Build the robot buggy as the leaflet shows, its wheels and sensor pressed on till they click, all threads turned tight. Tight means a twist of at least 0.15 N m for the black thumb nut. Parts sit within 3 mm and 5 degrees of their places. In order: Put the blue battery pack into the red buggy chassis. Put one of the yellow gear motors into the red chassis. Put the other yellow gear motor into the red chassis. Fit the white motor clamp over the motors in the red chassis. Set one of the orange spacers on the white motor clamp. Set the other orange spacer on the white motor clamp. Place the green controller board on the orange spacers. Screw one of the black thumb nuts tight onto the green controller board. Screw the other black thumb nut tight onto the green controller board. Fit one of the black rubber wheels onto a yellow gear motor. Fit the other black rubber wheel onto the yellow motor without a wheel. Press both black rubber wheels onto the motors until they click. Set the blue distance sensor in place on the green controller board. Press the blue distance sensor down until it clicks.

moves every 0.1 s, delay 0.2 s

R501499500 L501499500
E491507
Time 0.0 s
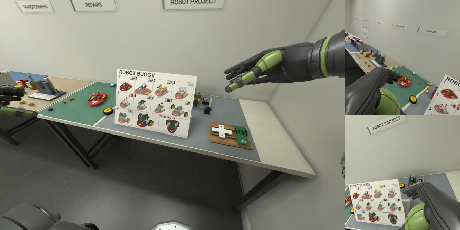C539 R537527322424560525535505594096t515488623i521606624m504606625r487607622l472604602e609560277 L396542318543553573574525438096t515512623i521394624m504394625r487393622l472396602e380594245 E515539

R501500500 E469523
E447540
E439547
E453536
hold
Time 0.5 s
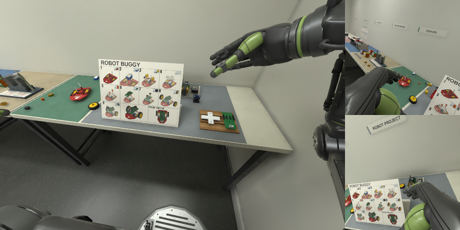C544 R524525327421560515522505597096t515488623i521606624m504606625r487607622l472604602e601558293 L385539305533553578582525449096t515512623i521394624m504394625r487393622l472396602e379592230 E507545

hold
hold
hold
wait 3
R502497500 L502496500
R502491500e500492500 L502490500e500491500
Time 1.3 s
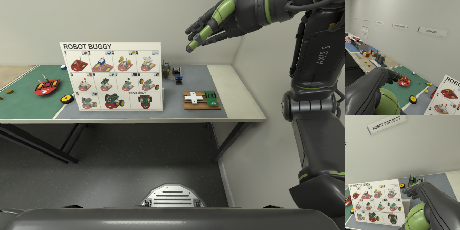C550 R511523331420560505509505599096t515488623i521606624m504606625r487607622l472604602e592556306 L376538291522553582588525460096t515512623i521394624m504394625r487393622l472396602e380590216 E500550

R501483500e500484500 L501483500e501484499
R501478501e500478500 L501477501e500479500
R501474501e499475501 L501474501e497475502
R501474500e499475501 L501474500e497475502
R501478500e500478500 L501477500e499478500
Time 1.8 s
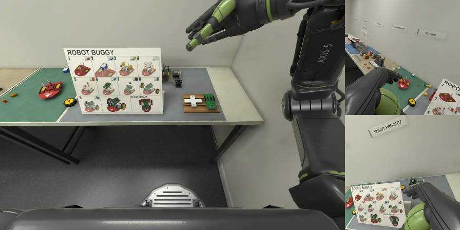C550 R511522331420560505509505599096t515488623i521606624m504606625r487607622l472604602e592555306 L376536291522553582588525460096t515512623i521394624m504394625r487393622l472396602e379589216 E500550

R502480500e500481500 L501479500e500480500
R502482500e500482500 L502480500e501482500
R501480500e500481500 L502479500e501481500
R501479500e500479500 L501478500e500479500
R501479500e500479500 L501479500e500480500
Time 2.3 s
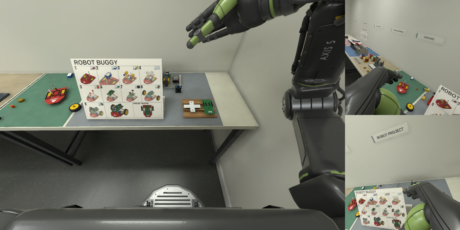C550 R511522330420560505509505599096t515488623i521606624m504606625r487607622l472604602e592554306 L376536291522553582588525460096t515512623i521394624m504394625r487393622l472396602e379589216 E500550

R501481500e500481500 L501480500e501481499
R502481500e500481500 L501480500e501481499
R502483500e501483499 L501482500e502483499
R501488500e502488499 L502488500e504489498
R501495500
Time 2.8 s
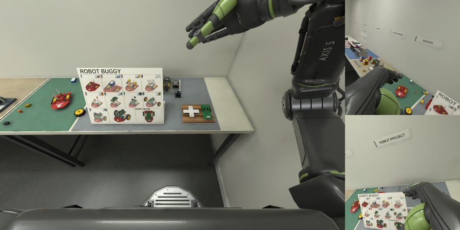C550 R511522330420560505509505599096t515488623i521606624m504606625r487607622l472604602e592556306 L376536291522553582588525460096t515512623i521394624m504394625r487393622l472396602e379590216 E500550

hold
hold
hold
hold
hold
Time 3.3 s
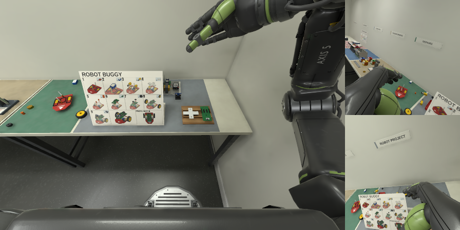C550 R511523331420560505509505599096t515488623i521606624m504606625r487607622l472604602e592556306 L376537291522553582588525460096t515512623i521394624m504394625r487393622l472396602e380590215 E500550

B499504497
B498509493
B497515489
L497500499 B495520485
B494525481
B493530477
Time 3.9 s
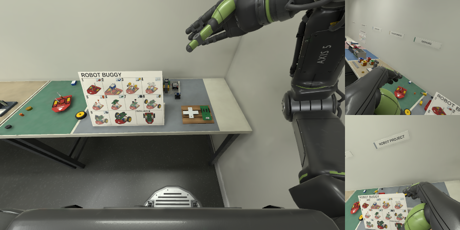C550 R511523331420560505509505599096t515488623i521606624m504606625r487607622l472604602e591556305 L376537291522553582588525460096t515512623i521394624m504394625r487393622l472396602e378590216 E500550

B493536474
B492540470
B491544467
B490548463
B490552461
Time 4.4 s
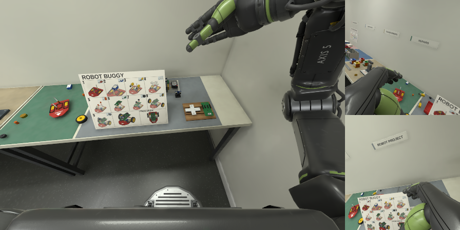C550 R511523331420560505509505599096t515488623i521606624m504606625r487607622l472604602e592556306 L376537291522553582588525460096t515512623i521394624m504394625r487393622l472396602e379590216 E500550

B489555459
B488558457
B488561454
B488563453
B488564452
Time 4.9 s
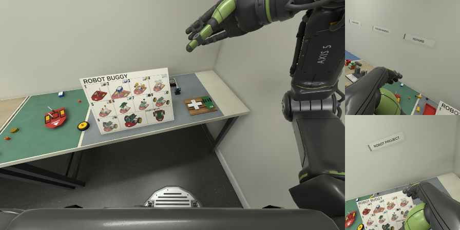C550 R511523331420560505509505599096t515488623i521606624m504606625r487607622l472604602e592556306 L376537291522553582588525460096t515512623i521394624m504394625r487393622l472396602e380590216 E500550

B488564452
B488565451
B487566451
B487565451
B488564452
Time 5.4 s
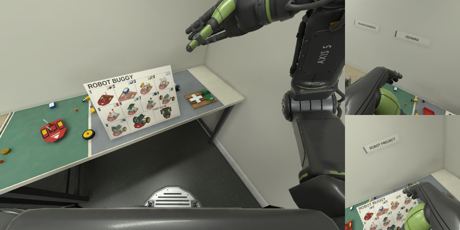C550 R511523331420560505509505599096t515488623i521606624m504606625r487607622l472604602e590556304 L376537291522553582588525460096t515512623i521394624m504394625r487393622l472396602e376590217 E500550

B488563453
B488561454
B489558456
B489555459
B490552461
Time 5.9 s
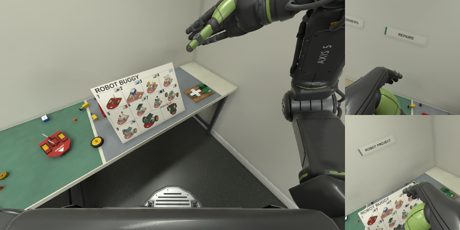C550 R511523331420560505509505599096t515488623i521606624m504606625r487607622l472604602e591556304 L376537291522553582588525460096t515512623i521394624m504394625r487393622l472396602e377590217 E500550

B490549463
B491545466
B491540470
B492535473
B494530477
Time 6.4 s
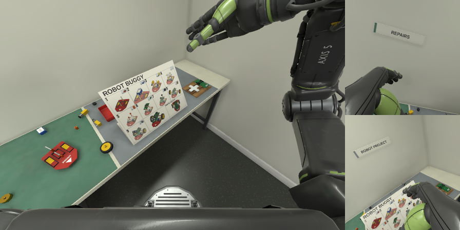C550 R512523331420560505509505599096t515488623i521606624m504606625r487607622l472604602e592556305 L376537291522553582588525460096t515512623i521394624m504394625r487393622l472396602e378590217 E500550

B495526481
B495521485
B496515488
B498509493
B499504497
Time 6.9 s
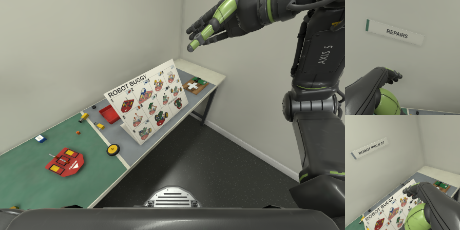C550 R512523331420560505509505599096t515488623i521606624m504606625r487607622l472604602e593556306 L377537291522553582588525460096t515512623i521394624m504394625r487393622l472396602e380590215 E500550

hold
hold
hold
hold
hold
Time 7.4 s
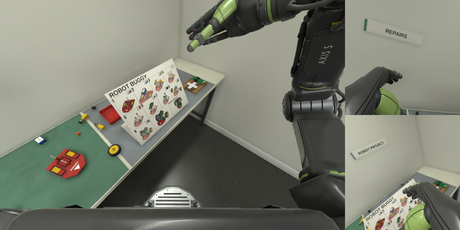C550 R512523331420560505509505599096t515488623i521606624m504606625r487607622l472604602e592556306 L377537291522553582588525460096t515512623i521394624m504394625r487393622l472396602e380590216 E500550

hold
R502500499498500502500
R502500497496500505500e504500497
R501500496494500507500e509501495
R500500494491500509500e511502494
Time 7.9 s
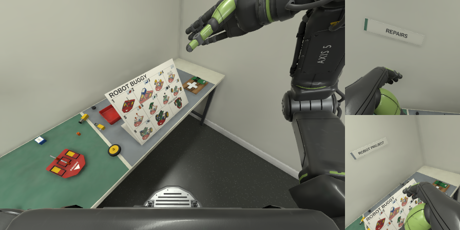C550 R511523330420559504509506599096t515488623i521606624m504606625r487607622l472604602e592556306 L376537291522553582588525460096t515512623i521394624m504394625r487393622l472396602e380590216 E500550

R500499493488500511500e512501493
R500498491485500514500e515503491
R501498490482500516500e516502489
R502497489479501518500e520502486
R504495488476501520500e521503484
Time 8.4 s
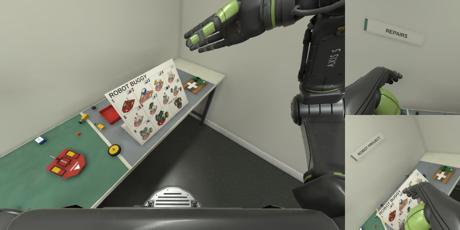C550 R510523327410543495507526596096t515488623i521606624m504606625r487607622l472604602e598556302 L376537291522553582588525460096t515512623i521394624m504394625r487393622l472396602e380590215 E500550

R505493488472502522500e522503482
R507491488468502523500e522501480
R510489489464503524500e523501478
R513486491460504526500e522500476
R515485494457505527500e523499473
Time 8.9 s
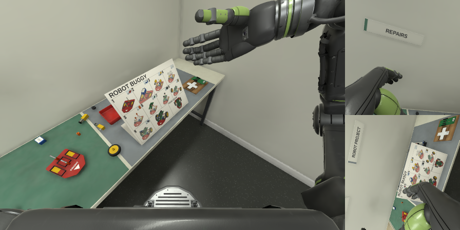C550 R511518320401500487491569572096t515488623i521606624m504606625r487607622l472604602e609558293 L376537291522553582588525460096t515512623i521394624m504394625r487393622l472396602e380590216 E500550

R518483497454505528500e523499471
R523482501450505530500e522500469
R527482506447505531500e521498467
R530483511445505533500e520496465
R534485515445505535500e518494463
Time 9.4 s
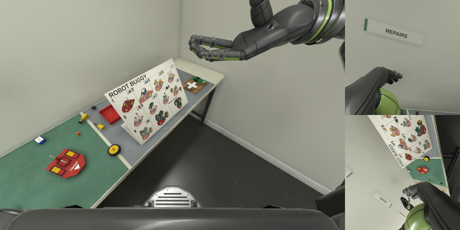C550 R520507319415451519451587505096t515488623i521606624m504606625r487607622l472604602e622557278 L376537291522553582588525460096t515512623i521394624m504394625r487393622l472396602e380590216 E500550

R538488518444504536500e516494463
R542491520444504539500e513492463
R545496522445505541500e512491461
R548500522448506543500
R552504522450507546500
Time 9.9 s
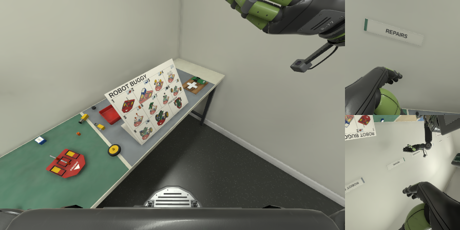C550 R541501330454460579412509453096t515488623i521606624m504606625r487607622l472604602e631554259 L376537291522553582588525460096t515512623i521394624m504394625r487393622l472396602e380590216 E500550

R554509521453508548500
R556513518457509549500
R556516514462511549500
R556519509466513549500
R555523504470514548500
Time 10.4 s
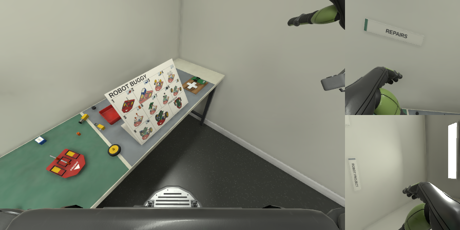C550 R570507342476517596447415502096t515488623i521606624m504606625r487607622l472604602e634547238 L376537291522553582588525460096t515512623i521394624m504394625r487393622l472396602e380590216 E500550

R553525500474516546500e495484468
R551526496478518544500e493482471
R547526492481519541500
R543526488484519538500
R539525486487519534500e492488480
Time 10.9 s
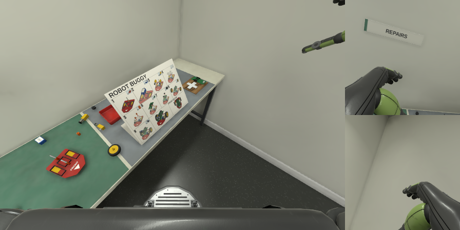C550 R600521342472544585536423552096t515488623i521606624m504606625r487607622l472604602e632539221 L376537291522553582588525460096t515512623i521394624m504394625r487393622l472396602e380590216 E500550

R534523485489519530500e492487482
R529521484491518525500e493490484
R524519485493516521500e493490487
R519515487494514518500
R515512489495511514500
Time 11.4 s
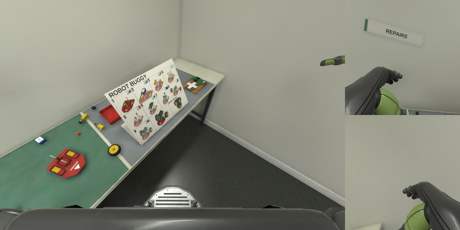C550 R620534334474546585587474541096t515488623i521606624m504606625r487607622l472604602e628533210 L376537291522553582588525460096t515512623i521394624m504394625r487393622l472396602e380590216 E500550

R511509491497508510500
R507506494498506507500
R503503498
hold
hold
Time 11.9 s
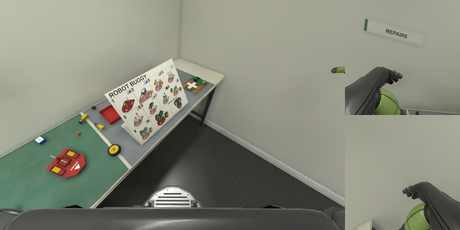C550 R628540327479547586597500524096t515488623i521606624m504606625r487607622l472604602e625531206 L376537291522553582588525460096t515512623i521394624m504394625r487393622l472396602e380590216 E500550

R500499501
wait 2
Li498500500m500512501r500507501l500501500
Li496500500m500543488r500533498l502518507
Li495500500m501558464r502561474l505549500
Lm502541455r502553453l507561474
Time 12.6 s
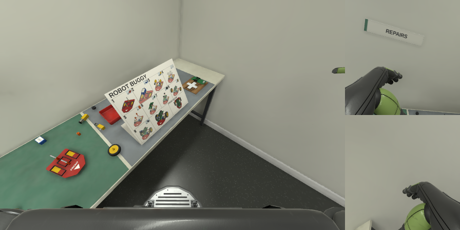C550 R628540327479547586597500524096t515488623i521606624m504606625r487607622l472604602e625531206 L376537291522553582588525460096t515512623i521394624m504397626r487395622l472396603e380590216 E500550

Li498500500m502517467r504527453l505541452
Lm501504487l503514463
Lm500502493r500501492l500500483
Lr500500498
L499501502499501500500t500490501i500510501m500500497r500500496l500499497
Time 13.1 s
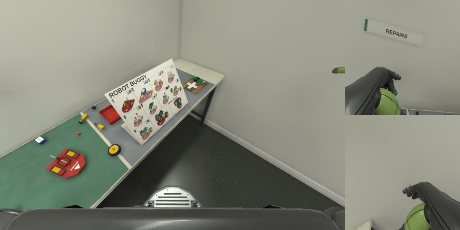C550 R628540327479547586597500524096t515488623i521606624m504606625r487607622l472604602e625531206 L376537291522553582588525460072t515512623i515395624m506456579r490460571l479462565e380590216 E500550

L496505504497503501500t500488501i500511501
L492512507495506502500t500486501i500514501
L487519510492509504500t500488500i500513500
L483526513488513506500t500487500i500513500
L479533516485517508500t500488500i500511500
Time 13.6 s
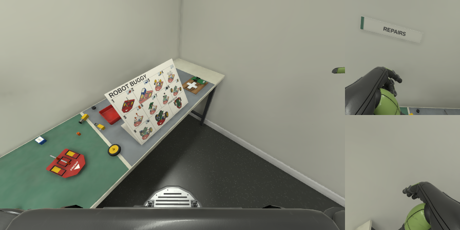C550 R628540327479547586597500524096t515488623i521606624m504606625r487607622l472604602e625531206 L375540292525557578586525454053t515500624i515407625m506456574r490460566l478461560e380591216 E500550

L476537518485519510500t500487499i500512499m500500499l501500499
L475539518485519512500t500499500i500503500m501500500l501500500
L476541518485519513500t500497500i500505500m501500500
L477541518486520514500t500501500i500497500m500500501
L476541518488520516500i500498500m499500500
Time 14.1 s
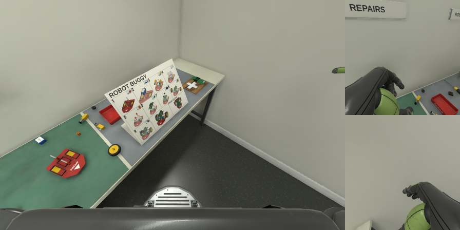C550 R628540327479547586597500524096t515488623i521606624m504606625r487607622l472604602e625531206 L364559299535579551563521425027t515483624i515425625m506456574r490460566l479461559e379588215 E500550

L477541517489520517500e491485506
L477542517490520518500e491484506
L477542516492520519500
L478541516494520519500
L478541516495520520500
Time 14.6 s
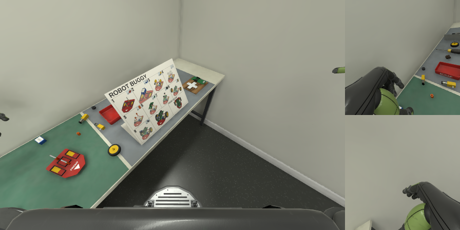C550 R628540327479547586597500524096t515488623i521606624m504606625r487607622l472604602e625530206 L350582307523596519525514404029t515483624i515423625m506456574r490460566l479461560e374580219 E500550

L479541515496519520500
L479541514498519519500
L480539513500519519500e497494509
L481537512501518518500
L484533510501516516500
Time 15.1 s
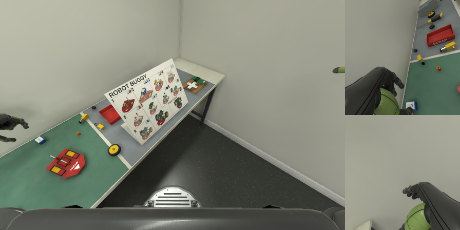C550 R628540327479547586597500524096t515488623i521606624m504606625r487607622l472604602e625530206 L337605315492599507485506401029t515484624i515423625m506456574r490460566l479461560e371575225 E500550

L487527509502513513500
L490519507503510510500
L493513505502507507500
L497508503501504504500
hold
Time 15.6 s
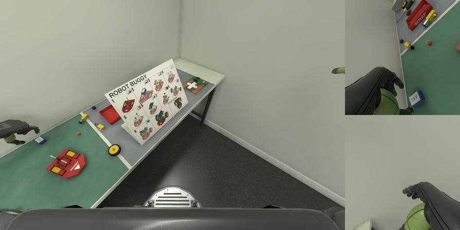C550 R628540327479547586597500524096t515488623i521606624m504606625r487607622l472604602e625530206 L327622320469594516457501410029t515484624i515423625m506456574r490460566l479461560e370575230 E500550

hold
L500499500
hold
hold
hold
L501499501
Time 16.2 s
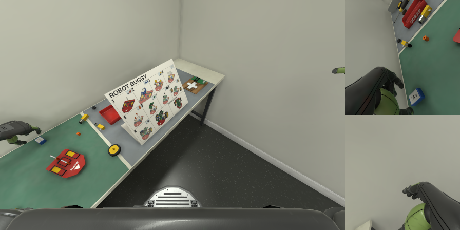C550 R628540327479547586597500524096t515488623i521606624m504606625r487607622l472604602e625530206 L326623321467593517455500411029t515484624i515423625m506456574r490460566l479461560e370576231 E500550

hold
L501499501
L501499501
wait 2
L500502502
L499506503500501500500
L497511504e499499507
L496515506500501501500e499500509
L497516506
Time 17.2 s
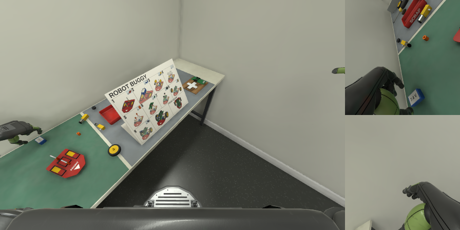C550 R628540327479547586597500524096t515488623i521606624m504606625r487607622l472604602e625530206 L326625321467593517454500411029t515484624i515423625m506456574r490460566l479461560e370576232 E500550

L498515504500501500500
L499513502
L500510502
L500507501
L500504500
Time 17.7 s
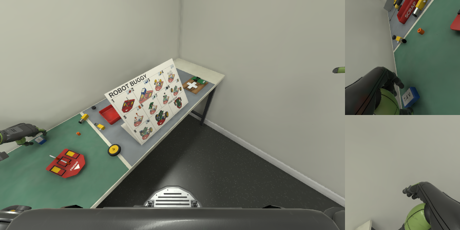C550 R628540327479547586597500524096t515488623i521606624m504606625r487607622l472604602e625530206 L324633323467593517453500412029t515484624i515423625m506456574r490460566l479461560e371578236 E500550

L501502500
hold
hold
Lt500495500i500504500
hold
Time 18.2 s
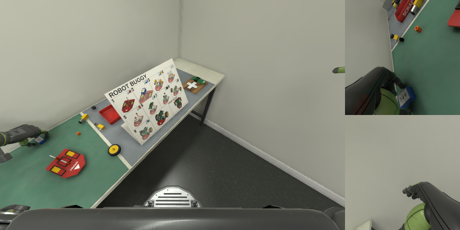C550 R628540327479547586597500524096t515488623i521606624m504606625r487607622l472604602e625530206 L324635324467593517453500412029t515484624i515423625m506456574r490460566l479461560e371579237 E500550

Li500504500
Lt500496500i500504500
Li500504500
Lt500497500i500504500
Lt500497500i500504500
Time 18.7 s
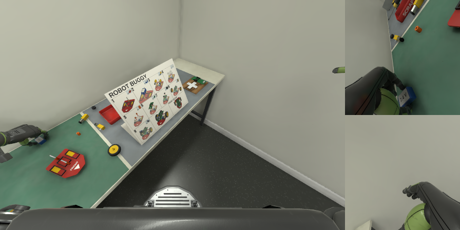C550 R628540327479547586597500524096t515488623i521606624m504606625r487607622l472604602e625530206 L324635324467593517453500412019t515477624i516429625m506457574r490460566l479461560e371579237 E500550

Lt500496500i500504500
Li499504500
Lt500496500i500504500
Lt500497499i500504499
Lt500489497i501511497m500500498r500499498l500500498
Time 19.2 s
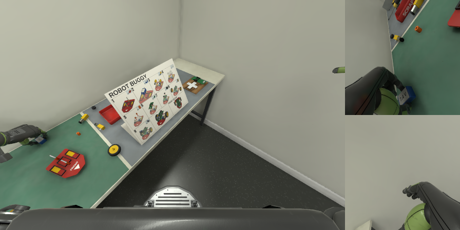C550 R628540327479547586597500524096t515488623i521606624m504606625r487607622l472604602e625530206 L324635324467593517453500412014t515474624i515433626m506457574r490460566l479461560e371579237 E500550

Lt501482495i502517494m500500497r500500497
Lt502481495i503518494m500500497r500500497l501500497
Lt502481494i503519494m500500497r500500497
Lm500500497r500500497l501500497
L500498501m500500497r500500497
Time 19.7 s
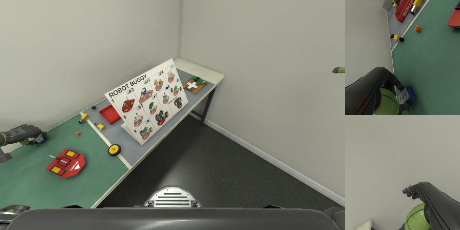C550 R628540327479547586597500524096t515488623i521606624m504606625r487607622l472604602e625530206 L324635324467593517453500412012t515472624i515435625m506456571r490460563l479461557e371579237 E500550

L500497501m500500497r500500497l500500498
L500496500m500500497r500499497l500500498
L501495500
L501493500t501482495m500500497l500499498
L500486500r499499499
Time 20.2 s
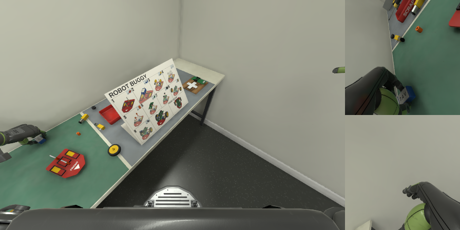C550 R628540327479547586597500524096t515488623i521606624m504606625r487607622l472604602e625530206 L324634324467593518453500412011t515472624i515435625m506456566r491460558l479461553e371579237 E500550

L500477500
L500470501m500499499r500499499l500499499
L500469501
L501474501
L501483500t501481494r499499499l500499500e498491497
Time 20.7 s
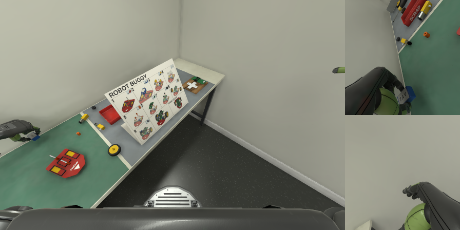C550 R628540327479547586597500524096t515488623i521606624m504606625r487607622l472604602e625530206 L324624324467593518453500412012t515472624i515435625m506456563r490459557l478459551e370575235 E500550

L500491500
hold
hold
hold
L505496498500499500500
L511492495
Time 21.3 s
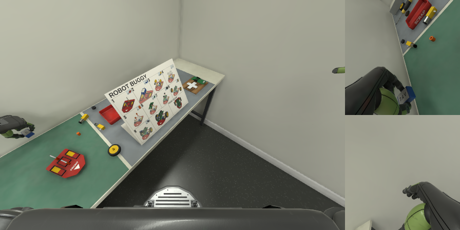C550 R628540327479547586597500524096t515488623i521606624m504606625r487607622l472604602e626530206 L324618324467593517453500412012t515472624i515435625m506455563r489458556l478458551e369571234 E500550

L519486491500499500500
L526481487500498500500
L535479482500497499500
L541480478500496499500
L545485475499496500500
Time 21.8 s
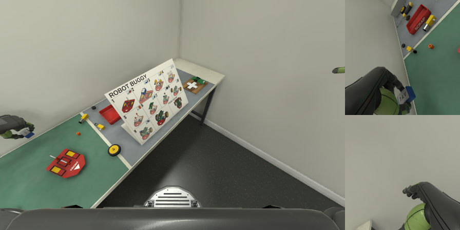C550 R628540327479547586597500524096t515488623i521606624m504606625r487607622l472604602e626530206 L332612320466593517455500411012t515472624i515435625m506455563r489458556l478458551e370575227 E500550

L547491474499496499500
L548498474500496499500
L547504474500496499500
L544510476499496499500e521513471
L539513479499497499500
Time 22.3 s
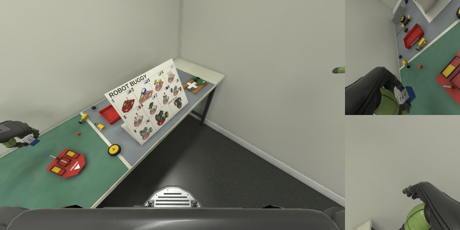C550 R628540327479547586597500524096t515488623i521606624m504606625r487607622l472604602e625530206 L355606306465593514462500407012t515472624i515435625m506455563r489458556l478458551e379585210 E500550

L530515484499498499500
L522515489500498499500
L514512493
L509509496
L504505499499500499500
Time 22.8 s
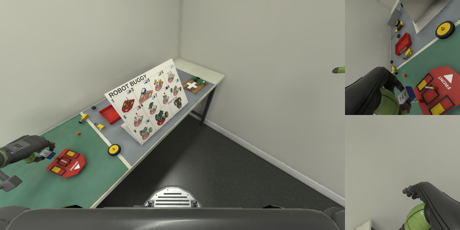C550 R628540327479547586597500524096t515488623i521606624m504606625r487607622l472604602e625530206 L373613295465593512468500405012t515472624i515435625m506455563r489458556l478458551e390591198 E500550

hold
hold
L500499501
hold
L499501502501500500500
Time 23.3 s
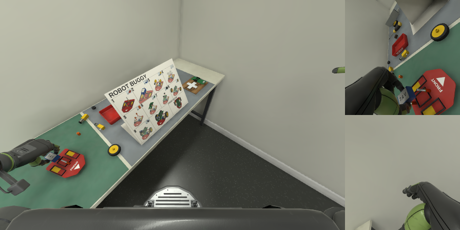C550 R628540327479547586597500524096t515488623i521606624m504606625r487607622l472604602e625530206 L376616293466593511468500405012t515472624i515435625m506455563r489458556l478458551e392592196 E500550

L497504503
L497509503501500500500
L498513503
L499516502
L499517501
L500517501
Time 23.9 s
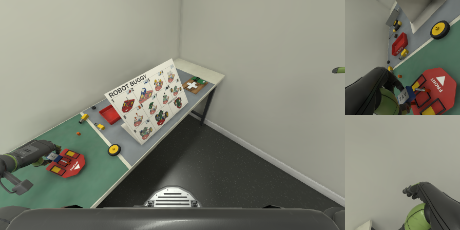C550 R628540327479547586597500524096t515488623i521606624m504606625r487607622l472604602e625530206 L375619295466593513468501405012t515472624i515435625m506455563r489458556l478458551e393594196 E500550

L500516501
L500513501
L500510500
L500507501
L500505501
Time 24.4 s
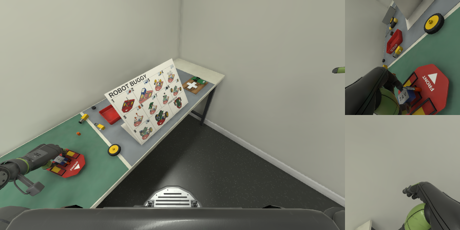C550 R628540327479547586597500524096t515488623i521606624m504606625r487607622l472604602e625530206 L374628295466593512468501405012t515472624i515435625m506455563r489458556l478458551e396596195 E500550

L500503501
L500502501
L500502501
hold
hold
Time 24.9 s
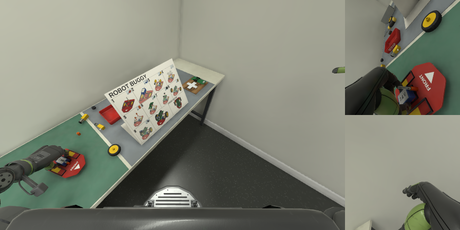C550 R628540327479547586597500524096t515488623i521606624m504606625r487607622l472604602e625530206 L374631295466593512468501405012t514472624i515435625m506455563r489458556l478458551e397597195 E500550

hold
hold
hold
L499500501
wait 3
L500500501t501490498i502510498
Lt501500500i500501500
Lt500502500i500498500
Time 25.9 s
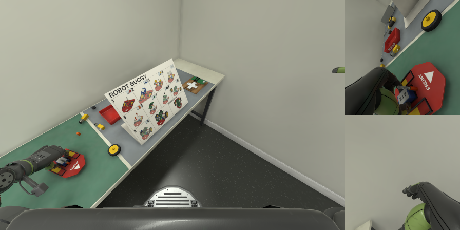C550 R628540327479547586597500524096t515488623i521606624m504606625r487607622l472604602e625530206 L374631295466593513468501405012t514472624i515434625m506455563r489458556l478458551e397597195 E500550

Lt500504500i500496500
hold
hold
hold
Lt500503500
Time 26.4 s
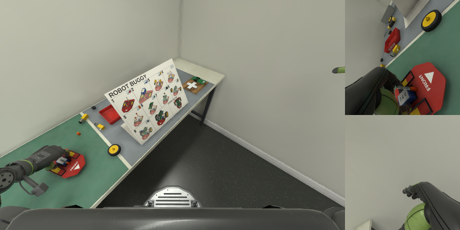C550 R628540327479547586597500524096t515488623i521606624m504606625r487607622l472604602e625530206 L374631295466593513468501405016t514475624i515432625m506455563r489458556l478458551e396597195 E500550

L499499501i499497500
L499497501t500503500
L500492501t500503500i499497500
L500484501i500499500
L500475500t500505500i500495500m500501505r500500503l501502502
L502467500m500502507r500501504l500501503
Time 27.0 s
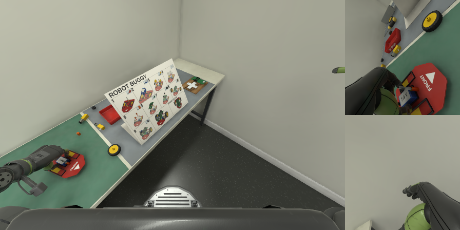C550 R628540327479547586597500524096t515488623i521606624m504606625r487607622l472604602e625530206 L374629295466593513468501405021t514478624i514429625m506455563r489458556l478458551e395596195 E500550

L503467500500500500500m500501507r500502507l501502505
L503473500i501499500m500500506r500500504l500501504
L503483500r500500503l500500502
L501493500m500499503r500500502l500500502
Lr500500502
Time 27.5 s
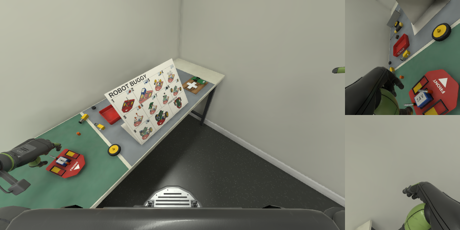C550 R628540327479547586597500524096t515488623i521606624m504606625r487607622l472604602e625530206 L375614294465593513468501405027t514482624i515424625m506457571r490459562l478461556e392593196 E500550

L500500501t501500501m500500501r500500502
L500500501l501500501
R497500503 L498499503500499499500t501512500i500487500r500501501l501500501
R493501507500498500500 L496497507499497497500t500519500i499481500
R486502513500495500500 L492493514497494493500i500484500
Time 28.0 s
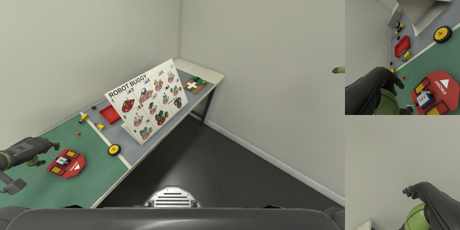C550 R628540327479547586597500524096t515488623i521606624m504606625r487607622l472604602e625531206 L376612294466593513469502405032t515485625i515421625m506457574r490459565l479461559e391592197 E500550

R479502519500492500500 L487489522496491489500
R471504526499490500500 L482486529497488485500
R464505531500487500500 L478483534497485482500
R459505534500485500500 L476481537497483479500
R457505534500485500500 L476480537498482478500
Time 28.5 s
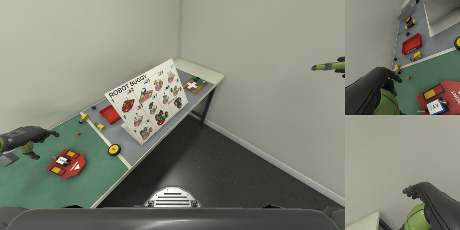C550 R615542338466547581592500539096t515488623i521606624m504606625r487607622l472604602e630535218 L369606306487599503487501401056t515502624i515405626m506457574r490460566l479461559e379586212 E500550

R456507530500485500500 L480481534501481478500
R455508525500485500500 L486484527502481479500e490483520
R453509519500485500500 L494487519504482479500e496493510
R452509514500485500500 L503489511506482479500e502506501
R454510510500486500500 L510492503507482478500e508518493
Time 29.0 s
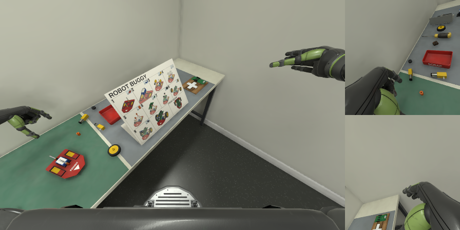C550 R592546351446547570579500561096t515488623i521606624m504606625r487607622l472604602e634547237 L362598321524597504518500402056t515502624i515405626m506457574r490460566l479461559e371577225 E500550

R461508506501488500500 L515494499508483478500e512524488
R470507503500491500500 L518495497510483479500
R480505502500494500500 L519495497511483481500
R489502501500496501500 L519497501510484483500
L518500508508488487500
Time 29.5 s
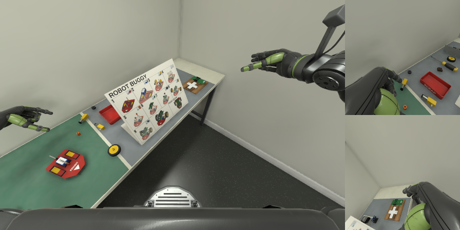C550 R570551355433548556564500577096t515488623i521606624m504606625r487607622l472604602e632557253 L370594323554578531549501413056t515502624i515405626m506457574r490460566l479461559e376586221 E500550

R500500500 L515505518506493492500
L512510529502498497500
L509514539498502502500
L507517547495506507500
L506517547493509510500
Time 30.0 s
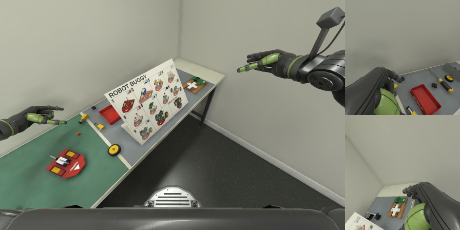C550 R568551355431547555562500578096t515488623i521606624m504606625r487607622l472604602e631559255 L378596334560565547561500421056t515502624i515405626m506457574r490460566l479461559e381595221 E500550

L505514542493510512500
L503510533493510514500
L501506525492512517500
L501502517492515519500
L501498508492516521500
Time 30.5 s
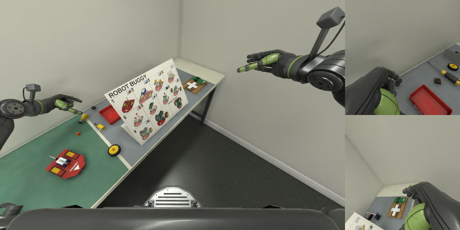C550 R568551355431547555562500578096t515488623i521606624m504606625r487607622l472604602e632559255 L380605355550583525544500410056t515502624i515405626m506457574r490460566l479461559e372580247 E500550

L502496503493517522500
L502496501494517523500
L502497500495517523500
L500499499497516522500
L497504499499515521500
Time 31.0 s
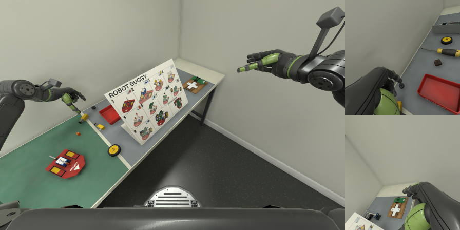C550 R568551355431547555562500578096t515488623i521606624m504606625r487607622l472604602e632558255 L379605357520598504518500402056t515502624i515405626m506457574r490460566l479461559e373577257 E500550

L493512500500515520500
L488518500500514518500
L484525500501512516500
L483527500502510513500
L484525500502508511500
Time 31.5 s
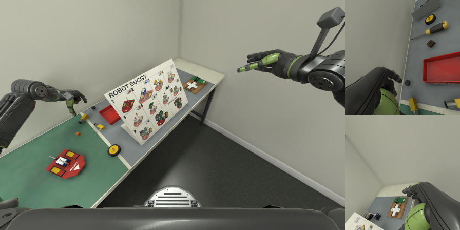C550 R568551355431547555562500578096t515488623i521606624m504606625r487607622l472604602e631558255 L374611358483599501490499400056t515502624i515405626m506457574r490460566l479461559e374576260 E500550

L487519500502506509500
L491514499502505506500
L495507499501503504500
L498502499
L500499500
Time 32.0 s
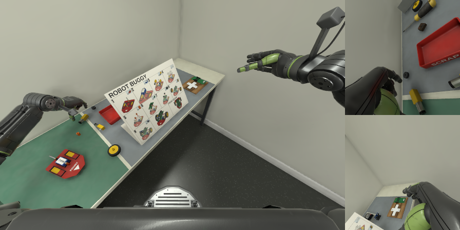C550 R568551355431547555562501578096t515488623i521606624m504606625r487607622l472604602e632558255 L366623358467594507478499403056t515502624i515405626m506457574r490460566l479461559e374578257 E500550

hold
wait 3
R501498498 L501498498
L501498497
R501498498
hold
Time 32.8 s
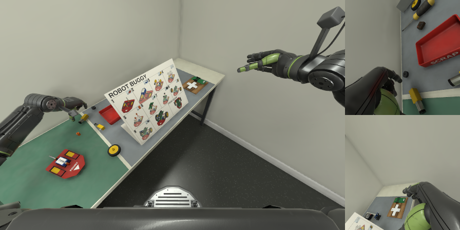C550 R569551355431547555562501578096t515488623i521606624m504606625r487607622l472604602e632558255 L366623358466594507478499403056t515502624i515405626m506457574r490460566l479461559e374579257 E500550

hold
L499502499501500500500
L498506499
L496511499
L495515499
L496516499500499500500
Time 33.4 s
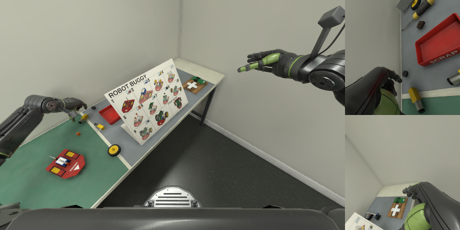C550 R569551355431547555562500578096t515488623i521606624m504606625r487607622l472604602e632558255 L365624358467594508478500403056t515502624i515405626m506457574r490460566l479461559e374579256 E500550

L497514500
L498512499
L499510499
L500507499
L501504499
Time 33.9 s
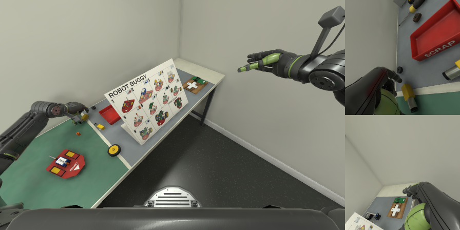C550 R569551355431547555562501578096t515488623i521606624m504606625r487607622l472604602e632558254 L363633358467594507478500402056t515502624i515405626m506457574r490460566l479461559e375582256 E500550

hold
hold
Lt500496500i500505500
hold
Lt500496500i500504500
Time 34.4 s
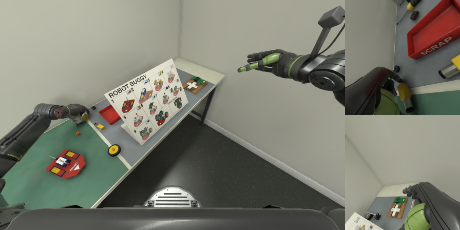C550 R569551355431547555562501578096t515488623i521606624m504606625r487607622l472604602e632558255 L363635358467594507478500402056t515502624i515405626m506457574r490460566l479461559e376583257 E500550

Lt500496500i500504500
Lt500496500i500504500
Lt500496500i500504500
Lt500496500i500505500
Lt500496500i500505500
Lt500496500i500505500
Lt500496500
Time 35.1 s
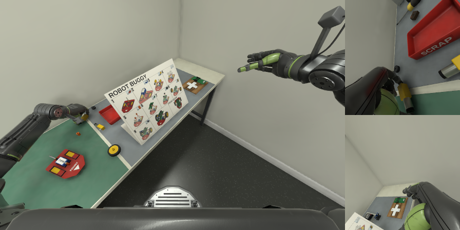C550 R569551355431547555562501578096t515488623i521606624m504606625r487607622l472604602e632558255 L363635358467594507478500402041t515492624i515416626m506457574r490460566l479461559e376583257 E500550

Lt501487499i501513499m500500497r500500498l500500498
Lt501478498i501521497r500500497
Lt502477498i502523497m500500497l501500497
L500498499t501475497i502525496m500500497r500500497
L500497499m500500497r500500497l501499498
Lm500500497l500499498
L500496499m500500497r500499497l500500498
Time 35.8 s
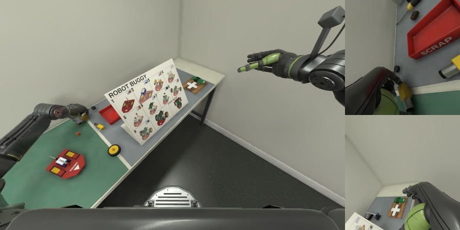C550 R569551355431547555562501578096t515488623i521606624m504606625r487607622l472604602e632558255 L363635358467594507478500402039t515491625i515418625m506457570r490460562l479461556e376583257 E500550

L501495499m500500497l500500498
L501492500
L500485499m500500497r500499498l500499498
L500476499
L500470499
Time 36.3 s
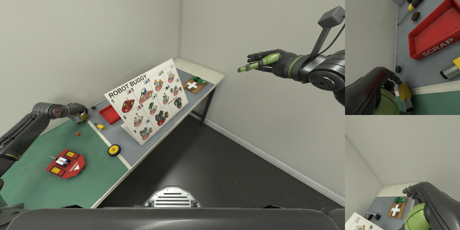C550 R569551355431547555562501578096t515488623i521606624m504606625r487607622l472604602e632558255 L363633358466594507478500402039t515491625i515418625m506456566r490459559l478460553e375582257 E500550

L500468499m500499499r500499499l500499499
L500474499
L501482500
L501491500
L500496499
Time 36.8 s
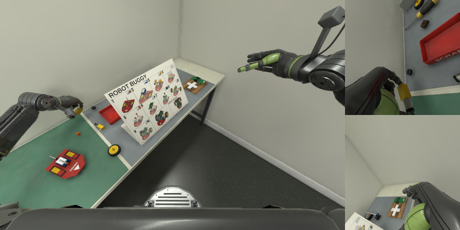C550 R569551355431547555562500578096t515488623i521606624m504606625r487607622l472604602e632558255 L363619358466594508478500402039t515491625i515418625m506456563r490458557l478458551e373577257 E500550

hold
hold
L501494495501499500500
L502489491500498500500
L502480485500496500500
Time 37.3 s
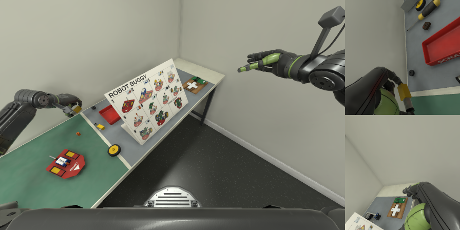C550 R569551355431547555562501578096t515488623i521606624m504606625r487607622l472604602e632558254 L363617358467594508479500402039t515491625i515418625m506455563r490458557l478458551e373576256 E500550

L503473481500494500500
L504465474500493500500
L504460469500491499500
L504460464500489499500
L506464461499487499500e496425470
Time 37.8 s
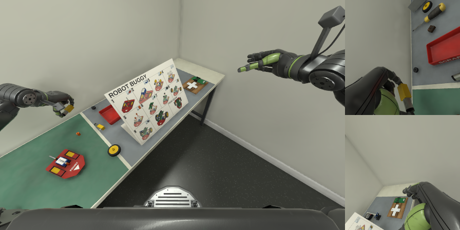C550 R569551355431547555562500578096t515488623i521606624m504606625r487607622l472604602e632558254 L365604348466594505488501401039t515491625i515418625m506455563r490458557l478458551e369567249 E500550

L507472458499485499500
L506480454499482499500
L506489450499480499500
L506494447500478499500
L506499447500477499500
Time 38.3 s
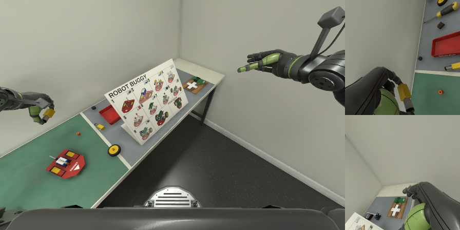C550 R569551355431547555562501578096t515488623i521606624m504606625r487607622l472604602e632558255 L368589323467594493520500402039t515491625i515418625m506455563r490458557l478458551e370526230 E500550

L505503450499477499500
L504509457499477499500
L504516465499477499500
L503524474499478499500
L501530481499479499500
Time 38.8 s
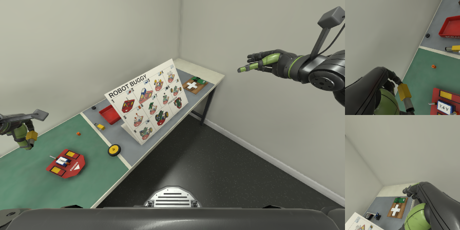C550 R569551355431547555562500578096t515488623i521606624m504606625r487607622l472604602e631558255 L371592299473595482555500417039t515491625i515418625m506455563r490458557l478458551e376515221 E500550

L501535486500479500500
L501537488500479500500
L501537489500480500500
L501535489500481500500
L501530490500484500500
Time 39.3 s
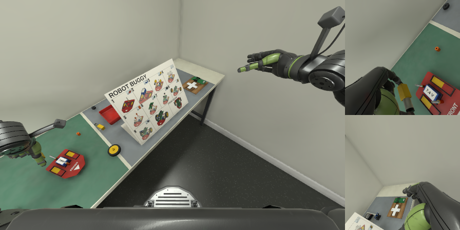C550 R569551355431547555562500578096t515488623i521606624m504606625r487607622l472604602e632558255 L372612289484595473585499447039t515491625i515418625m506455563r490458557l478458551e369528230 E500550

L501524492500487500500
L501517494500490500500
L500511496500493500500
L500505498
hold
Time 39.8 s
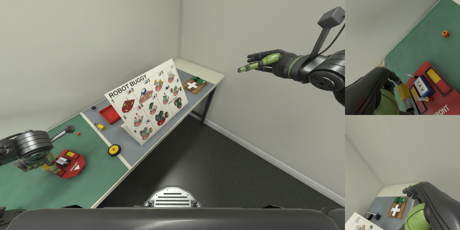C550 R569551355431547555562500578096t515488623i521606624m504606625r487607622l472604602e632558255 L373624285491595471595499468039t515491625i515418625m506455563r490458557l478458551e367538235 E500550

hold
hold
hold
L500499501
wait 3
L501502500
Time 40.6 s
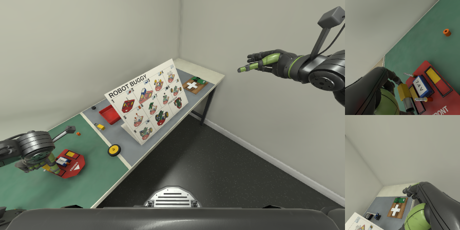C550 R569551355431547555562500578096t515488623i521606624m504606625r487607622l472604602e632558255 L372625285491595471595499469039t515491625i515418625m506455563r490458557l478458551e367539235 E500550

L502506499500499501500
L502509499499499501500
L501510499
L500509499
L500506500
L500503500
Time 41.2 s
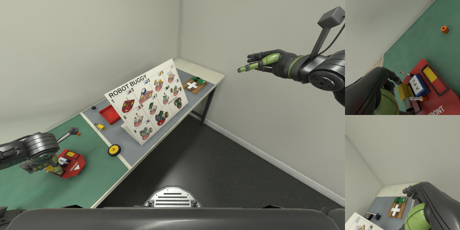C550 R569551355431547555562500578096t515488623i521606624m504606625r487607622l472604602e632558255 L373628285491595470595499469039t515491625i515418625m506455563r490458557l478458551e366542237 E500550

L500502500
L501502500
hold
hold
hold
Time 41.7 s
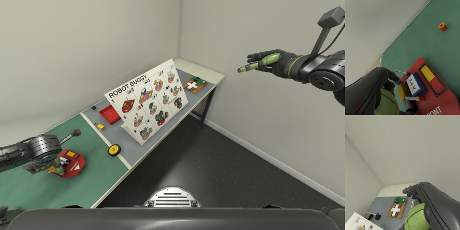C550 R569551355431547555562500578096t515488623i521606624m504606625r487607622l472604602e632558255 L373631285491595470595500469039t514491625i515418625m506455563r490458557l478458551e366544238 E500550

Lt500487499i501512499
Lt499500500i500501500
Lt500502500i500498500
Lt500504500i500496500
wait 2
L500498499t501500500i500498500m500501505r500501502l501502502
L500496499m500502507r500502506l500501503
L500491500m500501507r500500505l501502506
L500483500m500500506r500500503l500501504
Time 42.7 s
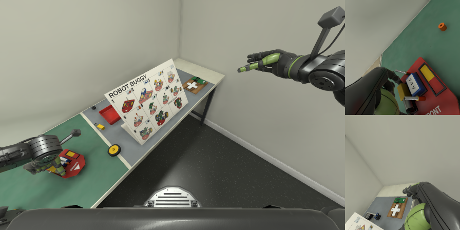C550 R569551355431547555562500578096t515488623i521606624m504606625r487607622l472604602e632558255 L373631285491595470595500469046t515495624i514412625m506456566r490459558l478459552e366544237 E500550

L500474501t500505500i501495500m500499504r500500502l500500502
L500467502r500500502l500500502
L501466503m500500501r500500502
L501472504i500499500m500500501r500500502
L501482503l501500501
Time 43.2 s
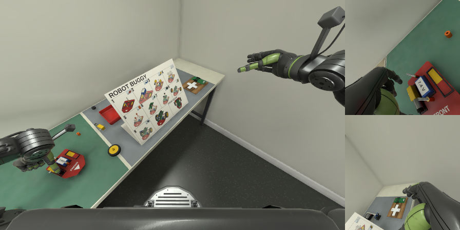C550 R569551355431547555562500578096t515488623i521606624m504606625r487607622l472604602e632558255 L373620285491595470595500469051t515498625i515408625m506456573r490459563l478460557e367537235 E500550

Lr500501501
L500498500r500501501l500500501
hold
hold
L502496505502500499500t500502500i500498500
L504492511505501498500
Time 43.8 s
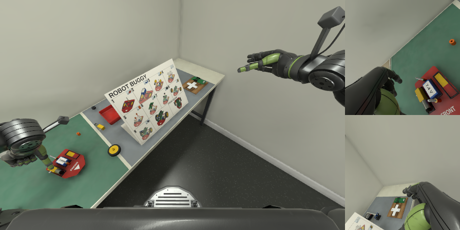C550 R569551355431547555562500578096t515488623i521606624m504606625r487607622l472604602e632558255 L373612287491595470595500469053t515500625i515407625m506456574r490460566l478461559e368534233 E500550

L506488518508502498500i500499500
L508485525511502497500
L511486535516502495500
L513491541519503493500
L514499544520504492500
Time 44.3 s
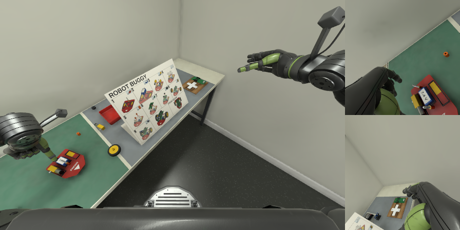C550 R569551355431547555562500578096t515488623i521606624m504606625r487607622l472604602e632558255 L376608294493598481594500467056t515502624i515405625m506456574r490460566l478461559e367535232 E500550

L514508546521504492500
L513516545521503492500
L513522543520503492500
L513525540518503492500
L512526535516503493500
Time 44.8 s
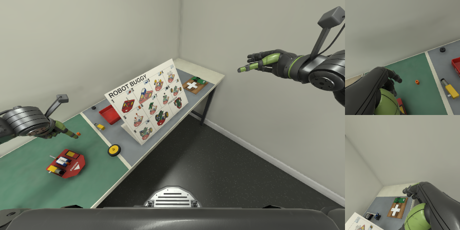C550 R569551355431547555562500578096t515488623i521606624m504606625r487607622l472604602e632558255 L383609320507598517592500461056t515502624i515405625m506456574r490460566l478461559e366544237 E500550

L509523527514502494500
L507520520510502495500
L504514513507501497500
L502509507504500499500
L501504503502500499500
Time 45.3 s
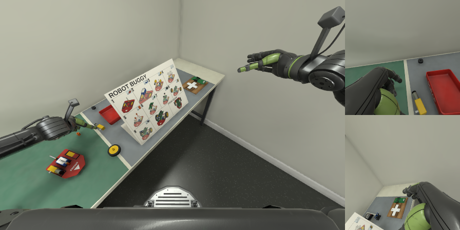C550 R569551355431547555562500578096t515488623i521606624m504606625r487607622l472604602e632558255 L389621338521589542590500457056t515502624i515405625m506456574r490460566l478461559e366557243 E500550

hold
L500499499
hold
hold
hold
L501502501
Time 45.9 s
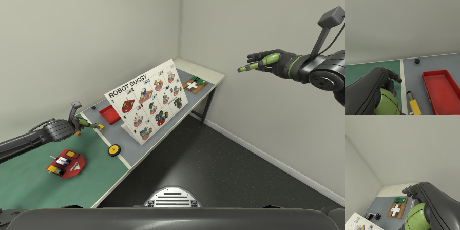C550 R569551355431547555562500578096t515488623i521606624m504606625r487607622l472604602e632558255 L390624340522586545590500456056t515502624i515405625m506456574r490460566l478461559e367559244 E500550

L503506503
L505511505500499501500
L506514506
L505515506
L504514504
L502512502
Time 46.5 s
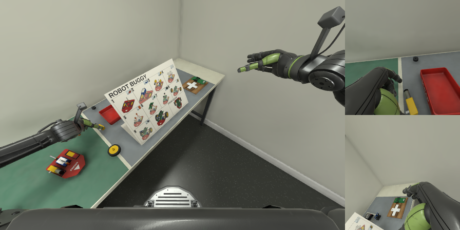C550 R569551355431547555562500578096t515488623i521606624m504606625r487607622l472604602e632558255 L392628343521587545590500457056t515502624i515405625m506456574r490460566l478461559e368565247 E500550

L501510501
L500507500
L501504499
L501502499
hold
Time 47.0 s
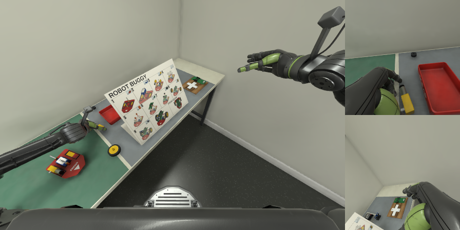C550 R569551355431547555562500578096t515488623i521606624m504606625r487607622l472604602e632558255 L392635344521587545590500457056t515502624i515405625m506456574r490460566l478461559e369571249 E500550

L500499500
Lt500495500i500505500
hold
Lt500496500i500505500
Lt500496500i500505500
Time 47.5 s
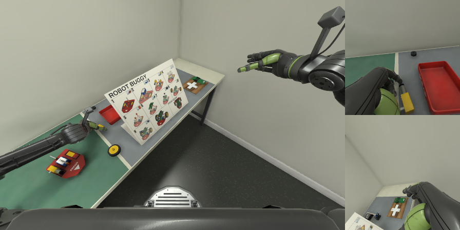C550 R569551355431547555562501578096t515488623i521606624m504606625r487607622l472604602e632558255 L393636344521587545590500457050t515498625i515409625m506456574r490460566l478461559e369571249 E500550

Lt500496500i500505500
Lt500496500i500505500
Lt500496500i500505500
Lt500496500i500505500
Lt500497500
Lt501488499i501512499m500500498r500499498l501500498
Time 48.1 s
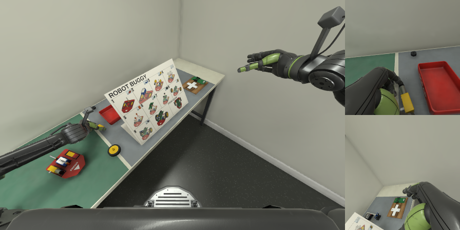C550 R569551355431547555562501578096t515488623i521606624m504606625r487607622l472604602e632558255 L393636344521587545590500457041t515493624i515416625m506456574r490460566l478461559e369571249 E500550

Lt501479498i502521497m500500497r500500497
Lt501477498i502523497m500500497r500500497l501500497
Lt501475497i502525496m500500497r500500497
L500498499m500500497r500500497l500500498
Lm500500497r500500497l500500498
L500497499t502475497m500500497r500500497l500499498
L501496500
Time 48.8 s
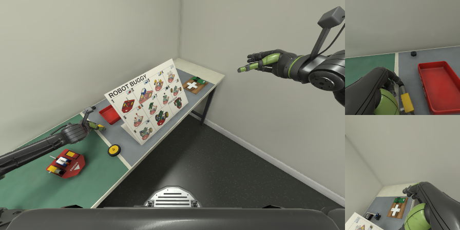C550 R569551355431547555562501578096t515488623i521606624m504606625r487607622l472604602e632558255 L393636344521587545590500457039t515491624i515418625m506456569r490460561l479461556e369571249 E500550

L501495500m500500497r500499497l500499498
L500493499
L499485499m500500497l500499498
L500477499m500499498r499499499
L500471500
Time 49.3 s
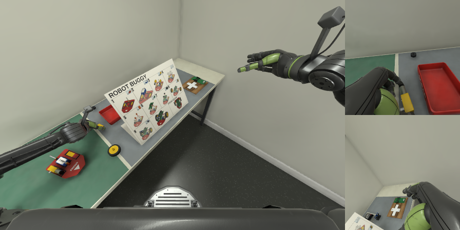C550 R569551355431547555562501578096t515488623i521606624m504606625r487607622l472604602e632558255 L393634344521587545590500457039t515491624i515418625m506456565r491459557l479459552e369570248 E500550

L500468500
L500474499r500498499
L500482500
L500491500
hold
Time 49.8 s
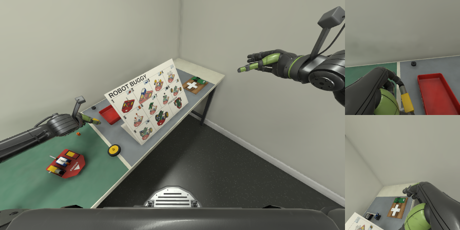C550 R569551355431547555562500578096t515488623i521606624m504606625r487607622l472604602e632558255 L393619344521587545590500457040t515491624i515418625m506455563r490457556l478458551e367563247 E500550

hold
hold
L500495503500503500500
L500490508500507500500
L499483514500512500500
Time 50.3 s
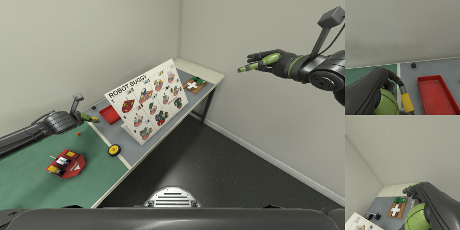C550 R569551355431547555562501578096t515488623i521606624m504606625r487607622l472604602e632558255 L393617345522587545590500456040t515491624i515418625m506455563r490457556l478458551e367562247 E500550

L498477520500517500500
L497469526500522500500
L498465530500526500500
L499467527501528500500
L499472521501530500500
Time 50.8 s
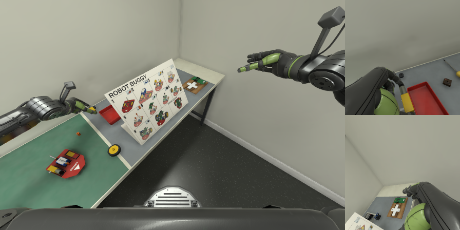C550 R569551355431547555562500578096t515488623i521606624m504606625r487607622l472604602e632558255 L392606355534587536573500432040t515491624i515418625m506455563r490457556l478458551e367561248 E500550

L499480510500530500500
L500488500500530500500
L501496490501530500500
L502502484501530500500
L502505481500530500500
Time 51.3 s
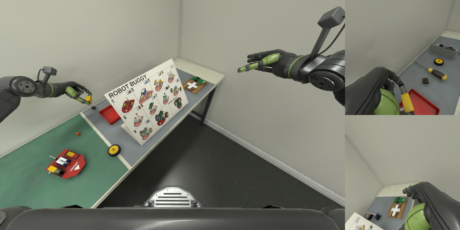C550 R569551355431547555562501578096t515488623i521606624m504606625r487607622l472604602e632558254 L392596360548587513527499404040t515491624i515418625m506455563r490457556l478458551e369564255 E500550

L502505481500530500500
L502504482500530501500t503475497
L502504482500529501500e507505518
L503505481500529500500
L503505481500530500500
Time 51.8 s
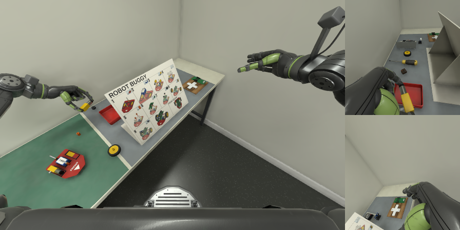C550 R569551355431547555562500578096t515488623i521606624m504606625r487607622l472604602e632558254 L393599350547587486472499404040t515491624i515418625m506455563r490457556l478458551e372568260 E500550

L503505481500530501500
L503504481500530501500
L503504480499530501500
L504504480499529500500
L504504480500529500500
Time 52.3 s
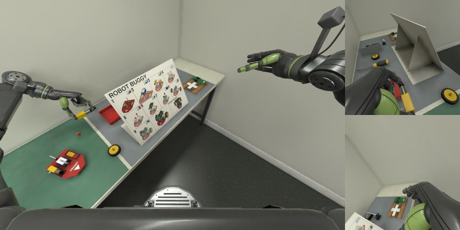C550 R569551355431547555562501578096t515488623i521606624m504606625r487607622l472604602e632558254 L394602338530587461422499437040t516491624i515418625m506455563r490457556l478458551e378570273 E500550

L504505480500529501500e506496513
L503505480500530501500e503489509
L503504479500529500500e499483506
L503504479500528500500e497479503
L501506478500527500500e497481502
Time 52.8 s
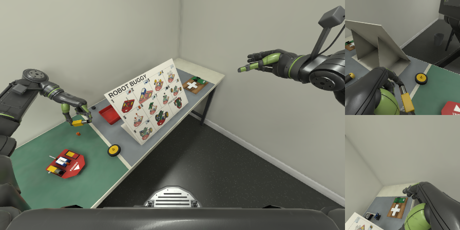C550 R569551355431547555562500578096t515488623i521606624m504606625r487607622l472604602e632558254 L395605327505587451401499487040t516491624i515418625m506455563r490457556l478458551e380566279 E500550

L497509477500523500500e496488499
L493512477499519500500e495492492
L488516476500513500500
L483519476500508500500
L479521476500504500500
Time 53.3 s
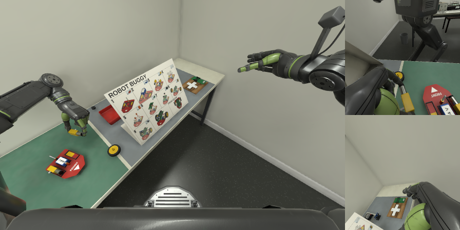C550 R569551355431547555562501578096t515488623i521606624m504606625r487607622l472604602e632558254 L392610317486587453403498525040t516491624i515418625m506455563r490457556l478458551e378560277 E500550

L478522477t501475496
L481519479
L484515483500501500500
L489511488
L493507492
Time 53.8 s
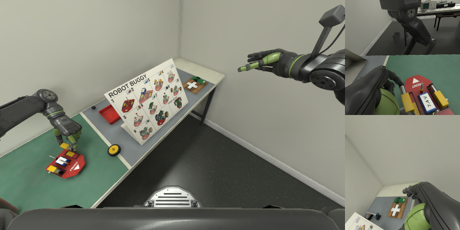C550 R569551355431547555562500578096t515488623i521606624m504606625r487607622l472604602e632558255 L382621305484587454405498530039t516491624i515418625m506455563r490457556l478458551e374562269 E500550

L497502495
hold
hold
hold
hold
hold
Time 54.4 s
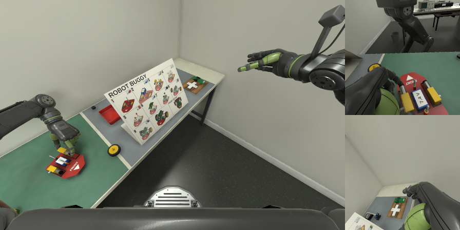C550 R569551355431547555562501578096t515488623i521606624m504606625r487607622l472604602e632558255 L379624303484587454405498531039t516491624i515418625m506455563r490457556l478458551e373562267 E500550

hold
L500499498t500475497
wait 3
L502502500
L504505500
L504509500500501499500
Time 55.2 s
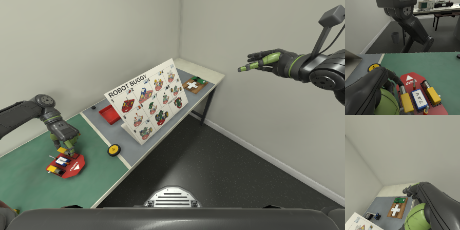C550 R569551355431547555562501578096t515488623i521606624m504606625r487607622l472604602e632558255 L379624303484587454405498531039t514491624i515418625m506455563r490457556l478458551e373562266 E500550

L502511499
L501510499
L501507499
L500504499
L500502499
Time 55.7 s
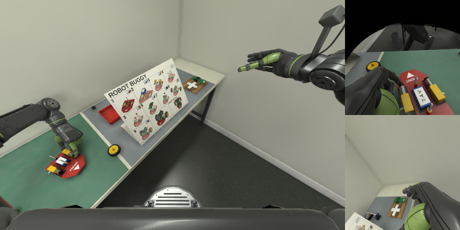C550 R569551355431547555562501578096t515488623i521606624m504606625r487607622l472604602e632558255 L380630303484587454405499531039t514491624i515418625m506455563r490457556l478458551e374564268 E500550

L500502499
L500502499
hold
hold
hold
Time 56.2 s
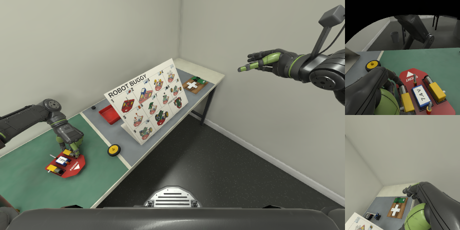C550 R569551355431547555562501578096t515488623i521606624m504606625r487607622l472604602e631558255 L380631303484587454405499531039t515491624i515418625m506455563r490457556l478458551e374565268 E500550

hold
hold
L499500499
hold
hold
L500500499t503475497
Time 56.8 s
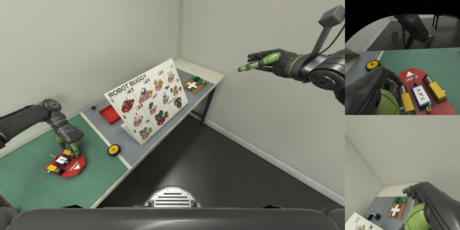C550 R569551355431547555562501578096t515488623i521606624m504606625r487607622l472604602e631558255 L380631303484587454405499531039t515491624i515418625m506455563r490457556l478458551e374565268 E500550

L501500499
L501501499
L500502499
hold
hold
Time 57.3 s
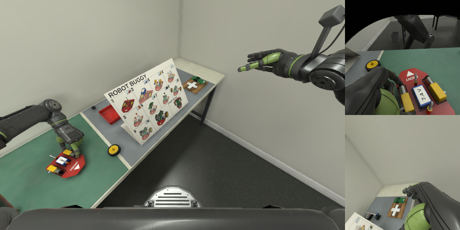C550 R569551355431547555562501578096t515488623i521606624m504606625r487607622l472604602e631558255 L380631303484587454405499531040t516491624i516418625m506455563r490457556l478458551e374565269 E500550

L500499499
hold
hold
hold
L500499499t500475497
hold
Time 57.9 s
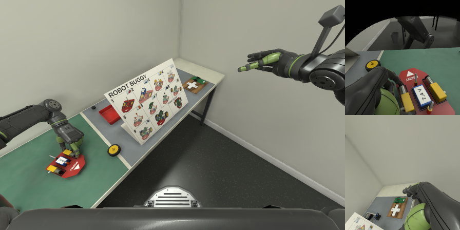C550 R569551355431547555562501578096t515488623i521606624m504606625r487607622l472604602e632558255 L380631303484587454405499531040t516491624i515418625m506455563r490457556l478458551e374565269 E500550

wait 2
Lt501476497i502523496
Lt500489499i501511499
Lt500501500i500499500
Lt500502500i500498500
Lt500504500i500496500
Lt500504500i500496500
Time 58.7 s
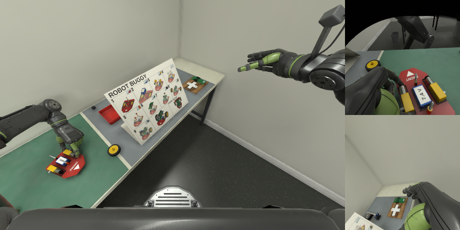C550 R569551355431547555562501578096t515488623i521606624m504606625r487607622l472604602e632558255 L380631303484587454405499531042t516493624i516417625m506455563r490457556l478458551e374565269 E500550

Li500496500m500500501
Lt499500500m500501505r500501502l500502504
Lm500500506r500502506l500501503
L501498499t500498500m500500506r500501504l501501506
L501497499m500500506r500502506l501501504
L500491499t500499500r500501505l501501504
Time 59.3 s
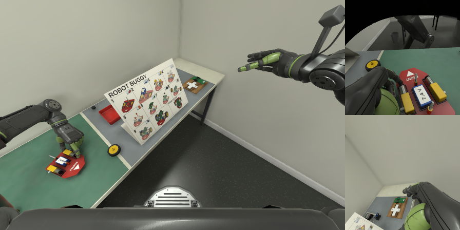C550 R569551355431547555562501578096t515488623i521606624m504606625r487607622l472604602e632558255 L380631303484587454405499531048t515496624i515412625m506456568r490458560l478460554e374565269 E500550

L500483499t500501500r500501503l500500502
L501474500t500505500i500495500m500500501r500500502l500500501
L502466503
L502466505t500503500
L502473505e500489503
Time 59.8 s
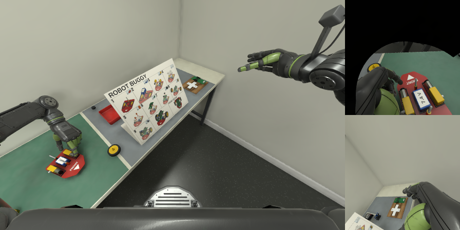C550 R569551355431547555562500578096t515488623i521606624m504606625r487607622l472604602e632558255 L380623303484588454405499532051t515498624i515409625m506456574r490460565l479461559e373562267 E500550

L501483503e500489503
hold
hold
hold
hold
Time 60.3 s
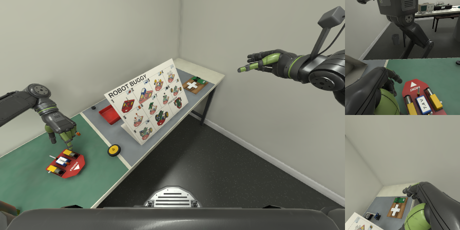C550 R569551355431547555562501578096t515488623i521606624m504606625r487607622l472604602e632558255 L381613305484587454405499532053t515500624i515407625m506456574r490460566l479461559e373558267 E500550

Rm500498500
Ri498500500m500481499r500489501l500498501
Ri496500500m500456485r500458494l502476507
Ri495500500m502446462r502437467l506446496
Rm502461457r503451448l507440468
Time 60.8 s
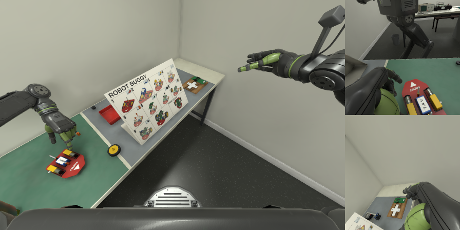C550 R569551355431547555562501578091t515488623i519606624m504582622r487588622l472596606e632558255 L381613305484587454405499531053t515500624i515407625m506456574r490460566l479461559e373558267 E500550

Ri498500500m502484471l505464455
Rl501491466
Rm500499494l500501485
Rm500500495r500501495
Rl500500497 L502495499499498500500
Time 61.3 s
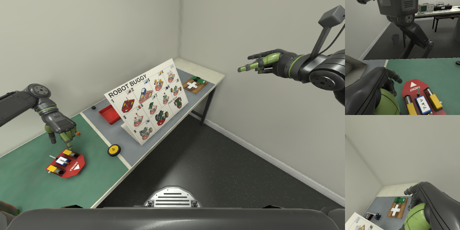C550 R569551355431547555562501578072t515488623i515605624m506543578r490539570l479539562e632558255 L381613305484587454405499531053t515500624i515407625m506456574r490460566l479461559e373558267 E500550

L504491500499494501500
L507483502498489501500
L511475503497484501500
L515467504496479500500
L518461505496475500500
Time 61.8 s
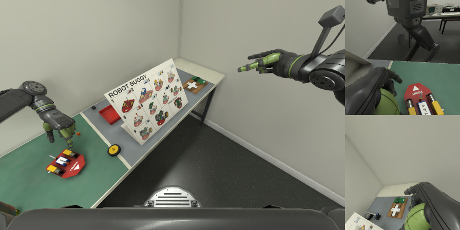C550 R569551355431547555562501578072t515488623i515606624m506544574r490540566l478539559e632558255 L383608306489586450402499520053t515500624i515407625m506456574r490460566l479461559e372557267 E500550

L519457505495472500500
L520455505494470499500
L520455505494470498500
L520455505495470498500
L520455504495470497500
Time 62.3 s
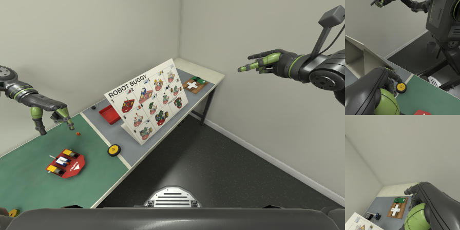C550 R569551355431547555562500578072t515488623i515606624m506544574r490540566l478539559e632558255 L394586309516581444404499471053t515500624i515407625m506456574r490460566l479461559e370553260 E500550

L520455504495470497500
L520458507495470496500
L522463512495470495500
L523471520495471493500
L524478528496471492500
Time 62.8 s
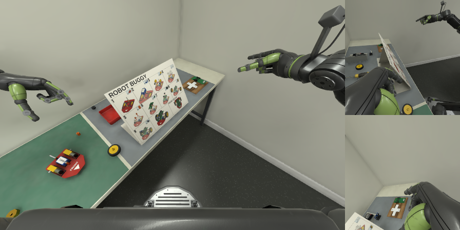C550 R569551355431547555562500578072t515488623i515606624m506544574r490540566l478539559e632558255 L406563313550574455433499425053t515500624i515407625m506456574r490460566l479461559e367550248 E500550

L525485536496471491500
L526491542496472490500
L527494545498472489500
L527496545499472489500
Re501500500 L526496541500474490500e502498512
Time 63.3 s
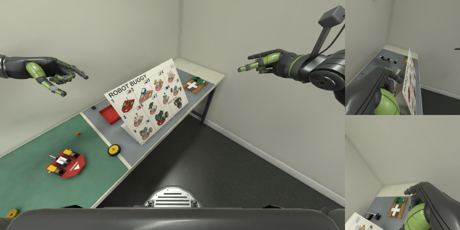C550 R569551355431547555562500578072t515488623i515606624m506544574r490540566l478539559e632558255 L422553335579560488485500401053t515500624i515407625m506456574r490460566l479461559e366549246 E500550

L523497535501478492500e502498513
L518496526501484494500e503498512
L512499517501489495500
L506498509501493497500
hold
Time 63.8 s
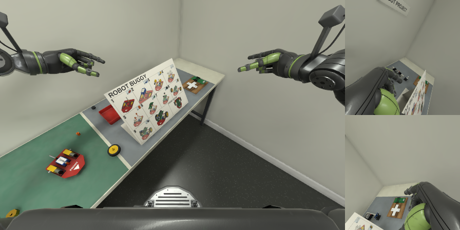C550 R569551355431547555562501578072t515488623i515606624m506544574r490540566l478539559e631558255 L432551352586548516519500402053t515500624i515407625m506456574r490460566l479461559e367549252 E500550

hold
L500500499
hold
hold
L500501499
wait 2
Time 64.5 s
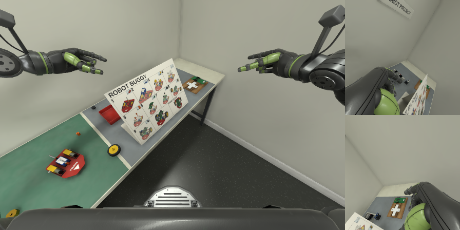C550 R569551355431547555562501578072t515488623i515606624m506544574r490540566l478539559e632558255 L433551354586546520523500403053t515500624i515407625m506456574r490460566l479461559e368548253 E500550

hold
B502498504
B506492514
B511484528
B517476541
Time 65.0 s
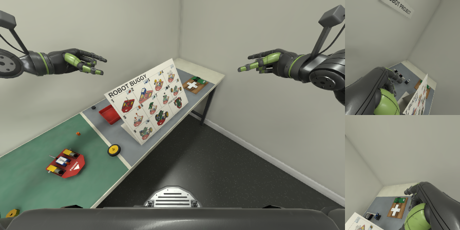C550 R569551355431547555562500578072t515488623i515606624m506544574r490540566l478539559e632558255 L433551354586546520523500403053t515500624i515407625m506456574r490460566l479461559e368548253 E500550

B522470553
B527465562
L501500502 B530461569
B532459573
B532459574
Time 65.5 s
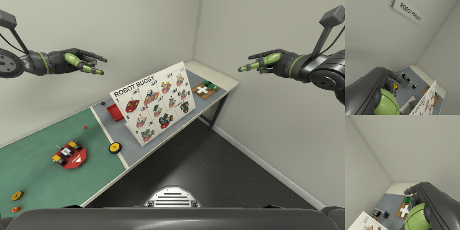C550 R569551355431547555562500578072t515488623i515606624m506544574r490540566l478539559e632558255 L434551354586546520523500403053t515500624i515407625m506456574r490460566l479461559e368548254 E500550

B531460573
B529463568
B526466562
B522471552
B517477540
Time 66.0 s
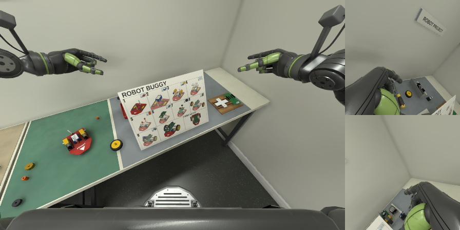C550 R568551355431547555562501578072t515488623i515606624m506544574r490540566l478539559e631558255 L433551354586547520523500403053t515500624i515407625m506456574r490460566l479461559e367548253 E500550

B511485527
B505493513
hold
hold
hold
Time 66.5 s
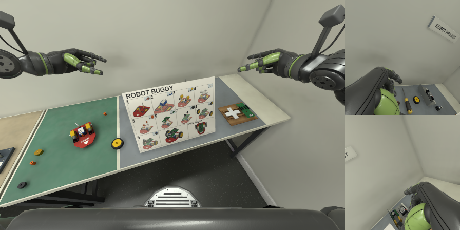C550 R568551354431547555562501578072t515488623i515606624m506544574r490540566l478539559e630558254 L433551354586547520523500403053t515500624i515407625m506456574r490460566l479461559e366548252 E500550

hold
hold
hold
hold
hold
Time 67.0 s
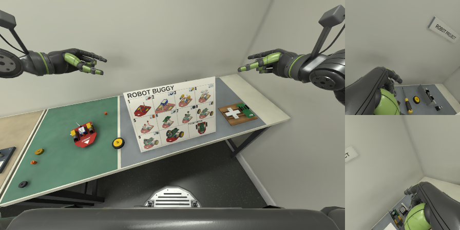C550 R569551355431547555562501578072t515488623i515606624m506544574r490540566l478539559e632558255 L433551354586546520523500403053t515500624i515407625m506456574r490460566l479461559e368548253 E500550

R502504500499498498500t500501500i500499500
R505510502498495497500t500512503i500488503m500500499r500500499l501501499
R510519505496492495500t500503501i500498501m500500501r500501500l501500500
R514527507495489492500m500500501r500500501
R517535509494485489500r500500501l500500501
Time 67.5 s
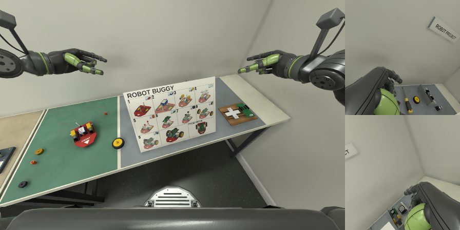C550 R570554356430551550558500581063t515494625i515599626m506544574r490540566l479539559e632558254 L433551354586546520523500403053t515500624i515407625m506456574r490460566l479461559e368548253 E500550

R519542511493482486500
R520547513494480484500
R519548513495479483500
R518548512496480482500
R518548512497480482500
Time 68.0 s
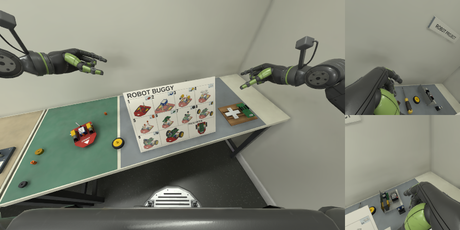C550 R579574360432569524534501594067t515491624i515602625m506544575r490540567l479539560e631561256 L433551354586546520523500403053t515500624i515407625m506456574r490460566l479461559e368548253 E500550

R517547511499480482500
R517546511501480482500
R516544510502481483500
R514541509502483485500
R512533508502486487500
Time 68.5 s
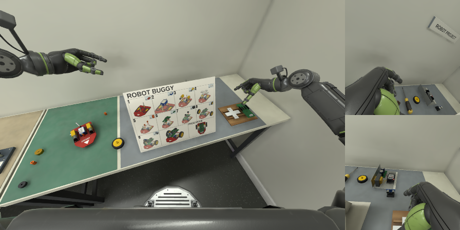C550 R590604366455589497493500600067t515491624i515602625m506544575r490540567l479539560e623572270 L433551354586546520523500403053t515500624i515407625m506456574r490460566l479461559e367548253 E500550

R509524506502489490500
R506516503502492493500
R504511501502495495500
hold
R501500500
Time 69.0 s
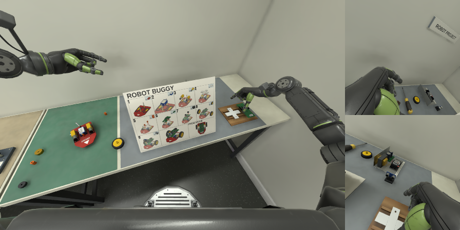C550 R595618369473596492472500596067t515491624i515602625m506544575r490540567l479539560e619575276 L433551354586546520523500403053t515500624i515407625m506456574r490460566l479461559e368548253 E500550

hold
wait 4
R499499499
hold
hold
hold
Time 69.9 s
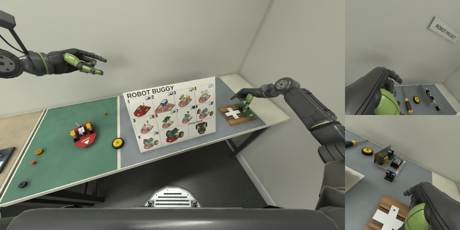C550 R596620370475597492471500596067t515491624i515602625m506544575r490540567l479539560e618576276 L433551354586546520523500403053t515500624i515407625m506456574r490460566l479461559e368548253 E500550

R500501498
R500505498
R500510496e501501498
R499514495e501503496
R499516495e500506496
R499517495e500505497
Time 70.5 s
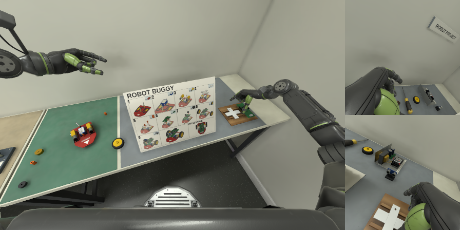C550 R596623369475597492471500596067t515491624i515602625m506544575r490540567l479539560e619577275 L433551354586546520523500403053t515500624i515407625m506456574r490460566l479461559e368548253 E500550

R499515496e499505498
R500513497
R499511499
R499508499
R500505499
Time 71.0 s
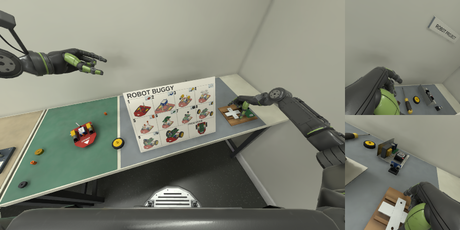C550 R595631367475597492471500596067t515491624i515602625m506544575r490540567l479539560e618579274 L433551354586546520523500403053t515500624i515407625m506456574r490460566l479461559e368548253 E500550

R501503499
hold
hold
Rt500505500i500495500
hold
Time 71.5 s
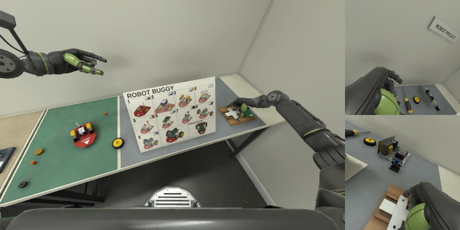C550 R595635367475597492471500596067t515491624i515602625m506544575r490540567l479539560e617581274 L433551354586546520523500403053t515500624i515407625m506456574r490460566l479461559e368548253 E500550

Rt500505500i500497500
Rt500501501i500505499
Rt500510502i500498500m500500498r500500498l500500499
Rt500518502i500489502m500500497r500500497l500500497
Rt500521501i500482502m500500497r500500497l501500497
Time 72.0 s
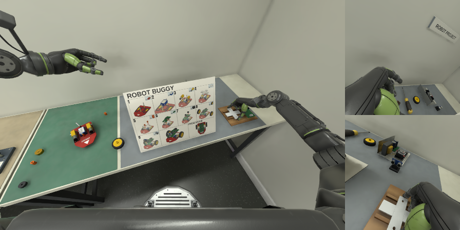C550 R595635367475597492471500596060t515495624i515596627m506544575r490540567l479539560e618581274 L433551354586546520523500403053t515500624i515407625m506456574r490460566l479461559e368548253 E500550

R500499499m500500497r500500497
Rt500516501i500486502m500500497r500500497l501501497
R500503498i500494500m500500497r500500497
R500501499t500508500i501494500m500500497r500500497l500500498
R500499499t500509499i501492500m500500497r500500497l500500498
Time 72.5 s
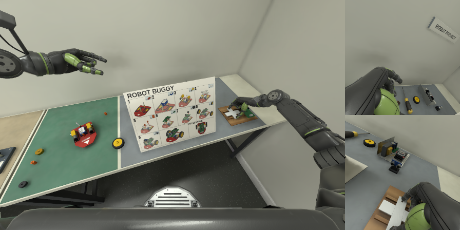C550 R595633368475597493471500596043t516508626i515587628m506544570r490540562l479540555e618580274 L433551354586546520523500403053t515500624i515407625m506456574r490460566l479461559e368548253 E500550

R500496499t500511499i500491500m500500497
R500487498t500512499i500489500m500500497r499501498l500501498
R500477498t500512500
R500470499m500501498r500501499
R500468499r500501499l500501499
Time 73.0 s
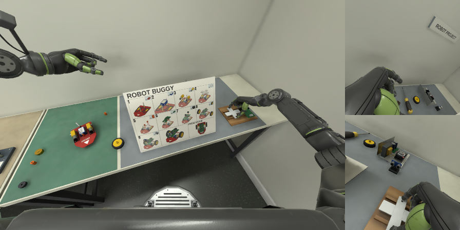C550 R595631367475597492471500596043t516508626i515588628m506544565r490540558l479540553e618579273 L433551354586546520523500403053t515500624i515407625m506456574r490460566l479461559e367548253 E500550

R500473499i500489501
R499482499r500501499
R500491499r500501499
Rr500501499
Rr499501499
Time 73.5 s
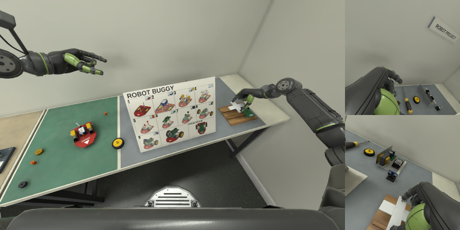C550 R595617367475597492471500596043t515509626i515588628m506545563r490542556l478542551e620574273 L433551354586546520523500403053t515500624i515407625m506456574r490460566l479461559e368548253 E500550

hold
R500498499
R499493499499502503500
R500486499499503506500
R501476499498505511500
R500468498496507515500
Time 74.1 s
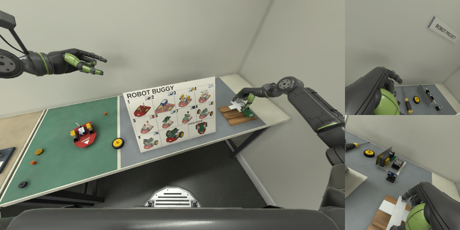C550 R595615367472596492472500596043t515509626i515588628m506545563r489543556l478542551e621574273 L433551354586546520523500403053t515500624i515407625m506456574r490460566l479461559e368548253 E500550

R499458498496510520500
R499451497496511523500e506489495
R497448494497512523500
R493448492498513521500
R488448490500513519500
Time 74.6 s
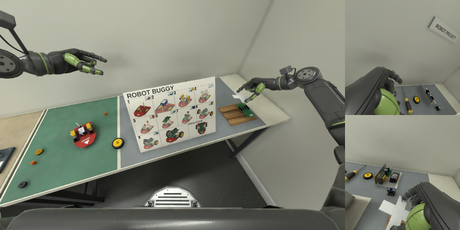C550 R594594367441581494489500599043t515509626i515588628m506545563r489543556l478542551e623569271 L433551354586546520523500403053t515500624i515407625m506456574r490460566l479461559e367548253 E500550

R485448488501514517500
R483449487501514515500
R482451486501514513500
R483456487501512511500
R486464489502510509500
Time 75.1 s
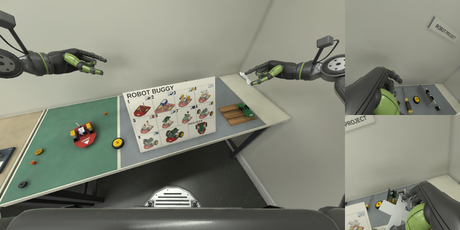C550 R587569363421560510513499599043t515509626i515588628m506545563r489543556l478542551e628564261 L433551354586546520523500403053t515500624i515407625m506456574r490460566l479461559e367548253 E500550

R490475493502507507500
R494483495501504505500
R497491497
hold
hold
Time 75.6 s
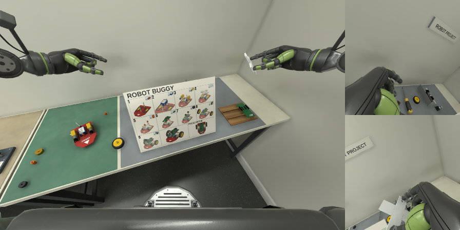C550 R580552359416547525529500596043t515509626i515588628m506545563r489543556l478542551e631559255 L433551354586546520523500403053t515500624i515407625m506456574r490460566l479461559e368548253 E500550

hold
B499502501
B498507502
B496514504
B493522507
B491529510
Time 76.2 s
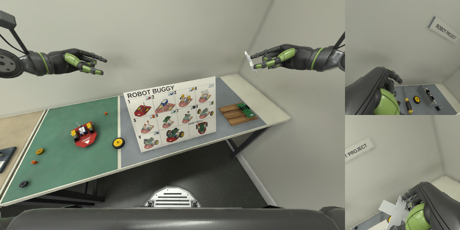C550 R579551359415547525529500596043t515509626i515588628m506545563r489543556l478542551e630559254 L433551354586547520523500403053t515500624i515407625m506456574r490460566l479461559e367548253 E500550

B489536512
B487542514
R499499499500501500500 B484548516
B483552518
R499498498 B482556519
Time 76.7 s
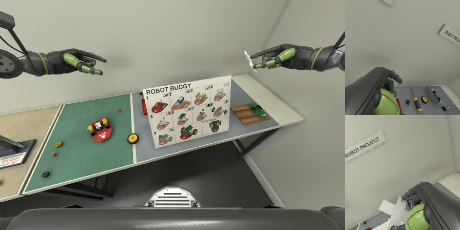C550 R579551359415547526529500596043t515509626i515588628m506545563r489543556l478542551e628559254 L433551354586546520523500403053t515500624i515407625m506456574r490460566l479461559e364548251 E500550

B480560521
B479563521
B479565522
B479566522
B478566523
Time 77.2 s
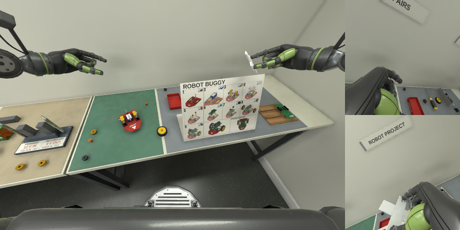C550 R580551359416547526530500595043t515509626i515588628m506545563r489543556l478542551e631559254 L433551354586546520523500403053t515500624i515407625m506456574r490460566l479461559e367548253 E500550

B478566523
B479564522
B480562521
B481559520
B482555518
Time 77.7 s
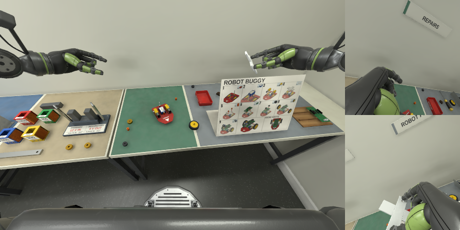C550 R580551359416547526530500595043t515509626i515588628m506545563r489543556l478542551e628559254 L433551354586546520523500403053t515500624i515407625m506456574r490460566l479461559e364548251 E500550

B483550517
B485545515
B488539513
B490533511
B492526509
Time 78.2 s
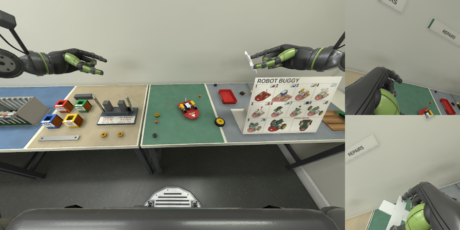C550 R580551359416547526530500595043t515509626i515588628m506545563r489543556l478542551e630559255 L433551354586546520523500403053t515500624i515407625m506456574r490460566l479461559e366548252 E500550

B494519507
B497511504
hold
hold
hold
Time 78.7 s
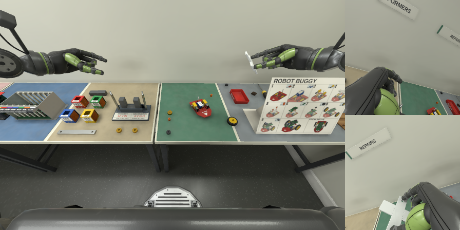C550 R580551359416547526530500595043t515509626i515588628m506545563r489543556l478542551e633559255 L434551354586546520523500403053t515500624i515407625m506456574r490460566l479461559e369548254 E500550

hold
hold
R498499498 L498499498
R497503501500499498500
R494509504499497496500
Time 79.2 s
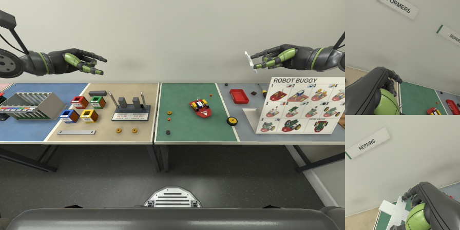C550 R580551359416547526530500595043t515509626i515588628m506545563r489543556l478542551e631559254 L433551354586546520523500403053t515500624i515407625m506456574r490460566l479461559e367548253 E500550

R490517508499494494500
R486524511498491491500
R480533515498489488500
R476538518499488486500
R474542519499487485500
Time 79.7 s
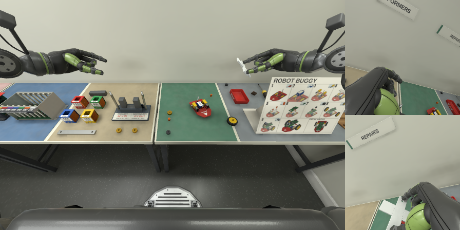C550 R575561363419557516519500598043t515509626i515588628m506545563r489543556l478542551e627564265 L433551354586546520523500403053t515500624i515407625m506456574r490460566l479461559e367548253 E500550

R474542519500486484500
R473542519501486484500
R473543519501486484500
R473543518502487485500
R474542517503487485500e475506525
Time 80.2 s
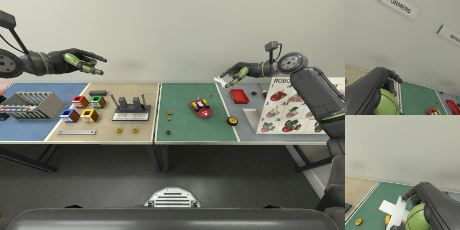C550 R563582372435576498496499600043t515509626i515588628m506545563r489543556l478542551e618571279 L433551354586546520523500403053t515500624i515407625m506456574r490460566l479461559e368548253 E500550

R475540514504487486500
R478536512505489487500
R482532508504491489500
R487524505503493492500
R492516502503495495500
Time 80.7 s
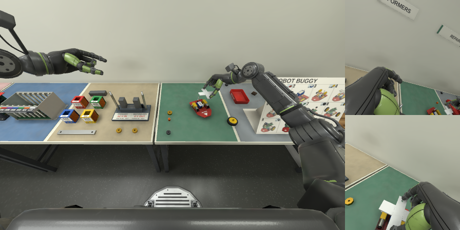C550 R550606380459591489471498596043t515509626i515588628m506545563r489543556l478542551e604575292 L433551354586546520523500403053t515500624i515407625m506456574r490460566l479461559e368548252 E500550

R496510500502497496500
R498504499
hold
R501499499
hold
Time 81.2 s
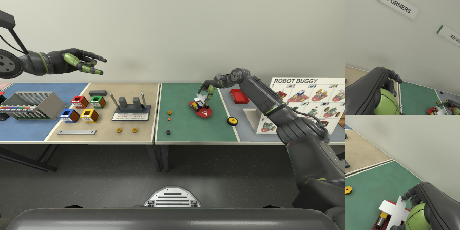C550 R546615382469595489462498593043t515509626i515588628m506545563r489543556l478542551e600577295 L433551354586546520523500403053t515500624i515407625m506456574r490460566l479461559e368548252 E500550

hold
hold
R502499499
hold
hold
R501499499
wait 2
R501499500
R501500501
R501501502
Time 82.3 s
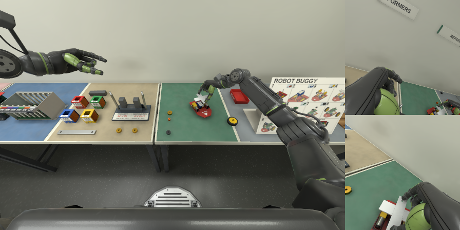C550 R546615382469595490463498593043t515509626i515588628m506545563r489543556l478542551e600577295 L433551354586546520523500403053t515500624i515407625m506456574r490460566l479461559e368548252 E500550

R502502502499500500500
R502503502
R501504501
R500504499
R500504499
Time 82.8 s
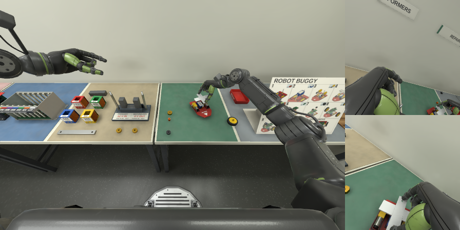C550 R547616383469594489463499593043t515509626i515588628m506545563r489543556l478542551e598578296 L433551354586546520523500403053t515500624i515407625m506456574r490460566l479461559e368548252 E500550

R501505499
R501505499
R501504499
R501504499
R501505499
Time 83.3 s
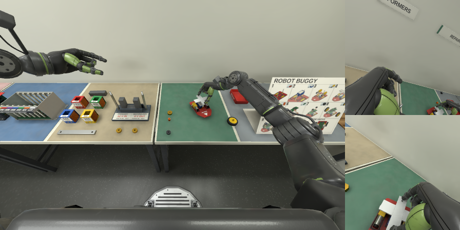C550 R547620383469594488463499593043t515509626i515588628m506545563r489543556l478542551e598579296 L433551354586546520523500403053t515500624i515407625m506456574r490460566l479461559e368548252 E500550

R501505499
R500505499
R500507499
R501508498
R501508498t500513499i501487500
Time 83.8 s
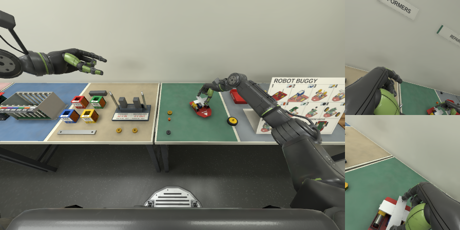C550 R547622384469594489463499593043t516509626i515588628m506545563r489543556l478542551e597580296 L433551354586546520523500403053t515500624i515407625m506456574r490460566l479461559e368548253 E500550

R501507499
R501498499
Rt500514499i501487499
R500498499i500486499
Rt501517496i501484496
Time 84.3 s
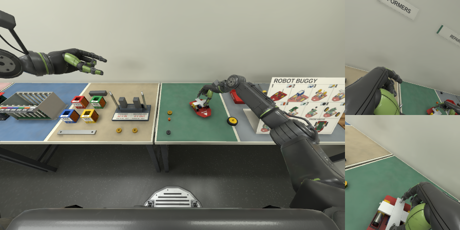C550 R547624384469594489463499593042t516510626i516587628m506545563r489543556l478542551e597581296 L433551354586546520523500403053t515500624i515407625m506456574r490460566l479461559e368548253 E500550

Rt501524494i501477493
hold
Rt500512497i501490497
Rt500507499i501495499
Rt498491504i498507504m500499511r501498510l501497509
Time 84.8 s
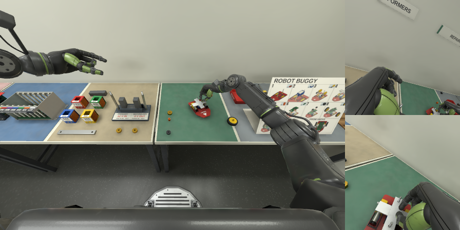C550 R547623383469594489463499593000t517542620i517554621m506545563r489543556l478542551e597581296 L433551354586546520523500403053t515500624i515407625m506456574r490460566l479461559e368548252 E500550

Rt499493504i498507504
Rt499496503i499503503
Rt500502501i500497501
Rt500504500i501494500
Rt500505500i501493500
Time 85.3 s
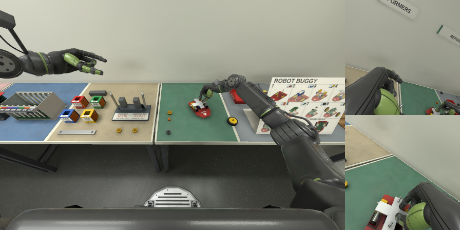C550 R547623383469594489463499593000t515537624i516560626m506543574r491541565l479539560e597581296 L433551354586546520523500403053t515500624i515407625m506456574r490460566l479461559e368548252 E500550

Rt500504500i501494499
R501497499t500502499i500495498
Rt501511496i502488495m500500498r500500498l500501498
R499496498t500505498i501494498m500500497r499500497l501500497
R497497498500499499500i501495499m500500497l501500497
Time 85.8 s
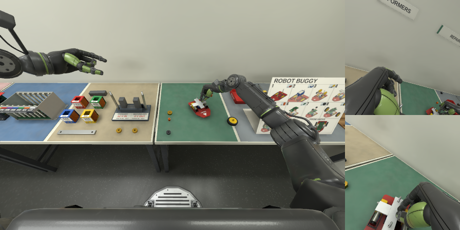C550 R547623383469594489463499593000t515541624i516553626m506544574r491541566l479539560e597581296 L433551354586546520523500403053t515500624i515407625m506456574r490460566l479461559e368548252 E500550

R497498498m500500497r500500497l500500497
R496499498500499500500t501504499m500500497
R497499498500498500500r500501498l500501499
R498499498l500501499
Rt500504499i500496499
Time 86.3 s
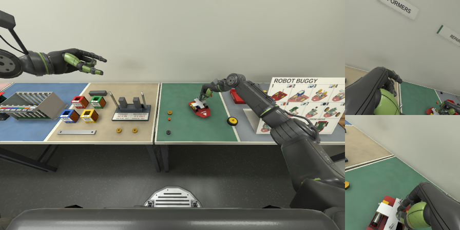C550 R545622383470595488462499592000t515541624i517552626m506544569r490541561l479539556e597580296 L433551354586546520523500403053t515500624i515407625m506456574r490460566l479461559e368548252 E500550

hold
hold
hold
hold
R501500499501500501500
R502501499502500502500
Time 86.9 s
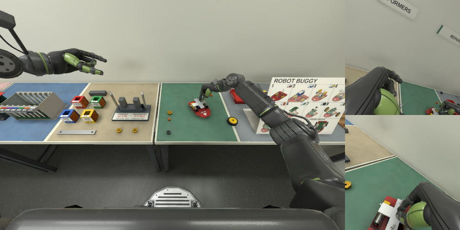C550 R545622383471595488460500592000t515541624i516552626m506544568r490541560l478540555e596580296 L433551354586546520523500403053t515500624i515407625m506456574r490460566l479461559e368548252 E500550

R502502499503500503500
R502502500503500503500
R502502499
R501501499t501504498
hold
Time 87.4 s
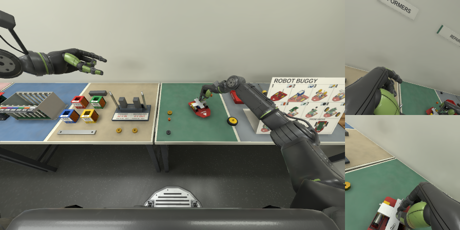C550 R545623383467594491460495592000t515541624i516552626m506544568r490541560l478540555e597582295 L433551354586546520523500403053t515500624i515407625m506456574r490460566l479461559e368548252 E500550

hold
Ri501497499
hold
Rt500501500i500501500
Rt499482503i498519503m500500502r500500502l500500502
Rt500460502i498541501m500500505r500498503l500500503
Rt500455499i499545498m500500506r500498504
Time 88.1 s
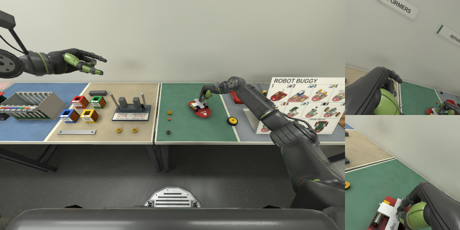C550 R545624383467594491460495592000t515540624i517554626m506544568r490541560l478540555e597582294 L433551354586546520523500403053t515500624i515407625m506456574r490460566l479461559e368548252 E500550

R501499499t501464497i500534496m500500502r500499503l500500502
Rt500458495i499540494m500500501
Rt500452492i499546491r500501501
Rt500447489i499551488m500500501r500501501
Rt499442486i498557486l501499501
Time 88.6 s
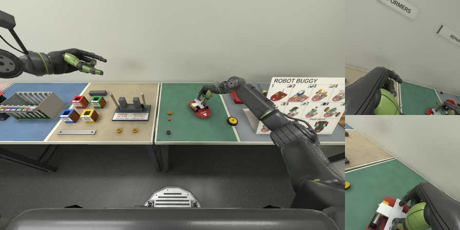C550 R545624383467594491460495592017t516524627i517569628m506544573r490540565l478540558e597582294 L433551354586546520523500403053t515500624i515407625m506456574r490460566l479461559e368548252 E500550

Rt499442484i498564483
Rt499444484
Rt500444483i497567482
Rt501457486i498550483
Rt499509504i500490505
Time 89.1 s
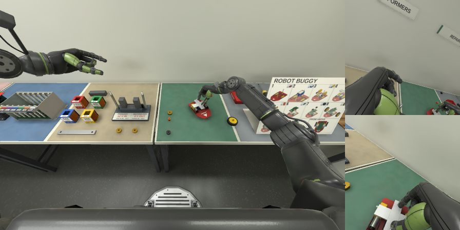C550 R545624383467594492460494592037t516509627i516577629m506544574r490541566l479539559e597583294 L433551354586546520523500403053t515500624i515407625m506456574r490460566l479461559e368548252 E500550

Rt498518507i501479511
Rt498516506i500481509
hold
hold
R501498499
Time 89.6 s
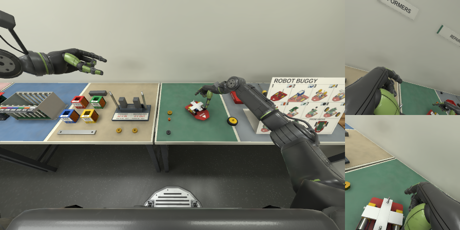C550 R545624383467594491460495592068t515490624i515603625m506544574r490541566l479539559e597582294 L433551354586546520523500403053t515500624i515407625m506456574r490460566l479461559e368548252 E500550

R501496499
R501490499
R500483499
R501475499t500496499i500506498
R503467499
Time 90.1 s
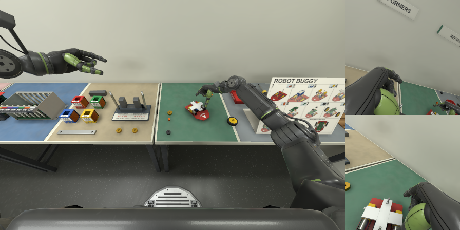C550 R545622383467594491460495592064t515492624i515599626m506544574r490541566l479539559e598582295 L433551354586546520523500403053t515500624i515407625m506456574r490460566l479461559e368548252 E500550

R504465500
R504472500
R504481499
R502491499
R501497499
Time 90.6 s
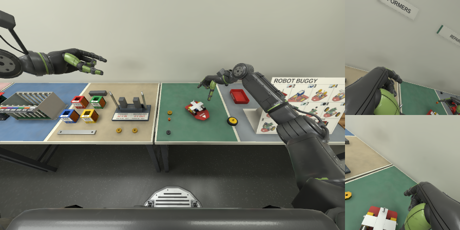C550 R546606383467594491460494592070t515489623i515603625m506544574r490541566l479539559e600575296 L433551354586546520523500403053t515500624i515407625m506456574r490460566l479461559e368548252 E500550

hold
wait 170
R500499499t500502501i500499501
R496497496500502501500t500515501i500488501
R491495492499505502500t500511501
R485494487498509504500t500511500i500489500
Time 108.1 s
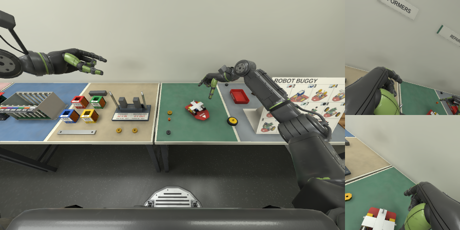C550 R546605383467594491461495592068t515490624i515601625m506544574r490541566l479539559e600575296 L433551354586546520523500403053t515500624i515407625m506456574r490460566l479461559e368548252 E500550

R477495482498513506500t500509500i500490500e509503492
R470499477497517507500t500511500i500490500
R465503473497520508500t500510500i500490500
R462511471497521509500t500509500i500489500
R462518471498522510500t500509500i500495500
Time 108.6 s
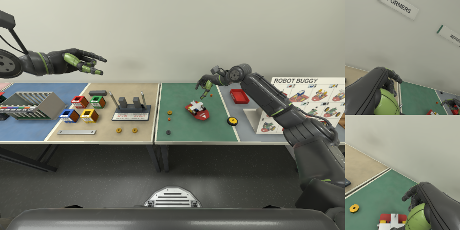C550 R536603376458591496480495598040t515508625i515583626m506544574r490541566l479539559e603577293 L433551354586546520523500403053t515500624i515407625m506456574r490460566l479461559e368548252 E500550

R463524472499521510500t500509500i500493500
R465526474500520509500t500503499i501491498
R468527476500519509500t502521494i504473492m500500497r500500498l500500498
R472526479501517508500t500506499i500494499m500500499r500499500l501500500
R478523483501513506500t501517496i501489497m500500498r500500498l500500499
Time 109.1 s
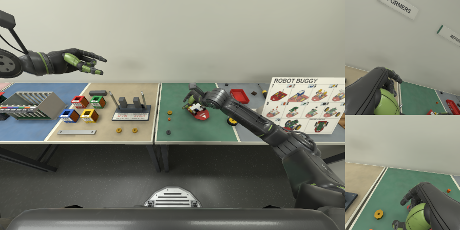C550 R513615361445582514522498597018t515522624i516567625m506543574r490541566l479539559e596596287 L433551354586546520523500403053t515500624i515407625m506456574r490460566l479461559e368548253 E500550

R483519487501509504500t499491503i498515504m500500502r500500501l500500501
R490513491500506502500t499491502
R494508494500504502500
R498503497
R500501499
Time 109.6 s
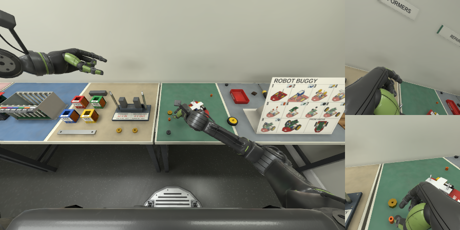C550 R503625354442577526541500591015t515526624i516568625m506544574r490540566l479539559e587607282 L433551354586546520523500403053t515500624i515407625m506456574r490460566l479461559e368548253 E500550

hold
hold
R499501500
R496505501
R492510503
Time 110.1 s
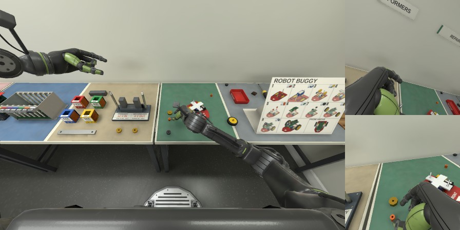C550 R502626354441576527541500591018t515524624i516570626m506544574r490540566l479539559e586607282 L433551354586546520523500403053t515500624i515407625m506456574r490460566l479461559e368548253 E500550

R490513504
R490515503e490503502
R492514502500500499500
R496512502
R499510500
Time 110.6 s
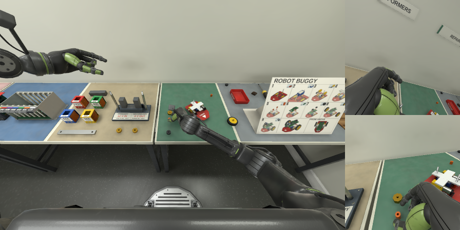C550 R497634356442577527541500591018t515524624i516570626m506544574r490540566l479539559e581609282 L433551354586546520523500403053t515500624i515407625m506456574r490460566l479461559e368548253 E500550

R500507499
R500504499
R500502500
hold
hold
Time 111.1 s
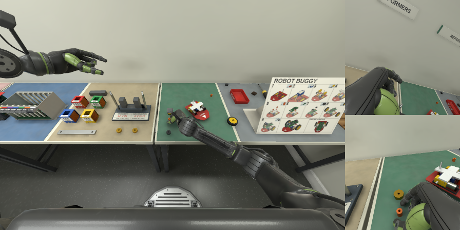C550 R497638356442577527541500591018t515524624i516570626m506544574r490540566l479539559e580610281 L433551354586546520523500403053t515500624i515407625m506456574r490460566l479461559e368548253 E500550

Rt500504500i499495500
hold
Rt500504500i500494499
Rt500504501i501494500
Rt500503500i501495500
Rt500504500i500495500
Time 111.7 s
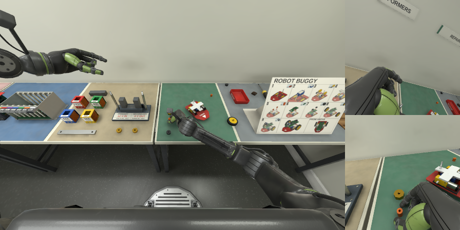C550 R496638356442577527541500591011t515528624i515564625m506544574r490540566l479539559e580610282 L433551354586546520523500403053t515500624i515407625m506456574r490460566l479461559e368548253 E500550

Rt500505500i500494500
hold
Rt500501500
Rt500505498i501495498m500500499r500500499
Rt501510496i502490496m500500497r500500497l500500498
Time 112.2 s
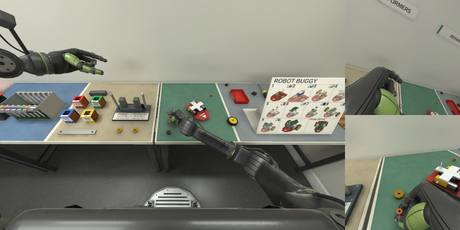C550 R496637356442577527541500591003t515533625i516558626m506544574r490540566l479539559e580610282 L433551354586546520523500403053t515500624i515407625m506456574r490460566l479461559e368548253 E500550

Rt501514495i502488495l501500497
Rm500500497r500500497
Rm500500497r500500497l501501498
Ri502488496m500500497r500500497l500500498
Rm500500497r500500497l500500498
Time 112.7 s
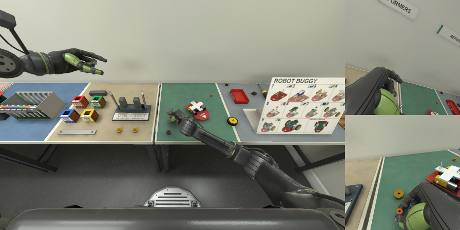C550 R497638356442577527541500591002t515534624i516557625m506544571r490540562l479539556e580610282 L433551354586546520523500403053t515500624i515407625m506456574r490460566l479461559e368548253 E500550

hold
R501497499m500500497r500501497l500501498
R501496499
R501494499m500500497l500501498
R501492499m500500497r499501499l500501498
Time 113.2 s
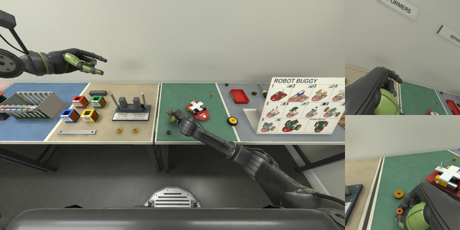C550 R497637356442577527541500591002t515534624i516557626m506544566r490541558l479540553e580610282 L433551354586546520523500403053t515500624i515407625m506456574r490460566l479461559e368548253 E500550

R501485499
R501478499
R501471499t502512497m500501499r500501499e501491510
R501469499e501489512
R501474499e500491510
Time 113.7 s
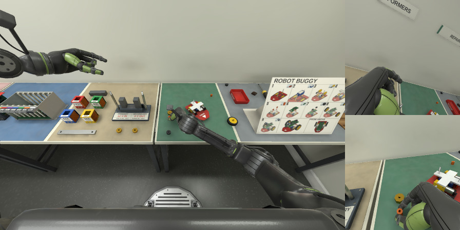C550 R497631356442577527541500591002t515534624i516557626m507544563r490542557l478541551e580609283 L433551354586546520523500403053t515500624i515407625m506456574r490460566l479461559e368548253 E500550

R500482499
R500490499
hold
hold
hold
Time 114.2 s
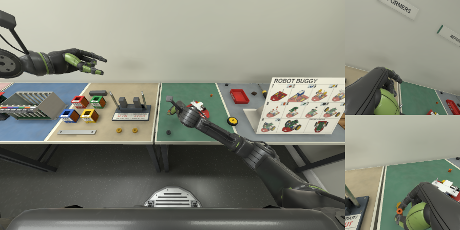C550 R497620356442577527541500591002t515534624i516557626m507545563r490542556l478541551e580605287 L433551354586546520523500403053t515500624i515407625m506456574r490460566l479461559e368548253 E500550

R505495502
R510490505500501501500
R517483510500502501500
R524479515500502500500
R532478521500502499500
R539480525500503500500e520482505
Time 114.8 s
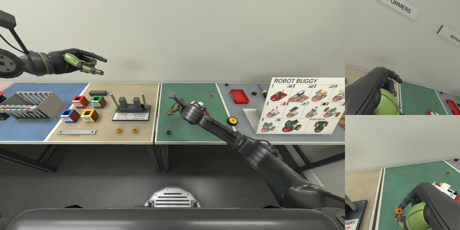C550 R500616359442577527543500590002t515534624i516557626m507545563r490542556l478541551e582603288 L433551354586546520523500403053t515500624i515407625m506456574r490460566l479461559e368548253 E500550

R543486528500504500500e522483502
R544495529500504500500e519487499
R541504528500503500500e515492496
R537510525500503500500e512495495
R530514519
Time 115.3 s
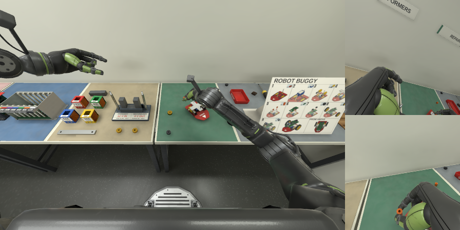C550 R523609375444577531548500588002t515534624i516557626m507545563r490542556l478541551e594594289 L433551354586546520523500403053t515500624i515407625m506456574r490460566l479461559e368548253 E500550

R522515513501502500500
R514512508
R508509504
R504504502
hold
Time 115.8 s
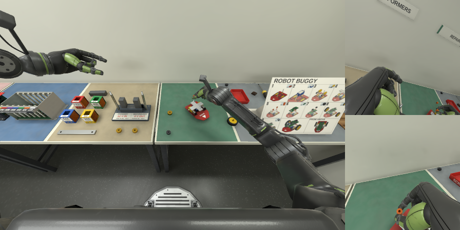C550 R534616383445577533551500586002t515534624i516557626m507545563r490542556l478541551e596595287 L433551354586546520523500403053t515500624i515407625m506456574r490460566l479461559e368548253 E500550

R500499499
hold
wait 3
R500501499499500500500
R500503498499500499500
R501504498
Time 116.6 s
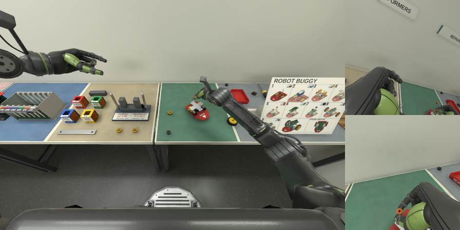C550 R535617383445577533551500586002t515534624i516557626m507545563r490542556l478541551e596595287 L433551354586546520523500403053t515500624i515407625m506456574r490460566l479461559e368548253 E500550

R501504498
R501505499
R501505499
R501505499
R500505499
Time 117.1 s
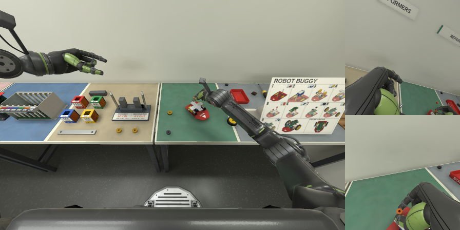C550 R535620383446578532551500586002t515534624i516557626m507545563r490542556l478541551e596596286 L433551354586546520523500403053t515500624i515407625m506456574r490460566l479461559e368548253 E500550

R500505499
R501505499
R501504499
R501504499
R501505499
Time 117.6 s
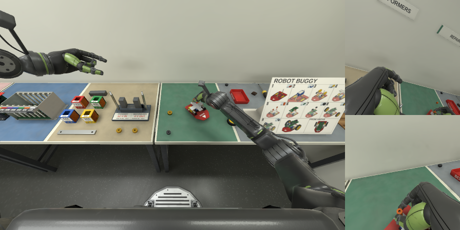C550 R535623383446578532551500586002t515534624i516557626m507545563r490542556l478541551e595597286 L433551354586546520523500403053t515500624i515407625m506456574r490460566l479461559e368548253 E500550

R501505499
R501504499t503512496r500501499
R501503499
hold
R500500499
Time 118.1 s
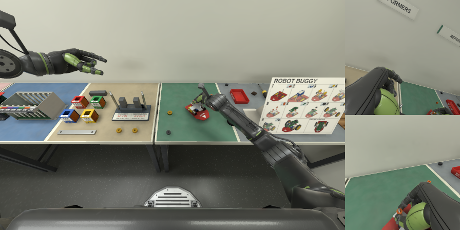C550 R535626383446578532551500586002t516534624i516557626m507545563r490543556l478541551e595598285 L433551354586546520523500403053t515500624i515407625m506456574r490460566l479461559e368548253 E500550

hold
hold
hold
hold
hold
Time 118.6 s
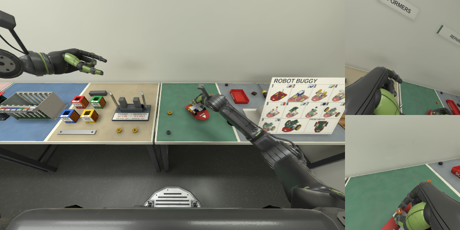C550 R535627383446578532551500586002t517534624i516557626m507545563r490543556l478541551e595598285 L433551354586546520523500403053t515500624i515407625m506456574r490460566l479461559e368548253 E500550

hold
Rt500512496i502487495
R500500499
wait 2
Rt501510497i502490496
Rt500504499i500496499
Rt500499500i500501500
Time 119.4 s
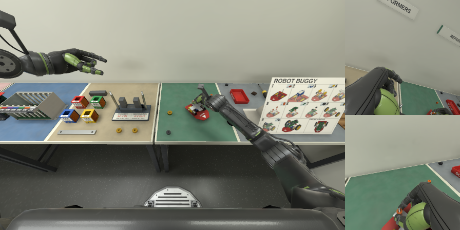C550 R535627383446578532551500586002t516534624i516557625m507545563r490543556l478541551e594599285 L433551354586546520523500403053t515500624i515407625m506456574r490460566l479461559e368548253 E500550

Rt500497500i500503500
Rt500496500i500504500
hold
Rt500499500
Ri499502500
hold
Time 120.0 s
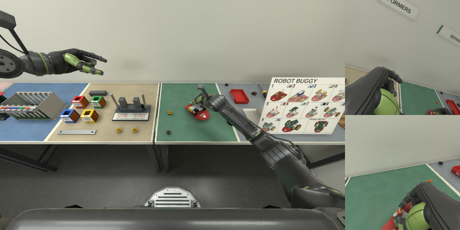C550 R535627383446578532551500586009t516530624i516561625m507545563r490543556l478541551e594599285 L433551354586546520523500403053t515500624i515407625m506456574r490460566l479461559e368548253 E500550

R501497500
R501494499
R501486499i500502500m500500502r500499502l500499502
R502479499t500496500i500506500m500499507r500498506l501498505e505490506
R504470498t500495500i500506500m500499505r500499505l500499504
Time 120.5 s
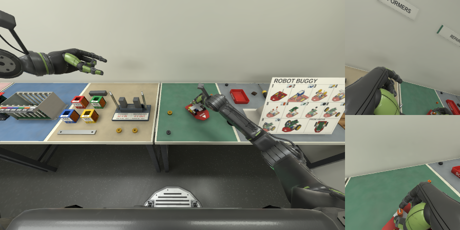C550 R535626383446578532551500586009t516530624i515562625m507545563r490543556l478541551e595598285 L433551354586546520523500403053t515500624i515407625m506456574r490460566l479461559e368548253 E500550

R506465496m500498505r500499503
R507467495m500499504r500498503l500500502
R507476495m500499504r500498504
R505486497
Rm500500502r500500502l500500502
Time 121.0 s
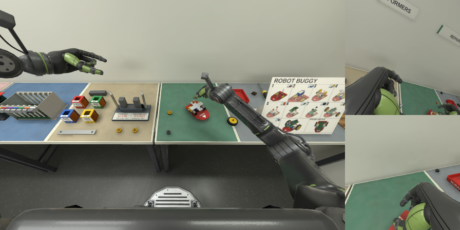C550 R537610382446578532551500586016t516525624i515569625m507543571r490540563l478540556e599592287 L433551354586546520523500403053t515500624i515407625m506456574r490460566l479461559e368548253 E500550

Rr500501501
Rm499501501r500501501
R501498499t500499500i500501500l501500501
R505496502500501500500m500501501
R511493506500502500500
R519491511500504501500
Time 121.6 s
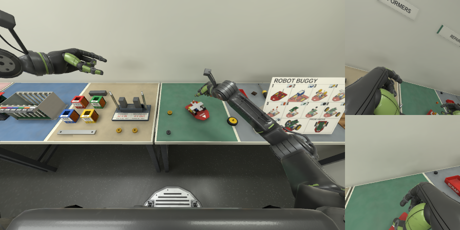C550 R538608381446578532551500586017t516525624i515569625m506543574r490540566l478540559e599591288 L433551354586546520523500403053t515500624i515407625m506456574r490460566l479461559e368548253 E500550

R527490515500506501500
R535495519500508500500l500499501
R540504522500509500500e503493502
R542515524501510501500e501497501
R541524524501510501500
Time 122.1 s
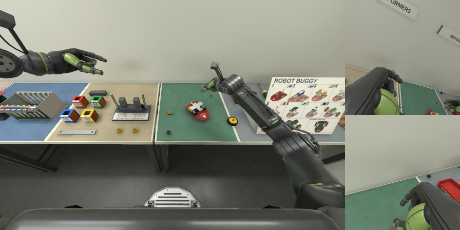C550 R551605390449578537560501580018t515524624i515570625m506544574r490540566l479539560e601588289 L433551354586546520523500403053t515500624i515407625m506456574r490460566l479461559e368548253 E500550

R538531522501509500500
R535532520501508500500
R528529516501507500500
R521524512501505500500
R514517508500503500500
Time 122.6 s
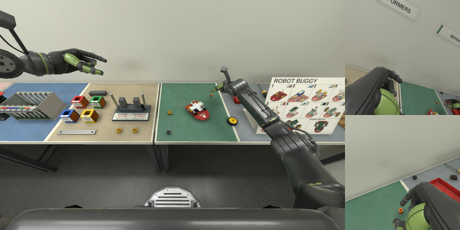C550 R572620403455577545572501570018t515524624i515570625m506544574r490540566l479539560e597590290 L433551354586546520523500403053t515500624i515407625m506456574r490460566l479461559e368548252 E500550

R508511504500502500500
R503505502
R501501500
hold
hold
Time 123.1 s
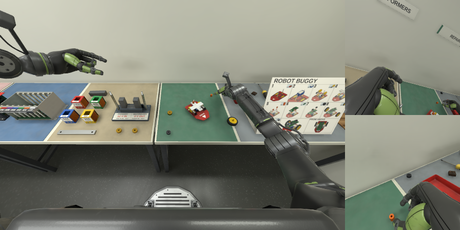C550 R577627406457577548575501567018t515524624i515570625m506544574r490540566l479539560e595591291 L433551354586546520523500403053t515500624i515407625m506456574r490460566l479461559e368548252 E500550

R499502501
R497505503
R493509506500501500500
R491512508
R491514508
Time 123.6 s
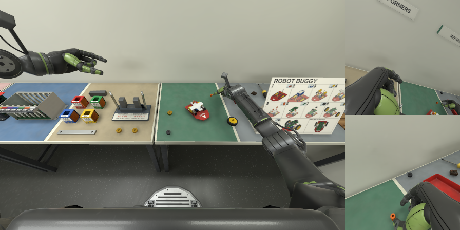C550 R575629408457577548575500566018t515524624i515570625m506544574r490540566l479539560e592591293 L433551354586546520523500403053t515500624i515407625m506456574r490460566l479461559e368548253 E500550

R494513506
R497512503
R499510501
R501508499
R500504499
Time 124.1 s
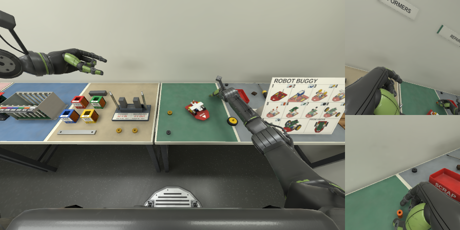C550 R572637411458577548575500566018t515524624i515570625m506544574r490540566l479539560e586592296 L433551354586546520523500403053t515500624i515407625m506456574r490460566l479461559e368548252 E500550

hold
hold
R501499499t500504500i500495500
hold
Rt500504500i500495500
Rt500504500i500495500
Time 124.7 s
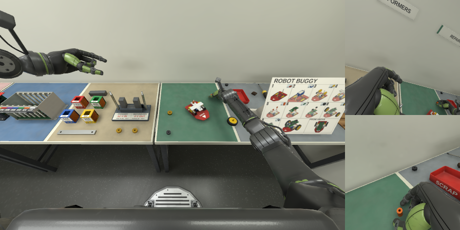C550 R572638411458577548575500566017t515525624i515569625m506544574r490540566l479539560e585592296 L433551354586546520523500403053t515500624i515407625m506456574r490460566l479461559e368548252 E500550

Ri500495500
Rt499503500i500495500
Rt499503500i500494500
Rt500504500i501494500
Rt500502500
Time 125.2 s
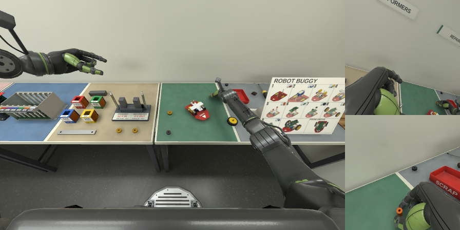C550 R572638411458577548575500566007t515531624i516560626m507544574r490540566l479539560e585592296 L433551354586546520523500403053t515500624i515407625m506456574r490460566l479461559e368548252 E500550

Rt500504499i501495498m500500499l500500499
Rt501509497i502491496m500500497r500500497l500500498
Rt501513496i502488495l501500497
Rm500500497r500500497
Rt501513496i501488496m500500497r500500497l501501497
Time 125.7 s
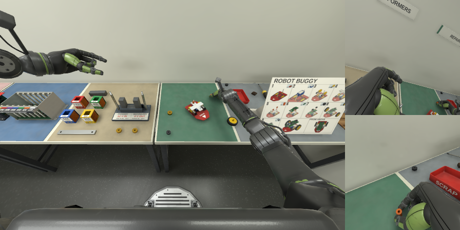C550 R572638411458577548575500566003t515533624i517556625m507544572r490540564l479539558e585592296 L433551354586546520523500403053t515500624i515407625m506456574r490460566l479461559e368548252 E500550

Rm500500497r500500497
Rm500500497r500500497l500500498
Rm500500497r500500497l500500498
R501498499
R501496499m500500497r500501498l500501498
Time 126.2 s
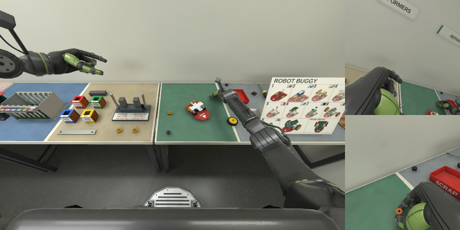C550 R572638411458577548575500566002t515533624i516556626m507544568r490540560l479539554e585592296 L433551354586546520523500403053t515500624i515407625m506456574r490460566l479461559e368548252 E500550

R500494499
R500492499t502512496m500500497r499501498
R501485499t502508498i501491497m500501498r499501499l500501499
R501477499t502504499i501495498m500501499r499502499e509492501
R500470499m500500501r500501500l500501500e510490501
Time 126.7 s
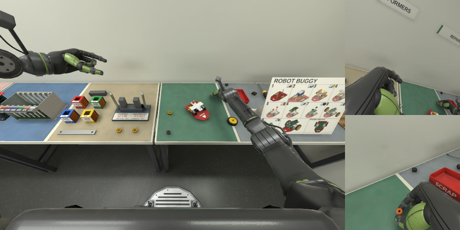C550 R572635411458577548575500566002t515534624i516557626m507544563r490541557l478541552e586592296 L433551354586546520523500403053t515500624i515407625m506456574r490460566l479461559e368548252 E500550

R501468499m500499502r500500501l500500501e509490501
R500474499
R501483499
R500491499
hold
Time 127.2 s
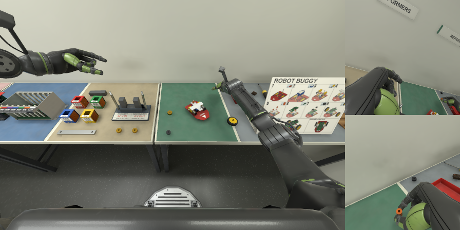C550 R572622411458577548575500566003t516533624i516557625m507544565r490542558l478541552e590588296 L433551354586546520523500403053t515500624i515407625m506456574r490460566l479461559e368548252 E500550

hold
hold
R499495496
R496491491
R492485486501501500500
R488481480
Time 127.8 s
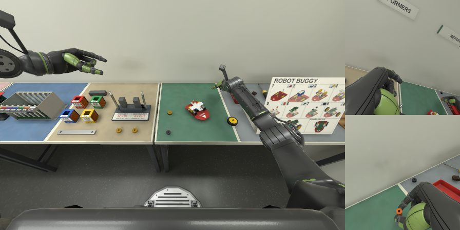C550 R572619410458577548575500566003t516533624i516557625m507544565r490542558l478541552e591587296 L433551354586546520523500403053t515500624i515407625m506456574r490460566l479461559e368548252 E500550

R483478473500502500500t501506498i501494498m500500501r500500501l501500501
R480479467499502500500t501507498i501493498l501500500
R476483463499502500500t501509498i501491497m500501499r500501499e510504489
R474489460499502500500t501510498i501490497m500501498l500500499e508506489
R473498459499502500500t502511497i502489496m500501498r500501498l500501499e504510489
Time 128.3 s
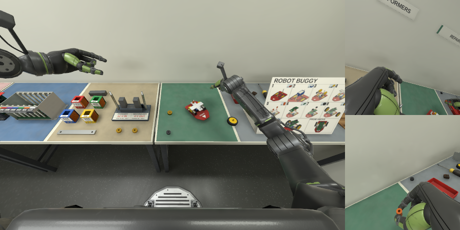C550 R563609397460577550577500563003t516533624i516557625m507544566r490542558l478541553e596590291 L433551354586546520523500403053t515500624i515407625m506456574r490460566l479461559e368548252 E500550

R473505460500503500500t502512496i502487495l500501499e500513489
R475511464m500500499
R478514468499501501500l500500499
R484516475499501500500i502488496
R488515482499501500500t501508498i501492498
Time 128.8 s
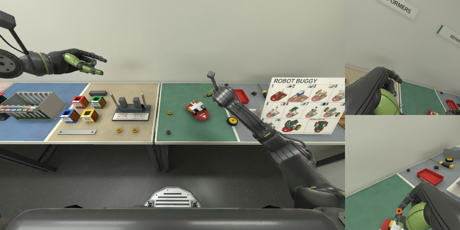C550 R549611377462577551580500560003t516533624i516556625m507545563r490543556l478542551e599595284 L433551354586546520523500403053t515500624i515407625m506456574r490460566l479461559e368548253 E500550

R493512489t501505499i501495499l501500500
R496507493m500499501r500500501l501499501
R498503496500500500500t501505499i501494498m500499502l501499502
Rr500499502
hold
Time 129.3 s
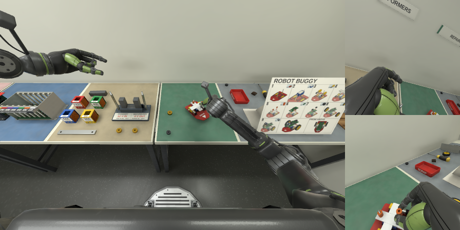C550 R544617370462577551581500559003t516533624i516557626m507544564r490543557l478541551e597601281 L433551354586546520523500403053t515500624i515407625m506456574r490460566l479461559e368548253 E500550

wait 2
R501500499
R501501499
R501502498
R500503498
R500504498
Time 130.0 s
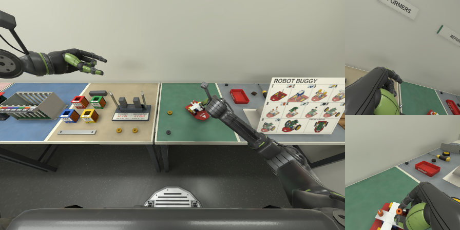C550 R544618370463577551581500559003t516533624i516557626m507544565r490542558l479541553e597601281 L433551354586546520523500403053t515500624i515407625m506456574r490460566l479461559e368548253 E500550

R501505498
R501505498
R501505499
R501505499e501499501
R501505499
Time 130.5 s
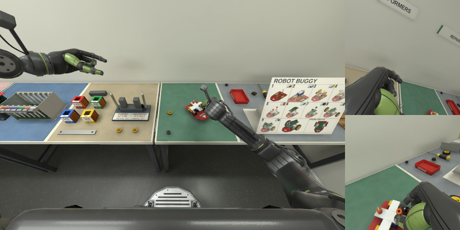C550 R544621369463577551581500559003t516533624i516557626m507544565r490542558l479541553e596602279 L433551354586546520523500403053t515500624i515407625m506456574r490460566l479461559e368548253 E500550

R501504500
R501505499
R501505499
R501505499
R501505499
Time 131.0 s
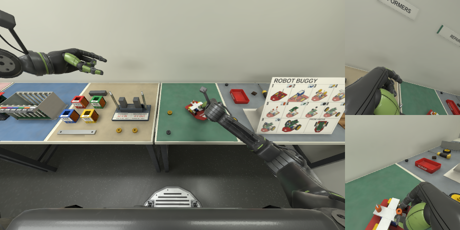C550 R544624369463577551581500559003t516533624i516557626m507544565r490542558l479541553e597602279 L433551354586546520523500403053t515500624i515407625m506456574r490460566l479461559e368548253 E500550

R501504499
R500503499
R500502499
R501502499
hold
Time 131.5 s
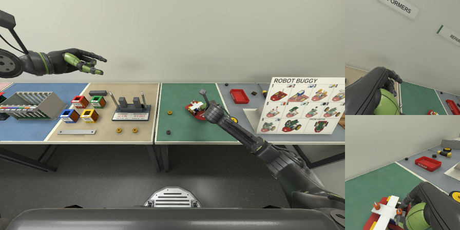C550 R544626369463577551581500559003t516533624i516557626m507544565r490542558l479541553e597603278 L433551354586546520523500403053t515500624i515407625m506456574r490460566l479461559e368548253 E500550

Rt501507498m500500501
Rt501508498i501493498
Rt501509497i501492497m500501499r500501499l500500499
hold
Rt500503499i500497499m500500499
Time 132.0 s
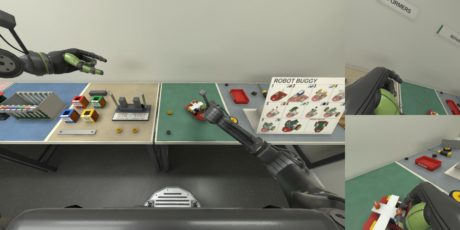C550 R544627369463577551581500559003t516533624i516556626m507544566r490542558l479541553e597603278 L433551354586546520523500403053t515500624i515407625m506456574r490460566l479461559e368548253 E500550

Rt500499500i500501500m500499501r500499501l500500501
Rt500497500i500503500
Rt500496500i499505500
hold
Rt500499500i499505500m500500502r500500502l500500501
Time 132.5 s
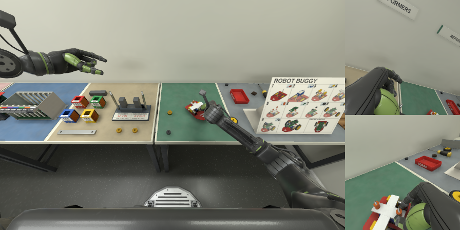C550 R544627369463577551581500559007t516530624i516559625m507544566r490542559l478541553e597603278 L433551354586546520523500403053t515500624i515407625m506456574r490460566l479461559e368548253 E500550

R501498500500500500500t500501500m500498504r500499504
Rm500498504r500499505l501498503
R501496499m499499504r500499504l501498503
R500494499t499501500l501499503
R501488499m500500502r500500502
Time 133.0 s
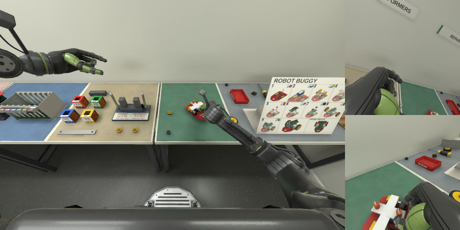C550 R544627369463578551581500559009t516529624i515564625m507542570r490540564l479539556e597603278 L433551354586546520523500403053t515500624i515407625m506456574r490460566l479461559e368548253 E500550

R501481499t500496500i500504500m500501502l500500502
R502471497t500495500i500505500
R504464494l500500502e506487509
R505467493m500501501
R505475493
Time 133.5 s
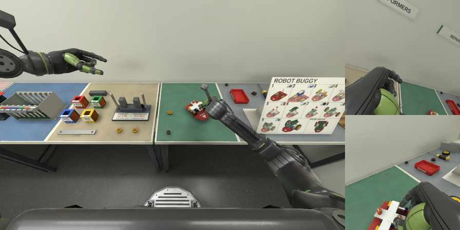C550 R544617369463577551581500559015t515526624i515568625m506543573r490540566l479539559e597601280 L433551354586546520523500403053t515500624i515407625m506456574r490460566l479461559e368548253 E500550

R503486495
R502495498
hold
hold
R502494498t500496500i500503500
R504487497501499501500t500484500i500515500
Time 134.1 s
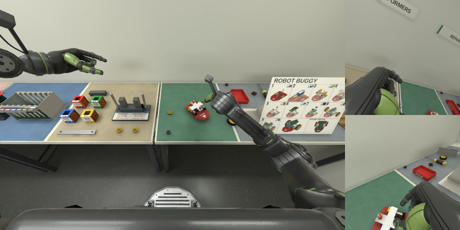C550 R546608367463578551581500559017t515525624i515569625m506544574r490540566l479539560e599597282 L433551354586546520523500403053t515500624i515407625m506456574r490460566l479461559e368548253 E500550

R507478496501498501500t500480500i500520500
R510470494502497501500
R513461492503496502500e516482499
R515455491503495502500e519478499
R516450490503494502500
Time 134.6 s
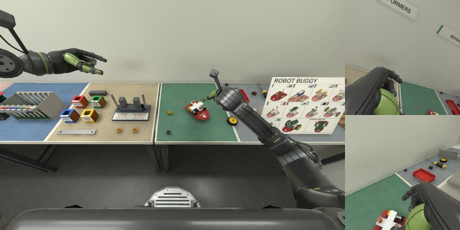C550 R549598365460576551579500561046t515505624i515589626m506544574r490540566l479539560e604592282 L433551354586546520523500403053t515500624i515407625m506456574r490460566l479461559e368548253 E500550

R516449490502494503500
R516449490503495503500
R517450489503495503500
R522456488503494503500
R527464486504494504500e522482480
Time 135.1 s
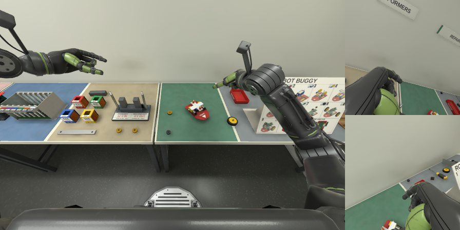C550 R556574361452572551573500568048t515504624i515590625m506544574r490540566l479539560e611583281 L433551354586546520523500403053t515500624i515407625m506456574r490460566l479461559e368548253 E500550

R534472484505495505500
R539480482505495505500
R539489482505495505500e527489448
R536495484504496505500e524486446
R534496485504496505500e514497455
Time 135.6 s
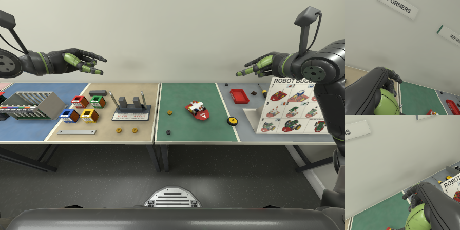C550 R571556353442564551566500575048t515504624i515590625m506544574r490540566l479539560e623575268 L433551354586546520523500403053t515500624i515407625m506456574r490460566l479461559e368548253 E500550

R535496484504496505500e502516468
R539497483504496505500e494530477
R539498484504497505500e490531485
R535498485504497505500
R526498488503498504500
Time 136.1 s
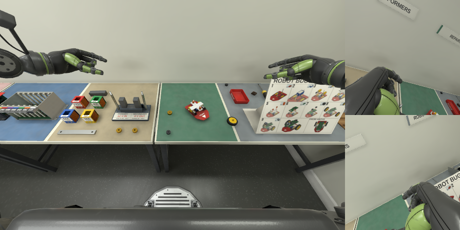C550 R592553344432553550559500581048t515504624i515590625m506544574r490540566l479539560e627582245 L433551354586546520523500403053t515500624i515407625m506456574r490460566l479461559e368548253 E500550

R517498492502498502500
R509499496501499501500
R503499498
hold
hold
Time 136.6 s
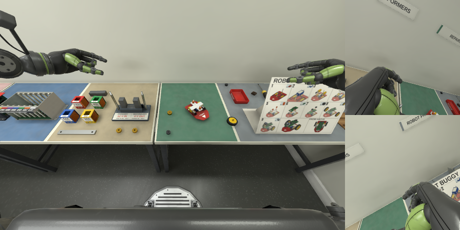C550 R602553340427547550556500583048t515504624i515590625m506544574r490540566l479539560e624588244 L433551354586546520523500403053t515500624i515407625m506456574r490460566l479461559e367548253 E500550

hold
hold
hold
R499498500
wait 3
B500498500
B500492500
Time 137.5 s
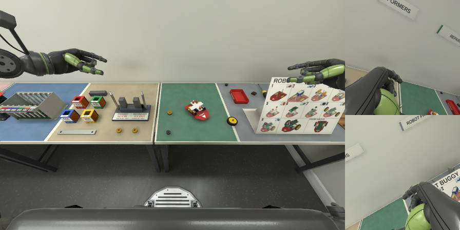C550 R602552340427547550557500582048t515504624i515590625m506544574r490540566l479539560e625587244 L433551354586546520523500403053t515500624i515407625m506456574r490460566l479461559e367548253 E500550

B500484500
B500476500
B500468500
B500461500
B500456500
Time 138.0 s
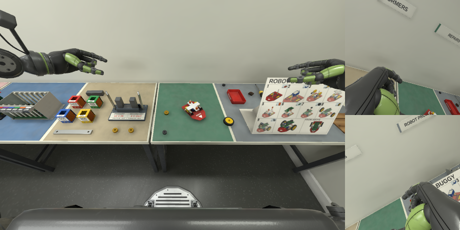C550 R603552340427547550557500582048t515504624i515590625m506544574r490540566l479539560e626587244 L434551354586546520523500403053t515500624i515407625m506456574r490460566l479461559e369548253 E500550

B500451500
B500446499
B499442499
B499439500
B500436500
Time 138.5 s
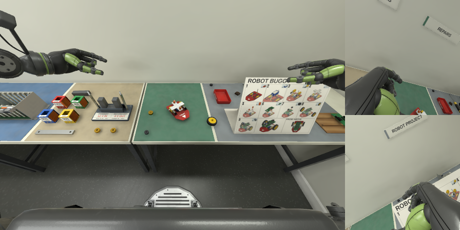C550 R602552340427547550557500582048t515504624i515590625m506544574r490540566l479539560e622587244 L433551354586546520523500403053t515500624i515407625m506456574r490460566l479461559e365548253 E500550

B500435500
B500435500
B500435500
B500435499
B500438499
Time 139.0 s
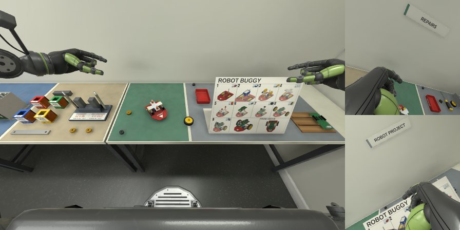C550 R602552340427547550557500582048t515504624i515590625m506544574r490540566l479539560e625587244 L433551354586546520523500403053t515500624i515407625m506456574r490460566l479461559e367548253 E500550

B500441500
B500445500
B499450500
B499455500
B500461500
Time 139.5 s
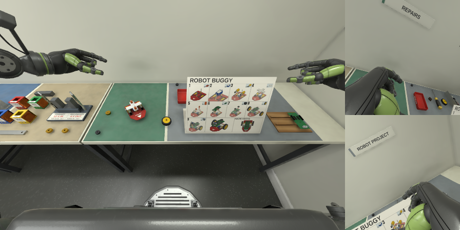C550 R602553340427547550557500582048t515504624i515590625m506544574r490540566l479539560e621587244 L433551354586547520523500403053t515500624i515407625m506456574r490460566l479461559e364548253 E500550

B500468500
B500475500
B500482500
B500490500
hold
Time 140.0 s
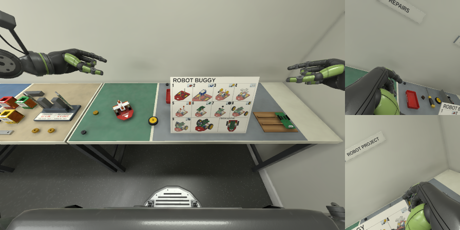C550 R602553340427547550557500582048t515504624i515590625m506544574r490540566l479539560e623587244 L433551354586547520523500403053t515500624i515407625m506456574r490460566l479461559e365548253 E500550

hold
R501502500500502499500
R508509500499504498500
R516516501497506497500
R521522502496509496500
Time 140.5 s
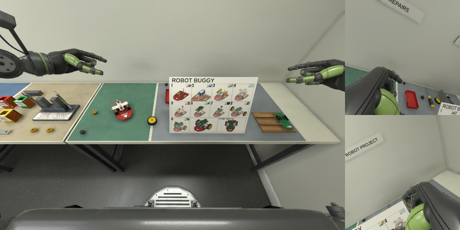C550 R603553340429548551558499581048t515504624i515590625m506544574r490540566l479539560e625588244 L433551354586546520523500403053t515500624i515407625m506456574r490460566l479461559e368548253 E500550

R526529503496513495500
R529534504495515494500
R531537505493516494500
R532538506492516494500
R534538506492516494500
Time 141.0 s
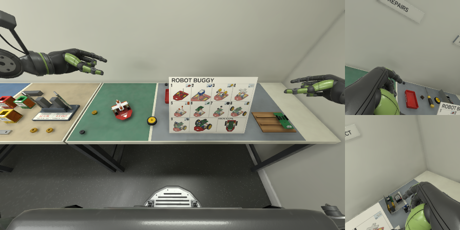C550 R617569342445558560574500567048t515504624i515590625m506544574r490540566l479539560e622592240 L433551354586546520523500403053t515500624i515407625m506456574r490460566l479461559e367548253 E500550

R534538506492516494500
R534537506492517495500
R534538506492517496500
R534538507492516496500
R534537507491516497500e501498511
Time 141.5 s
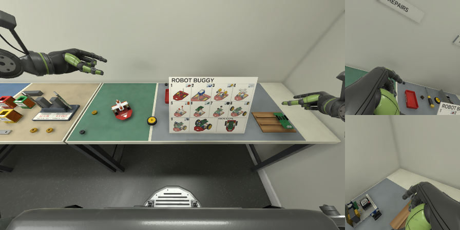C550 R636591346470572563591500542048t515504624i515590625m506544574r490540566l479539560e621594238 L433551354586546520523500403053t515500624i515407625m506456574r490460566l479461559e367548253 E500550

R533535506492516498500e500498514
R532534505492515498500
R529532505493513498500
R527528504493512499500
R522522502495510499500
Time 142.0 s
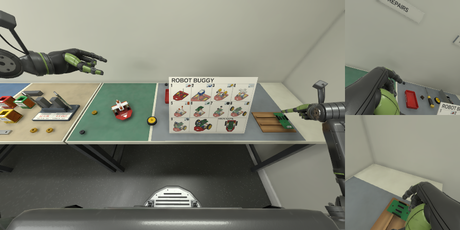C550 R657613349493583556599500513048t515504624i515590625m506544574r490540566l479539560e620595247 L433551354586546520523500403053t515500624i515407625m506456574r490460566l479461559e367548253 E500550

R517517501496508499500
R512512500497505500500
R508506500498503500500
R503502500
hold
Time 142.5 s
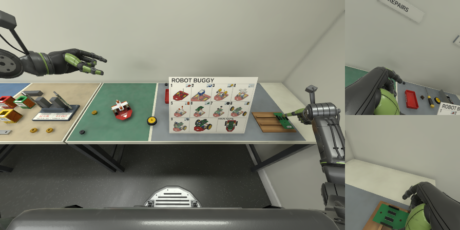C550 R665622350499587550600500501048t515504624i515590625m506544574r490540566l479539560e618595253 L433551354586546520523500403053t515500624i515407625m506456574r490460566l479461559e367548253 E500550

hold
hold
R500502500
R500506502500501500500
R499512505
R499516508
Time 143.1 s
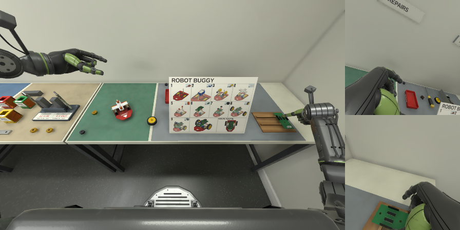C550 R666623350500587550600500500048t515504624i515590625m506544574r490540566l479539560e618595254 L433551354586546520523500403053t515500624i515407625m506456574r490460566l479461559e367548253 E500550

R500516507501500500500
R499515505
R500512503
R500510501
R500508500
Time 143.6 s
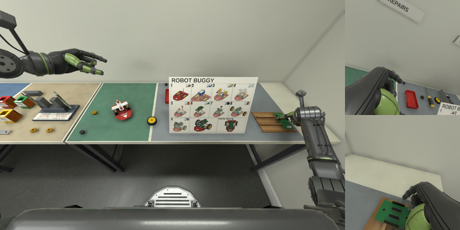C550 R666633354500587550600500499048t515504624i515590625m506544574r490540566l479539560e614598258 L433551354586546520523500403053t515500624i515407625m506456574r490460566l479461559e367548253 E500550

R500504499
R500501499
hold
hold
Rt500507500i500495500
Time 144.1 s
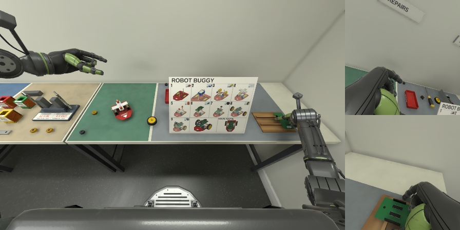C550 R666635354500586550600500499048t515504624i515590625m506544574r490540566l479539560e613599258 L433551354586546520523500403053t515500624i515407625m506456574r490460566l479461559e367548253 E500550

hold
Rt500506500i500495500
Rt500505500i500495500
Ri500495500
Rt500503500i500495500
Rt500503500i500495500
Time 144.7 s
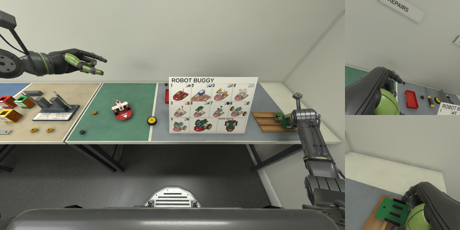C550 R666635354500586550600500499036t515512624i515582625m506544574r490540566l479539560e613599259 L433551354586546520523500403053t515500624i515407625m506456574r490460566l479461559e367548253 E500550

Rt500503500i499500500
Rt501509499i501491499m500500499r500500499l500500499
Rt502520497i502480496m500500497r500500497l500500497
Rt502528494i503471493l501500497
R499498499m500500497r500500497l501501497
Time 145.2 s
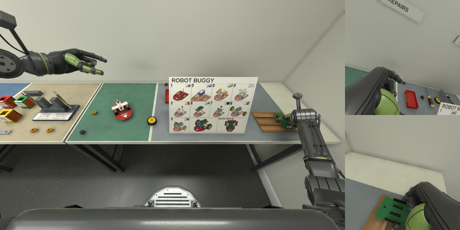C550 R666635354500586550600500499031t515515624i515579625m506544573r490540565l479539559e613599259 L433551354586546520523500403053t515500624i515407625m506456574r490460566l479461559e367548253 E500550

Rt502530493i503471493m500500497r500500497l501501498
R500497499m500500497l500500498
R500496499m500500497r500500497l500500498
R500494499
R500492499m500500497r500501497l500501498
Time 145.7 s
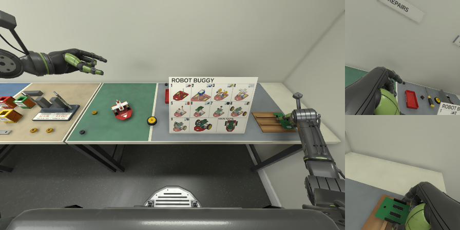C550 R666635354500587550600500499030t515516624i514577625m506544568r490540561l479540555e613599258 L433551354586546520523500403053t515500624i515407625m506456574r490460566l479461559e367548253 E500550

R500484499e506494499
R500476499m500500497l500501498e507491499
R499471499m500501498r499501499e507490500
R499468499
R499474499
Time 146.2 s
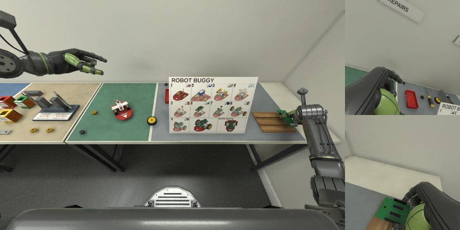C550 R666627354500586550600500499030t515516624i514577625m506544564r491541557l479541552e615597258 L433551354586546520523500403053t515500624i515407625m506456574r490460566l479461559e367549253 E500550

R500482499t501530493i505471493r500501499l500501499
R500491499
hold
hold
hold
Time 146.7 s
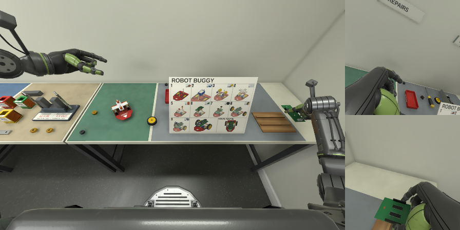C550 R666618354500587550600500499031t513516624i516577625m506545563r490542556l478542551e618593258 L433551354586546520523500403053t515500624i515407625m506456574r490460566l479461559e367548253 E500550

hold
Rt505529493r500501500
R500499499
hold
R500498499
R500498499
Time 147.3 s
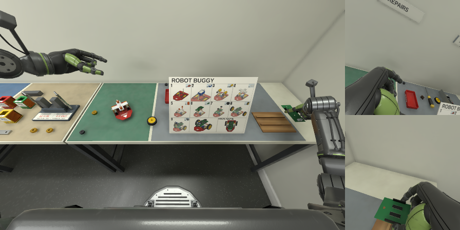C550 R666618354500587550600500499031t514516624i517577625m506545563r490543556l478542551e617593259 L433551354586546520523500403053t515500624i515407625m506456574r490460566l479461559e367548253 E500550

hold
R498496499
R494491498501498500500
R488484497503495500500
R481476496504492500500
R474468496504489500500
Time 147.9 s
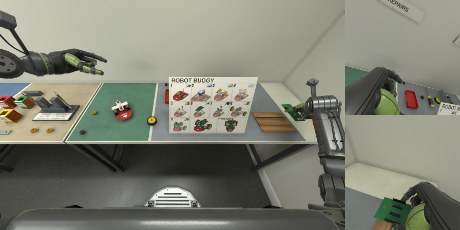C550 R663615354499586552600500502031t514516624i517577625m506545563r490543556l478542551e618593256 L433551354586546520523500403053t515500624i515407625m506456574r490460566l479461559e367548253 E500550

R469461496505487500500t505530493
R465457495506486501500
R464455495507485502500e508492488
R464456495507485502500e508491491
R464456495506485502500
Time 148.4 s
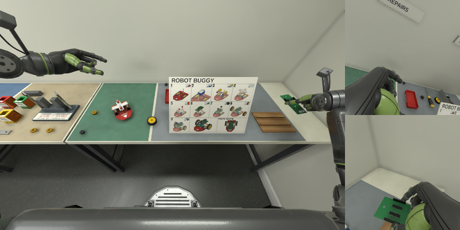C550 R648597353487581558597500523031t516516624i516577625m506545563r490543556l478542551e621592251 L433551354586546520523500403053t515500624i515407625m506456574r490460566l479461559e367548253 E500550

R463455495506484503500
R464454496506484503500
R464456497506484504500
R464459498507484505500
R463463500509483507500
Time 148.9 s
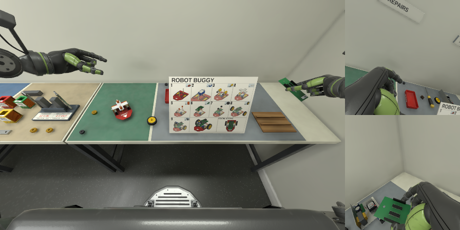C550 R626570351464572560585500552031t516516624i516577625m506545563r490543556l478542551e625585250 L433551354586546520523500403053t515500624i515407625m506456574r490460566l479461559e367548253 E500550

R462468502510482508500
R465475504510483509500
R469481506510484510500
R476487506508487509500
R483492504505491507500
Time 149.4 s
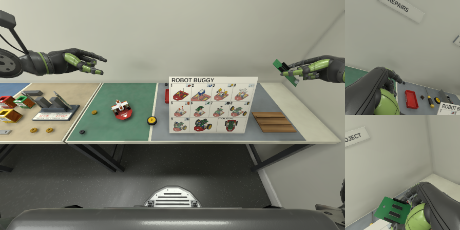C550 R607555352439556556567500574031t516516624i516577625m506545563r490543556l478542551e623585255 L433551354586546520523500403053t515500624i515407625m506456574r490460566l479461559e368548253 E500550

R491495502503495504500
R496498500t502530493
hold
hold
hold
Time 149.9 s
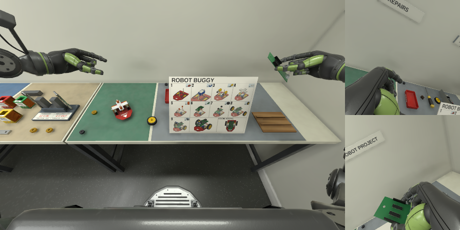C550 R600552354428547551558500581031t516516624i516577625m506545563r490543556l478542551e620588259 L433551354586546520523500403053t515500624i515407625m506456574r490460566l479461559e368548253 E500550

B500501500
B500507500
B500516500
B500525500
B500533500
B500540500
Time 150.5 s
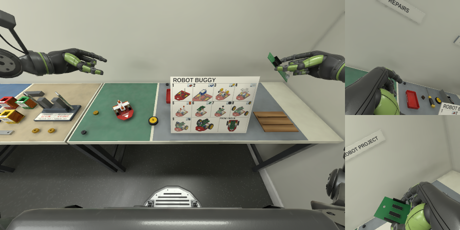C550 R600553354428547551558500581031t516516624i516577625m506545563r490543556l478542551e619588259 L433551354586547520523500403053t515500624i515407625m506456574r490460566l479461559e366548253 E500550

B500547499
B501552499
B501557499
B500561500
B500563500
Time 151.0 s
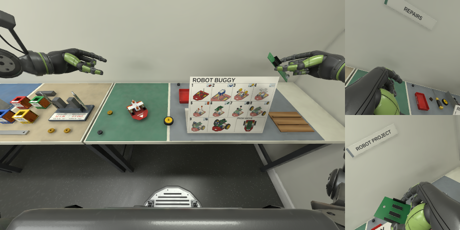C550 R600552354428547552558500581031t516516624i516577625m506545563r490543556l478542551e623588259 L433551354586546520523500403053t515500624i515407625m506456574r490460566l479461559e370548253 E500550

B500565500
B500565499
B500565499
B501563500
B501560500
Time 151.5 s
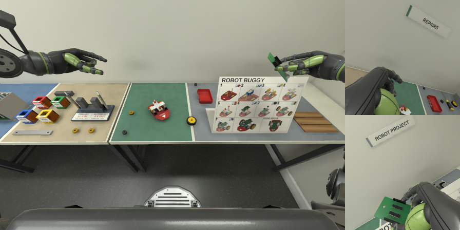C550 R600552354428547552558500581031t516516624i516577625m506545563r490543556l478542551e621588259 L433551354586546520523500403053t515500624i515407625m506456574r490460566l479461559e368548253 E500550

B500556499
B500550499
B500544500
B500538500
R503500499 B500530500
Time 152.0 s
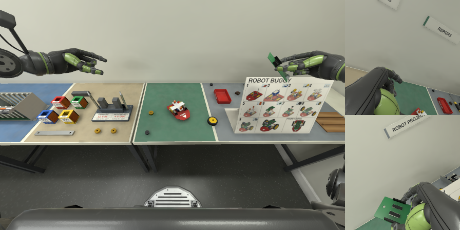C550 R601552354428547552558500581031t516516624i516577625m506545563r490543556l478542551e621588259 L433551354586546520523500403053t515500624i515407625m506456574r490460566l479461559e368548253 E500550

B500522500
B500514500
hold
hold
hold
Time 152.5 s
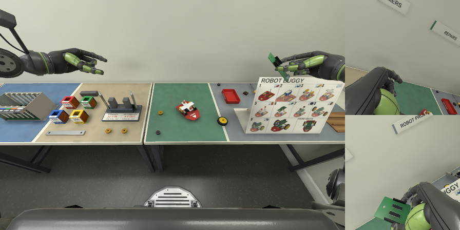C550 R601552354428547552558500581031t516516624i516577625m506545563r490543556l478542551e622588259 L434551354586546520523500403053t515500624i515407625m506456574r490460566l479461559e369548253 E500550

R496503500500501499500 B500501500
R488507502499501498500
R479513504498502497500
R472519506497504496500
R466527508495505495500
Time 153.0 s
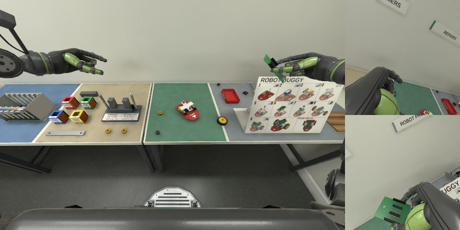C550 R596556355430550552560500580031t516516624i516577625m506545563r490543556l478542551e620590259 L433551354586546520523500403053t515500624i515407625m506456574r490460566l479461559e368548253 E500550

R462532509494505494500t501530493
R458534510495506493500
R457534511494506493500
R456534511494506494500
R457534511494506494500
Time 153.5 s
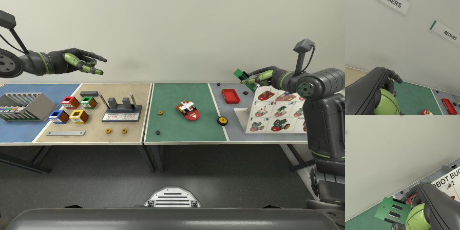C550 R576574361442562553568500574030t515516624i516577625m506545563r490543556l478542551e613595266 L433551354586546520523500403053t515500624i515407625m506456574r490460566l479461559e368548253 E500550

R457534511494506494500
R457534512493506494500
R457534512493506494500
R458534511493506494500
R459534511493506494500t504530493
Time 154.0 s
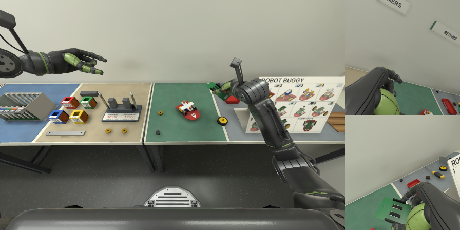C550 R555591367454573551575501566030t514516624i516577625m506545563r490543556l478542551e600601277 L433551354586546520523500403053t515500624i515407625m506456574r490460566l479461559e368548253 E500550

R460532510493506495500
R463530509494505496500
R466528507495505496500e467501514
R473523505495504497500
R479517504496503498500
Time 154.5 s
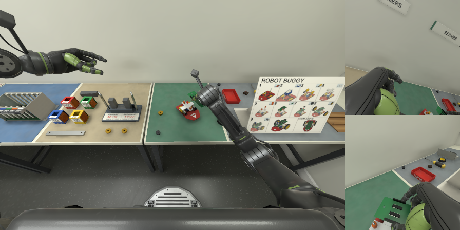C550 R532611373468584545582501557031t515516624i516577625m506545563r490543556l478542551e576605289 L433551354586546520523500403053t515500624i515407625m506456574r490460566l479461559e368548253 E500550

R486512502497502499500
R491507501499501499500
R496503500
R499500499500500500500
hold
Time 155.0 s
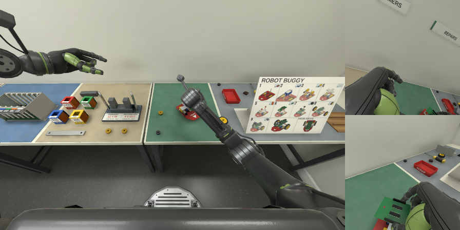C550 R524618374472586542584501554031t515516624i516577625m506545563r490543556l478542551e569605291 L433551354586546520523500403053t515500624i515407625m506456574r490460566l479461559e368548253 E500550

hold
hold
hold
R502499499
R503499499
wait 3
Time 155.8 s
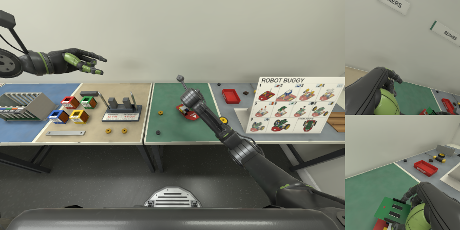C550 R525618374472587542584501554031t515516624i516577625m506545563r490543556l478542551e568606291 L433551354586546520523500403053t515500624i515407625m506456574r490460566l479461559e368548253 E500550

hold
R501500499499500499500
R502502499
R502503499499499499500
R502505498
R501505499
R501505499
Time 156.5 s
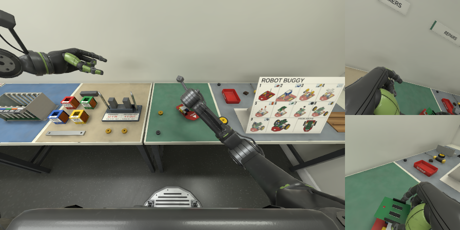C550 R525619374473588540584500555031t515516624i516577625m506545563r490543556l478542551e569606291 L433551354586546520523500403053t515500624i515407625m506456574r490460566l479461559e368548253 E500550

R501504499
R501504499
R501504499
R501503499
R501501499
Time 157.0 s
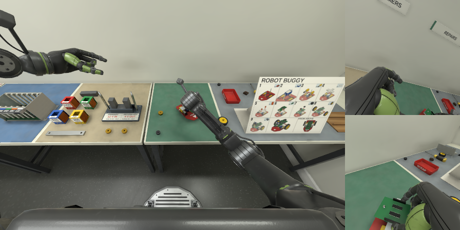C550 R525622374473588540584500555030t515516624i516577625m506545563r490543556l478542551e569607290 L433551354586546520523500403053t515500624i515407625m506456574r490460566l479461559e368548253 E500550

R501500499
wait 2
Rt503521496i501480496
Rt501506499i500494499
Rt500499500i500501500
Rt499497500i500503500
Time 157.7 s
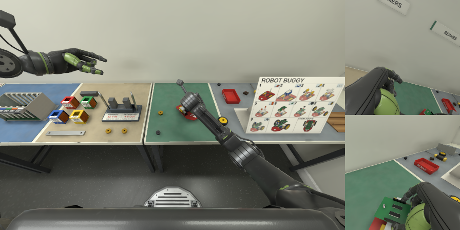C550 R525623374473588540584500555031t516516624i516578625m506545563r490543556l478542551e569607290 L433551354586546520523500403053t515500624i515407625m506456574r490460566l479461559e368548253 E500550

Rt499494500i500505500m500500501
Rt499494500i500505500m500499505r500500503l500499501
Rt500497500i500502500m500500506r500498506l501498505
Ri499500500m500500506r500496505l500498504
Rt500501500m500500505r500498505l501498506
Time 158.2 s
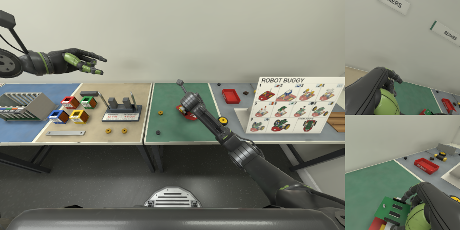C550 R525623374473588540584500555039t515510624i516584625m506544565r490543557l478542551e569607290 L433551354586546520523500403053t515500624i515407625m506456574r490460566l479461559e368548253 E500550

R501496499m500499504r500499504
R501492499m500499503r500501503l501500504
R501485499t500501500r500500502l500500502
R501478499t500496500i500505500
R502469497e501489511
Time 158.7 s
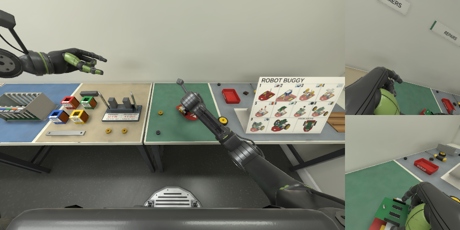C550 R525621374473588540584500555039t515510624i515584625m506543574r490540565l479539559e568606290 L433551354586546520523500403053t515500624i515407625m506456574r490460566l479461559e368548253 E500550

R503465495e502487512
R504470494i500501500
R504478495
R503488497
R501496498
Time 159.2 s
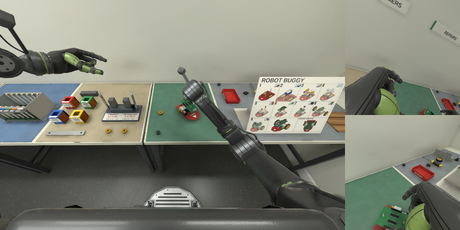C550 R526607372473588540584500555045t515506624i515588625m506543574r490540566l479539559e569602295 L433551354586546520523500403053t515500624i515407625m506456574r490460566l479461559e368548253 E500550

hold
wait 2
Rt500498500i501503500m499500505
Rt500492500i504509500m499507525
Rt500486500i506513500m499532545
Rt500486499i506513499m504556542
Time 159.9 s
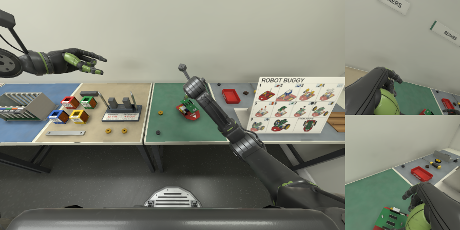C550 R527605372473588540584500555048t515504624i516590626m505543578r490540566l479539559e569601295 L433551354586546520523500403053t515500624i515407625m506456574r490460566l479461559e368548253 E500550

Rt500491498i502504499m503549524
Rm499533505
Rm499514500
Ri501503499
hold
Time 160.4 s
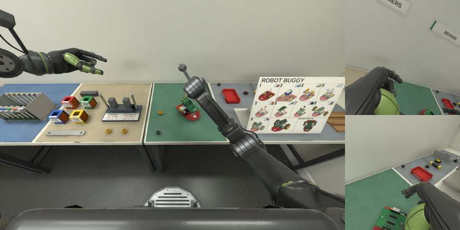C550 R527605372473588540584500555096t515488623i523602625m507602626r490540566l479539559e569601295 L433551354586546520523500403053t515500624i515407625m506456574r490460566l479461559e368548253 E500550

hold
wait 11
R499498502500497499500t500510502i500495501m500495500
R496497505499493499500t500517502i500488501m500489500
R492497509498488498500t500516501i500491500m500489500
R489496512497483498500t500511500i500495499m500489500
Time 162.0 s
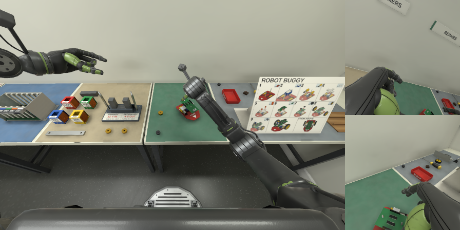C550 R526604372473588540583500556096t515490623i524602626m507604626r490540566l479539559e569601296 L433551354586546520523500403053t515500624i515407625m506456574r490460566l479461559e368548253 E500550

R485495516497477497500t500511500i500494499m500489500
R482495518497474496500t500513500i500491500m500489500
R481495517497472495500t500505500i500491500m500488500
R480496512497471495500t500503500i500490500m500490500e501482511
R480497504498471494500t500502500i500491500
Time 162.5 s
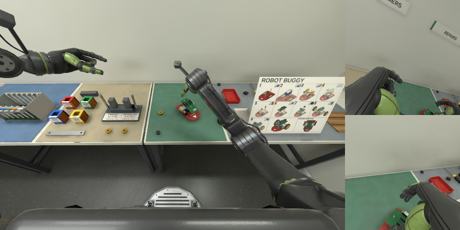C550 R519603379467591524559500581058t515513625i523586626m507585626r490540566l479539559e569595300 L433551354586546520523500403053t515500624i515407625m506456574r490460566l479461559e368548253 E500550

R480499495499471494500i500495500
R480501486500471494500t500500499m500498499
R480503480500471494500t500507499i500496499m500496499r500500499l500500499
R480503476500471494500t500502500i500499500m500499500r499500500l501500500
R480503475501472494500m500501500
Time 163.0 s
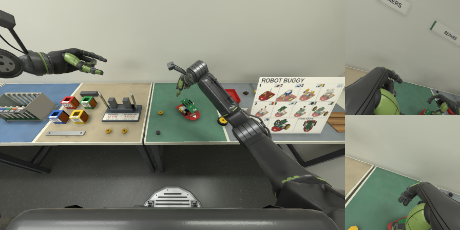C550 R508603379471596503508500600043t515517625i523576626m507575626r490540566l479539559e570589303 L433551354586546520523500403053t515500624i515407625m506456574r490460566l479461559e368548252 E500550

R480504474502472494500r500500501l500500501
R480504474502471494500t500499500
R481504474503471495500
R480504473504472495500
R482507472504473495500
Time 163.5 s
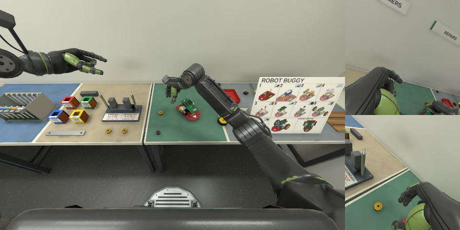C550 R496606365486599492451500587041t515519624i523575626m507575625r490540566l479539560e570589304 L433551354586546520523500403053t515500624i515407625m506456574r490460566l479461559e368548253 E500550

R483509471504475496500
R485513470504478497500
R486516469503480498500
R488519468503483498500
R490521468503485499500
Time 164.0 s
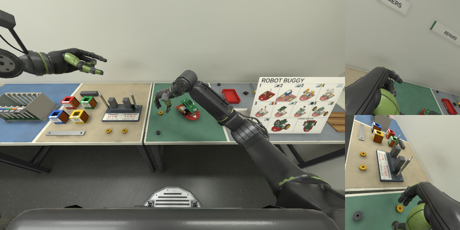C550 R487611351496600495419500559041t515519624i523575626m507575625r490540566l479539560e569591303 L433551354586546520523500403053t515500624i515407625m506456574r490460566l479461559e368548253 E500550

R492519472502487499500e503509493
R494515477502490499500
R496511483501493500500
R498507489501495500500
R499502495
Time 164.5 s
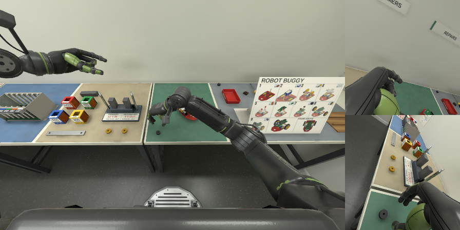C550 R481622335500600500406500534041t515519624i523575626m507575625r490540566l479539560e570597298 L433551354586546520523500403053t515500624i515407625m506456574r490460566l479461559e368548253 E500550

R500500498
hold
hold
R501503499
R501507499
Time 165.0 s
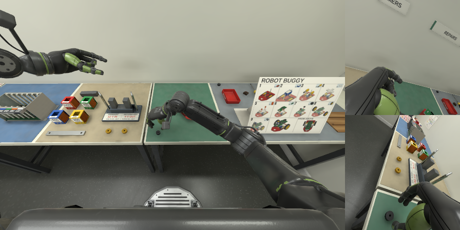C550 R481624333500600500405500531041t515519624i523575626m507575625r490540566l479539560e570597298 L433551354586546520523500403053t515500624i515407625m506456574r490460566l479461559e368548253 E500550

R502514499
R501518499
R501518499
R501516499500500500500
R501514499
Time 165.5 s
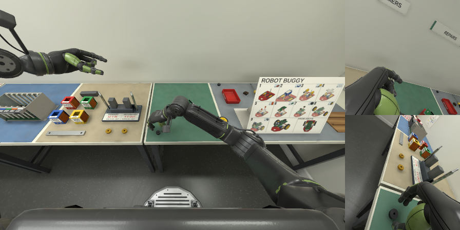C550 R481630333500600500405500531041t515519624i523575626m507575625r490540566l479539560e570600296 L433551354586546520523500403053t515500624i515407625m506456574r490460566l479461559e368548253 E500550

R501511500
R501507500
R501505499
hold
hold
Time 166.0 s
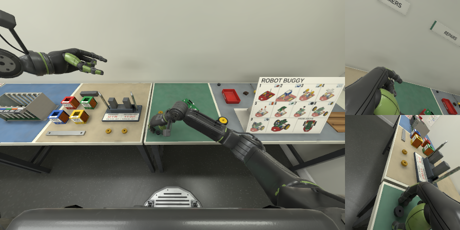C550 R481637333500600500405500531041t515519624i523575626m507575625r490540566l479539560e570602294 L433551354586546520523500403053t515500624i515407625m506456574r490460566l479461559e368548253 E500550

Ri500500499
Rt500505500i500493499m500495500
Ri500494500
Rt500505500m500495500
Rt500504500i500496500m500495500
Rt500504500i500494500m500495500
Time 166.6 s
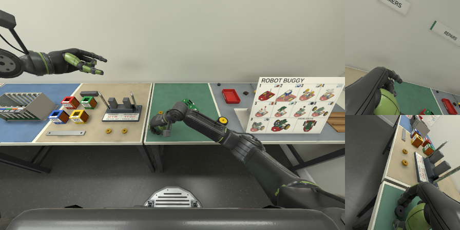C550 R481637333500600500405500531031t515524624i523569626m507570625r490540566l479539560e570602294 L433551354586546520523500403053t515500624i515407625m506456574r490460566l479461559e368548253 E500550

Rt500504500m500495500
Rt500504500i500495500m500495500
Rt500505500i500494500m500495500
Rt500499500i500499500m500495500
Rt500503499i500498499m500499500
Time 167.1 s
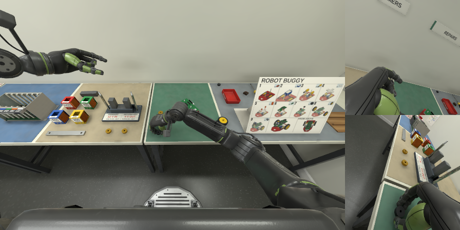C550 R481637333500600500405500531020t515528625i524562626m507562625r490540566l479539560e570602294 L433551354586546520523500403053t515500624i515407625m506456574r490460566l479461559e368548253 E500550

Rt501510497i499496498m499498498r500500498l500500498
Rt501516496i499493498m499496498r500500497l501500497
Rt501516496i499492498m500494498r500500497
Rm500494498r500500497l501501497
Ri498491497r500500497
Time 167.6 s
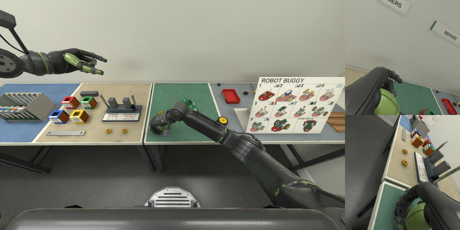C550 R481637333500600500405500531017t515530624i524562626m506562625r490540564l479539558e570602294 L433551354586546520523500403053t515500624i515407625m506456574r490460566l479461559e368548253 E500550

R501498499i498491497r500500497l501500498
R501497499r500500497l500500498
hold
R501496499m500494497r500501497l500500498
R501494499
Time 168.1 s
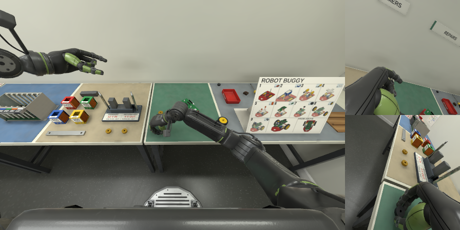C550 R481637333500600500405500531017t515530624i524562626m506561625r490540560l479540554e570602294 L433551354586546520523500403053t515500624i515407625m506456574r490460566l479461559e368548253 E500550

R501489499l500501498
R501482499t501510498i499494498m500497499r500501499
R500474499
R500468499r499501499l500501499
R501470499r499501499
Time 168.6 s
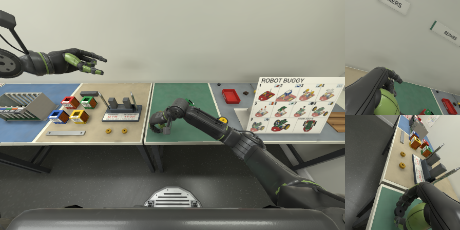C550 R481631333500600500405500531018t515529625i524562626m507561625r490541557l478541551e570601295 L433551354586546520523500403053t515500624i515407625m506456574r490460566l479461559e368548253 E500550

R501478499
R501487499
hold
hold
hold
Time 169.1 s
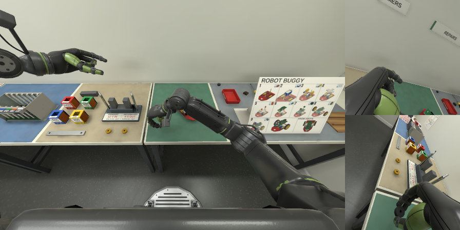C550 R481620333500600500405500531018t515529625i524562626m507561625r490542556l478541551e570596299 L433551354586546520523500403053t515500624i515407625m506456574r490460566l479461559e368548253 E500550

hold
R504498498497502501500
R509496497494504502500
R515493495491507503500
R520491494488510505500
R527489492484513508500
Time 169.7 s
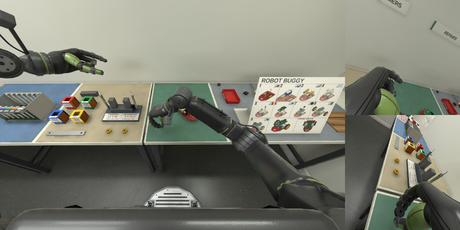C550 R484618332497600492407500536018t515529625i524562626m507561625r490542556l478541551e572596298 L434551354586546520523500403053t515500624i515407625m506456574r490460566l479461559e368548253 E500550

R532487490481516510500
R536486491481517512500t502511497r500501500
R538486493482517512500t502513496i499493498m499495498
R541487497484518512500t502514496i499492498
R544486502487519512500t502515496m500494498
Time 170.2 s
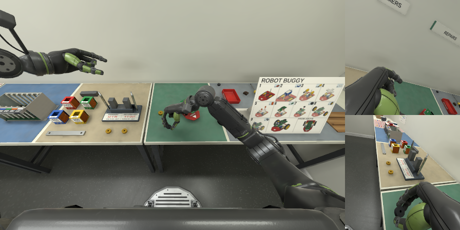C550 R500612327472590465421500562017t515529625i524562626m506561625r490543556l478541551e587601288 L433551354586546520523500403053t515500624i515407625m506456574r490460566l479461559e368548253 E500550

R549486507490520511500t502514496i498491497
R552486512492520510500
R554486515493521510500t501514496
R555485515494521510500t501512497i499492498m499496498
R554485515495521511500t501513496i499491497m499495498
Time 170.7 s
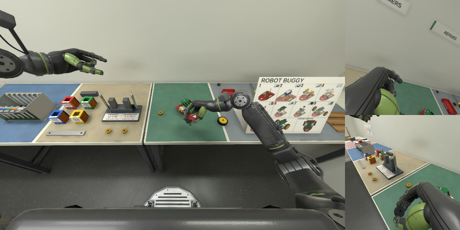C550 R525604332441574467450500587017t516530624i523562626m507561625r490543556l478541551e606600271 L433551354586546520523500403053t515500624i515407625m506456574r490460566l479461559e368548253 E500550

R552486514496521511500t500512496i499492497m500496498
R545488512497518509500t500513496i499491497
R536490510498514507500t500512497i499492498
R525493507499510505500t501511497i499493498m500497498
R516495504499507503500t501510498m500497499
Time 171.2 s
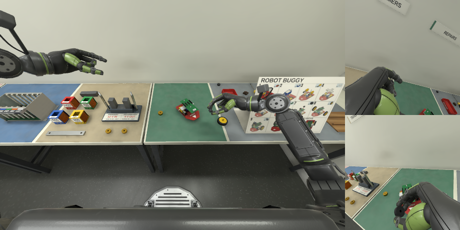C550 R549596340421560486483500599017t515529624i524562626m506561625r490543556l478541551e616597257 L433551354586546520523500403053t515500624i515407625m506456574r490460566l479461559e368548253 E500550

R508497501500504502500
R503499500
R500500499
hold
hold
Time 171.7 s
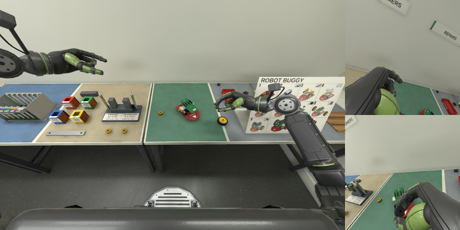C550 R554595342418557492490500600018t515529625i524562626m507561625r490543556l478541551e617596254 L433551354586546520523500403053t515500624i515407625m506456574r490460566l479461559e368548253 E500550

R500499499
R499499499
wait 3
B500498504
B499494517
B498490536
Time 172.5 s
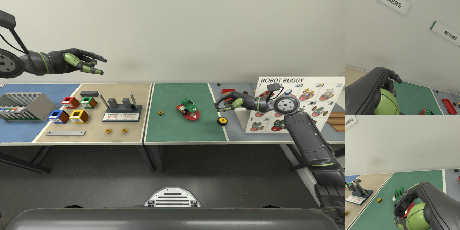C550 R553595342418557492490500599018t515529625i524562626m507561625r490543556l478541551e617597255 L433551354586546520523500403053t515500624i515407625m506456574r490460566l479461559e368548253 E500550

B498485552
B498482561
B498481563
B498483558
B498486548
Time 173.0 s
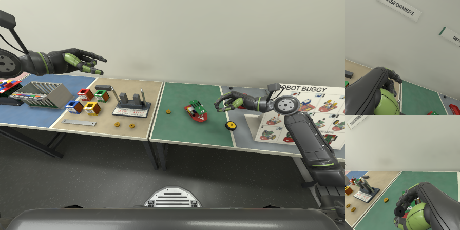C550 R553595342418557492490500599018t515529625i524562626m507561625r490543556l478541551e617597254 L433551354586546520523500403053t515500624i515407625m506456574r490460566l479461559e368548253 E500550

B499490534
B499496516
hold
hold
hold
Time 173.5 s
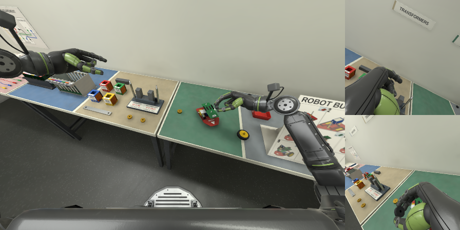C550 R553596342418557491490500599018t515529625i524562626m507561625r490543556l478541551e616597254 L433551354586546520523500403053t515500624i515407625m506456574r490460566l479461559e367548253 E500550

hold
hold
R500493502500497498500t502511497 L505500502t500502500i500498500
R499486507501494496500 L510503507
R497477514502490493500 L517507513
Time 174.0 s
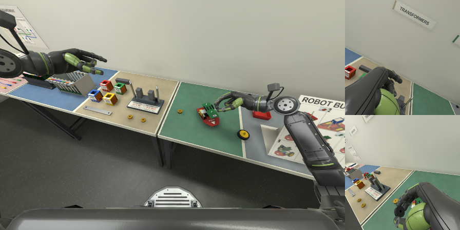C550 R553595342418557491489500599018t515529625i524562626m507561625r490543556l478541551e617596256 L433551354586546520523500403053t515500624i515407625m506456574r490460566l479461559e368548254 E500550

R495471519502485491500 L523510519
R494465524503481488500 L531513525500499501500
R492465527505478486500 L537515529
R489471528507476486500t502513496i498492497m499495498 L540517530
R487479527509475486500t502515495i498491497 L541518529
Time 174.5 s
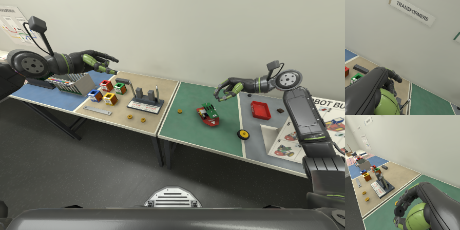C550 R552584350431568476468500595017t516529624i524562626m507561625r490543556l478541551e613588275 L444556363586547520523500403056t515501624i515405625m506456574r490460566l479461559e371549264 E500550

R485489525510475487500t502514496m500494498 L541519524500499501500e523501537
R484496524511476487500t501514496m500495498 L543520518e523504535
R486502522512477489500 L544522510501498500500
R489507520513477490500 L546526504
R493514516513479492500 L546526498500499501500
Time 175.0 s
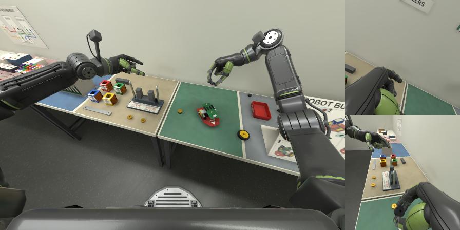C550 R545576365469588464426501567017t516530624i523562626m506561625r490543556l478541551e591567304 L468568378585548521524499403056t515502624i515405625m506456574r490460566l479461559e385552287 E500550

R497520512512481494500 L547527495500499501500e526524522
R503528508511483495500 L548527493e528526520
R507534504510485496500 L548528493e530529518
R510538501509486497500t500512497i499491498m500496498 L547528494500498501500e534530517
R511539500509486497500t500509498i499493498m500497499 L547528494e537530515
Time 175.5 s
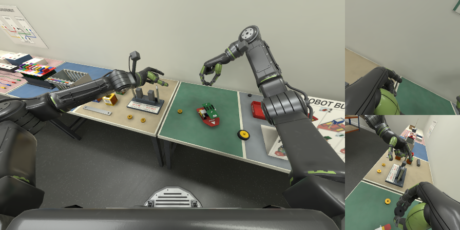C550 R544588373492597476407501536017t516530624i523562626m506561625r490543556l478541551e582564308 L493583377585548523526500403056t515502624i515405625m506456574r490460566l479461559e399565299 E500550

R510539500509486498500 L545528492e537528512
R509538500509487499500 L541529491e535527508
R508532500508488499500 L536528489501499501500e532526504
R507526499506490499500 L531528486e528525500
R504518499504493499500 L525528484500499500500e523524496
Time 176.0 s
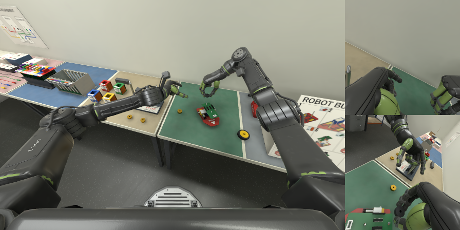C550 R549607374499599490401500513018t515529624i523562626m506561625r490543556l478541551e582570307 L515598375584549524528500404056t515502624i515405625m506456574r490460566l479461559e414577304 E500550

R502512499503496499500 L522529482e520524494
R501504499502498500500 L519528482
R500500498 L518527482
L516523484
L512519487
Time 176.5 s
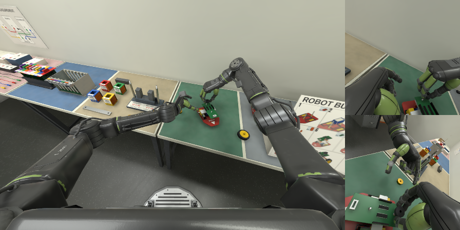C550 R552617375500600497400501501018t515529624i523562626m506561625r490543556l478541551e582573306 L530615366583550525529500404056t515502624i515405625m506456574r490460566l479461559e428593300 E500550

L508513491
L505507494e506503499
L502503496
hold
hold
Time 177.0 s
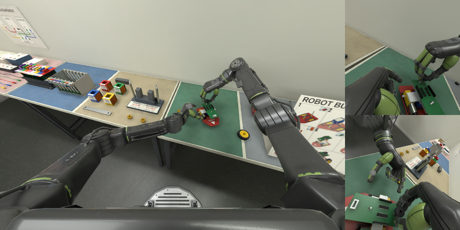C550 R552617375500600497400500501018t515529624i523562626m506561625r490543556l478541551e582573306 L535624361583550525529500404056t515502624i515405625m506456574r490460566l479461559e432598298 E500550

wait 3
R498498498 L498497499
Rt500511497
hold
R499499499
hold
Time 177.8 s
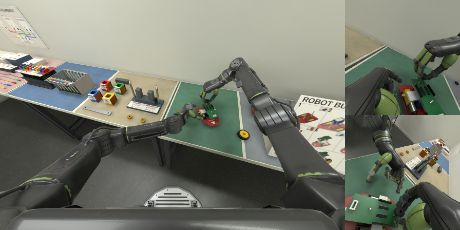C550 R552617375500600497400500501017t515529624i523562626m506561625r490543556l478541551e582574306 L535624361583550525529500404056t515502624i515405625m506456574r490460566l479461559e432598298 E500550

Lt500498500i500502500
L500501500500499500500
L502503501t500499500
L506506502500499500500
L509508502500498501500
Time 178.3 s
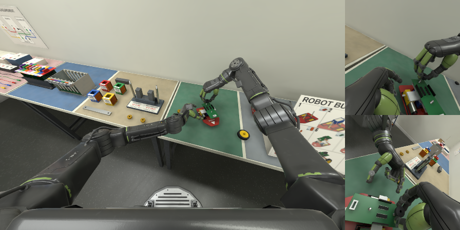C550 R552617375500600497400500501017t515529624i523562626m506561625r490543556l478541551e582574306 L536624361583550526530500405053t515500624i515407625m506456574r490460566l479461559e433598298 E500550

L510509503
L510509503500499500500
L508508502
L507505501
L505503501
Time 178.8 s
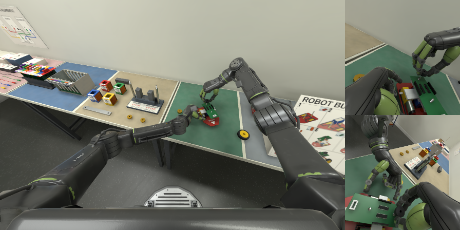C550 R551617375500600497400500501017t515529624i523562626m506561625r490543556l478541551e581573306 L541629363582551527532500405053t515500624i515407625m506456574r490460566l479461559e440601297 E500550

L503502501
hold
hold
Lt500494500i500506500
Lt500489500
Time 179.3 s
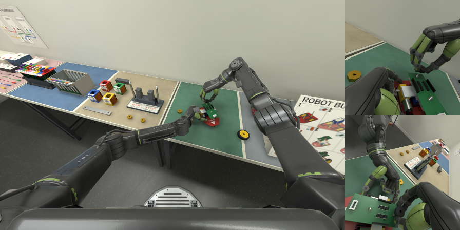C550 R551617375500600497400500501017t515529624i523562626m506561625r490543556l478541551e581573306 L543631364582551528532500405053t515500624i515407625m506456574r490460566l479461559e443601296 E500550

Lt500494500i500506500
Lt500495500i500506500
Lt500496500i500505500
Lt501481499i501518499m500500498r500500498l500500499
Lt502466494i502532494m500500497r500500497l501500497
Lt503463492i503535492m500500497r500500497
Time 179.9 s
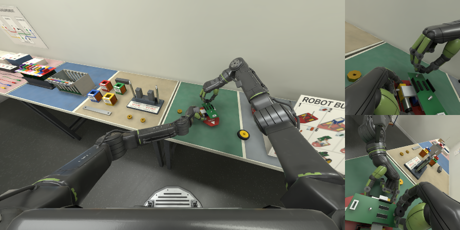C550 R551617375500600497400500501017t515529624i523562626m506561625r490543556l478541551e581573306 L543631364582551528532500405040t515491624i515416625m506456573r490460565l479461559e443601296 E500550

Lt502466493i503533493m500500497r500500497l501499497
Lt502472495i503528495m500500497r500500497
Lt501479497i502521497m500500497r500500497l500500498
Lt501485499i501515499m500500497r500500497l500500498
Lt501488499i501511499m500500497l500500498
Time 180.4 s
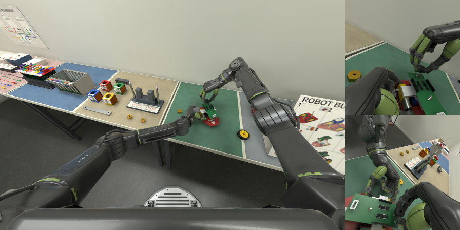C550 R551617375500600497400500501017t515529624i523562626m506561625r490543556l478541551e581573306 L543631364582551527532500405038t515490624i515417625m506456568r490460560l479460555e442601296 E500550

Rt501511497i499493498m500496498 Lt501492500i501507500m500500497r500499498l500499498
R499500498t502514496i499491497m500495497 Lt500493500i500506500m500499498
R499501498501500500500 Lt500490500i500509500r499498499
R500503499m500495498 Lt501485499i501514499
R500504499 Lt501477497i502522497
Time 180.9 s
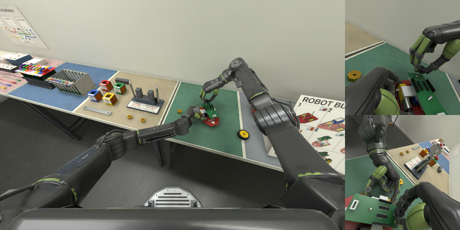C550 R551617375500600497400500501017t515529624i524561626m506561624r490543556l478541551e582574306 L543631364582551528532500405040t515491625i515416625m506455564r490459558l479459552e443601296 E500550

R499504499 Lt502472496i503526496r500499499
R499504498 Lt501474496i502525496m500500499l500499499
R499504498 Lt501477497i501521497
R499503499 Lt501480498i501519498
R499502499 Lt501482498i502517498
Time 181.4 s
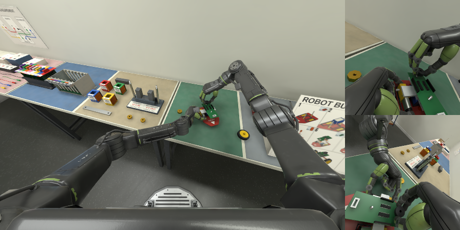C550 R552620375500600498400500501017t515529624i524561625m506561624r490543556l478541551e582575306 L543631364582551527532500405039t515490625i515417625m506455563r490457556l478458551e443601296 E500550

R499501498 Lt501483498i502516498
Lt501484499i501515499
Rt502515496i498491497
R499499499t502518495i498490497m500494498 Lt500485499i500513499
Lt501485499
hold
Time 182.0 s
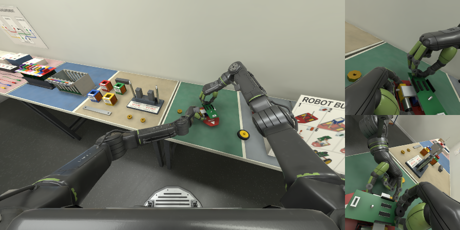C550 R552621375500600498400500501017t515529624i524561625m506561625r490543556l478541551e581575306 L543631364582551527532500405040t515490625i515417625m506455563r490457556l478458551e443601296 E500550

R499499498i498489496
hold
hold
R499499499500518500500t503520494i498488496m499493497 Lt501481498i502517498
R500499499500535500500t502514496i499491497m499496498 Lt501480497i502518498
R501499498501544501500t502515495m500495498
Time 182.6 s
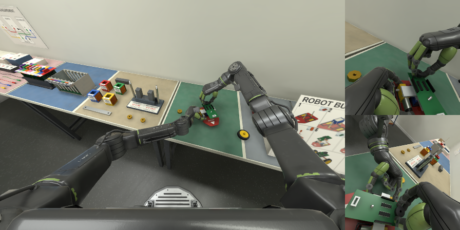C550 R551621375500600498400501504016t515530624i523561625m507560625r490543556l478541551e581575306 L543631364582551528532500405040t515490625i515417625m506455563r490457556l478458551e443601296 E500550

R500499498501548500500t503517495i499490497m500494498e524528471 Lt501482498i501517498
R499499498500551500500t503520494i498488496m500492497e507532475 Lt501485499i501514499
R499499499500552501500 Lt501487499i501512499
R499499499500553501500e493522487 Lt500489499i500511499
R499499499500553500500t505519494 Lt501488499
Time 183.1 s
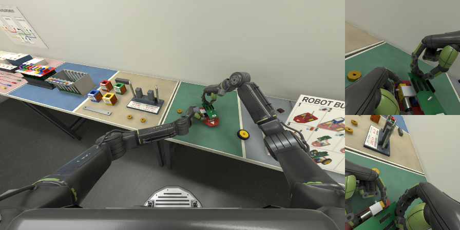C550 R552621375499600498446501584016t514530624i524561625m507561625r490543556l478541551e593593289 L543631364582551527532500405040t515490624i516417625m506455563r490457556l478458551e442601297 E500550

R499500499500555500500 Lt501487499
R499500499500555500500
R499499499500555499500t503512497i499493498m499495498
R499500500499555499500t500503499i500498499m500499499
R499498499500549499500t499499500i500501500m500502500
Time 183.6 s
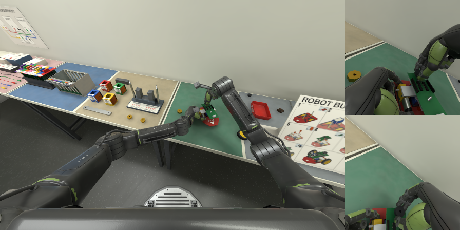C550 R552621375497600500532500595016t514530624i524561625m507560625r490543556l478541551e585600290 L543631364582551527532500405040t514490624i515416625m506455563r490457556l478458551e442601297 E500550

R499493499500529499500t499498499i500504500m501504500
R499490499t500496500i500507500m500507500r500500501l500500501
R500492499t501496500r500499502l500499503
Rt502498500r500498506l501497504
Rt501501500r500499504l501498505
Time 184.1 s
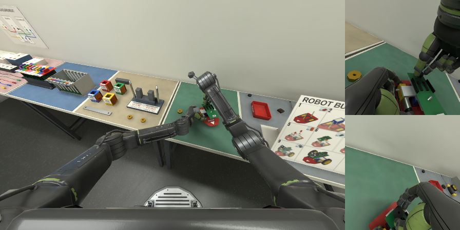C550 R552619375499600502578500563028t513524624i524567625m507567625r490542557l478541552e570598297 L543631364582551528532500405040t514490624i515416625m506455563r490457556l478458551e443601296 E500550

Rl501500503
R499498499500494500500r500500502l500500502
R499498499500474500500l500500502
R500498499500457500500i499500500r500500502
R500498499500449500500r500500502l501500502e540499485
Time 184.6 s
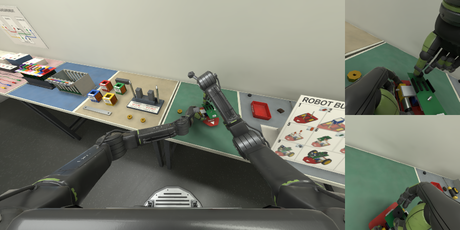C550 R552618375499600501572500569029t515525624i524569625m507568625r490541562l478539557e571598296 L543631364582550527532500405040t515490624i515416625m506455563r490457556l478458551e443601296 E500550

R499498499500448500500r500500502
R499498500500448500500
R498498500500448500500t501500500r500499501
R499498500500448501500r500499501
R499498499501448501500
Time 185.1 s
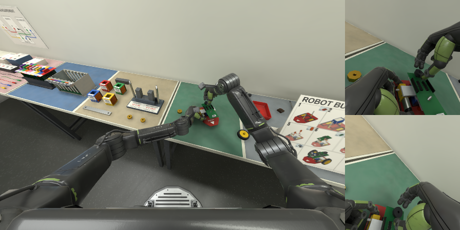C550 R552618375499600498487502599028t515525624i523569625m507568625r490541565l479539559e588597290 L543631364582551528532500405040t514490624i515416625m506455563r490457556l478458551e442601297 E500550

R499498499501448501500
R498498500501455501500
R498497500501474501500
hold
hold
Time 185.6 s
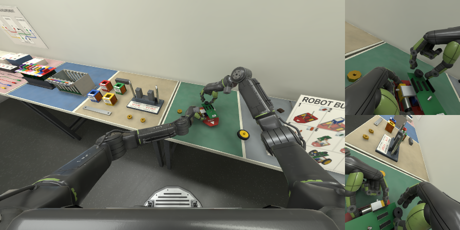C550 R551618375499600498415500552029t515525624i523569625m507568625r490540566l479539559e590587295 L543631364582551527532500405040t515490624i515416625m506455563r490457556l478458551e442601296 E500550

R500498499500500500500
R499499499
hold
hold
R500502498501500499500 Lt500488500
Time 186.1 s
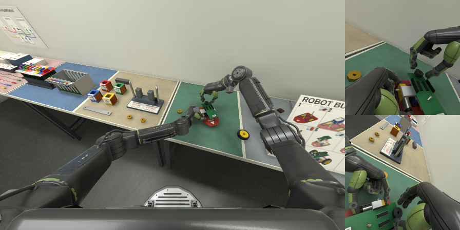C550 R551618375499600498414500551029t515525624i523569625m507568625r490540566l479539559e590587296 L543631364582551528532500405040t514490624i515416625m506455563r490457556l478458551e442601296 E500550

R500505498502500498500
R500505498
R499504498t500505500i500495500m500496500 Lt501485499i502515499
Lt501481497i502519498
Ri500495500m500496500 Lt501479497i502520498
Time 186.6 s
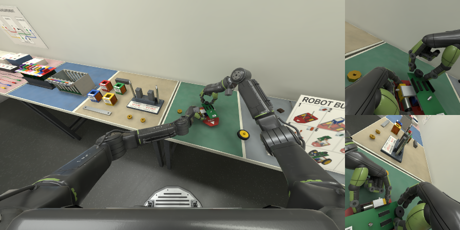C550 R552620375501600500414501551028t515525624i523568625m507568625r490540566l479539559e591588295 L543631364582551527532500405040t514490625i515416625m506455563r490457556l478458551e442601297 E500550

Rt500504500i500496500m500496500 Lt501480498
Rt500501500i500499500m500501500 Lt501483498i501517498
Rt500508498i500496499m500498499r500500499l500500499 Lt501485499i501515499
Rt501515495i499492497m499494497r500500497l500500498 Lt501487499i501513499
Rt502519494i499490497m499492497l501500497 Lt501488499i501512499
R499498499500503500500t502518494i498490497r500500497 Lt501489499
R499498499500520500500t502519494i498489497m500492498r500500497l501501497
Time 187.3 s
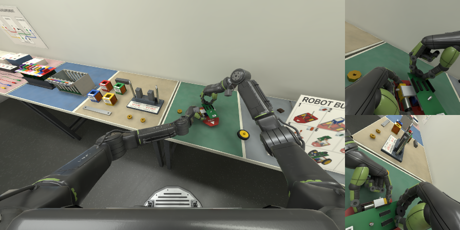C550 R552621375501600500414501551017t515531624i524563625m506563624r490540564l479539558e590589295 L543631364582551528532500405039t514490624i516416625m506455563r490457556l478458551e442601296 E500550

R499499499500539500500r500500497
R499499498500548500500r500500497l500500498
R499499498500549500500t503519494m500492497r500501497l500500498
R499499499500549500500e486515497
R499499500500549500500t506518494r500501498l500501498
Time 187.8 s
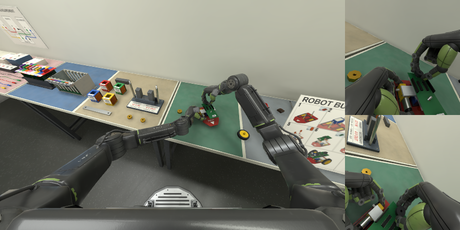C550 R552621375501600499455501589016t513532624i524563626m506563625r490540559l479540554e593594289 L543631364582551528532500405040t514490624i516416625m506455563r490457556l478458551e442601297 E500550

R499499500500550500500
R499499499500550500500t504515495i499492497m499494497
R499499499500550500500t500505498i500497499m500498499l500500501
R499498499499547500500t498499500i500501500m500502500r500500501l500499501
R499493499499529499500t498497500i499503500m500504500
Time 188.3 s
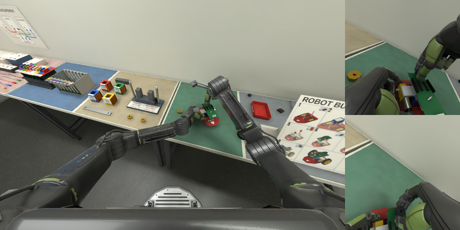C550 R552621375499600500543501590017t515531624i524563626m506562625r490541557l479541552e582600291 L543631364582551527532500405040t514491624i516417625m506455563r490457556l478458551e443601297 E500550

R499490499500507499500t500496500i499505500m500505500 Li500511500
R500492499500482500500t501496500i500505500r500499504l501500503
R500496499499461500500t502497500i500503500e532500489
R500498499500452499500t501499500l501499503e538498486 Lt502485499i501515499
R500499499500450500500t501500500r500500502l500499503 Lt502481498i502518498
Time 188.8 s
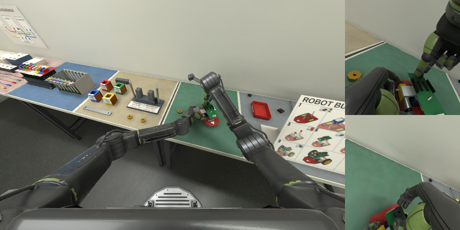C550 R552618375500600499556501583028t514526624i524568626m506568625r491540560l479540554e574599295 L543631364582550527532500405040t515490624i515416626m506455563r490457556l478458551e443601296 E500550

R499499499500450500500r500500502 Lt502480498i502519498
R499499499500450500500r500500502l500500502 Li501519498
R499498499500451501500r500500502 Lt502482498i501517498
R500498500501451501500r500500502l500500501 Lt502484499i501516499
R500498500501450501500l500500501 Lt501485499i501515499
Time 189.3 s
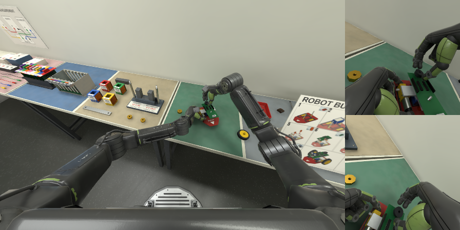C550 R552619375502600498469502595029t515525624i524569626m506568625r491540564l479539558e591596289 L543631364582551528532500405039t515490624i515417626m506455563r490457556l478458551e442601297 E500550

R499498500501454501500 Li501514499
R498498499501471501500 Lt501486499
R498498499500489500500
Lt501485499
hold
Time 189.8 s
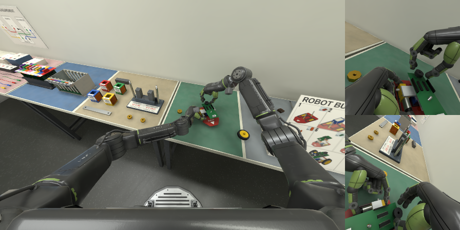C550 R552618375500600500414500551029t515525624i524569626m506568625r491540566l479539559e591588295 L543631364582551528532500405040t515490624i515416626m506455563r490457556l478458551e442601296 E500550

hold
hold
R500500499
hold
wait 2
R499501499
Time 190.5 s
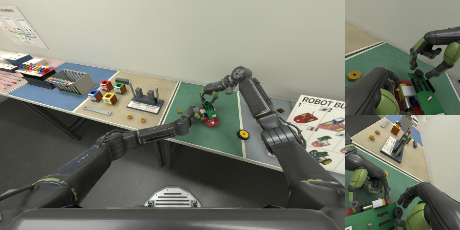C550 R552618375501600500414501551029t515525624i524569626m506568625r491540566l479539559e591588295 L543631364582551528532500405039t515490624i515416626m506455563r490457556l478458551e442601296 E500550

R499504499501500500500
R499505498
R499503499t500504500i500495500m500496500
R499501499
Rt500504500i500494500m500496500
Rt500504500i500495500m500496500
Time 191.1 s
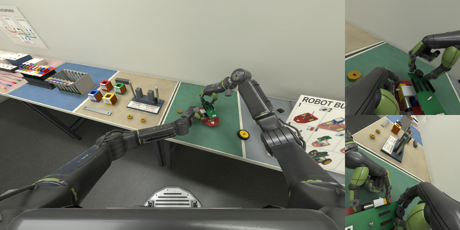C550 R552621375500600500414500551027t515526624i524568626m506567625r491540566l479539559e591589294 L543631364582551528532500405039t515490624i515416626m506455563r490457556l478458551e442601296 E500550

Rt500502499i500498499m500499500
Rt501510497i499495498m500497498r499500498l500501499
Rt502517495i499492497m499494497r500500497l501500497
Rt502518494i498490497m499493497r500500497l501501497
R499498499500503500500t502518495i498489497m500493498r500500497
R499498499500520500500m500493498r500500497l501501498
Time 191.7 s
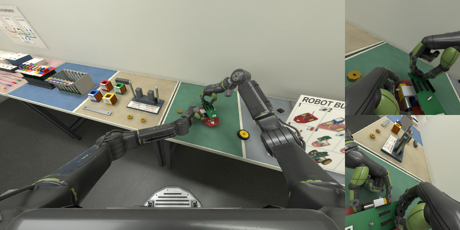C550 R552621375500600500414500551017t515531624i524563625m506562624r490540563l479539557e591589294 L543631364582551528532500405039t515490624i515416626m506455563r490457556l478458551e442601296 E500550

R499498499500539500500r500500497l500500498
R499499498500548501500t503518494r500500497l500500498
R499499499500549501500
R499499499500549500500m500492497r500501498l500501498e485515498
R498499499500550500500
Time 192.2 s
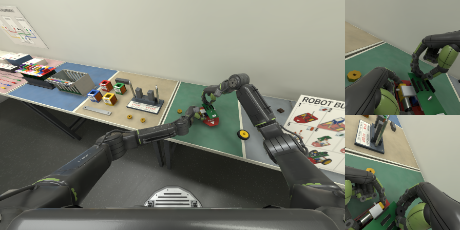C550 R552621375500600500447500585016t513531624i524563626m506562625r490540559l479540554e594594289 L543631364582551528532500405039t515490624i516416626m506455563r490457556l478458551e442601296 E500550

R498499499500550500500
R499499499500549500500t504513496i499492497m500494497
R499499499499550500500t501505499i500497499m500498499
R499498499499546500500t500499500i500501500m500501500
R499494499499529499500t499497500i499503500m500503500
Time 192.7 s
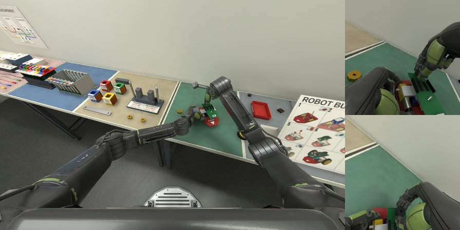C550 R552621375500600500534500594016t514531624i524563626m506562625r491541557l479541552e582600291 L543631364582551527532500405039t515490624i516416626m506455563r490457556l478458551e443601297 E500550

R499490499500508499500t500496500i499505500m500504500
R499491499500482500500
R500496499500461500500i500503500r500500502l500500502e532500488
R501499498500452499500t501499500m500501500r500499504l500499504e539498485
R500499498500450500500t502499500l500499502
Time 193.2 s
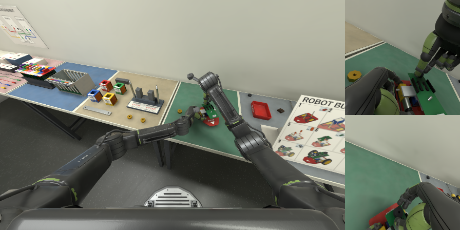C550 R552618375500600500556500583026t513526624i523568626m507567625r491541558l479541552e578599293 L543631364582550527532500405039t515490624i516416626m506455563r490457556l478458551e443601296 E500550

R499499499500450500500r499500505l500500502
R499499500500452500500l500500502
R499498500500464500500i500499500m500501501r500501503
R499498499501476501500r500500502l500500502
R499498499501482501500
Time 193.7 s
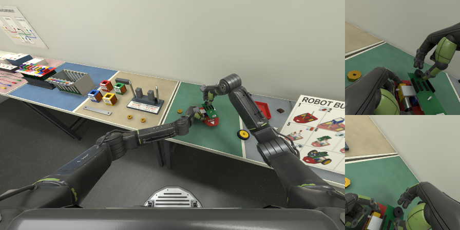C550 R552619375501600500472501596028t515526624i523569626m507568625r490540564l478540557e592595289 L543631364582551528532500405039t515490624i516416626m506455563r490457556l478458551e443601296 E500550

R499499499500484500500l500500501
R499499499500484500500l501500501
R499499499500482500500
R500498499500470500500l501499501
R499499499500461500500l500499501
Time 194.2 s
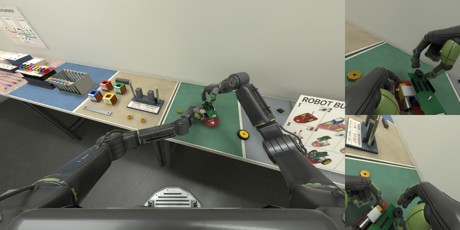C550 R551619375500600500442500581028t515526624i523568625m507569626r490540566l479540559e593593290 L543631364582551528532500405039t515490624i516416626m506455563r490457556l478458551e443601296 E500550

R499498500501472500500
hold
hold
R499499498500500500500
hold
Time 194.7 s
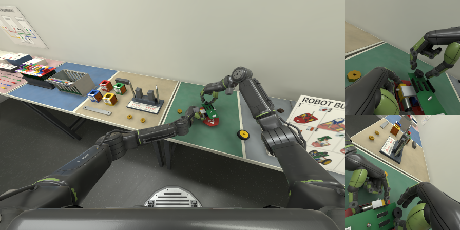C550 R552618375500600501414500551028t515526624i523568625m507569626r490540566l478539560e591588295 L543631364582551528532500405039t515490624i516416626m506455563r490457556l478458551e443601296 E500550

hold
R499502499499500500500
R500505499 Lt502484499i500515499
R500505499
R499504499t500504501i500495500m500494500
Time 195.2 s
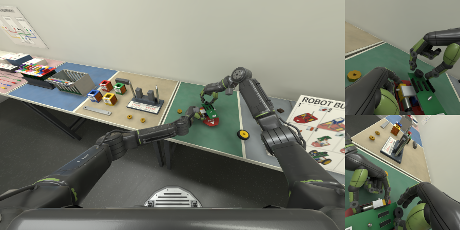C550 R552619375500600500414500551028t515526624i523568625m507569626r490540566l478539560e591588295 L543631364582551528532500405039t515490624i515416626m506455563r490457556l478458551e443601296 E500550

Lt502483498i501517498
Rt500505500i500494500m500494500 Lt502482498i502518498
Rt500502499i500499499m500498499 Lt502481498i502519498
Rt501509497i500496498m500496497r500500499l500500499 Lt502483498i501517498
Rt502517495i499493498m499493497r500500497l501500497 Lt502484499i501515499
R500498499500504500500t502520493i499491497m499491496 Lt501485499
R499498499500521500500t502518494r500500497l501501497 Li501514499
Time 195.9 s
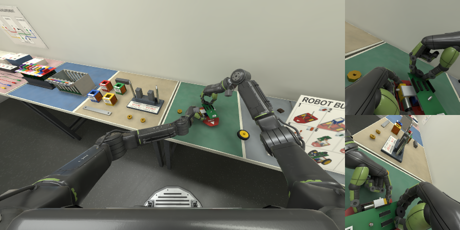C550 R552621375500600500414500551018t515530624i524563625m507563625r490540565l478539559e591589294 L543631364582551527532500405039t515490624i515417625m506455563r490457556l478458551e442601296 E500550

R499498499500538500500t502518494i498490497m500491496r500500497
R499498498500547500500l501500498 Lt501484499i501515499
R499498498500549500500r500500497l500500498
R499498499500550500500t505518494l500500498
R498499499500549500500 Lt502481498i501519498
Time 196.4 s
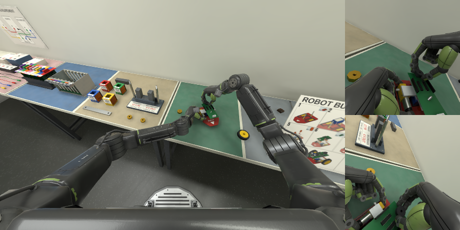C550 R552621375500600499454501589016t512532624i523563625m506562625r490540561l479540555e593595288 L543631364582551527532500405039t515490624i515416626m506455563r490457556l478458551e442601296 E500550

R498499499500550500500r500501498l500501498 Lt502479497i501521497
R499498499500548500500t503514496i499492498m499493497
R499498499500536500500t500505499i500497499m500498499r499500500l501500500 Lt501480498i501519498
R499498499500524500500t499499500i500501500m500501500r500499501l500499501 Lt501482498i501517498
R500498499499518500500t499497500i500503500m501503500 Lt501484499i501514499
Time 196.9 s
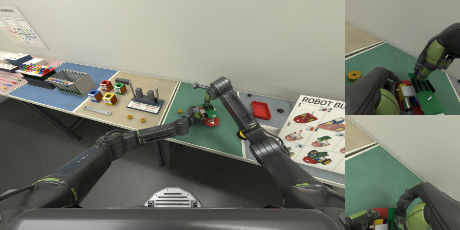C550 R552621374499600500539500592017t514531624i524563625m506562625r490541558l478541552e581600292 L543631364582550527532500405039t515490624i515417625m506455563r490457556l478458551e443601296 E500550

R499498499499516500500t500497500i499504500m500504500 Lt501486499i501513499
R499499499500516500500 Lt501487499i501512499
R499499498500515499500 Lt501486499i501513499
R499498499499509499500t501499500i500501500m500501500r500500502l500500503 Lt501485499i501514499
R499496499t501498500
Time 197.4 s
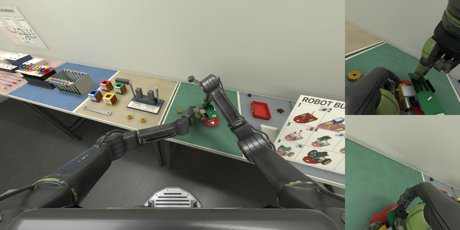C550 R552621375499600500565500576025t513527624i523567625m506567625r490540559l478540553e574599294 L543631364582551527532500405040t515490624i515416625m506455563r490457556l478458551e443601296 E500550

R499495499500500500500r500501504l501499503
R499494499t501499500r500501504l501499503 Li501515499
R499494499
R499495499500497500500r500500502l500500502
R500497499500480500500r500500502
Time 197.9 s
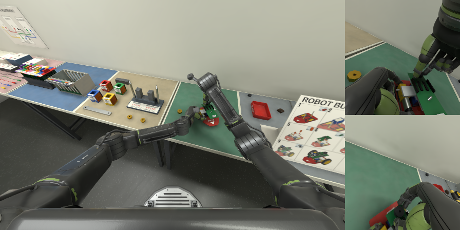C550 R552620374500600500571500570027t514526624i523568625m506568625r490540563l479539557e572598296 L543631364582551527532500405039t515490624i515416626m506455563r490457556l478458551e443601296 E500550

R500498499500464500500
R500498499501466500500l500500501
R500498499501476500500
R499499499500482500500
R499499499500484500500 Lt502484499
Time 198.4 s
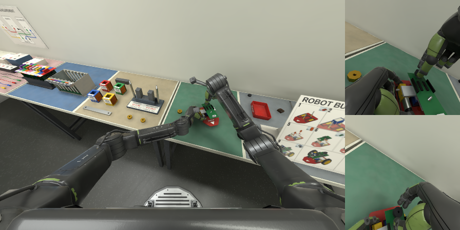C550 R552618375500600500536500593027t515526624i523568625m506568625r490540566l478539559e582599291 L543631364582551528532500405039t515490624i515416626m506455563r490457556l478458551e442601297 E500550

R499499499500484500500
R499499499500482500500
R499499499500471500500 Lt501484498i501516498
R500499499500458500500 Lt501483498i501517498
R500498500500452500500
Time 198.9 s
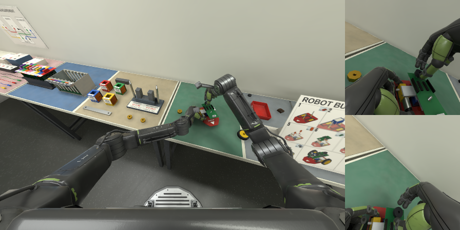C550 R551619375500600499502501600027t515526624i523568625m506568625r490540566l478539560e589598289 L543631364582551527532500405039t515490624i515416626m506455563r490457556l478458551e443601296 E500550

R500498500500451500500 Lt501484499i501515499
R499498500501451500500 Lt501485499i501514499
R499498500501454501500 Lt501486499i501513499
R498498499501471501500
hold
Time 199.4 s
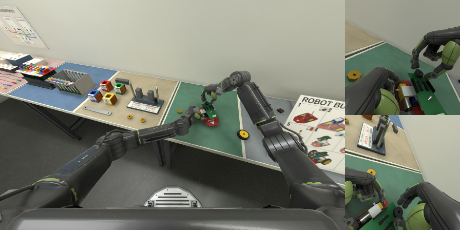C550 R552619375501600499430501571027t515526624i523568625m506568625r490540566l478539560e592591292 L543631364582551528532500405039t515490624i515417625m506455563r490457556l478458551e442601296 E500550

hold
R500498498500500500500
hold
R499499499
R499502499500500499500
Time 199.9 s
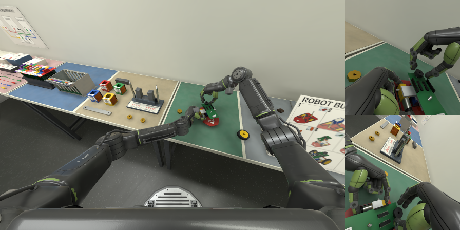C550 R552619375500600500414500551027t515526624i523568625m506568625r490540566l478539560e591588295 L543631364582551528532500405040t515490624i515416625m506455563r490457556l478458551e442601296 E500550

R500505499
R500505499
R499504499t500504500i501495500m500495500
hold
Rt500504500i500495500m500495500
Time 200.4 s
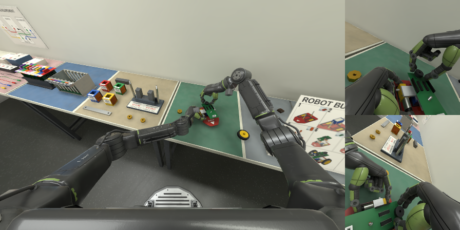C550 R552621375500600500414500551027t515526624i523568625m506568625r490540566l478539560e591589295 L543631364582551528532500405040t515490624i515416625m506455563r490457556l478458551e442601296 E500550

Rt500504500i500496500m500496500
Rt501503499i499498499m500498499
Rt501511497i499494498m500496498r500500498l501501498
Rt502518494i498491497m499492496r500500497
Rt502518494l501501497
R499498499500503500500t502519494i498490497m500491497r500500497
R499498499500520500500i499489497r500500497l500500498
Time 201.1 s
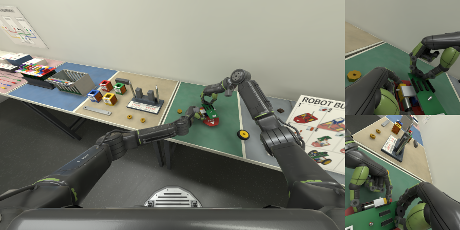C550 R552621375500600500414500551017t515531624i524563625m506562625r490540564l479540558e591589294 L543631364582551528532500405040t515490624i515416625m506455563r490457556l478458551e442601296 E500550

R499498499500539500500r500500497l500500498
R499498498500548500500i499490497r500500497l500500498
R499498498500549500500
R499499499500550500500t505518494m499491496r500501497l500501498
R498499499500550500500
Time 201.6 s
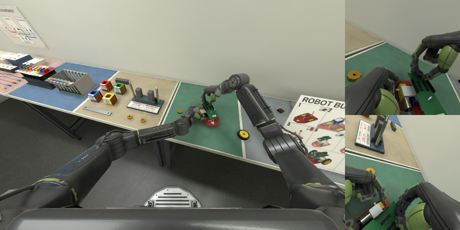C550 R552621375500600499446501584016t513531624i524562625m507562625r491540560l479540555e593594289 L543631364582551527532500405040t515490624i515416625m506455563r490457556l478458551e442601296 E500550

R498499499500550500500
R499499499500549500500t504514496i498493498m499493497l500500499
R499499499500550500500t501505499i499497499m500498499l501500500
R499498499499546500500t499499500i500501500m500501500r500500501l500500501
R499493498499529500500t499497500i500503500m501504500
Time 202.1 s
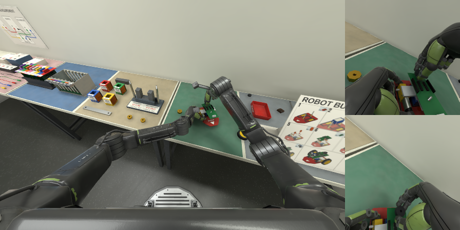C550 R552621375499600500534500594016t514531624i524562626m506562625r491541557l479541552e583599291 L543631364582551527532500405040t515490624i515416625m506455563r490457556l478458551e442601296 E500550

R499490498499508499500t500496500i500504500m500505500
R500492499500482499500i500503500
R500497499500461499500t500499500i500503500r500500502l500500502
R500499499500452500500t501500500m500501500r500498503l500500503
R499499499500450500500t501500500r500498503
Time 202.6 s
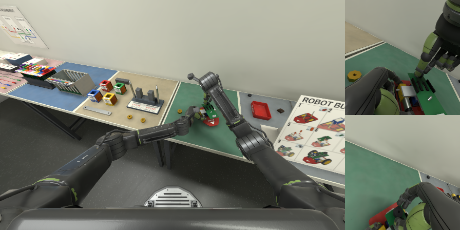C550 R552619374500600500556500583026t513526624i524567626m507568625r491541558l478541553e579599293 L543631364582550527532500405039t515490624i515416625m506455563r490457556l478458551e443601296 E500550

R499498499500450500500t501499500r500498503
R499499499500450500500t501499500i499500500r500500502l500500502
R499499500500451500500r499501504l501498503
R499498500500451501500
R499498500500450501500
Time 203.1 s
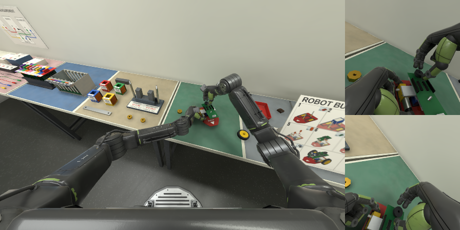C550 R552619374501600499469501595028t515525624i524568626m507568625r491539563l478541557e592595289 L543631364582551528532500405040t515490624i515416625m506455563r490457556l478458551e443601297 E500550

R499498500501454501500l500500501
R499497499501471501500
hold
R499499498500498500500
hold
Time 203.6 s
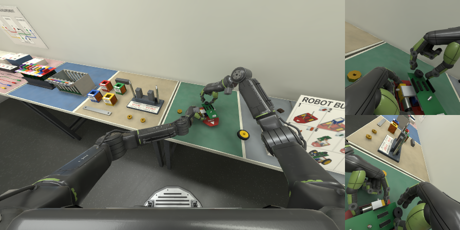C550 R552618375500600500415500552028t515525624i523568626m507568625r490540566l479539560e591588295 L543631364582551527532500405040t515490624i515416625m506455563r490457556l478458551e442601296 E500550

R499499499
hold
R499502499
R500505499501500499500
R500506499
R499504499t500504500i500494500m500495500
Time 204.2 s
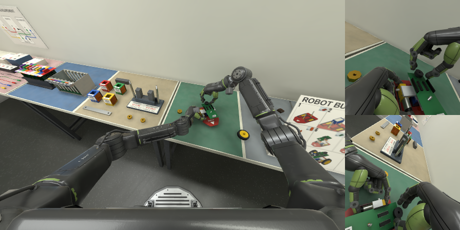C550 R552619375500600499414500551028t515525624i523568626m507568625r490540566l479539560e591588295 L543631364582551528532500405040t515490624i515416625m506455563r490457556l478458551e443601296 E500550

hold
Rt500504500i500494500m500495500
Rt500504500i500499499m500496500
Rt500502499i500497499m500498499
Rt501510497i499493498m499496498r500501498l500500498
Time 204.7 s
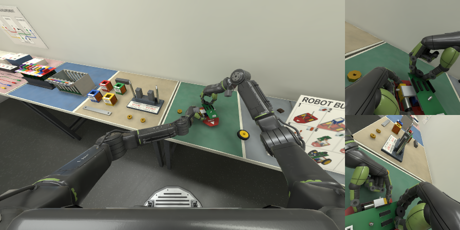C550 R552621375501600500414501551020t515529624i524563626m507563626r490540566l479539560e591589294 L543631364582551528532500405040t515490624i515416625m506455563r490457556l478458551e443601296 E500550

Rt501513496i499491498m499494497r500500497l501500497
hold
R499498499500504500500t502513497r500500497l501501497
R500498499500521500500i499492498m500494498r500500497
R500498499500539500500t502514496r500500497l500500498
R499499499500547500500t502514496i498491497r500501497l500500498
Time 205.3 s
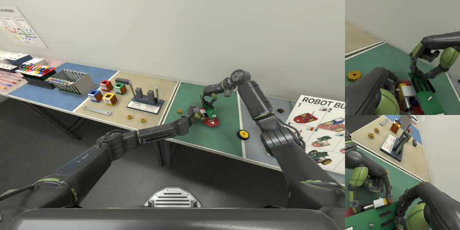C550 R552621375501600500421501561017t514530624i524562626m506561625r490540561l479540555e592590292 L543631364582551527532500405040t515490624i515416625m506455563r490457556l478458551e443601296 E500550

R498499499500549500500t502516495i498490496m500493497l500500498
R498499499500549501500t505517494i498489496m500492496r500501497l500501498
R499499499500549501500t506518494l500501498
R499499499500550500500t507518495r500501498
R499499499500550500500t504514496i498492498m500494498
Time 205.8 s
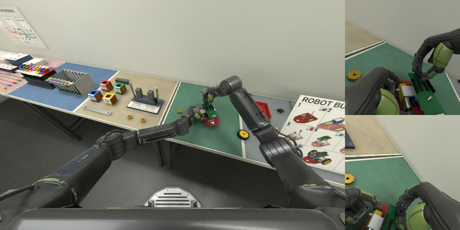C550 R552621375500600499489501599016t512531623i525561625m506561625r490541558l478541552e591596288 L543631364582551527532500405040t515490624i515416625m506455563r490457556l478458551e442601297 E500550

R498499499500550500500t501505499i499497500m500498500r500500501
R498498499499546500500t499499500i500501500m500501500l500500501
R499493499499529499500t499497500i500503500m500503500
R499490499499508499500t500496499i500504499m500504499
R500492499500482499500
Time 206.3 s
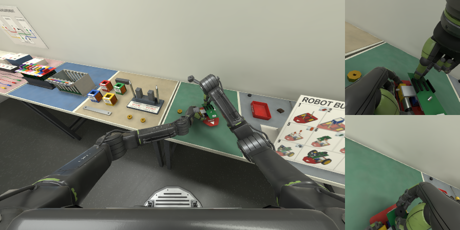C550 R552621375499600500568501573019t512529624i525563626m507563625r490541558l478541552e575599294 L543631364582551527532500405040t515490624i515416625m506455563r490457556l478458551e443601296 E500550

R500497498500461500500t501499500i500504500m500503500r500500502l501499502
R500499498499452500500t502500501r500498503l501498503
R500499499500450500500t502500501i499502500r500499506l500499502e536494487
R499499500500450500500m500501501l500500502
R499498499500451500500l500500502
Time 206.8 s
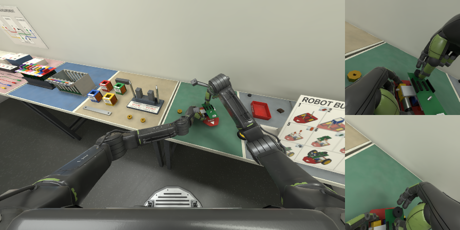C550 R552619375501600499514501599027t514526624i524568625m507567625r490540561l478539555e586598290 L543631364582551528532500405039t515490624i515416625m506455563r490457556l478458551e443601297 E500550

R499497499500451501500t501500500r500500502
R499498500501450501500r500500502l500500502
R499499500501450501500
R499498500501454500500l500500502
R499498499500471501500
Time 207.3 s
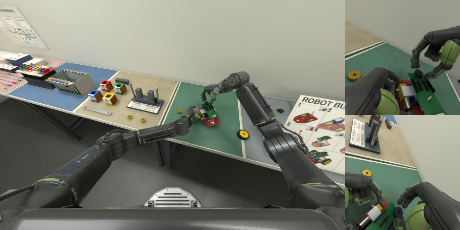C550 R552619375501600500437501577028t515526624i524568625m507568626r490540566l478540558e594592290 L543631364582551528532500405040t515490624i515416625m506455563r490457556l478458551e442601296 E500550

R499498499500489501500l501500501
hold
hold
R499502499
R499505499
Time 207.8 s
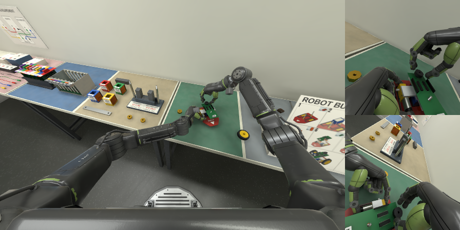C550 R552619375500600500414500550028t515526624i524568625m507568626r490540566l479540559e591587295 L543631364582551528532500405040t515490624i515416625m506455563r490457556l478458551e442601296 E500550

R499505498
R500504498t500504500i500496500m500494500
hold
Rt500504500i500496500m500494499
Rt500504500i500496500m500499499
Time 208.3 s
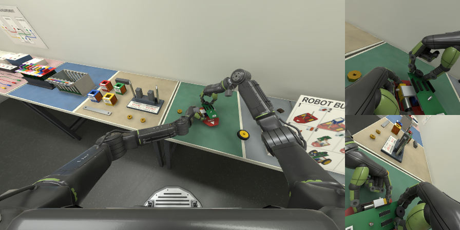C550 R552621375500600500414500551023t515528624i524566625m507565626r490540566l479540559e591588294 L543631364582551528532500405040t515490624i515416625m506455563r490457556l478458551e443601296 E500550

Rt500502500i500499500m500498499
Rt501508498i499497499m499495498r500500498l500500499
Rt501513496i499495498m499492497r500500497l500500497
Ri499494498r500500497
R499498499500504499500t501513496i499493498m500492497r500500497l501500498
R499498499500521499500r500500497l501501498
R499498499500538500500r500500497l501501498
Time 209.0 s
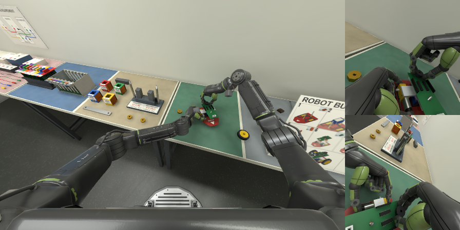C550 R552621375500600500414500551017t515531624i524563625m506562625r490540563l479540557e592589294 L543631364582551528532500405040t515490624i515416625m506455563r490457556l478458551e442601296 E500550

R499498498500547500500m500493498r500500497l500500498
R498499499500549500500t502514495i499493498m499492497r500500497l500500498
R498499499500549501500t504513496l500500498e486516497
R498499499501549501500t505514496m499491497r500501498l500501498
R498499499500550500500t505516495i499492497m500490496
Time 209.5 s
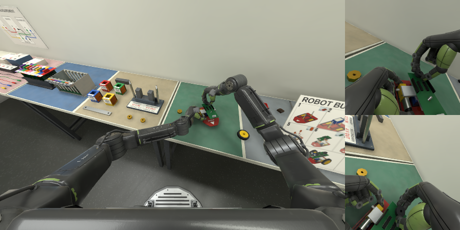C550 R552621375501600499463501593016t512532624i524563625m506562625r491540559l479540553e594594289 L543631364582551527532500405039t515490624i515416625m506455563r490457556l478458551e442601297 E500550

R499499499499550500500t503513496i499494498m500493497
R499499499499550500500t500505499i500498499m500498499
R499498499500546499500t498499500i500501500m500502500r500499501l500499501
R498493499500529499500t499497500i500503500m500504500
R499489499499507499500i500504500m500504500
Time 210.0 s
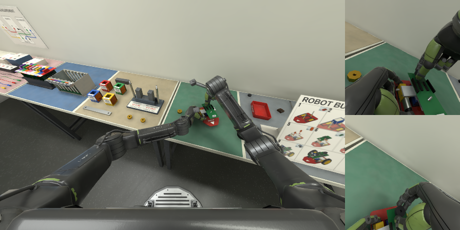C550 R552621375499600500558501581018t514530624i524563625m506562625r491541557l479541552e575599294 L543631364582551527532500405040t515490624i515416625m506455563r490457556l478458551e443601296 E500550

R500491499499481500500t500498500
R500497499500461500500t500499500m500503500r500500502l500500502e533500488
R500500498500453500500t501498500r500500503
R499499498500451500500l501499505
R499499499500450500500r499501504
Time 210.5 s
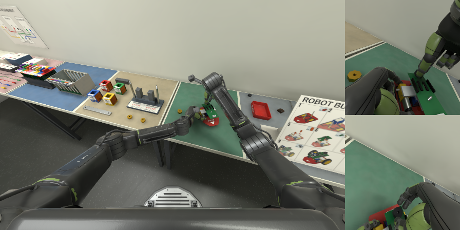C550 R552618375500600499548500588025t513527624i524567625m506567625r491540559l478540553e579598293 L543631364582550527532500405039t515490624i515416625m506455563r490457556l478458551e443601296 E500550

R499499500500450500500i500501501r499501504l500499504
R499498500500450500500
R499498499501450501500r500500502
R499498499501450501500r500500502
R499498500501454501500
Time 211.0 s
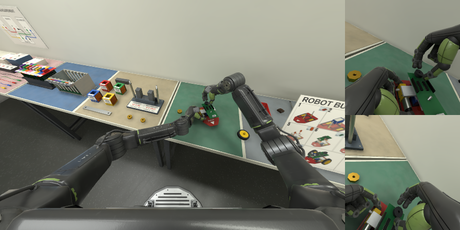C550 R552619375502600499452502588028t514526624i524569626m506568625r490540565l478539559e594592290 L543631364582551528532500405040t515490624i515416625m506455563r490457556l478458551e442601297 E500550

R498498500500471501500
R499498499500489500500
hold
hold
R499499499
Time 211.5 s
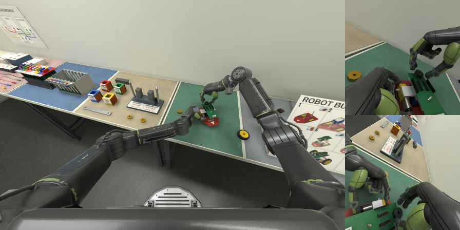C550 R552618375500600500414501551028t514526624i524569626m506568625r490540566l478539559e592587295 L543631364582551527532500405040t515490624i515416625m506455563r490457556l478458551e443601296 E500550

hold
hold
R499499499
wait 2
R499502499
R499505499500500501500
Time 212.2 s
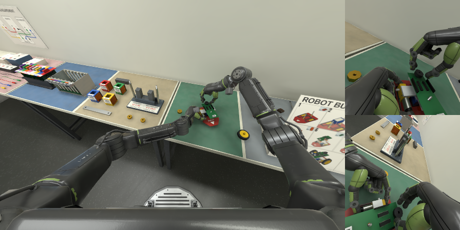C550 R552619375501600500414501551028t514526624i524569626m506568625r490540566l478539559e591587295 L543631364582551528532500405039t515490624i515416625m506455563r490457556l478458551e442601296 E500550

R499505499
R499504499t501503501i500494500m500495500
hold
Rt501504500i500493499m500495500
Rt500505500m500496500
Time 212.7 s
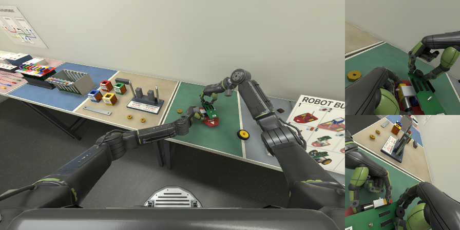C550 R551621375500600500414500551024t515527624i524565626m506566625r490540566l478539559e591588294 L543631364582551528532500405039t515490624i515416625m506455563r490457556l478458551e442601296 E500550

Rt501508498i499496499m500498499r500500499
Rt501515495i498493497m500495497r500500497l501501498
R500498499500504500500t502520493i498490497m500492496
R499498499500521500500r500500497l501501497
R499498499500539500500i498489497m500492497r500500497
R499498498500547500500r500500497l500500498
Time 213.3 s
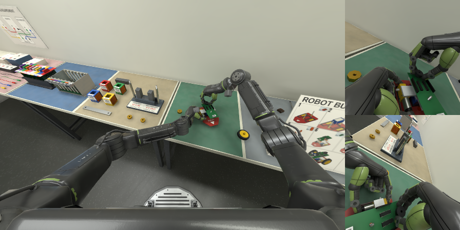C550 R552621375500600500415500553017t514531624i524562625m506562625r490540564l479540558e591589294 L543631364582551528532500405039t515490624i515416625m506455563r490457556l478458551e442601296 E500550

R499498498500549500500t504515495i498491497m500493497r500500497l500500498
R498499499500549500500t506512497i499492498m499494498l500500498
R498499500500549500500t508513496m499493497r500501497l500501498
R498499500500550500500t509515496i498491497m499492497l500501498
R498499499500550500500t505512497i498492498m500494498
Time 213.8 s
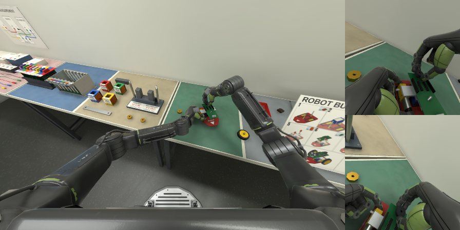C550 R552621375500600500480500598016t511532623i524561625m506563625r490540560l479540554e592596288 L543631364582551527532500405039t515490624i516416625m506455563r490457556l478458551e442601297 E500550

R498499499500550500500t499505499i499497499m500499500r500499501l500499500
R499498499499546500500t496500500i500501500m500502501l500499501
R499494498499529499500t497498500i500503500m500504500
R499490498499508499500t499496500i500504500m500505500
R499492499500482499500t500497499
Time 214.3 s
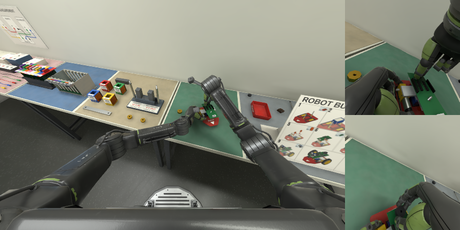C550 R552621375499600501564500577018t513530624i524563626m506563625r490540559l478540553e575599295 L543631364582551527532500405040t515490624i515416625m506455563r490457556l478458551e443601296 E500550

R500496499500461500500t501498500i500504500r500500502l501500502
R500499498500452500500t502499500l501499503
R500499499500453500500t502499501r500500502l501498503
R499499499500464500500t502499501r500500502l500499503
R499498500500475500500t502500500i499499499r500500502
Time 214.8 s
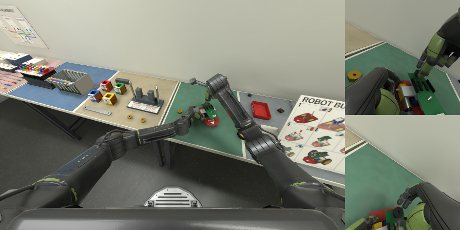C550 R552619375500600500524500597028t513526624i524569626m506568625r490540561l479539556e586598290 L543631364582551528532500405039t515490624i515416625m506455563r490457556l478458551e442601297 E500550

R499498499500482500500r500500502
R499498499501484501500r500500502l500500502
R499499499501484501500r500500502
R499499499500481500500r500500502
R500499499500470499500
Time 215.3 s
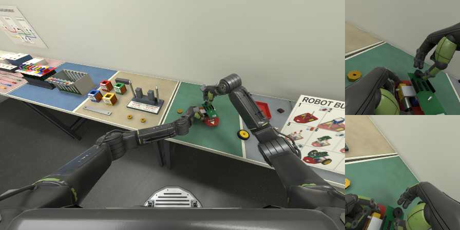C550 R551619375500600500481500598027t515526624i523568625m506568625r490540564l478538559e592596288 L543631364582551528532500405040t515490624i515416625m506455563r490457556l478458551e443601296 E500550

R499499500500458500500
R499499500500452500500
R499498500500455500500
R499498499501471500500
hold
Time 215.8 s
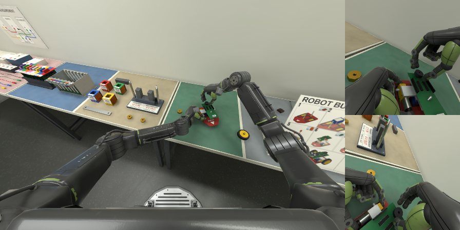C550 R552619375500600500430500571027t515526624i523568625m506568626r490540566l478538559e593590292 L543631364582551528532500405039t515490624i515416625m506455563r490457556l478458551e442601297 E500550

hold
R499498498500500500500
R499499499
R499502499
R500504498
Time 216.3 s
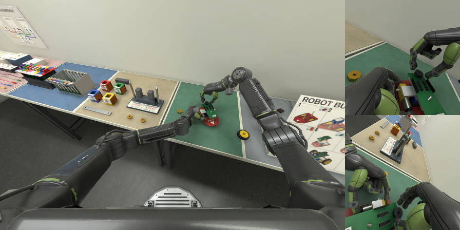C550 R552619375500600500414500551027t515526624i523568625m506568626r490540566l478538559e592588295 L543631364582551528532500405039t515490624i515416625m506455563r490457556l478458551e442601296 E500550

R500505498499500500500
R500504499t500504500i500496500m501495500
hold
Rt500504500i500496500m500494499
Rt500504500i500496500
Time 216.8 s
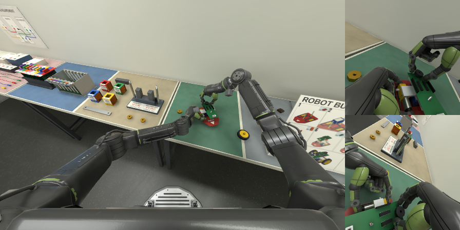C550 R552621375499600499414500551025t515527624i523567625m506567626r490540566l478538559e591588295 L543631364582551528532500405040t515490624i515416625m506455563r490457556l478458551e442601296 E500550

Rt500502499i500499500m500498499
Rt501508498i499497499m500496498r500501499l501501498
Rt501515495i499494498m500493497r500500497
Rt501516495i499493498m499492497l501501497
R499498498500504500500t502516495i499493498m499491497r500500497
R499498498500521499500t501512497i499494498m500493498r500500497l500500498
R499498499500539499500t502512497r500500497l500500498
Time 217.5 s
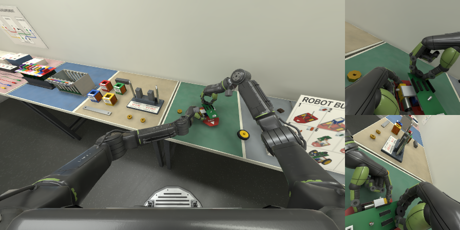C550 R552621375500600499414500551017t515531624i523563625m506562625r490540563l479540557e591589294 L543631364582551528532500405039t515490624i515416625m506455563r490457556l478458551e442601296 E500550

R499499498500547500500r500500497l500500498
R499499498500549501500t503514496i499494498m499492497r500500497l500501498
R498499499500549501500t505516495i499492498m499491496l500501498
R498499500500549500500t506517494i499491497m499490495r500501498l500501498
R498499500500550500500m500490496l500501498
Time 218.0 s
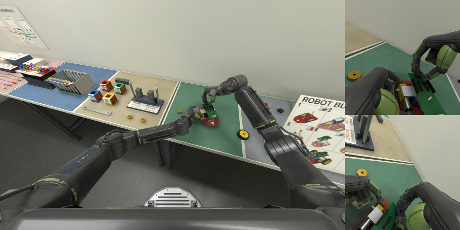C550 R552621374500600499471501596016t512532624i524563625m506562625r490540558l479540553e593596288 L543631364582551527532500405039t515490624i515416625m506455563r490457556l478458551e442601297 E500550

R498499499500550500500t503513496i499493498m500493497
R498498499500549500500t500505499i499498500m500498500l500500501
R499498499499546500500t498499500i500501500m500502500r500499501
R499497498499530499500t499497500i500503500m500504500
R499496498t500497500i500504500m500504500
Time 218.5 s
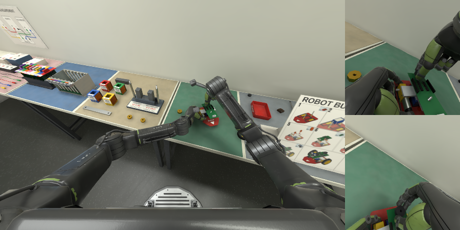C550 R552621375499600501551500586017t515531624i524563625m506562625r491541557l478541552e580599293 L543631364582551527532500405039t515490624i515416625m506455563r490457556l478458551e443601297 E500550

R499495499t500498500
R499495499t500498500m500503500r500500502l500500502
R499495499500500500500t501498500r500500504l500500503
R499495499500497500500r500499503l501498505
R499496499500480500500r499501504l501498503
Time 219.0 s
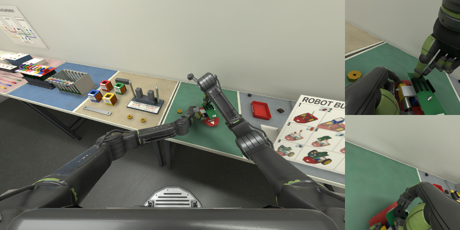C550 R552620374500600500571500570025t513527624i524568625m506567625r491540558l478541553e573598296 L543631364582551528532500405039t515490624i515416625m506455563r490457556l478458551e443601296 E500550

R500498499500461500500r499501504l500500502
R500499499500452500500l500500502
R500498499500451500500r500500502
R499498499500450500500
R499498500501450501500r500500501
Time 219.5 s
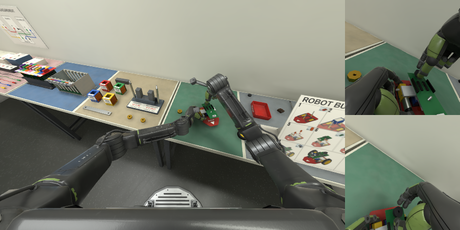C550 R552619374500600499532501595028t514526624i524568625m506568625r490540565l478540558e583598292 L543631364582551528532500405039t515490624i515416625m506455563r490457556l478458551e443601296 E500550

R500498500501451501500i500501500
R500498499501451500500
R499498499500450500500
R499498500500454501500
R498498500501471501500
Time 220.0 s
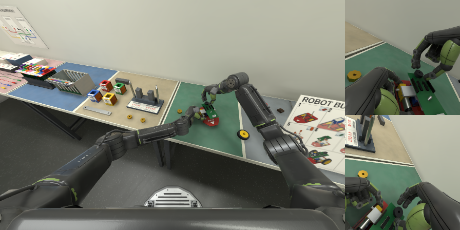C550 R552619374501600499437501577028t514526624i524568625m506568625r490540566l479539559e593590292 L543631364582551528532500405039t515490624i515416625m506455563r490457556l478458551e442601297 E500550

hold
R500499498500498500500
R500498499500500500500
hold
R499499499
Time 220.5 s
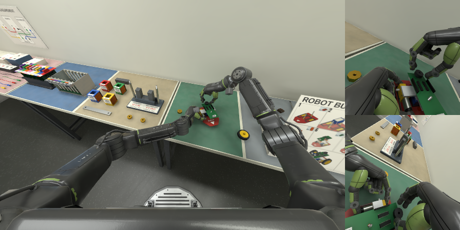C550 R552619374500600500414500551028t514526624i524569625m506568625r490540566l479539559e592587295 L543631364582551528532500405039t515490624i515416625m506455563r490457556l478458551e443601296 E500550

R499502499
R500505500
R500505500
R499504499t501504501i500495500m500495500
R499501499501500499500
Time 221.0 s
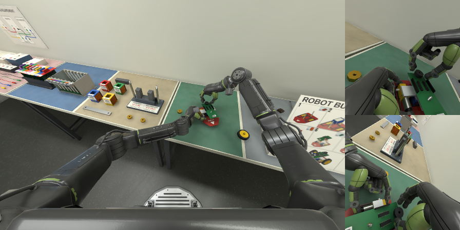C550 R552620375500600500414500551028t514526624i524569625m506568625r490540566l479539559e591588295 L543631364582551528532500405040t515490624i515416625m506455563r490457556l478458551e442601296 E500550

Rt500504500i500495500m500495500
Rt500501500i500499500m500499500
Rt500507498i499497499m500498499r500500499
R499499499t501514496i499494498m500495498r500500497l500500498
Rt502520493i498491497m500492496l501500497
Rr500500497
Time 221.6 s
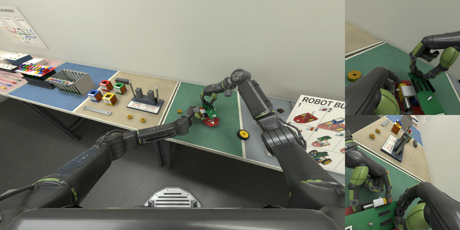C550 R552621375501600500414500551019t515530624i524564625m506563625r490540565l479539559e591588294 L543631364582551528532500405039t515490624i515416625m506455563r490457556l478458551e442601296 E500550

R499498499500503500500i498490497m499492497r500500497l501501498
R499498499500520500500r500500497l501500498
R499498498500539500500r500500497l500500498
R499498498500547500500r500500497l500500498
R498498498500549501500
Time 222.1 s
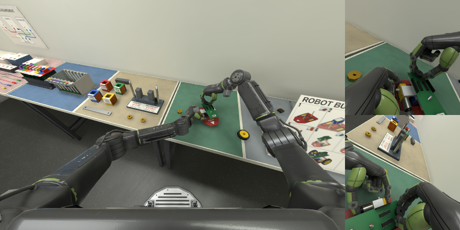C550 R552621375501600500421501561016t515531624i523563625m506561624r490540561l479540555e593590293 L543631364582551528532500405039t515490624i515416625m506455563r490457556l478458551e442601296 E500550

R498499499500550501500i499489497r500501498l500501498
R498499500500550500500
R498499500500550500500
R498499499500549500500t504514497i498493498m500494498r500501499
R499499499499550500500t501505499i499498499m500498499r499500500
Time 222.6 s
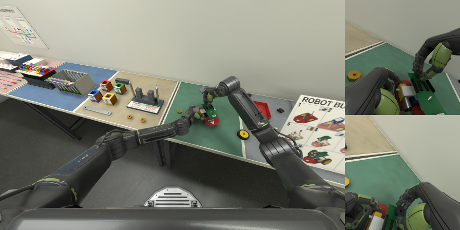C550 R552621375500600500498500600016t513532624i524563625m505562625r490541558l478541552e590597289 L543631364582551527532500405039t515490624i515416625m506455563r490457556l478458551e442601297 E500550

R499498499499547500500t500499500i500501500m500501500r500500501
R499494498499529499500t499498499i500503500m500504500
R499490498499507499500t500497499i500504500m500504500
R499492499499482499500
R500496499500462500500t501498500i500502500m500502500r500500502l500499502
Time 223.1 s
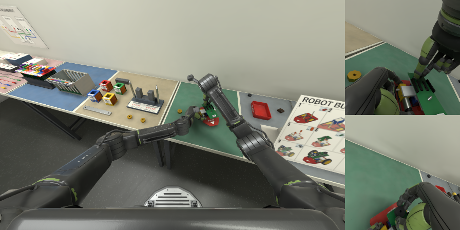C550 R552620375500600500570500571020t513529624i524564625m505564625r490541558l478541552e574598296 L543631364582550527532500405040t515490624i515416625m506455563r490457556l478458551e443601296 E500550

R500499499500452500500t502498501i500501500m500502500r500498503l500499504e538499484
R500499499500450500500m501502500r500498503l500499503
R499499499500450500500r500499503
R499499499500450500500l500500502
R499498499500451500500r500500502
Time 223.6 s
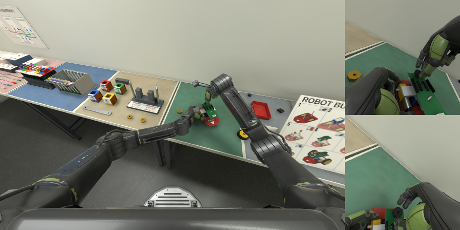C550 R552619375501600499505501600027t514526624i524568625m506568625r490539561l478540556e590596290 L543631364582551528532500405039t515490624i515416625m506455563r490457556l478458551e442601297 E500550

R499498499500451501500r500500502
R499498500500451501500l501500502
R499498500501454501500r500501502l501499502
R499498499501471501500l500500501
R499498499l500500501
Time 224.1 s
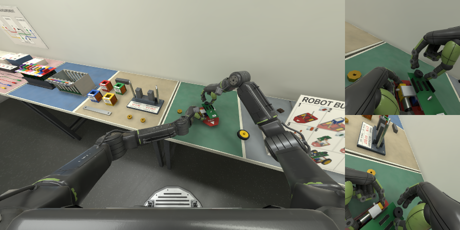C550 R552619375501600499424501565028t514525624i524568625m506568625r490539565l479540558e593588294 L543631364582551528532500405040t515490624i515416625m506455563r490457556l478458551e442601297 E500550

R499499499500498500500
hold
hold
hold
hold
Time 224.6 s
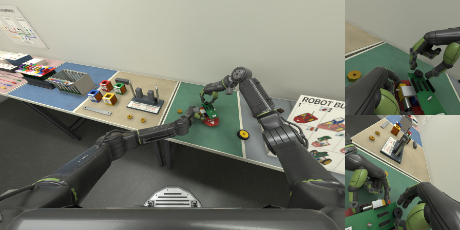C550 R552619375500600500414500551028t514526624i524568625m506568625r490540566l479539560e592587295 L543631364582551528532500405040t515490624i515416625m506455563r490457556l478458551e442601296 E500550

hold
R500498498
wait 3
R499502499
R498506500
R498506499
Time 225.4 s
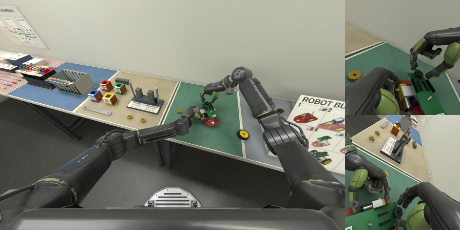C550 R552619375500600500414500551028t514526624i524568625m506568625r490540566l479539560e592587295 L543631364582551528532500405040t515490624i515416625m506455563r490457556l478458551e442601296 E500550

R499504499t501505500i500495500m500496500
hold
Ri500495500m500496500
Rt500499500i500496500m500496500
Rt500503499i499498499m500499500
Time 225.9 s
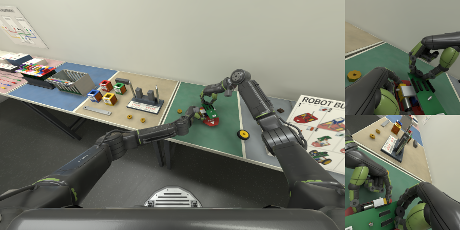C550 R552621375500600500414500551020t515529624i524564626m506564625r490540566l479539560e591588294 L543631364582551528532500405040t515490624i515416625m506455563r490457556l478458551e442601296 E500550

Rt501511497i499495498m500497498r500501498l500500498
Rt502519494i499493497m499494497r500500497
Rt502520494i499491497m499493497l501500497
R499498499500503500500r500500497
R499498499500520500500i498490497r500500497l501501498
R499499499500539500500t502514496i498492498m500494498r500500497l500500498
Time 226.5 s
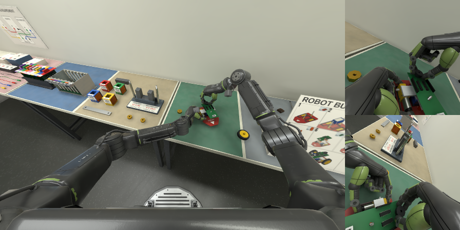C550 R552621375500600500414500551016t514532624i524562625m506562624r491540563l479539557e591588294 L543631364582551528532500405039t515490624i515416625m506455563r490457556l478458551e442601296 E500550

R499499498500548500500t502511497i498493498m500496499r500500497l500500498
R499499498500549500500t503513496i498492497m500495498l500500498
R498499499500549500500t505512497i498492498r499501497l500501498 Lt501485499i501515499
R498499500500549500500t507514496i498491497m500494497l500501498
R499499500500550501500t507516495i498490497m500493497l500501498
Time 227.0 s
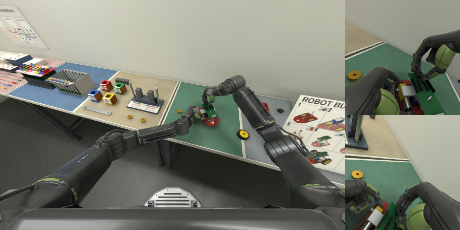C550 R552621375500600500471500596016t511532623i524563625m506563624r491540559l479540553e594594288 L543631364582551527532500405039t515490624i515416625m506455563r490457556l478458551e442601297 E500550

R499499499500548500500t505513496i499492497m500495498r500501499
R499499499500537500500t500505499i500497500m500499500r500500501l500500501
R499499499500524500500t498499500i500501500m500502500
R499499499499518500500t498497500i499503500m500504500
R499499498499516499500t499497500i499504500m500504500
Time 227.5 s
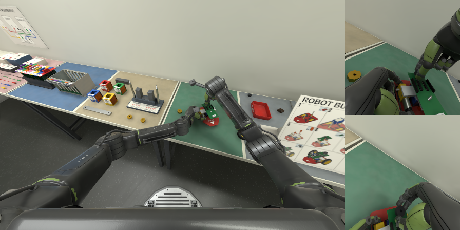C550 R552621375499600501550500587018t513531624i524564626m506563624r490541558l478541552e580599293 L543631364582550527532500405039t515490624i515416625m506455563r490457556l478458551e443601296 E500550

R499499499499516499500i500503500m500502500
R499499499500515500500t500497500
R499497499500509500500t500497500
R499495499500503500500r500500501l500499501
R499494499t501499500r500500502l501499502
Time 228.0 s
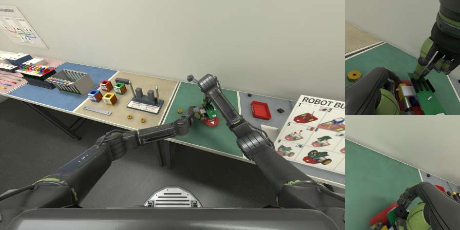C550 R552621375500600500571500571024t512528624i524567625m506567624r490541558l478541553e574598296 L543631364582551527532500405039t515490624i515416625m506455563r490457556l478458551e443601296 E500550

R499495499t502499501i500501500m500501501r500499504l501498503
R499495499t502499501r500499504l501498503
R499495499500497500500m500501501r500500504l501499503
R500496499500480500500t501500500r500501503
R500498499500461500500t501500500r500500502
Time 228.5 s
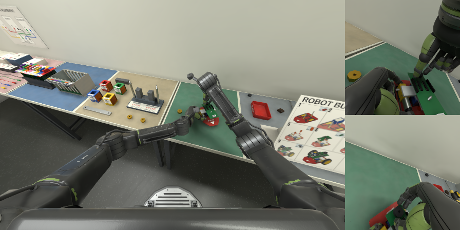C550 R552619375500600500571500570027t514526624i524568625m506568625r490540562l479538556e573597296 L543631364582551527532500405039t515490624i515416625m506455563r490457556l478458551e443601296 E500550

R500499499500452500500r500500502l500500501
R500499499500451500500
R500498499501451500500
R499498499501450500500l500501501
R499499499501450500500
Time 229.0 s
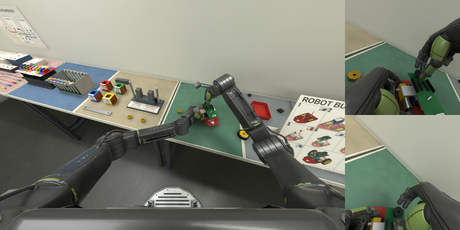C550 R552619375500600499505501600028t515526624i524568625m506568625r490540566l479538559e587597291 L543631364582551528532500405039t515490624i515416625m506455563r490457556l478458551e442601297 E500550

R500498500500451500500
R500498500500451501500
R499498500501454501500
R498498499501471501500
hold
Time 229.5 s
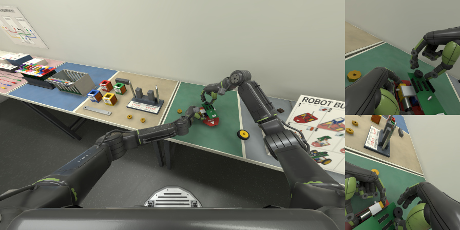C550 R552619375500600500419500559028t515526624i524568625m506568625r490540566l479539560e592588294 L543631364582551528532500405039t515490624i515416625m506455563r490457556l478458551e442601296 E500550

R500499498500498500500
hold
hold
R499502500
R500505500500501499500
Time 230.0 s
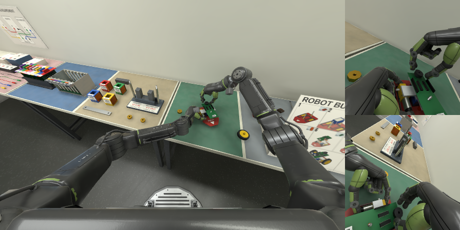C550 R552619375500600500414500550028t515526624i524568625m506568625r490540566l479539560e592587295 L543631364582551528532500405039t515490624i515416625m506455563r490457556l478458551e442601296 E500550

R500506499
R499504499t500505500i500495500m500495500
hold
Rt500505500i500494500m500495500
Rt501502499i500499499m500499499
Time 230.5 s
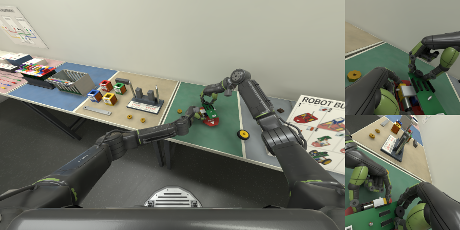C550 R552621375500600500414500551021t515528625i524565626m506564626r490540566l479539560e591588295 L543631364582551528532500405039t515490624i515416625m506455563r490457556l478458551e442601296 E500550

Rt501508498i499497499m500498499r500500499l500500499
Rt502514495i499494498m500495497r500500497l500500497
R499499499500503500500t502517495i499492498m500493497l501500497
R499499499500520500500r500500497
R499498498500538500500t502516495i498491497m500492497r500500497l501501498
R499498498500547500500t502518494l501500498
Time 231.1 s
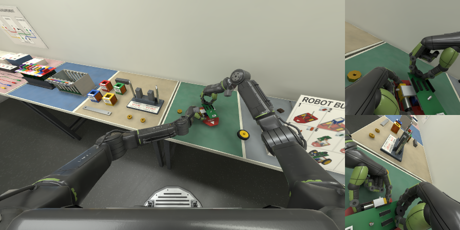C550 R552622375500600500415501553017t515531624i524563625m506562624r490540563l479539557e591588294 L543631364582551528532500405039t515490624i515416625m506455563r490457556l478458551e442601296 E500550

R499498498500549500500t503518494i498490497r500500497l500500498
R498499499500550500500t505517495l500500498
R498499500500550500500t507517495m499491496r500501497l500500498
R498499500500550500500
R499499499500550500500t506513496i499493498m500493497l500501499 Lt502484499i501516499
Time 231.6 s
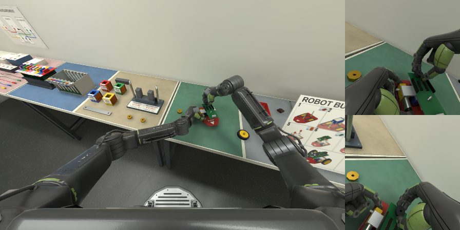C550 R552621375501600499480501598015t511532623i524562625m506562625r490540559l479540554e593595289 L543631364582551527532500405039t514490624i515416625m506455563r490457556l478458551e442601297 E500550

R499499499500550500500t501505499i500498499m500498499r500500501l500501500
R499498499500546500500t498499500i500501500m500501500r500499501l500500501 Li501517498
R498494499500529500500t498498500i500503500m500504500r500499501 Lt502482498i501519498
R499489499499508499500t499497500i500504500m500504500 Lt502481498i501520498
R500491499499482499500 Lt501482498i501518498
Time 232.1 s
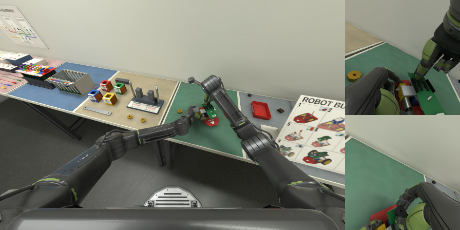C550 R552621375499600500564500577018t512530624i524563625m506563625r491540558l479540553e576598295 L543631364582551527532500405039t515490625i515416626m506455563r490457556l478458551e443601296 E500550

R500496499500461500500t501498500r500500502l500500501 Lt501483498i501517498
R500500498500452500500t502498500m500501500r500500503l500499504e538499484 Li501516498
R499499498500450500500t503498500r500500504 Lt501484499
R499499499500450500500i499501500m500501500r499501503l501500504 Lt501485499i501515499
R499499500500450500500t502499500r499501503 Lt501487499i501514499
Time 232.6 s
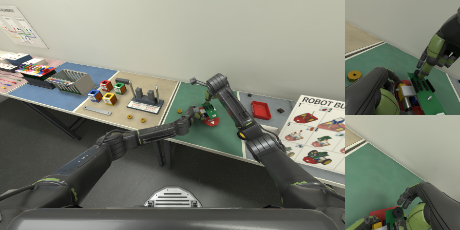C550 R552619375500600499532501595026t512527624i524567625m506567625r491540561l478540555e584597292 L543631364582551528532500405039t515490624i515416625m506455563r490457556l478458551e443601296 E500550

R499499500500451500500r500500502 Li501513499
R500498499501451501500r500500502l500500501
R500498499501451501500 Lt500487499
R499498500500454501500r500500501
R498498500500471501500
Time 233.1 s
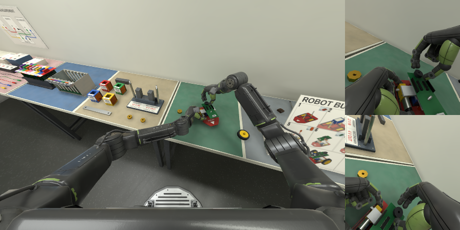C550 R552619375501600499444501583028t515525624i523568625m506568625r490540565l479539559e595591290 L543631364582551528532500405039t515490625i515416625m506455563r490457556l478458551e442601297 E500550

R499498499501489500500
R499498498501498500500
hold
R499499499
R499502499
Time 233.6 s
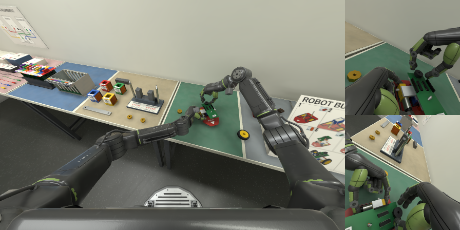C550 R552619375500600500414500551028t515526624i523568625m506568625r490540566l479539559e592587295 L543631364582551528532500405039t515490624i515416625m506455563r490457556l478458551e443601296 E500550

R499505499
R499505499
R499504499t500503500i500496500m500496500
hold
Rt500503500i500496500m500496500
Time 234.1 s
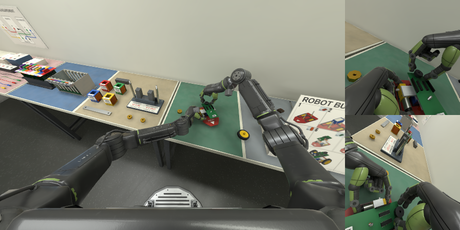C550 R552621375500600500414500551028t515526624i523568625m506568625r490540566l479539559e592587294 L543631364582551528532500405039t515490624i515416625m506455563r490457556l478458551e442601296 E500550

Rt500503500i500496500m500496500
Ri500496500
Ri500499500m500499500
Rt501509497i499496498m500497498r500500498l500500498
R500499499499500500500t502517495i499493497m500493497r500500497
R500499499499503500500t502518494i499492497r500500497l501500497
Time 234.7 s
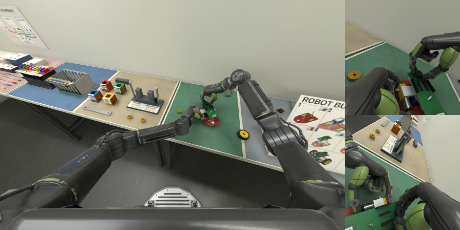C550 R552621375500600500414500551019t515529624i523563625m506562625r490540565l479539559e592588294 L543631364582551528532500405039t515490624i515416625m506455563r490457556l478458551e443601296 E500550

R499499499500520500500i499490497m500492497r500500497
R499498498500539500500t502517495r500500497l501501498
R499498498500548500500r500500497l500500498
R498499498500549500500r500500497l500500498
R498499499501549500500
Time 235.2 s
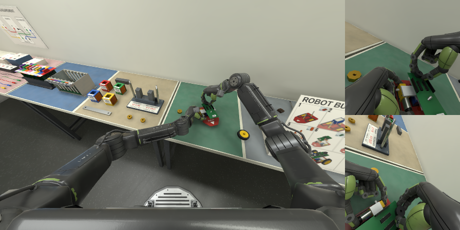C550 R552621375500600499446501584016t512531623i524562625m507562625r490540561l479540555e595592289 L543631364582551527532500405039t514490624i515416625m506455563r490457556l478458551e442601297 E500550

R498499499500549500500t507516495m499491496r500501497l500501498
R499499499500550501500
R499499499500551501500t506512497i499493498m499493497
R499499499500550500500t500504499i500497499m500498499r500499501l500499501
R498498499499546499500t497500500i500501500m501502501
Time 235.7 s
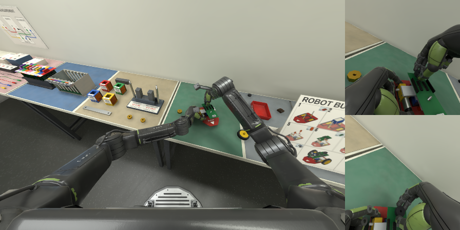C550 R552621375499600500526500597016t513532623i524562625m506562625r490541557l478541552e588597290 L543631364582551527532500405039t514490624i515416625m506455563r490457556l478458551e442601297 E500550

R498494499499529499500t497498500i500503500m501504501
R499490498499507499500t499498500i500503500m500504500
R500492498500481500500
R500496499500464500500t501498500i500502500m500502500r500500502l501500502
R500498499500466500500t503498500r500500503
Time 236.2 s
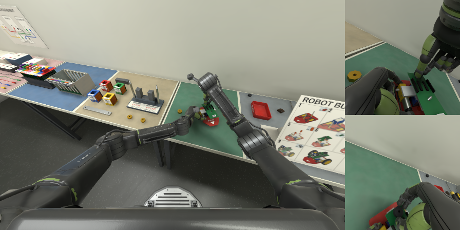C550 R552619374500600500567500574023t511528624i524565625m507566625r490540558l478540553e575597296 L543631364582550527532500405039t515490624i515416625m506455563r490457556l478458551e443601296 E500550

R500498499500476500500i499502500m500501500r500499503l500500502
R499499499500482500500t502498500r500500502l500500502
R498499499500484500500t501499501r500500502
R499499499500484500500r500500502l500500502
R500499499500482500500t501500500r500500502
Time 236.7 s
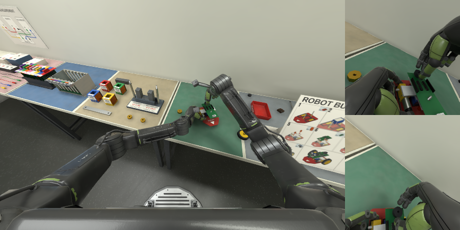C550 R552619375500600500523500597027t514526624i524568625m507568625r491539562l479539556e585597291 L543631364582551527532500405039t515490624i515416625m506455563r490457556l478458551e443601296 E500550

R500499499500470500500t501500500l500500502
R499499500500458500500r500500502
R500498500501453500500
R499498499501453500500r499501501
R499498499501464501500
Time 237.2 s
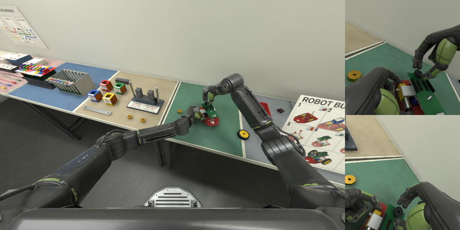C550 R552619375500600499468501595028t515525624i523568625m507568625r491539565l478539559e593595289 L543631364582551528532500405039t515490624i515416625m506455563r490457556l478458551e443601297 E500550

R499498500500476501500
R499499499500483500500
R498499499500484500500
R499499499500484500500
R499498499500485499500
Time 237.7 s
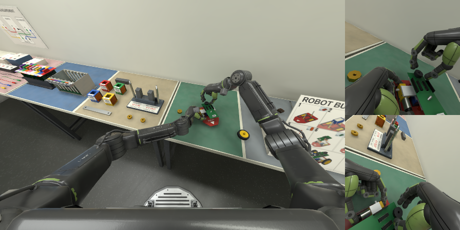C550 R552619375500600500424500565028t515525624i523568625m507568625r490540566l478539559e594589292 L543631364582551528532500405039t515490624i515416625m506455563r490457556l478458551e442601296 E500550

R499498499500490499500
hold
hold
R500502499
R500505499501501500500
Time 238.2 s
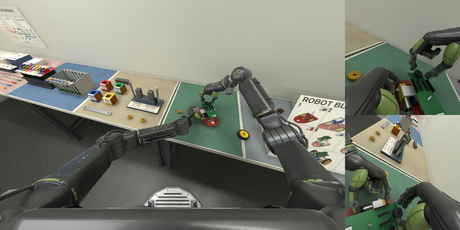C550 R551619375500600500414500550028t515525624i523568625m507568625r490540566l478539559e592587295 L543631364582551528532500405039t515490624i515416625m506455563r490457556l478458551e443601296 E500550

R500506499
R500504499t500505500i500496500m500495500
hold
Rt500505500i500496500m500495500
Rt500504500i500496500m500496500
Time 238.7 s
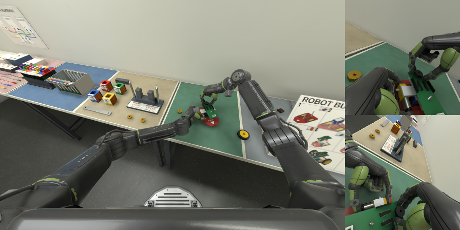C550 R552622375500600500414500551021t515529624i523565625m507564625r490540566l478539559e592588294 L543631364582551528532500405039t515490624i515416625m506455563r490457556l478458551e442601296 E500550

Rt500503499i500499500m500498499
Rt501511497i499496499m499495498r500500498l501500499
Rt502518494i499493497m499492496r500500497l501500497
Rt502519493i499491497m499491496
R499499499500503500500t502519493i499490497m500491496r500500497l501500498
R499498499500520500500r500500497l501501498
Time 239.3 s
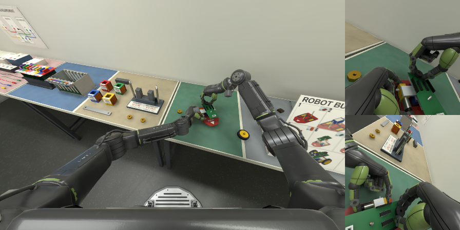C550 R552622375500600500414500551017t515532624i524564625m506562625r490540563l479540557e592588294 L543631364582551528532500405039t515490624i515416625m506455563r490457556l478458551e442601296 E500550

R499498498500539500500l500500498
R499498498500547500500t503519494r500501497l500500498
R498499498500549500500
R498499499500549500500t506518494m499490496r500501497l500501498
R498499499500549501500
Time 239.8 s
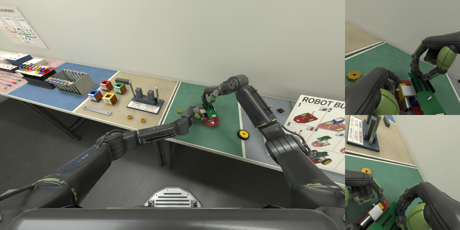C550 R552622375501600500454500589015t511533623i524563625m507562625r490540559l479540554e595593289 L543631364582551527532500405039t514490624i515416625m506455563r490457556l478458551e442601297 E500550

R498499500500550501500t510517495r500501498l500501498
R499499500500550500500t507513496i498493498m500492497
R499499499499550500500t502505499i499498499m500498499r500500501l500500501
R499499499499547500500t498499500i500501500m500502500
R499494499500530499500t497498500i501503500m500504500
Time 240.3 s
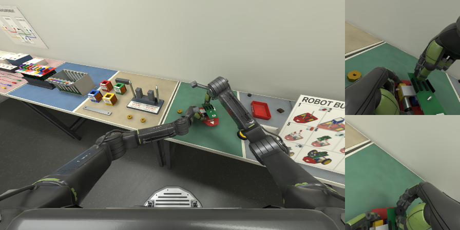C550 R552621375500600500550500586016t513532624i524564625m506562625r490541557l478541552e580599293 L543631364582550527532500405039t514490624i515416625m506455563r490457556l478458551e443601297 E500550

R499490499500508499500t498497499i500504500m500504500
R500492499499482500500i500502500
R500496498499461500500t501498500i500501500m500502500r500499501l500499501e533499488
R500499498500452500500t503498501r500500503l500500502e539497485
R500499499500450500500t504498501i500501500m500501500r500500504l500500502
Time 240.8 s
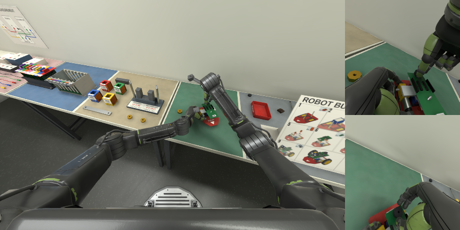C550 R552619375500600500549500587024t510528623i524567625m506567625r490541558l478541553e581597294 L543631364582550527532500405039t514490624i515416625m506455563r490457556l478458551e443601296 E500550

R499498499500450500500t503498501r500500503
R499499499500450500500r500500502l501498503
R499499500501451500500r500500502l501498503
R499498500501451501500t501500500r500500502l501499503
R499498500500451501500r500500502
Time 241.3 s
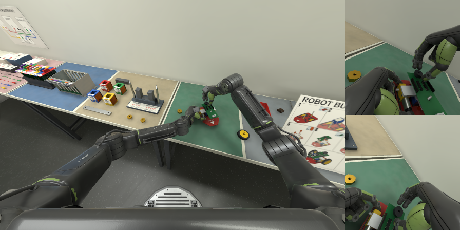C550 R552619375501600499468501595028t514525624i524568625m506568625r490541563l478539557e593594289 L543631364582551528532500405039t514490624i515416625m506455563r490457556l478458551e442601297 E500550

R500498500500454501500r500500502l500500502
R499498499501471501500l500500501
R498498499501489500500
hold
R499498499500500500500
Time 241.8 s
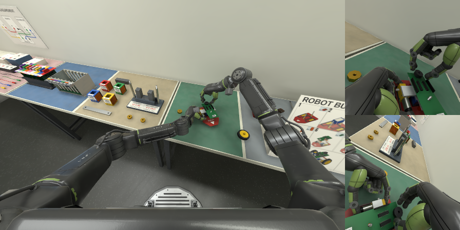C550 R552619375500600500414500551028t515525624i524568625m506568625r490540566l479539559e593587294 L543631364582550527532500405039t515490624i515416625m506455563r490457556l478458551e442601296 E500550

hold
R499499499
R499502499
R499505499
R499506499
R499504499
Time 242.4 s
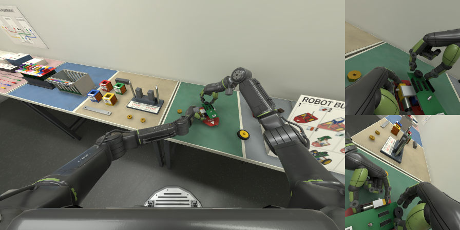C550 R552620375500600500414500551028t515525624i524568625m506568625r490541566l479539559e593587295 L543631364582551528532500405039t514490624i515416625m506455563r490457556l478458551e442601296 E500550

hold
hold
Rt500505500i500496500m500495500
hold
Ri500496500m500495500
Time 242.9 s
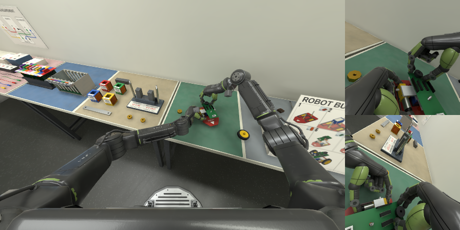C550 R552621375500600500414500551027t515526624i524568625m506568625r490541566l479539559e592587294 L543631364582551528532500405039t514490624i515416625m506455563r490457556l478458551e442601296 E500550

Rt500499500i500496500m500496500
Rt501507498i499497499m500497499r500500499l500500499
Rt501514496i499495498m500495497r500500497l501500497
Rt502519494i498494498m500493497
Rt502519494i499493498m499493497r500500497l501501497
Rt502520494i499491498m499492497r500500497
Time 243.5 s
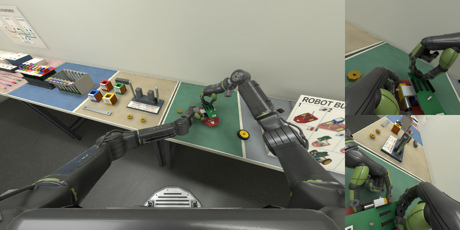C550 R552622375500600500414500551017t515531624i524563625m507562625r490540563l479539557e592588294 L543631364582551528532500405039t514490624i515416625m506455563r490457556l478458551e442601296 E500550

Ri499490497m499491496l500500498
Rt503520493m500490496r500500497l500500498
R499499499500502500500l500500498
R499499499500514500500t503518494i498491497m500491497r500501497l500501498
R499498499500528500500l500501498
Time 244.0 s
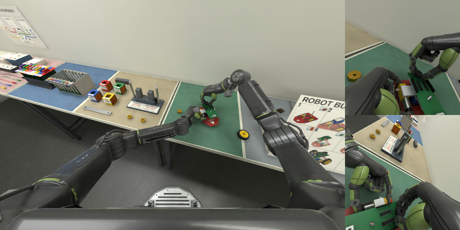C550 R552622375500600500414500551016t515532624i524563625m506562625r490540560l479540554e592588294 L543631364582551528532500405039t514490624i515416625m506455563r490457556l478458551e442601296 E500550

R499498499500534500500
R499499499500535500500t504520493i498490497m500491496r499501499l500501499
R499499499500535500500t506521492m500490495r499501499
R499499499500536500500t508523491i498488496m499488494l500501499
R498499499500536500500t509525490i498487495m499487493r500501499
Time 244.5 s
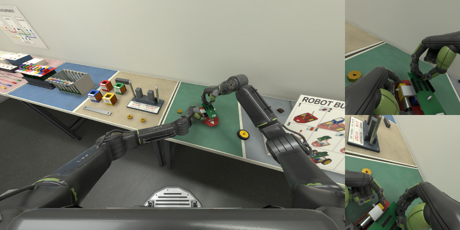C550 R552622375500600500457500590015t511533623i524562625m507562625r490542557l478541551e595593289 L543631364582551528532500405039t514490624i515416625m506455563r490457556l478458551e442601297 E500550

R498499499500535501500t509524491m499487494
R499499499500535501500i497487495
R499499499499536500500t509524490
R499499499499536500500
R499499499500536500500
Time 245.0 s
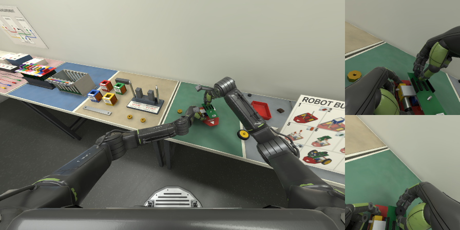C550 R552621375500600500515500599015t512533623i524563625m506562625r490543556l478542551e590597289 L543631364582551527532500405039t514490624i515416625m506455563r490457556l478458551e442601297 E500550

R499499499500535500500
R498499499499533500500
R498499499499521500500
hold
hold
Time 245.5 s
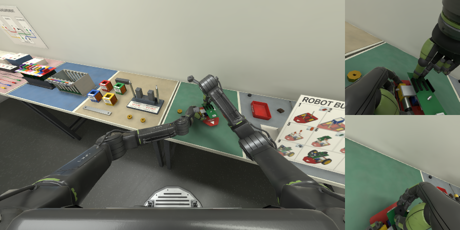C550 R552622374499600500571500571015t516532624i524564625m506561624r490543556l478542551e574598296 L543631364582550528532500405039t514490624i515416625m506455563r490457556l478458551e443601296 E500550

R500499499500500499500t503519493i498489496m500492496
R500498499t501507498i499496499m500497499
R500494499t500499500i500501500m500501500
R499490499499497500500t500497500i500503500m500503500
R499490499500480500500t500497500i500504500m500504500
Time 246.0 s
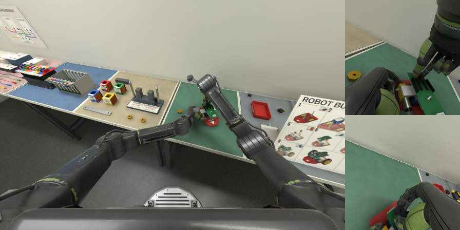C550 R552621374500600500571500570017t516531624i524564625m506561625r490543556l478542551e574598296 L543631364582551528532500405039t514490624i515416625m506455563r490457556l478458551e443601296 E500550

R499495499500461499500
R501499499500452499500t500497500i500501500m500503500r500498503l500499501e539498484
R500499499500451500500t499498500m500503500r500498506l501498505
R500499499500451501500r500498506l500498504
R499499499500450501500r500500503l501498504
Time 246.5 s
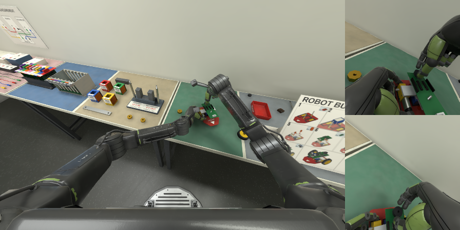C550 R552619375501600499514500599026t516526624i524568625m506567625r490541559l478541553e588596291 L543631364582551528532500405039t514490624i515416625m506455563r490457556l478458551e442601297 E500550

R499499499501450500500r500500502l500499504
R500498500501451500500r500500502
R500498500500451501500r500500502l500500503
R499499500500454501500r500500502
R498499499501471501500r500500502
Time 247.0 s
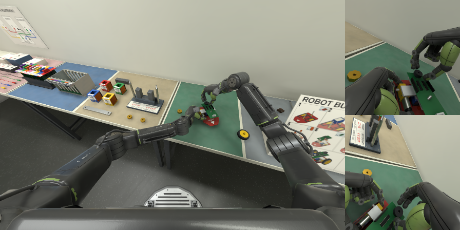C550 R552619375501600500437501577027t515526624i524568625m506568625r490540564l478539558e595591290 L543631364582551528532500405039t514490624i515416625m506455563r490457556l478458551e442601297 E500550

R498498499501489500500
hold
hold
R500502499
R500505499499500500500
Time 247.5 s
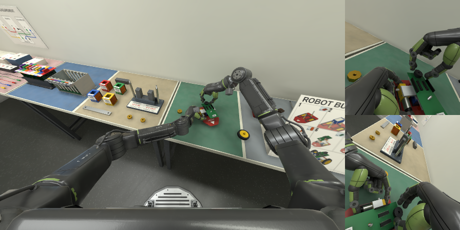C550 R552619375500600501414500551027t515526624i524568625m506568625r490540566l478539560e593586295 L543631364582551528532500405039t515490624i515416625m506455563r490457556l478458551e442601297 E500550

R499506499
R499504499
hold
Rt500499501m500500501
Rt500502501i500496500m500496501
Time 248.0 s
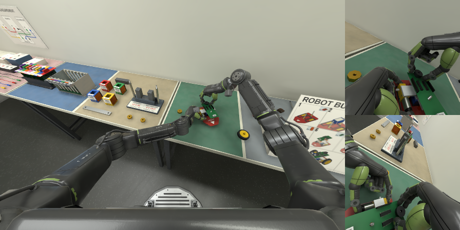C550 R552621375500600500414500551027t515527624i524568625m506568625r490540566l478539560e592587295 L543631364582551528532500405039t515490624i515416625m506455563r490457556l478458551e442601297 E500550

Rt500503500
Rt500504500i500496500m500494500
Rt500504500i500495500m500499499
R499499499i500496500
Rt500508498i499497499m500494498r500500499l501501499
Rt501517494i499493497m499489496r500500497l501500497
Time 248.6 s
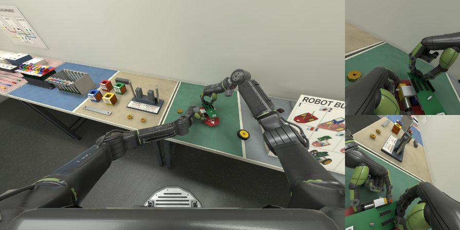C550 R552621375500600500414500551019t515530625i524563626m506565626r490540566l478539560e592587295 L543631364582551527532500405039t515490624i515416625m506455563r490457556l478458551e443601297 E500550

Rt501516494l501500497
Rt502517494i499492497m500490496r500500497l501500497
Rr500500497l501500497
Rt501517494
Rr500500497l500500498
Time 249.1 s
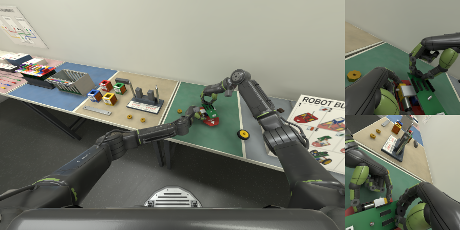C550 R552622375500600500414500551016t516532624i524562625m506563625r490540562l479539556e592587294 L543631364582551527532500405039t515490624i515416625m506455563r490457556l478458551e442601296 E500550

hold
R499498499500503500500r500501497l500501498
R498498499500515500500
R498498499500527500500
R498498499501533500500r499501499l500501499
R498498499501535500500
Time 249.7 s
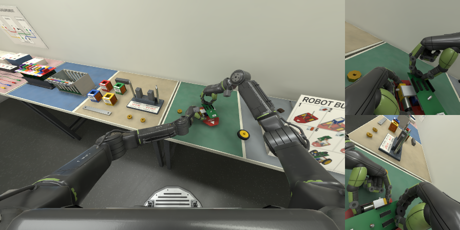C550 R551622375500600500422500563016t514531624i524562625m507563625r490541557l479540552e594589291 L543631364582551528532500405039t515490624i515416625m506455563r490457556l478458551e442601296 E500550

R499498499500536500500t507519494m499489496r500501499l500501499
R499498499500536500500t509521493i498491497m499487495r500501499l500501499 Lt501486499i501515499
R499498499500535501500t511524491i497490496m499486494
R499499500500534501500i497489496r500501499
R499499500500526500500m499485493
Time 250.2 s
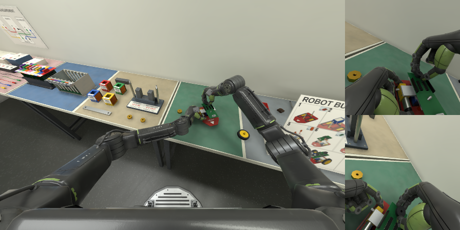C550 R551621375501600500476500597015t510533623i524561624m507563625r490542556l478542551e594594288 L543631364582551527532500405039t514490624i515416625m506455563r490457556l478458551e442601297 E500550

R499498499500517500500t510524490m499486494
R499498499500513500500
R498498499500512500500
R498498499500512500500
R499498499500513500500
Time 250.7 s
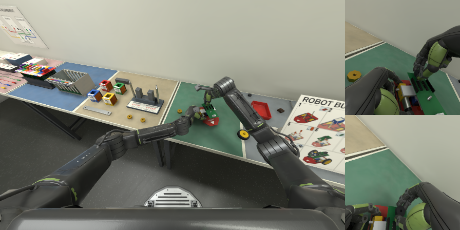C550 R551621375500600500514500599015t516532623i524562625m506562625r490543556l478542551e589597290 L543631364582551527532500405039t514490624i515416625m506455563r490457556l478458551e442601297 E500550

R499498499499521500500
R499498499499530500500t502522492i498488496m500490496
R498498499500534500500t502525490i498487495m499489495
R498498499500533500500
R499498499500521499500
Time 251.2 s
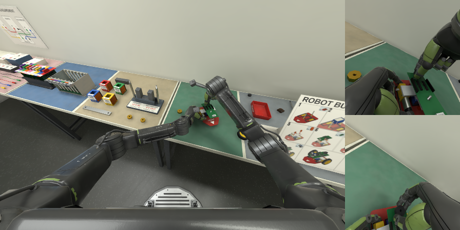C550 R551621375500600500552500586015t517532624i524562625m506562625r490543556l478542551e579598294 L543631364582551528532500405039t514490624i515416625m506455563r490457556l478458551e442601296 E500550

hold
hold
hold
hold
hold
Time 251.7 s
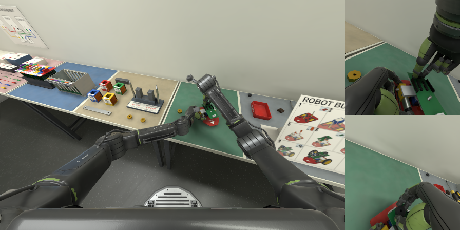C550 R551621375500600500571500570015t515532623i524562625m505562625r490543556l478542551e574597296 L543631364582551527532500405039t514490624i515416625m506455563r490457556l478458551e443601296 E500550

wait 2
R500497499500501501500t502513496i498494498m501494498
Rt499500500i500499500m500499500
R500493498t500498500i500502500m500502500
R499489498500497500500t500497500i500504500m499504500
R499490499500480500500t501497500i500504500
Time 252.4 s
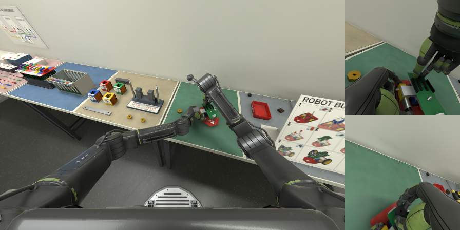C550 R552621375500600500571500570018t515530624i524563625m505563626r490543556l478542551e574597296 L543631364582551527532500405039t514490624i515416625m506455563r490457556l478458551e443601296 E500550

R499496499500462500500i500502500m500503500r500499502l500499501e532499488
R500500499500453500500t500497500i500501500
R500500499500452500500m501502499r500499505l501498505
R500499499500452500500i499501501m501501500l501499504
R499498499501452500500m501501500r500499507
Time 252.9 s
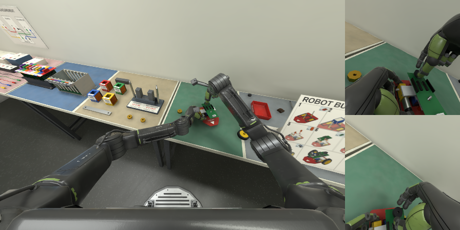C550 R551619375500600499515501599026t515526624i524567625m505567625r490541558l478540553e588596291 L543631364582551528532500405039t514490624i515416625m506455563r490457556l478458551e442601297 E500550

R499499499501451501500l501498503
R499499500500451501500t500500501r500499503l501499503
R499499500500452500500r500500502l500500502
R499498500501455500500l500500501
R499498499501472501500l500500501
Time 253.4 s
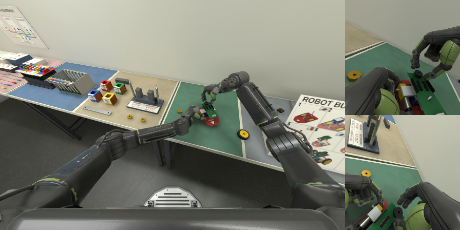C550 R551618375500600499439501579028t515525624i523568626m506568625r490540565l479538558e595591290 L543631364582551528532500405039t515490624i515416625m506455563r490457556l478458551e442601297 E500550

R499498499500489501500l500500501
R499499498500498500500
hold
hold
hold
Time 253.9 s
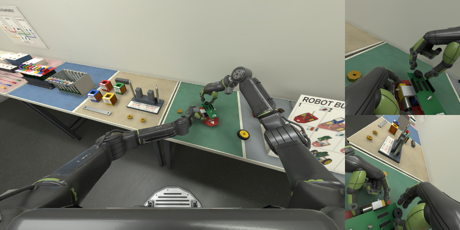C550 R551618375500600499415500553028t515526625i523568626m506568625r490540566l479539559e593586295 L543631364582551528532500405039t515490624i515416625m506455563r490457556l478458551e442601297 E500550

hold
R500500499
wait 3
R499502499
R499504500
R499505499
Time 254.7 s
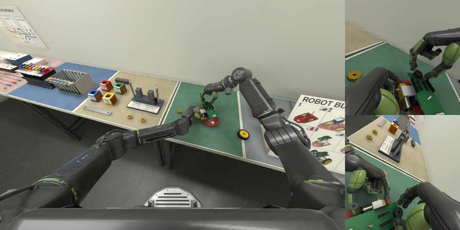C550 R552619375500600500416500554028t515526625i523568626m506568625r490540566l479539559e593586294 L543631364582551528532500405039t515490624i515416625m506455563r490457556l478458551e442601297 E500550

R499503499
R499502499
hold
hold
Rt500506500i500494500m500495500
hold
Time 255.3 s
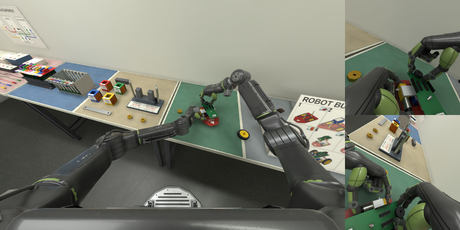C550 R552621375500600500416500554027t515526625i523568626m506568625r490540566l479539559e593587294 L543631364582551528532500405039t515490624i515416625m506455563r490457556l478458551e442601297 E500550

Rt500506500i500494500m500495500
Rt500505499i500496499m500499500
Rt501516495i499492497m500494497r500500498l500501499
Rt502525490i498488495m500490495r500500497l501500497
Rt502522492i498489496m500491496l501501497
Rt502523491i498487496m499490496r500500497
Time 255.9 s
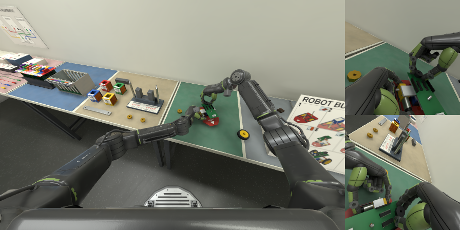C550 R552621375500600499416500554018t515530625i524562626m506563625r490540566l479539559e593587294 L543631364582551528532500405039t515490624i515416625m506455563r490457556l478458551e442601297 E500550

Rt503527490i498486495m499488495r500500497l500500498
Rl500500498
Rr500500497l500500498
Rt502525491m500489496l500501498
Rt502523491i498488496m500490496r499500497l500501498
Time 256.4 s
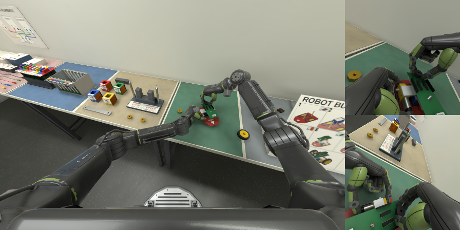C550 R552622375500600499416500554016t516532624i524562625m506563625r491540561l479540554e593587294 L543631364582551528532500405039t515490624i515416625m506455563r490457556l478458551e442601297 E500550

R498497499t502522492r499501497l500501498
Rt502520493i498489496m500491496
Rr500501499l500501499
Rt501519494i498490497m500492497r500501499
Rt501518494
Rr500502499
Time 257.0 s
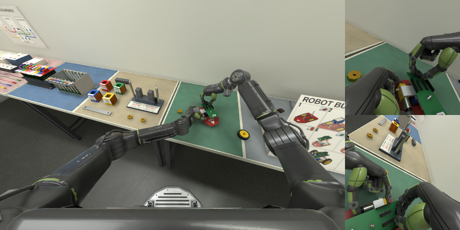C550 R551621375500600499416500554016t515532624i524562625m506563625r490542556l478542551e593587294 L543631364582551528532500405039t515490624i515416625m506455563r490457556l478458551e442601296 E500550

R499498499501508499500t502517494
R500497498501522499500i498491497
R501497498501531500500t502516495m499493497
R500498499500535500500t504515496i498493498
R499498499500536500500t506513496m500494497
R499497499500536500500t509515496i498493498m500493498
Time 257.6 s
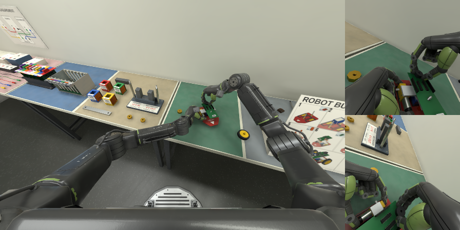C550 R552621375501600500443501582015t510532624i524561625m506563625r490543556l478542551e596591289 L543631364582551527532500405039t514489624i515416625m506455563r490457556l478458551e442601297 E500550

R499497500500530501500t512516495i498492497m500492497 Lt501485499i501517499
R499498500501521501500t514516495
R499498499501515500500t515515496 Lt501484498
R499498499500513500500 Lt501482498i501521498
R499498499500512500500 Lt502480497i501523497
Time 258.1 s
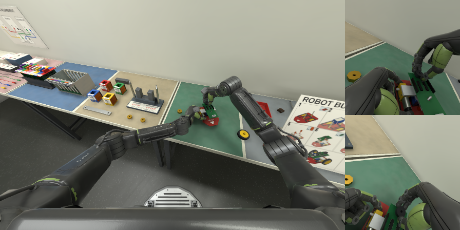C550 R552621375500600500485500599014t508533623i525560625m506563625r490543556l478542551e594594288 L543631364582550527532500405039t514489624i516415626m506455563r490457556l478458551e442601297 E500550

R499498499500512500500
R499498499500512500500 Lt502481498i501522498
R499498499500512500500 Lt502483498i501521498
R499498499500512499500 Li501520498
R499498499500512500500 Lt503484498i501519498
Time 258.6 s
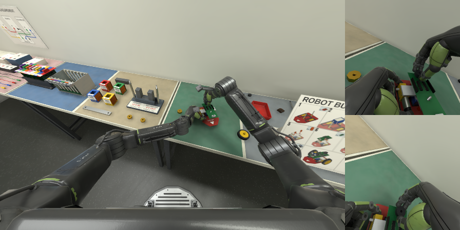C550 R552621375500600500506500600015t510533624i525561625m506563625r490543556l478542551e591596289 L543631364582551527531500405038t514488624i515415626m506455563r490457556l478458551e442601297 E500550

R499498499500513500500
R499498499500513500500
R499499499500499500500 L499499499500500500500
hold
hold
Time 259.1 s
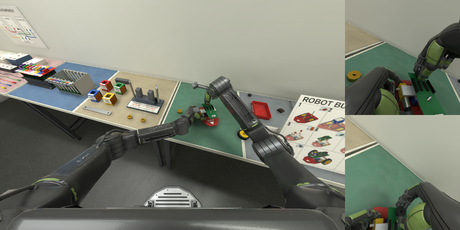C550 R552621374500600500526500597015t510533624i525560625m506564625r490543556l478542551e587597291 L543631364582551527531500405039t514489624i516415626m506455563r490457556l478458551e442601297 E500550

hold
hold
Rt510514496 Lt503483499i501521498
Rt505506499i499496499m500496499
Rt500499500i500501500m500501500
Rt500497500i500503500m500503500 Lt503481498
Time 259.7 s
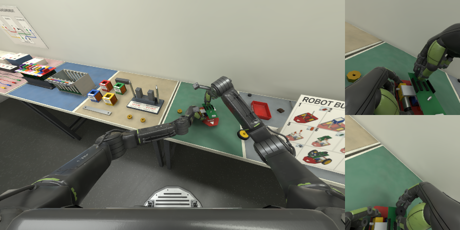C550 R552621374500600500520500598015t512532624i525561625m506564625r490543556l478542551e588597290 L543631364582551527531500405039t514489624i516416626m506455563r490457556l478458551e442601297 E500550

Rt501495500i500505500m500504500 Lt503480497i501521497
Rt502493501i499507500m500506500r500499502l500499501
Rt504492501m500502500r500500504l500499503
Rt504492501i499503500r500499504l500499503 Lt502482498i501518498
Rt505492501r500497504l501498505 Lt502484499i501514499r500499499
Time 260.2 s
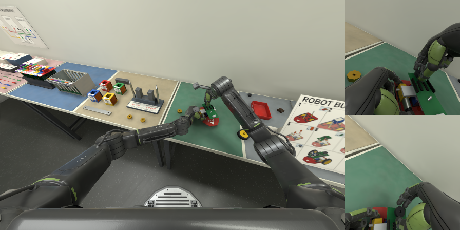C550 R552621375500600500521500598025t512529623i525568626m506570626r490543557l478541552e588597290 L543631364582551527531500405039t515490624i515417626m506455563r490457556l478458551e442601297 E500550

R498496498r500497504l500499503 Lt502487499i500511499
R499492498t503495501r500498504l500500503 Lt502489499i500510499
R499491499t500500501r500500502l500500502
Rt498503500r500500502l501499502 Lt501488499i500511499
Rl501500501
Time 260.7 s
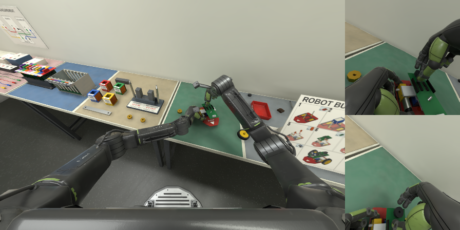C550 R552619374500600500521500598033t517521625i524569626m506569625r490539564l478540558e588596291 L543631364582551527531500405040t515491624i515416625m506455563r490457556l478458551e442601297 E500550

Rr500501502l501500501
Rt499502500i500499500
R499499500500485500500 Lt502489500i501510500
R499499500500463500500t500501500
R500499500500450500500
R500498500501447500500 Lt502485499i501514499
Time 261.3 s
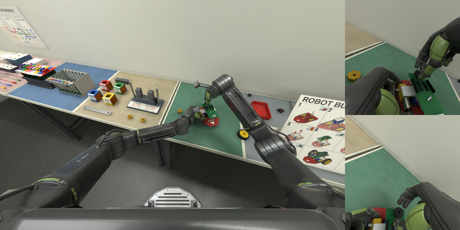C550 R552619375500600499505501600029t515525625i524568625m506569625r490540566l479539559e592595290 L543631364582551527531500405040t515491624i515416625m506455563r490457556l478458551e443601297 E500550

R500498500501448500500 Lt501480498i501520498
R499498500501450501500 Lt502478497i502522497
R499497500501463501500
R499497499501482501500 Lt502480498i502520498
Lt502482498i501518498
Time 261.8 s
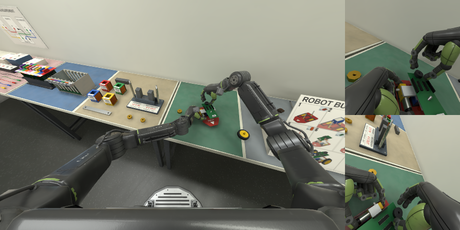C550 R552619375500600500423500564028t515525625i524568625m506569625r490540566l479539559e594587293 L543631364582551527531500405039t515490624i515417625m506455563r490457556l478458551e442601297 E500550

Lt501483498i500516498
R499499499 Lt501484499i500515499
Lt501485499
Lt501486499i501514499
R499500499
Lt501484499i501515499
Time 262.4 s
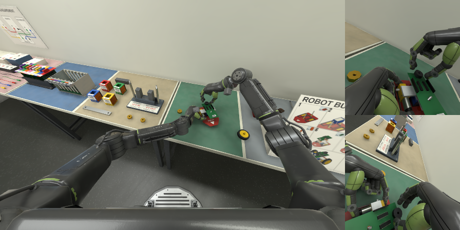C550 R551619375499600500418499557028t515525625i524568625m506569625r490540566l479539559e594587294 L543631364582551527531500405039t515490624i515416626m506455563r490457556l478458551e442601297 E500550

Li501516499
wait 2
R500502499500500499500 Lt501480498i501520498
R500504498499500499500 Lt502479497i502521497
R500505498
R500504499 Lt501480498i501519498
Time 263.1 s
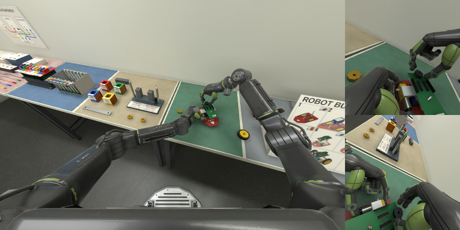C550 R552620375500600500418500557028t515525625i524568625m506569625r490540566l479539559e594587294 L543631364582551527531500405039t515490624i515417626m506455563r490457556l478458551e442601297 E500550

Lt501482498i501517498
Lt501484499i501515499
Rt500505500i500495500m500495500 Lt501486499i501514499
Li501513499
Rt500505500i500494500m500494500 Lt501485499i501514499
Rt500502499i500499499m500499499 Li501515499
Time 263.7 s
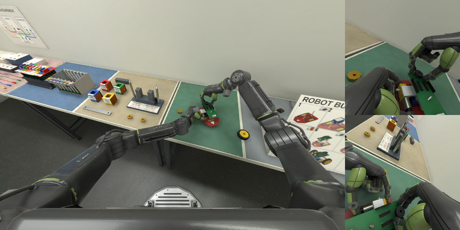C550 R552621375500600499418501557021t515529625i524565626m506565626r490540566l479539559e593588294 L543631364582551527531500405039t515490624i515416626m506455563r490457556l478458551e442601297 E500550

Rt501512496i499494498m500495497r500500498l500500499 Lt501484499
Rt502522492i498490496m499490495r500500497l500500497 Lt501484498
Rt503527490i498487496m499488495r500500497 Li501516498
Rr500500497l501500497 Lt501483498
Ri498487495m500488495r500500497
Rt502525490r500500497l501501498 Lt501485499i501515499
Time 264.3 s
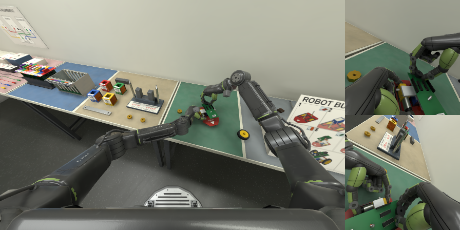C550 R552622375500600499418500557015t515532624i524563625m505563624r490540563l479539557e593588293 L543631364582551527531500405039t515490624i515416625m506455563r490457556l478458551e442601297 E500550

Rr500500497l500500498 Lt501487499i501513499
Lt501488499i501512499
Ri497487496r500501497l500500498 Lt500488499
R499497498
R499496498
Rr499501499l500501499 Li501511500
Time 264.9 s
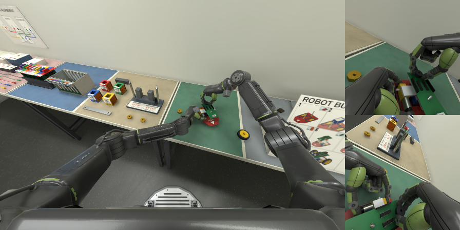C550 R552622375500600499418500557015t515533624i524563625m506563624r491541558l479540553e593588293 L543631364582551527531500405040t515490624i515416625m506455563r490457556l478458551e442601297 E500550

hold
hold
Ri498486495r500501499l500501499 Lt501485499i500516499
R499498499501508500500 Lt502482498i501520498
R498498500501522500500 Lt502481498
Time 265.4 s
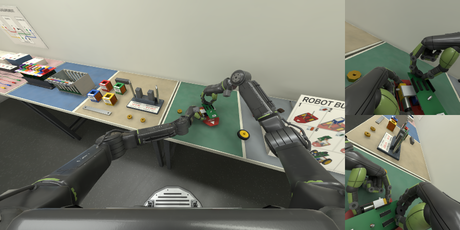C550 R552621374500600499418500557015t515533624i524563625m506563624r490542557l479541552e594588293 L543631364582551527531500405040t514490624i516416626m506455563r490457556l478458551e442601297 E500550

R498498499500531500500 Li501519498
R498498499500535500500 Lt502483498i501518498
R499497499501535500500t508524491i497488496m500488495r500501500
R499497500501535500500t511522491i497490496m500488495 Lt502484499i501517499
R499497500500536500500t513521492i497492497m500489495 Lt501486499i500516499
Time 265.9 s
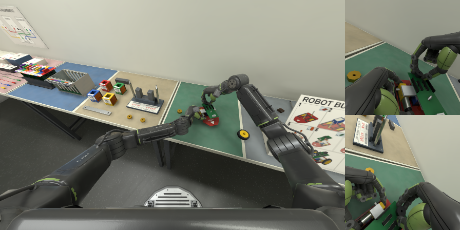C550 R552622374500600500452500588014t508533623i525560624m506563625r490542556l478542551e596592288 L543631364582551527531500405039t515489624i516416626m506455563r490457556l478458551e442601297 E500550

R499498500500536500500t515520493i498492497m499490496 Lt502485499
R498498499500530500500t516519494m499491497 Lt503482498i501521497
R498499499499521500500t516519494i498490497m499494498 Lt503481498i501522497
R498499499499515500500i497488496m500498499
R498500499499512500500t512513496i497488496 Lt502483498i501519498
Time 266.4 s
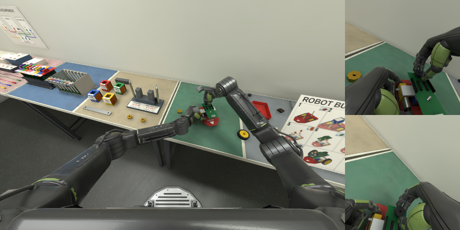C550 R552621375500600501506499600011t509534623i525562625m506558623r490543556l478542551e591596289 L543631364582551527531500405039t514489624i515416626m506455563r490457556l478458551e442601297 E500550

R497500498499512500500t512510497i497490497 Lt502485499i502517499
R497500498499512500500t505509497i498492498m500501501 Lt501486499i501515499
R496501498499512500500t504510497i499491498m500499501 Lt501487499i501514499
R496501499499512500500t504505499i499493498m500501501
R497501499499511500500t505502500i499494499m500502501r500499501l500500501 Lt500488499
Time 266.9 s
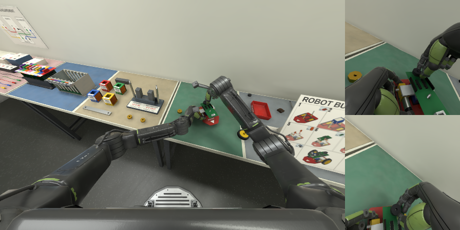C550 R552620375500600501530499595007t512538622i524562625m506556622r490543556l478542551e587597291 L542631364582551527532500405039t515489624i515416625m506455563r490457556l478458551e442601297 E500550

R497501498499511500500t505500501i499495499r500499502l501499502
R497501498499512500500t506502501i499495499m500501501
R496501498499512500500t506502500
R496501499498517500500t505500501
R496501499498526500500t505498501i500497499l500500501
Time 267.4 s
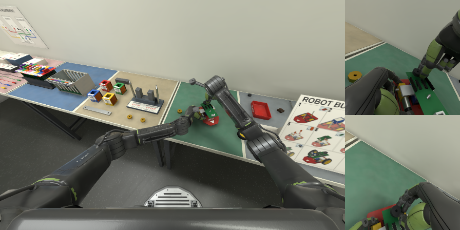C550 R552621375500600501550499587005t510539622i524560625m506558624r490542558l479541552e582597293 L542631364582551528532500405039t515489624i514415625m506455563r490457556l478458551e442601297 E500550

R495501498499524500500t505497502i500498500r500499501
R495502498499513500500t506496502r500499502l500500502
Rt506495502i500501500r500499503l500499502
Rt507491503i500504501m500503501r500499503l500499502
Rt508489503i500505501 Lt501489499i502513499
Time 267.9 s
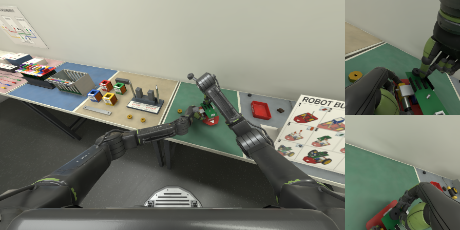C550 R553620375501600501576499565001t509542622i523557625m506558624r490541559l479540554e573597297 L542631364582551528532500405039t514489624i514415625m506455563r490457556l478458551e442601297 E500550

Rt509487503m500503501r500500502l500500502
R499499499500500500500t510486504i501505501m500503501r500500502 Li502513500
Rt511485504r500500502 Lt501490500
Rt510487503i501505501r500500502l501500502
Ri500501500m500499500r500500502
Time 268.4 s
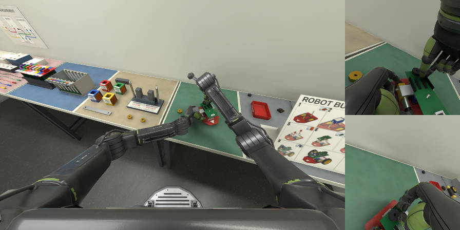C550 R553619375501600502577498564011t513535624i523560625m506561625r490540564l478540557e574596297 L542631364582551528532500405039t515489624i515415625m506455563r490457556l478458551e442601297 E500550

Rt507491502i500498500
Rl500500501
Rt507483501i500506500m500508500 Lt501484498i502521498r500501500
Rt507482500 Lt501478497i502526497
Rt506482500
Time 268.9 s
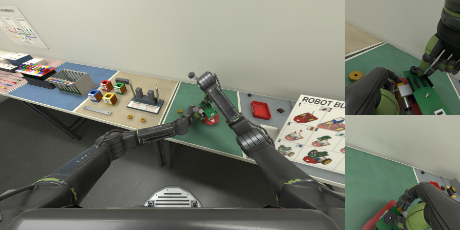C550 R553619375501600502577498564016t516531625i524561626m506561625r490540566l479539559e574596298 L542631365581551528532500405039t514489625i515415625m506455563r490457556l478458551e442601297 E500550

Rt506485500 Lt502480497i502523497r500499500
Lt503482498i503521498
Rt505488501 Lt504484498i503519498
R494503498 Lt503485498i502517499
R493500497498499500500t505490502 Lt503486499i502515499
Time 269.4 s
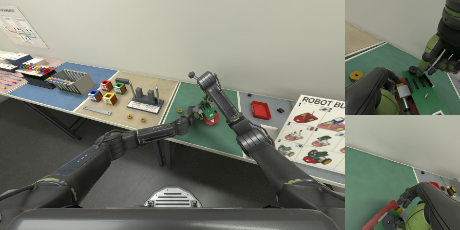C550 R554619376501600502577498564031t516523623i524568626m506569625r490540566l479539559e574596298 L542631365581551528533500405039t513489624i514416625m506455563r490457556l478458551e442601297 E500550

R493499497 Lt503487499i501514499
R494500497498499500500t504492502 Lt503489500i501512500
Rt503494502
Rt503495501 Li501511500
Rt502496501 Lt503485499i502516499
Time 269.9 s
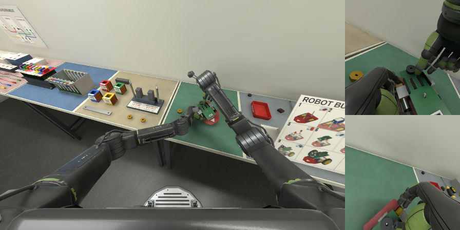C550 R552618375500600501576499565034t517520625i524568626m506569625r490540566l479539559e573596298 L542631364581551528533500405040t513490624i514416625m506455563r490457556l478458551e442601297 E500550

Lt504481498i503522498
R497503498499489500500t501497501m500499500 Lt504479497i503523497
R497505497498470500500t501497500
R497506496498456500500t501497500 Lt504481498i502521498
R498505496499451500500t500496500 Lt504482498i501518499
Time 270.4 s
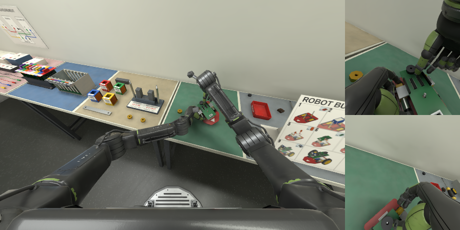C550 R552618375500600501572499569031t517523625i524568626m506569625r490540566l479539559e574596297 L542631364581551528532500405039t513489624i515416625m506455563r490457556l478458551e442601297 E500550

R498503497499450500500 L502496499t506484499i501515499
R498502497499450499500t498494501 Lt507485499i501513499
R498502497500451499500 Lt508486499i501512499
R499501497500451500500t498494501
R500500498499450500500 Lt505484499
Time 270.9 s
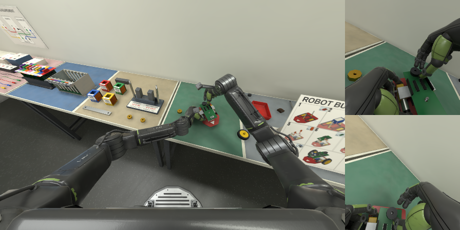C550 R551619375501600499495501600028t517526624i524568626m506568625r490540566l479539559e590596290 L543632364582551527531500405040t512491624i515417625m506455563r490457556l478458551e442601296 E500550

R500498499500451500500t499501500 Lt500485499
R498499499501462501500t500504499
R498499499500481501500t500504499 Lt499486499
hold
hold
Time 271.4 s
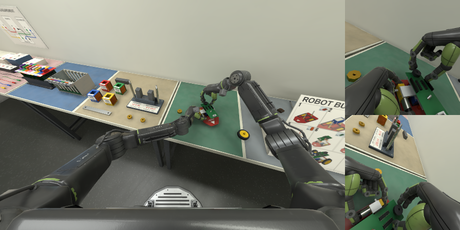C550 R551620374501600500422501563031t515523625i524569626m506568625r490540566l479539559e594589292 L543631364582551527531500405040t516491624i515417625m506455563r490457556l478458551e442601297 E500550

Lt500487499i501511499
hold
hold
R500500499i500499499 Li501511500
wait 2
Ri499499500 Lt500484499i502516499
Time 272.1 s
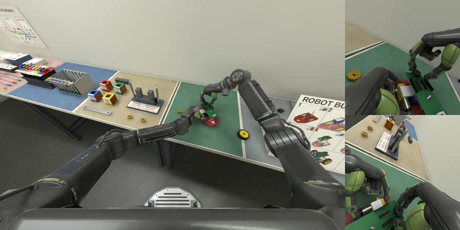C550 R551620374501600500420501559029t515525624i524569626m506568625r490540566l479539559e593588293 L543631364582551527531499405040t516490624i515416625m506455563r490457556l478458551e442601297 E500550

Lt500480498i503520498
R499498499i499498500 Lt500479497i502521497
R497496499501500501500
R495496500i500498500 Lt500480498i502520498
R496499500i500499500 Lt500482498i502517498
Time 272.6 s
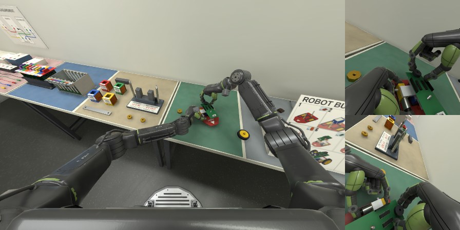C550 R551620374501600500420501559029t515525624i523569625m506568625r490540566l479539559e593588293 L543631364582551527531499405039t515490624i515417625m506455563r490457556l478458551e442601297 E500550

R498503500i501501500 Lt500485499i502515499
R499505499 Lt499487499i501513499
R499504499 Li501512499
hold
R499500498 Li501513499
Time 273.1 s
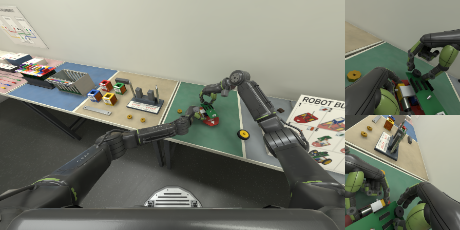C550 R550621375500600501420500559028t515525624i524568625m506568625r490540566l479539559e593589293 L543631364582551527531499405040t515490624i515416625m506455563r490457556l478458551e442601297 E500550

Rt500505500i500495500m500495500 Li502514499
Lt499486499
R499500499t501502500i500495500m500494500
Rt501502499i499499499m500499499
Rt502511497i499495498m500496497r500500499l500500499
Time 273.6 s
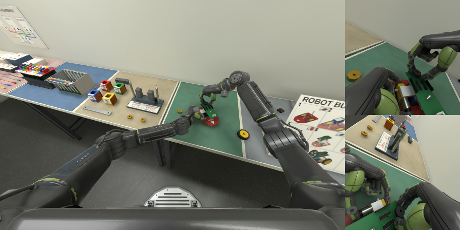C550 R550621375500600501420500559022t514528624i524564626m506564626r490540566l479539559e593589293 L543631364582551527531499405040t515490624i515416625m506455563r490457556l478458551e442601297 E500550

Rt503522493i498491497m500492496r500500497l500500497
Rt504522493i498489497m500490496l501500497
Rt503516495i499491498m500492497r500500497
Rr500500497l501501498
Rl500500498
Rt502516495r500500497l500500498
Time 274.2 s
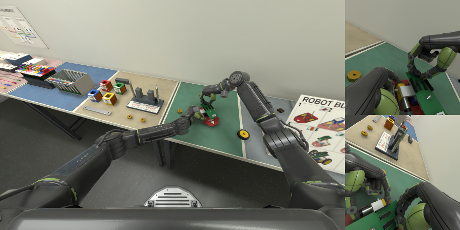C550 R550622375500600501420500559016t514531623i524563625m506562624r490540563l479539556e593589293 L543631364582551527531499405040t515490624i515416625m506455563r490457556l478458551e442601297 E500550

Rl500500498
Rr499501497l500501498
R499499499500502500500
R499499499499516500500
R499499498499531500500r500501498l500501498
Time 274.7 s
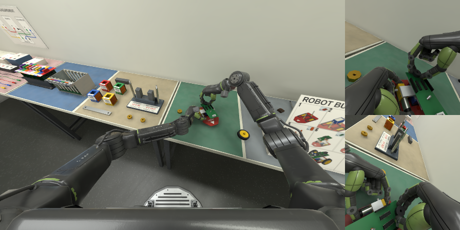C550 R550621375500600500420500560016t514531623i524563625m507562624r490541558l479540553e593589293 L543631364582551527531499405040t515490624i515416625m506455563r490457556l478458551e442601297 E500550

R499499498500538500500
R499499498500539500500t507519494i498491497m499491497r500501499
R499499499500539501500t509521493i497490496m499490496r500502500
R499499499500539501500t511523492i497489496m499488495
R499499499500539500500i497488495
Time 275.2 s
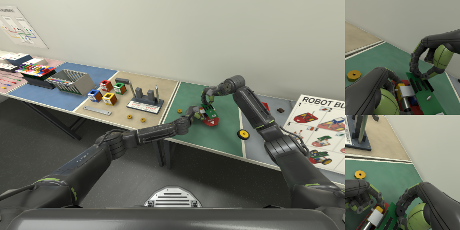C550 R551621375500600500473500596013t508533623i524562625m506561624r490542556l478542551e594595288 L543631364582551526531499405039t514490624i515416626m506455563r490457556l478458551e442601297 E500550

R499499499500538500500t514522492m499491496
R498499499500529500500t514523491i497484494m499492497 Lt501485499i501516499
R497499499500519500500t508520492i498485496m500496499
R498499499499514499500t508518493i498486496m500498500 Lt501485499
R498499499499513500500t509515495i498486496m500499500 Lt502484498i502518498
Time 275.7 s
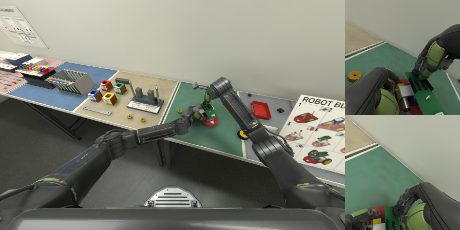C550 R551621375499600501527499596004t508539621i524563625m505551620r490543556l478542551e587598290 L543631364582551527532499405039t514490624i515416626m506455563r490457556l478458551e442601297 E500550

R498499499499513500500t509510498i498489497m500500501r500500499 Lt502483498i502519498
R497499499499515500500t508504500i498491498m500502502
R497499499499524500500t507501501i498493499m501503502 Li502518498
R498500499499531500500t508499502i498495499m501503502e474495514 Lt501485499i502516499
R497500499499522500500t509497502i498496499m500502501r500499501l500500501 Lt501486499
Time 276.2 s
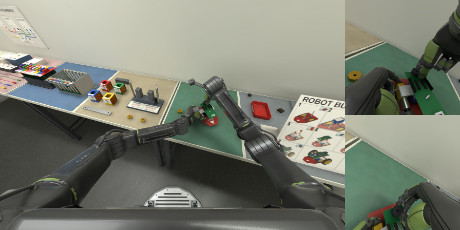C550 R551621375499600501557500582001t507542621i525561626m506554623r490543556l478542550e578599294 L542631364582551527532500405039t514489624i515416625m506455563r490457556l478458551e442601297 E500550

R499499499500490500500i498497499m500503501r500499502l501499502 L499499499500500500500i501515499
Rr500499503l501499503 Lt502486499
Lt503486499
Rt506499502i499495499m500499501
hold
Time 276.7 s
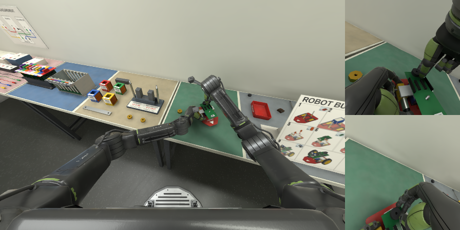C550 R552621375499600502560499580002t509541622i525561626m506556624r490542558l479541553e578598294 L542631364582551527532499405039t513490624i515416625m506455563r490457556l478458551e442601297 E500550

Rt507482502i500508499m500514501r500498506l500499505 Lt502485499i501516499
Rt509479502i498511499m500518501
Rt510477502i498511499m500519502l500499504
Rt509479502m500506500r500500502
R495503498t508481502i500499500m500498500l500500501
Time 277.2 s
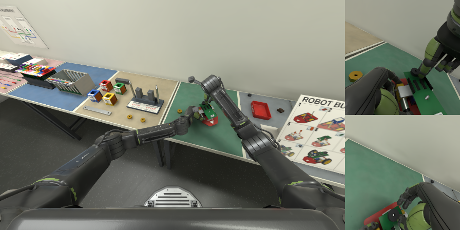C550 R552620375499600502560499580021t512533622i524569625m506570625r490540564l479539558e578598294 L542631364582551527532500405039t513490624i514416625m506455563r490457556l478458551e442601297 E500550

Rt508483502m500495500r500500501 Lt505485499i502515499
Rt507484502
Rt506485502
Lt507484499
Rt506486503
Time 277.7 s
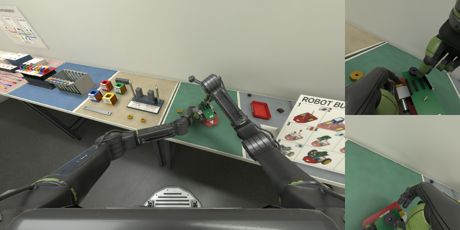C550 R552620375499600502561499580030t516524623i523569625m506569625r490540566l478539559e578598295 L542632364581551528532500405040t511491624i514417625m506455563r490457556l478458551e442601297 E500550

Lt507485499i501513499
hold
Rt505487502
Lt507486499i501512499
R495504498 Li501511500
R495500497t505487502 Lt507487500
R495497497t505488502 Li501510500
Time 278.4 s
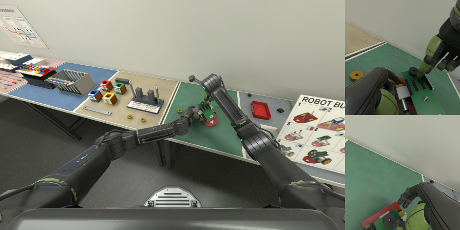C550 R552619375499600502560499580030t516524624i523569625m506569625r490540566l478539559e578597295 L542632364581551528532500405040t512491624i514417625m506455563r490457556l478458551e442601297 E500550

Rt503489501 L502498500t506485499i501513499
R497500498 Lt506481498i502516498
Rt500492500 Lt506478497i502519498
Rt499493500 Lt506480498i502517499
Rt498494500 Lt505482498i501515499
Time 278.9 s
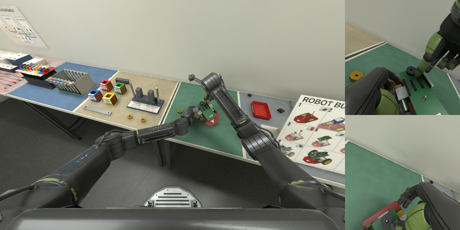C550 R552618375499600502560499580033t519521626i523569625m506569625r490540566l478539559e578597295 L542631364581551528532500405040t514491624i514417625m506455563r490457556l478458551e442601297 E500550

Rt498494500 Lt504485499i501513499
Rt497494500 Lt504486499i501512499
Lt504487499i501511499
R497501497499489499500t498501500m500499500 Li501510500
R496502497498468498500t499510498i500496499m500495498r500500498l501500499 Lt504487500
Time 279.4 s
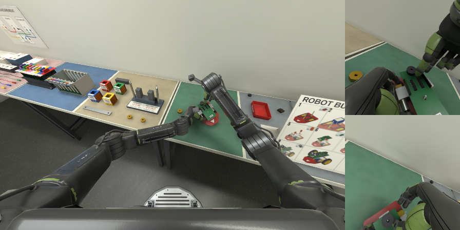C550 R552618375499600502561499580032t517522625i523569625m506569625r490540566l478539559e578597295 L542631364581551528532500405040t514491624i514417625m506455563r490457556l478458551e442601296 E500550

R496503497498451498500t500519495i499492498m500491497r500500497l501500497 Lt504488500i500509500
R498502498499445499500t499496501i500500501m500501501r500500501l500500501 Lt504486499i500512499
R499499499500444500500t500490503 Lt503481498i501518498
R499498499500446501500t500487503i501504501l500500502 Lt502477497i503523497
R499498499500447501500t500496501m500502500 Lt501479497i503521498
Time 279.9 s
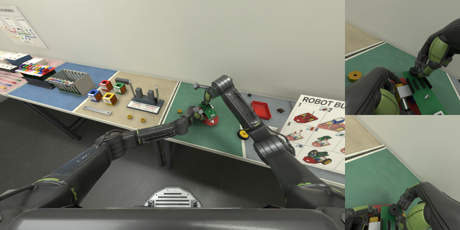C550 R551620374501600499504501600014t515535622i523564624m506563624r490540564l479539558e589596290 L542631364582551527532500405040t516490625i514416625m506455563r490457556l478458551e442601297 E500550

R499498499500447500500 Lt501481498i503519499
R499498499501453501500t499501500 Lt500483498i502516499
R499498499501472501500t497501499i500495499 Lt499483499i502514499
Rt498501499 Lt498482498i502516498
Ri500496499 Lt498481498i502517498
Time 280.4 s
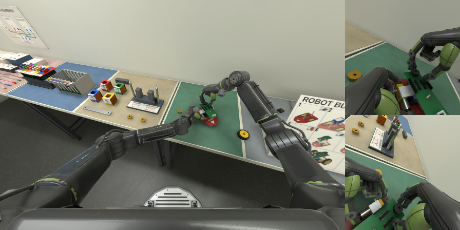C550 R551620374501600500418500558030t516525625i524571626m506568625r490540566l479539560e593588293 L543631364582551527532499405040t518491624i514417626m506455563r490457556l478458551e442601297 E500550

hold
Ri500496499 Lt497482498i502516498
hold
R499498499i499495500 Lt497484499i502515499
R496497499 Li502514499
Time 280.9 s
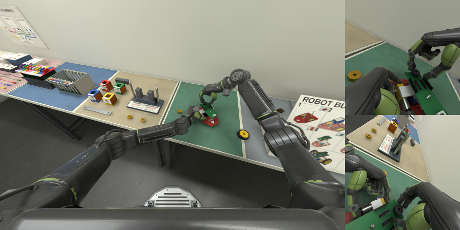C550 R550620374501600501417500555029t515526624i524570625m506568625r490540566l479539560e593588294 L543631364582551527531499405040t517491624i515417625m506455563r490457556l478458551e442601297 E500550

R494498500499499501500 Lt497485498
R496501500 Lt497483498i502515499
R498504499500500500500i499498499 Lt497480498i501518498
R499505498 Lt497482498i501517498
R499504499 Li502516498
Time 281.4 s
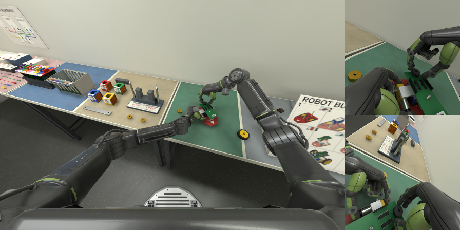C550 R549620375500600500416500555027t515526624i524566625m506568625r490540566l479539560e592588294 L542631364582551527532499405040t516491624i515417626m506455563r490457556l478458551e442601297 E500550

Ri500500499 Lt497483499i502515499
Rt501499500i500501500 Lt497484499
Rt501501500m500498500 Lt496485499
Rt501504501i501502501m500495500 Lt496483498
Ri501502501 Lt496481498i502518498
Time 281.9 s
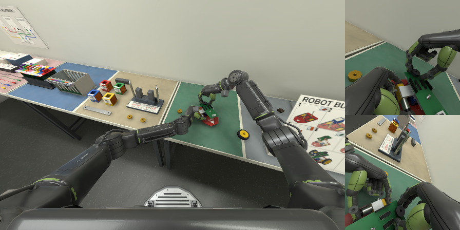C550 R549621375500600500416500555027t514526624i523567625m506568625r490540566l479539560e592588294 L542631364582551527532499405040t516490625i515417626m506455563r490457556l478458551e442601297 E500550

Rt501504500m500495500 Li502519498
Ri500499500m500499500
Rt502509497i499495498m500496498r500500499l500500499 Li502518498
Rt502516494i499490497m500493496r500500497l500500497 Lt497482498
Rt503523492i499488497m500489495l501500497
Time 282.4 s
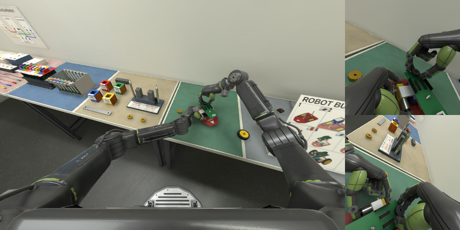C550 R549621375500600500416500555020t515531624i524568626m506563625r490540566l479539560e592588294 L542631364582551527532499405039t515490624i515417626m506455563r490457556l478458551e442601297 E500550

Rt502516495i499491498m500492497r500500497
R499499499r500500497l501501498 Lt496483498i502517498
Rt501515495l500500498 Li502516498
Rr500500497l500500498 Li502516499
Rr500500497l500500498 Lt497484498i502515499
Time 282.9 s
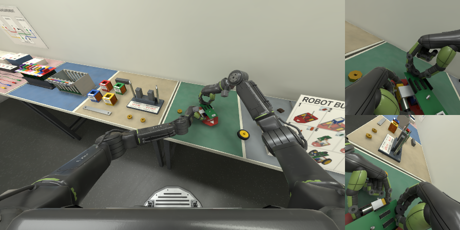C550 R549621375500600500416500555016t515533623i524566625m507562624r490540562l479540556e592588294 L542631364582551527532499405040t515491624i515417625m506455563r490457556l478458551e442601297 E500550

Li502514499
R499499499500510500500r500501498l500501498 Li502516498
R499499499500525500500 Li502516499
R499499499500533500500t502517494i498491497m499492497r499501498l500501498 Li502515499
R499499499500535500500t504520493i498490497m499490496
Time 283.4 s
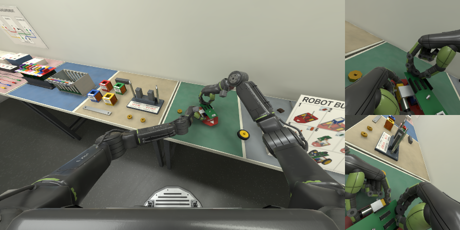C550 R549622375500600500427500568015t513533623i524565625m507562624r491541558l479541552e593590292 L542631364582551527532499405040t515490624i515417625m506455563r490457556l478458551e442601297 E500550

R499499499500535500500t507523491i498489497m499489495r499501499l500501499 Lt496485499
R499499499500535500500t509523491m499488495r500502499 Lt497483498i502518498
R499499499500536500500t510522492m500490496 Li501519498
R499499500500536500500t512521492i498488496m500493497 Lt497482498
R499500500500535500500t512523491i497485495m500493497 Lt498483498i502518498
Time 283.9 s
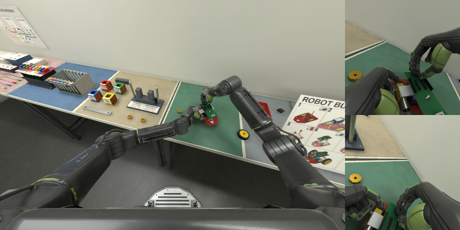C550 R550622375500600500483500599010t509536622i524564625m506557623r490543556l478542551e592595289 L542631364582551527532499405039t514490624i516416626m506455563r490457556l478458551e442601297 E500550

R498499499500535500500t510519493m500496499 Li502518498
R497499499500535500500t507517494i498487497m500498500 Lt498484499
R497499499499536500500t506514495i498490497m500499500
R498500500499536500500t507509498i498493498m500500501 Lt499486499i502517499
R499500500499535500500t508504500i498496499m500502502
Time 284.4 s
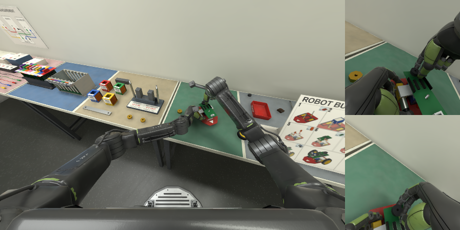C550 R550621375499600500547500588000t508542621i525562625m506553622r490543556l478542551e581598293 L542631365582551527532499405039t514489624i515415625m506455563r490457556l478458551e442601297 E500550

R499498499500491500500t509502500 L500498499500500500500
Rt509505500i499494499m500499500 Lt499492499i501519498
hold
hold
Li502516498
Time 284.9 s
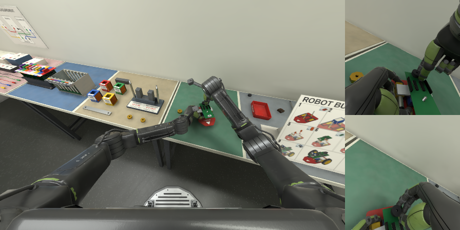C550 R550622374499600500551500586003t509540623i524561625m506554623r490543556l478542551e579599293 L541631365581552528533499406032t513483624i515417625m506455563r490457556l478458551e441601297 E500550

R498499499500500500500t507505498i499496498 Lt499499500i501510500m500499498r499499498l500499499
R499499499 Lt501506500i500501500m500500499r499500500l500500499
Lm500501504r500502503l501502503
Rt505506499i499496499 Lm500502507r500503506l501502505
Lt501501500m500501507r500502506l501502505
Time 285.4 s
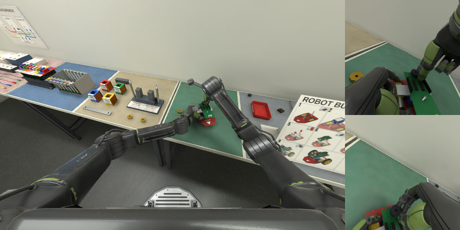C550 R550622374499600501552500586001t512541622i524559624m506554623r490543556l478542551e579599293 L542631365581551528533499405038t514488624i515415625m506455563r490457556l478459551e442601297 E500550

Rt504503499i500498500m500501500 Li500503500m500500505l500501503
Rt504496500i500503500m500505501r500500503l501499503 Li500504500m500500504r500500502
Rt503488502i500508501m500512502r500498508l501497505 Lm500500505r500500502l500500502
Rt503485502i500510501m500513502r500498506l501498507 Li500505500m500499506r500500502
Rt502485502 Lm500499506r500500502
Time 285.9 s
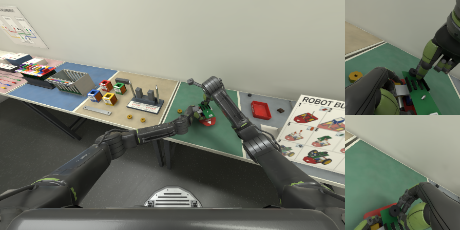C550 R550622374499600501551500586005t513539622i523560624m506558624r490542558l479541553e579599293 L542631365581551527532499405038t515489624i515415625m506457572r490459562l478461556e442601297 E500550

Rt503484502r500500502l500500503 Lr500500502l501500502
R499499499500500500500t503484503r500500502l500500502 L499499499i500504500
Rt504483503r500500502
Rt504484503r500500502 Lm499499503
Rt504484502
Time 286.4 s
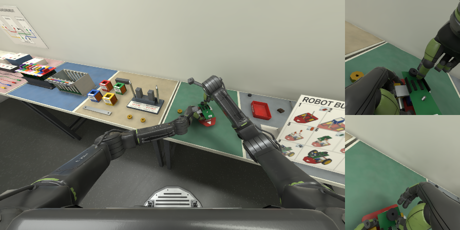C550 R551621375500600501551499586025t514530623i524569626m506569626r490541565l479539560e579598293 L541631364581551527532499405037t515489624i515418625m506457575r490459566l479461559e441601297 E500550

Rt504484502
Rt504483502 Lt500501500i500502500m500499502
Rt505480501i500502500m500503500 Lt500507500i499495500
Rt505479501 Li499493500
Rt505479501 Li499493500
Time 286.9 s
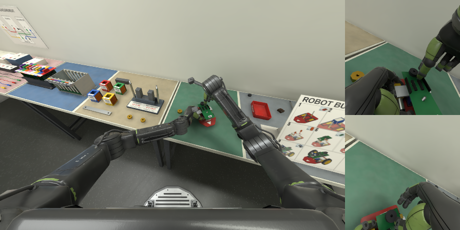C550 R551620375500600501551499586028t514527624i524570626m506570626r490541566l479539560e580598294 L541632364581551527532499405039t515491624i515417625m506457575r490459566l479461559e441601297 E500550

Li500495500
Rt504480501
Lm501499502
R497500496t504480502 L501495500
R497495496t505480502 L498493499
R497490497t505481501 L493488498i500501500m500499502
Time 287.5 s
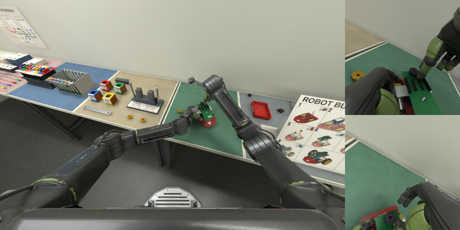C550 R551620375500600501551499586033t515523623i524571626m506572626r490541566l479539560e580598294 L541632364581551527532499405048t515496624i515410626m506457574r490459566l479461559e441601297 E500550

R497486498 L488481496t500501501i500499500
R498487498t502494500 L482474495t501505501i500496500
R499492498t497510500 L478467493m499500499e474485507
R499497499t496516500 L480468493t500503500i500498500m499501498e477484507
Rt496514499 L485474495e483487505
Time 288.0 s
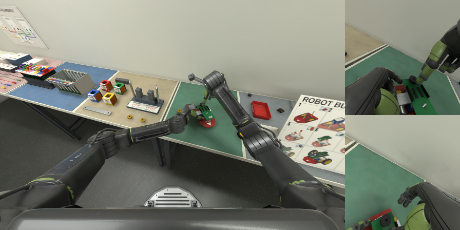C550 R551615375499600501551500586052t519504625i524571626m506572626r490541566l479539560e579596295 L536624363582551527532499405052t515498625i515408626m507456576r490459566l479461559e435599297 E500550

Rt498508499 L491484497
L496493498
hold
Rt500501500
hold
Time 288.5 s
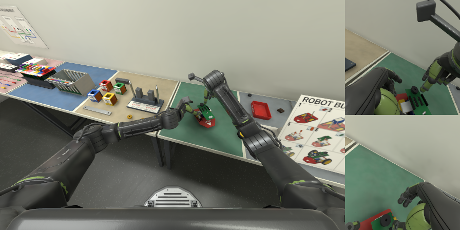C550 R551615375499600501551500586035t515522624i524571626m506572626r490541566l479539560e579596295 L530613360581551527532499405055t515501625i515406626m506457574r490459566l479461559e427594299 E500550

L496498500
L491497502
L482494505500499500500
L474491508500499501500
L464487512e471484499
L456485514500500501500e465479497
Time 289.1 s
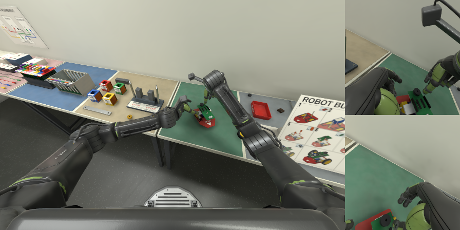C550 R551615375499600501551500586035t515522624i524571626m506572626r490541566l479539560e579596295 L526613362581551527533499405055t515501625i515406626m506457574r490459566l479461559e423593299 E500550

L452485512e462479493
L450485508500499501500e461479489
L449487501e461480484
L449488494500500501500
L449489488499500501500
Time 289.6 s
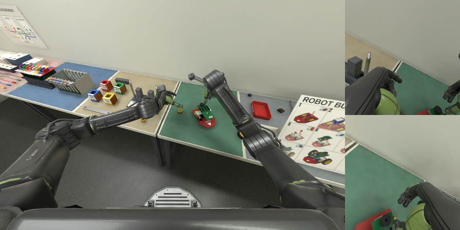C550 R551615375499600501551500586035t515522624i524571626m506572626r490541566l479539560e579596295 L500605368580553529534500406055t515501625i515406626m506457574r490459566l479461559e401581294 E500550

L449490483499500502500
L450490480e462477466
L450490479500500501500e465475463
L450491479500500501500
L451491480499500502500
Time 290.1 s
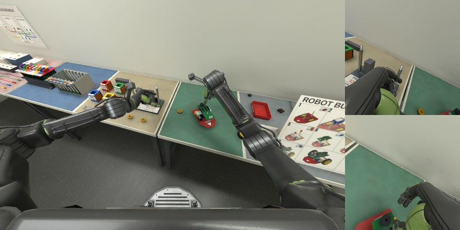C550 R551615375500600501551500586035t515522624i524571626m506572626r490541566l479539560e580596295 L475600361579555528534500406055t515501625i515406626m506457574r490459566l479461559e384572281 E500550

L456492482
L464493485
L474494488
L483496492500500501500
L491497496
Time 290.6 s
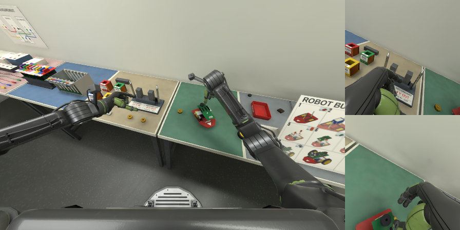C550 R551615375500600501552500586035t515522624i524571626m506572626r490541566l479539560e580596295 L450596352577557528534500406055t515501625i515406626m506457574r490459566l479461559e370560260 E500550

L497498498
hold
hold
hold
hold
hold
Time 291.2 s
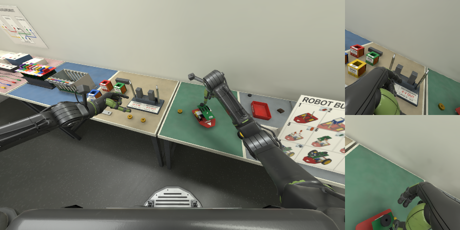C550 R551615375500600501551500586035t515522624i524571626m506572626r490541566l479539560e580596295 L445595350577557528534500406055t515501625i515406626m506457574r490459566l479461559e369558255 E500550

L503499499
L503500499
hold
L501499499
hold
Rt500503500i500497500m500497500 L502499499t500501500i500499500
R503498500500497500500t501508498i500496499m500495498r500500499l500500499 L507500499
R507496501500494500500t500503500i500498500m500497500r500499500l500499500 L513501500
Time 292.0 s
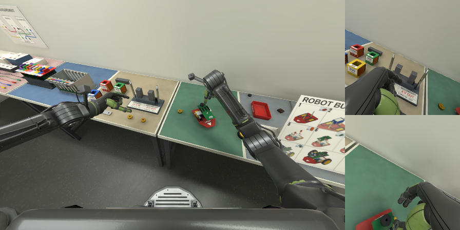C550 R551615375500600501551500586034t515522624i524571626m506572626r490541566l479539560e580596295 L446595350577557528534500406055t515501625i515406626m506457574r490459566l479461559e369558255 E500550

R512493502501489500500t500508498i500496499m500496498r500500499l500500499 L523503500500500499500
R516490503501484500500t500498501i500500501m500501501r500500501l501500500 L534505501
R521488505500479500500t500497501 L544507502501500499500e514519531
R524486506500474500500i500502500 L551509503
R524484507500472500500 L555511503501499499500
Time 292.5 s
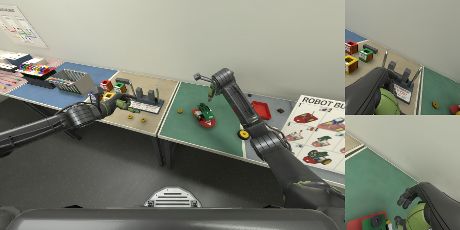C550 R557611377500600501529499596026t515527624i524568626m506568625r490540566l479539559e588594293 L460598351578556528534500406057t515502625i515405625m506457574r490459566l479461559e373565265 E500550

R520482507500472500500 L555513503
R510478507500472500500 L554515504501500498500e536531535
R500476508500471500500 L554516505501500498500e540530532
R489476507501471500500 L554517504e544531528
R480478505501472500500 L553517504501500499500e546528524
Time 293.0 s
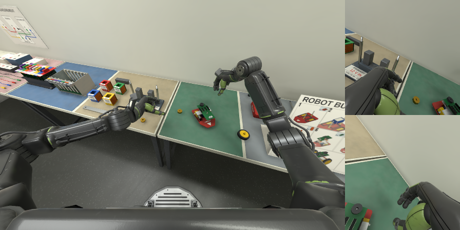C550 R565602381500600500482500598028t515525625i524568625m506569626r490540566l479539559e595587293 L486605353579554529535500406057t515502625i515405625m506457574r490459566l479461559e386578281 E500550

R477487501500473500500 L551517504501499498500e545525520
R477498497500473500500 L548518504e545523515
R479512491500474500500 L545518503501500499500e543521510
R482521487501475499500 L540518503501500499500e539518506
R484528484500475499500 L533517502e533514504
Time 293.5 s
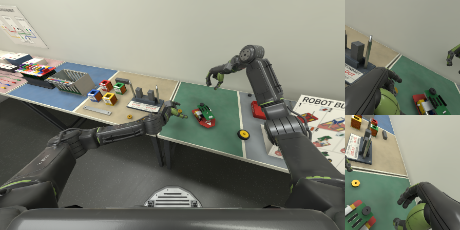C550 R553598381499600500432500573028t515525625i524568625m506569626r490540566l479539559e590580300 L516616356580551530535500406057t515502625i515405625m506457574r490459566l479461559e415595294 E500550

R485531483500476500500 L525515501500500499500e526511502
R487528485500479500500 L516511501e517507500
R489523487500483500500 L509506500e511505499
R492515491500488500500 L504502500e506502500
R494510494500492500500 Le502501500
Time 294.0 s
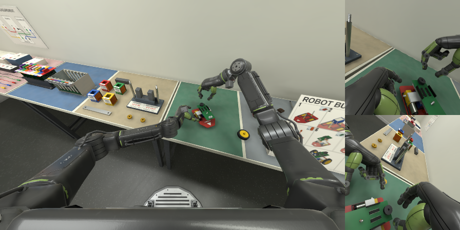C550 R546612374500600500409500542028t515525625i524568625m506569626r490540566l479539559e588585298 L528623358581550530535500406057t515502625i515405625m506457574r490459566l479461559e426600295 E500550

R497504497500496500500
R499501498
hold
R499498499
hold
hold
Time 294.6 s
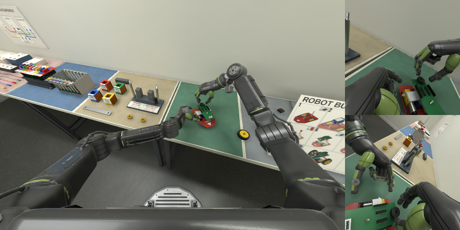C550 R545616372499600500406500533028t515525625i524568625m506569626r490540566l479539559e587587298 L529624358581550530535500406057t515502625i515405625m506457574r490459566l479461559e428601295 E500550

L498498499
R499498499 L497498499
hold
L499499499
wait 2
L501501500500499499500t500498500i500503500
L503503500t501486501i501515501m501500498r500500499l500500499
L507506501501499500500t500494501i500506501m501500500r500501500l500501500
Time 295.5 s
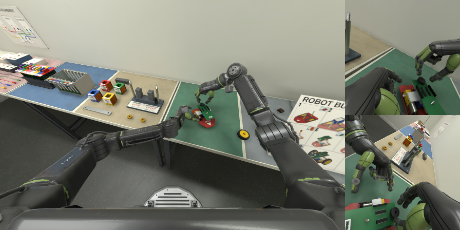C550 R545616372499600500406500533028t515525625i524568625m506569626r490540566l479539559e586587298 L529624358581550530535500406057t515502625i515405625m506457574r490459566l479461559e427601295 E500550

L509508502501498500500t500502499i500496499m500500501
L510509502i500492499l500500501e513503500
L509508502
L508506502
L506505502500499500500
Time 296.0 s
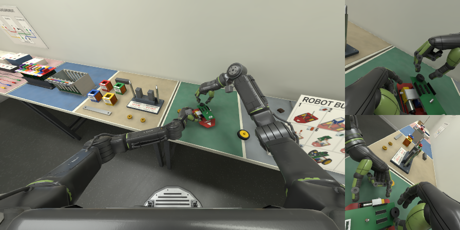C550 R545616372499600500406500533028t515525625i524568625m506569626r490540566l479539559e586587298 L533628359580550533538500407051t515498625i515408625m506457574r490460566l478461560e432603294 E500550

L504503502
L503501501
L501500500
hold
hold
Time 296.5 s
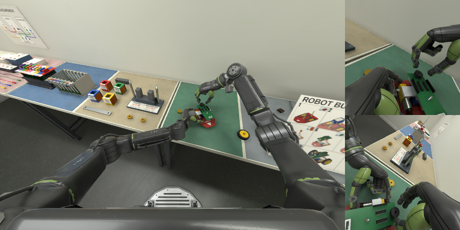C550 R545616372499600500406500533028t515525625i524568625m506569626r490540566l479539559e586587298 L536631361580550533539500408053t515500624i515407625m506457575r490460566l478461560e437604294 E500550

Lt500494500i500506500
Li500511500
Lt500494500i500505500
Lt500494500i500504500
Li500504500
Lt501481499i501520498m500500498r500499498l501500498
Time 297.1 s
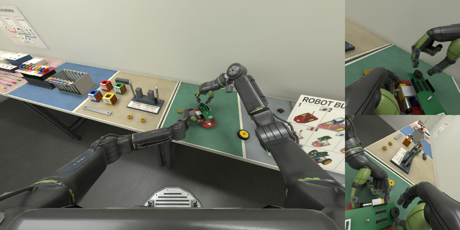C550 R545616372499600500406500533028t515525625i524568625m506569626r490540566l479539559e586587298 L536631361580550533539500408041t515492624i515415626m506457575r490460566l478461560e437604294 E500550

Lt502465494i503535493m500500497r500500497
Lt503460491i504539490m500500497r500500497l501500497
Lt502467494i503532493m500500497r500500497
Lt502474496i503526495m500500497r500500497l501500497
Lt501481498i502519498m500500497r500500497
Lt501487499i502513499m500500497r500500497l500500498
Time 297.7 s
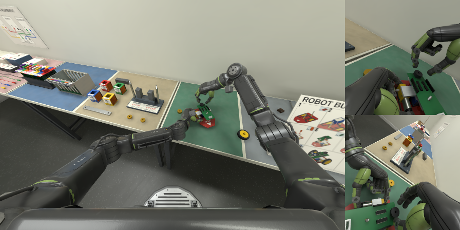C550 R545616372499600500406500533028t515525625i524568625m506569626r490540566l479539559e586587298 L536631361580550533539500408038t515490624i515418625m506456570r490460561l479461556e437604294 E500550

Lt501491499i501509499m500500497r500499497l500500498
R499499499 Lt500495500i500505500m500500497l500499498
R497504498 Lt500494500i500506500m500500497
R496509497501500499500 Lt500491500i500509500m500499498r500499499l500499499
R497510497 Lt500486499i501514499l500499499
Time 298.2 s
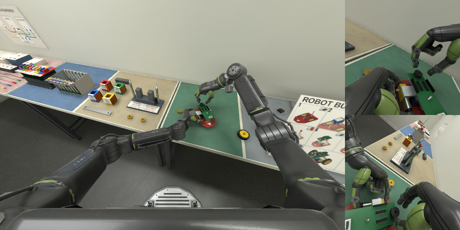C550 R544617372499600500406500533028t515525625i524568625m506569626r490540566l479539559e586587298 L536631361580550533539500408040t515492624i515417626m506456565r490459558l479460553e437604294 E500550

R499508498 Lt501479498i502521497r499499499
R499505499 Lt501478498m500499499r499499499l500499499
R499503499 Lt501478497i502521497r500499499
Lt501480498i501519498r500499499
Lt501482498i501517498
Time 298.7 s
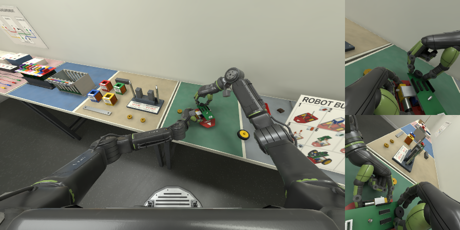C550 R544621372500600500406500533028t515526625i524568625m506569626r490540566l479539559e586589297 L536631361580550533539500408040t515491624i515418625m506455563r490458556l478459551e437604294 E500550

R500500499t500505500i500496500m500494500 Lt501485499i501515499
Lt501486499i502514499
R499499499t500505500i500496500m500494499 Lt501487499
Rt499499499i500496500m500496499 Lt501485499
Rt500505499i500499500r500500499 Lt501484499i501516498
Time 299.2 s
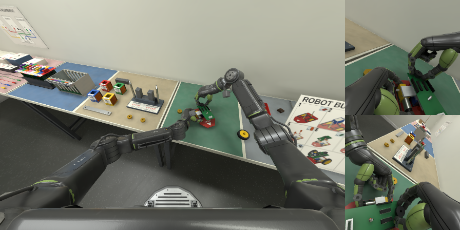C550 R544622372500600500406500533020t516529625i524565625m506564626r490540566l479539559e586589297 L536631361580550533539500408040t515491624i515417626m506455563r490457556l478458551e437604294 E500550

Rt501517495i499494498m500492497r500500497l500500498 Lt501483499
Rt503527490i498490496m500488494l500500497 Li501517498
Rt503528489i498489496m499487494r500500497 Lt501484499i501516499
Rt502524491i499490497r500500497l501500497
Rt501519494i499493498m500490496r500500497 Lt501486499i501514499
Rr500500497l500501498 Lt501484498i501516498
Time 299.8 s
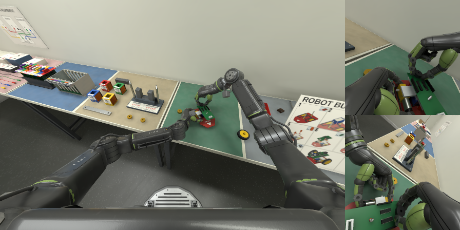C550 R544622372500600500406500533016t516532624i524562625m505562625r490540562l479539556e586589297 L536631361580550533539500408040t515491624i515417626m506455563r490457556l478458551e437604294 E500550

Rr500500497l500500498 Lt501483498i501518498
Rl500500498
R499498499500502500500t501519494r499501498l500501498 Lt501485499i502515498
R499498499500515500500 Lt500486499i501514499
R499498498500529500500 Lt500487499i501513499
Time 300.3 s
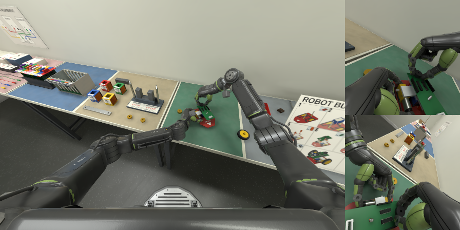C550 R544622372500600500406500534017t516531624i524562625m507563626r490540558l479540553e586589297 L536631361580550534539500408040t515491624i515417625m506455563r490457556l478458551e437604294 E500550

R500498498500535500500t502518494i499494498m499490496r500501499l500501499 Lt500488499i501512499
R499498499500537501500
R499498500500538501500t507519494m499489495r500501499l500501499 Li501513499
R499498500500537500500t510521493i498494498m499487495r500501499 Lt501488500i501515499
R499499499500537500500t512523492i498492497m499487494 Li501516499
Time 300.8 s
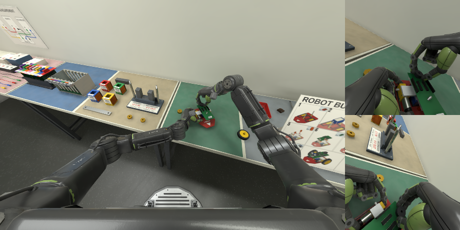C550 R544622372500600500437500578015t509532624i524561624m507563626r490542557l478541551e590595290 L536631361580550533539500408040t514490624i515416625m506455563r490457556l478458551e437604294 E500550

R498499499500537500500t512523492i498490497r500501499
R497500499500537500500t512521492m500494497 Lt502484499i501517498
R497500499499537500500t514520493m500496499 Lt503481498i502521497
R497500498499537500500t511513496i498490497m500500501 Lt502479497i502522497
R497500499499537500500t506511497i498492498m500501501 Lt502480498i502521498
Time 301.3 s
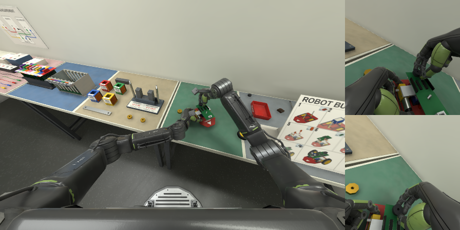C550 R544621372500600501501499600006t511537622i524564625m506552621r490543556l478542551e585601288 L536631361580550534539500408040t515490625i515417625m506455563r490457556l478458551e437604294 E500550

R496501499499538500500t504508498i498491498m500500501 Lt501483498i502519498
R497501499499535500500t506503500i498493498m500501501 Lt500486499i502517499
R497500498499522499500t508497502i499495499m500503502l500500499 Lt500487499i502516499
Rt509491504i499499500m500504502r500500501l501499501 Lt500488499i501515499
R500500499500494500500t508491503r500499504l501498504 L500498500t502487499
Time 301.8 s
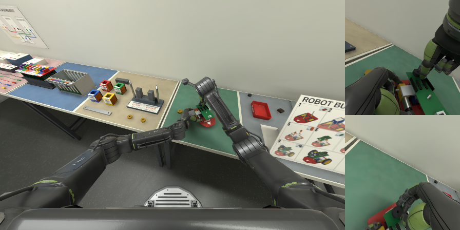C550 R545621372499600501561499580001t507543621i524562625m506555624r490543556l478542551e571603293 L536631361580550534539500408040t514490624i515416625m506455563r490457556l478458551e437604294 E500550

R500501499500493501500t508493503i499498500m501505501r500498506l501498505
L501498500500500500500
Rt505496502m500500501r500499504l500500503 L501498499
R496501498
Rt506484502i500507499m500511501r500500502l500500502
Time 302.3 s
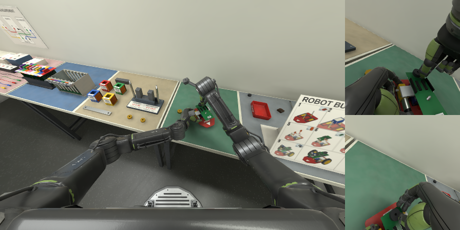C550 R545621373499600502559499581007t510539623i524562626m506559625r490541562l479540556e571603293 L535631361580550534539500408040t513490624i514417625m506455563r490457556l478458551e437604294 E500550

Rt507481502i500509499m500515501r500500502l500500502
Rt508479501m500515500r500500502
Rt508482501i500502500m500503500l500500501 Lt505486499i502515499
Rt507485501i500499500m500498500
hold
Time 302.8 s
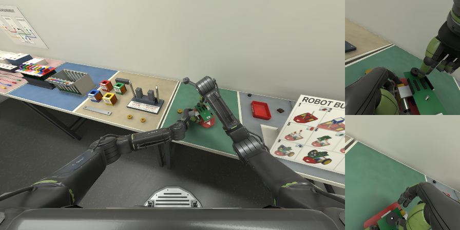C550 R545620373499600502559499581031t514526623i524570625m506572625r490540565l478540559e571602293 L535631361579550534539500408040t512490624i514417625m506455563r490457556l478458551e437604294 E500550

Rm500498500l501499501
Rt505490502 Lt505487499i501514499
hold
Rt505491502
Rt504492502 Lt506487499i502513499
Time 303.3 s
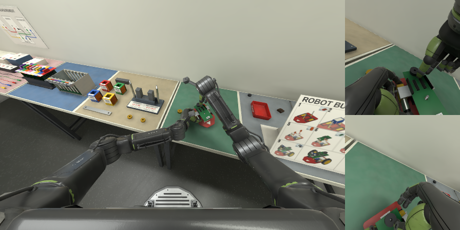C550 R545620373499600502559499581032t516523623i524569625m506569625r490540566l479539560e571602293 L535631361579550534539500408040t513491624i514417625m506455563r490457556l478458551e437604294 E500550

Rt504492502
Rt504492502
Rt504492502 L502497500t506488500i501512500
R496503497t504492502 Lt506489500i501511500
R496498497
R497496497t504493501 Lt505485499i501514499
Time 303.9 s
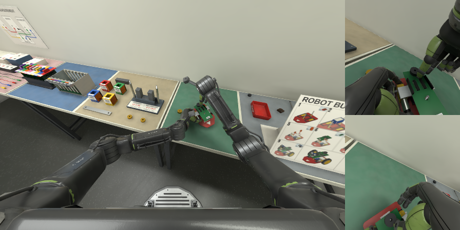C550 R545620373499600502559499581031t515524625i524569625m506569625r490540566l479539560e571602294 L535632361579550534539501408040t513491624i515417625m506455563r490457556l478458551e437604294 E500550

R498497498 Lt505482498i502517498
Rt501496500 Lt504481498
Rt500497500 Lt503483499i501516499
Rt500498500 Lt503485499i501514499
Rt499498500 Lt503486499i501512499
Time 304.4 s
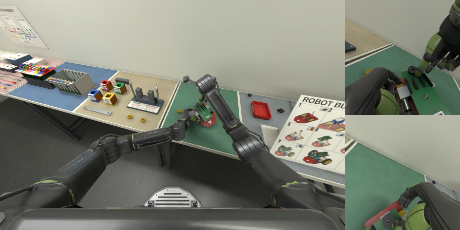C550 R545618372499600502559499581033t518521626i524569625m506569625r490540566l479539560e571602294 L536631361580550534539500408040t515491624i515418625m506455563r490457556l478458551e437604293 E500550

R497500498499487499500t499499499i500499500 Lt503487499
R496501497498464498500t499500499
R497502496498447498500t499499500 Li501511499
R499501496499442499500t498497500 Lt503488500i501510500
R499500497500442500500 Lt504489500i501508500
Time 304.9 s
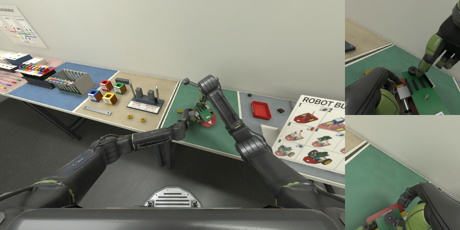C550 R544619372501600499528500596028t517526624i524568625m506569625r490540566l479539560e579602291 L536631360580550534539500408041t514492624i514418625m506455563r490457556l478458551e437604293 E500550

R499499498500443501500 Lt503490500
R500498500500443501500t500501500 Lt501486499i502514499
R500498500501443501500t500502500 Lt500481498i502519498
R500497499501453501500t500502500 Lt500480498
R499497499501474501500 Lt500481499i502518498
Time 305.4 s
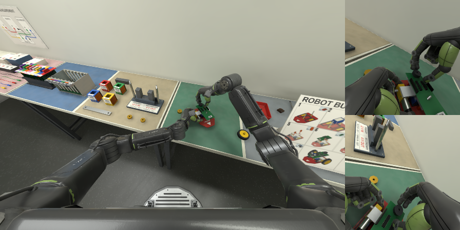C550 R543620372502600499430502571031t515523624i524568625m506569625r490540566l479539560e589593292 L536631361580550534539500408040t516491624i514417626m506455563r490457556l478458551e437604294 E500550

Rt500501500 Lt500483499i502517498
Lt500484499i502516498
hold
hold
R497499500 Lt500485499i502515499
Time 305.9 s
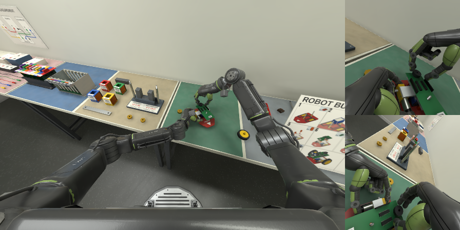C550 R543619371500600501410500544029t515525624i524568625m506569625r490540566l479539560e588590295 L536631361580550534539500408040t516491624i514417626m506455563r490457556l478458551e437604294 E500550

R496500500499500500500
R496502500 Lt499486499i501514499
R498504499 Lt499484499i501516499
R499505499
R499504499 Lt499483498i502517498
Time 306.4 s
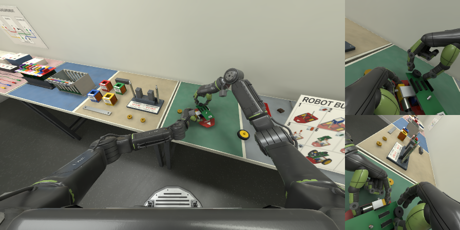C550 R542620372500600499410500544029t515525624i524568625m506569625r490540566l479539560e587590296 L536631361580550534539500408040t516491624i514417626m506455563r490457556l478458551e437604294 E500550

Lt500482498i503518498
Lt500481498i503520497
Rt500504500i500496500m500495500 Lt499482498i502519497
Li502518498
Rt500504500i500496500m500495500 Lt499484498i502516498
Rt500503500i500496500m500495500 Lt499485499i502515499
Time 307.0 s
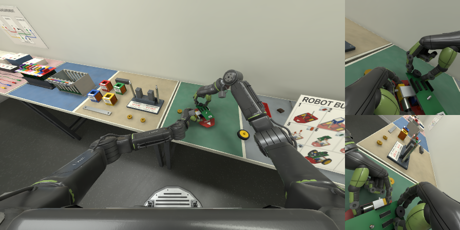C550 R542621372500600500410500544026t515526624i524567625m506568625r490540566l479539560e587591295 L536631361580550534539500408040t516491624i515417625m506455563r490457556l478458551e437604294 E500550

Rt500504499i500498500m500498499 Lt498486499i501514499
Rt502515496i499494498m500494497r500500498l500500498 Lt498487499i501513499
Rt503523492i498490497m500490495r500500497
Rt502518494i499493497m500492496l501500497 Lt499487499
Rt502518494i499491497m499490496r500500497
Rr500500497l501501497
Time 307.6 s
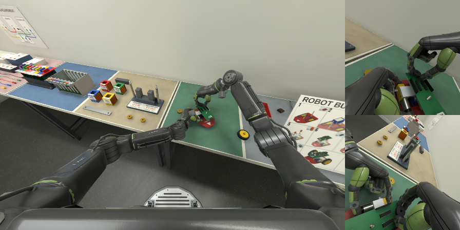C550 R542622372500600500410500544016t515532624i524563625m506563625r490540563l479539557e587591295 L536631361580550534539500408040t515491624i515417625m506455563r490457556l478458551e437604294 E500550

Rr500500497
hold
Rr500500497l500500498
R499498499500502500500
R500498499501514500500
R500498499501528500500t501518494r499501498l500501499
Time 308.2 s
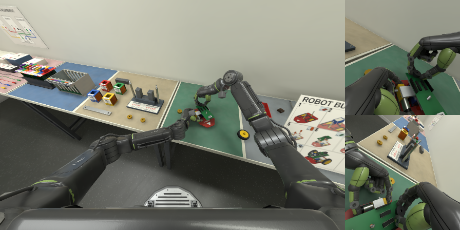C550 R542622372500600500410500544016t515532624i524562625m505562625r491540559l479540554e587591295 L536631361580550534539500408040t515491624i515417625m506455563r490457556l478458551e437604294 E500550

R500498499501534500500
R499498499500535500500t505519493i497491497l500501499
R499498500500535500500t509522493i497490497m500489496r500502499l500501499 Lt499485499i502516498
R499499500500535500500t511524491i497489496m500488495 Li502517498
R499499499500536500500t512525490i498488496m500488495
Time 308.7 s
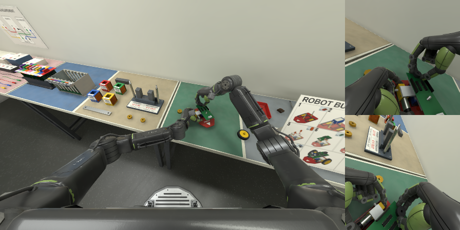C550 R543622372501600500439500579015t509532623i524561625m505562625r490541557l479541552e589596290 L536631361580550533539500408040t515490624i515417626m506455563r490457556l478458551e437604294 E500550

R499499499500536500500m500490496
R499499499500536500500t514522492m500493497 Lt499486499i501516499
R498499499500535500500t515520493i497489496m500494497
R498499499500536500500t516518494i497490497m500495498
R498500499499534500500t513512496i497490497m500500501 Lt500483499i502519498
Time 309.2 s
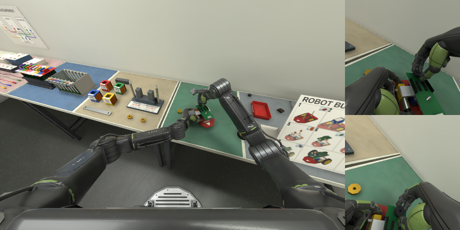C550 R543622372500600500507500600010t508535622i525562625m506558624r490543556l478541551e581602290 L536631361580550533539500408040t514490624i515416626m506455563r490457556l478458551e437604294 E500550

R497500499499526500500t506508498i498492498m500501501 Lt500481498i502523497
R497500499499517500500t506505499i498493498m500502501 Lt500480498
R500499499500499500500t507502500m500502500 L500499499500500500500t501481498
Ri498494498 Li503523497
R500499499t508506499i498492498m500498500 L500499499
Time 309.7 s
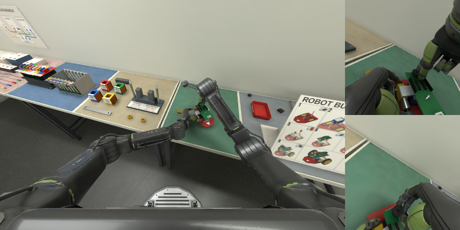C550 R543622372500600501550500587005t507540621i525564626m506555623r490543556l478541551e572603292 L535631361580550534539500408039t514489624i514416626m506455563r490457556l478458551e437604294 E500550

hold
R497499499
Lt499482498i502521497
Rt505504500i500496499m500501500r500500501l500500501 Lt499484499i502519498
Rt504495501i500502500m500507501r500499502 Lt499485499i502517498
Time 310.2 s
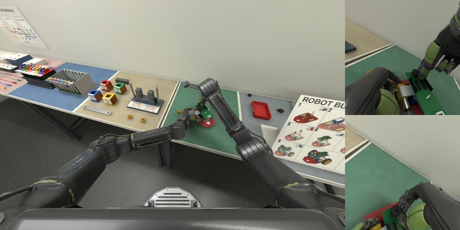C550 R544621372500600501545499589004t511539622i523560625m506555623r490543556l478541551e574603292 L535631361580550534539499408039t515490624i515417626m506455563r490457556l478458551e437604294 E500550

Rt504488502i500507500m500512502r500499505l501498505 Lt499486499i502516499
Rt504486502i500508500m500512502r500498508l500498504
Rt505485502 Lt499486499
Rt505487502r500499505l500500502 Li502518498
Rt504490502r500500502 Lt499483498i502520497
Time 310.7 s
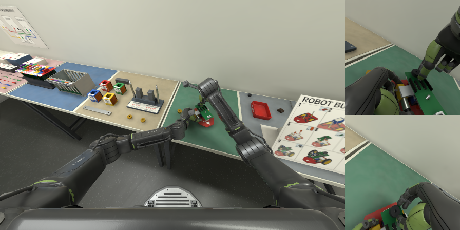C550 R544621372500600501545499589025t514529623i523568625m506568626r490540564l478540556e574603292 L535631361580550534539499408040t515490624i515416626m506455563r490457556l478458551e437604294 E500550

Rl501500502 Li502521497
R499498498t502494501 Lt499484498i502518498
R499494498t501496500l500500502 Lt499486499i502516499
R499493499t499500500 Lt499487499i502514499
R499495499t498505500 Lt499489499i502513499
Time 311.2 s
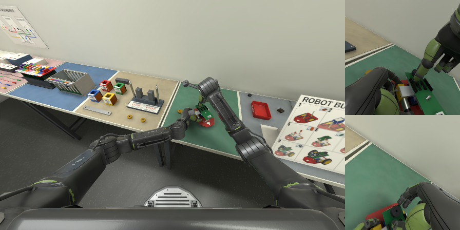C550 R544620372500600501545499590035t517519625i523569625m506569626r490540566l479539558e574602292 L535631361580550534539499408040t514490624i515417625m506455563r490457556l478458551e437604294 E500550

hold
Rt499504499 Lt499488499i502514499
Rm500499499 Lt499487499i502515499
R499499499500485500500
R498500499500464500500
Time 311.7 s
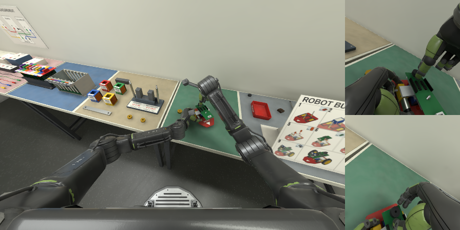C550 R543619372500600500544500590029t515525624i523569625m506569625r490540566l478540559e573602293 L535631361580550534539499408040t515491624i515417625m506455563r490457556l478458551e437604294 E500550

R500500499500452500500
R500498499500448500500
R500498499500447500500
R500498499500448500500
R499498499501448500500
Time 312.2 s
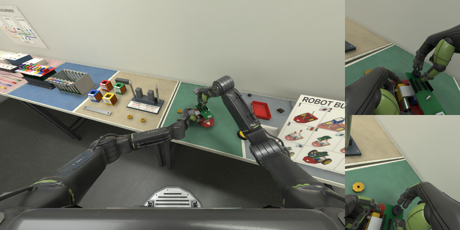C550 R543619372500600499473501596029t515525624i523569625m506568625r490540566l478540559e585600289 L535631361580550534539499408040t515491624i515417625m506455563r490457556l478458551e437604294 E500550

R499498499501449501500
R500497499501463501500i500499500
hold
R499499499500497500500
R499499499
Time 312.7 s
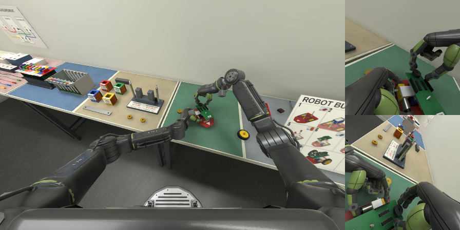C550 R543619372500600500412500547029t515525624i523568625m506568625r490540566l478540559e588591294 L535631361580550533539499408040t515491624i516417625m506455563r490457556l478458551e437604294 E500550

R499498499500500500500
hold
R497499499
R494500500500500499500
R494502500
R497504500
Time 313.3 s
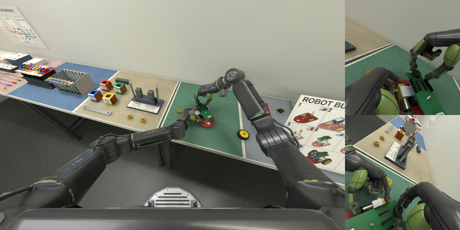C550 R542619372500600500412500547028t515525624i523568625m506568625r490540566l478540559e587591295 L535631361580550533539499408040t515491624i516417625m506455563r490457556l478458551e437604294 E500550

R499505499
R500504499
R500502499
Lt500486499i501514499
Rt500501501i500498500m500499501
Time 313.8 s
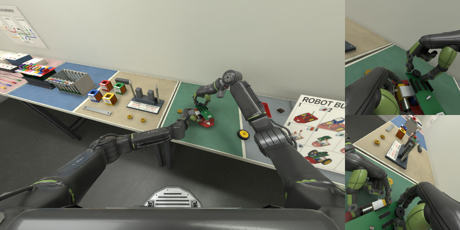C550 R542621372500600500412500547028t515525624i523568625m506568625r490540566l478540559e587591295 L535631361580550534539499408040t515491624i516417625m506455563r490457556l478458551e437604294 E500550

Rt500503501i500495500m500496501
Rt500504500
Rt500505500i500495500m500494500
Rt500505500
Rt501506498i500497499m500497498
R499500498t502517494i499492497m500493496r500500497l501500498
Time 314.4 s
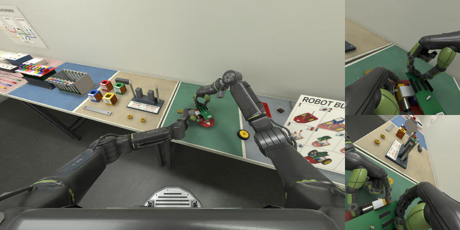C550 R542622372500600500412500547020t514529625i524563626m506563626r490540566l478540559e587591295 L535631361580550533539499408040t515491624i515417625m506455563r490457556l478458551e437604294 E500550

Rt503522492i498490496m500490495
Rt502518494i498491497m500491496r500500497l501500497
Rr500500497
Rr500500497l500500498
Rr500500497l500500498
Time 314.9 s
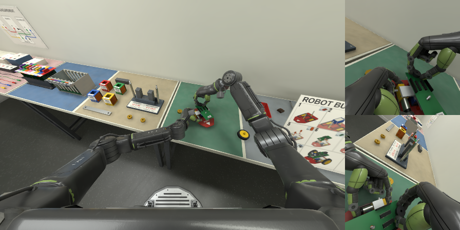C550 R542622372500600500412500547017t515531624i523562625m507563625r490540563l479540557e587591295 L535631361580550534539499408040t515491624i515417625m506455563r490457556l478458551e437604294 E500550

Rr500500497l500501498
hold
R499499499500510500500r500501497l500501498
R500499499500525501500
R500498499500533501500t504520493i499491497m499490496l500501498
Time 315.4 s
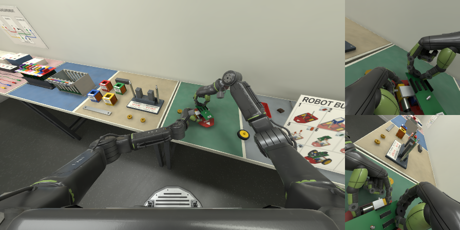C550 R542622372501600500412501548017t514531624i523562625m507563625r491540559l479541554e587592294 L535631361580550534539499408040t515491624i515417625m506455563r490457556l478458551e437604294 E500550

R499498499501535500500t508523492i499490496m499488495r499501499
R499499500501535500500t510525491i498489496m499487494 Lt500486499i501516498
R499499500500536501500m499487494r499502499 Lt501486499
R499499500500536500500t514524491
R499499500500536500500t517524491i497489496
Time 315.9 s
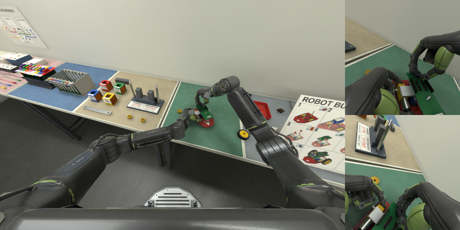C550 R542622372500600500455500589013t506533622i525560624m506562625r490542556l478542551e588599289 L535631361580550533539499408040t515490624i515416626m506455563r490457556l478458551e436604294 E500550

R498498499500529500500 Lt500487499i501514499
R498499499500519500500t516522492i497486495m500495498 Lt500488499i501513499
R498499499500514500500t516521492i497487495m500497499 Lt501489500
R497500498500512500500t512514495i497488496m500501501 Li502512500
R497499498499512500500t512510497i497489497m500502501 Lt501490500
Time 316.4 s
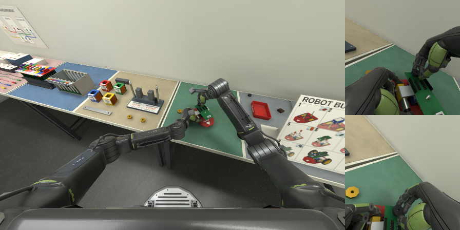C550 R543622373500600501504499600005t511537622i524563625m506552620r490543556l478542551e582602289 L535631361580550534539500408040t514490624i514416625m506455563r490457556l478458551e436604294 E500550

R497499499499512500500t513507498i497490497m500502501 Lt501488499i502515499
R496500499499518500500t512506498i498491497m500502501 Lt501483499i502521498
R496500499499527501500t510504499i498490497m500502501 Lt501479497i503525496
R496500499499526501500t505506499i499493498 Li503524497
R499499499500497500500t506507498i498492497 L499499499500500500500t501480498i502523497
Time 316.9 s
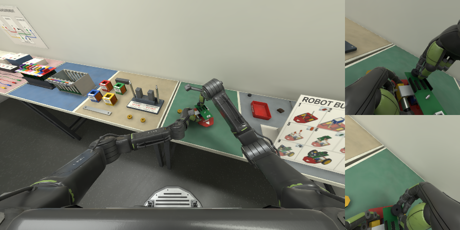C550 R543622372500600501533499594006t511538621i524563626m506555622r490543556l478542551e575603292 L535631361579550534540500408039t515489624i515416625m506455563r490457556l478458551e436604294 E500550

hold
hold
Rt505508498i499492498m500497499
hold
Lt500483498i503520498
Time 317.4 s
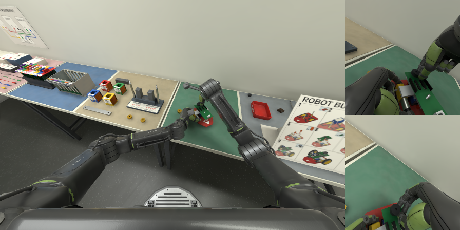C550 R543622372500600501536499593004t512540621i523560624m506556623r490543556l478542551e575603291 L534631361579550534540500408039t515490624i514416625m506455563r490457556l478458551e436604294 E500550

Rt504503499i500496499m500501501r500500501l500500501 Lt500487499i503517499
Rt504494501i500502500m500508502r501497503 Lt500488499i502515499
Rt503486503i501508501m501513503r500498506l501497505 Lt499489499i501514499
Rt503485503i501509501m501512502r500499508l501498505
Rt504485503l500499503 Li502515499
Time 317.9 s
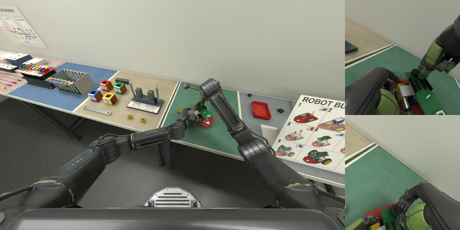C550 R543621372500600501536499593008t512538622i523561625m506560624r490541558l478542552e576603291 L534631361579550534540499408040t515490624i515416625m506455563r490457556l478458551e436604294 E500550

Rt504487502i500502500m500502500r500500504l500500502 L501499499t500488499
Rt503489502l500500502
Rt502491501
R500498498l500500502 Lt500487499i502516499
R500494498
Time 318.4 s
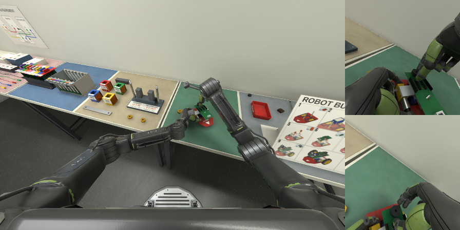C550 R543621373500600501536499593030t516524624i524569626m507569625r490540566l478539558e576603292 L534631361579550534540499408040t515490624i515416625m506455563r490457556l478458551e436604294 E500550

R500493499t500499500l501500501
R499495499t499505500
Rt498506500
hold
R500498499500499499500t499503500
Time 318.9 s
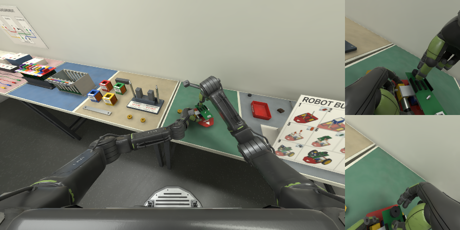C550 R543619372500600501536499593032t516522625i524569626m507569625r490540566l479539560e575602292 L535631361580550534540499408040t515490624i515417626m506455563r490457556l478458551e436604294 E500550

R499499499500484499500
R498500499499465500500
R499500499499455500500
R500498499500453500500
R499498499501452500500
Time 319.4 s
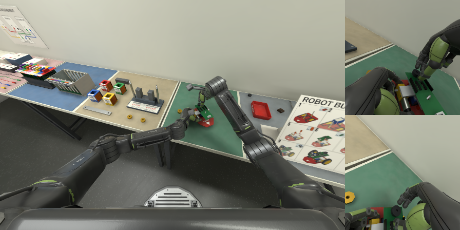C550 R542619372500600499503501600029t515525625i524569626m507569625r490540566l479540560e580601291 L535631361580550534540499408040t515490624i515417626m506455563r490457556l478458551e436604294 E500550

R499498499501452500500
R500499499500453501500
R500498500500454501500i500499500
R499498500501468501500
hold
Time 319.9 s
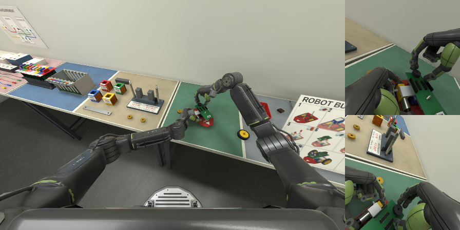C550 R543619372500600500420500560029t515525625i524570626m507569625r490540566l479540560e589592294 L535631361579550534540499408040t515491624i515417626m506455563r490457556l478458551e436604294 E500550

hold
hold
hold
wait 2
R500500498
hold
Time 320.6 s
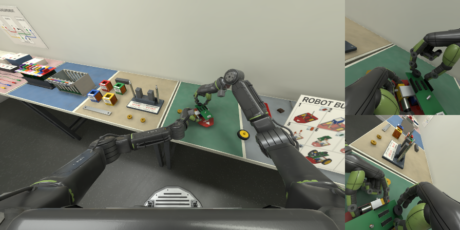C550 R542619372499600501414499550029t515525625i524568626m507569625r490540566l479540560e588591295 L535631361580550534540499408040t515491624i515417626m506455563r490457556l478458551e436604294 E500550

hold
hold
R496499500499500499500
R493499500i500499499
R494502500
R497504499
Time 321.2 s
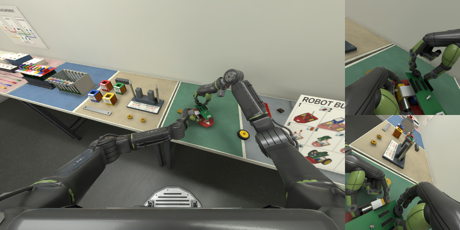C550 R541620372500600500414500550028t515525625i524568625m507569625r490540566l479540560e587591295 L535631361579550534540499408040t515491624i516417626m506455563r490457556l478458551e436604294 E500550

R499505499i500501500
R499503499
R499502499t501500499
Rt501506500i500497501m500495500
Rt501505500
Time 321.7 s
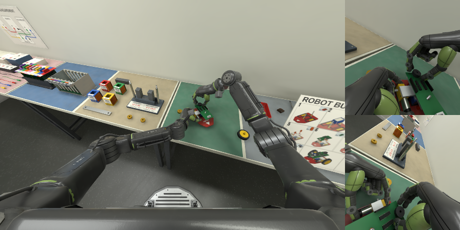C550 R541621373500600500414500550028t514526625i524568625m507569625r490540566l479540560e587592295 L535631361579550534540499408040t515491624i515417626m506455563r490457556l478458551e436604294 E500550

Rt501499500i500495500m500495500
R499500498t501501500i500498500m500499500
Rt502509498i499496499m500497499r500500499l500500499
Rt503520494i499492497m499492496r500500497l500500497
Rt504528489i498487495m499488494
Rr500500497l501500497
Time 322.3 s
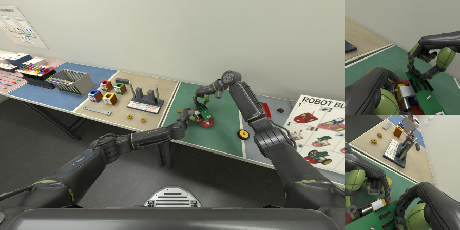C550 R541622373500600500414500550018t514531624i524563625m506563625r490540565l479540558e587592295 L535631361579550534540499408040t515491624i515417626m506455563r490457556l478458551e436604294 E500550

Ri498487496m500488495r500500497
Rr500500497l501501498
Rr500500497l500500498
Rt503525490l500500498
Rr500501497l500500498
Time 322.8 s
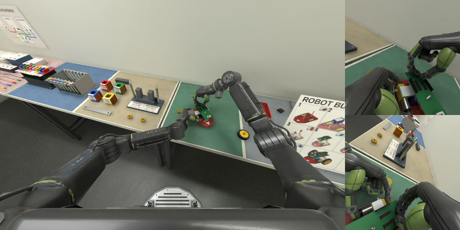C550 R541622373500600500414500550016t514532624i524563625m506563624r490540560l479540554e587592295 L534631361579550534540499408040t515491624i515417626m506455563r490457556l478458551e436604294 E500550

R499499499500502499500
R499500498500515499500
R499500498500530500500i497487495r500501498l500501499
R500500498500538500500
R500500499500540500500
R500500500501540500500t511524491m499487494r499502499l500501499
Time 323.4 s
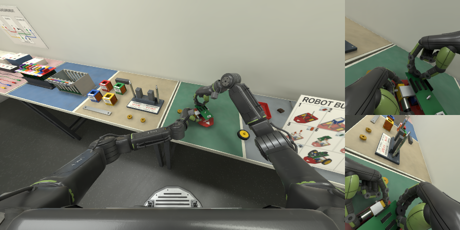C550 R541622372500600499432501573015t509533623i524562625m506563625r490541557l479541552e589596291 L535631361579550534540499408040t515491624i515417626m506455563r490457556l478458551e436604294 E500550

R500500500501539500500t515524491m499486494 Lt501485499i501517498
R500500500500540500500 Lt502483499i501519498
R499499499500540500500t518524491m499488495
R498499499500540500500 Li501517498
R498500499500538500500t518522492i497487496m500494498 Lt501484499
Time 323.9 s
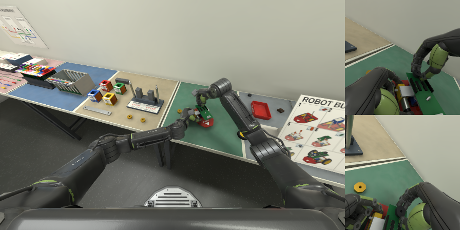C550 R542622372500600500497500600010t505535622i524561624m506559623r490543556l478542551e582601290 L535631361580550534539499408040t515490624i515417626m506455563r490457556l478458551e436604294 E500550

R497499499500529500500t514513495m500501500 Lt501486499i502516499
R497499499499519500500t508514495i498486496m500499500
R500499500500495500500t508511496i498487496m500499500 L500499499
Rt509511497
Rm500498500
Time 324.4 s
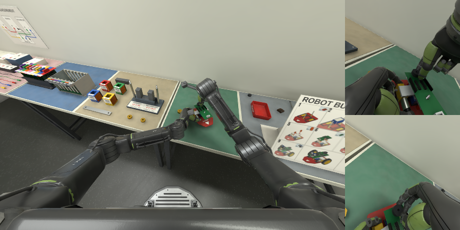C550 R542622372500600500545500589002t508542620i525563626m506554621r490543556l478542551e573602293 L534631361579550534540499408040t515490624i515416626m506455563r490457556l478458551e436604294 E500550

hold
R498499499
Rt508510496i497488496m500499499 Lt500482498i502521497
Rt507502500i498493498m500504501r500498502l500499501 Lt500480498i502523497
Rt506490503i499501499m500511503r500499505l501499504 Lt500481498i502521497
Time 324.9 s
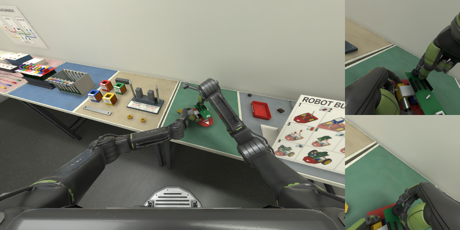C550 R542622372500600500536500593002t509542621i525564626m506554622r490543556l478542551e575603292 L534631361579550534540500408039t515490624i515416626m506455563r490457556l478458551e436604294 E500550

Rt506483503i499505499m501513503r500498510l501498508 Lt500483498i501519498
Rt507481504i499505500m501510502l501498506 Lt501485498i502518498
Rt507480504m500506501 Lt501486499i502516499
Rt508480504l500500501 Lt501487499i502514499
Rt509479504m500501500l500500501 Lt501488499i501513499
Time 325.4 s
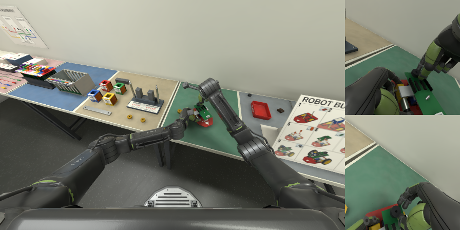C550 R543621373500600501536499593018t511535622i524569625m506568625r490540566l479539558e575602292 L534631361579550534540500408040t514491624i515417625m506455563r490457556l478458551e436604294 E500550

R497501497t509479503 Lt501489499i501512499
R497497497t509478503 Lt502489500
R497495497t509478503 Lt503490500i502510500
R497497497t507480502 Lt504490500i502509500
Rt505484502 Li501508500
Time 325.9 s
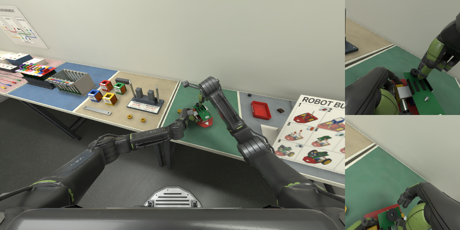C550 R543620373500600500536500593028t516526623i524569625m506569625r490541566l478539559e575602292 L534631361579550534540500408041t512492624i514418625m506455563r490457556l478458551e436604294 E500550

R498501498t503489501 Lt501493500i500506499
Rt502492501 Lt499506501i499493500m500502512r500502509l501502508
Rt502494501 Li499491500m500502514
Rt501495501 Li499491500m500500513r500501507
Rt501495501 Li500498500m500499508
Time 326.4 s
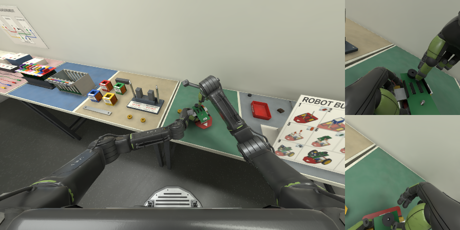C550 R542619373500600501536500593036t518518625i524569625m506569625r490541566l478539559e575602293 L534631361579550534540500408031t515485625i515421625m506457568r490459561l479460556e436604294 E500550

Rt500495501 Li500501500m500498506r500500502
R500499500500500500500t500495501 L500499500500500500500i500502500m500498504
Rt500496501
hold
Rt500501499 L499500499m499499502
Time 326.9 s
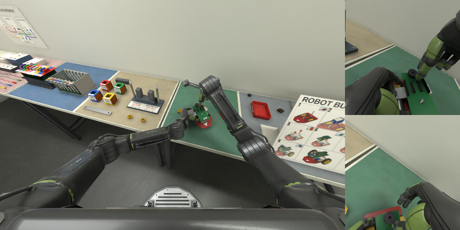C550 R542619373499600501536500593036t516519626i524569625m506569625r490541566l478539559e575601293 L534630361579550535540500408038t515489625i515416625m506456577r490460566l479460559e436604294 E500550

Rt499506499 Lm500501497
Rt498507499 Lt500499499i501502500m500501495
Rt499505499
Li500502500
Rt500499499i500502500m500502500 Lt499507500i500494500
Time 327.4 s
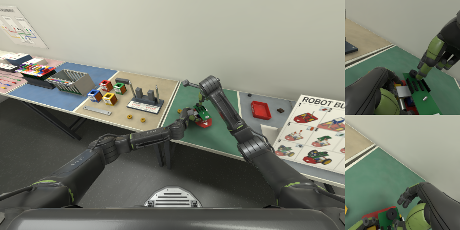C550 R542619373499600501536500593031t515523625i524569625m506569625r490541566l478539559e575602293 L534631361579550534540500408038t516490624i515417625m506456575r490460566l479460559e436604294 E500550

Lt499508500i500493500
Ri500502500 Li500494500
Rt500499500 Lt500501500i500499500
R499497498 L499497499
R498493498 L497496498
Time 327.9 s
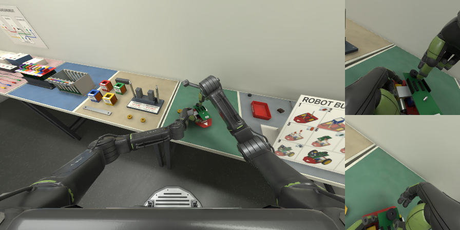C550 R542619373500600501536500593034t515523624i524571626m506571625r490541566l478539559e575601293 L534631361579550534540500408049t515497624i515410625m506456574r490460566l479460559e436604293 E500550

R498489498 L493491497
R499485499 L487485494
R499486499 L482476492t500505500i500495500
R499491499 L479468491e476487505
L480468492e478485506
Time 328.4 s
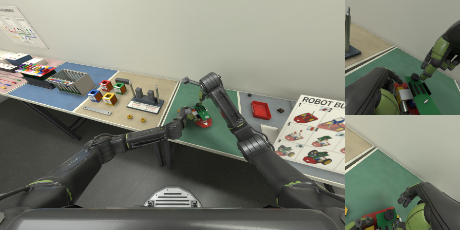C550 R542614372499600501536500593034t515522624i524571626m506571625r490541566l478539559e575600294 L530626359579550534540500408048t515496624i515410625m506456574r490460566l479460559e432603293 E500550

L485474493
L491483495
hold
hold
hold
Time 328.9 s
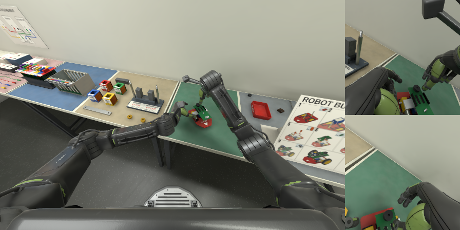C550 R542613372500600501536500593034t515522624i524571626m506571625r490541566l478539559e575599294 L522613356579550534540500408055t515501624i515406625m506456574r490460566l479460559e422598295 E500550

L500499499
hold
L501499499
hold
L500499499
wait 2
L494497501
L487495504
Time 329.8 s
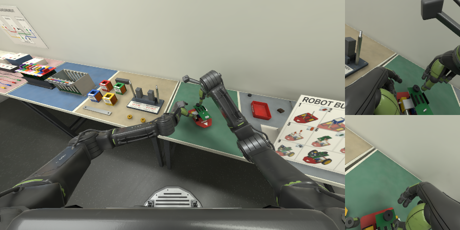C550 R542613372500600501536500593034t515522624i524571626m506571625r490541566l478539559e575599294 L523613356579550534540500408055t515501624i515406625m506456574r490460566l479460559e422598295 E500550

L477491509500501501500
L468489512499502501500e472481500
L459486515499502501500e464476498
L452484516500502501500e461474494
L449484511500502501500e459474488
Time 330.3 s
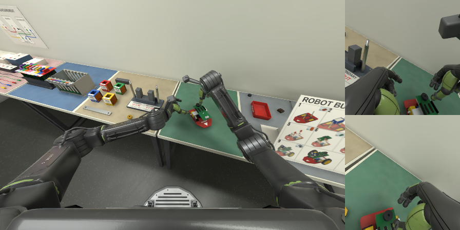C550 R542613372499600501536500593034t515522624i524571626m506571625r490541566l478539559e575600294 L509609362579552532538499408055t515501624i515406625m506456574r490460566l479460559e410591294 E500550

L448484504500502501500e459473483
L447486496499501502500e458474477
L447487489499501502500e460475472
L447488484e461474466
L447489481499501502500
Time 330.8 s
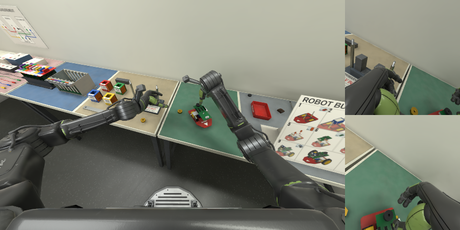C550 R542613372500600501536500593034t515522624i524571626m506571625r490541566l478539559e575599294 L484602363579554530536500407055t515501624i515406625m506456574r490460566l479460559e392580287 E500550

L448490479
L450490480
L457491482500501501500
L464492486500501502500
L475494490
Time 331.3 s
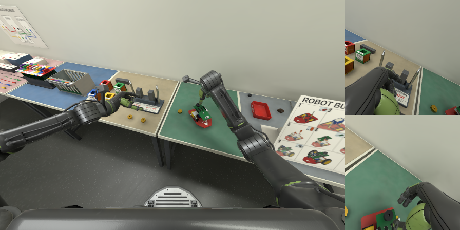C550 R542613372500600501536500593034t515522624i524571626m506571625r490541566l478539559e575600295 L455597353578556529535500406055t515501624i515406625m506456574r490460566l479460559e374565266 E500550

L485496493499500501500
L493498496
hold
hold
hold
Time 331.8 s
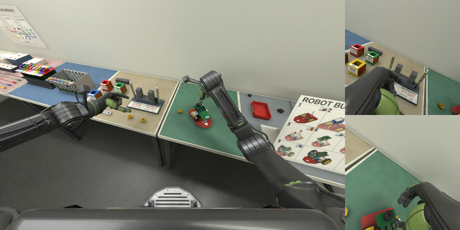C550 R542613373500600501536500593034t515522624i524571626m506571625r490541566l478539559e575600295 L445595349577558527534499406055t515501624i515406625m506456574r490460566l479460559e369558255 E500550

hold
hold
L502498499
hold
L502499499
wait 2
R498497494500499500500i500499500 L507500499t500501500i500499500
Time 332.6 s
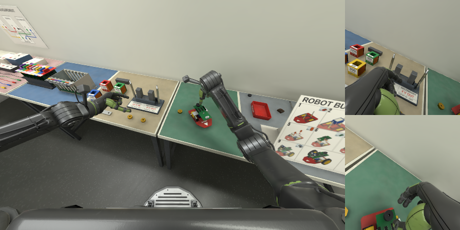C550 R542613373500600501536500593034t515522624i524571626m506571625r490541566l478539559e575600295 L445595349577558528534500406055t515501624i515406625m506456574r490460566l479460559e369558255 E500550

R493493488500497500500t501509499i499495499m500495499r500500499l500500499 L514501500
R488489481500494500500t500503500i500497500m500497500r500499500l501500500 L523503500501500499500
R483485474500491500500t501513497i499493498m500493498r500500499l501500499 L531505500501499499500
R478482468499488500500t499498500i500501500m500501500r500500501l500500501 L541508501e514519530
R476480466499485500500t499496501i500502501m500502501l500500501 L548510502501499499500
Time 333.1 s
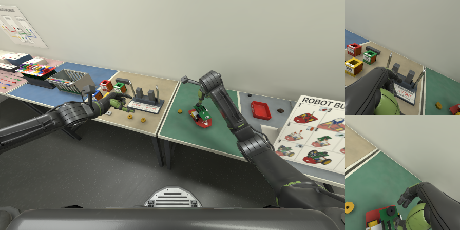C550 R538610367500600501530499595026t516527624i524568625m506568625r490540566l479539559e575601293 L452597350577557528534500406056t515502624i515405625m506456574r490460566l479460559e371563261 E500550

R479481473500482500500 L553512502501499498500
R485484483500480500500 L553514503
R493488496499476500500 L553515503501499499500e535533534
R499491506499473500500 L553516504501499499500e538531531
R503493514500472500500 L553517504501499498500e542531527
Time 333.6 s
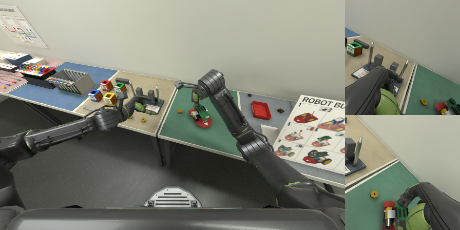C550 R528602354500600501503499600028t515526624i523569626m506569625r490540567l479539560e575601294 L476603352578555530536500407056t515502624i515405625m506456574r490460566l479460559e382575276 E500550

R505495518500471501500 L551517503e543529522
R506495519500471501500 L549518503501499499500e544527519
R506496519501471500500 L546518503501499499500e543525514
R506497519501471500500 L542519502501499499500e541522510
R506499517500472500500 L537518502501499498500e536518506
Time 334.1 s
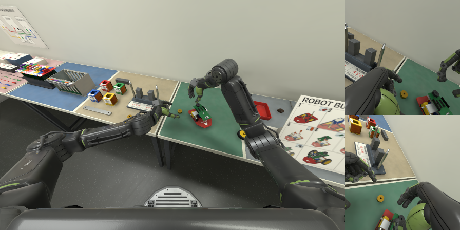C550 R528599361500600499452501588028t515525624i523569626m506569625r490540567l479539560e581595296 L503612354579552532537500407056t515502624i515405625m506456574r490460566l479460559e403591289 E500550

R507505514501474500500 L529516502
R509512511501477500500 L521514501
R511521507501480500500 L514510500
R512527503501482500500 L509505499
R512528500500485499500 L504502499
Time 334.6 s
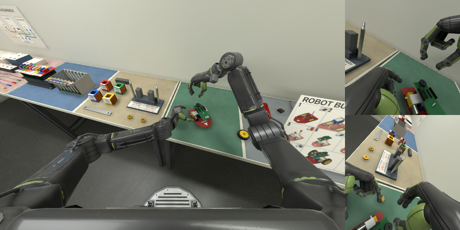C550 R532601370500600500416500554028t515525624i523569626m506569625r490540567l479539560e581588300 L521622356580550533538500408056t515502624i515405625m506456574r490460566l479460559e421601292 E500550

R510524499500489499500
R507518499500493500500
R504512499501495500500
R502504499
hold
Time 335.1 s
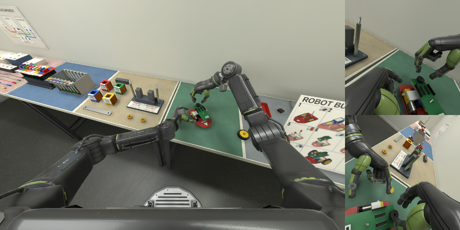C550 R538615371500600500405500531028t515525624i523569626m506569625r490540567l479539560e582589299 L524624356580550533538500408056t515502624i515405625m506456574r490460566l479460559e424602292 E500550

hold
R499499499
hold
hold
L498499500
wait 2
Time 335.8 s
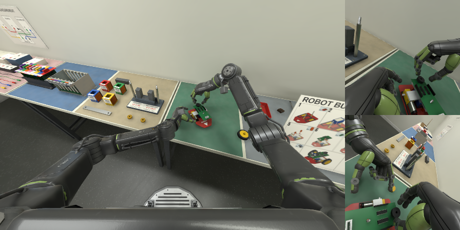C550 R539616371500600500405500530028t515525624i523569626m506569625r490540567l479539560e582589299 L524624356580550533538500408056t515502624i515405625m506456574r490460566l479460559e423602292 E500550

hold
L501501500500499500500t500498500i500502500
L503503500500498499500
L506506502500498499500
L509508503500498500500
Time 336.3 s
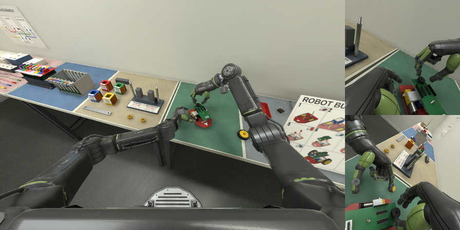C550 R539616371500600500405500530028t515525624i523569626m506569625r490540567l479539560e582589299 L524625357580550534540500408054t515500624i515406625m506456574r490460566l479460559e425603292 E500550

L510508503500498500500e514503502
L510508503e513502502
L508507503e511502501
L507506502e510502501
L505503502
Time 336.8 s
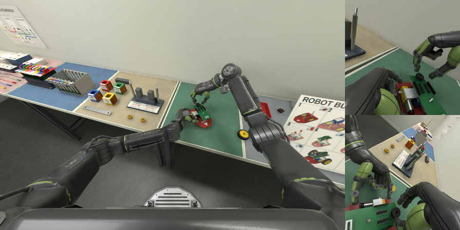C550 R539616371500600500405500530028t515525624i523569626m506569625r490540567l479539560e582589299 L529629359579550536542500409053t515500624i515407625m506456574r490460566l479460559e430604292 E500550

L503501501
hold
hold
Lt500494500i500506500
Li500511500
Lt500494500i500505500
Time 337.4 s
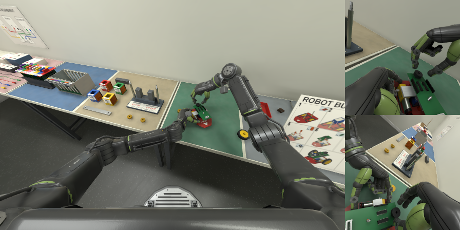C550 R539616371500600501405500530028t515525624i523569626m506569625r490540567l479539560e582589299 L531631360579550536542500409053t515499624i515407625m506456574r490460566l479460559e433605292 E500550

Lt500495500i500504500
Lt500495500
Lt501488500i501513499m500500499r500500499
Lt501472496i502529495m500500497r500500497l500500498
Lt503460491i504541489
Lt502466493i503534492m500500497r500500497l501500497
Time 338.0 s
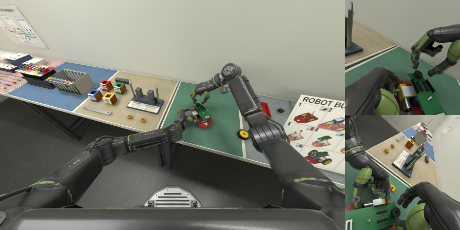C550 R539616371500600500405500530028t515525624i523569626m506569625r490540567l479539560e582589299 L531631360579550536542500409039t515491624i515417625m506456574r490460566l479460559e433605292 E500550

Lt502473496i503527495m500500497r500500497
Lt501480498i502520498m500500497r500500497l501499498
Lt501486499i502515499m500500497r500500497l500500498
Lt500490499i501511499m500500497r500500497l500500498
R499500499 Lt500495500i500507500m500500497l500500498
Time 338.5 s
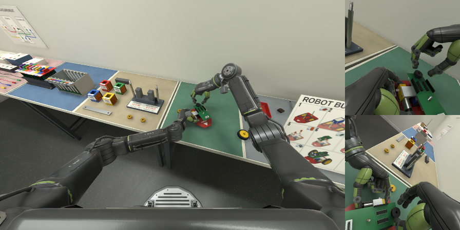C550 R539616371500600500405500530028t515525624i523569626m506569625r490540567l479539560e582589299 L531631360579550536542500409039t515490625i515417625m506456569r490460561l479460555e433605292 E500550

R498507499499500500500 Lt500495500i500506500m500500497r500499498l500499498
R497514499 Lt500492500i500508500m500499498
R498512499 Lt501486499i501513499l500499499
R499506499 Lt501479498i502520498r499499499
R500502499 Lt501478498i502521497m500500499
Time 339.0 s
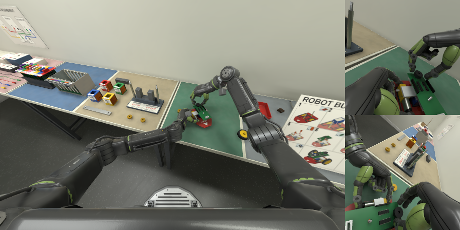C550 R538620371500600499405500530028t515525624i523569626m506569625r490540567l479539560e581590299 L531631360579550536542500409040t515492624i515417625m506456564r490459558l479459552e433605292 E500550

Lt501478498i502522497r500499499l500500499
Lt501480498i501520497r500499499
Rt500504501i500494500m500495500 Lt501481498i501519498
Lt501482498i501517498r500499499
Rt500505500i500493500m500494500 Lt501484498
Ri500498499m500499499r500500499 Lt501484499i502516499
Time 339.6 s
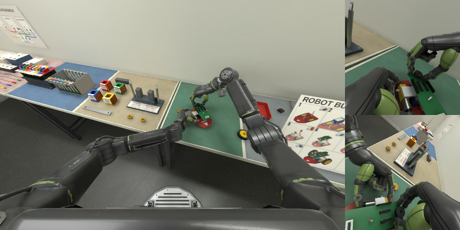C550 R538621371500600499405500530025t515527624i523567626m506567626r490540567l479539560e581591298 L531631360579550536542500409039t515491624i515418625m506455563r490458556l478459551e433605292 E500550

Rt501513495i499493497m500495497r500500498l500500498 Lt500485499i501514499
Rt502523492i498489496m499491496r500500497 Lt501487499i501513499
Rt503526489i498487495m499489495r500500497l501500497
Rt503526490i498486495m499489495r500500497 Lt501486499
Rt504523492i498487496m500490496r500500497l501501497 Li501514498
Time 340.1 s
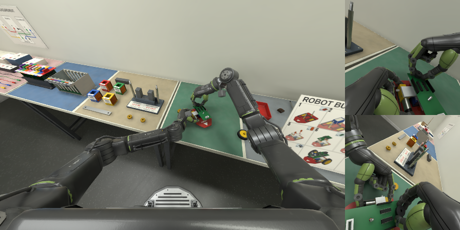C550 R538621371500600499405500530017t514531624i523563625m506563624r490540564l478539558e581591298 L531631360579550536542500409040t515491624i515417626m506455563r490457556l478459551e433605292 E500550

Rt504518494i498489496m500492497r500500497
Ri498489497r500500497l500500498
Rr500501497l500500498 Lt501487499i501513499
Rl500501498 Lt500488499i500512499
R498497499 Lt500489500i500511500
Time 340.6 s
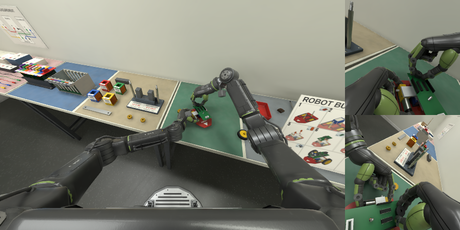C550 R538621371500600499405500530017t514531624i523563626m506563624r490540559l479540554e581591298 L531631360579550536542500409040t515491624i515417625m506455563r490457556l478459551e433605292 E500550

Rr500501498l500501498 Li501510500
hold
Rt504521493i498487496l500501499 Lt501486499i501515499
Rt503519494i498489496m500493497r500501499 Lt502479498i502522497
Lt502476497i502525496
R499498499500508500500t503518494 Lt502477497i502524496
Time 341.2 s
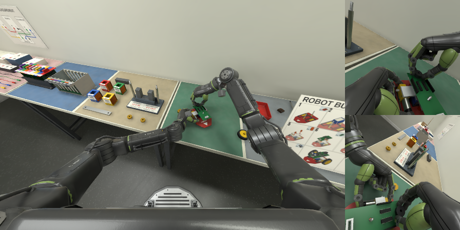C550 R538621371500600499405500530017t514531624i523563626m506562624r490542557l478542551e581591298 L531631360579550536542500409040t514491625i515417626m506455563r490457556l478459551e433605292 E500550

R500498499501523500500 Lt502479498i502522497
R500498499501533500500 Lt502481498i502520498
R499498499501536501500t505520494i499490497m499492497 Lt501483498i501518498
R499498499501537501500t507521493m499490496 Lt501484498i501517498
R499498500500537500500t510524492i498490497m499488496 Lt501486499
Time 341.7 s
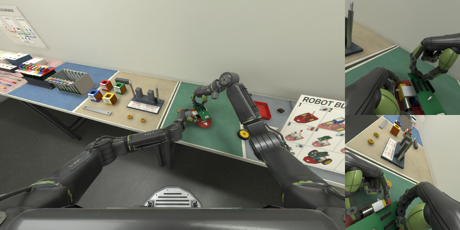C550 R538621371500600500425500566016t510531624i523560625m507564625r490542556l478542551e584598292 L531631360579550536542500409039t515490624i515417626m506455563r490457556l478459551e433605292 E500550

R499498500500538500500t512526490i498490496m499487494 Li501517498
R499498500500538500500t514525491i497489496m499488495 Lt501487499
R499498500500532500500t516523492i498491497
R499498500500523500500t518521492i498492497m500489495
R499498500500516500500t520520493i498494497m500490496
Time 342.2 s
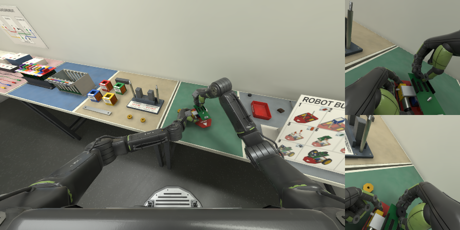C550 R538621371500600500476500597013t506533623i524558624m506563625r490542556l478542551e581603288 L531631360579550536542500409039t514490624i516416626m506455563r490457556l478459551e433605292 E500550

R499498499500513500500t519518494m499491496
R500498499500513500500t518516495i497495498
R500498500499513499500i497494498 Lt502486499i501518498
R500499500499513499500t518519494i497493497m500489495
R500499499501497500500m500488495 L499499499500500500500
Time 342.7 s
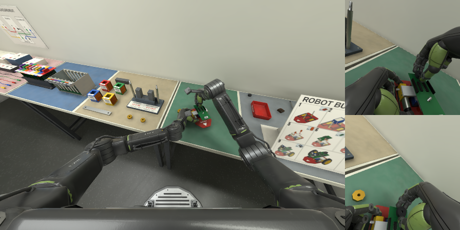C550 R538621371500600501503499600014t507533623i524559624m505564625r490542556l478542551e576605289 L531631360579550536541500409039t514489624i516416626m506455563r490457556l478459551e433605292 E500550

Rt516520493i497489496m500493497
Ri497487496m500494498 L501498499
R498500499
hold
Rt509513496i498491497m500496498
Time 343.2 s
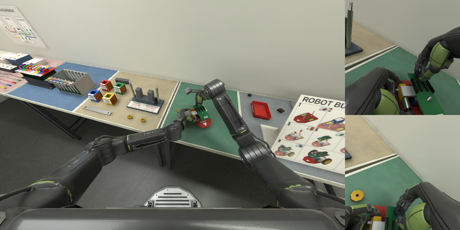C550 R538621372500600502502498600015t512532624i523563626m505561624r490542556l478542551e576605289 L530631360579550536541500409039t515490624i515416625m506455563r490457556l478459551e433605292 E500550

Rt502503499i500498499m500499499 Lt503487499i501516498
Rt500499500i500502500m500502500
Rt501496500i500504500m500503500 Lt502488500i501515499
Rt502494500i500505500m500505500r500500501l500500501 Lt502489499i501513499
Rt503492501i500504500m500506501r500500503l501498503 Lt502489500i501512500
Rt505492502m501504501r500499503l501497504
Rt505493502r500498506l500499504 Lt501488499i501513499
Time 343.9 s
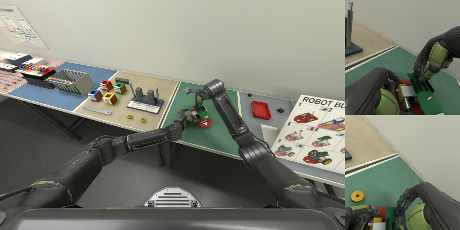C550 R538621372500600502503498600022t511530623i524568625m505566624r490542557l478542552e576605289 L531631360579550536541500409040t515491624i515417625m506455563r490457556l478459551e433605292 E500550

R499499498t504494501l500499503 Lt501484498i501516498
R500495498t503496501r500499505 Lt502478497i502521497
R500492499r500500502l500500502 Lt502480498i502519498
R500492500t499502500r500500502l500500502 Lt502484499i502516499
Rt498503500 Lt501487499i501513499
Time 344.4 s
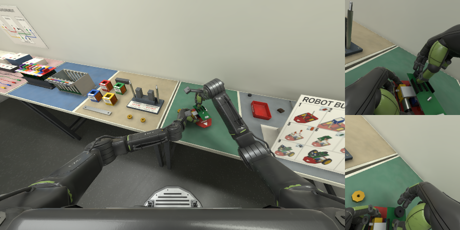C550 R538620371500600501503499600032t517522625i524569626m506568625r490540564l478539557e576605289 L531631360579550536541500409040t515491624i515418625m506455563r490457556l478459551e433605292 E500550

Rt498503499l501500502 Lt501488500i501512499
hold
hold
Lt502484499i501515499
R500500499 Lt502480498i502519498
Lt502479497i502520497
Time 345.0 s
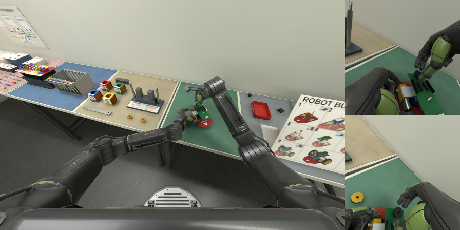C550 R538618371500600501503499600030t515524624i524569626m506568625r490540566l479539560e576604290 L531631360579550536541500409040t515491625i515417625m506455563r490457556l478459551e433605292 E500550

Lt502479498
Lt502482498i502518498
Lt501484499i501515499
Rt500497500i500503500m500504500 Lt501487499i501513499
R500496499t500495500i500505500m500506500 Lt500494500i500506500
R500491499 Lt500501500i501500500
R500484499 L498497498t500502500i500498500
R499478499 L495495497t500504500i500496500
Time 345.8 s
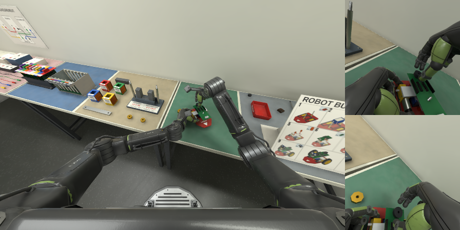C550 R538618371500600501503499600037t515521624i524573626m506573625r490540566l479539560e576604290 L531631360579550536541500409041t515492624i515417626m506455563r490457556l478459551e433605292 E500550

R499475499 L490489495t501505500i500495500m500501504r500501502l500501502
R499474499 L486483493t500503500m500501507r500502506l501502505
R499478499 L481475492t500505500i500493500m500501507r500501505l500501504
R499484499 L479468491m500500506e476487504
R499491499 L482469491m500500504r500500502l500500502e479485505
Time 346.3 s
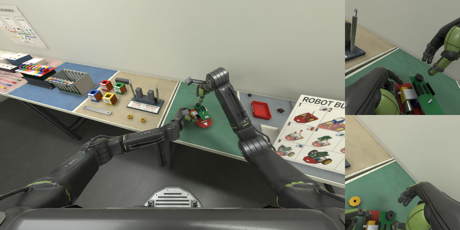C550 R538606371500600501503499600040t515520624i524574626m506574625r490540566l479539560e575599295 L526625358579550536541500409048t515497624i515411626m506457569r490459560l478460554e426603292 E500550

L487475493r500500502
R500499499 L492485496r500500502
L497494498m500500501r500500502l501500502
Lr500500502
hold
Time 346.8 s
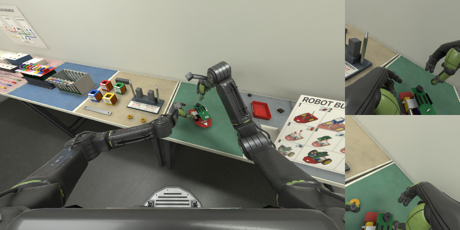C550 R538604371500600501503499600040t515520624i524574626m506574625r490540566l479539560e575598295 L519613355579550536541500409054t515501624i515406626m506457574r490459563l478460557e419598293 E500550

L500499499r500501501l500500501
Rt500498501i500503501m500498499 Lr500501501
Rt500490502i498512502m499486492
Rt500479501i495522500m499473474
Rt500474498i494525497m500474463
Rt500479497i494518496m501487465
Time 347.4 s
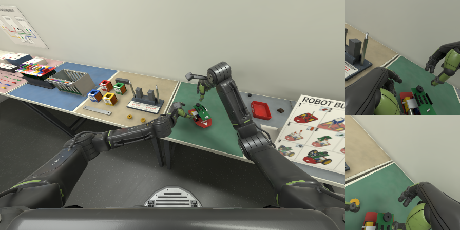C550 R538604371500600501503499600044t515516625i523579627m506569622r490540566l479539560e575598295 L519613355579550536541500409054t515501624i515406626m506457574r490460566l478461559e419598293 E500550

Rm501498479
Rm500499490
Ri499501500m500499495
hold
hold
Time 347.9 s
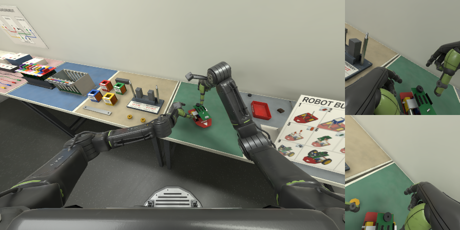C550 R538604371500600501503499600072t515488623i516605624m506544577r490540566l479539560e575598295 L519613355579550536541500409054t515501624i515406626m506457574r490460566l478461559e419598293 E500550

L494497501
L488495504
L479492509500501500500
L471489512500502501500e474482500
L461486516500502501500e466475499
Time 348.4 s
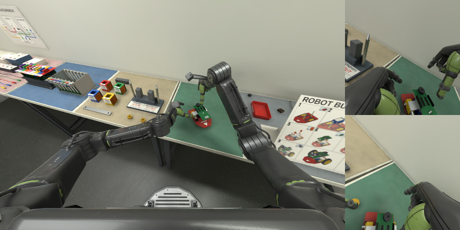C550 R538604371500600501503499600072t515488623i515606624m506544575r490540566l479539560e575598295 L516612356579550536541500409054t515501624i515406626m506457574r490460566l478461559e415597293 E500550

L455485516499503501500
L451484512499503501500
L450484506500502502500
L450486498500502502500e461472479
L449487491e461471473
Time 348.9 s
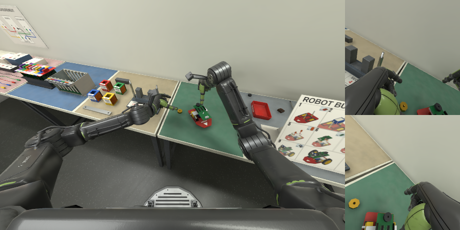C550 R538604371500600501503499600072t515488623i515606624m506544575r490540566l479539560e575598295 L496605363580552532537500407054t515501624i515406626m506457574r490460566l478461559e399586290 E500550

L449488485499501502500
L449489481
L449489480499501502500
L451490481499501502500
L459491484
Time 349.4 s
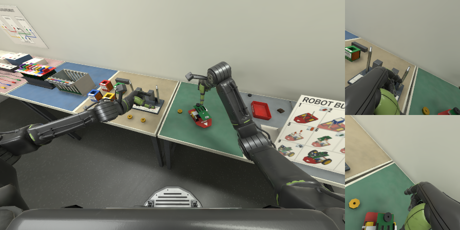C550 R538604371500600501503499600072t515488623i515606624m506544575r490540566l479539560e575598295 L465599357578555530535500406054t515501624i515406626m506457574r490460566l478461559e376568270 E500550

L467492486500501501500
L477494490
L485496494500500501500
L493498497
hold
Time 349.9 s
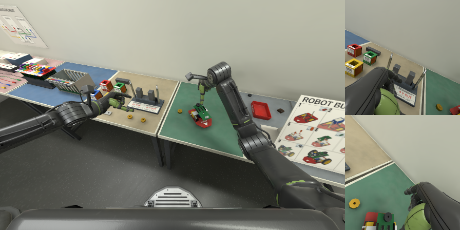C550 R538604372500600501503499600072t515488623i515606624m506544575r490540566l479539560e576598296 L447595350578556528534500406054t515501624i515406626m506457574r490460566l478461559e369560256 E500550

L501499499
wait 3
L502499499
L503499498
hold
hold
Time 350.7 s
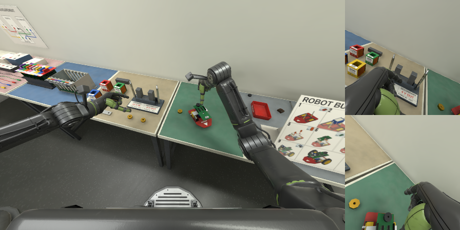C550 R538604372500600501503499600072t515488623i515606624m506544575r490540566l479539560e575598296 L445595350577557528534500406054t515501624i515406626m506457574r490460566l478461559e369559255 E500550

L501499499
hold
B502499504
B507496516
B514491533
B521487549
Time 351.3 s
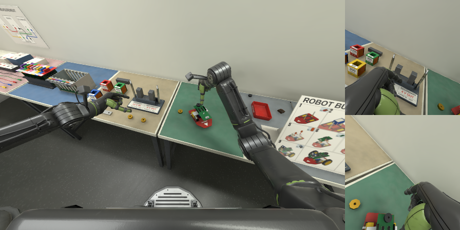C550 R538604372500600501503499600072t515488623i515606624m506544575r490540566l479539560e576598295 L446595350577557528534501406054t515501624i515406626m506457574r490460566l478461559e369559256 E500550

B525485559
B527485562
B526485559
R499498498500500500500 B522488550
L500498498500500500500 B515491537
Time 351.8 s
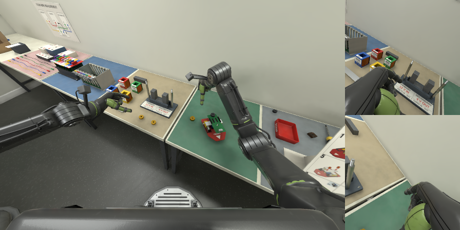C550 R538604372500600501503499600072t515488623i515606624m506544575r490540566l479539560e575598295 L446595349577557528534500406054t515501624i515406626m506457574r490460566l478461559e368559255 E500550

L500498497 B508496519
hold
hold
hold
hold
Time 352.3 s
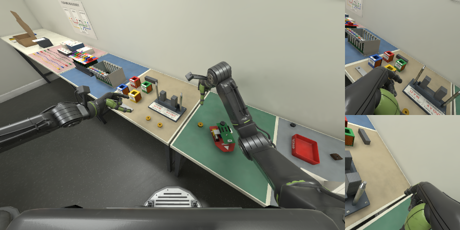C550 R538604371500600501503499600072t515488623i515606624m506544575r490540566l479539560e575598295 L446595349577557528534500406054t515501624i515406626m506457574r490460566l478461559e369559254 E500550

hold
hold
hold
hold
R507498497500502501500t500513502i500493502
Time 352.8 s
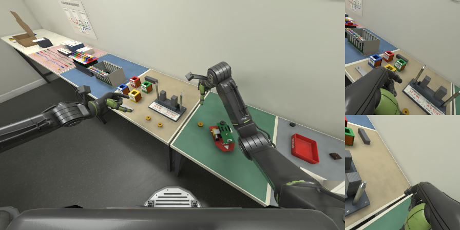C550 R538604371500600501503499600072t515488623i515606624m506544575r490540566l479539560e575598295 L446595349577557528534500406054t515501624i515406626m506457574r490460566l478461559e369559255 E500550

R514498496500505501500t500516502i500489502
R524497494500509502500t500514500i500487501
R533496492501512504500t500509500i500489500
R543495490501515505500t500510500i500490500
R550495488501518505500t500513500i500489500
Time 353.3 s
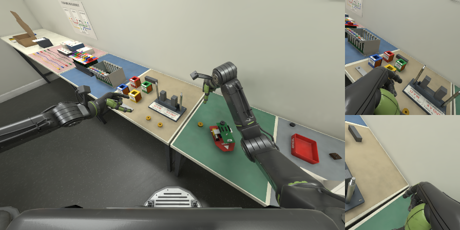C550 R546603370497600501513499599049t515504625i515592626m506544575r490540566l479539560e578599294 L446595349577557528534500406054t515501624i515406626m506457574r490460566l478461559e369559255 E500550

R554495486501520505500i500489500
R555496486502521506500t500504500i500495500m500500499
R555498486503521505500t501523495i502477495m500500497r500500498l500500498
R555500487503520505500t500503499i500493499m500500499r499500500l500500499
R555504487503520505500t500496500i499503500m500500501r500500501l500500501
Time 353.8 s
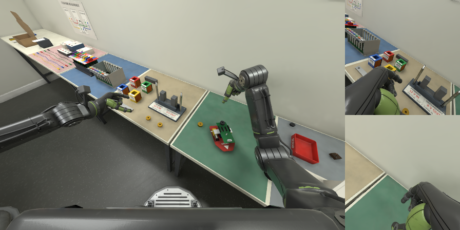C550 R575601363488599508550499587021t515522624i516572625m506544573r490540565l479539559e591603283 L446595349577557528534500406054t515501624i515406626m506457574r490460566l478461559e369559255 E500550

R554507487503521504500i499510502l500500501
R554509487504521504500
R553510487504520504500e514505478
R553510487504520503500
R554510487505521503500
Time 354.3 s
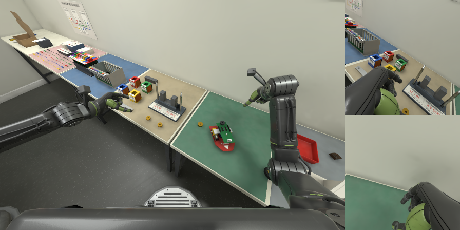C550 R601604358485597519576499565026t515519624i515575625m506544574r490540566l479539560e597606274 L446595350577557528534500406054t515501624i515406626m506457574r490460566l478461559e369559255 E500550

R553510488505521503500
R552511488505520502500
R552511487506520501500
R552511487506521501500
R550510487505520501500
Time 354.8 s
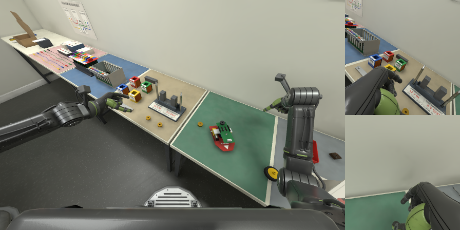C550 R633611351490593534596500528026t515518624i515575625m506544574r490540566l479539560e601608264 L446595350577557528534500406054t515501624i515406626m506457574r490460566l478461559e369559255 E500550

R548511488505519500500e504498495
R545513489505518500500e504498496
R541514489505517500500
R536514490504515499500
R533513491504514499500
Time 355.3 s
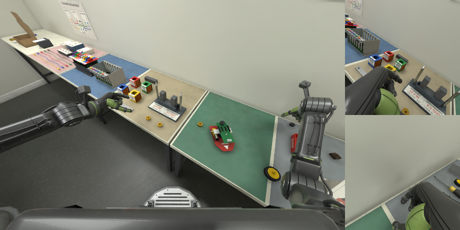C550 R657618346502590544600500496026t515518624i515575625m506544574r490540566l479539560e603608262 L446595350577557528534500406054t515501624i515406626m506457574r490460566l478461559e368559255 E500550

R528512492504511499500
R523510493503509499500
R516507495502507499500 L500499499
R509503497501504499500
R504501498500502500500
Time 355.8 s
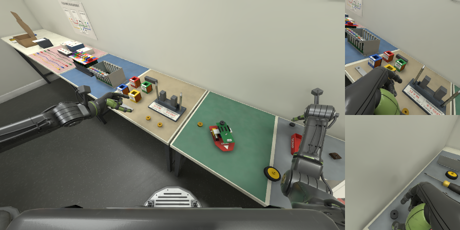C550 R674625342513587548597500474026t515518624i515575625m506544574r490540566l479539560e603607264 L446595350577557528534500406054t515501624i515406626m506457574r490460566l478461559e368559255 E500550

hold
hold
hold
R499501501
R500505503
R500511505
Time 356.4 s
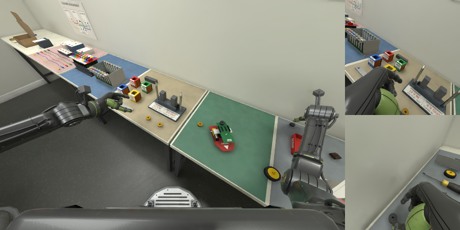C550 R675626342514587548596500472026t515518624i515575625m506544574r490540566l479539560e603606264 L446595350577557528534500406054t515501624i515406626m506457574r490460566l478461559e368559255 E500550

R500515507
R500516506501500500500
R501514504
R501512502
R500509501
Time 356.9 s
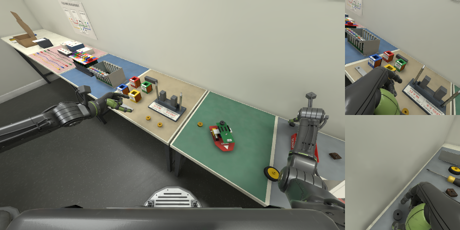C550 R675634345514587548596500472026t515518624i515575625m506544574r490540566l479539560e602606266 L446595350577557528534500406054t515501624i515406626m506457574r490460566l478461559e368559255 E500550

R499506500
R500504500
hold
hold
hold
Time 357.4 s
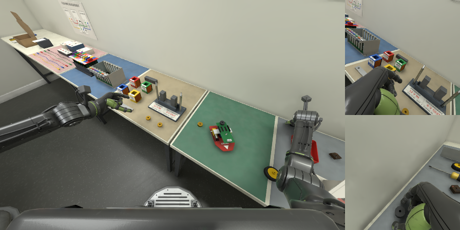C550 R676637346514586548596500472026t515518624i515575625m506544574r490540566l479539560e601607267 L446595350577557528534500406054t515501624i515406626m506457574r490460566l478461559e368559255 E500550

Rt500505500i500495500
hold
Ri500495500
Rt500503500i500495500
Rt500503500i500495500
Rt500503500i500495500
Rt500503500i500495500
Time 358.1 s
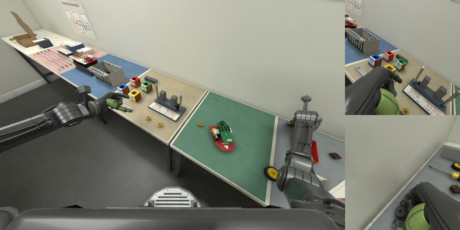C550 R676637346514586548596500472018t515523624i516569625m506543574r490540566l479539560e601607267 L446595350577557528534500406054t515501624i515406626m506457574r490460566l478461559e368559255 E500550

Rt500503500i500495500
Rt500504500i500494500
Rt499500500i500498499
Rt500505499i501494498m500500499r500500499l500500499
Rt501511497i502489496m500500497r500500497l500500497
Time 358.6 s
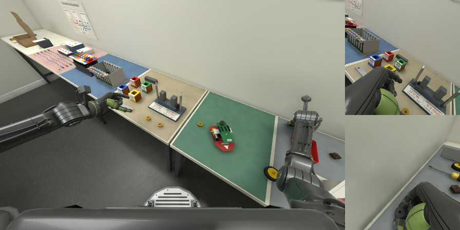C550 R676637346514586548596500472011t515527624i516563626m506543574r490540566l479539560e601607267 L446595350577557528534500406054t515501624i515406626m506457574r490460566l478461559e368559255 E500550

Rt502515496i502487496l501500497
Rm500500497r500500497
Ri501487496m500500497r500500497l501501498
Rm500500497l500500498
R499498499m500500497r500500497l500500498
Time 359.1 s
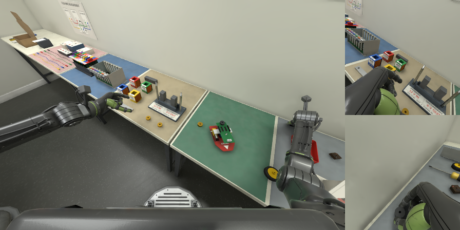C550 R676637346514586548596500472010t515528624i516561625m506544571r491540563l479539557e601607267 L446595350577557528534500406054t515501624i515406626m506457574r490460566l478461559e368559255 E500550

Rm500500497l500500498
R500497499m500500497r500500497l500501498
R500497499
R500495499m500500497r499501498l500501498
R499494499
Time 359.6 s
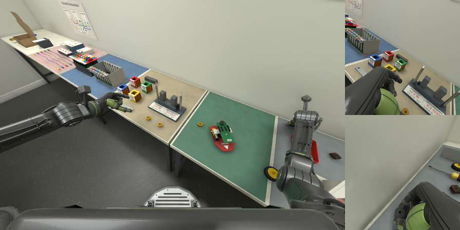C550 R676637346514586548596500472010t515528624i515561625m506544566r491540558l479540553e601607267 L446595350577557528534500406054t515501624i515406626m506457574r490460566l478461559e368559255 E500550

R500488499
R500481499m500501499r500502499l500501499
R500473499e507494500
R500468498
R500471499
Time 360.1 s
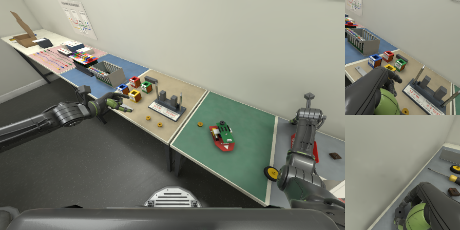C550 R675632346514586548596500472010t515528624i515561625m506544563r490541557l478541551e602606267 L446595350577557528534500406054t515501624i515406626m506457574r490460566l478461559e368559255 E500550

R499478499
R499487499
R500494499
hold
hold
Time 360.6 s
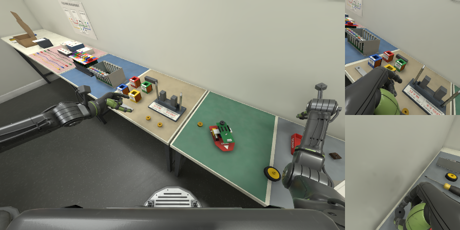C550 R675620346514586548596500472010t515528624i515561625m506545563r490542556l478542551e605603268 L446595350577557528534500406054t515501624i515406626m506457574r490460566l478461559e368559255 E500550

hold
R495495501501498499500 L505500498t500501500i500499500
R489491503502495499500 L512501496500501500500
R481486506504492499500 L521502494500502499500
R475481509506489499500 L530503492500503499500
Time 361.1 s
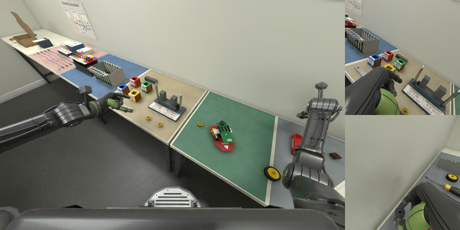C550 R674619347513586549597500474010t515528624i515561625m506545563r490542556l478542551e604603268 L447596349577557528534500406055t515501624i515405626m506457574r490460566l478461559e369559256 E500550

R467475512508485499500 L540506491500503499500
R461471514509483499500 L547507489501504499500
R459469515510482500500e497505493 L550508488501504499500e518525528
R458469516510481501500e499503496 L551509488501504499500e522526530
R458468515510481501500e498502499 L552511488500504499500e526529530
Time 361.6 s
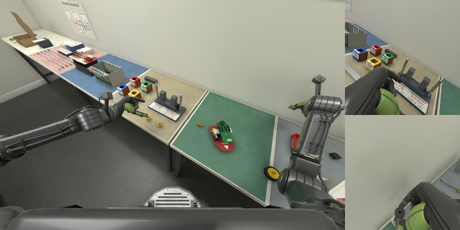C550 R657607354501578562600500499010t515528624i515561625m506545563r490542556l478542551e602607265 L467599345580556524528500404056t515502624i515405626m506457574r490460566l478461559e373568265 E500550

R457469513509481502500 L552512487500504499500e530531528
R456469509509482502500 L551513488501504498500e533531525
R455470504508484502500 L550514488501504498500e536530523
R454470499506486503500 L551514488500504499500e539529521
R453469496505487503500 L551513487500503499500e541528518
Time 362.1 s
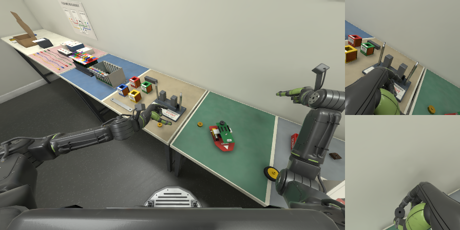C550 R633590361476567571595500532010t515528624i515561625m506545563r490542556l478542551e600609264 L496606339583553518521500402056t515502624i515405626m506457574r490460566l478461559e387583280 E500550

R452470495505487503500 L550513488500503499500e542526515
R452471494505487503500 L549514488500504499500e542524512
R452470493505487503500 L547515489501504499500e541521508
R452470493504488502500 L543515489501503499500e539518505
R452471494504488503500 L539516490500503499500e535516502
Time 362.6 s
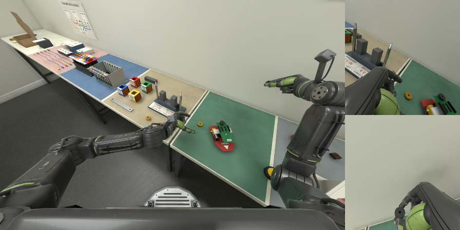C550 R607574359456558568584500554010t515528624i515561625m506545563r490542556l478542551e598609268 L523614333585552512514500401056t515502624i515405626m506457574r490460566l478461559e410598289 E500550

R452471494504487504500 L535516491500503499500e532514500
R454472494504487503500 L528514492500502499500e526511498
R457474494503486502500 L521511494500501499500e520508498
R465482494502483502500 L514508496500501499500
R474490494500481501500 L509505497
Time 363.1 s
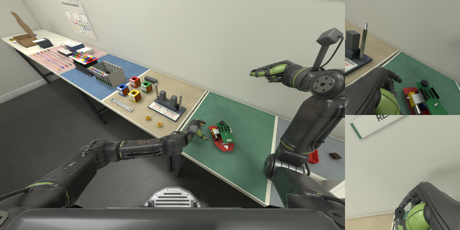C550 R579558356437550559568499574010t515528624i515561625m506545563r490542556l478542551e594604279 L544623328586550508509500400056t515502624i515405626m506457574r490460566l478461559e430607290 E500550

R487500495499478499500 L504501498
R496507496499475497500
R503513496499473496500
R506516496499472495500t500514496
R505516496499472494500e515487500
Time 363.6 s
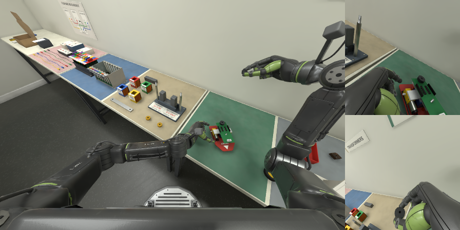C550 R572560352419553526531500595010t515528624i515561625m506545563r490542556l478542551e596601280 L546625328586550507509500400056t515502624i515405626m506457574r490460566l478461559e432608289 E500550

R502513495499472493500e520481500
R499508494500472494500e522476501
R496503493501472494500e519473505
R493499492502472494500e516470508
R490496492502472494500e514467510
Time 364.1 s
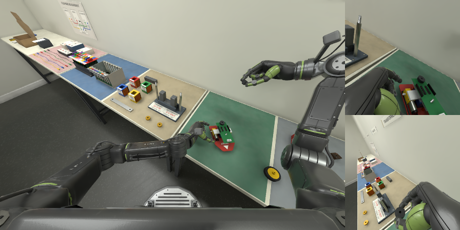C550 R573566348423562483478500598010t514528624i515561625m506545563r490542556l478542551e605590281 L546625328586550507509500400056t515502624i515405626m506457574r490460566l478461559e432608289 E500550

R489494491503472494500e510466512
R488494491504472495500e505467514
R488493491504472495500e500468515
R488494490504472495500t502514497e496470517
R487494490505472496500e493472517
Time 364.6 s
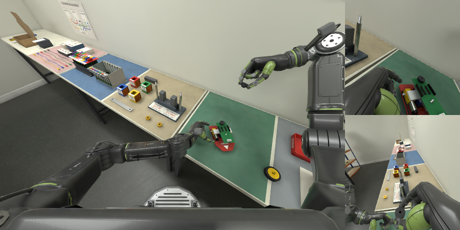C550 R569565343445570454435500576010t514528624i515561625m506545563r490542556l478542551e610576286 L546625328586550507509500400056t515502624i515405626m506457574r490460566l478461559e432608289 E500550

R487494489505472497500e491474516
R487494489505472497500e492470514
R487494489506472497500e496461510
R487494488506472498500e496457507 Le501500500
R488495487506472499500e494456505 Le501500501
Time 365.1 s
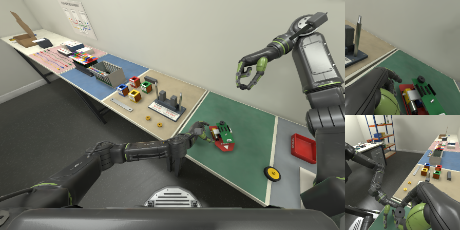C550 R564563338479577440406500533010t514528624i515561625m506545563r490542556l478542551e607561294 L546625328586550507509500400056t515502624i515405626m506457574r490460566l478461559e432608289 E500550

R489499488505474499500e492461503
R491502489505476500500e491467502
R494510489504480500500e494481501
R497519490503485500500t503514496
R500528491502490500500
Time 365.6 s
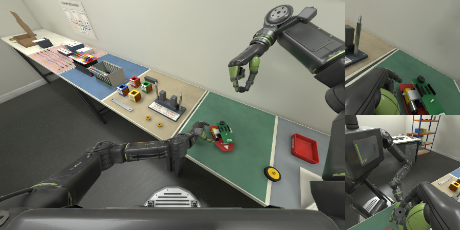C550 R560563331510584446402500482010t514528624i515561625m506545563r490542556l478542551e603537297 L546625328586550507509500400056t515502624i515405626m506457574r490460566l478461559e432608289 E500550

R502534492501494500500
R503537493501497500500
R503539493501497500500e506515497
R503539493501497500500e505513497 L499499499
R504539493501497500500
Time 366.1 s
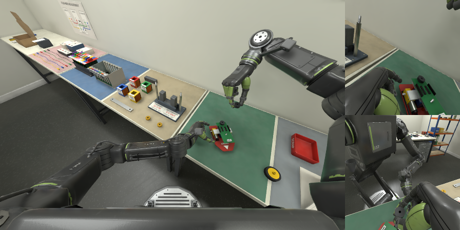C550 R561579328516585450405500470010t516529624i515561625m506545563r490542556l478542551e606544296 L546625328586550507509500400056t515502624i515405626m506457574r490460566l478461559e432608289 E500550

R504539493501497500500
R504539493
R504538493501498500500
R504537493501497500500e501513498
R503532494501497500500e499510500
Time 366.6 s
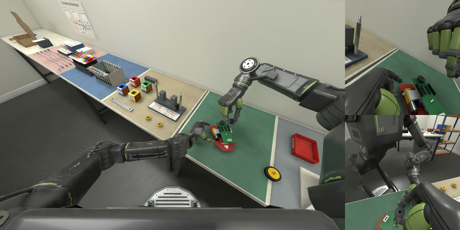C550 R564603324519585452406501465010t516529624i515561625m506545563r490542556l478542551e608554293 L546624328586550507509500400056t515502624i515405626m506457574r490460566l478461559e432608289 E500550

R501524496501498500500
R500514497
hold
hold
hold
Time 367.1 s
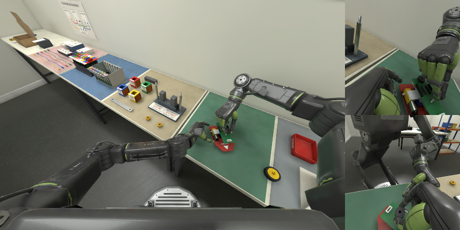C550 R566615323520586453408501462010t516529624i515561625m506545563r490542556l478542551e608558293 L546625328586550507509500400056t515502624i515405626m506457574r490460566l478461559e432608289 E500550

Rt500514496
hold
L498499500
L497498500
hold
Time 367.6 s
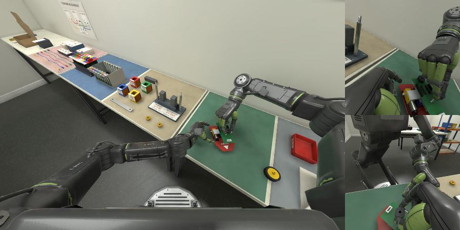C550 R566615323520586453408501462010t515529624i515561625m506545563r490542556l478542551e608558293 L546625328586550507509500400056t515502624i515405626m506457574r490460566l478461559e432608289 E500550

hold
hold
R499503498
R500506497500499500500
R500505498
hold
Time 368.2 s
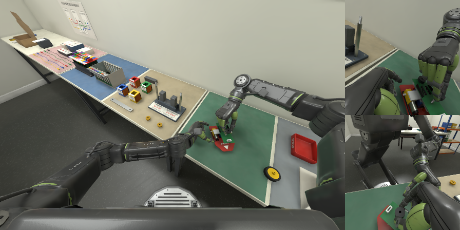C550 R566617322520586453408501461010t515529624i515561625m506545563r490542556l478542551e608559293 L546625328586550507509500400056t515502624i515405626m506457574r490460566l478461559e431608289 E500550

hold
hold
L501501499t500496500i500502500
L504503499t501487501i501512501m500500498r500500498l500500499
L508505500501499500500t500495501i500504501m500500499r499500500l501500500
L510507501501498500500t500503499i500497499m500500501r500500501
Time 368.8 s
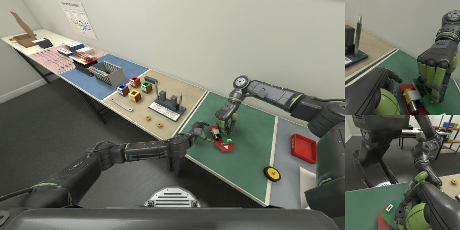C550 R566617322520586453408501461010t515529624i515561625m506545563r490542556l478542551e608559293 L547626328586550507509500400049t515497625i515409626m506457574r490460565l478461559e432608289 E500550

L511508501500498500500t500507499m500500501
L511508500l500500501
L509507500500499500500
L507505500
L505503500
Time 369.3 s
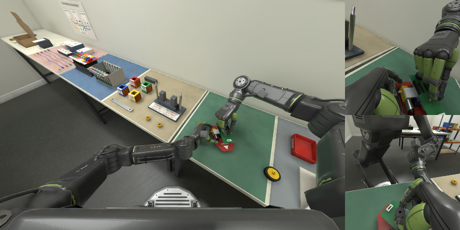C550 R566617322520586453408501461010t515529624i515561625m506545563r490542556l478542551e608559293 L552630329586550509511500401053t515500624i515406625m506457574r490460566l479461560e438611287 E500550

L503502500
Le502498503
hold
hold
Lt500493500i500507500
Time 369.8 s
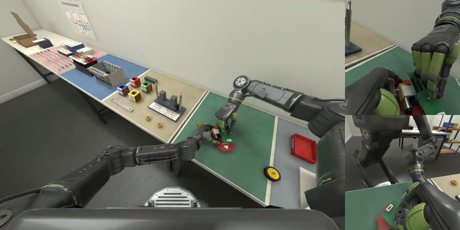C550 R566617322520586453408501461010t515529624i515561625m506545563r490542556l478542551e608559293 L554632329586550510511500401053t515500624i515406625m506457574r490460566l479461560e441611287 E500550

Li500507501
Lt501474499i501526499m500500498r500500498l500500498
Lt500495500i500505500m500499500r499500500l500501500
Lt500495500i500504500
Lt501473496i502526496m500500499r500500499l500500499
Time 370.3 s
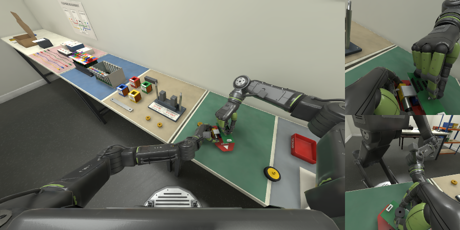C550 R566617322520586453408501461010t515529624i515561625m506545563r490542556l478542551e608559293 L554632329586550510511500401039t515491625i515416626m506456573r490460565l479461559e441611287 E500550

Lt504454487i505545487m500500497r500500497l501500497
Lt504451485i505547484l501499497
Rt502514496 Lt503456487i503543486m500500497r500500497l501499497
Lt502463491i499538490m500500497r500500497
Lt502471494i500531494m500500497l500500498
Lt502479497i502522497m500500497r500499497l500500498
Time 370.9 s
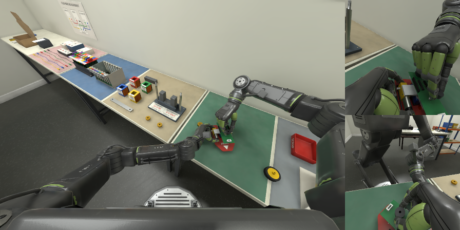C550 R566617322520586453408501461010t515529624i515561625m506545563r490542556l478542551e608559293 L554632329586550510512500401037t516488624i518416626m506456570r490460563l479460556e441611287 E500550

Lt502485498i501516498m500500497l500499498
Rt502516495i502484495 Lt501490499i500510499m500500497r500499497l500499498
R499500499t502519494i503482494 Lt500493500i500508500m500500497l500499498
R498501499499500499500i503481493 Lt500494500i500507500m500499498r500499499
R498503500 Lt501490500i501511500m500499500
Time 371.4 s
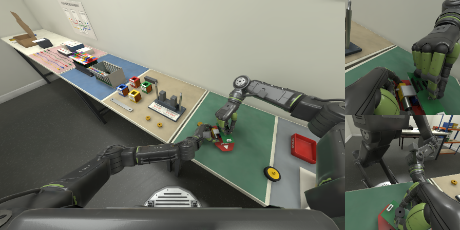C550 R566617322520586453408501461010t515529624i515562626m506545563r490542556l478542551e608559293 L554632329586550510511500401039t516490624i515416625m506456565r490459558l478459553e441611287 E500550

R498504500499500499500 Lt501482498i501517498m500500501
R499504499499500499500 Lt502473496i502526496
R499504499 Lt502469494i503530494m500500499r500499499
R499503499 Lt502471495i503527495
R499502499 Lt501475496i502524496
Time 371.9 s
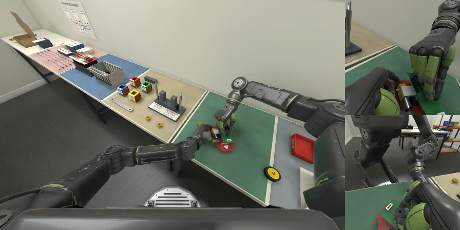C550 R566620323522585451408501461009t515529624i515561626m506545563r490542556l478542551e607561294 L554632329586550510511500401039t515490625i515417625m506456564r490458557l478459552e441611287 E500550

R499501499 Lt501479497i501521497
Lt501482498i501517498m500500499l500499499
Lt501485499i502514499r500499499
Lt501487499i502512499
R499500499 Lt501488499
Lt501485499i501515499
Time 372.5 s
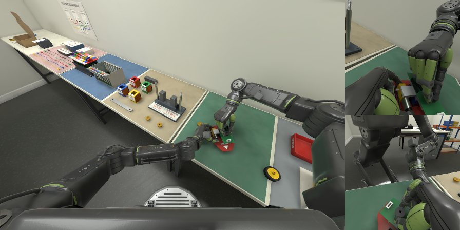C550 R566621323522585451408501461009t515529624i515561626m506545563r490542556l478542551e606561294 L554632329586550510511500401039t515490624i515416625m506455563r490457556l478458551e441611287 E500550

Rt502514496i503486495 Lt501483498i501517498
Rt501505499i501495499
Rt500499500i500501500 Lt501482498
Rt500497500i499503500 Lt500483498i501516499
Rt499496500i499505500
Rt499494500i499508500m500498503r500500503l500498504 Lt501484499i501515499
Rt500498500i500506500m500499504r500499504l500499503
Ri500503500m500499508r500498507l501498505 Lt501483499i501517499
Rl500500503 Lt501482498i502518498
R499496499i500499500m500500505r500501503l500500503 Lt501481498i502520498
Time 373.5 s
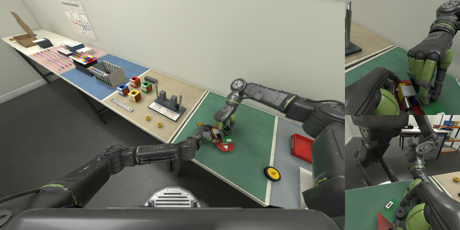C550 R566621323522585451408501461019t515523624i515570626m506544565r490542559l478540554e606561294 L554632329586550510511500401039t515490624i515416625m506455562r490456556l478458551e441611287 E500550

R499494499501500500500r500500502l500500502 Lt501479497i502521497
R500490499504500501500m500500502r500500502
R500488498508500503500m500500502l501500501 Lt501480497i501520498
R501487496515500507500l501500501 Lt501481498i501519498
R501488495521500510500e528488471 Lt501482498i502517498
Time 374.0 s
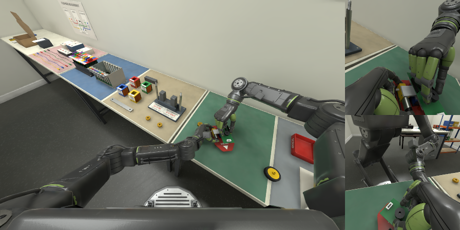C550 R566619323521586453408502461019t515523624i515570626m506543573r490541565l478540558e608560293 L554632329586550510511500401039t515490624i515417625m506455562r490456556l478458551e441611287 E500550

R502489495524500511500l500499501 Lt501484499i502516499
R502490495524500511500
R501493496519500509500 Li501515499
R500495497513500506500 Lt501482498i501518498
Lt501479497i501521497
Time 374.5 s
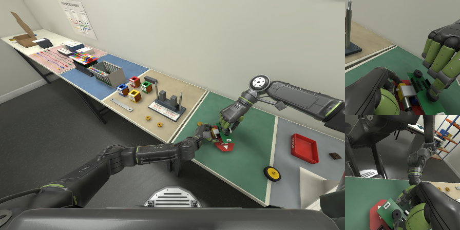C550 R566614322505599488408501461018t515523624i515570626m506543574r490541566l479539559e621556278 L554632329586550510511500401039t515490625i515416625m506455562r490456556l478458551e441611287 E500550

R499499500502500501500 Li502522497
R499499500 Li502521498
Lt501481497i502519498
Lt501482498i501518498
Rt500497501i500505501m500500504
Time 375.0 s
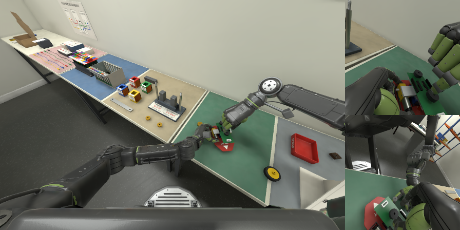C550 R566613323500600501408500461018t515523624i515570626m506543574r490541566l479539559e624555272 L554632329586550510511500401039t515490624i515416625m506455562r490456556l478458551e441611287 E500550

Rt500486502i500517502m499503521
Rt500474501i503525501m498524542
Rt500471498i507525498m498552544
Rt500479496i507518496m501557526
Ri505510497m502536506
Rt500496499m502516499
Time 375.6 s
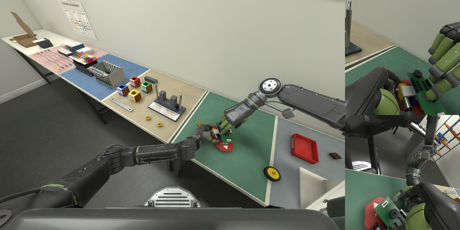C550 R566613322500600500408500461080t515495625i520599626m504580624r490541566l479539559e624555272 L554632329586550510511500401039t515490624i515416625m506455562r490456556l478458551e441611287 E500550

hold
hold
Lt501484499i502516499
Rt500505501i501496500m500493500 Lt500485499i501515499
Rt500511501i501490500m500487500
R499500499t500515501m500487500 Lt500483498i501517498
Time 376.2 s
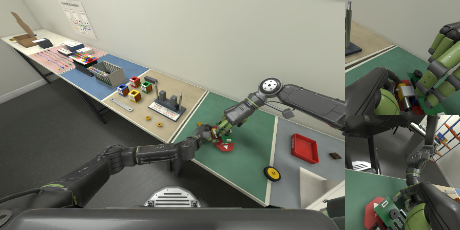C550 R566613323500600500408500461096t515488623i523602625m506606625r490541566l479539559e624555272 L554632329586550510511500401039t515490624i515416625m506455562r490456556l478458551e441611287 E500550

Rt500513500i500495498m500488500 Lt501482498i502518498
Rt500512500i500492499m500488500
Rt500513500i500488500m500488500 Li502517499
Rt500512500i500487500m500488500
Rt500511500i500488500m500488500
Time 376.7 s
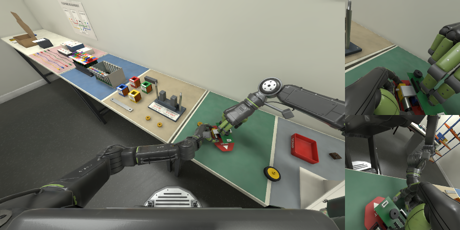C550 R566613323500600500408500461067t515507624i524590625m506587625r490541566l479539559e624556272 L554632329586550510511500401039t515490624i515417625m506455562r490456556l478458551e441611287 E500550

Rt500509500i500488500m500490500
Rt500507500i500495500m500495500 Lt501481498i501520498
Rt500503500i500495500m500497500 Lt501479497i501521497
Rt500499500i500499500m500499500
Rt501507498i499494499m500495499r500500499l500500499 Li502520498
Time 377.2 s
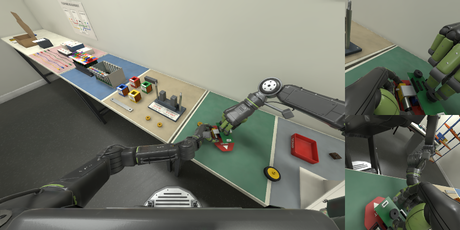C550 R566613322500600500408500461032t515524625i524571625m506570625r490541566l479539559e624556272 L554632329586550510512500401039t515490624i515416626m506455562r490456556l478458551e441611287 E500550

Rt500501500i500499500m500500501r500499500l501500500 Lt501481498i502519498
Rt500508498i500496499m500497499r500500499l500500499 Lt501482498i502517498
Rt499498501i500502501m500502501r500500501l500500501 Lt501483498i501516498
R499500499m500501500
Lt501484499i501516499
R499501499
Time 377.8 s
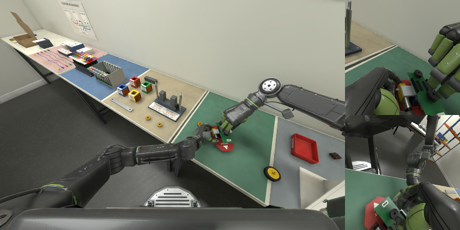C550 R566613322500600500408500461023t515529623i524566625m506566625r490540565l478539559e624556272 L554632329586550510511500401039t515490624i515416625m506455562r490456556l478458551e441611287 E500550

Lt501485499i501515499
R499500499 Lt501483498i501518498
R499500499 Lt501480498i501520498
R499501499 Li502521498
Li502520498
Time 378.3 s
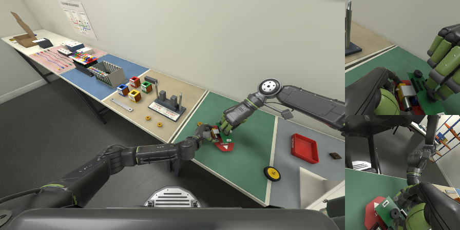C550 R566614322500600500408500461028t515525625i523568626m506568625r490540566l478539560e624556272 L554632329586550510511500401039t515490624i515416625m506455562r490456556l478458551e441611287 E500550

R500501499 Li502519498
hold
R499500499
R499500499
R499501499
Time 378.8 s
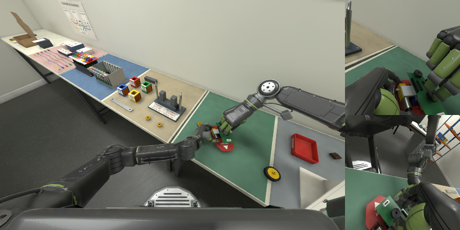C550 R566615322500600500408500461028t515525625i523568626m506568625r490540566l478539560e624556272 L554632329586550510511500401039t515490624i515416625m506455562r490456556l478458551e441611287 E500550

hold
R499500499
R499500499
R499501499499501499500
hold
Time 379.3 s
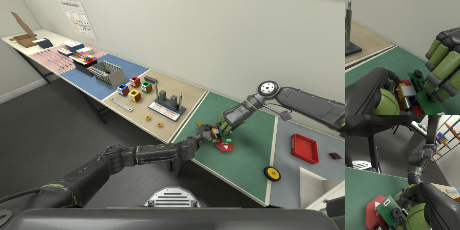C550 R566616322500600500408500461028t515525625i523568626m506568625r490540566l478539560e624556272 L554632329586550510511500401039t515490624i515416625m506455562r490456556l478458551e441611287 E500550

R499500499500500500500
R499500499
hold
hold
R499504499
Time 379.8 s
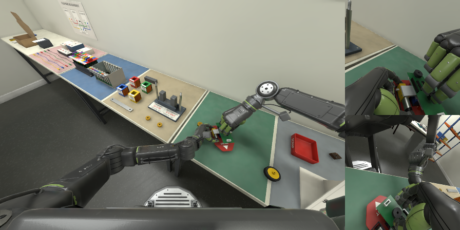C550 R566617322500600500408500462028t515525625i523568626m506568625r490540566l478539560e624557272 L554632329586550510511500401039t515490624i515416625m506455562r490456556l478458551e441611287 E500550

R499509499
R499509499
R499505499t500506500i500493500m500495500
hold
R499500499t500506500i500494499m500495500
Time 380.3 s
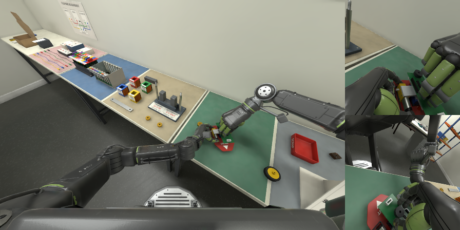C550 R566620322500600500408500462027t515526625i523568626m506568625r490540566l478539560e624558273 L554632329586550510511500401039t515490624i515417625m506455562r490456556l478458551e441611287 E500550

Rt501504499m500499500
Rt501511496i499494498m500496498r500500498l501501498
Rt502519494i499490497m500493497r500500497
R499499499500504500500t502520493i498489496m499492496r500500497l501500497
R498498499500524500500m499492497r500500497l500500497
R499498499501545500500i498489497r500500497
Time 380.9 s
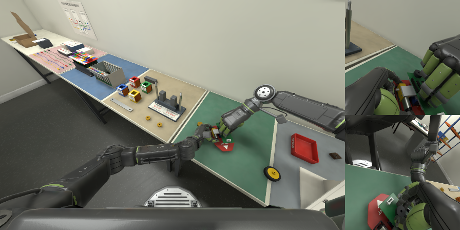C550 R566621322500600500407500463017t515531624i524562626m506563625r490541564l479540558e624558273 L554632329586550510511500401039t515490624i515417625m506455562r490456556l478458551e441611287 E500550

R499498499501551500500r500500497l500500498
R499498499500548500500r500500497l501501498
R499498500500544501500
R499499500500539501500t503519494i498489496r500501497l500501498
R499499499500535500500
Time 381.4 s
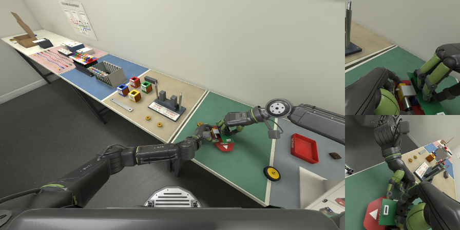C550 R566621322501600500408501539016t514532624i524562626m506562625r490540559l479540554e630556258 L554632330586550510511500401039t515490624i515416625m506455562r490456556l478458551e441611287 E500550

R499499499500535500500t502515496i498492498m500494498
R499499499500535500500t501505499i499497500m500498500r500500501
R499499499500535500500t501499500i500501500m500501500l501500501
R499499499500534500500t501497500i500503500m500503500r500499501
R499496500500526500500t501496500i500505500m500505500 Lt502481498
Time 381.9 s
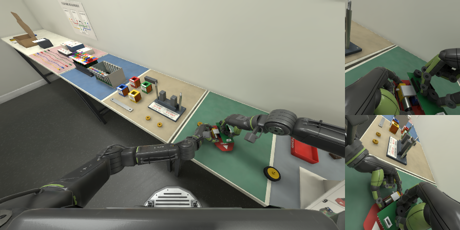C550 R566621322500600499456501590018t513530624i524563626m506563625r491541558l479541553e632555251 L554632329586550510511500401039t515490624i515416625m506455562r490456556l478458551e441611287 E500550

R499491500500513500500i500504500
R499490500m500501500
Ri500502500m500501500r500500502l500499502
Ri500501499l501498503
Rt501499500r499501504l501498503
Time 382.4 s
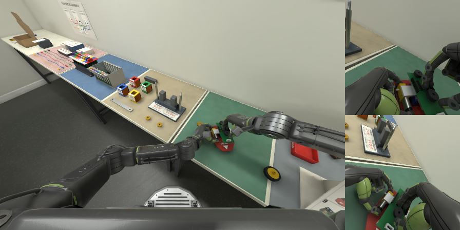C550 R566618323500600499479501598027t514526624i524568626m506567625r491540559l479541554e631556253 L554632329586550510511500401039t516490625i515416625m506455562r490456556l478458551e441611287 E500550

Rm501500500r499500504l500499503
Rr500500504
R499498499501496500500r500500502l500500502
R499498499500483500500r500500502
R500499499500471500500l500500501
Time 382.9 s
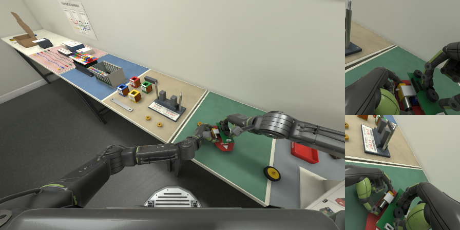C550 R566618323500600499478501598028t515525624i524568625m506568625r490540565l479539558e631556253 L554632329586550510511500401039t516490625i515416625m506455562r490456556l478458551e441611287 E500550

R500498499501466500500
R500498499501465500500
R499498500501464500500
R498499500501464500500
R498499499500462500500
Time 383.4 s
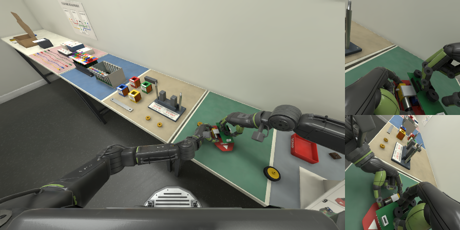C550 R566618323500600500430500572028t515525624i524568625m507568625r490540566l479539559e632554250 L554632330586550510512500401039t516490625i515416625m506455562r490456556l478458551e441611287 E500550

R498499499500457500500
R499499499500453500500
R499498499500448500500
R498498499500447500500
R498498499501466500500
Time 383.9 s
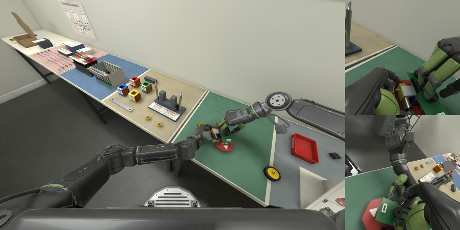C550 R566618323500600500400500502028t515525624i524568625m507568625r490540566l479539559e629557261 L554632330586550510512500401039t516490625i515417625m506455562r490456556l478458551e441611287 E500550

R499499499501487500500
R500499498500498499500
hold
hold
hold
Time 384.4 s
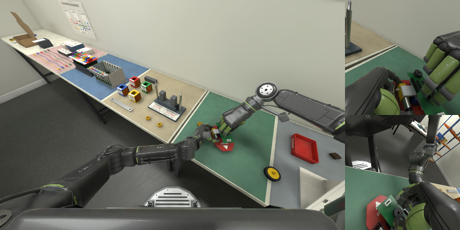C550 R566618322499600500408499462028t515525624i524568625m507568625r490540566l479539559e624560272 L554632329586550510511500401039t516490625i515416625m506455562r490456556l478458551e441611287 E500550

hold
Rt500497500i500503500m500503500 Lt500490499i500510499
Lt500499500i500501500
Lt500502500i500498500
Lt500504500i500496500
Lt500504500i500496500
Lm500500501
Lt500502500m500501505r500500503l500501501
Lm500502507r500502506l501502505
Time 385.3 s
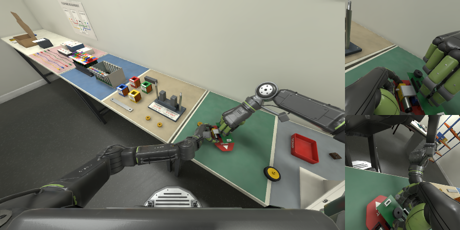C550 R566618322500600500408499462034t515522624i524571625m507571625r490540566l479539559e624560272 L554632329586550510511500401045t515494624i515412625m506455562r490456556l478458551e441611287 E500550

R499496499 L498498499m500501507r500503507l501502507
R499492499 L495495499m500500506r500501504
R499487499 L490490498m500499504r500500502
R499484499 L485484497m500500503r500500502l500500502
R499486499e501493500 L481477497t500505500i500495500r500501503
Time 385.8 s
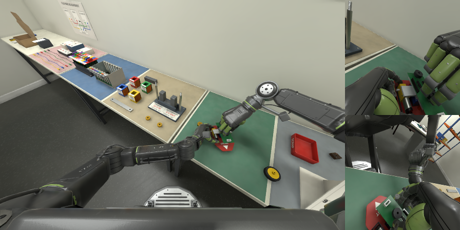C550 R566617322500600500408499462034t515522624i524571625m507571625r490540566l479539559e624560272 L553631329586550510512500401047t515496624i515411625m506457571r490459563l479460557e440611287 E500550

R499492499 L478469497m500500501r500500502
L479468497r500501501l500501501e481486511
L484474498e486487509
L490483498e492491505
L495492499
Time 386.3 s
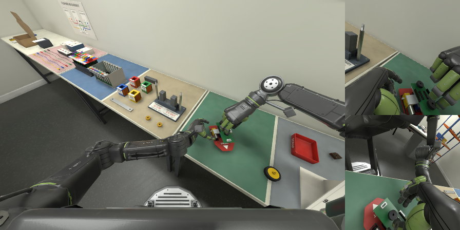C550 R566611322500600500408499462034t515522624i524571625m507571625r490540566l479539559e625558272 L543617328586550510512500401054t515500625i515406625m506457574r490460566l478461559e429605291 E500550

hold
hold
hold
R505497496500497500500t500504500i500499500m500498500 L500494499t500501500i500499500
R511495493500494500500t501515497i499494499m499494498r500500498l500501499 L501489499
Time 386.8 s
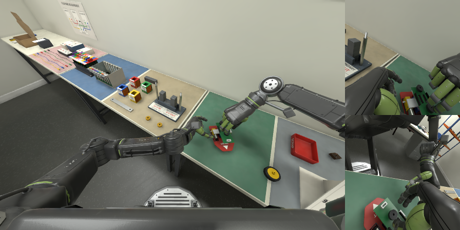C550 R566612322500600500408499462034t515522624i524571625m507571625r490540566l479539559e624558272 L541614328586550510511500401054t515500625i515406625m506457574r490460566l478461560e428605292 E500550

R517493490501491500500t500505499i499498500m500498499r499500500l500501500 L503490499500501500500i500499500
R521492488501487500500t501514496i499493499m500493498r500500498l500501499 L505497500500502500500
R520492488500481500500t499493502i500501501m500501502r500500501l500500501 L506506501500502500500
R515492491500476499500 L506515501500502500500
R504494496500473499500m500504501 L504522501500502499500e502507495
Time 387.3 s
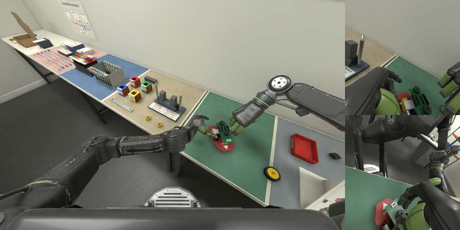C550 R575609318499600500415499447015t516535622i523565625m506565624r490540565l478540558e626557269 L543612328586550508510500400056t515501624i515405625m506457574r490460566l478461560e430603293 E500550

R495495501500472499500 L503525500e502508493
R488497504500471499500 L501521499
R485498505500471499500l501500500 L500512499
R485502505500471499500e481501527 L499506499
R486506506500471500500e481492526
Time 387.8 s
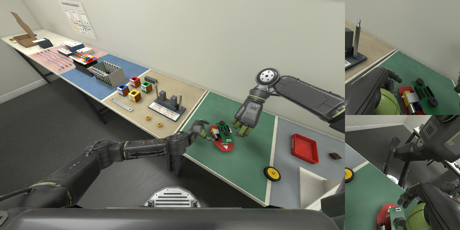C550 R574607318500600500453500412028t514525625i523568626m506569625r490540566l478539560e621557277 L546623329587550506507500400056t515501624i515405625m506457574r490460566l478461560e431607290 E500550

R487510506500471500500e481486524
R489512505500472499500e481484522
R491512504500475500500e483484519
R493511503500479500500e486490514
R495507502501486500500e490497509 L500498499
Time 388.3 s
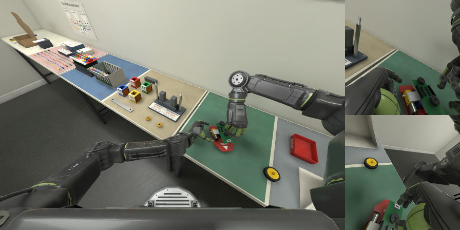C550 R568613321500600500505500400029t514525625i523568626m506569625r490540566l479539560e611553291 L546625329587550507508500400056t515501624i515405625m506457574r490460566l478461560e431608289 E500550

R496504501501491500500
R497502500500495500500
R498500499
hold
hold
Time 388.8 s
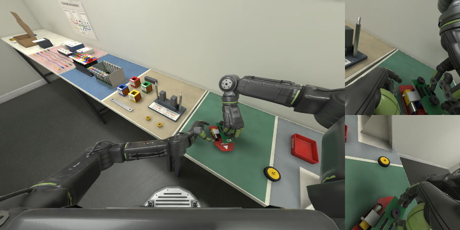C550 R566616322499600500525500403029t514525625i523568626m506569625r490540566l479539560e606551295 L546624329586550507508500400056t515501624i515405625m506457574r490460566l478461560e431608289 E500550

L501501499t500497500i500503500
L503503500t500489501i500511501m500500498r500499498l501499498
L507506500500499500500t500495501i500505501m500500499r500499500l501500500
L509509500501498500500t500503500i500497500m500500501r500500501
L510509500i500494499m500500501
L510508500500499500500
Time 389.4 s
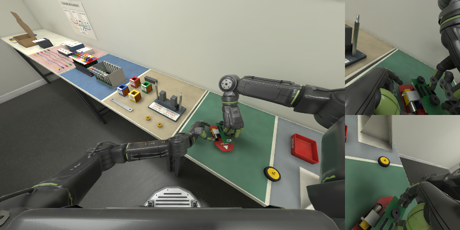C550 R566616322500600500525500403029t514525625i523568626m506569625r490540566l479539560e607551295 L548627329586550507509500400046t515495625i515412626m506457573r490459565l479461559e435610288 E500550

L509507500
L508505500e509501501
L505503500e506499503
L503502500
hold
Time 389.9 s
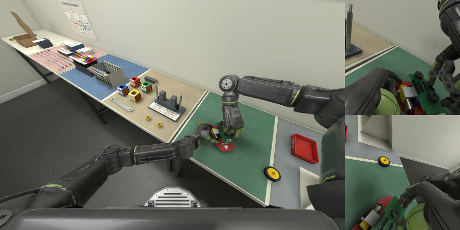C550 R566616322500600500525500403029t514525625i523568626m506569625r490540566l479539560e606551295 L553631330586550509510500400054t515500625i515407625m506457574r490460566l479461560e440611287 E500550

hold
Lt500496499i500506500
Lt500490499i500511500
Lt500489500i500505500
Lt500495500i500505500
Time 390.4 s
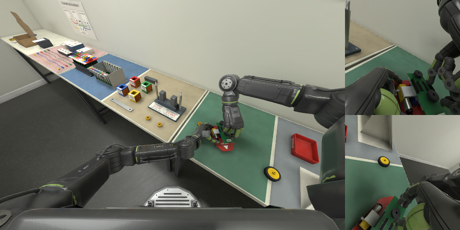C550 R566616322500600500525500403029t514525625i523568626m506569625r490540566l479539560e606551295 L554631330586550509510500400049t515497624i515410625m506457574r490460566l479461560e440611287 E500550

Lt500493500i501508500
Lt501476497i502526497m500500497r500500497l500500498
Lt503459491i504541490l500500497
Lt503458490i504541489m500500497r500500497
Lt502462492i504536491m500500497r500500497l501500497
Lt502469494i504530494m500500497
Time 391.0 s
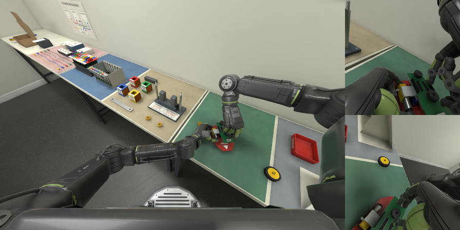C550 R566616322500600500525500403029t514525625i523568626m506569625r490540566l479539560e606551295 L554631330586550509510500400038t515490624i514418625m506456572r491460564l479461557e440611287 E500550

Lt502476497i504523497m500500497r500500497l501499498
Lt501483498i502517498m500500497r499500497l500500498
Lt500487499i501513499m500500497l500500498
R499500499 Lt500492499i501508499m500500497r500499497l500500498
R499506499 Lr500499498l500499499
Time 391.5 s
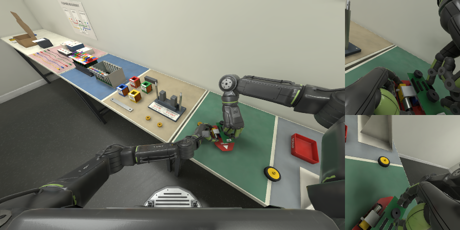C550 R566616322500600500525500403029t514525625i523568626m506569625r490540566l479539560e606551295 L554631330586550509510500400039t516490625i515417626m506456567r490460560l479461554e440611287 E500550

R499512499501500499500 Lt500487499i501513499m500499498r500499499l500499499
R499511499 Lt500482499i501517499r499498499l500499499
R499506499t501507500i500494500m500495500 Ll500499499
R499502499 Ll500499499
Rt500506499i500494499m500495500 Lt501480498i502520498r500499499
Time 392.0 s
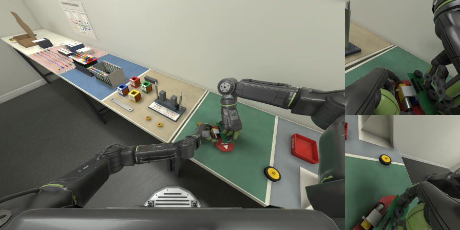C550 R566620322500600500525500403029t514525625i523568626m506569625r490540566l479539560e606553296 L554631330586550509510500400039t515490624i515417625m506455564r490459557l479460552e440611287 E500550

Rt500503499i500498499m500501500 Lt501478497i502523497
Rt501510497i500495499m500498499r500500499l500500499 Lt502477497
Rt502517495i499492498m500494498r500500497l500500497
R500500498500504500500t502521493i498490497m500492497 Lt501478497i502522497
R500500498500522500500i498489496r500500497l501500497
R499499498499541500500t503520493r500500497e514501487 Lt501479497i502521497
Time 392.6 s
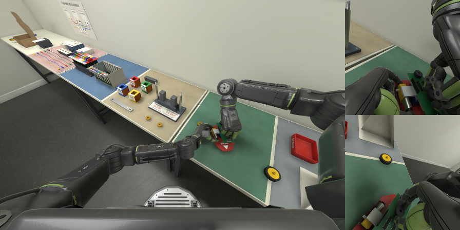C550 R566620322500600501524501403017t515531624i524563626m506562624r490540564l479539558e606553295 L554631330586550509510500400039t515490625i515417626m506455563r490457556l478459551e441611287 E500550

R499499498499551501500l501501498
R499499499500553501500t505520494m499493497r500500497l500500498
R499499499500554500500l500500498e525502471 Lt501481498i501518498
R499499499500553500500t506520494r500501497l500500498 Lt501482498i501517498
R499499499500553501500 Lt501483499i501516499
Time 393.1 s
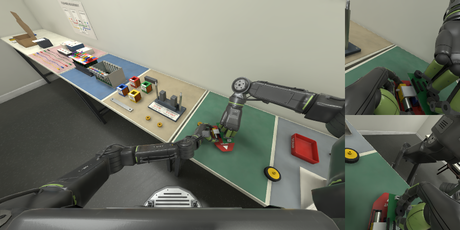C550 R566621322501600500448501415016t513532624i524562625m506562624r490540560l479540554e616554285 L554631330586550508510500400039t515490624i516417625m506455563r490457556l478459551e440611287 E500550

R499499499500553501500e525496459 Lt501484499i501515499
R499499499500553501500r500501499l500501499
R499499499501552501500 Lt501480498i501518498
R498499499501549501500 Lt502478497i502520497
R498499499500544500500r499501499l500501499
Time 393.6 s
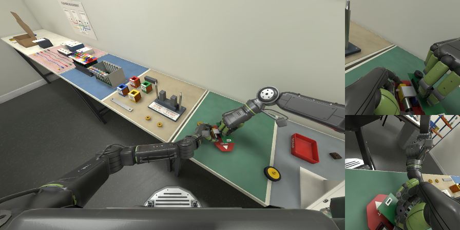C550 R566620323501600499401501486016t515532624i524563625m506562624r490541557l479540552e626553268 L554631330586550508510500400040t515491624i515417626m506455563r490457556l478459551e440611288 E500550

R498499499500539500500 Lt502480498
R498499499500536501500 Lt502481498i501518498
R498499499501534501500 Lt502483498i501517498
R498499499500533500500t502513496i499493498m500496498 Lt502484499i501516499
R498499499500534500500t501503500i500498500m500499500 Li501515499
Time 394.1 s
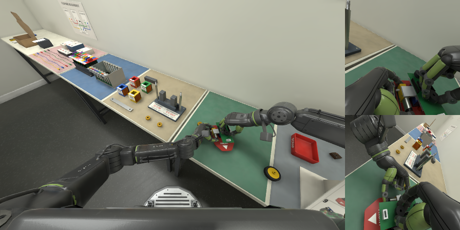C550 R566620323500600499421501561016t515531624i524563625m506562624r490542556l478542551e631552253 L554631330586550508510500400039t515490624i515417625m506455563r490457556l478459551e440611288 E500550

R499499499500534500500t500498500i500502500m500501500
R499498499500531500500t501497500i500504500m500503500 Lt502481498i501518498
R499494500501519500500t501496500i500505500m500504500 Lt502480498i501520498
R499490500i500503500 Lt502479498i501521497
R499492499500501499500i500501500m500501500 Li502520498
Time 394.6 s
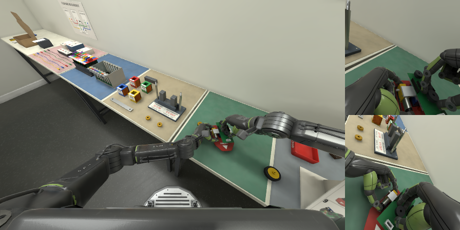C550 R566620322499600499470501595021t514529625i524565625m506564625r490542556l478542551e632553253 L554631330586550508510500400039t515490624i515417626m506455563r490457556l478459551e440611288 E500550

Rt500499500r500499502l500499501 Lt502480498
Rm500501501r500498506l500500503 L499499499t502481498i502519498
Rl500499504
Rm500501500l501498506
Rm500501500r500500502
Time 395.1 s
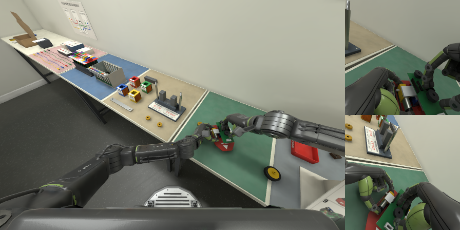C550 R566618322500600500475500597027t514526625i524568625m506567625r490541559l478541552e632553253 L554631330586550509510500400039t515490624i515417626m506455563r490457556l478459551e440611288 E500550

R500499499500491500500r500500502
R500499499500477500500r500500502l500500502
R500498499500468500500r500500502
R500498500501465500500r500500502
R499498500501465500500
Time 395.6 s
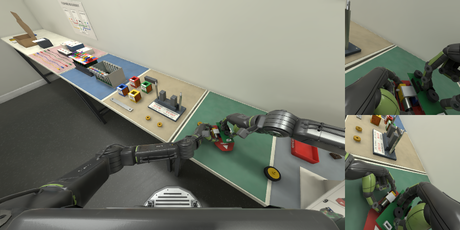C550 R566618322500600499455501589028t514526625i524568625m506568625r490540564l478539559e632553251 L554631330586550509510500400039t515490624i515417626m506455563r490457556l478459551e440611288 E500550

R499498500501465500500l501500500
R499498499500462500500
R498499499500459500500
R498499499500456500500
R498499499501451500500
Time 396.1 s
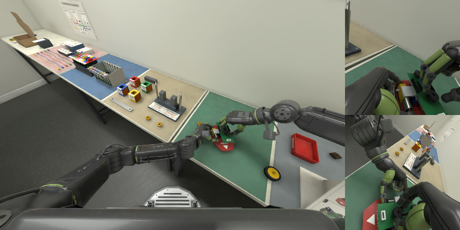C550 R566618323500600499409500541028t514526625i524568625m506568625r490540566l479539559e630553257 L554631330586550509510500400039t515490624i515417626m506455563r490457556l478459551e440611288 E500550

R499499499501448500500
R499499499500447499500
R499499499500447499500
R498499499500447499500e475500539
R499499498500447499500
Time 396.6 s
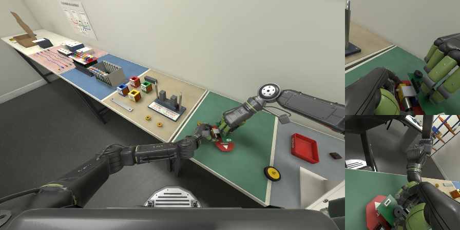C550 R566618323500600500412500452028t514526625i524568625m506568625r490540566l479539559e621556277 L554631330586550509510500400039t515490624i515417626m506455563r490457556l478459551e440611287 E500550

R500499499501447499500
R500499499501448499500e476498527
R499499499500448499500e478492523
R499499499500454499500e481483519
R499499499500473499500
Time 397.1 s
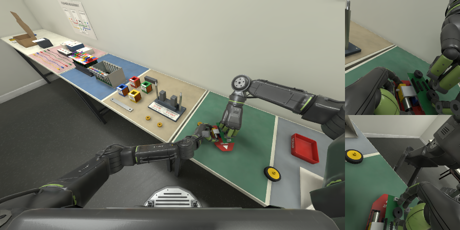C550 R566618322499600500481500402028t514526625i524568625m506568625r490540566l479539559e611556290 L554631330586550509510500400039t515490624i515417626m506455563r490457556l478459551e440611287 E500550

hold
hold
hold
hold
R499502499501500500500
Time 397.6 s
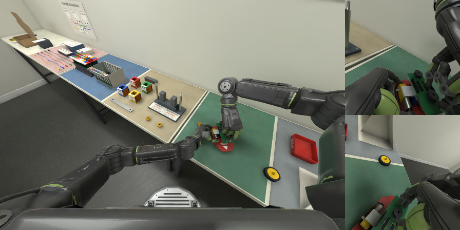C550 R566619322500600499525500403028t514526625i524568625m506568625r490540566l479539559e606553296 L554632330586550509510500400039t515490624i515417626m506455563r490457556l478459551e440611287 E500550

R499505499 Lt501482498i501518498
R499505498
R499504499t501506500i500495500m500495500
hold
Rt500506500i500495500m500495500
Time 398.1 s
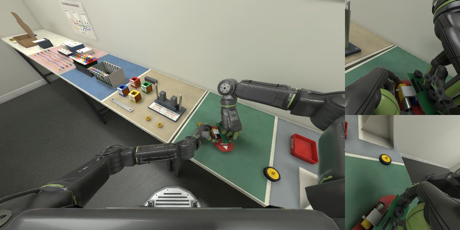C550 R566621322500600500525500403027t514526625i524568625m506568625r490540566l479539559e606554296 L554632330586550509510500400039t515490624i514417625m506455563r490457556l478459551e440611287 E500550

Rt500503499i500499500m500500499
Rt501510497i499496499m500497498r500500499l500500499
Rt502517494i499493497m500493497r500500497l500500497
R499500498500504500500t502520493i498491497m500492497
R499500498500522500500r500500497l501500497e507500494
R500499499500541500500t502519494i499491497m499492497r500500497 Lt501483498i502516498
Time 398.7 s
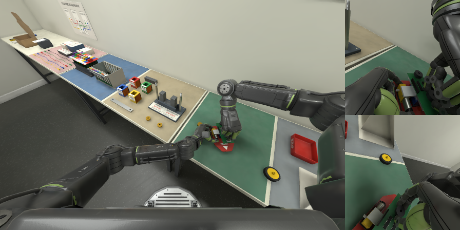C550 R566621322500600501524501403017t515531624i524563625m506563624r490540564l479539558e606554296 L554632329586550509510500400039t515491624i514417625m506455563r490457556l478459551e441611287 E500550

R500499499500551500500i499491497m499491497l501501498
R499499499500553500500r500501497l500501498e522502477
R499499499500553501500 Lt501484499i501515499
R499499499500553501500t504519494r500501497l500500498 Li501514499
R499499499500553501500e525499463 Lt502485499
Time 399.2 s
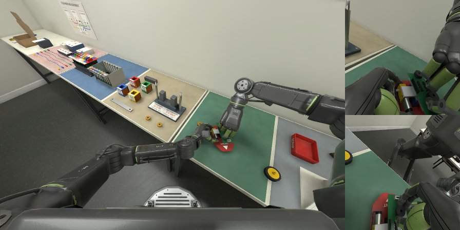C550 R566620322501600500439501421016t514531624i524562625m505563625r490541559l479540554e617554284 L554631330586550508510500400040t515491624i515417625m506455563r490457556l478459551e440611287 E500550

R499499499500550500500t504519494r500501498l500501498 Lt502483499i501515499
R499499499500538501500 Li501516498
R499499499500525501500 Lt502482498i501517498
R499499500500518500500r500501499 Lt502482498i502518498
R499499500500517500500
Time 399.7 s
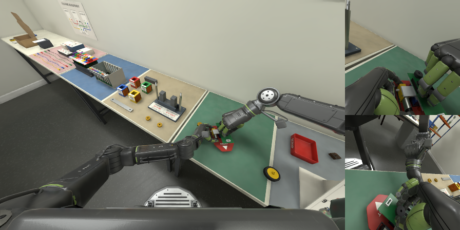C550 R566621322500600500402500483016t514531624i524562625m505563625r490542557l478541552e626554270 L554632330586550508510500400039t515490624i515417625m506455563r490457556l478459551e440611287 E500550

R499499499501517500500 Li501517498
R499499499501519500500t504516495i498493498m500493497r500501499 Lt502483499
R499499499500528500500t503513497i498494499m500494498
R499500499500537500500
R499499499500534500500t502514496i499493498
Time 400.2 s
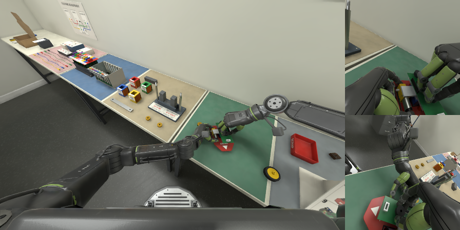C550 R566621323500600500402500518017t515531624i524562625m505563625r490543556l478541551e629554262 L554632330586550509510500400039t515490624i515417625m506455563r490457556l478459551e440611287 E500550

R499499499500523500500t503516494i499492497m500493497
R499500500500514500500t503514496i499493498m500494498
R499500500500511500500t503513496i499494498 Lt502482498i502518498
R499499499500511500500t502515496
R499499499500511500500t502517495i499493498m500494498
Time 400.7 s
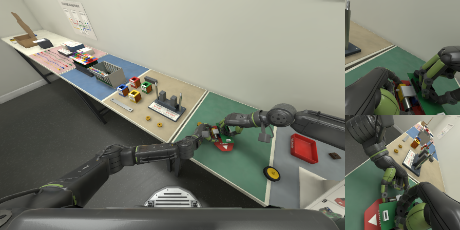C550 R566621323500600500421501562017t515531624i524562625m505563625r490543556l478541551e632553253 L554632330586550509510500400039t515490624i515417625m506455563r490457556l478459551e440611287 E500550

R499500499500511500500t502515496
R499499499500511500500
R499499499500511500500t503516495m500493497
R499500499500513500500t503512496i499495498m500495498
R499500499499522500500t501504499i500498499m500498499
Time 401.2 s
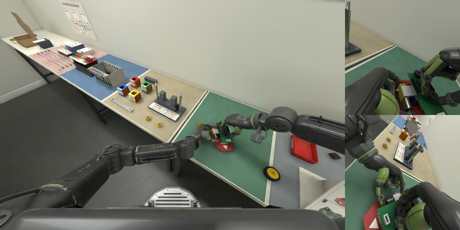C550 R566621323500600500436500577017t514531624i524562625m506563625r490543556l478541551e632553251 L554632330586550509510500400039t515490624i515417625m506455563r490457556l478459551e440611287 E500550

R499500499499530500500t500499500i500501500m500501500 Lt501483498i501517498
R499499499500531500500t500496500i500503500m500503500
R499494499501520500500t500496500i500504500m500504500
R499490500500506500500
R499492499500487500500i500502500r500499502l500499502
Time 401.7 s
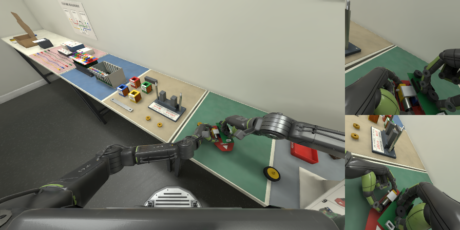C550 R566621322500600499474500597024t514527624i524565625m506566625r490543556l478541551e632554253 L554632330586550509510500400039t515490624i515417625m506455563r490457556l478459551e440611287 E500550

R499496499500472500500t501499500i500502500r500496503l500499504 Lt501484499i502515499
R499498499500466500500r500498506l500499503 Lt501485499
R499498500500465500500r500499504l501499505
R499498500501465500500i499500500m501501500r500500503 Lt501483498i501517498
R499499500501464500500r500500502l501499504 Lt501482498i501518498
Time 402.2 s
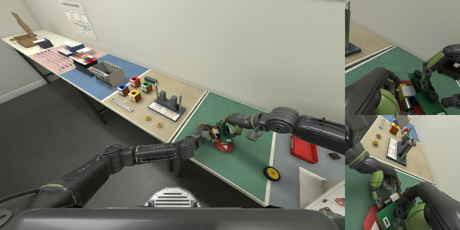C550 R566619322500600498439501579027t515526624i524568625m506568625r490540560l478540555e632553251 L554632330586550509510500400039t515490624i515417625m506455563r490457556l478459551e440611287 E500550

R499499499500461500500r500500502l500500502 Lt501481498
R498498499500458500500r500500502 Lt501482498
R498498499501454500500r500500502
R498499498501449500500r500500502 Lt501484499i501516499
R498499498500447500500e482505541
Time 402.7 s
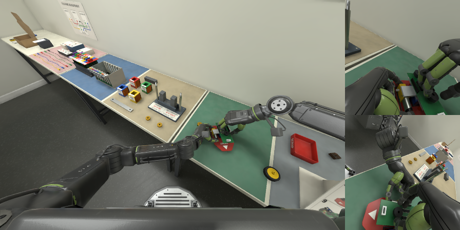C550 R566619323501600500401501511028t515526624i523568625m507569625r490540564l478539559e629555262 L554632330586550509510500400039t515490624i515417625m506455563r490457556l478459551e440611287 E500550

R498499499500447499500
R499499499501447499500 Lt501482498i501517498
R499499499500447499500e474499539 Lt501480498i502519498
R499499499500448499500e474494535 Lt501479498
R500499499501447499500 Lt501480498
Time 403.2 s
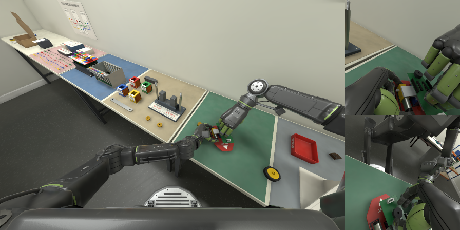C550 R566618322500600500436500423028t515526624i523568625m507569625r490540566l479539559e618556283 L554631330586550509510500400039t515491624i515417625m506455563r490457556l478459551e440611287 E500550

R500499499501447499500e477495525
R499500499500448499500e478491522
R499498499500462499500e484487516 Le501500500
R499498499500482499500
hold
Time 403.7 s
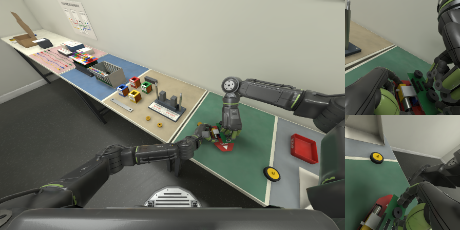C550 R566619322500600500521500402028t515526624i523568625m507569625r490540566l479539559e607553295 L554632329586550509510500400039t515490624i515417626m506455563r490457556l478459551e441611287 E500550

hold
hold
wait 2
R499500499
hold
hold
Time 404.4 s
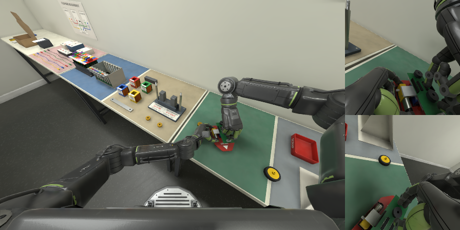C550 R566618322500600500525500403028t515526624i523568625m507569625r490540566l479539559e606552296 L554632330586550509510500400039t515490624i515417626m506455563r490457556l478459551e440611287 E500550

R499499499
R499502499
R499504499
R500504499
R500503499t500504500i500497500m500496500
R499502499
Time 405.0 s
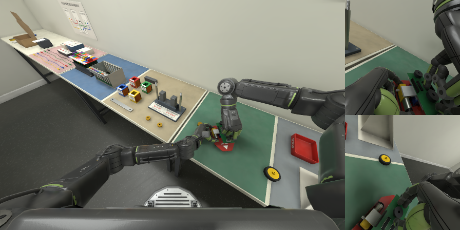C550 R566620322500600500525500403028t515526624i523568625m507569625r490540566l479539559e606552296 L554632330586550509510500400039t515490624i515417626m506455563r490457556l478459551e440611287 E500550

Rt500504500i500497500m500496500
Rt500504500i500497500m500496500
Rt500504500i500496500m500496500
Rt500503499i500499500m499500500
Rt501510497i499497499m500498499r500500498l500500499
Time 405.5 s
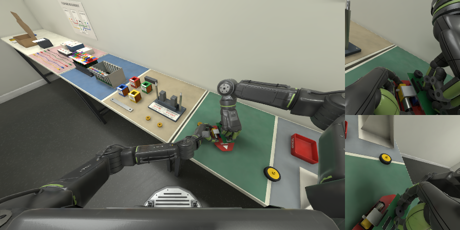C550 R566621322500600501525501403020t515529625i523564625m507563625r490540566l479539559e606553296 L554632330586550509510500400039t515490624i515417626m506455563r490457556l478459551e440611287 E500550

Rt502517494i499493497m500494497r500500497l501500497
R500500499500504500500t502519494i499492497m500493497
R500500498500522500500i499490497m499493497r500500497l501501497
R500499498500542500500r500500497e515502486
R500499499500553500500l500500498
R499500499500555500500t505518495r500500497l500500498
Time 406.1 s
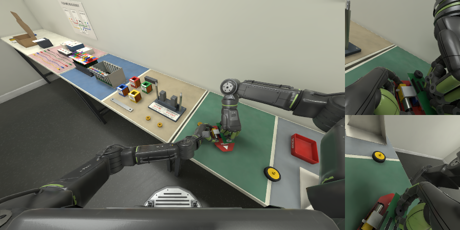C550 R566621322500600501494501400016t513532623i524563625m506561624r491540561l479540555e609554293 L554632329586550508510500400039t515491624i515417626m506455563r490457556l478459551e441611287 E500550

R499500499500555501500e526500470 Lt502481498
R499499499500555501500t506517495r499501497l500501498
R499499499500555501500
R499499499500555501500
R499499499500555501500t505518494r500501499l500501498
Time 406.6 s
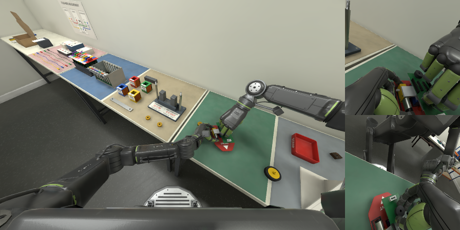C550 R566620322501600500417501444016t513532624i524563625m506561624r490540558l479541553e620553280 L554631330586550508510500400039t516491624i515417626m506455563r490457556l478459551e440611287 E500550

R499499498500553501500e518495458
R498499498500548501500
R498500499501543500500t506518494r500502499
R498500499501539500500
R498499499501536501500
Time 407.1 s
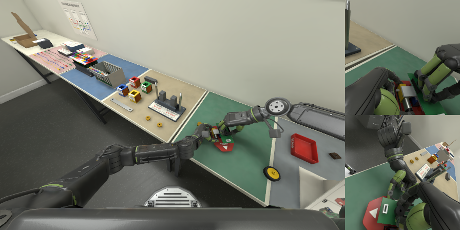C550 R566621323501600499406501535015t514532624i524563625m505561624r490541556l478542551e630553260 L554632330586550508510500400039t515491624i515417626m506455563r490457556l478459551e440611287 E500550

R498499499500534501500
R498500499500533500500t504514496i498492498m500496499
R497500499500533500500t501505498i499497499m500498499
R497500499501535500500t500499500i500501500m500501500
R498499499501534500500t500497500i501503500m500503500e498509509 Le502500501
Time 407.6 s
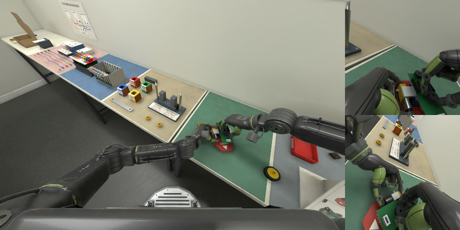C550 R566621323500600499452501588016t514531624i523564625m505561624r490543556l478542551e632553252 L554632330586550508510500400039t515491624i515417626m506455563r490457556l478459551e440611288 E500550

R498495500501524500500t501497500i500504500m500504500
R498490500
R499491499500489500500i500502500
R499495498500472500500i500499500
R500497499500465500500t501499500i500500501m500502500r500499502l500499501
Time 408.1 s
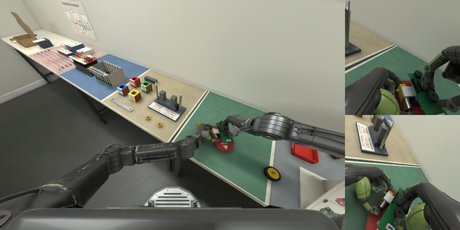C550 R566619322500600499477501597024t514527624i524568625m506565624r490543556l478542551e632554253 L554631330586550508510500400039t515491624i515417626m506455563r490457556l478459551e440611288 E500550

R499498500500464500500m500502501r500498506l501498505
R499499500501464500500t500498501i500501500m501502501r500499505l500498504
R499499500501464500500t500499501m501502501r500499503l501499505
R499498499501463499500r500498504l500499504
R498498499501460500500l501499504
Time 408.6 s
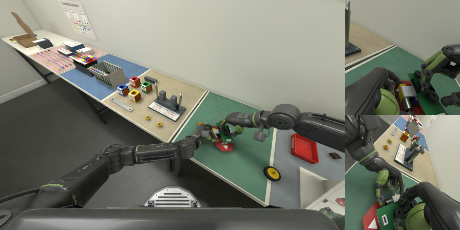C550 R566619322500600499427501568027t515526624i524568625m506567625r490541561l478540555e632554251 L554631330586550509510500400039t515491624i515417626m506455563r490457556l478459551e440611288 E500550

R498499499500457500500r500500502l500500502
R498499499500451500500r500500502l500500501
R498499498500447500500
R498498499500446500500r500500501
R498498499500446499500e476504544
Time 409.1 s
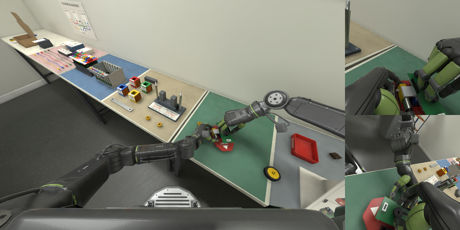C550 R566618322500600500400500494028t515526625i524568625m507568625r490540565l478539559e628556263 L554631330586550509510500400039t515491624i515417626m506455563r490457556l478459551e440611288 E500550

R499499499500446499500
R499499499501445499500e474498537
R499499498501446499500
R500499499501446499500e475495529
R500500499500446499500e476488526
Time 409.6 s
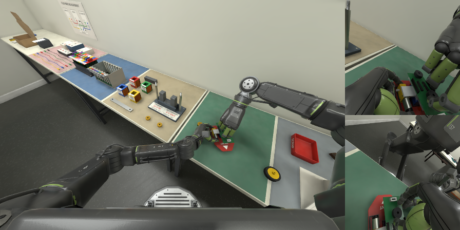C550 R566618322499600500461500408028t515526625i524568625m507568625r490540566l478539559e614558287 L554631330586550509510500400039t516491624i515417626m506455563r490457556l478459551e440611287 E500550

R499499499500452498500e480483520
R499498499500472499500 Le501500500
Re497495503
hold
hold
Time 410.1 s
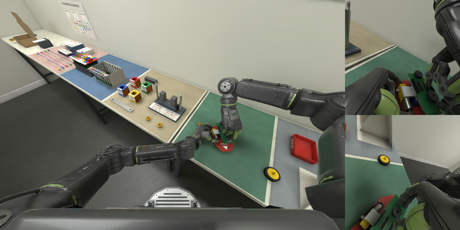C550 R566618322500600500525500403028t515526625i524568625m507568625r490540566l478539559e607553295 L554631329586550509510500400039t516491624i515417626m506455563r490457556l478459551e441611287 E500550

R499503499
R500505499501500499500
R500505499
R500504499t500506500i500496500m500495500
hold
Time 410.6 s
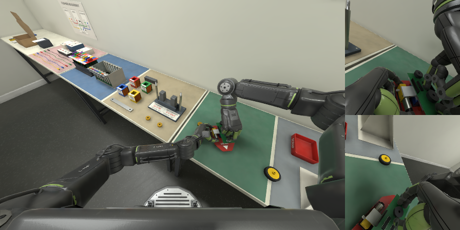C550 R566620322500600500525500403028t515526625i524568625m507568625r490540566l478539559e606553296 L554631330586550509510500400039t516491624i515417626m506455563r490457556l478459551e440611287 E500550

Rt500506500i500496500m500495500
Ri500496500m500496500
Rt501507498i500498499m500498499
Rt502515495i499495498m499495497r500501498l501501498
Rt502522492i498492497m499492496r500500497
R499500499t502520493r500500497l501500497
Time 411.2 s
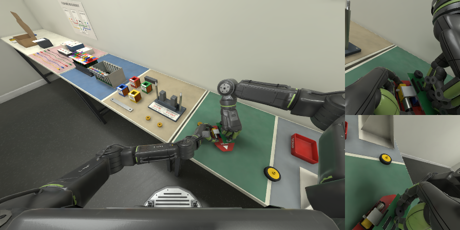C550 R566620322500600501525501403019t515530625i524563625m507563625r490540566l478539559e606553296 L554631330586550509510500400039t516491624i515417626m506455563r490457556l478459551e441611287 E500550

R499500499500504500500i499491498m500492497r500500497l500500498
R499500498500522501500i499491497r500500497l500500498
R499500498500541501500i499490497r500500497l500500498
R500500499499551500500r500500497l500501498e519503481
R499500499499553500500
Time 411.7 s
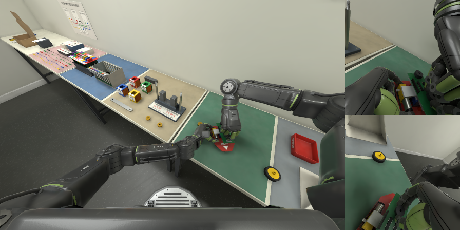C550 R566621322500600501503501400016t514532624i524563625m506562624r491540561l479540555e608554294 L554631329586550508510500400039t515491624i515417626m506455563r490457556l478459551e441611287 E500550

R499500499500554500500t505519494r499501498l500501498
R499500499500554501500e527499465
R499500499500554501500
R499499499500551501500r500501499l500501498
R499499499500539501500
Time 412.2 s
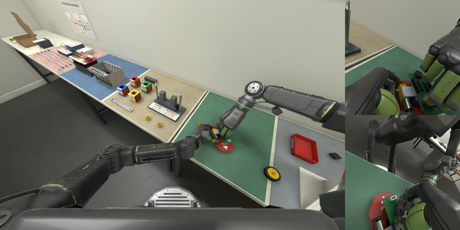C550 R566621322501600500419501441016t514532624i524563625m506562624r490541558l478541552e619555281 L554631330586550508510500400039t515491624i515417626m506455563r490457556l478459551e440611287 E500550

R499499499500526501500
R498499499500519500500r500502499
R498499499501518500500
R499499499501518500500
R499500499500519500500
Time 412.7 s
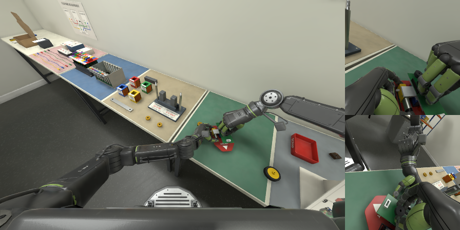C550 R566621322501600499400501495016t515531624i524563625m506562624r490543556l478542551e627554267 L554631330586550508510500400039t515491624i515417626m506455563r490457556l478459551e440611287 E500550

R499500499500526500500
R499500499500535500500t503517495i498492498m500494498
R499500499500538500500t503519493i498491497m500493497
R499500499500537500500
R499500499500535500500t503519494 Lt503480498i501518498
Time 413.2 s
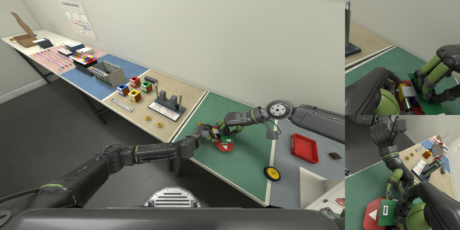C550 R566621323501600499414501550016t515531624i524563625m506562624r490543556l478542551e631553255 L554631330586550508510500400039t515491624i515417626m506455563r490457556l478459551e440611288 E500550

R499500499500534500500t502512497i499495499m500496499
R499500499501534500500t500502500i500499500m500499500
R499500499501534500500t500499500i500502500m500502500
R499498500500530500500t501497500i500504500m500504500
R499494500500518500500t501497500i500504500m500504500
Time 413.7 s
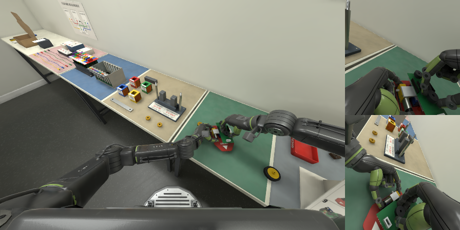C550 R566621322499600499461501592019t513529624i524563625m507563625r490543556l478542551e632554252 L554631330586550508510500400039t515490624i515417625m506455563r490457556l478459551e440611288 E500550

R499491500500502499500i500502500
R500493499500483499500
R500497499500470499500t500499500m500501500r500498504l500499503 Lt502481498
R500498499501466500500t501499500i500501500r500499503
R499498500501465500500r500498507l501498506
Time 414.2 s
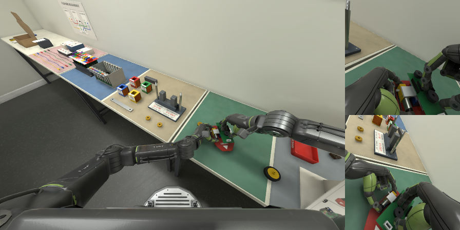C550 R566619322500600499459501591026t514527624i524567625m507567625r490543556l478542551e632554252 L554631330586550509510500400039t516491624i515417625m506455563r490457556l478459551e440611287 E500550

R499498500500465500500m500501500l500499503
R498499500500464500500r500500504l500500503
R498499499501460500500r500500502l500500502
R498499499501457500500r500500502
R498498499500453500500
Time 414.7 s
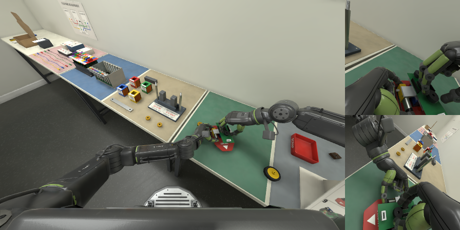C550 R566619323500600499412501547027t515526624i524568625m507568625r490541564l478540557e631554254 L554631330586550509510500400039t516491624i515417625m506455563r490457556l478459551e440611287 E500550

R499498498500449499500l501500501
R499498499500447500500e482504540
R498499499500447500500
R498499499500447499500l500499501
R499499498501447499500e475497537
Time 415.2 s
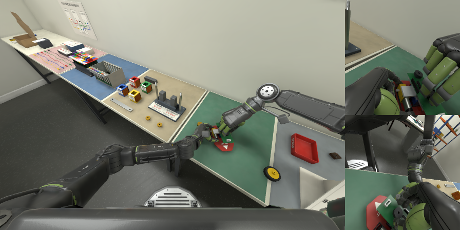C550 R566618322500600500409500459027t515526624i524568625m507568625r490541566l479540559e625557271 L554631330586550509510500400039t516491624i515417625m506455563r490457556l478459551e440611287 E500550

R500499499501447499500
R500499499500447499500
R499500499500447499500e476495526
R499499499501449499500e479485522
R499498499501465499500 Le501499500
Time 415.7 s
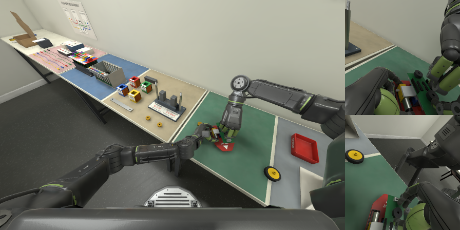C550 R566618322499600500484500401027t515526624i524568625m507568625r490541566l479539560e612556290 L554631330586550509510500400039t516491624i515417625m506455563r490457556l478459551e440611287 E500550

R499498499500485499500
hold
hold
hold
R500502499
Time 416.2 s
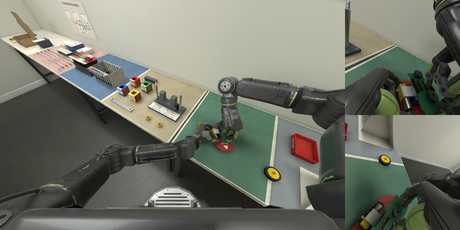C550 R566618322500600500525500403027t515526624i524568625m507568625r490541566l479539560e606552296 L554631330586550509510500400039t516491624i515417625m506455563r490457556l478459551e440611287 E500550

R500505499
R500506499
R499504499t500505500i500497500m500496500
hold
Rt500505500i500496501m500496501
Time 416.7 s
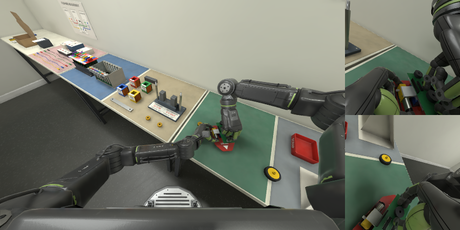C550 R566620322500600500525500403027t515526624i524568625m507568625r490541566l479539560e606553296 L554631330586550509510500400039t516491624i515417625m506455563r490457556l478459551e440611287 E500550

Rt500505500i500496501m500496501
Rt500501500i500496500m500496500
Rt500508497i499497498m499497498l500500499
Rt501516495i499495498m499495497r500500497l501500498
Rt502522493i499493497m499493496l501500497 Lt501481498
R499500499500504500500r500500497
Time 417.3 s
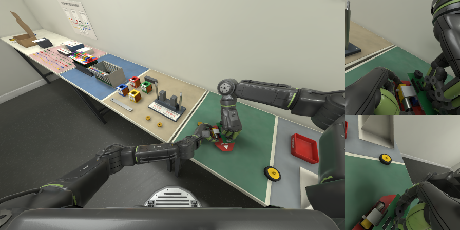C550 R566620322500600501525501403019t515528625i524563626m506563626r490541566l479539559e606553296 L554631330586550509510500400039t516491624i515417625m506455563r490457556l478459551e440611287 E500550

R500500498500522500500i499491498m500492497r500500497l501500497
R500500498499541500500i498491497r500500497
R500500498499551500500t503518494r500500497l500501498e519505481
R499500498500554500500r500500497l500500498
R499501499500553501500e525500471
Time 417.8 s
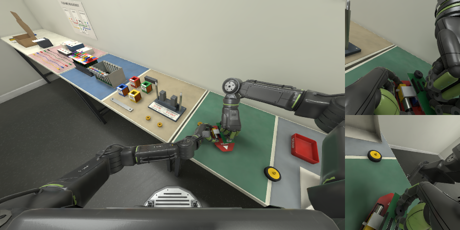C550 R566620322500600501494501400016t513532624i524562625m506562625r490540561l480539555e609554293 L554631329586550509510500400039t515491624i515417625m506455563r490457556l478459551e441611287 E500550

R499500499500553501500t505518494r500501498l500501498
R499500499500554501500
R499500499500554501500
R499500499500553501500r499501499l500501499e521497459
R499500499500552500500
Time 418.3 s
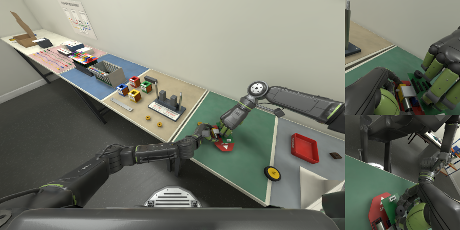C550 R566620322501600500414501450016t514532624i524563625m506562625r491541557l479540552e622554277 L554631330586550508510500400039t515491624i515417626m506455563r490457556l478459551e440611288 E500550

R499500499500548501500
R499500499500544501500t504518494i498491497r500501499l500501500
R499500499500540500500
R499500499501537500500
R499500499501534500500
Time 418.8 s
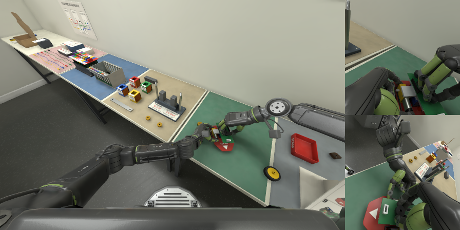C550 R566621323500600499410501544016t515532624i524563625m506562625r490542556l478542551e631553255 L554631330586550509510500400039t515491624i515417625m506455563r490457556l478459551e440611288 E500550

R498500499500533500500t503512496i499494498m500495498
R498500499500534500500t500503500i500498500m500499500
R499500499500535501500t500499500i500502500m500502500
R499499499500531501500t500497500i500504500m500504500
R499495500501519500500t501497500i500504500
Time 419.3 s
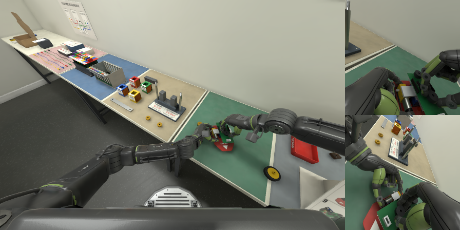C550 R566621322500600499454501589018t514530624i524563625m506563625r490543556l478542551e632554252 L554631330586550509510500400039t515491624i515417625m506455563r490457556l478459551e440611288 E500550

R499491500501504499500
R498492499500485499500t500498500i499500500m500501500r500500501
R499496499499471500500i499500500m500501500r500499502l500499502
R499498499500466500500i500501500m500502500r500499504l500499503
R499498500501465500500t500499500l501498505
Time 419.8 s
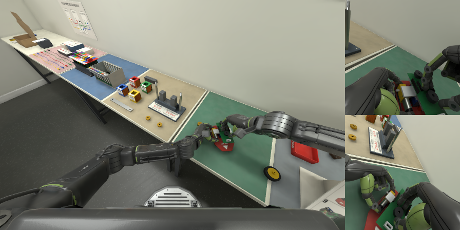C550 R566619322500600499466501594025t515527624i524567625m506566625r490543556l478542551e632554252 L554631330586550509510500400039t515491624i515417625m506455563r490457556l478459551e440611288 E500550

R499498500501465500500r500499506l500499503
R499498500500464500500l500500503
R499499499500460500500r500499504l500500502
R498499499500457500500r500500502
R498499499501454500500l501500501
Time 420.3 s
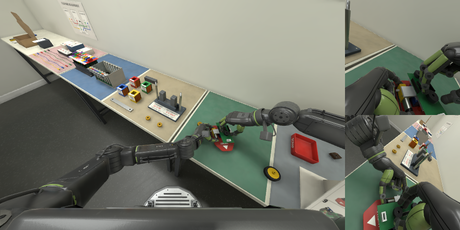C550 R566618323501600499416501555027t514526624i524568625m506568625r490541564l478540556e631553254 L554631330586550509510500400039t515491624i515417625m506455563r490457556l478459551e440611288 E500550

R498498498501450500500r500500501
R498498498500447500500l500500501
R498499499500447499500l500499501
R499499499500447499500e475502542
R499499499500447499500e474496539
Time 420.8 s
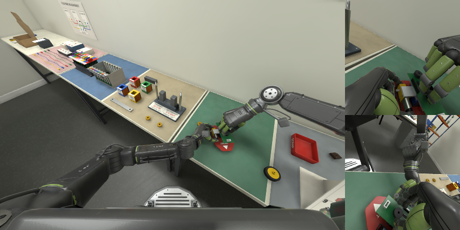C550 R566618322500600500408500461028t514526624i524568625m506568625r490540566l478540559e623557275 L554631330586550509510500400039t515491624i515417625m506455563r490457556l478459551e440611287 E500550

R499499499501447499500
R500499499501447499500e476497528
R500499499500448499500
R499499499500448499500e478487523
R499500499500463499500
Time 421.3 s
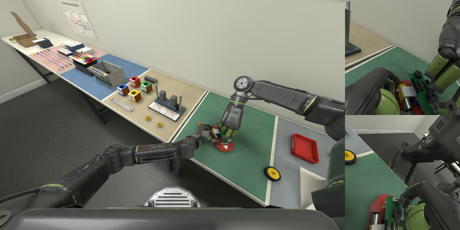C550 R566619322500600500472500404028t514526624i524568625m506568625r490540566l478539559e612556289 L554632330586550509510500400039t515491624i515417625m506455563r490457556l478459551e440611287 E500550

R499498499501484499500
hold
hold
hold
R499502500
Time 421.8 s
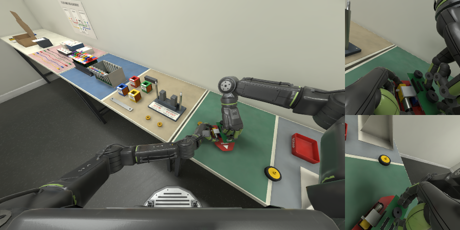C550 R566617322500600501525501403028t514526624i524568625m506568625r490540566l478539559e606552295 L554630330586550509510500400039t515491624i515417625m506455563r490457556l478459551e440611288 E500550

R500505500499500500500
R500506499
R499504499t501504500i500496500m500496500
R499502499
Rt500504500i500496500
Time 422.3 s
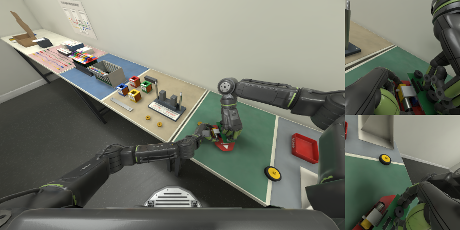C550 R566620322500600500525500403027t514526624i524568625m506568625r490540566l478539559e606553296 L554631330586550509510500400039t515491624i515417625m506455563r490457556l478459551e440611287 E500550

Rt500505500i500496500m500496501
Ri500501500
Rt500502500i500499500m500501500
Rt501506498i499497499m500499498r500500499
Rt501513496i499492498m500495497r500500497l501500498
R500501499500504500500t502520493i499490497m500492497
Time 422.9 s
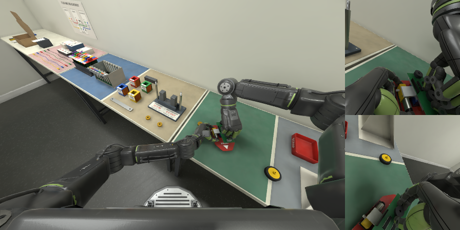C550 R566620322500600500525500403020t515529624i524565625m506563625r490540566l478539559e606553296 L554631330586550509510500400039t515491624i515417625m506455563r490457556l478459551e441611288 E500550

R500501498500522500500t502518494r500500497l501501497
R500501498499542500500t502518494i498490497r500500497e513502488
R500501498499551500500t504517494i498490497m500493497r500500497l500500498 Lt500482498
R500501499500553501500r500500497l500500498
R499501498500554501500t506517494r500500497l500500498e525502471
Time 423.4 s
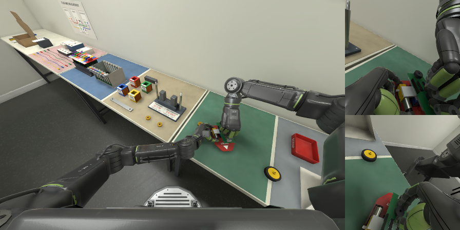C550 R566621322500600500475500403015t512532623i524563625m506562624r490540561l479540555e611555291 L554631329586550509510500400039t515491624i515417625m506455563r490457556l478459551e441611287 E500550

R499501498500554500500
R499500499500553500500r500501498l500501498
R500500499500554501500
R500500499500554501500
R499500498500553501500t505518495r499501499l500501499 Li502517498
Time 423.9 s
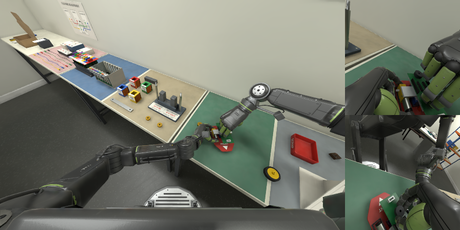C550 R566621322501600500409501458016t514531623i524563625m506561624r490541558l479541552e622555277 L554632330586550509510500400039t515491624i515417625m506455563r490457556l478459551e440611287 E500550

R499500499500548501500
R499500499500544501500
R499501499500540500500t505518494r500501499
R499501498500537500500
R498501498501535500500
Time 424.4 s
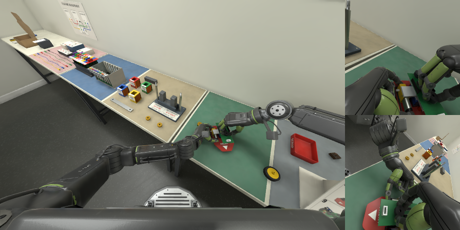C550 R566621323501600499413501550016t515531624i524563625m506561624r490542557l478542551e631554255 L554632330586550509510500400039t515491624i515417626m506455563r490457556l478459551e440611288 E500550

R498501499501534501500t503512497i499494499m499496499
R498501499500534501500t501503500i500498500m500499500
R498501499500534500500t500499500i500501500m500502500
R498500499500531500500t500497500i500504500m501504500
R498494500501519501500t501497500
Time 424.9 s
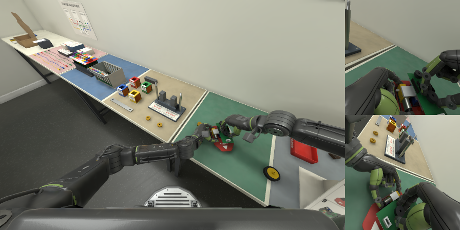C550 R566622323500600500459501591018t514530624i524563625m506562624r490542556l478542551e632554252 L554632330586550509510500400039t515491624i515417625m506455563r490457556l478459551e440611288 E500550

R499490500501504500500
R499492499500485499500i500502500m500501500 Lt502482499
R499497498499471499500r500500501
R499498499500466500500t500499500m500502501r500499502l500500503
R500498500501466500500i500501500r500498506l501498505 Lt501481498i501518498
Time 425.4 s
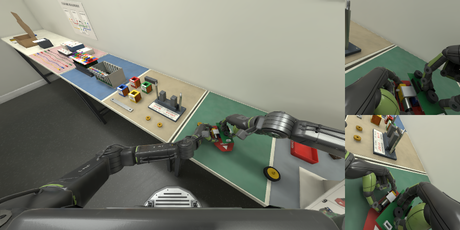C550 R566619322501600500460501592025t515527624i524567625m507565624r490542556l478542551e632554252 L554632330586550509510500400039t515491624i515417625m506455563r490457556l478459551e440611287 E500550

R500499500501465500500m500502501r500499504l500499503 Lt501479497i501520497
R499499499500464500500l501498504 Lt502478497
R498498499500461500500r500500502 Lt502479497
R497498499500458500500l501499503 Lt502481498i502519498
R498499499500455500500m499501500r500500502l500500502 Lt501482498i502517498
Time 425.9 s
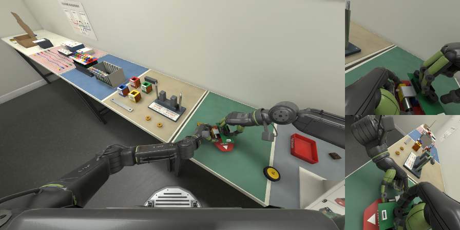C550 R566619322501600500413501549027t515526624i524568625m507567625r490541561l479540557e631554253 L554632330586550509510500400039t515490624i514417625m506455563r490457556l478459551e440611287 E500550

R498499499500451500500r500500502 Lt501484499i502516499
R498499499500448500500r500500502l500500501e482506541 Li501515499
R499499499500447500500r500500502 Lt501485499
R499498499501447499500e476502541 Lt501482498i501517498
R499499499501447499500e475496538 Lt501480498i502519498
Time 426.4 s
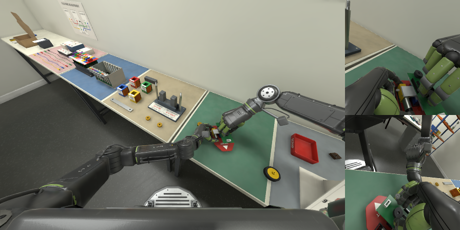C550 R566619322500600500407499463028t515526624i524568625m506568625r490540565l478539559e625557270 L554632330586550509510500400039t515490624i515417625m506455563r490457556l478459551e440611287 E500550

R499499499500447499500 Li502520498
R499499499500447499500 Li502519498
R499499499501447499500e476496526 Lt501481498
R500499499501447499500e478486523
R500499499500461499500
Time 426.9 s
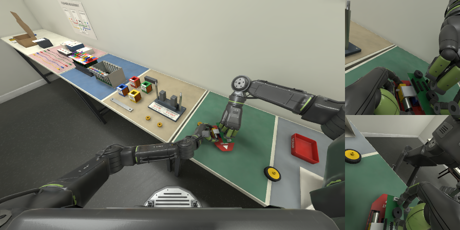C550 R566618322499600500480499402028t515526624i524568625m506568625r490540566l479539560e612557289 L554631330586550509510500400039t515490624i515417625m506455563r490457556l478459551e440611287 E500550

R499499499500483499500
hold
R500499499
hold
R499501499
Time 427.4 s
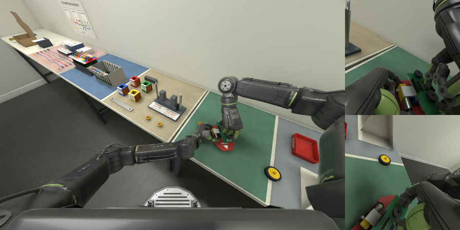C550 R566618322500600500525500403028t515526624i524568625m506568625r490540566l479539560e606552295 L554631330586550509510500400039t515490624i515417625m506455563r490457556l478459551e440611287 E500550

R499504499
R500505499
R500504499501500499500t500501500i500499500m500499500
R499502499t500505500i500495500m500495500
hold
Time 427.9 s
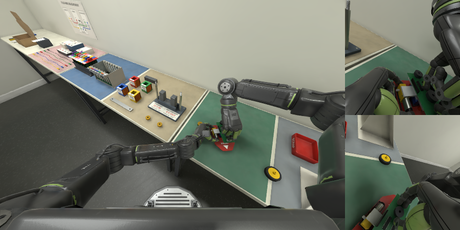C550 R566620322500600500524500403027t514526624i524568625m506568625r490540566l479539560e606553295 L554631330586550509510500400039t515490624i515417625m506455563r490457556l478459551e440611287 E500550

Ri500495500m500495500
Rt500505500i500496500m500496500
Rt501507498i499497499m500497499r500500499l500500499
Rt502515495i498494498m500495497r500500497l501500497
Rt502520493i498491497m500492496
R500501498499500500500r500500497l501501497
R500501498499513500500t502519494i499490497m500492497r500500497e503500497
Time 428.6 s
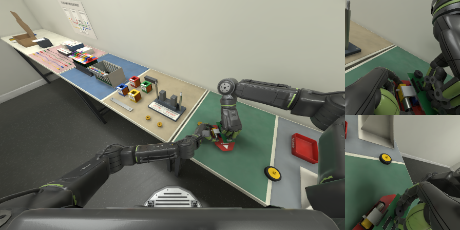C550 R566620322500600501524501403018t515530624i524563625m506562625r490540565l479539558e606553296 L554631330586550509510500400039t515490624i515417625m506455563r490457556l478459551e441611288 E500550

R500501498499535500500l500500498
R500501498500549501500r500500497l500500498
R500501498500552501500e522502478
R500501498499553500500t506519494m499491496r500501497l500501498
R499501498499554500500
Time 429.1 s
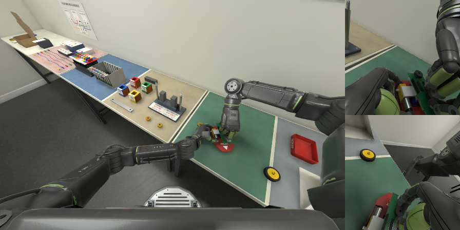C550 R566621322500600501482501402016t512531624i524562625m506562625r490540560l479540554e611556291 L554632329586550508510500400039t515490624i515417625m506455563r490457556l478459551e441611287 E500550

R499501499500554501500
R500500499500553501500t506519494m500492497r499501499l500501498e525498460
R500500498500553501500
R499501498500553500500
R499500498500551501500m500493497r500501499
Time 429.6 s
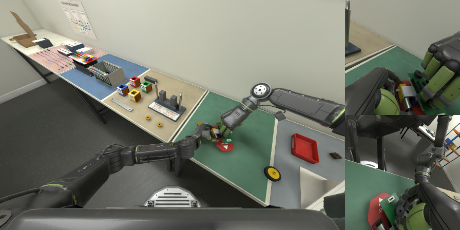C550 R566621323501600500408501460016t514531624i524562625m506561624r490541557l478541552e623555274 L554631330586550508510500400039t515490624i515417625m506455563r490457556l478459551e440611287 E500550

R499500498500546501500
R499501498500543500500 Lt502481498i501518498
R499501498500539500500
R499501498500535501500
R498501498500533501500t503516495i498492497m500495498
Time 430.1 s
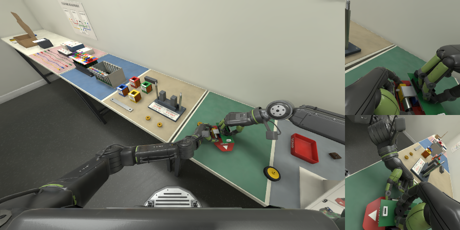C550 R566621323501600499415501553016t515531624i524562625m506561624r490543556l478542551e631553254 L554631330586550508510500400039t515490624i515417625m506455563r490457556l478459551e440611288 E500550

R498501498500534500500t501506498i499497499m500498499
R498501499500534500500t500499500i500501500m500501500
R498500499500534500500t500497500i501503500m500503500
R498496499500523500500t501497500i500504500m500504500
R499491500i500503500
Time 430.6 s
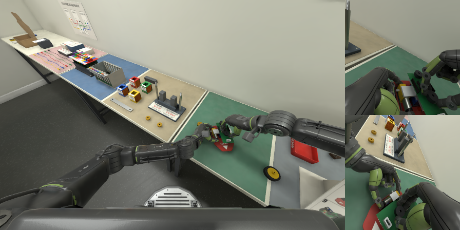C550 R566621323500600499456501590019t514529624i524563625m506562624r490543556l478542551e632554252 L554631330586550508510500400039t515490624i515417625m506455563r490457556l478459551e440611288 E500550

R499491499500490500500i500503500
R499496498500475500500m500502500r500498503l500499501
R499498499501467500500m500502501r500498506l501498505
R499498500501465500500l500499504
R499498500501465500500t500499501m500501501r500500502l500499503
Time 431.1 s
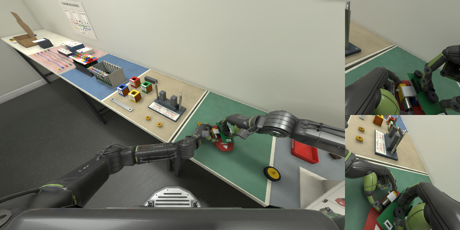C550 R566619322500600499453501588026t515526624i524568625m506567624r490541558l478541552e632553251 L554631330586550509510500400039t515490624i515417625m506455563r490457556l478459551e440611288 E500550

R499499500501464500500r500500502l501498503
R499499499500461499500r500500502
R498498499500458499500r500500502l501499502
R498498499500455500500r500500502
R498499499500451500500r500500502l500501501
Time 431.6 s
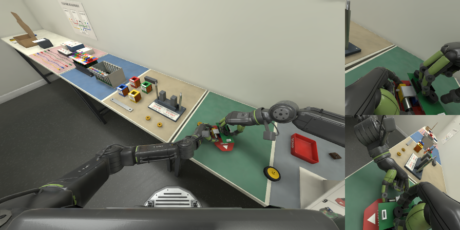C550 R566619323501600499411501546028t515525625i524568625m506568625r490540563l479538557e631554255 L554631330586550509510500400039t515490624i515417625m506455563r490457556l478459551e440611287 E500550

R498499499500448500500r500500502
R498499498500446500500l500501501e479505542
R499499498500447500500
R499499499501447499500e474499540
R499499499501454499500
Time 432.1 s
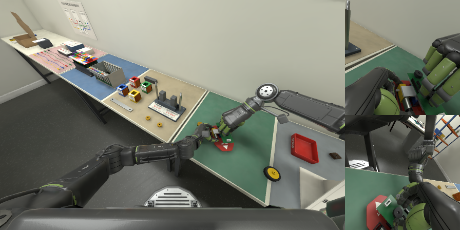C550 R566619322500600499410500457028t515525625i524568625m506568625r490540566l479539559e623557274 L554631330586550509510500400039t515490624i515417625m506455563r490457556l478459551e440611287 E500550

R500499499500467499500e483496522
R500499499500478499500
R500499499500482499500
R499499499500483499500
R499499499501483500500
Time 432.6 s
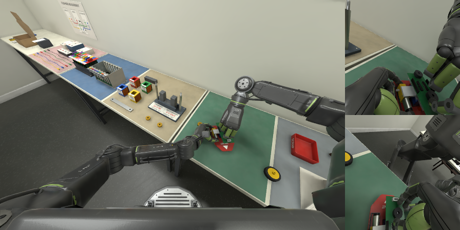C550 R566619322500600500464500407028t515525625i524568625m506568625r490540566l479539559e613556289 L554631330586550509510500400039t515490624i515417625m506455563r490457556l478459551e440611287 E500550

R498499499501476500500
R499499499500463499500e484491516
R498498499500462499500e484486516
R498498500500478500500
hold
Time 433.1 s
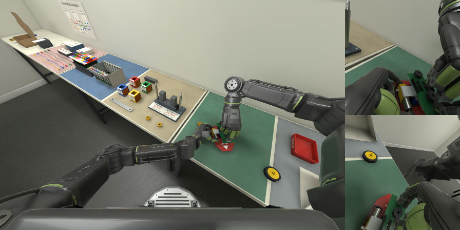C550 R566619322500600500505500400028t515525625i524568625m506568625r490540566l479539559e608556293 L554632330586550509510500400039t515490624i515417625m506455563r490457556l478459551e440611287 E500550

R501499499
hold
hold
R499503499500500499500
R499506499
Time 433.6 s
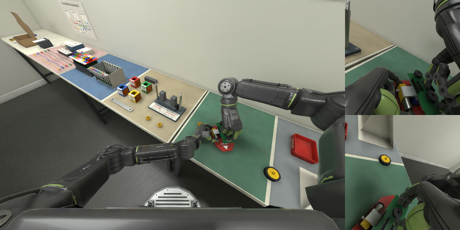C550 R566619322500600500525500403028t515525625i524568625m506568625r490540566l479539559e606553295 L554632330586550509510500400039t516490624i515417625m506455563r490457556l478459551e440611287 E500550

R499506499
R499504499
hold
Rt500505500i499496500m500495500
hold
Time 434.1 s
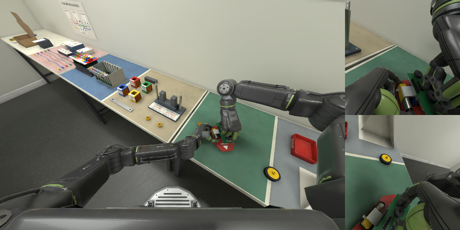C550 R566621322500600501525500403028t515526625i524568625m506568625r490540566l479539559e606554296 L554632330586550509510500400039t516490624i515417625m506455563r490457556l478459551e441611287 E500550

Rt500506500i500496500m500495500
Rt500503499i500501500m500499500
Rt501509497i500497499m500497498r500500499 Lt501482498
Rt502519494i499492498m500492496r500500497l500500498
Rt503527490i498488496m499488494l501500497
Rt503526490i498488496m499488495r500500497
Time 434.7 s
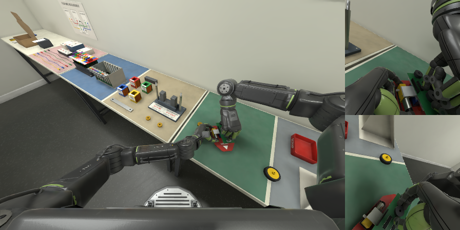C550 R566621323500600501525501403021t515529624i524565625m506564625r490540566l479539559e606554296 L554632330586550509510500400039t516490624i515417625m506455563r490457556l478459551e441611287 E500550

Rt502525491r500500497l501501497
Ri498488496r500500497
Rr500500497l500500498
Rr500501497l500500498
hold
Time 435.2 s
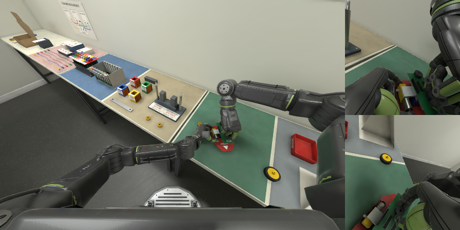C550 R566621323500600501525501403015t515532623i524563625m505561624r490540561l479540555e606554296 L554632330586550509510500400039t515490624i515417625m506455563r490457556l478459551e441611287 E500550

R499503497499503500500
R499504497499517500500r500501498l500501498
R500506496499531501500e510504491
R500506496498538501500e513504488
R500506496498540501500r499501499l500501499e515505485
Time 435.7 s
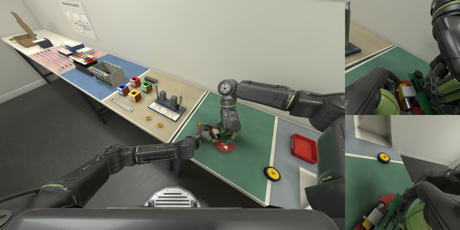C550 R566621323501600501509501400015t514533623i524563625m505561624r490542557l479540552e609555294 L554632330586550509510500400039t515491624i515417625m506455563r490457556l478459551e441611287 E500550

R499506497498541501500
R499506497499541500500
R499505497499540500500
R498505498499540501500 Li502516498
R499505498499540501500e519498472
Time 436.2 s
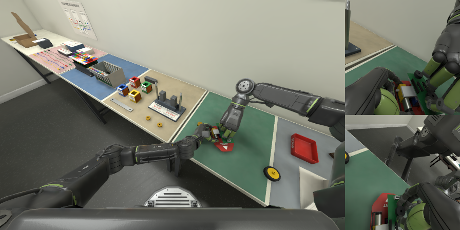C550 R566621322500600501446500416014t510533623i524562624m505562624r490543556l478542551e616556286 L554632330586550508510500400040t515491624i515417625m506455563r490457556l478459551e440611287 E500550

R499505498499541500500
R499504498499540500500 Lt501483499
R499504498500540501500
R499504498500540501500
R499504498500540500500
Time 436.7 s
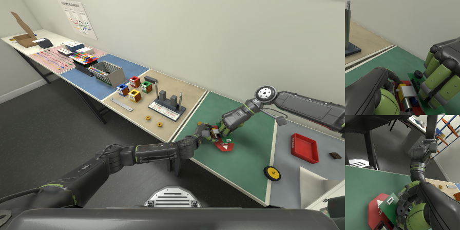C550 R566621322500600500402500481015t512532623i524562624m505561624r490543556l478542551e627554267 L554631330586550508510500400040t515491624i515417625m506455563r490457556l478459551e440611288 E500550

R499504499499540500500
R499504499499539501500 Lt502482498
R499504499500537501500t504525490i498490497
R499505499500535500500
R499505499499534500500
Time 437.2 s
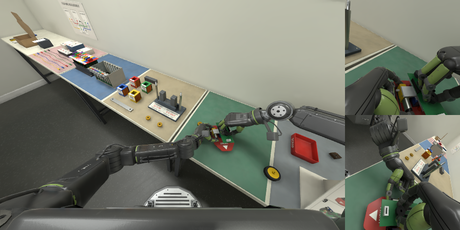C550 R566621322499600500414499551015t512532623i524562624m505561624r490543556l478542551e632553253 L554631330586550508510500400039t515491624i515417625m506455563r490457556l478459551e440611288 E500550

R499505499499534500500
R499505499499534500500 Lt502484499i501516499
R500505499499537500500
R500504500500534500500
R500504500501521500500 Lt502482498i501518498
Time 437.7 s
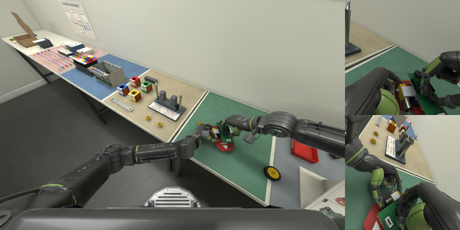C550 R566621322500600500454500589015t511533623i524562624m505562624r490543556l478542551e632554251 L554631330586550508510500400039t515490624i515417625m506455563r490457556l478459551e440611288 E500550

Lt502480498i501521497
R500504500 Li502521497
R500504500499501500500 Lt502481498i502520498
Lt502482498i502519498
Lt503483498i502518498
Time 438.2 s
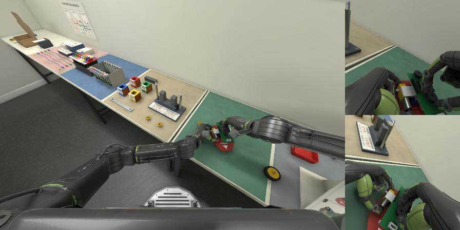C550 R566621322500600502484498599015t511533623i524563624m505562624r490543556l478542551e631555254 L554631330586550509510500400039t515490624i514417625m506455563r490457556l478459551e440611288 E500550

R500504500499500500500t503516495i499493498m500493498 Li502517498
R500505501498500500500t501504499i500498500m500498500 Lt502484499
R500505502497500499500t500499500i500502500m500501500
R500500501498500499500t500497500i500504500m500504500
R501496500499495500500i500505500
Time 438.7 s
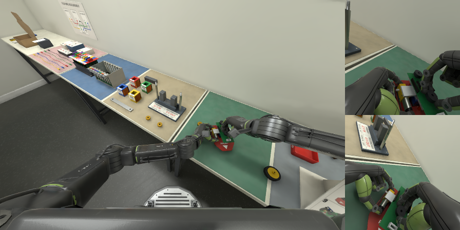C550 R566621323500600500484500599017t511530623i524562624m505561624r490543556l478542551e631555255 L554631330586550509510500400039t515490624i515416625m506455563r490457556l478459551e440611288 E500550

R500496500500482500500
R499497499500470500500
R499498498500465500500i500502501
R499498499500465500500i500499500
R499498500501465500500t501498500i500499500r500499502l500499501
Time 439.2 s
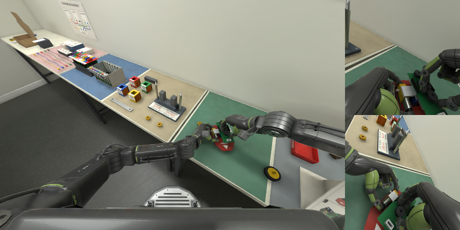C550 R566621322500600498449502586023t511529623i524567625m505566624r490543556l478542551e632554251 L554631330586550509510500400039t515491624i515417625m506455563r490457556l478459551e440611288 E500550

R499499500501464500500m500501500r500500503l500499503
R499499499500462499500t502498501i500501501m501502501r500499503
R498498499500461500500t503498501r501497504l501499505e495499521
R498498499500457500500r500498506
R498499499501451500500i500501500l500500503
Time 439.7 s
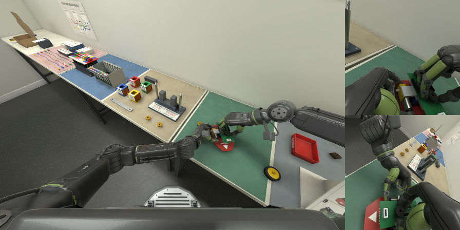C550 R566621323501600499409502541026t513526624i524567625m506567625r490541559l478541553e631554255 L554631330586550509510500400039t515491625i515417625m506455563r490457556l478459551e440611288 E500550

R498500498500447500500m500501500r500501503l500500502
R498499498500446500500e480504541
R498498499500446500500r500500501
R499498499501445499500r500500501l501500501
R499499499501446499500e473500537 Li501516499
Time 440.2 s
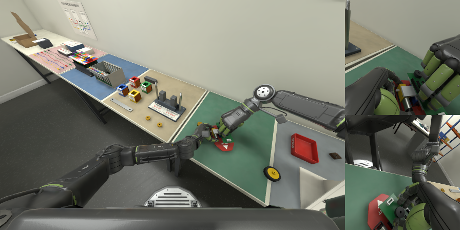C550 R566621322500600500418500443028t515526624i524568625m506568625r490540565l478540558e621556278 L554632330586550509510500400039t516491625i515417625m506455563r490457556l478459551e440611287 E500550

R499500499500446499500
R500499499500445499500l500499501
R500499499501445499500e478494523 Lt501481498i502518498
R499499499501456499500 Lt501479498i502520498
R499499499500477499500
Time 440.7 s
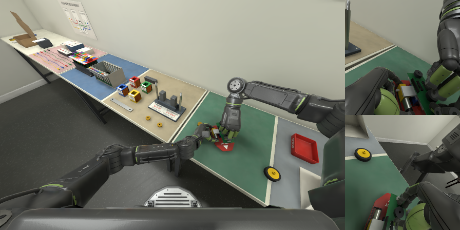C550 R566620322499600500495500400028t515526624i524568625m506568625r490540566l479539559e611557291 L554631329586550509510500400039t516490625i515417625m506455563r490457556l478459551e440611287 E500550

Re497495503
R500499499
Li502521497
hold
hold
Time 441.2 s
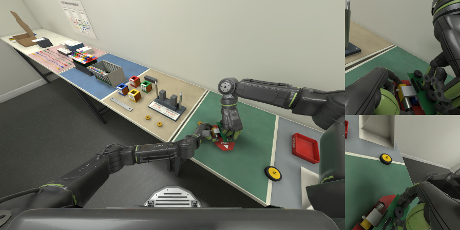C550 R566619322499600500525500403028t515526624i524568625m506568625r490540566l479539560e606552295 L554630330586550509510500400039t515490625i515417625m506455563r490457556l478459551e440610288 E500550

R499499500
R499500500500500499500 Lt501480498i501519498
R499502499
R499503499
Lt501481498
hold
Rt500504500i500495500m500496500
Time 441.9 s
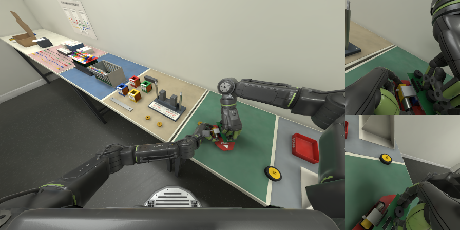C550 R566619323500600501525501403028t515526624i524568625m506568625r490540566l479539560e606552296 L554630330586550509510500400039t515490625i515417625m506455563r490457556l478459551e441610288 E500550

hold
Ri499495500m500496500
Rt500504500i499500500m500496500
Rm500496500
Rt500505500m501500500
Rt500504500i500498500
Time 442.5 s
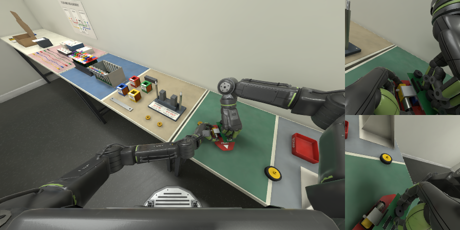C550 R566619323500600501525501403022t515527625i524566626m506563625r490540566l479539560e606552296 L554630330586550509510500400039t515490625i515417625m506455563r490457556l478459551e441610288 E500550

Rt501508498i500495499m500497499r500500499l500500499
Rt501517495i499490497m499492497r500500497l500500498
Rt502526490i498486495m499487494l501500497
Rt503526490i498486495m499488495r500500497l501501497
Ri498486495m500488495r500500497
Rr500500497l501501498
Rr500500497l500500498
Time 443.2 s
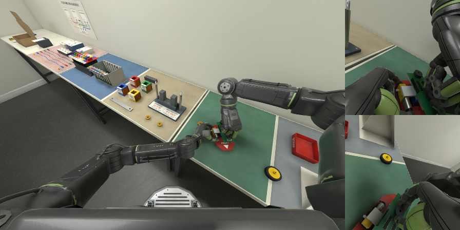C550 R566619323500600501525501403015t515532623i524563625m506561624r490540562l479539556e606552296 L554630330586550509510500400039t515490625i514417625m506455563r490457556l478459551e441610288 E500550

Rl500500498
Rr500501497l500500498
hold
R500503498499508500500l500501498
R500504498499523500500
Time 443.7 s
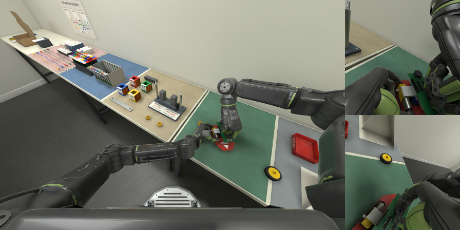C550 R566619323500600501525501403015t516532624i525563625m507561624r490541558l479540553e606552296 L554630330586550509510500400039t515490625i515417625m506455563r490457556l478459551e441610288 E500550

R501505497499535500500r499501499
R501505497499539500500e515506485
R500505497499540501500e516502484
R500505498499540501500t510525490i497488496r500502499l500501499
R500505498499540500500
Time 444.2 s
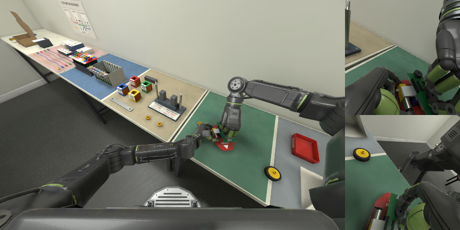C550 R566620323500600501475501403014t510532623i525561625m507561625r490542557l478541551e611555292 L554631330586550509510500400039t515490625i514417625m506455563r490457556l478459551e441611288 E500550

R499505498499540500500t512524491
R500504498499540500500
R500504498499541501500e519499471
R500504497499541501500
R500504497499540500500
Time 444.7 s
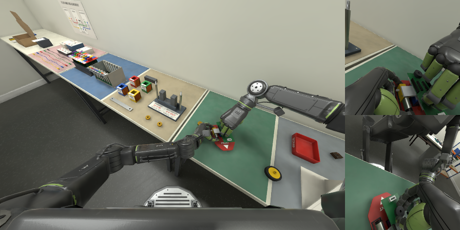C550 R566620323500600500417500445015t513531623i524562625m507560624r490543556l478542550e620555279 L554630330586550509510500400039t515490625i514417625m506455563r490457556l478459551e440610288 E500550

R500504497499540500500
R500504497500540500500
R500504497500540500500
R499504497500540501500
R499504497500538501500
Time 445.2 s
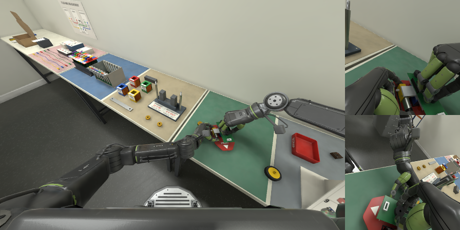C550 R566620323500600500401500516015t514531623i524562625m507560624r490543556l478542550e629554263 L554630330586550509510500400039t515490625i514417625m506455563r490457556l478459551e440610288 E500550

R499504497499536500500
R499505497499534500500t510526490
R499505497499534500500
R499505497499534500500
R499505498499529500500
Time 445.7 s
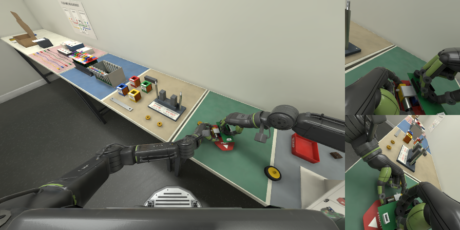C550 R566620323500600501432499573015t512532623i524561625m507561624r490543556l478542550e632553252 L554630330586550509510500400039t515490625i514417625m506455563r490457556l478459551e440610288 E500550

R499504498500521500500t513525490m498488495
R499504498500516500500
R499504499499515500500
R499504499499514500500
R499504499499514500500t515526490
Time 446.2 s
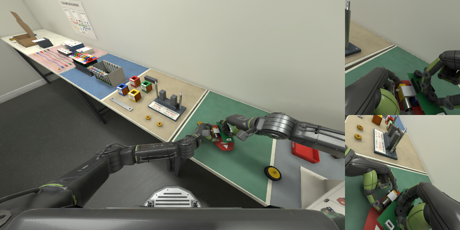C550 R566620323500600501470499595014t511532623i524561625m506561624r490543556l478542550e632554252 L554630330586550509510500400039t515490625i514417625m506455563r490457556l478459551e440610288 E500550

R498503499500510501500i497487495m500491496
R498503499500505500500
Rt515524491
Lt501480497i502521497
Rt514522492m500493497
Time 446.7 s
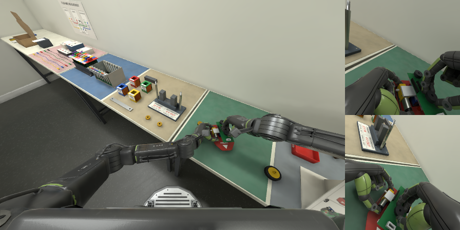C550 R567620323500600501483499598013t512533623i525562625m505558623r490543556l478542550e631555254 L554630330586550508510500400039t514490625i514417625m506455563r490457556l478459551e440610288 E500550

R498503499499501500500t507511497i498494498m500497499
R497504500498502500500t499500500i500501500m500501500
R497501500t500498500i500503500m500502500 Lt501483499i502519498
R498496499t501496500i500505501m500504500 Lt502484499i502517498
R498494499500490500500i500506501m500504500 Lt502485499
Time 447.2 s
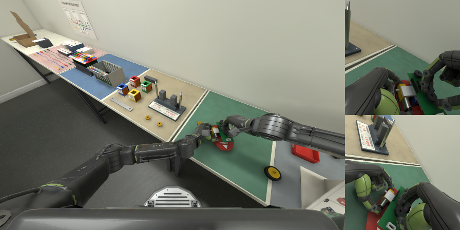C550 R566620323500600500484500599015t510531623i525561624m505559624r490543556l478542550e631555255 L554630330586550508510500400039t514489624i514416625m506455563r490457556l478459551e440610288 E500550

R498495499500475500500
R499497499500467500500t501499500i501503500
R499498499500465500500i501500500m500501500r500499501l500500501 Li501516499
R499499499500465500500t502499501i499500500m501503501r500498503l500498504
R499499500501465500500r500498503
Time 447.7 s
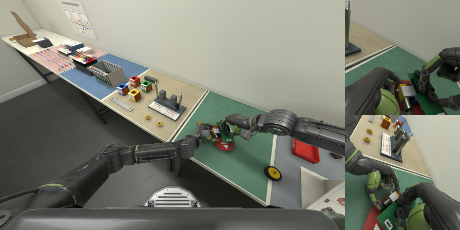C550 R566619323500600499450501587024t512527623i525567625m505564624r490543556l478542550e632554252 L554630330586550508510500400039t515490624i515417625m506455563r490457556l478459551e440610288 E500550

R499498500501464500500l501499502 Lt501482498i502518498
R499498499500463500500t501499500m500501500r500498503l501499503e496499518 Lt501480498i502519498
R498499498500459500500t501499500i500501500m500501500r500498503l501499504
R498499499500455500500r500498503
R498499498500452500500r500500502 Lt501481498
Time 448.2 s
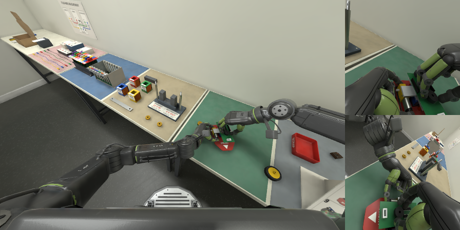C550 R566619323501600499404501529027t514526624i524568625m506567625r490540561l479539556e630553259 L554630330586550509510500400039t515490624i515417625m506455563r490457556l478459551e440610288 E500550

R498499499501451500500t501500500m501501500r500500502l500500502e484503537
R499499499501464500500
R499498499500484499500r500500502
R499499498500496499500
Rr500501501
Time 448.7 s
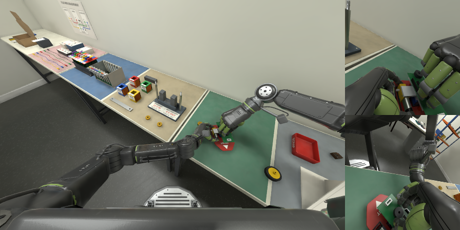C550 R566619322500600500407500462028t515525624i524568625m507568625r490539564l478539559e624555273 L554630330586550509510500400039t515490624i515417625m506455563r490457556l478459551e440610287 E500550

Rr500501501
R500499500
R501500500500500501500
R500502500
R500503500
R499503499
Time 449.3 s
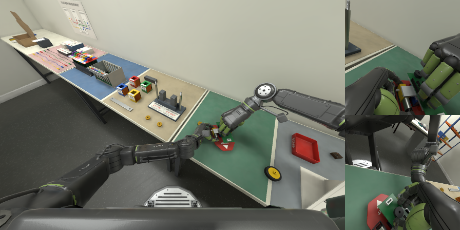C550 R566619322500600500408500462028t515526624i524568625m507568625r490540566l478539559e624555273 L554630330586550509510500400039t515490624i515417625m506455563r490457556l478459551e440611288 E500550

Rt500498501m500500501
hold
Rt500497501
Ri500496500m500495500
Rt500498500
Ri500496500m500494500
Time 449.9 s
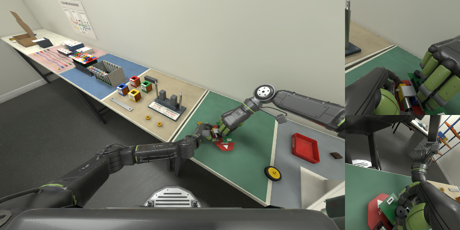C550 R566620323500600500408500462026t515527624i524568625m507568625r490540566l478539559e624556273 L554630330586550509510500400039t515490624i515417625m506455563r490457556l478459551e440610288 E500550

Ri500496500
Rt499500500i500501500m500499500
Rt501511498i499496499m499495498r500500499l500500499
Rt502522493i498491497m499491495r500500497l501500497
Rt503526491i498488496m499488494
R499499499t502520493i499491497m500490495r500500497l501501497
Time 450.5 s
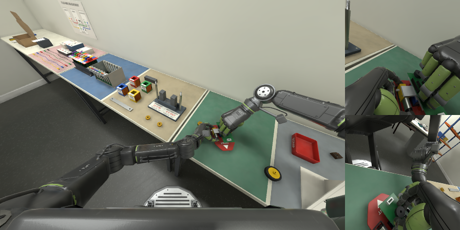C550 R566620323500600500407500462020t515528624i524563625m506562625r490540566l478539559e624556273 L554630330586550509510500400039t515490624i515417625m506455563r490457556l478459551e440610288 E500550

Rt502517495m500491496r500500497
Rr500500497l500500498
Rr500500497l500500498
Rm499491497l500501498
R499499499500510500500r500501497l500501498
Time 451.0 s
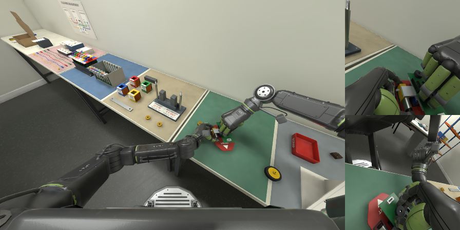C550 R566621323500600500408500462016t515530624i524562625m506561624r490540560l479540555e624556273 L554630330586550508510500400039t515490624i515417625m506455563r490457556l478459551e440610288 E500550

R499499499501526500500
R499499499501536500500t504518494m500490496l500501498
R499499499500539500500t506522493i498491497m500488495r499501499 Lt502481498
R499499500500540500500t508525491i498490496m499486493l500501499
R500499501500540500500t508526491i498491497m498484493r500502499
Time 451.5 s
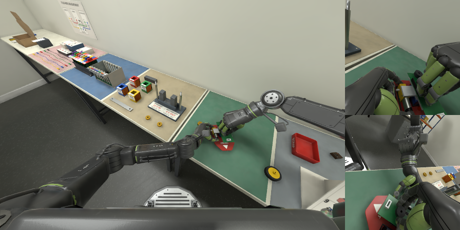C550 R566621322500600500400500500016t511530624i524560624m507562625r490541557l478541551e627555266 L554630330586550509510500400039t515490624i515417625m506455563r490457556l478459551e440610288 E500550

R500499502501533500500i499493498m498485494 Li501521497
R498499499500492500500t511525491m499483493 L499499500t502480498i501524497
hold
Li502523497
Rt509525490i498492497m501485493
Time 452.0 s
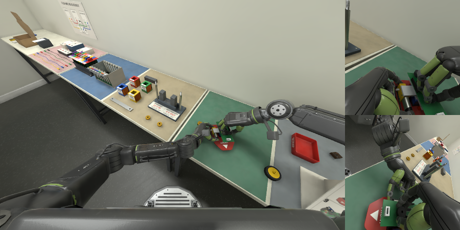C550 R566620323500600500405500530015t512531624i524559624m505562625r490543556l478542551e631554257 L554630330586550508510500400039t515489624i515416625m506455563r490457556l478459551e440610288 E500550

hold
Rt508523491m500487493
Rt507520493i498493498m499488495 Li501520497
Rt505514495i498495498m500492496
Rt502504499i499499499m501498499 Lt503480498
Rt500499500i500501500m501501500
Rt500497500i500503500m500503500 Lt503481498i501519498
Rt501496500i500505500m500506500 Li501518498
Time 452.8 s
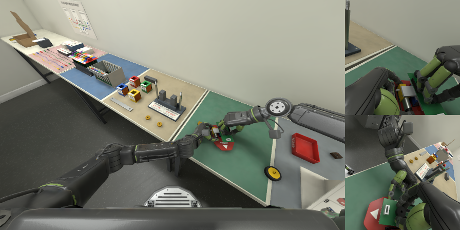C550 R566620322500600500404500529018t513529624i524561624m506563625r490543556l478542551e630555258 L554630330586550508509500400039t515490624i515417625m506455563r490457556l478459551e440610288 E500550

Rt502495500i500507500m500507500r500498503l500499501 Lt503482498
Rt501497501i500506501m500507501r500498506l501498505
R499499499m500507501r500499504l500499504
R499498499r500500502l501498504 Li502517498
R499494499m501506501r500500502l500499504
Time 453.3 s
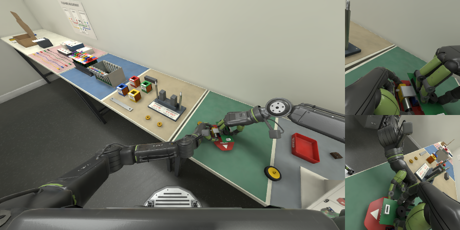C550 R566620322500600500404500529028t515524624i524568625m506566624r490541560l479540554e630555258 L554630330586550508510500400039t515491624i514417625m506455563r490457556l478459551e440610288 E500550

R498490499m501506501
Rr500500502l500500502 Li501517498
R499496499m500498500r500500502l501500501
Rm500496500
Rr499500502l500500501
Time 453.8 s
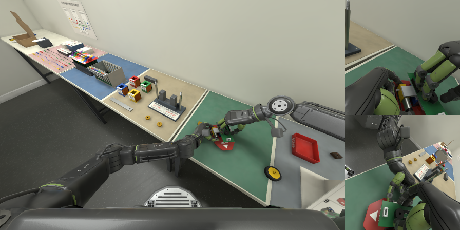C550 R566618322500600500404500529032t514524625i524569625m507573625r490541563l478539559e630554258 L554630330586550509510500400039t516491624i515417625m506455563r490457556l478459551e440610288 E500550

R499499500500495500500t501502500i499499500m499500500
R500500501500480500500t501501500m500499500 Lt501483498
R500500501500465500500
R499499501501458500500m500498500
R499499500501460500500e486501532
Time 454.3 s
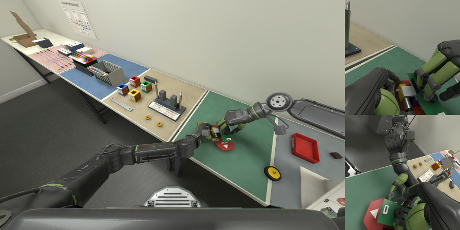C550 R566618323500600500400500502029t515525625i523568625m507569625r490541565l478539560e628555264 L554630330586550509510500400039t516491624i515417625m506455563r490457556l478459551e440610288 E500550

R499499499500476500500 Lt501484499i501515499
R499498499
R500499498500499499500 Li501514499
R500499499 Lt501483499i501516499
R499500500 Lt502481498i502518498
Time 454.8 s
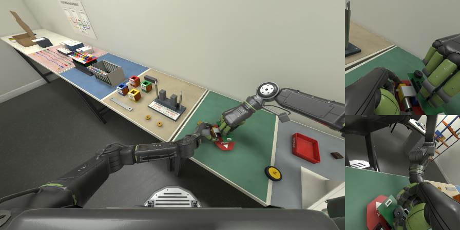C550 R566617322499600500406499465028t515525625i523568625m506568625r490541565l478539560e625555272 L554630330586550509510500400039t515491624i515417625m506455563r490457556l478459551e440610288 E500550

R499502501 Li502519498
R499505500 Lt502479497i502521497
R499505500500500499500 Lt501480498
R500504499 Li501520498
Rt499500500 Lt501481498i501519498
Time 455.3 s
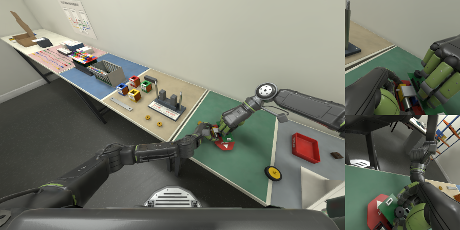C550 R566619323500600500407500465028t515525625i523568625m506568625r490541565l478539560e624556273 L554630330586550509510500400039t516490624i515417625m506455563r490457556l478459551e440610288 E500550

Lt501482498i501517498
Rt499506500i501495500m500495500 Lt501483498
hold
Rt500506500i500495500m500495500
Rt501507498i499497499m500497499
Rt502517495i498492498m500493497r500500498l501501498 Lt501484499i501516499
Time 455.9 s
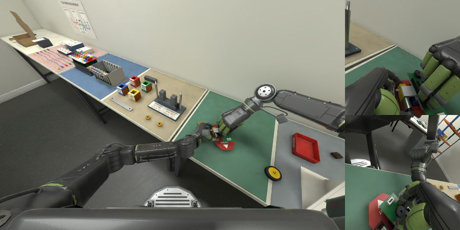C550 R566620323501600500407501465020t515529625i524564626m506564626r490541565l478539560e624556273 L554630330586550509510500400039t515490624i515417625m506455563r490457556l478459551e440610288 E500550

Rt503526490i498488496m499488495r500500497
Rt502523491m499489495l501500497
Rt502518494i499491497m500492497r500500497l501500497 Lt502482498i502518498
Lt502479498i502520498
Rr500500497l500500498 Li502520497
Rm499492496r500501497l500500498
R498499499501504500500
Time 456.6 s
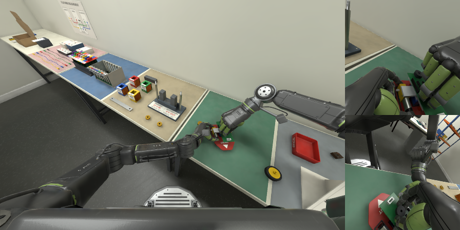C550 R566620323501600500407501464017t515531624i524563625m507563625r490541561l479540555e624556273 L554630330586550509510500400039t515490624i515417626m506455563r490457556l478459551e440610288 E500550

R498499500501517500500r500501497l500501498 Lt501481498i501519498
R498499500500530501500t503520493i498491497l500501498 Lt501482498i501517498
R498499500500536501500t504522492i498489497m500490496r500501498l500501498 Lt501483498
R498499499501538501500t507525490i498489496m500488495
R499499500501538500500t509526490i498489496m499486494r500501499l500501499 Lt502485499i501517498
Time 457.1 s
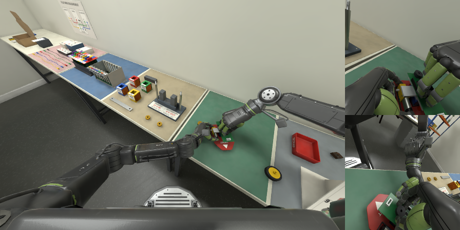C550 R566620323501600500401501487016t512532624i524562625m506563625r490542557l478541552e627556268 L554630330586550509510500400039t515490624i515417625m506455563r490457556l478459551e440610288 E500550

R500499501500535500500i498492497
R500500502500526500500t509526490m499486494
R499499499500487500500t511526490m499484493 L499499500
hold
R498499500500491500500 Li502519499
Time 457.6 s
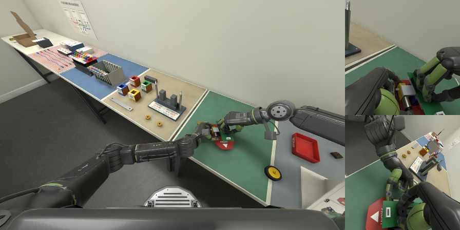C550 R566620323500600500412500547014t509533623i524558624m506565625r490543556l478542551e631554256 L554630331586550509510500400038t515488624i514415625m506455563r490457556l478459551e440610289 E500550

hold
hold
Rt504513496i499496498m501492497 Lt502481498i501521497
Rt499500500i500499500m500499500 Lt502478497i502524496
Rt500498500i500502500m500502500 Lt502476497i502525496
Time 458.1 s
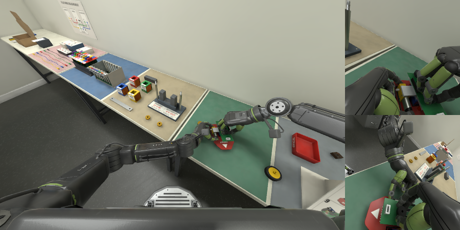C550 R566620323500600500404500529015t513533624i524560624m504564625r490543556l478542551e630555258 L553630331586550508510500400039t515490624i515416626m506455563r490457556l478459551e440610289 E500550

Rt501496500i500504500m499504500 Lt502477497i502523497
Rt502495500i500507500m500506500r500499502l500499501 Lt502479497i502521497
Rt502495500i500507501m501507501r500497503l500500503 Lt502481498i502520498
Ri500504501m501508501r500498506l500499504 Lt502482498i501519498
Rt501499500m502508501r500499504l502497504 Lt502483498i501518498
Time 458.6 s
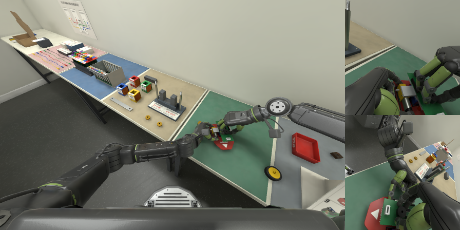C550 R566620323500600500404500529025t513527624i524566624m504566624r490542557l478541552e630555258 L553630331586550508510500400039t515490624i515417625m506455563r490457556l478459551e440610288 E500550

R499497499r500500503l501498505 Li502517498
R498492499t501499501m502507502r500500502 Lt503483499
R498491499r500500502 Lt503484499i502516499
R499494499t501500500r500500502l500500501
Rt500501500m500496500r500500502
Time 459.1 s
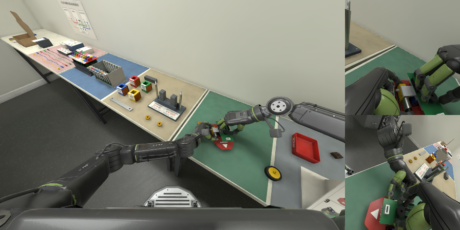C550 R566619323500600500404500529031t515524624i524568625m506572625r490540563l478539558e630555258 L553630331586550509510500400039t515490624i515417625m506455563r490457556l478459551e440610288 E500550

R499498499m499494499r500500502 Lt501482498i501518498
Rl501500501 Lt501480498i501520498
hold
R499499499500497500500t500501500 Lt502480498
R499499499500483500500m500499500 Lt502481498i502519498
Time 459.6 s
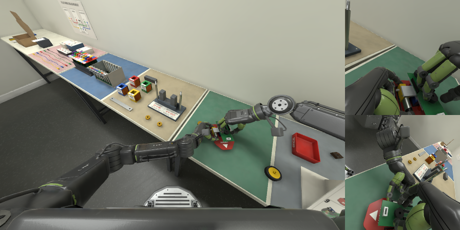C550 R566617323500600500404500529029t515525625i524568625m506570625r490540566l479539560e630554258 L554630331586550509510500400039t515490624i515417625m506455563r490457556l478459551e440610288 E500550

R500499500500467500500
R500499501500459500500m500499500
R499499500501461500500e486502532
R498499499501475500500
hold
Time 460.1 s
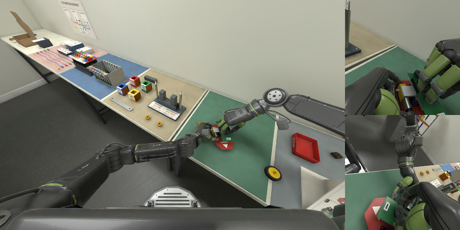C550 R566617323500600500402500482028t515526625i524568625m506569625r490540566l479539560e626556270 L554630331586550509510500400039t515490624i515417626m506455563r490457556l478459551e440610288 E500550

hold
hold
R500503500499500499500
R500506502
R499506501
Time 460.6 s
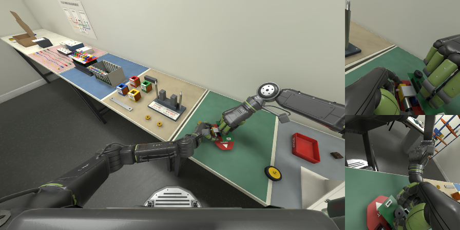C550 R566617323500600500405500468028t515526625i524568625m506569625r490540566l479539560e625556272 L554630331586550509510500400039t515490624i515417626m506455563r490457556l478459551e440610288 E500550

R499504500
hold
Rt500499500 L499499499
Rt500505500i500495500m500495500
hold
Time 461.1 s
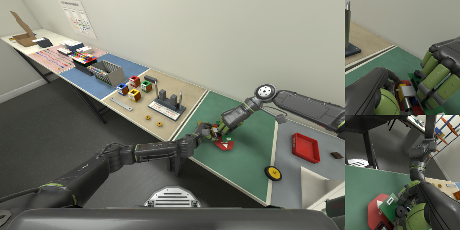C550 R566620323500600500405500467028t515526625i524568625m506569625r490540566l479539560e624557273 L554630331586550509510500400039t515490624i515417626m506455563r490457556l478459551e440610288 E500550

Rt500506500i500495500m500495500
Rt500502499i500499500m500499500
Rt501512496i499495498m500496498r500500499l500500499
Rt502522492i498490496m500491496r500500497l500500497
Rt503527489i498486495m499488494
Rt503526490m499489495r500500497l501500497
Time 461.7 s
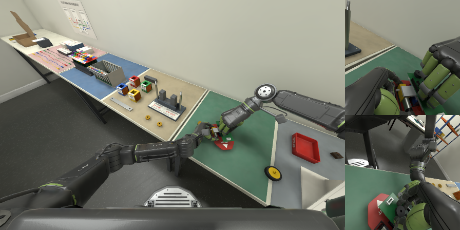C550 R566620324500600500405500467018t515531624i524563625m506563625r490540565l479539559e624557273 L554630331586550509510500400039t515490624i515417626m506455563r490457556l478459551e440610288 E500550

Rt502518494i498490497m500493497r500500497l501501497
Rt502517495r500500497
Rr500500497l500500498
R499499499500503500500r500501497l500500498
R499499499500515500500
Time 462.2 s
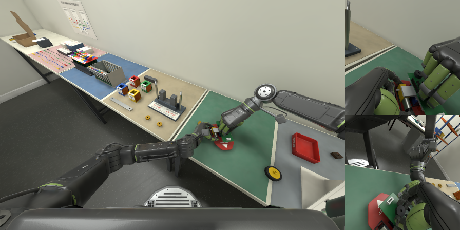C550 R566620323500600500405500467016t515531624i524563625m507562624r490540560l479540555e624557273 L553630331586550509510500400039t515490624i515417626m506455563r490457556l478459551e440610288 E500550

R499499499501529500500
R499499498501536500500t504519493m499492497r499501498l500501499
R499499499500538501500t507522492i498490497m499490496
R499499500500537501500t510525491i498490497m499487495r500501499l500501499
R500499501501536500500t510526490m498486494r500502499l500501499
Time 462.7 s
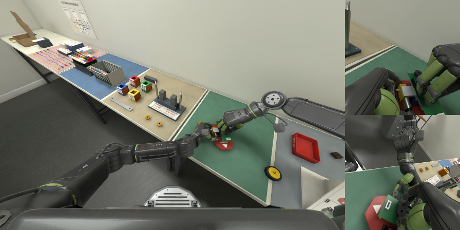C550 R566620323501600500400501509016t510531623i524561624m507564625r490541557l479540552e628556264 L553630331586550509510500400039t515490624i515417626m506455563r490457556l478459551e440610288 E500550

R500500501501528500500t509526490m498487494 Lt502480498i502523497
R500500501500518500500t510525490m498485493 Lt502479497i502525496
R500499501500513499500
R501499501500513499500t512525490m499483492
R499499499500498500500 L499499499i501524496
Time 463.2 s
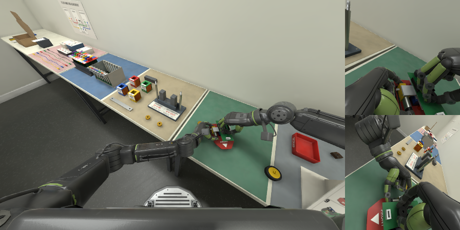C550 R565620323500600500417500555015t510533623i523558624m506566625r490543556l478542551e631555254 L553630331586550509510500400038t516489624i515416626m506455563r490457556l478459551e440610289 E500550

Rt514525490i499494498m498484494
Rt514525490m499482493
hold
hold
Rt510519494i499495498m498486495 Lt502482498i502520498m500499499
Rt503507498i499498499m499495498 Lt502484499i502518499
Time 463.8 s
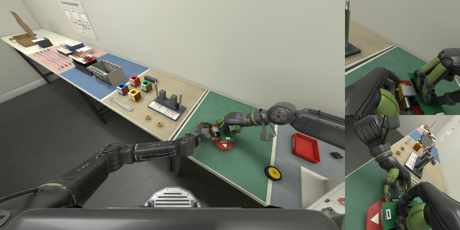C550 R565620323500600500416500555015t512532623i524558624m507566625r490543556l478542551e631555254 L553630331586550508509500400039t515489624i515416625m506455563r490457556l478459551e440610289 E500550

Rt500499500i500501500m500501500 Lt502486499i501517499
R500499500t500497500i500504500m500503500
Rt501496500i500505500m500505500 Lt501481498i501522497
Rt503494500i500508500m500506500r500498504l501498502 Lt502478497i502524496
Rt504495501i500506501r500499503l501497503
Rt503498501i500504501m499506501r500498506l500498505 Lt502479498i502523497
R499498500r500500504 Lt501482498i501520498
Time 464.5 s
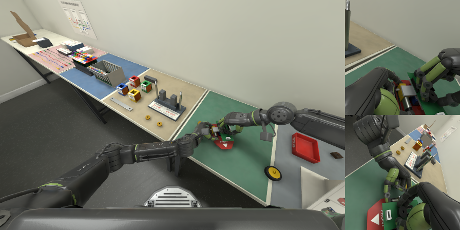C550 R565620323500600500417500555025t511527624i524564624m507569624r490542557l478541552e631555254 L553630331586550509510500400039t516489624i515416625m506454562r490457556l478459551e440610289 E500550

R499494500t502500500m499505501r500500504l501500503 Lt501483498i501518498
R499490500m499505501r500500502l501500502 Lt501485498
Rm500503501r500500502 Lt501485499i502517499
Rm500497500r500500502l500500502
R499499498m501494500 Li501516499
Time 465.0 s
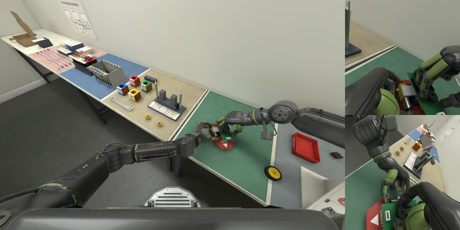C550 R565618323500600500417500555032t515525624i524568625m506575625r490541564l479539558e631554253 L553630331586550509510500400040t516490624i515416625m506454562r490457556l478459551e440610288 E500550

Rr500499501 Lt501482498i501518498
R499498499t500494500i500506500m500503500r500499501 Lt501485499i501515499
R499495499m500504500 Lt500495500i500505500
R499490499 Lt500501500i500499500
R499482499 L496496499t500503500i500497500
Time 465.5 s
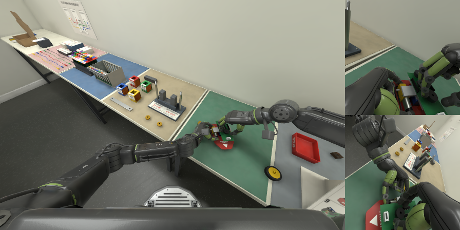C550 R565617323500600500417500555032t515524624i524570625m507571626r490540566l479539559e631554253 L553630331586550509510500400040t516490624i515416625m506454562r490457556l478459551e440610288 E500550

R499476499 L493493499t500504500i500495500
R499474499 L488487499
R498475499 L482481498t500506500i500495500m500501503r500501502l500501501
R499480499 L478473498t500506500i500495500m500501506r500501504l500501503e480489508
R499487499 L477468497i500496500r500503505l501503504e479485511
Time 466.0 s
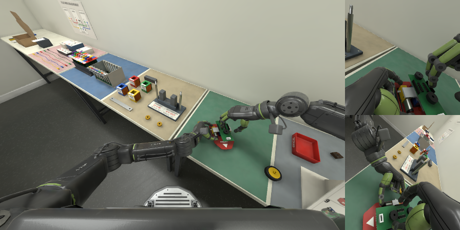C550 R565608323500600500417500555040t515519624i524574625m507574626r490540566l479539559e632553252 L551627331586550509510500400047t516494625i515411626m506454562r490457556l478459551e437609289 E500550

L481470498m500500506r500501506l501501505
R499497499 L487478498m500500505r500500504
L493488498m500501505r500499503l500500502
Lr500500502l500500502
hold
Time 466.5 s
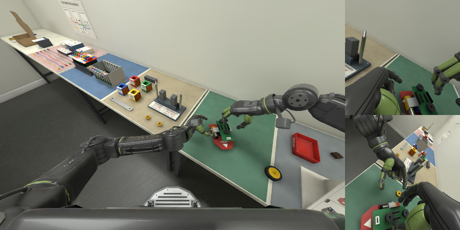C550 R565602323500600500417500555040t515519624i524574625m507574626r490540566l479539559e632552252 L541613330586550509510500400054t516500625i515406626m506456571r490459563l479461557e428603293 E500550

Lr500500501l501500502
Lr500500501
Rt499497501i499505501m499496498 Lt499501500
Rt499487502i497515502m499483487
Rt500477500i495524500m499473470
Rt500475498i494524497m500478461
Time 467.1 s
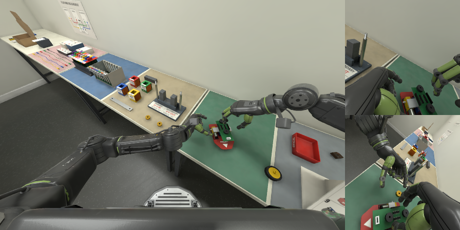C550 R565602323500600500417500555045t515514625i523581627m506566621r490540566l479539559e632552252 L540612330586550509510500400055t515501625i515406626m506457574r490459566l479461560e427603293 E500550

Rt500482497i494515497m501489469
Rt500491498
Rm500498493
Rm500499495
Rm500500496
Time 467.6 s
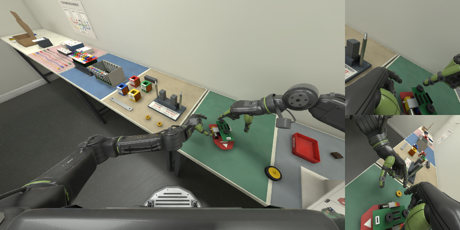C550 R565602323500600500417500555072t515488623i515605624m506544579r490540566l479539559e632552252 L541612330586550509510500400055t515501625i515406626m506457574r490459566l479461560e427603293 E500550

L499498500
L495497503500499500500
L489496506500498500500
L481493512500497501500
L474491517500496501500e482488503
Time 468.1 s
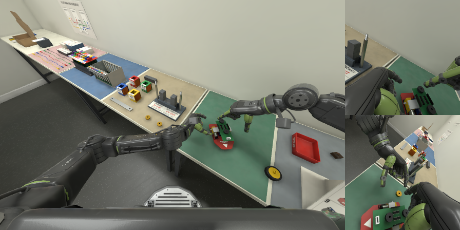C550 R565602323500600500417500555072t515488623i515605624m506544574r490540566l479539559e632552252 L539612331586550509511500401055t515501625i515406626m506457574r490459566l479461560e427603293 E500550

L467488523500494501500e476485503
L460486527500493501500e472484501
L456486526500493501500e469483498
L454486524500494501500e468481496
L452487519500495501500e465481492
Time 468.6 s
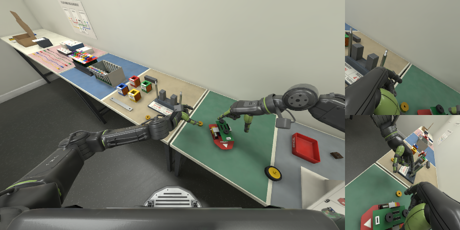C550 R565602323500600500417500555072t515488623i515605624m506544574r490540566l479539559e632552252 L520606344583552519522500402055t515501625i515406626m506457574r490459566l479461560e412595293 E500550

L450488513500496501500e463480487
L448490507500497501500e460479481
L446490503499498501500e459477476
L444492500499498501500e460476472
L444491499500498501500e463474469
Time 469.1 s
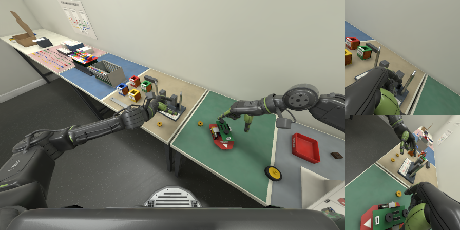C550 R566602323500600500417500555072t515488623i515605624m506544574r490540566l479539559e632552252 L493600351581554524528500404055t515501625i515406626m506457574r490459566l479461560e392583285 E500550

L445492499500498501500e466472467
L445491499499498502500
L446492499
L448492499500499501500
L454493499500498501500
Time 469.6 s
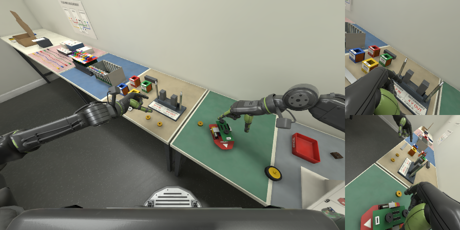C550 R566602323500600500417500555072t515488623i515605624m506544574r490540566l479539559e632552252 L464596351579556526532500405055t515501625i515406626m506457574r490459566l479461560e374568267 E500550

L463494499
L474496500
L483497500
L492498500500499501500
hold
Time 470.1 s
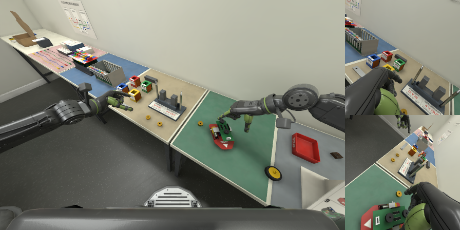C550 R566602323500600500417500555072t515488623i515605624m506544574r490540566l479539559e633552252 L446593351578557527533500406055t515501625i515406626m506457574r490459566l479461560e369560256 E500550

L501499499500500500500
hold
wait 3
L500500499
L501500499
L501500499
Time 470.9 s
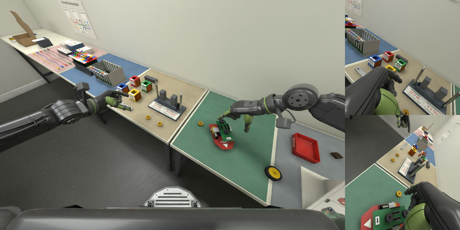C550 R566602323500600500417500555072t515488623i515605624m506544574r490540566l479539559e633552252 L445593351577557528534500406055t515501625i515406626m506457574r490459566l479461560e369560256 E500550

hold
hold
hold
B499503496
B496510483
R499499499 B491521464
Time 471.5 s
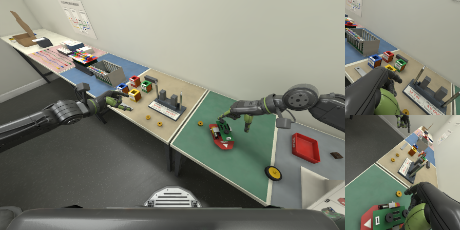C550 R566602323500600500417500555072t515488623i515605624m506544574r490540566l479539559e633552252 L445594351577557528534500406055t515501625i515406626m506457574r490459566l479461560e369560256 E500550

B488531449
L495499497 B486537440
B486539438
B486536441
B489528453
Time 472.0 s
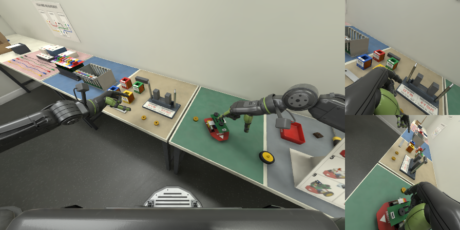C550 R565602323500600500417500555072t515488623i515605624m506544574r490540566l479539559e631552248 L445594351577557528534500406055t515501625i515406626m506457574r490459566l479461560e367560258 E500550

B493518469
B497508486
hold
hold
hold
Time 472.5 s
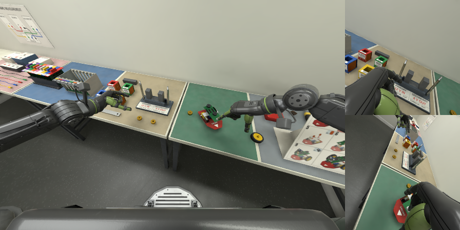C550 R566602323500600500417500555072t515488623i515605624m506544574r490540566l479539559e634552252 L446594351577557528534500406055t515501625i515406626m506457574r490459566l479461560e370560256 E500550

hold
hold
hold
hold
hold
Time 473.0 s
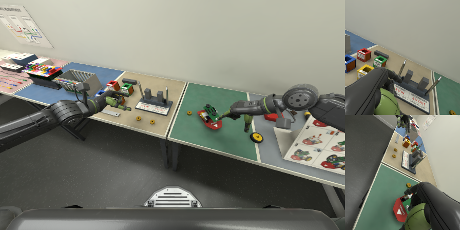C550 R566602323500600500417500555072t515488623i515605624m506544574r490540566l479539559e633552252 L445594351577557528534500406055t515501625i515406626m506457574r490459566l479461560e369560256 E500550

R505495500500502500500t500505501i500491501
R510489500500504500500t500511501
R517483499500507500500t500508501i500492501
R524478499500510500500t500506500
R533476500500515500500t500506501i500492501m500500499r500500499
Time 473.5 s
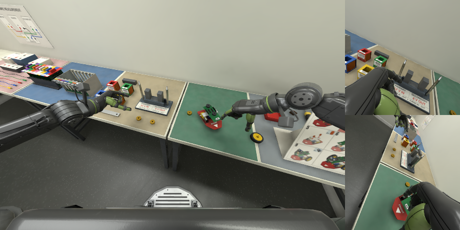C550 R568600323500600500418500558062t515494624i515597625m506544574r490540566l479539559e633551250 L445594351577557528534500406055t515501625i515406626m506457574r490459566l479461560e369560256 E500550

R540477501500519500500t500501500i500499500m501500500r499500500
R545482502500523500500m501500500r499500500
R547490502500526500500m500500501r500500501
R544500502500527500500m499500500
R539508502500526500500i500501500
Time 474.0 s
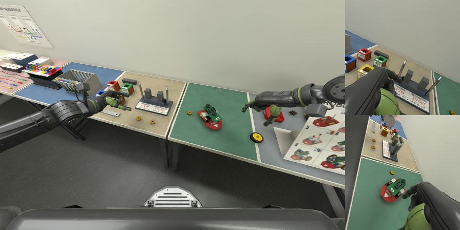C550 R586589324499600500439500580053t515500625i515593626m507544574r490540566l479539559e634550238 L445594351577557528534500406055t515501625i515406626m506457574r490459566l479461560e369560256 E500550

R531516501500525499500
R524524500500524499500
R516531500500522500500
R511536500500521500500
R509538500500520499500
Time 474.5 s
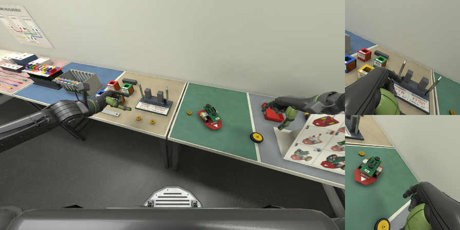C550 R606596325500600500483500599055t515499624i515594625m506544574r490540567l479539559e634549229 L445594351577557528534500406055t515501625i515406626m506457574r490459566l479461560e369560256 E500550

R507537500501519499500
R506533500501517500500
R505527499500514500500
R504518499500510500500
R503511500500507500500
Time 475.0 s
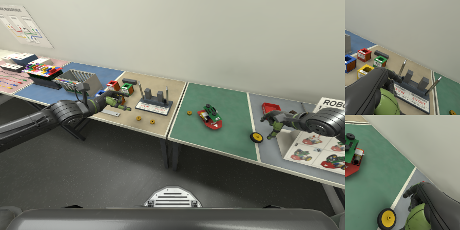C550 R611615325500600500519500598055t515499624i515594625m506544574r490540567l479539559e634549231 L445594351577557528534500406055t515501625i515406626m506457574r490459566l479461560e369560256 E500550

R501505500
hold
R500499499
hold
hold
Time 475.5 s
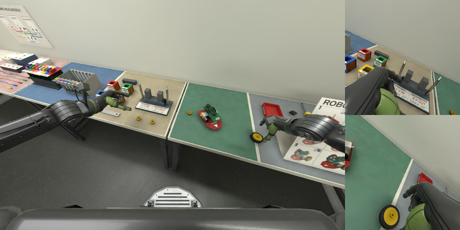C550 R612622325500600500530500595055t515499624i515594625m506544574r490540567l479539559e634550234 L445594351577557528534500406055t515501625i515406626m506457574r490459566l479461560e369560256 E500550

hold
R500499500
R501499501
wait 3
R499502499
R499505499
R500510499
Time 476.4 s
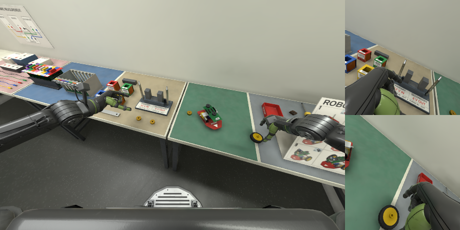C550 R613622325500600500530500595055t515499624i515594625m506544574r490540567l479539559e634550234 L445594351577557528534500406055t515501625i515406626m506457574r490459566l479461560e369560256 E500550

R501514499
R500516499
R500516499
R500514499
R500512500
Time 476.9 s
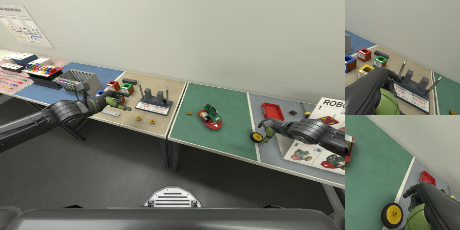C550 R613629324500600500530500596055t515499624i515594625m506544574r490540567l479539559e634551236 L445594351577557528534500406055t515501625i515406626m506457574r490459566l479461560e369560256 E500550

R500510500
R500508499
R499505499
R499503500
hold
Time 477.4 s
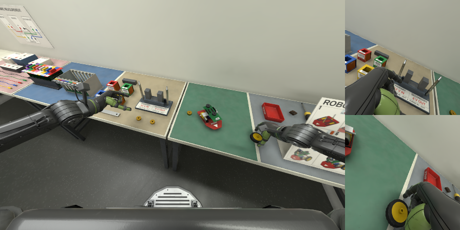C550 R613635324500600500530500595055t515499624i515594625m506544574r490540567l479539559e634552238 L445594351577557528534500406055t515501625i515406626m506457574r490459566l479461560e369560256 E500550

hold
Rt500505500i500495500
hold
Rt500505500i500495500
Rt500505500i500495500
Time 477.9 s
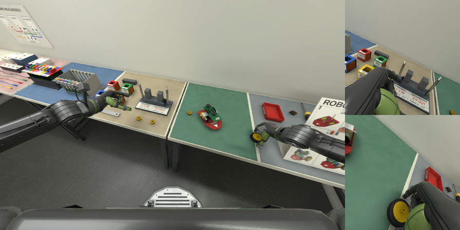C550 R613636324500600500530500596051t515502624i515591625m506544574r490540567l479539559e634552239 L445594351577557528534500406055t515501625i515406626m506457574r490459566l479461560e369560256 E500550

Ri500495500
Rt500504500i500495500
Rt500504500i500495500
Rt500504500i500495500
Rt500504500i500495500
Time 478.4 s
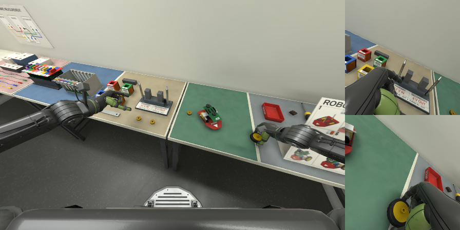C550 R613636324500600500530500596040t515509624i515583625m506544574r490540567l479539559e634552239 L445594351577557528534500406055t515501625i515406626m506457574r490459566l479461560e369560256 E500550

Rr500500499
Rt501511499i501489499m500500497r500500497l500501498
Rt501519498i502482497l501500497
Rt501520498i502480497m501500497r500500497l501501497
Rt501522497i502478496m501500497r500500497l501501497
R500498500i502479497m500500497r500500497
R500497500m500500497r500500497l500500498
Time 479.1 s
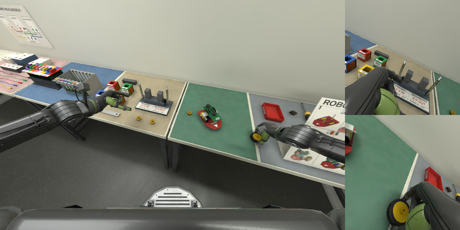C550 R613636324500600500530500595036t515511624i515580625m506544571r490540563l479540556e634552239 L445594351577557528534500406055t515501625i515406626m506457574r490459566l479461560e369560256 E500550

R500496499m500500497r500500497l500500498
R499495499
R499492500m500500497r500501497l500501498
R500485500
R500477499
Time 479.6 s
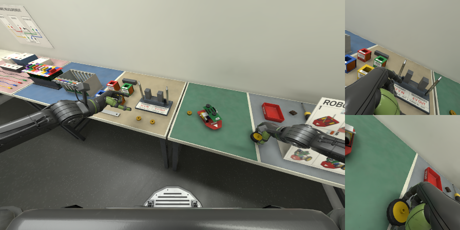C550 R613634324500600500530500595036t515511624i515580625m506544566r490540559l479540553e634552238 L445594351577557528534500406055t515501625i515406626m506457574r490459566l479461560e369560256 E500550

R500471499t502521497m500501498r500501499l500501499
R500469499
R499474499e500500491
R499483499r499502499
R500491500
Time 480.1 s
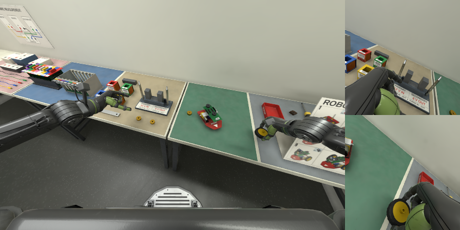C550 R613622324500600500530500595036t515511624i515580625m506545563r490542556l478542551e634550234 L445594351577557528534500406055t515501625i515406626m506457574r490459566l479461560e369560256 E500550

hold
hold
hold
R495498503500501501500 L505499498501501499500t500501500i500499500
R490495508499501503500 L511499497503501499500
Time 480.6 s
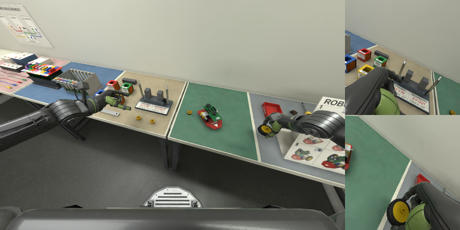C550 R613617324500600500530500596036t515511624i515580625m506545563r490543556l478542551e634549232 L445593351577557528534500406055t515501625i515406626m506457574r490459566l479461560e369560256 E500550

R484492515498501505500 L520498495504502498500i500499500
R479489522498501507500 L528495494506504496500
R472487529497501510500 L538492492508505495500
R466484533497501512500 L544490490509505494500
R463483535497502512500 L545489491509505493500
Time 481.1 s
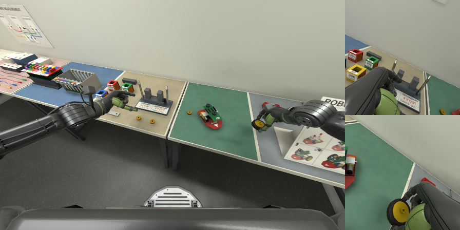C550 R605614332491600497531506595036t515511624i515580625m506545563r490543556l478542551e634551240 L456591349581552528530506405056t515502625i515405626m506457574r490459566l479461560e370563258 E500550

R462483535497502512500 L544490491508505493500e516529519
R460483531496502513500 L540495492508505493500e519530517
R458483526496502514500 L535501493507505494500
R455482520497502515500 L527507494505504495500
R453484513497502516500e488499526 L519509495504502496500
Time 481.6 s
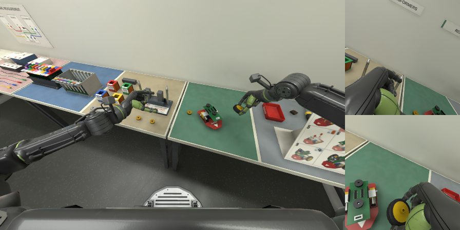C550 R583605350467594491531520593036t515511624i515580625m506545563r490543556l478542551e629555262 L479587344589537527522518404057t515502625i515405626m506457574r490459566l479461560e377578267 E500550

R451485507497502517500 L512509496502501497500
R449485503496502517500 L506507497501501498500
R448486500496502517500 L502504498
R448486500496503518500 L500501499
R448487500497503518500
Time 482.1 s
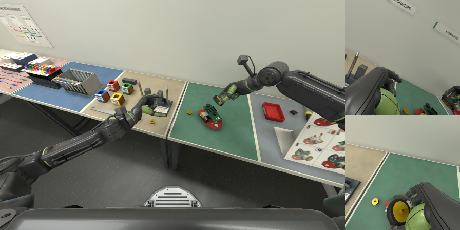C550 R553596356438577486526537589036t515511624i515580625m506545563r490543556l478542551e622556277 L488592343592531526520521404057t515502625i515405626m506457574r490459566l479461560e384591268 E500550

R448487500497502518500
R450489498497502517500e486507517
R452491496497502516500e488506514
R456497492498502515500
R460504488498502514500
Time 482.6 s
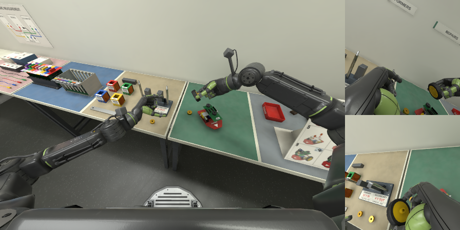C550 R527590356418555486517548586036t515511624i515580625m506545563r490543556l478542551e616560285 L488592343592531526520521404057t515502625i515405626m506457574r490459566l479461560e385591267 E500550

R466509484498502512500
R470512482499501510500
R475513482499501509500
R480511484499501507500
R487508489499500505500
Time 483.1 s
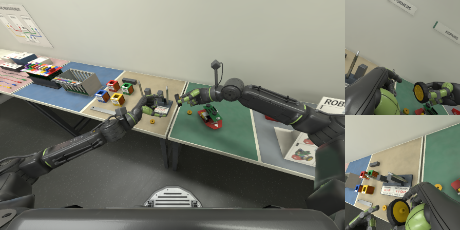C550 R506594348406533487507554584036t515512624i515580625m506545563r490543556l478542551e611569288 L488592343592531526520521404057t515502625i515405626m506457574r490459566l479461560e385591267 E500550

R492505493500500503500
R496502496
hold
hold
hold
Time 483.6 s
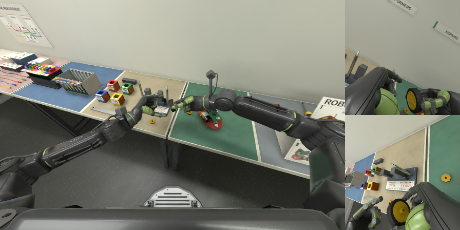C550 R502596344405528487505555583036t515512624i515580625m506545563r490543556l478542551e610572288 L488592343592531526520521404057t515502625i515405626m506457574r490459566l479461560e385591268 E500550

hold
hold
R501499499
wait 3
L503500500t500498500i500502500
L506501501t501488501i501512501m500500498r500500498l500500498
L510502502500499501500t500496500i500504500m500500501r500501500l500500499
L513503502500498501500t500486500i500513500m500500498r500500498l500500499
L514503502t500504499i500495499m500500501r500500501l500500501
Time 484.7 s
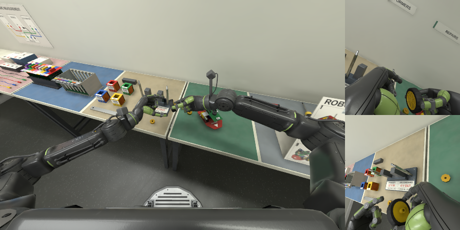C550 R502596344405528487505555583036t515512624i515580625m506545563r490543556l478542551e611572288 L489592343592531526520521404051t515498625i515409626m506457574r490459565l479461559e386592268 E500550

L513503502
L511502502
L509502502
L506501502
L504501501
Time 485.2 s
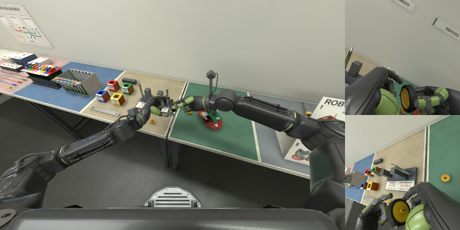C550 R502596344405528487505555583036t515512624i515580625m506545563r490543556l478542551e610572288 L496594345591532527521521405051t515498624i515408625m506457574r490460566l479461559e393597273 E500550

L502500499
hold
hold
Lt500494500i500506500
hold
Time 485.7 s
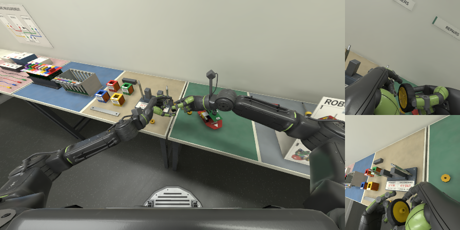C550 R502596344405528487505555583036t515512624i515580625m506545563r490543556l478542551e610572288 L498595345591532527521521405051t515498624i515408625m506457574r490460566l479461559e394598273 E500550

Lt500494500i500506500
Lt500495500i500506500
Lt500495500i500506500
Lt500495500i500505500
Lt500499500i500501500
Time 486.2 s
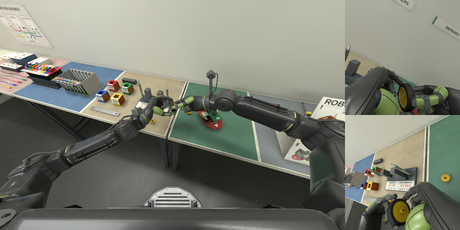C550 R502596344405528487505555583036t515512624i515580625m506545563r490543556l478542551e610572288 L498595345591532527521521405038t515490624i515418625m506457574r490460566l479461559e394598273 E500550

Lt500489499i500512499m500500499r500500499l500500499
Lt501478498i501522497m500500497r500500497l501500497
Lt502471495i503529494
Lm500500497r500500497l501499497
Lt502469494i503530493m500500497r500500497
Li503530493m500500497l500500498
Lm500500497r500500497l500500498
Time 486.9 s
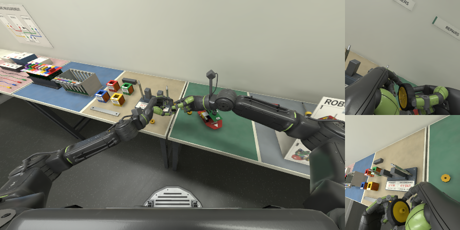C550 R502596344405528487505555583036t515512624i515580625m506545563r490543556l478542551e610572288 L498595345591532527521521405035t515488624i515420625m506456570r490460562l479460556e394598273 E500550

hold
Rt502516499i501484498 Lm500500497r500499497l500499498
Rt501505500i500494500
Rt500499500i500501500 Lm500500497l500499498
Rt500497500i500503500 Lm500499498r499499498
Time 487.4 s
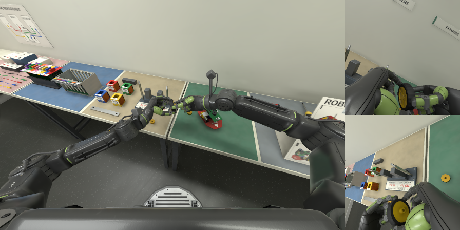C550 R502596344405528487505555583037t515511625i515581626m506545563r490543556l478542551e610572288 L498595345591532527521521405035t515488624i515420625m506456565r490459558l479460552e394598273 E500550

Rt500495500i500505500
Rt500491500i500510500m500499505r500498504l501498503
Rt500494500i500508500m500498507r500499503l500499503
Ri500504500m500498507r500498506l500498505
Rm500500506r500500504
R502498500m500501504r500500504 L500499499500499500500
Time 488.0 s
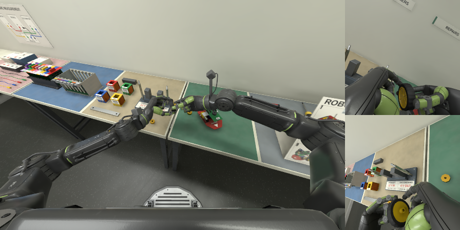C550 R502596344405528487505555583050t515502625i515592626m506543568r490542559l478541554e610572288 L498595345591532527521521405035t514488624i515420625m506456563r490458556l478459551e394598273 E500550

R506497500m500501503r500500502l501500502 L500500500499499501500
R511496501r500500502 L505502501498499502500e503496508
R515496501t500496500i500503500r500500502l501500502 L512504503497498503500e509498514
R524497504502498498500 L521507505495497505500
R532499507504495496500r500499501l500500501 L529511507494496506500
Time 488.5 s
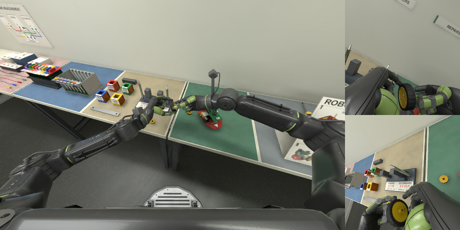C550 R504596345405528487505555583051t515502625i515592626m506543574r490541564l479539558e612571287 L498596346590533528522520405035t514488624i515420625m506456563r490458556l478459551e394598275 E500550

R540502510507493494500i500501500r500499501 L538514510492495507500
R546505512510491493500 L543518513491495508500e548507530
R550510514512488492500 L542521513491495507500e548505526
R551514515514487492500 L537524512492495506500e545505519
R551517516515487493500 L530525510493496505500e539505511
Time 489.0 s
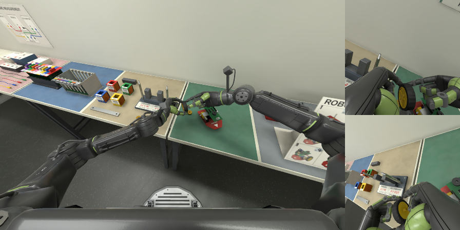C550 R523597349409537481501547588057t515498624i515595626m506544574r490540566l478539559e618568280 L515603351584546529528510404035t514488624i515420625m506455563r490458556l478459551e412601287 E500550

R550519516515488494500 L524525507494497504500e531505506
R549520516516488496500 L516525505496498503500e523506501
R547522515515488497500 L510523503498498501500e515506498
R543522514514489498500 L505518501499499500500
R538523512513490499500 L501513499
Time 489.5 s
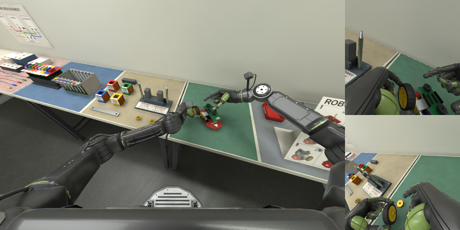C550 R554609359420553473481520596057t515498624i515595626m506544574r490540566l478539559e618575276 L530619357577557528533501406035t514488624i515420625m506455563r490458556l478459551e432604293 E500550

R531521509511492499500 L500508499
R523518507508495499500 L499505499
R516512505505497500500 L499502499
R509508502503498500500
R504503501
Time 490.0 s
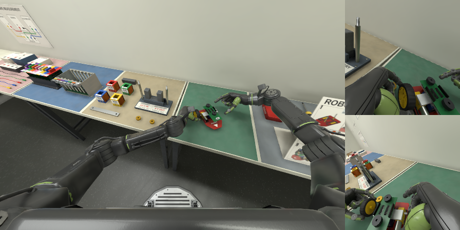C550 R570620364424559472468503595057t515498624i515595626m506544574r490540566l478539559e612580281 L532625357577557528534500406035t514488624i515420625m506455563r490458556l478459551e433606291 E500550

hold
R499498499
hold
hold
hold
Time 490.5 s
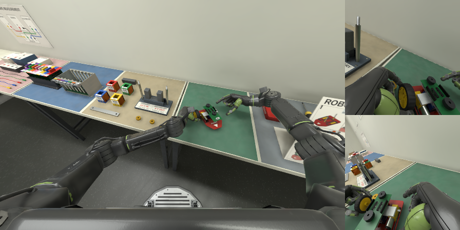C550 R573622365425560473466501594057t515498624i515595626m506544574r490540566l478539559e610581283 L532626357577557528534500406035t514488624i515420625m506455563r490458556l478459551e433606291 E500550

R498498498
L498498499t504470493m500499499r500499500l500499500
hold
hold
hold
R497501498501499500500t500504500i500497500
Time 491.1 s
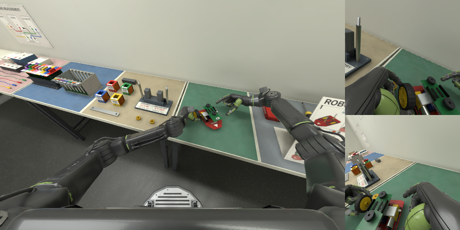C550 R573622365425560473466501594057t515498624i515595626m506544574r490540566l478539559e610581283 L531626357577557528534500406036t516488624i515420625m506455562r490458556l478458551e433606291 E500550

R494503497t501516501i501485501m500500498r500500498l501500499
R491506496t500506501i500494501m499500500r500500499l501500500 Lt501470494
R489508496t500496499i500504499m500500501r500500501
R488509495r500500501l500500501
R489509495
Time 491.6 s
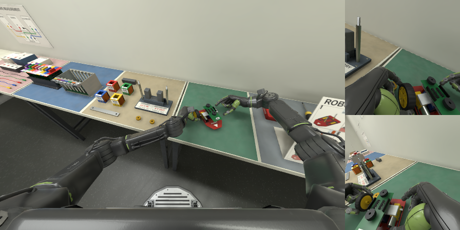C550 R570625364425560472466500594046t515505625i515589626m506543574r490540565l479539559e610583282 L531626357577557528534500406036t515488624i515420625m506455562r490457556l478458551e433606291 E500550

R491507495501500499500
R491506496
R494504497e500500500
R496502498
R498500499
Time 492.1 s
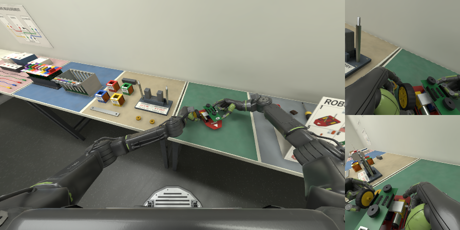C550 R565630362425561473465500594054t515500624i515593625m506544575r490540566l479539560e610585280 L531626357577557528534500406036t515488624i515420625m506455562r490457556l478458551e433606291 E500550

hold
Rt500507500i500494500
hold
Rt500507500i500494500
Rt500506500i500494500
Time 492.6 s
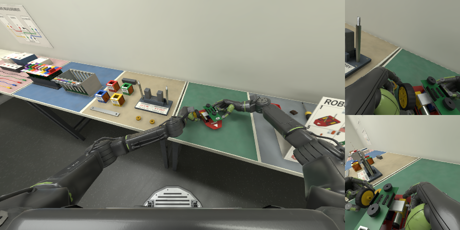C550 R565630362425561473466500594046t515505624i515589625m506544575r490540566l479539560e610585280 L531626357577557528534500406036t515488624i515420625m506455562r490457556l478458551e433606291 E500550

Rt500507500i500493500m500500499
Rt501521498i501479498m500500497r500500498l500500498
Rt502532495i503469495r500500497l501500497
Rt502528496i503473496m500500497r500500497
Rt501526496i502476496m500500497r500500497l501501497
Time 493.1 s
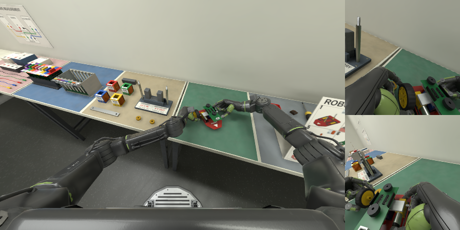C550 R565630362425561473466500594039t515510624i515583625m506544572r490540564l479539558e610585280 L531626357577557528534500406036t515488624i515420625m506455562r490457556l478458551e433606291 E500550

Rt501521498i501480498m500500497r500500497
Rt501517498i501484498m500500497r500500497l500500498
Rt501512499i501489499m500500497r500500497l500500498
Rt500510500i500491500m500500497l500500498 L500500500
Rt500509500i500491500m500500497r500501497l500501498 L500502500500499500500
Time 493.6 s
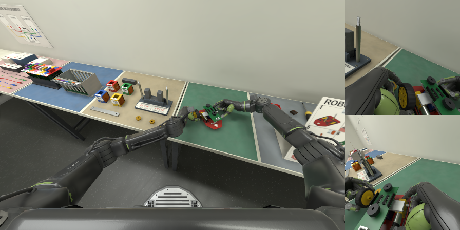C550 R565630362425561473466500594039t515510624i515584625m506544567r490540560l479540554e610585280 L531626357577557528534500406036t515488624i515420625m506455562r490457556l478458551e433606291 E500550

Rt500510500m500500497l500501498 L501503499
Rt500515499i501485499m500501498r500501499 L501504499
Rt501523497i502478497r500502499 L501504500500499500500
Rt502527496i503474496 L502504500
Rt501525496i502475496l500501500 L502504500
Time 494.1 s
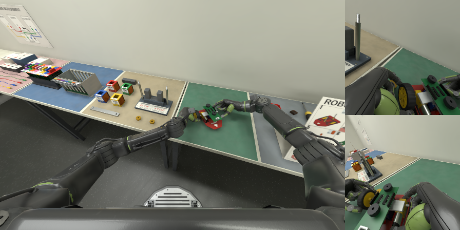C550 R565630362425561473466500594039t515510625i515583625m506545563r490542557l478541551e610585280 L532628357576558529535500406036t515488624i515420625m506455562r490457556l478458551e434607290 E500550

Rt501521497i502479497 L502503500
Rt501519498i502481498 L502502500500499500500
Rt501517498i502483498m500500499r499501499 L502500500
Rt501515499i501485499 L503499501
Rt500514499i500486499 L503499501
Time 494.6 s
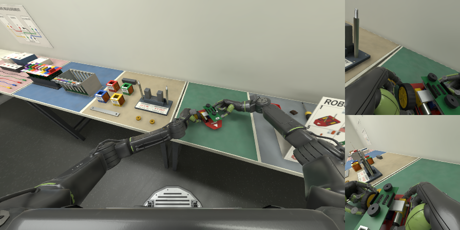C550 R565630362425561473466500594039t515510624i516584625m506545563r490543556l478542551e610585280 L534630358576558530536500407036t515488624i515420625m506455562r490457556l478458551e437608290 E500550

L503499501
L502499500
Rt500515499i501485499 L502499500
hold
hold
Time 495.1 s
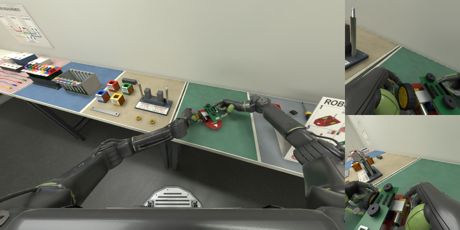C550 R565630362425561473466500594039t515510624i515584625m507545562r489543556l478542551e610585280 L535630359576558530537500407036t515488624i515420625m506455562r490457556l478458551e439608290 E500550

Rt501516499i502484499
hold
Rt501517498
Rt500508500i500492500 Lt500485498i501516498
Rt499500500i499500500 Lt501500500i500501500
Rt500498500i500502500 Lt500502500i500498500
Rt500496500i500504500 Lt500504500i500496500
Rt500496500i500504500 Lt500510500i500491500m500501503r500501502l500501501
Rm500500501r500500501 Lt500508500i500491500m500502507r500501504l501502505
Rm500499505r500500503l500500503 Lt500503500i500497500m500502507l500501503
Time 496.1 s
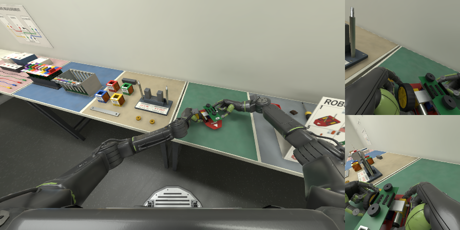C550 R565630362425561473466500594045t515507625i515587626m507545562r489543556l478542551e610585280 L536630359576558530536500407042t514492624i515416625m506455563r490458556l478458551e439608290 E500550

Rm500498507r500498505l501498505 Lm500501507r500501506l501502503
R500497499m500499507r501496505l501496504 L498497499m500500505l501502503
R503494500m500500506r500498505l501498503 L495495498t500499500r500501505
R507488502m500501504r500499505l500499504 L491489496r500500502e490496503
R511482503m500501503l500501503 L487483494r500500502l500500502e485494504
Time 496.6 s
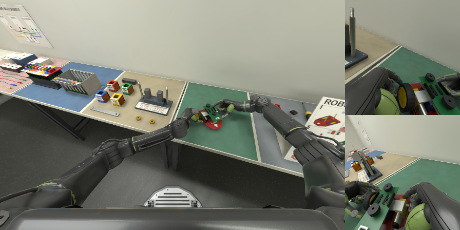C550 R566629362425561473465500594047t515504625i515589626m507543571r490540562l479539556e610585280 L535629358576558530536500407048t514497624i515411625m506457573r490460564l479462557e438608290 E500550

R515474505t500495500i500505500l500500502 L483475493t500504500i500495500m500500501r500500501e482493505
R518465506 L480467493e480490505
R517464505 L481466493l500499501e482489506
R513470503 L485471494e486490505
R507482501 L491483495
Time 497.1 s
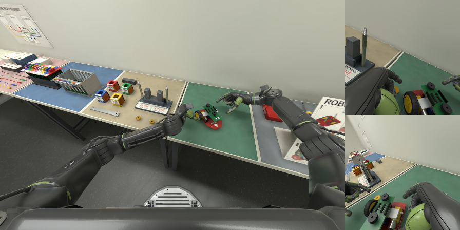C550 R574615365425561473466499594054t515500625i515594626m506544574r490540566l478539560e612578282 L527615355576558530537500407054t514500624i515406625m506457574r490460566l478462559e428604293 E500550

R503491501 L496491498l501500500
hold
hold
hold
R494494499500501501500 L496494500
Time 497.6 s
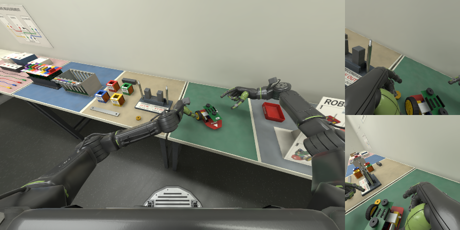C550 R577611366425561473466500594054t515500625i515594626m506544574r490540566l478539560e612576283 L524611354576558530536500407054t514500624i515406625m506457574r490460566l479461560e426602293 E500550

R489489499 L491489503500499499500
R482482499500503501500 L485481506501497499500
R476476500499505502500 L480475508501496499500
R469469500499506503500 L475467510501496498500e485484507
R464463501499506504500 L469462512501496498500e481480508
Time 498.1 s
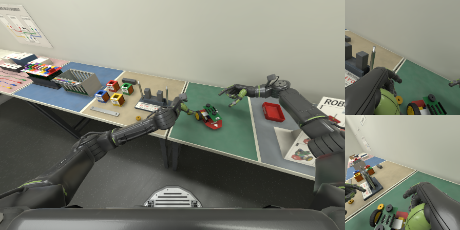C550 R571606366423559475469499595054t515500625i515594626m506544574r490540566l478539560e614575281 L520605356576557532539500408054t514500624i515406625m506457574r490460566l479461560e424601294 E500550

R461460501499507504500 L465460511501495498500e479481506
R462460500499508504500 L463460508501495498500e478482503
R469459496500510503500 L461461503501495498500e475482499
R478458491500512503500 L459463500501496498500
R489456484500514504500e517477481 L457465496501496498500
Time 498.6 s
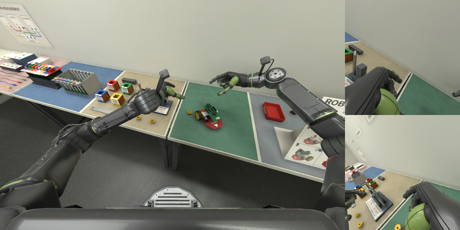C550 R551583367417553487484500599054t515500625i515594626m506544574r490540566l478539560e619569278 L500583362575553540548500412054t514500624i515406625m506457574r490460566l479461560e411589296 E500550

R499456479499516504500e519472476 L455465494501496498500
R509455474499517503500 L455465493501497498500
R514457471500518503500 L456466494501497498500
R514462474500517503500 L456466494501497498500e471477483
R511469479500513502500 L457468494501497498500
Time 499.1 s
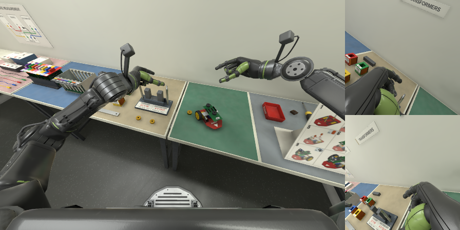C550 R552560357414549513514499599055t515500625i515594626m506544574r490540566l478539560e629555263 L477564360574549546553500415054t514500624i515406625m506457574r490460566l479461560e395580290 E500550

R507478485500509501500 L463472495501497499500
R505486491500506501500 L470478497501497499500
R503492495500503501500 L479483498
L486489498500499499500
L493494498
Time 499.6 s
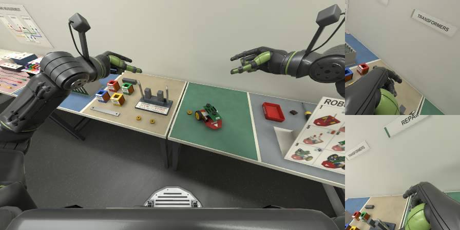C550 R556550351416547527530499595055t515500625i515594626m506544574r490540566l478539560e632551255 L459551358572547551557500418054t514500624i515406625m506457574r490460566l479461560e384571282 E500550

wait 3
R499499499
hold
L500500498
hold
L500499499
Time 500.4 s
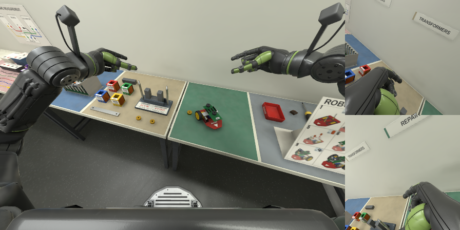C550 R556550351416547527530500595055t515500625i515594626m506544574r490540566l478539560e632551255 L458550357572547551558500418054t514500624i515406625m506457574r490460566l479461560e383571281 E500550

hold
hold
hold
B503496495
B507490487
B512482477
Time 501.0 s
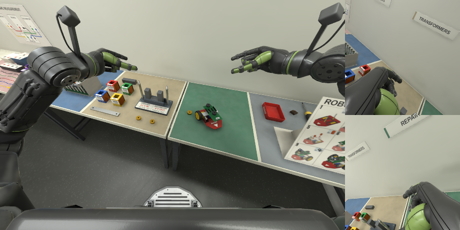C550 R556549351416547527530499595055t515500625i515594626m506544574r490540566l478539560e632551256 L458550357572547551558500418054t514500624i515406625m506457574r490460566l479461560e383571281 E500550

B517475468
B521468459
B525462452
B528456445
B531451438
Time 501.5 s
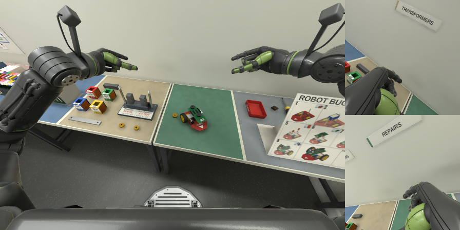C550 R557550351416547527530500595055t515500625i515594626m506544574r490540566l478539560e632551255 L458550357572547551558500418054t514500624i515406625m506457574r490460566l479461560e384571281 E500550

B533447433
B535444429
B536442426
B536441425
B536440425
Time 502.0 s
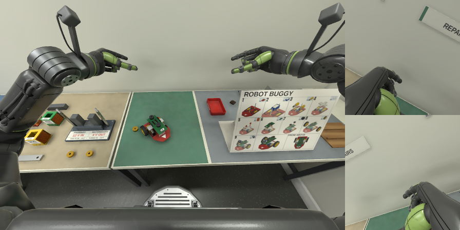C550 R556550351416547527530500595055t515500625i515594626m506544574r490540566l478539560e628551256 L458550357572547551558499418054t514500624i515406625m506457574r490460566l479461560e379571275 E500550

B536440426
B536442428
B534445430
B532449435
B530453440
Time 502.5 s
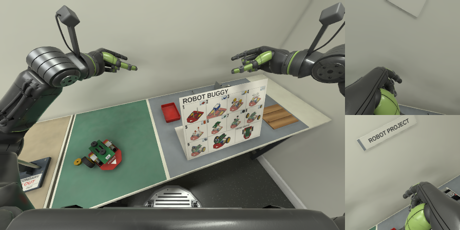C550 R556550351416547527530500595055t515500625i515594626m506544574r490540566l478539560e631551254 L458550357572547551558500418054t514500624i515406625m506457574r490460566l479461560e382571280 E500550

B527459448
B523465455
B519471463
B514478471
B510485481
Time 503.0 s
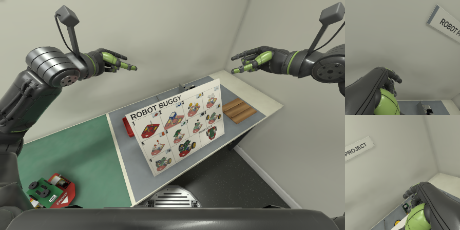C550 R556550351416546527530500595055t515500625i515594626m506544574r490540566l478539560e629551255 L458550357572547551558500418054t514500624i515406625m506457574r490460566l479461560e379570277 E500550

B505493491
hold
hold
hold
hold
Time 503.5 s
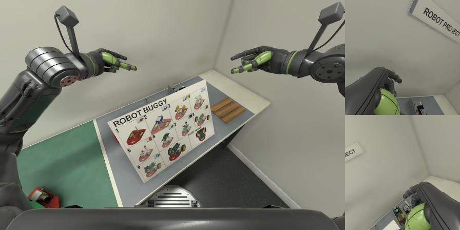C550 R556549351416547527530499595055t515500625i515594626m506544574r490540566l478539560e632551255 L457550357572547551558500418054t514500624i515406625m506457574r490460566l479461560e382571280 E500550

hold
hold
hold
hold
hold
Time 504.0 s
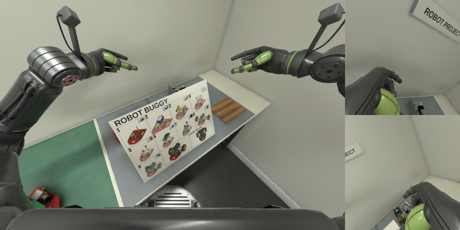C550 R556550351416547527530500595055t515500625i515594626m506544574r490540566l478539560e631551255 L458550357572547551558500418054t514500624i515406625m506457574r490460566l479461560e382571281 E500550

L500500499
L502505502499501501500
L504511505499502502500
L507520509498504504500
L510528513496506506500
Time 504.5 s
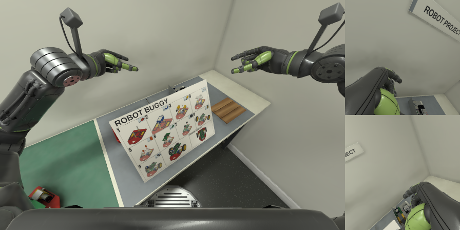C550 R556550351416547527530500595055t515500625i515594626m506544574r490540566l478539560e632551255 L459552359572548549556500417054t514500624i515406625m506457574r490460566l479461560e383572281 E500550

L514538518495507508500
L516544521495508509500
L517548521495509510500
L518548521496509510500e516510512
L518549521496509511500e518508514
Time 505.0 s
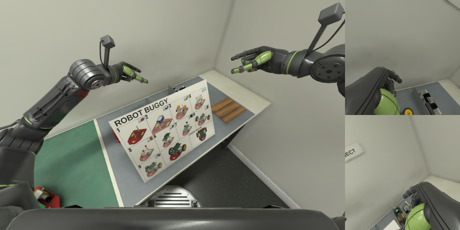C550 R556550351416547527530500595055t515500625i515594626m506544574r490540566l478539560e632551255 L466574368570563534544500410054t514500624i515406625m506457574r490460566l479461560e390578286 E500550

L517549521496509511500e520508515
L517549521496509511500
L517547520497508511500
L516544519498508510500
L514541518498508509500
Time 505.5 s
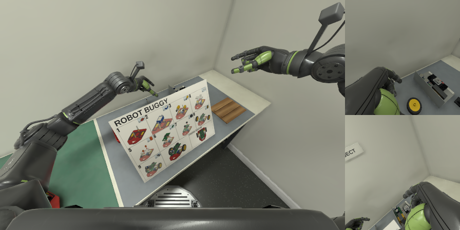C550 R556550351416547527530500595055t515500625i515594626m506544574r490540566l478539560e632551255 L476602380560578517528500404054t514500624i515406625m506457574r490460566l479461560e401582294 E500550

L511534515499506508500
L509526511500504507500
L506517507500503505500
L503510504500502502500
L501504502500501501500
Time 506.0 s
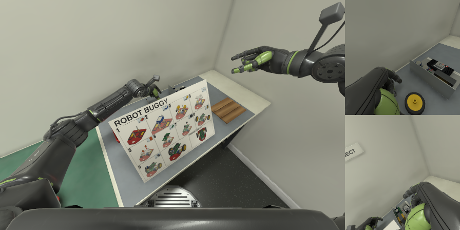C550 R556550351416547527530500595055t515500625i515594626m506544574r490540566l478539560e631551255 L482620387550586509518500402054t514500624i515406625m506457574r490460566l479461560e412585299 E500550

hold
L499499499
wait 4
L498498499
hold
hold
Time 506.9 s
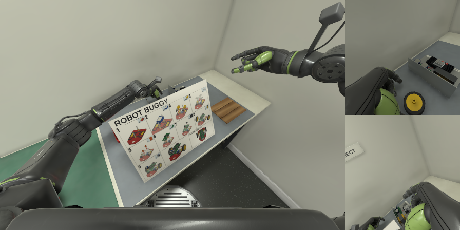C550 R556550351416547527530500595055t515500625i515594626m506544574r490540566l478539560e631551255 L482621388549587508517500401054t514500624i515406625m506457574r490460566l479461560e413585300 E500550

hold
L501501499
L503504499
L506509499e505501502
L508511499
L509512500
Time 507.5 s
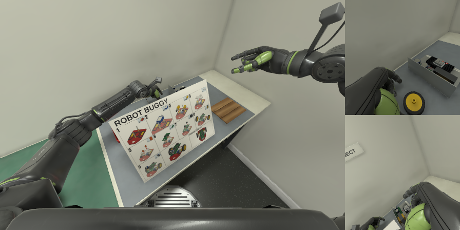C550 R556550351416547527530500595055t515500625i515594626m506544574r490540566l478539560e631551255 L483622388549587508517500401054t514500624i515406625m506457574r490460566l479461560e414586300 E500550

L508514499
L506513499
L504511499
L501509499
L500507499
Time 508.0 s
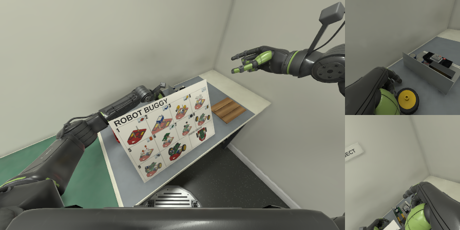C550 R556550351416547527530500595055t515500625i515594626m506544574r490540566l478539560e631551255 L487629388549587508517500401054t514500624i515406625m506457574r490460566l479461560e418588300 E500550

L500504499
L499502499
L499501499
hold
hold
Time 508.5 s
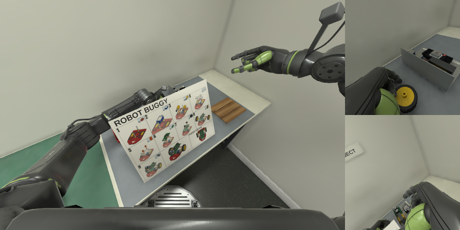C550 R556550351416547527530500595055t515500625i515594626m506544574r490540566l478539560e631551255 L488633388549587508517500401054t514500624i515406625m506457574r490460566l479461560e419590300 E500550

Lt500494500i500505500
hold
Lt500494500i500505500
Lt500494500i500505500
Lt500494500i500505500
Lt500495500i500505500
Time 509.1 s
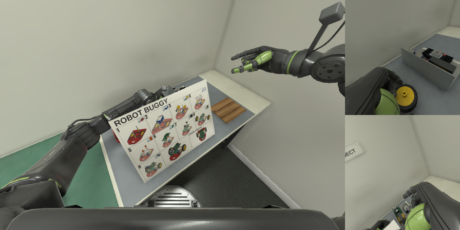C550 R556550351416547527530500595055t515500625i515594626m506544574r490540566l478539560e631551255 L488633388549587508517500401046t515495624i515411625m506457574r490460566l479461560e419590300 E500550

Lt500495500i500505500
Lt500495500i500505500
Lt499500500i500501500
Lt500493500i501508500m500500499r500500499l500500499
Lt501485499i502515499m500500497r500500497l500500497
Lt501479497i502520497
Lm500500497r500500497l501499497
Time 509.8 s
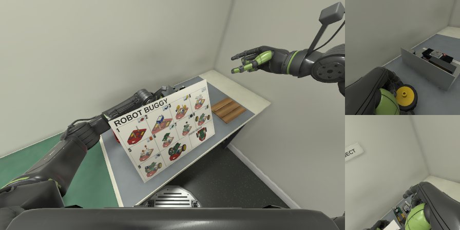C550 R556550351416547527530500595055t515500625i515594626m506544574r490540566l478539560e631551255 L488633388549587508517500401037t515489624i515418625m506457574r490460566l479461559e419590300 E500550

Lt501478497i501521497m500500497r500500497
L499498500m500500497r500500497l501499498
L499497500m500500497r500500497l500500498
L499496499
L500494499m500500497r500499497l500500498
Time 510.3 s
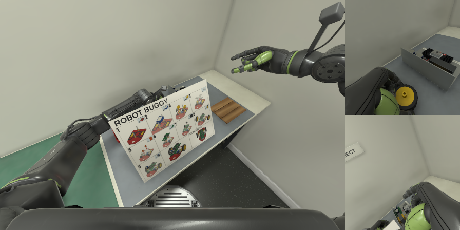C550 R556550351416547527530500595055t515500625i515594626m506544574r490540566l478539560e631551255 L488633388549587508517500401035t515488624i515419625m506457569r490460561l479460555e419590300 E500550

L499492499
L499485499m500500497r500499498l500499498
L499477499
L499470499
L499469499m500499499r499499499l500499499
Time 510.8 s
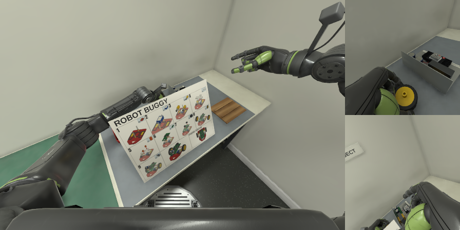C550 R556550351416547527530500595055t515500625i515594626m506544574r490540566l478539560e631551255 L488628388549587508517500401035t515488624i514419625m506457564r490459557l478459552e418589300 E500550

L500473500e497487505
L500483499
L499491499m500499499r500498499
hold
hold
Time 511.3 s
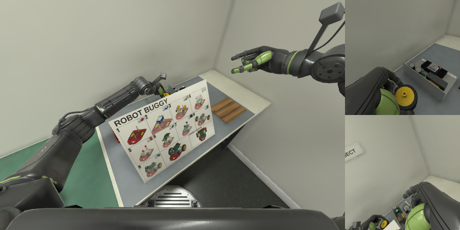C550 R556550351416547527530500595055t515500625i515594626m506544574r490540566l478539560e631551255 L488616388549587508517500401036t515488624i514419625m506456563r490458556l478458551e417583303 E500550

hold
R505499500500502500500 L494496498500499499500
R513499502500504500500 L488494496500498498500
R523498503500507500500 L479490494501498497500
R533498502500510500500 L472487491501497496500
R542498499500513500500 L464483488501495495500
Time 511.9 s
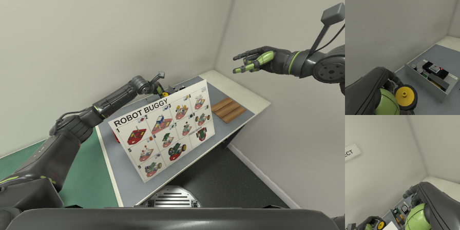C550 R560550352417547530534500594055t515500625i515594626m506544574r490540566l478539560e632551252 L485614387551586509518500402036t515488624i514419625m506455562r490457556l478458551e412583300 E500550

R550498495500515500500 L459481484501494494500
R553498489500515499500 L458480479501495492500e461494473
R553499484500515499500 L460480474502496491500e460493468
R553499480500515500500 L463481468503496490500e460494462
R553499478500515500500 L467482463503497488500e461493456
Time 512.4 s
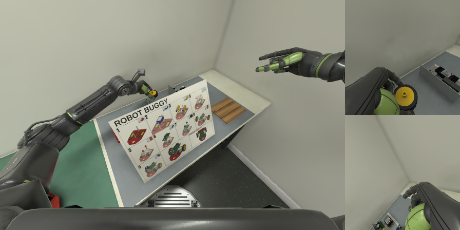C550 R583550351426547548554500584055t515500625i515594626m506544574r490540566l478539560e634549239 L467606380557580516527500404036t515488624i514419625m506455562r490457556l478458551e397582291 E500550

R552499478500515500500 L472483459503498487500e464489453
R550499479500514500500 L475484459503498488500e467484452
R544499481500513500500 L480488463503498489500e473481456
R537499484500511500500e495499480 L484490470503499491500
R526500489500507500500 L488492479502500494500
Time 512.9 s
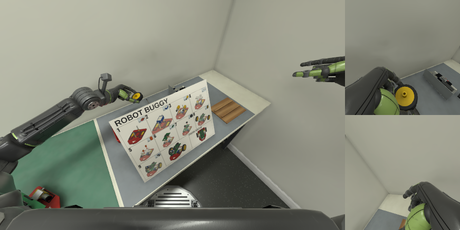C550 R613550342442547566575500566055t515500625i515594626m506544574r490540566l478539560e632545219 L451596361571566524532500405036t515488624i514419625m506455562r490457556l478458551e377576268 E500550

R516500494500504500500 L492495487501500496500
R508499498500503500500 L496497494
hold
hold
hold
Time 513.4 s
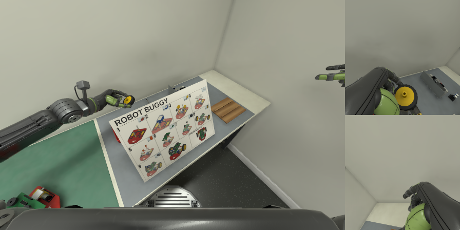C550 R626549336451546574583500556055t515500625i515594626m506544574r490540566l478539560e630544213 L446592351577557528534500406036t515488624i514419625m506455562r490457556l478458551e370568255 E500550

hold
hold
L500500501
R499500501
hold
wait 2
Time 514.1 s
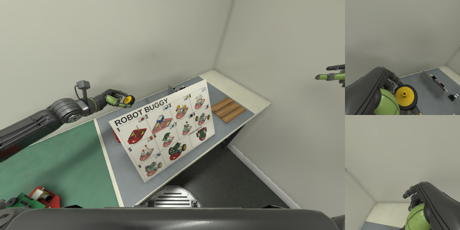C550 R626550337451546574583500556055t515500625i515594626m506544574r490540566l478539560e630544213 L446592352577557527533500406036t515488624i514419625m506455562r490457556l478458551e370569255 E500550

B500500502
B500501506
B499502513
L499500500 B498502521
B498503529
B498504535
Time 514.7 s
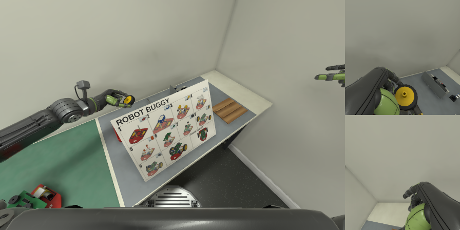C550 R626550337451546574583500556055t515500625i515594626m506544574r490540566l478539560e630544214 L446592351577557527533500406036t515488624i514419625m506455562r490457556l478458551e369569254 E500550

B497505542
B497505548
B496506554
B496506559
B495507564
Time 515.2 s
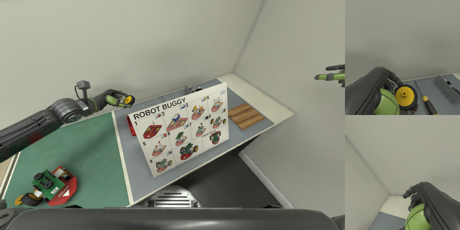C550 R626550337451546574583500556055t515500625i515594626m506544574r490540566l478539560e630544215 L446592352577557527533500406036t515488624i514419625m506455562r490457556l478458551e369569252 E500550

B495508569
B495508573
B495508577
B494508579
B494509581
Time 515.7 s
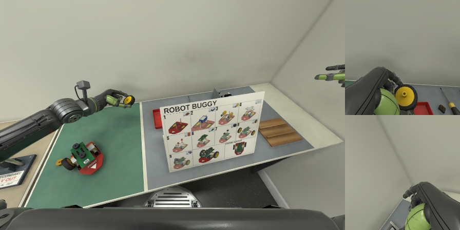C550 R626550337451546574583500556055t515500625i515594626m506544574r490540566l478539560e630544216 L446592352577557527533500406036t515488624i514419625m506455562r490457556l478458551e369569251 E500550

B494509583
B494509584
B494509584
B494509584
B494509583
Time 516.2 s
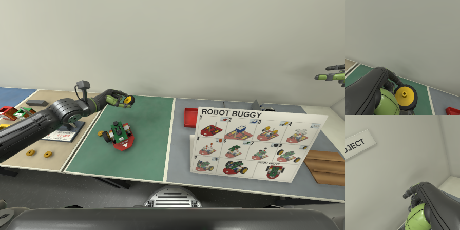C550 R626550337451546573583500556055t515500625i515594626m506544574r490540566l478539560e630544213 L446592351577557527533500406036t515488624i514419625m506455562r490457556l478458551e370569255 E500550

B494509581
B494509579
B494508577
B495508573
B495507570
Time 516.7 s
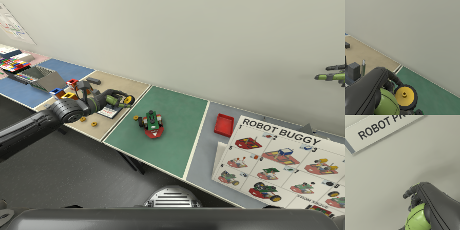C550 R626550337451546573583500556055t515500625i515594626m506544574r490540566l478539560e630544216 L446592351577557527533500406036t515488624i514419625m506455562r490457556l478458551e369569251 E500550

B496507565
B496506560
B496506554
B496506549
B497505542
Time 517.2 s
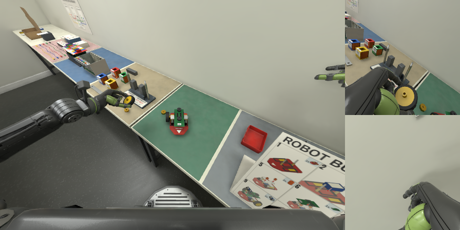C550 R626550337451546573583500556055t515500625i515594626m506544574r490540566l478539560e630544215 L446592351577557527533500406036t515488624i514419625m506455562r490457556l478458551e369569252 E500550

B498504536
B498503529
B499502522
B499501514
B500501507
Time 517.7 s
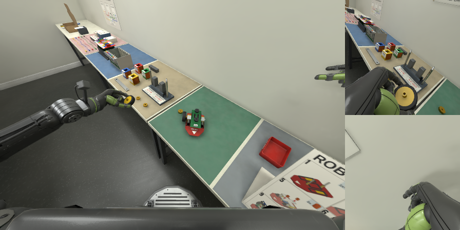C550 R626550337451546574583500556055t515500625i515594626m506544574r490540566l478539560e630544213 L446592352577557527533500406036t515488624i514419625m506455562r490457556l478458551e370569255 E500550

Lt500478497i503521497
hold
hold
hold
hold
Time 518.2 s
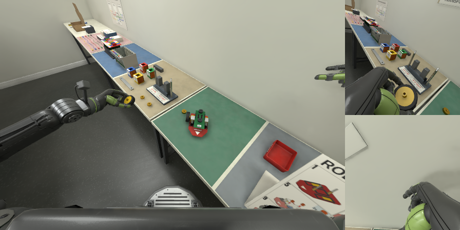C550 R626550337451546574583500556055t515500625i515594626m506544574r490540566l478539560e630544213 L446592352577557527533500406036t514488624i516419626m506455562r490457556l478458551e370569255 E500550

Re499492499 Lt503479497
Re497482497
Re496478498
Re495477498
Re494475498
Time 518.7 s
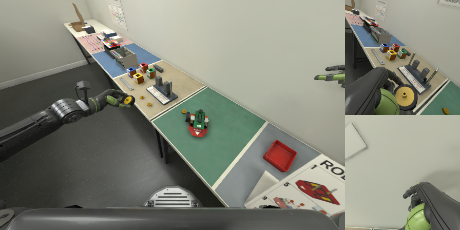C550 R626550337451547574583500556055t515500625i515594626m506544574r490540566l478539560e629538212 L446593352577557527533500406036t514488624i516419626m506455562r490457556l478458551e370569255 E500550

Re493474499
Re492473500
Re492474502
Re490471503 Lt503478497i501521497
Re488469505
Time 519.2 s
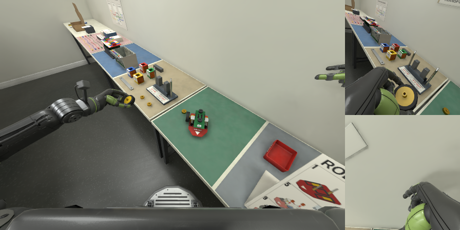C550 R626550337451547574583500556055t515500625i515594626m506544574r490540566l478539560e626527212 L446592352577557527533500406036t514488624i516419626m506455562r490457556l478458551e370569255 E500550

Re487469507
R499499500e486469509
Re485470511
Re487475510
hold
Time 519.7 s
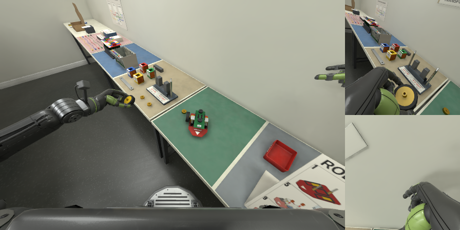C550 R626550337451546574583500556055t515500625i515594626m506544574r490540566l478539560e618507216 L446592352577557527533500406036t516488624i515419626m506455562r490457556l478458551e370569255 E500550

hold
hold
R494500501501498500500t500499500i500501500 L505498499498500498500
R487500502501496500500e507512497 L512497499496500496500
R477500504502493499500t500499500e513523495 L521495499494499492500
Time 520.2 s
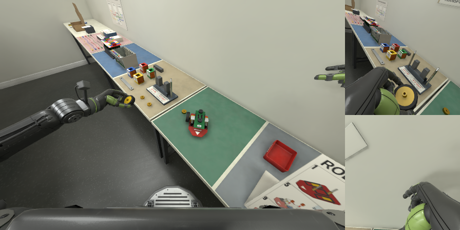C550 R626550337451546574583500556055t515500625i515594626m506544574r490540566l478539560e617504217 L446593352577557527533500406036t516488624i515419626m506455562r490457556l478458551e370569255 E500550

R469500506503489499500e517530496 L529493499492499489500
R459501508505486499500e520535501 L538490498490498485500
R452502510506484499500e521539507 L544486497488498482500
R447503511506482500500e520541515 L547483496488498480500
R446503512505482501500e518540522 L547480496489498479500
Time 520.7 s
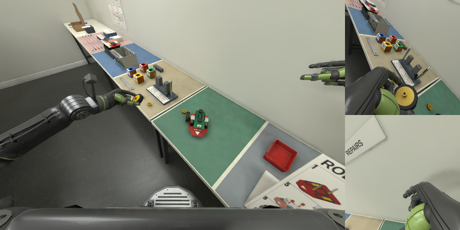C550 R609550340438543566571495570056t515498625i514595626m506544574r490540566l478539560e626521217 L462589350587544522533479408036t516488624i515419626m506455562r490457556l478458551e377578265 E500550

R447503514505482501500e516540530 L546480496491498479500
R448504517506483501500e514543536 L545482495493498479500
R448506520506483501500 L543491495494498480500
R449507521505484502500 L538499496495498481500
R451509520504485502500 L530507496497498484500
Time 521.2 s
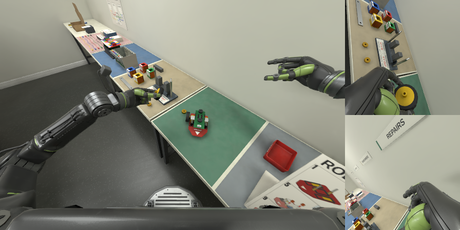C550 R580552347419536546544487589056t515498625i514595626m506544574r490540566l478539560e634544234 L488578348597511520523452415036t516488624i515419626m506455562r490457556l478458551e392594277 E500550

R452511518504486502500 L522510496499499488500
R454512512503489502500 L514510497499499492500
R457514506502491502500 L508508497500499495500
R499499498500500500500 L496495498501500502500
hold
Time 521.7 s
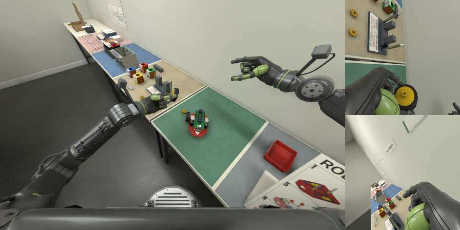C550 R561556354410531530525483595056t515498625i514595626m506544574r490540566l478539560e632560250 L501582347597489522513444418036t516488624i515419626m506455562r490457556l478458551e404607273 E500550

hold
hold
hold
hold
R499499499e501494499
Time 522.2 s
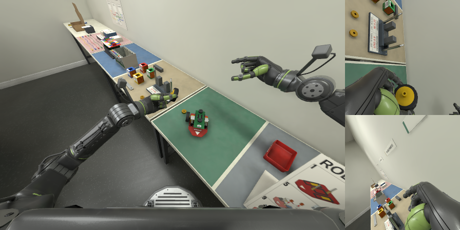C550 R560557354410532529525483595056t515498625i514595626m506544574r490540566l478539560e632560251 L500580347597491522514445418036t516488624i515419626m506455562r490457556l478458551e402605275 E500550

Re501489500
Re501488500
Re501489500
L499498499
Re501492500
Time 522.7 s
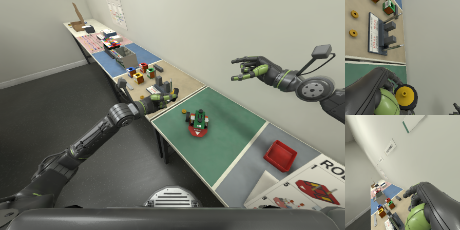C550 R560557354410531529525483595056t515498625i514595626m506544574r490540566l478539560e632557250 L500581347597492522514445418036t516488624i515419626m506455562r490457556l478458551e402605275 E500550

hold
Re500491500 Le500499500
hold
Re500492500 Le500500501
hold
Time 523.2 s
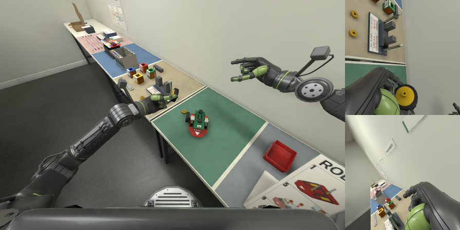C550 R560557354410531530525483595056t515498625i514595626m506544574r490540566l478539560e632552250 L500581347597492522514445418036t516488624i515419626m506455562r490457556l478458551e402605275 E500550

Re500493500 Le500500501
hold
Re500493500 Le500501500
hold
Re500492500 Le499500500
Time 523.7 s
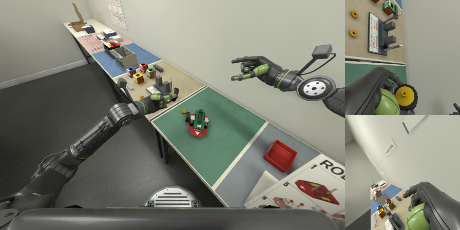C550 R560557354410531529525483595056t515498625i514595626m506544574r490540566l478539560e632549250 L500580347597492522514445418036t516488624i515419626m506455562r490457556l478458551e402605275 E500550

hold
Re499493500
hold
Re499493500 Le500499500
hold
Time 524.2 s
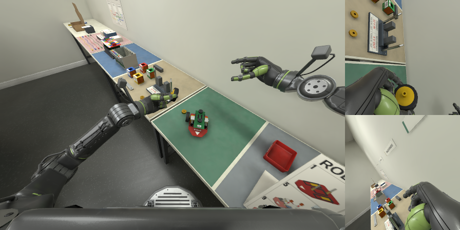C550 R560557354410531529525483595056t515498625i514595626m506544574r490540566l478539560e632546250 L500581347597491522514445418036t516488624i515419626m506455562r490457556l478458551e402605275 E500550

hold
hold
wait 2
B502503498
B505511493
B509520486
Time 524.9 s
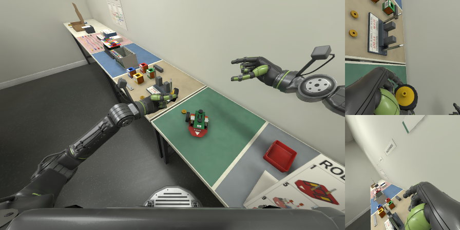C550 R560557354410531529525483595056t515498625i514595626m506544574r490540566l478539560e632544250 L500581347597492522514445418036t516488624i515419626m506455562r490457556l478458551e401605275 E500550

B513529479
B517536474
B520543470
B523549465
B526555461
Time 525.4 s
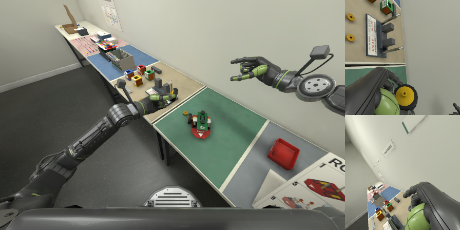C550 R560557355410531529525483595056t515498625i514595626m506544574r490540566l478539560e629544250 L499581347597491522514445418036t516488624i515419626m506455562r490457556l478458551e399604277 E500550

B528558459
B529560457
B530561456
B530562456
B529560457
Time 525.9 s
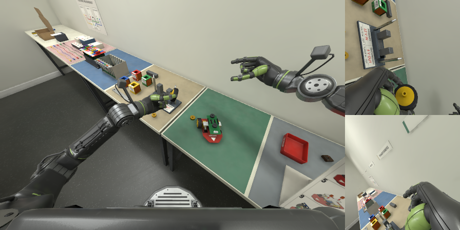C550 R560557354410532529525483595056t515498625i514595626m506544574r490540566l478539560e629544250 L499581347597491522514445418036t516488624i515419626m506455562r490457556l478458551e399605278 E500550

B528558458
B526554461
B523549465
B520543470
B517536474
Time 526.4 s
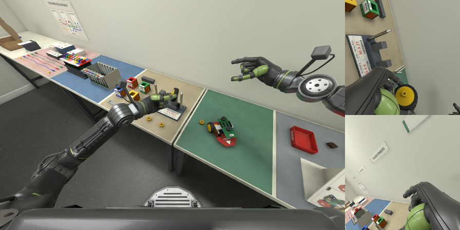C550 R560557354410532529525483595056t515498625i514595626m506544574r490540566l478539560e633545250 L500581347597491522514445418036t516488624i515419626m506455562r490457556l478458551e402605275 E500550

B513528479
B509520486
B505511493
hold
hold
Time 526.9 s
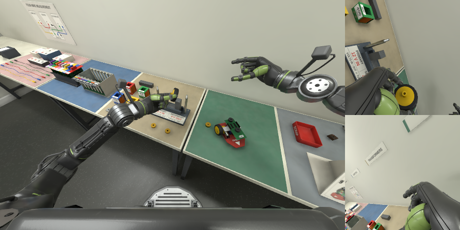C550 R560557354410532529525483595056t515498625i514595626m506544574r490540566l478539560e633545249 L500581347597491522514445418036t516488624i515419626m506455562r490457556l478458551e403605275 E500550

hold
hold
hold
hold
hold
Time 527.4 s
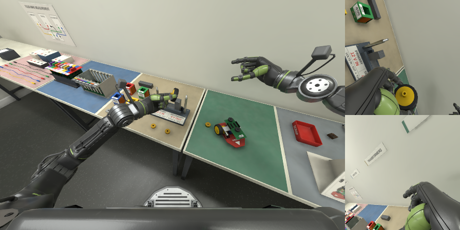C550 R560557354410531529525483595056t515498625i514595626m506544574r490540566l478539560e632545250 L499581347597492522514445418036t516488624i515419626m506455562r490457556l478458551e401605275 E500550

hold
hold
hold
R497499499
R495501498500499499500
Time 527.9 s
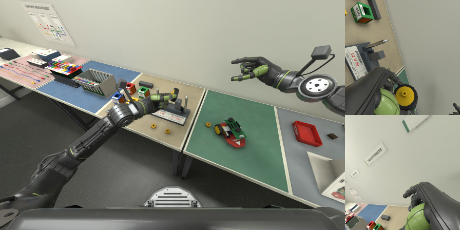C550 R560557354410531529525483595056t515498625i514595626m506544574r490540566l478539560e632545250 L500581347597492522514445418036t516488624i515419626m506455562r490457556l478458551e402605275 E500550

R492503497499498498500
R489506496499497498500e500502504
R487507495499497498500e499504506
R485509494498497498500e499503506
R482509493498496497500e499503507
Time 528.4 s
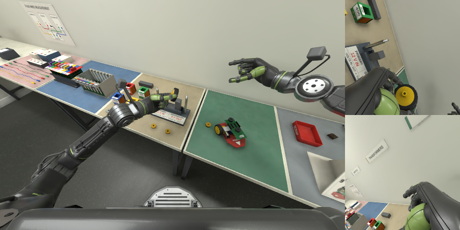C550 R557560353410534526522484596056t515498625i514595626m506544574r490540566l478539560e632545252 L500581347597492522514445418036t516488624i515419626m506455562r490457556l478458551e402605275 E500550

R481511493498496497500e499505508
R481512492499496497500e498506509
R480512491499496497500e499506509
R480512491499496497500e498508509 Le500502500
R480512492499497498500e498510509 Lt501479497e500501499
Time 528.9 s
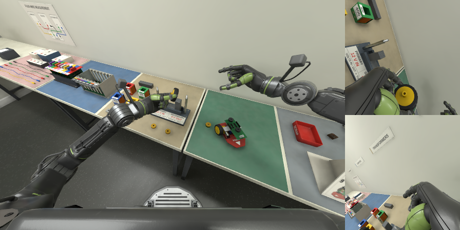C550 R549565350410538519515486598056t515498625i514595626m506544574r490540566l478539560e631547255 L500581347597492522514445418036t516488624i515419626m506455562r490457556l478458551e402605275 E500550

R480511492499497499500e498511509 Le500500498
R480510492e497512508 Le501500499
R482508492500498500500e497512507
R484506493501499501500
R485505493502500502500
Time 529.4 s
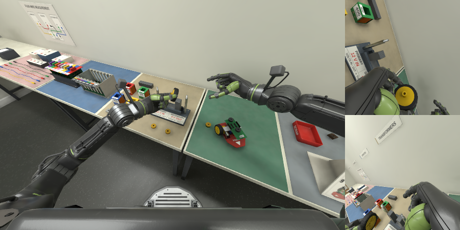C550 R537573346410541513509487599056t515498625i514595626m506544574r490540566l478539560e630553260 L500581347597491522514445418036t515488624i515419626m506455562r490457556l478458551e402605275 E500550

R487503494502500502500
R488501495502501503500
R490499495503501504500
R492498495503501504500e498512500
R493497495502501504500e499507500
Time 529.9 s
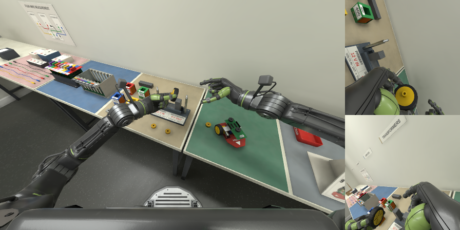C550 R531575343409538514509485598056t515498625i514595626m506544574r490540566l478539560e629560262 L500581347597492522514445418036t515488624i515419626m506455562r490457556l478458551e402605275 E500550

R494496496502501504500
R496497497502501503500
R497497497502501503500
R498497497502501502500
R498498498501501501500
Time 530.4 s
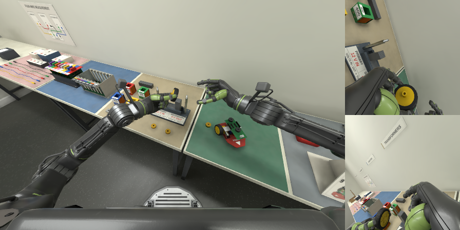C550 R528574342406531517512482598056t515498625i514595626m506544574r490540566l478539560e628566261 L500581347597491522514445418036t515488624i515419626m506455562r490457556l478458551e402605275 E500550

R499498499e500498501
hold
hold
hold
hold
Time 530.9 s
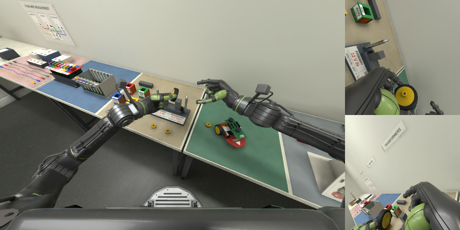C550 R527573341406528519514480597056t515498625i514595626m506544574r490540566l478539560e628567261 L500581347597492522514445418036t515488624i515419626m506455562r490457556l478458551e402605275 E500550

hold
R499499498
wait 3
R496503499 L499507499500502498500
R492508499500501500500 L498515500500503497500
R486514500501502499500 L497525500501504496500
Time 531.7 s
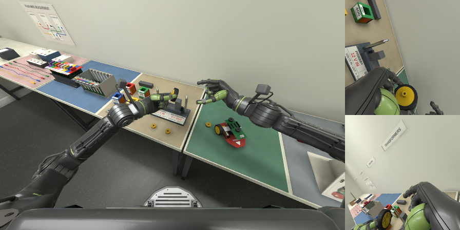C550 R527574341406528519514480597056t515498625i514595626m506544574r490540566l478539560e628568261 L500582347597491521512445417036t515488624i515419626m506455562r490457556l478458551e402605274 E500550

R481519501501503499500 L497530499501505495500e489498489
R477525501501504499500 L497526498e491498492
R477528501501504498500 L498517499500501498500
R481526500 L500509499
R486521499500502499500 L500502499
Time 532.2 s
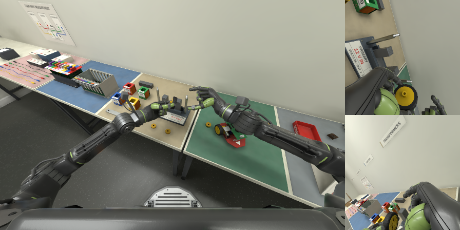C550 R517585342408530524518479596056t515498625i514595626m506544574r490540566l478539560e620583266 L499595347598484515504445417036t515488624i515419626m506455562r490457556l478458551e398605269 E500550

R491515499
R495510499
hold
R500501499
hold
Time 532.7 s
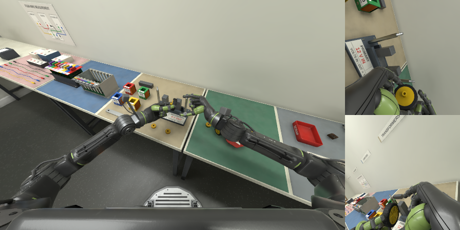C550 R513593342408531526520479596056t515498625i514595626m506544574r490540566l478539560e616591266 L499595347598484515504445417036t515488624i515419626m506455562r490457556l478458551e398606269 E500550

hold
hold
hold
L500498498
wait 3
R497499500t500502500i500498500
R494500501500501500500t501512501i501488501m500500498r500501498l501500498
R490501503500501499500t500503500i500496500m500499500r500501500l501500500e492504509
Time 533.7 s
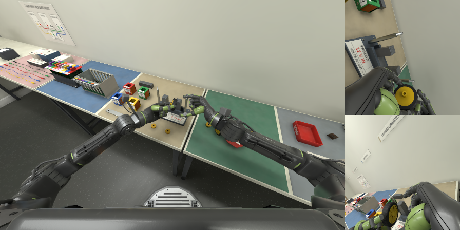C550 R513593342409531526520479596056t515498625i514595626m506544574r490540566l478539560e615591266 L499595347598484515504445417036t515488624i515419626m506455562r490457556l478458551e398606269 E500550

R487502504500501499500t500513500i501487500m500500498r500500498l501501499e490505511
R486502504t500496499i500505499m500500501r500500501l500500501e489507510
R486503503500501500500e488508509
R488502502
R491502502
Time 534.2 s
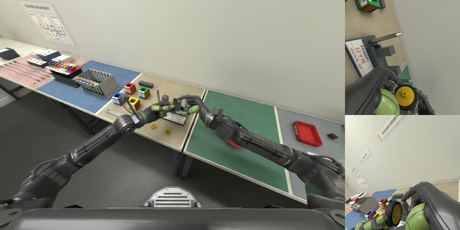C550 R508595344409532527521479595040t515509625i515584626m507544573r490540565l479539559e611594270 L499595347598484515504445417036t515488624i515419626m506455562r490457556l478458551e398606269 E500550

R493501501
R496501500
R498500499
hold
hold
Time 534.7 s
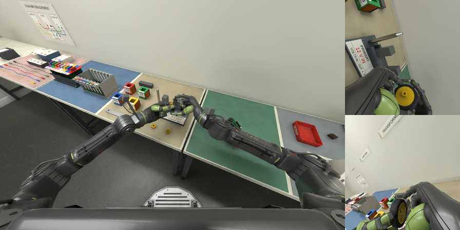C550 R503596346409532528522479595051t515502624i515592625m506544574r490541566l479539560e607597273 L499595347598484515504445417036t515488624i515419626m506455562r490457556l478458551e399606269 E500550

Rt500506500i500494500
hold
Rt500506500i500494500
Rt500505500i500494500
Rt500505500i500494500
Rt500504500i500495500
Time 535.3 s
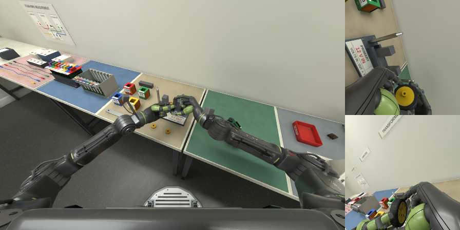C550 R503596346409532528522479595042t515508624i515585625m506544574r490541566l479539560e607597273 L499595347598484515504445417036t515488624i515419626m506455562r490457556l478458551e398606269 E500550

Rt500504500i500495500
Rt500515499i501485499m500500498r500500498l500501498
Rt502526496i503475495m500500497r500500497l501500497
Rt502529495i503471494m500500497r500500497l501500497
Rt502530494i503470493m500500497r500500497l501501498
Rt502530494m500500497r500500497l501501498
Rm500500497r500500497l500500498
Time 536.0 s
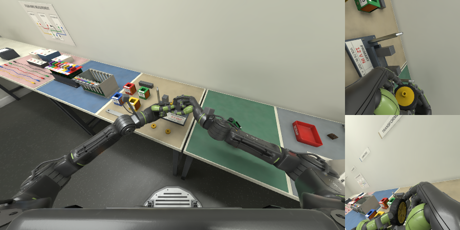C550 R503596346409532528522479595035t515512624i515580625m507544570r490540562l479540556e607597273 L499595347598484515504445417036t515488624i515419626m506455562r490457556l478458551e398606269 E500550

Rm500500497r500500497l500500498
hold
Rm500500497r500501497l500501498 Lt501484498i502516498
Lt500495500i500505500
Rm500500497l500501498 Lt500501500i500499500
Lt500503500i500497500
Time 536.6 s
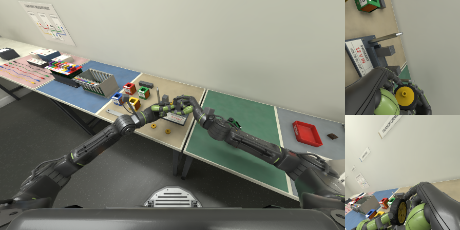C550 R503596346409532528522479595035t515512624i515580625m507544566r490541558l479540553e607597273 L499595347598484515504445417036t515488624i515419626m506455562r490457556l478458551e398606269 E500550

Rm500501498r499501499l500501499 Lt500505500i500495500
Lt500510500i500490500m500501505r500502504l500502504
Lt500507500i500493500m500502507r500501503l500501503
Lm500502507r500502506l501502506
L499499499m500500506r500501504l501500503
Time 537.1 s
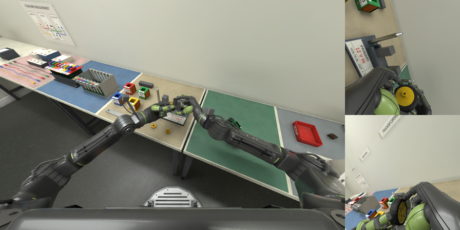C550 R503596346409532528522479595036t515512624i515580625m507545562r490542556l478542551e607597273 L499595347598484515504445417049t515497625i515410626m506456565r490458558l478459553e398606269 E500550

R503499500500500499500 L497499499m500500505r500500504l500500503
R507499500499500498500 L494499499t500499500r500500502l500500502
R515498502496499496500 L490499499r500500502
R524497504494498494500 L487499499500500501500t500504500i500496500r500500502
R534496504491498491500 L482499502502500504500t500504500r500500502l501500501
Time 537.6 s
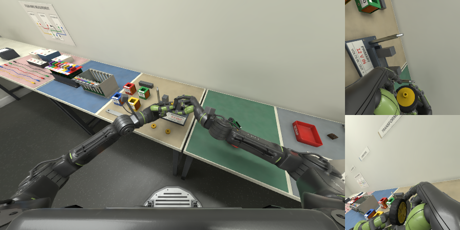C550 R505596346410533528521479595036t515512624i515580625m507545562r490542556l478542551e608596273 L498595347598484515504445417051t515498625i515408626m506457574r490459563l478460558e397605269 E500550

R542495501490498490500 L478498506503500507500r500501501
R548492495490498490500 L475497511505499511500r500501501
R550491489490498492500 L474496515507499514500l500501501
R550489482492498494500 L474496519509499516500
R548487478495498496500 L473496520510499517500
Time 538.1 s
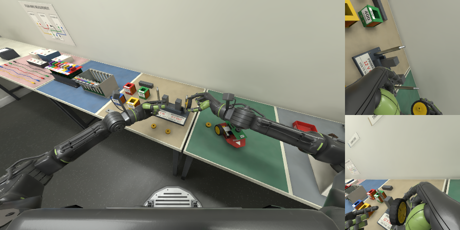C550 R524595346416550518516492598036t515512624i515580625m507545562r490542556l478542551e623572270 L487595349599493515510449414056t515502624i515404626m506457574r490460566l479460559e389596268 E500550

R543484478496498498500 L473495515510499517500
R538482480497497499500 L473495510510498516500
R536479482497497499500 L471496504509498516500
R535476482497497499500 L467496498508499517500
R535474483498496500500 L465495492507499518500
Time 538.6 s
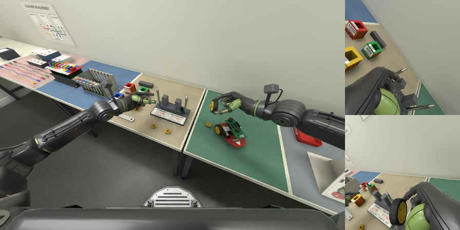C550 R551587335419558509512501599036t515512624i515580625m507545562r490542556l478542551e634552244 L471594359595523520526473407056t515502624i515404626m506457574r490460566l479461560e380582270 E500550

R535477487497494500500 L464494486506499519500e480471479
R536483494496493500500 L469493481506499519500
R533495506496493501500 L485493481505500516500
R529507517495492501500 L504493483503500511500
R525520528494491500500 L526492487502500507500
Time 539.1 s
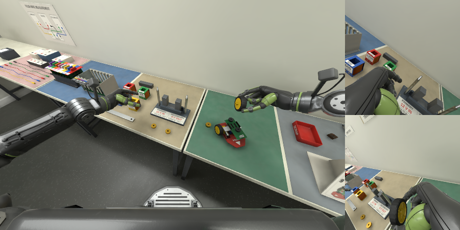C550 R571577330419558499504507600036t515512624i515580625m507545562r490542556l478542551e634549235 L454592353582551526533495406056t515502624i515404626m506457574r490460566l479461560e372570260 E500550

R522530534494490499500 L543492490501501503500
R520535531495491499500e493507545 L552492491e524525535
R520536524496493499500 L556493490500501500500e530525540
R520534514497495499500 L557494488500501500500
R520535504497496499500 L557495488500502500500
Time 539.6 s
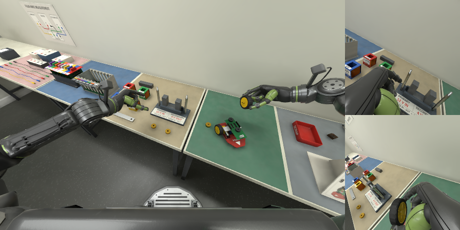C550 R584591343420557480487517598036t515512624i515580625m507545562r490542556l478542551e631553256 L472589346577558527533500406056t515502624i515404626m506457574r490460566l479461560e381579273 E500550

R520534498498497499500 L556496488
R519535496498497499500 L556498489500501500500e552518536
R518534496498497499500 L556499489500501500500e553514532
R516533496498498499500 L556499489e555511528
R512530497499498499500e492520511 L554500489500502500500e555510522
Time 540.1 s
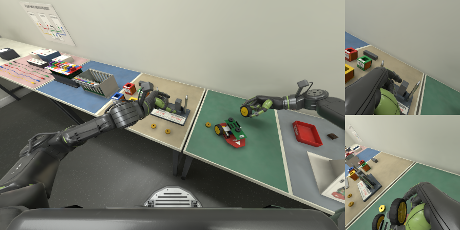C550 R595610344422556471480522595036t515512624i515580625m507545562r490542556l478542551e628560264 L503588341578558525531500405056t515502624i515404626m506457574r490460566l479461560e407591293 E500550

R509527497e492523509 L552502489e553508516
R505522497499499500500e492520507 L547507490501501500500e547507510
R502516498e493515506 L540513491501501500500e538508503
R499510499e495511504 L532521493500502500500e528511497
R499505499e497507502 L525527494e519513494
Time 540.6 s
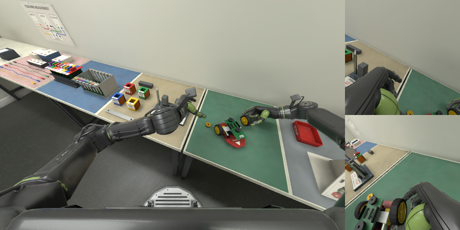C550 R600625343423555467477524594036t515512624i515580625m507545562r490542556l478542551e624569268 L531590336578558523529500404056t515502624i515404626m506457574r490460566l479461560e433596300 E500550

L520533495500501499500e513514491
L518535495500502499500
L516536496
L515535496500501500500
L513529496500501500500e509509492
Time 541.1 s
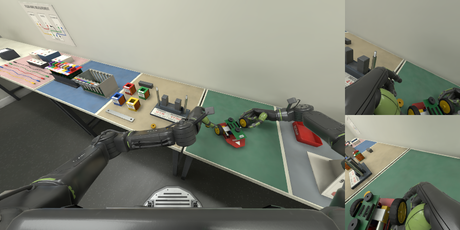C550 R600628343424555467477524594036t515512624i515580625m507545562r490542556l478542551e623571269 L544608334579558521526500403056t515502624i515404626m506457574r490460566l479461560e440603295 E500550

L511523497500501500500e508506495
L507516498500501500500e506505496
L503510498e504503497
L501504499
hold
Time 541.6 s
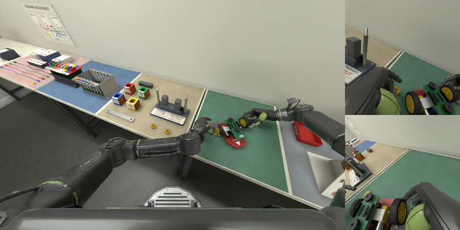C550 R600628343424555467477524594036t515512624i515580625m507545562r490542556l478542551e623571269 L550621333579558519524500403056t515502624i515404626m506457574r490460566l479461560e443607292 E500550

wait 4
L499498499
hold
hold
Lt500499500
L500501500t500496500i500504500
L503503500
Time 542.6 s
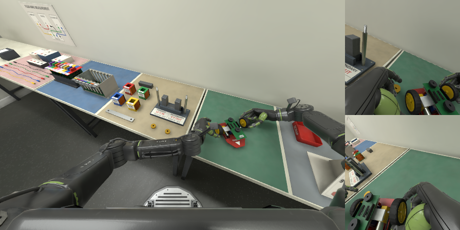C550 R600628343424556467477524594036t515512624i515580625m507545562r490542556l478542551e623571269 L551622332579558519524500403056t515502624i515404626m506457574r490460566l479461560e444607292 E500550

L506507500501499499500t500496500i500503500
L509510501t501482500i501516500m500500498r500500498l501499498
L510511501500499500500t500494500i500505500m500499500r500500499l500500499
L509509501500499500500t500505499i500496499m500500501r500500501l500500501
L508507501r500500501l500500501
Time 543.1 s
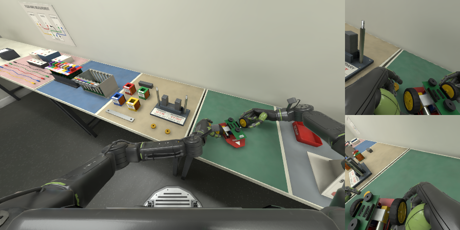C550 R600628343424556467477524594036t515512624i515580625m507545562r490542556l478542551e623571269 L554625333579557520525500403043t515493625i515413626m506457573r490460566l479461559e447608290 E500550

L506506501e509499501
L505504501t500503500i500498500e506496504
L503502501e504495505
Le503496503
L499499499
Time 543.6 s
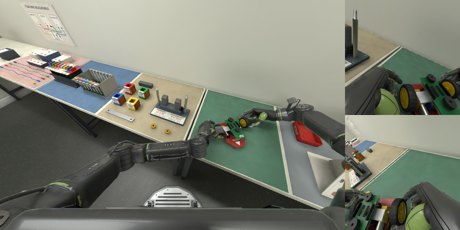C550 R600628343424556467477524594036t515512624i515580625m507545562r490542556l478542551e623571269 L558630334579557521526500403051t515498624i515408625m506457574r490460566l479461560e451608290 E500550

hold
Lt500493500i500507500
Li500511500
Lt500494500i500506500
Lt500495500i500504500
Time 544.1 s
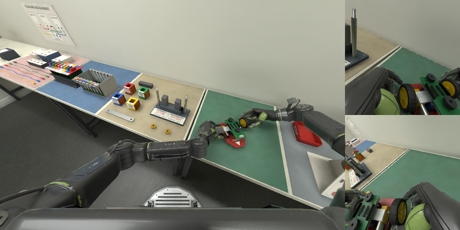C550 R600628343424556467477524594036t515512624i515580625m507545562r490542556l478542551e623571269 L558630334579557521526500403045t515495624i515413625m506457574r490460566l479461560e451608290 E500550

Lt500499500i500501500
Lt500488500i501513499m500500499r500500499l500500499
Lt501474496i502527495m500500497r500500497l501500497
Lt503463492i504536491
Lt502469494i503530493m500500497r500500497l501499497
Lt502477497i503523496m500500497r500500497
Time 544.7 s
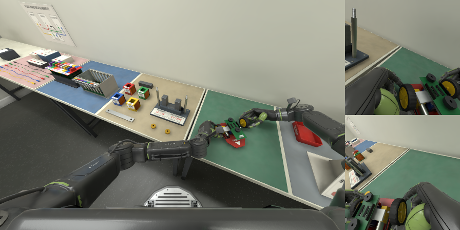C550 R600628343424555467477524594036t515512624i515580625m507545562r490542556l478542551e623571269 L558630334579557521526500403036t515489624i515420625m506457573r490460565l479461558e451608290 E500550

Lt501484498i501516498m500500497r500500497l500500498
Lt501489499i501512499m500500497r500500497l500500498
Lt501492499i501508499m500500497l500500498
R499499499 Lt500496500i501505500m500500497r500499497l500499498
R498500499 Lt500497500i500504500m500499498r500499499
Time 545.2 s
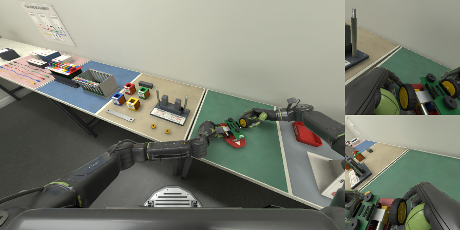C550 R600628343424556467477524594036t515512624i515580625m507545562r490542556l478542551e623571269 L558630334579557521526500403036t515489624i515420625m506457568r490460560l479460554e451608290 E500550

R496501498 Li500504500r500498500l500499500
R495502497 Lt501492500i501508500
R496503497 Lt501487499i501513499r499499499
R496503498 Lt501485499i501514498m500499499r499499498l500500499
R495502498 Lt501484499i501515498m500499498l500499498
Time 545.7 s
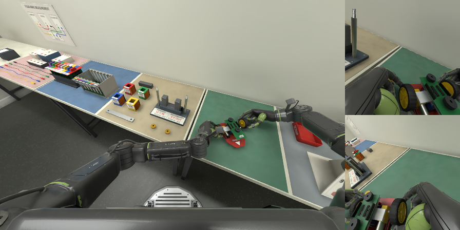C550 R599629343424555467477524594036t515512624i515580625m507545562r490542556l478542551e623571268 L558630335579557521526500403038t515490624i515419625m506456565r490458559l478459553e451608290 E500550

R494501497 Lt501487499i501513499
R495500497 Lt501489499i501511499r500499499
R495500498 Lt501491499i501509499
R494499498 Lt500492499i501508499
R494498498 Lt500493500i501507500l501501501
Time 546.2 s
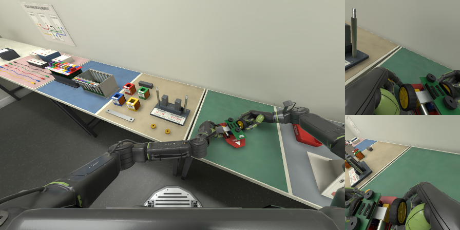C550 R597631342424556467477524594036t515512624i515580625m507545562r490542556l478542551e623572267 L558630334579557521526500403037t515489624i515420626m506455563r490457556l478458551e451608290 E500550

R494499498 Lm500501501r500501501
R496499498 Lt501492500i501508500
Lt501489499i501511498
R497499499 Lt501485499i501515498r500499499
Lm500499499l500499499
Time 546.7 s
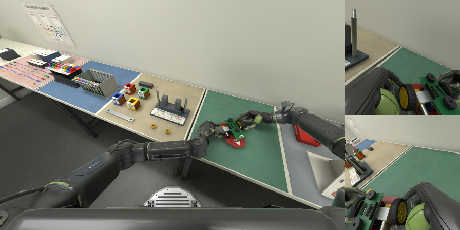C550 R595631341424556467477524594036t515512624i514580625m507545562r490542556l478542551e624572266 L558630335579557521526500403037t515490624i515419626m506456564r490458557l479459552e451608290 E500550

Lt501486499i501513499
Lt501488499i501511499
Rt501515498i502485498 Lt501494500i501506500
Rt500501500i500499500 Lt500501500i500501500m500501501l500501501
Rt500498500i500502500 Lt500502500i500498500
Rt500496500i500504500 Lt500504500i500496500
Rt500492500i500508500m500499503r500499502l500499501 Lt500506500i500492500m500500502r500501502l501500502
Rt500494500m500498507r501497503l501498505 Lt500504500m500501506r500502506l501502503
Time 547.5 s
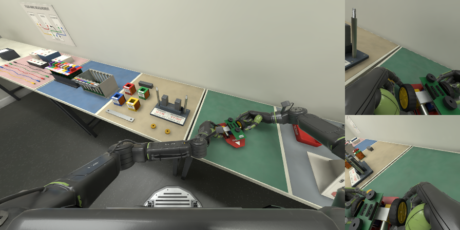C550 R595631341424556467477524594039t515510624i514582625m507545562r490542556l478542551e624572266 L558630335579557521526500403039t515491624i515418625m506456564r490457556l478459552e451608290 E500550

Rt500497500i500503500m500498507r500499506l500499503 Li500497500m500500506r500501504l501502503
Rt500501500m500500506r500500504l501498503 Lm500500506r500500504l501502503
R501497499m500501505r500499503l501498503 L498498498t500499500m500500504r500500503l501501503
R504495501r500500502 L494495498m500500503r500500502l500500502
R507492502t500511500i500488500m500500503r500500504l500500504 L491493497t500489500i500511500m500500502r500501503l500499503
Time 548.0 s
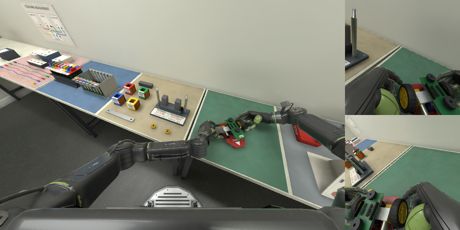C550 R595631341424555467477524594047t515504624i514589625m507543571r490540562l478539555e624572266 L558630334579557521526500403047t515496624i515411626m506456572r490458562l479461556e451608290 E500550

R508491503t500511500r500501503 L489492497t500489500
R507493502t500511500i500488500 L490494497t500490500i500511500r500501502
R505496501t501508499i502491499m500500499 L493496498t500491500i500512500
R502498500t501510499i502489499m500500498r500500498l501501498 L496498499t500491500i500513500
R502499500t501510498i502489498m500500497r500500497 L497498499t500491500i501513500
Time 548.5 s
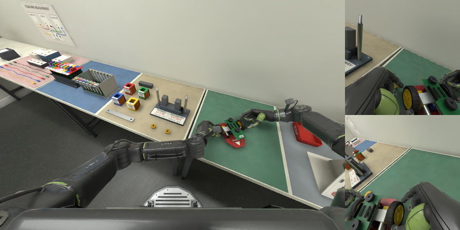C550 R599628343424555467477524594029t515516624i514576625m507543574r490540566l478539560e623571268 L554627333579557521526500403029t515484625i515424626m506456574r490460566l479461560e447608291 E500550

R502499500t501511498i501489498l500500498 L497499498t500490500i500507500
Rt500505499i500495499m500500498l500500498 L497499498t500495500
R501498499t500502500i500498500l500500499 L497499498t501486496i502516495m500500499r500500499l500500499
R501498499t500502500i500497500r500501499 L497499499t500496500i500502500m500500501r499500500l500501500
R502498500t499498502i498503502m500500504r500500503l500500503 L496499499t501489497i502511496m500500499r500500499l500500499
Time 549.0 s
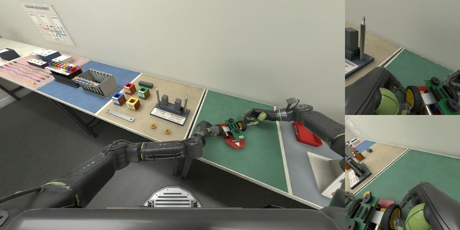C550 R600628343424555467477524594009t516529622i517562623m507543571r490540563l479539557e623572269 L553627333579557521526500403010t515472625i515437626m506456574r490460566l479461560e446608290 E500550

Rt499504502i498502502 Lt503478491i504520490m500500497r500500497l500500498
R501499500t499501501i499500501 L497499499t500502501i499494501m499500500r500500501l501500500
R501499499t500504500i500496500 L497498498m500500502
R501498499t501513496i502487496m500500499r500500499l500500499 L497498498m500500502r500500502e499498503
R501498499t504533486i506470486m500500497r500500497l500500498 L497499499l500500501
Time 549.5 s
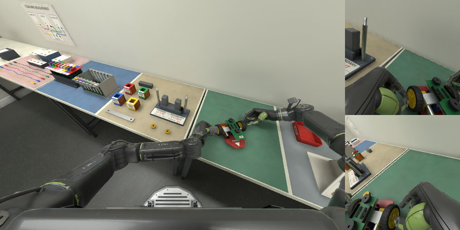C550 R601628344424556467477524594008t515530624i515564625m507543574r490540566l478539560e622572270 L552627333579557521526500403000t516460622i517449622m506456572r490460564l479461558e445608290 E500550

Rt501506499i501495499m500500499r500500499l501500500 Li500499501
Rt501505499i501495499m500500497r500500497l501500497 Lt500501500
Rt500492503i499508503m499500502r500500502l500500501
Rt499491503i499508503
Rt499492502r500500502
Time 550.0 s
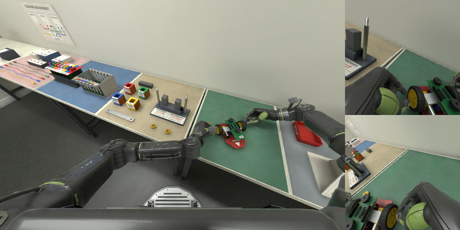C550 R602628344424556467477524594000t516540622i517554623m506543572r490540563l479539557e622572270 L551627333579557521526500403004t515467624i516440626m506456574r490460566l479461560e444608291 E500550

R498498497501501496500i499503501r500500501 L500500499500501498500
R497497492502502490500t500499500 L502502500501503496500
R495498489502502489500 L504503501501504495500
R494501491 L505503500
R494503496 L505502501
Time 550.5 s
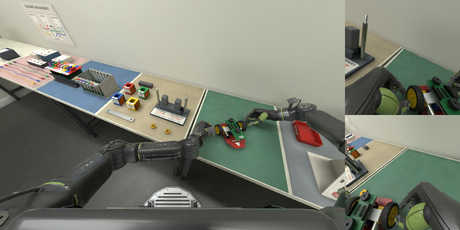C550 R601628341429564470482524595005t515533624i516560626m506543574r490540566l478539559e626568263 L552628333582553519522500402004t515467624i516440626m506456574r490460566l479461560e443609290 E500550

R495503498t500501500 L505502501
R495502498 L504502501
R496500498 L503501500
R495500498 L502499499
R494500498 L503499499
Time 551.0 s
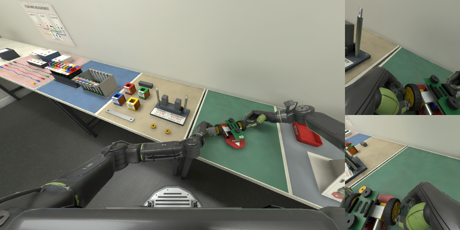C550 R599630340430565470482524595004t515533624i515561626m506543574r490540566l478539559e627568262 L555630334583553518522500402004t515467624i516440626m506456574r490460566l479461560e445609290 E500550

R493500498 L505499499
R492500498 L506499499
R490500498 L507499499i500499500
R489500497500499501500 L507499499t502500501
R488500497t502500500 L508499499
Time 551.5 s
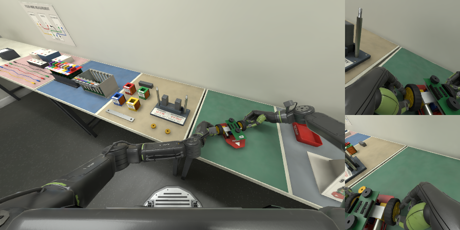C550 R600630340430566471484524596004t514533624i515561626m506543574r490540566l478539559e627568262 L555630334582553519522500403003t514467624i516441625m506456574r490460566l479461560e446609290 E500550

R488500497i500500499 L509499499
Rt503499500 Lt504500500i500497500
R488500498t504499500
Ri500498500 L509498498t505500500i499497501
Rt505499501 Lt504499500i499496501
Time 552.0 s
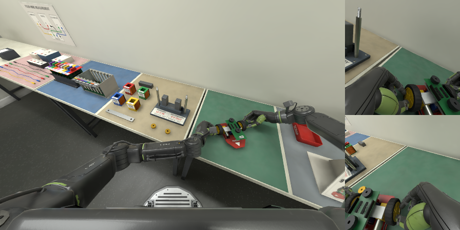C550 R599630340430566472484524596004t513534624i515561625m506543575r490540566l478539559e627567261 L556630335582554519522500403003t512466624i516441624m506456575r490460566l479461560e447609290 E500550

Lt504491498i501504499m500500498r500500498l500500499
R487499497 Lt504484495i502511496m500500497r500500497l501500497
R486500497t506500500 L509498498t505481493i503516494m500500497r500500497
L510497497t504488495i502512495m500500497r500500497l501499497
R486499497t507500501 L511496496t503492497i502508498m500500497r500500497
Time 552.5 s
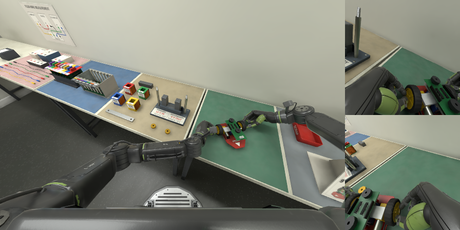C550 R599630340430566472484524596004t513533624i516560625m506543574r490540566l478539559e627567261 L555630335582554519523500403000t514457621i517446622m506456572r490460564l479461558e447609290 E500550

Ri500499501 L511496496i501508498m500500497r500500497l500500498
Rt508501501 Lt503491496i502509497m500500497r500500497l500500498
Lt502493497i501507498m500500497l500500498
Ri500501500 Lt502497499i500503500m500500497r500499497l500499498
R485500497t509501500i500501500 Lt502499500i500501501m500500497l500499498
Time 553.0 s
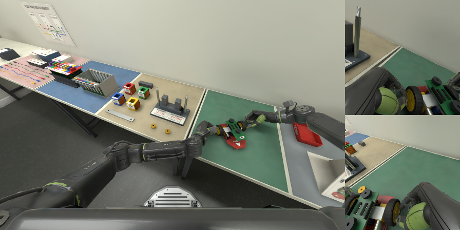C550 R599630340431566472484524596004t513533625i516559626m506543574r490540566l478539559e627567260 L556630335582554520523500403000t514457621i517448622m506456568r490460560l479460554e447609289 E500550

Lt502501501i500498501m500500497l500499498
Ri500501500 L510496495t501502501i499497501r500498499l500499499
R487500498t510501500 L509496495t501503501i499496502m500500501r499498500e507497503
R489500498t510501499 L507496496t501504501i499496502m500500502r499499502l501500502
R490500498i500501500 L505497496t502504501i499496502m500500503l501501503
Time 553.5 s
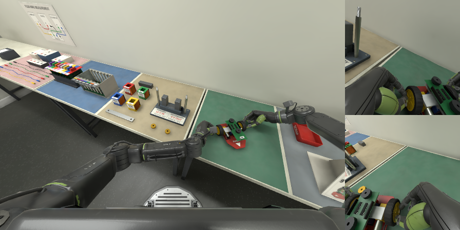C550 R599630340431566472484524596004t513533625i516560626m506543575r490540566l478539559e627567261 L556630335582554520523500403000t514459622i517446623m506456564r490458557l478459551e447609290 E500550

R492499499t510501499 L504497496m500500503r500501503
R495499499t510501500 L502497496t501503501i499496501m500500503l500501502
R497499499 L500497496r500501502
R499496500t510488500i500515500 L498496497t501504501i499496501m500500502l500500501
R501491501t508484499i499515500 L495492498t501510501i499492501m500501503r500500502l501500502
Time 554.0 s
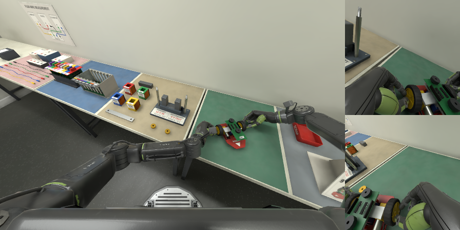C550 R599630340430565471483524596004t516533624i516560625m506543575r490540566l478539559e627568261 L555630334583553519522500403000t514461623i516443624m506456568r490459560l478460555e446609290 E500550

R503484502t505484499 L493485498t501516502i499487501m500501504r500501504l501501503
R506476502t501489499 L490478497t500515501i499487500m500501504r500501504e492492507
R508471502t494498501 L489473496i500491500m500500502r500500502l500500502e491490509
R509469502t492503501 L488471497m500499501r500500501l500500502e492490509
R507473502t493505501 L490475498r500500501l500500501e494492508
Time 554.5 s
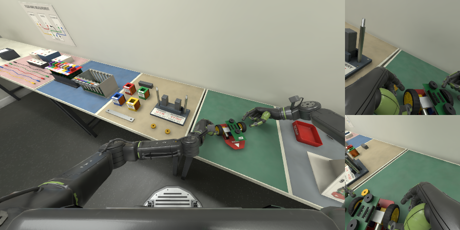C550 R602622341430565471482524595030t522514624i515575625m506543574r490540566l478539559e628565261 L552621333583553518522500402022t515479624i515427625m507457573r490460565l479461558e442606292 E500550

R505480502i500499500 L493482498
R502488500 L495489498
hold
L499498499
hold
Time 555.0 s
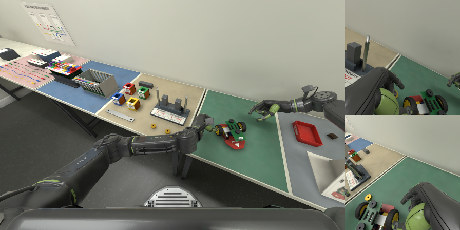C550 R605613342430565471482524595025t515519625i515574625m506543574r490540566l478539559e628563261 L548613332583553518522500402025t514480624i515426625m507456574r490460566l478461559e440604295 E500550

R499499499
R497497500t500490500i500510500 L497497500
R493494501501501501500 L494494502500499500500
R486489504501502501500 L488488507501498500500
R480484506501503502500 L481483511501496500500
R473478509501503503500e501493500 L474476516500495499500e485489508
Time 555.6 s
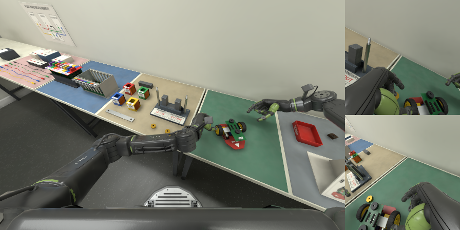C550 R603612343429564472483523596037t515511625i515583626m506543574r490540566l478539559e628562261 L547612333583553519522500403025t514481624i515426625m507456574r490460566l478461559e439603295 E500550

R466473511502504504500 L468471520500494499500e481485509
R462470513502505504500 L464468522501494499500e478483508
R460468513502505504500 L463467522501493499500e478482507
R459468514503505505500 L462467520500493499500e478483506
R459468514503505505500 L460467517500494499500e475483504
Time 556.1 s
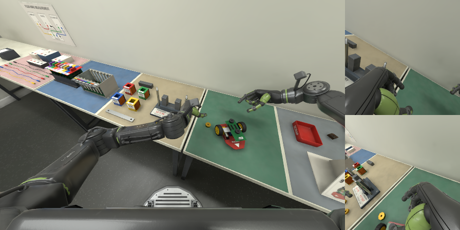C550 R584597350423560479489520597039t515509625i515584625m506543574r490540566l478539559e629559261 L529596345581551529534500406025t514481624i515426625m507456574r490460566l478461559e427595299 E500550

R461467512503506505500 L457468514500494499500e472483501
R464464508504507505500 L456469511501495499500e470482498
R469461504504509504500 L454470508501495500500e468482495
R475458499505511504500 L453471506501495500500e467482492
R481454494506513504500 L452471505500495499500e466481489
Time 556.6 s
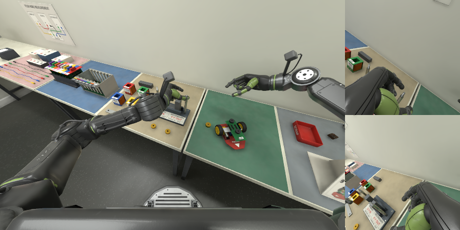C550 R564579357416554493500513599039t515509625i515584625m506543574r490540566l478539559e628555263 L506579352578550538543500410025t514481624i515426625m507456574r490460566l478461559e411586298 E500550

R486453489506514504500 L452471505500495499500e465482486
R489455487506514503500 L452471505501495499500e467481484
R491462488505513503500 L452471506501495499500e468480482
R494471492504510502500 L453472506500496499500
R496480495503506501500 L453472506500496499500
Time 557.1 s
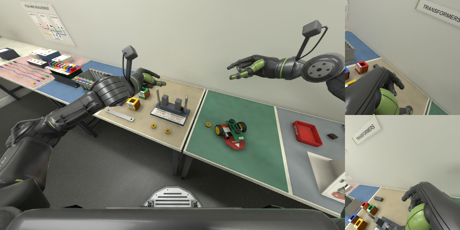C550 R558557354415550517522503598039t515509625i515584625m506543574r490540566l478539559e631550257 L484565355575549545551501414025t514481624i515426625m507456574r490460566l478461559e397577293 E500550

R498488497502504501500 L458475505501496499500
R499494498 L464478504501496500500
L473483503500497500500
L481488502500498500500
L490493500
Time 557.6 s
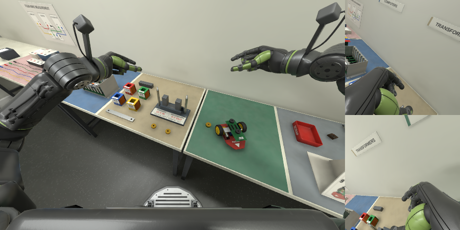C550 R557550353416547527531500595039t515509625i515584625m506543574r490540566l478539559e632549255 L460551359572547550557500418025t514481624i515426625m507456574r490460566l478461559e382568282 E500550

L496497499
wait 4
L500500499
hold
hold
hold
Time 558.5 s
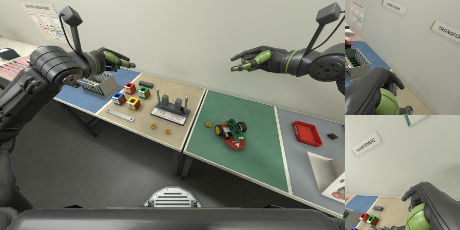C550 R557550353416547527531500595039t515509625i515584625m506543574r490540566l478539559e632549255 L458550359572547551558501418025t514481624i515426625m507456574r490460566l478461559e381567280 E500550

B500499500
B499494499
B499488499
R502499498 B498482498
B497476497
B496470497
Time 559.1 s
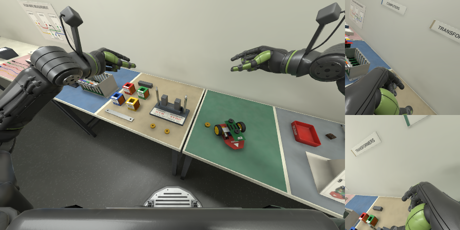C550 R557550353416547527531500595039t515509625i515584625m506543574r490540566l478539559e633549255 L458550359572547551558500418025t514481624i515426625m507456574r490460566l478461559e382567280 E500550

B496464496
B495459496
B495455495
B494450495
B494446494
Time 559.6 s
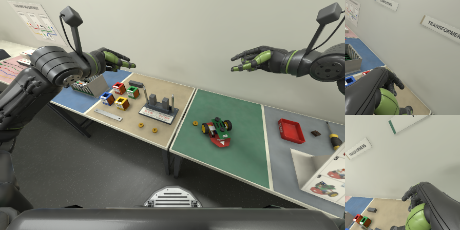C550 R557550353416547527531500595039t515509625i515584625m506543574r490540566l478539559e635549255 L458550359572547551558500418025t514481624i515426625m507456574r490460566l478461559e384567280 E500550

B493443493
B493440493
B493437493
B493436493
B492434492
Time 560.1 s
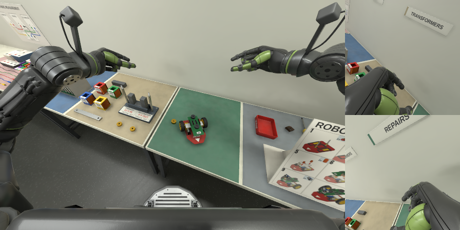C550 R557550353416547527531500595039t515509625i515584625m506543574r490540566l478539559e635549255 L458550359572547551558500418025t514481624i515426625m507456574r490460566l478461559e385567280 E500550

B492433492
B492433493
B492434493
B492435493
B492437493
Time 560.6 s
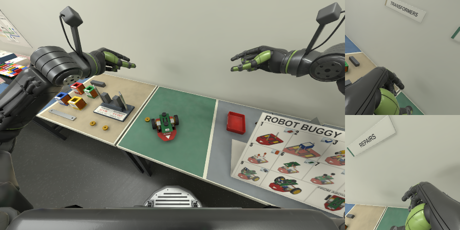C550 R557550353416547527531500595039t515509625i515584625m506543574r490540566l478539559e635549254 L458550359572547551558501418025t514481624i515426625m507456574r490460566l478461559e385567280 E500550

B493439493
B493441493
B493444494
B494448495
B495453495
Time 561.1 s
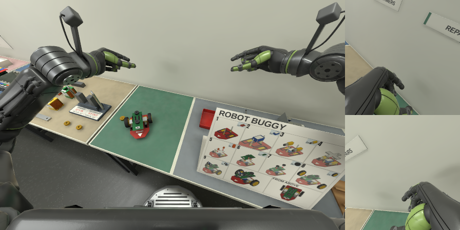C550 R557550353416547527531500595039t515509625i515584625m506543574r490540566l478539559e631549255 L458550359572547551558501418025t514481624i515426625m507456574r490460566l478461559e381567280 E500550

B495457495
B495462495
B496467496
B497473497
B498479498
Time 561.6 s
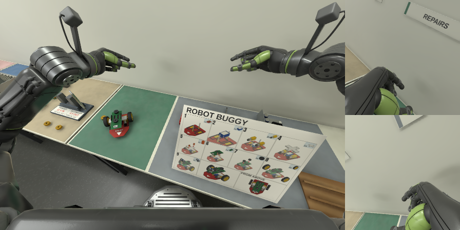C550 R556550353416547527530500595039t515509625i515584625m506543574r490540566l478539559e633549255 L458550359572548551558501418025t514481624i515426625m507456574r490460566l478461559e382567280 E500550

B499485499
B499491499
hold
hold
hold
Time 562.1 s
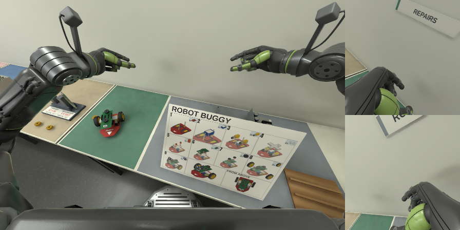C550 R556550353416547527531500595039t515509625i515584625m506543574r490540566l478539559e631549256 L457550359572548551558501418025t514481624i515426625m507456574r490460566l478461559e380567280 E500550

hold
hold
hold
hold
hold
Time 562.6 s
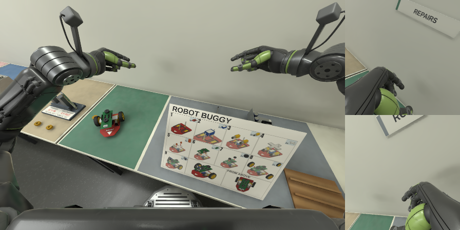C550 R557550353416547527531500595039t515509625i515584625m506543574r490540566l478539559e632549255 L458550359572547551558501418025t514481624i515426625m507456574r490460566l478461559e381567280 E500550

R503502497500498498500
R508506495499495496500
R514511492498491494500
R520516488498487491500
R526522485498482488500
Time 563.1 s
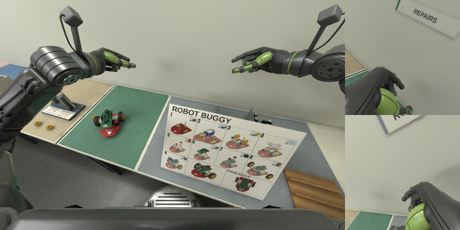C550 R559552351417550522526500597039t515509625i515584625m506543574r490540566l478539559e632549253 L458550359572547551558501418025t514481624i515426625m507456574r490460566l478461559e381567280 E500550

R530526482499479486500
R531528480501477485500
R531528479502477484500
R532529479503476483500
R532530478504476484500
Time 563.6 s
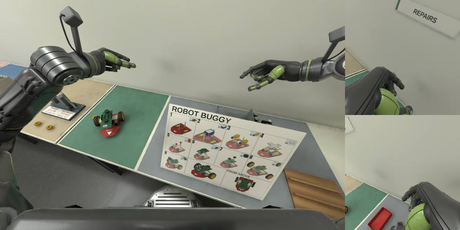C550 R573565343426567496495500600040t515509625i515584625m506543574r490540566l478539559e633550249 L458550359572547551558501418025t514481624i515426625m507456574r490460566l478461559e381567280 E500550

R531530478505477484500
R531530477507477485500
R532530477508477485500
R532530476509476486500
R531530476510476487500
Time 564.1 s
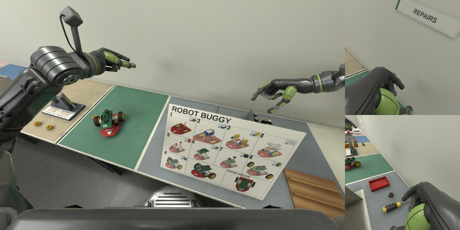C550 R591582330454586476453500588040t515509625i515584625m506543574r490540566l478539559e633551247 L458550359572547551558501418025t514481624i515426625m507456574r490460566l478461559e381567280 E500550

R531530476511477488500
R530529477512478489500
R529528477512479491500
R527526478512481492500
R525524479511482493500
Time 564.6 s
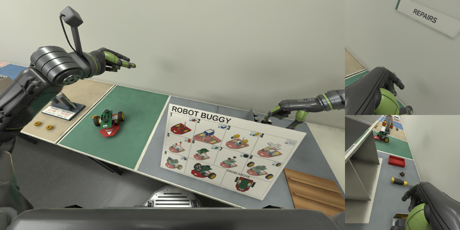C550 R611601317488598483418500557040t515509625i515584625m506543574r490540566l478539559e634550239 L458550359572547551558501418025t514481624i515426625m507456574r490460566l478461559e381567280 E500550

R521520482509485495500
R516515486507489497500
R511509491505492498500
R507506494503495498500
R502503497502498499500
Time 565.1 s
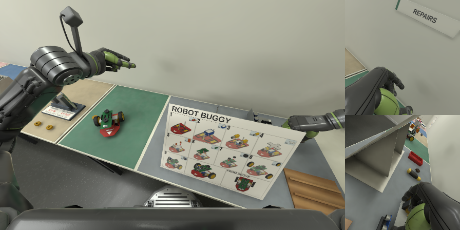C550 R623612309499600497406500535040t515509625i515584625m506543574r490540566l478539559e634549234 L458550359572547551558501418025t514481624i515426625m507456574r490460566l478461559e381567280 E500550

hold
R499498499
hold
hold
hold
hold
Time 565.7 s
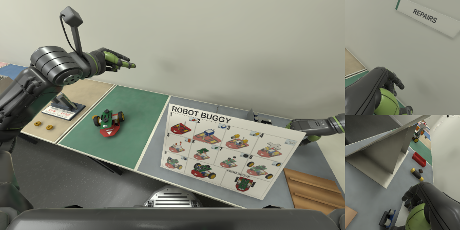C550 R625614307500600500405500530040t515509625i515584625m506543574r490540566l478539559e634549233 L458550359572547551558501418025t514481624i515426625m507456574r490460566l478461559e381567280 E500550

R498498500
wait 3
R499502500
R500505500500499500500
R501510500
R501514499
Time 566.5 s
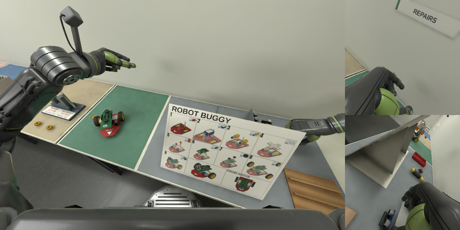C550 R625615308500600500405500530040t515509625i515584625m506543574r490540566l478539559e634549234 L458550359572547551558501418025t514481624i515426625m507456574r490460566l478461559e381567281 E500550

R501516499
R500516500
R500514500
R500512499500499500500
R499509499
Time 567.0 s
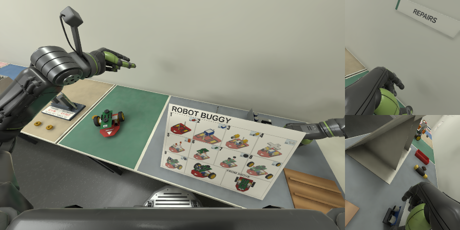C550 R626623308500600500404500530040t515509625i515584625m506543574r490540566l478539559e634550236 L458550359572547551558501418025t514481624i515426625m507456574r490460566l478461559e381567280 E500550

R499507499
R499505499
R499503499
hold
hold
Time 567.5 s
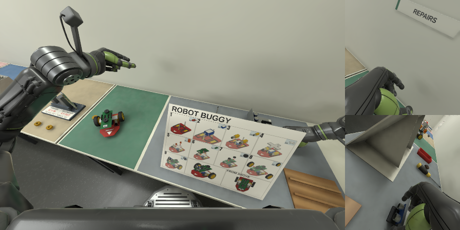C550 R626628308500600500404500529040t515509625i515584625m506543574r490540566l478539559e634551238 L458550359572547551558501418025t514481624i515426625m507456574r490460566l478461559e381567280 E500550

Rt500506500i500495500
hold
Rt500506500i500495500
Rt500504500i500495500
Rt500503500i500495500
Rt500503500i500495500
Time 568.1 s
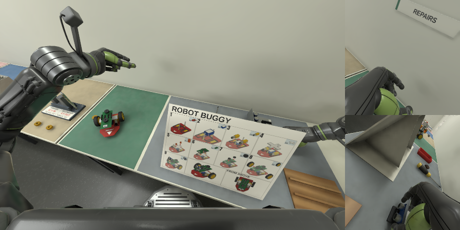C550 R626628308500600500404500529031t515516625i515579625m506543574r490540566l478539559e634551238 L458550359572547551558501418025t514481624i515426625m507456574r490460566l478461559e381567280 E500550

Rt500504500i500495500
Rt500505500i500495500
Rt500501500i500498500
Rt501509498i501490498m500500499r500500499l501500499
Rt501518496i502482496m501500497r500500497l501500497
Rt502523494i503477493
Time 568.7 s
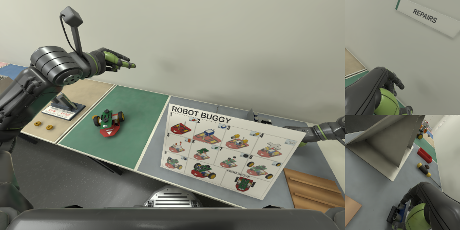C550 R626628308500600500404500529024t515519625i515573626m506543574r490540566l478539559e634551238 L458550359572547551558501418025t514481624i515426625m507456574r490460566l478461559e381567280 E500550

Rm500500497r500500497l500500497
R499498500t502524494i503477493m500500497r500500497
Ri502477494m500500497r500500497l500500498
R499497500m500500497r500500497l501501498
R499496499
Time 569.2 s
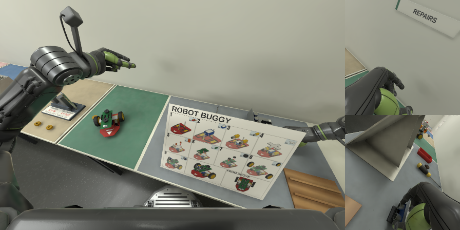C550 R626628308500600500404500529022t515520624i516571625m506543570r490540562l479540555e634551238 L458550359572547551558501418025t514481624i515426625m507456574r490460566l478461559e381567280 E500550

R499494499m500500497r500501497l500501498
R500492499
R500485499m500500497l500501498
R499477499m500501498r499501499
R499470499
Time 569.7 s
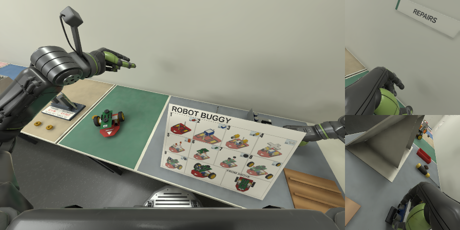C550 R626626308500600500404500529022t515520624i515571625m506543565r491540558l479541552e634551237 L458550359572547551558501418025t514481624i515426625m507456574r490460566l478461559e381567280 E500550

R499468499
R499474499m500501499r500502499
R499482499
R499491499
hold
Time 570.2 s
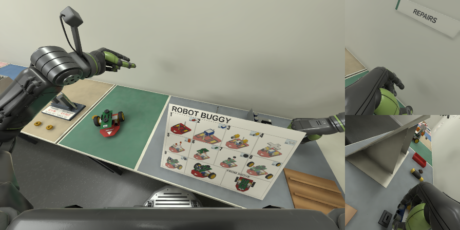C550 R626612308500600500404500529023t515520624i515571625m506545563r490542556l479542551e634548234 L458550359572547551558501418025t514481624i515426625m507456574r490460566l478461559e381567281 E500550

hold
R497495502499503500500
R496491505497506501500
R494485508496510502500
R492479511495514502500
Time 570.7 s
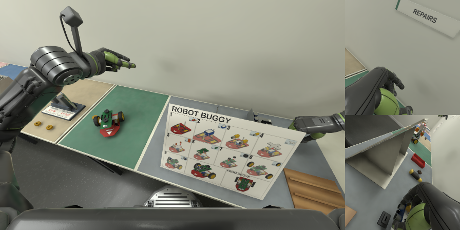C550 R625609308500600499405500532023t515520624i515571625m506545563r490543556l479542551e634549234 L458550359572547551558501418025t514481624i515426625m507456574r490460566l478461559e381567280 E500550

R489472515493519504500
R488468518491523505500
R488465519491525506500
R487464519492525507500
R487464519493525508500
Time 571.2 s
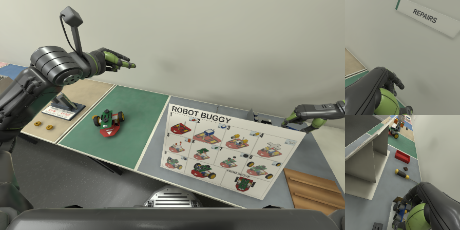C550 R621596316491599487421500561023t515520624i515571625m506545563r490543556l479542551e634549237 L458550359572547551558501418025t514481624i515426625m507456574r490460566l478461559e381567280 E500550

R487464519494526509500
R488465518494526510500
R488465517495526510500
R487465518496526510500
R487465517497525511500
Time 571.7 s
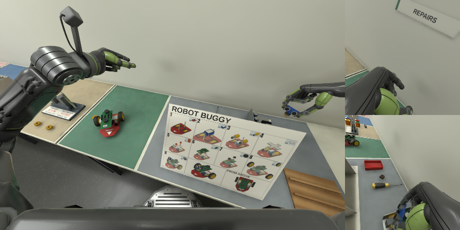C550 R614578326468593485458500591023t515520624i515571625m506545563r490543556l479542551e634549240 L458550359572547551558501418025t514481624i515426625m507456574r490460566l478461559e381567280 E500550

R488467517498525512500t501524493
R489469517499525513500
R490474517500524514500
R490479516501522516500
R492485516503522517500
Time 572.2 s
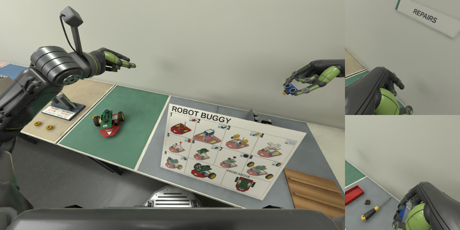C550 R607562336447585499499500600023t515521624i515572625m506545563r490543556l479542551e634549242 L458550359572547551558501418025t514481624i515426625m507456574r490460566l478461559e381567280 E500550

R493488516505521517500
R493490516506520517500
R494492515506520517500
R494493513507517514500
R494494510506514511500
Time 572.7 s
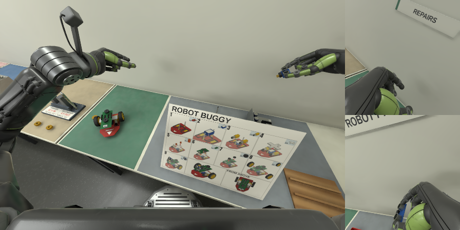C550 R602553348429562532541500591023t514521624i515572625m506545563r490543556l479542551e634548237 L458550359572547551558501418025t514481624i515426625m507456574r490460566l478461559e381567280 E500550

R496495507505510508500
R497496504503506505500
R498498502502503502500
R498498500
hold
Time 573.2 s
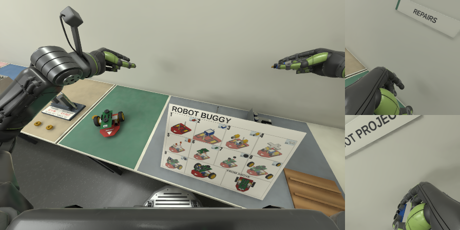C550 R601550353428548551558501581023t514521624i515572625m506545563r490543556l479542551e634548236 L458550359572547551558501418025t514481624i515426625m507456574r490460566l478461559e381567280 E500550

hold
hold
hold
B500504501
B500511504
B501519507
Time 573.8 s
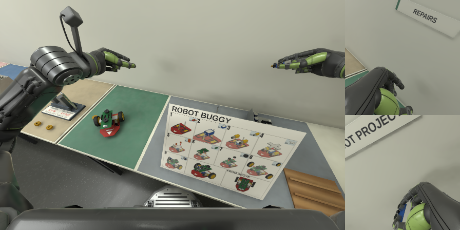C550 R600550354428547552559500581023t514521624i515572625m506545563r490543556l479542551e633548236 L458550359572548551558501418025t514481624i515426625m507456574r490460566l478461559e380567280 E500550

B501527509
B501535511
B501542513
B501547516
B501552518
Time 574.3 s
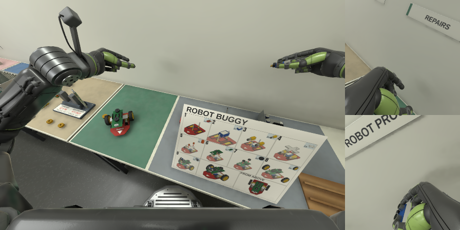C550 R600550354428547552559500581023t514521624i515572625m506545563r490543556l479542551e635548235 L457550359572547551558501418025t514481624i515426625m507456574r490460566l478461559e382567280 E500550

B501557519
B501562520
B501565522
B501567523
B501568523
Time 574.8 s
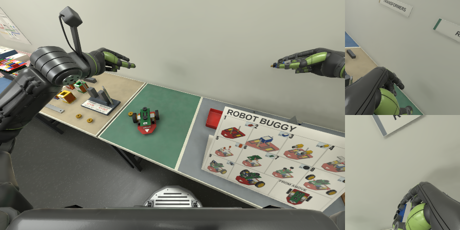C550 R600550354428547552559500581023t514521624i515572625m506545563r490543556l479542551e637548234 L457550359572548551558501418025t514481624i515426625m507456574r490460566l478461559e384567281 E500550

B501570523
B501569523
B501568522
B501565522
B501562521
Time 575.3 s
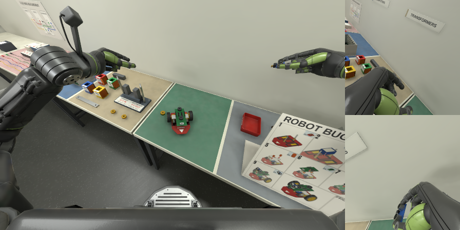C550 R601550354429547552559500581023t514521624i515572625m506545563r490543556l479542551e638548234 L458550359572547551558501418025t514481624i515426625m507456574r490460566l478461559e385567281 E500550

B501559520
B501553517
B501548516
B501542514
B500535512
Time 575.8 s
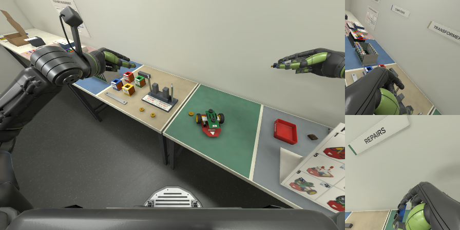C550 R601550354429547552559500581023t514521624i515572625m506545563r490543556l479542551e637548235 L458550359572547551558500418025t514481624i515426625m507456574r490460566l478461559e385567281 E500550

B500528509
B501520507
B501513504
hold
hold
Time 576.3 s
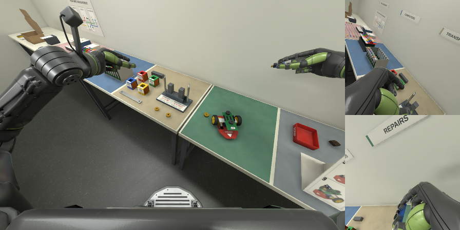C550 R601550354429547552559500581023t514521624i515572625m506545563r490543556l479542551e636548235 L458550359572547551558500418025t514481624i515426625m507456574r490460566l478461559e383567281 E500550

hold
hold
hold
hold
hold
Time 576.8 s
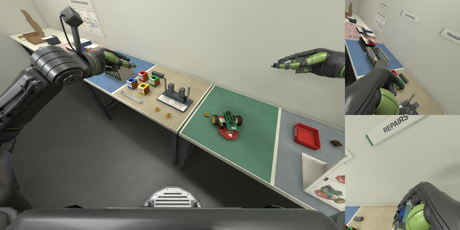C550 R601550354428547552559500581023t514521624i515572625m506545563r490543556l479542551e634548236 L458550359572547551558501418025t514481624i515426625m507456574r490460566l478461559e381567280 E500550

hold
hold
R496501495499497499500
R492504491498493497500
R487508485497489495500t502523495i503476493
R482511480497484493500
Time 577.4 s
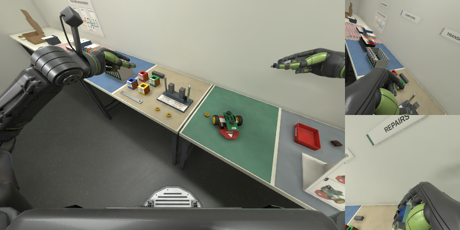C550 R599551352427548549556500583023t514521624i515572625m506545563r490543556l479542551e634548235 L458550359572547551558501418025t514481624i515426625m507456574r490460566l478461559e381567280 E500550

R477515474496479490500
R473518471496475488500
R470520469496473487500
R469521468497473487500
R473522470499473486500
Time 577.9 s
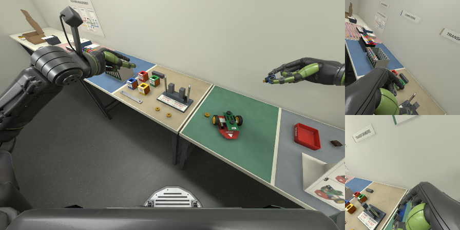C550 R588560339425563518523500597023t514520625i514571625m506545563r490543556l479542551e634547233 L458550359572547551558501418025t514481624i515426625m507456574r490460566l478461559e381567280 E500550

R478525474501473486500
R487528480502473487500
R494531484503473487500
R502535489504473487500
R507536493505473487500
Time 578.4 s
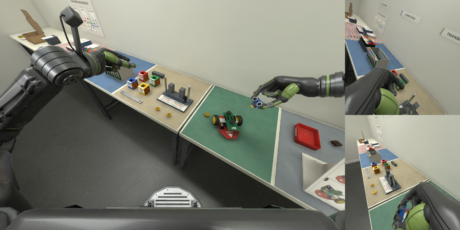C550 R578573325440579487478500598023t514520625i514571625m506545563r490543556l479542551e634548236 L458550359572547551558501418025t514481624i515426625m507456574r490460566l478461559e381567281 E500550

R509537494507473488500
R508535496508473489500
R504531498509473490500
R500526501510473490500
R495521504512473491500
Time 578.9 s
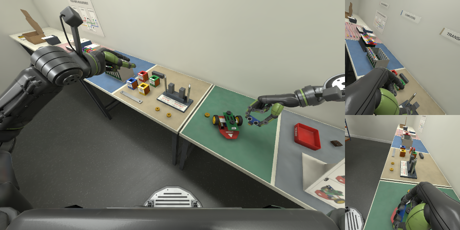C550 R582593320470591473434501575023t514520625i514571625m506545563r490543556l479542551e633552245 L458550359572547551558501418025t514481624i515426625m507456574r490460566l478461559e381567280 E500550

R491516507512474493500
R489513508512474494500e494507523
R488511509512474495500e494505521
R490509508512477496500
R491507506510482498500
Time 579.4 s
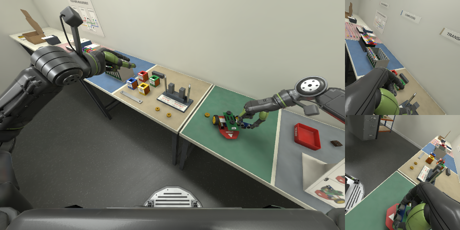C550 R580606324497599486404501529023t514520625i514571625m506545563r490543556l479542551e630558258 L458550359572547551558501418025t514481624i515426625m507456574r490460566l478461559e381567280 E500550

R494505504507487499500
R496503502504491500500
R498501500502496500500
hold
hold
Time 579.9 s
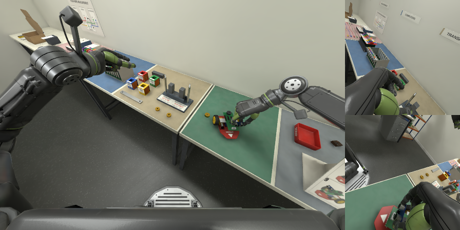C550 R577609328501600499400501502023t514520625i514571625m506545563r490543556l479542551e629560262 L458550359572547551558501418025t514481624i515426625m507456574r490460566l478461559e381567280 E500550

R500498499500500500500
hold
R499499500
R499501499
R500503499
R500504499499500500500
R499505499
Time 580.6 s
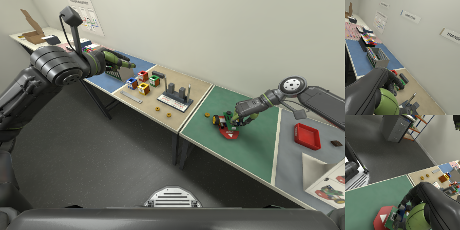C550 R577609328501600499400501502023t514520625i514571625m506545563r490543556l479542551e629560262 L458550359572547551558501418025t514481624i515426625m507456574r490460566l478461559e381567280 E500550

R499505499
R500503499
R500502499
R500501499
R499501499
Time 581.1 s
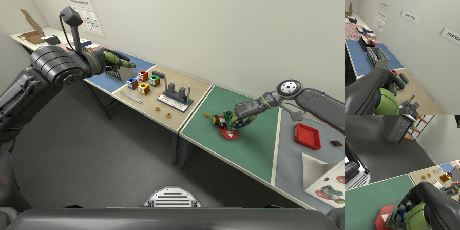C550 R577612328501600498400501502023t514520625i514571625m506545563r490543556l479542551e629561263 L458550359572547551558501418025t514481624i515426625m507456574r490460566l478461559e381567280 E500550

R499501499
R499501499
R500501500
R500501500
Rt501524494i504477493
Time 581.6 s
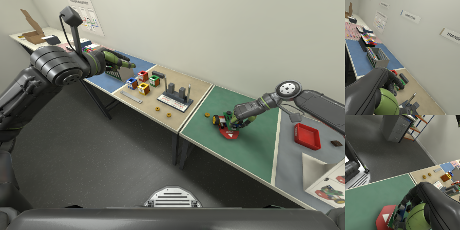C550 R577613328501600498400501502023t514520625i514571625m506545563r490543556l479542551e629561263 L458550359572547551558501418025t514481624i515426625m507456574r490460566l478461559e381567280 E500550

hold
hold
hold
hold
hold
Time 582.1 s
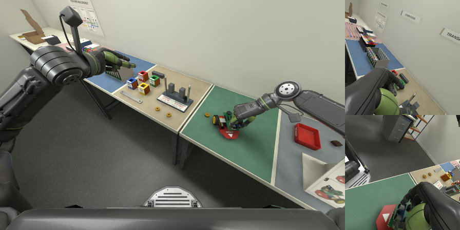C550 R577614328501600498400501502023t514520625i515571625m506545563r490543556l479542551e628561263 L458550359572547551558501418025t514481624i515426625m507456574r490460566l478461559e381567280 E500550

R500500498
hold
R500499499
hold
Rt502523494i503478493
Rt501511498i501489498
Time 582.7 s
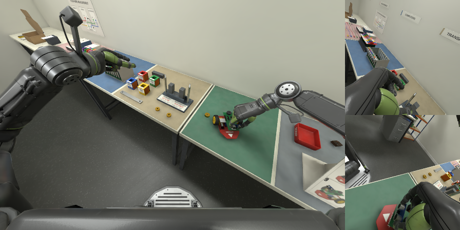C550 R577614328501600499400501502023t513520625i515571625m506545563r490543556l479542551e629561263 L458550359572547551558501418025t514481624i515426625m507456574r490460566l478461559e381567280 E500550

Rt500499500i500501500
Rt500498500i500502500
Rt500496500i500504500
Rt500490500i500511500m500499503r500499502l500499501
Rt501488500i500513500m500499506r500499504l500499503
Rt501493500i500508500m500500506l501497504
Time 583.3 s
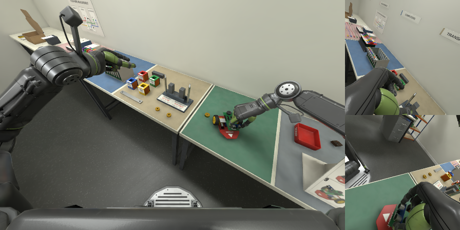C550 R577614328501600499400501502027t513518625i515574625m506545563r490543556l479542551e629561263 L458550359572547551558501418025t514481624i515426625m507456574r490460566l478461559e381567280 E500550

Rm500500506r500499506l500499505
Rm500500505
Rm500499504r500499505l500500503
Rr500500502
Rr500500502l500500502
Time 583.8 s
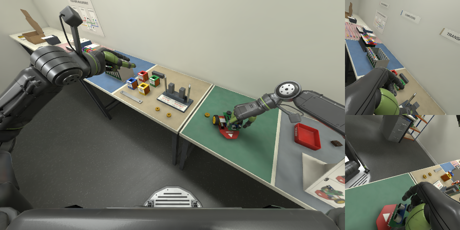C550 R577614328501600499400501502042t514508625i515586625m506544572r490541564l478540557e629561263 L458550359572547551558501418025t514481624i515426625m507456574r490460566l478461559e381567280 E500550

R499497499m500500501l500500501
R499494499
R500490499
R500486499
R500485500500500503500
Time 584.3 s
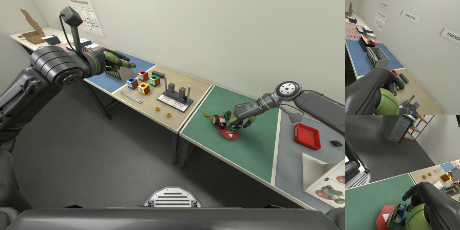C550 R577613328501600498400501502042t514508625i515586625m506543574r490541566l478539559e629561263 L458550359572547551558501418025t514481624i515426625m507456574r490460566l478461559e381567280 E500550

R501487501499500507500
R503491503497501514500
R504495505496500520500
R504498505496500520500
R503499504497500516500
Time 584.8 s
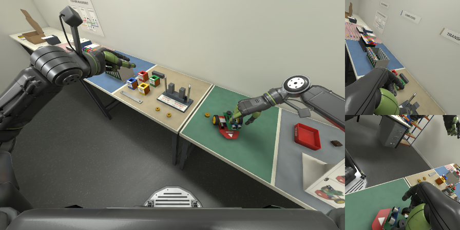C550 R577607328490599497401490503042t514508625i515586625m506543574r490541566l478539559e629560262 L458550359572547551558501418025t514481624i515426625m507456574r490460566l478461559e381567280 E500550

R502499502498500509500
hold
hold
hold
Rt507504501i501504500m500500502
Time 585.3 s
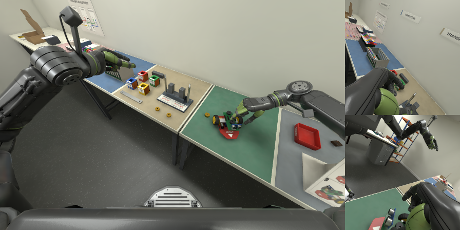C550 R578606330467594492406467504042t514508625i515586625m506543574r490541566l478539559e628564264 L458550359572547551558501418025t514481624i515426625m507456574r490460566l478461559e381567280 E500550

Rt533521498i502515498m499501517r500499508l500500502
Rt552545485i506536489m497533547r498511538l499501519
Rt546564466i508547476m497586540r494556552l491527542
Rt513571455i509538475m499603505r493599523l484565535
Rt488552464i506519484m501572478r495588491l483576505
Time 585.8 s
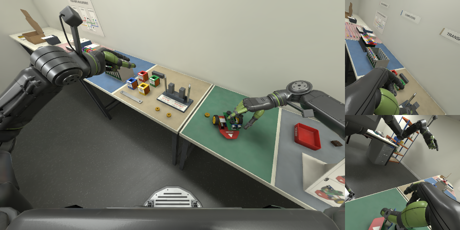C550 R578607330467594492406467504033t561539617i519614619m504560614r489544595l478538573e628564264 L458550359572547551558501418025t514481624i515426625m507456574r490460566l478461559e381567280 E500550

Rt482527482i503508492m501520488r499536486l489550486
Rt492507496i500498503m501501499r500506494l498518488
Rt497493506i493475521m500475516r500489507l499505496
Rt493478512i490442530m500425511r502448514l502479512
Rt483465511i492425521m501407479r506412489l511437507
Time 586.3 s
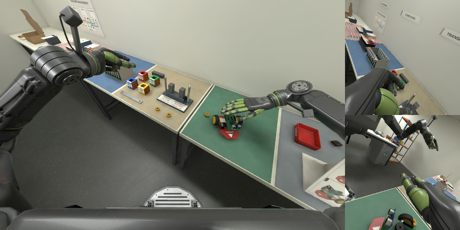C550 R578606330467594492406467504023t559600577i524635606m504640613r483634607l460618590e628564264 L458550359572547551558501418025t514481624i515426625m507456574r490460566l478461559e381567280 E500550

Rt471457501i498435505m502431452r506423456l516425478
Rt473464496i502461496m502474458r504462452l512451457
Rt483479494i501485497m501495481l508485469
Rt492491496m500499494
Ri500498499r500500495l501500495
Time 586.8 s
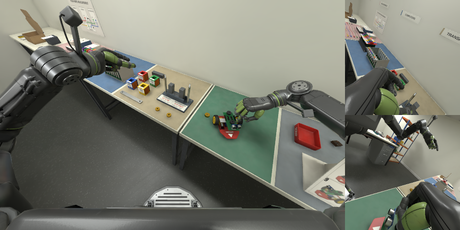C550 R578606330467594492406467504000t528550585i517551625m506544577r490540573l476539567e628564264 L458550359572547551558501418025t514481624i515426625m507456574r490460566l478461559e381567280 E500550

R499500498
R498501498500500501500t498499499
R498503498
R499505499
R500505499
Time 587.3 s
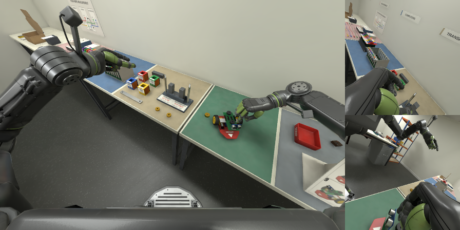C550 R578607330466594492406466504000t521545581i517548624m506543574r490540566l478539560e628564264 L458550359572547551558501418025t514481624i515426625m507456574r490460566l478461559e381567280 E500550

R500504499
R499503499
R499503499
R500502499
R500502499i500503501
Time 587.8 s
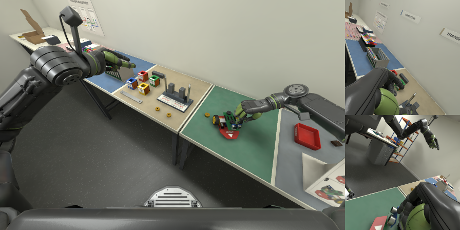C550 R577610330466594492406466504000t521544580i517548624m506543574r490540566l478539560e627565264 L458550359572547551558501418025t514481624i515426625m507456574r490460566l478461559e381567280 E500550

R500503499
R500504499
R499506499i500498500
R499507499i500497499
R500508499
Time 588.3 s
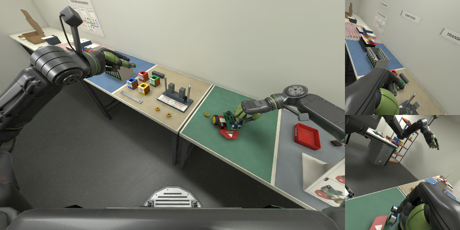C550 R578610330466594492406466504000t521544580i517550625m506543574r490540566l478539560e627565264 L458550359572547551558501418025t514481624i515426625m507456574r490460566l478461559e381567281 E500550

R500509499i500498499
R501510499i500501500
R501511499
Ri501495499
hold
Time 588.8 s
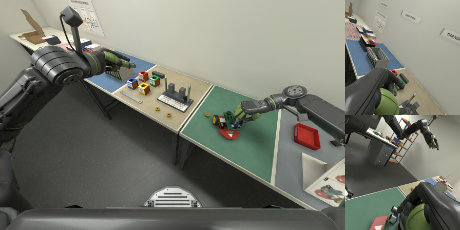C550 R578611331465593492406465504000t521544580i517551625m506543574r490540566l478539560e627566265 L458550359572547551558501418025t514481624i515426625m507456574r490460566l478461559e381567281 E500550

Ri501494498
hold
Ri500495498
R501511498i500496498
R501512498
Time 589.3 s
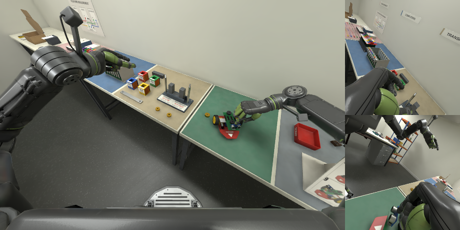C550 R578611331465593492406465504000t521544580i517549625m506543574r490540566l478539560e628566265 L458550359572547551558501418025t514481624i515426625m507456574r490460566l478461559e382567281 E500550

R501513499
R501514499i500498499
Ri501493497
Ri500497499
Ri502491496
Ri501494498
Ri502489495
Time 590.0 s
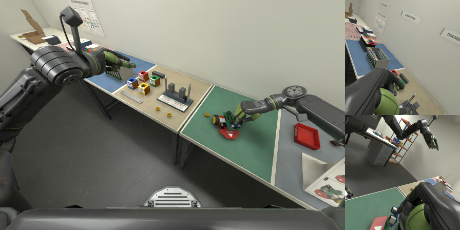C550 R578611331465593493406465504000t521544580i517548624m506543574r490540566l478539560e628566265 L458550359572547551558501418025t514481624i515426625m507456574r490460566l478461559e382567281 E500550

Ri501492497
R502512498i501491496
R503508498i502490496
R503500498i502489495
R502491497i501489495e502493499
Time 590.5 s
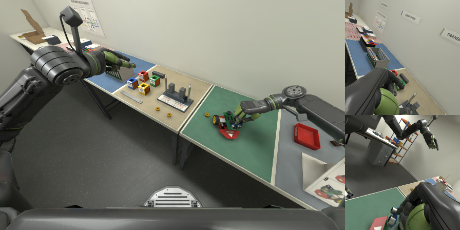C550 R577611331465593493406465504000t521544580i518546623m506543574r490540566l478539560e628566265 L458550359572547551558501418025t514481624i515426625m507456574r490460566l478461559e382567281 E500550

R499481491i500492496e505488493
R496474483i499504502
R493475473i499506503
R491476465i499504502
R491479461i499504502
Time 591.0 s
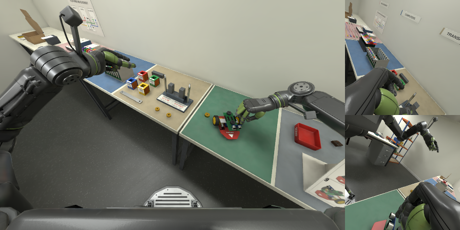C550 R576603325466594492406467504000t521544580i519540622m506543574r490540566l478539560e630560258 L458550359572547551558501418025t514481624i515426625m507456574r490460566l478461559e381567280 E500550

R491481463i499503501
R492484470
R494488478500499500500
R497493487i500502501
hold
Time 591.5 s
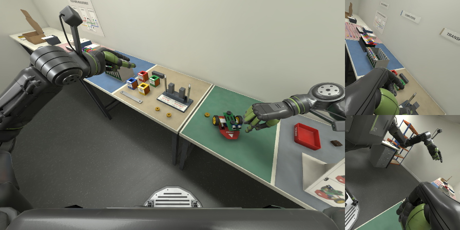C550 R572593308467594492406467504000t521544580i518546624m506543574r490540566l478539560e634552243 L458550359572547551558501418025t514481624i515426625m507456574r490460566l478461559e381567281 E500550

hold
hold
Rt500500503i499504501m500500501
R499499499t499497520i498519504m500502513r500499506l500499502
Rt497478539i500540504m499514535r499503528l501497516
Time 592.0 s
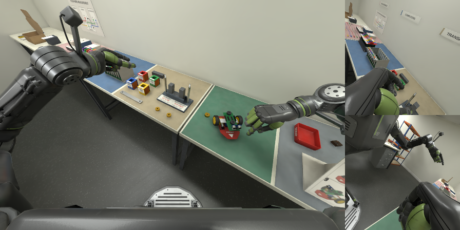C550 R572592306467594492406467503000t521544581i518548625m506543574r490540566l478539560e634552242 L458550359572547551558501418025t514481624i515426625m507456574r490460566l478461559e381567280 E500550

Rt495455538i503543500m498544546r497532551l498513540
Rt496452521i505537495m499553533r497560546l493546544
Rt498465503m500545513r499556523l494566522
Rt499484498m500524502l496546502
Rm500510500r500515498l500522493
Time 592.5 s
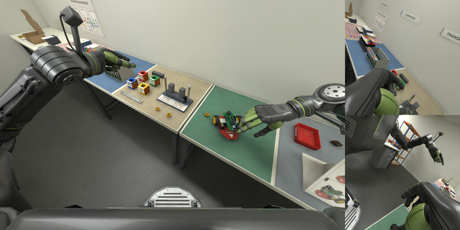C550 R572592306467594492406467503071t516504625i519596627m504582624r487570620l476553603e634552242 L458550359572547551558501418025t514481624i515426625m507456574r490460566l478461559e381567280 E500550

Rl500507496
Rl500504498
hold
hold
hold
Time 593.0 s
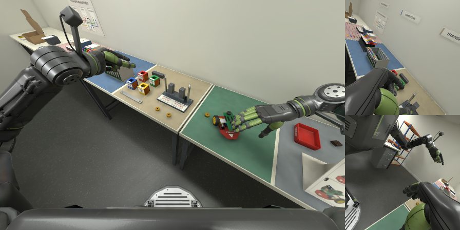C550 R572592306467594492406467503096t515488623i521606624m504606625r487607622l472604602e634552242 L458550359572547551558501418025t514481624i515426625m507456574r490460566l478461559e381567280 E500550

hold
hold
hold
hold
hold
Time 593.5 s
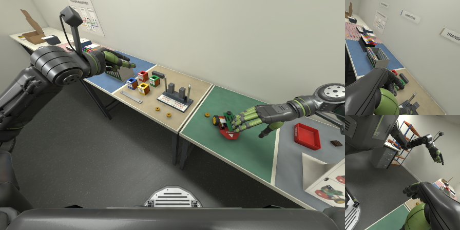C550 R572592306467594492406467503096t515488623i521606624m504606625r487607622l472604602e634552242 L458550359572547551558501418025t514481624i515426625m507456574r490460566l478461559e381567280 E500550

hold
hold
hold
hold
hold
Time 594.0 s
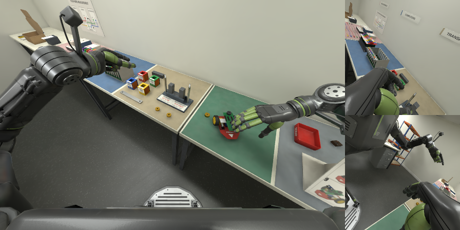C550 R572592306467594492406467503096t515488623i521606624m504606625r487607622l472604602e634552242 L458550359572547551558501418025t514481624i515426625m507456574r490460566l478461559e381567280 E500550

done
